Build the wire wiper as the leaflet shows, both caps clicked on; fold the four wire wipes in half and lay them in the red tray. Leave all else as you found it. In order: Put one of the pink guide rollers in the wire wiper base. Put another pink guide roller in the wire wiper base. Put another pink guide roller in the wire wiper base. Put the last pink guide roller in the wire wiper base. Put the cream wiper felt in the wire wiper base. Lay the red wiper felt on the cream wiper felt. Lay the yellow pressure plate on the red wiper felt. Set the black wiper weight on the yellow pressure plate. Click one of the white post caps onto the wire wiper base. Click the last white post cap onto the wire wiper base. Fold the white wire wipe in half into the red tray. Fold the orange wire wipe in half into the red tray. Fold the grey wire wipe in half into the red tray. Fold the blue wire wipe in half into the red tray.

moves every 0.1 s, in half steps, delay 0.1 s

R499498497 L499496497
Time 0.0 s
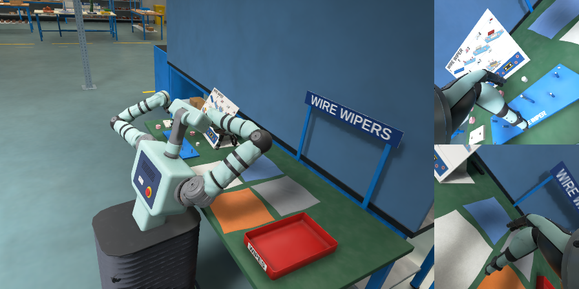C528 R526669560500600500584500554080t513490603i518589604m503590605e552622488 L458682643500600500416500446081t513510603i518411604m503410605e375675620

R498492496 L498492496
R496480495501500498500e490478494 L498480496e495478497
R496466495e482456487 L496464495501500498500e491458495
R495452492e479446485 L495452492e490444494
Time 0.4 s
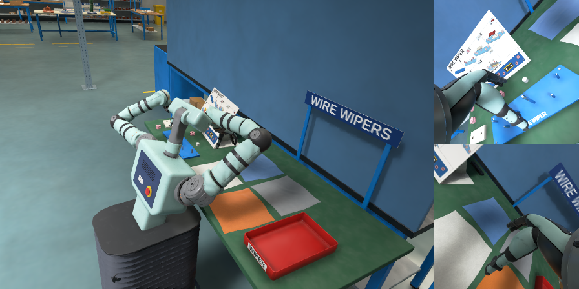C528 R526666560501600500584500554080t513490603i518589604m503590605e551620487 L458679643500600500416500446081t513510603i518411604m503410605e375673620

R495446492e480448486 L495446492e494442499
R499450497e484452488 L499450497e497446501
R503458499e485454491 L503456499e496448500
R503462499e486456492 L501460498e494452499
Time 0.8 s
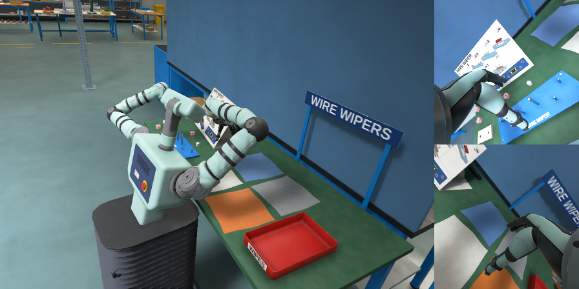C528 R525655560501600500584499554080t513490603i518589604m503590605e546608484 L457668643500600500416500446081t513510603i518411604m503410605e373661619

R499458497e488456493 L499458497e496452500
R498458496e488456493 L499456497e496450500
R499458497e488456493 L499456497e496450500
R502460497e488458493 L499458497e496452500
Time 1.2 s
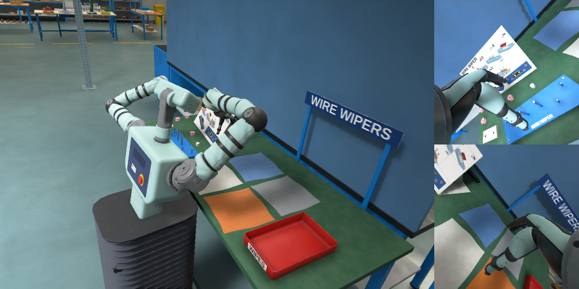C528 R525645560501600500584499554080t513490603i518589604m503590605e542595481 L457658643500600500416500446081t513510603i518411604m503410605e372647619

R501462498e489460496 L502460497e497454498
R501464498e490462497 L502462497e498456499
R501464498e490460497 L501462498e498458499
R501460498e489458496 L501460498e498454499
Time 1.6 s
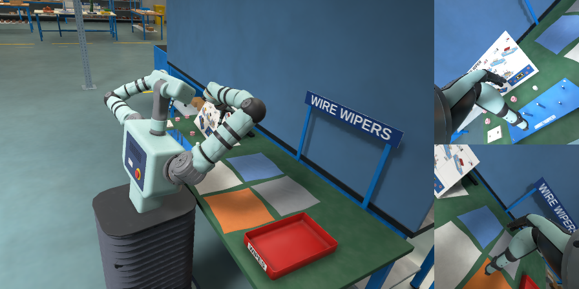C528 R526638560501600500584500554080t513490603i518589604m503590605e540589480 L457651643500600500416500446081t513510603i518411604m503410605e372639618

R502462497e489460496 L499460497e498456499
R502470497e492464498 L499468497e497462501
R501482498e495470501 L501480498e497470501
Re498486503 L503492499e501486503
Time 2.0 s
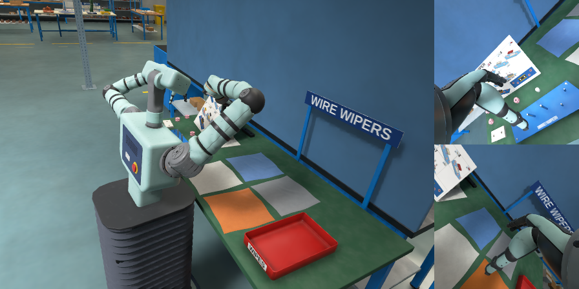C528 R526631560501600500584499554080t513490603i518589604m503590605e538580479 L457644643500600500416500446081t513510603i518411604m503410605e371630618

R501498498499500502500 L501498498499500502500
hold
hold
L499494495
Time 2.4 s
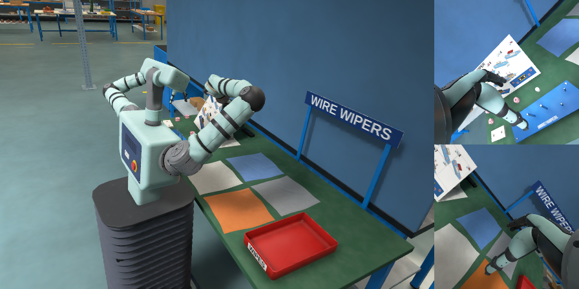C528 R526632561500600499584501554080t513490603i518589604m503590605e538578480 L458645644499600500416499446081t513510603i518411604m503410605e371628619

B500501500
B500507499
B500517497
B499527495
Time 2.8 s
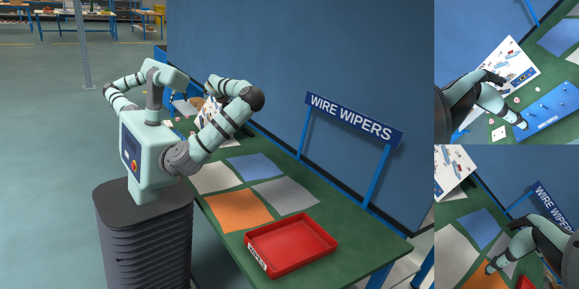C528 R525631561499600500584500554080t513490603i518589604m503590605e535578482 L457644645499600500416499446081t513510603i518411604m503410605e370628622

B499536493
B499545492
B499552491
B499558490
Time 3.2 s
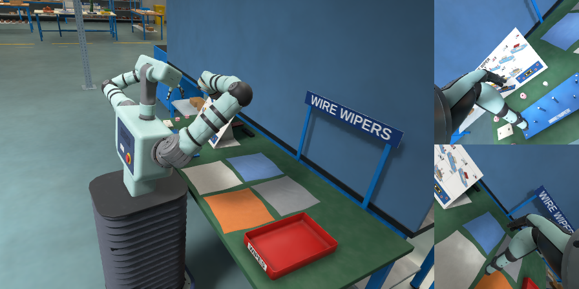C528 R517631574500600500585500552080t513490603i518589604m503590605e528578492 L451644659499600500415499448081t513510603i518411604m503410605e364628634

B499562489
B499564489
B499564489
B499564489
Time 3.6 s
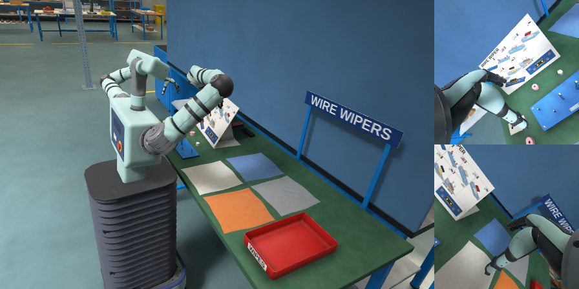C528 R502631598500600499587500549080t513490603i518589604m503590605e509578516 L439645685499600500413499451081t513510603i518411604m503410605e351628665

B499561489
B499556490
B499550491
B499543493
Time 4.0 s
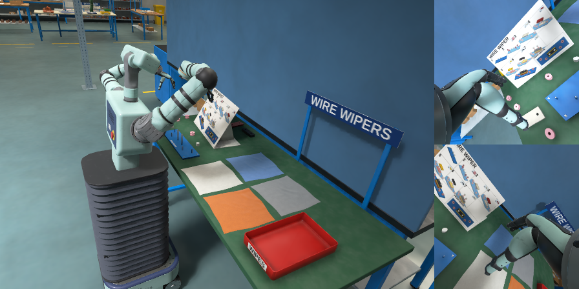C528 R492631615500600499589500546080t513490603i518589604m503590605e498578531 L432645704500600499411499454081t513510603i518411604m503410605e344628684

B499534494
B499524496
B500514498
hold
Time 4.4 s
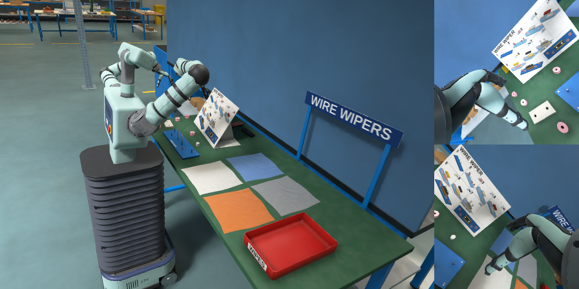C528 R486631626500600499589500545080t513490603i518589604m503590605e490578543 L427645716500600499411499455081t513510603i518411604m503410605e339628700

hold
hold
hold
hold
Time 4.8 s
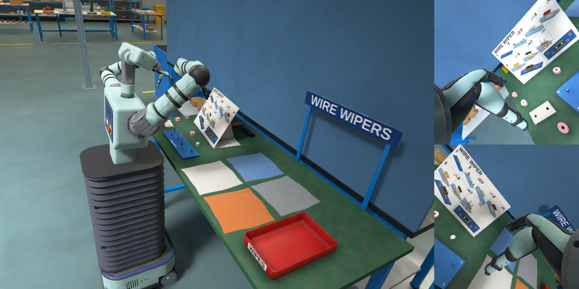C528 R487631625500600500589500545080t513490603i518589604m503590605e489578543 L428644714499600500411499455081t513510603i518411604m503410605e339628700

hold
Le504512505
Le514526511
Le520536514
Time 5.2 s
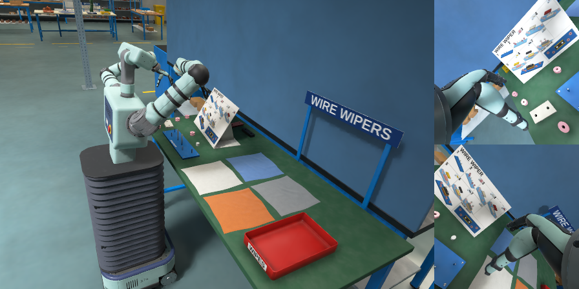C528 R486631626500600499589500545080t513490603i518589604m503590605e489578544 L427645716500600500411499455081t513510603i518411604m503410605e339629700

Le520540514
Le520538514
Le525542513
R499498495 L500498496t500497501i500503501m500504500e530536513
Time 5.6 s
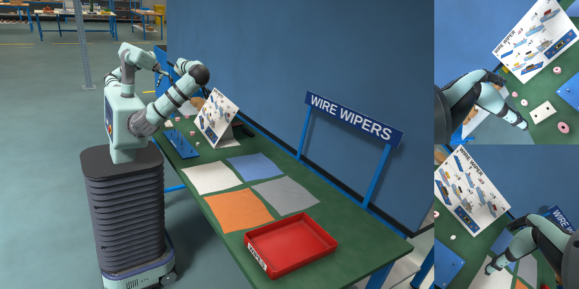C528 R487631625500600500589500545080t513490603i518589604m503590605e489578544 L427644715500600500411499455081t513510603i518411604m503410605e345640704

R504500486 L505504491t500491501i500509501m500509500e521522508
R509502473 L513510487t500488501i500511501m500512500
R515504460 L521518480t500488500i500512500m500512500
R520506447 L531526472t500495500i500502500m500501500
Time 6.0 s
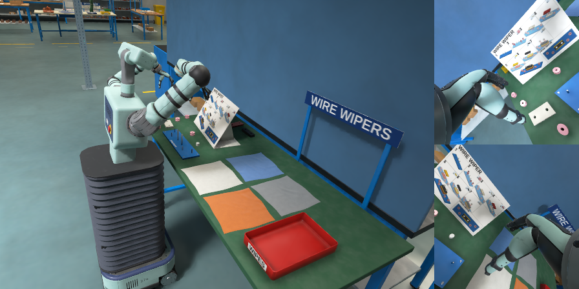C528 R488632622500600500589500545080t513490603i518589604m503590605e490578541 L430647714499600500411499455067t513500605i518421606m504421605e347643705

R527510435 L538536467t499500500m500501500
R531514423 L545544464t500496500i500501500m500501500
R536514412 L551550461t501483499i500511500m500507500
R539516407 L554552455t500501500i500499500m500501500e534486513
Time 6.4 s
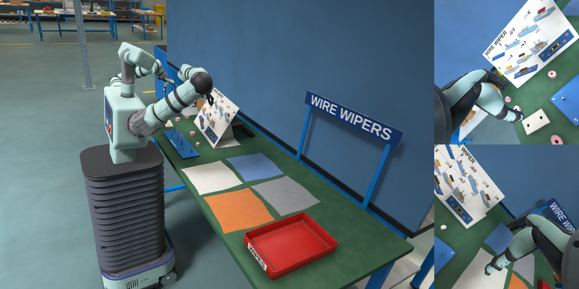C528 R494635607500600500589500545080t513490603i518589604m503590605e493581527 L439656707499600500411499455059t513495605i518424606m504424605e350641706

R539516407 L554554455t500503500i500500499m500501500e545490515
R537516406 L556554456e550502518
R537516406 L555554458499500497500i500501500m500501500e564530517
R538516409 L555552458
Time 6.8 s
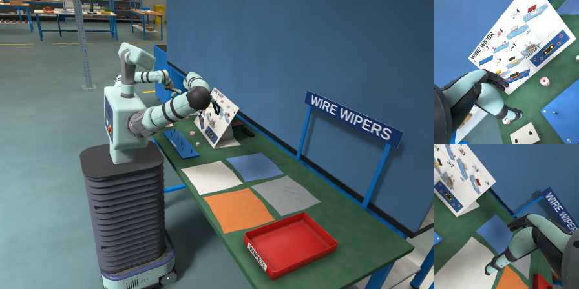C528 R504640584500600500589500545080t513490603i518589604m503590605e490591499 L453671697499600500411499455056t513495605i518426605m504426605e363641711

R538516409 L556552456
R536516408 L554552460
R537516406 L547552467499500497500
R537516406 L538550479
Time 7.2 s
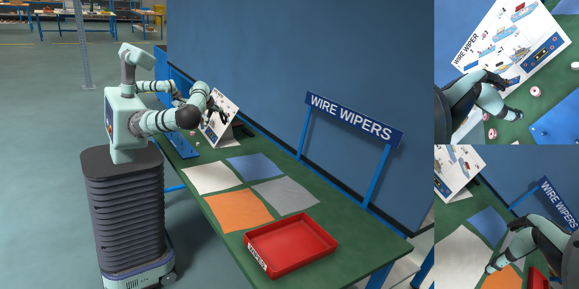C528 R512644567500600500589500545080t513490603i518589604m503590605e484600483 L463681690499600500411499455056t513495605i518426606m504426605e375650712

R536516408 L534550490
R536516412 L530552497
R534514418 L528554500e521552480
R529512427 L526552504
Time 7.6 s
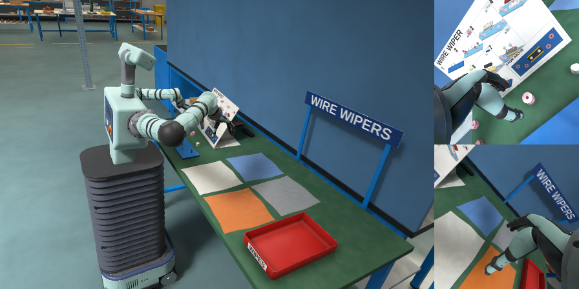C528 R522648544500600500589500545080t513490603i518589604m503590605e468612467 L472695688500600499411499455056t513495605i518426606m504426605e384665708

R524510440 L523546504
R518506455 L520538502
R511502469e487516490 L513526501
R507500481 L506516501
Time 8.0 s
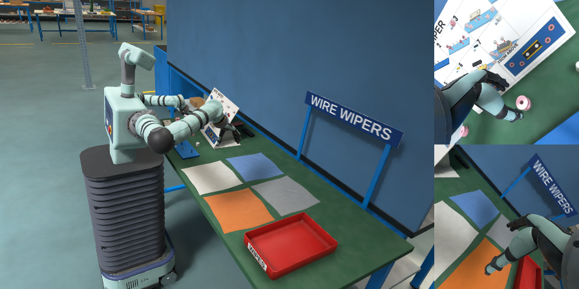C528 R526651534500600500589500545080t513490603i518589604m503590605e462616464 L477704688500600500411499455056t513495605i518426606m504426605e387671705

R501498491
R497498498
hold
hold
hold
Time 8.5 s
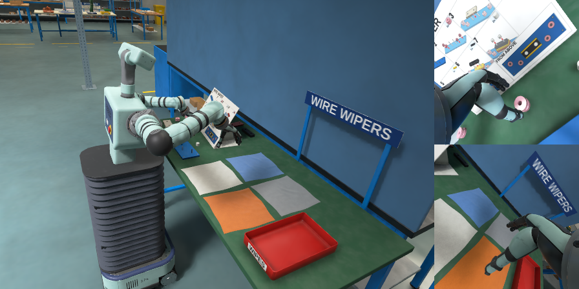C528 R527651532500600500589500545080t513490603i518589604m503590605e461616463 L477705688500600500411500455056t513495605i518426606m504426605e387671705

hold
R497494501 L497494501
hold
hold
L497506501
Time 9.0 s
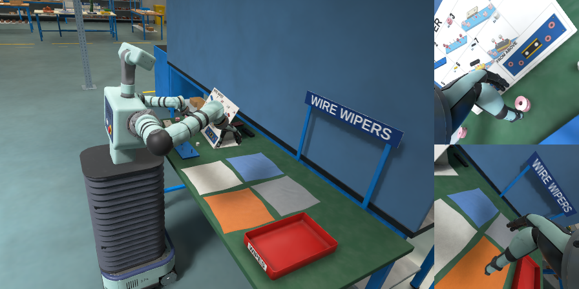C528 R527650533500600500589500545080t513490603i518589604m503590605e461616463 L477704689500600500411500455056t513495605i518426606m504426605e387671705

L497516501
L497526501
L497534501
L499536502
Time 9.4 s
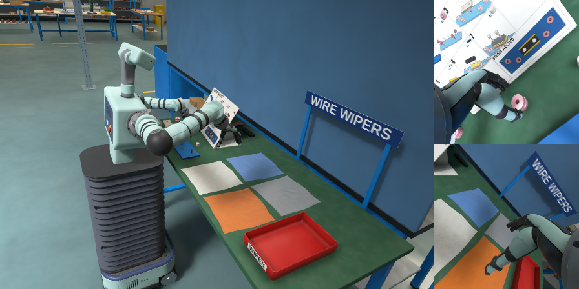C528 R527650533500600500589500545080t513490603i518589604m503590605e461616463 L477709689500600500411500455056t513495605i518426606m504426605e386673704

L499534502
L497528501
L497518501
L497508501
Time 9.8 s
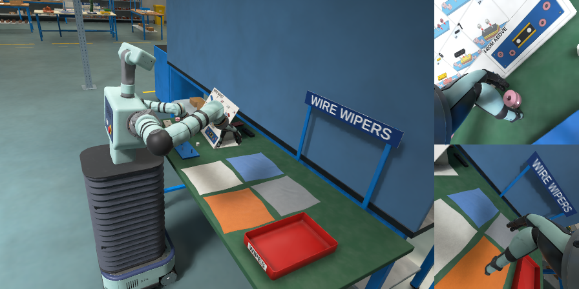C528 R527650533500600500589500545080t513490603i518589604m503590605e461616463 L477717689500600500411500455056t513495605i518426606m504426605e385677702

hold
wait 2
Lt500496500i500504500m500505500
hold
Lt500496500m500505500
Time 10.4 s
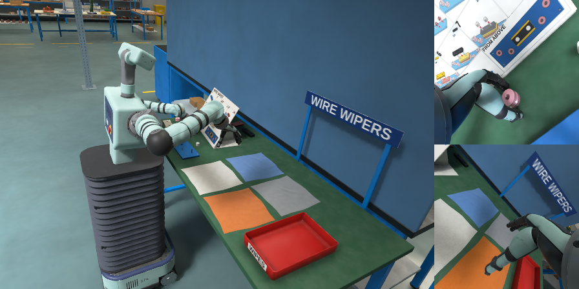C528 R527650533500600500589500545080t513490603i518589604m503590605e461616463 L477717689500600500411500455052t513494605i518428606m504429605e385677701

Lt500496500i500504500m500505500
Lt500496500i500504500m500505500
Lt500496500i500504500m500505500
Lt500496500i500505500m500505500
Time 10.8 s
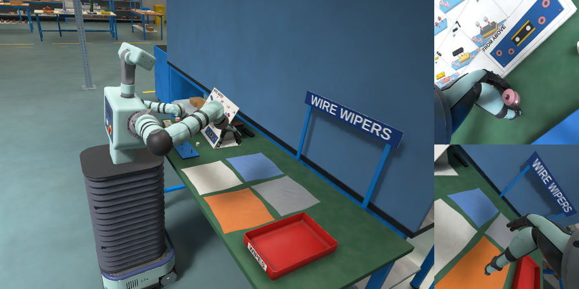C528 R527650533500600500589500545080t513490603i518589604m503590605e461616463 L477717689500600500411500455044t513490605i518432606m504434605e385677701

Lt500496500i500505500m500505500
Lt500496500i500506500m500505500
Lt500495500i500506500m500505500
Lt500495500i500506500m500499500
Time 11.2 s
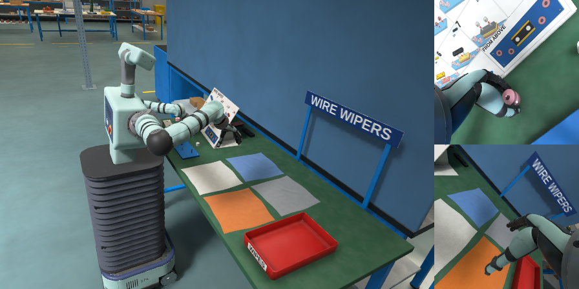C528 R527650533500600500589500545080t513490603i518589604m503590605e461616463 L477717689500600500411500455032t513485605i518439606m504440606e385677701

Lt499500500i500507500
Lt500497499i500503499m500503499
Lt501491498i500506498m500505499
Li500504498
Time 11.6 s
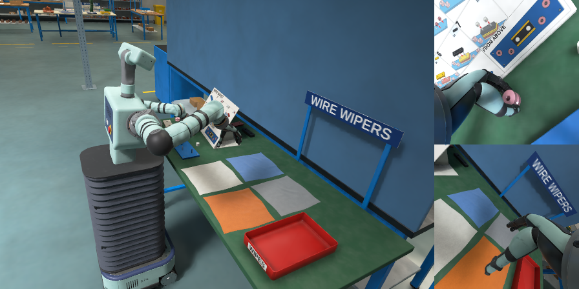C528 R527650533500600500589500545080t513490603i518589604m503590605e461616463 L477717689500600500411500455031t512484605i518443606m504440605e385677701

Lt501492499
Lt501491499i499505499
Lt501490498i499506499m500503499
hold
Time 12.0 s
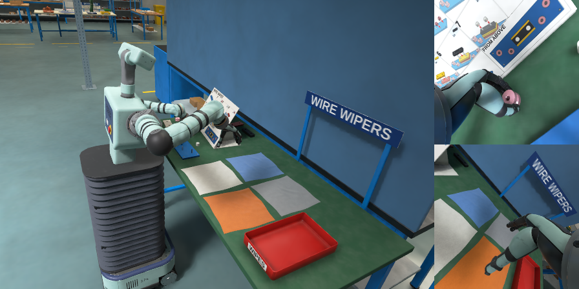C528 R527650533500600500589500545080t513490603i518589604m503590605e461616463 L477717689500600500411500455028t513483605i518442605m504442605e385677701

hold
L498488499
L498478499
L497464501503500499500
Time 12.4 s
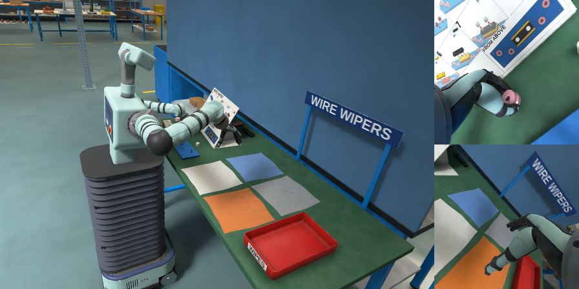C528 R527650533500600500589500545080t513490603i518589604m503590605e461616463 L477717689500600500411500455028t513482604i517442606m503442605e385677702

L498454499
L499452495500500500500
L499454490
L501462479t500489498i500508498m500504499
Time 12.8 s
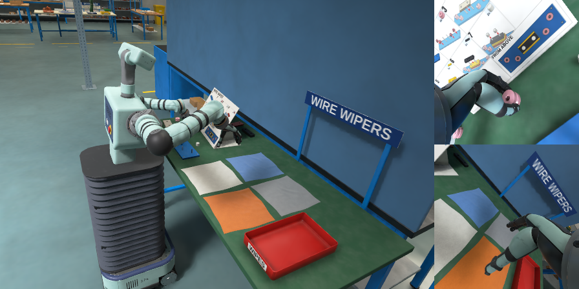C528 R527650533500600500589500545080t513490603i518589604m503590605e461616463 L477707688500600501411501455028t513482604i517442606m503442605e387672704

L502472466t500487498i500509498m500505499
L504482446t500487497m500505498
L506492427
L506498415
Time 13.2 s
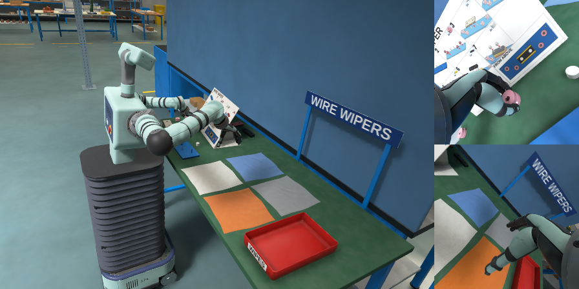C528 R527650533500600500589500545080t513490603i518589604m503590605e461616463 L478702679500600501411501455027t512482604i518443605m503442605e394674702

L506500411t502487497
R496496500501498498500 L506500411
L508498412
R497496501500500500500 L506498411
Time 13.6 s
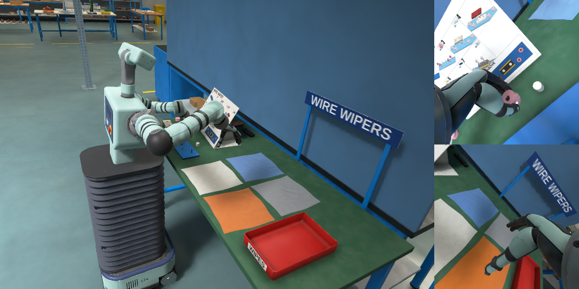C528 R526650533500600500589500546080t513490603i518589604m503590605e461616463 L480703659500600501411501455027t513482604i518443606m503442605e406680695

L505500413
R497498501 L507500418
L505498424
L502498438
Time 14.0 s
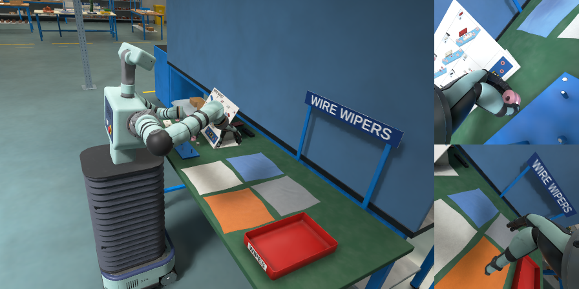C528 R527650533500600500589500545080t513490603i518589604m503590605e461616463 L482703643500600501411501454027t513482604i518443606m503442605e415684686

L502498453
L500498468t500489498i500507498m501504499
L499498478t500491498i500506498m501503499
hold
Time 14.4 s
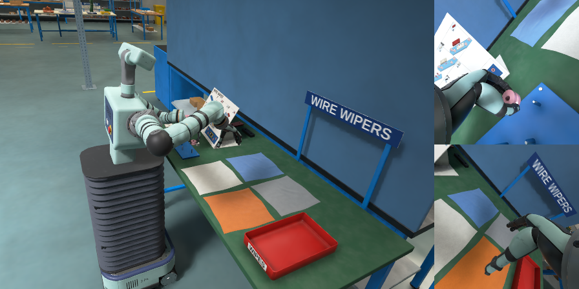C528 R527651532500600500589500545080t513490603i518589604m503590605e461616463 L483704631500600501411501455027t513482604i518443606m503442605e422687678

hold
hold
hold
hold
L496498491
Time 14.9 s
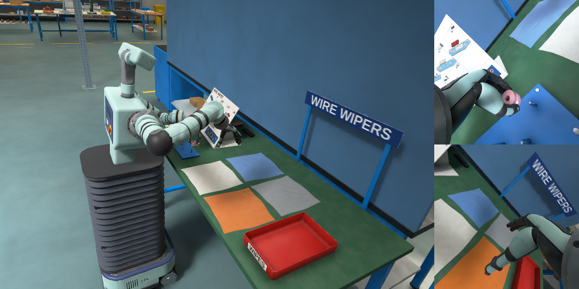C528 R527650533500600500589500545080t513490603i518589604m503590605e461616463 L483704630500600501411501455028t513483604i518443605m504442605e422688677

L492500482502500501500
L491500476502500504500
L491500472
L493502477502500501500
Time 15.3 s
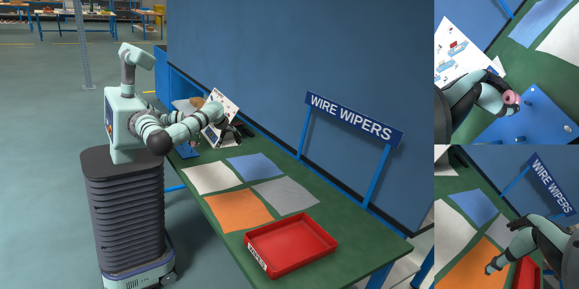C528 R527650533500600500589500545080t513490603i518589604m503590605e461616463 L482704627499600502411500455028t512483604i518443605m504442605e424689673

L495502485502500501500t502490498i499505499
L495504492
L497506498
L496508502
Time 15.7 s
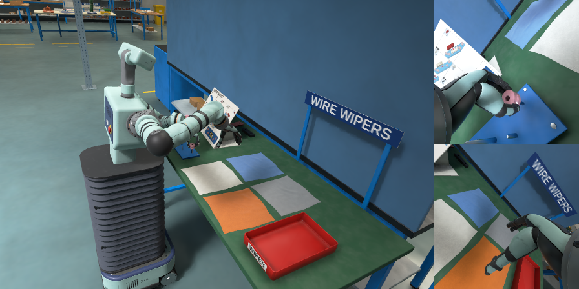C528 R527650533500600500589500545080t513490603i518589604m503590605e461616463 L482706623498600503411499455028t513483604i518443605m504442605e425691669

L497508501
L497508501
L497508501
L497510501
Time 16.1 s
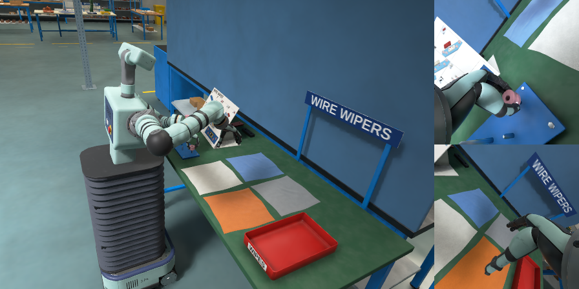C528 R527650533500600500589500545080t513490603i518589604m503590605e461616463 L481708623498600503411499455028t514483604i518443605m504442605e424691670

L497512501
L497514501
L497514501
L497514501
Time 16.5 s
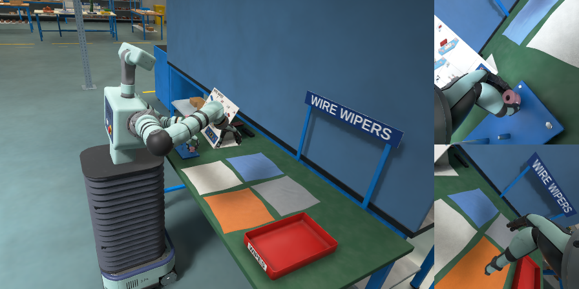C528 R527650533500600500589500545080t513490603i518589604m503590605e461616463 L481711623498600503411499455028t514482604i518443605m504442605e423691671

L497512501
hold
hold
L497498501
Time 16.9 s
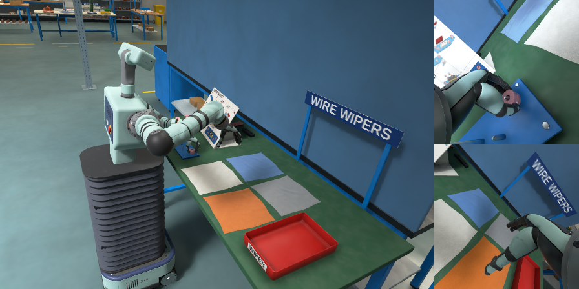C528 R527650533500600500589500545080t513490603i518589604m503590605e461616463 L481714623498600503411499455028t514482604i518443605m504442605e423691672

hold
Lt500493499i500505499
Lt500498500i500502500m500501500
Lt500501500i500499500m500499500
Lt500501500i500498500m500498500
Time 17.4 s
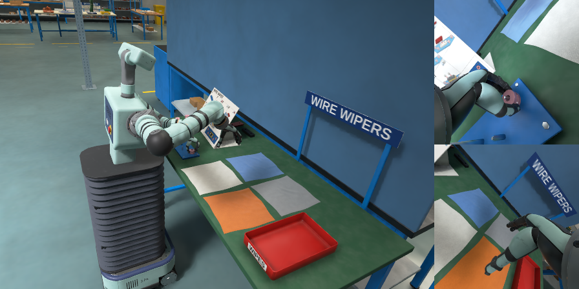C528 R527650533500600500589500545080t513490603i518589604m503590605e461616463 L481714623498600503411499455029t513483604i518442606m504442605e423691672

Lt500501500i500498500m500498500
Lt500502500i500497500m500497500
Lt500505500i500493500m500494500
Lt500510500i500488500m500488500
Lt500508500
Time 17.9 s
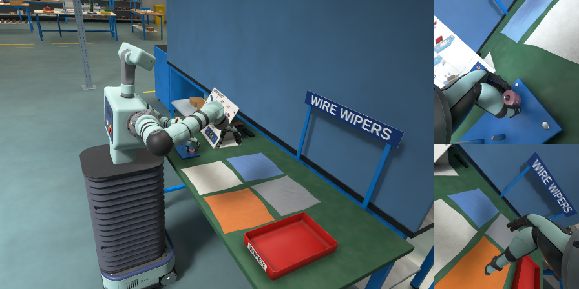C528 R527650533500600500589500545080t513490603i518589604m503590605e461616463 L481714623498600503411499455039t513487604i518436606m504436605e423691672

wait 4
Lt499500500
hold
hold
L497488501
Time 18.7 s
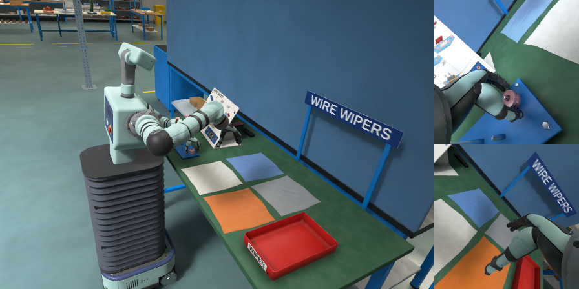C528 R527650533500600500589500545080t513490603i518589604m503590605e461616463 L481714623498600503411499455054t513494604i518428606m504428605e423691672

L497478501e507494500
L497464501498500499500
L496454502
L496448502499500497500
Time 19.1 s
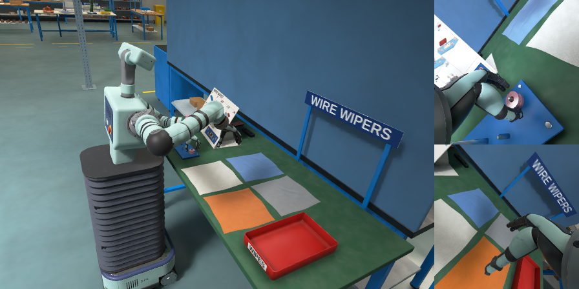C528 R527650533500600500589500545080t513490603i518589604m503590605e461616463 L481710623498600502411499455054t512494604i518428606m504428605e424690672

L497448505498500496500e511496493
L496454514e513482513
L495462527e514464536
L493468547e503450562
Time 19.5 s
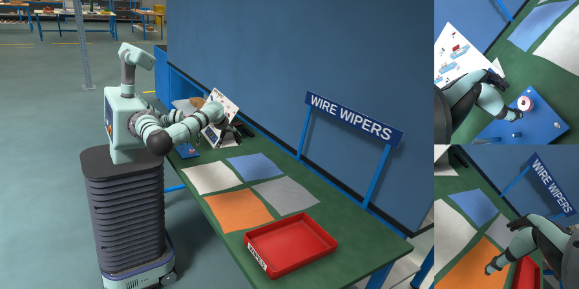C528 R527651532500600500589500545080t513490603i518589604m503590605e461616463 L481700624500600500411500455054t512494604i518428606m504428605e426689671

L489474566e488442579
L486478582e467452580
L487478592e446472568
L486478594
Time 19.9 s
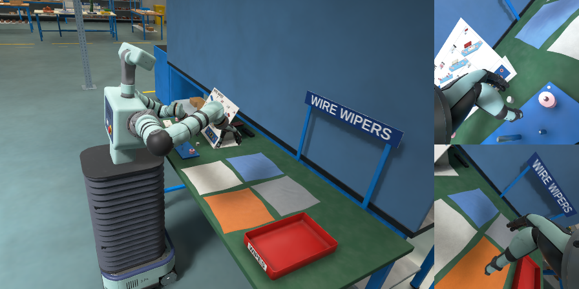C528 R527651533500600500589500545080t513490603i518589604m503590605e461616463 L479694640500600500411500455054t512494604i518428606m504428605e419677690

L484478593
L477484591
L464488588e418492537
L453492584e406494533
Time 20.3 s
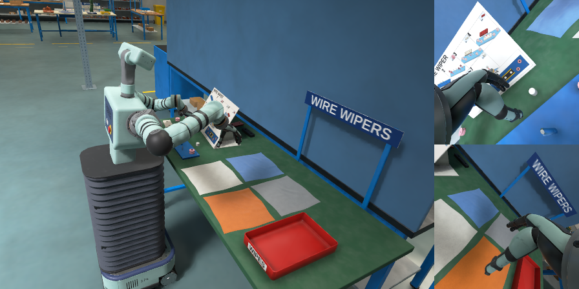C528 R527650533500600500589500545080t513490603i518589604m503590605e461616463 L476690658500600500411500455054t512494604i518428606m504428605e407674698

L443496580e399490529
L440498578e396486522
L439498575e394484514
L439498575500498500500e396480506
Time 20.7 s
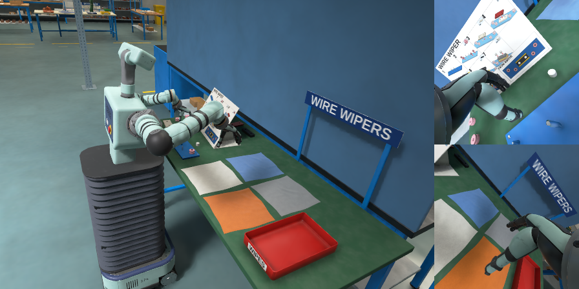C528 R526650533500600500589500545080t513490603i518589604m503590605e461616463 L463690678500600500411500455054t512494604i518428606m504428605e379671705

L439498575e399480498
L437500572e402484489
R498496499 L434502565e406490479
L426508551e407498468
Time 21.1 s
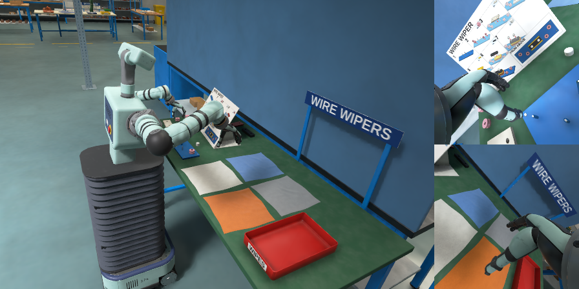C528 R526650533500600500589500545080t513490603i518589604m503590605e461616463 L449690695500600499411500455054t512494604i518428606m504428605e357667702

L420512536e411506459
L417514530e415514447
L415514526e420520439
L414516523e425518435
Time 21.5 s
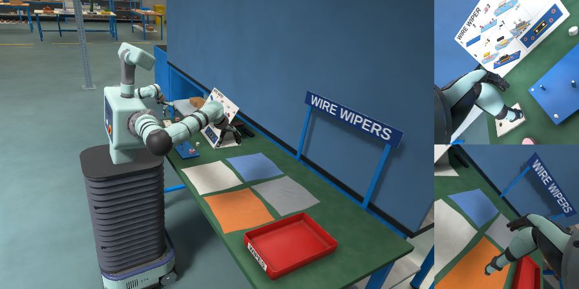C528 R526650533500600500589500545080t513490603i518589604m503590605e461616463 L432692703501600500411500455054t512494604i518428606m504428605e337670691

L420520522
L439526517
L462536510
L481542505
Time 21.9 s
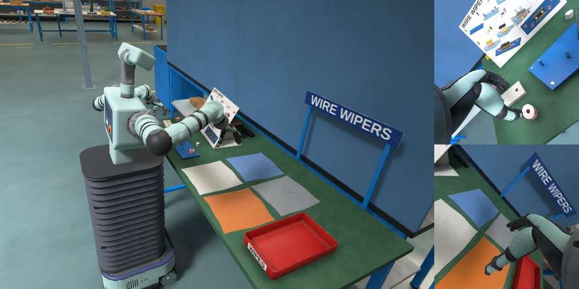C528 R526650533500600500589500545080t513490603i518589604m503590605e461616463 L417698708500600500411500455054t512494604i518428606m504428605e327674678

L495542501
L498532499
L498520499
L498508499
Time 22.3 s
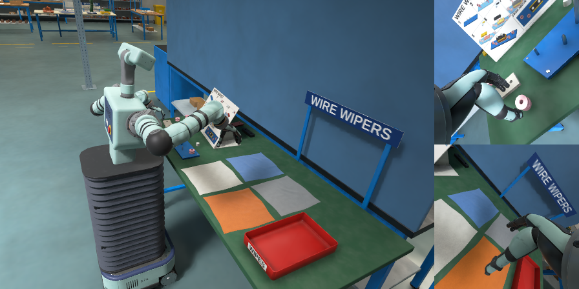C528 R526650533500600500589500545080t513490603i518589604m503590605e461616463 L415706708500600500411500454054t512494604i518428606m504428605e327678674

L501500498
hold
hold
L498504499e503512490
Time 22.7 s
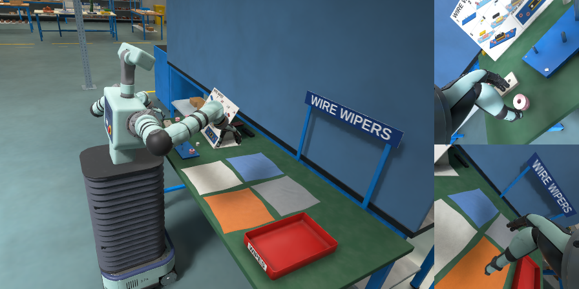C528 R526650533500600500589500545080t513490603i518589604m503590605e461616463 L415707708500600500411500454054t512494604i518428606m504428605e327679674

L498514499e504516486
L501520498
L501524498
L501526498
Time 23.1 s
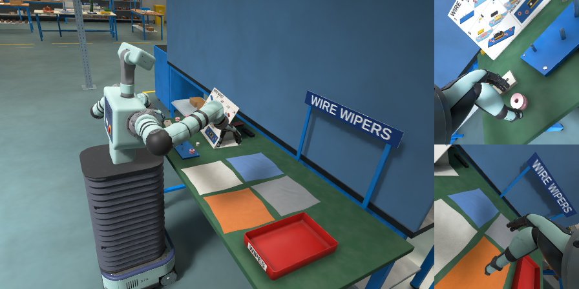C528 R526650533500600500589500545080t513490603i518589604m503590605e461616463 L415711708500600500411500455054t512494604i518428606m504428605e328682671

L501526498501500498500
L498520499
L498514499
hold
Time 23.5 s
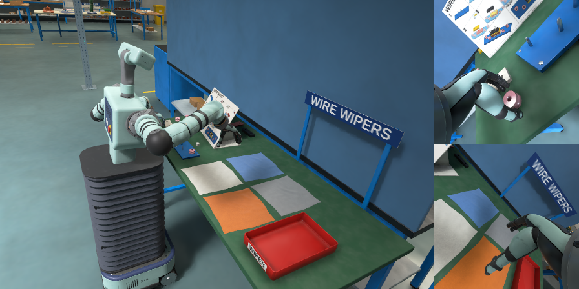C528 R526650533500600500589500545080t513490603i518589604m503590605e461616463 L416716708500600500411500455054t512494604i518428606m504428605e328684669

hold
hold
Lt500495500i500504500m500505500
hold
Lt500495500i500504500m500505500
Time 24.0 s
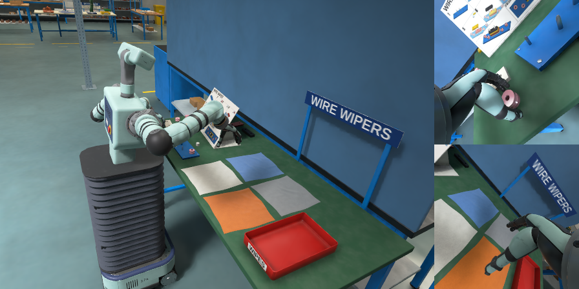C528 R526650533500600500589500545080t513490603i518589604m503590605e461616463 L416717707500600500411500455050t512492604i518430606m504430605e329685668

Lt500495500i500505500m500505500
Lt500496500i500505500m500505500
Lt500496500i500505500m499505500
Lt500496500i500506500m499505500
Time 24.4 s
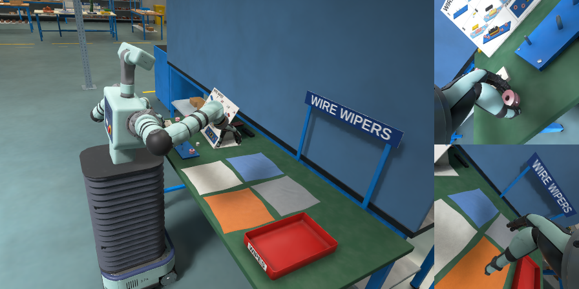C528 R526650533500600500589500545080t513490603i518589604m503590605e461616463 L416717707500600500411500455038t513487604i518436606m504436605e329685668

Lt500496500i500506500m500505500
Lt500496500i500506500m500505500
Lt500496500i500506500m500499500
Lt500499500i500502500m500501500
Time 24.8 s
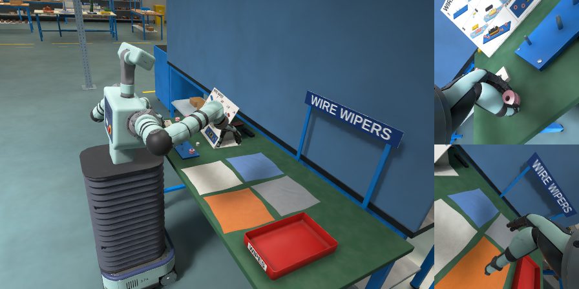C528 R526650533500600500589500545080t513490603i518589604m503590605e461616463 L416717707500600500411500455030t513483605i518441606m503440605e329685668

Lt500495499i500504499m500503499
Lt501489498i500507498m500505499
Lt501492498i500505498m500503499
Lt501491498i499505498
Lt501491498i499506498
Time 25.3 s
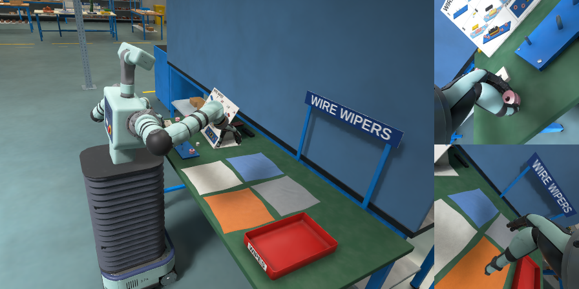C528 R526650533500600500589500545080t513490603i518589604m503590605e461616463 L416717707500600500411500455028t513482604i518443605m503441605e329685668

hold
Li500506499
hold
L498494499
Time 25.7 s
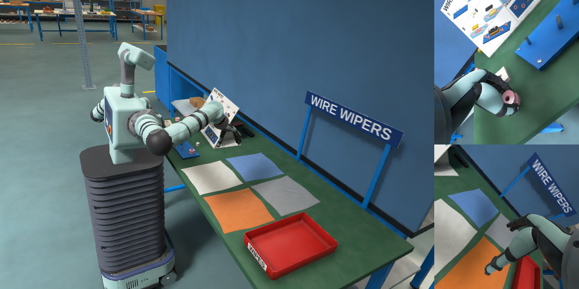C528 R526650533500600500589500545080t513490603i518589604m503590605e461616463 L416717707500600500411500455028t513482604i518443605m503441605e329685668

L498484499
L500472500
L500460500
L500450500500502500500e497478524
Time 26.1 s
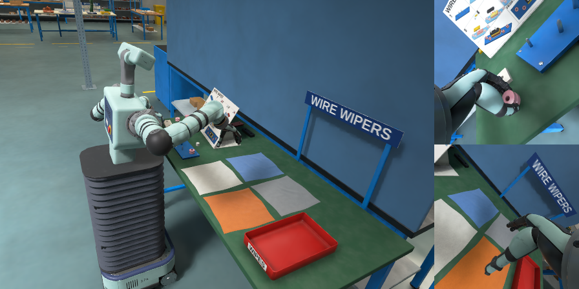C528 R526650533500600500589500545080t513490603i518589604m503590605e461616463 L416713707500600500411500455028t513482604i518443605m503441605e328682671

L501446498e498476527
L506450497
L515456495t500489498i499508498m501504499
L528460491t500488498
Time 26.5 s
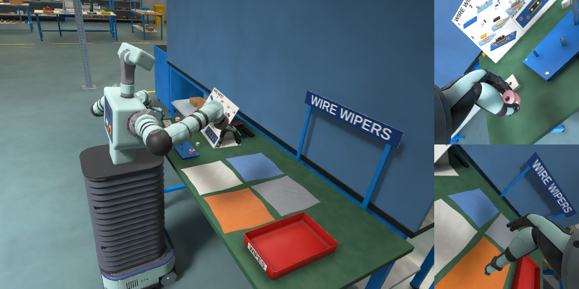C528 R526650533500600500589500545080t513490603i518589604m503590605e461616463 L417703707500600500411500455028t513482604i518443605m503441605e328677678

L546466485t500487498i499509498m500505499
L565470480
L580470475t500487497e575480570
L585470474e585480569
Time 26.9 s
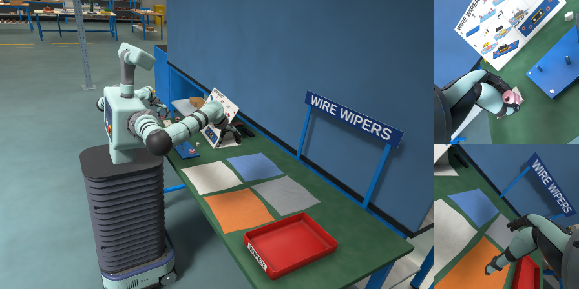C528 R526650533500600500589500545080t513490603i518589604m503590605e461616463 L429696704500600501411500455027t513482605i517443605m503441605e340672691

L585470471e591476563
L581474462498500499500e592482552
L573478448e596494538
L564484435e594504526
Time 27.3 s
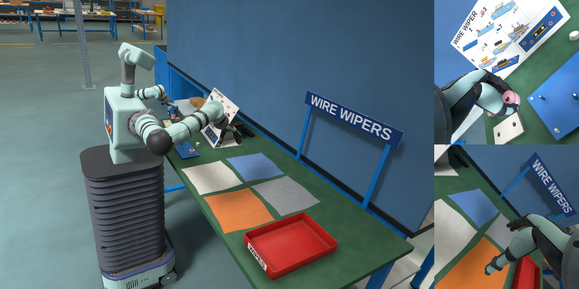C528 R527650533500600500589500545080t513490603i518589604m503590605e461616463 L448691696499600500411500455027t512482604i517443606m503441606e360668703

L556490424e593510516
L553494418e598514507
L553496418e603516498
L552494419e606516490
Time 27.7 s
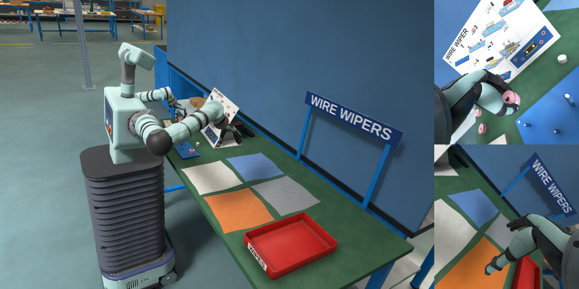C528 R526650533500600500589500545080t513490603i518589604m503590605e461616463 L459690682500600500411500455027t512482604i517443606m503441606e376670705

L549494417e606512482
L540496417e598510476
L525496415e587504475
L510498413e579500472
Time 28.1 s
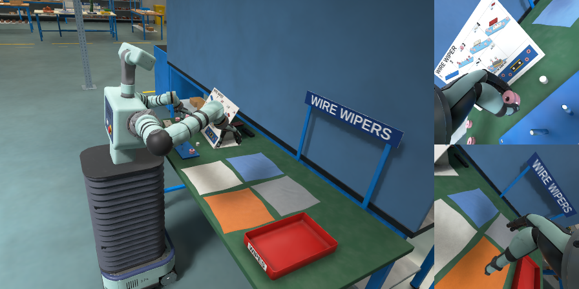C528 R527650533500600500589500545080t513490603i518589604m503590605e461616463 L471690662500600501411500455027t512482604i517443606m503441606e404672701

L499498411e577492471
L493500417499500502500e573486471
L494506424e567472477
L494518443e548478482
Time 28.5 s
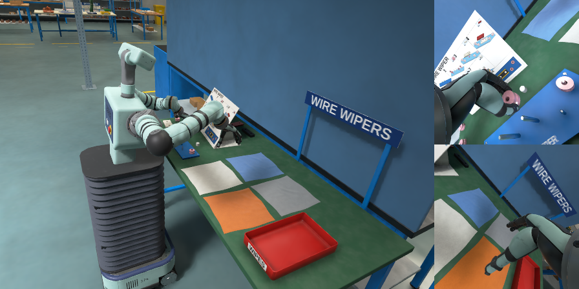C528 R527650533500600500589500545080t513490603i518589604m503590605e461616463 L471690643500600501411500455027t512482604i517443606m503441606e420668695

L494532464
L492540482
L494542494
L494536499
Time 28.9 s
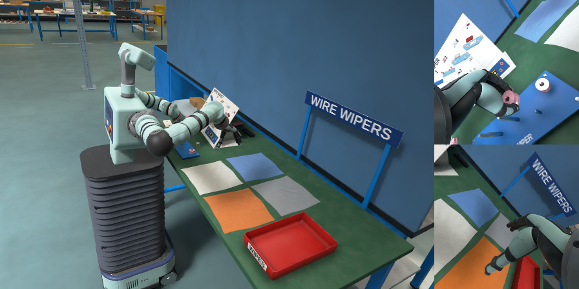C528 R527650532500600500589500545080t513490603i518589604m503590605e461616463 L471698636499600501411500455027t512482604i517443606m503441606e421674691

L496526500t501492498i500506498m501503498
L497514501
Lm501503499
Li500505499
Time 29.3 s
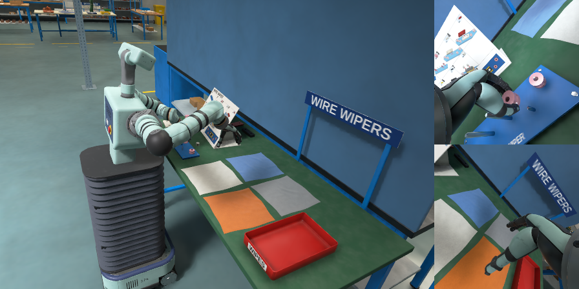C528 R527650532500600500589500545080t513490603i518589604m503590605e461616463 L470704635499600500411500455028t512483604i518444605m504441605e418677691

hold
hold
L492498493
L489498484
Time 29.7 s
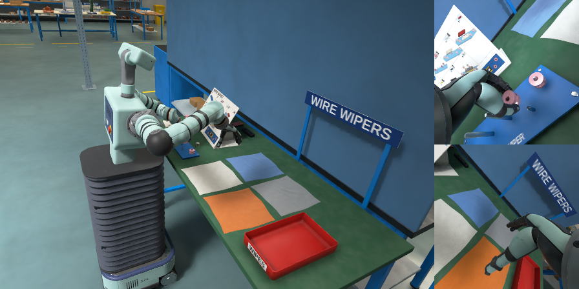C528 R527650533500600500589500545080t513490603i518589604m503590605e461616463 L470704635499600500411500455028t512482604i518443605m504441605e419677690

L484498479
L482500475
L485502482
L490504489
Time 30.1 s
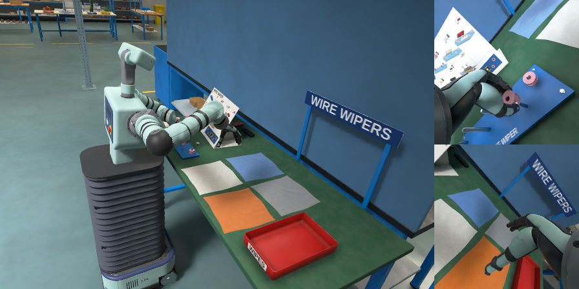C528 R527650532500600500589500545080t513490603i518589604m503590605e461616463 L468704631500600500411500455028t512482604i518443605m504441605e421678688

L493506496
L496506500
L497508501
L497508501
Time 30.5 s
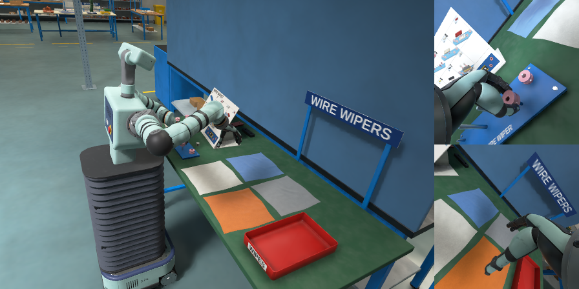C528 R527650533500600500589500545080t513490603i518589604m503590605e461616463 L467706630500600500411500455028t512482604i518443605m504441605e420680687

L497508501
L497508501
L497510501
L497512501
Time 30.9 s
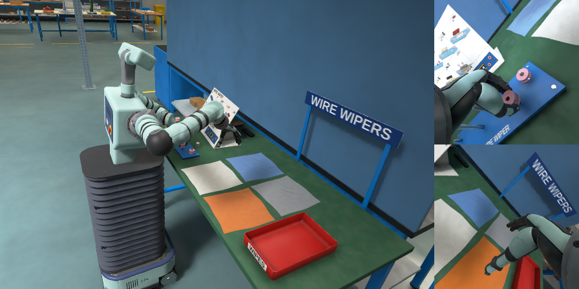C528 R527650532500600500589500545080t513490603i518589604m503590605e461616463 L467709630499600500411500455028t512482604i518443605m504441605e419681687

L497514501
L497514501t502491499
L497514501
L498512499
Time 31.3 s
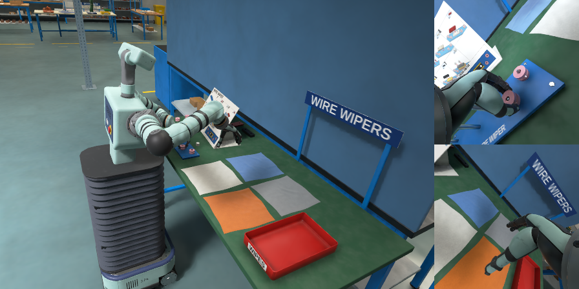C528 R527650533500600500589500545080t513490603i518589604m503590605e461616463 L467713630499600500411500455028t513482604i518443605m504441605e417682687

hold
L497498501
hold
hold
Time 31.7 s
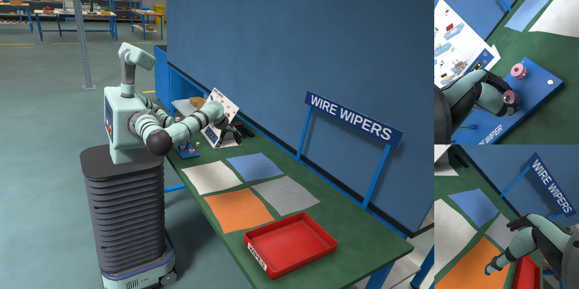C528 R527650533500600500589500545080t513490603i518589604m503590605e461616463 L467714630499600500411500455028t514482604i518443605m504441605e417683687

Lt500493499i500505499m500503499
Lt500498500i500502500m500501500
Lt500501500i500499500m500499500
Lt500501500i500498500m500498500
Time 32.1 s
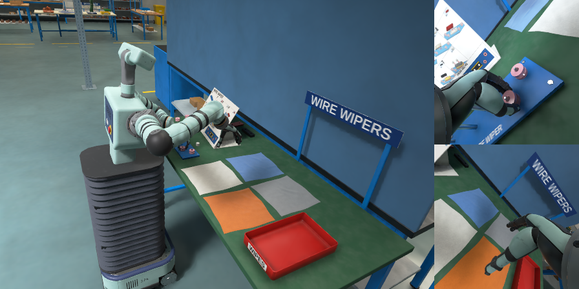C528 R527650533500600500589500545080t513490603i518589604m503590605e461616463 L467714630499600500411500455029t513483605i518443606m504440605e417683687

Lt500502500i500498500m500498500
Lt500502500i500498500m500497500
Lt500505500i500493500m500495500
L497498501t500510500i500487500m500490500
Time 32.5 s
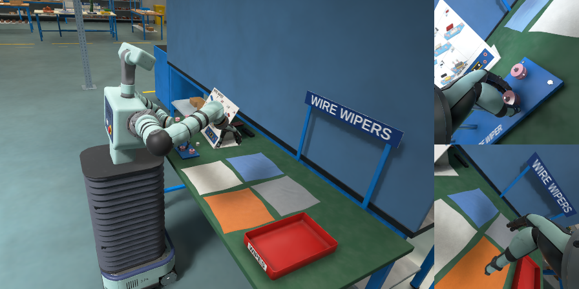C528 R527650532500600500589500545080t513490603i518589604m503590605e461616463 L467714629499600500411500455036t513486605i518439606m504437605e417683687

Lt500508500m500491500
hold
hold
hold
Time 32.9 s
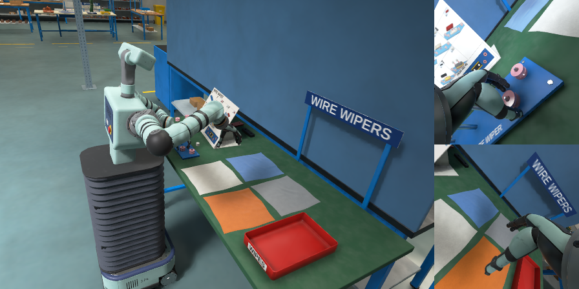C528 R527650532500600500589500545080t513490603i518589604m503590605e461616463 L467714630499600500411500455053t513494605i518428606m504428605e417683687

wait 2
L497488501i499500500
L497478501
L497464501
L497452501501500498500
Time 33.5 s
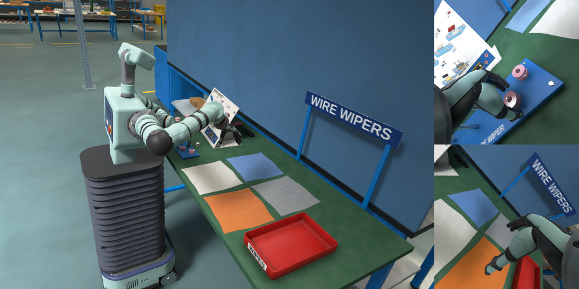C528 R527650533500600500589500545080t513490603i518589604m503590605e461616463 L467712630500600500411500455054t513494605i518428606m504428605e417682687

L497444501e528470503
L499440502e545436518
L499442506e545418526
L500450516e524432526
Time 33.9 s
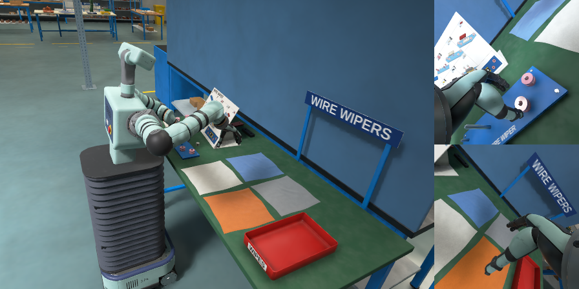C528 R527650532500600500589500545080t513490603i518589604m503590605e461616463 L467701630501600501411501455054t513494605i517428606m504428605e424674688

L501460533e490464529
L503470550e462492533
L507478571e436514537
L510486589
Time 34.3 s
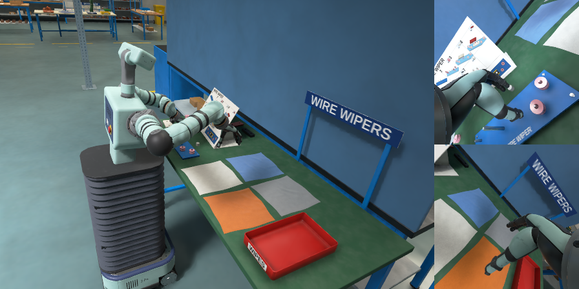C528 R527650532500600500589500545080t513490603i518589604m503590605e461616463 L468692636500600500411500455054t513494605i517428606m504428605e423665695

L510490597
L507490597
L499492597
L487496592e414500523
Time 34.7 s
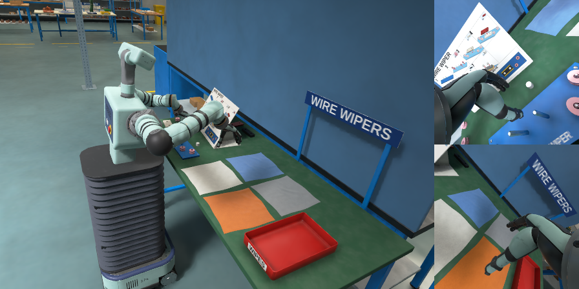C528 R527650533500600500589500545080t513490603i518589604m503590605e461616463 L470689660500600500411500455054t513494605i517428606m504428605e400667704

L476500592
L468502593
L467504592
L467504592e414484505
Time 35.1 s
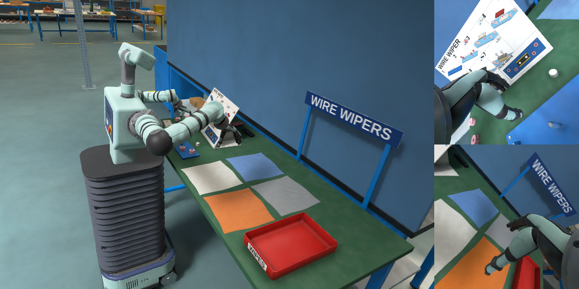C528 R526650533500600500589500545080t513490603i518589604m503590605e461616463 L465690680500600500411500455054t513494605i517428606m504428605e380664708

L468504593
L468504593
L468504590
L468504590e447488492
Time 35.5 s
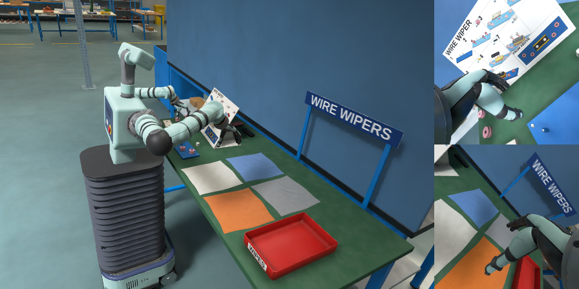C528 R526650533500600500589500545080t513490603i518589604m503590605e461616463 L458691701500600500411500455054t513494605i517428606m504428605e364659708

L467504592e457494491
L467504592e466494491
L469504588e474496494
L469506584e482500494
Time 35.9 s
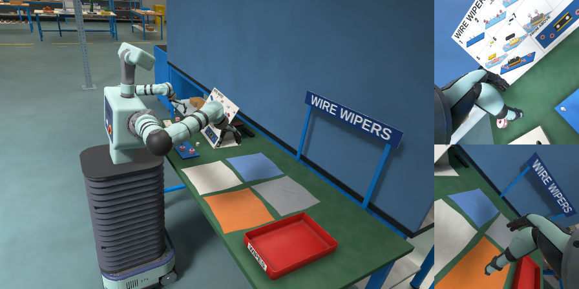C528 R526650533500600500589500545080t513490603i518589604m503590605e461616463 L451693721500600500411500455054t513494605i517428606m504428605e356657706

L475514574
L480520560
L488532548
L492540542
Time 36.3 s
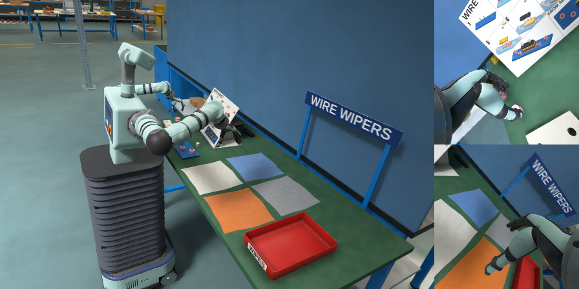C528 R526650533500600500589500545080t513490603i518589604m503590605e461616463 L447696735500600500411500455054t513494605i517428606m504428605e355659705

L493540535
L497534528
L498524520
L497514512
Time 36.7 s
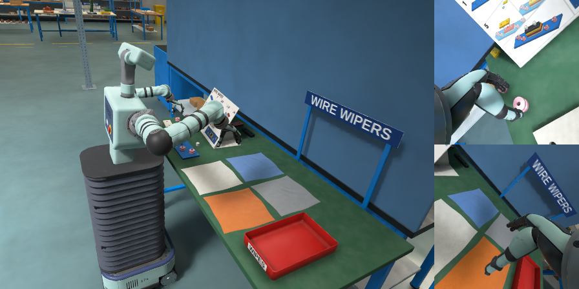C528 R526650533500600500589500545080t513490603i518589604m503590605e461616463 L445705744500600500411500455054t513494605i517428606m504428605e358664704

L497504505
L497498501501500498500
hold
hold
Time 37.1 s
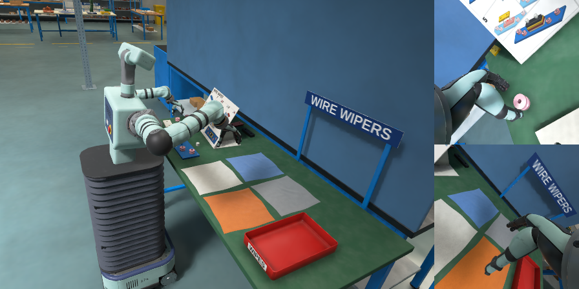C528 R526650533500600500589500545080t513490603i518589604m503590605e461616463 L445707746500600500411500455054t513494605i517428606m504428605e358665704

hold
hold
L499498497
hold
L499496497
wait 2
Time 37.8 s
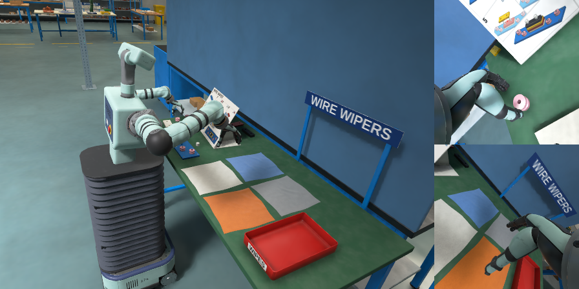C528 R526650533500600500589500545080t513490603i518589604m503590605e461616463 L445707745500600500411501455054t513494605i517428606m504428605e358666704

L498504499
L498512499
L498520499
L499524497
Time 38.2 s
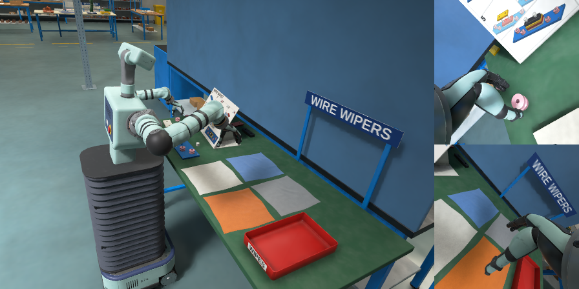C528 R526650533500600500589500545080t513490603i518589604m503590605e461616463 L445710745501600500411501455054t513494605i517428606m504428605e358666703

L499526497500498500500
L499526497
L498520499
L498512499
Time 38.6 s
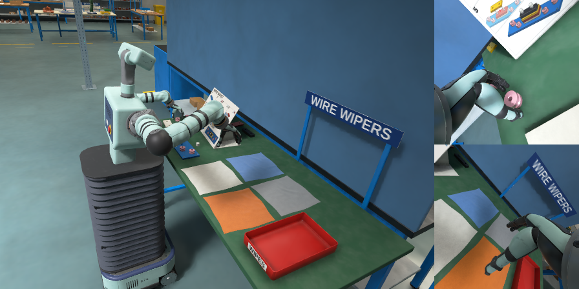C528 R526650533500600500589500545080t513490603i518589604m503590605e461616463 L445716745500600500411500454054t513494605i517428606m504428605e359670702

L498504499
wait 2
Lt500498500i500501500m500503500
Lt500496500i500503500m500505500
Lm500505500
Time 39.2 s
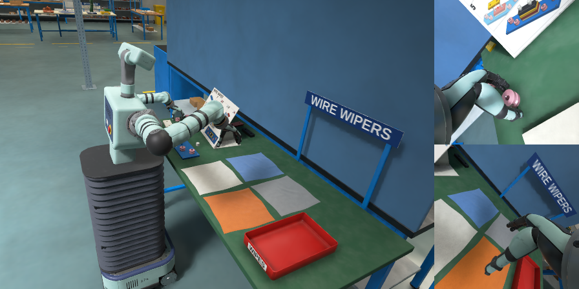C528 R526650533500600500589500545080t513490603i518589604m503590605e461616463 L445717745500600500411500454053t513494605i517428606m504428605e359671702

Lt499496500i500504500m500505500
Lt499496500i500504500m500505500
Lt500496500i500504500m500505500
Lt500496500i500505500m500505500
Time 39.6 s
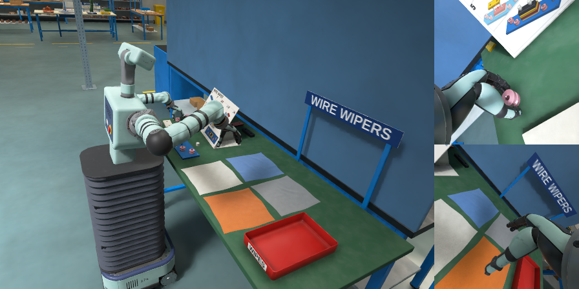C528 R526650533500600500589500545080t513490603i518589604m503590605e461616463 L445717745500600500411500454042t513488605i517433606m504436605e359671702

Lt500496500i500505500m500505500
Lt500496500i500506500m500505500
Lt500495500i500506500m500501500
Lt500495500i500506500m500499500
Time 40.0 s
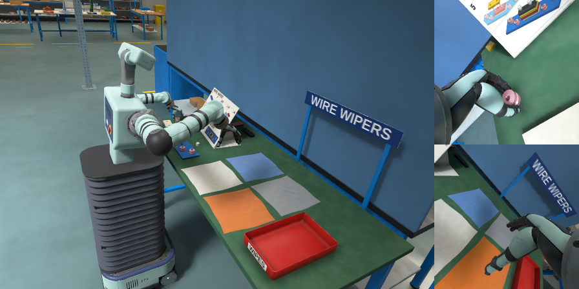C528 R526650533500600500589500545080t513490603i518589604m503590605e461616463 L445717745500600500411500454033t513485605i517438606m504440606e359671702

Lt500500499i500507500
Lt500497499i500503499m500502499
Lt500492498i500506498m500504499
Lt501485497i500507497m500505498
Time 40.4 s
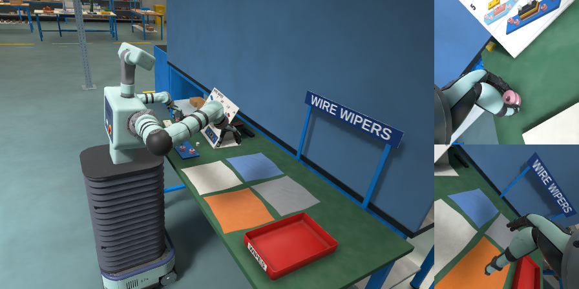C528 R526650533500600500589500545080t513490603i518589604m503590605e461616463 L445717745500600500411500454030t513484604i517443606m504440605e359671702

Lt501484497i500509498m500505499
hold
hold
hold
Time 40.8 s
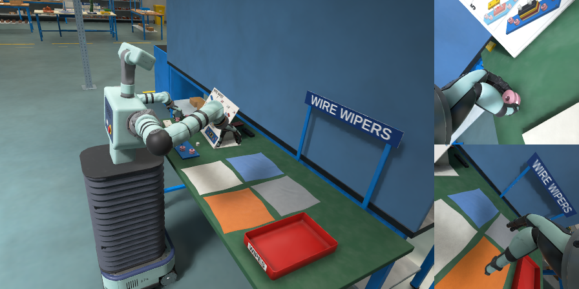C528 R526650533500600500589500545080t513490603i518589604m503590605e461616463 L445717745500600500411500454027t513482604i518443606m504441605e359671702

Li499509497
hold
hold
L498488499
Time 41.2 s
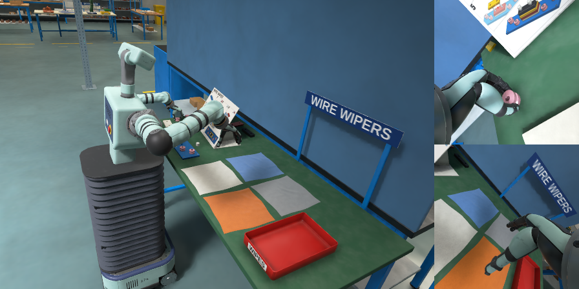C528 R526650533500600500589500545080t513490603i518589604m503590605e461616463 L445717745500600500411500454027t512482604i517443605m504442605e359671702

L498476499499500502500
L499462497
L500452496500502500500e498482508
L500450493
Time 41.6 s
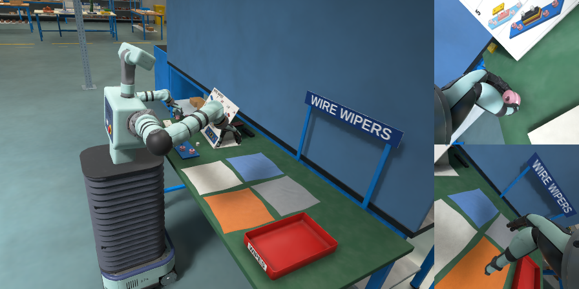C528 R526650533500600500589500545080t513490603i518589604m503590605e461616463 L445712745500600500411500454027t512482604i517443605m504442605e359668703

L499454486
L497462473
L499474455
L499486434
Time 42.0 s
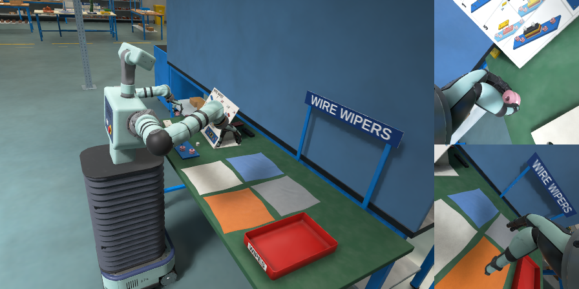C528 R526650533500600500589500545080t513490603i518589604m503590605e461616463 L446703739500600500411500455027t512482604i517443605m504442605e356663704

L499494416
L499498407e482504492
L499498404e487510490
L498498406e493512491
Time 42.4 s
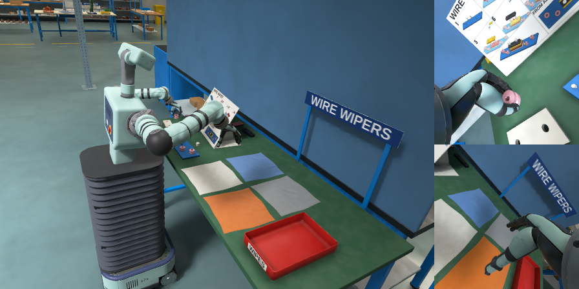C528 R526650533500600500589500545080t513490603i518589604m503590605e461616463 L446702720500600501411500455027t512482604i517443605m504442605e351663702

L498498406
L500500405
L499498407
L499498411
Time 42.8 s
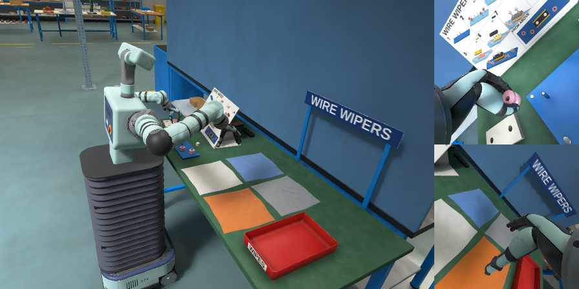C528 R526650533500600500589500545080t513490603i518589604m503590605e461616463 L446703699500600501411500455027t512482604i517443605m504442605e352666701

L500498418t502486497m500505498
L499496432
L498498445
L499498462
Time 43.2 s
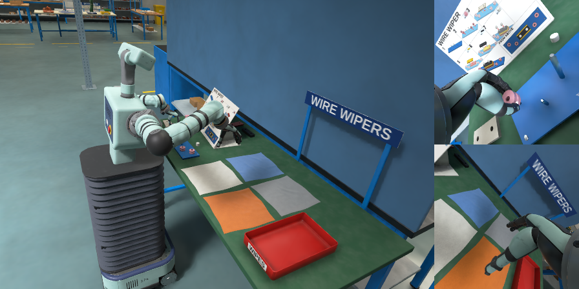C528 R526650533500600500589500545080t513490603i518589604m503590605e461616463 L446703684500600501411500455027t513482604i517443605m503442605e356670701

L500496477
L498498487
hold
hold
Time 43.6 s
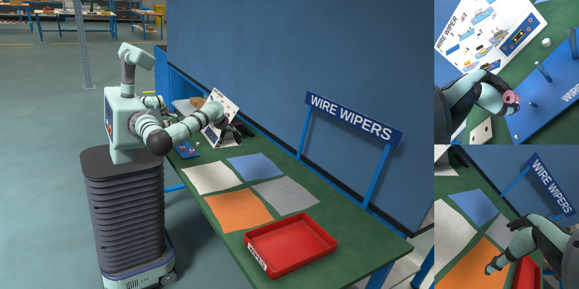C528 R526650533500600500589500545080t513490603i518589604m503590605e461616463 L446703680500600500411500455027t513482604i517443605m503442605e358671701

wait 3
L497498501
hold
hold
L501498491e507578453
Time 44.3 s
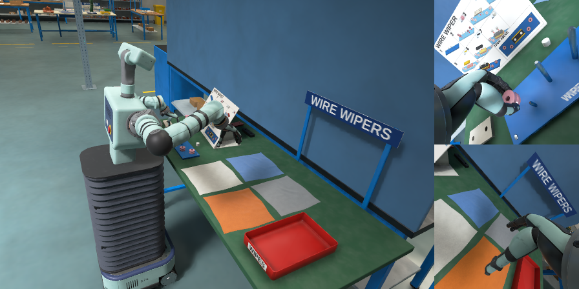C528 R526650533500600500589500545080t513490603i518589604m503590605e461616463 L446703681500600500411500455027t513482604i517443605m503442605e358671701

L498500487t500486497e517644401
L498500492502500501500e529646376
L496502495e540618373
Le528566417
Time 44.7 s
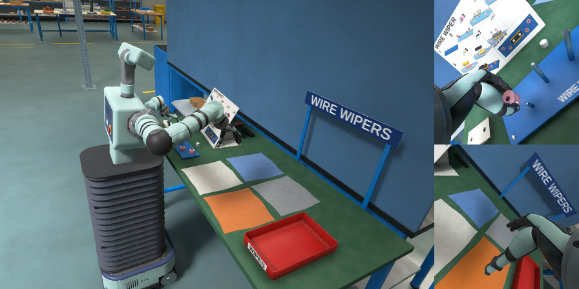C528 R526650533500600500589500545080t513490603i518589604m503590605e461616463 L446703679500600500411500455027t513482604i517443605m503442605e361694684

hold
L497498501
hold
hold
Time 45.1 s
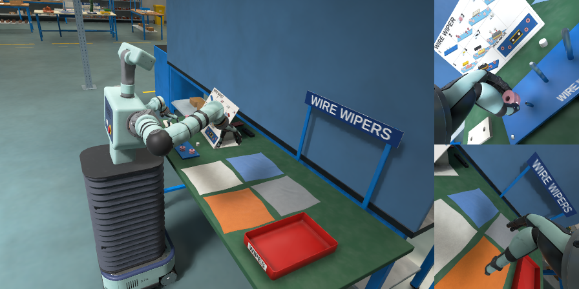C528 R527650533500600500589500545080t513490603i518589604m503590605e461616463 L446704679499600500411500455027t513482604i517443605m503442605e365702673

hold
L498498499
L501498498 B499502500
L505498496 B498503500
L505498496 B498504500
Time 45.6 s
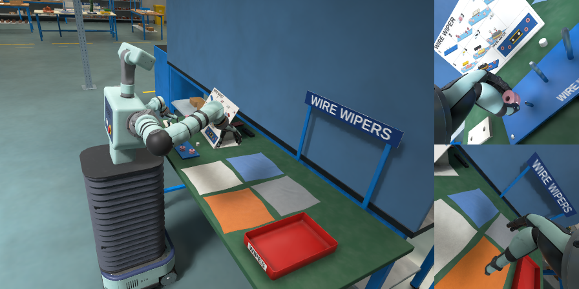C528 R526651533500600500589500545080t513490603i518589604m503590605e461616464 L446704678499600501411500455027t513482604i517443605m503442605e365702674

L507496492 B497506500
L512496491 B496507500
L513498489 B495508500
L514498488 B495510500
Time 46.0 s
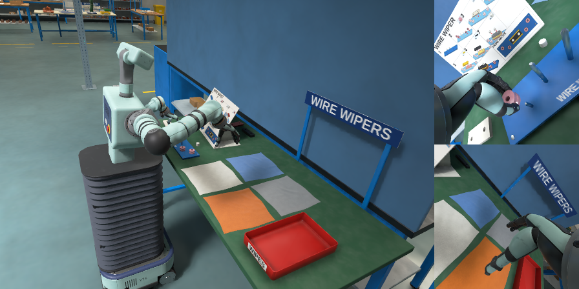C528 R524650535500600500589500545080t513490603i518589604m503590605e458616466 L446704678499600501411500455027t513482604i517443605m503442605e366703676

L517496487 B495511500
L520498486 B494512500
L522498483 B493512501
L522496483 B493513501
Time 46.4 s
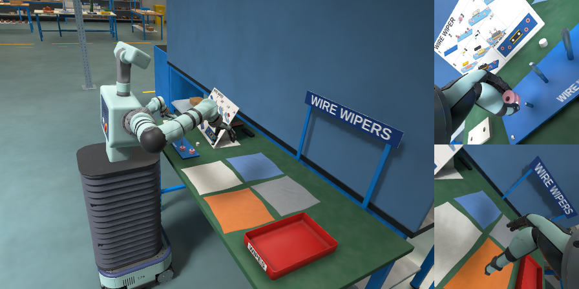C528 R520650537500600500589500545080t513490603i518589604m503590605e455616468 L446704678499600501411500455027t513482604i517443605m503442605e367704678

L522496483 B493514500
L525498482 B492514500
L525498482 B492514500
L523496481 B493514500
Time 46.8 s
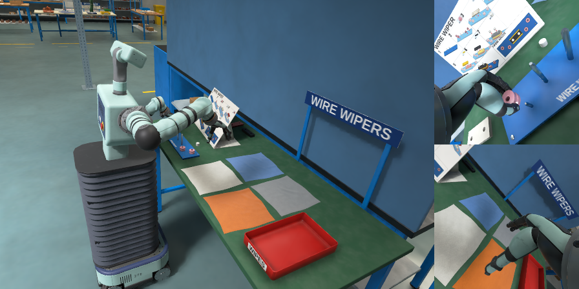C528 R513650542500600500589500546080t513490603i518589604m503590605e448616473 L446704678499600501411500455027t513482604i517443605m503442605e368705680

L525496482 B493514500
L526496483 B492514500
L523496481 B492514500
L520496482 B493513500
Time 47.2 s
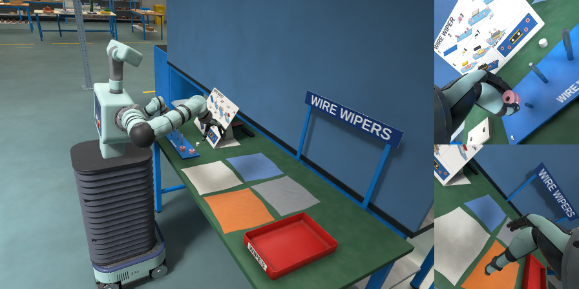C528 R509650546500600500589500546080t513490603i518589604m503590605e443616476 L446704678499600501411500455027t513482604i517443605m503442605e369706682

L519496483 B494512500
L520498486 B494511501
L519498488 B495510501
L514496488 B495509500
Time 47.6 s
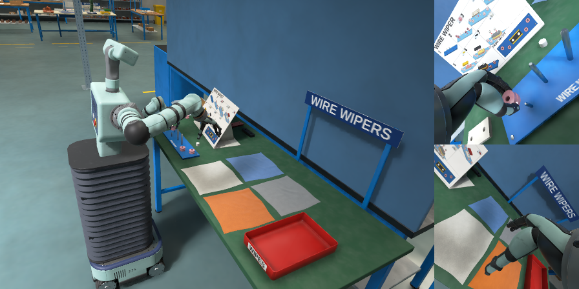C528 R503650549500600500589500546080t513490603i518589604m503590605e438616480 L446704678499600501411500455027t513482604i517443605m503442605e370706683

L511496490 B496508500
L508496491 B497507500
L509498493 B497505500
L506498497 B498503500
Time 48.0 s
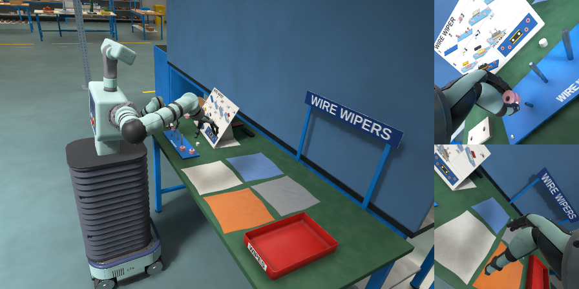C528 R500650552500600500589500546080t513490603i518589604m503590605e435616483 L446704678499600501411500455027t513482604i517443605m503442605e370706684

L502496497 B499502500
hold
hold
hold
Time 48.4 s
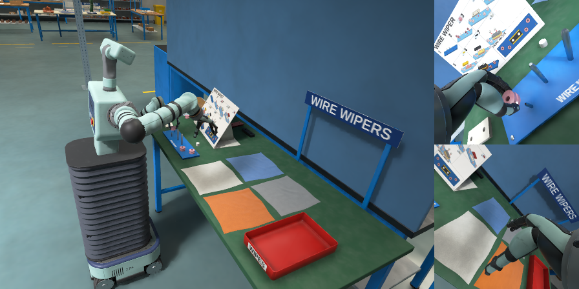C528 R499650552500600500589500546080t513490603i518589604m503590605e434616483 L446704678499600501411500455027t513482604i517443605m503442605e370706685

L494500494
L493502489t499486497i500508498m501506498
L491502483502500501500
L492502482
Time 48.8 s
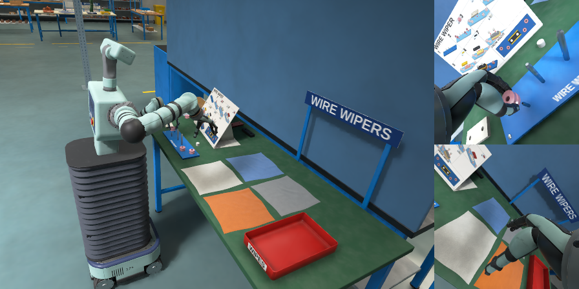C528 R499650552500600500589500546080t513490603i518589604m503590605e434616483 L445705676499600501411500455027t512482604i517443605m504442605e369706684

L493502484502500501500
L493502489
L494500494
L497498498t502486497
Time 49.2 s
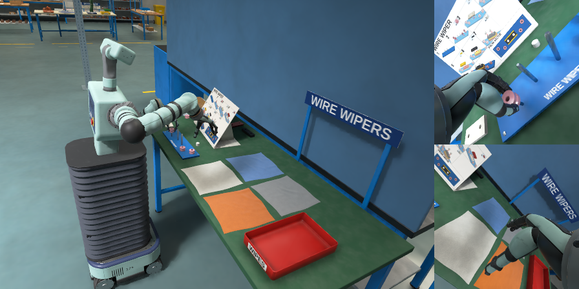C528 R499650552500600500589500546080t513490603i518589604m503590605e434616483 L444706673498600502411500455027t511482604i518443605m504442605e369707681

hold
hold
L497500501
L497506501
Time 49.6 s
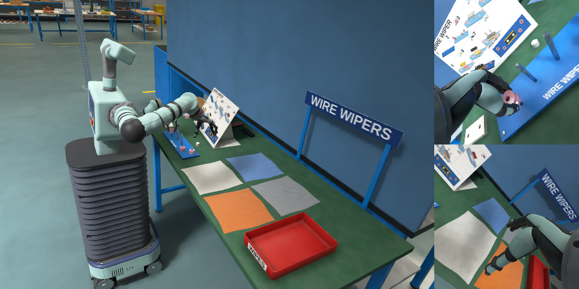C528 R499650552500600500589500546080t513490603i518589604m503590605e434616483 L444706673498600502411500455027t512482604i518443605m504442605e369707681

L496508502
L496508502
L497508501
L497508501501500498500
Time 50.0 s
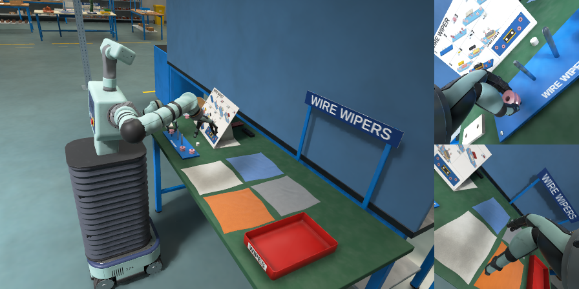C528 R499650552500600500589500546080t513490603i518589604m503590605e434616483 L444708673498600502411500455027t512482604i518443605m504442605e367707682

L497510501
L497512501
L498512499
L497512501
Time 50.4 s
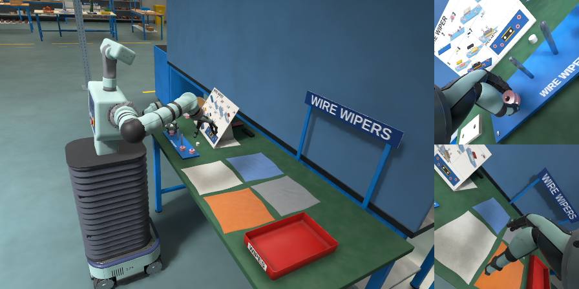C528 R499650552500600500589500546080t513490603i518589604m503590605e434616483 L444711673499600503411500455027t512482604i518443605m504442605e365707684

L497512501t503486497
L497510501
L497504501
L498500499
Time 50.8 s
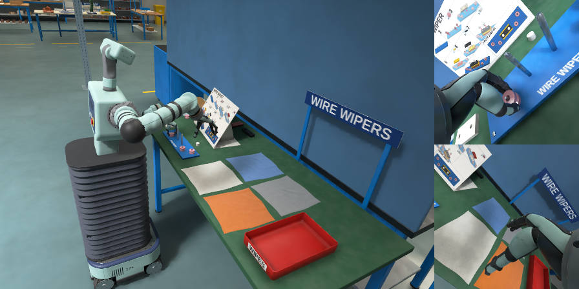C528 R499650552500600500589500546080t513490603i518589604m503590605e434616483 L444714673499600503411500455027t513482604i518443605m504442605e363707685

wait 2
Lt501489498i500506499m500504499
Lt500496500i500502500m500501500
Lt500501500i500499500m500499500
Lt500501500i500499500m500499500
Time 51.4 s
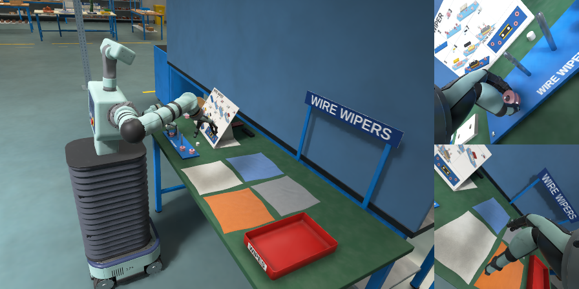C528 R499650552500600500589500546080t513490603i518589604m503590605e434616483 L444714673499600503411500455028t513483605i518443606m504441605e363707685

Lt501502500i500498500m500498500
Lt501502500i500498500m500498500
Lt500505500i500493500m500495500
Lt500510500i500488500m500489500
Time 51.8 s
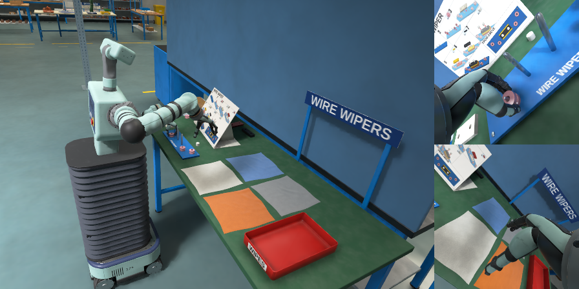C528 R499650552500600500589500546080t513490603i518589604m503590605e434616483 L444714673499600503411500455035t513486605i518439606m504438605e364707685

Li500489500m500490500
hold
Lt500502500i500497500
hold
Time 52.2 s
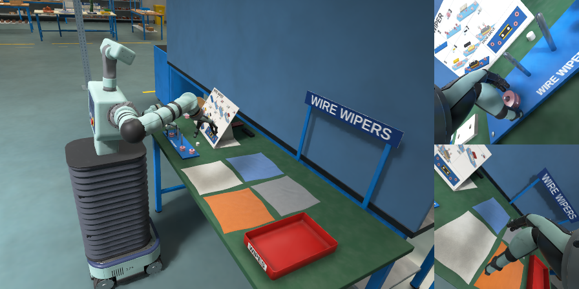C528 R499650552500600500589500546080t513490603i518589604m503590605e434616483 L444714673499600503411500455054t513494605i518428606m504428605e364707685

Lm499499500
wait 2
L497488501
L497478501e511500497
L497466501498500499500e518500492
L498456503e525502482
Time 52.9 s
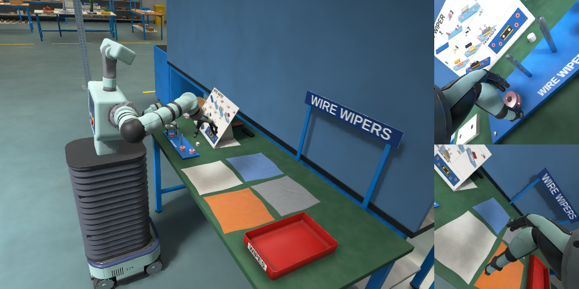C528 R499650552500600500589500546080t513490603i518589604m503590605e434616483 L444712673499600503411500455054t513494605i518428606m503428605e365707685

L498454508497498501500e528502480
L497456512496498500500e526500483
L496464526498500499500e519498495
L499474541
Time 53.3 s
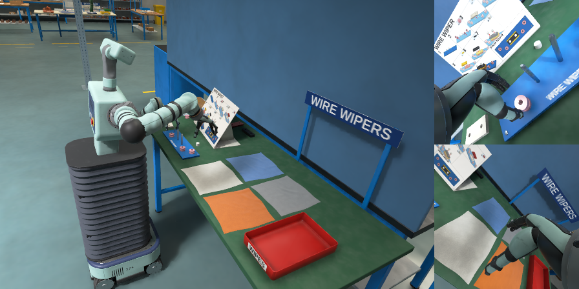C528 R499650552500600500589500546080t513490603i518589604m503590605e434616483 L444702675500600500411499454054t513494605i518428606m503428605e371707681

L498484562
L498490582
L496492593
L497494596
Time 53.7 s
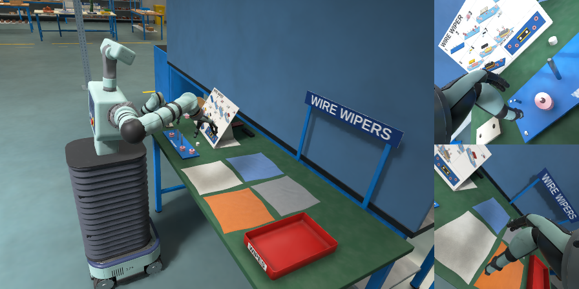C528 R499650552500600500589500546080t513490603i518589604m503590605e434616483 L444699688499600500411499455054t513494605i518428606m503428605e370704688

L498494594
L497492596
L497492596
L497494596
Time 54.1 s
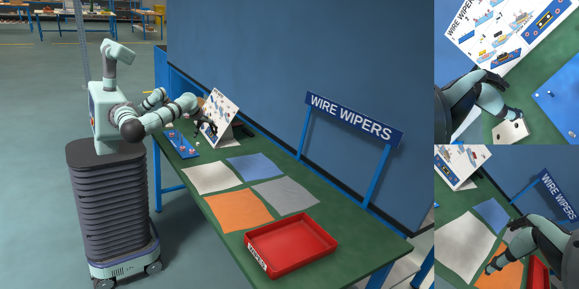C528 R499650552500600500589500546080t513490603i518589604m503590605e434616483 L444698711499600500411499455054t513494605i518428606m503428605e365698701

L498494594
L500494595
L504496591
L512498586
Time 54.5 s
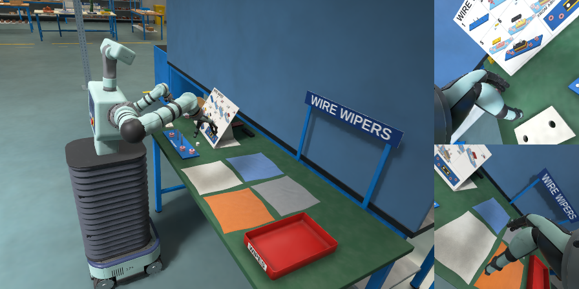C528 R499650552500600500589500546080t513490603i518589604m503590605e434616483 L445697733499600500411499455054t513494605i518428606m503428605e364692708

L527500576
L540504570
L547506565
L549506562
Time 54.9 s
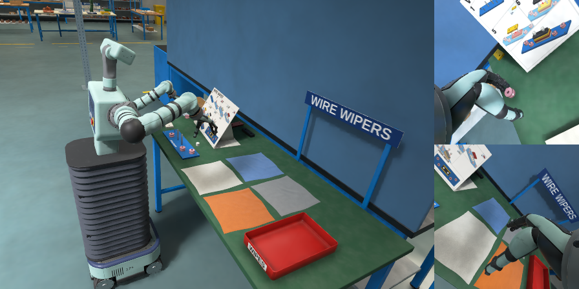C528 R499650552500600500589500546080t513490603i518589604m503590605e434616483 L450698748499600499411499455054t513494605i518428606m503428605e370687712

L543508553
L536512542
L521524524
L508532507
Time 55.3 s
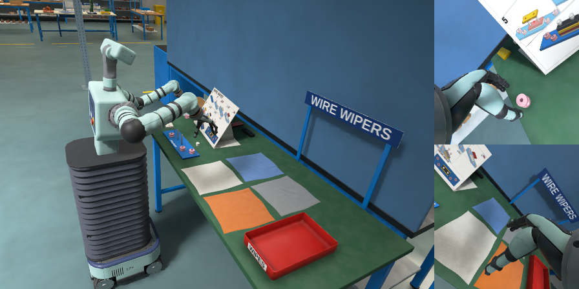C528 R499650552500600500589500546080t513490603i518589604m503590605e434616483 L460701760499600499411499455054t513494605i518428606m503428605e380679714

L502528501
L498518499
L498510499
hold
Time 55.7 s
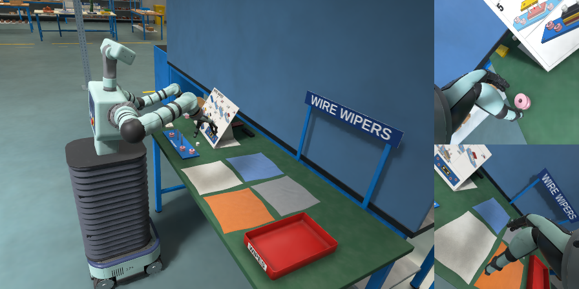C528 R499650552500600500589500546080t513490603i518589604m503590605e434616483 L461707761499600500411499454054t513494605i518428606m503428605e381680713

hold
hold
L498504496
L498510496
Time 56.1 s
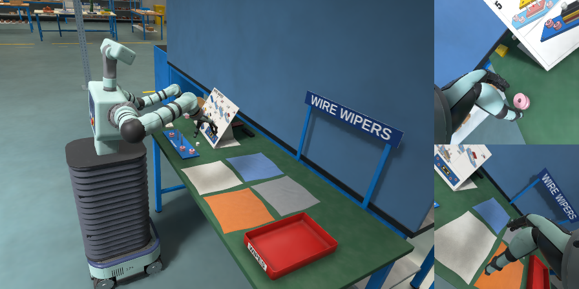C528 R499650552500600500589500546080t513490603i518589604m503590605e434616483 L461708761499600500411499454054t513494605i518428606m503428605e381680713

L499518497
L499524497499500497500
L499526497
L499524497
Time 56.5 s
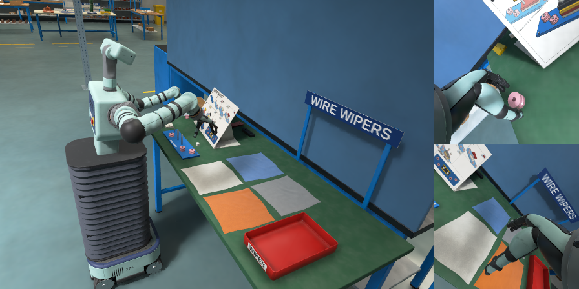C528 R499650552500600500589500546080t513490603i518589604m503590605e434616483 L461713761500600500411500455054t513494605i518428606m503428605e380682712

L499520497
L499512497
L499504497
L498500499
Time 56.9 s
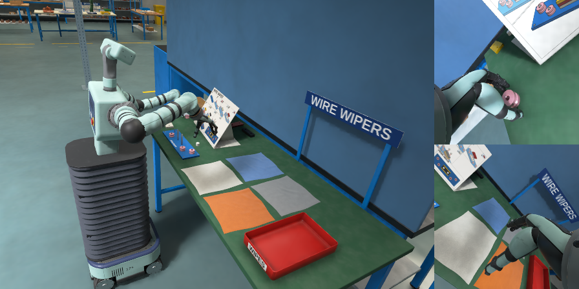C528 R499650552500600500589500546080t513490603i518589604m503590605e434616483 L462717760500600500411500454054t513494605i518428606m503428605e380683711

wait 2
Lt500499500i500501500m500503500
Lt500496500i500503500m500505500
Li500504500
Lt500496500i500504500m500505500
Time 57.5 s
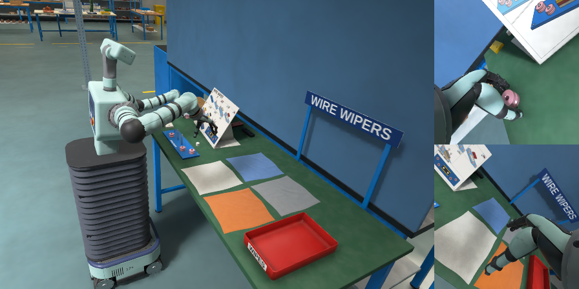C528 R499650552500600500589500546080t513490603i518589604m503590605e434616483 L462717760500600500411500455049t513492605i518430606m503431605e380683711

Lt500496500i500504500m500505500
Li500505500m500505500
Lt499496500i500505500m500505500
Lt499496500i500506500m500505500
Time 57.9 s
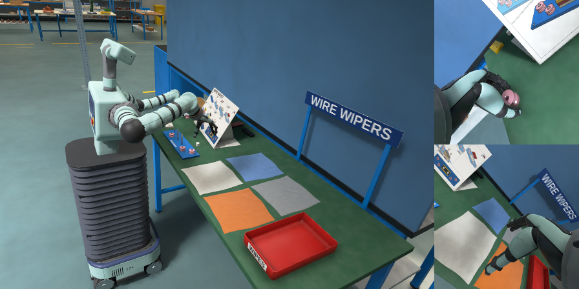C528 R499650552500600500589500546080t513490603i518589604m503590605e434616483 L462717760500600500411500455040t513488605i518435606m503437605e380683711

Lt500496500i500506500m501500500
Lt500495500i500507500m500499500
Lt500495500i500507500
Lt500495500i500502500
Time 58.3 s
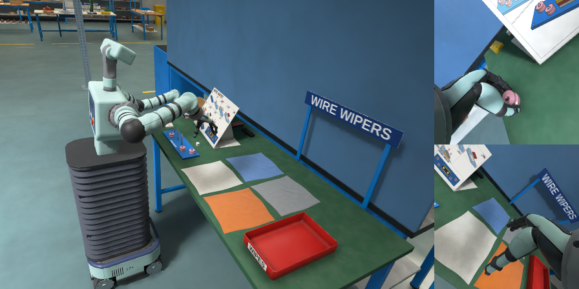C528 R499650552500600500589500546080t513490603i518589604m503590605e434616483 L462717760500600500411500455032t513484605i518441606m504438605e380683711

Lt500497499i500503499m500501500
Lt500493498i500506498m500503499
Lt501489497i499509497m500504499
Lt501487497i499510497m500504499
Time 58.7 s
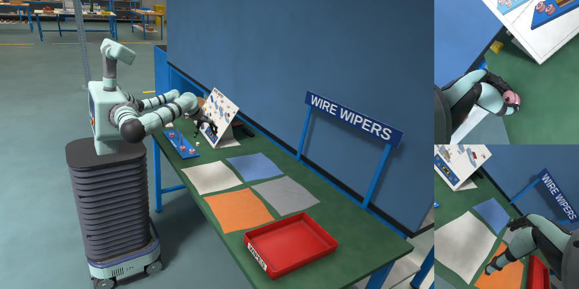C528 R499650552500600500589500546080t513490603i518589604m503590605e434616483 L462717760500600500411500454029t513482605i518443606m503439605e380683711

hold
Lt502487497i500510497
hold
hold
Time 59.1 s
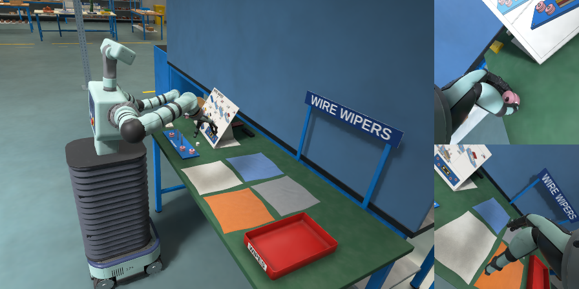C528 R499650552500600500589500546080t513490603i518589604m503590605e434616483 L462717760500600500411500455026t512481604i518444605m503440605e380683711

L498488499
L498476499
L498462499
L497450498
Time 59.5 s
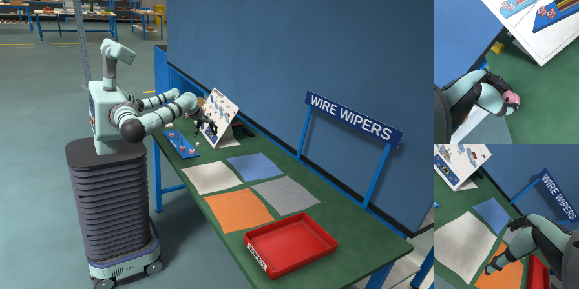C528 R499650552500600500589500546080t513490603i518589604m503590605e434616483 L462713760500600500411500455026t513481604i518444605m503440605e380682712

L492450493
L489456484i499504499m501506498e498502499
L482466468t500492498m501507498
L473476451
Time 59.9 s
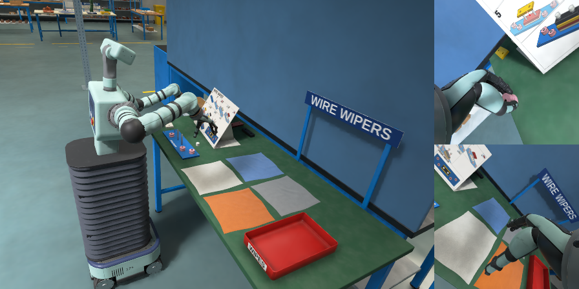C528 R499650552500600500589500546080t513490603i518589604m503590605e434616483 L460704756501600500411501454019t514476603i517450604m503440605e378683712

L463484434t500491498i500504499m500507498
L458488422m500507498
L461492417t500490498
L468494413499502502500
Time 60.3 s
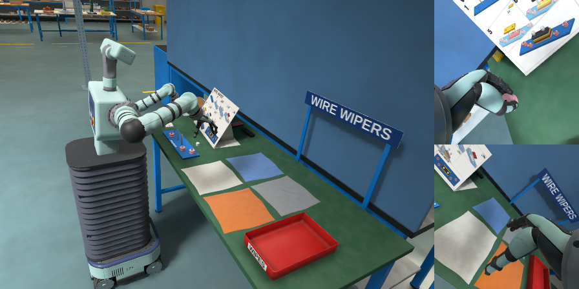C528 R499650552500600500589500546080t513490603i518589604m503590605e434616483 L453701743501600501411501454019t513477604i518450604m503440605e372689709

L480498409
L491502406t500489497i500504500m501508498
L495504406e505530461
L498504406
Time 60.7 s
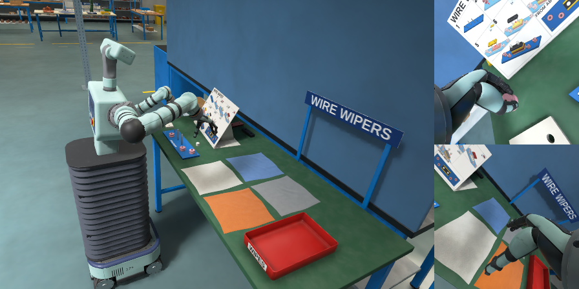C528 R499650552500600500589500546080t513490603i518589604m503590605e434616483 L449702723501600501411501455018t513476604i518451604m503440605e367696703

L497504410t500488497i499504499m500509497
L498504417
L498502429
L498500445
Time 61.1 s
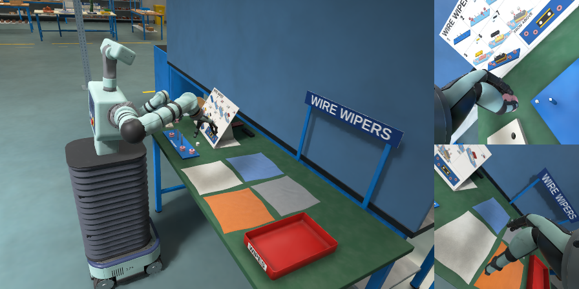C528 R499650552500600500589500546080t513490603i518589604m503590605e434616483 L449703704500600501411501455018t513476604i517451605m503441605e368702694

L496500463
L498500476
L498498487
hold
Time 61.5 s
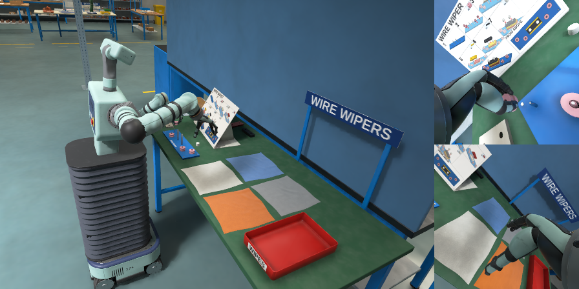C528 R499650552500600500589500546080t513490603i518589604m503590605e434616483 L449703696500600501411500455018t513476604i517451605m503441605e369704689

hold
hold
L498500496502500501500t499488497m501510497
L498502487505500503500
L497502482507500504500
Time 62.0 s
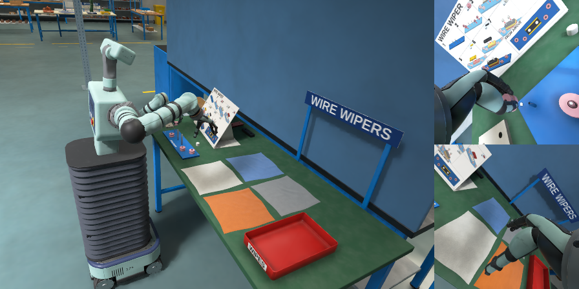C528 R499650552500600500589500546080t513490603i518589604m503590605e434616483 L449704696499600502411500455018t513477604i517451605m503441605e370704688

L497500482509500505500
L497502482509500505500
L498502480506500506500
L497502482506500506500
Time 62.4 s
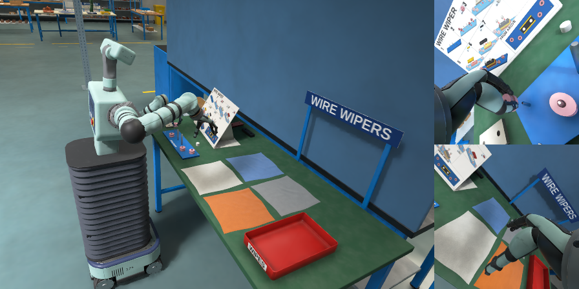C528 R499650552500600500589500546080t513490603i518589604m503590605e434616483 L449705692496600507411500455018t513477604i517452605m504441605e371705686

L497502482509500505500
L499502483507500504500
L498500487505500503500
L497500494503500502500
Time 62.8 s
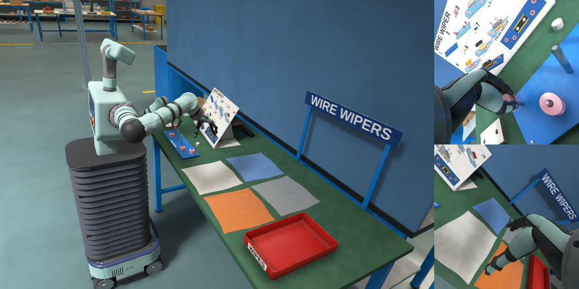C528 R499650552500600500589500546080t513490603i518589604m503590605e434616483 L449706688492599512411499455018t513477604i517452605m504441605e373706683

L497498498
hold
hold
L497502501
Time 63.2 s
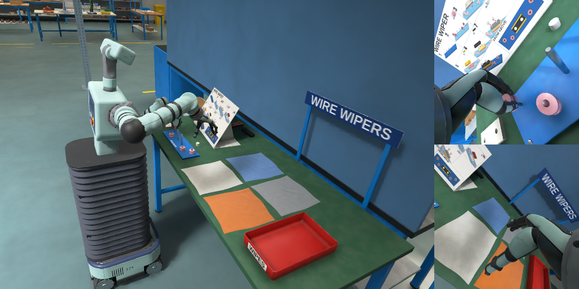C528 R499650552500600500589500546080t513490603i518589604m503590605e434616483 L448706687491599514411498455018t513477604i517452605m504441605e373706682

L497506501
L497508501
L497506501
L497506501
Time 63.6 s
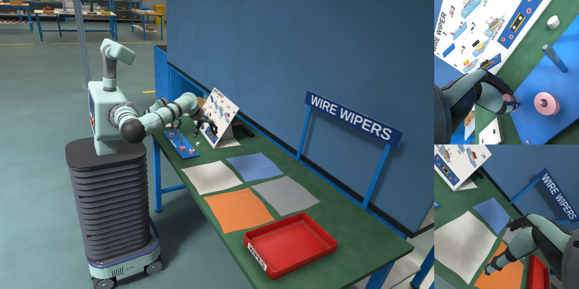C528 R499650552500600500589500546080t513490603i518589604m503590605e434616483 L448708687491599514411498455018t513477604i517452605m504441605e372706683

L497508501
L497510501i500502499m500510496
L497512501
L498512499
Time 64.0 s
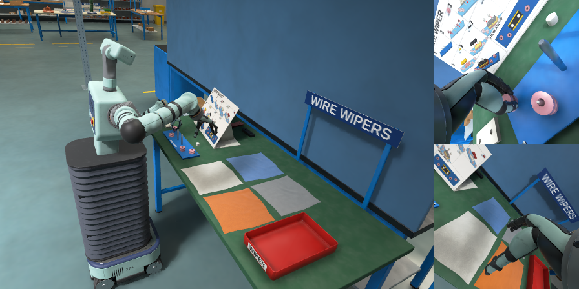C528 R499650552500600500589500546080t513490603i518589604m503590605e434616483 L448711687491599514411498455018t513477604i517451605m503441605e370706684

L497512501
L497512501
L497510501
hold
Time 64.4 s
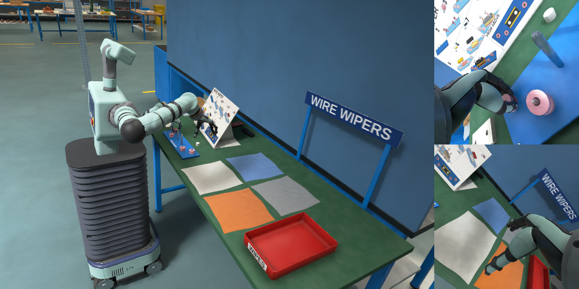C528 R499650552500600500589500546080t513490603i518589604m503590605e434616483 L448714687491599514411498455018t513477604i517452604m503441605e368706685

hold
hold
Lt499494499i500501500m501505499
Lt500499500i500499500m500501500
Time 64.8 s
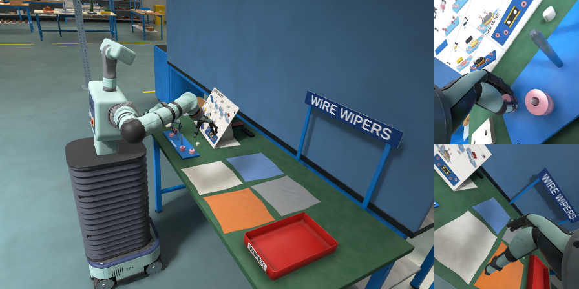C528 R499650552500600500589500546080t513490603i518589604m503590605e434616483 L448714687491599514411498455018t513477604i517452604m503441605e368706685

Lt500501500m500499500
L497500501t500501500i500498500m500498500
Lt500502500i500498500m500498500
Lt500503500i500497500m500497500
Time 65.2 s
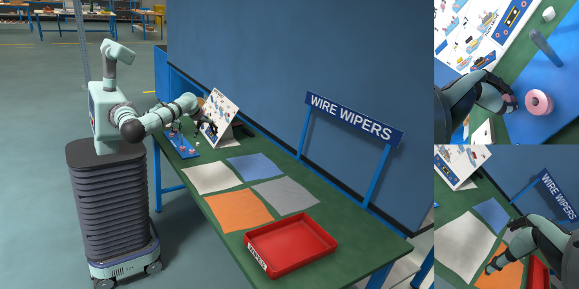C528 R499650552500600500589500546080t513490603i518589604m503590605e434616483 L448714687491599514411498455022t513479605i518450605m503439606e368706685

Lt500508500i500487501m500492500
Lt500511500i500483501m500489500
Li500485501m500493500
Li500492500m501498500
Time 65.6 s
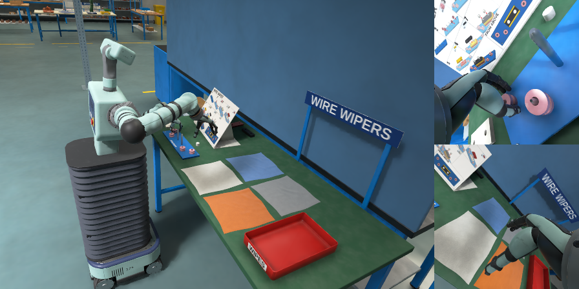C528 R499650552500600500589500546080t513490603i518589604m503590605e434616483 L448714687491599514411498455042t513487605i518436606m503430606e368706685

hold
hold
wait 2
L499488502
L499476502
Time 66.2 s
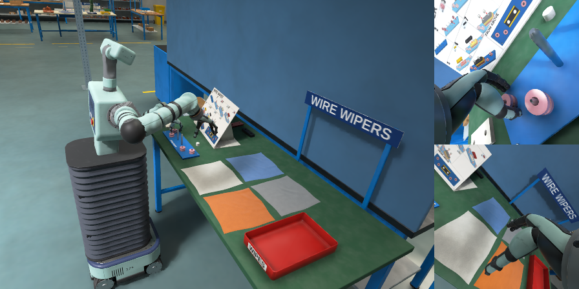C528 R499650552500600500589500546080t513490603i518589604m503590605e434616483 L448714687491599514411498455048t512491605i518431606m504430606e369706685

L497464501e519498491
L496456502t500502500i500497500m500499500e526498487
L494456506t500508500i500492500m500493500e525498485
L491460515t500512500i500488500m500489500e521498489
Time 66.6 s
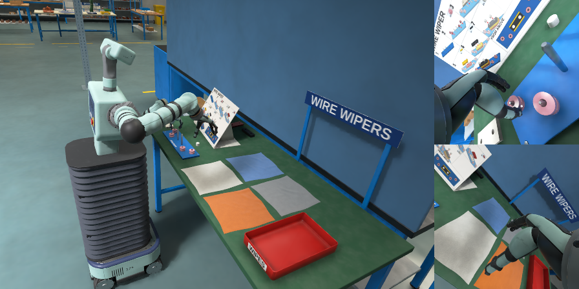C528 R499650552500600500589500546080t513490603i518589604m503590605e434616483 L448706687491599514411498455050t513492605i518429606m504429606e373706682

L483468529497500498500e504496505
L474476547495502497500
L467484564493506496500
L461492574491506495500
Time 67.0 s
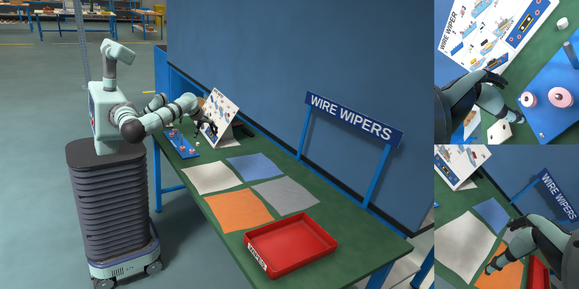C528 R499650552500600500589500546080t513490603i518589604m503590605e434616483 L445700695493599511410499456071t512503605i518419606m504419606e371705686

L458492579491506495500
L458492579491506495500
L460492579491504495500
L462494575494504494500
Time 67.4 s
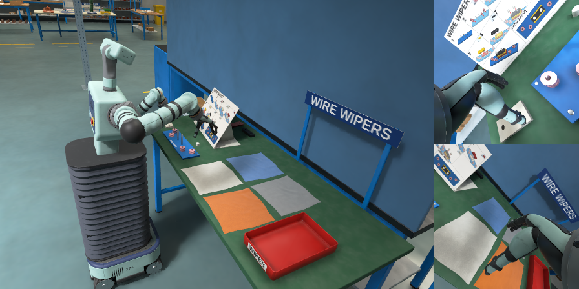C528 R499650552500600500589500546080t513490603i518589604m503590605e434616483 L436699712497600504408499461072t512503605i518419606m504419606e360702695

L467502560496504495500
L475512543497504498500
L486524524498502499500
L495532509
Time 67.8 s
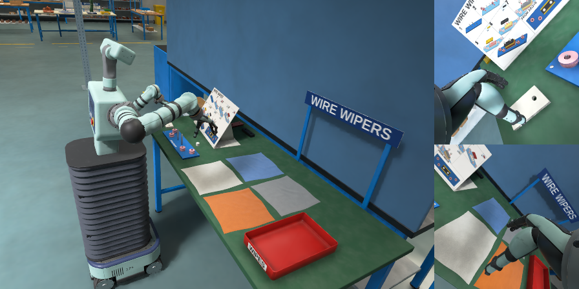C528 R499650552500600500589500546080t513490603i518589604m503590605e434616483 L430701724500600500407500464072t512503605i518419606m504419606e353701697

L497528501
L498518499e499510483
L498510499
hold
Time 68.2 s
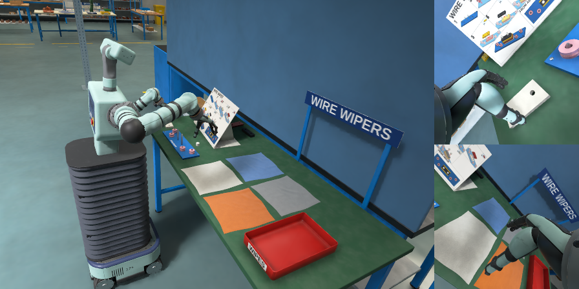C528 R499650552500600500589500546080t513490603i518589604m503590605e434616483 L430707724500600500407500464072t512503605i518419606m504419606e352703694

L497498501
hold
L497498501
L498506499
L498516499
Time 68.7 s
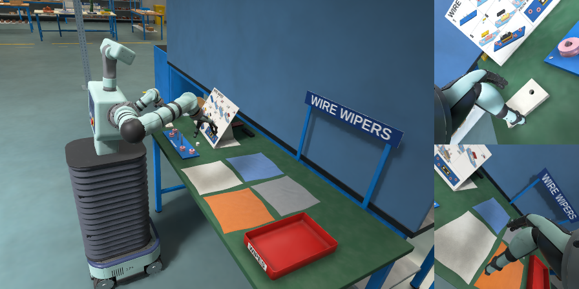C528 R499650552500600500589500546080t513490603i518589604m503590605e434616483 L430708724500600500407500463072t512503605i518419606m504419606e352704693

L500522500
L499524502
L497526501
L497528501
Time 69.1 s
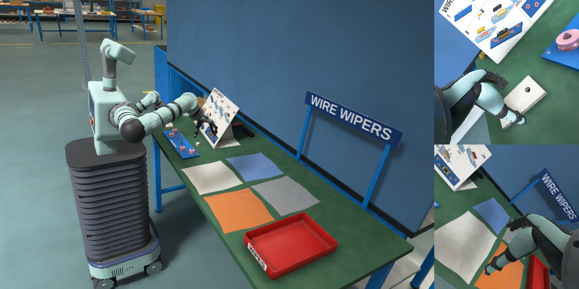C528 R499650552500600500589500546080t513490603i518589604m503590605e434616483 L430714725500600500407500464072t512503605i518419606m504419606e350705691

L497524501
L498516499
L498508499
hold
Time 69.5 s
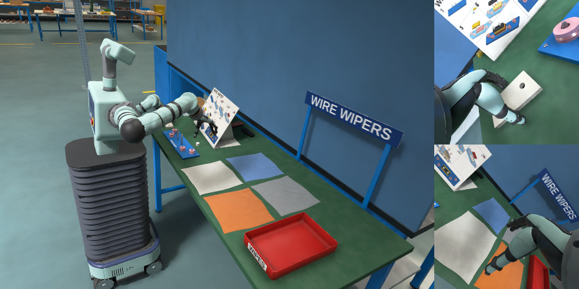C528 R499650552500600500589500546080t513490603i518589604m503590605e434616483 L430718725500600500407500464072t512503605i518419606m504419606e349706689

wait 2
Lt500496500i500504500m500504500
hold
Lt500496500i500504500m500504500
Lt500497500i500503500m500505500
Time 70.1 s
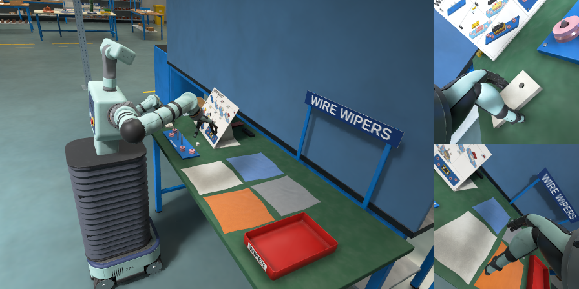C528 R499650552500600500589500546080t513490603i518589604m503590605e434616483 L430718725500600500407500464065t513500605i518422606m504422606e349706689

Lt500497500i500504500
Lt500497500m500505500
Lt500497500i500504500m500505500
Lt500497500i500504500m500505500
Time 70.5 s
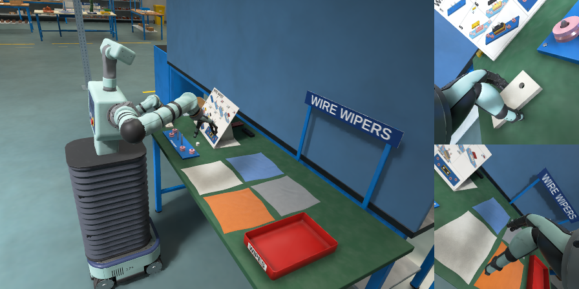C528 R499650552500600500589500546080t513490603i518589604m503590605e434616483 L430718725500600500407500464056t513496605i518427606m504428606e349706689

Lt500497500i500504500m500505500
Lt500497500i500504500m500505500
Lt500501500i500504500m500500499
Li500504500
Lt500496500i500501500m500502499
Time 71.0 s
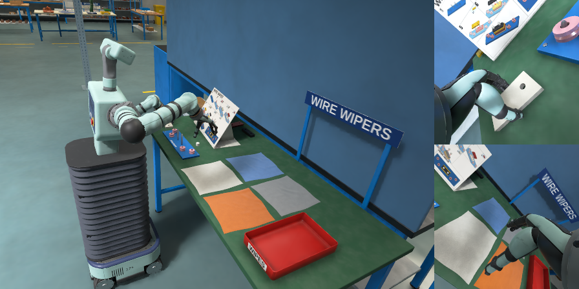C528 R499650552500600500589500546080t513490603i518589604m503590605e434616483 L430718725500600500407500464052t513495605i518431606m504431606e349706689

Lt501486499i500505499m500505499
Lt501478498i500510498m500508499
Lt501479498i500512498m500508499
Lt501479497i500514498m500510498
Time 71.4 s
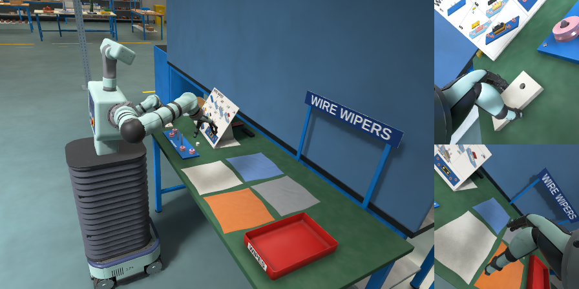C528 R499650552500600500589500546080t513490603i518589604m503590605e434616483 L430718725500600500407500464048t513493605i518432605m504432605e349706689

Lt501479497
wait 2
L497488501
L497478501
L499466502
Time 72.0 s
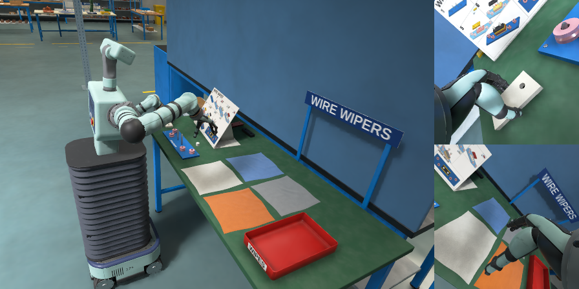C528 R499650552500600500589500546080t513490603i518589604m503590605e434616483 L430716725500600500407500464046t513492605i518434605m504433605e349705690

L499456502e517492515
L497448501
L498446499
L499446497
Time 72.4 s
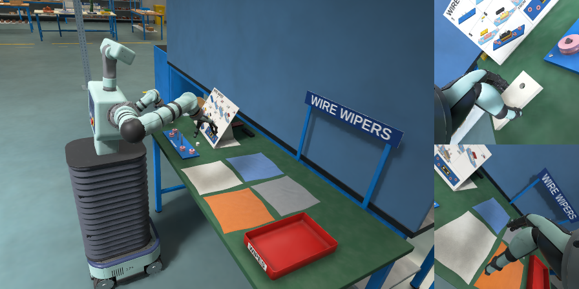C528 R499650552500600500589500546080t513490603i518589604m503590605e434616483 L430707725500600500407500463046t513492605i518434605m504434605e351704693

L500450496
L505456487498500499500
L510464476
L518474457499498502500e530498501
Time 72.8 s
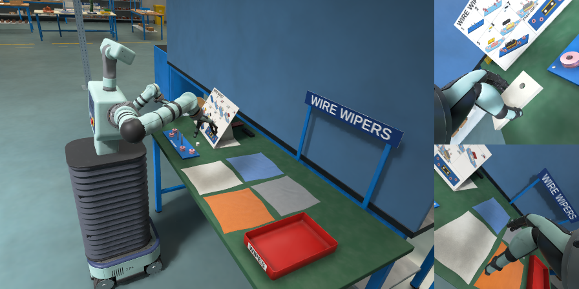C528 R499650552500600500589500546080t513490603i518589604m503590605e434616483 L431698723500600500407500463046t513492605i518434605m504434605e355700698

L527480442499494502500
L535484430498494499500
L536486424500494500500e547504484
L538486420500494500500e554506476
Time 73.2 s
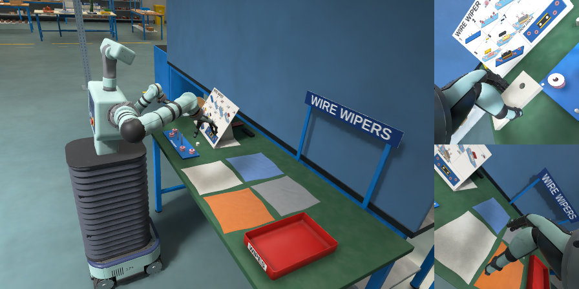C528 R499650552500600500589500546080t513490603i518589604m503590605e434616483 L438694709500600500409500460046t513492605i518434605m504434605e362700698

L538486420498496499500e556504473
L537488422498496499500e557504466
L536488424498494499500
L537490426
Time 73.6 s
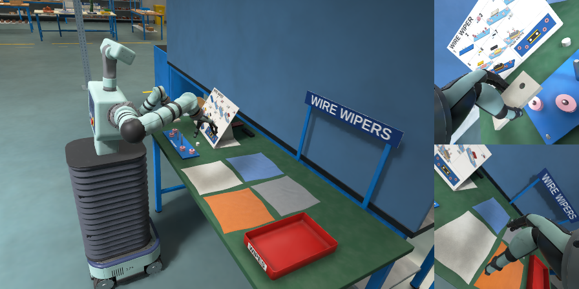C528 R499650552500600500589500546080t513490603i518589604m503590605e434616483 L448692689500600500411500455046t513492605i518434605m504434605e377701689

L536494431
L534496434500500500500e541494473
L534498439e536484494
L535500441e536480503
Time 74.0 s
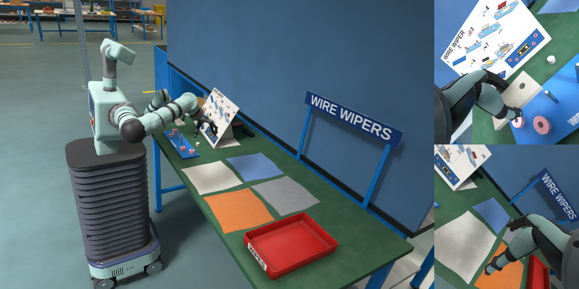C528 R499650552500600500589500546080t513490603i518589604m503590605e434616483 L455691676500600500411500454046t513492605i518434605m504434605e385701684

L534502443498500499500e535478507
L528502449e531480502
L522498459e527480502
L515498471e521482508
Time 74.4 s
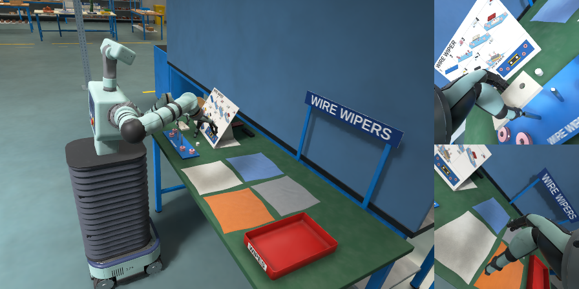C528 R499650552500600500589500546080t513490603i518589604m503590605e434616483 L463692664500600500411500454046t513492605i518434605m504434605e393696684

L507498483e513486510
L501496494e508492507
Le502496504
Lt499480497
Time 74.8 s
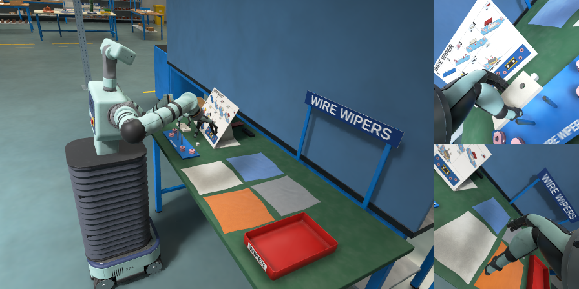C528 R499650552500600500589500546080t513490603i518589604m503590605e434616483 L465692661500600500411500454046t513492605i518434605m504434605e396694685

hold
L497498501
hold
L495498497
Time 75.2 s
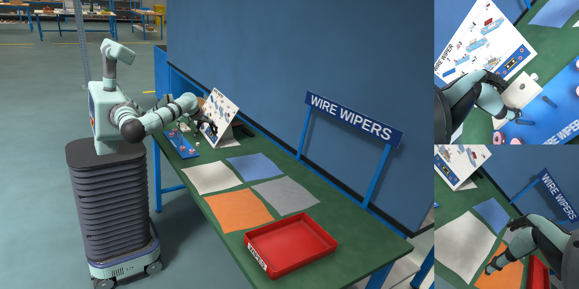C528 R499650552500600500589500546080t513490603i518589604m503590605e434616483 L465692661500600499411500454046t512492604i518434605m504433605e396694685

L492500493t502479497i499512498
L488502488502500501500
L485504486502502501500e498502499
L483504485502502501500e498498508
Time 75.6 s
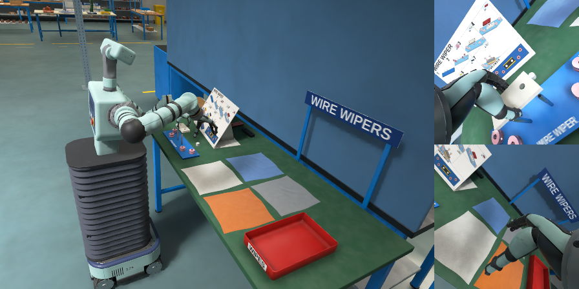C528 R499650552500600500589500546080t513490603i518589604m503590605e434616483 L463693658500600500411500455046t512492605i517434605m504434605e395695684

L484504484502502501500e500498504
L486504485e498500499
L487502487e499504495
L489500491502502501500e499504495
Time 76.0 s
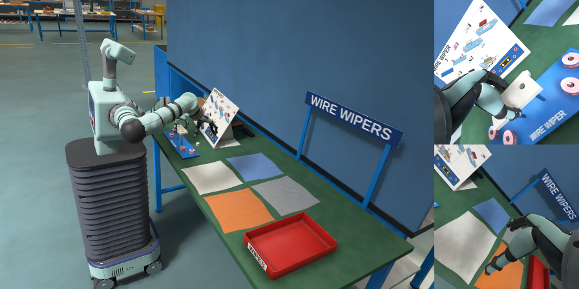C528 R499650552500600500589500546080t513490603i518589604m503590605e434616483 L460695655499600501410500456046t512492605i517434605m504434605e395695684

Le500500496
hold
hold
hold
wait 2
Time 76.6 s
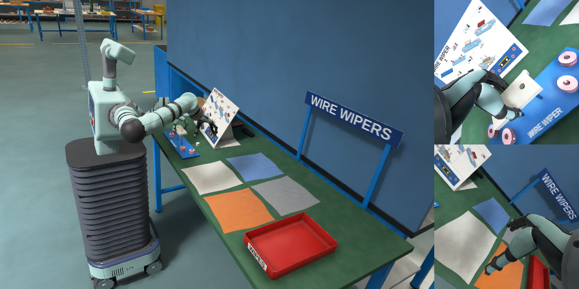C528 R499650552500600500589500546080t513490603i518589604m503590605e434616483 L460695655499600502410500456046t512492605i517434605m504434605e394695683

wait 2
L495500501
L495504501
L497506501
L497506501498498499500
L496506502
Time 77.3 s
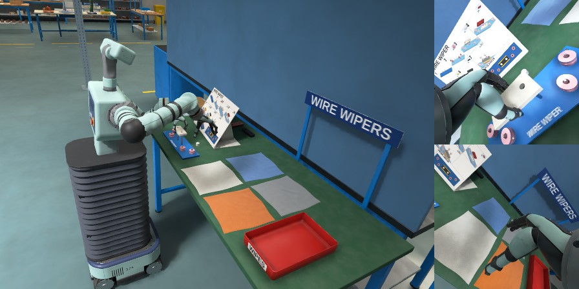C528 R499650552500600500589500546080t513490603i518589604m503590605e434616483 L460696655499600502410500456046t512492605i517434605m504434605e394695684

L497506501
L497508501
L497510501
L497516501
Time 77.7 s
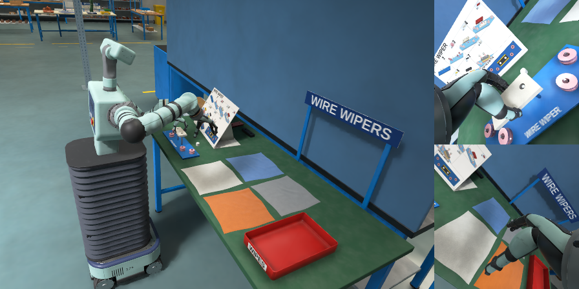C528 R499650552500600500589500546080t513490603i518589604m503590605e434616483 L460699655499600501410500455046t512492605i517434605m504434605e393695686

L497522501
L497524501
L497524501
L496524502t503479497m500509498
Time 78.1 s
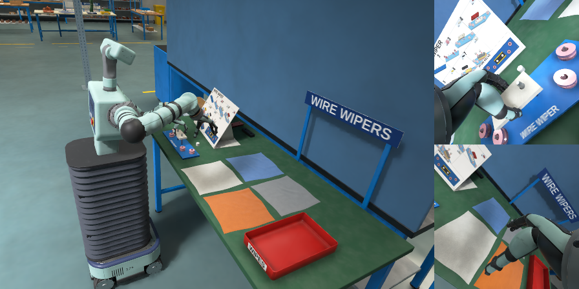C528 R499650552500600500589500546080t513490603i518589604m503590605e434616483 L460704655499600502410500456046t512492605i517434605m504434605e391695688

L497524501
L497522501e494496515
L496522500
L497522501
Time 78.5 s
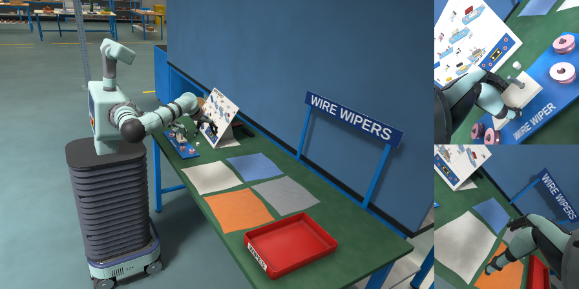C528 R499650552500600500589500546080t513490603i518589604m503590605e434616483 L460710655499600502410500456045t514492605i517434605m504434605e389695691

L497520501
L497514501
L496510500
Lt500479497
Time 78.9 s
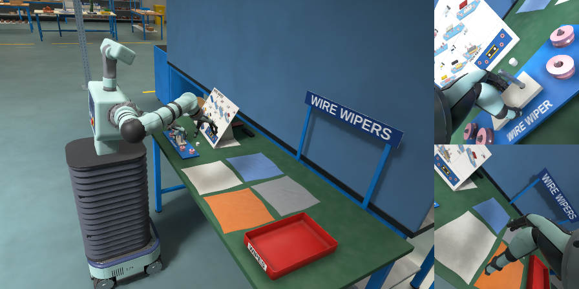C528 R499650552500600500589500546080t513490603i518589604m503590605e434616483 L460714655499600502410500456045t514492605i517434605m504434605e387695692

L497500501
hold
hold
Lt501484498i500509499m500507499
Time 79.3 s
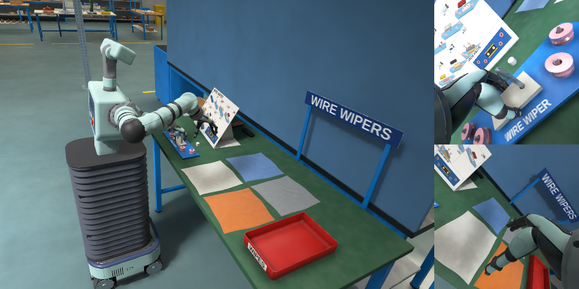C528 R499650552500600500589500546080t513490603i518589604m503590605e434616483 L460715655499600502410500456045t513492605i517434605m504434605e387695692

Lt500495500i500503500m500502500
Lt500501500i500499500m500499500
Lt500501500i500499500m500499500
Lt500501500i500498500m500498500
Lt500501500i500498500m500498500
Lt500504500i500494500m500494500
Lt500510500i500488500m500488500
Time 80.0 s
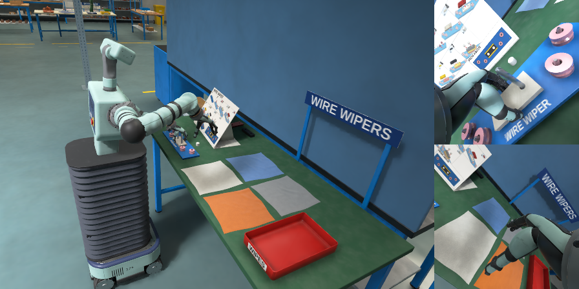C528 R499650552500600500589500546080t513490603i518589604m503590605e434616483 L460715655499600501410500456053t513495605i517430605m503430605e387695692

Lt500508500i500490500m500490500
Lt500503500
Li500499500
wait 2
L497488501
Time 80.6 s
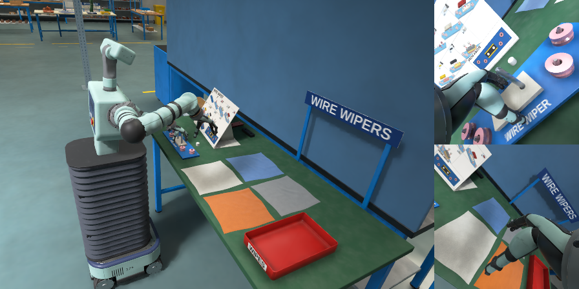C528 R499650552500600500589500546080t513490603i518589604m503590605e434616483 L460715655499600501410500456070t513502605i518419605m503419605e387695692

L497478501
L497464501
L497452501
L497448501e522496487
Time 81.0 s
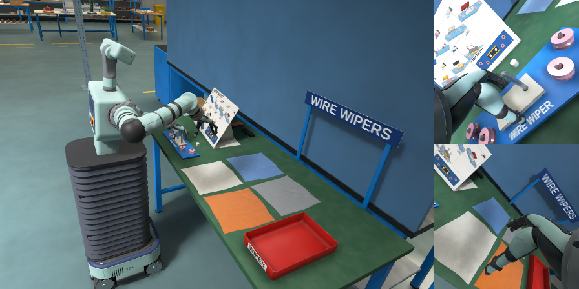C528 R499650552500600500589500546080t513490603i518589604m503590605e434616483 L460710655499600501410500456070t513502605i518420605m503419605e389695690

L497444501e523494485
L499442502
L499444502
L495448504e526494480
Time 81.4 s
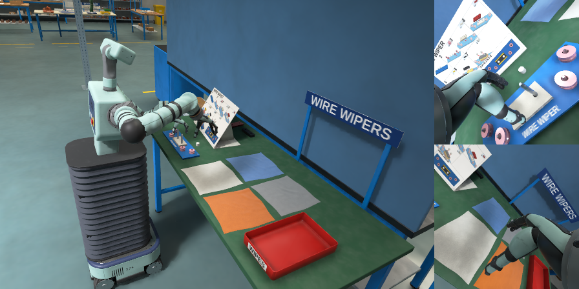C528 R499650552500600500589500546080t513490603i518589604m503590605e434616483 L460698655499600501410500456070t513502605i518420605m503419605e393695685

L493450508e526480504
L488454516e525452552
L481462528e514432587
L469470549499500502500e490432599
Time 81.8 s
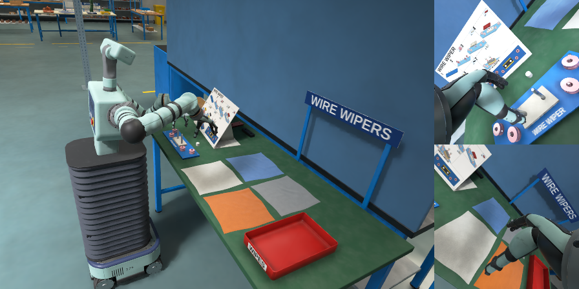C528 R499650552500600500589500546080t513490603i518589604m503590605e434616483 L459689656500600501410500456070t513502605i518420605m503419605e397690689

L456474567e464436600
L450476577e442438598
L448476581e427442587
L447476582e418464568
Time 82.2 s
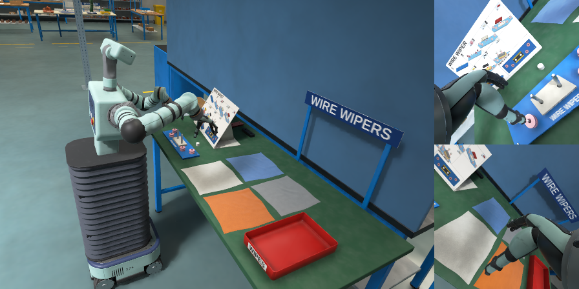C528 R499650552500600500589500546080t513490603i518589604m503590605e434616483 L449683672500600501410500456070t513502605i518420605m503419605e386673715

L448476583e415486545
L448478583500498500500e412498531
L447478582e411500521
L448478583e415502515
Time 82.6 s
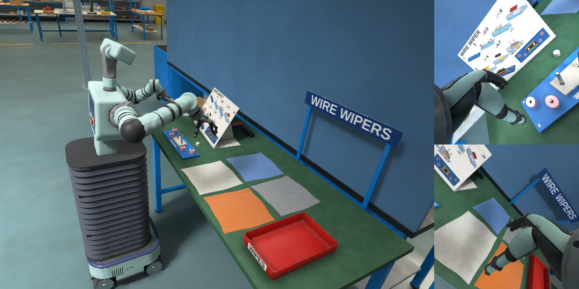C528 R499650552500600500589500546080t513490603i518589604m503590605e434616483 L438678690500600500411500455070t513502605i518420605m503419605e366671723

L448476583500500500500e420504506
L448478581e426506500
L446478580500498500500e432506497
L442480575e435508492
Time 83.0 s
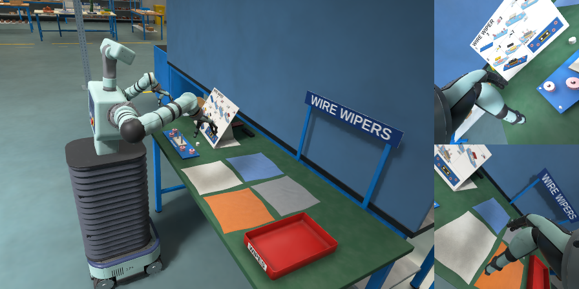C528 R499650552500600500589500546080t513490603i518589604m503590605e434616483 L428674706500600500410500456070t513502605i518420605m503419605e353672723

L432484567e434510486
L421486558e432512481
L415488550e432512478
L411488548e435512473
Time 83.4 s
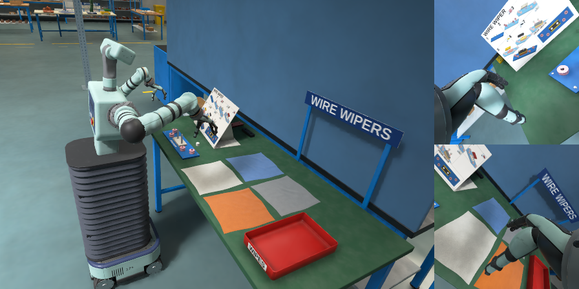C528 R499650552500600500589500546080t513490603i518589604m503590605e434616483 L414670720501600499411500455070t513502605i518420605m503419605e338675720

L412490546e440512472
L412490546e445510472
L412490546e451506473
L411490548e455504474
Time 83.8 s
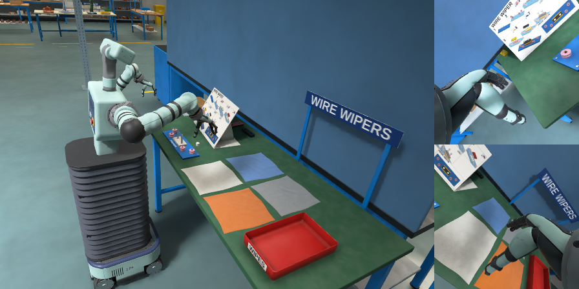C528 R499650552500600500589500546080t513490603i518589604m503590605e434616483 L395668730501600500411501455070t513502605i518420605m503419605e325678714

L412490546e459500476
L418490540e465498481
L428492536e471496485
L439494532
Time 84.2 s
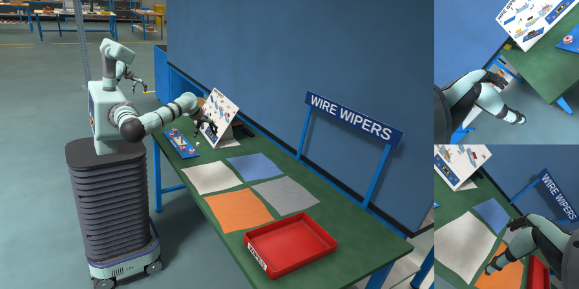C528 R499650552500600500589500546080t513490603i518589604m503590605e434616483 L374666741501600500411501455070t513502605i518420605m503419605e315679708

L452494525
L466494517e476488493
L478494510e478486494
L488496505
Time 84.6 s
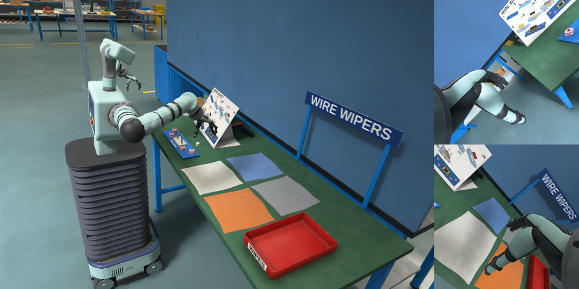C528 R499650553500600500589500546080t513490603i518589604m503590605e434616483 L365665746500600500411500455070t513502605i518420605m503419605e311677706

hold
hold
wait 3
L499498497
hold
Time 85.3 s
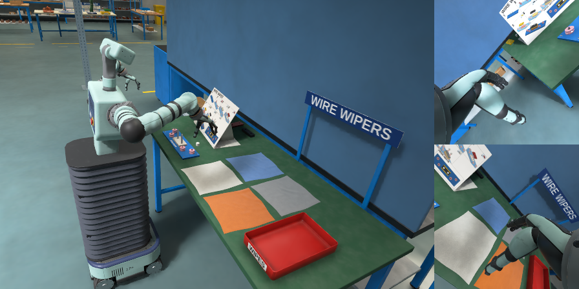C528 R499650552500600500589500546080t513490603i518589604m503590605e434616483 L364665746500600500411500455070t513502605i518420605m503419605e310677706

hold
hold
R498492499e497488501 L499492497e481482496
R497480498e490462501 L499480497e447442487
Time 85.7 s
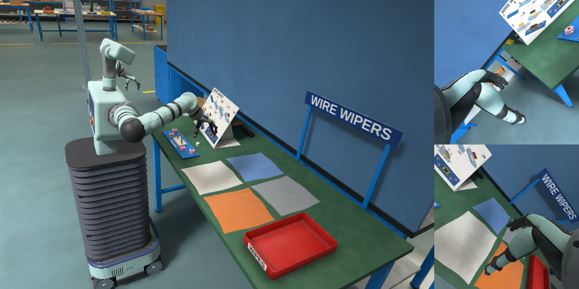C528 R499650553500600500589500546080t513490603i518589604m503590605e434615483 L365664746500600500411500455070t513502605i518420605m503419605e309675706

R495464497e487438502 L497464498e430408482
R495452497501500498500e489430503 L494452499501500498500e434392482
R497444498e494432503 L497444498e444388485
R501448498e496438502 L499448497e460402488
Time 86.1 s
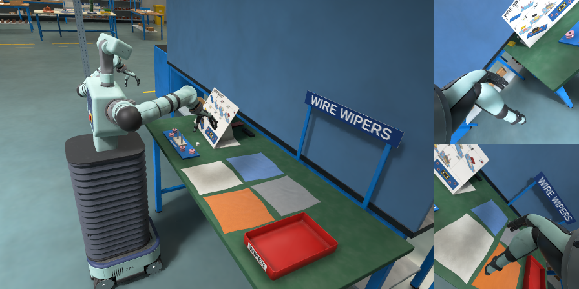C528 R498642552501600500589499546080t513490603i518589604m503590605e432605483 L364656746500600500411500455070t513502605i518420605m503419605e297658703

R503456499e498442503 L500456500e473418491
R502462501e499446502 L502462501e479432492
R502458501e499448502 L502458501e481428493
R500456500e499446502 L500454500e482422494
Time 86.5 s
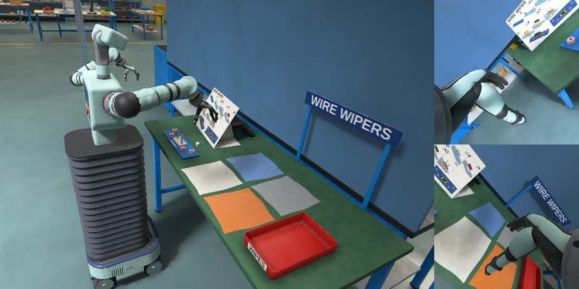C528 R499632552501600500589499546080t513490603i518589604m503590605e431592484 L364647746500600500411500455070t513502605i518420605m503419605e291639701

R500462500e499446502 L500460500e482428494
R501474498499500502500e501452503 L501474498e485440494
Re500470504 Le490462494
hold
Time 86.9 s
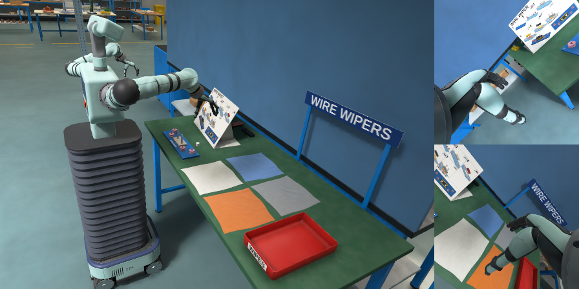C528 R499625552500600500589500546080t513490603i518589604m503590605e431579485 L364640746500600500411500455070t513502605i518420605m503419605e286621700

R502498501 L502496501
hold
hold
hold
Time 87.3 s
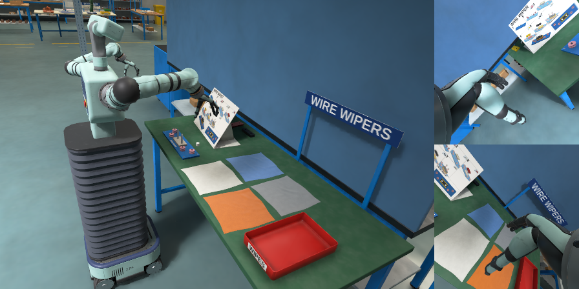C528 R499625553500600500589500546080t513490603i518589604m503590605e431579485 L365640746500600500411500455070t513502605i518420605m503419605e286621700

Le490472494
Le485446491
Le487438490
Le488436488
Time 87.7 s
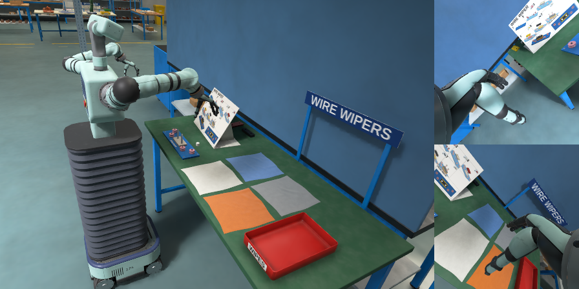C528 R499625552500600500589500546080t513490603i518589604m503590605e431579485 L365640746500600500411500455070t513502605i518420605m503419605e284612698

Le495446492
hold
L500496500500500500500e499486497
hold
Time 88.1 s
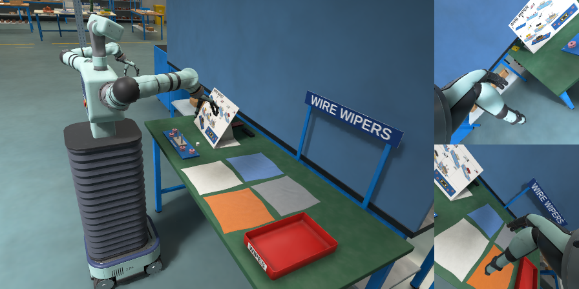C528 R499625552500600500589500546080t513490603i518589604m503590605e431579485 L365640746500600500411500455070t513502605i518420605m503419605e283605697

hold
hold
hold
B499502498
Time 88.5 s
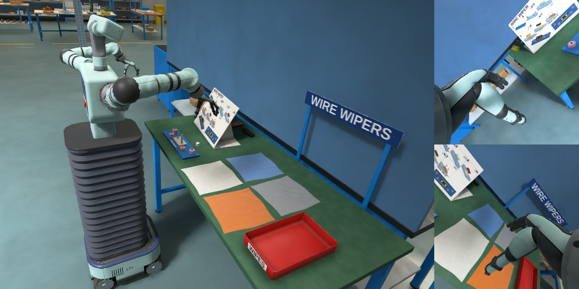C528 R499625552500600500589500546080t513490603i518589604m503590605e431579485 L364640746500600500411500455070t513502605i518420605m503419605e283604697

B497504494
B494507489
B492510484
B489513480
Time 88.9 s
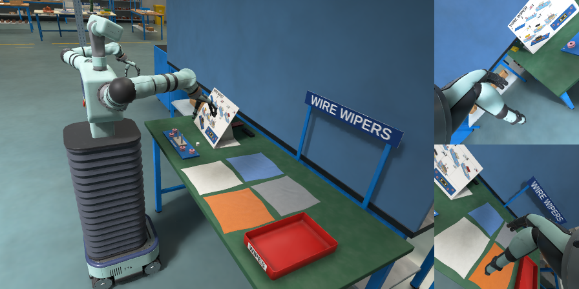C528 R495626550500600500590500543080t513490603i518589604m503590605e424579484 L367640747500600500409500458070t513502605i518420605m503419605e283604701

B487516475
B485520470
B483523466
B480525462
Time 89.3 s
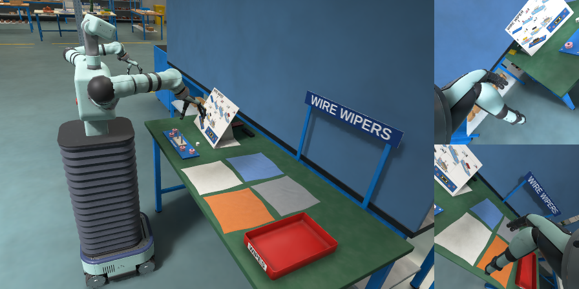C528 R482626544500600500593500536080t513490603i518589604m503590605e411579484 L369640751500600500406500465070t513502605i518420605m503419605e283604709

B478528458
B477531454
B475534449
B473536445
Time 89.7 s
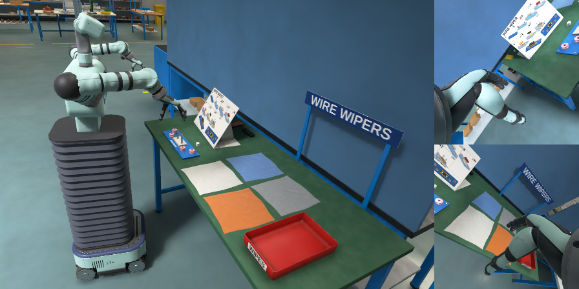C528 R456626536500600500598500521080t513490603i518589604m503590605e373579489 L377640758500600500402500480070t513502605i518420605m503419605e285604732

B472539442
B470541439
B468543436
B467546433
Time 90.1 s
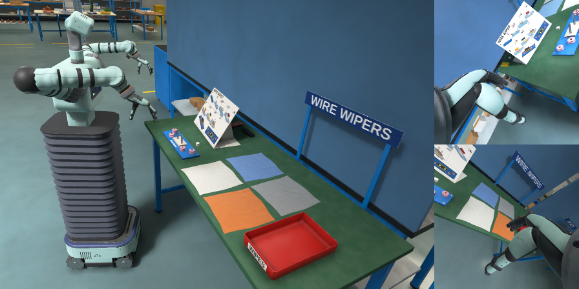C528 R423625532500600500600500502080t513490603i518589604m503590605e333579501 L387640765500600500400500498070t513502605i518420605m503419605e292604756

B466548430
B464549427
B463551425
B463553423
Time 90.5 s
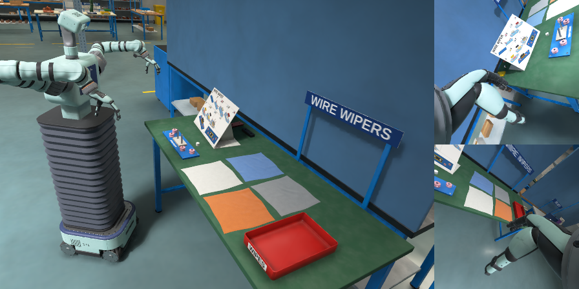C528 R384625535500600500598500480080t513490603i518589604m503590605e289579525 L400640770500600500402500521070t513502605i518420605m503419605e306604783

B462554421
B461555419
B461556417
B461557416
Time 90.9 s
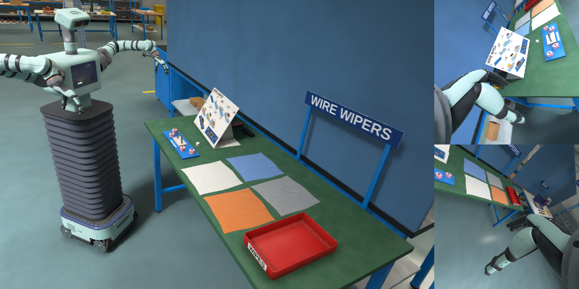C528 R342625549500600500590500456080t513490603i518589604m503590605e248579562 L416640773500600500410500544070t513502605i518420605m503419605e329604808

B460558415
B459558416
B459558415
B459558415
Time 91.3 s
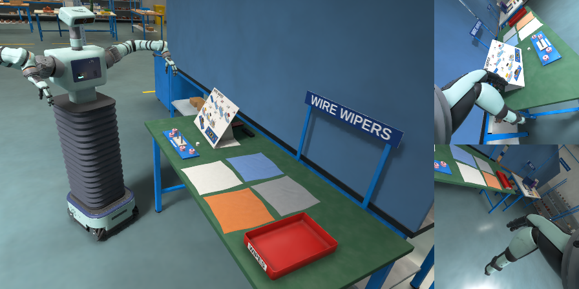C528 R308625570500600500578500437080t513490603i518589604m503590605e223579598 L431640771500600500423500563070t513502605i518420605m503419605e350604824

B459559415
B460558415
B460557416
B460556417
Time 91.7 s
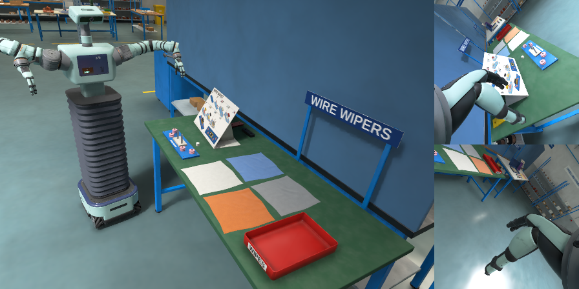C528 R273625608500600500556500417080t513490603i518589604m503590605e199579667 L450640765500600500445500583070t513502605i518420605m503419605e392604839

B461556418
B462555420
B463553422
B463552423
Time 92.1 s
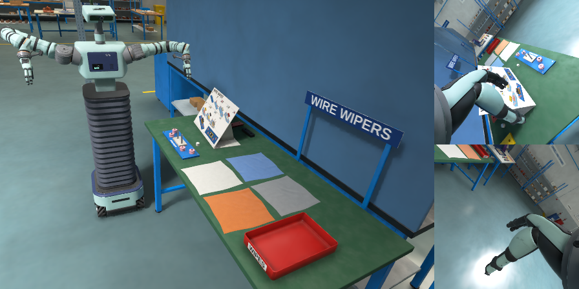C528 R255625642500600500537500407080t513490603i518589604m503590605e195579708 L461640756500600500464500593070t513502605i518420605m503419605e417604842

B464551426
B465549428
B466547431
L500498496 B468545434
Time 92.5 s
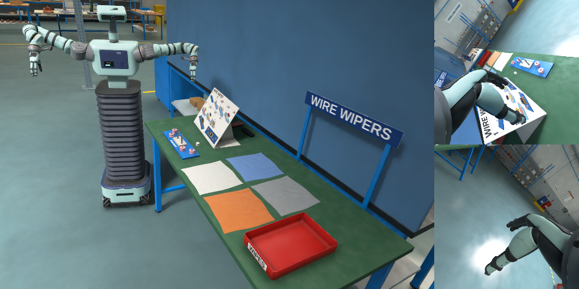C528 R245625685500600500512500401080t513490603i518589604m503590605e205579771 L473640744500600500489500599070t513502605i518420605m503419605e455604836

B469542437
B470540440
B472538443
B474536447
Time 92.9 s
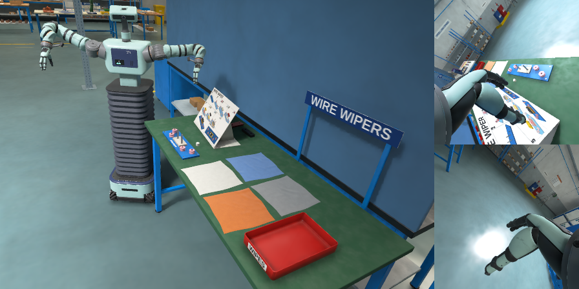C528 R243625717500600500493500400080t513490603i518589604m503590605e220579810 L479640733500600500507500600070t513502605i518420605m503419605e478604827

B476533452
B478530456
B480527459
B482524463
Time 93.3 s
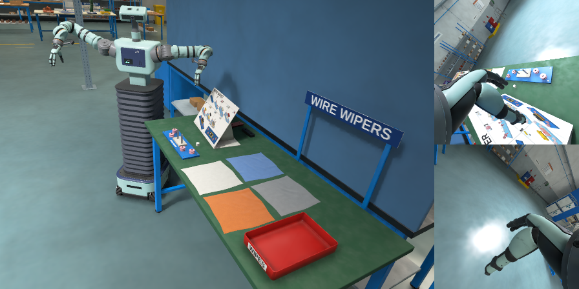C528 R247625742500600500479500402080t513490603i518589604m503590605e237579836 L482640724500600500521500598070t513502605i518420605m503419605e495604817

B484521468
B486518473
B488515477
B490512481
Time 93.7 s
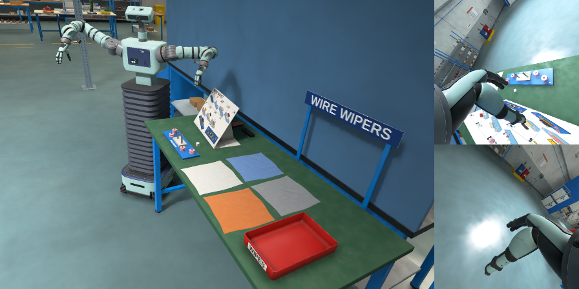C528 R251625756500600500471500404080t513490603i518589604m503590605e249579851 L483640718500600500530500595070t513502605i518420605m503419605e504604810

B493509486
B495505491
hold
hold
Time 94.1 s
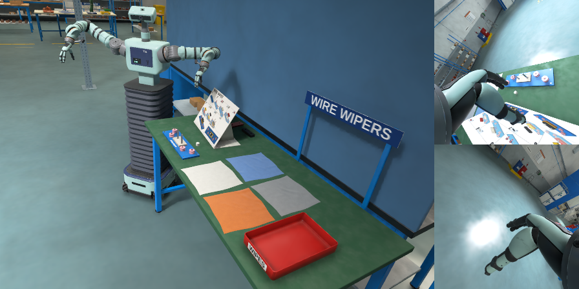C528 R252625761500600500468500405080t513490603i518589604m503590605e253579857 L484640716500600500533500595070t513502605i518420605m503419605e507604808

hold
hold
hold
hold
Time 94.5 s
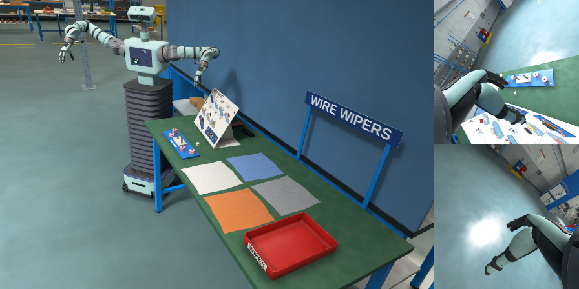C528 R251625761500600500468500405080t513490603i518589604m503590605e253579857 L483640716500600500533500595070t513502605i518420605m503419605e507604808

hold
hold
hold
hold
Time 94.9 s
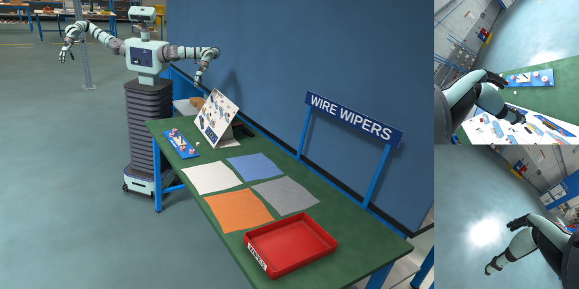C528 R252625761500600500468500405080t513490603i518589604m503590605e253579857 L483640716500600500533500595070t513502605i518420605m503419605e507604808

hold
B501502500
B502504500
B503505500
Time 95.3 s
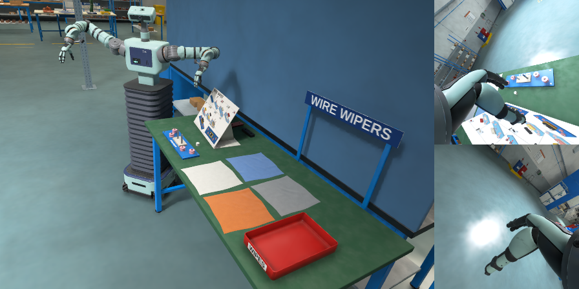C528 R252625761500600500468500405080t513490603i518589604m503590605e253579856 L483639716500600500533500595070t513502605i518420605m503419605e507604808

B504506500
B505508500
B505508500
B505508500
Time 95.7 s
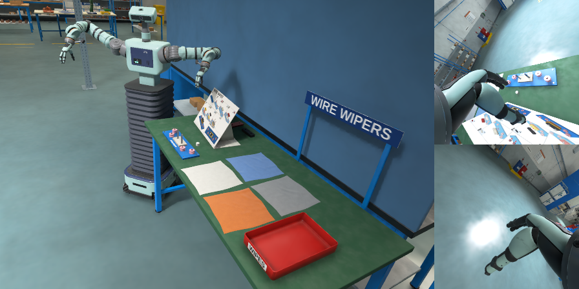C528 R254625758500600500468500405080t513490603i518589604m503590605e255579854 L486640713500600500533500595070t513502605i518420605m503419605e509604805

B505508500
B504508500
B504507500
B503506500
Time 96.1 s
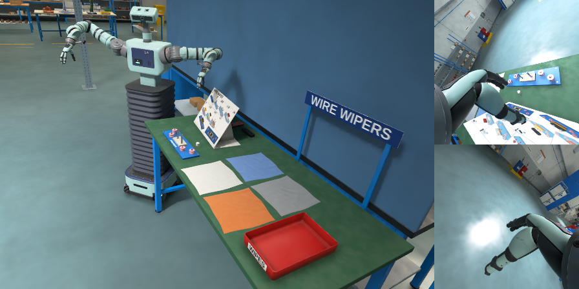C528 R257625754500600500468500405080t513490603i518589604m503590605e258579850 L489640709500600500533500595070t513502605i518420605m503419605e512604801

B502505500
B502503500
hold
hold
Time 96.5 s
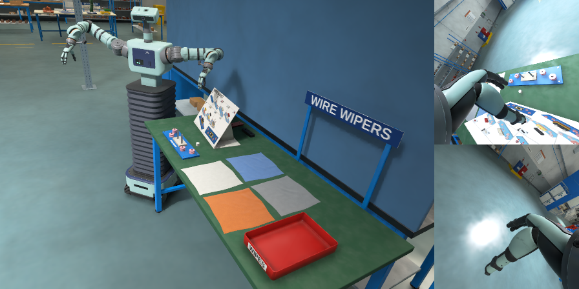C528 R259625753500600500468500405080t513490603i518589604m503590605e259579849 L490640708500600500533500595070t513502605i518420605m503419605e513604800

hold
hold
hold
hold
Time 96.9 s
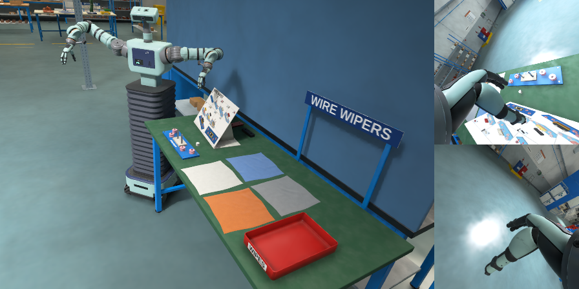C528 R258625753500600500468500405080t513490603i518589604m503590605e259579849 L489640708500600500533500595070t513502605i518420605m503419605e513604800

hold
hold
hold
hold
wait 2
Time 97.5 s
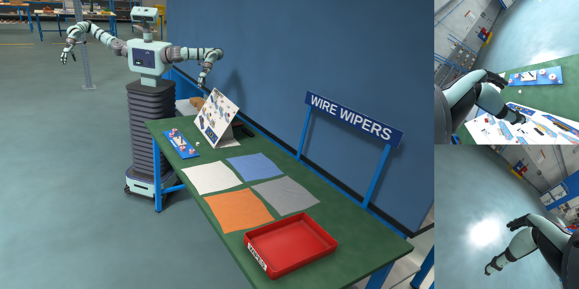C528 R258625753500600500468500405080t513490603i518589604m503590605e259579849 L489640708500600500532500595070t513502605i518420605m503419605e513604800

hold
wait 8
L507498504500498500500
L514498511500494500500e500516516
L527496518500488500500e498528522
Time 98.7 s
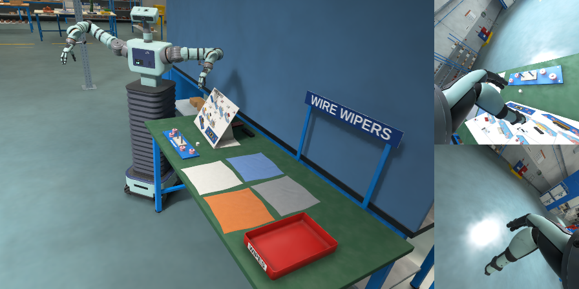C528 R258625753500600500468500405080t513490603i518589604m503590605e259579849 L491640709500600500530500595070t513502605i518420605m503419605e513606802

L539498525500484500500e496538526
L550498534500480500500e493548531
L558498539500476500500e491554534
L567498544500472500500e486564531
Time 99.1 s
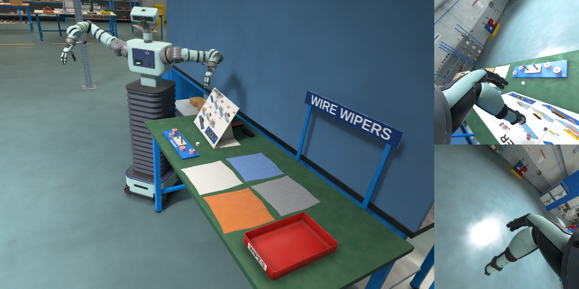C528 R258625753500600500468500405080t513490603i518589604m503590605e259579849 L500640715499600500518500598070t513502605i518420605m503419605e512613807

L575498547501470498500e484566528
L578498549501468498500e482564519
L577502550501468498500e481562512
L575500549503468499500e485538514
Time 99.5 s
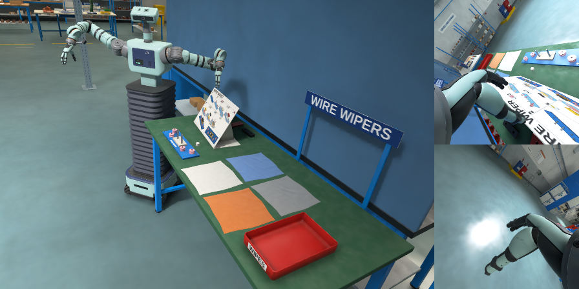C528 R258625753500600500468500405080t513490603i518589604m503590605e259579849 L519640727500600499492501600070t513502605i518420605m503419605e508631814

L578498549503468499500
L578498549501468498500
L576500548501468498500e489516514
L572512540501470498500e490534494
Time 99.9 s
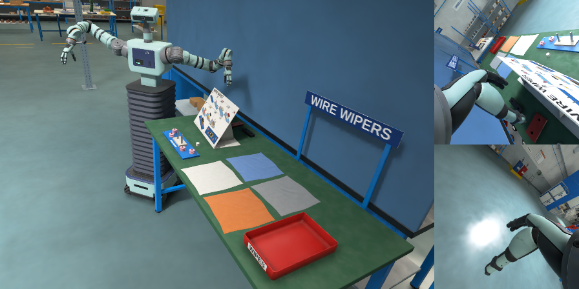C528 R258625754500600500468500405080t513490603i518589604m503590605e259579849 L536641738499600500469500595070t513502605i518420605m503419605e505634817

L567528528501474498500
L561550511501478498500
L553568497501482498500
L546578490501484498500
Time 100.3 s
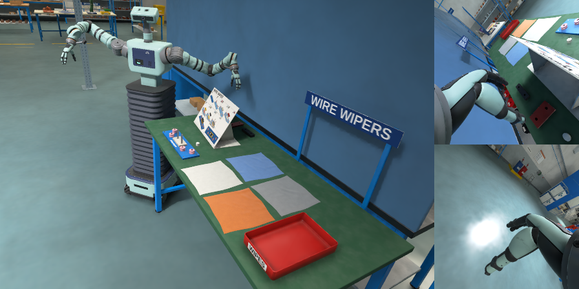C528 R258625754500600500468500405080t513490603i518589604m503590605e259579849 L548649742499600500454500589070t513502605i518420605m503419605e504640816

L541582489501484498500
L528582491499490497500
L515582495499496497500
L506582497
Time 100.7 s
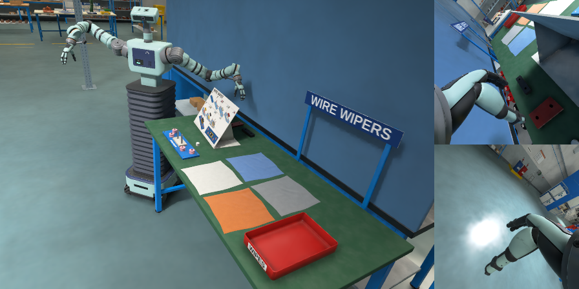C528 R258625753500600500468500405080t513490603i518589604m503590605e259579849 L556668740499600500447500585070t513502605i518420605m503419605e500650811

L501582498
L498584499
L498582499
L500580500501498498500
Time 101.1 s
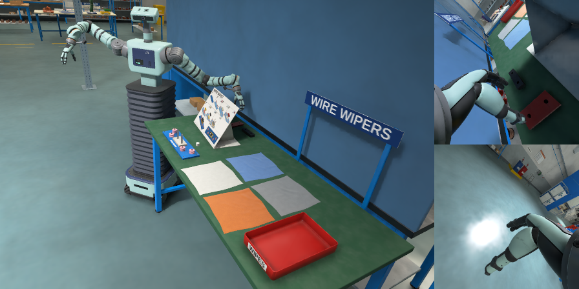C528 R258625753500600500468500405080t513490603i518589604m503590605e259579849 L556690740499600500446500584070t513502605i518420605m503419605e493660808

L500576500
L498560499e480526483
L498548499
L498532499
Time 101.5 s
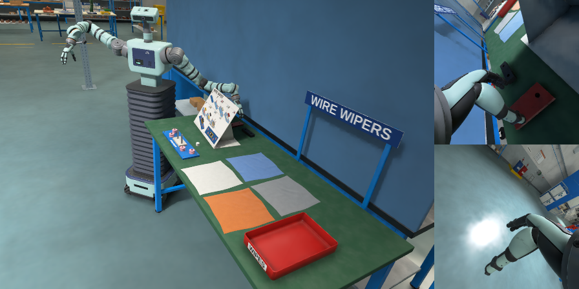C528 R258625753500600500468500405080t513490603i518589604m503590605e259579849 L556703740500600500446500584070t513502605i518420605m503419605e489665806

L500520500
L500508500
hold
hold
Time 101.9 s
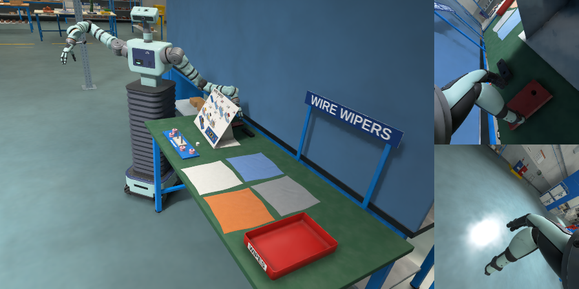C528 R258625753500600500468500405080t513490603i518589604m503590605e259579849 L556707740500600500446500584070t513502605i518420605m503419605e488667804

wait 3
L498496499
hold
hold
L498506499
L498516499
L498524499
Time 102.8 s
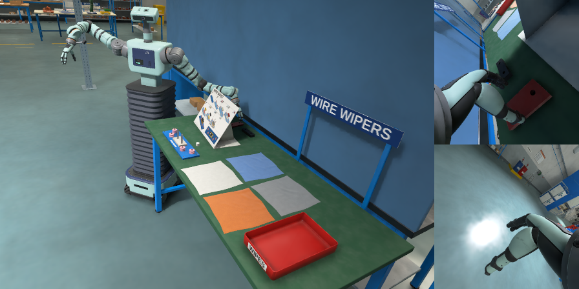C528 R258625753500600500468500405080t513490603i518589604m503590605e259579849 L556709740500600500446500584070t513502605i518420605m503419605e487667804

L497526501
L497528501
L497528501
L496522500
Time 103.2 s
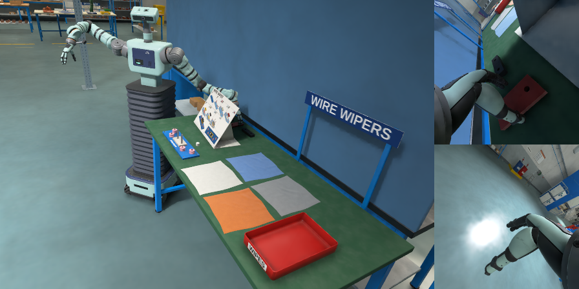C528 R258625753500600500468500405080t513490603i518589604m503590605e259579849 L556716740500600500446500584070t513502605i518420605m503419605e486669802

L497516501
L499508502
hold
L498498499
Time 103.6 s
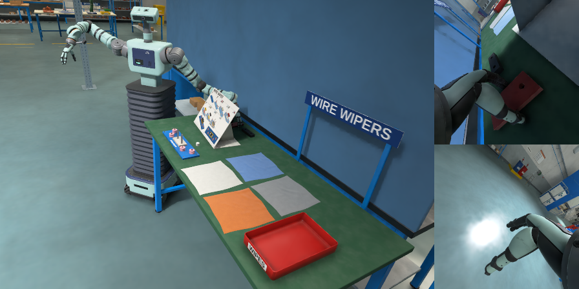C528 R258625753500600500468500405080t513490603i518589604m503590605e259579849 L555718740500600500446500584070t513502605i518420605m503419605e485669802

hold
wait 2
Lt500496500i500505500m500505500
hold
Lt500496500m500505500
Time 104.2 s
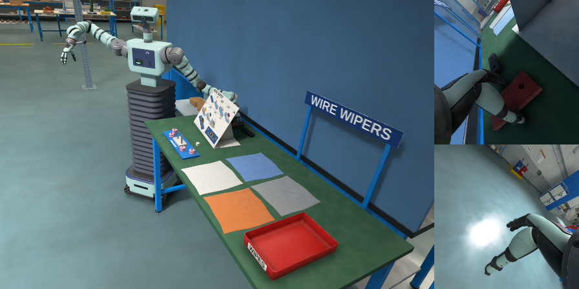C528 R258625753500600500468500405080t513490603i518589604m503590605e259579849 L555718740500600500446500584068t513501605i518421605m503420605e485669802

Lt500496500i500504500m500505500
Lt500496500i500505500m500505500
Lm500505500
Lt500497500i500504500m500505500
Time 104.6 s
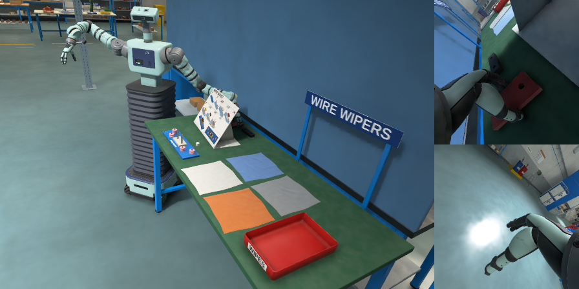C528 R258625753500600500468500405080t513490603i518589604m503590605e259579849 L555718740500600500446500584055t513496605i517428605m503428605e485669802

Lt500496500i500505500m500505500
Lt500500499i500505500m499500500
Li501500500m500501500
Lt500491500i500504500m500502500
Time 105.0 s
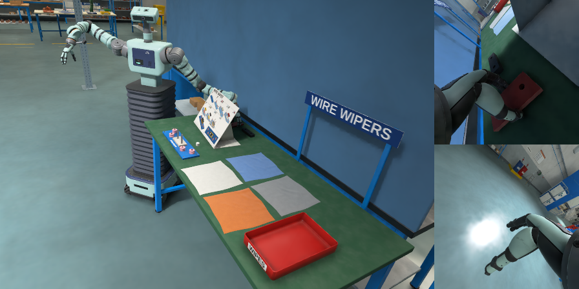C528 R258625753500600500468500405080t513490603i518589604m503590605e259579849 L555718740500600500446500584052t513496604i518431605m503430605e485669802

Lt501482499i500509499m501506499
Lt501478498i499512498m500507498
Li499512498
Lt501479497i500515498m500510498
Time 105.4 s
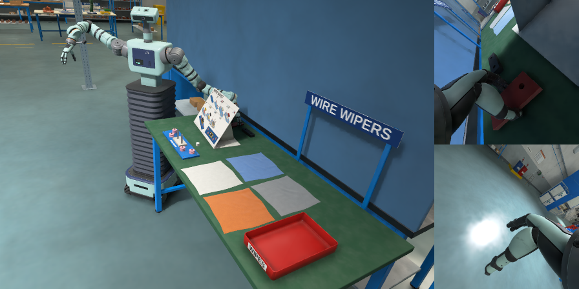C528 R258625753500600500468500405080t513490603i518589604m503590605e259579849 L555718740500600500446500584047t513492604i518432605m503432605e485669802

Lt501479497
Li500514498
Lm500508499
hold
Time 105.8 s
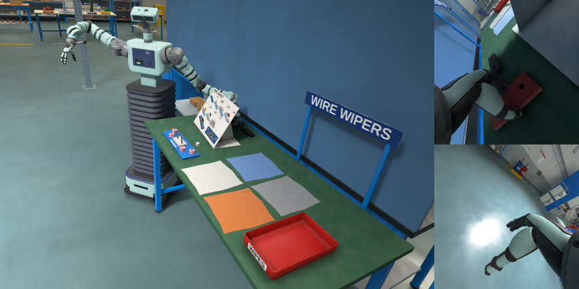C528 R258625753500600500468500405080t513490603i518589604m503590605e259579849 L555718740500600500446500584046t513492604i518434605m503433605e485669802

L500492500
L500484500
L500472500
L500458500
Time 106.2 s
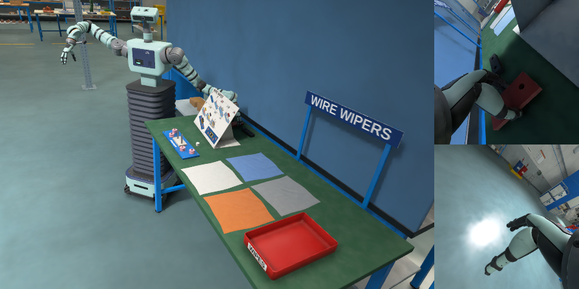C528 R258625753500600500468500405080t513490603i518589604m503590605e259579849 L555715740500600500446500584046t513492604i518434605m503433605e486669803

L500446500e506492510
L500440500
L498438499
L498436499
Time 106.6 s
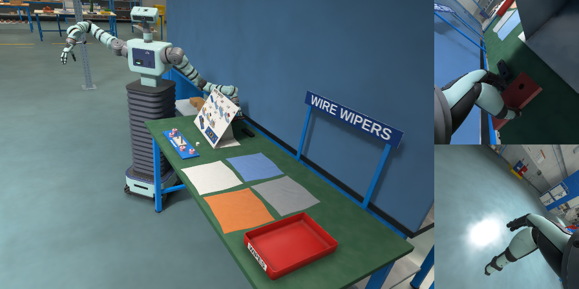C528 R258625753500600500468500405080t513490603i518589604m503590605e259579849 L555703740500600500446500584046t513492604i518434605m503433605e488666806

L500436500
L500438500
L500438500
L497438501e515480506
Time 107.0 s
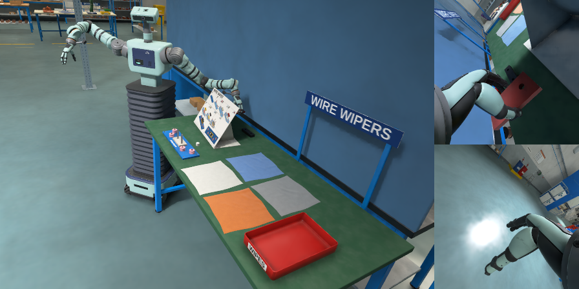C528 R258625753500600500468500405080t513490603i518589604m503590605e259579849 L555691740500600500446500584046t513492604i518434605m503433605e491662808

L496434502
L494428503499504502500
L491420504499508502500
L488412505500510500500
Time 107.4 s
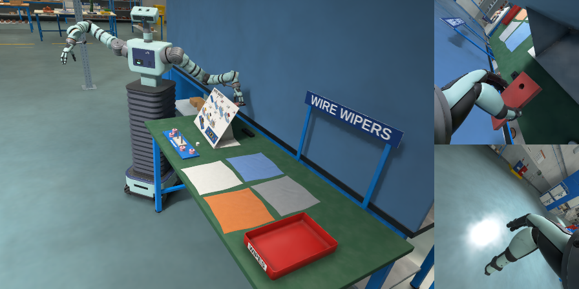C528 R258625753500600500468500405080t513490603i518589604m503590605e259579849 L554674741500600500448500585046t513492604i518434605m503433605e496654811

L489408507500510500500e527454514
L489408507500510500500
L486410504500512500500
L484416500500512500500
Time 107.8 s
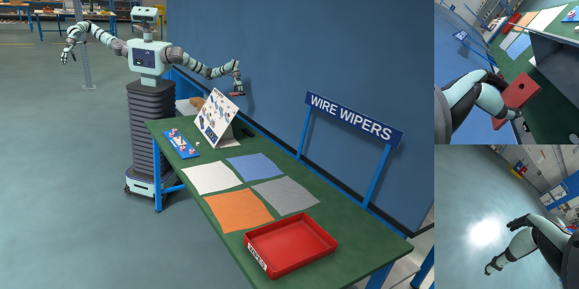C528 R258625753500600500468500405080t513490603i518589604m503590605e259579849 L552657742500600500454501589046t513492604i518434605m503433605e501646814

L476428493499514502500
L468444483499522502500
L461460472500528500500e513480487
L453470465500530500500e512486479
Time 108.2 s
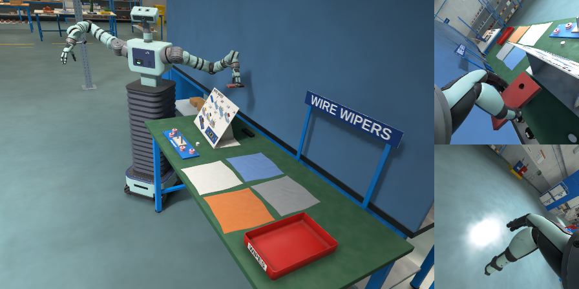C528 R258625754500600500468500405080t513490603i518589604m503590605e259579849 L546643740500600499467501594046t513492604i518434605m503433605e505636816

L451474462500532500500e512484479
L451474462500532500500e513482478
L451476462500532500500e513484475
L449480461500532500500e512486472
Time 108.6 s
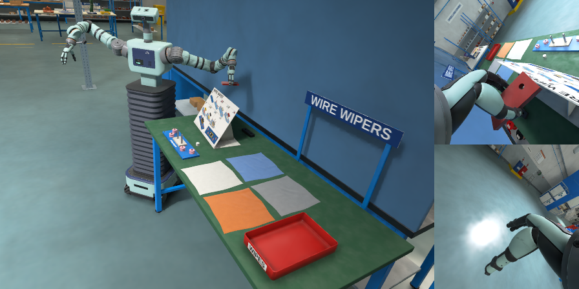C528 R258625753500600500468500405080t513490603i518589604m503590605e259579849 L535638732501600500491500600046t513492604i518434605m503433605e508632811

L447486457499530502500e510490467
L442494452499530502500
L442496449500532500500
L443498448500532500500
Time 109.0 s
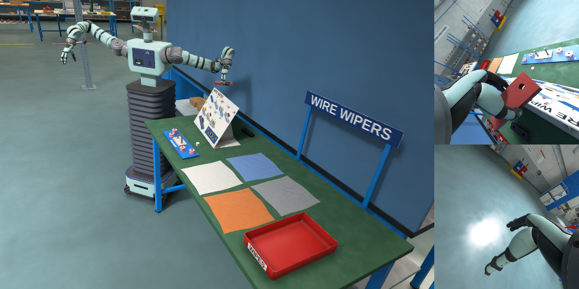C528 R258625753500600500468500405080t513490603i518589604m503590605e259579849 L522636720501600500518500598046t513492604i518434605m503433605e511629802

L444498449499530502500
L446500454499528502500
L453498461500524500500
L463498469500520500500
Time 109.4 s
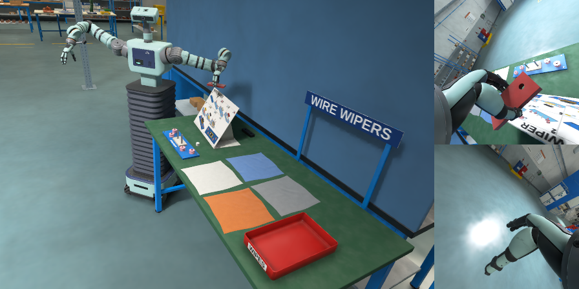C528 R258625753500600500468500405080t513490603i518589604m503590605e259579849 L511636711500600500537500593046t513492604i518434605m503433605e512628795

L472498477499514502500
L481496484499510502500
L489496491
L495498497498502499500
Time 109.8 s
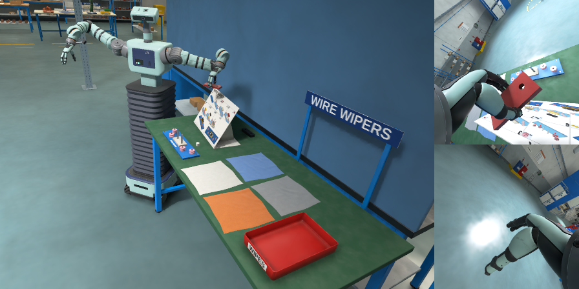C528 R258625753500600500468500405080t513490603i518589604m503590605e259579849 L506636706500600500546500589046t513492604i518434605m503433605e512626789

hold
hold
hold
hold
L493498496500502500500
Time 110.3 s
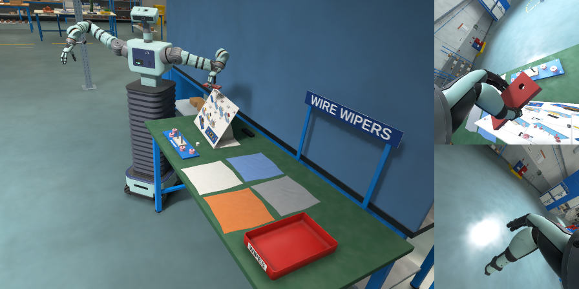C528 R258625753500600500468500405080t513490603i518589604m503590605e259579849 L506636706500600499546501589046t513492604i518434605m503433605e512626789

L485498486500504500500e499504483
L477500477500508500500
L468502467500512500500
L457504456500516500500
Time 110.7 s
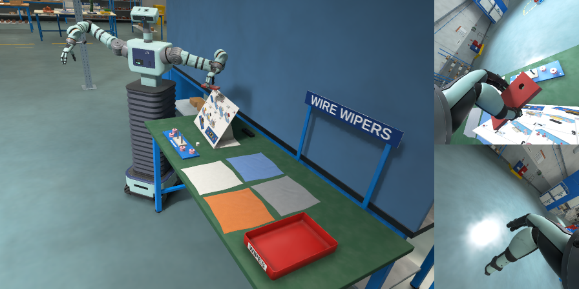C528 R258625753500600500468500405080t513490603i518589604m503590605e259579849 L501637701500600500552500586046t513492604i518434605m503433605e512626784

L447506448500520500500
L441508442500522500500
L439508438499522502500
L437506437499522502500
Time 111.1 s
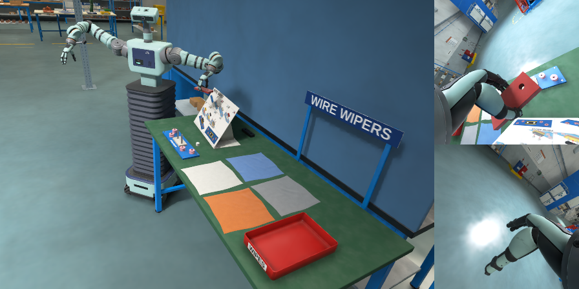C528 R258625753500600500468500405080t513490603i518589604m503590605e259579849 L489640688500600501565499576046t513492604i518434605m503433605e511622771

L437508437499522502500
L439512438497522501500e476492430
L441520442497522501500e471510432
L445534447497518501500
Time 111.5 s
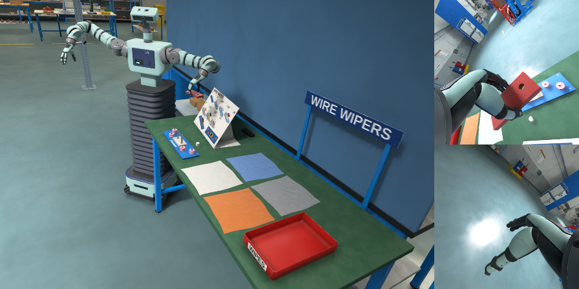C528 R258625753500600500468500405080t513490603i518589604m503590605e259579849 L477643676500600501575499566046t513492604i518434605m503433605e507619759

L451548450497514501500
L453556454497514501500
L455560455497514501500
L457562456497512501500
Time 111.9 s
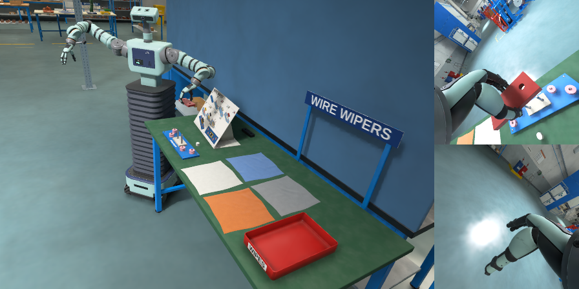C528 R258625753500600500468500405080t513490603i518589604m503590605e259579849 L467654664500600501582499557046t513492604i518434605m503433605e500625746

L458562457497512501500
L459562459498512499500
L461560463498512499500
L469558470497510501500
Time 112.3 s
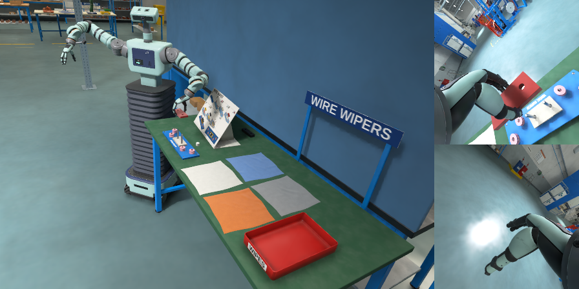C528 R258625753500600500468500405080t513490603i518589604m503590605e259579849 L457670653500600501588500547046t513492604i518434605m503433605e486636733

L477558480
L487558487
L493558491
L496554495
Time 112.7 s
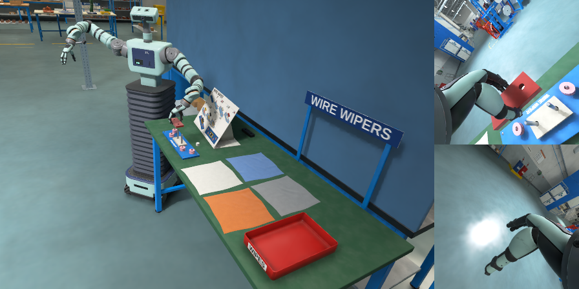C528 R258625753500600500468500405080t513490603i518589604m503590605e259579849 L454684649499600500589501546046t513492604i518434605m503433605e478641730

L495544497
L497530498
L498520499
hold
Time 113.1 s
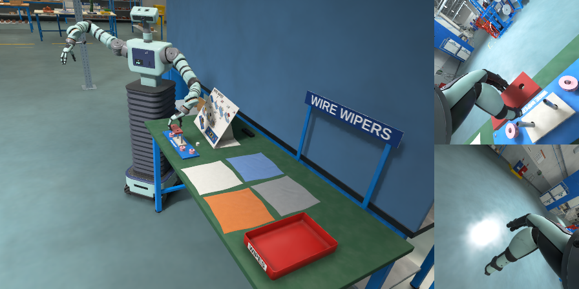C528 R258625753500600500468500405080t513490603i518589604m503590605e259579849 L453692648499600500589501546046t513492604i518434605m503433605e475644729

hold
hold
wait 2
L501498503
L500498504
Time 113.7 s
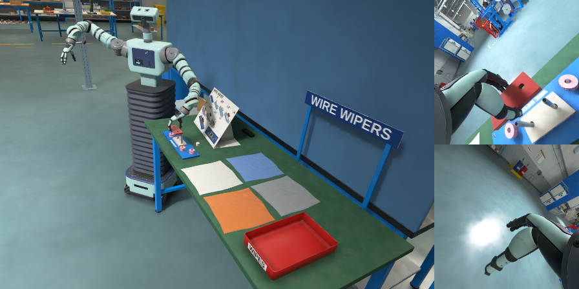C528 R258625753500600500468500405080t513490603i518589604m503590605e259579849 L453692648500600500589500546046t513492604i518434605m503433605e475644729

hold
hold
hold
L507498509501502498500
L511500513
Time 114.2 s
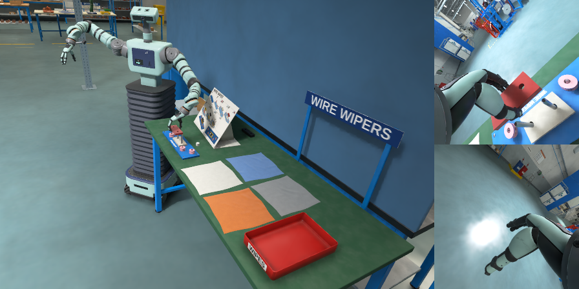C528 R258625753500600500468500405080t513490603i518589604m503590605e259579849 L453692649500600500589500546046t513492604i518434605m503433605e475644729

L514502515t502478497i499513498m501508498
L515502518
L517504519500502500500
L515502518
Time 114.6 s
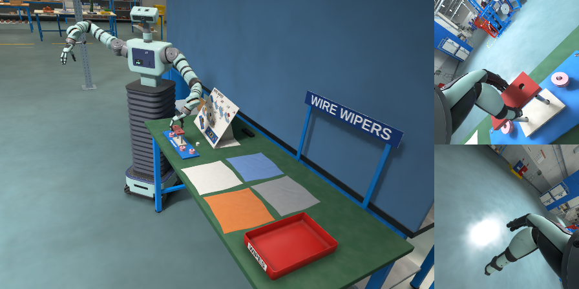C528 R258625753500600500468500405080t513490603i518589604m503590605e259579849 L456694652501600500589499545046t514492605i517434605m504433605e479645733

L513502517
L511502513
hold
L502498504
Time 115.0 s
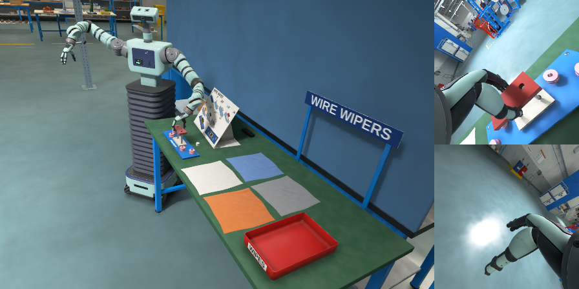C528 R258625753500600500468500405080t513490603i518589604m503590605e259579849 L459695655501600500590499544046t514492605i517434605m504433605e481646735

hold
hold
L499498502
L499502502
L499506502
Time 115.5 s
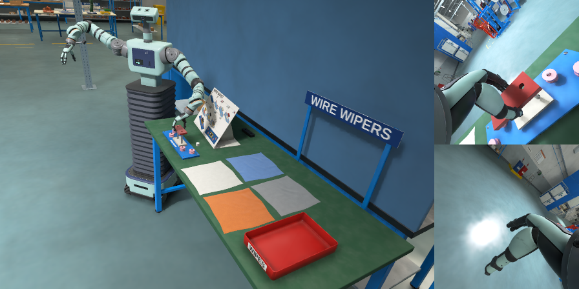C528 R258625753500600500468500405080t513490603i518589604m503590605e259579849 L459695655500600500590499544046t514492605i517434605m504433605e480646735

L499506502
L499504502498502499500
L501504503
L501506503
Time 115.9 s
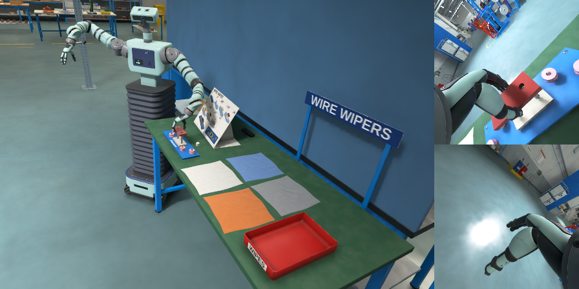C528 R258625753500600500468500405080t513490603i518589604m503590605e259579849 L459697655501600500590499544046t514492605i517434605m504433605e480647735

L501506503
L499510502
L499516502
L499518502
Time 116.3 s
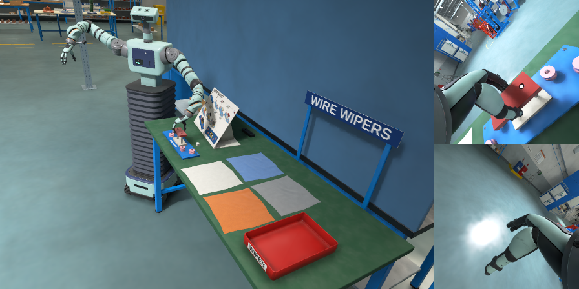C528 R258625753500600500468500405080t513490603i518589604m503590605e259579849 L459700655501600500590499543046t514492605i517434605m504433605e478648734

L499520502
L501520503
L501520503
L501520503t500478497
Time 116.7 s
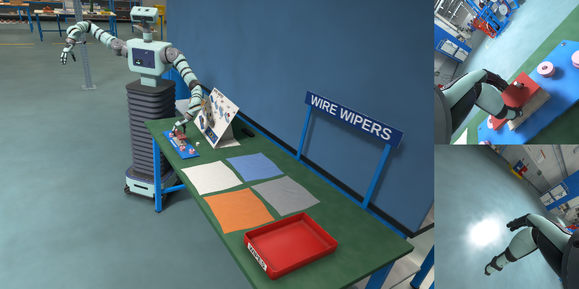C528 R258625753500600500468500405080t513490603i518589604m503590605e259579849 L459704655501600500590499543046t514492605i517434605m504433605e477649734

L499520502
L499518502
L501516503
L502512501
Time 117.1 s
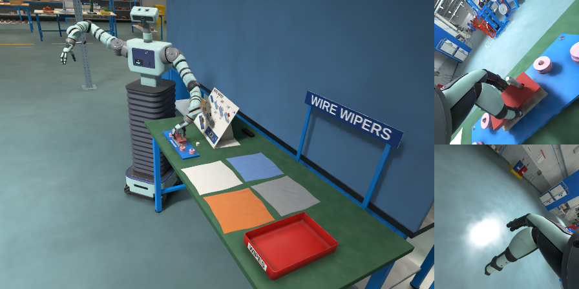C528 R258625753500600500468500405080t513490603i518589604m503590605e259579849 L459710655501600500590499544046t513492605i517434605m504433605e474651733

L502508501
hold
L499498502
hold
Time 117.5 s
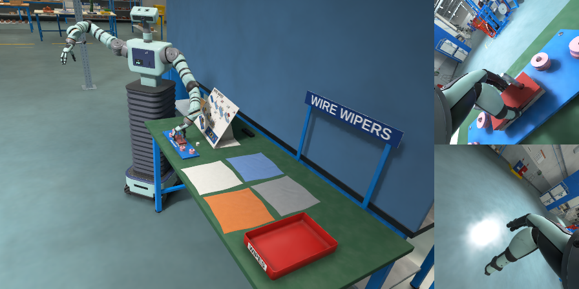C528 R258625753500600500468500405080t513490603i518589604m503590605e259579849 L459712655501600500590499543046t513492605i517434605m504433605e473651732

hold
Lt501484498i500510499m500506499
Lt500494500i500503500m500502500
Lt500501500i500499500m500499500
Lt500501500i500499500m500499500
Lt500501500i500498500m500498500
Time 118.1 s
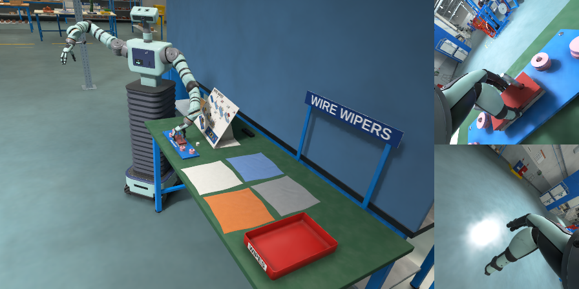C528 R258625753500600500468500405080t513490603i518589604m503590605e259579849 L459712655501600500590499543049t513494605i517432605m504432605e473651732

Lt500501500i500498500m500498500
Lt500504500i500494500m500494500
Lt500510500i500488500m500489500
Lm500489500
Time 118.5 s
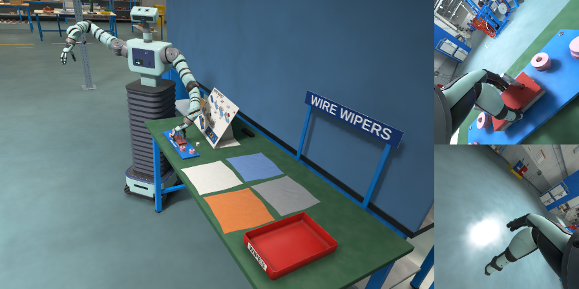C528 R258625753500600500468500405080t513490603i518589604m503590605e259579849 L459712655501600500590499543061t513499605i517425606m504425605e473651732

Lt500504500
hold
hold
L501488503
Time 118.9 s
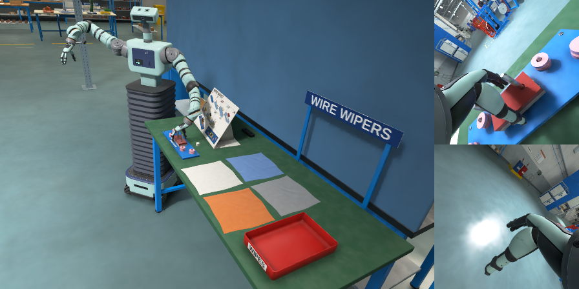C528 R258625753500600500468500405080t513490603i518589604m503590605e259579849 L459712655501600500590499543072t513503605i517419605m503418605e473651732

L501476503
L501462503
L501450503
L501440503499500502500
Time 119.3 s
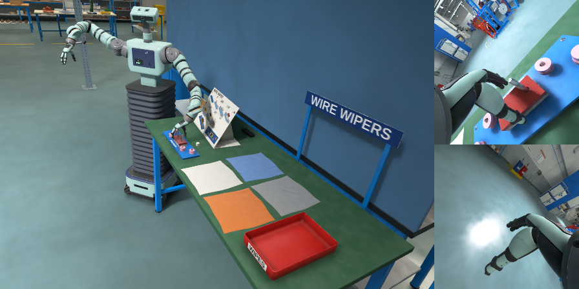C528 R258625753500600500468500405080t513490603i518589604m503590605e259579849 L459706655501600500590499543072t513503605i517419605m504418605e475650734

L501432503
L501430503
L501430503
L501432503
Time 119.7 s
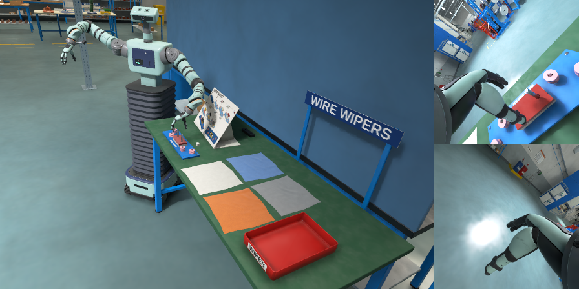C528 R258625753500600500468500405080t513490603i518589604m503590605e259579849 L459692655501600499590500544072t513503605i517419605m504418605e481646735

L502432504
L505432508500498500500
L511432513500496500500
L519430523502492501500
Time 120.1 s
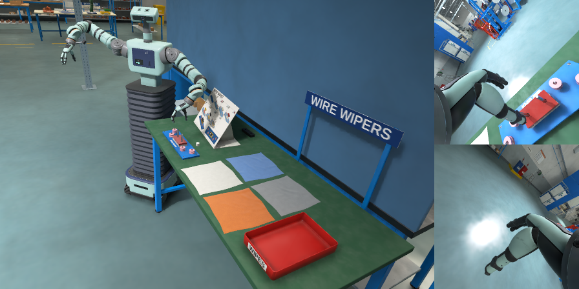C528 R258625753500600500468500405080t513490603i518589604m503590605e259579849 L460676656501600499589500545072t513503605i517419605m504418605e487639737

L526426534501488503500
L534424541501486503500
L537422543502486501500
L536422545502486501500
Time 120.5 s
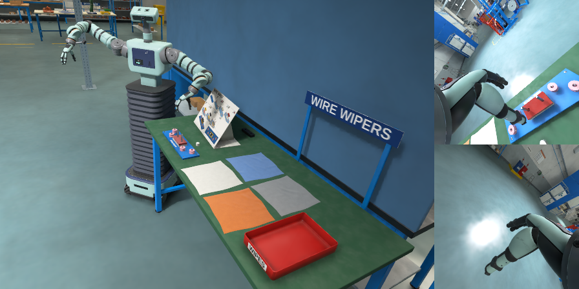C528 R258625753500600500468500405080t513490603i518589604m503590605e259579849 L467659664501600499584500554072t513503605i517419605m504418605e498630745

L535424544501486503500
L538428546501484503500
L542436551502482501500
L551456563502480501500e532478568
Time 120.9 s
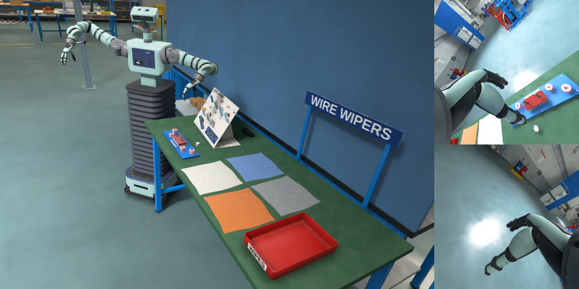C528 R258625753500600500468500405080t513490603i518589604m503590605e259579849 L474646673500600499578501563072t513503605i517419605m504418605e505621753

L558472571502476501500e529504577
L564482577502474501500e523522583
L567486579502472501500
L567488579503472499500
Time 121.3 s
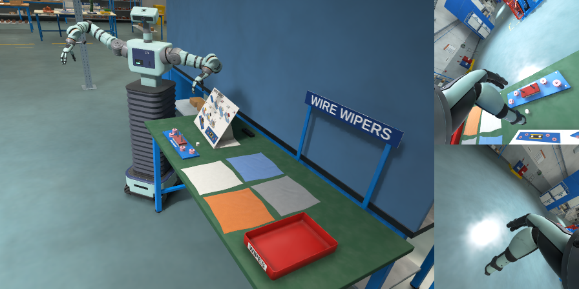C528 R258625753500600500468500405080t513490603i518589604m503590605e259579849 L486640688499600499565502576072t513503605i517419605m504418605e511621770

L564488580503472499500
L563488579503474499500
L561490578503474499500
L555494579503470499500
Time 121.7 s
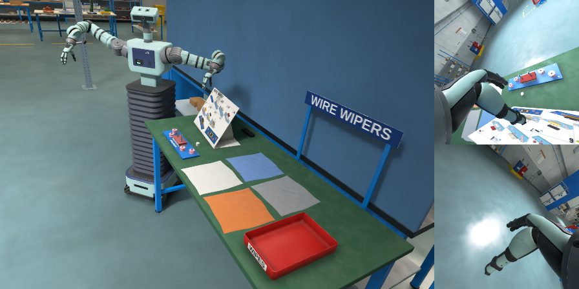C528 R258625753500600500468500405080t513490603i518589604m503590605e259579849 L502638707499600499546501589072t513503605i517418605m504418605e512627792

L551496579501468498500
L546498579500468500500e485518577
L544500579502468501500e481520572
L544502579503468499500
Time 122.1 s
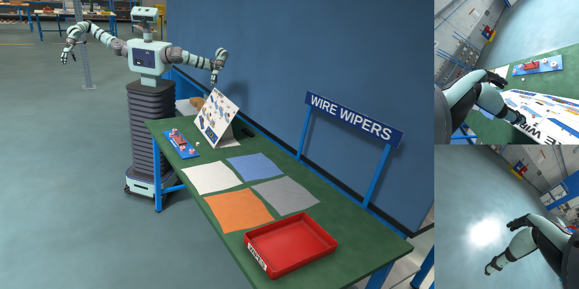C528 R258625753500600500468500405080t513490603i518589604m503590605e259579849 L512638725499600499523501597072t513503605i517418605m504418605e509631809

L544502579503466499500e474520564
L544502579502466501500e470528554
L542502578502468501500e469520556
L542502578502468501500e469520549
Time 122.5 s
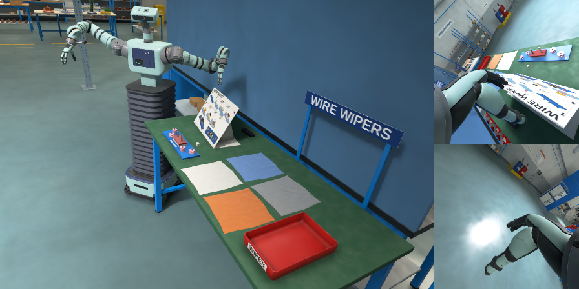C528 R258625753500600500468500405080t513490603i518589604m503590605e259579849 L520638740499600499501501600072t513503605i517419605m504418605e504635819

L540504577502466501500e467528541
L535514579503468499500e461528542
L529526580503470499500e454530547
L523538583500470500500e445536546
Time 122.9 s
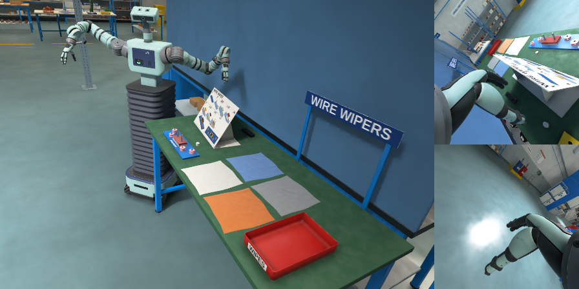C528 R258625754500600500468500405080t513490603i518589604m503590605e259579849 L528641757500600499477501597072t513503605i517419605m504418605e497640829

L517546585500470500500e438542542
L516548584503472499500e437544532
L514552578503472499500e438544522
L512558563502478501500e442548508
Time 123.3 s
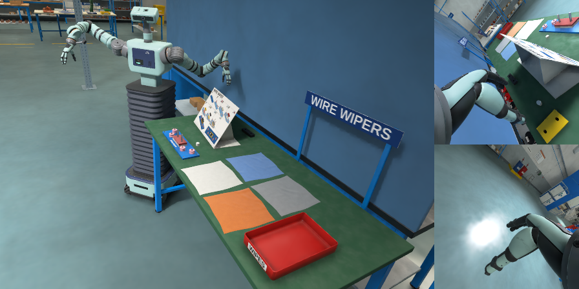C528 R258625754500600500468500405080t513490603i518589604m503590605e259579849 L532653778500600499454501589072t513503605i517419605m504418605e480652839

L508566542502484501500e449550493
L505574519e455554478
L501582505e458558466
L501586498e457558458
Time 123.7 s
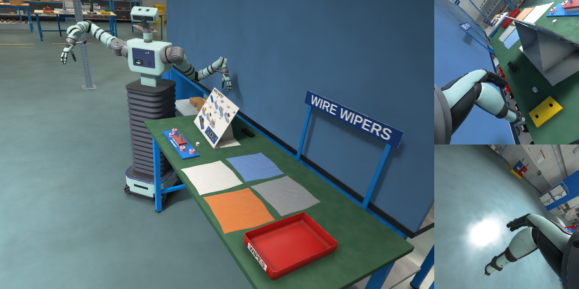C528 R258625754500600500468500405080t513490603i518589604m503590605e259579849 L533667785499600499448501585072t513503605i517419605m504418605e472661836

L500586496e458552457
L499586497e460546458
L498586499e461540460
L499582497e464534462
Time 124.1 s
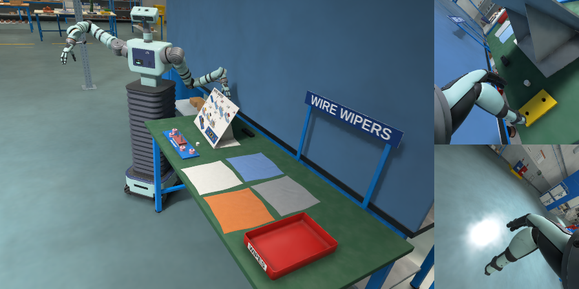C528 R258625754500600500468500405080t513490603i518589604m503590605e259579849 L533690785499600499448500585072t513503605i517419605m504418605e460675825

L499576497e470528464
L499566497
L501552498
L500534500501498498500
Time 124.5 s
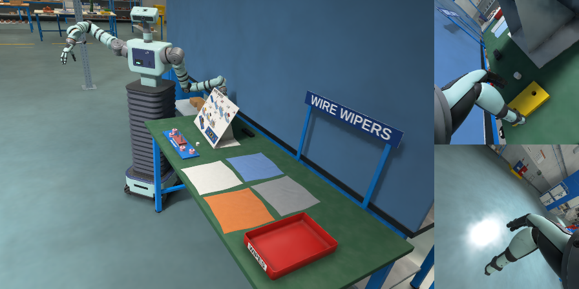C528 R258625754500600500468500405080t513490603i518589604m503590605e259579849 L533704784499600499448500585072t513503605i517419605m504418605e456679820

L500520500
L501508498
L499502497
hold
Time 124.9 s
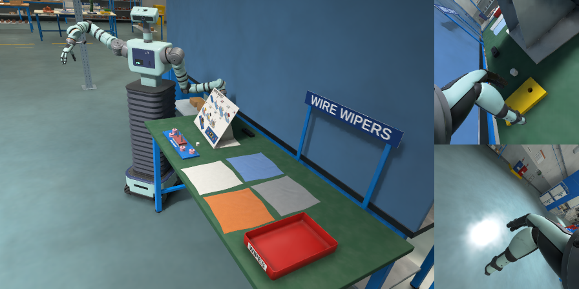C528 R258625754500600500468500405080t513490603i518589604m503590605e259579849 L533708784500600499447501585072t513503605i517419605m504418605e454680818

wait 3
L501498498
hold
hold
L502506497
L502514497
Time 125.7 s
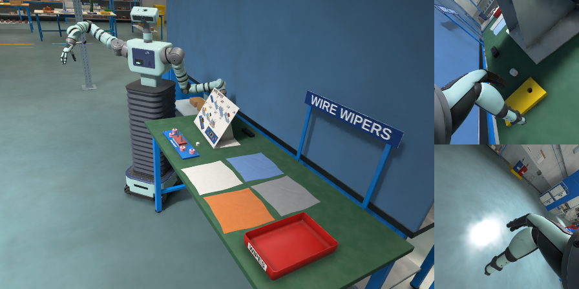C528 R258625754500600500468500405080t513490603i518589604m503590605e259579849 L533709784500600499447500585072t513503605i517419605m504418605e454680817

L503520495
L501524494
L501526494502502501500e499506483
L503526495
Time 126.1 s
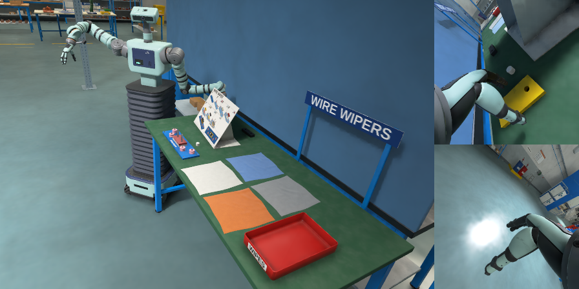C528 R258625754500600500468500405080t513490603i518589604m503590605e259579849 L534714783499600500448500585072t513503605i517418605m504418605e454681815

L502522497
L502516497
hold
L501500498
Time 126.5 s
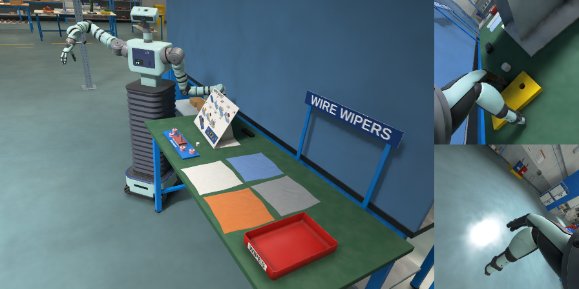C528 R258625754500600500468500405080t513490603i518589604m503590605e259579849 L534718783499600500448500585072t513503605i517419605m504418605e454682813

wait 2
Lt500498500i500502500m500503500
Lt500496500i500505500m500505500
hold
Lt500497500i500504500m500505500
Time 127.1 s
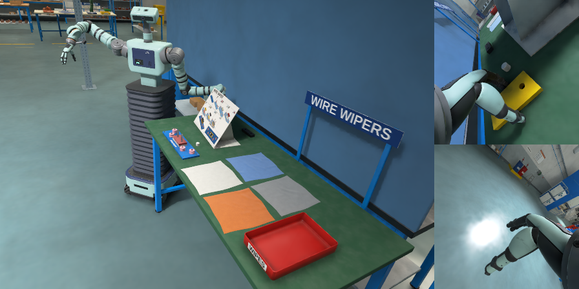C528 R258625754500600500468500405080t513490603i518589604m503590605e259579849 L534718783499600500448500585066t513500605i517422605m504422605e454682813

Lt500497500i500504500m500505500
Lt500497500i500505500m500505500
Lt500497500i500504500m500505500
Lt500497500i500505500m500505500
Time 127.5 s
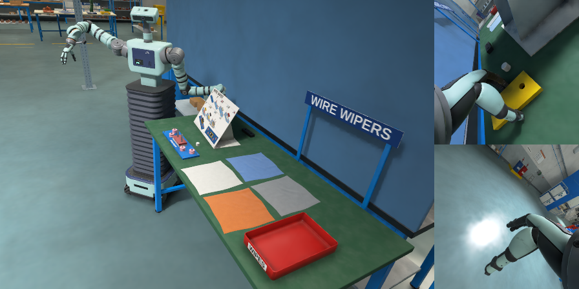C528 R258625754500600500468500405080t513490603i518589604m503590605e259579849 L534718783499600500448500585056t513497605i517428605m504428605e454682813

Lt500497500i500505500m500505500
Lt500497500i500505500m499500500
Lt500501500i501500500m500501500
Lt500493500i500504500m500503500
Lt500484499i500509499m500506499
Lt501479498i500513498m500507498
hold
Lt501479497i500514498m500509498
hold
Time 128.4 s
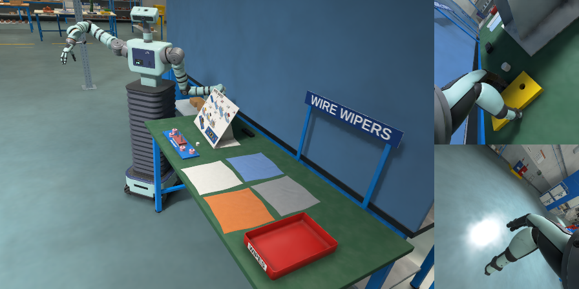C528 R258625754500600500468500405080t513490603i518589604m503590605e259579849 L534718783499600500448500585049t513493605i518432605m503432605e454682813

Li499514498
hold
L500496500
L498488499
L499476497
L501462498
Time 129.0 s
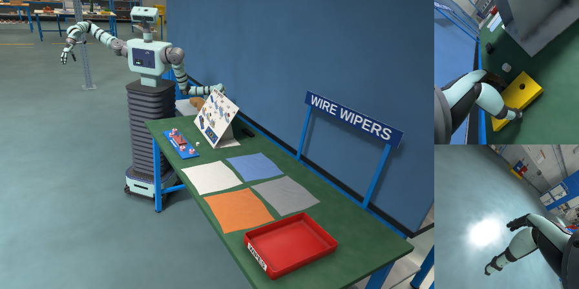C528 R258625754500600500468500405080t513490603i518589604m503590605e259579849 L534717783499600500448500585049t513494605i517432605m503432605e454681813

L500450500
L500442500e511492513
L501438498
L501436498
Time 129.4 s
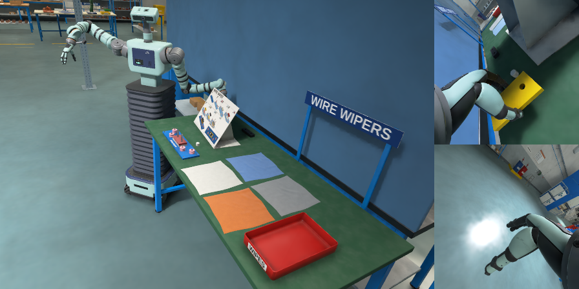C528 R258625754500600500468500405080t513490603i518589604m503590605e259579849 L534704783500600500448500585049t513494605i517433605m503432605e456679817

L498436499
L500436500e522484522
L501434498
L499434497
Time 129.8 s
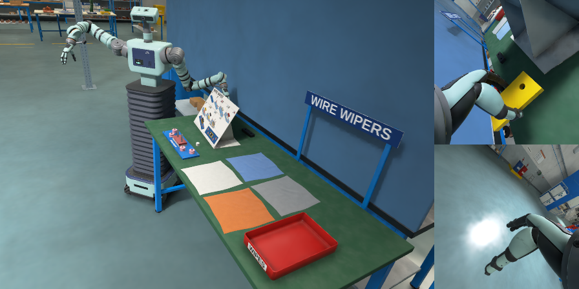C528 R258625754500600500468500405080t513490603i518589604m503590605e259579849 L534690783500600500448500585049t513494605i517433605m503432605e461675823

L499434497
L497428498500504500500e533468531
L498420496500508500500e539460532
L496410495500508500500e544446540
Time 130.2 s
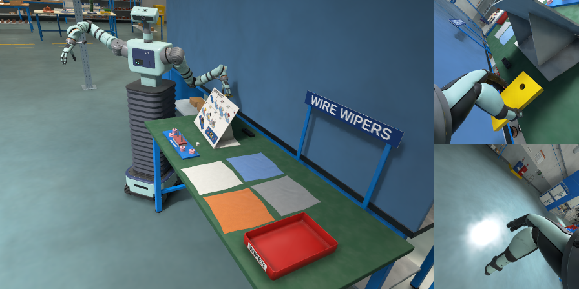C528 R258625754500600500468500405080t513490603i518589604m503590605e259579849 L534677782500600501450500586049t513494605i517433605m503432605e466670828

L496406495499508502500e545438543
L496406495497510501500e546432541
L494406494498510499500e543430537
L491412483500510500500e543432525
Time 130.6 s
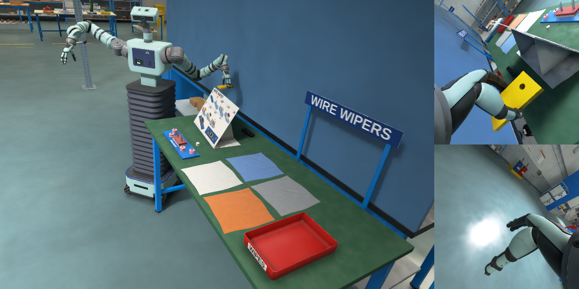C528 R258625754500600500468500405080t513490603i518589604m503590605e259579849 L533654782500600500456500590049t513494605i517433605m503432605e478653839

L491426469500512500500
L489444445500520500500
L487462425499526502500e552468471
L486470413499526502500e554478455
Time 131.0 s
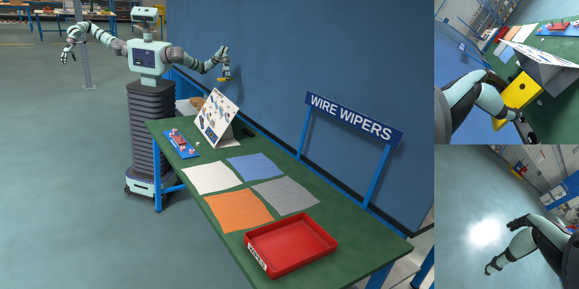C528 R258625754500600500468500405080t513490603i518589604m503590605e259579849 L530642773500600501467499594049t513494605i517433605m503432605e486643840

L484472409500526500500e553478450
L481474410498526499500
L479478411498526499500
L472482414498530499500e539486437
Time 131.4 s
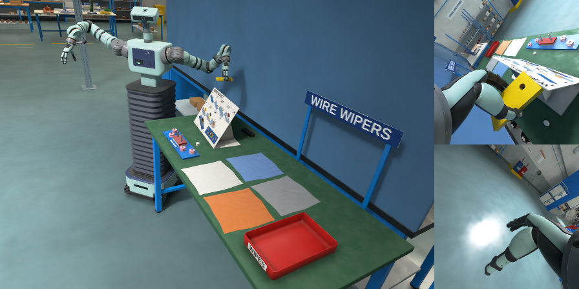C528 R258625753500600500468500405080t513490603i518589604m503590605e259579849 L527637753500600501487499599049t513494605i517433605m503432605e498637829

L464488416498532499500e533492436
L458496417498532499500e528496433
L457498419500530500500e525498431
L457498419500532500500e522496432
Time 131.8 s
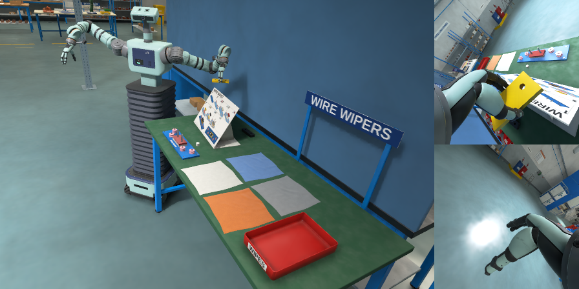C528 R258625753500600500468500405080t513490603i518589604m503590605e259579849 L518636733500600501514499599049t513494605i517433605m503432605e507634811

L456500418497532501500
L457500423497530501500
L462498431498528499500
L467498441498524499500
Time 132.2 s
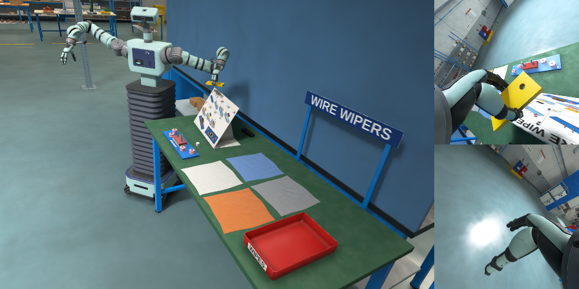C528 R258625753500600500468500405080t513490603i518589604m503590605e259579849 L510636717500600501534499594049t513494605i517433605m503432605e510632800

L474498454497518501500
L482496468497512501500
L488496481500508500500
L493498491500504500500
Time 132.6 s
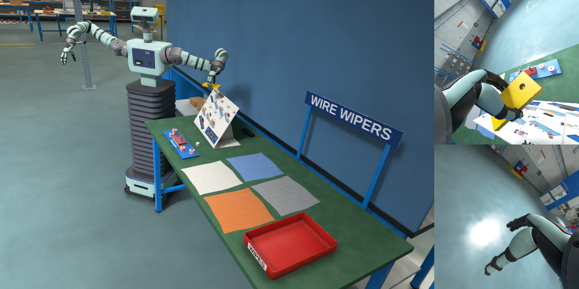C528 R258625753500600500468500405080t513490603i518589604m503590605e259579849 L505637708500600500545499589049t513494605i517433605m503432605e512630790

hold
L499496502
hold
hold
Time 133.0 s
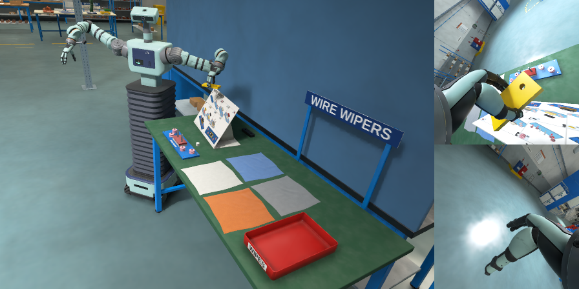C528 R258625753500600500468500405080t513490603i518589604m503590605e259579849 L504637707500600500546500589049t513494605i517433605m503432605e512630788

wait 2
L497496501e498508496
hold
L499496502
hold
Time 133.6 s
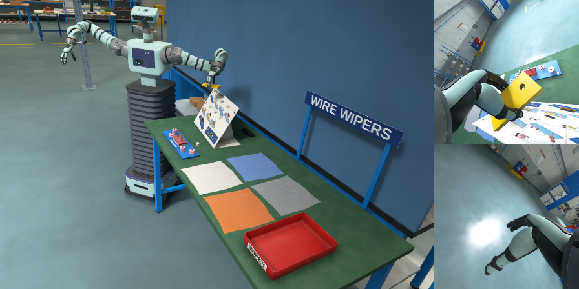C528 R258625753500600500468500405080t513490603i518589604m503590605e259579849 L504637707500600500546500589049t513494605i517433605m503432605e511631788

hold
L491498495500502500500
L485500486500506500500t500478497m501507499
L478500475500510500500
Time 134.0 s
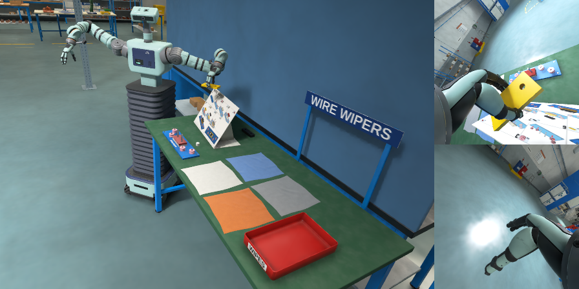C528 R258625753500600500468500405080t513490603i518589604m503590605e259579849 L503637706500600500548500588049t513494605i517433605m503432605e511630787

L469500466500512500500
L459504455500514500500
L451506445498518499500
L445506440497520501500
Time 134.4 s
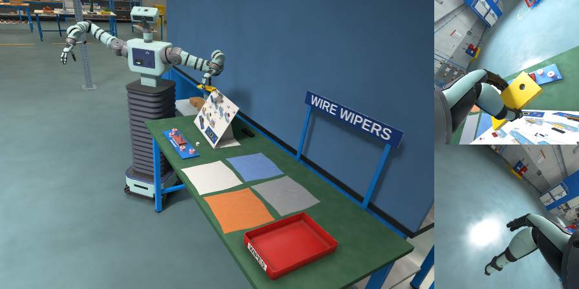C528 R258625753500600500468500405080t513490603i518589604m503590605e259579849 L496638698500600501556499583049t512493605i517432605m504432605e511629780

L441506435497522501500
L441506435498522499500e483490430
L441508435499522502500
L441512435499522502500
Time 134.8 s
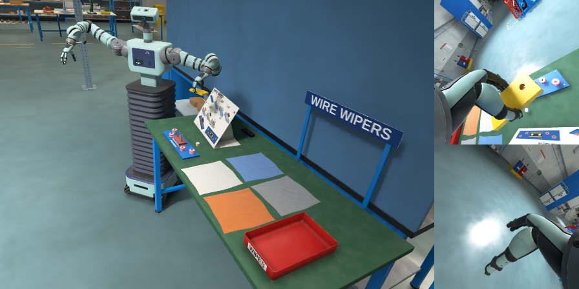C528 R258625753500600500468500405080t513490603i518589604m503590605e259579849 L482641682500600501571499571049t512493605i517432605m504432605e508625762

L443518439497522501500
L447530445497518501500
L452546451497514501500
L455556455497514501500t502479498m500508499
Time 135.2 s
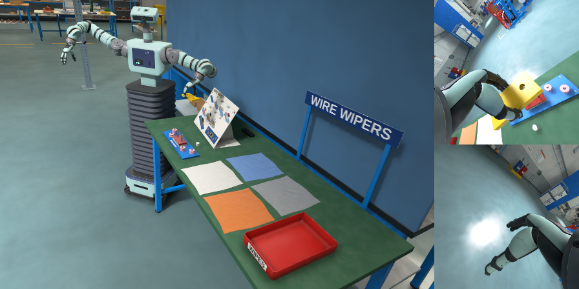C528 R258625753500600500468500405080t513490603i518589604m503590605e259579849 L472647670500600501579499561049t512493604i517432605m504432605e503625751

L457560456497514501500
L458562457497512501500
L457562458497512501500
L456562460498512499500
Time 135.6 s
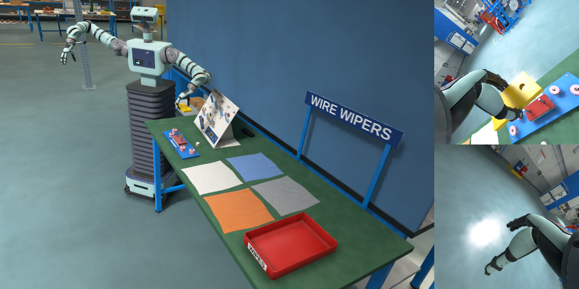C528 R258625753500600500468500405080t513490603i518589604m503590605e259579849 L462662660500600501585500552049t513494605i517433605m504432606e493634740

L461560463498512499500
L469558470498510499500
L477556480
L487556487
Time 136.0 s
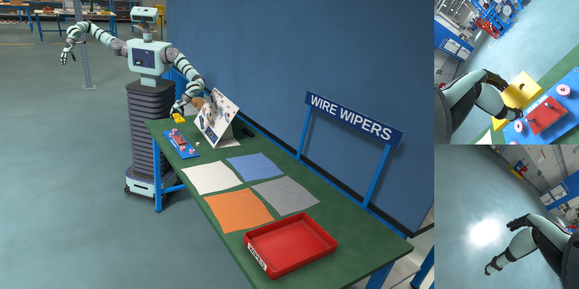C528 R258625753500600500468500405080t513490603i518589604m503590605e259579849 L455677651500600501589499545049t513494605i517433605m504432606e480641731

L493558491497500501500
L496554495
L495544497498500499500
L497530498
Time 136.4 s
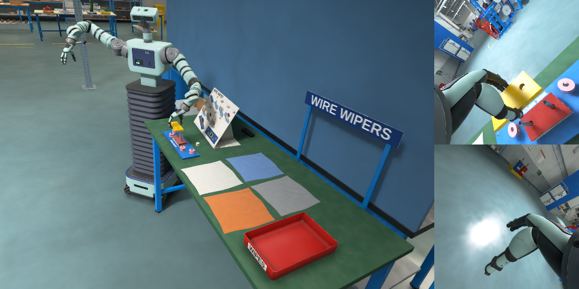C528 R258625753500600500468500405080t513490603i518589604m503590605e260579849 L453688650500600500589500545049t513494605i517433605m504432606e476644730

L498518499
L499506502
Lt502478497
L501496503
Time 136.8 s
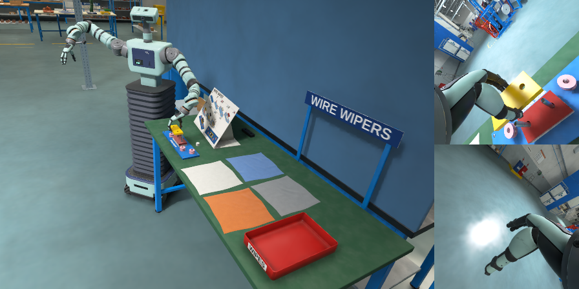C528 R258625753500600500468500405080t513490603i518589604m503590605e259579849 L453692649500600500589500545049t513494605i517433605m504432606e474646730

hold
hold
hold
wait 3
L505498508
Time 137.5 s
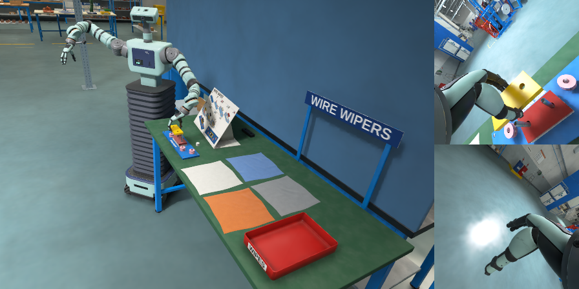C528 R258625753500600500468500405080t513490603i518589604m503590605e259579849 L453692649500600500589500545049t514493605i517433605m504432606e474646730

L512500512
L514502515498500499500
L516502516
L516502516498502499500
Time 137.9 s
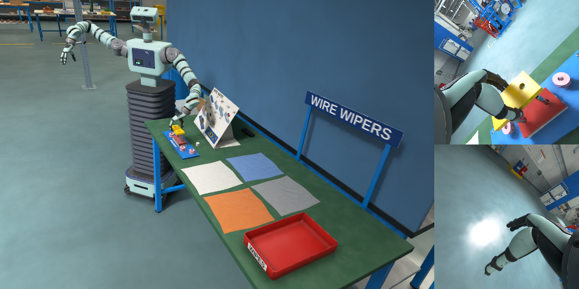C528 R258625753500600500468500405080t513490603i518589604m503590605e259579849 L455693651501600499589500545049t514493605i517433605m504432606e476647732

L516504516
L512504514
L510502511498500499500
L505498508
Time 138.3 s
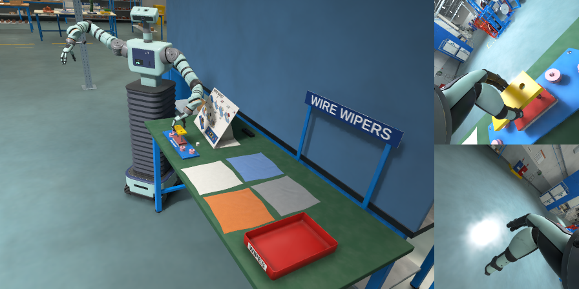C528 R258625753500600500468500405080t513490603i518589604m503590605e259579849 L459695654501600498590500545049t514493605i517433605m504432606e479648735

hold
hold
hold
L501500503
L501504503
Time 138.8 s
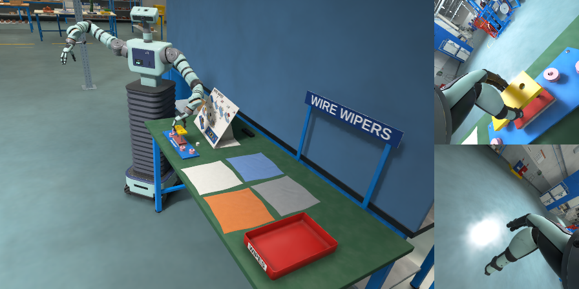C528 R258625753500600500468500405080t513490603i518589604m503590605e259579849 L459695655501600498590500545049t514493605i517433605m504432606e480649736

L500504500
L500504500
L499504502501500498500
L499504502
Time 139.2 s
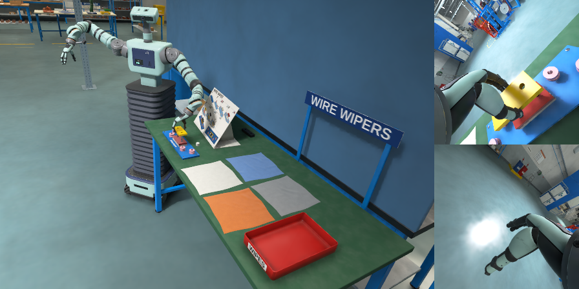C528 R258625753500600500468500405080t513490603i518589604m503590605e259579849 L459697654502600498590499545049t514493605i517433605m504432606e479649735

L501504503
L501504503
L501508503
L501514503
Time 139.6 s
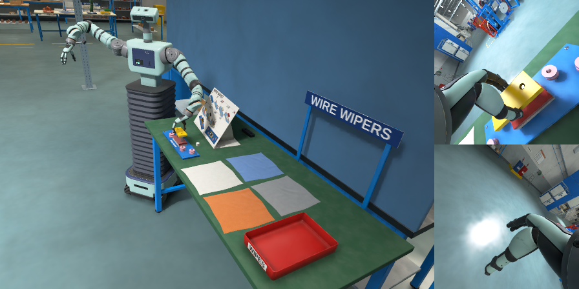C528 R258625753500600500468500405080t513490603i518589604m503590605e259579849 L459699654502600498590499544049t514493605i517433605m504432606e478650735

L501518503
L499520502
L499520502
L499518502
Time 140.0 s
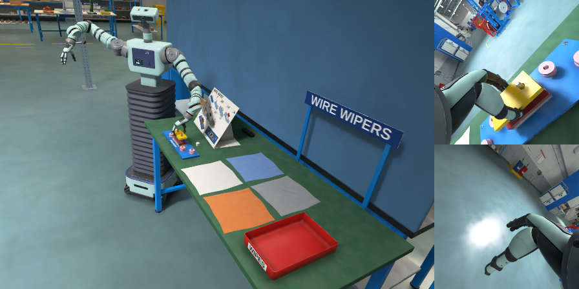C528 R258625753500600500468500405080t513490603i518589604m503590605e259579849 L459704654502600499590499544049t514493605i517433605m504432606e476651735

L501518503
L501516503
L502510501
L500506500
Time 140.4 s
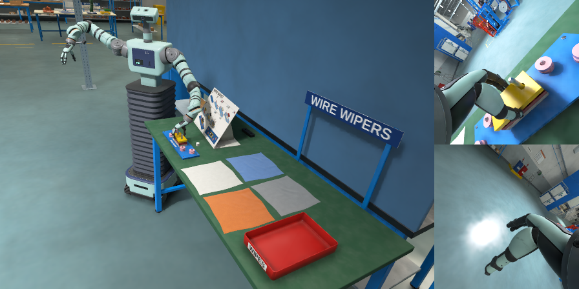C528 R258625753500600500468500405080t513490603i518589604m503590605e259579849 L459709654502600499590499544049t514493605i517433605m504432606e474652734

L499502502
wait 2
Lt500489499i500507499m500504499
Lt500499500i500501500m500501500
Lt500501500i500499500m500499500
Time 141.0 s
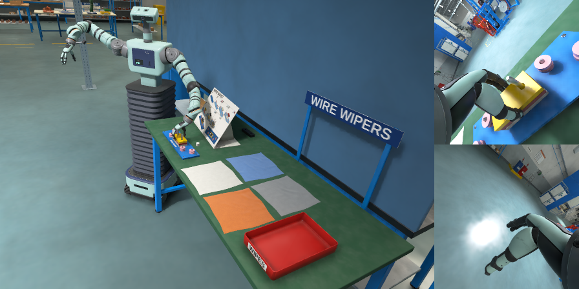C528 R258625753500600500468500405080t513490603i518589604m503590605e259579849 L459709654502600499590499545050t513494604i517432605m503432606e474652734

Lt500501500i500498500m500498500
Lt500501500i500498500m500497500
Lt500502500i500497500m500497500
Lt500508500i500490500m500490500
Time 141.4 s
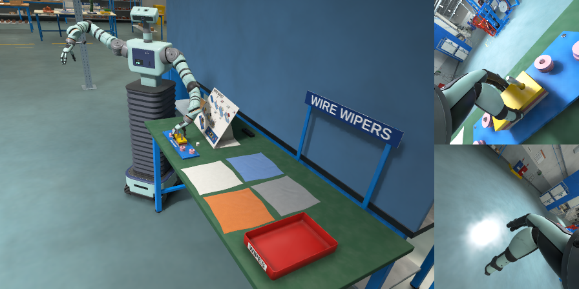C528 R258625753500600500468500405080t513490603i518589604m503590605e259579849 L459709654502600499590499544055t513497604i518430605m503429606e474652734

L501498503t500507500
Lt499503500
Lt499499500
hold
hold
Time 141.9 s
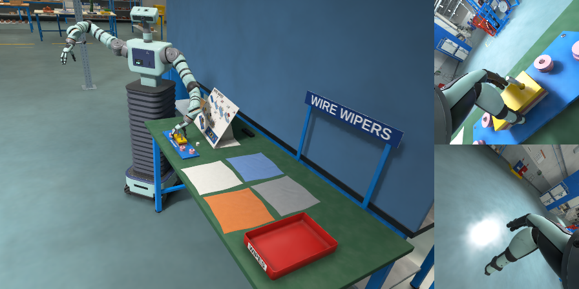C528 R258625753500600500468500405080t513490603i518589604m503590605e259579849 L459709655502600499590499545069t513502605i518420605m503420606e474652734

L499488502
L499476502
L501462503
L502450501
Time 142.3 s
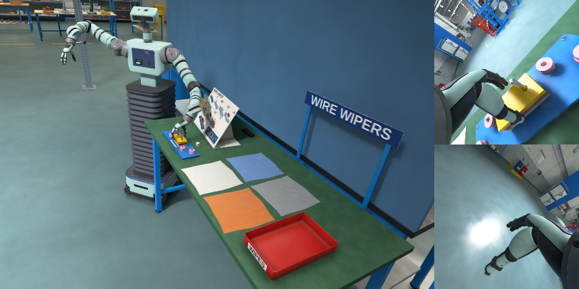C528 R258625753500600500468500405080t513490603i518589604m503590605e259579849 L459705654502600498589499545069t513501605i518420605m503420606e476651735

L502440501
L501434503
L501434503
L501432503
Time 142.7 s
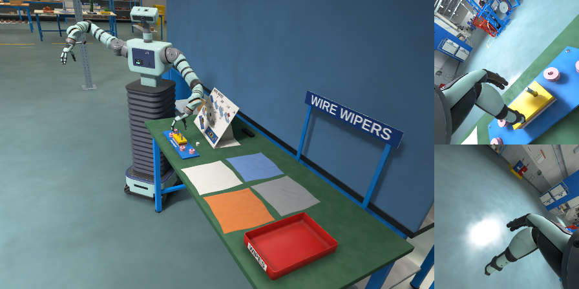C528 R258625753500600500468500405080t513490603i518589604m503590605e259579849 L459691654502600498589499545069t513501605i518420605m503420606e480647735

L501432503
L501432503t500497500i500503500m500502500
L504432505t500495500i500505500m500504500e512478495
L509428508m500504500
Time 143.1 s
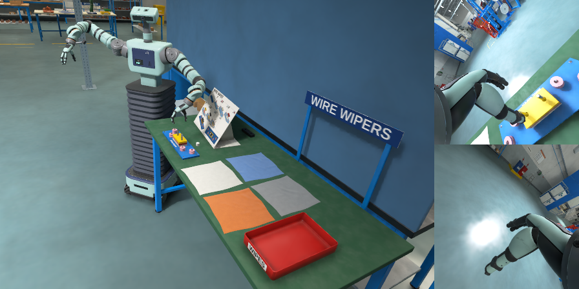C528 R258625753500600500468500405080t513490603i518589604m503590605e259579849 L459677655503600498589498545064t513499605i518423605m503422606e484642735

L514422511501498503500m500501499
L520414514t500491500i500506500m500503499
L522412518501498503500t500498500i500502500m500501500
L524412519502498504500t500501500i500499500
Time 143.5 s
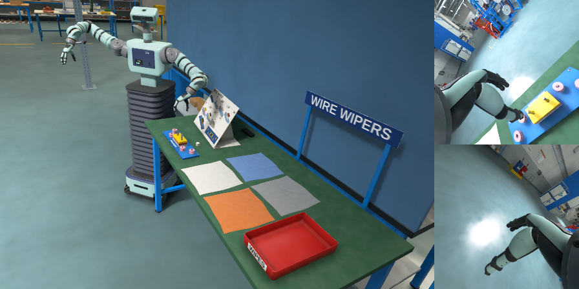C528 R258625753500600500468500405080t513490603i518589604m503590605e259579849 L462661657502600498589499546055t513493605i518428605m503425605e488636736

L529416517503498502500
L536426517502498501500
L554444518
L572464519
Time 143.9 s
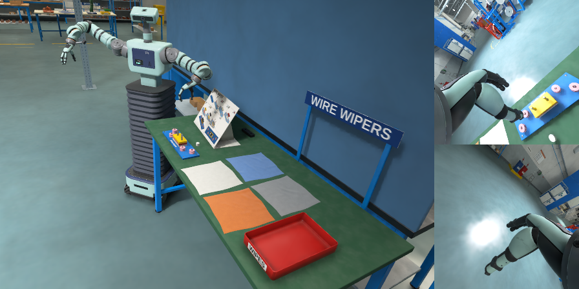C528 R258625753500600500468500405080t513490603i518589604m503590605e259579849 L470645660500600499588500547058t513496605i518426605m503425605e493626737

L582476518
L587480519
L584482519
L576484517
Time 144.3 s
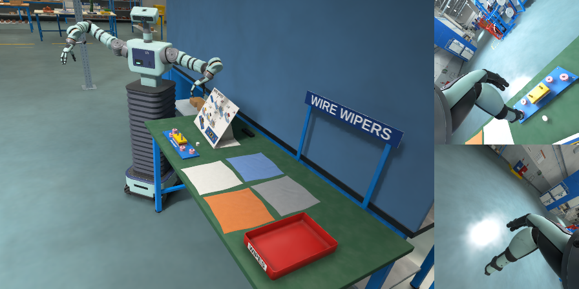C528 R258625753500600500468500405080t513490603i518589604m503590605e259579849 L488640664499600499588501547058t512496605i518426605m503425605e497619740

L563486516
L548490512
L534492509
L522492506
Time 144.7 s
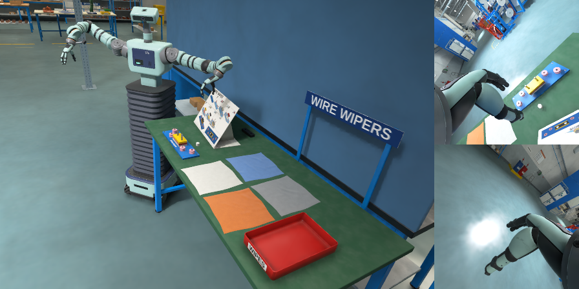C528 R258625753500600500468500405080t513490603i518589604m503590605e259579849 L501638667499600499588501547058t512496605i518426605m503425605e497615739

hold
hold
hold
B498502500
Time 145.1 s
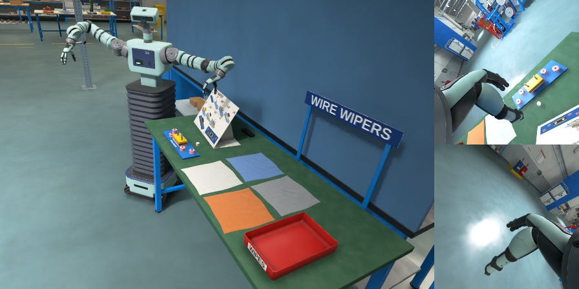C528 R258625753500600500468500405080t513490603i518589604m503590605e259579849 L503637667500600500588500547058t512496605i518426605m503425605e496613738

B493507500
B485514500
B477521500
L514500511 B470527499
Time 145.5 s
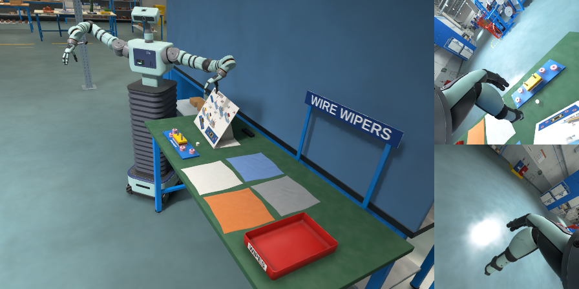C528 R264626756500600501468501405080t513490603i518589604m503590605e267579854 L509637670501600500588499547058t512496605i518426605m503425605e504613743

B463533499
B458538500
B455542500
B453544499
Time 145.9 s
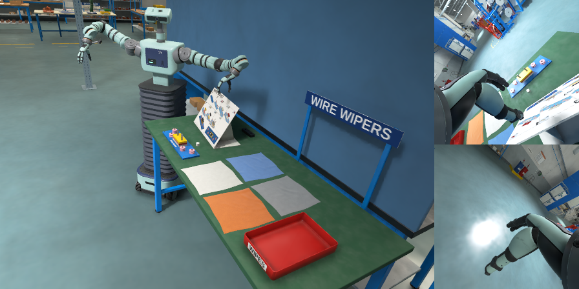C528 R283625768500600500468500405080t513490603i518589604m503590605e282579862 L528637681500600500588500547058t512496605i518426605m503425605e519613751

B452544499
B452543500
B454542500
B458539499
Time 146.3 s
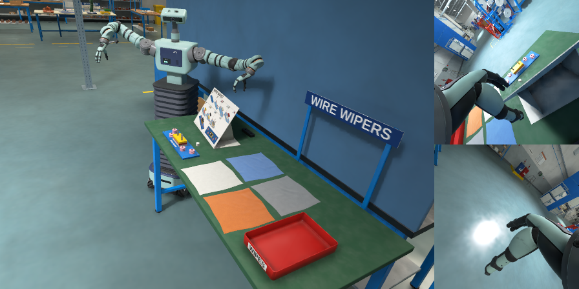C528 R312625783500600500468500405080t513490603i518589604m503590605e313579878 L557637696500600500588500547058t512496605i518426605m503425605e550613767

B463535499
B467530500
B474523500
B482516500
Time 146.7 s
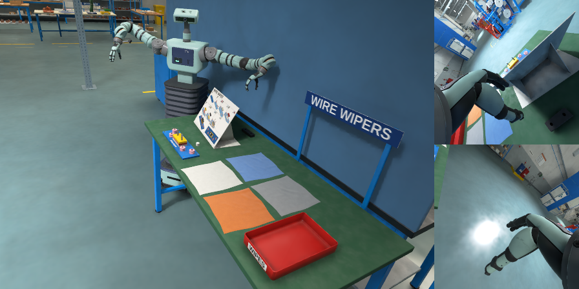C528 R330625793499600500468500405080t513490603i518589604m503590605e331579888 L575637706499600499588501547058t512496605i518426605m503425605e567613777

B490509500
L493498496 B502499500
B504496500
B507493500
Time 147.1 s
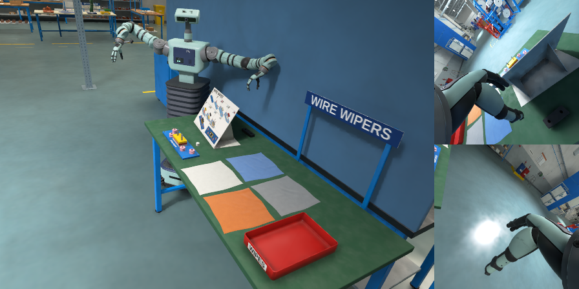C528 R329626793500600501467501405080t513490603i518589604m503590605e332579889 L573637705500600500589500547058t512496605i518426605m503425605e568613777

hold
hold
hold
hold
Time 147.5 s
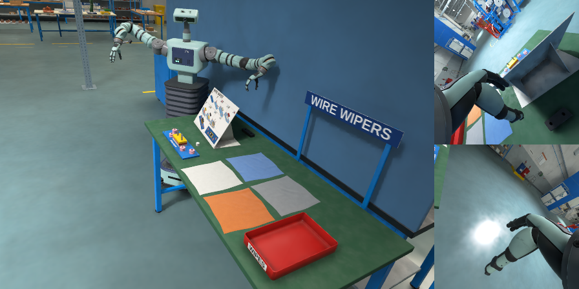C528 R327625792500600500468500405080t513490603i518589604m503590605e330579888 L572637704500600500588500547058t512496605i518426605m503425605e566613776

hold
hold
hold
hold
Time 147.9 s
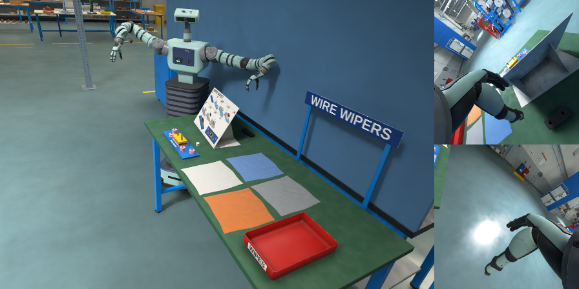C528 R328625792500600500468500405080t513490603i518589604m503590605e330579888 L572638704500600500588500547058t512496605i518426605m503425605e566613776

hold
hold
hold
hold
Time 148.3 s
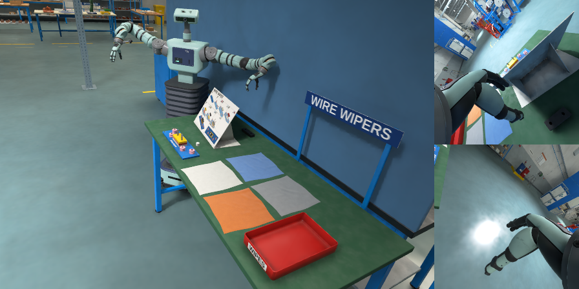C528 R328625792500600500468500405080t513490603i518589604m503590605e330579888 L572637704500600500588500547058t512496605i518426605m503425605e566613776

hold
hold
hold
Le496508495
Le490518489
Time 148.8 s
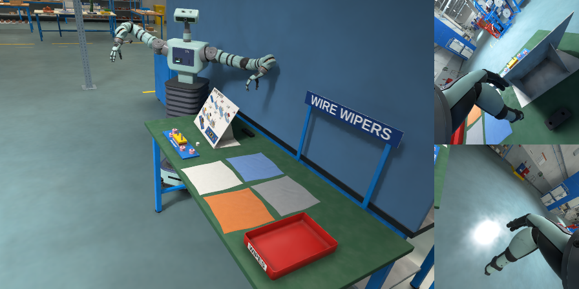C528 R328625792500600500468500405080t513490603i518589604m503590605e330579888 L572638704500600500588500547058t512496605i518426605m503425605e565614775

Le486522485
Le482522483
Le482520483
hold
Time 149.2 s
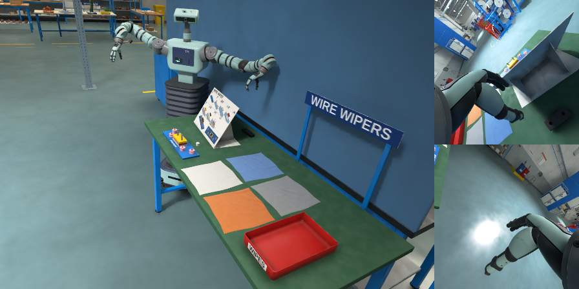C528 R328625792500600500468500405080t513490603i518589604m503590605e330579888 L572638704500600500588501547058t512496605i518426605m503425605e563618773

hold
hold
hold
hold
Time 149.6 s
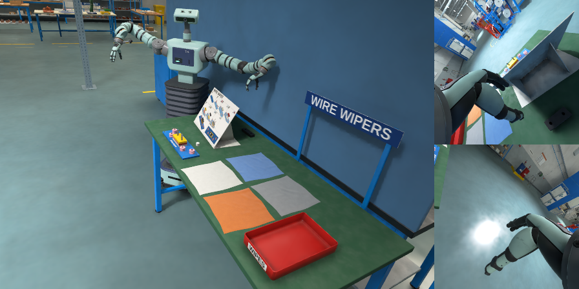C528 R328625792500600500468500405080t513490603i518589604m503590605e330579888 L572638704500600500588500547058t512496605i518426605m503425605e562619772

R499500502 L499498502
R499510502e501506498 L499508502e503508502
R499524502e505514499 L499522502e509518508
R499538502e508522498 L499536502e513530510
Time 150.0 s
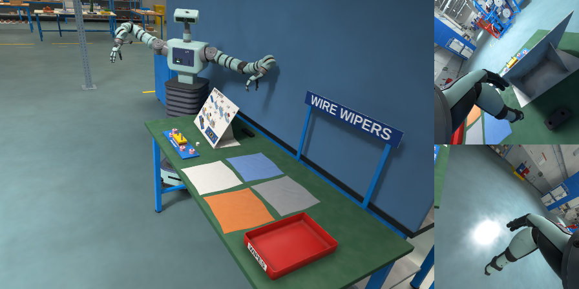C528 R328629792500600501468500405080t513490603i518589604m503590605e330581887 L572641704500600500588500547058t512496605i518426605m503425605e563621772

R499546502e509524496 L499548502e511540509
R499542502500500500500e509522496 L501542503500500500500e510538506
R501536503e511522497 L501534503e507534504
R501534503e511524497 L499532502e507534504
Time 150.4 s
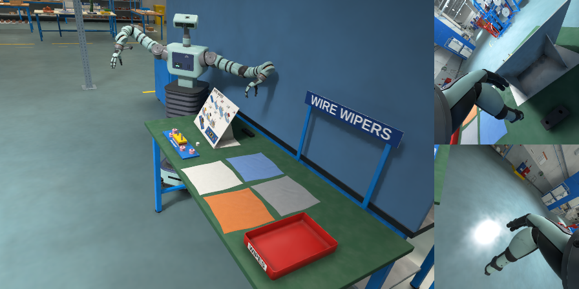C528 R328638791500600501468501405080t513490603i518589604m503590605e331585887 L572650704500600500589500547058t512496605i518426605m503425605e564628774

R501536503e511524497 L498536503e507536504
R498536503e513522498 L500534504e507534504
R498534503e514522496 L501532503e507532504
R500534504e516522496 L499534502e507534504
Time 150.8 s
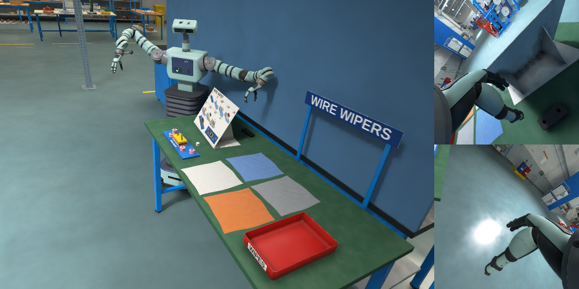C528 R328646791500600501468501405080t513490603i518589604m503590605e334590886 L572658704500600500589500547058t512496605i518426605m503425605e566635775

R500532504e518522497 L500532504e509534505
R500524504e520522498 L500522504e507530504
Re516510500 L500506504e505512503
L500498504
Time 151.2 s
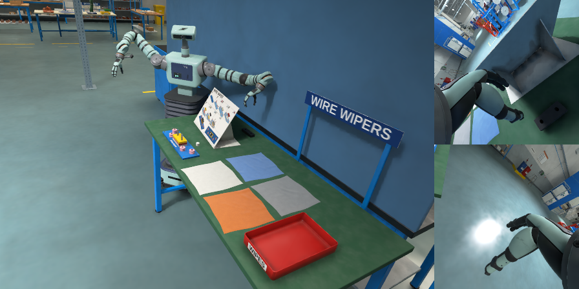C528 R328653791500600501468501405080t513490603i518589604m503590605e339595886 L572665704500600500588500547058t512496605i518426605m503425605e568643776

hold
hold
R500502504
hold
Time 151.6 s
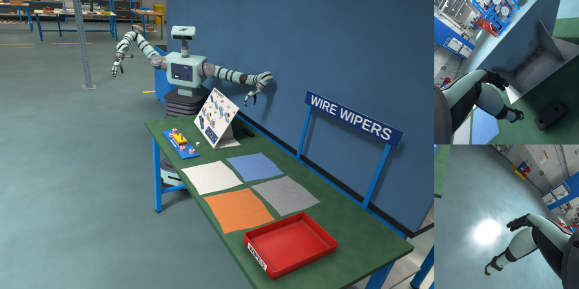C528 R328653792500600501468500405080t513490603i518589604m503590605e339594886 L572665705500600500588500547058t512496605i518426605m503425605e568643776

Le494514494
Le485532482
Le479538476
L498496503500500500500e475536471
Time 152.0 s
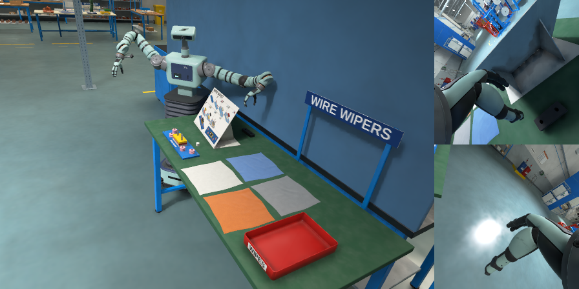C528 R328653792500600501468501405080t513490603i518589604m503590605e339594886 L572665704500600500588500547058t512496605i518426605m503425605e566648773

Le472530469
Le471524471
L499498502
hold
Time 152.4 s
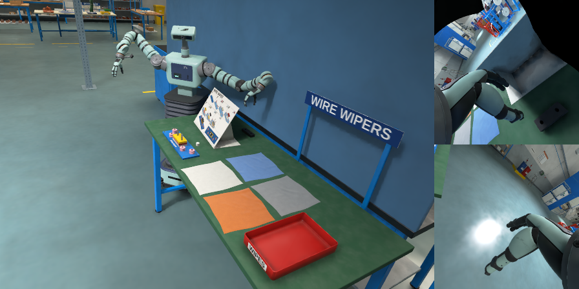C528 R328653792500600501468501405080t513490603i518589604m503590605e339594886 L572665704499600499588501547058t512496605i518426605m503425605e561652768

hold
L500498504
L500506504
R499498502 L501514503
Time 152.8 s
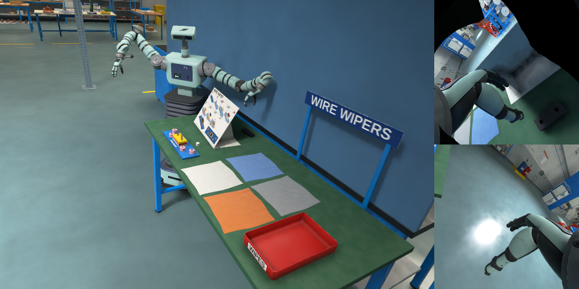C528 R328653792500600501468501405080t513490603i518589604m503590605e339594886 L572665705500600500588500547058t512496605i518426605m503425605e561653768

L502526504
L503540506e503526511
L505550508e508528518
L505554508e505530519
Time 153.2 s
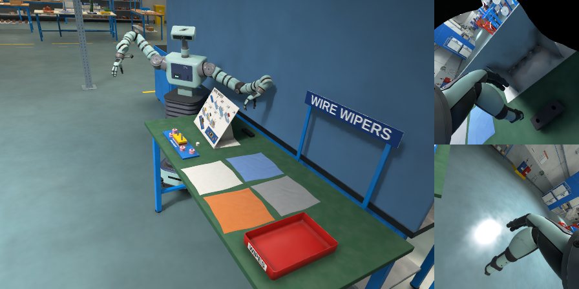C528 R328653792500600501468501405080t513490603i518589604m503590605e339594886 L573673705500600500588500547058t512496605i518426605m503425605e561657769

L505556508e499532513
L506558506
L504558505500498500500
L503558506
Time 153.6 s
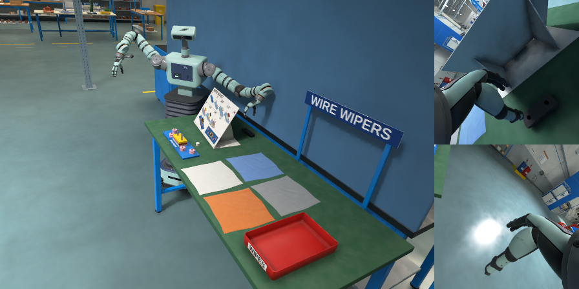C528 R328653792500600501468501405080t513490603i518589604m503590605e339594886 L574688706500600500588500547058t512496605i518426605m503425605e560666773

L503558506
L505556508
L505548508
L504540505
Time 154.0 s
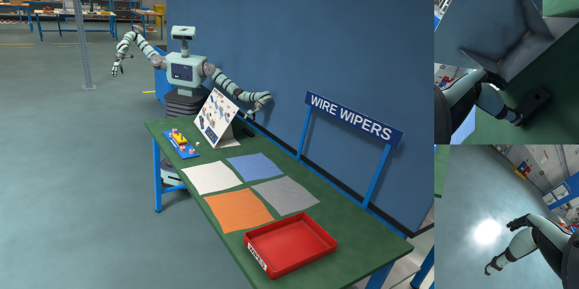C528 R328653792500600501468501405080t513490603i518589604m503590605e339594886 L575701707500600500588500547058t513496605i518426605m503425605e558672774

L502528504
L501518503
L499506502
hold
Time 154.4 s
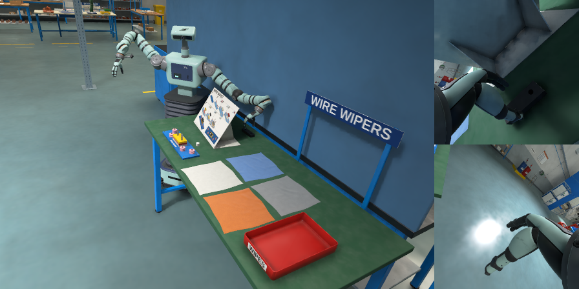C528 R328653792500600501468501405080t513490603i518589604m503590605e339594886 L576706707500600500588500547058t513496605i518426605m503425605e557673774

hold
L499504502
L499512502
L499516502
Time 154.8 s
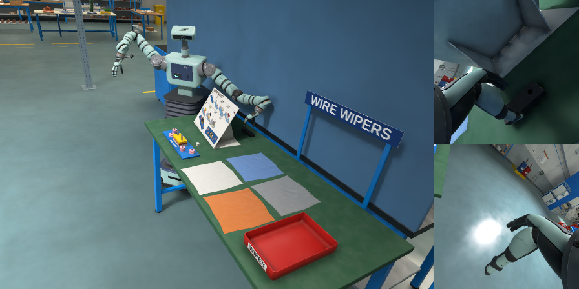C528 R328653792500600501468501405080t513490603i518589604m503590605e339594886 L576707707500600500588500547058t513496605i518426605m503425605e557673774

L499520502
L498522503499500497500e488514497
L498522503
L499522502
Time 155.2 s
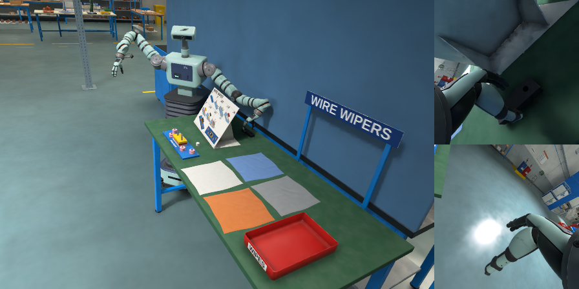C528 R328653792500600501468501405080t513490603i518589604m503590605e339594886 L576713707501600500588500547058t513496605i518426605m503425605e555676773

L499522502
L499518502500498500500
L499512502
hold
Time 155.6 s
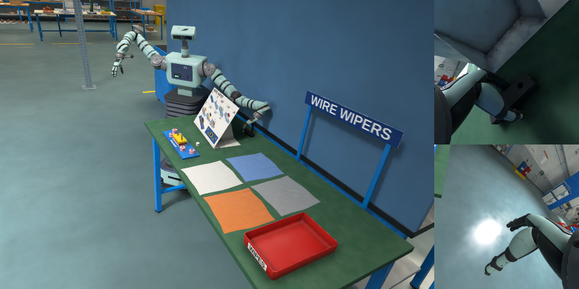C528 R328653792500600501468501405080t513490603i518589604m503590605e339594886 L575718707501600500588500548058t512496605i518426605m503425605e554677773

L499498502
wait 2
Lt500498500i500503500m500503500
Lt500496500i500505500m500505500
Lt500496500i500505500m500505500
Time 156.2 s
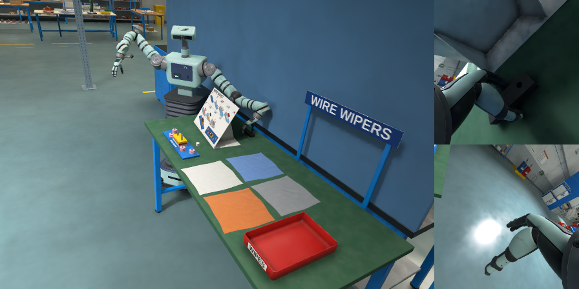C528 R328653792500600501468501405080t513490603i518589604m503590605e339594886 L575718707501600500588499548054t513495605i518428605m504427605e554677773

Lt500496500i500505500m500505500
Lt500496500i500505500m500505500
Lt500496500i500505500m500505500
Lt500496500i500505500m500505500
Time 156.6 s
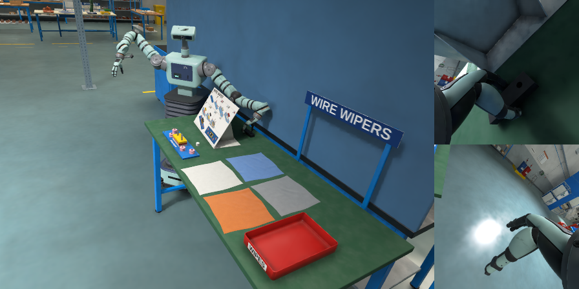C528 R328653792500600501468501405080t513490603i518589604m503590605e339594886 L575718707501600500588499548045t513491605i518433605m504433605e554677773

Lt500496500i500505500m500505500
Lt500496500i500505500m500505500
Lt500496500i500505500m500505500
Lt500496500i500499500m500501500
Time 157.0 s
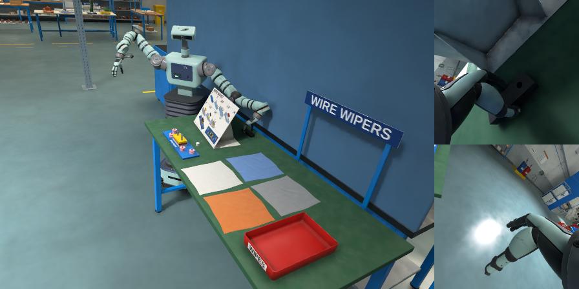C528 R328653792500600501468501405080t513490603i518589604m503590605e339594886 L575718707501600500588500548035t513486605i518439605m504438606e554677773

Lt500495500i500499500
Lt500494499i500505499m500503499
Lt501482496i500514497m500509498
Lt503471490i499522493m500513495
Lt503469488i499523492m500514495
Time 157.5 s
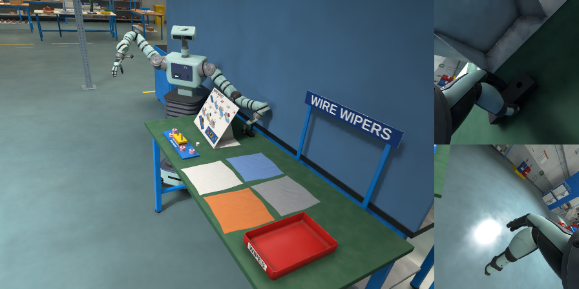C528 R328653792500600501468501405080t513490603i518589604m503590605e339594886 L575718707501600500588500548031t513483605i518439605m503439606e554677773

Lt503468488i499523492m500514495
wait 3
L500486500
L499478502
L497468501
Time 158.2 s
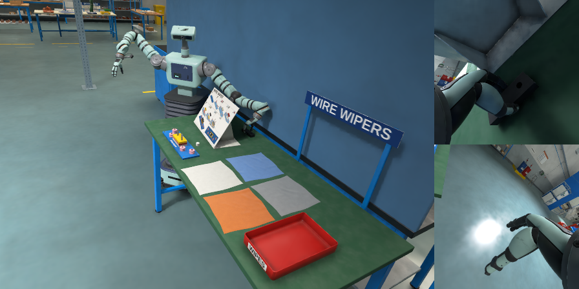C528 R328653792500600501468501405080t513490603i518589604m503590605e339594886 L575718707501600500588499548030t513482605i516440605m503440605e554677773

L496462500
L493456500
L493456500
L492456502
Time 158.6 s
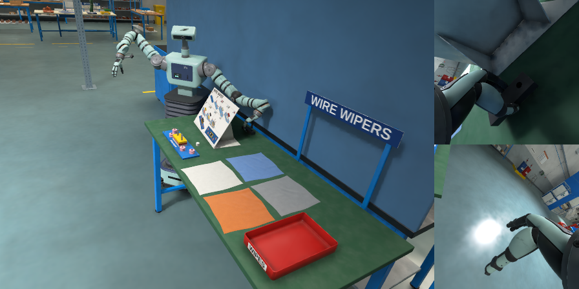C528 R328653792500600501468501405080t513490603i518589604m503590605e339594886 L575712706501600500588499548030t513483605i516440605m502440605e555676774

L490452501
L487442499499498502500
L483432501
L480428502500498500500
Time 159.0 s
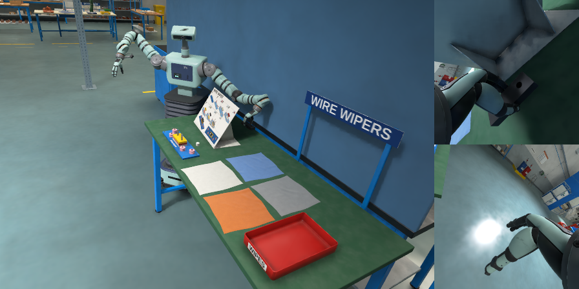C528 R328653792500600501468501405080t513490603i518589604m503590605e339594886 L573702706501600500587500549030t513483605i516440605m502440605e557674774

L480426502500496500500t502467487
L481426500e509476496
L481424500501498503500
L481424500501498503500
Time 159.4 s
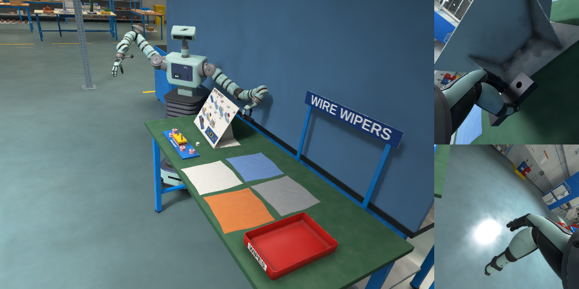C528 R328653792500600501468501405080t513490603i518589604m503590605e339594886 L568686705501600500586499550030t513483605i516440605m502440605e560668774

L483424501499496502500
L483422501
L484422504500498500500
L486418504500496500500t501467487
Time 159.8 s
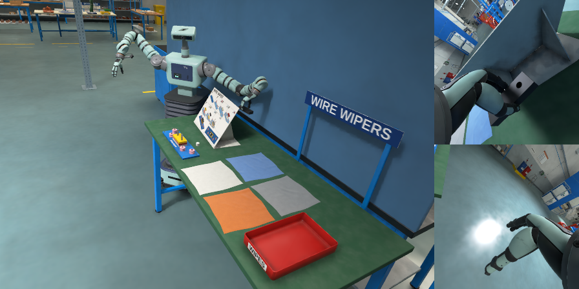C528 R328653792500600501468501405080t513490603i518589604m503590605e339594886 L565670705500600500585500552030t513483605i516440605m502440605e564659774

L486416504e505452491
L486418504499498502500
L487418502499498502500
L488416505500496500500
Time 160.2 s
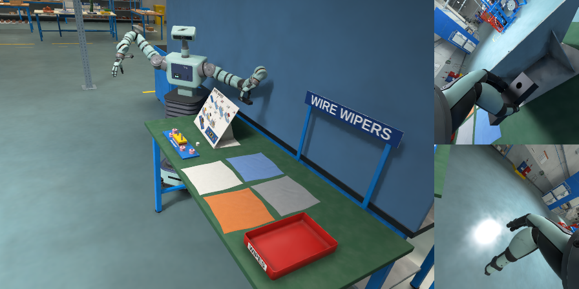C528 R328653792500600501468501405080t513490603i518589604m503590605e339594886 L562656705500600500584500554030t512483604i516440605m502440605e565651773

L490420506
L490430506
L491442504497498501500
L494456503
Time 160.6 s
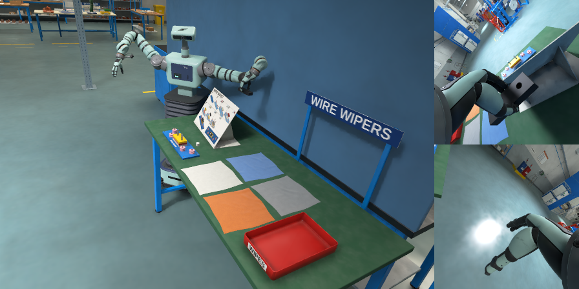C528 R328653792500600501468501405080t513490603i518589604m503590605e339594886 L560640705500600501583499555030t511483604i516440605m502440605e565638772

L495470504500498500500
L497482505
hold
hold
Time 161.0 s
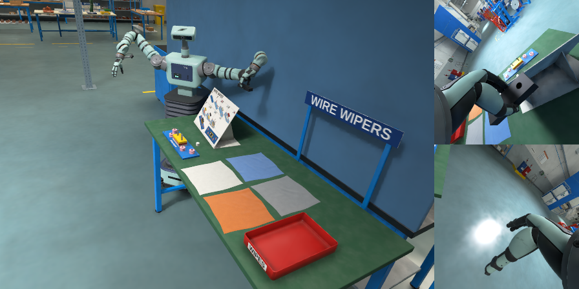C528 R328653792500600501468501405080t513490603i518589604m503590605e339594886 L560635705500600501582500557030t511483604i516440605m502440605e565633772

hold
hold
L495492504
L494492506
L494492506
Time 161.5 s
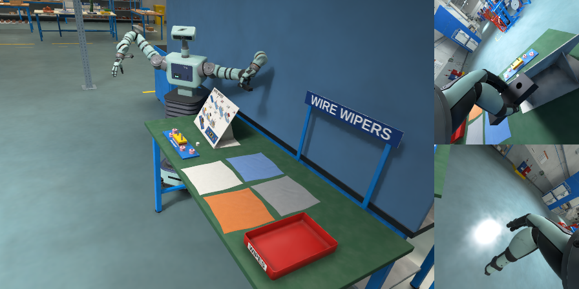C528 R328653792500600501468501405080t513490603i518589604m503590605e339594886 L559635705500600501582500557030t511483604i516440605m502440605e565633772

hold
hold
hold
B504496500
B511489500
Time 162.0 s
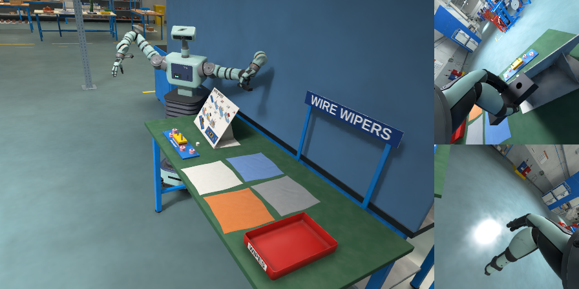C528 R328653792500600501468501405080t513490603i518589604m503590605e339594886 L559635705500600500582500557030t511483604i516440605m502440605e565633772

B519481500
B526474500
B532467500
B537462500
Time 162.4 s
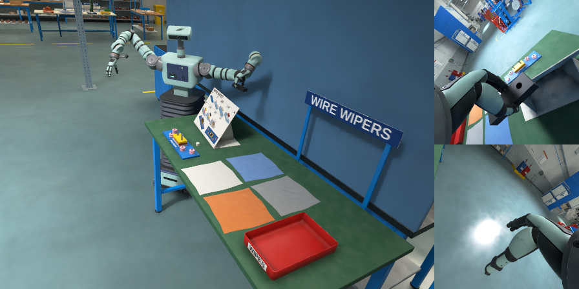C528 R313653785500600501468501405080t513490603i518589604m503590605e324595879 L545634698500600500582500557030t511483604i516440605m502440605e550633765

B541457500
B544455500
B546454500
B546453500
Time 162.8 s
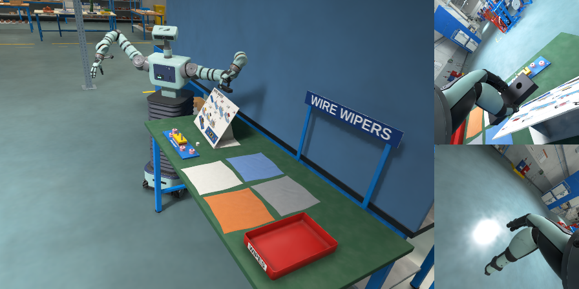C528 R292653775500600501468501405080t513490603i518589604m503590605e306595871 L523634688500600500582500557030t511483604i516440605m502440605e532633756

B544454500
L499492506498500499500 B541457500
B538461499
B533467499
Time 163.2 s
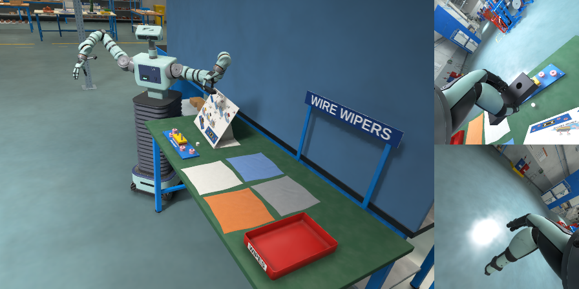C528 R264653762500600501467501405080t513490603i518589604m503590605e276594857 L495634675500600500583500556030t511483604i516440605m502440605e501634742

L503494506 B526474500
B519480500
B512488500
B505495500
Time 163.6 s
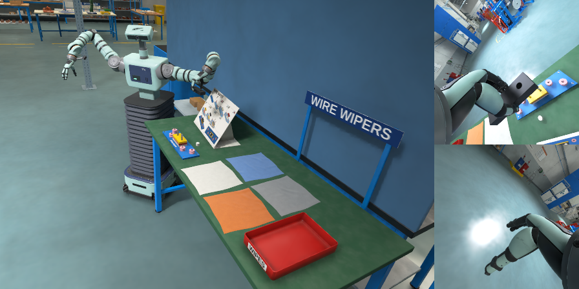C528 R252653757500600501467501405080t513490603i518589604m503590605e266594852 L483634670501600500583499556030t511483604i516440605m502440605e491634738

hold
hold
hold
hold
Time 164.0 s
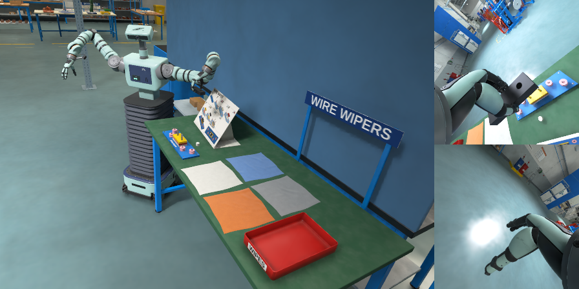C528 R253652757499600501467500405080t513490603i518589604m503590605e264594851 L484635670500600500583500556030t511483604i516440605m502440605e490634737

hold
hold
hold
hold
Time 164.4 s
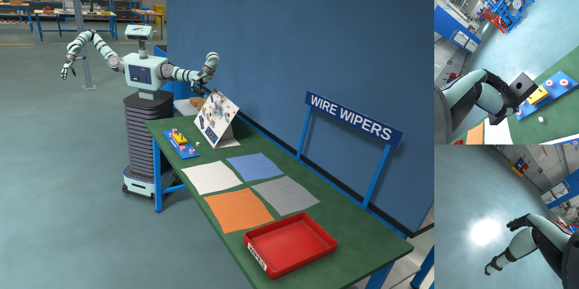C528 R252653756500600501467501405080t513490603i518589604m503590605e264594851 L483635669500600500583500556030t511483604i516440605m502440605e489634736

hold
L493498500
L484506495500502500500
L477518488500504500500
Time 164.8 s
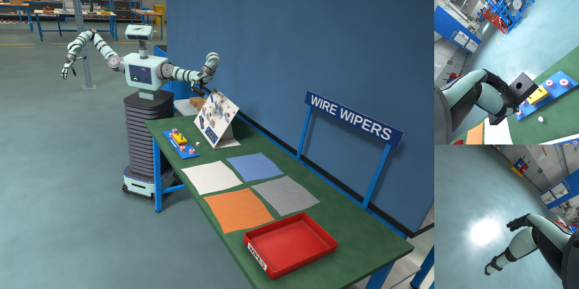C528 R253653757500600501467501405080t513490603i518589604m503590605e264594851 L482636669500600500583500556030t511483604i516440605m502440605e489635736

L468526483
L461536479498504499500
L457542475498506499500
L455544474500506500500
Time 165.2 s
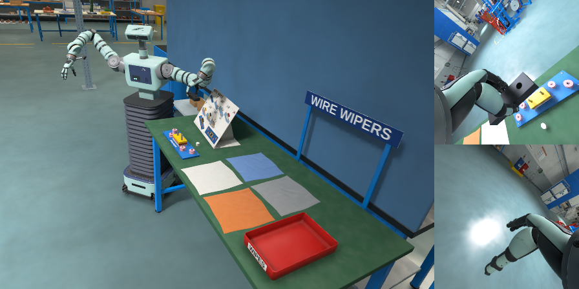C528 R253653756500600501467501405080t513490603i518589604m503590605e264594851 L476644664501600500584499554030t511483604i516440605m502440605e487640733

L453546474499506502500
L451546473499506502500e464546470
L454546472498508499500e462542470
L455546474498508499500
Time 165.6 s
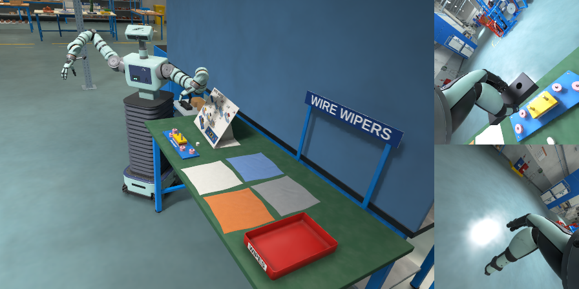C528 R253653756500600501467501405080t513490603i518589604m503590605e264594851 L466656657500600500587500549030t511483604i516441605m502440605e481650727

L459546476
L466546482500504500500
L477548488
L485550494
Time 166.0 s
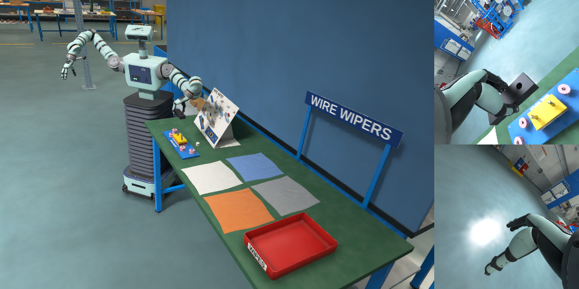C528 R252653756500600501467501405080t513490603i518589604m503590605e264594851 L457670651500600501589500546030t511483604i516441605m502440605e474659723

L489550498
L491552499
L492552498e479538504
L492548498498500499500
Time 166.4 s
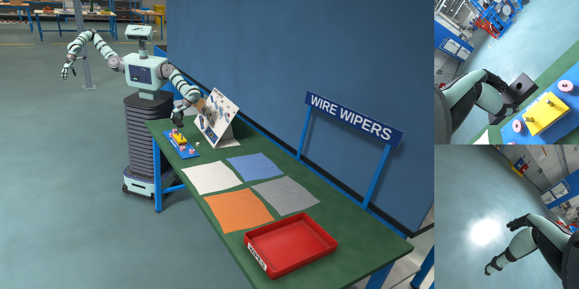C528 R253653757500600501467501405080t513490603i518589604m503590605e264594851 L456683650500600501589500546030t511483604i516441605m502440605e471667724

L491540499
L495528501
L496514502
L498502503
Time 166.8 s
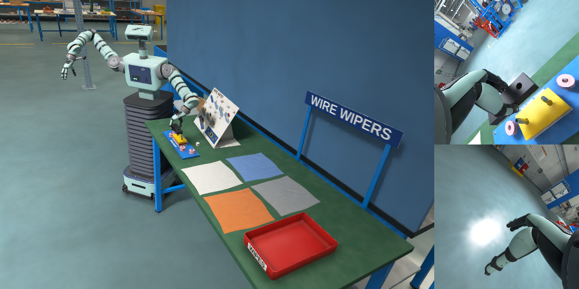C528 R252653756500600501467501405080t513490603i518589604m503590605e264594851 L454692649500600500589500546030t511483604i516441605m502440605e469672725

hold
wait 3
L501490503
hold
hold
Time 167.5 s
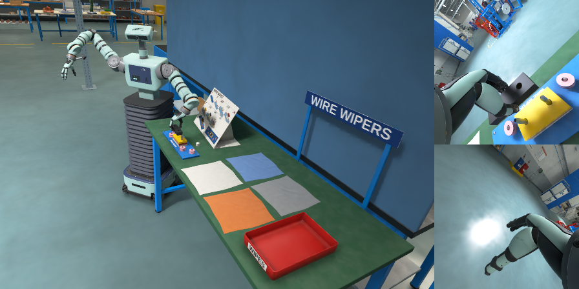C528 R252653756500600501467501405080t513490603i518589604m503590605e264594851 L455692649500600500589500546030t511483604i516441605m502440605e469672725

hold
L502494508
L506496513
L510498518498498499500
L512498519
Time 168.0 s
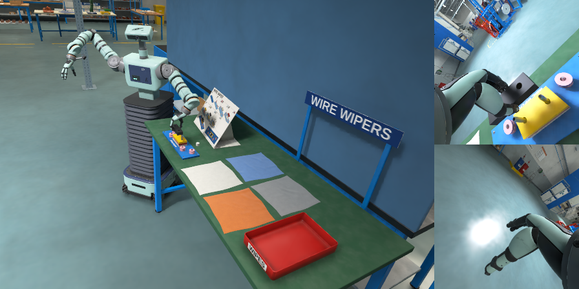C528 R252653756500600501467501405080t513490603i518589604m503590605e264594851 L456693650500600500589500546030t511483604i516441605m502440605e470673727

L512500519
L510500518499500497500
L509498517t504467487i501522493m501513496
L506496513498498499500
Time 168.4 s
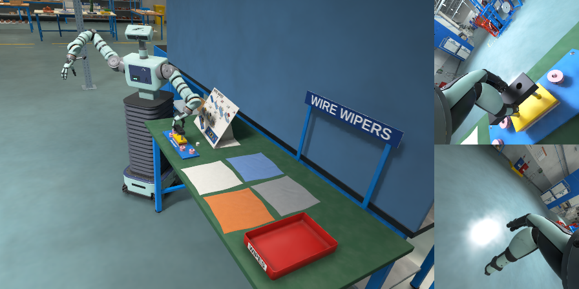C528 R253653756500600501467501405080t513490603i518589604m503590605e264594851 L458694654502600499589499546030t511483604i516441605m503440605e473675730

L504494509
hold
hold
hold
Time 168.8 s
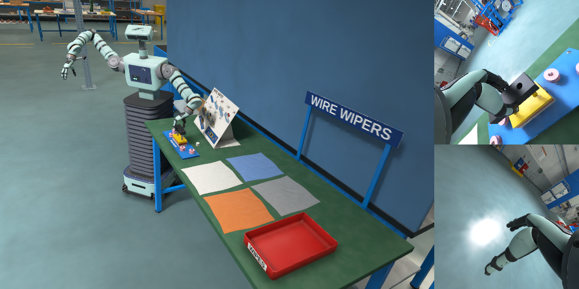C528 R253653756500600501467501405080t513490603i518589604m503590605e264594851 L459694655502600499588499547030t511482604i518441605m503439606e474676732

L498496503
L498500503
L498500503
L498500503t505467487i499521493
L499500502
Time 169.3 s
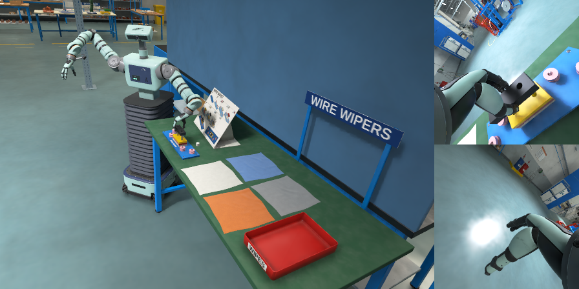C528 R253653756500600501467501405080t513490603i518589604m503590605e264594851 L459696655502600499588499547030t511482604i518441605m503439606e473676732

L499500502
L498500503
L498500503
L498504503
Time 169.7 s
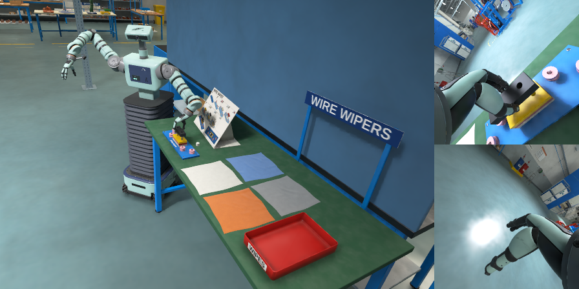C528 R252653756500600501467501405080t513490603i518589604m503590605e264594851 L459698655502600499588499547030t512483604i518440605m503440606e473677732

L498508503
L500512504
L501516503
L499514502
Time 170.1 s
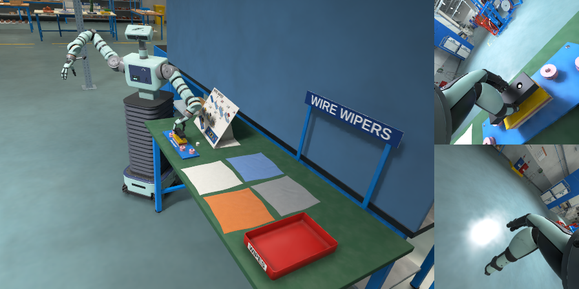C528 R252653756500600501467501405080t513490603i518589604m503590605e264594851 L459701655502600499588499547030t512483604i518440605m503440606e472679733

L498512503
L500508504
L500502504
L499496502
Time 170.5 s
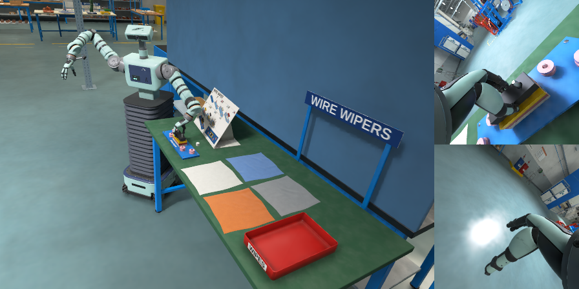C528 R252653756500600501467501405080t513490603i518589604m503590605e264594851 L459706655502600499588499547030t512483604i518440605m503440606e471681733

L499494502
hold
hold
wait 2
L500494504t505467487
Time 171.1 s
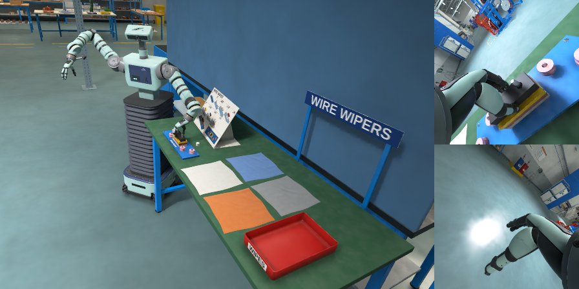C528 R252653756500600501467501405080t513490603i518589604m503590605e264594851 L459706655502600499588499547030t512483604i518440605m503440606e471681733

hold
hold
hold
L499498502t502482496i499511498m500507498
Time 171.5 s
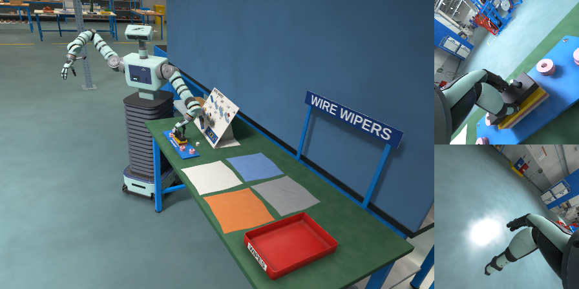C528 R252653757500600501467501405080t513490603i518589604m503590605e264594851 L459706655502600499588499547030t513483604i518440605m503440606e471681733

Lt499500500i500501500m500500501
Lt500501500i500499500m500499500
Lt500501500i500498500m500498500
Lt500501500i500498500m500498500
Lt500502500i500497500m500497500
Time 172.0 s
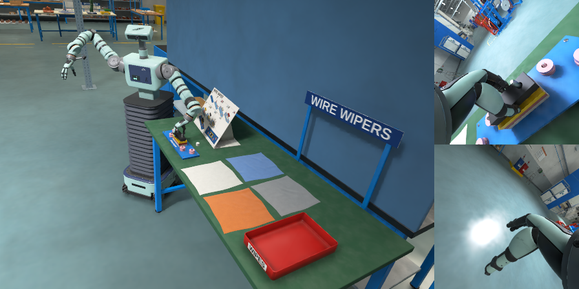C528 R252653757500600501467501405080t513490603i518589604m503590605e264594851 L459706655502600499588499547035t513486605i518438606m503438606e471681733

Lt500507499i500492499m500493499
Lt500508499i500491500m500490499
Lt500505500i500494500m500493499
Lm500497500
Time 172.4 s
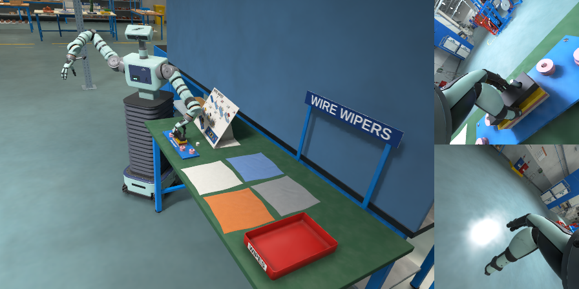C528 R252653757500600501467501405080t513490603i518589604m503590605e264594851 L459706655502600499588499547051t513493604i518429605m503429605e471681733

hold
Lt500499500m500501500
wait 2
R501492503 L501492503
R500480504e499486502 L501480503e511474502
R500466504e496470502 L501464503e518448506
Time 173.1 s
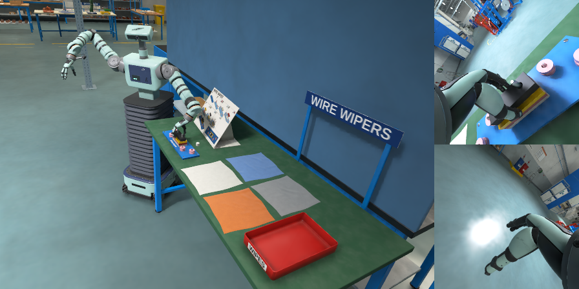C528 R252652757500600501467501405080t513490603i518589604m503590605e264594851 L459706655502600499588499547050t513492604i518429605m503429605e471681733

R501454505e495460501 L501450503e518434506
R501446505e495462501 L500444504e516432505
R500450504e492464502 L498450503e510440503
R499456502e490466501 L499456502e503444502
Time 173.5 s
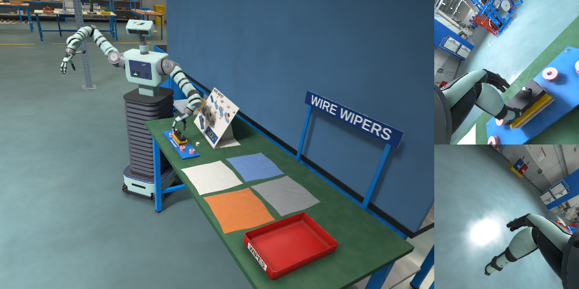C528 R253641757500600501467501405080t513490603i518589604m503590605e264587852 L459695655502600498588499547050t513492604i518429605m503429605e475668735

R498460499e491466499 L500458500e502448501
R498462499e493466500 L500460500e500452500
R501462503e493468500 L501462503e499454502
R501460503e492468502 L501460503e501450503
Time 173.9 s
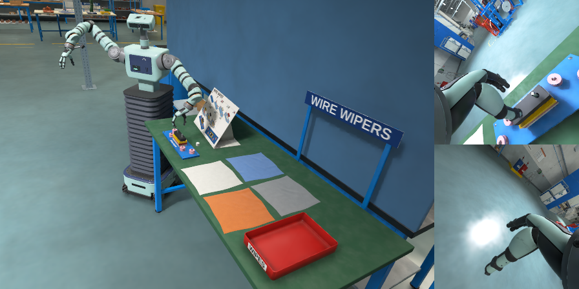C528 R252633757500600501467501405080t513490603i518589604m503590605e262579852 L459686655502600499588499547050t513492604i518429605m503429605e476656735

R499460502e491466499 L501460503e502448501
R499466502e492466498 L499466502e499452502
R499480502e492474498 L499478502e497464501
Re495488497 L499492502e498482499
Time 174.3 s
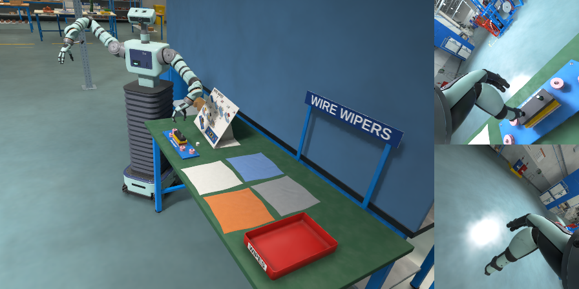C528 R252625757500600501467501405080t513490603i518589604m503590605e260571852 L459679655502600499588499547050t513492604i518429605m503429605e476645736

hold
hold
hold
hold
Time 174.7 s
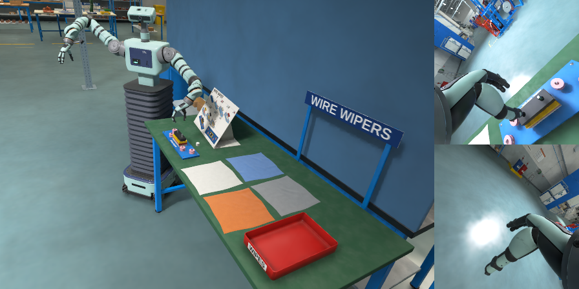C528 R252626757500600501467501405080t513490603i518589604m503590605e260570852 L459679655502600499588499547050t513492604i518429605m503429605e476643736

L505488508
L507478511500498500500t501492500i500505500m501503500
L511466516500494500500t500498500i500502500m500502500
L517456522500490500500t500492500i500505500m500503500
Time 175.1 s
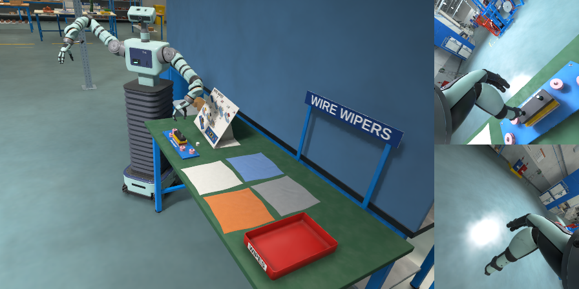C528 R252625757500600501467501405080t513490603i518589604m503590605e260570852 L460675657502600499587499549044t513488605i518432605m503431605e479642738

L525444529502488501500t500501500i500501500
L528432535501488503500t500501500m500501500
L530424539501486503500i500499500
L532420540502484501500
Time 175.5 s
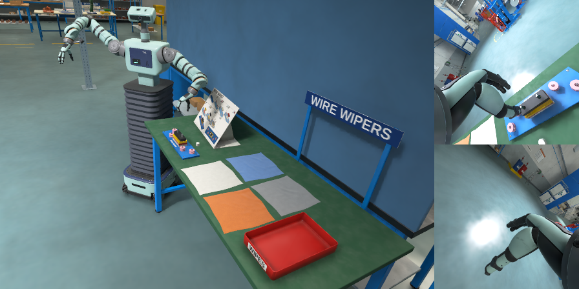C528 R252625757500600501467501405080t513490603i518589604m503590605e260570852 L466662664501600499582500558043t513488605i518433606m503432605e489636745

L532420540502482501500
L532422540501484503500
L538430546502484501500
L545442554502482501500e533472550
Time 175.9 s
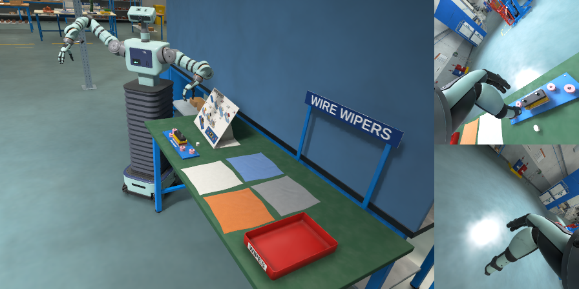C528 R252625757500600501467501405080t513490603i518589604m503590605e260570852 L473647671501600499575500567044t513489605i518433606m503432605e495629752

L553462564502480501500
L559476572502480501500
L564482577502478501500
L565486578502478501500
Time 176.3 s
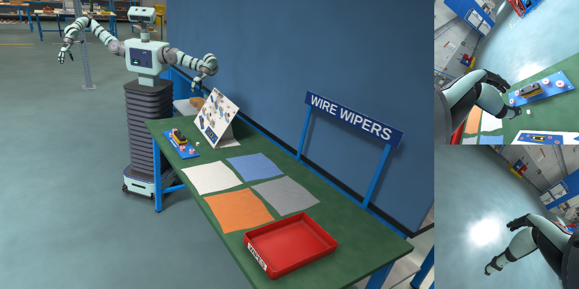C528 R252625757500600501467501405080t513490603i518589604m503590605e260570852 L486640687500600499562500579044t513489605i518433606m503432605e504626770

L565488578502478501500
L563488579501478498500e509516568
L563488579501480498500e505514566
L563490579503478499500e502512567
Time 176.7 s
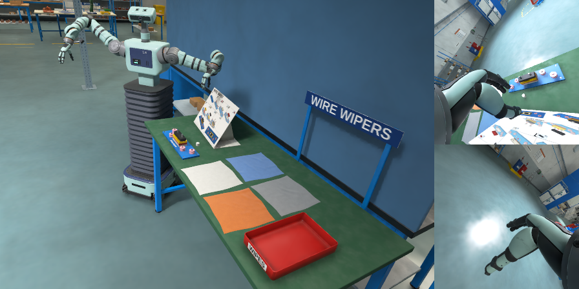C528 R252625757500600501467501405080t513490603i518589604m503590605e260570852 L498638702501600499550501587044t513489605i518433606m503432605e506630782

L560494580503476499500
L560498580503474499500
L561500582502474501500
L561500582502474501500
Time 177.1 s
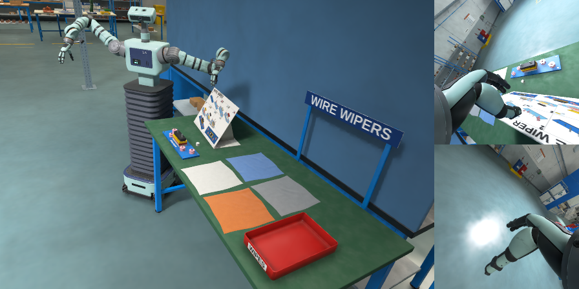C528 R252625757500600501467501405080t513490603i518589604m503590605e260570852 L511637720500600499533500594044t513489605i518433606m503432605e505632797

L559500581501474498500e486512559
L558502583501474498500e484514555
L559502581502474501500e484506555
L555508579502474501500e482508550
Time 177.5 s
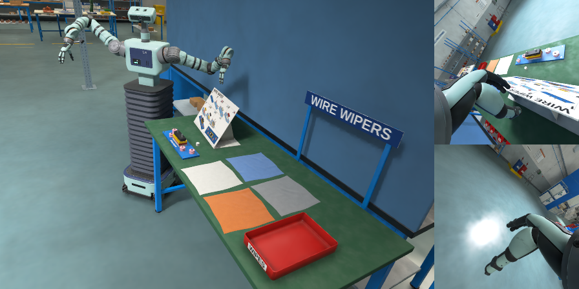C528 R253625757500600501467501405080t513490603i518589604m503590605e260570852 L526638740500600499512501599044t513489605i518433606m503432605e501635814

L551524572501480498500e478524538
L545544566501490498500
L540562558503496499500
L534572548
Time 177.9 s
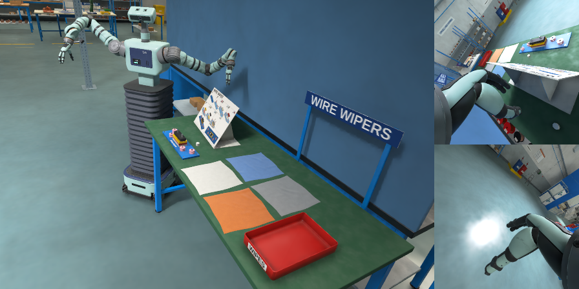C528 R252625757500600501467500405080t513490603i518589604m503590605e260570852 L536647755500600499502501600044t513489605i518433606m503432605e496642821

L525576536e472552497
L515578523e470556487
L506580510e470554484
L502582501e467554481
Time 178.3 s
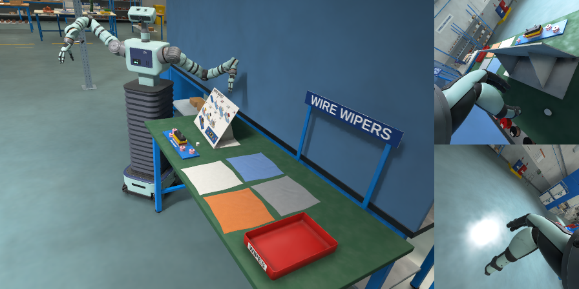C528 R253625757500600501467500405080t513490603i518589604m503590605e260570852 L540665761500600500502500600044t513489605i518433606m503432605e489654819

L499584497e468552476
L499584497e467548473
L498584499e467544473
L498582499e468540472
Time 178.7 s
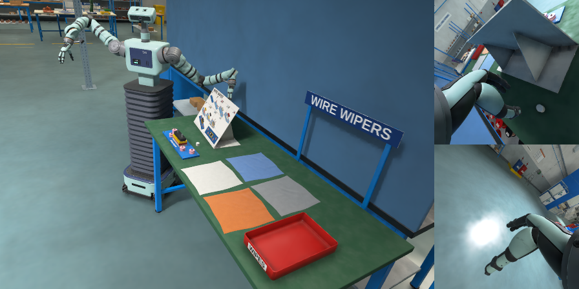C528 R252625757500600501467500405080t513490603i518589604m503590605e260570852 L540682761500600500502500600044t513489605i518433606m503432605e484662815

L500580500e470536473
L498574499e475528476
L498564499e480522479
L498550499
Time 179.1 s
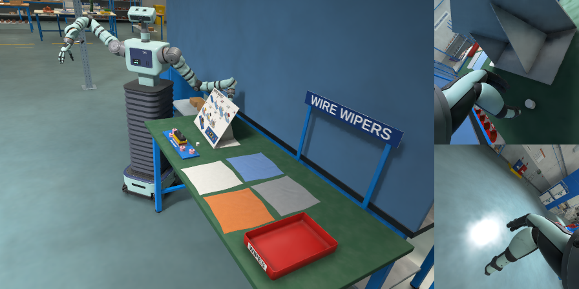C528 R252625757500600501467501405080t513490603i518589604m503590605e260570852 L540700761500600500503500600044t513489605i518433606m503432605e478670809

L500532500
L501518498
L500508500
hold
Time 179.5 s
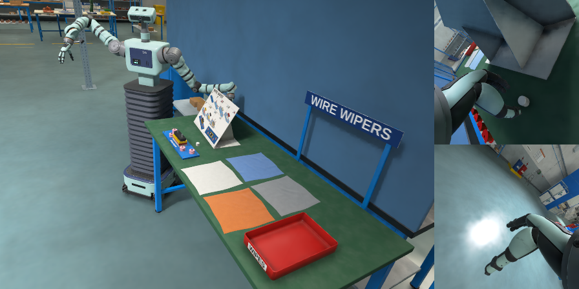C528 R252625757500600501467500405080t513490603i518589604m503590605e260570852 L540707760500600500503500600044t513489605i518433606m503432605e476672806

hold
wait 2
L499498497
L500498496
hold
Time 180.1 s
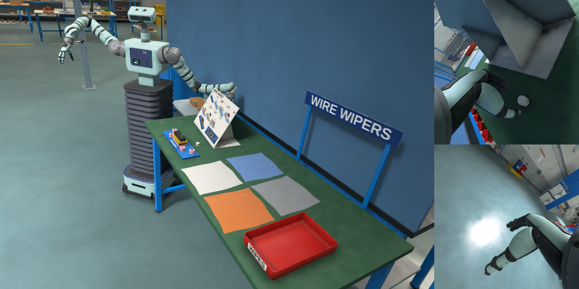C528 R252625757500600501467501405080t513490603i518589604m503590605e260570852 L540707760501600500502500600044t513489605i518433606m503432605e476672806

L499496497
hold
hold
L498506499
L498516499
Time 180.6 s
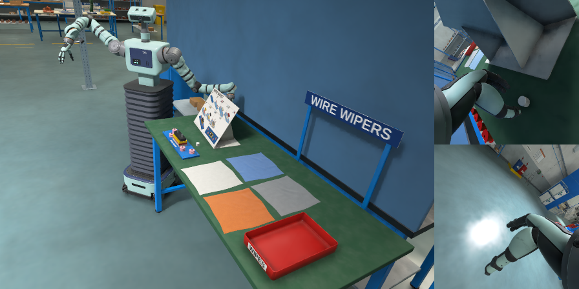C528 R252625757500600501467501405080t513490603i518589604m503590605e260570852 L540707760501600500502500600044t513489605i518433606m503432605e476672806

L496522500
L496526500500498500500
L497528498
L497528498
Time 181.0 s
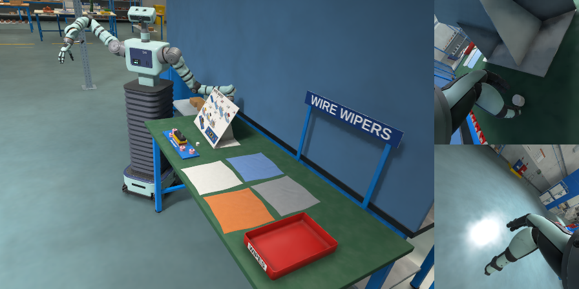C528 R252625757500600501467501405080t513490603i518589604m503590605e260570852 L540713760500600500502500600044t513489605i518433606m503432605e474674805

L497522498500500500500
L497516501
L498508499
hold
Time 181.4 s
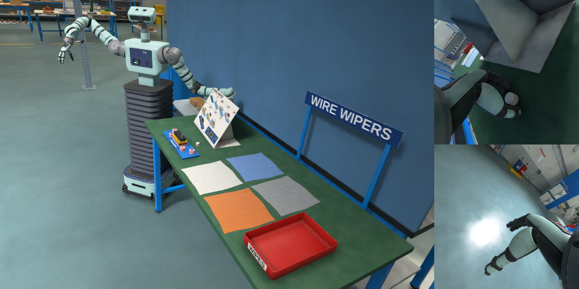C528 R252625757500600501467501405080t513490603i518589604m503590605e260570852 L539718760500600500502500600044t513489605i518433606m503432605e473674804

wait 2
Lt500495500i500505500m500505500
hold
Lt500495500i500505500m500505500
Lt500496500i500506500m500505500
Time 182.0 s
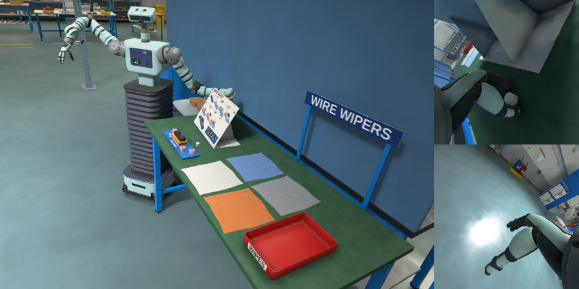C528 R252625757500600501467501405080t513490603i518589604m503590605e260570852 L539718760500600500502500600036t513485605i518437606m503437605e473675803

Lt500496500i500506500m500505500
Lt500496500i500506500m500505500
Lt500496500i500506500m500505500
Lt500496500i500506500m500505500
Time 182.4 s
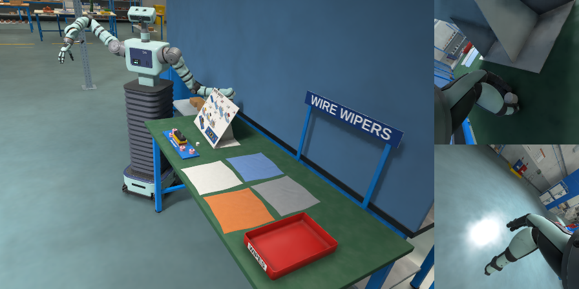C528 R252625757500600501467501405080t513490603i518589604m503590605e260570852 L539718760500600500502500600025t513481605i518444606m503442605e473675803

Lt500495500i500506500m500505500
Lt500495500i500506500m500505500
Lt499500500i500503500m500505500
Li500501499m500505500
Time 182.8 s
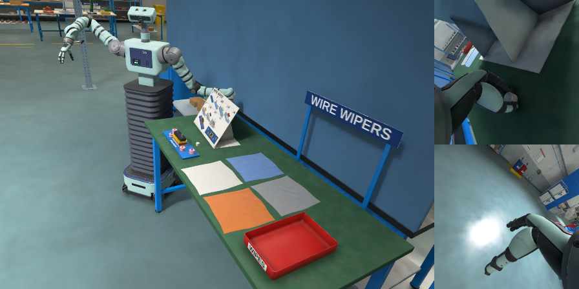C528 R252625757500600501467501405080t513490603i518589604m503590605e260570852 L539718760500600500502500600016t513477605i518449606m503448606e473675803

Lt500494498i499505498m500501499
Lt501486496i499508497m500501498
Lt502484496i499509497m500502498
hold
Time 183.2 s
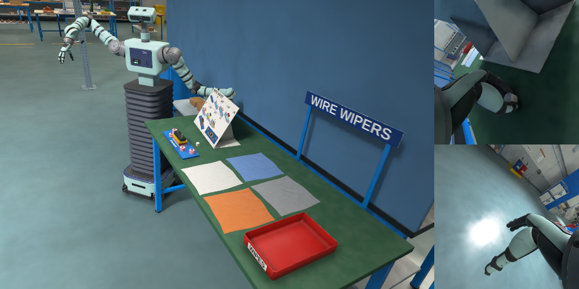C528 R252625757500600501467501405080t513490603i518589604m503590605e260570852 L539718760500600500502500600015t512477604i518450605m503449605e473675803

Lm501504499
Li500510497
hold
Lm500505498
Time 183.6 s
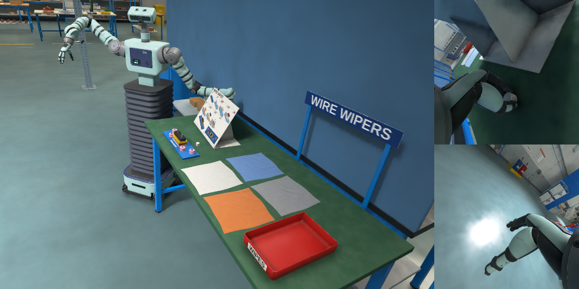C528 R252625757500600501467501405080t513490603i518589604m503590605e260570852 L539718760500600500502500600014t513476604i518450606m504449605e473675803

Lt501486496
L500492500i498510496
L500482500t502485496e499500497
L500472500i499511496
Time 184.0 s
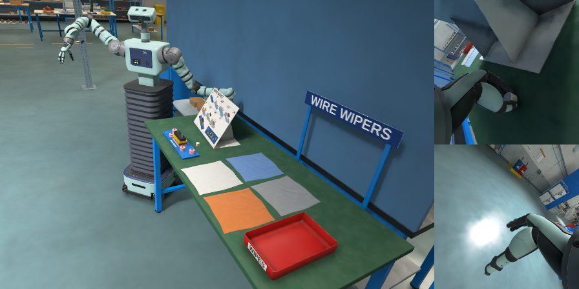C528 R252625757500600501467501405080t513490603i518589604m503590605e260570852 L539717760500600500502500600014t513476604i518451606m503449605e473675803

L498462499
L498456499t502484495m500505498
L500452500
L500452500t502483495i498511496
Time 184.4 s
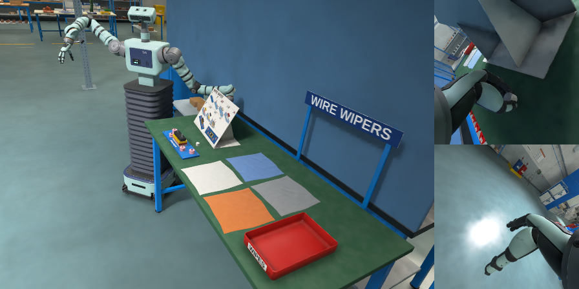C528 R252625757500600501467501405080t513490603i518589604m503590605e260570852 L539709760500600500501500600013t513476604i519451606m503449605e474673806

L500454500
L500450500499500502500e511490509
L498444499
L498432499
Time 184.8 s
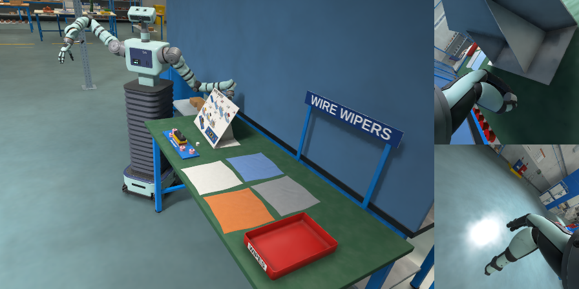C528 R252625757500600501467501405080t513490603i518589604m503590605e260570852 L539700760500600500501500600013t513475604i518450606m503449605e476671808

L498420499
L498412499e530464525
L498406499e533458522
L498404499e538452527
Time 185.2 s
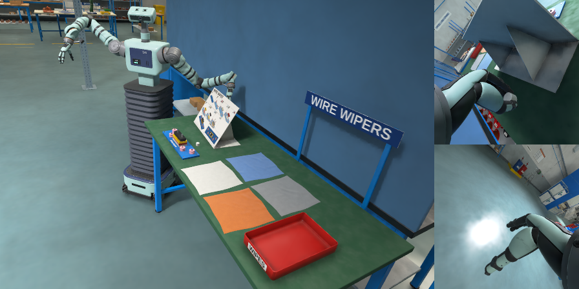C528 R252625757500600501467500405080t513490603i518589604m503590605e260570852 L539681760500600500501500600013t513475604i518450606m503449605e484663814

L498406499e538446527
L498404496e537442524
L498404496e536436521
L494410494e534438518
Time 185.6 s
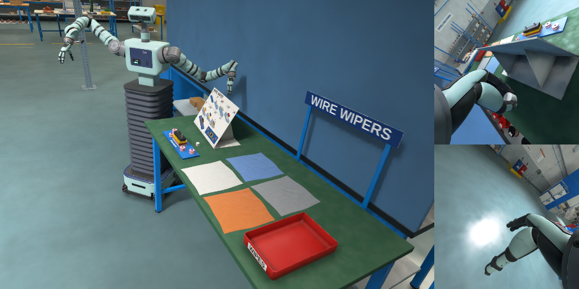C528 R252625757500600501467500405080t513490603i518589604m503590605e260570852 L538660759500600500501500600013t513475604i518450606m503449605e492650820

L490416485500502500500e530442508
L480428467500504500500e528450496
L467446446499508502500e525464482
L459462432499510502500e522476471
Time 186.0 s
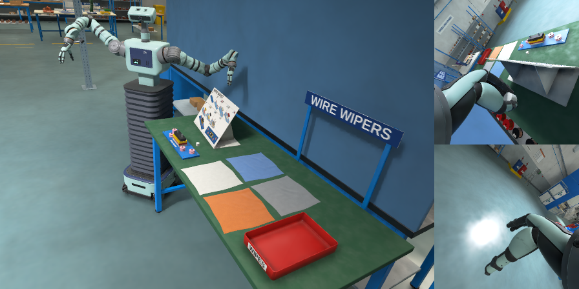C528 R252625757500600501467500405080t513490603i518589604m503590605e260570852 L535643754500600500504500600013t513475604i518450606m503449605e498639819

L453468426500510500500e520480466
L449476426500510500500e518486462
L443486427498512499500e515494460
R498498499 L441492428497514501500e511498458
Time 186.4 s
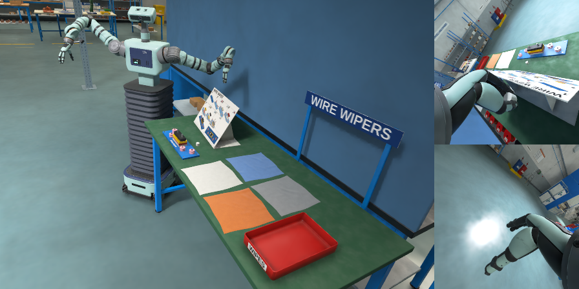C528 R253625757500600501467501405080t513490603i518589604m503590605e260570852 L525638738500600500512500599013t513475604i518450606m503449605e502635811

L438496428499512502500e510498455
L439498431500512500500e509498454
L443500436498512499500m501506497
L449498444497510501500
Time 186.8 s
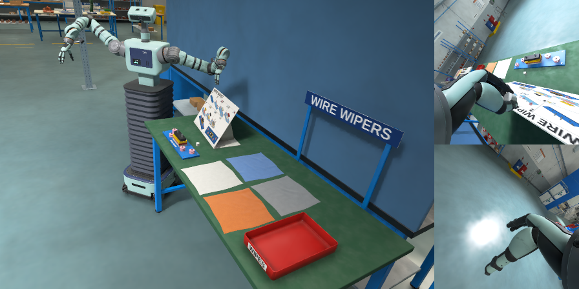C528 R252625757500600501467501405080t513490603i518589604m503590605e260570852 L513638724500600501520499598013t513475604i518450606m503449605e504634804

L458498454499508502500
L468498467499506502500
L478498478497504501500
L488498488
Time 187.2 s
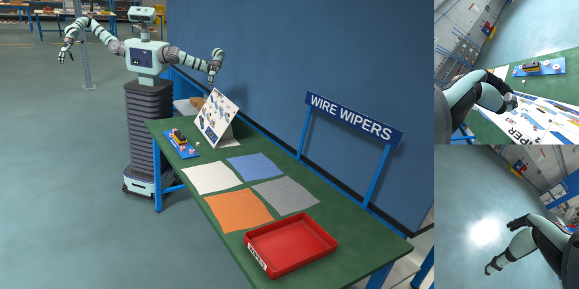C528 R252625757500600501467501405080t513490603i518589604m503590605e260570852 L503638713500600500526500596013t513476605i518450606m504449605e505633795

L495498497500502500500
L498496499
L500496500
hold
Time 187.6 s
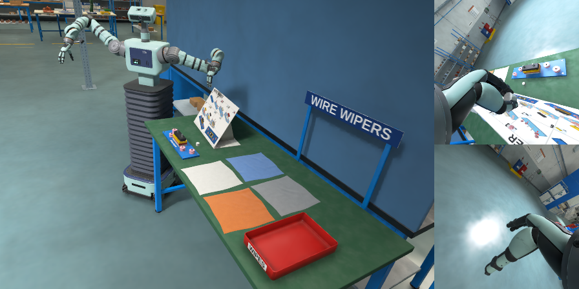C528 R252625757500600501467501405080t513490603i518589604m503590605e260570852 L502638712500600500527500596013t513476605i518450606m504449605e505633795

L495498497
L489498491
L479500481
L469502470e499504474
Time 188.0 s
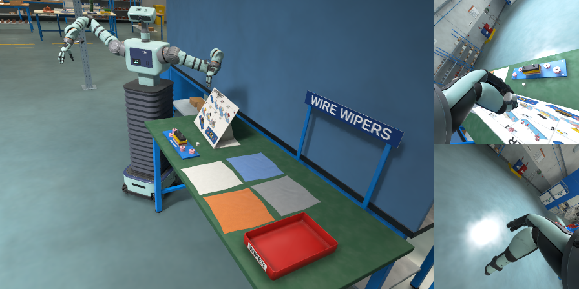C528 R253625757500600501467501405080t513490603i518589604m503590605e260570852 L500638710500600500528500596013t513476605i518450606m504449605e505632793

L460506458
L450506447
L442506440
L435508436
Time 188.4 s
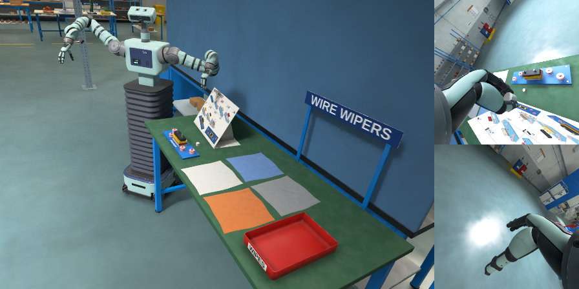C528 R252625757500600501467501405080t513490603i518589604m503590605e260570852 L491640701500600501528499596013t513476605i518450606m504449605e505631786

L434508435
L435508434497500501500e492484439
L438514436e487488439
L443522439e485490442
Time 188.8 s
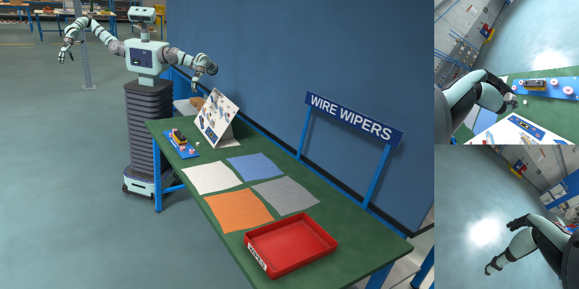C528 R252625757500600501467501405080t513490603i518589604m503590605e260570852 L475643684500600501527499596013t513476605i518450606m504449605e504626770

L451536441e482504448
L462554447e478524455
L467564450e475538460
L470570449e469546458
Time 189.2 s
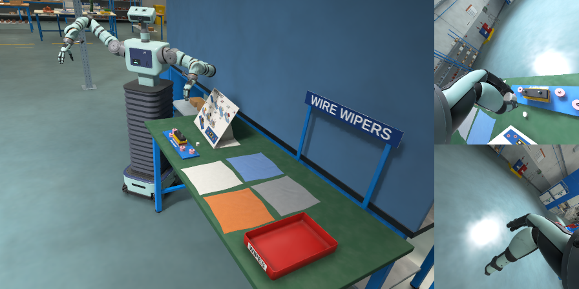C528 R252625757500600501467501405080t513490603i518589604m503590605e260570852 L466655672500600501527499596013t513476605i518450606m504449605e499629759

L471572450e465552461
L472570453e461552463
L475568460
L479564469
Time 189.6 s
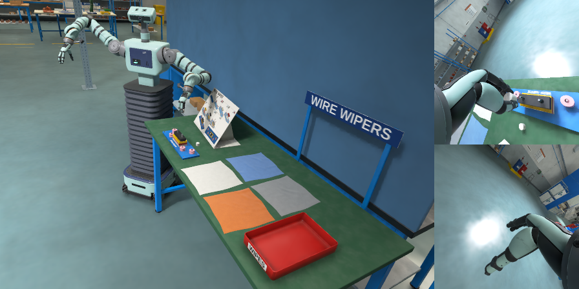C528 R252625757500600501467501405080t513490603i518589604m503590605e260570852 L461671661500600501527500596013t513476605i518450606m504449605e491639751

L486562480
L493562489
L494560494
L496554495
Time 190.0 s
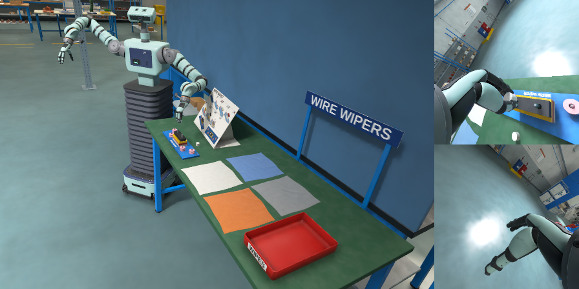C528 R252625757500600501467501405080t513490603i518589604m503590605e260570852 L458685657500600500527500596013t513476605i518450606m504449605e486647749

L496542495
L497528498
L500514500
hold
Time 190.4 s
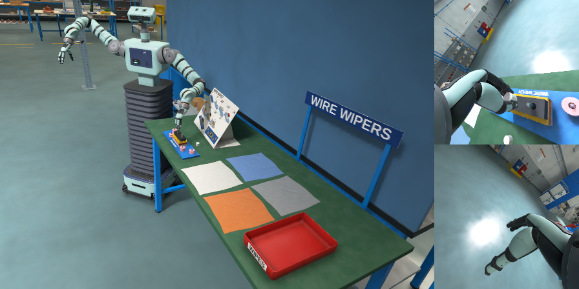C528 R252625757500600501467501405080t513490603i518589604m503590605e260570852 L458692656500600500527500596013t513476605i518450606m504449605e484650749

Lt500483495m500505498
L501496503
hold
hold
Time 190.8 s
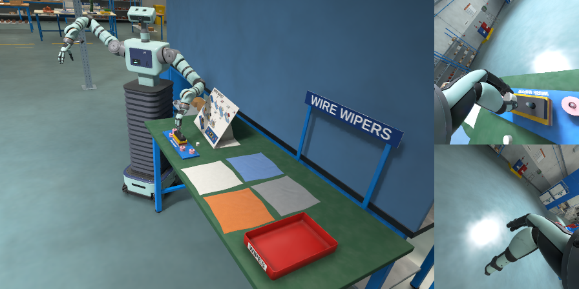C528 R252625757500600501467501405080t513490603i518589604m503590605e260570852 L458693656500600500527500596013t512476605i518451606m503449605e483650749

hold
L500496504
hold
hold
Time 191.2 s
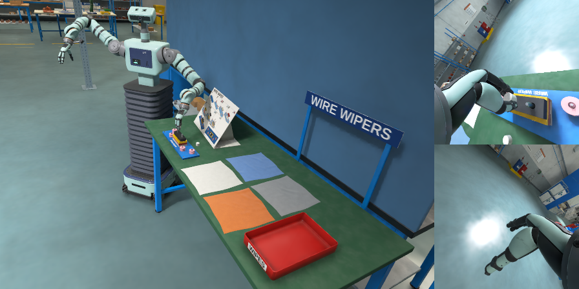C528 R252625757500600501467501405080t513490603i518589604m503590605e260570852 L458693656500600500527500596013t512476605i518451606m503449605e484650749

Lt503483495
hold
hold
L499498506
L496500511501500503500
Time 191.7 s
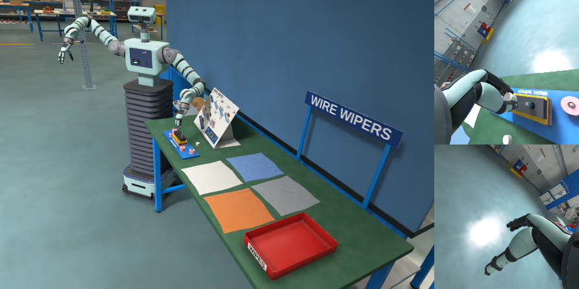C528 R252625757500600501467501405080t513490603i518589604m503590605e260570852 L458693657500600500527500596013t512476605i518451606m503449605e484651750

L494502515502500504500
L494504518502500504500
L494504518502500504500
L494502515501500505500
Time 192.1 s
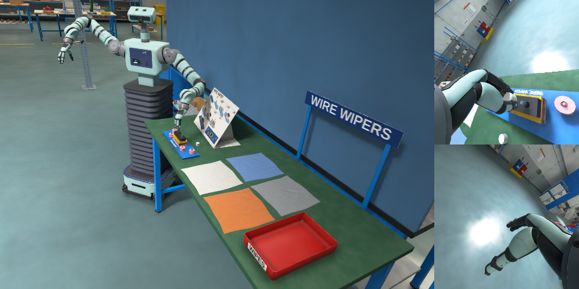C528 R252625757500600501467501405080t513490603i518589604m503590605e260570852 L456694660497600501527500596013t512476605i518451606m503449605e485651752

L496502514502500504500
L497502512502500504500
L498500508
hold
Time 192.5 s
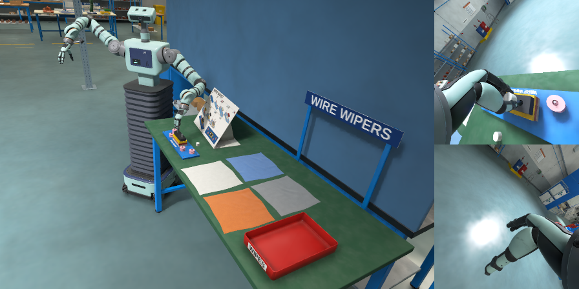C528 R252625757500600501467501405080t513490603i518589604m503590605e260570852 L455695662494600503527499596013t512476605i518451606m503449605e485652753

L499496502
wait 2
L501500503
L501502503
L499502502
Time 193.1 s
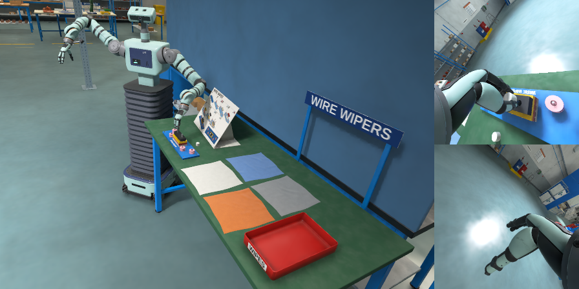C528 R252625757500600501467501405080t513490603i518589604m503590605e260570852 L455696662494600503527499596013t512476605i518451606m503449605e485652753

L499502502
L499502502
L501502503
L501502503
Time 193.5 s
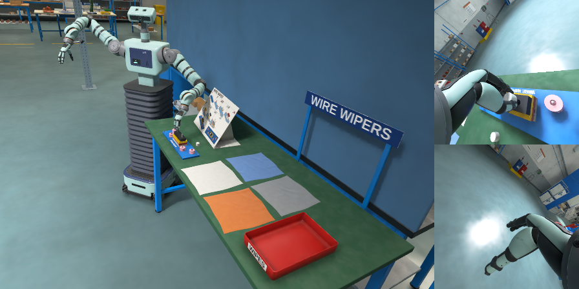C528 R252625757500600501467501405080t513490603i518589604m503590605e260570852 L455697662494600503527499596013t512476605i518451606m503449605e485653753

L501504503
L501504503
L499502502
L499502502
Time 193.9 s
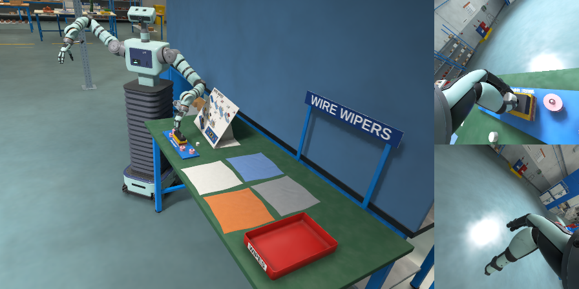C528 R252625757500600501467501405080t513490603i518589604m503590605e260570852 L455698662494600503527499596013t512475605i518451606m503449605e484653753

L501502503
hold
hold
L499500502t504476490i499516493m500508497
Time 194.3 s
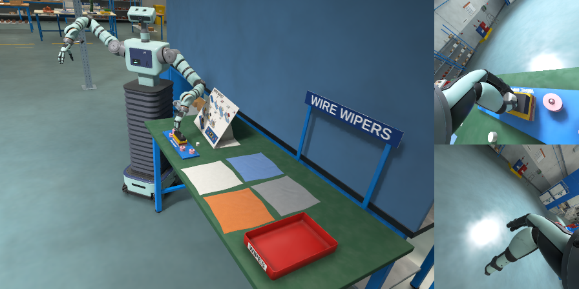C528 R252625757500600501467501405080t513490603i518589604m503590605e260570852 L455699662494600503527499596013t512475605i518451606m503449605e484653753

L499502502t504471487i499519491m500509496
L501502503t504470487i499520491m501510496
L501504503t504471487
hold
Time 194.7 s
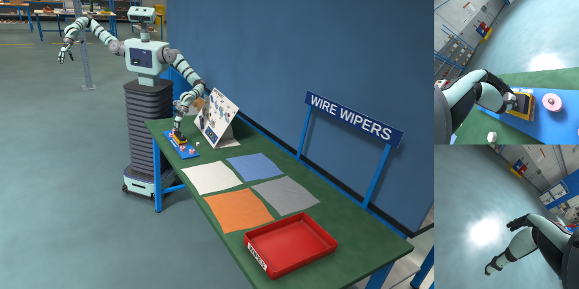C528 R252625757500600501467501405080t513490603i518589604m503590605e260570852 L455699662494600502527499596012t513474604i518451606m503449605e484654753

L501506503
hold
L499508502
hold
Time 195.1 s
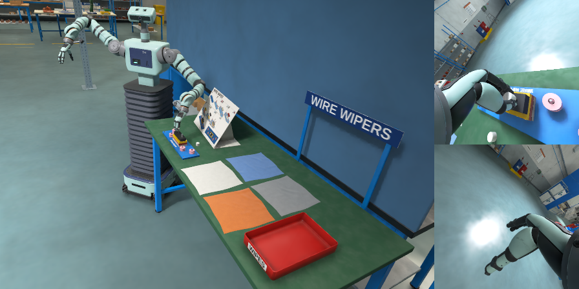C528 R252625757500600501467501405080t513490603i518589604m503590605e260570852 L455699662494600502527499596012t513474604i518451606m503449605e484654753

hold
Lt504469485i498522490m500512495
L499508502t505467483i498523488m500513494
hold
L501510503t505466483i497522489
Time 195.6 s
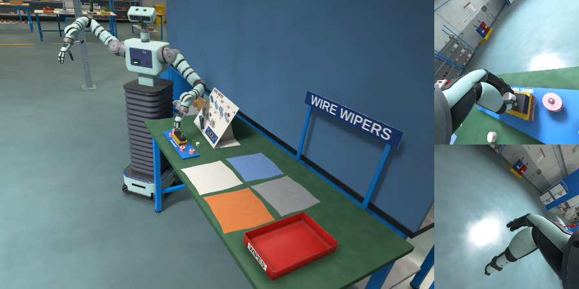C528 R252625757500600501467501405080t513490603i518589604m503590605e260570852 L455699662494600502527499596011t513474604i519452605m502449605e484654753

Lm502512495
L502512501
hold
hold
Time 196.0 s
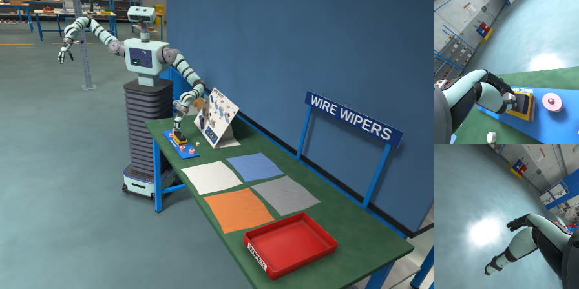C528 R252625757500600501467500405080t513490603i518589604m503590605e260570852 L455700662494600502527500596011t513474604i518452605m502449605e484654753

hold
Lt505469485i498520490m502510496
L501508503t504473489i498517493m502509497
L501506503t503477491i498515494m501507498
L502504501t503479492i499514494
L502502501t503481493i500514494
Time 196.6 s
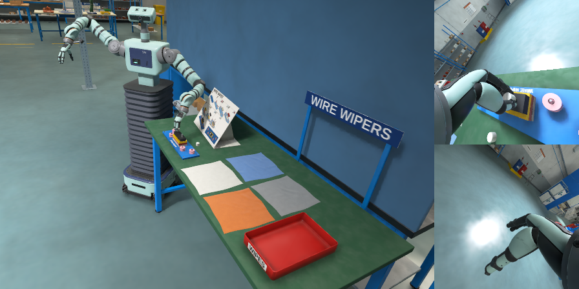C528 R252625757500600501467501405080t513490603i518589604m503590605e260570852 L455699662494600502527499596012t512475604i517451606m503449605e484654753

L502500501t503482494i501513495m501507497
Lt503483495i499511496
L501496503t502484495m501506498
L501494503i498510497
L501494503t502484495
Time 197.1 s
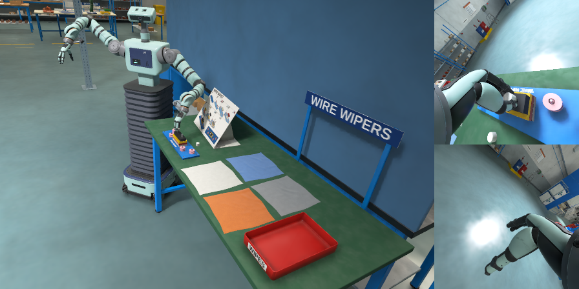C528 R252625757500600501467501405080t513490603i518589604m503590605e260570852 L455699662494600503527499596013t513475604i518451606m503449605e484654753

Lt502485495
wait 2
L501494503t502485496
L501492503
hold
L499492502
hold
L501492503
hold
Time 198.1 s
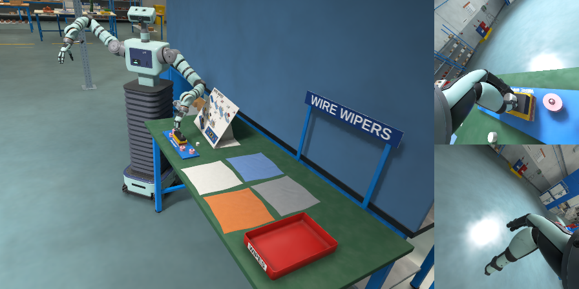C528 R252625756500600501467501405080t513490603i518589604m503590605e260570852 L455699662494600503527499596013t513476605i518451606m503449606e484653754

hold
Lt501489497i500508497m500504498
Lt500496499i500503499m500501499
Lt500501500i500499500m500499500
Lt500501500i499499500m500499500
Lt500502500i499498500m500498500
L499494502500502500500t500502500i500498500m500498500
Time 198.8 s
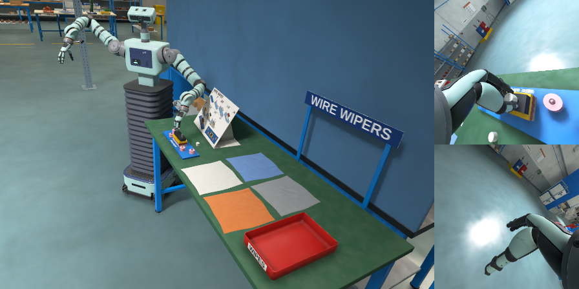C528 R252625757500600501467501405080t513490603i518589604m503590605e260570852 L455698662494600503527499596018t513478605i518448607m503447606e484653753

L499496502t500505499i500494499m500495499
Lt500509500i500487499m500490500
L501498503t500512500i500485499m500487500
Lt500507500
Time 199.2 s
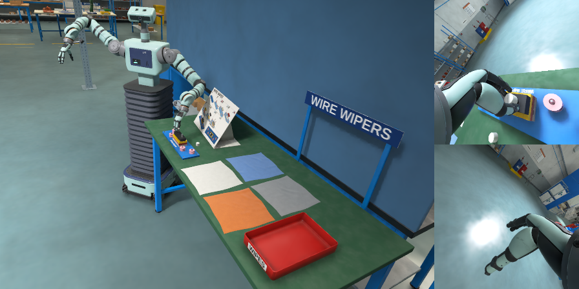C528 R252625757500600501467501405080t513490603i518589604m503590605e260570852 L455698662494600503528499596032t513484605i518440606m503440605e484653753

Li500495500
Li500499500
hold
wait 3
L499488502
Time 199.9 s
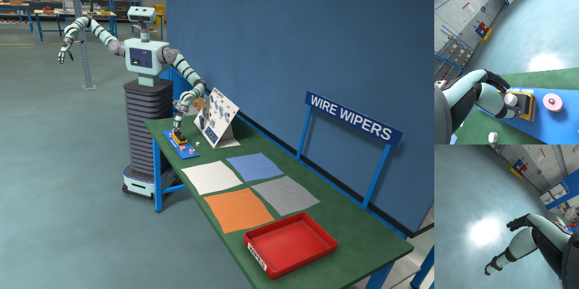C528 R252625757500600501467501405080t513490603i518589604m503590605e260570852 L455698662494600503528499596045t512489605i518432605m503432605e484653753

L501478503
L501468503
L502462501e506490497
L507462500e505490496
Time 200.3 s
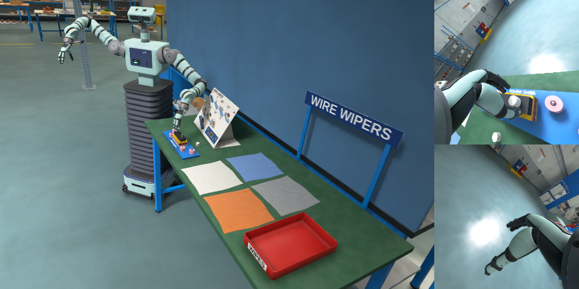C528 R252625757500600501467501405080t513490603i518589604m503590605e260570852 L455692662494600503528499596045t512489605i518432605m503432605e486651753

L514468499500498500500
L529478494
L543488490499496497500
L558494488498494496500
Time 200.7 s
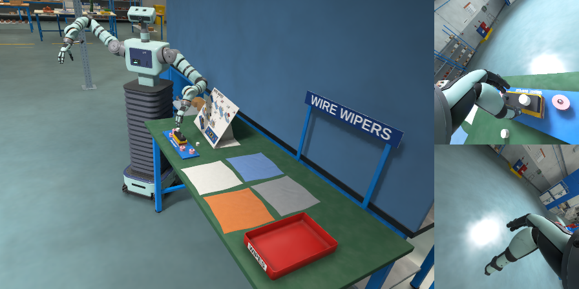C528 R252625757500600501467501405080t513490603i518589604m503590605e260570852 L460688661494600503527499596045t512489605i518432605m503432605e487649753

L568500487498494496500
L571502486498494496500
L572502484498494496500
L569504485499494495500
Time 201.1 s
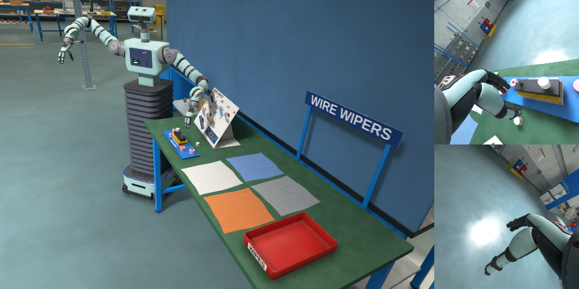C528 R252625757500600501467501405080t513490603i518589604m503590605e260570852 L477689657497600501522500598045t512489605i518432605m503432605e488646751

L563508488499494495500
L547518491498496496500
L532528493498496496500
L517540499499498497500
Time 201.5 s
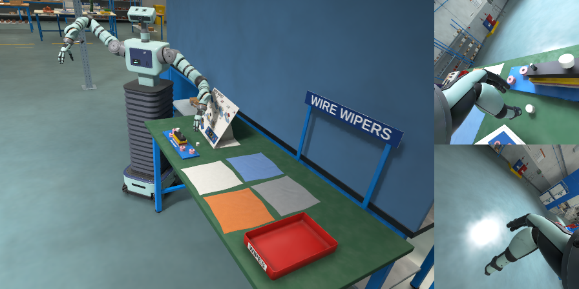C528 R252625757500600501467501405080t513490603i518589604m503590605e260570852 L488694654499600500519500598045t512489605i518432605m503432605e486646749

L507548500
L502548501
L501540503
L501528503
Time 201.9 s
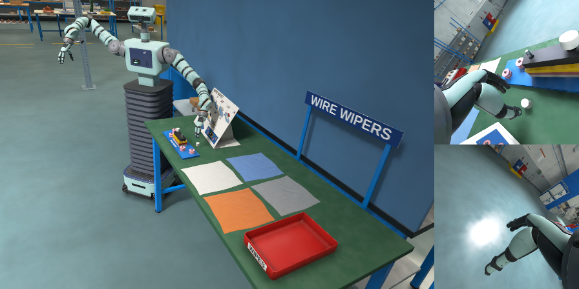C528 R252625757500600501467501405080t513490603i518589604m503590605e260570852 L489704654500600500519500598045t512489605i518432605m503432605e482650747

L499518502
L499508502
hold
hold
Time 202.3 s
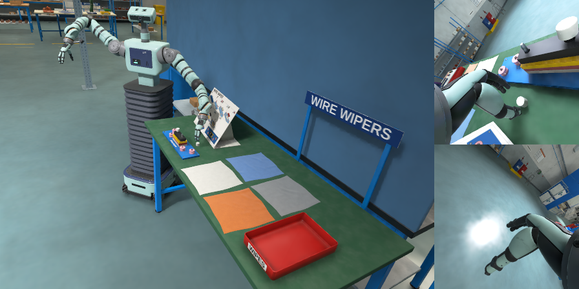C528 R252625757500600501467501405080t513490603i518589604m503590605e260570852 L489707654500600500519500598045t512489605i518432605m503432605e481651747

hold
L501504503
L499514502
L499520502
L498524503
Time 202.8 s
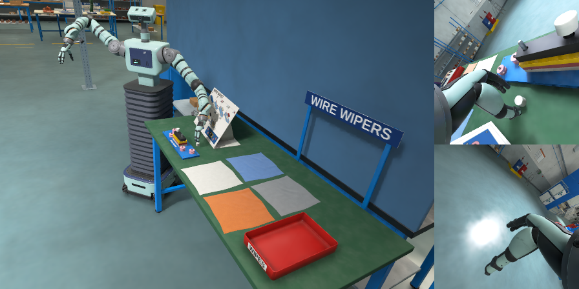C528 R252625757500600501467501405080t513490603i518589604m503590605e260570852 L489711654500600500519500598045t512489605i518432605m503432605e479652746

L497526501
L499526502
L499520502
L499514502
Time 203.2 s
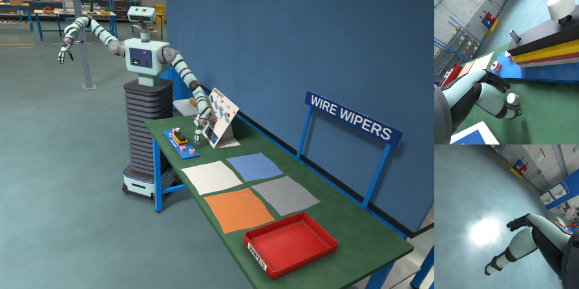C528 R252625757500600501467501405080t513490603i518589604m503590605e260570852 L488716654500600500519500598045t512489605i518432605m503432605e477653744

hold
hold
hold
hold
L499498502t500494500i500505500m501505500
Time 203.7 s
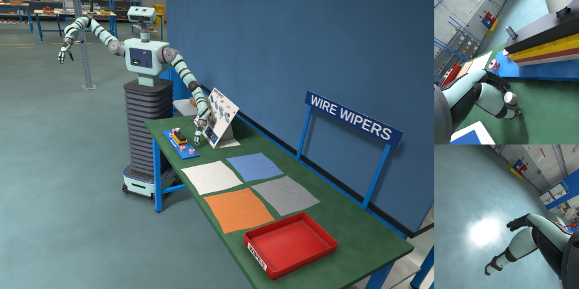C528 R252625757500600501467501405080t513490603i518589604m503590605e260570852 L488718654500600500519500598045t512489605i518432605m503432605e476654743

hold
Li500505500m500505500
Lt500495500i500506500m500505500
Lt500495500i500506500m500505500
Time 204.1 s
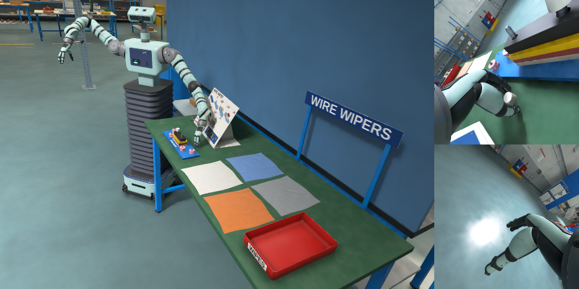C528 R252625757500600501467501405080t513490603i518589604m503590605e260570852 L488718654500600500519500598033t513483605i518438606m503438605e475654743

Li500506500m500505500
L501496503t500495500i500506500m500505500
Lt500495500i500506500m500505500
Lt500495500i500506500m500505500
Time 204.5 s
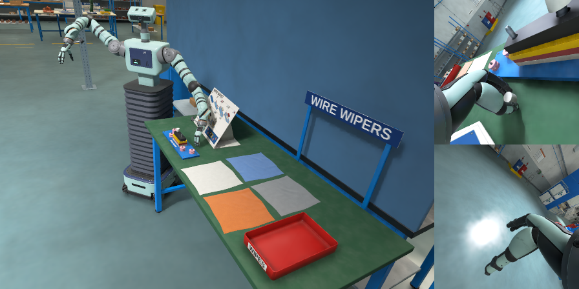C528 R252625757500600501467501405080t513490603i518589604m503590605e260570852 L488718654500600500519500598020t513478605i518446606m504444605e475654743

Lt500495500i500506500m500506500
Lt500499500i500501500m500506500
Lt500496499i500504499m500501499
Lt501489497i499507497m500502498
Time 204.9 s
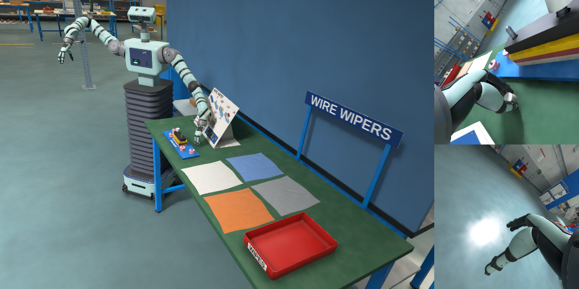C528 R252625757500600501467501405080t513490603i518589604m503590605e260570852 L488718654500600500519500598017t513477605i518448606m503448606e475654743

Lt502483494i499511496m500503497
Lm500504498
Lt502484495m500505498
Li500511496
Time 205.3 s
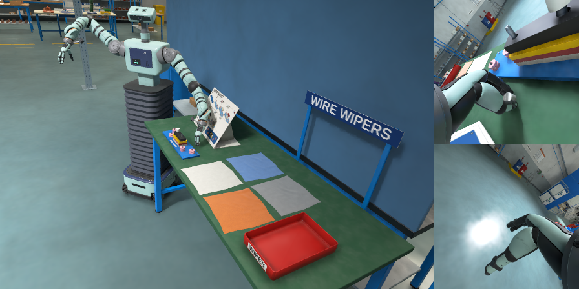C528 R252625757500600501467501405080t513490603i518589604m503590605e260570852 L488718654500600500519500598013t513475604i517450605m503448605e475654743

hold
hold
L501486503t502484495
L501476503m501506498
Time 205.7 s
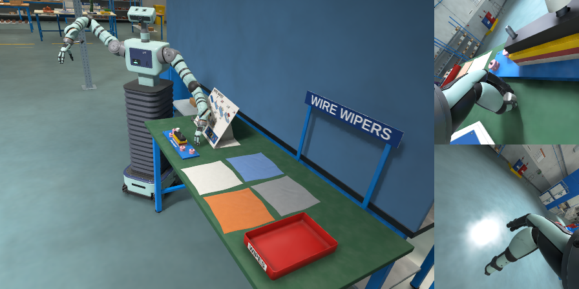C528 R252625757500600501467501405080t513490603i518589604m503590605e260570852 L488717654500600500519500598013t513475604i519450605m503448605e476654744

L501466503t502483495i498511496
L499458502
L499454502
L501452503
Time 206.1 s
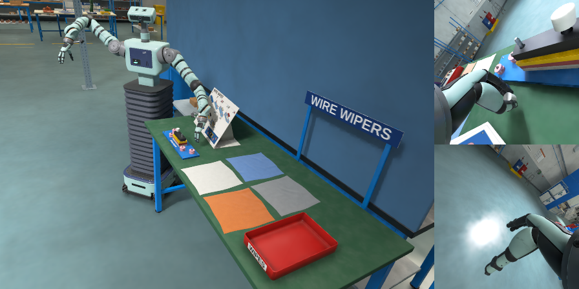C528 R252625757500600501467501405080t513490603i518589604m503590605e260570852 L488710654500600500519500598013t513475604i517450605m504448605e480652746

L501450503
L499450502
L499444502
L497440501
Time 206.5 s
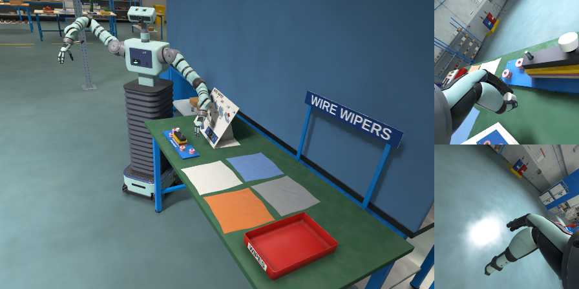C528 R252625757500600501467501405080t513490603i518589604m503590605e260570852 L488699654500600500519500598013t513475604i517450605m504448605e484648748

L489450496500502500500
L478462489
L460478481500504500500
L448492474500508500500
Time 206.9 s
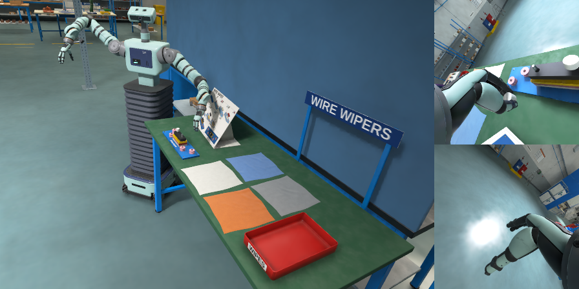C528 R252625757500600501467501405080t513490603i518589604m503590605e260570852 L483691651501600500521500598013t513475604i517450605m504448605e484646746

L443500471500508500500
L444500469499506502500
L449498472499506502500
L457498479
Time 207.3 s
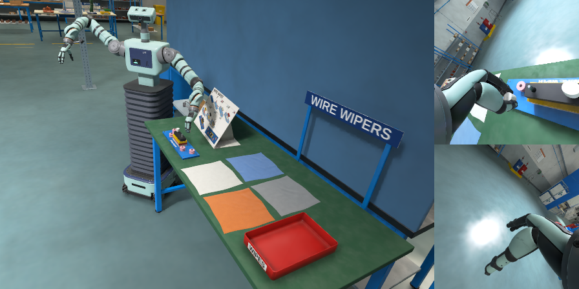C528 R252625756500600501467501405080t513490603i518589604m503590605e260570852 L472692645500600500525500597013t513475604i517450605m504448605e479646741

L469498486498504499500
L480496491
L490498497
hold
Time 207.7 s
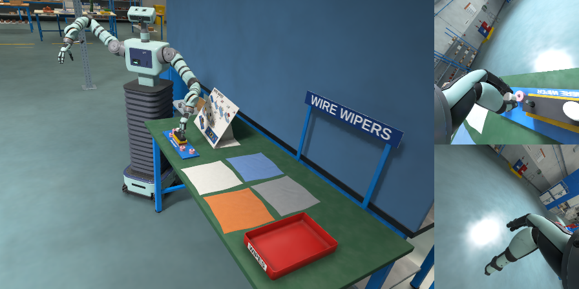C528 R252625757500600501467501405080t513490603i518589604m503590605e260570852 L466692642501600500527500596013t513475604i517450605m504448605e474647736

hold
hold
L498498508502500501500
L495502513502500504500
L492504514504500505500
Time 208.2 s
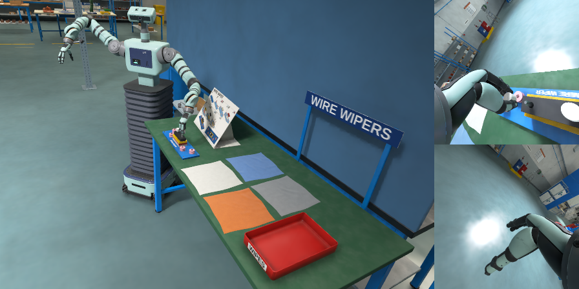C528 R252625757500600501467501405080t513490603i518589604m503590605e260570852 L465692642500600500527500596013t513475604i517450605m504448605e474647737

L492504514504500505500
L494506515504500505500
L494506515504500505500
L492504514502500504500
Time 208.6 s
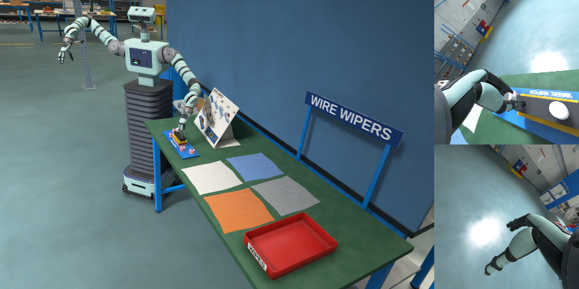C528 R252625757500600501467501405080t513490603i518589604m503590605e260570852 L464694645496600504527498596013t513475604i517450605m504448605e475648738

L493502512503500502500
hold
hold
hold
L501500503
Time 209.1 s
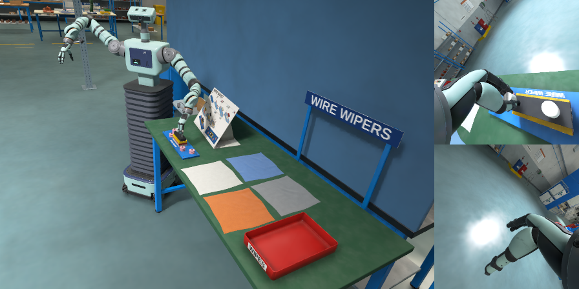C528 R252625757500600501467501405080t513490603i518589604m503590605e260570852 L463695647495600505527496596013t513475604i517450605m504448605e476649739

L501502503
L499502502499500502500
L499502502
L502502501
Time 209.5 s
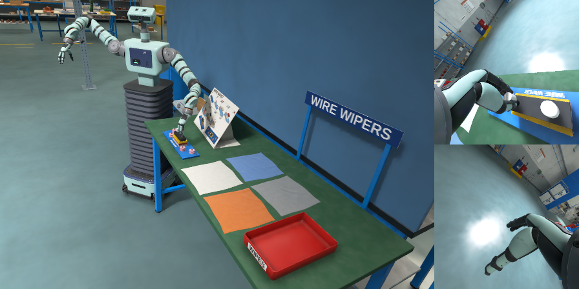C528 R252625757500600501467501405080t513490603i518589604m503590605e260570852 L462696647494600505527497596013t513475604i517450605m504448605e475649739

L502502501
L499504502
L499504502
L501502503
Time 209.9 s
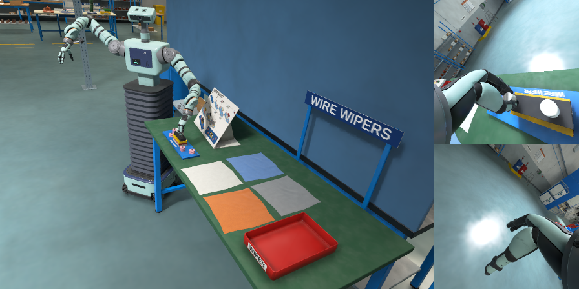C528 R252625757500600501467501405080t513490603i518589604m503590605e260570852 L463697647494600505527497596013t512475604i517450605m504448605e475649739

L499502502
L499504502
L499502502
hold
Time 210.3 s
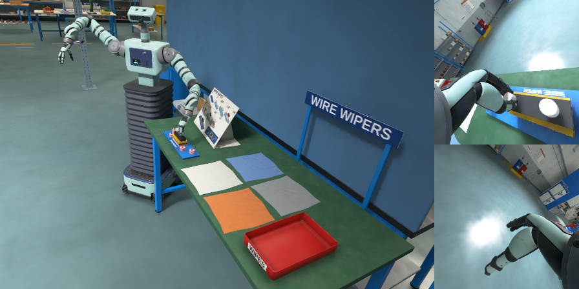C528 R252625757500600501467501405080t513490603i518589604m503590605e260570852 L463699647494600505527497596013t512475605i517450605m504448605e474650739

hold
hold
L499500502t503475490i500516494m500508497
L499502502t504468485i499521490m500511495
L499504502t504468484
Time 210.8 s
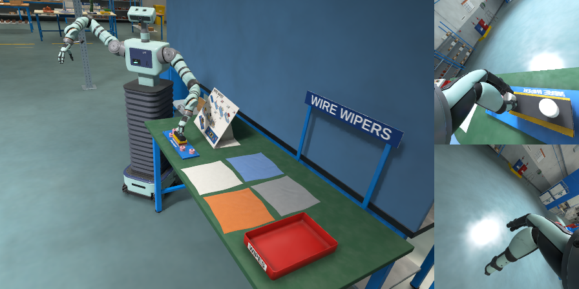C528 R252625757500600501467501405080t513490603i518589604m503590605e260570852 L463699647494600505527497596012t512474604i519451605m504448605e474650739

Lt505467484i497519491m501512495
L502504501i497516492m501512495
L502506501
L500508500
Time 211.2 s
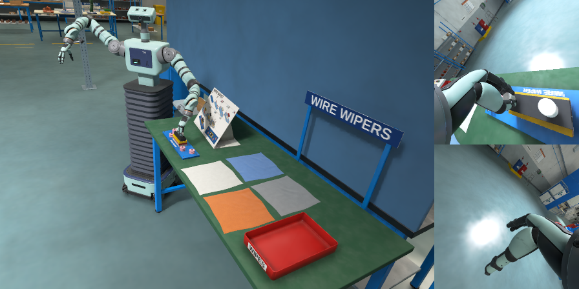C528 R252625757500600501467501405080t513490603i518589604m503590605e260570852 L463699647494600505527497596009t512473604i520455604m503448605e474650739

L500508500i496513493m501513494
L500508500
L500510500
hold
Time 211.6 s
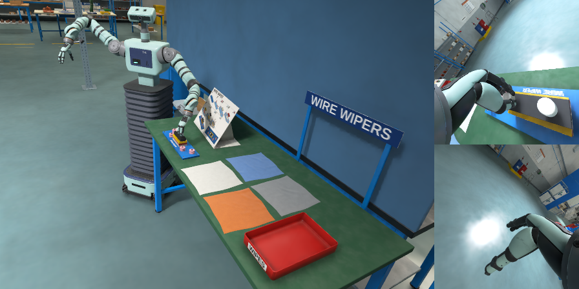C528 R252625757500600501467500405080t513490603i518589604m503590605e260570852 L462699647494600505527497596008t512473604i520456603m503448605e474650739

L501512498
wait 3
L501508498t505471486i497510495m501511496
L503506499t505475489i497507497m501509497
Lt504478491i497505498m501508498
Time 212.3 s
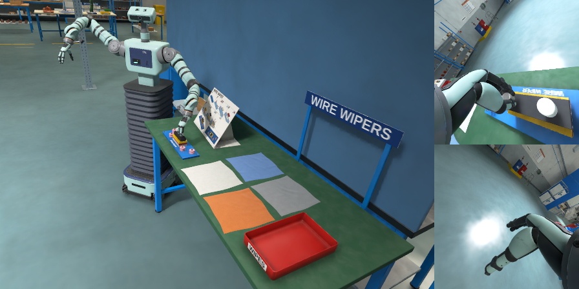C528 R252625757500600501467500405080t513490603i518589604m503590605e260570852 L462700647494600504527497596008t513473604i520456603m503448604e474650739

L503504499t504480493i498505498
L503502499t503482493i498505498m501507498
L503500499t503483494i499505498
L503500499500500500500t503484495i499504499
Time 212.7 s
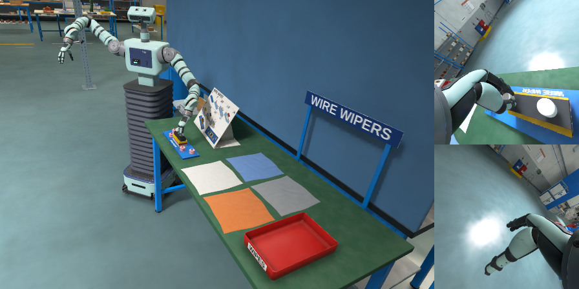C528 R252625757500600501467501405080t513490603i518589604m503590605e260570852 L462699647494600505528497596010t513473604i518454604m503448605e474650739

L503498499
L503496499t503484495
L503494499
Lt503485495i499504498
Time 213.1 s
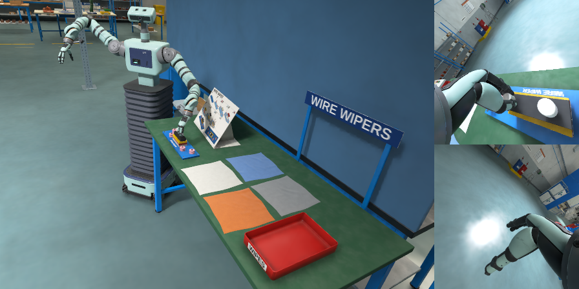C528 R252625757500600501467501405080t513490603i518589604m503590605e260570852 L462699647494600505528497596011t513474604i518454605m503448605e474650739

L502492501
hold
hold
hold
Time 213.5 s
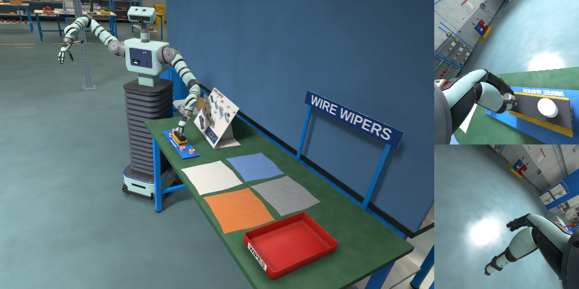C528 R252625757500600501467501405080t513490603i518589604m503590605e260570852 L462699647494600505528497596011t513474604i518453605m503448605e475650739

Lt502489497i499503499m500506498
Lt500496499i500501499m500502499
Lt500501500i500499500m500499500
Lt500501500i500499500
Lt500502500i500498500m501498500
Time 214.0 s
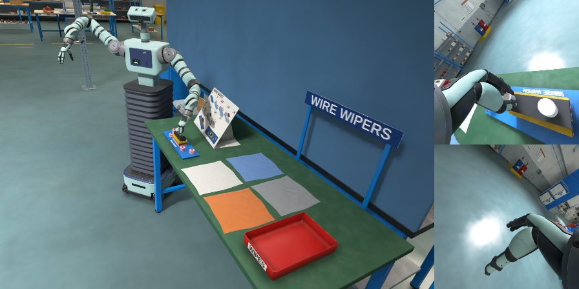C528 R252625757500600501467501405080t513490603i518589604m503590605e260570852 L462699647494600505528497596013t513475605i519452605m503447605e475650739

Lt500502500i500497500m500498500
Lt500505500i500492500m500494500
Lt500511499i500484500m500489500
Lt500512500i499482500m500488500
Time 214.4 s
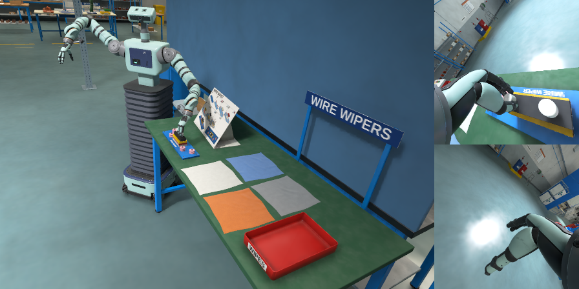C528 R252625757500600501467501405080t513490603i518589604m503590605e260570852 L462698647494600505528497596019t513478605i519448605m503444605e475650739

Lt500508500i499489500m500493500
Lm500497500
hold
hold
hold
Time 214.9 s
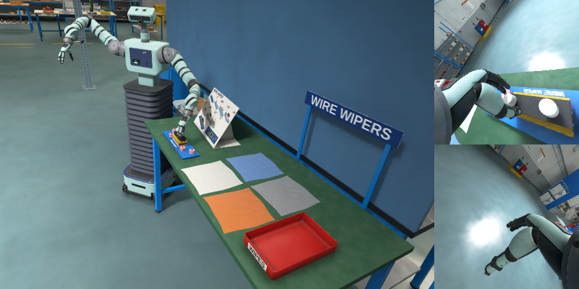C528 R252625757500600501467501405080t513490603i518589604m503590605e260570852 L463699647494600505528497596044t513489605i518433605m503433605e475650739

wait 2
L501488503
L501478503
L499466502
L499456502
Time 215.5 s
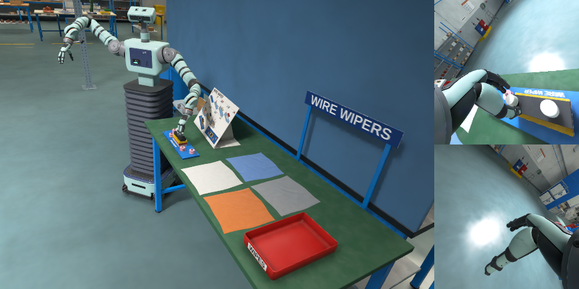C528 R252625757500600501467501405080t513490603i518589604m503590605e260570852 L463695647494600505528497596044t513489605i518433605m503433605e476649739

L499450502
L500450504t500502500i500498501m500498500
L496454507t500508500i500492501m500492500
L493456512t500511500i500489500m500489500
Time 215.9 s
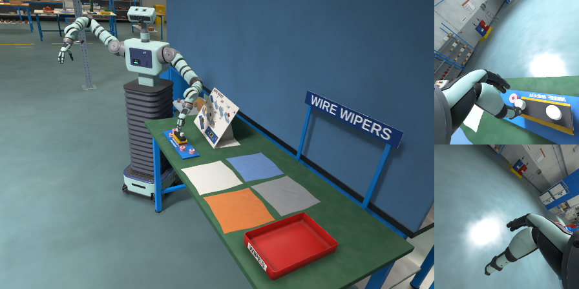C528 R252625757500600501467501405080t513490603i518589604m503590605e260570852 L462685647494600505527497596049t513491605i518430606m503430605e479645740

L485454521500502500500
L477452531498504499500
L468450542i500499500
L459448553499502497500
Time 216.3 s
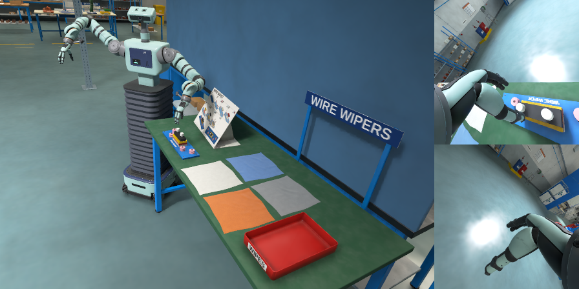C528 R252625757500600501467501405080t513490603i518589604m503590605e260570852 L457675653495600503529498596066t513500605i518421605m503422605e485642744

L455446557499504497500e527484525
L454444559498504499500e524482521
L454444559498504499500e525472517
L453444560498504499500e522468513
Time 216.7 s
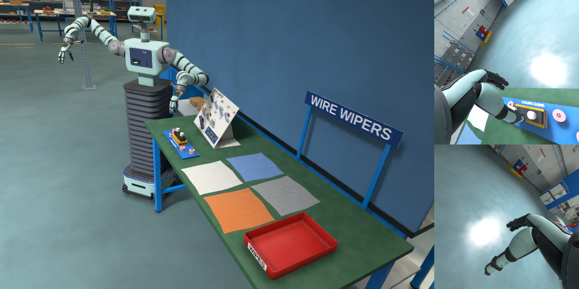C528 R252625757500600501467501405080t513490603i518589604m503590605e260570852 L447663665498600501531499595066t513500605i518422605m503422605e491637749

L453444560499504497500e520466509
L454446559
L451448559500502500500
L448448557500502500500
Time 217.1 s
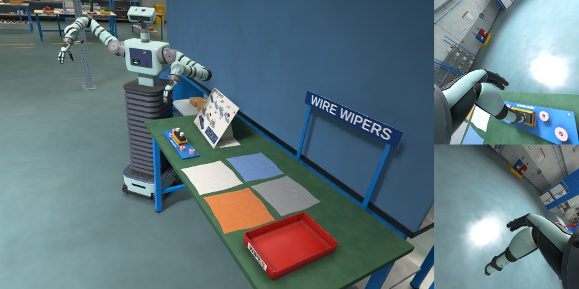C528 R252625757500600501467501405080t513490603i518589604m503590605e260570852 L438653676500600500532500595066t513500605i518422605m503422605e494631750

L450454554
L453460549e500468488
L459468541
L467474532
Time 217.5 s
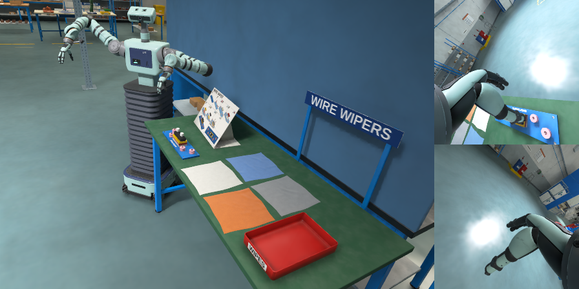C528 R252625757500600501467501405080t513490603i518589604m503590605e260570852 L426644688500600499533500594066t513500605i518422605m503422605e495621748

L478480522
L486486515
hold
hold
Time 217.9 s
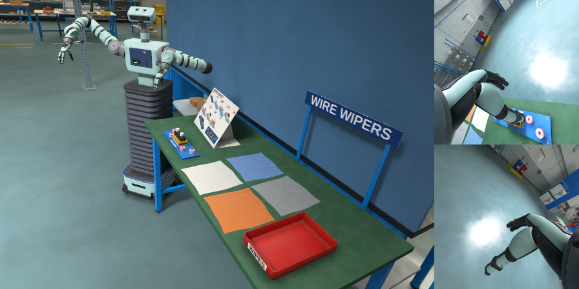C528 R252625757500600501467501405080t513490603i518589604m503590605e260570852 L423641692500600500533500594066t513500605i518422605m503422605e494618746

hold
B501499501
B502497504
B504494509
L496496502 B507491514
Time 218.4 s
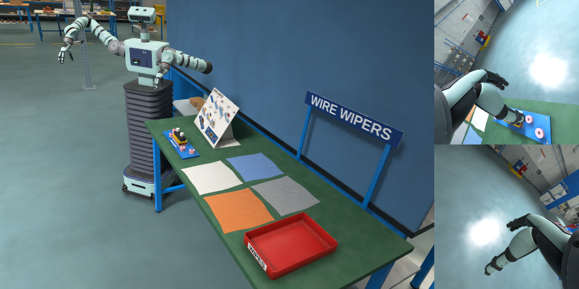C528 R252625755500600501468501405080t513490603i518589604m503590605e258570849 L423641692500600500532500595066t513500605i518422605m503422605e493618748

B510488518
B512485523
B515483528
B517480532
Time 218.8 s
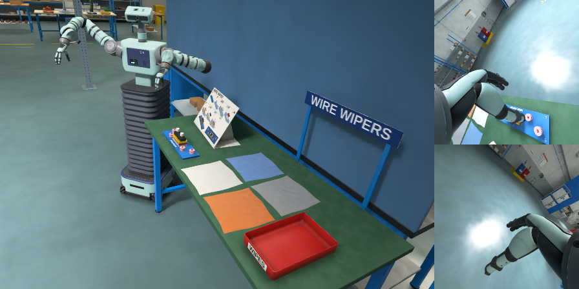C528 R250625747500600501473500404080t513490603i518589604m503590605e251570842 L423641692500600500527500596066t513500605i518422605m503422605e491618751

B519477536
L498498499 B522474541
B524472545
B526469549
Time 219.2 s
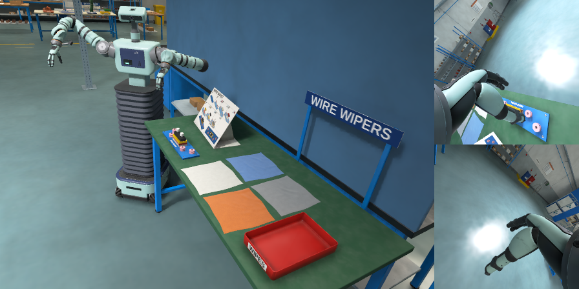C528 R245625726500600501486500401080t513490603i518589604m503590605e232570816 L425641694500600500515500599066t513500605i518422605m503422605e483618762

B528467553
B530465556
B533463560
B535461563
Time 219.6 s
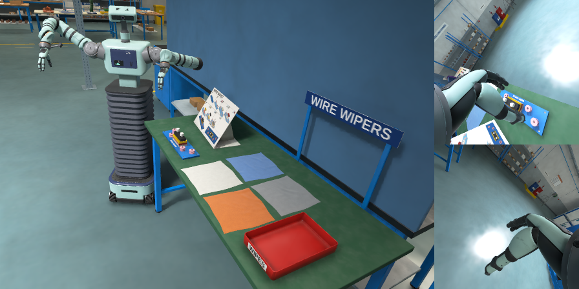C528 R243625697500600500502500400080t513490603i518589604m503590605e215570783 L426641695500600500498500600066t513500605i518422605m503422605e472618773

B536459566
B538457569
B540456572
B541455575
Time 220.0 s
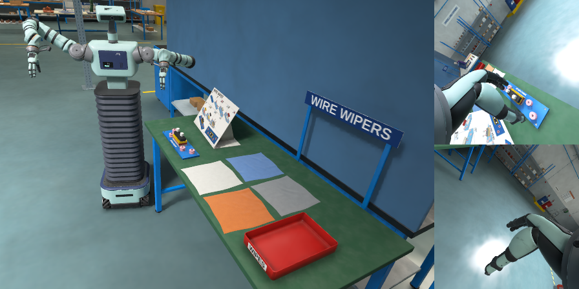C528 R248625662500600500523500403080t513490603i518589604m503590605e203570739 L427641698500600500478500597066t513500605i518422605m503422605e456618783

B542453577
B543452579
B544451580
B545450581
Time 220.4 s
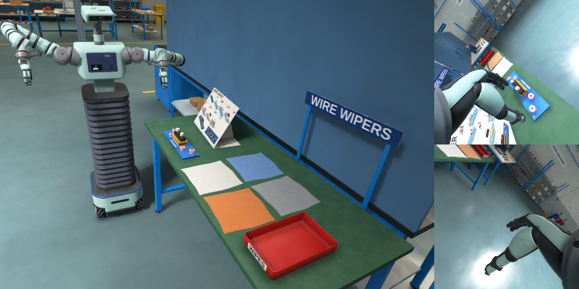C528 R260625628499600500543501410080t513490603i518589604m503590605e199570701 L427641700500600500458500591066t513500605i518422605m503422605e441618789

B547449583
B547449584
B547449585
B547449585
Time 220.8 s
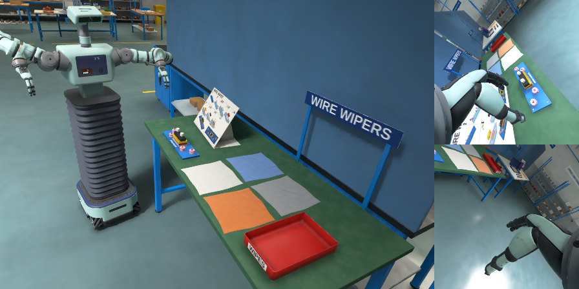C528 R287625587499600500567501426080t513490603i518589604m503590605e211570633 L427641704500600500434500575066t513500605i518422605m503422605e412618793

B548448586
B547448585
B547448585
B547449585
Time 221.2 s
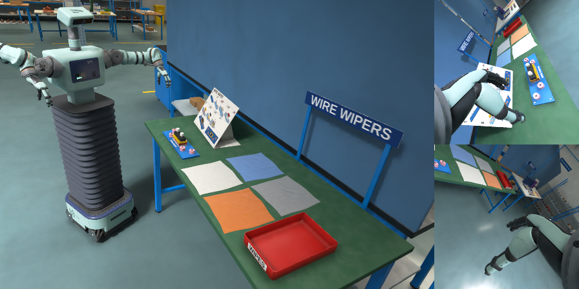C528 R322625557499600500584501446080t513490603i518589604m503590605e236570582 L426641707500600500416500555066t513500605i518422605m503422605e388618789

B547449584
B546450582
B545451581
B544452579
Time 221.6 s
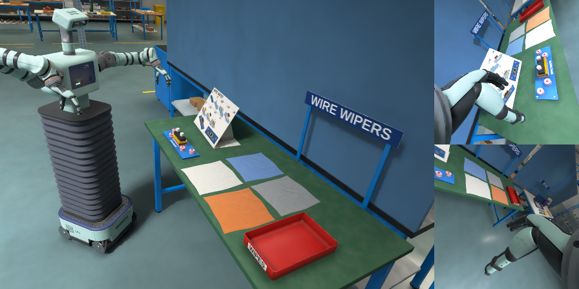C528 R362626538499600500595501469080t513490603i518589604m503590605e273570540 L425641709500600500405500532066t513500605i518422605m503422605e367618779

B543452577
B541454575
B540456573
B539457571
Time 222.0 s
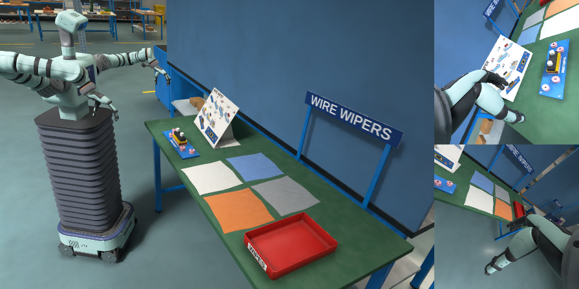C528 R398626531499600500599501489080t513490603i518589604m503590605e304570518 L423641711500600500401500511066t513500605i518422605m503422605e354618770

B537458568
B535460565
B534462562
B532464558
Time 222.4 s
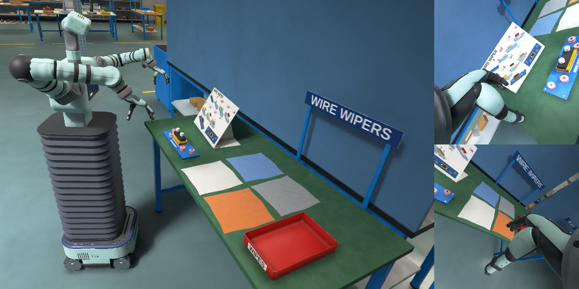C528 R434626531499600500599501510080t513490603i518589604m503590605e345570499 L421641713500600500400500490066t513500605i518422605m503422605e341618755

B529466554
B527468551
B525471547
B523473543
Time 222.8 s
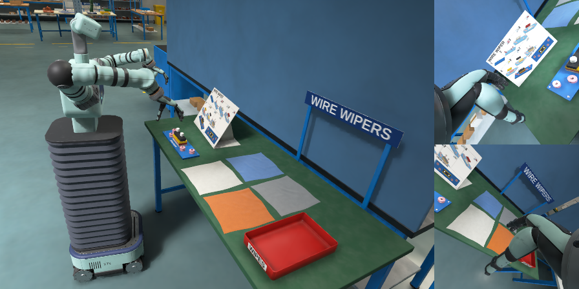C528 R466626538499600500596501529080t513490603i518589604m503590605e388570489 L419641714500600500404500472066t513500605i518422605m503422605e332618739

B520476538
B518479534
B516481530
B513483525
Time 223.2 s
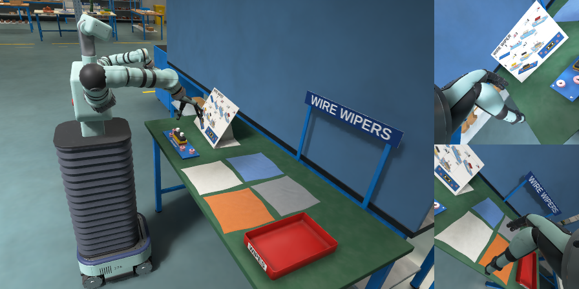C528 R484625545499600500592501540080t513490603i518589604m503590605e411570487 L418641715500600500408500461066t513500605i518422605m503422605e328618730

B511487521
B508490516
B506493511
B503496507
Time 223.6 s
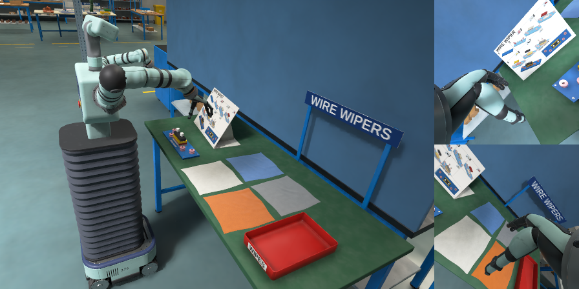C528 R494626549499600499589501545080t513490603i518589604m503590605e422570487 L417641715500600500410500455066t513500605i518422605m503422605e327618726

B501497503
B501493500
B502484499
B504474500
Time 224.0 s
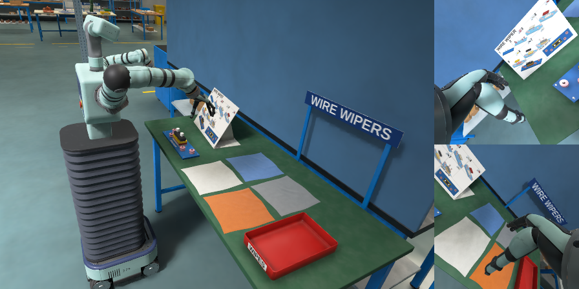C528 R495625550500600499589501546080t513490603i518589604m503590605e425570484 L417641714500600500411500455066t513500605i518422605m503422605e329618722

B505464500
B506455500
B507448501
B508442501
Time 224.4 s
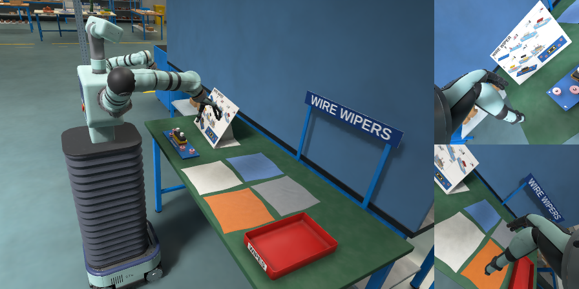C528 R506625535500600499589501546080t513490603i518589604m503590605e436570468 L427641699500600500411500455066t513500605i518422605m503422605e340617707

B509438500
B509435500
B509434501
B509435501
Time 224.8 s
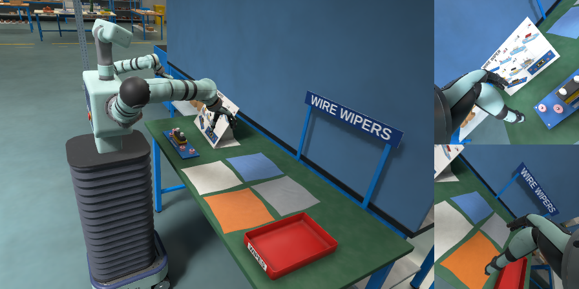C528 R522625512500600499589501546080t513490603i518589604m503590605e453570445 L443641677500600500411500455066t513500605i518422605m503422605e356618683

B509437501
B508441500
B507447500
B507454501
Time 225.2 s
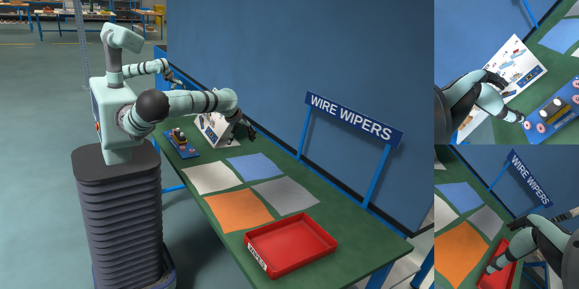C528 R538626489499600500589501546080t513490603i518589604m503590605e468570424 L460641653500600500411500454066t513500605i518422605m503422605e371618661

B506462501
B504471500
B502481500
B501491500
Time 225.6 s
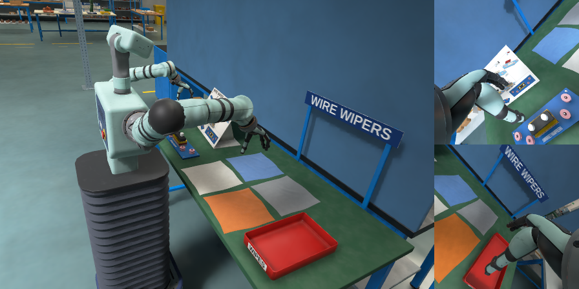C528 R547626476499600500589501546080t513490603i518589604m503590605e476570413 L468641641500600500411500454066t513500605i518422605m503422605e378618650

hold
hold
hold
hold
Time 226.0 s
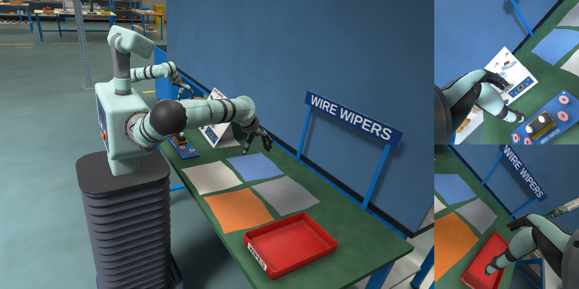C528 R547625476500600499589501546080t513490603i518589604m503590605e477570412 L468641641500600500411500454066t513500605i518422605m503422605e378618650

hold
hold
hold
hold
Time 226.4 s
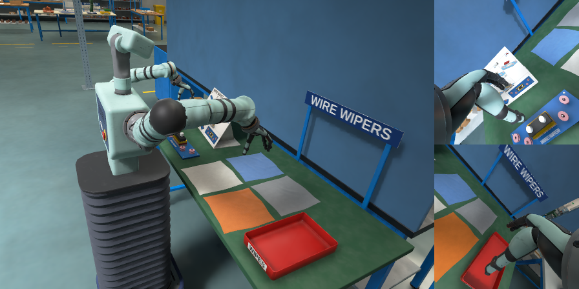C528 R547626476499600499589501546080t513490603i518589604m503590605e477570412 L469641640500600500411500454066t513500605i518422605m503422605e379618650

hold
R497498501 L497500501e500492500
R498510499e501510503 L498510499e490472501
R499528497e499520506 L499526497e485464498
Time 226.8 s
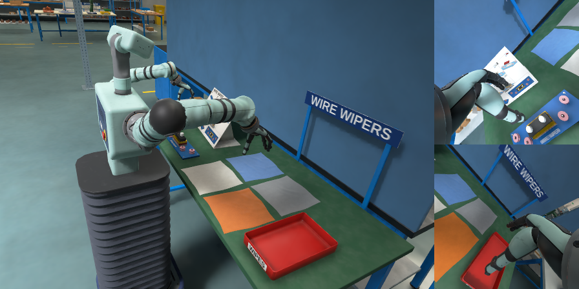C528 R547625476500600499589501546080t513490603i518589604m503590605e477570412 L468641641500600500411500454066t513500605i518422605m503422605e379617650

R501540498e499530509 L499540497e488474497
R500550500e500536507 L500548500e491490495
R499546502e500534507 L500544500e496500495
R497538501e498530508 L499538502e498504496
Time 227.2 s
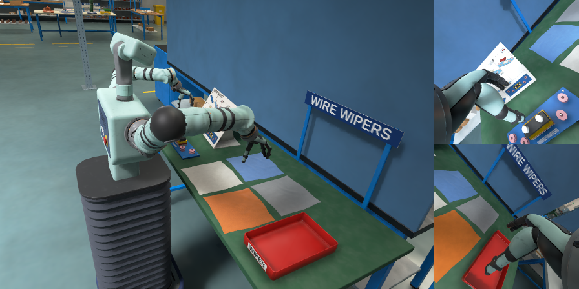C528 R548636476500600499589501546080t513490603i518589604m503590605e477578414 L469652641500600500411500454066t513500605i518422605m503422605e376612649

R497532501499500502500e498530508 L497534501e498506496
R498532499e497530510 L497532498e499506495
R497536498e493532508 L497534498e500504493
R497536498e491534507 L497536498e501500491
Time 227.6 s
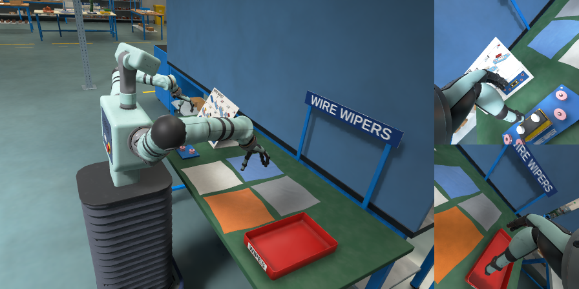C528 R548645476499600499589502546080t513490603i518589604m503590605e476585416 L469661641500600500411500454066t513500605i518422605m503422605e375614648

R497528498501500498500e489532507 L497528498e501490487
R497514498e488526505 L497512498e501478482
R495500497 Le500480488
hold
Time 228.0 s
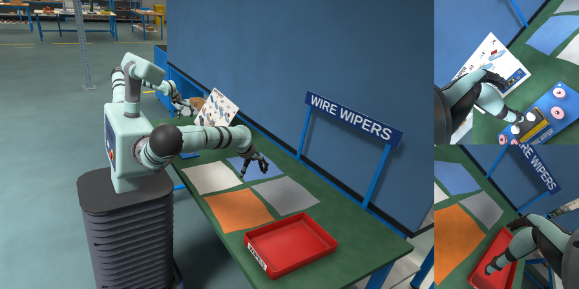C528 R547651476500600499589501546080t513490603i518589604m503590605e473590417 L469666641500600500411500454066t513500605i518422605m503422605e375610645

hold
hold
R500498500
Re503510495
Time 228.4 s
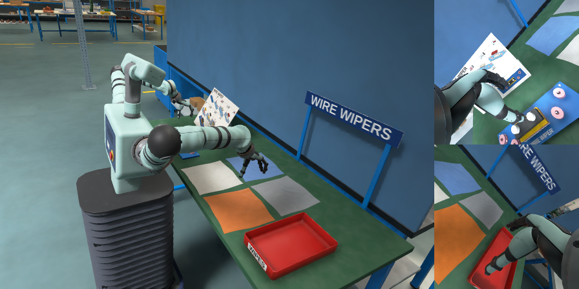C528 R547650476500600499589500546080t513490603i518589604m503590605e474590417 L468666640500600500411500454066t513500605i518422605m503422605e375610645

Re507524483
Re512534477
Re513536478
Re514534480
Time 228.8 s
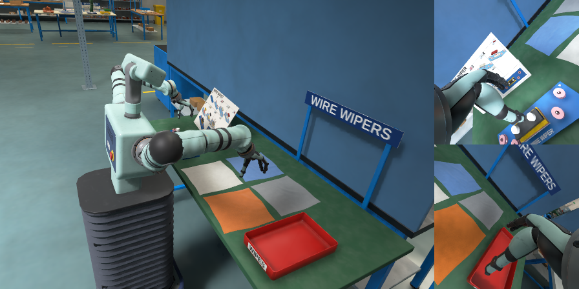C528 R547650476500600499589501546080t513490603i518589604m503590605e475594414 L468666641500600500411500454066t513500605i518422605m503422605e375610645

R497500501t500503501i500497501m500497500e514530485 L499498497t500497500i500503500m500503500
R495502509t500509501i500491501m500491500e514518492 L501500494t500496500i500502500m500501500
R493508519t500512501i500489501m500488500 L504504489t500491501i500505501m500503500
R492512530t500506500i500493500m500490500 L511506481t500498500i500501500m500501500
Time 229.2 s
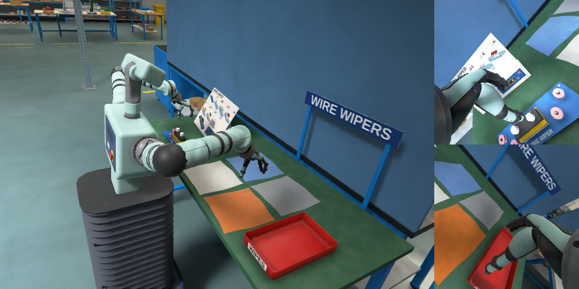C528 R547651477500600499589501546075t513495605i518582606m503584605e479601411 L469666639500600500411500454061t513497605i518424605m503423605e376616647

R487518541t500504500i500497500m500495500 L518510473t500495500i500504500m500503500
R484524555t500504500i500498500 L524514463t500503499i500499499m500501500
R480528565t500515500i500491500m500496499 L529516455
R479534571t500502500i500499500m500499500 L536518447i500498500m500499500
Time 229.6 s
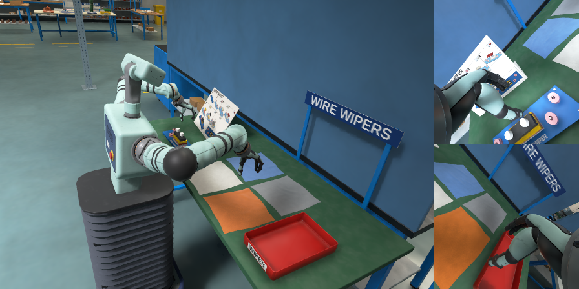C528 R544656488500600499589501546061t513503605i518577606m503577605e490607413 L474669633500600500411500454056t513494605i518426605m503425605e386632653

R479536576t500510500i500493500m500496500 L539520442500498500500
R477536577t500494500i500503500m500501501 L539522437
R476534579m500501500 L539522437
R475534581 L538522439
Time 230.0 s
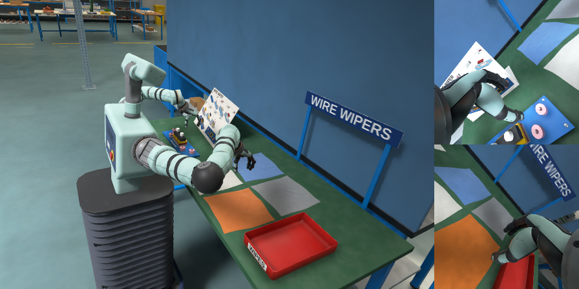C528 R540663503499600499589501546050t513510605i518571606m503574605e506619419 L482674622500600500412500453060t513497604i518425605m503424605e401640655

R475536578 L537520441
R475536578503498499500 L538520439
R476534579 L540522440
R477534577 L539522442e577534469
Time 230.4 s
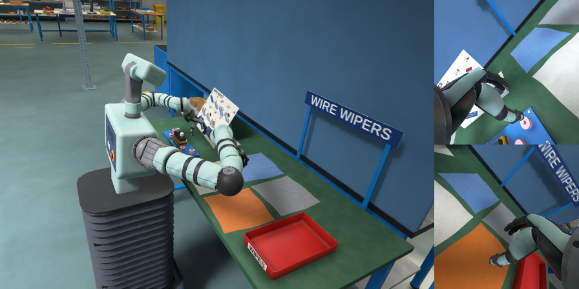C528 R535673523499600500588501547060t513503605i518575606m503576605e525634440 L492680607500600500412500453060t513497604i518425605m503424605e425649651

R476536576e537522587 L535524444
R477536570e528510582 L528528454
R479538559e520506568 L517532464
R480544542e512504551 L509536473
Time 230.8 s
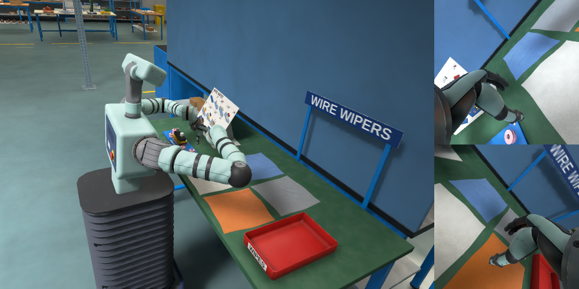C528 R531680538500600500588501547060t513503605i518575606m503576605e530637454 L499685597500600500412500453060t513497604i518425605m503424605e435654646

R482548527e507490539 L504542481
R484552516e506474536 L499548486
R484556511e505462543 L497550489
R484558511e503456553 L497550489
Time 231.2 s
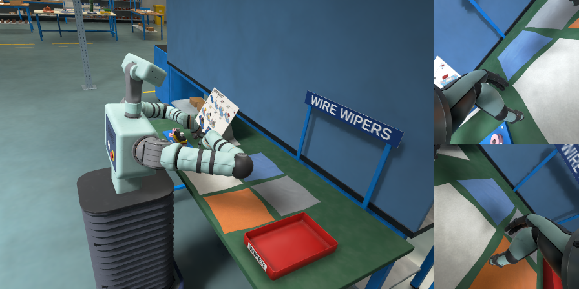C528 R527694545500600500588500547060t513503605i518575606m503576605e533632467 L501697592500600500412500453060t513497604i518425605m503424605e437664641

R485556510e500456558 L499548490500498500500
R486552508e496458565 L496542491
R487542506e493460568 L497530494
R491528504e492470553 L497522494
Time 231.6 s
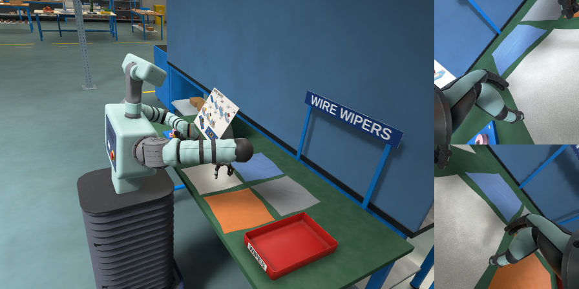C528 R524705547500600500588500547060t513503605i518575606m503576605e533624478 L501706591499600500412500452060t513497604i518425605m503424605e436669639

R495516501e494486529 L499512495
Re497492512 L499504497
hold
hold
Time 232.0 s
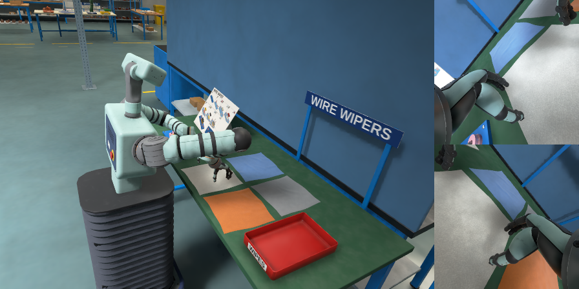C528 R523710548500600500588500547060t513503605i518575606m503576605e531620485 L501710590500600500412500453060t513497604i518425605m503424605e435672638

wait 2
R498498499
hold
R499498497
hold
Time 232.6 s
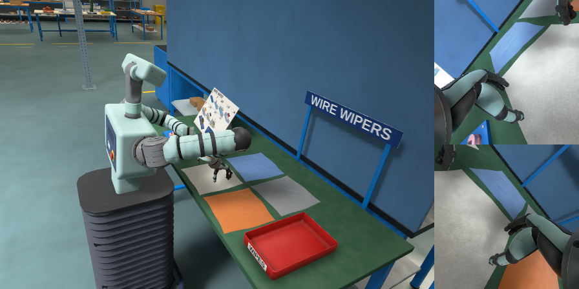C528 R523710548500600500588500547060t513503605i518575606m503576605e531620485 L501710590500600500412500453060t513497604i518425605m503424605e435671638

hold
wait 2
R502496501 L502496501 B498500500
R505496503 L505496503 B496500500
R505496503 L506496501 B495500500
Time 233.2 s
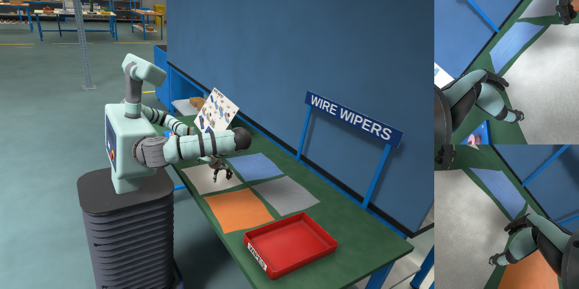C528 R524710548500600500588500547060t513503605i518575606m503576605e531620485 L501710590500600500412500453060t513497604i518425605m503424605e435671638

R508496502 L508496502 B494500500
R513498505 L512496507 B492500500
R515498509 L515498509 B491500500
R515496509 L517498507 B489500500
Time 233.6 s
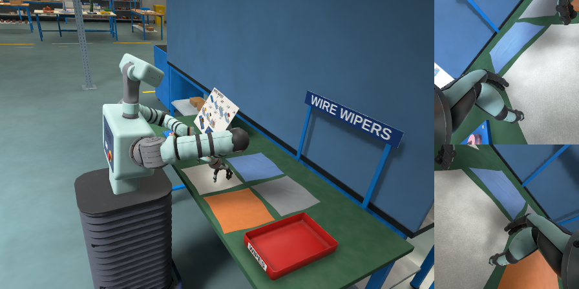C528 R524710548500600500588500547060t513503605i518575606m503576605e529620484 L501710590500600500412500453060t513497604i518425605m503424605e433671637

R518496508 L520496509 B488500500
R520496509 L520494509 B487500500
R523498512 L522496511 B486500500
R525498513 L525498513 B485500500
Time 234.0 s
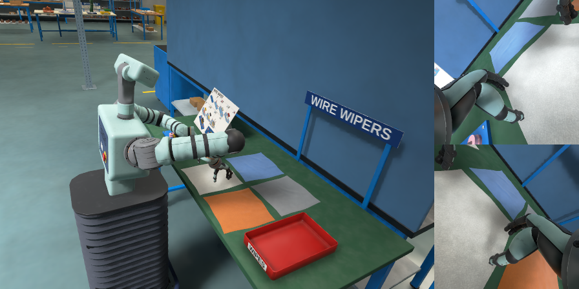C528 R524710548499600500588500547060t513503605i518575606m503576605e523621481 L501710590499600500412499453060t513497604i518425605m503424605e429670633

R525498513 L525498513 B485500500
R525498513 L525496513 B484500501
R527496514 L527496514 B484500501
R527496514 L527496514 B484500500
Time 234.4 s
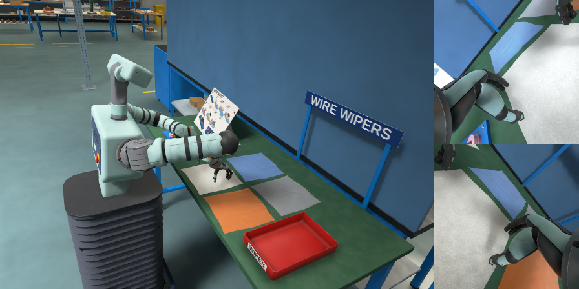C528 R524710548499600500588501547060t513503605i518575606m503576605e517621478 L501710590499600500412499452060t513497604i518425605m503424605e425669629

R527498514 L527496514 B484500500
R527496514 L527496514 B484500500
R525496513 L525496513 B484500500
R523496512 L523496512 B485500500
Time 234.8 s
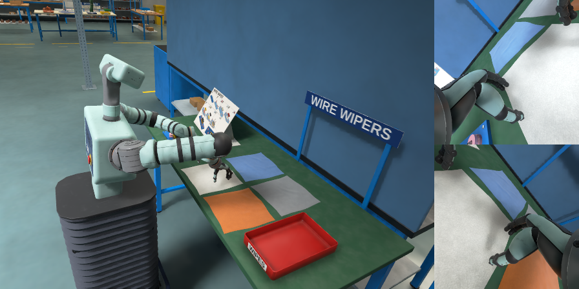C528 R524710548499600500588501547060t513503605i518575606m503576605e510622476 L501710590499600500412499452060t513497604i518425605m503424605e421668625

R523496512 L523498512 B486500500
R523498512 L523498512 B486500500
R522498511 L520496509 B487500500
R517496507 L515496509 B489500500
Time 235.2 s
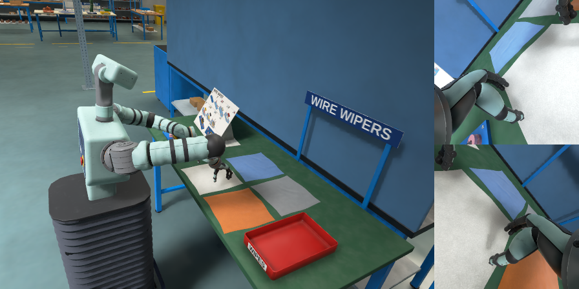C528 R524710548499600500588501547060t513503605i518575606m503576605e506623475 L501710590499600500412499452060t513497604i518425605m503424605e419667622

R515496506 L515496509 B490500500
R514498508 L515496506 B491500500
R512498507 L511498504 B493500500
R507498504 L509498505 B495500500
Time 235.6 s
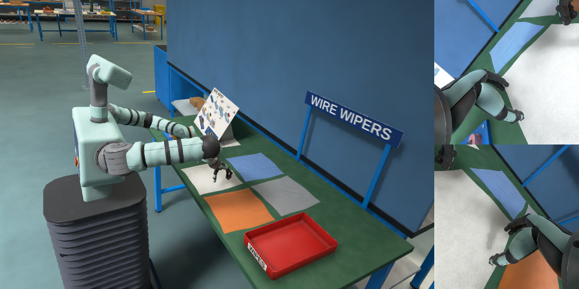C528 R523710548499600500588500547060t513503605i518575606m503576605e502624474 L501710590499600500412499452060t513497604i518425605m503424605e417666619

R505498503 B496500500
L502496501 B497500500
R498496499 L500496500
hold
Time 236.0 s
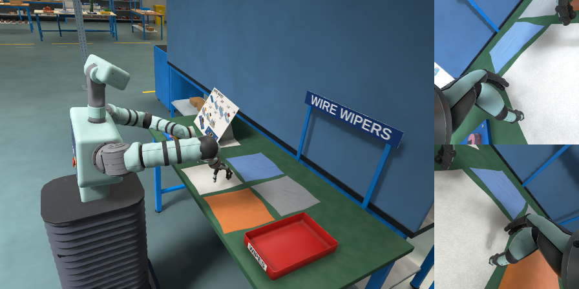C528 R523710548499600500588500547060t513503605i518575606m503576605e500625474 L501710590499600500412500452060t513497604i518425605m503424605e415666617

hold
R498498499 L498498499
R498506499 L498504499
R497514498 L499514497
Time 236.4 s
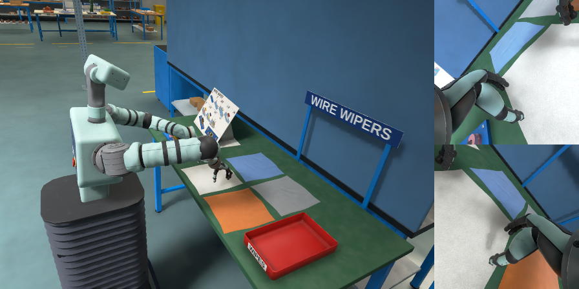C528 R523710548500600500588500547060t513503605i518575606m503576605e500625474 L501710590500600500412500452060t513497604i518425605m503424605e415667617

R498520496 L499520497
R499524497 L499524497
R499522497 L499522497
R498516499 L498516499501502498500
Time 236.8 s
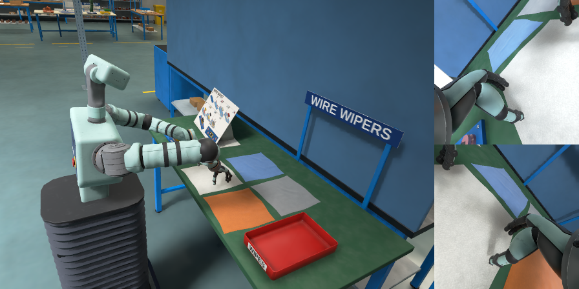C528 R523716548500600500588500547060t513503605i518575606m503576605e500629475 L501716590499600500412499452060t513497604i518425605m503424605e415669616

R498510499 L498510499
R498508499 L497506498
R498506499 L497506498
R498504499 L498504499
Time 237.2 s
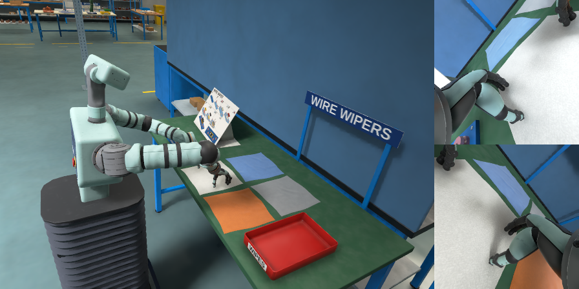C528 R523718548500600500588500547060t513503605i518575606m503575605e500631476 L501718590500600500412500453060t513497604i518425605m503424605e415670615

L498502499
hold
hold
Lt500496500i500501500m500501500
Rt500511500i500494500m500496500 Lt500491500i500504500m500502500
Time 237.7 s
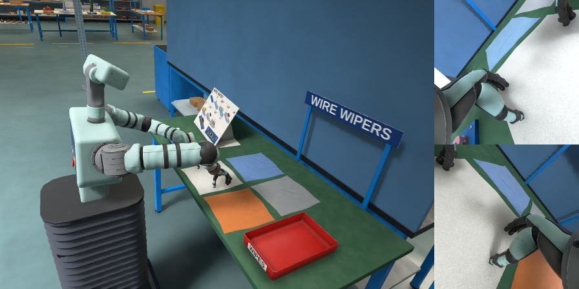C528 R523719548500600500588500547060t513503605i518575606m503576605e500631476 L501719590501600501412501453060t513497604i518425605m503424605e415670615

Rt501521499i500487500m500492500 Lt500487500i500506500m500504500
Rt502529496i500482499m500490499 Li500506500
Rt502532493i499480497m500488498 Lt501485499i500508500m500507500
Rt502522494i500483497m500488499 L500502500t501489499
Rt499485502i500503500m500500501 Lt500493500i500504500
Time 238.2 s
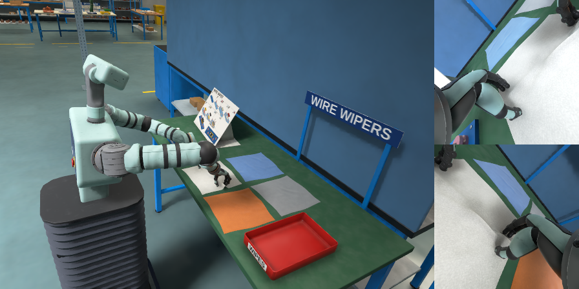C528 R524719548500600501588500547017t514532601i517561605m503564603e500631476 L501719590500600500412500453044t513486604i518430605m503429605e415670615

Rt498472505i501515501m500510502 Li500504500m500504500
Ri500519501 Lt499500500
Rt499484501i500518500m500511501 Lt500501500m500503500
Rt500487500i500511499m500507500
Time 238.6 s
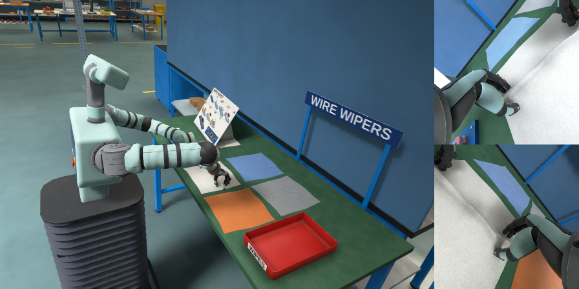C528 R523718548500600501588500547043t513515604i518572605m503569605e500631476 L501719590501600501412501453037t513481604i518432606m503433605e415670615

R500498500500500500500t500487499i500499500m500507500 L500498500500500500500t500502500
Rt500488499i500495500 L498498499
R498498499t500491500i500494501 Lm500501500
Rt500501500m500503501
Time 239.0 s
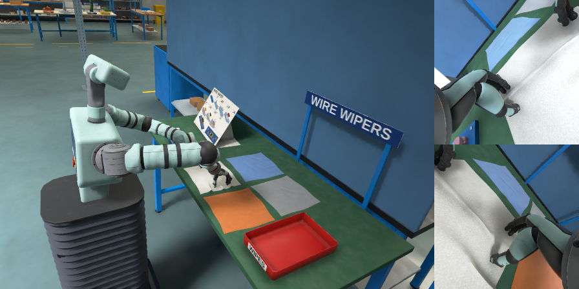C528 R524719548500600500588500547058t513503604i518574605m503573605e500631476 L501719590501600501412501453037t513483604i518433606m503434605e415670615

Rt500504500
Rt500506500i500498500
Rm500501501
R498496499
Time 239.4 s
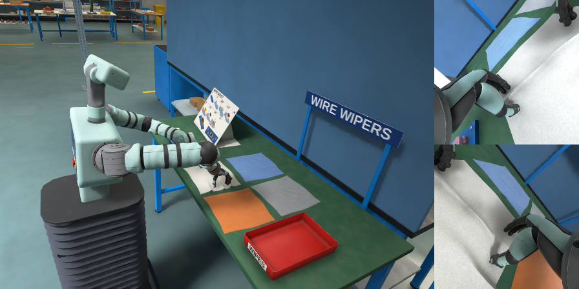C528 R524718548500600501588500547055t513506604i518572606m503574605e500631476 L501719590501600501412501453037t513483604i518433606m503434605e415670615

R498492499m500500501
R495492497 Li500501500
R488494493m500498499
R488498493m500498499
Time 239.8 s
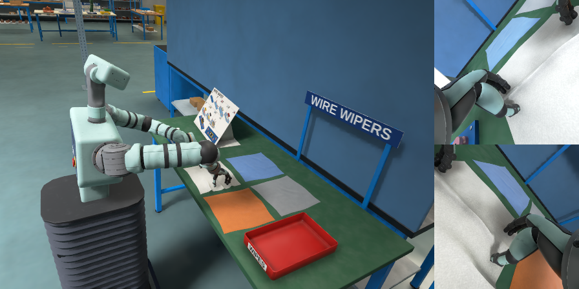C528 R523718547500600501588500547053t513507604i518572605m503574606e501630475 L501719590501600501412501453037t513483604i518433606m503434605e415670615

R493504496 Lt500501501
R498506499m500499500 L498500499
R500504500 L498502499
R498504499
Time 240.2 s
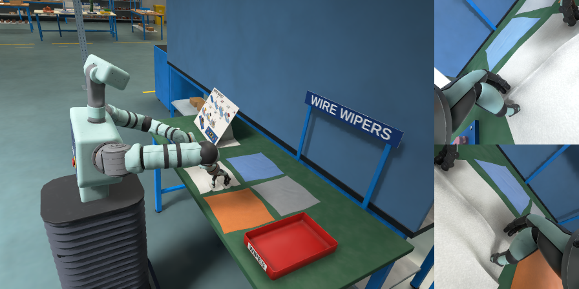C528 R522718547500600501588500547052t513507604i518571605m503572605e501631475 L501719590501600501412501453037t513483604i518433606m503434605e415670615

Rt500499500i500501500m500501500 L498504499i500501500
Ri500502500m500502501 Lt500501500
Rt500500501i500501500m500500501
hold
Rt500501501m500499501
Rt500502500i500499500m500499500
Rt501514498i500491499m500495499
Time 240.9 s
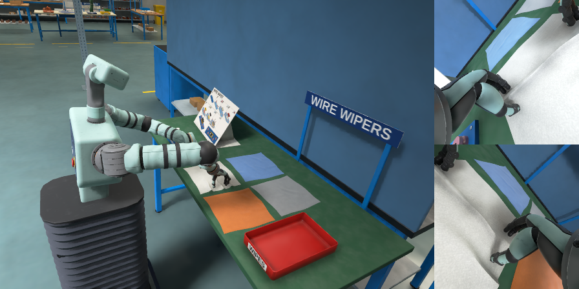C528 R522718547500600501588500547052t513507605i518572605m503572605e501631475 L501719590501600500412501453036t513483604i518434606m503435605e415670615

R498504499t502527495i500482498m500491499
Rt503537490i500477496m501486498
Rt503532490i499482496m500486498
Rt499487503i500507502m500497501
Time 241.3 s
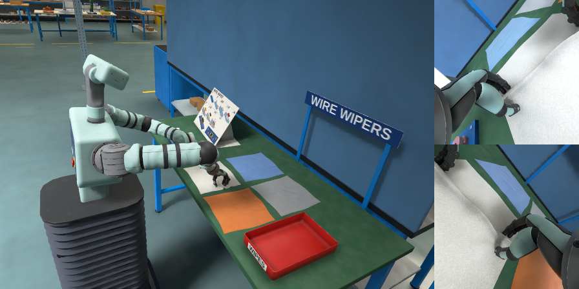C528 R522719547500600500588500547020t514529602i518556604m503566604e501631475 L501719590501600500412501453036t513483604i518434606m503435605e415670615

Rt498470507i500518503m500506502 Li500501500
Rt498469505i501519502m500509502
Rt499484501i501516501m500509502
Rt499489500i501510500m500507501
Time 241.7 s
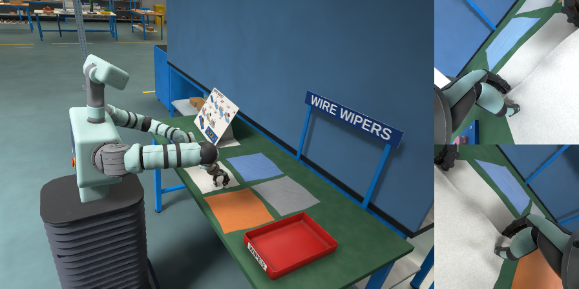C528 R522719547500600501588500547038t513515604i518566605m503565605e501631475 L501719590501600500412501453036t513483604i518434606m503435605e415670615

Rt500493500m500507501
R500498500t500495500i500502500m500507501 L500498500
Ri500497500m500507501
Rt500500501i499495500
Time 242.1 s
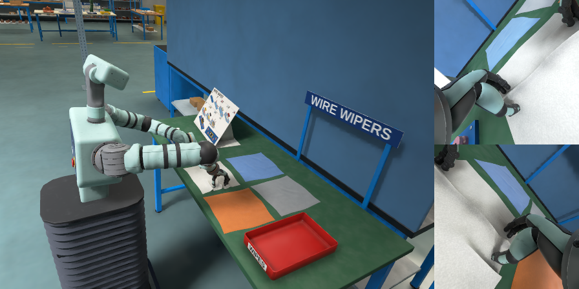C528 R522718547500600500588500547050t513507604i518573605m503568605e501631475 L501719590500600500412501453037t513483604i518434606m503435605e415670615

Rt500504500i500495500
Ri500497500
Rt500504500
hold
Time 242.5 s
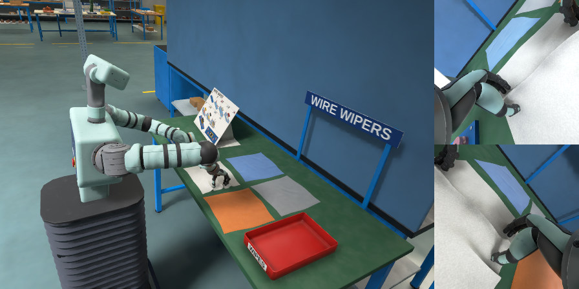C528 R522718547500600500588500547045t513510604i518568605m503569605e501631475 L501719590500600500412501453037t513484604i518434606m503435605e415670615

Rm500502501
hold
Rm500501501
hold
R498502499m500501501 L498500499
R498504499 L498504499
R498506499t500504500i500495500m500495500 Lt500492499i500506499m500503500
Lt501480495i499514497m500507499
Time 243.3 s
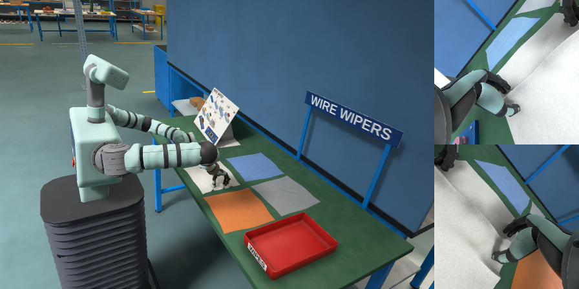C528 R522718547500600501588499547044t513511605i518567605m503569606e501631475 L501719590501600500412501453036t513483604i518434606m503435605e415670615

Ri500495500m500494500 Lt503469489i499522494m500511497
Rt500505500i500495500m500499500 Lt504467486i499520493m500512496
Ri500495500 Lt503479490i500515495m500512497
Rt500500499i500495500 Lt502485493m501508499
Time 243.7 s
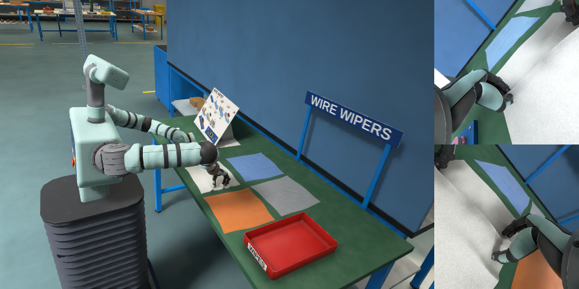C528 R522718547500600501588500547041t512511605i518561605m503568606e500631475 L501719590501600500412501453000t514461598i517450602m503446602e415671615

Ri500495500 Lt502485492i500514495m501506499
Ri500495500 Lt502483491i499515494m500506499
Ri500495500 Lt502482490i499517493m500506498
Ri500494500 Lt502482490m500506498
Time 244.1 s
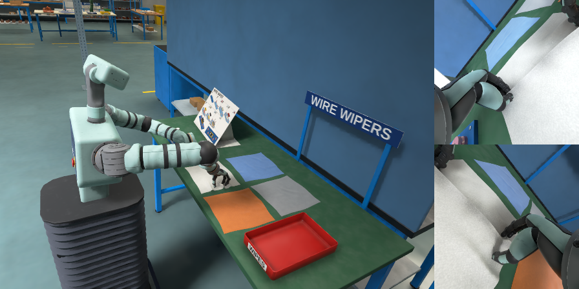C528 R522718547501600501588499547039t512511604i518556606m503568605e500631475 L501719590501600500412501453000t514460599i516450603m504451602e415671615

Rt500502501i500498500m500499500 Lt503481489i502518492m500507498
Rt501516499i499489497m500494499
Rt503529493i499481492m500490497 Lt503481489i503519492m501506498
Rt504537486i498474488m501486496
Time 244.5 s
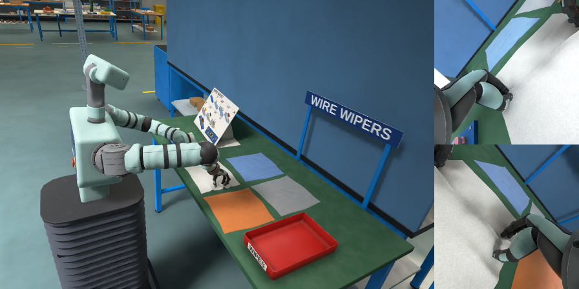C528 R522719547500600501588500547023t512519604i518547604m503562604e501631475 L501719590501600501412501453000t515459599i514450604m503454602e415671615

Rt504532487i499481491m501488497 Lt502480489i502520492
Rt502520491m500491499 Li498521491m500504499
Rt503521491i498485494m500494499 Lt500480488m500503499
Rt504522490i499483493m500495500 Li497522490m500503499
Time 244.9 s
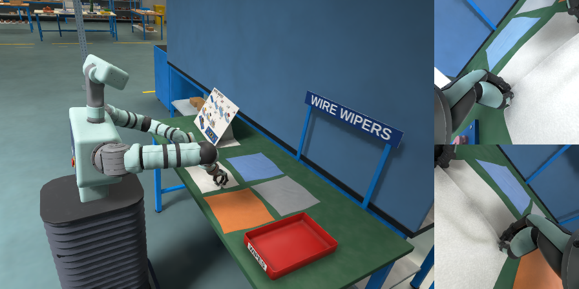C528 R522719547500600501588500547000t511534600i517541602m504550602e500631475 L501719590501600501412501453000t517458600i518450605m504458601e415671615

Rt505522490i498481492m500495499 Lt501479487i498523489m500503499
Rt506523488i498480491m500494499
Rt507524488i498479490m500493498
Rt507525487i497479488m500492497
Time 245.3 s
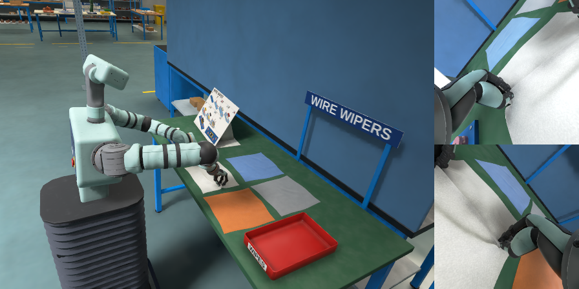C528 R522719547500600501588500547000t509535601i517538604m504548603e500631475 L501719590501600500412501453000t516458600i518450605m504459601e415671615

Rt508525487i497479487m500492497 Lm500502499
Rt508526486m500491496
Rt509526486
Rt509527486m501490496
hold
R500500496t509527485 L500502500
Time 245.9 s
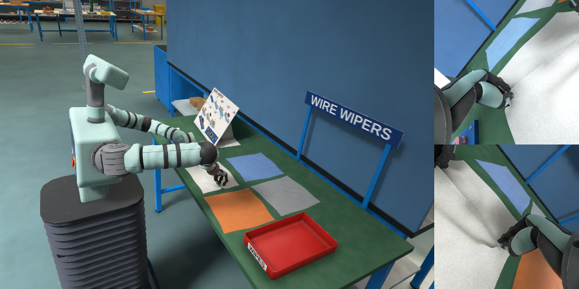C528 R522719547500600501588500547000t508536601i518537604m502547604e500631475 L501719590501600500412501453000t516458600i518450605m503460601e415671615

R502494497 L500496500
R501490498m501489495 L500490500
R499484497 L500484500i498524489
R497480498 L496480500t501479487
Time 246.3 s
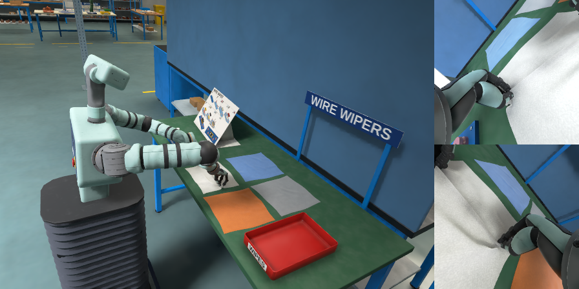C528 R522718547500600500588500547000t508537602i517537604m503547604e501630475 L502718590501600500412501453000t516457600i518449605m503460601e415670615

R495482497 L496480500
R497482498 L497482501499500502500m501502499
R498482499 L498484499t501478486i497525488
R501482498i496480487 L500480500m500502499
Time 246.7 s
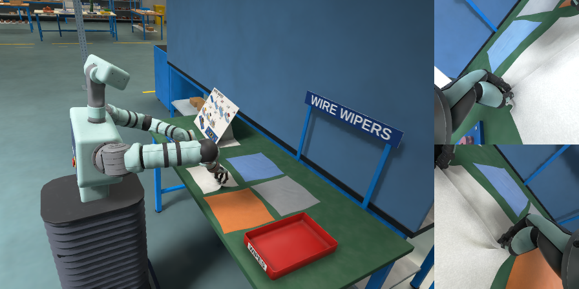C528 R522715547500600501588500547000t508537602i517536603m502547604e501628474 L501715590500600500412500453000t516457600i519449606m504460601e415669616

R501478498 L498474499
R498470499 L498470499m500503499
R498464499 L498464499
R499460497498500499500 L497460498
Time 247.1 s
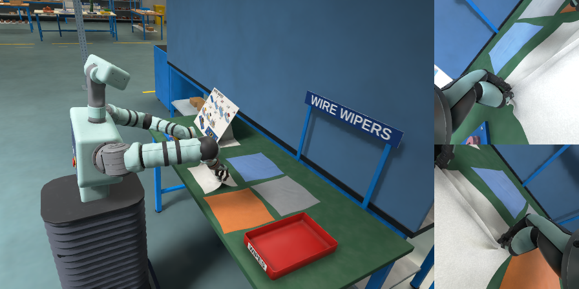C528 R522710547500600501588500547000t508537602i518536603m502547604e500624473 L501710590500600500412500453000t517457600i519449606m504461600e416667617

R501460498 L498460499i497526488
R500460500 L497460501
R500460500 L497460501t501477486
R501460498 L498460499i498526487
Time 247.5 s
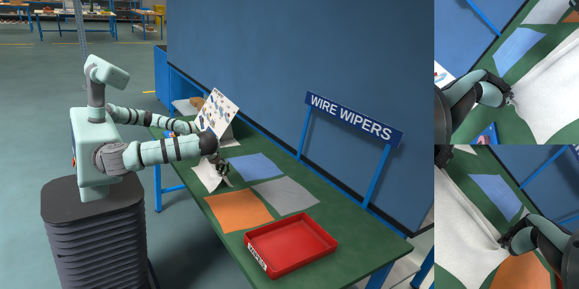C528 R523701548500600500588500547000t508537602i518536603m502547604e499617472 L501701590500600500412500453000t516458601i518449606m504462601e417662618

R501458498 L498460499m500502499
R499460497 L498460499t501477485
R499458497 L498458499i498527487
R501458498 L497460498
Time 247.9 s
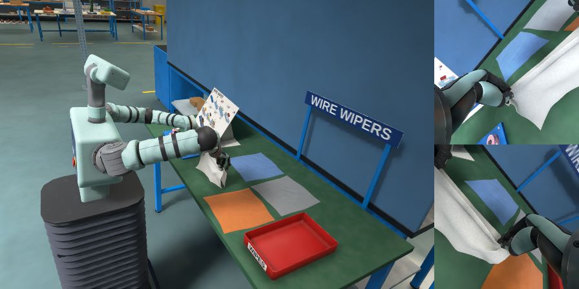C528 R523692547500600500588500547000t508537602i518536603m502547604e498612470 L502692590500600500412500453000t516457601i518449606m504462601e418658619

R500460500 L498460499
R498464499 L497462501
R499470497 L497470501
R499480497 L498480499
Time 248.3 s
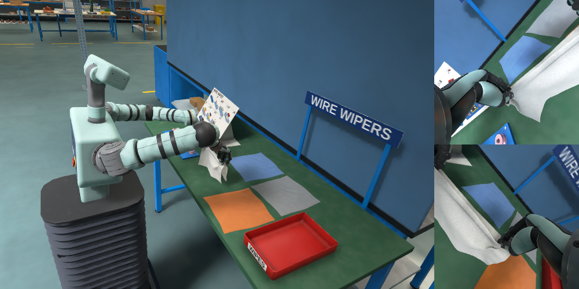C528 R523685548500600500588500547000t508537602i518536603m502547604e497608469 L501685589500600500412500453000t516457601i518449606m504463601e419655620

hold
R498496499
hold
hold
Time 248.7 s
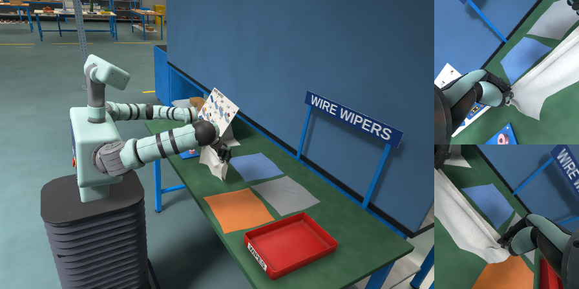C528 R524683548500600500588500547000t508537602i518536603m502547604e497607468 L501683589500600500412500453000t516457601i518449606m504463600e420653620

hold
hold
hold
hold
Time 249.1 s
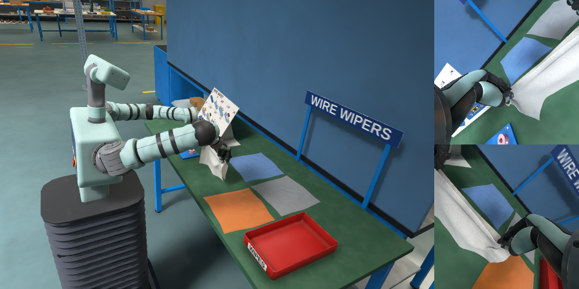C528 R523683548500600500588500547000t508537602i518536603m502547604e497607468 L501683589500600500412500453000t516457601i518449606m504463600e420654620

hold
hold
hold
hold
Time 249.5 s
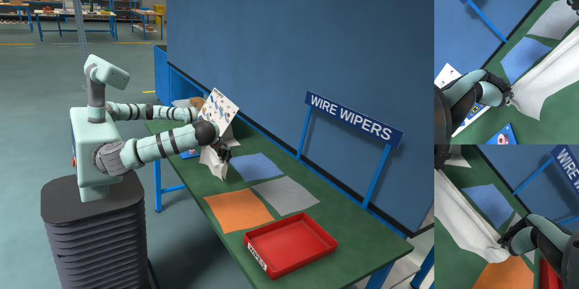C528 R523683548500600500588500547000t508537602i518536603m502547604e497607468 L501683589500600500412500453000t516457601i518449606m504463600e420654620

hold
hold
R499490497 L496488500
R498482499 L496480500
R497474498 L496472500
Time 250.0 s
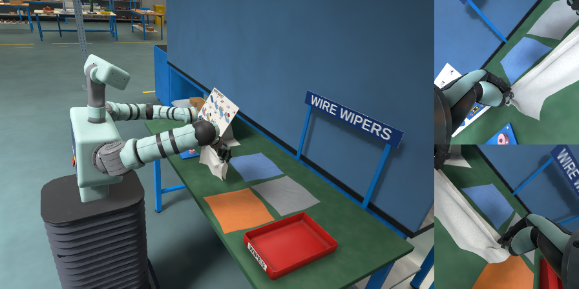C528 R524682548500600500588500547000t508537602i518536603m502547604e497606468 L501682589500600500412500453000t516457601i518449606m504463600e420653620

R497470498 L496468500
R497474498 L496472500
R499482497 L496478500500498500500
R499490497
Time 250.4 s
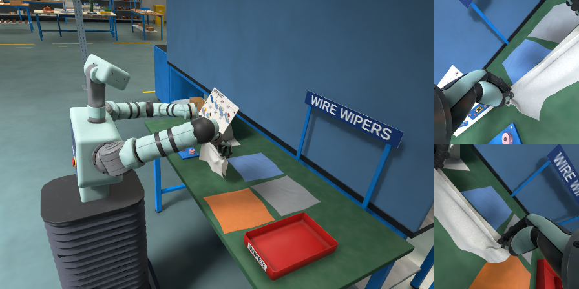C528 R523677548500600500588500547000t508537602i518536603m502547604e496604467 L501677589500600500412500453000t516457601i518449606m504463600e420649620

R498494499
hold
hold
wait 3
B503497494
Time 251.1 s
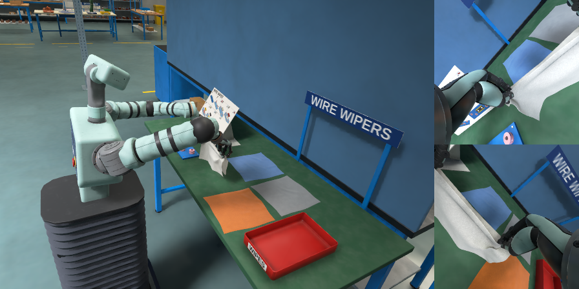C528 R523676548500600500588500547000t508537602i518536603m502547604e496603467 L501676589500600500412500453000t516457601i518449606m504463600e420649620

B509493484
L504498498 B516488474
B521483463
B526478453
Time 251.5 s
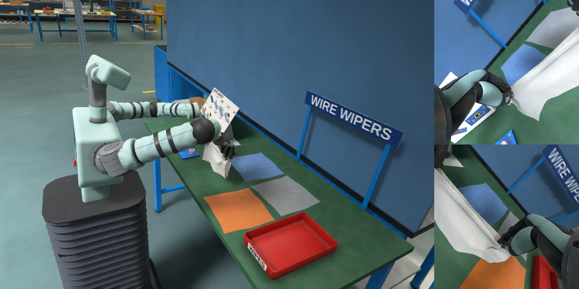C528 R531675539501600500591500542000t508537602i518536603m502547604e501604457 L511676582500600500409500458000t516457601i518449606m504463600e437649615

B531474444
B535471437
Rt509527484 B538468431
B541465427
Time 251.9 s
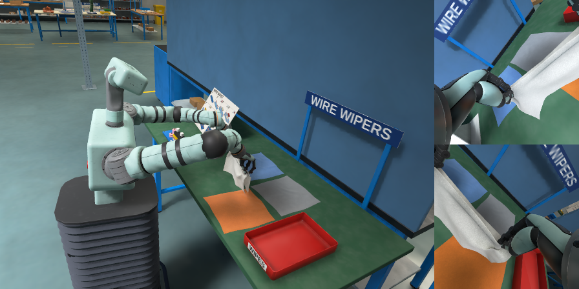C528 R551676512500600500596500527000t508537602i518536603m502547604e507604439 L538676558500600500404500472000t516457601i518449606m504463600e465649604

B543463423
B543463422
B542463423
B541464425
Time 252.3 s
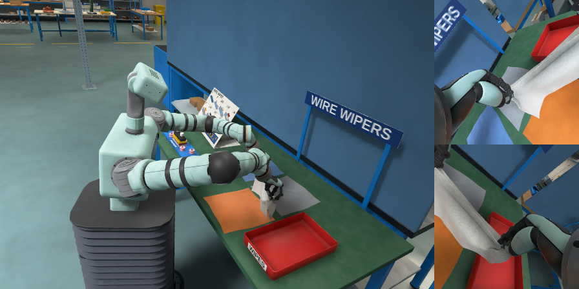C528 R574676461500600500600500502000t508537602i518535603m502547604e512603398 L573676508499600500400499498000t516457601i519449606m504463600e520649568

R492494498500500500500 B539467429
B536469434
B533472441
B529477450
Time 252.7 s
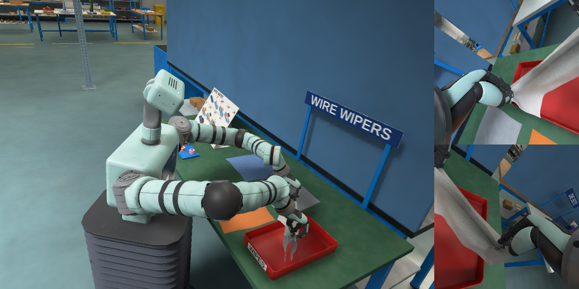C528 R581676416500600500598500480000t508537602i518535603m502547604e508603368 L591676462500600500402500519000t516457601i519448606m504463600e551649534

B523481459
B517486469
B511491480
Lt502477485 B505496490
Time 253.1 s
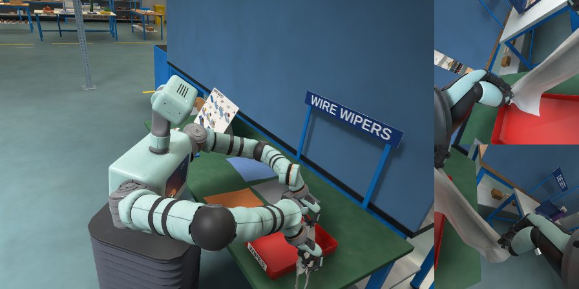C528 R582676393500600500595501470000t508537602i518535603m502547604e505603357 L596676438500600501405499530000t516457601i519448606m504463600e561649518

hold
L498496508
hold
hold
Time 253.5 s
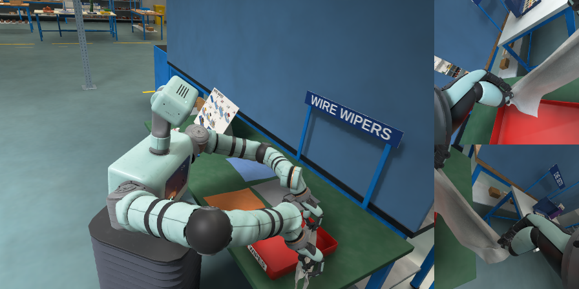C528 R581676390500600500595500468000t508537602i518535603m502547604e504603354 L596676435500600500405500532000t516457601i519448606m504463600e563649514

hold
hold
hold
hold
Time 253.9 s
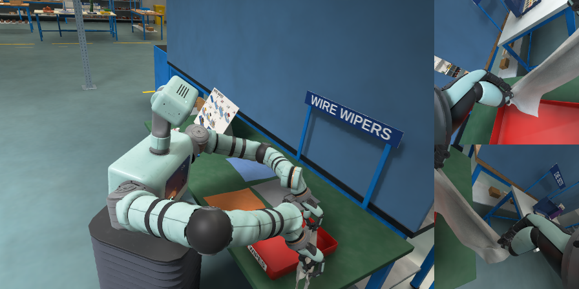C528 R581676390500600500595500468000t508537602i518535603m502547604e504603354 L596676435500600500405500532000t516457601i519448606m504463600e563649514

L496496502
hold
hold
hold
R497498501
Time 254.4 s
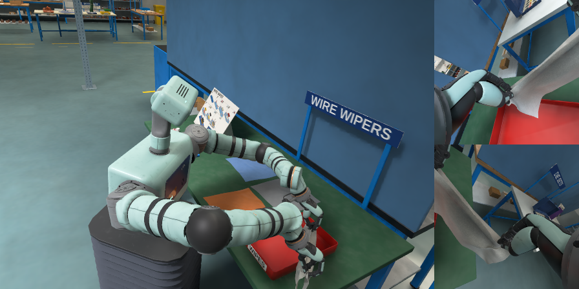C528 R581676390500600500595500468000t508537602i518535603m502547604e504603355 L596676435500600500405500532000t516457601i519448606m504463600e563649514

hold
hold
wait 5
R498498503500506500500 L508498502500506500500
R498500508500512500500 L517500503498512499500
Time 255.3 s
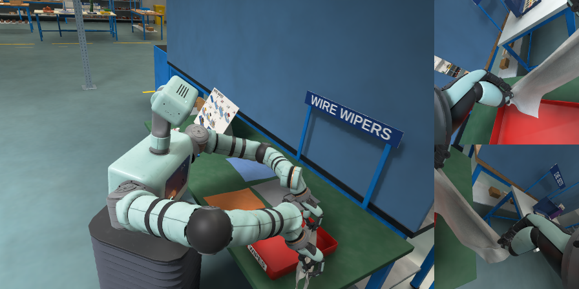C528 R581676390500600500595500468000t508537602i518535603m502547604e504603355 L596676435500600500405500532000t516457601i519448606m504463600e563649515

R498502515498518499500 L529502506498520499500
R498504522498526499500 L539504505501526498500
R499504525500530500500 L545506503500530500500
R501506526500532500500 L547506502498532499500
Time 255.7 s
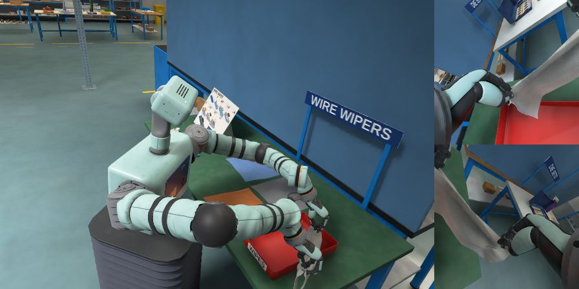C528 R581677394500600500588500453000t508537602i518535603m502547604e509603361 L603677435500600501412499547000t516457601i519448606m504463600e563651516

R502506529500532500500 L547504500499532497500
R502506529500532500500 L545504499499532497500
R501506531500532500500 L543504498498532499500
R502506532498530499500 L544504496498532499500
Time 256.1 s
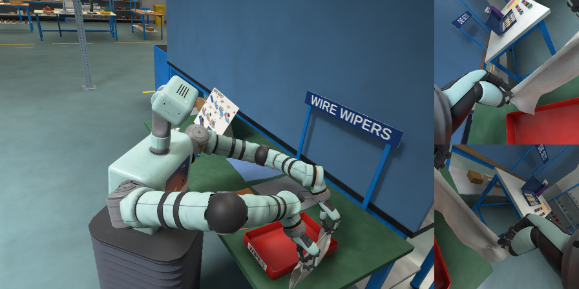C528 R582679400500600500574501432000t508537602i518535603m502547604e515604371 L614679435499600500426499567000t516456601i519448606m504463600e563652513

R504506533498530499500 L543504495499532497500
R506506534500532500500 L538506495499530497500
R502510536500532500500 L534510494499530497500
R497516536500528500500 L525512496499528497500
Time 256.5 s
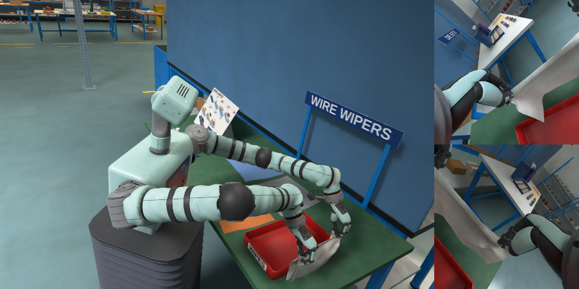C528 R584681406500600500558500418000t508537602i518535603m502547604e519606380 L622681434499600500442499581000t516456601i519448606m504463600e563651508

R495518527500516500500 L511516504499518497500
R493520519501506498500 L502518513
R493524517 L495522516
R489526519 L491526520
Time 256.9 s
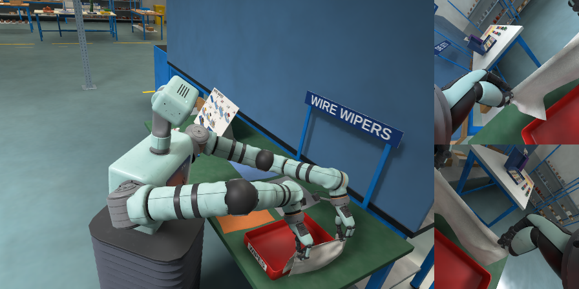C528 R584686414500600500545500411000t508537602i518535603m502547604e522611389 L626686435500600499454501589000t516456601i519448606m504463600e562653505

R486528520 L489526522
R484528519 L487526522
R484526519 L487524522
R484524519 L487522522
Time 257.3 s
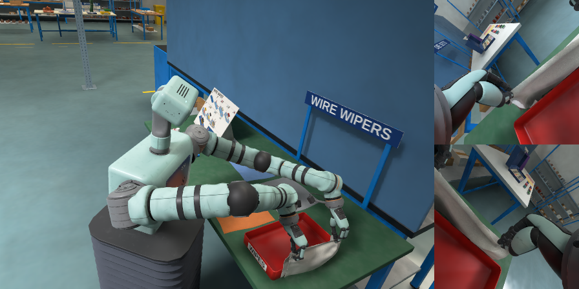C528 R582693418500600500545500411000t508537602i518535603m502547604e524614392 L624693440500600499454501589000t516456601i519448606m504463600e561658511

R484520519 L485518521
R484518519 L487516522
R483518520 L487516522
R483516520 L487516522
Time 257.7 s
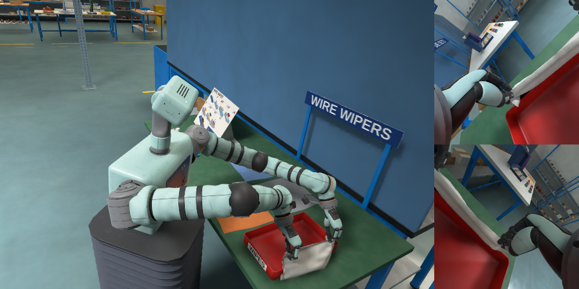C528 R579697423501600500545500411000t508537602i518535603m502547604e524617396 L621698444501600500454501589000t516456601i519448606m504463600e559662517

R483516520 L487514522
R484516519 L485512521
R483516520 L487514522
R483514520 L487514522
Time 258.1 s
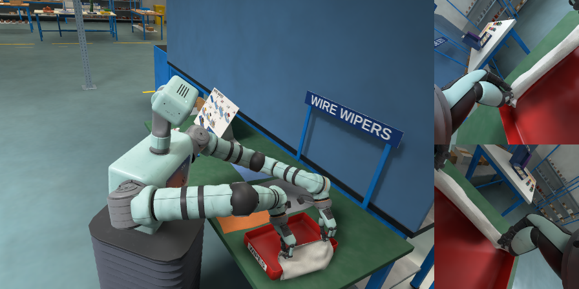C528 R577701428501600500546500411000t508537602i518535603m502547604e525620399 L619701449501600500454501589000t516456601i519448606m504463600e557665522

R483514520 L487512522
R485516521 L486512524
R485516521 L486514524
R483516520 L487514522
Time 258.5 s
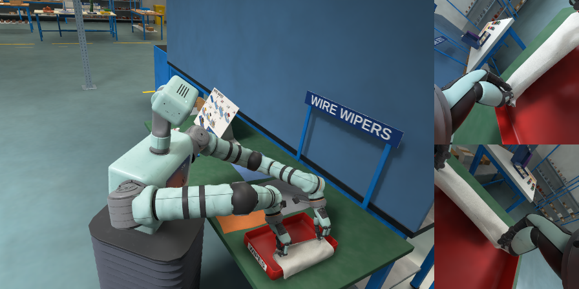C528 R575705432501600500545500411000t508537602i518535603m502547604e525622402 L617705454501600500454501589000t516456601i519448606m504463600e556667527

R483514520 L487512522
R483514520 L485512521
R483514520 L486512524
R485512521 L487512522
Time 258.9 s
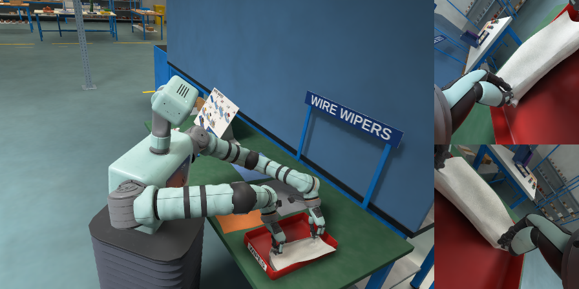C528 R571709438500600500546500411000t508537602i518535603m502547604e525625407 L614709459501600500454501589000t516456601i519448606m504463600e552670533

R486510520 L488510521
R485510517 L489506519
R486508515 L489504519
R486506515e499516509 L488504516
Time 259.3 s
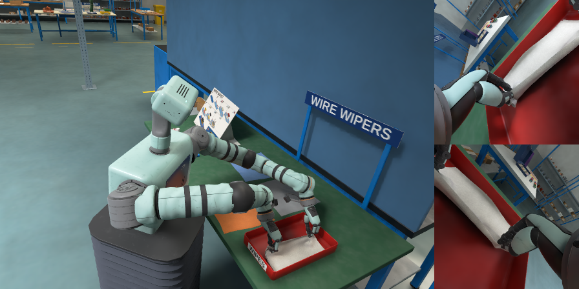C528 R570711442501600500545500411000t508537602i518535603m502547604e525627410 L612712464500600500454501589000t516456601i519448606m504463600e551671536

R486506515e500520507 L488504516
R486506515e501520510 L489504519
R485506517e501522510 L489504519
R485506517e499520509 L489504519
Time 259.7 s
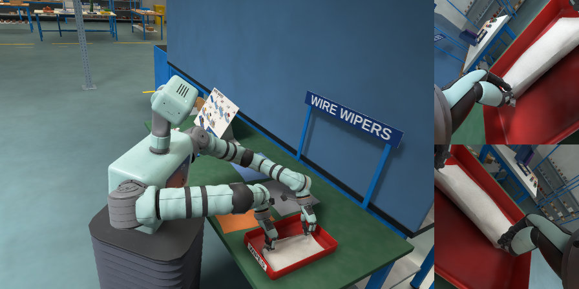C528 R567713446501600500545500411000t508537602i518535603m502547604e525630412 L609713467501600500454501589000t516456601i519448606m504463600e548672540

R486506515e499518509 L490504517
R486506515e500520512 L490504517
R486504515e499518506 L490504517
R490502513e499516506 L492502514
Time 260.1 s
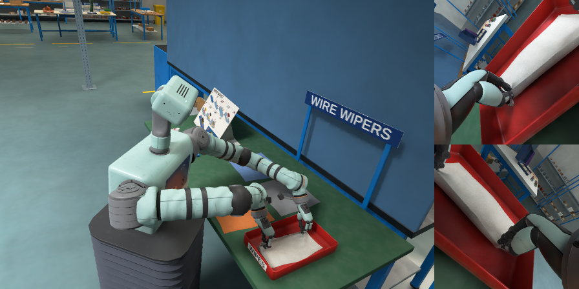C528 R565715450500600500545500411000t508537602i518535603m502547604e525634414 L607715472500600499454501589000t516456601i519448606m504463600e546672545

R491502507e500512504 L493500508
L496496502
hold
hold
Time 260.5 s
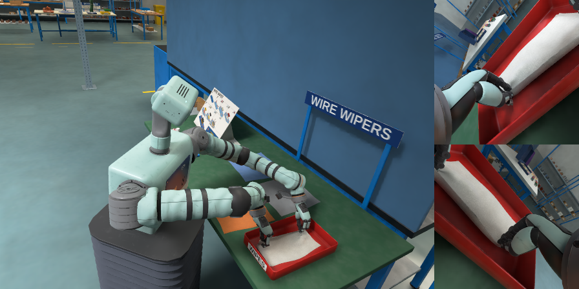C528 R564716452501600500545500411000t508537602i518535603m502547604e525635415 L606716473500600500454501589000t516456601i519448606m504463600e545673546

Rt509527485i496482488
Rt508517492i498492495m502496497 Lt500488493i498519492m500494502
Rt506496501i501514503m501507500 Lt498510501i498502497m499483504
Rt505481503i500523503m501514501 Lt497526504i498491499m499478505
Rt506477503i500523502m501515501 Lt496529504i497488499m499480504
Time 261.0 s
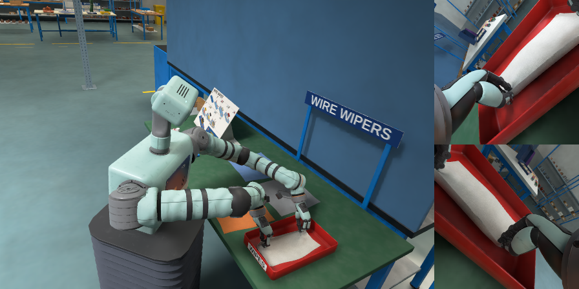C528 R564716452500600500545500411004t510533603i519546605m503553605e525635414 L606716474500600500454501589003t515465602i518448605m504450603e545673546

Rt503480502i499520500 Lt497523502m500485502
Rt501492500i499509499m500504500 Lt499509500i500495500m500493500
Rt500498500 Lt500502500m500497500
Lt500499500
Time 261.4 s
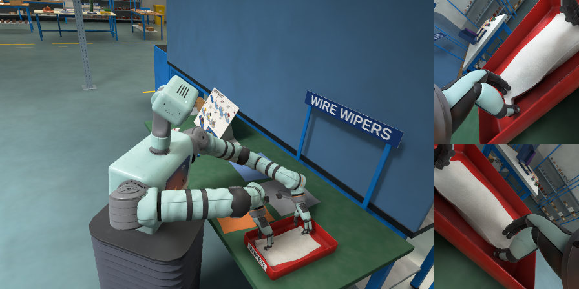C528 R564716452500600500546500411035t513515604i517563605m503563605e525635414 L606716474500600500454501589035t513485604i518437605m503437605e545673546

hold
R498496499i500500501
R498492499 L498492499
R498488499e500504496 L498488499
R497486498 L497484498
R497484498 L497482498
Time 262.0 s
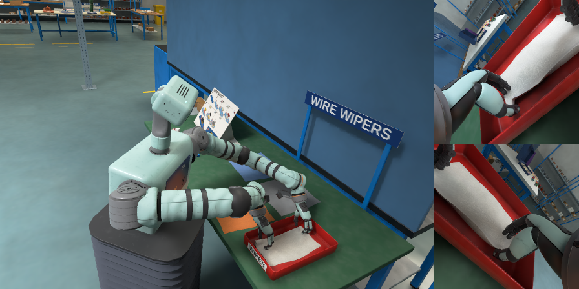C528 R564715452500600500546500411035t513515605i517563606m503563605e525635413 L607715474500600500454501589035t513484604i518437605m503437605e545672546

R498478499 L497478498
R498474499 L496474500
R497470498 L497470501
R497468498 L498468499
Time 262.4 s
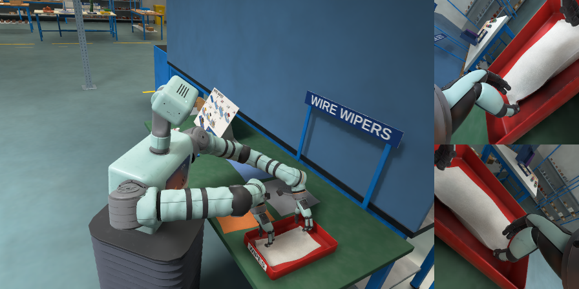C528 R564710452500600500546500411035t513515605i517563606m503563605e525631413 L606710474500600500454501589035t513484604i518437605m503437605e546669547

R497466498 L497466498
R498464499 L498462499
R498462499 L498462499
R496466500 L497464498
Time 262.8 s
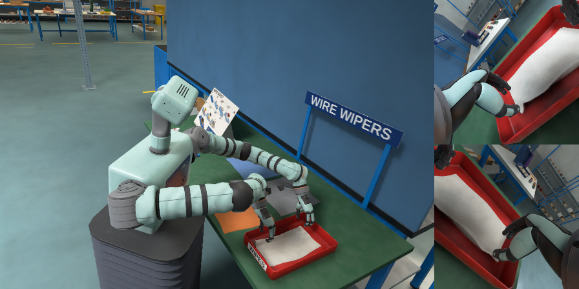C528 R564703452500600500546500411035t513515605i517563606m503563605e525626412 L607703474500600500454500589035t513484604i518437605m503437605e548666548

R497478498 L497476498
hold
hold
hold
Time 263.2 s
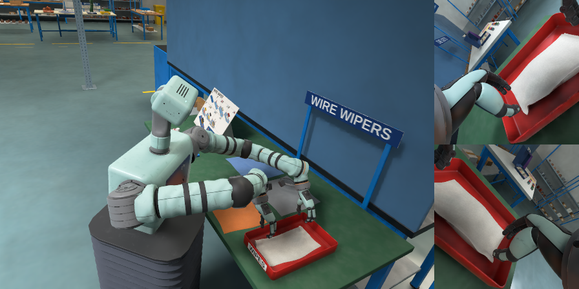C528 R564700452500600500546500411035t513515605i517563606m503563605e525624412 L606700473500600500454501589035t513484604i518437605m503437605e548664548

hold
hold
R497496498
hold
hold
R497498498
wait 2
B494503499
B485509498
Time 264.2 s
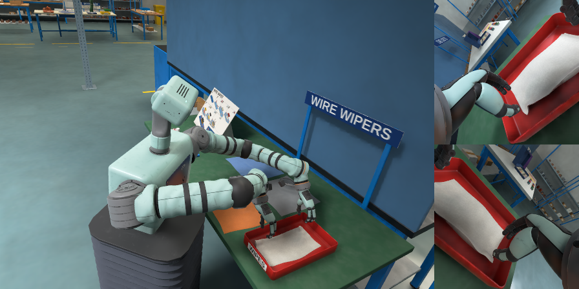C528 R564700451500600501546500411035t513515605i517563606m503563605e524624412 L606700473500600500454500589035t513484604i518437605m503437605e547664549

L491494504500500500500 B475515497
B465521497
B456526496
B451529495
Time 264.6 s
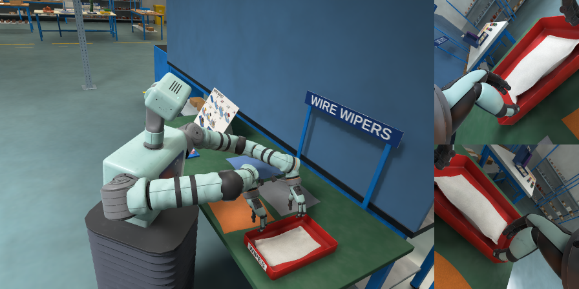C528 R552700464500600500545500411035t513515605i517563606m503563605e512623425 L595700485500600500455500589035t513484604i518437605m503437605e537664562

B448531494
B446532494
B447532494
B450530495
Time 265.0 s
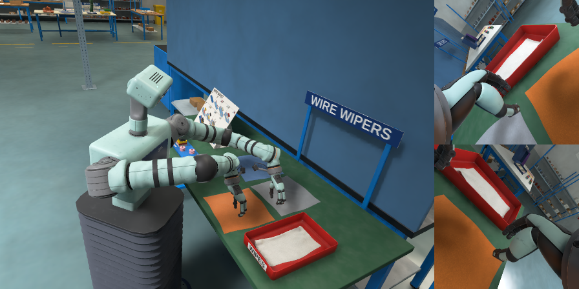C528 R535700483500600500543500410035t513515605i517563606m503563605e494624444 L578700504500600500457500590035t513484604i518437605m503437605e522664580

B456526496
B463522496
B472517497
B482510498
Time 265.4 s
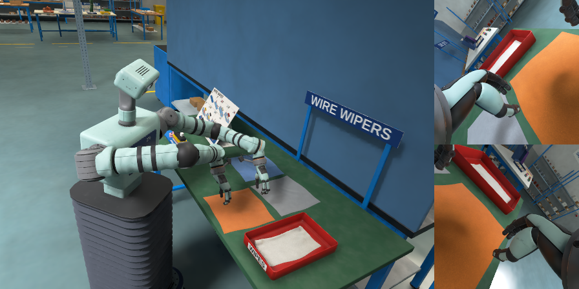C528 R522699498500600500542500409035t513515605i517563606m503563605e482624458 L565700518500600500458500591035t513484604i518437605m503437605e511664594

B492504499
hold
hold
hold
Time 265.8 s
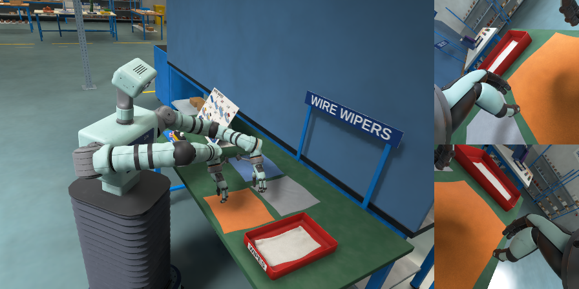C528 R522700498500600500542500409035t513515605i517563606m503563605e480624460 L565700518500600500458500591035t513484604i518437605m503437605e510664595

hold
hold
hold
hold
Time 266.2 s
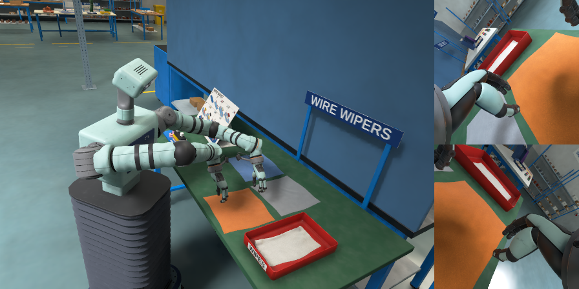C528 R521700499500600500542500409035t513515605i517563606m503563605e480624460 L564700519500600500458500591035t513484604i518437605m503437605e510664596

hold
R498506496t500495500i500505500m500505500 L498504496t500506500i500494500m500494500
R498514496500502500500t500489500i500511500m500511500 L499514495500502500500t500512500i500488500m500489500
R498522496t500488500i500512500m500512500 L498522492t500512500i500488500m500489500
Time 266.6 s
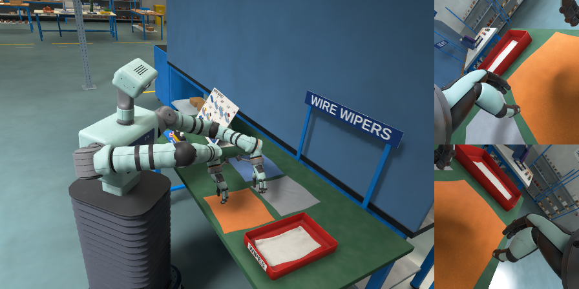C528 R521702498500600500542500409044t513511605i517568606m503568605e481625460 L565702518500600500458500591045t512489604i518432605m503432605e510665595

R497530494500502500500e503534499 L500528488500502500500i500493500
R498534492500504500500e502544492 L501532487501504498500
R498532492e502548492 L501532487501504498500
R497530494500502500500e500540496 L499530490
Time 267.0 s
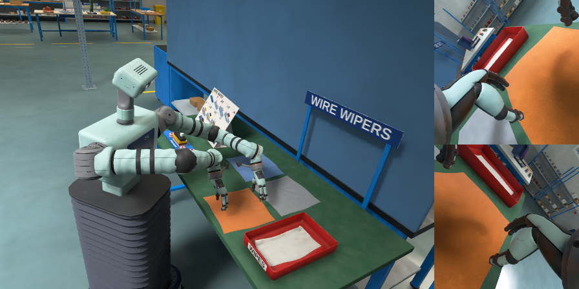C528 R522708497500600500540500408060t513503605i517576606m503576605e481631460 L565708516500600500460500592059t512497604i518425605m503425605e510668593

R498526496e498534499 L499524495500502500500
R497522498 L497522498
R497520498 L497520498
R497518498 L497518498
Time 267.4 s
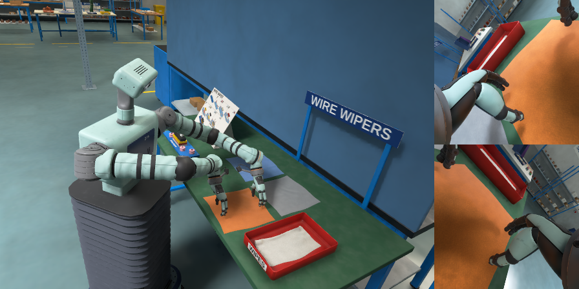C528 R522715497499600500539500408060t513503605i517576606m503576605e481638459 L565714515500600500461500592060t512497604i518425605m503425605e509671591

R498514499 L498514499
R498510499 L498510499
R498508499 L498506499
R497506498 L496504500
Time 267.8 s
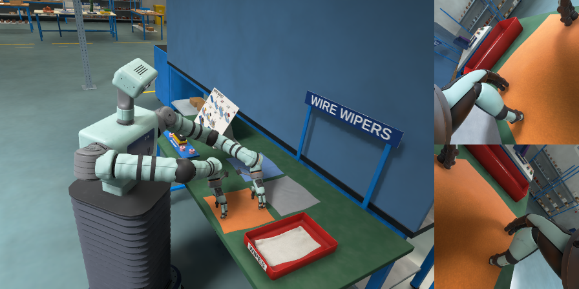C528 R522718497499600500539500408060t513503605i517576606m503576605e480641460 L566718515500600500461500592060t512497604i518425605m503425605e508674590

R497504498 L496504500
hold
Ri500500499
hold
Rt499500500 Lm501500501
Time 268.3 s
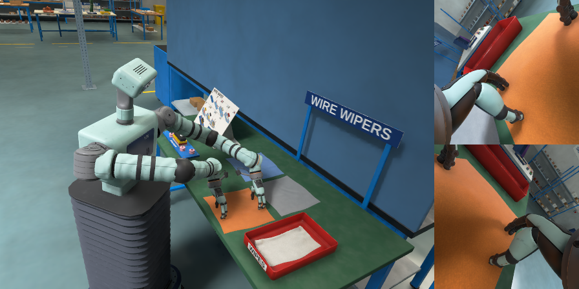C528 R522719496500600500539500408060t513503605i518576605m503576605e480641460 L565719515500600500461500592060t512497604i518425605m503424605e508674589

Rt499503500i500497500m500497501 Lt500496500i500503500m501503501
Rt500505500i500493501m500495501 L498502499t500494500i500505500m501505500
Li500505500
Rt500505500i500495500 Lt500494500i500505500m500505500
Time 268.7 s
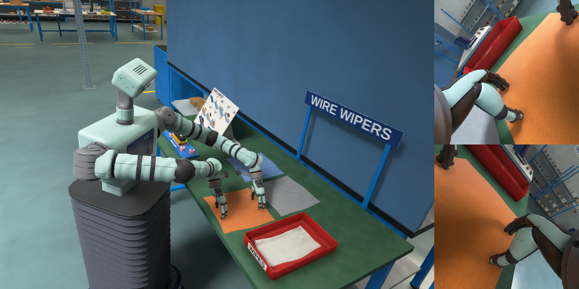C528 R522719496500600499539499408056t513505604i518572606m503575605e480641460 L565719515500600500461500592056t512495604i518429605m503426605e508674589

R497504501t500505500m500495500 Li500505500m500505500
Rt500505500m500495500 Lt500494500i500505500m500505500
Ri500495500m500499500 Lt500494500i500505500
Rt500505500i500495500 Li500505500m500505500
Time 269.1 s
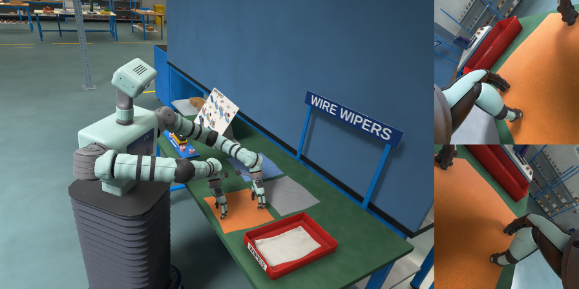C528 R522719496500600499539499408053t513506604i517569605m503575605e480641460 L565719515500600500461500592051t512493604i518431605m503428605e508674589

Rt500505500m500499500 Li500505500m500505500
Rt500505500 Lt500494500i500505500
Rt500505500i500495500 Li500505500m500505500
Rt500501500 Li500505500
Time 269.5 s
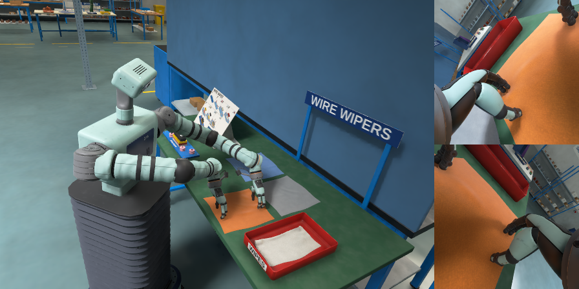C528 R522719496500600500539500408052t513507604i517568605m503575605e480642460 L565719515500600500461500592046t512491604i518433605m503432605e508674589

Rt500502500i500499500m500499500 Lt501495500i500505500m500505500
Rt500506500i500496500m500498500 Lm500505500
Rt500510499i500494499m500497500 Lt500495500i500501500m500505500
Lt500499500m500505500
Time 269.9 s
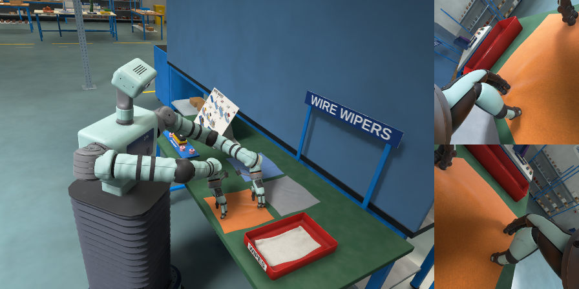C528 R522719496500600500539500408051t513508604i517569605m503575605e480642460 L565719515500600500461500592042t512489604i518433606m503438605e508674589

Rm500496500 Lm500505500
Rt500507500i500495500m500495500 Li500500499m500505500
Ri500496500m500494500 Lm500505500
Rt500507500 Lm500505500
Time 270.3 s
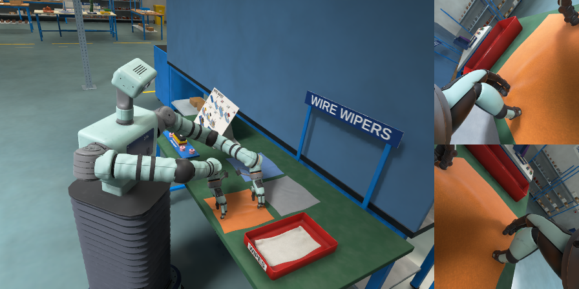C528 R522719497500600500539500408042t513513604i517562605m503574605e480642460 L565719515500600500461500592040t512490604i518433605m503442605e508674589

Ri500497500m500494500 Lt500497500i500502500m500501500
Rt500508499i500497500 Lt501492499i500505500m500502499
Rm500494500 Lt501490499i500506500m500503499
Ri500497500
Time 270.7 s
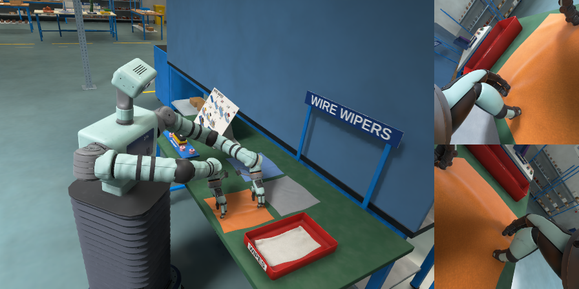C528 R522719497500600500539500408038t513516604i517561605m503572605e480642460 L565719515500600500461500592037t513488604i518435605m503442605e508674589

Rt501506499i500496499m500494500 Lt501490499i500503500m500503499
Rm500494500 Li500503500m500503500
hold
Ri500498500m500494500 Lt500493499i500503500m500503500
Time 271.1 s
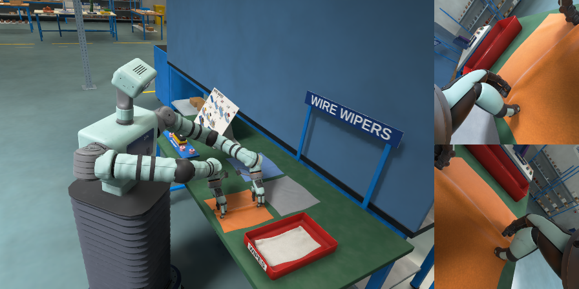C528 R522719496500600500539500408032t513520603i517558604m503571605e480642460 L565719515500600500461500592026t513481604i518439605m503446605e508674589

Lt500494500i500504500m500503500
Rt500503500 Lt500495500m500503500
Rt499504500i500498500m500494500 Lt500496500i500504500m500504500
Lt500496499i500505499m500504499
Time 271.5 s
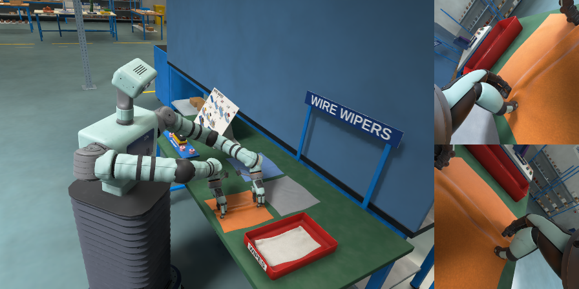C528 R522719496500600499539500408029t514521603i517557604m503570605e480642460 L566719515500600500461500592019t513476604i518441605m503448605e508674589

Ri500498500 Lt500496499i500505499m500505499
Ri500498500m500493500 Li500504499
Rt499503500i500497500
Lt500498500i500502500m500504500
Rt500503500
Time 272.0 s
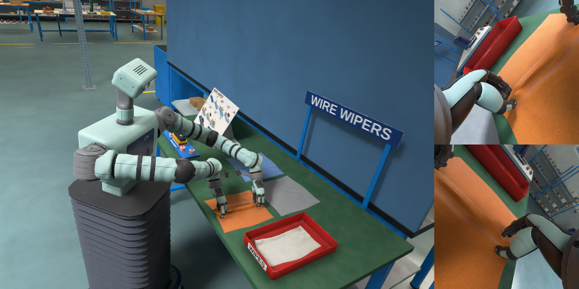C528 R522719496500600499539499408026t514523604i518555605m503569605e480641460 L565719515500600500461500592011t513472603i518446604m503451604e508674589

Rt500504499i500497499m501493499 Li500502500
Lt500498500m500504499
Rm500494500 Li500502500m500504499
Rt499503499i500498500m500496500 Lt500498500m500504499
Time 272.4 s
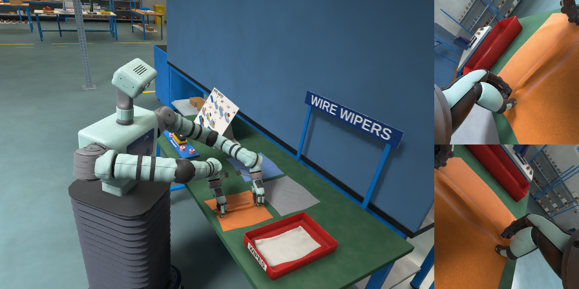C528 R522719497500600500539500408021t514525603i518554604m504564604e480642460 L565719515500600500461500592008t514470603i518448604m503452605e508674589

Li500502500m500504500
Ri500499500 Lt500498500
Rt500502500i500499500m500497500 Li500502500m500504500
Rt500502500i500499500 Lt500498499
Rm500497500 Lt500497499i500502499m501504499
Rt500502500i500499500 Lm501505499
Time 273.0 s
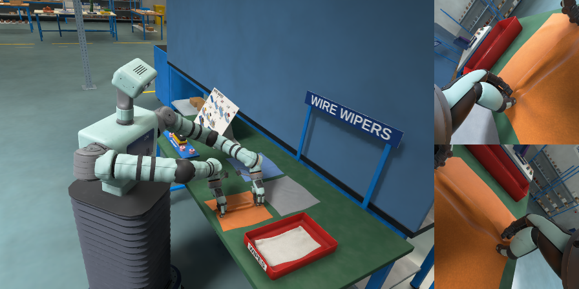C528 R522719496500600500539500408018t514527603i518552604m504563604e480642460 L565719515500600500461500592003t514468603i518450604m503455605e508674589

Ri500498500 Li500502500
Rt500503500 Lt499498500m500504499
Rm500496500
Rm500496500 Lm500504499
Rt500503499i500497499 Lt499497499i500502499
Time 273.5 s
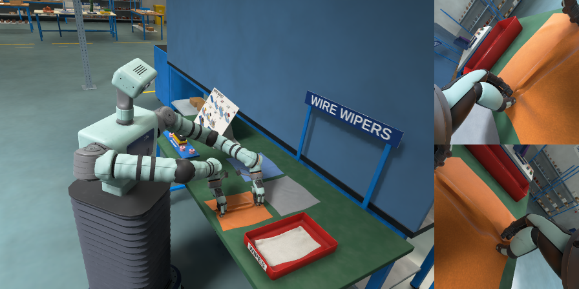C528 R522719496500600500539500408016t514527603i518552605m504561604e480642460 L565719515500600500461500592002t514468603i518452604m503455605e508674589

Rt500505499i500496499m500497500 Lt500496499m500505498
Rt501514495i499490497m500493499 Lt501487495i499508497m501509497
Rt502524489i499485493m500489497 Lt502476488i499515493m501512494
Rt503525487i499483492m500487497 Lt503472484i499518491m501514492
hold
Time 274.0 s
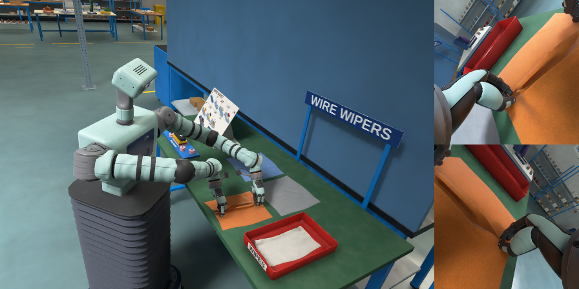C528 R522719496500600500539500408001t514536601i517547603m504553603e480642460 L566719515500600500461500592000t515466603i519454603m504456605e508674589

Rt503521488i499482492m500495499
Rt503522488i499481492m500497499 Li499518491m501514493
Rt503522487i498480491m500497499 Lt504472484
Rt503522487i498479490m500496499
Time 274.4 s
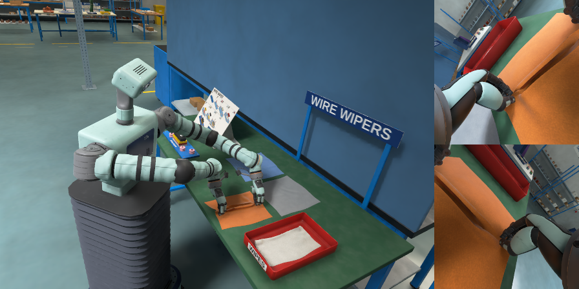C528 R522719496500600500539500408000t514539601i518547604m504547602e480642460 L565719515500600500461500592000t514466603i517453604m503457605e508674589

Rt503523487m500495499 Li499519491m502514493
Ri498479490
R497502501500500500500t503524486i497478489m500495498 Lt504471483m502514492
Li499520490m502514492
Rm501495498
Rt503525485i498477488
hold
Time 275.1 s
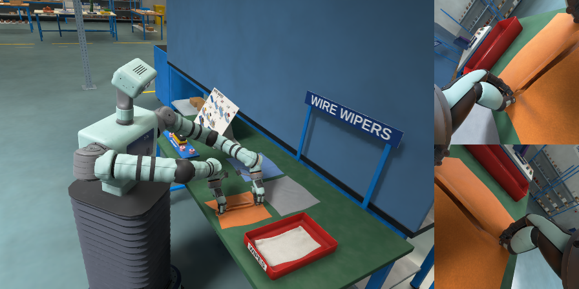C528 R522719496500600500539500408000t514539601i518546605m503546602e480642460 L565718515500600500461500592000t514466603i517454604m503458606e508674589

R497500501m500495497 L497502501
R497496501i498477488m500494497 L497496501
R497490501 L497490501
R496484500t504526484 L497484501t504470483m501514492
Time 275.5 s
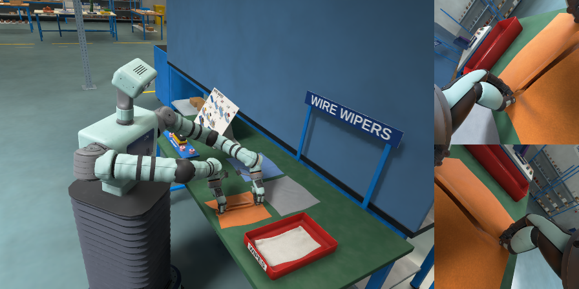C528 R522718497500600500539500408000t514539602i518545605m504545603e481641460 L565718515500600500461500592000t514466603i517454604m503459606e508673590

R497480498i498477487 L497480501
R497480498 L496478500
R497480498 L497480498
R497482498 L498482499m501514492
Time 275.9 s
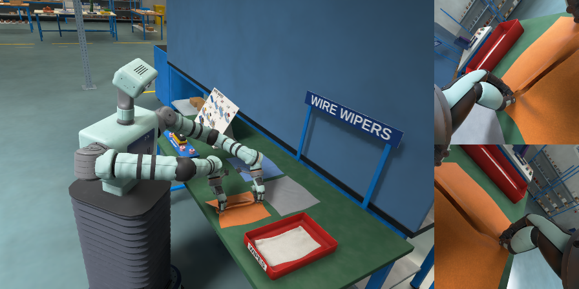C528 R522715497500600500539500408000t514539602i518545605m504545603e481638459 L565715515500600500461500592000t514466603i517454605m504459606e509672590

R497478498 L498478499t503470483i499521489
R497470501i498476487 L498468499
R497464501 L498462499
R497460498 L497458501t502470482i498522488m502514491
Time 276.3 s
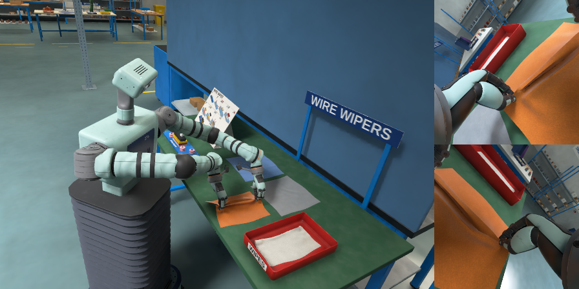C528 R522709497500600500539500408000t514538602i518545605m504545603e481633459 L565709515500600500461500592000t516465603i518453605m503460606e510669591

R497458498t504527484 L497458501
R498456499m500494497 L498456499
R497458498m500493497 L498456499t501469482m502513492
R497458498 L497458498
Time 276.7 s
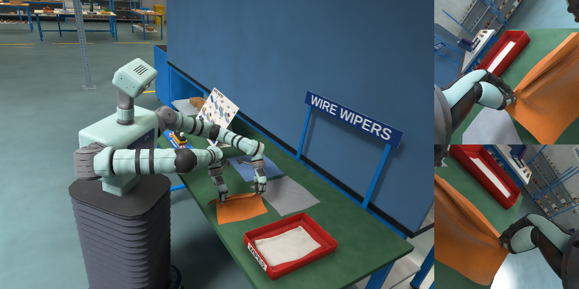C528 R522700497500600500539500408000t514539602i518545605m504545603e481626457 L565701515500600500461500592000t517465603i518453605m503462605e512664592

R498458499t504527483e498478496 L498458499
R496458500i498475487e499484495 L498456499
R496456500e498480496 L497456498i498523488
R498456499e496474500 L497458501
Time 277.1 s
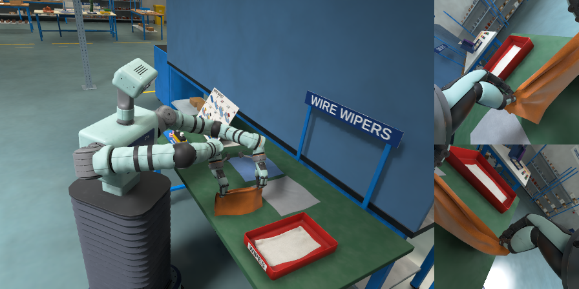C528 R522692497500600500539500408000t514539602i518545606m503545603e480621456 L565692515500600500461500592000t517465603i518453605m503461606e513659593

R497462498m501493496 L497460501
R497470498t504528482 L497468498
R497480498 L498480499
Lm501505496
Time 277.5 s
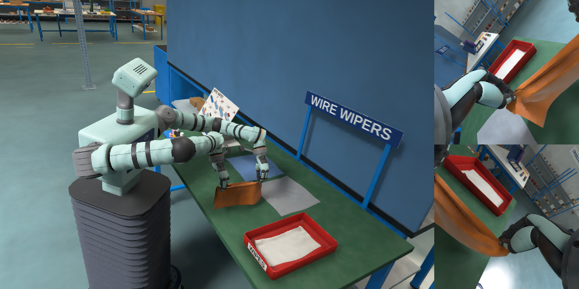C528 R521685497500600500539500408000t514538602i518544606m504545603e480617456 L565685515500600500461500592000t519462603i518452606m504468602e514656593

L498496499
Li498526487m500499501
hold
hold
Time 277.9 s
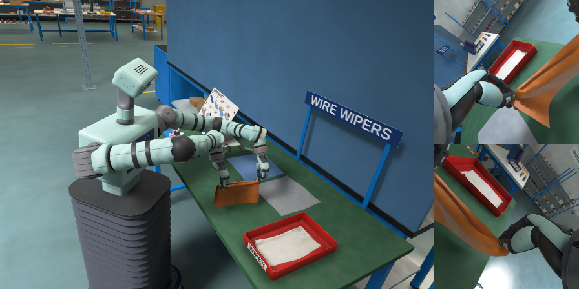C528 R522684497500600500539500408000t514538602i518544606m504545603e480616456 L566684515500600500461500592000t518460602i518451606m505473598e514656593

Li498526486
hold
hold
hold
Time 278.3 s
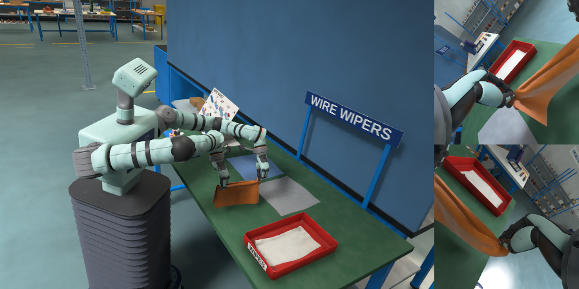C528 R522684497500600500539500408000t514538602i518544606m504545603e480616456 L565684515500600500461500592000t518460602i518451606m505473599e514656593

hold
hold
hold
hold
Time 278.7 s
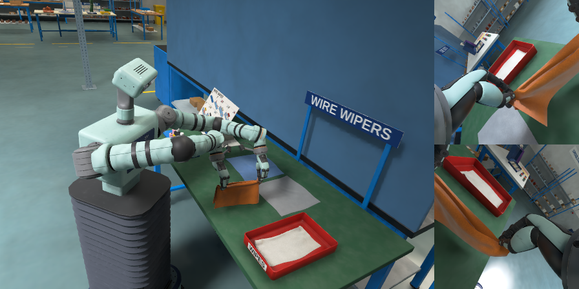C528 R522684497500600500539500408000t514538602i518544606m504545603e480616456 L565684515500600500461500592000t518460602i518451606m505473599e514656593

hold
hold
hold
B503499501
B512494503
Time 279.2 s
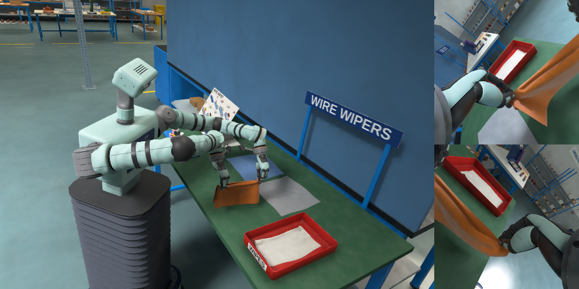C528 R522684497500600500539500408000t514538602i518544606m504545603e480616456 L565684515500600500461500592000t518460602i518451606m505473599e514656593

B524488507
B536482511
B546478513
B551476514
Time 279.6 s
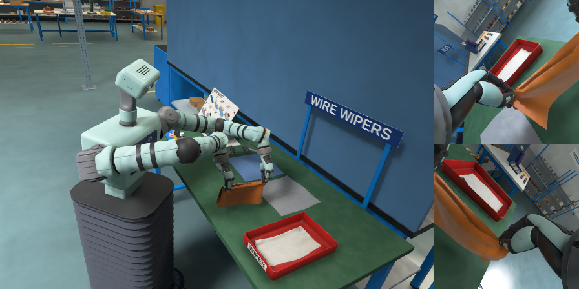C528 R528684492500600500541500409000t514538602i518544606m504545603e488617449 L572684511500600500459500591000t518460602i518451606m505473599e520656586

Rt504528483 Lt500475484 B551476514
B547477513
B539481511
Ri497475486m500492496 B528486508
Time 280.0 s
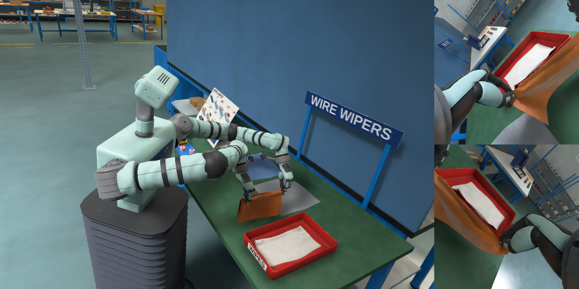C528 R548685477499600500545501410000t513539602i518544606m504545603e507616435 L590685498499600500456499590000t518459602i518451606m505473599e533656574

B515493504
hold
hold
hold
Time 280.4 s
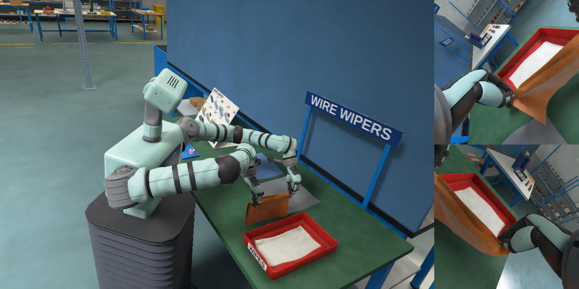C528 R553684474500600500546500411000t513539603i519544606m504545604e514616430 L595684495500600500454500589000t518459602i518451606m505473599e538656570

hold
hold
hold
hold
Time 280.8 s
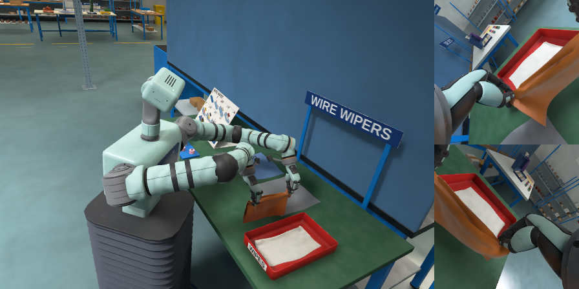C528 R553684473500600500546500411000t513539603i519544606m504545604e514616430 L595684495500600500454500589000t518459602i518451606m505473599e538656569

hold
hold
hold
hold
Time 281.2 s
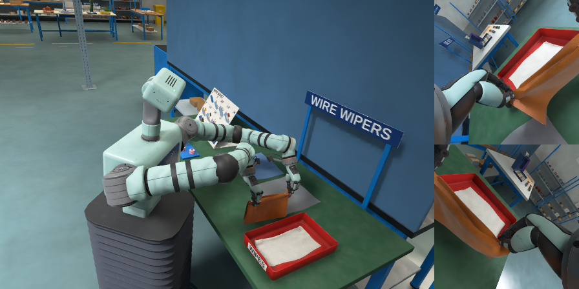C528 R553684474500600500546500411000t513539603i519544606m504545604e514616430 L595684496500600500454500589000t518459602i518451606m505473599e538656569

hold
hold
hold
hold
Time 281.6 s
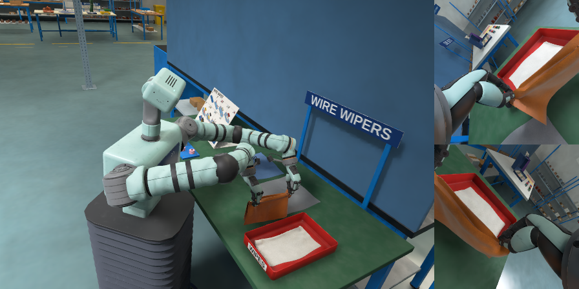C528 R553684474500600500546500411000t513539603i519544606m504545604e514616430 L595684495500600500454500589000t518459602i518451606m505473599e538656569

hold
hold
hold
hold
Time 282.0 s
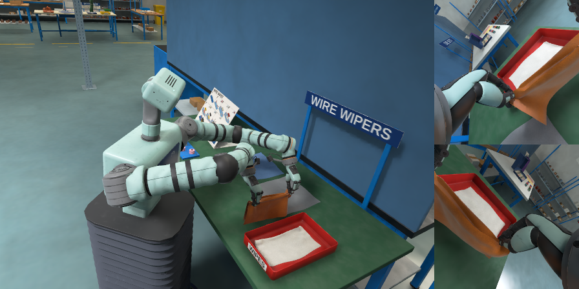C528 R553684474500600500546500411000t513539603i519544606m504545604e514616430 L595684496500600500454500589000t518459602i518451606m505473599e538656569

hold
hold
hold
R499502490 L499502490
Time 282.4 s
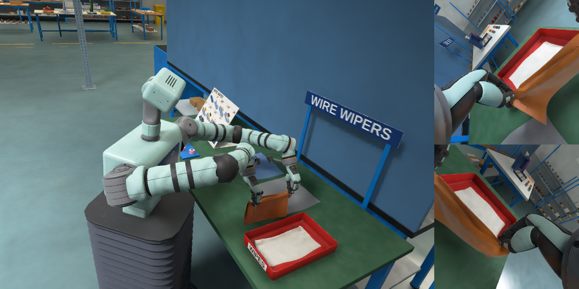C528 R553684474500600500546500411000t513539603i519544606m504545604e514616430 L595684496500600500454500589000t518459602i518451606m505473599e538656569

R501508482 L501508482
R504514474 L504514474
R507518469 L507518469
R506520466 L506518466
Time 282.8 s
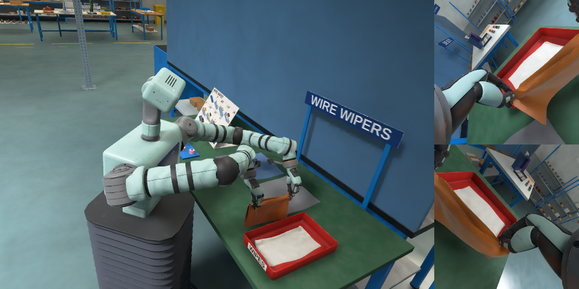C528 R554686471500600500546500411000t513539603i519544606m504545604e515617427 L596687492499600500454500589000t518459602i518451606m505473599e539657566

R506520466 L506516466
R508518467 L507516469
R508516470 L508516470
R507514472 L509514473
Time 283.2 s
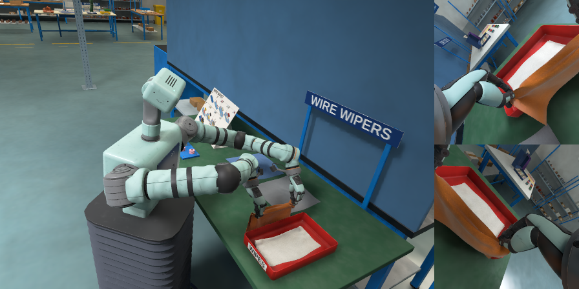C528 R556691463500600500546500411000t513539603i519544606m504545604e515620422 L598691485499600500454500589000t518459602i518451606m505473599e541660560

R508512475 L508510475
R508510475 L508510475
R509510473 L508510475
R509512473 L509510473
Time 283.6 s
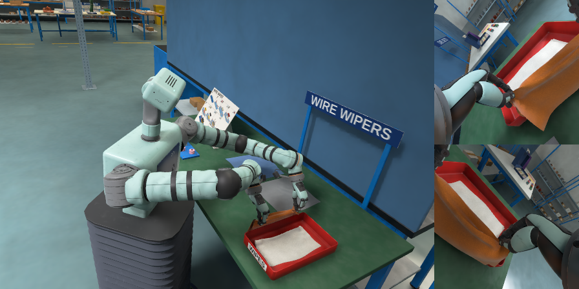C528 R559695457500600500546500411000t513539603i519544606m504545604e516623417 L601695479499600500454500589000t518459602i518451606m505473599e543662552

R511512474 L511510474
R511510474 L511510474
R509510473 L509510473
R509510473 L508510475
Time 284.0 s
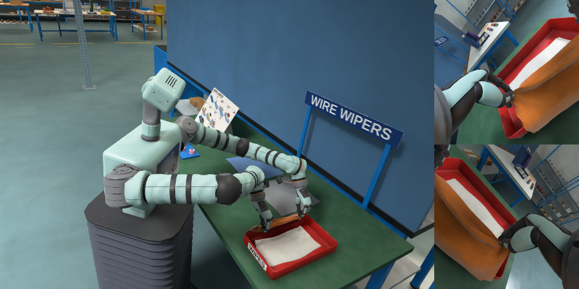C528 R562698451500600500546500411000t513539603i519544606m504545604e516625413 L604699473499600500454500589000t518459602i518451606m505473599e545663545

R510510476 L510510476
R510512476 L510510476
R510512476 L508510475
R508512475e499518483 L510512476
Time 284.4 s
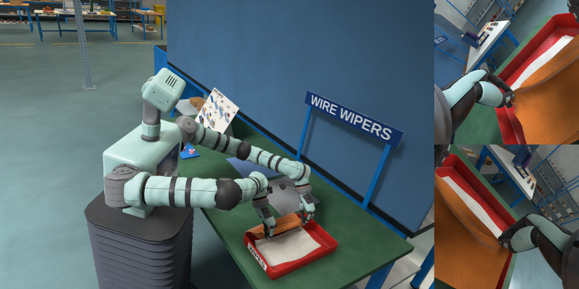C528 R565702446500600500546500411000t513539603i519544606m504545604e516627410 L607702468499600500454500589000t518459602i518451606m505473599e545663539

R507512476e499522486 L509512477
R508512479 L505510480
R506510482 L506508482
R505510484 L505510484
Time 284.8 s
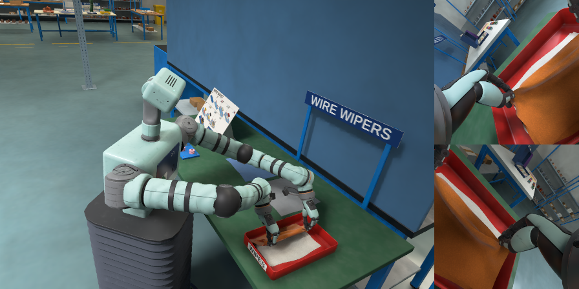C528 R567705441500600500546500411000t513539603i519544606m504545604e515630408 L609705463499600500454500589000t518459602i518451606m505473599e546663532

R506510482 L505510484
R506510482 L505510484
R505510484 L505508484499500497500
R505512484 L505508484
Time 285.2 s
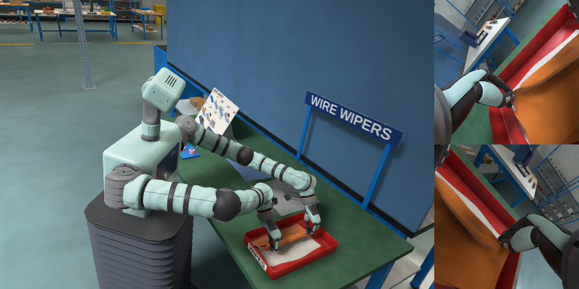C528 R569707438500600500546500411000t513539603i519544606m504545604e515632406 L611708460499600500454500589000t518459602i518451606m505473599e546663528

R505512484 L505510484
R505510484 L505510484
R505512484 L504510486
R505512484 L504510486
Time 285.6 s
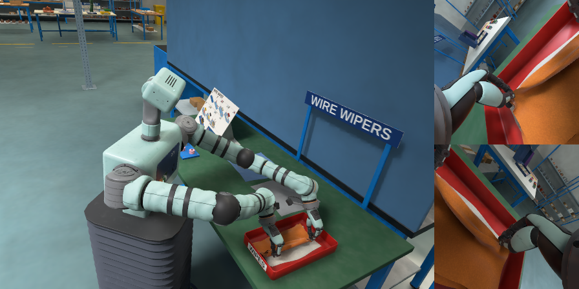C528 R571711435500600500546500411000t513539603i519544606m504545604e515635405 L613711456500600500454500589000t518459602i518451606m505473599e545662520

R504510486 L504510486
R504510486e501504503 L503508488
R503508488e501500503 L502508489501498498500
R500502493e501502503 L499502495
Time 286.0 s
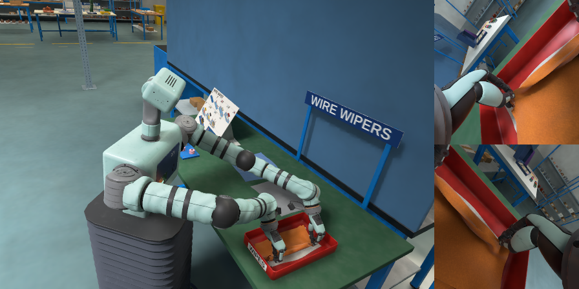C528 R572714432500600500546500411000t513539603i519544606m504545604e515636405 L614714453500600499455500589000t518459602i518451606m505473599e544660514

hold
hold
hold
hold
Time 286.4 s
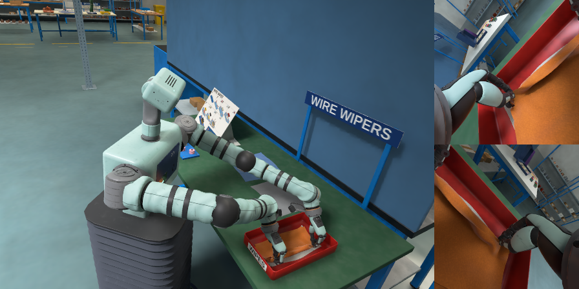C528 R572715431500600500546500411000t513539603i519544606m504545604e515636405 L615715453500600500454500589000t518459602i518451606m505473599e544659511

hold
L494494503
L492494505
hold
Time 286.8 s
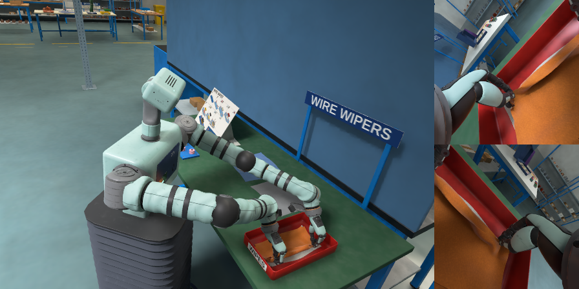C528 R572715431500600500546500411000t513539603i519544606m504545604e515636405 L615715453501600500454500589000t518459602i518451606m505473599e544659513

hold
hold
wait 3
Rt503519490i497484492m500497498 Lt498484491i499519491m499493503
Rt500498499i499503499m500508501 Lt496505500i500502497m498480506
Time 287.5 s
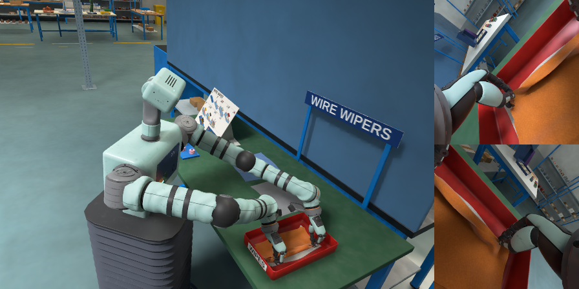C528 R572715431500600500546500411000t513539603i519544606m504545604e515636405 L615715453500600500454500589000t518459602i518451606m505472599e544660513

Rt499480502i499516500m500515501 Lt495523503i501489499m498468506
Rt499476502i498517499m500516501 Lt495527503i501487499m499471505
Rt500478502i499516499 Lt496524502i501486500m501481501
Rt500490501i499508500m500505501 Lt499510500i500494500m501492500
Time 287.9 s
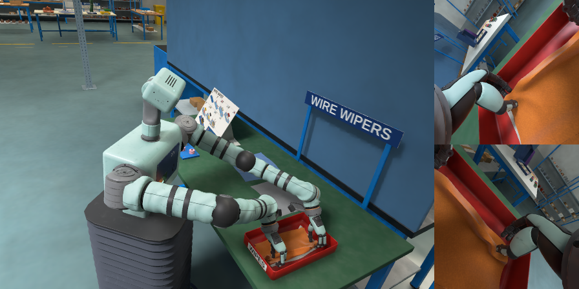C528 R572715431500600500546500411025t513521604i518558605m504560605e515636405 L615715453501600500454500589026t513479604i518440605m503442606e544660513

Rt500497500i500503500 Lt500502500i500499500
hold
Ri500499500
hold
R498494499 L495492501
R498490499 L495488501
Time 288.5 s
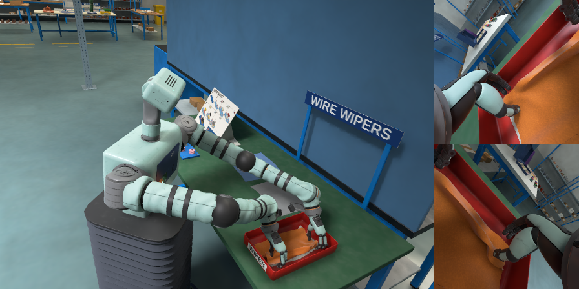C528 R572715431500600500546500411035t513516604i518563605m504563606e515636405 L615715453501600500454500589035t512484604i518437605m504437605e544660513

R497484501 L495484501
R497482501 L495480501
R497478501 L495476501
R498476499 L495474501
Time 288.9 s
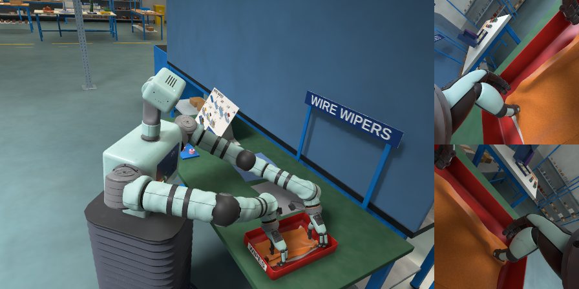C528 R572712431500600500546500411035t513516604i518563605m504563606e515633404 L615712453501600500454500589035t512484604i518437605m504437605e545659515

R498472499 L493470500
R496468500 L493468500
R496468500 L496468502
R498468499 L496468502
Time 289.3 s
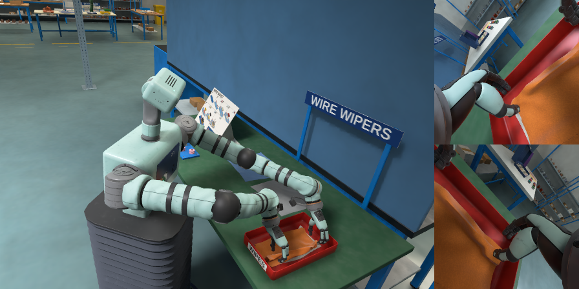C528 R572707431500600500546500411035t513516604i518563605m504563606e515630403 L614707453501600500454500589035t512484604i518437605m504437605e546658517

R498468499 L496466500
R497470501 L496468500
R497480501 L496478500
hold
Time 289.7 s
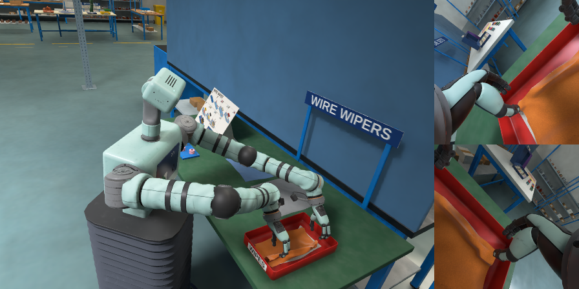C528 R572700431500600500546500411035t513516604i518563605m504563606e514625403 L615700453501600500454500589035t512484604i518437605m504437605e547656518

hold
hold
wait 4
B500500502
B502498509
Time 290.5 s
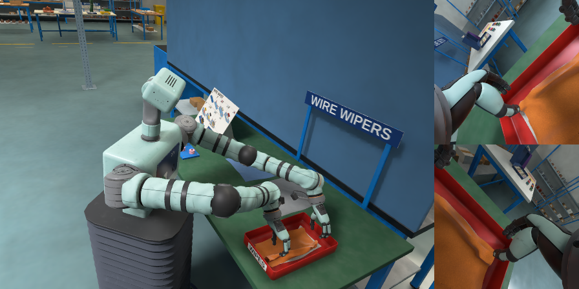C528 R572700431500600500546500411035t513516604i518563605m504563606e514625403 L615700453501600500454500589035t512484604i518437605m504437605e547656519

L496496500 B503496520
B504495532
B506493542
B508492552
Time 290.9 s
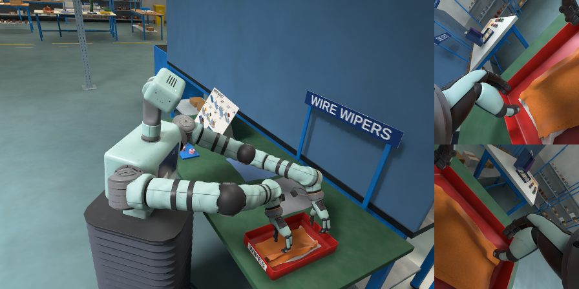C528 R576700439500600500553500415035t513516604i518563605m504563606e522625407 L617700463501600500447500585035t512484604i518437605m504437605e544656525

B509491560
B510489566
B511488571
B511488575
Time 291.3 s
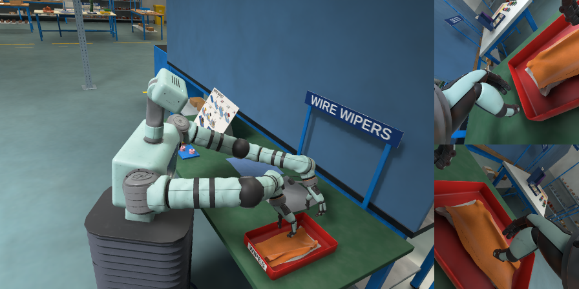C528 R585700459500600500568500426035t513516604i518563605m504563606e538625418 L620700491501600500432500573035t512484604i518437605m504437605e536656538

B512488577
B512488577
B511488575
B511488572
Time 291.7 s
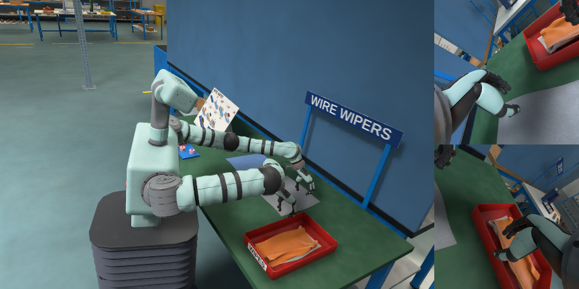C528 R589700483500600500581500442035t513516604i518563605m504563606e550625431 L617700521501600500419500558035t512484604i518437605m504437605e527656549

B510489566
B509491560
B507492552
B506493542
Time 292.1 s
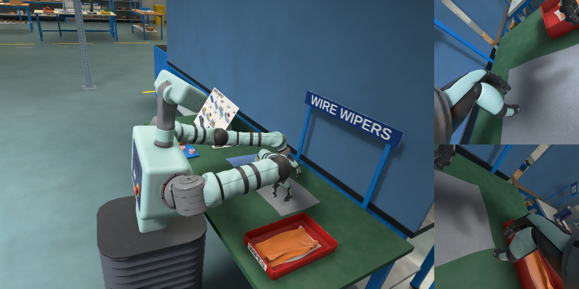C528 R589700507500600500592500460035t513516604i518563605m504563606e561625448 L608700550500600500408500540035t512484604i518437605m504437605e514656559

B505495531
B503497521
B501498510
hold
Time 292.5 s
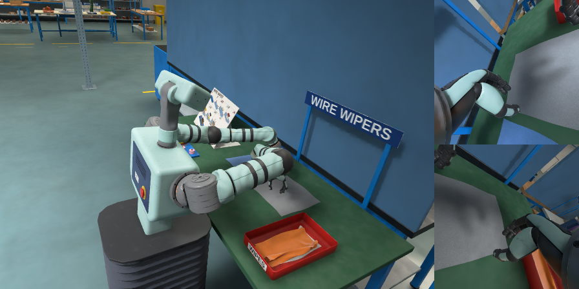C528 R586700519500600500595500470035t513516604i518563605m504563606e565625458 L601700565500600500405500530035t512484604i518437605m504437605e506656563

hold
hold
hold
R508500495500494500500t500498500i500502500m500501500 L497500498500494500500t500502500i500498500m500498500
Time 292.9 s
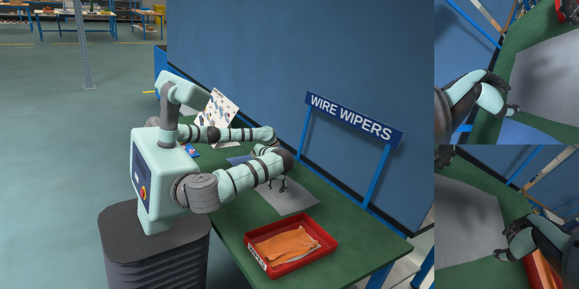C528 R586700519500600500595500470035t513516604i518563605m504563606e565625458 L601700564500600500405500530035t512484604i518437605m504437605e507656563

R516504493500486500500t500493500i500507500m500507500 L494502499499488502500t500507500i500493500m500493500
R527506490500478500500 L490506497500480500500
R535510488500472500500 L489508496500472500500
R540510487500470500500 L487510495500470500500
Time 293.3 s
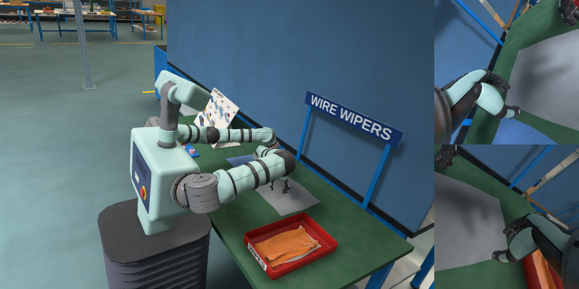C528 R591701518500600499598500482046t512510604i518569605m504569606e568626453 L600701564500600500402500518046t512490604i518431605m504431605e504659565

R541510489503470499500 L488512493500468500500
R540512491503470499500 L488512493500468500500
R542512492500468500500 L489510491500470500500
R544512493500468500500 L488512488500470500500
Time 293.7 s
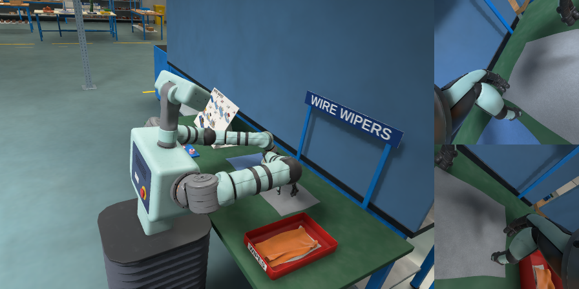C528 R599704516500600500600500502048t512509604i518569605m504570606e571628448 L598704564500600500400500497048t512491604i518430605m504430605e501661567

R541510497501468498500 L489510487500468500500
R541510497501468498500 L489510487500468500500
R540512498502470501500 L490512485500468500500
R538512502502470501500 L491512483500470500500
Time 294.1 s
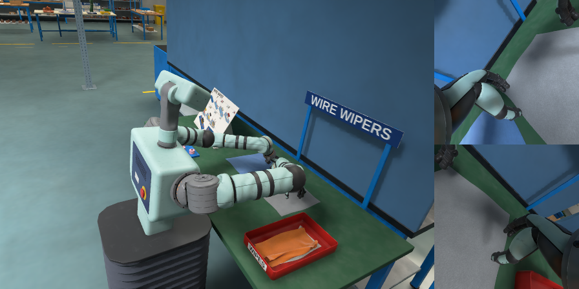C528 R610708516500600499595500530048t512509604i518569605m504570606e573633441 L596708561500600500405500470048t512491604i518430605m504430605e500665566

R534514502503472499500 L490512485500472500500
R522514502501480498500 L493514489500480500500
R511516502501490498500 L495516492500490500500
R503518499 L496520495
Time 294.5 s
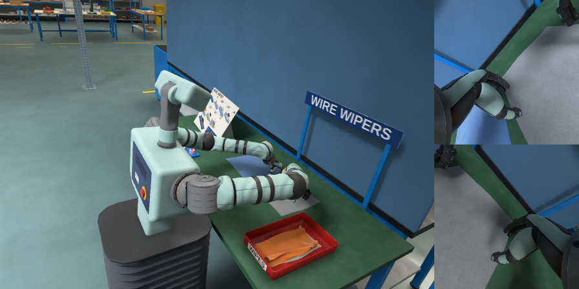C528 R617712516500600499589500546048t512509604i518569605m504570606e573638441 L595711558500600500411500454048t512491604i518430605m504430605e501668564

R498520499500498500500 L497522498
R498520499 L498520499
R498516499 L498516499
R497512498 L497510501
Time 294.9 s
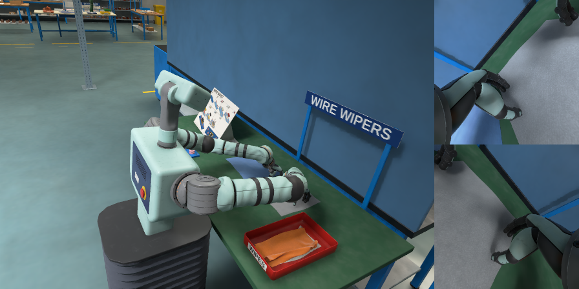C528 R618717516500600499588501548048t512509604i518569605m504570606e573642442 L595717558500600500412500453048t512491604i518430605m504430605e501669562

R497508498 L497506501
R498504499 L497504498
R497504498 L497504498
R497504498
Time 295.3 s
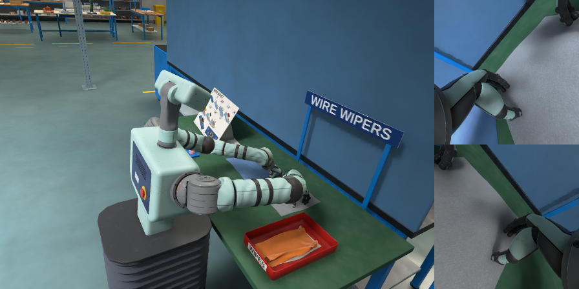C528 R618718517500600500588500547048t512509604i518569605m504570605e573643442 L595719558500600500412500453049t512491604i518430605m504429605e500670562

hold
Rm499500500 Lm500501500
hold
Rt500504500i500497500m500497500 L498502499t500496500i500503500m500503500
Rt500506500i500495500m500495500 Lt500494500i500505500m500505500
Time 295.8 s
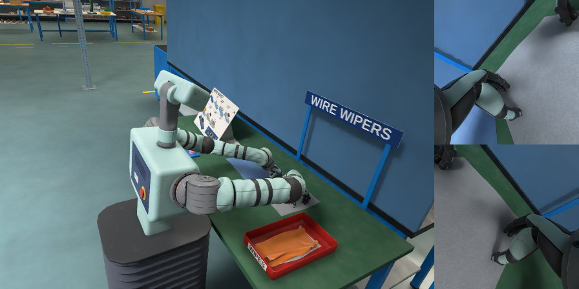C528 R618719517500600500588500548048t512509604i517569605m503570605e573643442 L595719558500600500412500453049t512491604i518430605m504429605e501670562

Li500505500
Ri500495500 Li500505500
Ri500495500m500495500 Li500505500m500505500
hold
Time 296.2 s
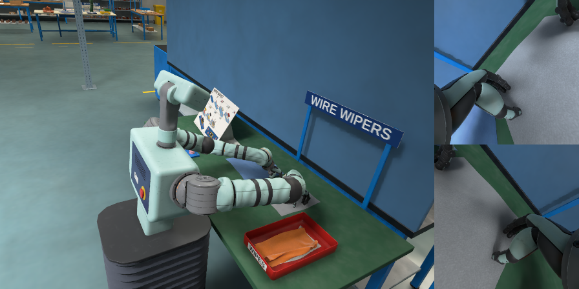C528 R618718516500600500588500547043t512511605i518567605m503566605e573643442 L595719558500600500412500453043t512489604i518436605m504432605e501670562

Rt501500500i500495500m500495500 Lt501500500i500504500m500505500
Rt500499500m500495500 Li500504500
Ri500495500 Li500504500m500502500
Ri500495500m500495500 Li500504500m499500500
Ri500495500m500495500 Li500504500
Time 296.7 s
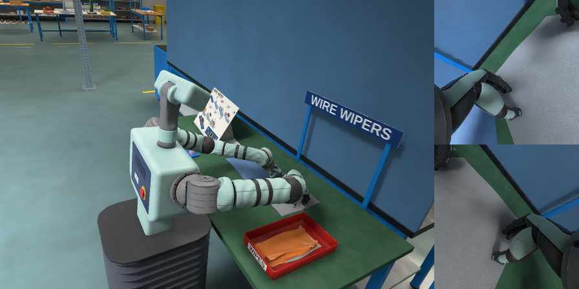C528 R618718517501600500588499547041t512510604i518566606m504561605e573643442 L595719558500600500412500453040t512490604i518443605m504433605e501670562

Ri500494500m500495500 Li500504500
Ri500494500m500499500 Li500505500
Ri500494500 Lm501500500
Ri500493500 Lt500497500i500502499m501501500
Rt500502500i500497499 Lt500492500i500505499m501502500
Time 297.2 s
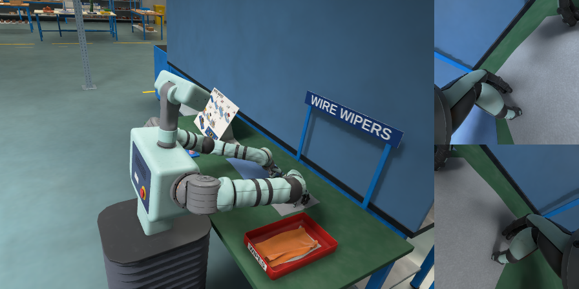C528 R618718517501600500588499547038t512510604i518562606m504561606e573643442 L595719558501600500412501453038t513489604i518444606m504433605e501670562

Rt501507499i500494498m500497499 Lt500490499i500506498m500503500
Rt500503500i500495499m500497500
Rt500506500i500499500m500495500 Lt501491499i500505499m500503500
Rm500499500 Lt500493499m500504499
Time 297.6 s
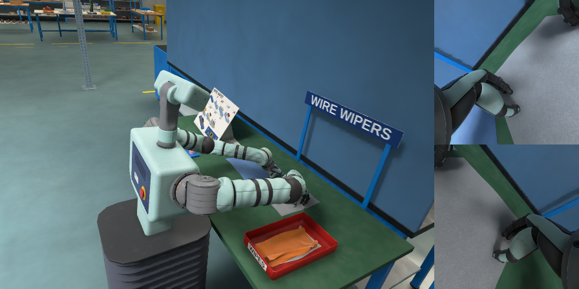C528 R618718517501600500588499548032t513514604i518558605m504561605e573643442 L595719558500600500412500453027t513482604i518450604m504435605e501670562

Rt500505500 Li500503500m500504500
Rt500505500 Lt500496500i500503500m500505500
Rt500505500 Lt500496500
Rt500505500m500499500 Lt500496500i500503500m500505500
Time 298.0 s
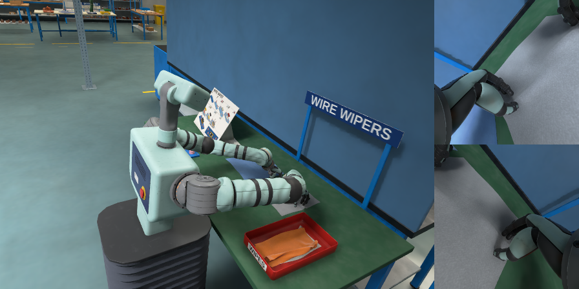C528 R618718516500600500588500548031t513517605i518560605m504561605e573643442 L595719558500600500412501453020t513478604i518453604m504436605e501670562

Rt500506500 Lt500496499m500506499
Rt500506500 Li500503499
Rt500504499i500497499 Lt500497499m500506499
Rt501509498i500494499m500497499 Lt500498500i499502500
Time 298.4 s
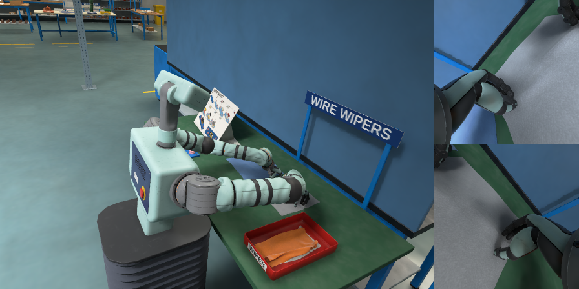C528 R617718516500600500588500547029t512518605i518560605m504561605e573643442 L595719558500600500412501453012t513473603i518457603m504440604e501670562

Rt501511498i500493499m500496499
Rt501511498 Li500502500m500503500
Lt500498500i500502499m500504500
Rt501509498i500498500m500499500 Li500502499
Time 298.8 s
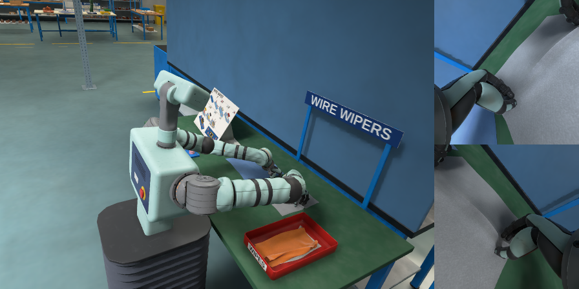C528 R617719516500600500588501548020t513523604i518554605m504557604e573643442 L595719558500600500412500453009t513472603i517458604m504442604e501670562

Rm500499500
Rt501506499i500498500m500498500 Lt500499500i500501500m500504500
Rt500504499 Lt500499500
Ri500498500m500499500 Lt500498500i500502500
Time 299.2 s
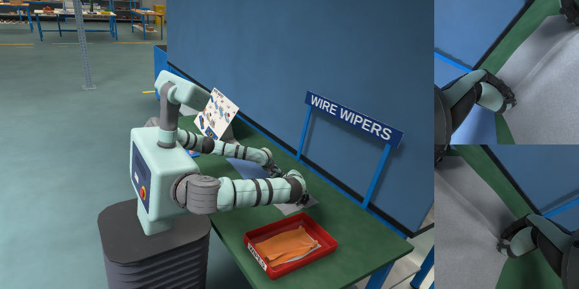C528 R618719517500600500588500547012t513529603i518552604m504556604e573643442 L595719558500600500412501453007t513471603i517460603m504444605e501670562

Rt500506499i500496499m500497500 Lt500495498i500504499m500505499
Rt502516494i499489496m500494498 Lt501484494i499511496m500509498
Rt504526487i499481492m500490496 Lt503474486i498518490m500513495
Rt504525486i499482491m500490496 Lt504474486i498519489m500511496
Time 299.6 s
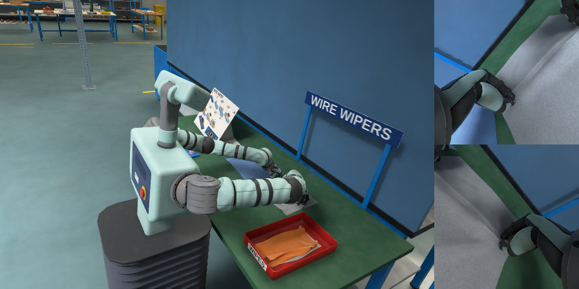C528 R618719516500600500588500547001t513536601i517548603m504551603e573643442 L595719558500600500412500453000t512467602i518461604m504448604e501670562

Rt504521488i499483492 Lt505476487i497519489m500508497
Ri498482492
Rt504519489m501494498 Li498516490m501508497
Rt504520489i496482492m501493498 Lt507479488
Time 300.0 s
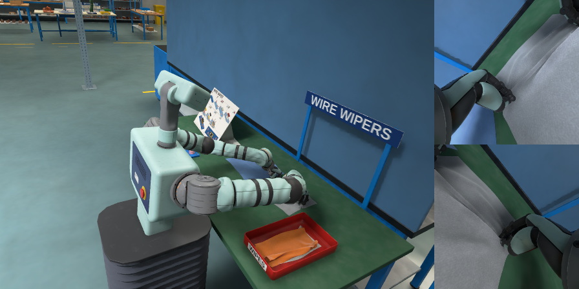C528 R618719516500600500588500547000t513540600i519547604m503548602e573643442 L595719558500600500412500453000t510462600i517466602m503452603e500670562

Ri497481491 Lt507478488m501509497
Rt504521488m500493497
Rt504522487i497480490m500492497 Li498516490
L498496499i497516489m500510496
L498492499t507477487i497517489m500511496
Ri498479490 L498490499t506481490i498513492m500508497
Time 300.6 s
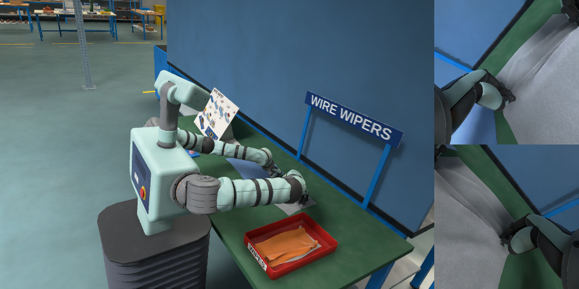C528 R618719517500600500588500547000t512540600i518547604m503547603e573643442 L595719558500600500412500453000t510462601i517467602m504452604e500670562

Rm501492496 L498490499t504499499i501491503m500496500
Rt505523486 L498492499t503521504i502472505m500485501
Ri498479489m501491496 Lt503530504i501469503m500480501
Rm500491496 L495494497t503528503i501473501m500483501
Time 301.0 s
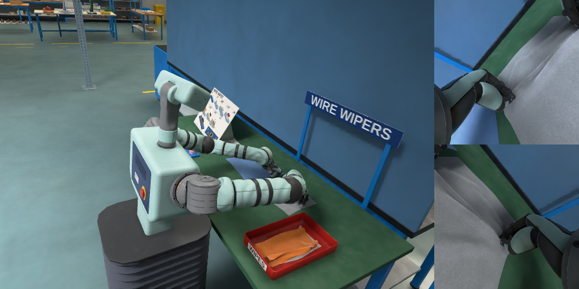C528 R618719517500600500588500547000t512540601i519546605m504547603e573643442 L595718558500600500412500453000t510464601i518458605m504447604e500670562

L491494495t501515500i499484499
L488494493i499490499
Rt505524486 L486496492t500502500i499493499m500499500e496498507
L490498494i499495499
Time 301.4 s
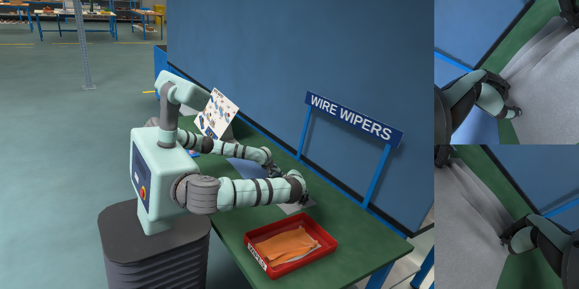C528 R618718517500600500588500547000t512540601i518547605m503546604e573643442 L593717557500600500412500453048t513491604i518430605m503430605e499670564

L495496497
Ri498478489
Li499500500
Rm501490495 Li499501500
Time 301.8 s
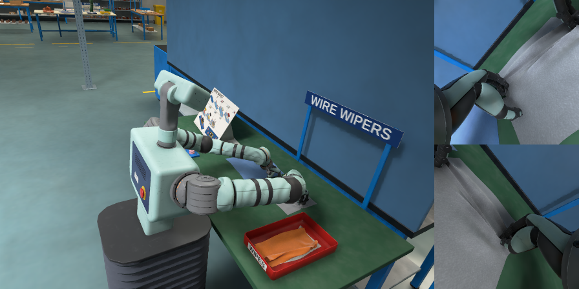C528 R618718517500600500588500547000t512540601i519546605m502546604e573643442 L592717557500600500412500453050t513492604i517428605m503430605e499670564

Rt505524485
Ri497478488 Li500501500
L499498502i500501500
hold
Li500501501
L498498499
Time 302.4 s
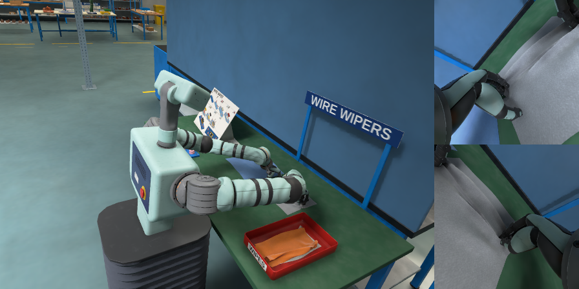C528 R618718517500600500588500547000t512540601i518546605m502546604e573643442 L592717557500600500412500453049t513492604i517429606m503430605e499670564

hold
L498496499
L498490499
L500482500
L502480501
L503482502
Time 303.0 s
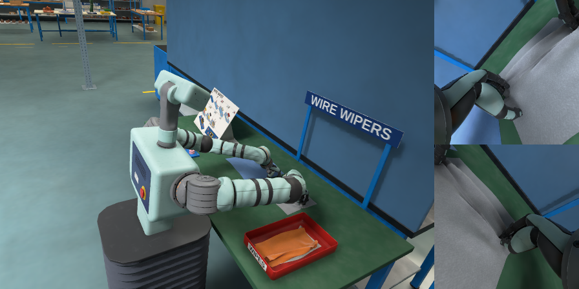C528 R618718517500600500588500547000t512540601i518546605m502546604e573643442 L592716557500600500412500453049t513492604i517430606m503430605e499669564

L510486503
L513492505
L513496505
L511496504
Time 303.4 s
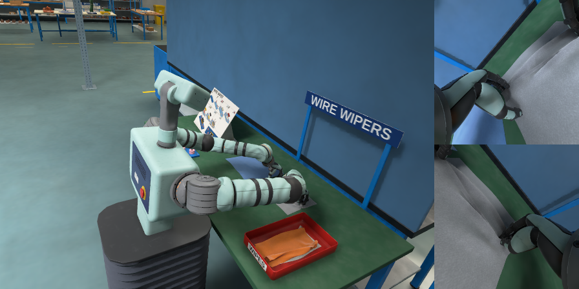C528 R618718517500600500588500547000t512540601i518546605m502546604e573643442 L594713558500600500412500453049t513492604i517430606m503430605e500668564

L505496503
hold
hold
hold
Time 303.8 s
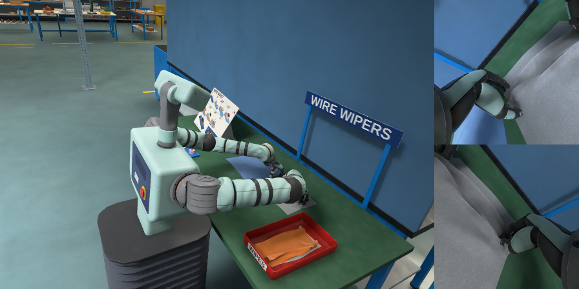C528 R618718517500600500588500547000t512540601i518546605m502546604e573643442 L596713559500600500412500453049t513492604i517430606m503430605e502667563

L498508496501500498500t500498500
L496516495502500497500t500492500i500504500m500503500
L495518497t500498500i500501500m500502500
L497516501t500494500i500503500m500503500
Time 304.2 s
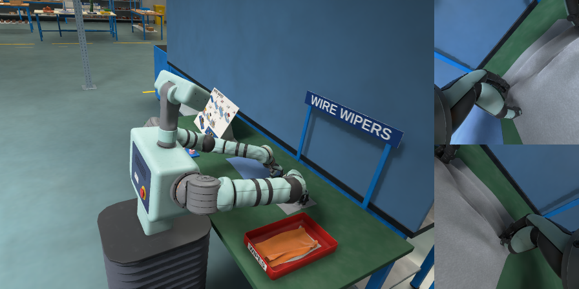C528 R618718517500600500588500547000t512540601i518546605m502546604e573643442 L596716559502600501412502453044t513488605i517432606m503431605e501668562

L498512499t500502500i500501500m500501500
L499508497
L498504499
L498504499
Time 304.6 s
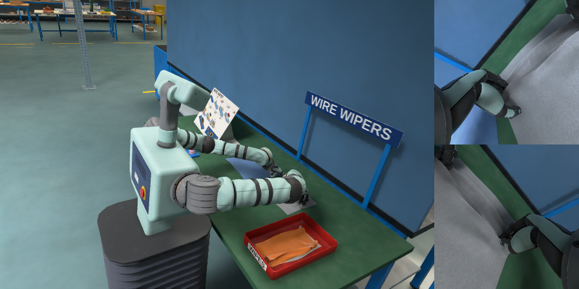C528 R618718517500600500588500547000t512540601i518546605m502546604e573643442 L596718559502600501412502453042t513487604i517433606m503433605e501669562

Lt500502500
hold
Lt500503500
hold
Lm500499500
Lt500504501
Lt500499501i500503500m500503500
Lt500496500i500505499m500505500
Li500505500
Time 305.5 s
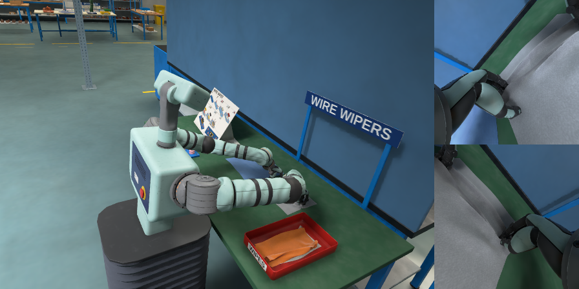C528 R618718517500600500588500547000t512540601i518546605m502546604e572643442 L596718559501600501412501453042t513488605i517433606m503433605e501669561

Lt500495500i501506500m500505500
Lm500505500
Li500506500m500505500
Lt500495500i500506500m500505500
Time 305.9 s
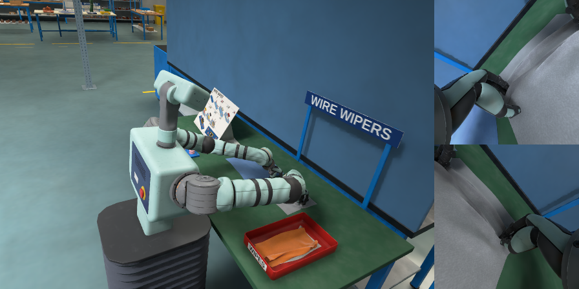C528 R618718517500600500588500547000t512540601i518546605m502546604e572643442 L596718559501600501412501453034t513486605i518440606m503439605e501669561

Lt500494500i500506500m500505500
Li500506500m500505500
Lt500498500i500506500m500505500
Li500506500m500505500
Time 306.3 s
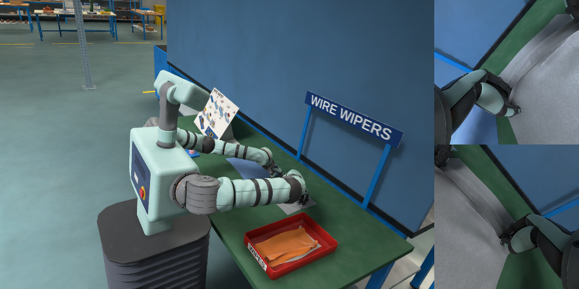C528 R618718517500600500588500547000t512540601i518546605m502546604e572643442 L596718559501600501412501453026t512486605i518448606m504446605e501669561

Li500507500m500505500
Li500507500m500505500
Li500508499m500505500
Li500504499m500505500
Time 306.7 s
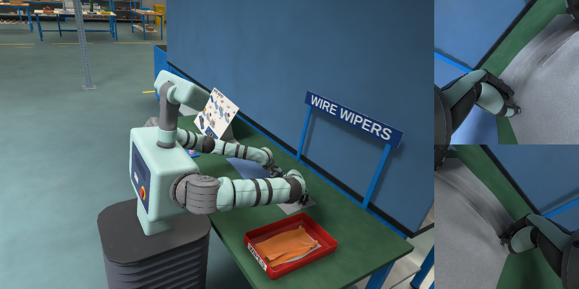C528 R618718517500600500588500547000t512540601i518546605m502546604e572643442 L596718559502600501412502453021t513486605i518453607m504452605e501669561

Lm500506500
Lt500495499i500501499m500502499
Lt500490499i499505499m500503499
Lt501487498i499506497m500504498
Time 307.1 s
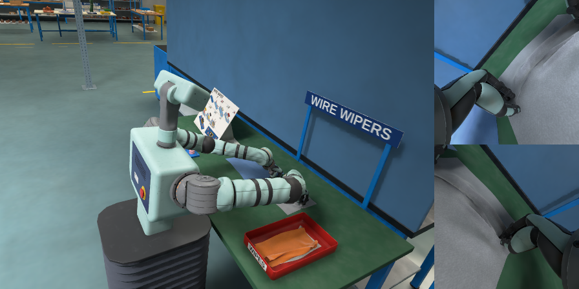C528 R618718517500600500588500547000t512540601i518546605m502546604e572643442 L596718559502600501412502453014t513484605i518460605m503455606e501669561

hold
Li500503499
hold
Lm500501500
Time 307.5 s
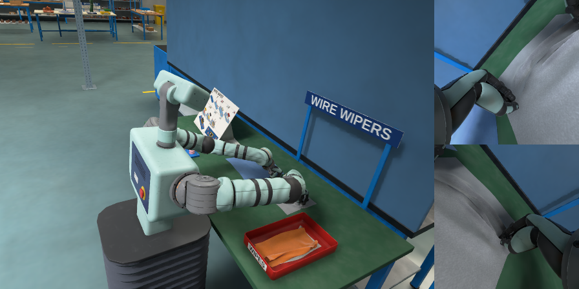C528 R618718517500600500588500547000t512540601i518546605m502546604e572643442 L595719559501600501412502453005t513479604i517465603m503458604e501669561

Lt501491498i500502499m500502500
Lt501490498
hold
Lm500502499
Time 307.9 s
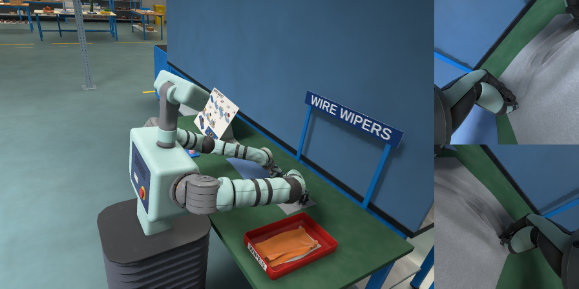C528 R618718517500600500588500547000t512540601i518546605m502546604e572643442 L596719559501600501412502453003t513477604i518465603m503459604e501669561

hold
Lt501488497i499504498m500503499
Lt502477492i498510494m501506497
Lt504466485i496517489m501509495
Lt504465483i496518488
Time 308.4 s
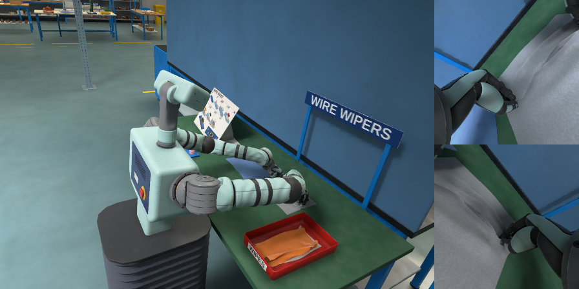C528 R618718517500600500588500547000t512540601i518546605m502546604e572643442 L596719559501600501412502453000t513476604i517465603m504463603e501669561

Lm500507496
Lt504465483m500507497
hold
Lt504464483m501508496
Lt504464482
hold
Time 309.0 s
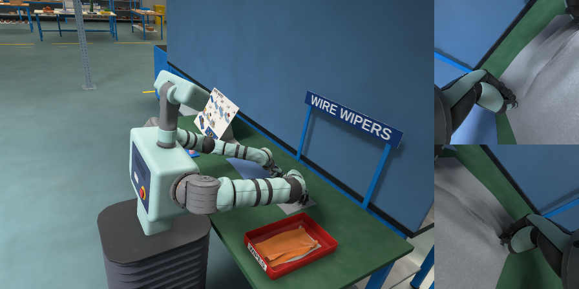C528 R618718517500600500588500547000t512540601i518546605m502546604e572643442 L596719559502600501412502453000t513475604i518464603m504466603e501669561

R497500498 L497498501
R497494498 L497492501500498500500
R497488498 L497486501
R497484498 L498482499499500502500
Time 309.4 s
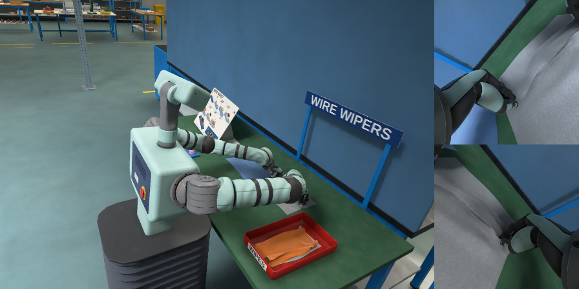C528 R618718517500600500588500548000t512540601i518546605m502546604e573642442 L596718559501600501412501452000t513475604i518464603m504466603e501669562

R497480498t505525485 L497480498
R497480498 L497482498
R497482498 L497482498
R498482499i497477488 L498480499
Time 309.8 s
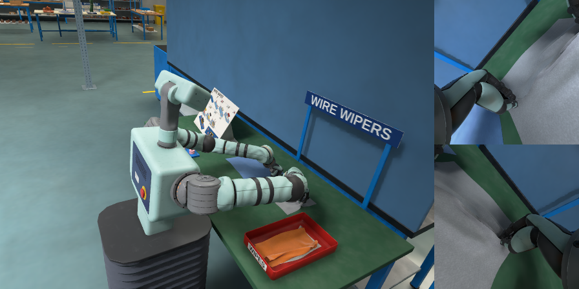C528 R617714516500600500588500548000t512541601i518546605m502546604e573639441 L596715559501600500412501453000t513475604i518464603m504466603e501668562

R498474499m502490495 L497476501
R497466498 L497470498499500502500
R497462498 L495462497
R497460498 L495458497
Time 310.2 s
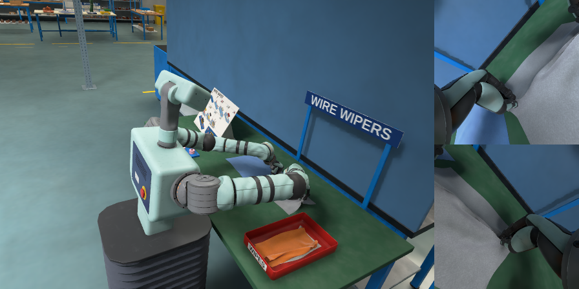C528 R617710517500600500588500547000t512540602i519546605m503546604e574636440 L596710559500600500412500453000t513475604i518464603m504466603e501666563

R497458498 L497458498
R498458499 L497458498
R498460499 L496460500
R497460498 L497458498e508478507
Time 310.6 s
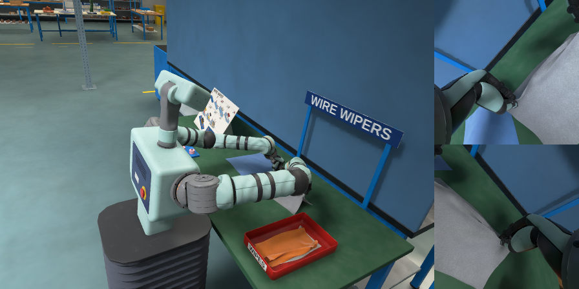C528 R617700517500600500588500548000t512540602i519546605m503546604e574630438 L595700559500600500412500453000t513475604i518464603m504466603e502663565

R497458498 L497458498
R498458499 L497458498
R498458499 L497458498
R497460498 L496458500
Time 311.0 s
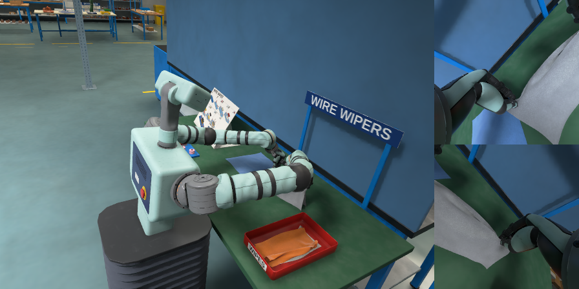C528 R617693517500600500588500548000t512540602i519546605m503546604e574626437 L595693559500600500412500453000t513475604i518464603m504466603e503659567

R497458498 L497458498
R496458500 L497458498
R497458501 L497458498
R498460499 L497460498
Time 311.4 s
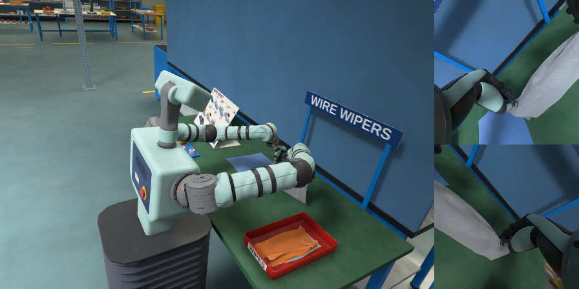C528 R617684517500600500588500548000t512540602i519546605m503546604e574620436 L595684559500600500412500453000t513475604i518464603m504466603e503656567

R498466499 L497466498
R497474498 L496474500
R498484499 L496484500
L498492499
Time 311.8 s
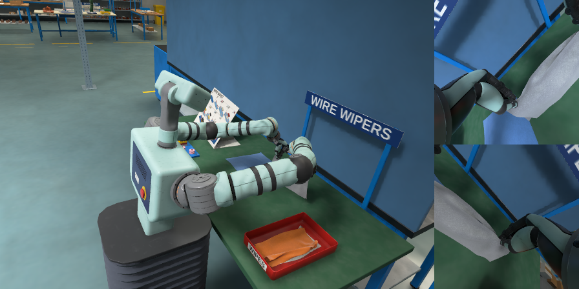C528 R617677517500600500588500548000t512540602i519546605m503546604e573617436 L595677558500600500412500453000t513475604i518464603m504466603e504652568

L498496499
R497498498
hold
hold
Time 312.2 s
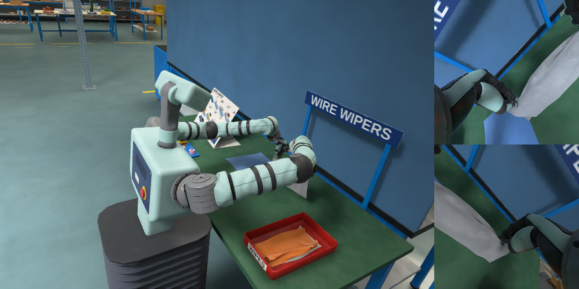C528 R617677517500600500588500548000t512540602i519546605m503546604e573617436 L595677558500600500412500453000t513475604i518464603m504466603e504652568

hold
R496496500
hold
hold
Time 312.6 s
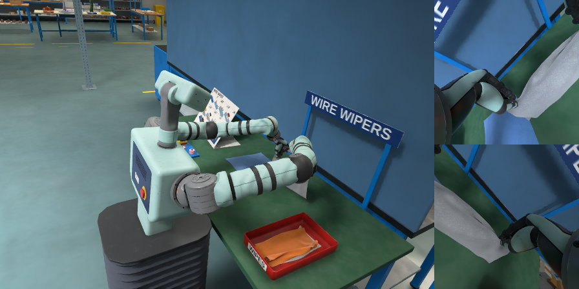C528 R617677517500600500588500547000t512540602i519546605m503546604e573616436 L595677558500600500412500453000t513475604i518464603m504466603e504652568

L497496498
hold
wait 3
R487498502502504501500 L491496504500502500500
R475498504503508499500 L483498506501506498500
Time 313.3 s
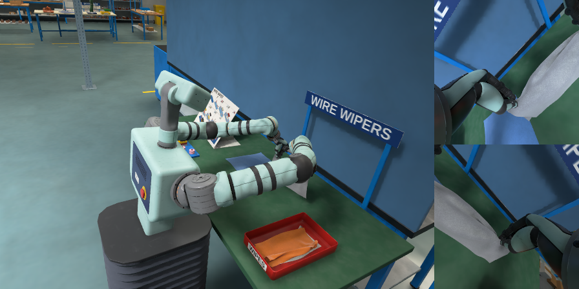C528 R617677517500600500588500547000t512540602i519546605m503546604e573616436 L594677558500600500412500453000t513475604i518464603m504466603e504652568

R459496503501510498500e498496503 L475498511501510498500
R446496505500514500500 L466498517500514500500
R439498508500518500500 L464498518499518502500
R437498509500518500500 L463498520500518500500
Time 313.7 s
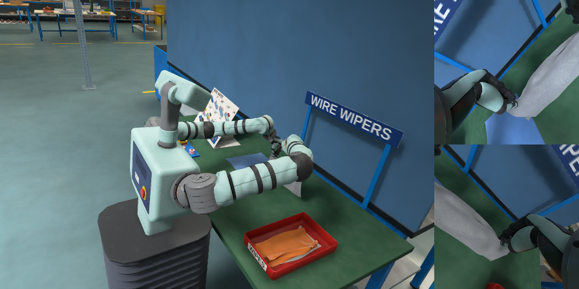C528 R608677518500600501592500539000t512540602i519546605m503546604e572613437 L589677562500600500408500461000t513475604i518464603m504466603e498655574

R437498509499518502500 L463498520500518500500
R437498509499518502500 L464498518499518502500
R437498509499518502500 L465498516499518502500
R436498511500518500500 L465498516500518500500
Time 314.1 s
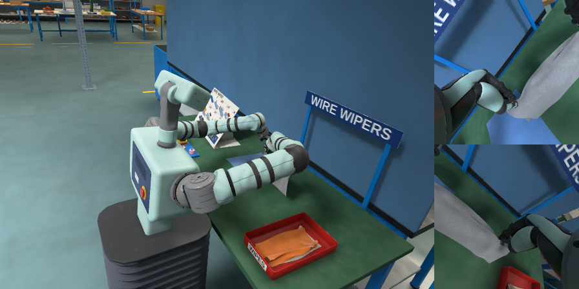C528 R594677520500600501597500525000t512540602i519546605m503546604e569610443 L581677566500600500403500474000t514475604i518464603m504467603e490656580

R436498511498518499500 L465498516500518500500
R436498511497518501500 L465498516500518500500
R436498511499518502500 L464498514500518500500
R436498511500518500500t505525484 L464498514499518502500t504463482
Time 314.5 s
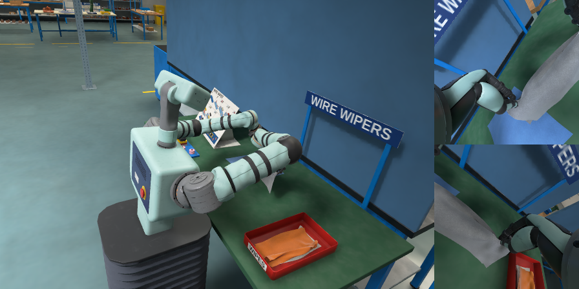C528 R580678523500600500599500512000t512541602i519546605m503546604e564607451 L574678570501600500401501488000t514475604i518464603m504467603e481658585

R436498511500518500500 L466498515501518503500
R437498512500518500500 L467498513500518500500
R436498513500516500500 L466498510500518500500
R435498512499516502500 L465498512500518500500i496520487
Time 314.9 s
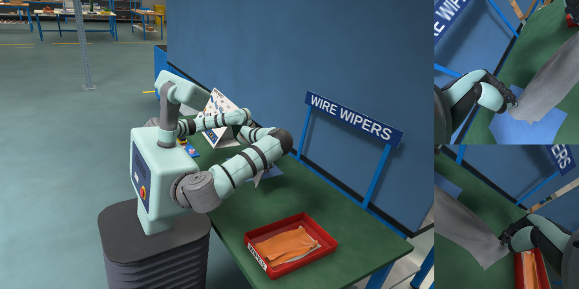C528 R568678526500600501600500499000t512541602i519545605m503546604e560605458 L567678573500600500400500500000t514475605i518464603m504467603e476659588

R436498513499518502500e470508543 L465498512500518500500
R438498514500518500500e468510542 L466498510499516502500
R438500514500518500500 L467498508501518503500
R436500513500518500500 L465498507502518501500
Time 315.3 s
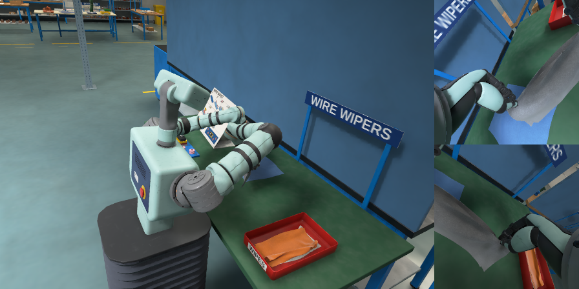C528 R552678530500600500599500484000t512541602i519545605m503546604e551606470 L559678576500600500401500515000t514474605i518464603m504467603e467659591

R441496514502516501500m501489495 L467496508500516500500
R445498511502516501500 L470498508500516500500
R458498508500512500500 L477498503500512500500t503464481
R474498505500506500500t506526484 L486496501500508500500
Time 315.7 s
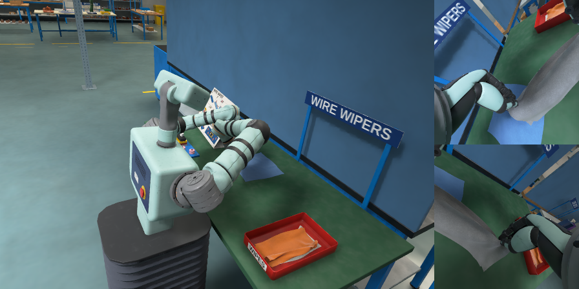C528 R540678533500600501596500473000t512541602i519545605m502546605e544607475 L552678579500600501403500526000t514474605i518463604m504467603e462659592

R487498502500504500500i497478488 L494498499
hold
Ri497477488
L498496496
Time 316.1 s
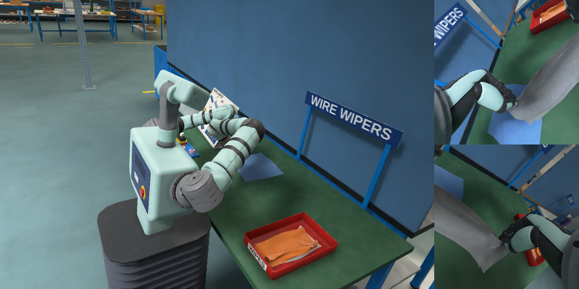C528 R537678535500600500595500470000t511541602i518545605m501546605e541607478 L551679579501600500404500529000t514474605i518463603m504467603e461659592

Ri497477487m503489494
Rt506527483i497477487
R500496496 L499496497
L500496496
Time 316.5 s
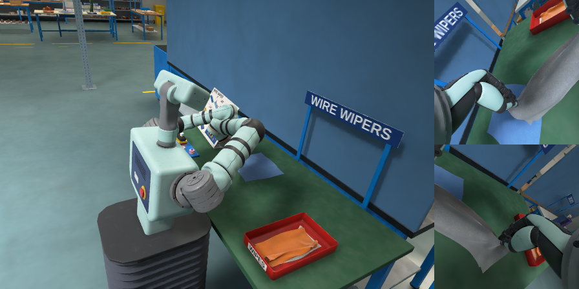C528 R537678534500600500595500470000t513541602i519545605m505546605e541607478 L550679579500600500404500529000t514474605i518463603m504467603e461659593

Rm499488493
hold
hold
hold
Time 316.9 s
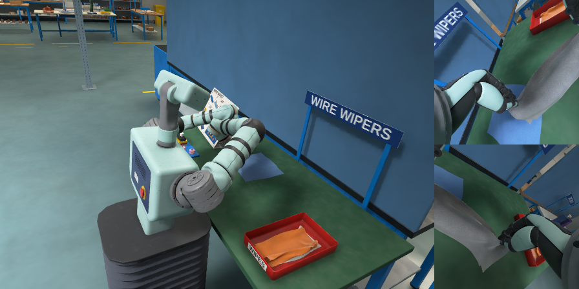C528 R537678534500600500595500470000t513541602i519545605m505546605e541607478 L551678579500600500404500529000t514474605i518463603m504467603e461659592

hold
Re513520498
Re523534497
Re523536497
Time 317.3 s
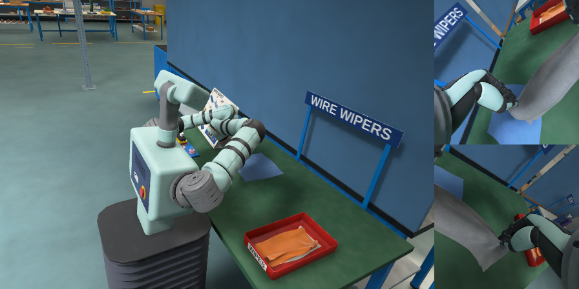C528 R537678534500600500595500470000t513541602i519545605m505546605e543609477 L551678579500600500404500529000t514474605i518463603m504467603e461659592

Re515532498
hold
hold
hold
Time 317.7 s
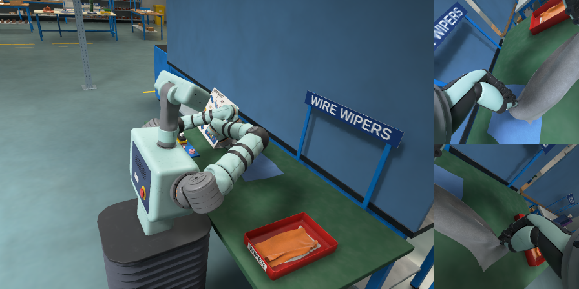C528 R537678534500600500595500470000t513541602i519545605m505546605e546615477 L551679579500600500404500529000t514474605i518463603m504467603e461659593

hold
hold
B499501494
B498503483
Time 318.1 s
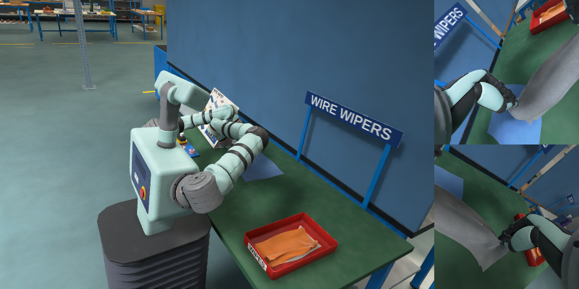C528 R537678534500600500595500470000t513541602i519545605m505546605e546614476 L551678579500600500404500529000t514474605i518463603m504467603e461659593

B497504472
B496506462
B495508453
B494509444
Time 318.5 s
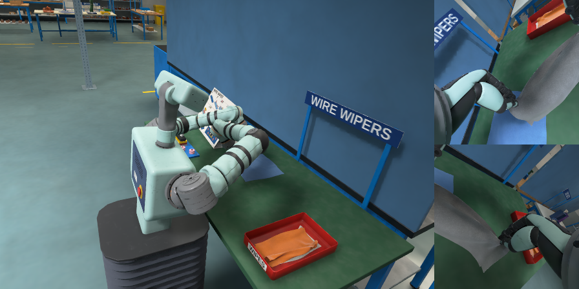C528 R541678529500600500593500462000t513541602i519545605m505546605e545614471 L558678572500600500407500537000t514474605i518464603m504467602e469659593

B494510437
B493511431
B492511426
B492512423
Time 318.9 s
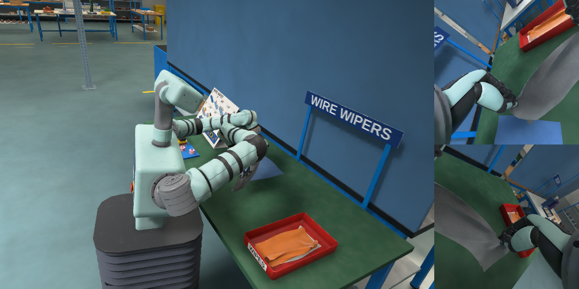C528 R547678516500600500584500446000t513541602i519545605m505547606e540614458 L572678555500600500416500554000t515474605i518464603m504467602e489659592

B492513423
B492512424
B493512425
B493512429
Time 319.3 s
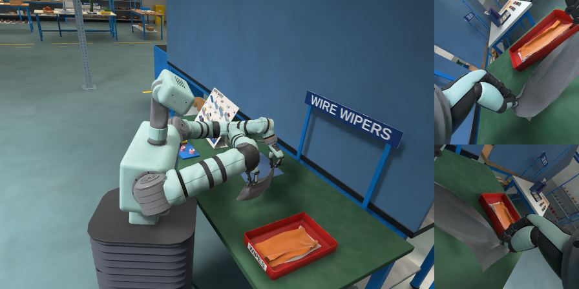C528 R551678497500600500569500427000t513541602i519545605m505547606e531614443 L585678529501600500431500572000t515474605i518464603m504468602e513659585

B493510435
B494509442
B495508450
B496507459
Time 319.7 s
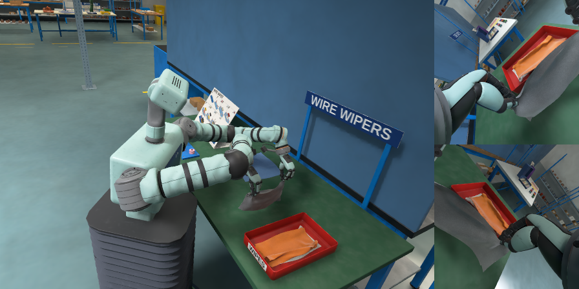C528 R552678479500600500551500414000t513541602i519545605m505547606e519614430 L592678503501600500448500586000t515474605i518464603m504468602e535659573

B497505469
B498503480
B499501491
hold
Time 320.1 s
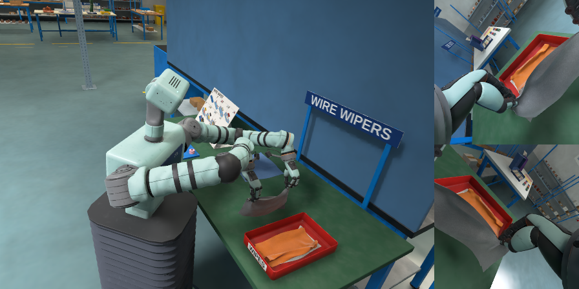C528 R551678473500600500544500410000t513541602i519545605m505547606e516614427 L593679494500600500455500589000t515474605i518464603m504469601e541659568

hold
hold
hold
hold
hold
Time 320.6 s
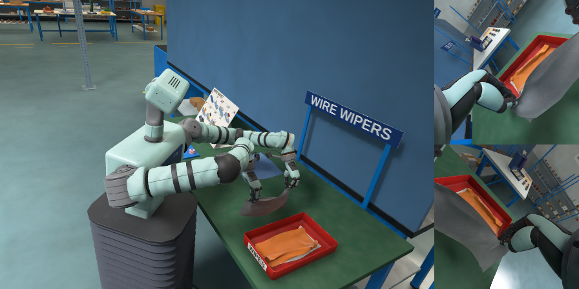C528 R551678473500600500544500410000t513541602i519545605m505547606e515614427 L593678493501600500456500590000t515474605i518464603m504469601e541659568

hold
hold
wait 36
R501504494 L501502494
R505510487500498500500 L507510488
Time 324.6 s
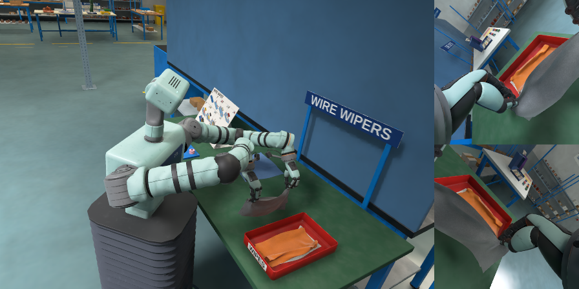C528 R551678473500600500544500410000t513541602i519545605m505547606e515615427 L593679493501600500456500590000t515474605i518463603m504469601e541660568

R511516478 L511516481
R514522476 L513520478
R515522474500500500500 L514520476500498500500
R514520473 L514520476
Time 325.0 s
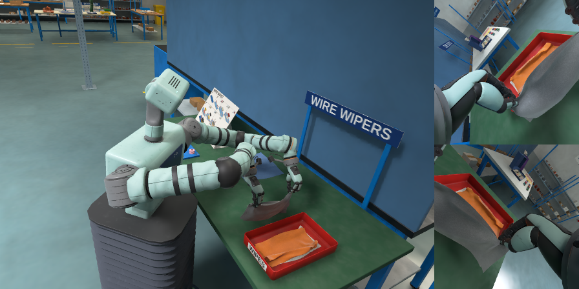C528 R554682469500600500545500410000t513541602i519545605m505547606e516617424 L596683490500600500456500590000t515474605i518463603m504469601e542662564

R514518473500498500500 L514518476
R513514475 L514514476
R511510474 L513510475
R511510474 L511508474
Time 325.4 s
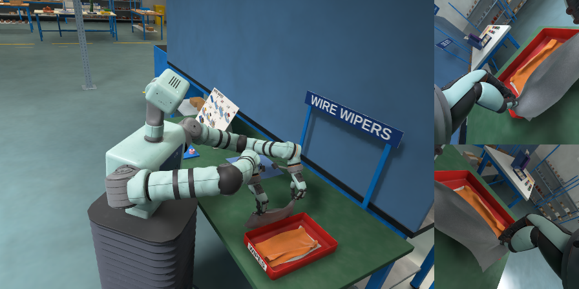C528 R558687463500600500545500411000t513541602i519545605m505547606e517620419 L600688484500600500455500589000t515474605i518463603m504469601e545664557

R509508473 L510506476
R509506473 L511504474
R509506473 L509504473
R509506473 L509506473
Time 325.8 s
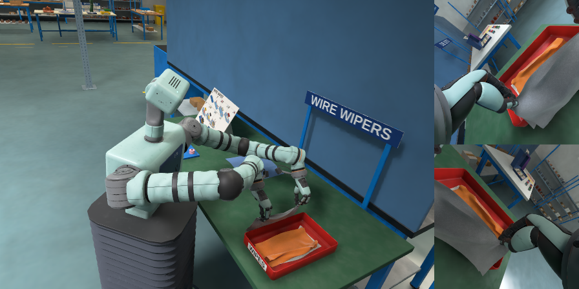C528 R560690458500600500546500411000t513541602i519545605m505547606e517622416 L603690479500600500455500589000t515474605i518463603m504469601e546665552

R511506474 L509506473
R511506474e500504488 L511506474
R511508474e499500490 L511506474
R511508474e498502487 L508506475
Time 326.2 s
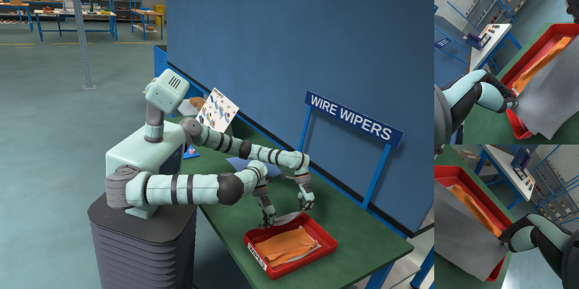C528 R563692452500600500546500411000t513541602i519545605m505547606e517622413 L605692474500600500455500589000t515474605i518463604m504469601e548665546

R508508475e499510486 L507508476
R507508476 L507510476
R508510479 L508510479
R508512479 L508510479
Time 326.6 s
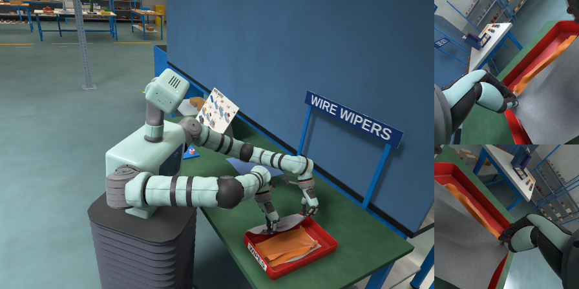C528 R566695446500600500546500411000t513541602i519545605m505547606e517624409 L608695468500600500455500589000t515474605i518463604m504469601e549665539

R508510479 L507510481
R505512480 L505510480
R505512480 L507510481
R508512479 L507512481
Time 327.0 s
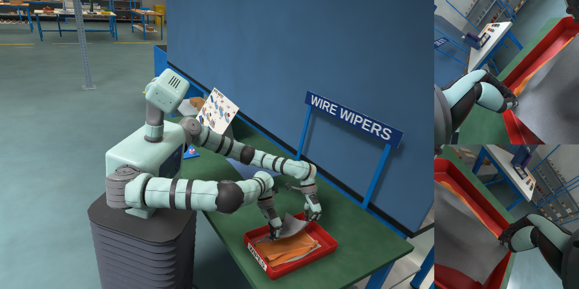C528 R568698442500600500546500411000t513541602i519545605m505547606e517626407 L611698464500600500455500589000t515474605i518463604m504469601e549665534

R508512479 L505512480
R507512481 L505512480
R506514482 L506512482
R506514482 L506514482
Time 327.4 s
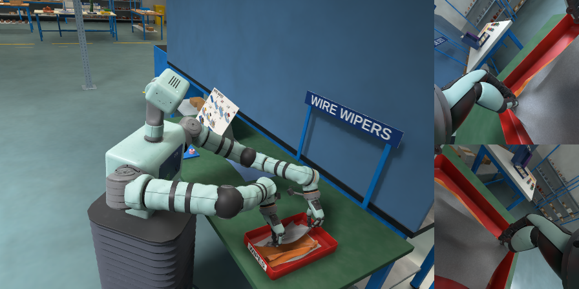C528 R570701438500600500545500411000t513541602i519545605m505547606e516628405 L612701460500600500455500589000t515474605i518463604m504469601e549665529

R505512484 L504512486
R503512488 L503510488
R502512489e500506500 L502510489
R502512489e501504503 L502512489
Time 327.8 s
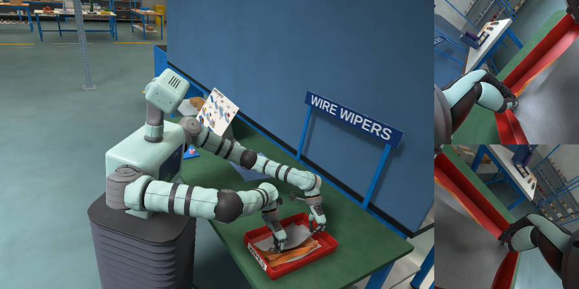C528 R572705435500600500545500411000t513541602i519545605m505547606e516631404 L614705457500600500455500589000t515474605i518463604m504469601e549665525

R503512490e501508503 L502512489
R502512489 L502512489
R502514489 L502514489
R502514489 L501512491
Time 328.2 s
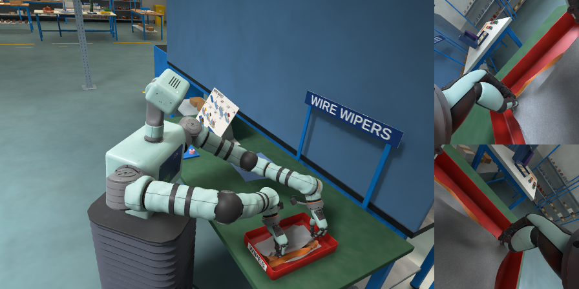C528 R573708433500600500546500411000t513541602i519545605m505547606e516632404 L615708454500600500455500589000t515474605i518463604m504469601e549665521

R502512489 L501510491
R502508492 L500508493
R500504496
L496498500
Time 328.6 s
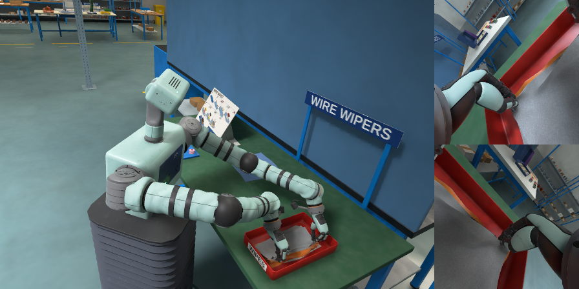C528 R574711431500600500546500411000t513541602i519545605m505547606e516634404 L616712452500600500455500589000t515474605i518463604m504469601e549664517

hold
hold
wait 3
L497494498
hold
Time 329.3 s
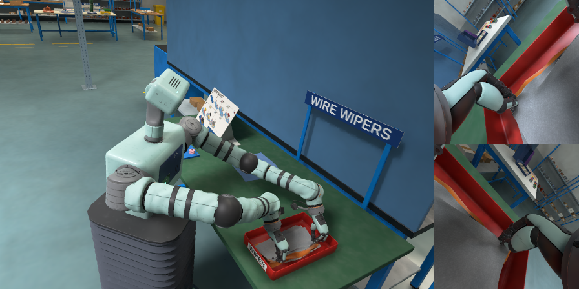C528 R574712431500600500546500411000t513541602i519545605m505547606e516635404 L616712452500600500455500589000t515474605i518463604m504469601e548664516

L496496500
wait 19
Lt502464482
Lt501471487i498514492m500498500
Lt499489496i500495500m499488502
Lt497507500i500481502m499473504
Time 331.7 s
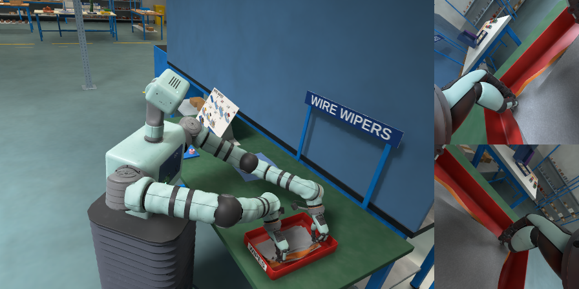C528 R574712431500600500546500411000t513541602i519545605m505547606e516635404 L616712452500600500455500589000t515473605i517462604m504467602e548664516

Lt498513501i500479502m499471504
Lt498516501i500478500m500478501
Lt500508500i500489500m500491500
hold
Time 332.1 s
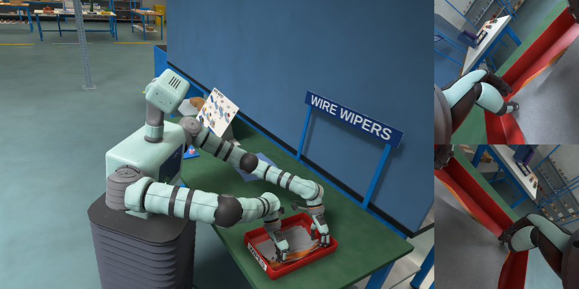C528 R574712431500600500546500411000t513541602i519545605m505547606e516635404 L616712452500600500455500589033t513484605i518439605m503437605e548664516

hold
Lm500501500
Li500501500
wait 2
L496490500
L496482500
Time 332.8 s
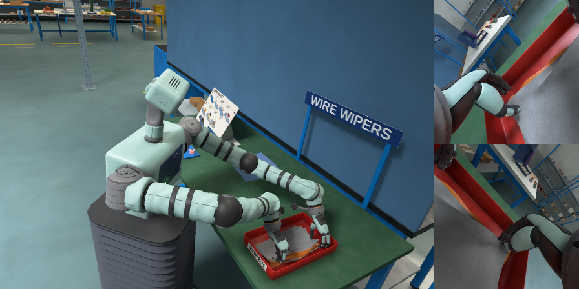C528 R574712431500600500546500411000t513541602i519545605m505547606e516635404 L616712452500600500455500589035t513485604i518437606m503437605e549664516

L496478500
L496478500
L496480502
L496480502
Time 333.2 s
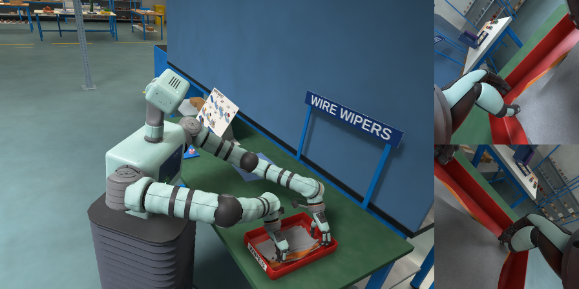C528 R574712431500600500546500411000t513541602i519545605m505547606e516634404 L616708452500600500455500589035t513485604i518438606m503437605e549663517

L495480501
L494482503
L490486508
L487488513
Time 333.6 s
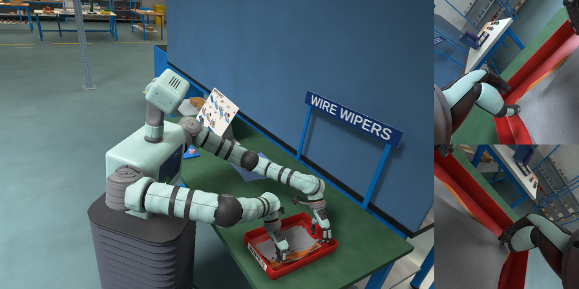C528 R574712431500600500546500411000t513541602i519545605m505547606e516635404 L616705452500600500455500589035t513485604i518438606m503437605e549663519

L483492520
L479496527
L478496529
L478496529
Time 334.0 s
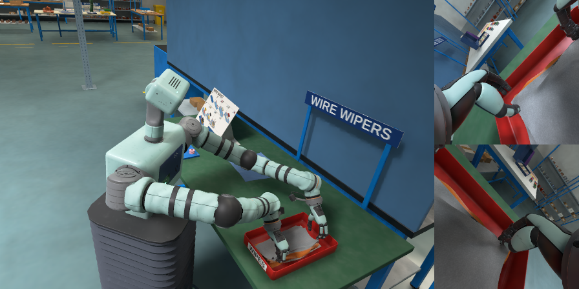C528 R574712431500600500546500411000t513541602i519545605m505547606e516635404 L613704457500600500455500589035t513485604i518438606m503437605e549666526

L478496529
L479496527
L482496522
L486498515
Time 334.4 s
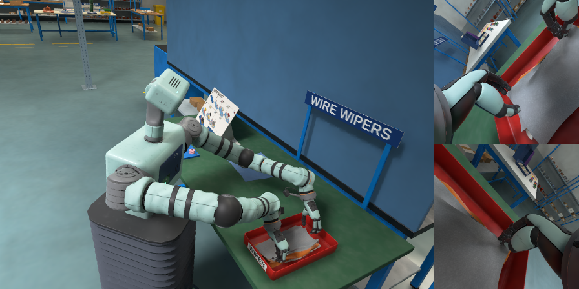C528 R574712431500600500546500411000t513541602i519545605m505547606e516635404 L609704464501600500455500589035t513485604i518438606m503437605e547669536

L492498509
hold
hold
hold
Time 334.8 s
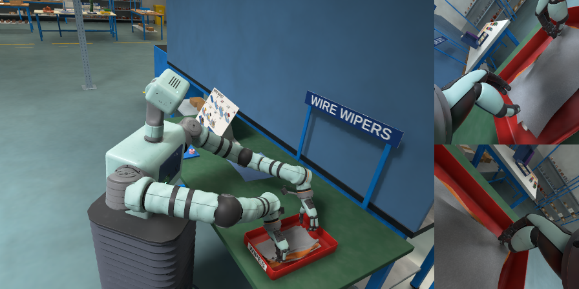C528 R574712431500600500546500411000t513541602i519545605m505547606e516635404 L608704466500600500455500589035t513485604i518438606m503437605e547670538

hold
L496502500
L494512499
L495518497
L495520497
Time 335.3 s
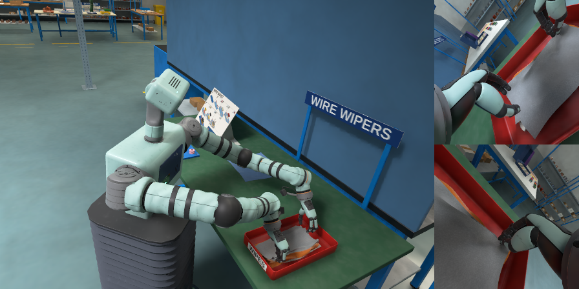C528 R574712431500600500546500411000t513541602i519545605m505547606e516635404 L607707465500600500455500589035t513485604i518438606m503437605e546671537

L494520499502498501500
L493520500
L492520498
L494520499
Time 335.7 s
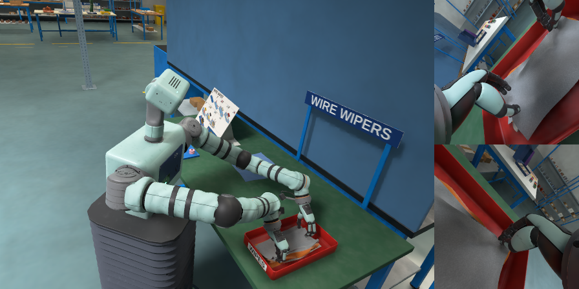C528 R574712431500600500546500411000t513541602i519545605m505547606e516635404 L607711465499600500454499589035t513485604i518438606m503437605e545673537

L497516498
L498508496
L499502495
L501498494
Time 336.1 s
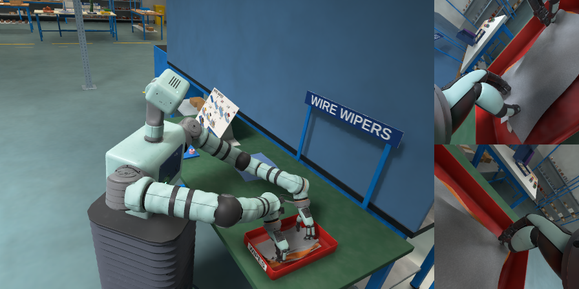C528 R574712431500600500546500411000t513541602i519545605m505547606e516635404 L607715464499600500454499589035t513485604i518438606m503437605e545674536

L503496495
L503496495
L504496493
L504496493
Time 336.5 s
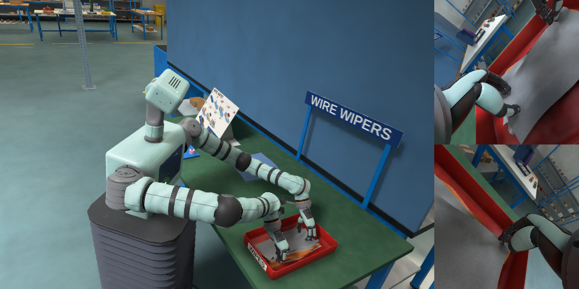C528 R574712431500600500546500411000t513541602i519545605m505547606e516635404 L608715463499600500454499589035t513485604i518438606m503437605e545674534

L503496495
L501496494
L503496495
L503496495
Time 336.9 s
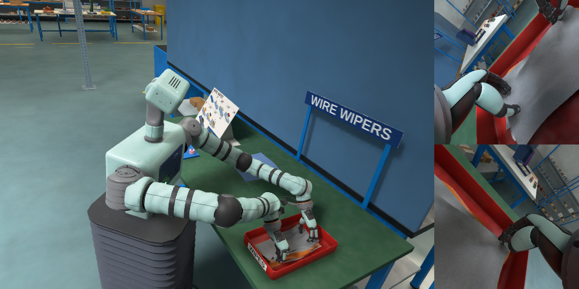C528 R574712431500600500546500411000t513541602i519545605m505547606e516635404 L609715462499600500454499589035t513485604i518438606m503437605e546673532

hold
hold
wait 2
L494494503
L490490506499500497500
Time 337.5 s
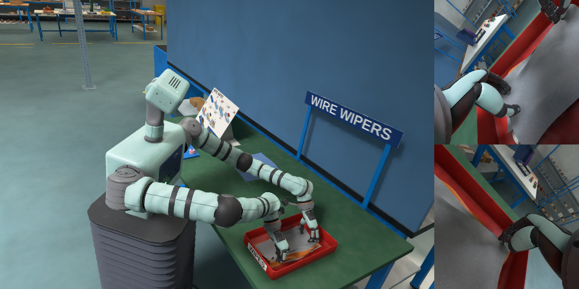C528 R574712431500600500546500411000t513541602i519545605m505547606e516635404 L609715462499600500454499589035t513485604i518438606m503437605e546673532

L488488509
L487490511
L485494510500502500500
L486496508
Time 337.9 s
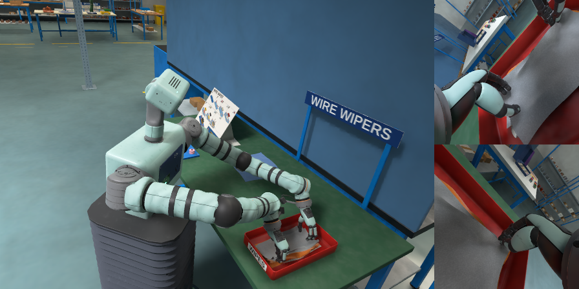C528 R574712431500600500546500411000t513541602i519545605m505547606e516635404 L607714464501600500454500589035t513485604i518438606m503437605e545674536

L489500507
L489504507
L491502504
L495502501
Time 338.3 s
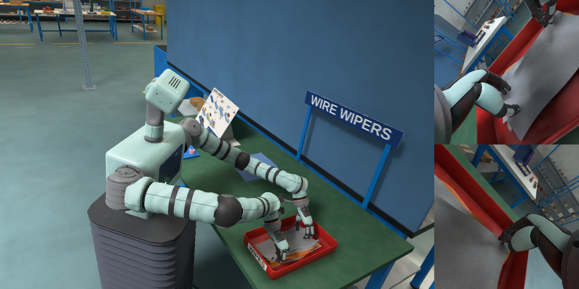C528 R574712431500600500546500411000t513541602i519545605m505547606e516635404 L605715466501600500455500589035t513485604i518438606m503437605e544675538

L497502501
L497502501
L496502500
L496502500
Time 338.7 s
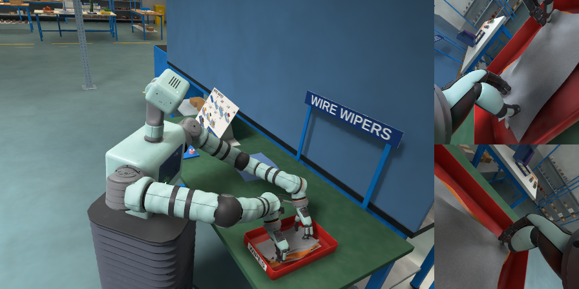C528 R574712431500600500546500411000t513541602i519545605m505547606e516635404 L605716466501600500455500589035t513485604i518438606m503437605e544676538

Lt500499500
L498498499
hold
hold
Lt499500500
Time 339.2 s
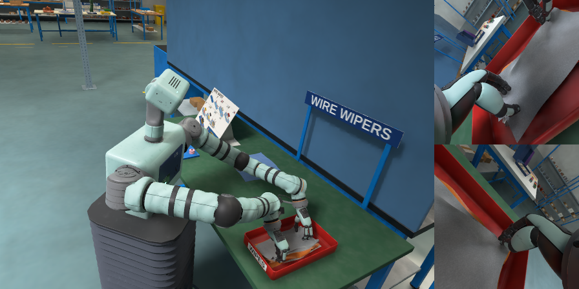C528 R574712431500600500546500411000t513541602i519545605m505547606e516635404 L605716466501600500455500589034t513484604i518438606m503437605e544676538

hold
L497498501
L497500501
L498502499
L500500496499498502500
L501498494
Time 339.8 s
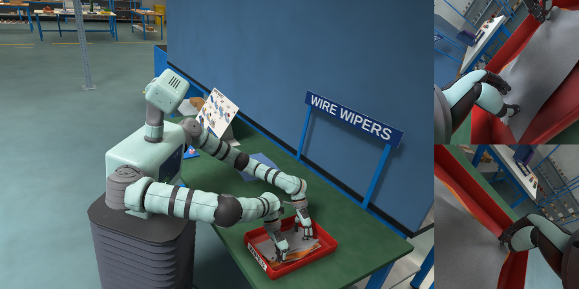C528 R574712431500600500546500411000t513541602i519545605m505547606e516635404 L605717466500600500455500589034t512484604i518438606m503438605e543676538

L504498493500500500500
L504498493
L504498493
L504498493t500498501
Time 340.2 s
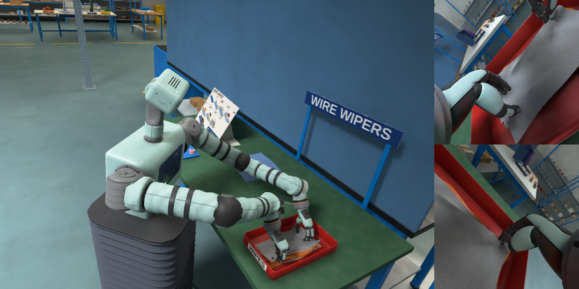C528 R574712431500600500546500411000t513541602i519545605m505547606e516635404 L607717464500600500454500589035t512485604i518438606m503438605e544675535

L503498495
L503498495m500499500
L504498493t500498500i500499500
hold
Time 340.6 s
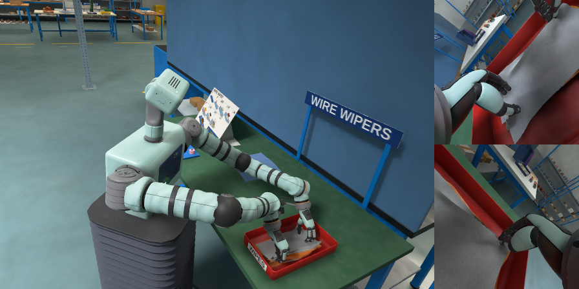C528 R574712431500600500546500411000t513541602i519545605m505547606e516635404 L608717463500600500454500589035t513485605i518438606m503437605e545674533

L499498497t500498499
Lt500498499
L498498499
Lm501499501
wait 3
Li500499499m500499500
Lm499499500
hold
L500498496t500500499i500500501
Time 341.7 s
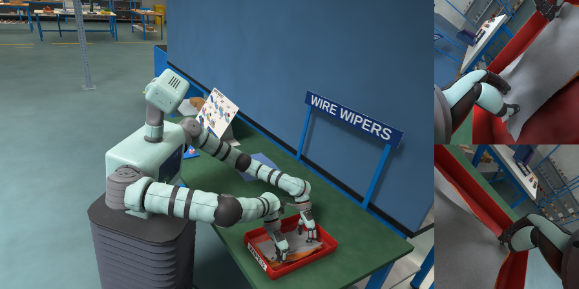C528 R574712431500600500546500411000t513541602i519545605m505547606e516635404 L608717463500600500454500589034t513483604i518437605m504438605e545674533

L504498493
L504498493
L502498492t500501501i500501500
L504498493m500498501
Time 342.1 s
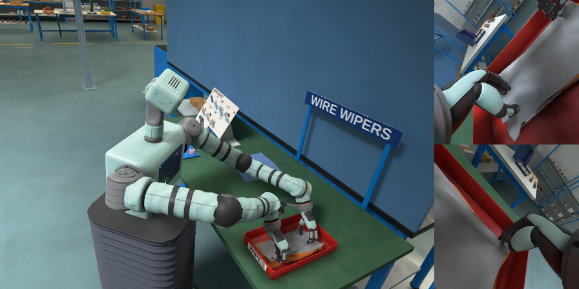C528 R574712431500600500546500411000t513541602i519545605m505547606e516635404 L609717462500600500454500589033t513483604i518438606m503438605e545673531

L504498493
L504498493i500499500
L503498495t500499500
hold
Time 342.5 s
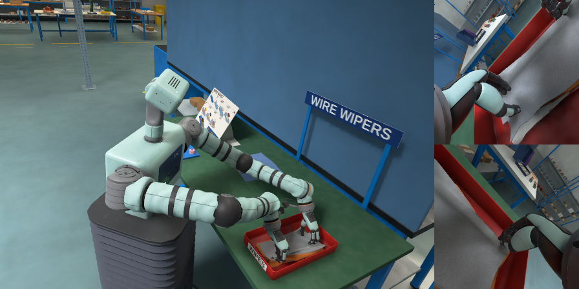C528 R574712431500600500546500411000t513541602i519545605m505547606e516635404 L611717461500600500455500589035t513485605i518438605m503438605e546673529

hold
hold
L498492499t500498500
L498486499
L497484498t500499500
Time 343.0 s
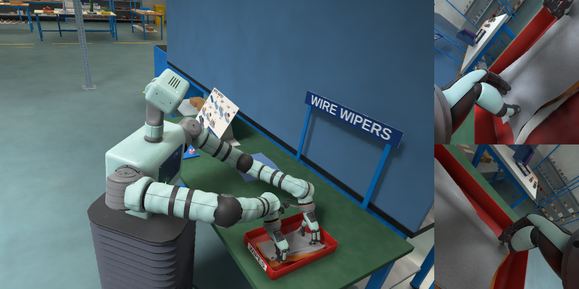C528 R574712431500600500546500411000t513541602i519545605m505547606e516635404 L611717460500600500454500589035t513485605i518437605m503437606e546672528

L497482498t500502500i500498500m500498500
L497482498501500498500t500503500i500497500m500498499
L498484496t500503500
L501488491
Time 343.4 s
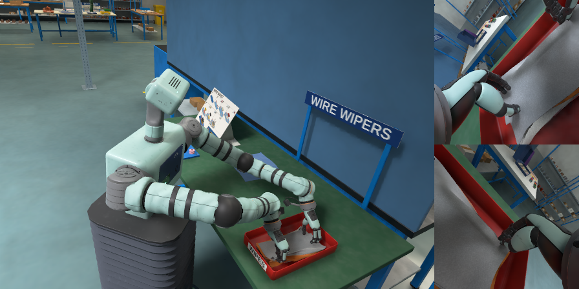C528 R574712431500600500546500411000t513541602i519545605m505547606e516635404 L611714460500600500454500589037t513485605i518436605m503435606e547671529

L501494487
L501498487
L501498487
L499500490
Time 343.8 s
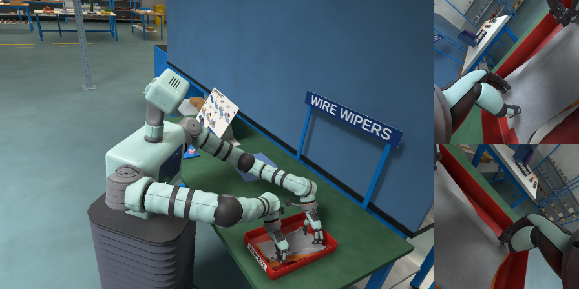C528 R574712431500600500546500411000t513541602i519545605m505547606e516635404 L612713458500600500454500589040t513486605i518434605m503434605e547670526

L498504496
L497506498
L496506500
L497506501
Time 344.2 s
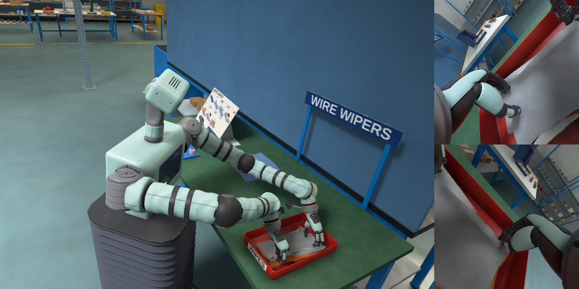C528 R574712431500600500546500411000t513541602i519545605m505547606e516634404 L612715456500600500454500589040t513487605i518434605m503434605e547670524

L497508501
L497506498
L497506498
L497502501
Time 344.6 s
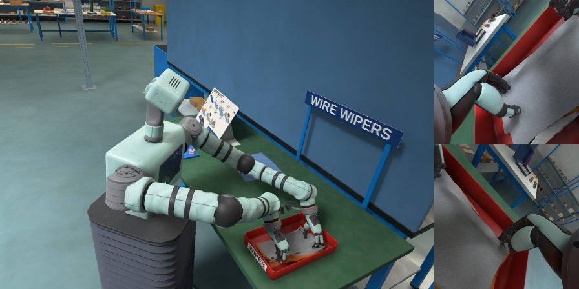C528 R574712431500600500546500411000t513541602i519545605m505547606e516635404 L612717456500600500455500589040t513487605i518434605m503434605e547671524

hold
hold
hold
L496500502497500498500m500500501
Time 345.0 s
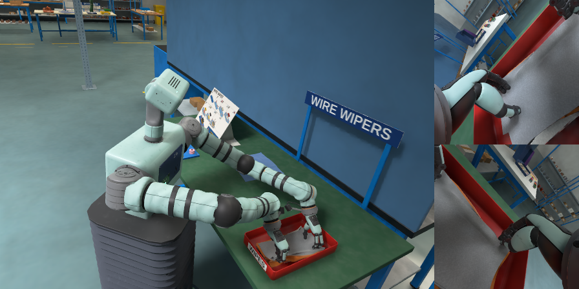C528 R574712431500600500546500411000t513541602i519545605m505547606e516635404 L612717456500600500454500589040t512487605i518434605m503434605e547671523

L496502502493500496500
hold
Lt500499500i500502500m500502500
L497504498t500495499
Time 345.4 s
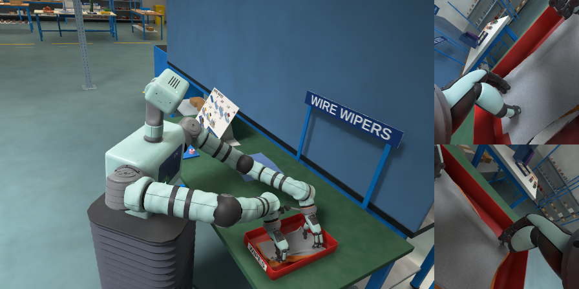C528 R574712431500600500546500411000t513541602i519545605m505547606e516635404 L612717457502600497454504589040t513487605i518434605m503434606e546672525

L498504496t501491499i500505499m500503499
L500504496t501490499i500505499m500503499
L500502496m500503499
L499502495t501493499i500503500m500503500
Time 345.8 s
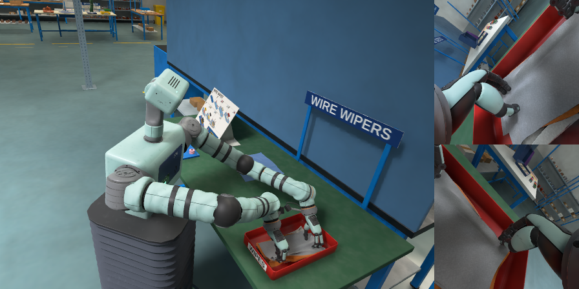C528 R574712431500600500546500411000t513541602i519545605m505547606e516635404 L613717456502600497455503589031t513482604i518439605m503437605e546671524

L499502495498500499500t500494499i500503500m500503500
L499502495i500503500
Lt500495500m500502500
L500500496t500495500i500502500m500502500
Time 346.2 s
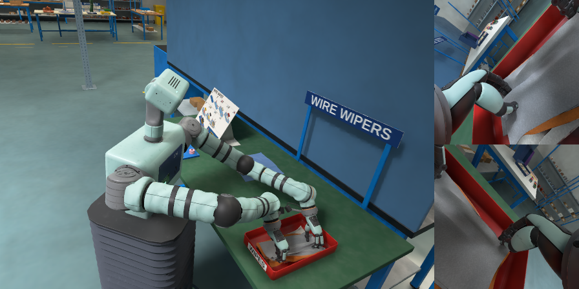C528 R574712431500600500546500411000t513541602i519545605m505547606e516635404 L613717455502600497454504589023t513477603i518443604m503441605e546671523

L500500496i500502500m500502500
L499502495t500495499i500503500m500503500
L499502495t500495499
L499500495i500502500m500502500
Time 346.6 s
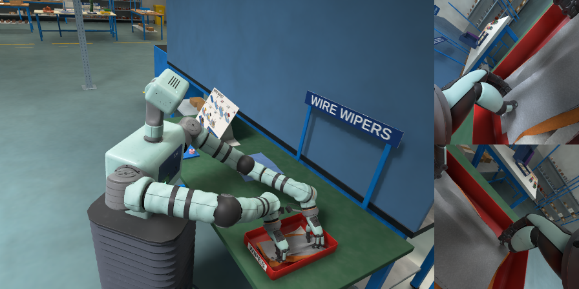C528 R574712431500600500546500411000t513541602i519545605m505547606e516635404 L614717454502600497455504589017t513474603i518446604m503444604e546671522

L499500495t501495499i500502500m500502500
hold
Li500501500m500501500
Lt500497500i500501500m500501500
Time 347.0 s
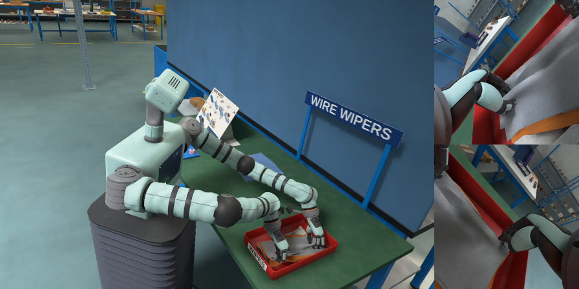C528 R574712431500600500546500411000t513541602i519545605m505547606e516635404 L614717453502600497455504589011t513471603i518449604m503446604e546670521

hold
Lt500497500i500501500
Li500502500m500502500
hold
L497500501t500499500i500501500
L496500502i500499500
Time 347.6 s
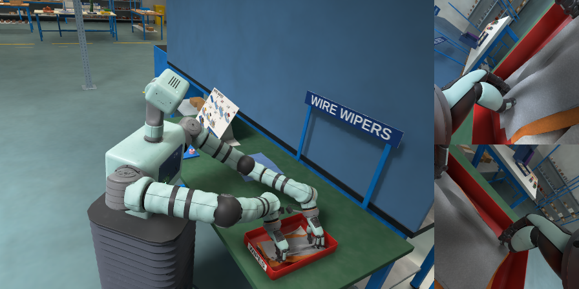C528 R574712431500600500546500411000t513541602i519545605m505547606e516635404 L614717453502600496455504589008t513470603i518450604m503448604e546670521

L495500504t500501500i500498500m500500501
L494500506t500505501i500496501m500498501
L494500506t500509501i500493501m500495501
L494500506i500496501m500497501
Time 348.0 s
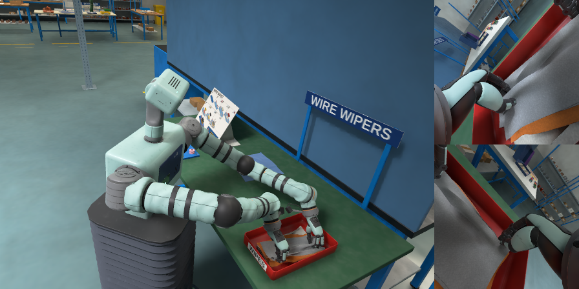C528 R574712431500600500546500411000t513541602i519545605m505547606e516635404 L614717454503600496455504589013t513472604i518446605m503446605e546671522

L494502506t499512501i500492500m500493500
L494502506t499509501i500495500m500496500
L494502506t500513501i500491500m500492500
L494502506t500512501
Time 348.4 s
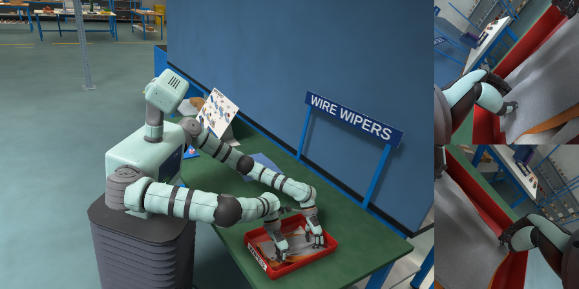C528 R574712431500600500546500411000t513541602i519545605m505547606e516635404 L613717455503600496455504589026t513478604i518440605m503440605e546671523

Lt500512500i500494500m500495500
Lt500511500i500497500
Lt500504501
Lt501495500i500504500m500502500
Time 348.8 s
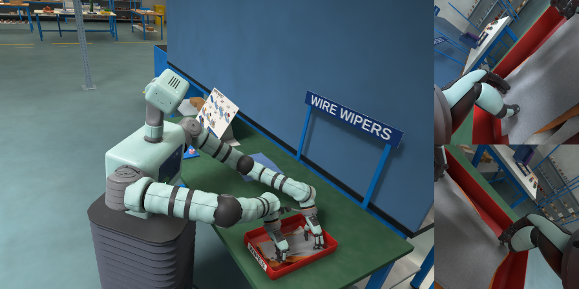C528 R574712431500600500546500411000t513541602i519545605m505547606e516635404 L613717455503600497455504589037t512484604i518434605m503435605e546672524

Lt501490500i500506500m500503500
Lt501491499
Lm500502500
Li500503500m500502500
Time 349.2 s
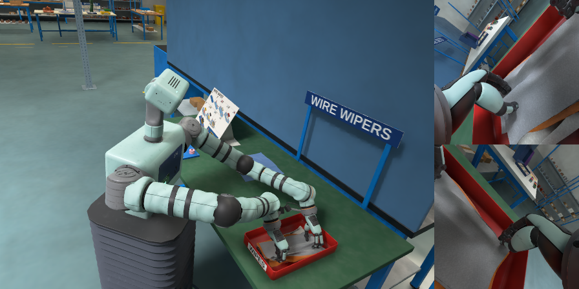C528 R574712431500600500546500411000t513541602i519545605m505547606e516635404 L613717456502600497455504589026t513477604i518440605m503437605e546672524

Lt500498500i500501500
L497500501t500500501
Lt500501501
hold
Lt500501500m500501500
L497500501
Lt500502500i500499500
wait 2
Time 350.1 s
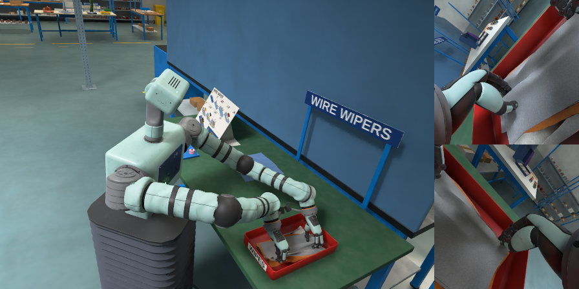C528 R574712431500600500546500411000t513541602i519545605m505547606e516635404 L613717455502600496455504589024t513476604i518440605m503439605e546672524

L497500501t500502501
L498500499t500503501i500502500m500502500
L499500497t500500501i500501500m500501500
L499500497t500495499i500504499m500502500
L499500497t500493498i500504499
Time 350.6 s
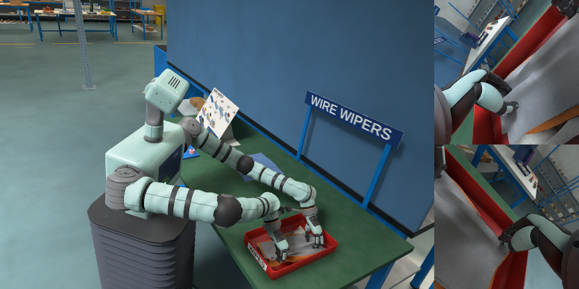C528 R574712431500600500546500411000t513541602i519545605m505547606e516635404 L613717455502600497454504589023t513477604i518442605m503440605e546671523

L499500497t500493498i500504499m500502499
L500500496m500502500
hold
L497498498
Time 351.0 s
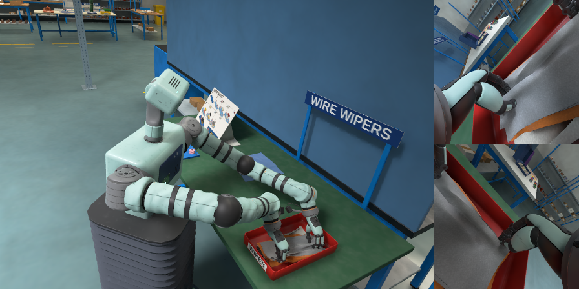C528 R574712431500600500546500411000t513541602i519545605m505547606e516635404 L614717454502600497455504589015t513472603i518446604m504443604e546671522

Lt500497500i500501500
hold
Li500502500m500501500
Lt500498500
Lt500498500i500502500m500501500
Lm500502500
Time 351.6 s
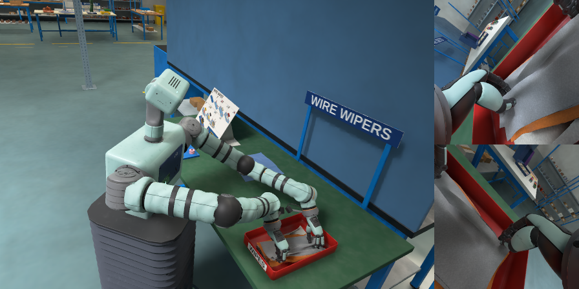C528 R574712431500600500546500411000t513541602i519545605m505547606e516635404 L614717454503600497455504589010t513469603i518448604m504445604e546671522

hold
Lt500499500m500501500
Lt500501500i500500501
L496500500t500502501i500499501
hold
Lt500502501
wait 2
Lm500500501
hold
Lt500503500i500498500
L496502502t500504500
L495502504t500507501i500496500m500498500
L494500506t500509501i500495500m500497500
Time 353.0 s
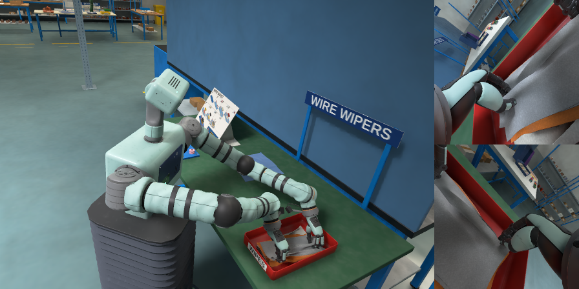C528 R574712431500600500546500411000t513541602i519545605m505547606e516635404 L614717454503600496455504589013t513471603i518447605m504445605e546671522

L494500506t500509501i500494501m500496500
L494502506t500511501i500495501m500496500
L494502506t500511501i500495500m500496500
L494502506t500513501i500495500m500495500
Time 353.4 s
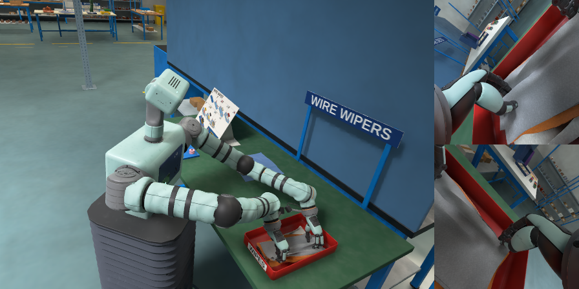C528 R574712431500600500546500411000t513541602i519545605m505547606e516635404 L613717455503600496455504589023t513476604i518442605m504441605e546671523

L494502506t500513501i500495500
Li500497500m500497500
Lt500510500i501500500m500500501
Li500501500m500502500
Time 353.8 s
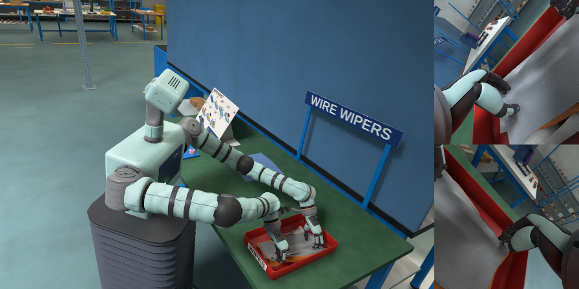C528 R574712431500600500546500411000t513541602i519545605m505547606e516635404 L613717455503600497455504589035t513484604i518437605m503436605e546672524

Lt500501501m500501500
Lt500493500i500503500
Lt501490499i500504499m500501499
hold
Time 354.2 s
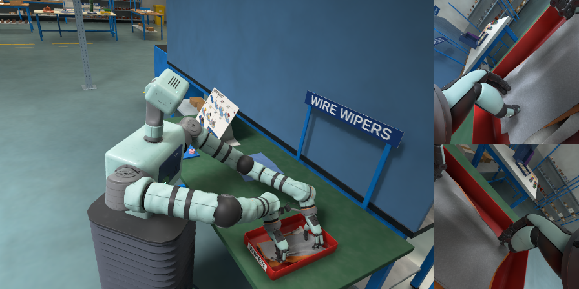C528 R574712431500600500546500411000t513541602i519545605m505547606e516635404 L613717456502600497455504589034t513484604i518438605m503437605e546672524

Lm500502500
L498494499t500498500
L498484499t499501501i500499501m500500501
L497476501
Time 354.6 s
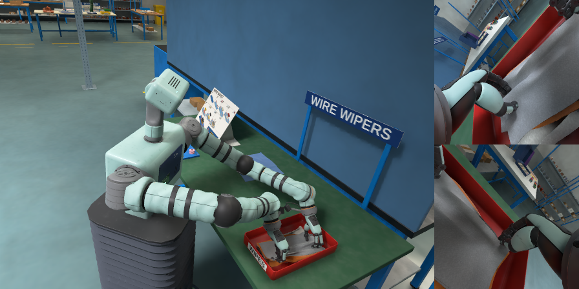C528 R574712431500600500546500411000t513541602i519545605m505547606e516635404 L613717456502600497455504589025t514477603i518441604m504438605e546672524

L496472500t499506501i500497501
L496472500
L497472501
L497474501
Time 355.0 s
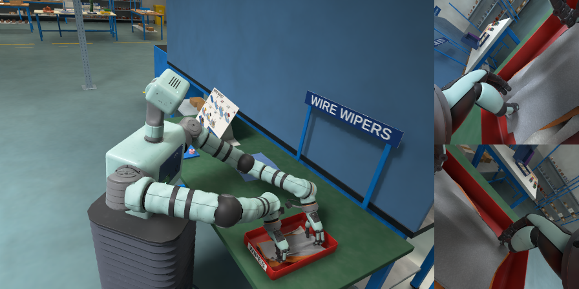C528 R574712431500600500546500411000t513541602i519545605m505547606e516634404 L613712456502600497455504589032t512482604i518438605m504438605e547670526

L497474501
L496482500
L496490500
hold
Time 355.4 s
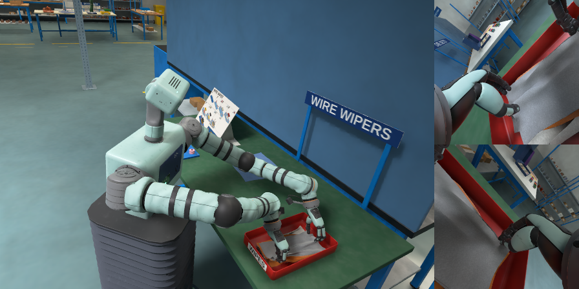C528 R574712431500600500546500411000t513541602i519545605m505547606e516635404 L613708456502600497454504589033t512483604i518438605m504438605e548669527

hold
L498506499
L500512500t500505500i500495500m500495500
L499516502
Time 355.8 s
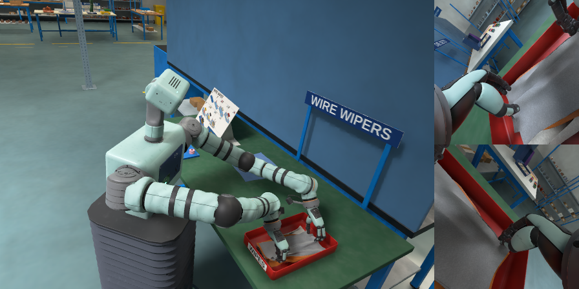C528 R574712431500600500546500411000t513541602i519545605m505547606e516634404 L613708456502600497455504589033t512483604i518438605m504438605e547669526

L499518502
L499518502m500499500
L499516502
L499512502
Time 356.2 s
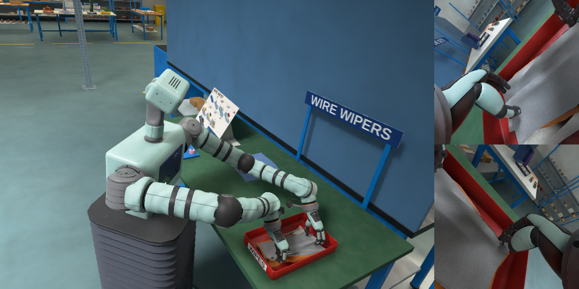C528 R574712431500600500546500411000t513541602i519545605m505547606e516634404 L614714456502600496455504589042t512488604i518433605m503433605e547671525

L498508499
L497506498
L497504501
hold
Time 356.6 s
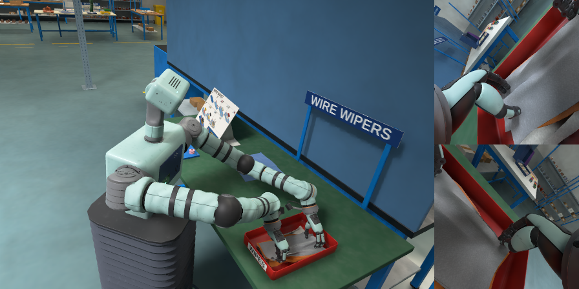C528 R574712431500600500546500411000t513541602i519545605m505547606e516635404 L614716456502600496455504589042t512488604i518433605m503433605e546671524

hold
hold
L497498498t501497500i500502500m500501500
L498498496t501493499i500504499m500502499
L499496495t501491499i500506499m500503499
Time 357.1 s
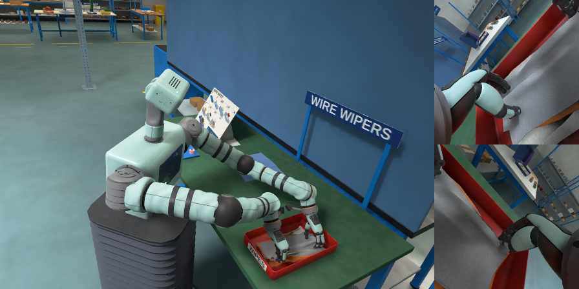C528 R574712431500600500546500411000t513541602i519545605m505547606e516635404 L614717456502600497455504589039t513486604i518435605m503434605e546671524

L499496495t501492499m500503499
L500496496t500494499i500504500m500503500
L500496496t500496500i500503500m500503500
L498496496t500496500i500503500m500503500
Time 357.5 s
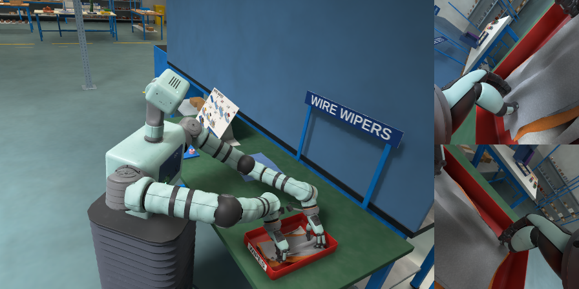C528 R574712431500600500546500411000t513541602i519545605m505547606e516635404 L615717455502600497455504589026t513478603i518441605m504438605e547670522

L498496496i500503500m500503500
L499496495t500497500i500503500m500503500
L499496495t500497499i500503500m500503500
L498496496t500496499i500503500m500503500
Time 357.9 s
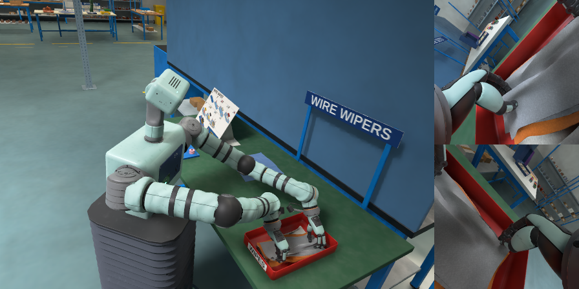C528 R574712431500600500546500411000t513541602i519545605m505547606e516634404 L615717454502600496455504589019t514474603i518444605m504441604e547670521

L498496496m500503500
L499496497t500497500i500502500
L500496496i500502500m500502500
L499496495t500497500m500502500
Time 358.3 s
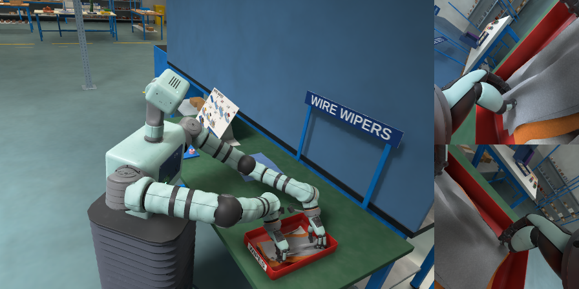C528 R574712431500600500546500411000t513541602i519545605m505547606e516635404 L616717453502600496455504589013t514471603i518447605m504444604e547669519

L498496496i500502500m500502500
L497496498t500497500i500502500m500502500
Li500503500m500502500
Lt500497499i500503499m500502499
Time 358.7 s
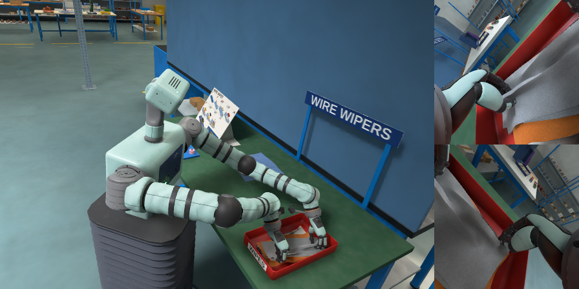C528 R574712431500600500546500411000t513541602i519545605m505547606e516635404 L616717453502600496455504589009t514469603i518449605m504446605e547668518

Lm500503500
Lt500497499i500502499
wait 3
L496498500m500501500
Li500501500
hold
hold
L496498502
L495498504t499503501i500498501m500499500
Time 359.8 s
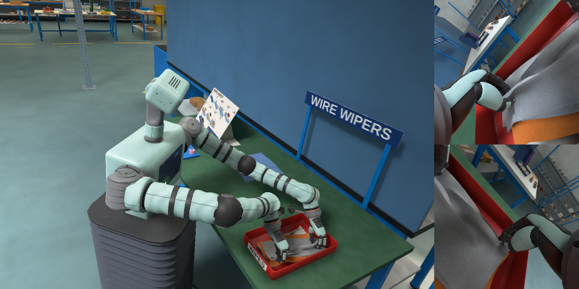C528 R574712431500600500546500411000t513541602i519545605m505547606e516635404 L616717453502600496455504589003t514466602i518452604m504450605e547669518

Lt499507502i500496501m500497500
L492498505t499509502i500494501m500496500
L492496505t499510502i500494501m500495501
L494496506t500508501m500497501
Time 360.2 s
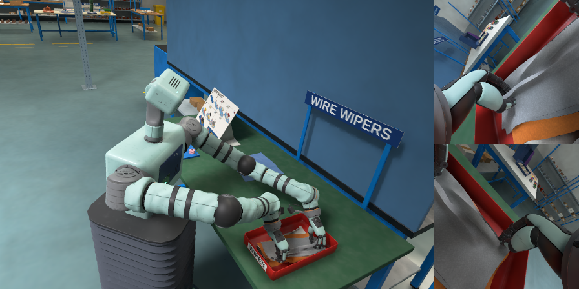C528 R574712431500600500546500411000t513541602i519545605m505547606e516635404 L615717453502600497455504589012t513472604i518448605m504446605e547670520

Lt500510500i500495500m500496500
L495498504t500507500i500498500m500498500
L494498506t500509500i500496500m500495500
Lt500508500m500497500
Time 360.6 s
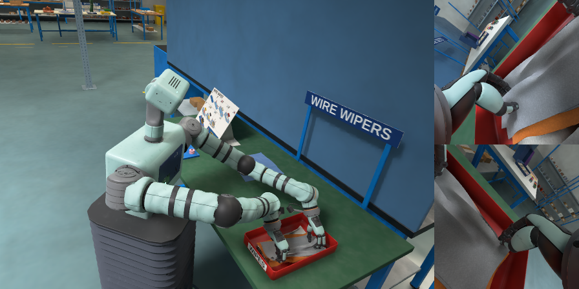C528 R574712431500600500546500411000t513541602i519545605m505547606e516635404 L615717454502600497455504589024t513480604i518443605m504443605e547670521

L495498504t500509500i500496500m500495500
L494498506i500497500m500498500
hold
Lt500503501
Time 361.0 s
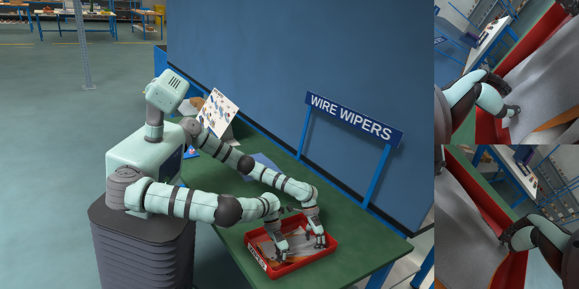C528 R574712431500600500546500411000t513541602i519545605m505547606e516635404 L614717455502600497454504589036t513487604i518439605m504438605e546671522

Lt500497501i500502500m500501500
L496498500t500491499i500505499m500502499
Lt500490499i500505499m500503499
Li500504500
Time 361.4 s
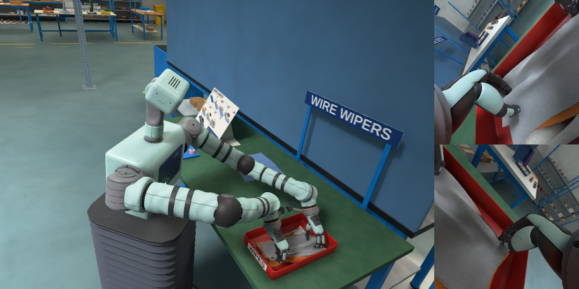C528 R574712431500600500546500411000t513541602i519545605m505547606e516635404 L614717455502600497454504589030t513483604i518442605m504439605e546671522

Lt500496500m500502500
Lt500499500
Lm500502500
Lt500501500
hold
L497492501
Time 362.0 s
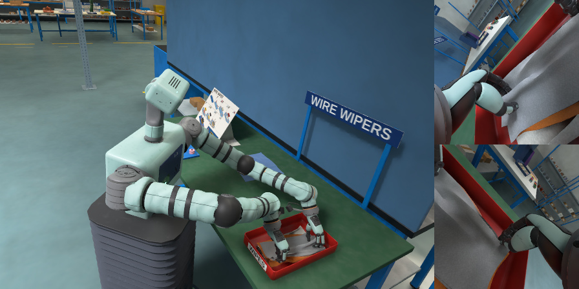C528 R574712431500600500546500411000t513541602i519545605m505547606e516635404 L614717455502600497455504589023t513479604i518445605m504442604e546671522

L497490501
L497488498503500502500t500501500i500499500
L498488496507500504500t500504501i500494500m500496501
hold
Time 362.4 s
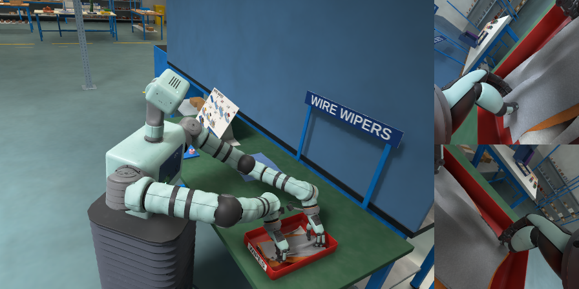C528 R574712431500600500546500411000t513541602i519545605m505547606e516635404 L614716455501600498454502589023t513479604i518444605m504443604e547670522

hold
Lt500499500i500499500m500501500
Lt500493500i500504500m500505500
hold
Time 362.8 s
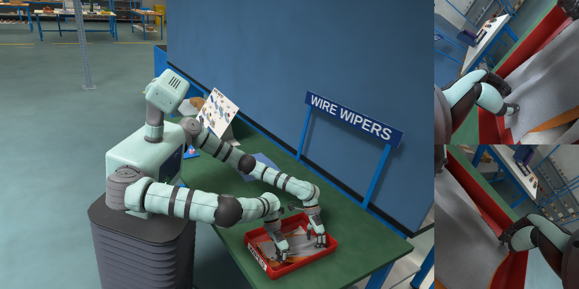C528 R574712431500600500546500411000t513541602i519545605m505547606e516635404 L615715455500600500455501589029t513482605i518439605m504440605e547669521

Lt500494500i500504500m500505500
Lt500495500i500504500m500505500
Lt500495500i500504500m500505500
Lt500495500i500504500m500505500
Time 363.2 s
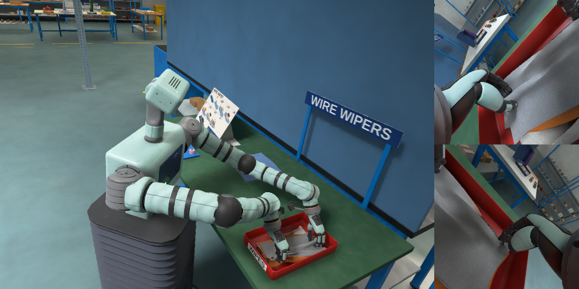C528 R574712431500600500546500411000t513541602i519545605m505547606e516635404 L615715455500600499455501589014t513473605i518445605m504447605e547669521

Lt500495500i500504500m500505500
Lt500495500i500504500m500505500
Lt500495500i500504500m500505500
Lt500495500i500505500m500506500
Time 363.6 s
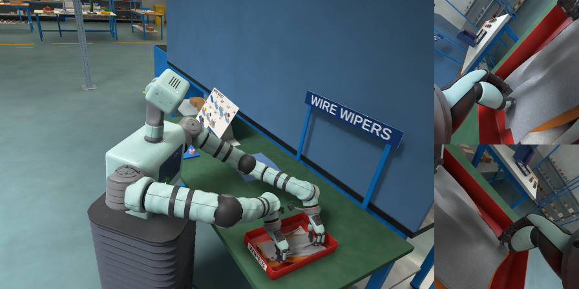C528 R574712431500600500546500411000t513541602i519545605m505547606e516635404 L615715455500600499455501589005t513468605i518449605m504453606e547669521

Lt500494500i500505500m500506500
Lt500494500i500505500m500506500
Lt500494499i500505500m500506499
Li500506499
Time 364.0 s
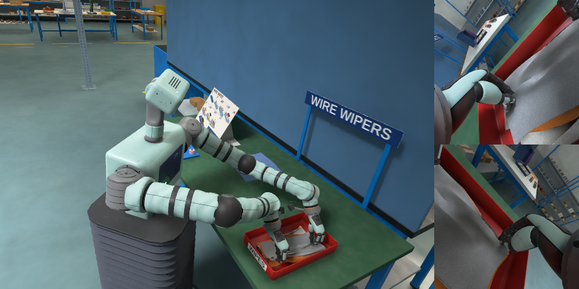C528 R574712431500600500546500411000t513541602i519545605m505547606e516635404 L615715455500600499455501589000t513465606i518454606m503458607e547669521

Li500507498
Lt500493498i499505498m500503498
Lt500488497i499506498m500504498
Lt500484495i499508497m501505497
Li499508497
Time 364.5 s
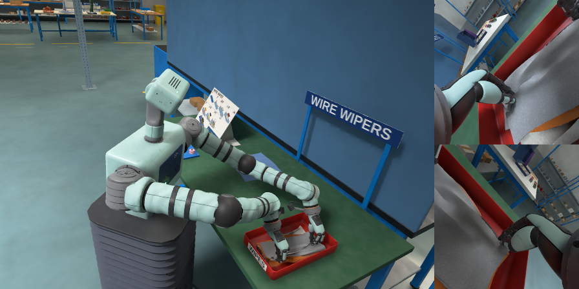C528 R574712431500600500546500411000t513541602i519545605m505547606e516635404 L615715455500600499455501589000t513465606i518455606m503459606e547669521

hold
hold
L497488498
L497482498
L497480498
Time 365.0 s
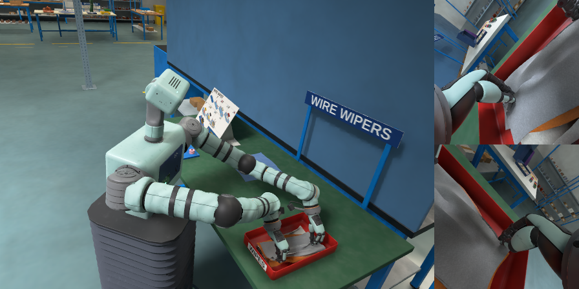C528 R574712431500600500546500411000t513541602i519545605m505547606e516635404 L615715455500600500455501589000t513465606i518454606m504458607e547668521

L498478499
L499478497
L498478496
L497478498
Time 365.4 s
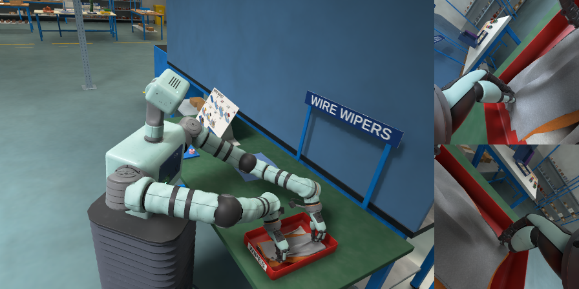C528 R574712431500600500546500411000t513541602i519545605m505547606e516635404 L615711454500600500455501589000t513465606i518454606m504458607e548667521

L497480498
L498486496
L500490496
L501496494
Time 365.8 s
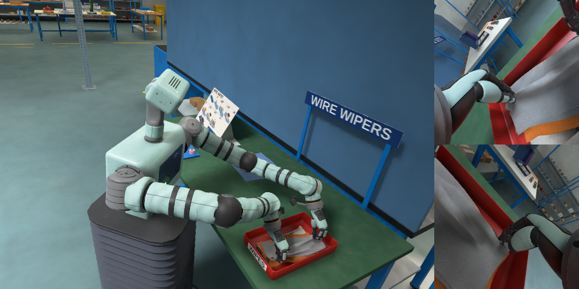C528 R574712431500600500546500411000t513541602i519545605m505547606e516635404 L615708454500600499455501589000t513465606i518454606m504458607e549666521

L500500493
L500502493
L499506495
L500506496
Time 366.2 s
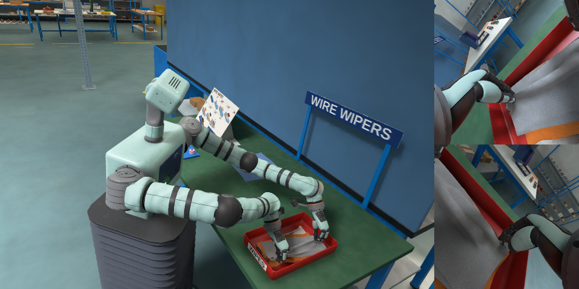C528 R574712431500600500546500411000t513541602i519545605m505547606e516635404 L616709452500600499455501589000t513465606i518454606m504458607e549664517

L500506496
L498506496
L497506498
L497506498
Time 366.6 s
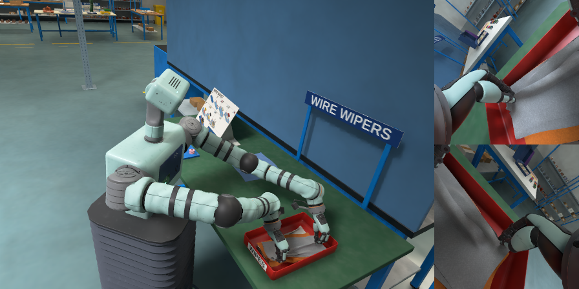C528 R574712431500600500546500411000t513541602i519545605m505547606e516634404 L617711451500600499455501589000t513465606i518454606m504458607e548664516

L497506498
L497506498
L496506500
L496502500
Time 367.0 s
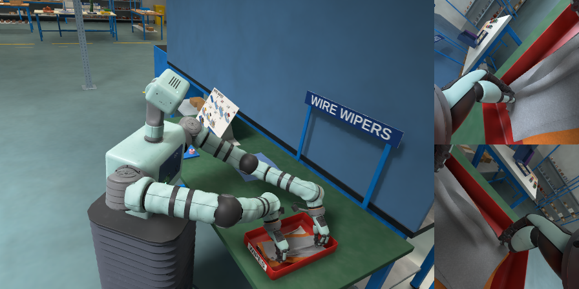C528 R574712431500600500546500411000t513541602i519545605m505547606e516634404 L617713451500600499455501589000t513465606i518454606m504458607e548664514

hold
hold
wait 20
Rm499487493 Lm500506497
Rt504521488i497482491m499491495 Lt500489497i499506498m500503498
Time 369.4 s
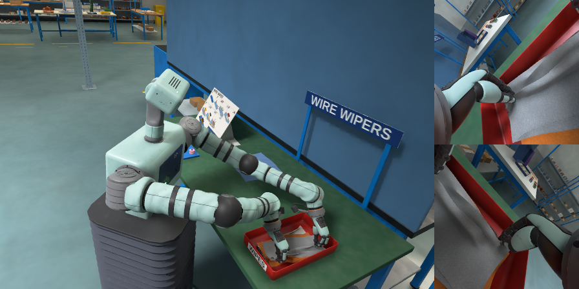C528 R574712431500600500546500411000t512541602i519545605m505547606e516634404 L617714451500600499455501589000t513465606i518454606m504458607e548664514

Rt502502498i498497497m499501498 Lt500500499i499499499m500495499
Rt501483502i499511500m500511499 Lt499510499i500492499m500489498
Rt501478503i499515500m500513500 Lt499513499i500491499m500489499
Rt502476502i499515500m500511500 Lt500513499i500491500m500490500
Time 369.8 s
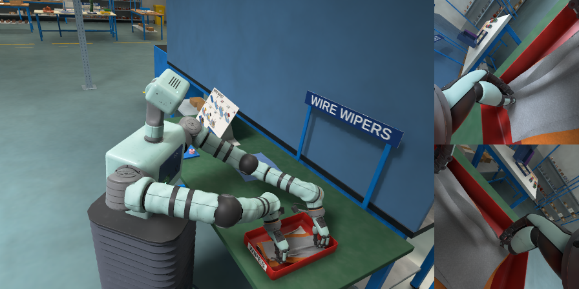C528 R574712431500600500545500411005t512534603i518550605m503553605e516635404 L617714451500600499455501589004t513468605i518451605m504452605e548664514

Rt500488501i500508500m500505500 Lt500507499i500495500
Rt500496500i500502500m500501500 Lt500502500
Rt500501500i500499500
R497494498 L496492500
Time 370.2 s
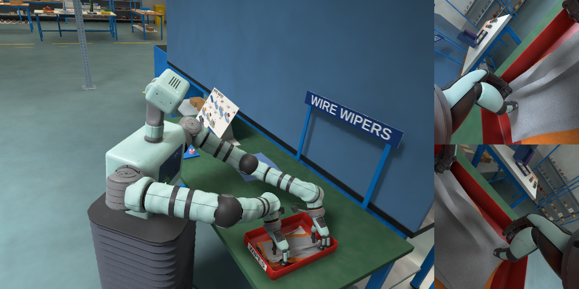C528 R574712431500600500545500411030t513518604i518561605m503560605e516635404 L617714451500600499455501589021t513477605i518444605m504444605e548664514

R497490498 L496488500
R497488501 L495484501i500501500
R497484501 L495482501
R497480501 L496480502
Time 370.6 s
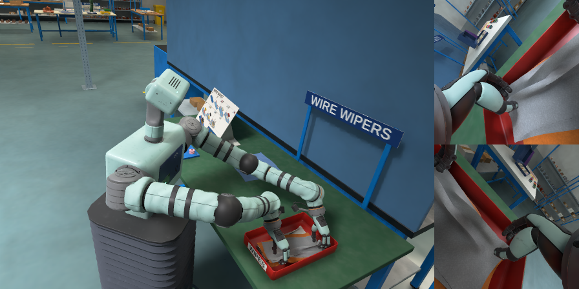C528 R574710431500600500545500411029t513519604i517560605m503560605e516633403 L617712451500600500454501589020t513477605i518444605m504444605e548664515

R498478499 L497476501
R498476499 L496470500
R497474501 L495468501
R497472501 L495468501
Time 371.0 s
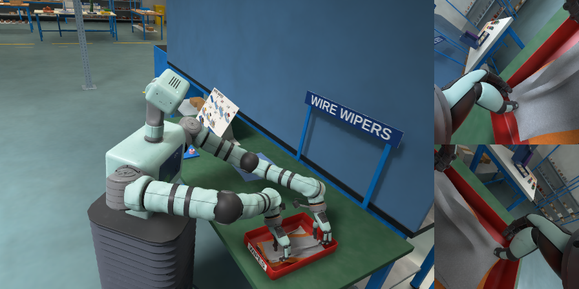C528 R574705431500600500546500411029t513519604i517560605m503560605e516630403 L617706451501600500454501589020t513477605i518445605m504444605e549662516

R497470498 L496466500
R497470498 L496464500
R497470501 L496466500
R497480501 L497476501
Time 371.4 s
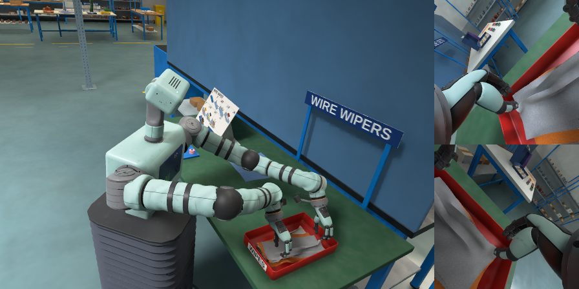C528 R574700431500600500545500411029t513519604i517560605m503560605e516626402 L617700451501600500454501589020t513477605i518445605m504444605e550661517

R498490499
L496496500
L496496500
Rt500498500i500501500m500502500 Lt500501500i500499500
R500496496500496500500t500493500i500507500m500507500 L495496501502498501500t500506500i500493500m500494500
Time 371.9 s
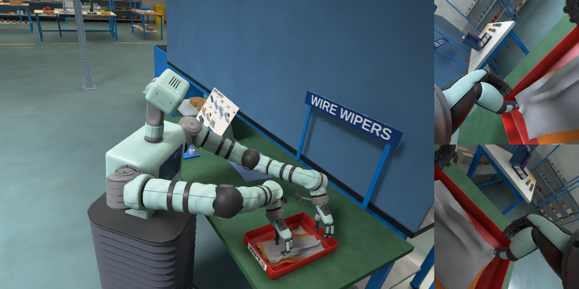C528 R574698431500600500545500411029t513519604i517560605m503560605e515625402 L617698451500600500454501589020t513477605i518445605m504444605e550660517

R503496490499492497500t500487500i500512500m500512500 L494496503502492501500t500512500i500488500m500489500
R508496482499486497500i500511500m500511500 L494494506500486500500t500516500i500484500m500484500
R513496475500478500500 L493494508500480500500
R516496470500474500500 L492494509500474500500
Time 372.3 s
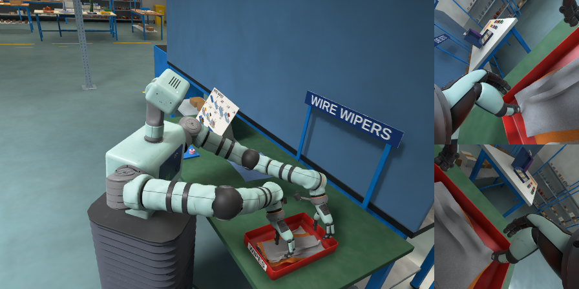C528 R576698429501600500551499414049t513509604i517570605m503570605e515624400 L617698452500600500449500586041t513487605i518434605m503434605e550661519

R519496467500472500500 L490496508500472500500
R522494467500472500500 L489494507500472500500e501502517
R524494468500472500500 L489494507500470500500
R525496470501470498500e489518468 L490496506500470500500
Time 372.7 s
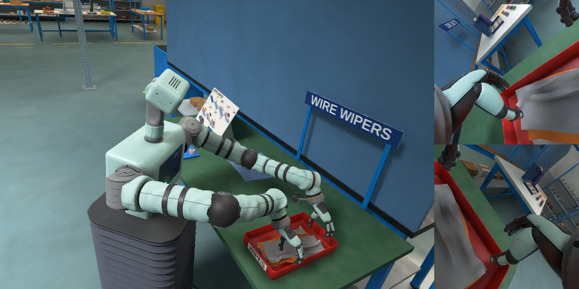C528 R581698421500600500570500428055t513506604i517573605m503573605e512625391 L615698454500600500430500572055t512494605i518427605m503427605e550663525

R523496472501470498500e491520472 L488496505500472500500
R525496473500472500500e490514478 L486494504500472500500
R525496473500472500500e492516482 L486494504500472500500
R526494476501472498500 L485496502502474501500
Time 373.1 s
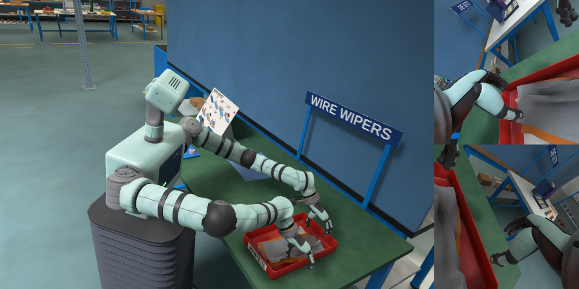C528 R586698416500600500582500443055t513506604i517573605m503573605e510627387 L613697454500600500418500557055t512494605i518427605m503427605e550665526

R524494479501474498500 L484496500502476501500
R517496482499480497500 L488494500500480500500
R512496491499488497500 L491496499500486500500
R505496496500494500500 L495496501500492500500
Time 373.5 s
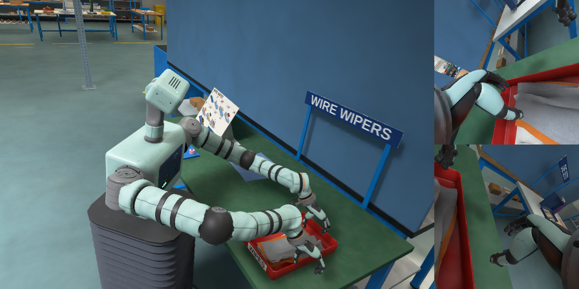C528 R592697410500600500592499461055t513506604i517573605m503573605e509630383 L611697455500600500408500539055t512494605i518427605m503427605e549666525

R500496500 L497496501
L497496501
hold
hold
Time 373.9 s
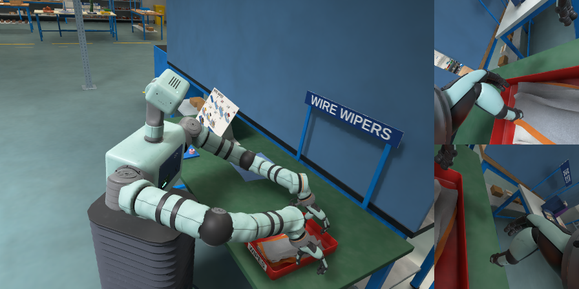C528 R593697410500600500593500463055t513506604i517573605m503573605e509630383 L610697454500600500407500537055t512494605i518427605m503427605e549666525

B500501503
B499505512
B497509523
B495513534
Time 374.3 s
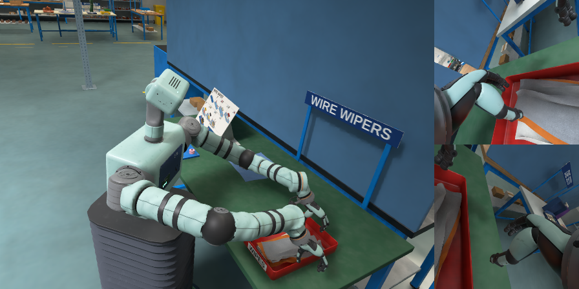C528 R596697417500600500594500466055t513506604i517573605m503573605e512630388 L611697462500600501406500534055t513494605i518427605m503427605e547666531

B494516544
B493520553
B492523561
B491525568
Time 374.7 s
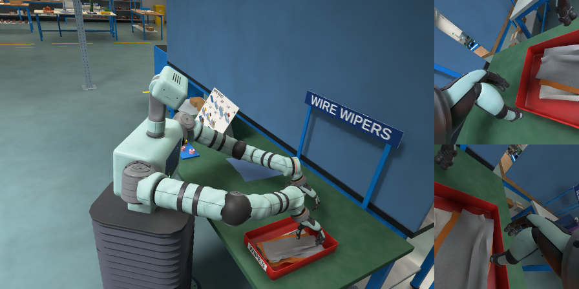C528 R603697451500600500598500481055t513506604i517573605m503573605e526630408 L612697498500600500402500519055t513494605i518427605m503427605e537666555

B490526572
B489527575
B489528577
B490529577
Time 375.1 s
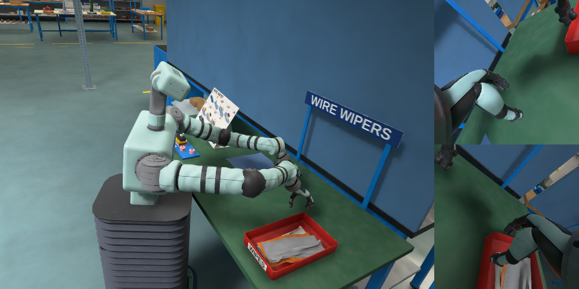C528 R604697500500600500600500504055t513506604i517573605m503573605e539630441 L602697548500600500400500496055t513494605i518427605m503427605e517666587

B490528575
B490526572
B490525567
B492523561
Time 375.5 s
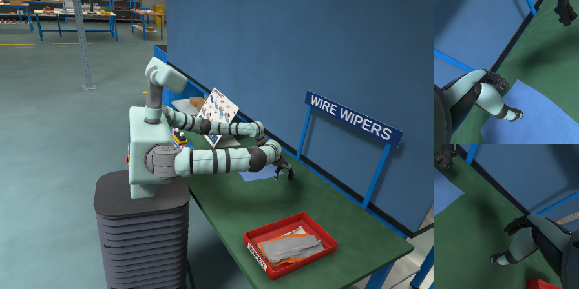C528 R595697547500600500597500526055t513506604i517573605m503573605e544630475 L582697593500600500403500474055t513494605i518427605m503427605e490666612

B493519553
B494516543
B496512533
B497508523
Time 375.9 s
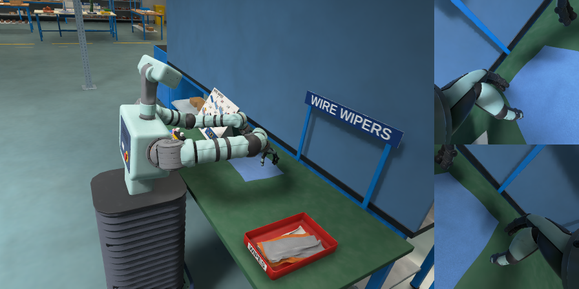C528 R584697573501600500592500538055t513506604i517573605m503573605e544630492 L566697617500600500408500462055t512494605i518427605m503427605e475666623

B498504512
hold
hold
hold
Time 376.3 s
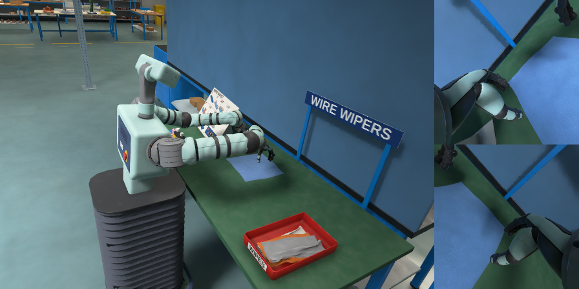C528 R582697578500600500591500541055t513506604i517573605m503573605e543630499 L562697622500600500409500459055t513494605i518427605m503427605e468666626

hold
hold
R498506499 L497506501
R499516497 L501516498
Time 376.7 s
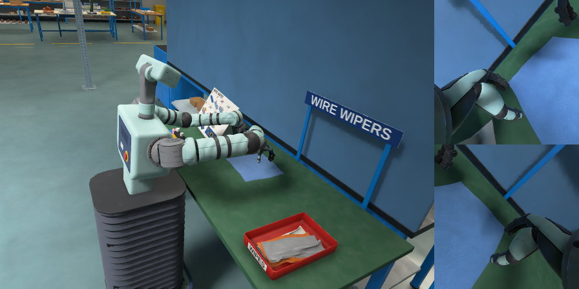C528 R582697578500600500591500541055t513506604i517573605m503573605e543630499 L562697622500600500409500459055t513494605i518427605m503427605e468666626

R499528497 L504528498
R501536498500502500500 L504536498501502498500
R501540498 L503540499
R501540498 L502540501
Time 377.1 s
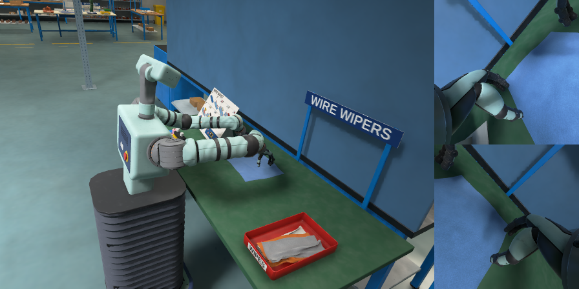C528 R583705578500600500592500540055t513506604i517573605m503573605e543634500 L563705621500600500408500460055t512494605i518427605m503427605e468668624

R501532498 L503534499
R498528496 L501526498500502500500
R498524496 L498522499
R498522499 L497522498
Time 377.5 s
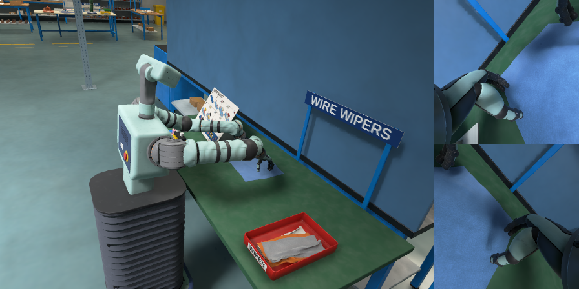C528 R583713578500600500592500540055t513506604i517573605m503573605e542639502 L564712622500600500408500461055t512494605i518427605m503427605e468671622

R498518499500502500500 L498520499
R497516498 L498516499
R497512498 L498512499
R498508499 L498506499
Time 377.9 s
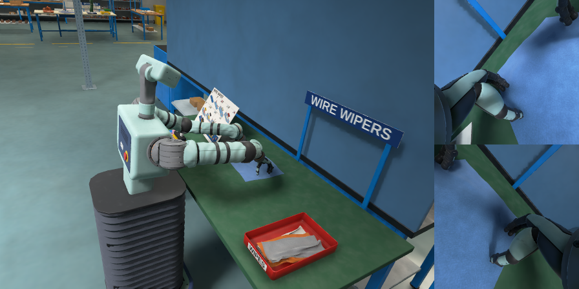C528 R583718578500600499592500539055t513506604i517573605m503573605e541643503 L564718622500600500408500461055t512494605i518427605m503427605e468673621

R498504499 L498504496
R497502498 L498504496
R497502498
hold
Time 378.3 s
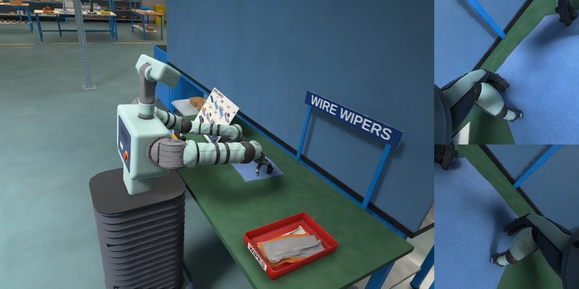C528 R583719578500600500592500539055t513506604i517573605m503574605e541644503 L564719622500600500408500461055t512494605i518427605m503426605e468673621

L498502499
Lt501501499
Rt500504500i500497500m500497500 Lt501499499i500503500m500503500
Rt500506500i500495500m500495500 Lt500496500i500505500m500505500
Lt500494500i500505500
Ri500495500m500495500 Li500505500
Rt500505500i500495500m500495500 Li500505500m501505500
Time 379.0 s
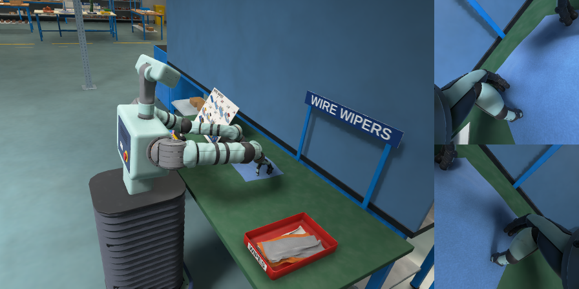C528 R583719578501600500592500539051t513508604i517571605m503572605e541644504 L564719622500600501408500461052t513493604i518431605m503427605e468673621

Rt500505500i500495500m500495500 Lt500495500i500505500
Rt500505500i500495500m500495500 Lt500495500i500505500
Rt500505500m500495500 Lt500495500i500505500m500505500
Ri500495500m500495500 Li500505500m500505500
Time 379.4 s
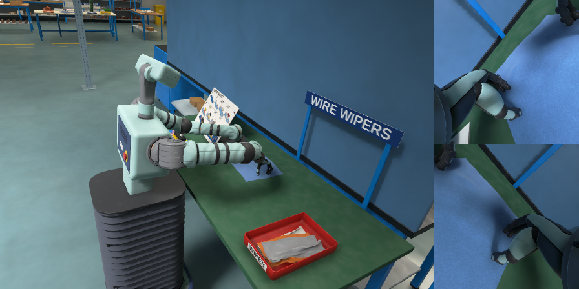C528 R583718578500600500592500539045t513510604i517569605m503567605e541644503 L564719622500600500408500461046t512490604i518435605m504429605e468673621

Rt500505500m500495500 Lt500495500i500505500m500505500
Ri501500500m500495500 Li500506500m500505500
Rt500505500m500495500 Lt500496500i500501500m500505500
Rm500495500 Lt500496500m500505500
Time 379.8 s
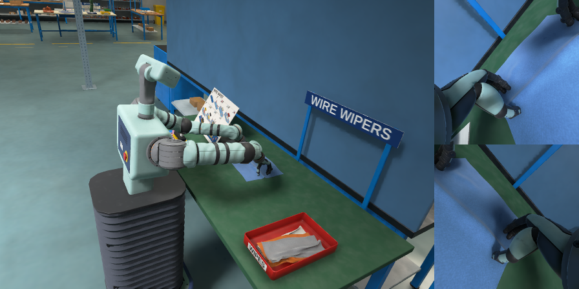C528 R583718578500600500592500539041t513511605i518568605m503562605e541644503 L564719622500600500408501461039t512487604i518436606m504435605e468673621

Rt500505500m500495500 Lt500496500m500505500
Rt500505500m500495500 Lt500495500m500505500
Rt500505500i499500500m500499500 Lm500505500
Rt500505500 Lt500495500m500505500
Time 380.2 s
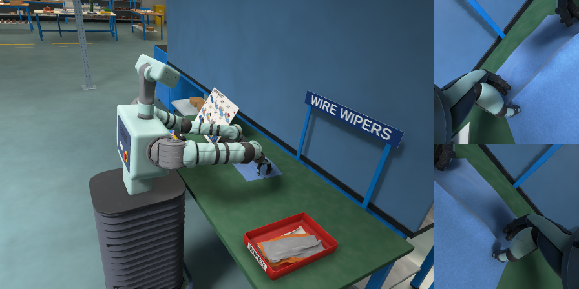C528 R583718578500600500592500539036t513515605i518569605m503560606e541644504 L564719622500600500408500461034t512485605i518435606m504441605e468673621

Rt500505500 Lt500494500m500505500
Rt500506500 Lm500505500
Rt500506500 Lt500498499m500505500
Rt500507500 Lm500505500
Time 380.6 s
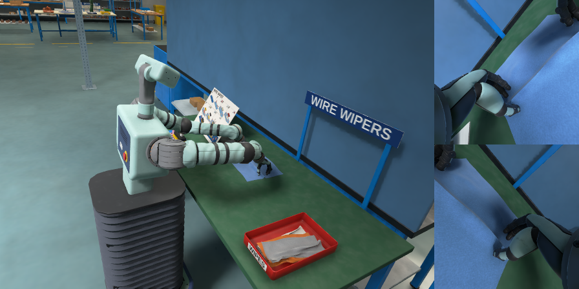C528 R583718578500600500592500539035t513517605i517569605m503560606e541644504 L564718621500600500408500461030t512484605i518436606m504447605e468673620

Rt500504499i500499500 Lm500505500
R501504498t501509498i500495500m500497499 Lm500505500
Rt501512497i500493499m500496499 Li500501500m500501500
Lt500496500i500504499m500502499
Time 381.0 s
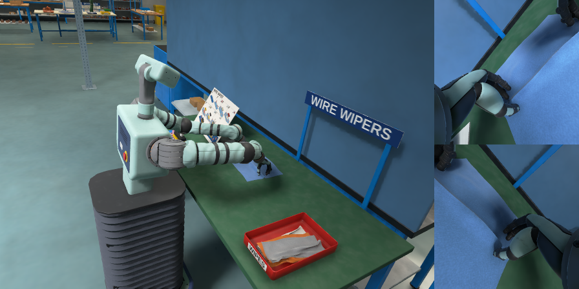C528 R583718578500600499592500539033t512517605i517567605m503559605e541644504 L564719622500600500408500461026t513482604i518437606m504451606e469673620

Lt501491499i500507499m500503499
Rt500504499i500496500m500498500
Lm500503499
Lt500496499i500507499m500503499
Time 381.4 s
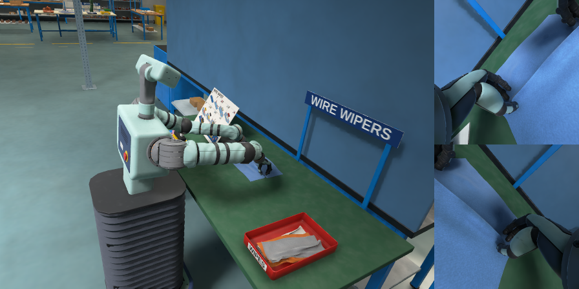C528 R583719578501600500592500539018t513529603i518564605m503555605e541644503 L564719622500600500408501461017t513475603i518438605m504454605e468673621

Rt500501500i500496500m500499500 Li500508499
Rt500502500 Lt500498500
Ri500495500m500499500 Lt500498500m500501500
Rm500499500 Lt500498500i499507499m500501500
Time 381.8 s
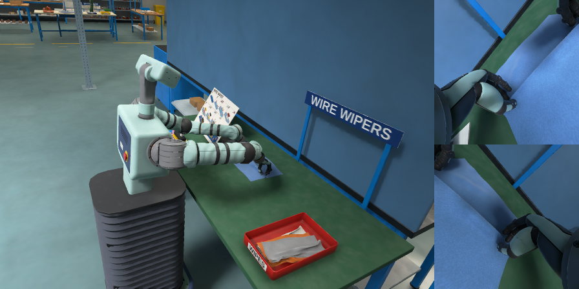C528 R583719578501600500592499539016t513530602i518564605m503554605e541644503 L564719622501600500408501461011t514472603i518441605m504456604e468673621

Rt500501500m500498500 Lt500498500m500502500
Rt500501500i500494499
Lt500498500i500506499m500502500
Rt500501500 Li500506499
Rt500501500m500499500 Lt500498500i500507499m500502500
hold
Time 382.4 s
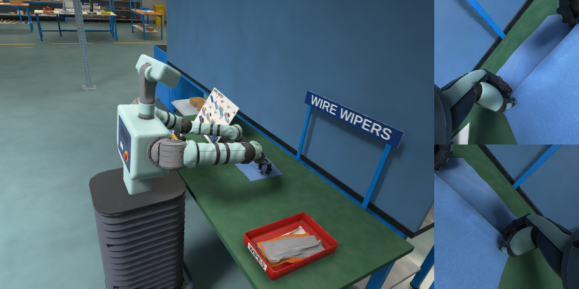C528 R583719578501600500592499539012t514533602i518563605m503551605e541644503 L564719622501600500408501461005t514469603i518445605m504459604e468673621

Rt500501500 Lt500498500i500506499m500502500
Ri500494500 Li500506499
Rt500501500m500499500 Lt500497499i500506499m500502500
Li500506499
Rt500501500 Lt500496499i500506498m500503499
Rt500501500i499493499m500499500
hold
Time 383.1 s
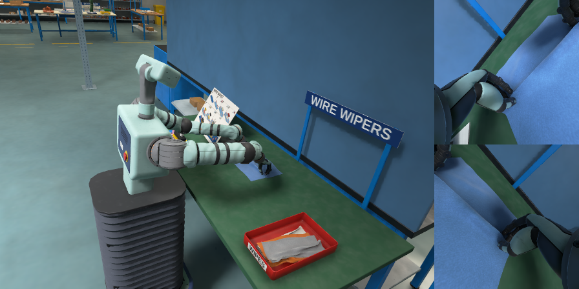C528 R583718578501600500592499539010t514534602i518563606m503550605e541644503 L564719622500600500408500461002t514469603i518449605m503460605e468673621

Rt500502500
Rm500499500
Ri500494499
Ri500493499m500498500
Rt500504498i500491498m500497499 Lt500493498i500504500m501504499
Rt501515493i500484496m500493497 Lt501483493i499510497m501507497
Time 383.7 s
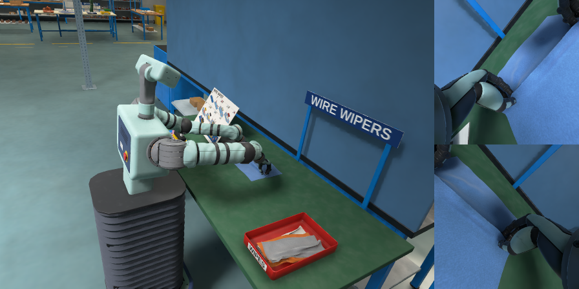C528 R583718578501600500592499539006t514535603i518560605m503549605e541644503 L564719622500600500408500461000t514468603i518451604m503460605e468673621

Rt503525486i499479492m501490495 Lt503472485i499517492m501511493
Ri499482493 Lt503470483i499518491m501512492
Rt503523486m501490495
Lm501512493
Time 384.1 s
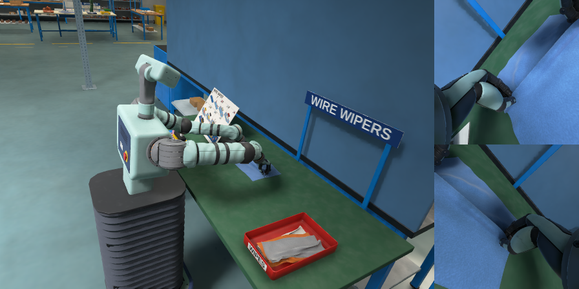C528 R583719578500600500592500539000t514539601i517552604m504548604e541644503 L564719622500600500408500461000t514467603i516453603m504461605e468673621

Ri500483493m500489495 Lm501511494
Rt503523486 Lt502472484i500518491
Lm501509495
Rm500488495 Li500519491
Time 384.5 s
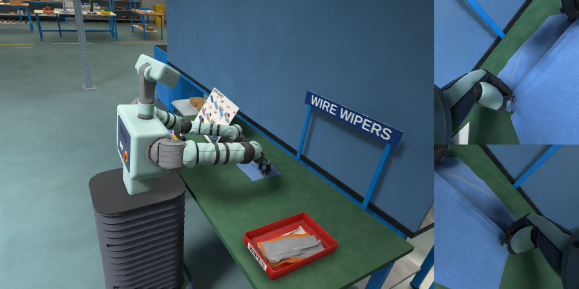C528 R583719578500600500592500539000t514540601i516552604m504548605e541644503 L564719622500600500408500461000t516466603i517453604m504466603e468673621

Lt502472484
Ri501482493 Lt502472484
Li500520490
hold
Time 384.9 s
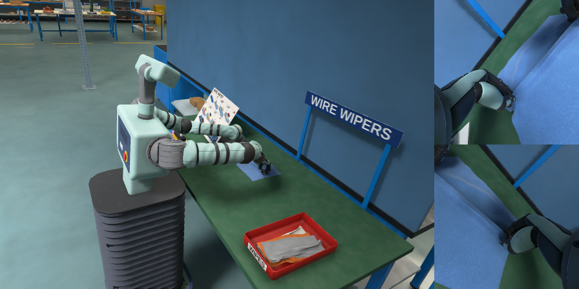C528 R583719578500600500592500539000t515540601i517552604m505548605e541644503 L564719621500600500408500461000t515465603i516453604m504471600e468673621

Rt502524485 Lt502472483
hold
Rt501525485m499488494 Lm500502499
hold
R498496499i496482492 L500496500
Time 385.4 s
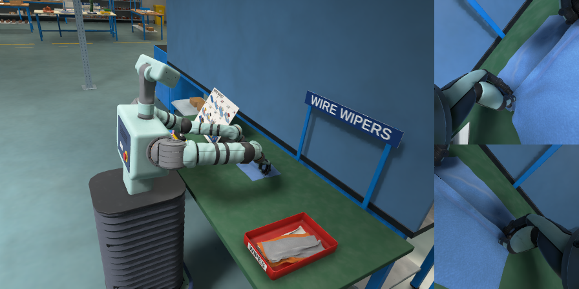C528 R583719578500600500592500539000t515543600i521552604m502541602e541644504 L564719622500600500408500461000t516465603i517453604m504471600e468673621

R498490499i496482492 L498490499
R498486499i496481492 L498484499500498500500
R497480498 L498480499
R497480498m502495498 L497480498
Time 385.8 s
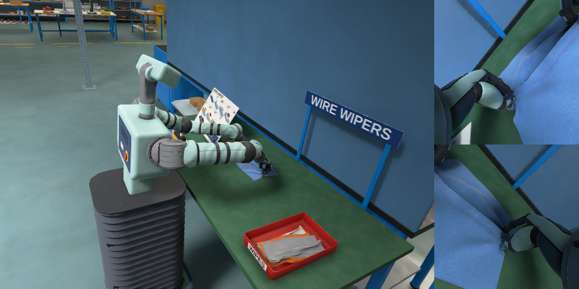C528 R583716578500600500592500539000t515546599i522552604m502540601e541642503 L564716622500600500408500460000t516464603i517453604m504472600e468672621

R497482498502498501500t502519488 L497482498
R498482496 L498482499
R499480497m501494497 L498480499
R498476499t502519487m500493496 L497476498
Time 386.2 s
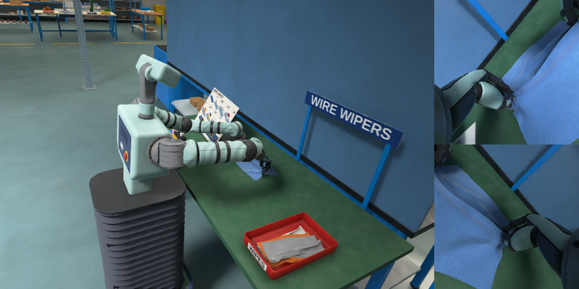C528 R583713578500600500592500540000t516546599i523552605m504541603e542641502 L564713622500600500408500460000t516464603i517453604m504472600e468672622

R497468498i494480491 L496470500
R497462498t501520487 L497464501
R498460499 L498458499
R499458497m502495497 L498458499
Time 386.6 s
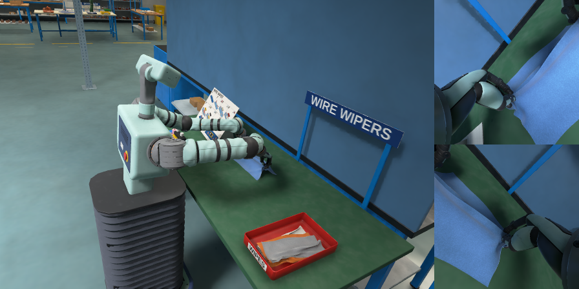C528 R583707578500600500591500540000t514547599i519553605m502539602e542636501 L564707622500600500408500460000t516464603i517453604m504472600e469670623

R499458497i498478490m502494497 L498458499
R498458499 L498458499
R498458499 L498458499
R498458499t500519487 L498456499e508476507
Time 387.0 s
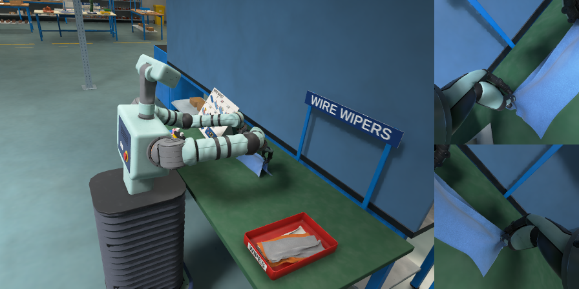C528 R583698578500600500592500540000t517547599i518555606m505540603e543631500 L564698622500600500408500460000t516464603i517452604m504472600e470667624

R498458499 L497458498
R498458499 L497458498
R499458497 L498458499
R498458499 L498458499
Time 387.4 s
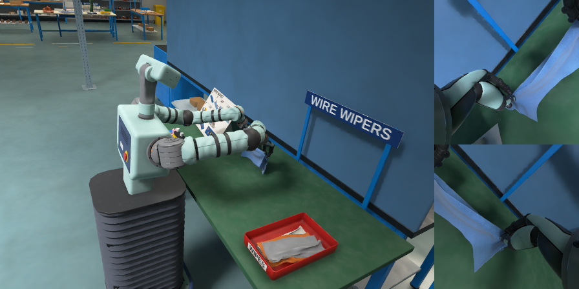C528 R583688578500600500592500540000t518545600i517555606m505538602e543624498 L564688622500600500408500460000t516464603i517452604m504472599e471661626

R497460498 L498456499
R497458498t499521486 L498458499
R497458498 L498460499
R497464501 L498466499
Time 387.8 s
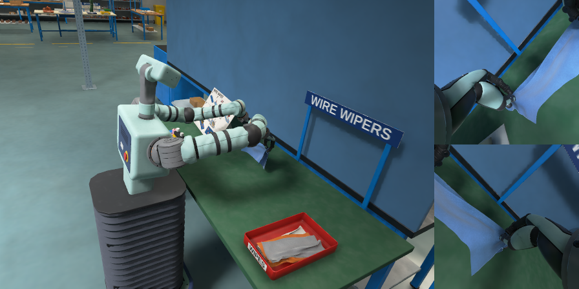C528 R583679578500600501592500540000t519546600i516555605m505536601e542619497 L564680622500600500408500460000t516464603i517452604m504472599e473657626

R497474498 L496472500
R498484499 L496482500
hold
hold
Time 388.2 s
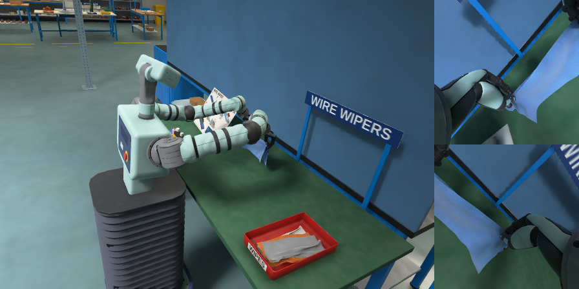C528 R583676578500600500592500540000t520549599i516556605m504533599e542618497 L564676622500600500408500460000t516464603i517452604m504472599e473656626

R497498498 L498498499
Rt497517488m500501501
hold
hold
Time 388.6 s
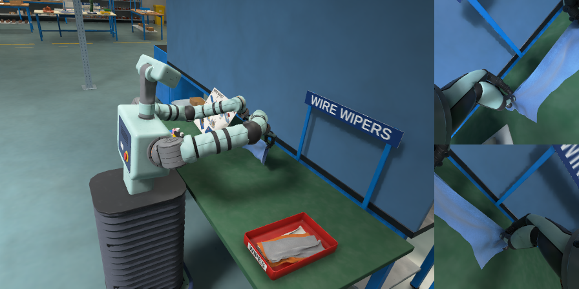C528 R583676578499600500592500540000t521549599i516556605m504533599e542617497 L564676622500600500408500460000t516464603i517452604m504472599e473656626

hold
R497498501 L496498502
Ri501475489m500500499
hold
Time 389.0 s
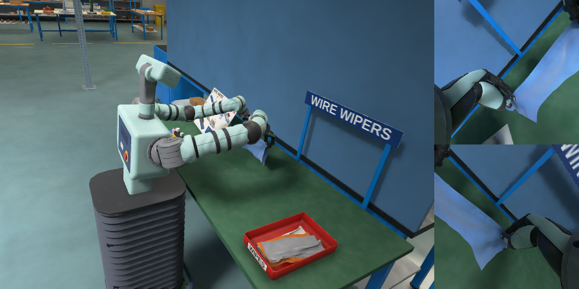C528 R583676578500600500592500540000t521549599i516555605m504534600e542618497 L564677622500600500408500460000t516464603i517452604m504472599e473656626

hold
hold
Rm500500501 L497496498
hold
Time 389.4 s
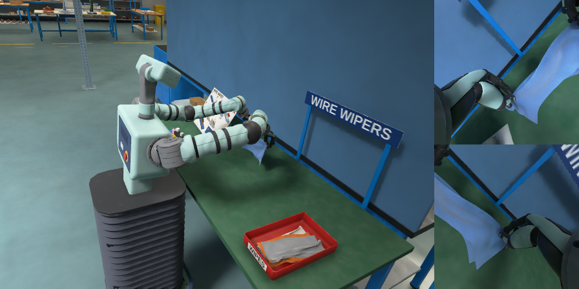C528 R583677578500600500592500540000t524548599i520555606m504534599e542618497 L564677622500600500408500460000t516464603i517452604m504472599e473656626

R497496498
Rt494518488
hold
hold
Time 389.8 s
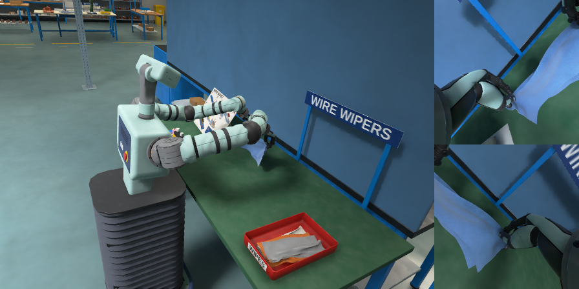C528 R583676578500600500592500540000t524548599i520555606m504534600e542618497 L564676622500600500408500460000t516464603i517452604m504472599e473656626

hold
hold
hold
hold
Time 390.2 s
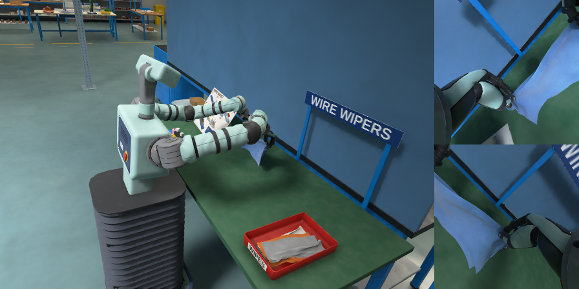C528 R583676578500600500592500540000t524548599i520555606m504534600e542618497 L564676622500600500408500460000t516464603i517452604m504472599e473656626

hold
hold
hold
hold
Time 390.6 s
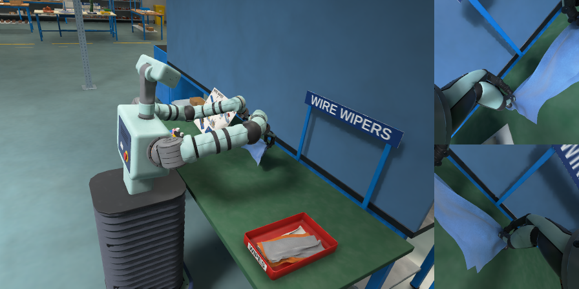C528 R583676578500600500592500540000t525548599i520555605m504534600e542618497 L564676622500600500408500460000t516464603i517452604m504472599e473656626

hold
hold
hold
hold
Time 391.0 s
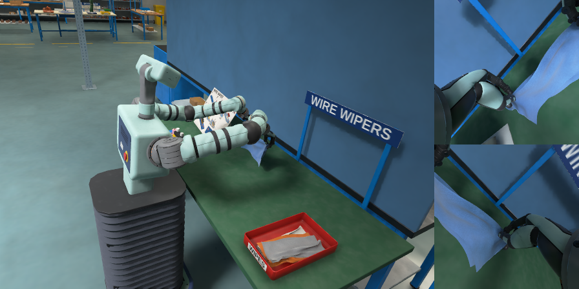C528 R583676578500600500592500540000t525548599i520554605m504534600e542618497 L564676622500600500408500460000t516464603i517452604m504472599e473656626

hold
hold
Ri497476490
hold
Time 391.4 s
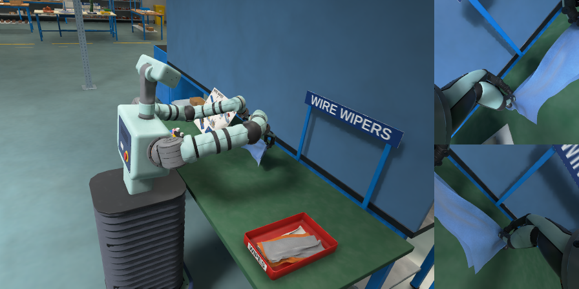C528 R583677578500600500592500540000t525548599i520554605m504534600e542618497 L564677622500600500408500460000t516464603i517452604m504472599e473656626

hold
hold
hold
hold
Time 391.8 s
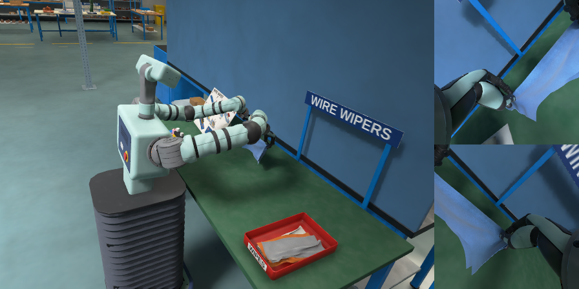C528 R583676578500600500592500540000t522549599i515554605m504534600e542618497 L564677622500600500408500460000t516464603i517452604m504472599e473656626

hold
hold
hold
hold
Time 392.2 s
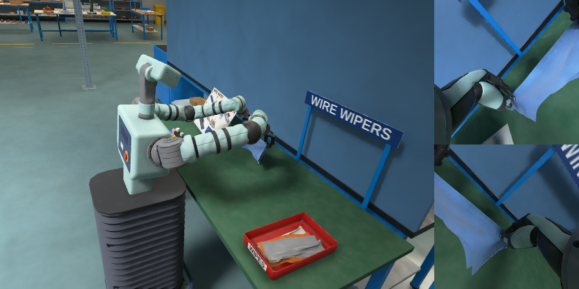C528 R583676578500600500592500540000t522549599i515554605m504534600e542618497 L564676622500600500408500460000t516464603i517452604m504472599e473656626

hold
hold
hold
hold
hold
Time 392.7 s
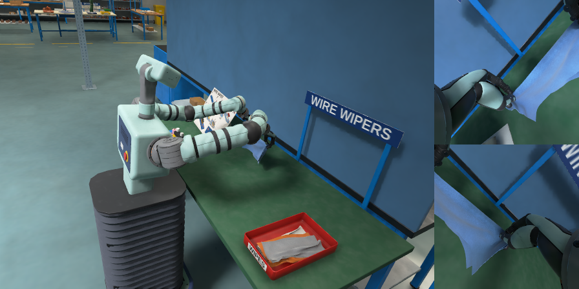C528 R583676578500600500592500540000t522549599i515554605m504534600e542618497 L564677622500600500408500460000t516464602i517452604m504472599e473656626

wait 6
B500499497
B501496489
B502492478
B503488467
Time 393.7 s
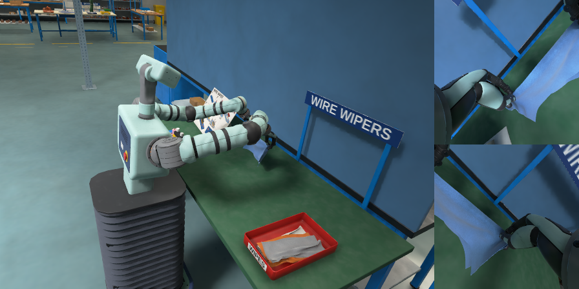C528 R585676574500600500592500538000t522549599i515554605m504534600e542618495 L567676619500600500407500462000t516464602i517452604m504472599e475656625

B504484457
Ri501476489 B505481447
B506478440
Rm500499499 B506475433
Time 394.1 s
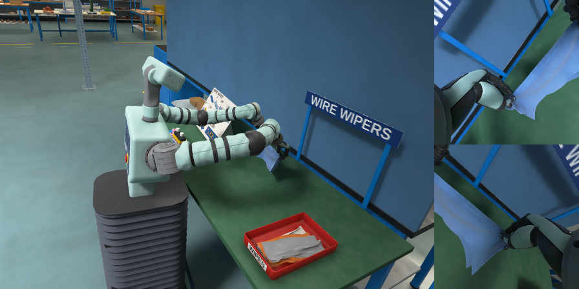C528 R598676540500600500598500522000t524549599i518554605m504534600e542618468 L587677587500600500402500478000t516464602i517452604m504472599e499656608

B506474428
B506473424
B506471422
B506471423
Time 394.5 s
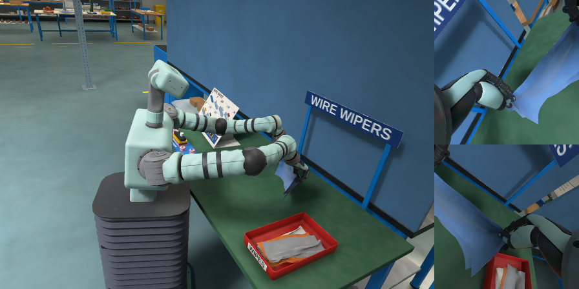C528 R605676498500600500600500502000t525548599i518553605m504533599e537617443 L604677546500600500400500498000t516464602i517452604m504473599e518656589

B506473425
Rm500500501 B506474428
B506475433
B505478440
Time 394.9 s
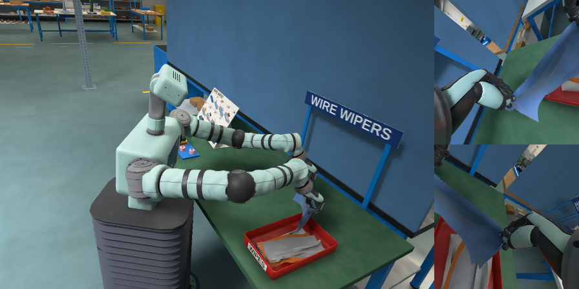C528 R603676449500600501598500480000t525548599i519554605m504533599e524617411 L613676496500600500402500521000t516464602i517452605m504473599e539656557

B505481447
Rt493518488 B504484456
B503488466
B502492477
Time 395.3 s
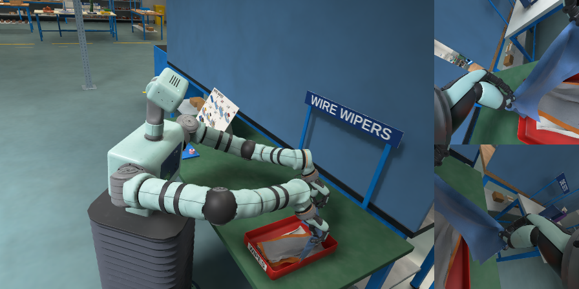C528 R594677415500600501593500464000t525549599i518553605m504533600e508617387 L612677460500600501407500536000t516464602i517452605m505473599e550656528

B501496489
hold
hold
hold
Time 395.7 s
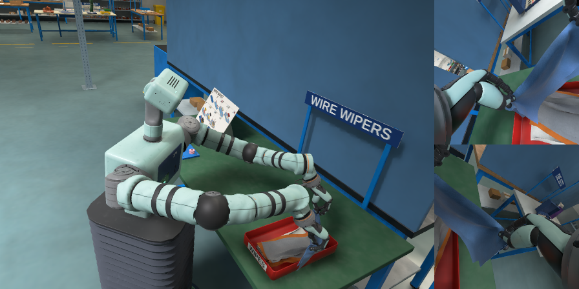C528 R593676412500600501593500462000t525549599i518553605m504533600e506617385 L611676456500600500408500538000t516464602i517452605m505473599e551656524

hold
hold
hold
hold
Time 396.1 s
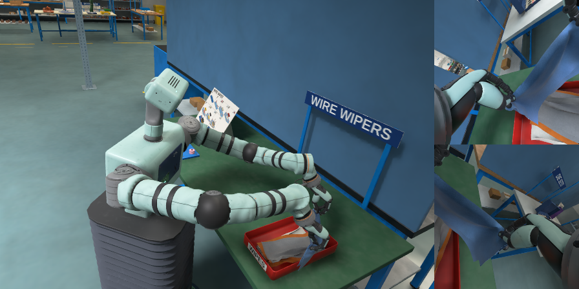C528 R593677412500600501593500462000t525549599i518553605m504533600e506618385 L612677456500600500408500538000t516464602i517452605m504473599e551656525

hold
hold
hold
hold
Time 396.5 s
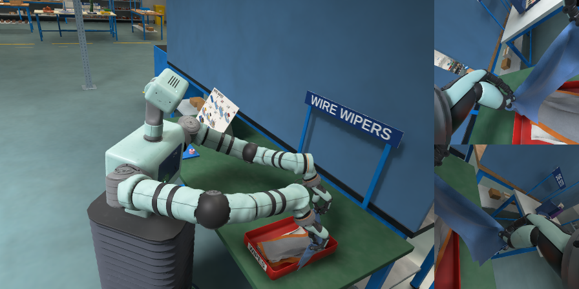C528 R593676412500600500593500462000t525549599i518553605m504533600e506618385 L612677456500600500408500538000t516464602i517452605m505473599e551656525

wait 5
R490496508500504500500 L496494507500504500500
R483494518498508499500 L493492512500508500500
R474490529498512499500 L491490520500512500500
R468488539500516500500 L491488527500516500500
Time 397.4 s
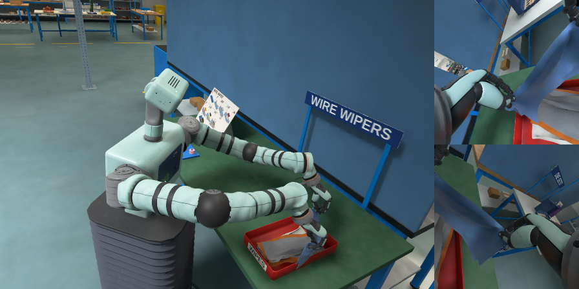C528 R592676414500600500591500459000t525549599i518553605m504533600e506616386 L611676457500600500409500541000t516464602i517452605m504473599e551656526

R463488543500518500500 L489490531500518500500
R462490545500518500500 L489492531500518500500
R463494543499518502500 L488494528500518500500
R467498541499516502500 L487496525500518500500
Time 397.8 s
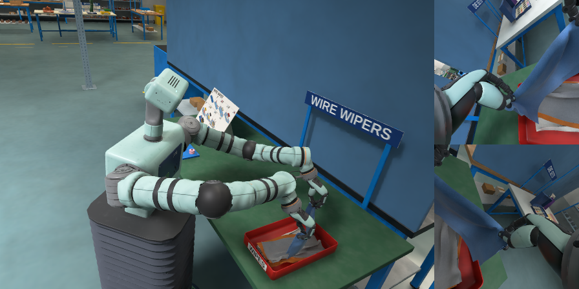C528 R583674424501600500584499446000t525549599i518553605m504533600e507610391 L609675464500600500416500554000t516464602i517452605m505473599e551658535

R469500537500516500500 L487500522500516500500t502473484i499522489
R469502537500514500500 L487502522499514502500
R471506537502514501500 L487504522499512502500
R471508537502514501500 L488508521500512500500
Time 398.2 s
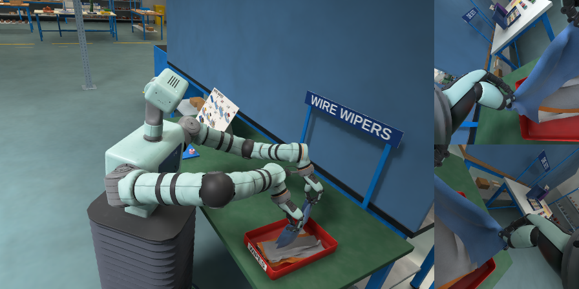C528 R577675431501600500578499438000t525549599i518554605m504533600e508609395 L607675469500600500422500562000t516463602i518452605m505473599e550659540

R470508536500512500500 L488508521500514500500
R471508534499512502500 L487508522502514501500
R472508535499514502500m500500499 L486508520502512501500t501473484
R472508535500512500500 L487506518500512500500
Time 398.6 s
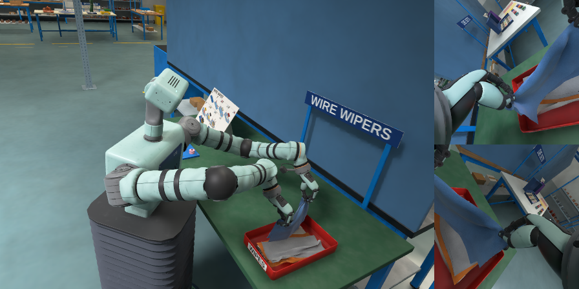C528 R572677440500600500572500430000t525549598i518554605m504533600e510608401 L605678474500600500429500570000t516463602i518452605m505473599e548662545

R477506528500510500500 L489504514500510500500
R483502518502506501500 L491502511500508500500
R490500506502504501500
R496498500 L497498498i498524488
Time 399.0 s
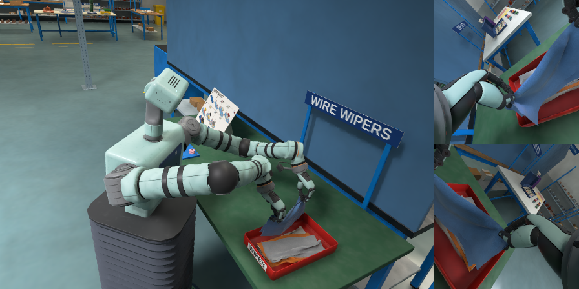C528 R567679446500600500566500425000t525550598i518554605m504533599e511608406 L603679477500600500434500575000t516462602i518451605m505473599e547663549

Lt502474484
hold
hold
hold
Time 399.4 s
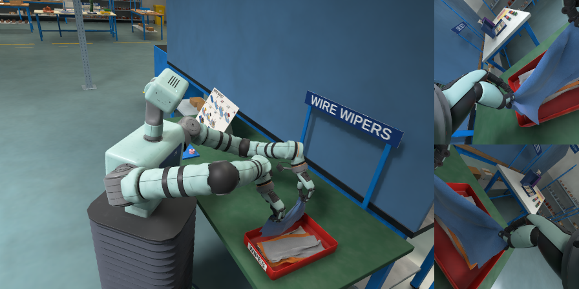C528 R567680446500600500565500424000t525550598i518554605m504533599e512608406 L603680477500600500434500576000t516461602i518450606m505473599e547664549

hold
R496496495 L498496496
hold
hold
L496496500
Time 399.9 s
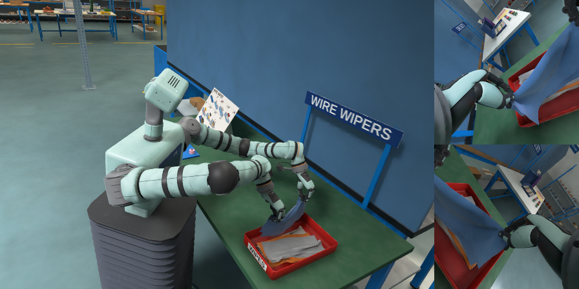C528 R567679446500600500566500424000t525550598i518554605m504533599e511608406 L603679477500600500434500576000t516461602i518450606m505473599e547663549

hold
hold
hold
hold
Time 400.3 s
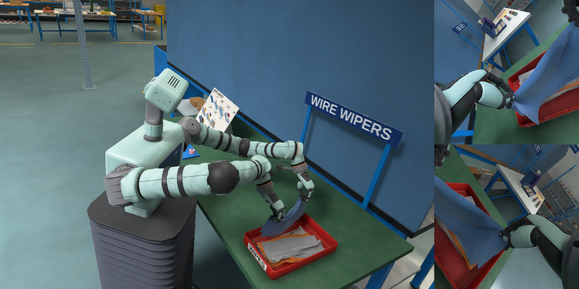C528 R567679446500600500566500424000t525550598i518554605m504533599e511608406 L603679477500600500434500575000t516461602i518450606m505473599e547664549

R498504499 L499504495500502500500
R498512499498502499500 L500512493500504500500
R498516499499504497500 L501516494500504500500
R496518500501506498500 L501516494500504500500
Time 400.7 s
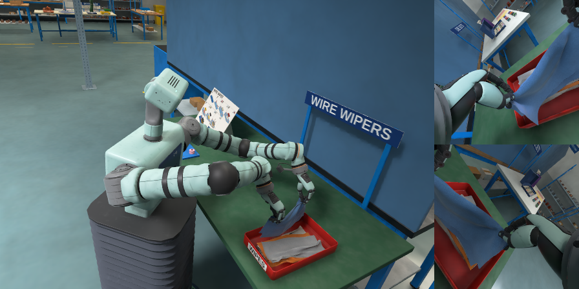C528 R567681446500600499565500424000t525550598i518554605m504533599e512609407 L603682476500600500436500577000t516461602i518450606m505473599e547665548

R496518500500506500500 L501516494500504500500
R497516498500504500500 L502516492500504500500
R498516499500504500500 L502516492501506498500
R498518499500506500500e507524504 L500516493501506498500
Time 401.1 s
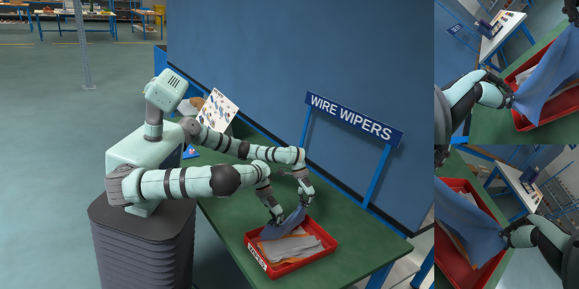C528 R567686446500600500562500421000t525550598i518554605m504533599e513612408 L604686475500600500438500579000t516461602i518450606m505473599e546667546

R497518498 L500516493500504500500
R497516498501504498500 L502516492500504500500
R496518500500506500500 L502516492500504500500
R497518501500506500500 L500516493500504500500
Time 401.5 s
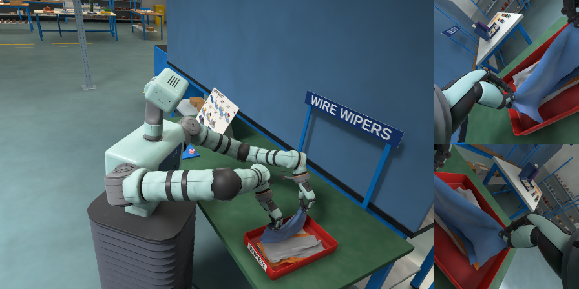C528 R567691446500600500559500419000t525550598i518554605m504533599e514616409 L605691474500600500441500581000t516461602i518450606m505473599e546668544

R498516499 L501514494500504500500
R498512499500502500500 L500512496499504497500
R498504499500502500500
L497498498
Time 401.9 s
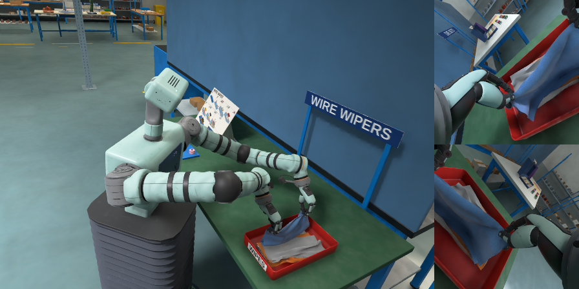C528 R567694446500600500556500417000t525550598i518554605m504533599e515618410 L606694473500600500444500583000t516461602i518450606m505473599e545670544

L498496499
R496498500
hold
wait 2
R500500493500502500500 L501500491502502501500
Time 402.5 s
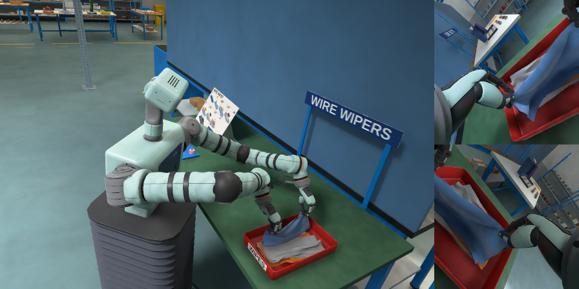C528 R567694446500600500556500417000t525550598i518554605m504533599e515619410 L606694473500600500444500583000t516461602i518450606m505473599e545669543

R504502486501504498500 L506502482502504501500
R504504481501504498500 L506504478502504501500
R504506481500504500500 L507504476500504500500
R505506484500504500500 L509504477500504500500
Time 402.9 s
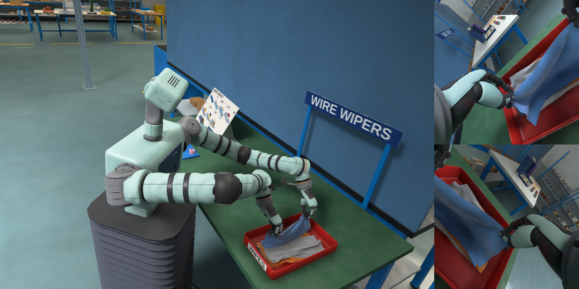C528 R568696443500600500554500416000t525550598i518554605m504533599e515620409 L608696469499600501446499584000t516461602i518450606m505473599e546668538

R505504484500504500500 L508504479500504500500
R503504483500504500500 L508504479498504499500
R503506483500504500500 L508504479499504497500
R505506484501504498500 L506506478501504498500
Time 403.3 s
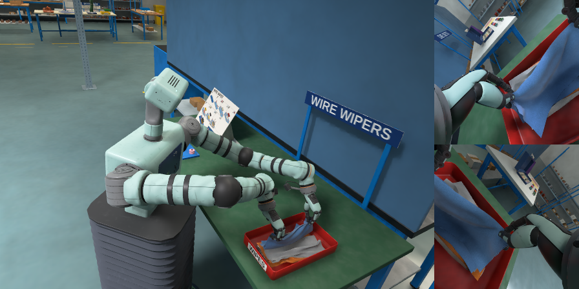C528 R570698440500600500552500414000t525550598i518554605m504533599e515621407 L610698464499600500449499586000t516461602i518450606m505473599e547667533

R504508486501504498500 L505508480500504500500
R503510488500504500500 L507508481500504500500
R503510488500504500500 L506508482501504498500
R503510488500504500500 L505508484499504497500
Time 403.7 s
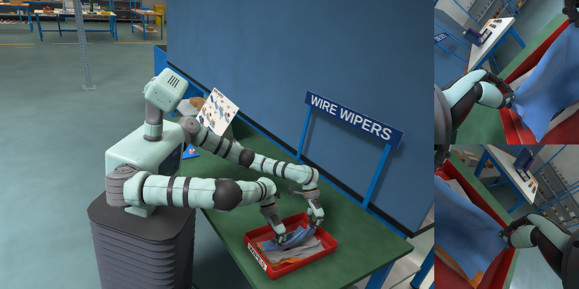C528 R571700437500600500549500413000t525550598i518554605m504533599e515623407 L612700460499600501451499587000t516461602i518450606m505473599e548666528

R502510489498504499500 L505508484498504499500
R502510489498504499500 L506510485500504500500
R502510489500504500500 L505510484500504500500
R501512491500504500500 L504510486
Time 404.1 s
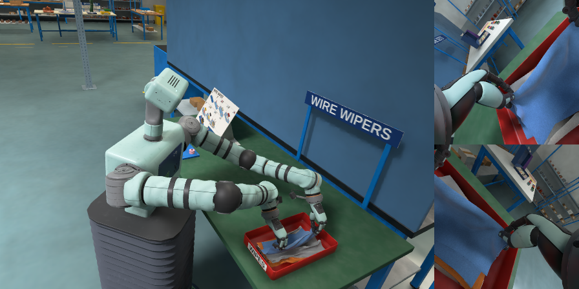C528 R572703435500600500546499411000t525550598i518554605m504533599e515625407 L614703457499600500454499589000t516461602i518450606m505473599e548664523

R500512493501504498500 L500512488501502498500
R501510494 L501510491501504498500
R500510496500502500500 L501508491
R499510497500504500500 L501508491500502500500
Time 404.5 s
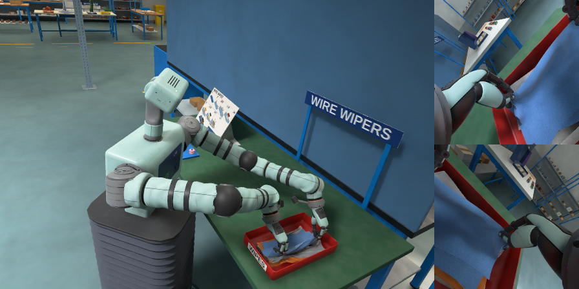C528 R573706433501600500544500410000t525550598i518554605m504533599e516628407 L616706454499600501457499590000t516461602i518450606m505473599e548662518

R500510496 L500510493
R499510495500502500500 L500508493498502499500
R498508496500502500500 L499508495501504498500
R499504497 L496502495501502498500
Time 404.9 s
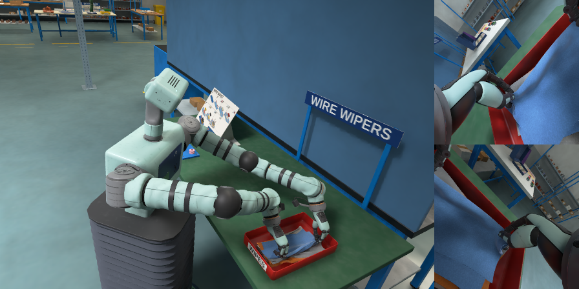C528 R573709433500600500542500409000t525550598i518554605m504533599e516630408 L617709452499600500458500591000t516461602i518450606m505473599e547659512

hold
hold
hold
hold
hold
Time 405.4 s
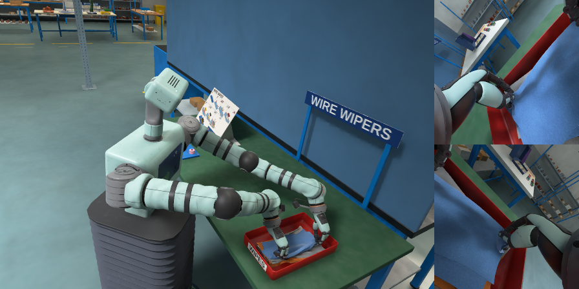C528 R574710432500600500542500409000t525550598i518554605m504533599e516631408 L617710452500600500459500591000t516461602i518450606m505473599e547659511

L494496503
hold
hold
hold
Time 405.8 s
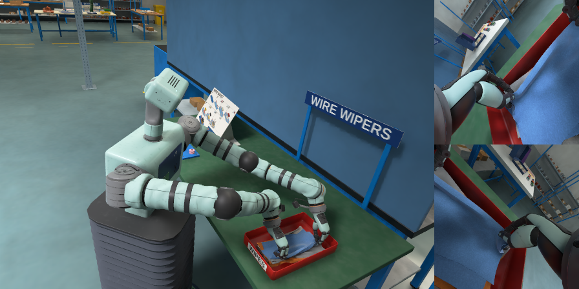C528 R574710432500600500542500409000t525550598i518554605m504533599e516631408 L617710452500600500459500591000t516461602i518450606m505473599e547660512

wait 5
R494498503500506500500 L492496498500506500500
R489498507500510500500 L492496493500510500500
R489498507500510500500 L493496491500510500500
R489498507500512500500 L491496492500510500500e498466464
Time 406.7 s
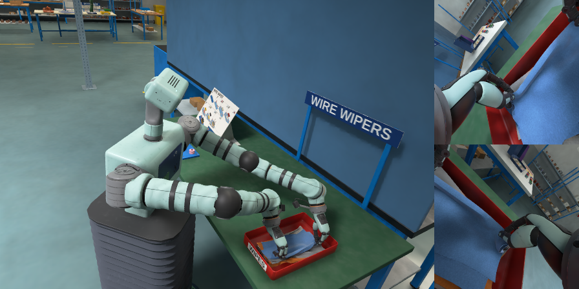C528 R573710433500600500538500407000t525550598i518554605m504533599e516631409 L617710451500600500462500593000t516461602i518450606m505473599e547658509

R489498507500512500500 L491496495500508500500e496468467
R490498508500510500500 L492494498500506500500e495466469
R494496506500506500500 L490494501e496478479
Le497492494
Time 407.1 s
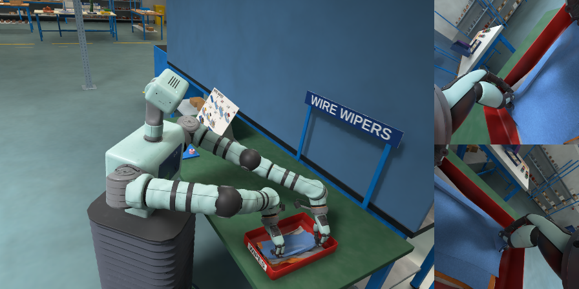C528 R571710435500600500530500404000t525550598i518554605m504533599e517632411 L616710449499600500468500595000t516461602i518450606m505473599e547650501

L491494504501500498500
Le499504502
L492496502
hold
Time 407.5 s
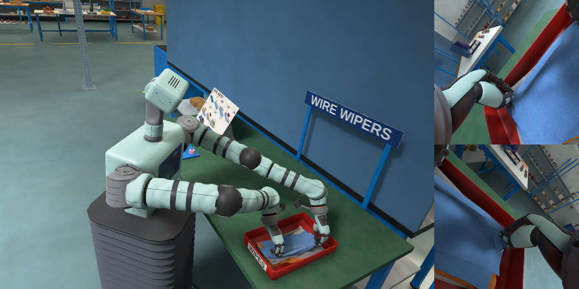C528 R571710435500600500529500404000t525550598i518554605m504533599e517632411 L616710450500600500469500595000t516461602i518450606m505473599e546649501

hold
hold
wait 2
R496490502500498500500 L494486506498500499500e506532534
R495482504500494500500 L490478513498498499500
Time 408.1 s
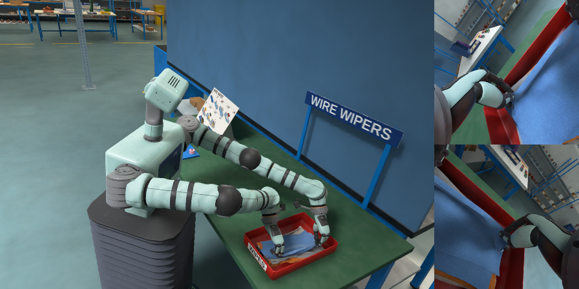C528 R571710435500600500529500404000t525550598i518554605m504533599e516632411 L616710450500600500468500595000t516461602i518450606m505473599e546650501

R494476506500494500500 L485474521500496500500
R493474508500494500500 L483474520500496500500
R494474506500494500500 L487474518500494500500
R495474504500494500500 L488474516499494502500
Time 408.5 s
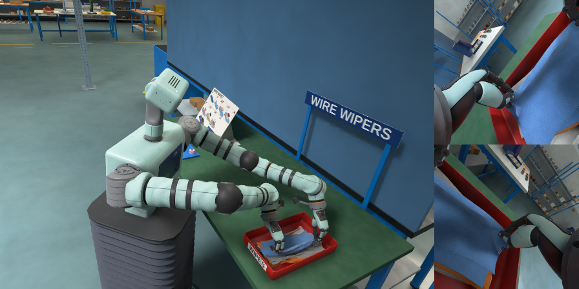C528 R570705437500600500534500406000t525550598i518554605m504533599e516627410 L615705453501600500466500594000t516461602i518450606m505473599e548662517

R495474504500494500500 L488472516499494502500
R496474507500494500500 L488474516500496500500
R496472507500494500500e499492497 L490474517500496500500
R493474508500494500500 L490474517500494500500
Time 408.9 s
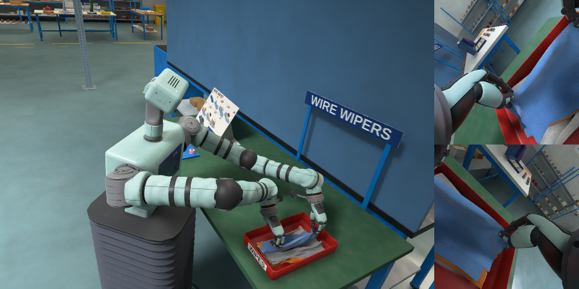C528 R570700438500600500538500408000t525550598i518554605m504533599e516623409 L613700457500600500462500592000t516460602i518450606m505473599e548664524

R493476508500494500500 L487474518500494500500
R492478509500494500500 L488478521500492500500
R494480510500492500500 L487480522499492502500
R493482512500492500500 L486480524500492500500
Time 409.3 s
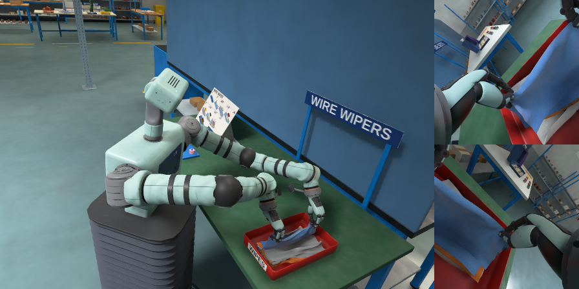C528 R569696440500600500542500409000t525550598i518554605m504533599e515621409 L611696460500600500457500590000t516460602i518450606m505473599e548665529

R493482512500492500500 L485480526500492500500
R493480512500490500500 L485480526500492500500
R491480511500490500500 L486480524499492502500
R491480511500492500500 L486480524501492503500
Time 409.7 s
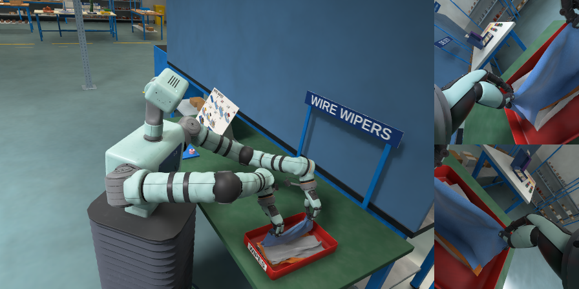C528 R568692443500600500549500413000t525550598i518554605m504533599e515617409 L608692467501600499451501587000t516460602i518450606m505473599e547667538

R494482510502492501500 L487482522502492501500
R495486509502492501500 L486488520500492500500
R494496506 L490496513
R495506504 L494504506
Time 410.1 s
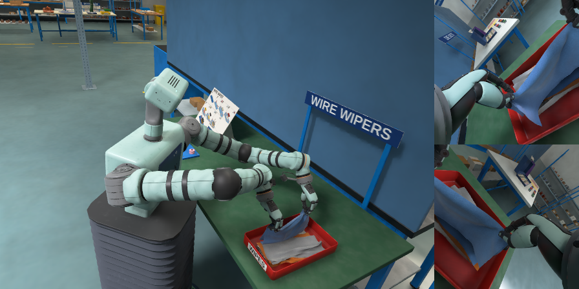C528 R567689445500600500554500416000t525550598i518554605m504533599e514615409 L606689472500600499446501584000t516460602i518450606m505473599e547667543

R497512501 L497510501
R498514499 L498512499
R497514498 L498512499
R496510500 L496510500
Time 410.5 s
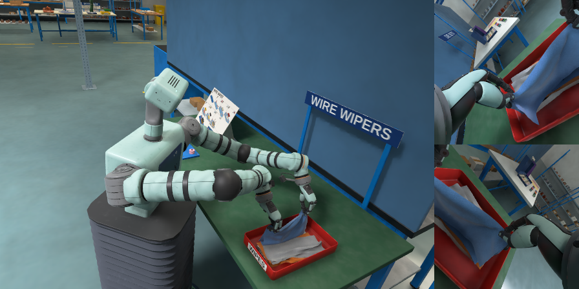C528 R567693446500600500554500416000t525550598i518554605m504533599e515618410 L606692472500600499446500584000t516460602i518450606m505473599e546669543

R496504500 L496506500
hold
hold
hold
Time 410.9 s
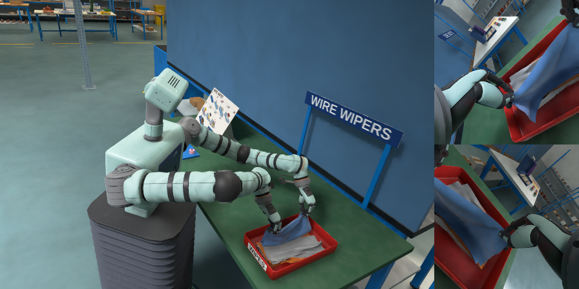C528 R567694446500600500554500416000t525550598i518554605m504533599e515618410 L606694472500600499446500584000t516460602i518450606m505473599e546669543

hold
hold
L499496497
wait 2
L497496498
hold
R498498499 L498496496
R498500496498502499500 L501500491501502498500
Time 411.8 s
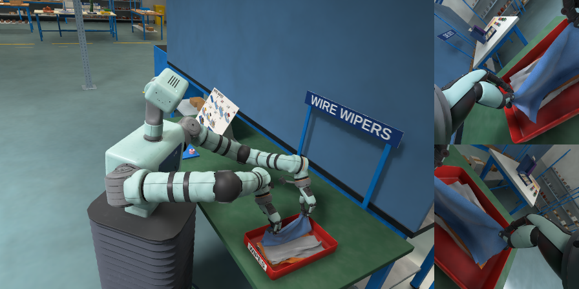C528 R567694446500600500554500416000t525550598i518554605m504533599e515618410 L606694472500600499446500584000t516460602i518450606m505473599e546669543

R500504493498506499500 L505502484503506499500
R502504489501508498500 L508504479502508501500
R500504488501508498500 L507504476500510500500
R500506488500508500500 L507504476499510497500
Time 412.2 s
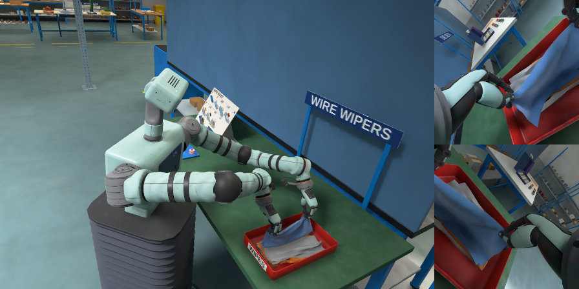C528 R567695445500600500551500414000t525550598i518554605m504533599e515619410 L608695469500600500449499586000t516460602i518450606m505473599e547668539

R501506491500508500500 L509504477501508498500
R501504491500508500500 L508506479500508500500
R501506491500510500500 L506504478500508500500
R501506491500508500500 L504504477500508500500
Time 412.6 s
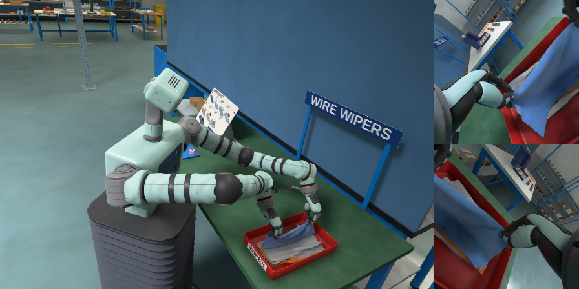C528 R568697443500600500544500410000t525550598i518554605m504533599e516621411 L610697464500600500456500590000t516460602i518450606m505473599e548666531

R499506490499506497500 L505504480499508497500
R498508492499506497500 L504506481499506497500
R498508492500506500500 L503506483500506500500
R500508493500506500500 L501508482500506500500
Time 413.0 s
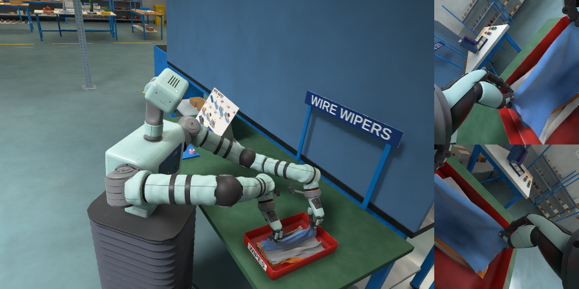C528 R568700441501600500539499408000t525550598i518554605m504533599e516623411 L612699459500600500461500592000t516460602i518450606m505473599e548664525

R500508493500508500500 L503508483501506498500
R498508492500508500500 L503506483501506498500
R498508492500506500500 L500508484500506500500
R498508492500506500500 L500508484500506500500
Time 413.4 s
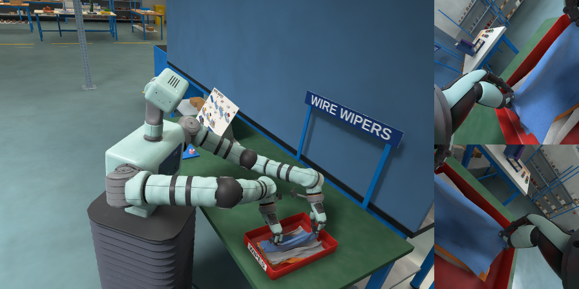C528 R569702440500600500535500406000t525550598i518554605m504533599e516625412 L613702456500600500465500594000t516460602i518450606m505473599e548663521

R497508494500506500500 L501508487501506498500
R499510495500504500500 L498508487
R499510495501504498500 L497508489500502500500
R499508495 L499508490500504500500
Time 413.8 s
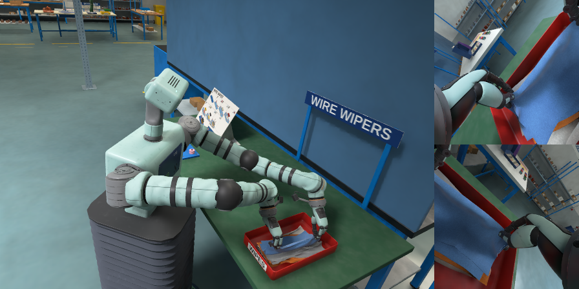C528 R569705438500600500531500405000t525550598i518554605m504533599e516627412 L614705452500600500469500595000t516460602i518450606m505473599e548660514

R499508495500502500500 L499506490
R499510495500504500500 L496508491499502497500
R498510496 L498508492499504497500
R498508496500502500500 L498508492500504500500
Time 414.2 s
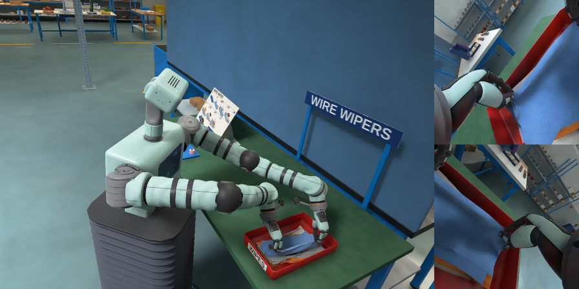C528 R569708437500600500528500404000t525550598i518554605m504533599e516629412 L615708450500600500471500596000t516460602i518450606m505473599e547656508

R499508495500502500500 L492506493e491444441
L489502498e493466465
hold
R497496501 L491494504
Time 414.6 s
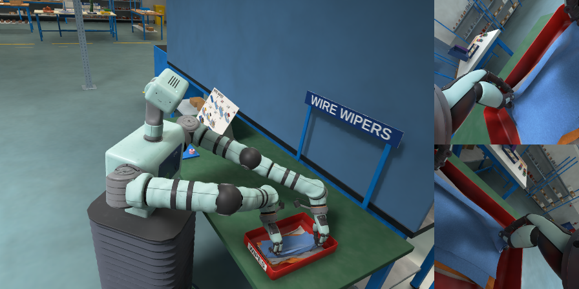C528 R569709436500600500527500404000t525550598i518554605m504533599e517631412 L615710449500600500473500596000t516460602i518450606m505473599e546648500

hold
hold
hold
Rt493517489m500500501 Lt502476486m500499500
Rt491507495i499482493m500507503 Lt500485492i498517492m499492503
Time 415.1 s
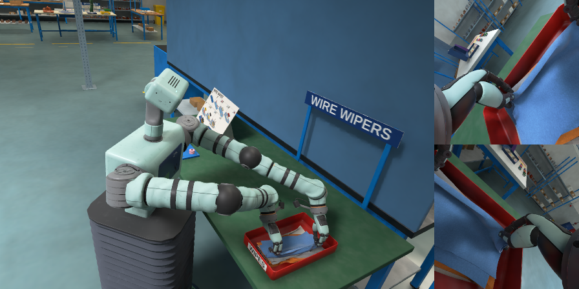C528 R569709436500600500527500404000t525550598i518554605m504533599e517631412 L615710449500600500473500596000t516460602i518450606m505473599e546647499

Rt489486504i499496498m499514504 Lt498505500i499502498m499479506
Rt488472506i499505500m499522505 Lt498520502i500491499m498473506
Rt487468506i500507500 Lt498524503i502490500m499473506
Rt492475502i500508500m500515502 Lt498522503i501490501m500481503
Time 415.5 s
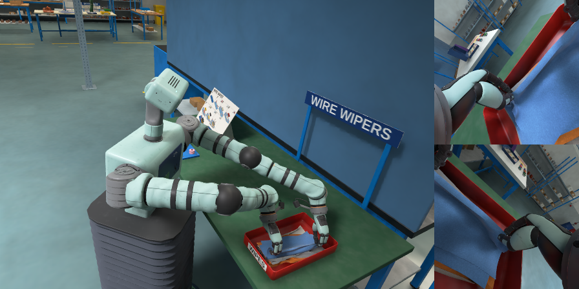C528 R569709436500600500527500404000t519539602i518554605m504546603e517631412 L615710449500600500473500596000t515464602i517448605m503459602e546647499

Rt498489500i500504500 Lt499509501i501496500m501490500
Rt500498500i500501500 Lt500502500i500499500m500496500
Lt500499500
hold
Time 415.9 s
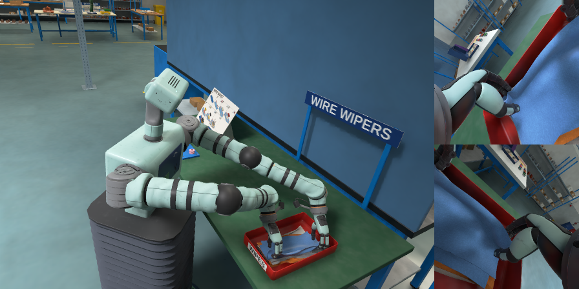C528 R569709436500600500527500404031t512517604i518561605m504561605e517631412 L615710449500600500473500596031t513483604i518439605m503439605e546647499

L494494503
R496494500 L495490501e504518516
R497490501 L495488501e506524522
R498484499 L494484503e505522524
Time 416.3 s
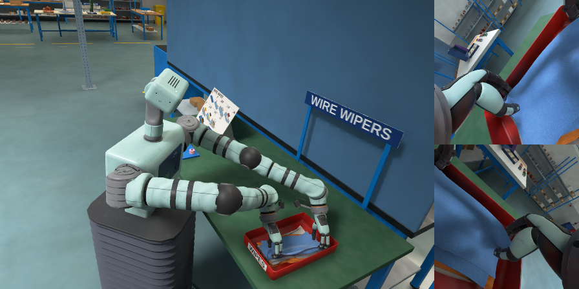C528 R569709436500600500527500404030t512518604i518561605m504561605e517630412 L615709449500600500473500596031t513482604i518439605m503439605e546648500

R498482499 L492480502e505520524
R497478501 L492476502e505514519
R496476500 L492476505e505510515
R496470500 L492470502e505504512
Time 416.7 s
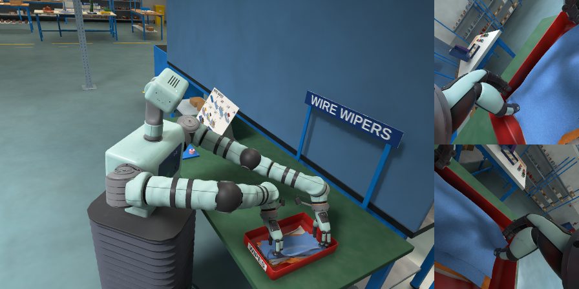C528 R569705436500600500527500404030t512518604i518561605m504561605e516627411 L616704449500600500473500596031t513482604i518439605m503439605e548653506

R497468501 L492468502e506500510
R498466499 L492464502e507494509
R498464499 L495462501e505490503
R497464501 L495462501
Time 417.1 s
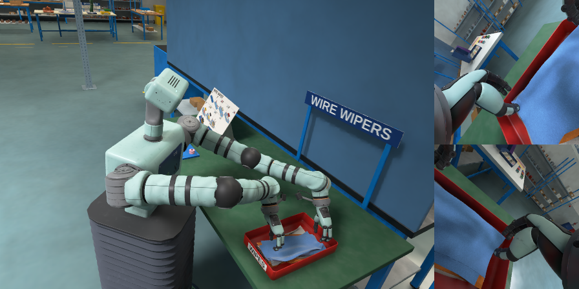C528 R569698436500600500527500404030t512518604i518561605m504561605e516622410 L615698449500600500473500596031t513482604i518439605m503439605e549653510

R496466500 L493464500
R497478498 L493476500
R498490499 L495490501
hold
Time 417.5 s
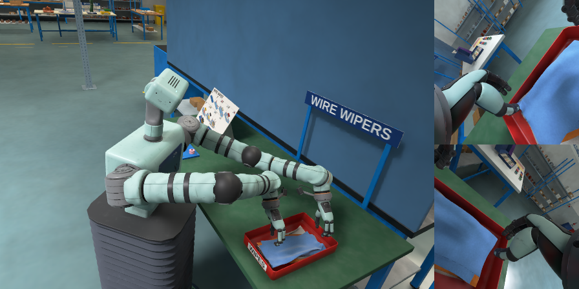C528 R569693436500600500527500404030t512518604i518561605m504561605e515619410 L615693449500600500473500596031t513482604i518439605m503439605e549652511

hold
hold
hold
L492496502
hold
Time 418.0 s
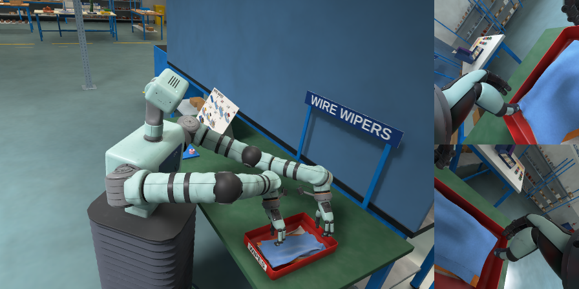C528 R569693437500600500527500404030t512518604i518561605m504561605e515619410 L615693449500600500473500596031t513482604i518439605m503439605e549652511

L494496503
hold
hold
hold
R494490499500496500500t500495500i500505500m500506500e500504493 L489488507500496500500t500505500i500495500m500495500
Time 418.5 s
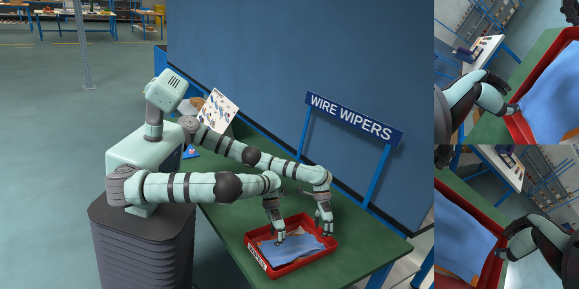C528 R569693437500600500527500404030t512518604i518561605m504561605e515619410 L615693449500600500473500596031t513482604i518439605m503439605e549653512

R489482498500490500500t500489500i500511500m500511500 L481480517500490500500t500511500i500489500m500489500
R484474500500484500500t500484500i500516500m500516500 L472474528500484500500t500516500i500485500m500484500
R480466498500478500500t501482500i500517500m500517500 L467468536500478500500t500518500i500483500m500483500
R479462499500476500500t501482499i500517499m500518500 L463462539499476502500t500518499i500483499m500482500
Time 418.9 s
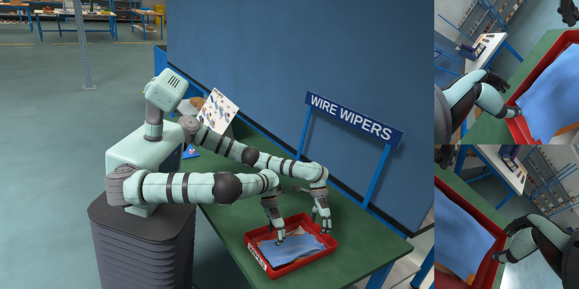C528 R567689436500600500536500407055t512506605i518574605m504574605e513615405 L611689454501600500464500593056t513494605i518426606m503426606e550660524

R481460500500474500500t500487499i500512499m500513500 L461462538499476502500t500513498i500488498m500487499
R482462499500476500500 L462464536499476502500
R485466498500478500500t500497499 L465466532501476503500t500503499
R488474497501482503500 L471472525502482501500i500498500
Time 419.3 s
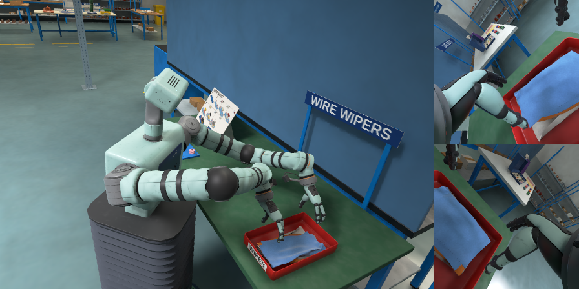C528 R564682436501600500553499415080t512490604i518589604m503589606e510608400 L603682462501600500447501585081t513509603i518412604m503411605e549663537

R491480499501488503500 L479480516502488501500
R494488499500494500500 L489488507
L496494502499498502500
R498498499
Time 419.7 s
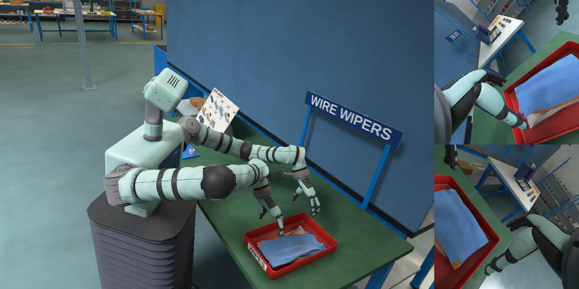C528 R562678436500600500560500420080t513489603i518589604m503589605e508606398 L600679465500600500440500580081t512510603i518410604m503410605e549663540

hold
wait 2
L498496499
L499496497
hold
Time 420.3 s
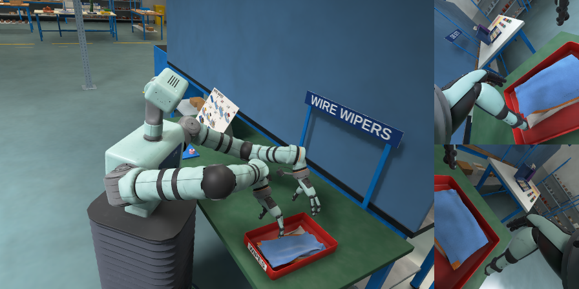C528 R562678436500600500560500420080t513489603i518589604m503589605e508606398 L600678465500600500440500580081t512511603i518410604m503410605e549663540

L498496499
hold
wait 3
B496496500
B489488500
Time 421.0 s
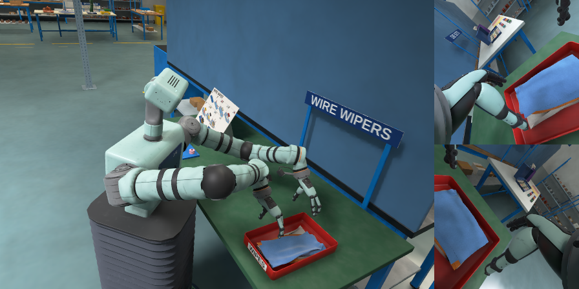C528 R562679436500600500560500420080t513489603i518589604m503589605e508606398 L600678465500600500440500580081t512511603i518410604m503410605e548662539

B481480500
B473473500
B466466500
B461460500
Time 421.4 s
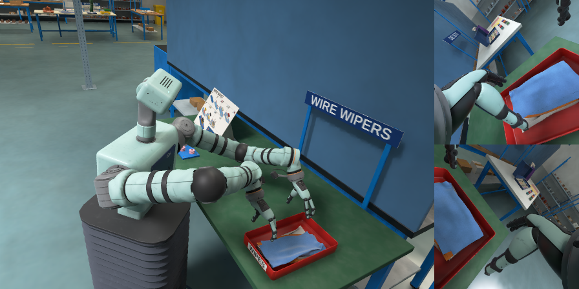C528 R550679430500600500560500420080t513489603i518589604m503589605e493605390 L588679459500600500440500580081t512511603i518410604m503410605e534662532

B458456500
B456454500
B456454500
B458456500
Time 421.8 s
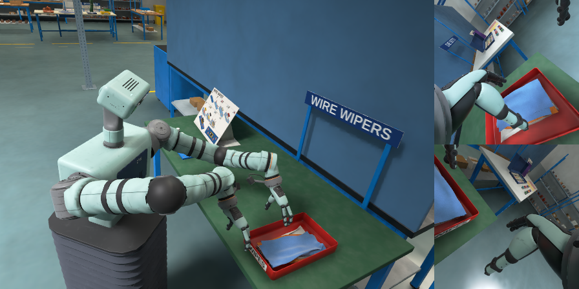C528 R529678419500600500560500420080t513489603i518589604m503589605e475606381 L567678448500600500440500580081t512511603i518410604m503410605e515662522

B460459500
B465464500
B471470500
B478477500
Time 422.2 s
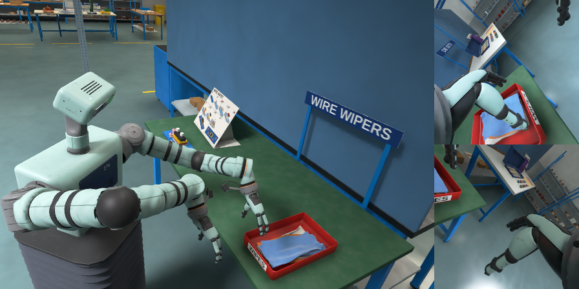C528 R506678407501600500560500420080t513489603i518589604m503589605e453606370 L544678436500600500440500580081t512511603i518410604m503410605e493662511

B486486500
B494494500
hold
hold
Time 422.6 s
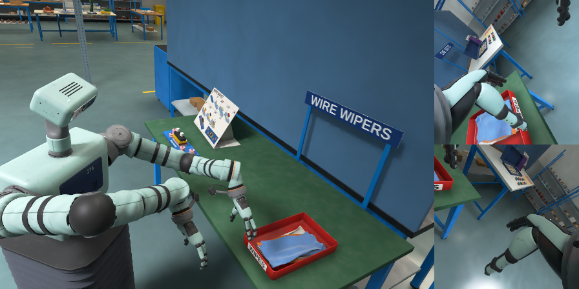C528 R497678402500600500560500420080t513489603i518589604m503589605e444606365 L535678431500600500440500580081t512511603i518410604m503410605e485662506

hold
hold
hold
hold
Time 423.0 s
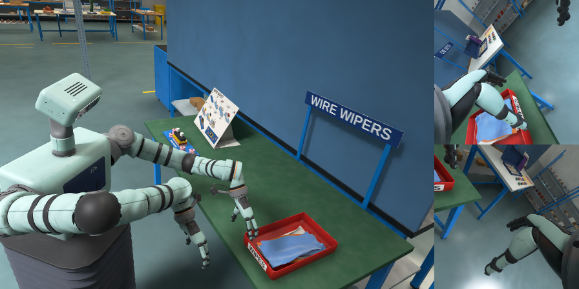C528 R498678403500600500560500420080t513489603i518589604m503589605e444606365 L536678432500600500440500580081t512511603i518410604m503410605e485662506

hold
hold
hold
hold
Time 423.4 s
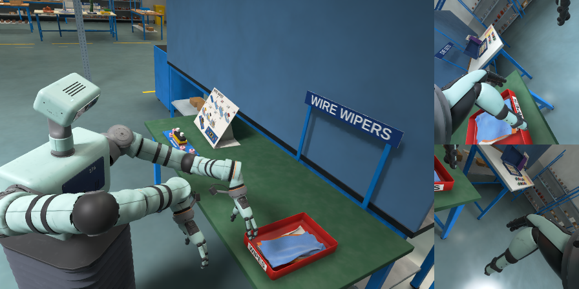C528 R498679403500600500560500420080t513489603i518589604m503589605e444606365 L536678432500600500440500580081t512511603i518410604m503410605e485662506

hold
hold
hold
hold
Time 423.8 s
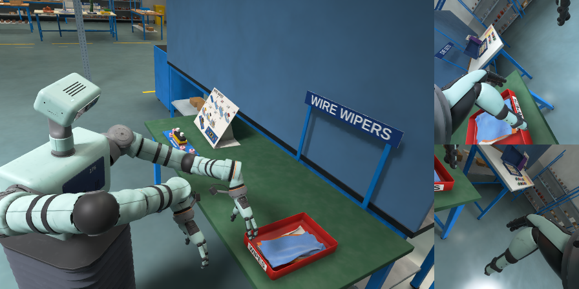C528 R498678403500600500560500420080t513489603i518589604m503589605e444606365 L536678432500600500440500580081t512511603i518410604m503410605e485662506

hold
hold
hold
hold
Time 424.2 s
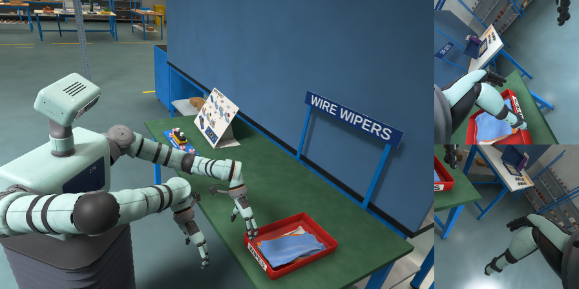C528 R498678403500600500560500420080t513489603i518589604m503589605e444606365 L536678432500600500440500580081t512511603i518410604m503410605e485662506

hold
hold
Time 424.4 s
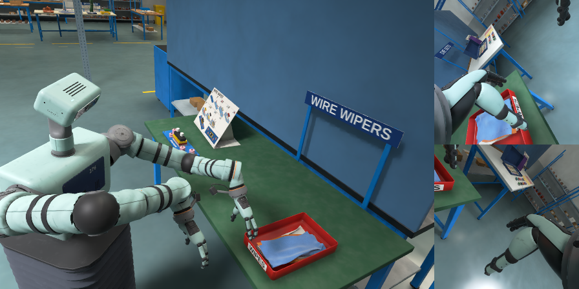C528 R498678403500600500560500420080t513489603i518589604m503589605e444606365 L536678432500600500440500580081t512511603i518410604m503410605e485662506

hold
hold
hold
hold
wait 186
done
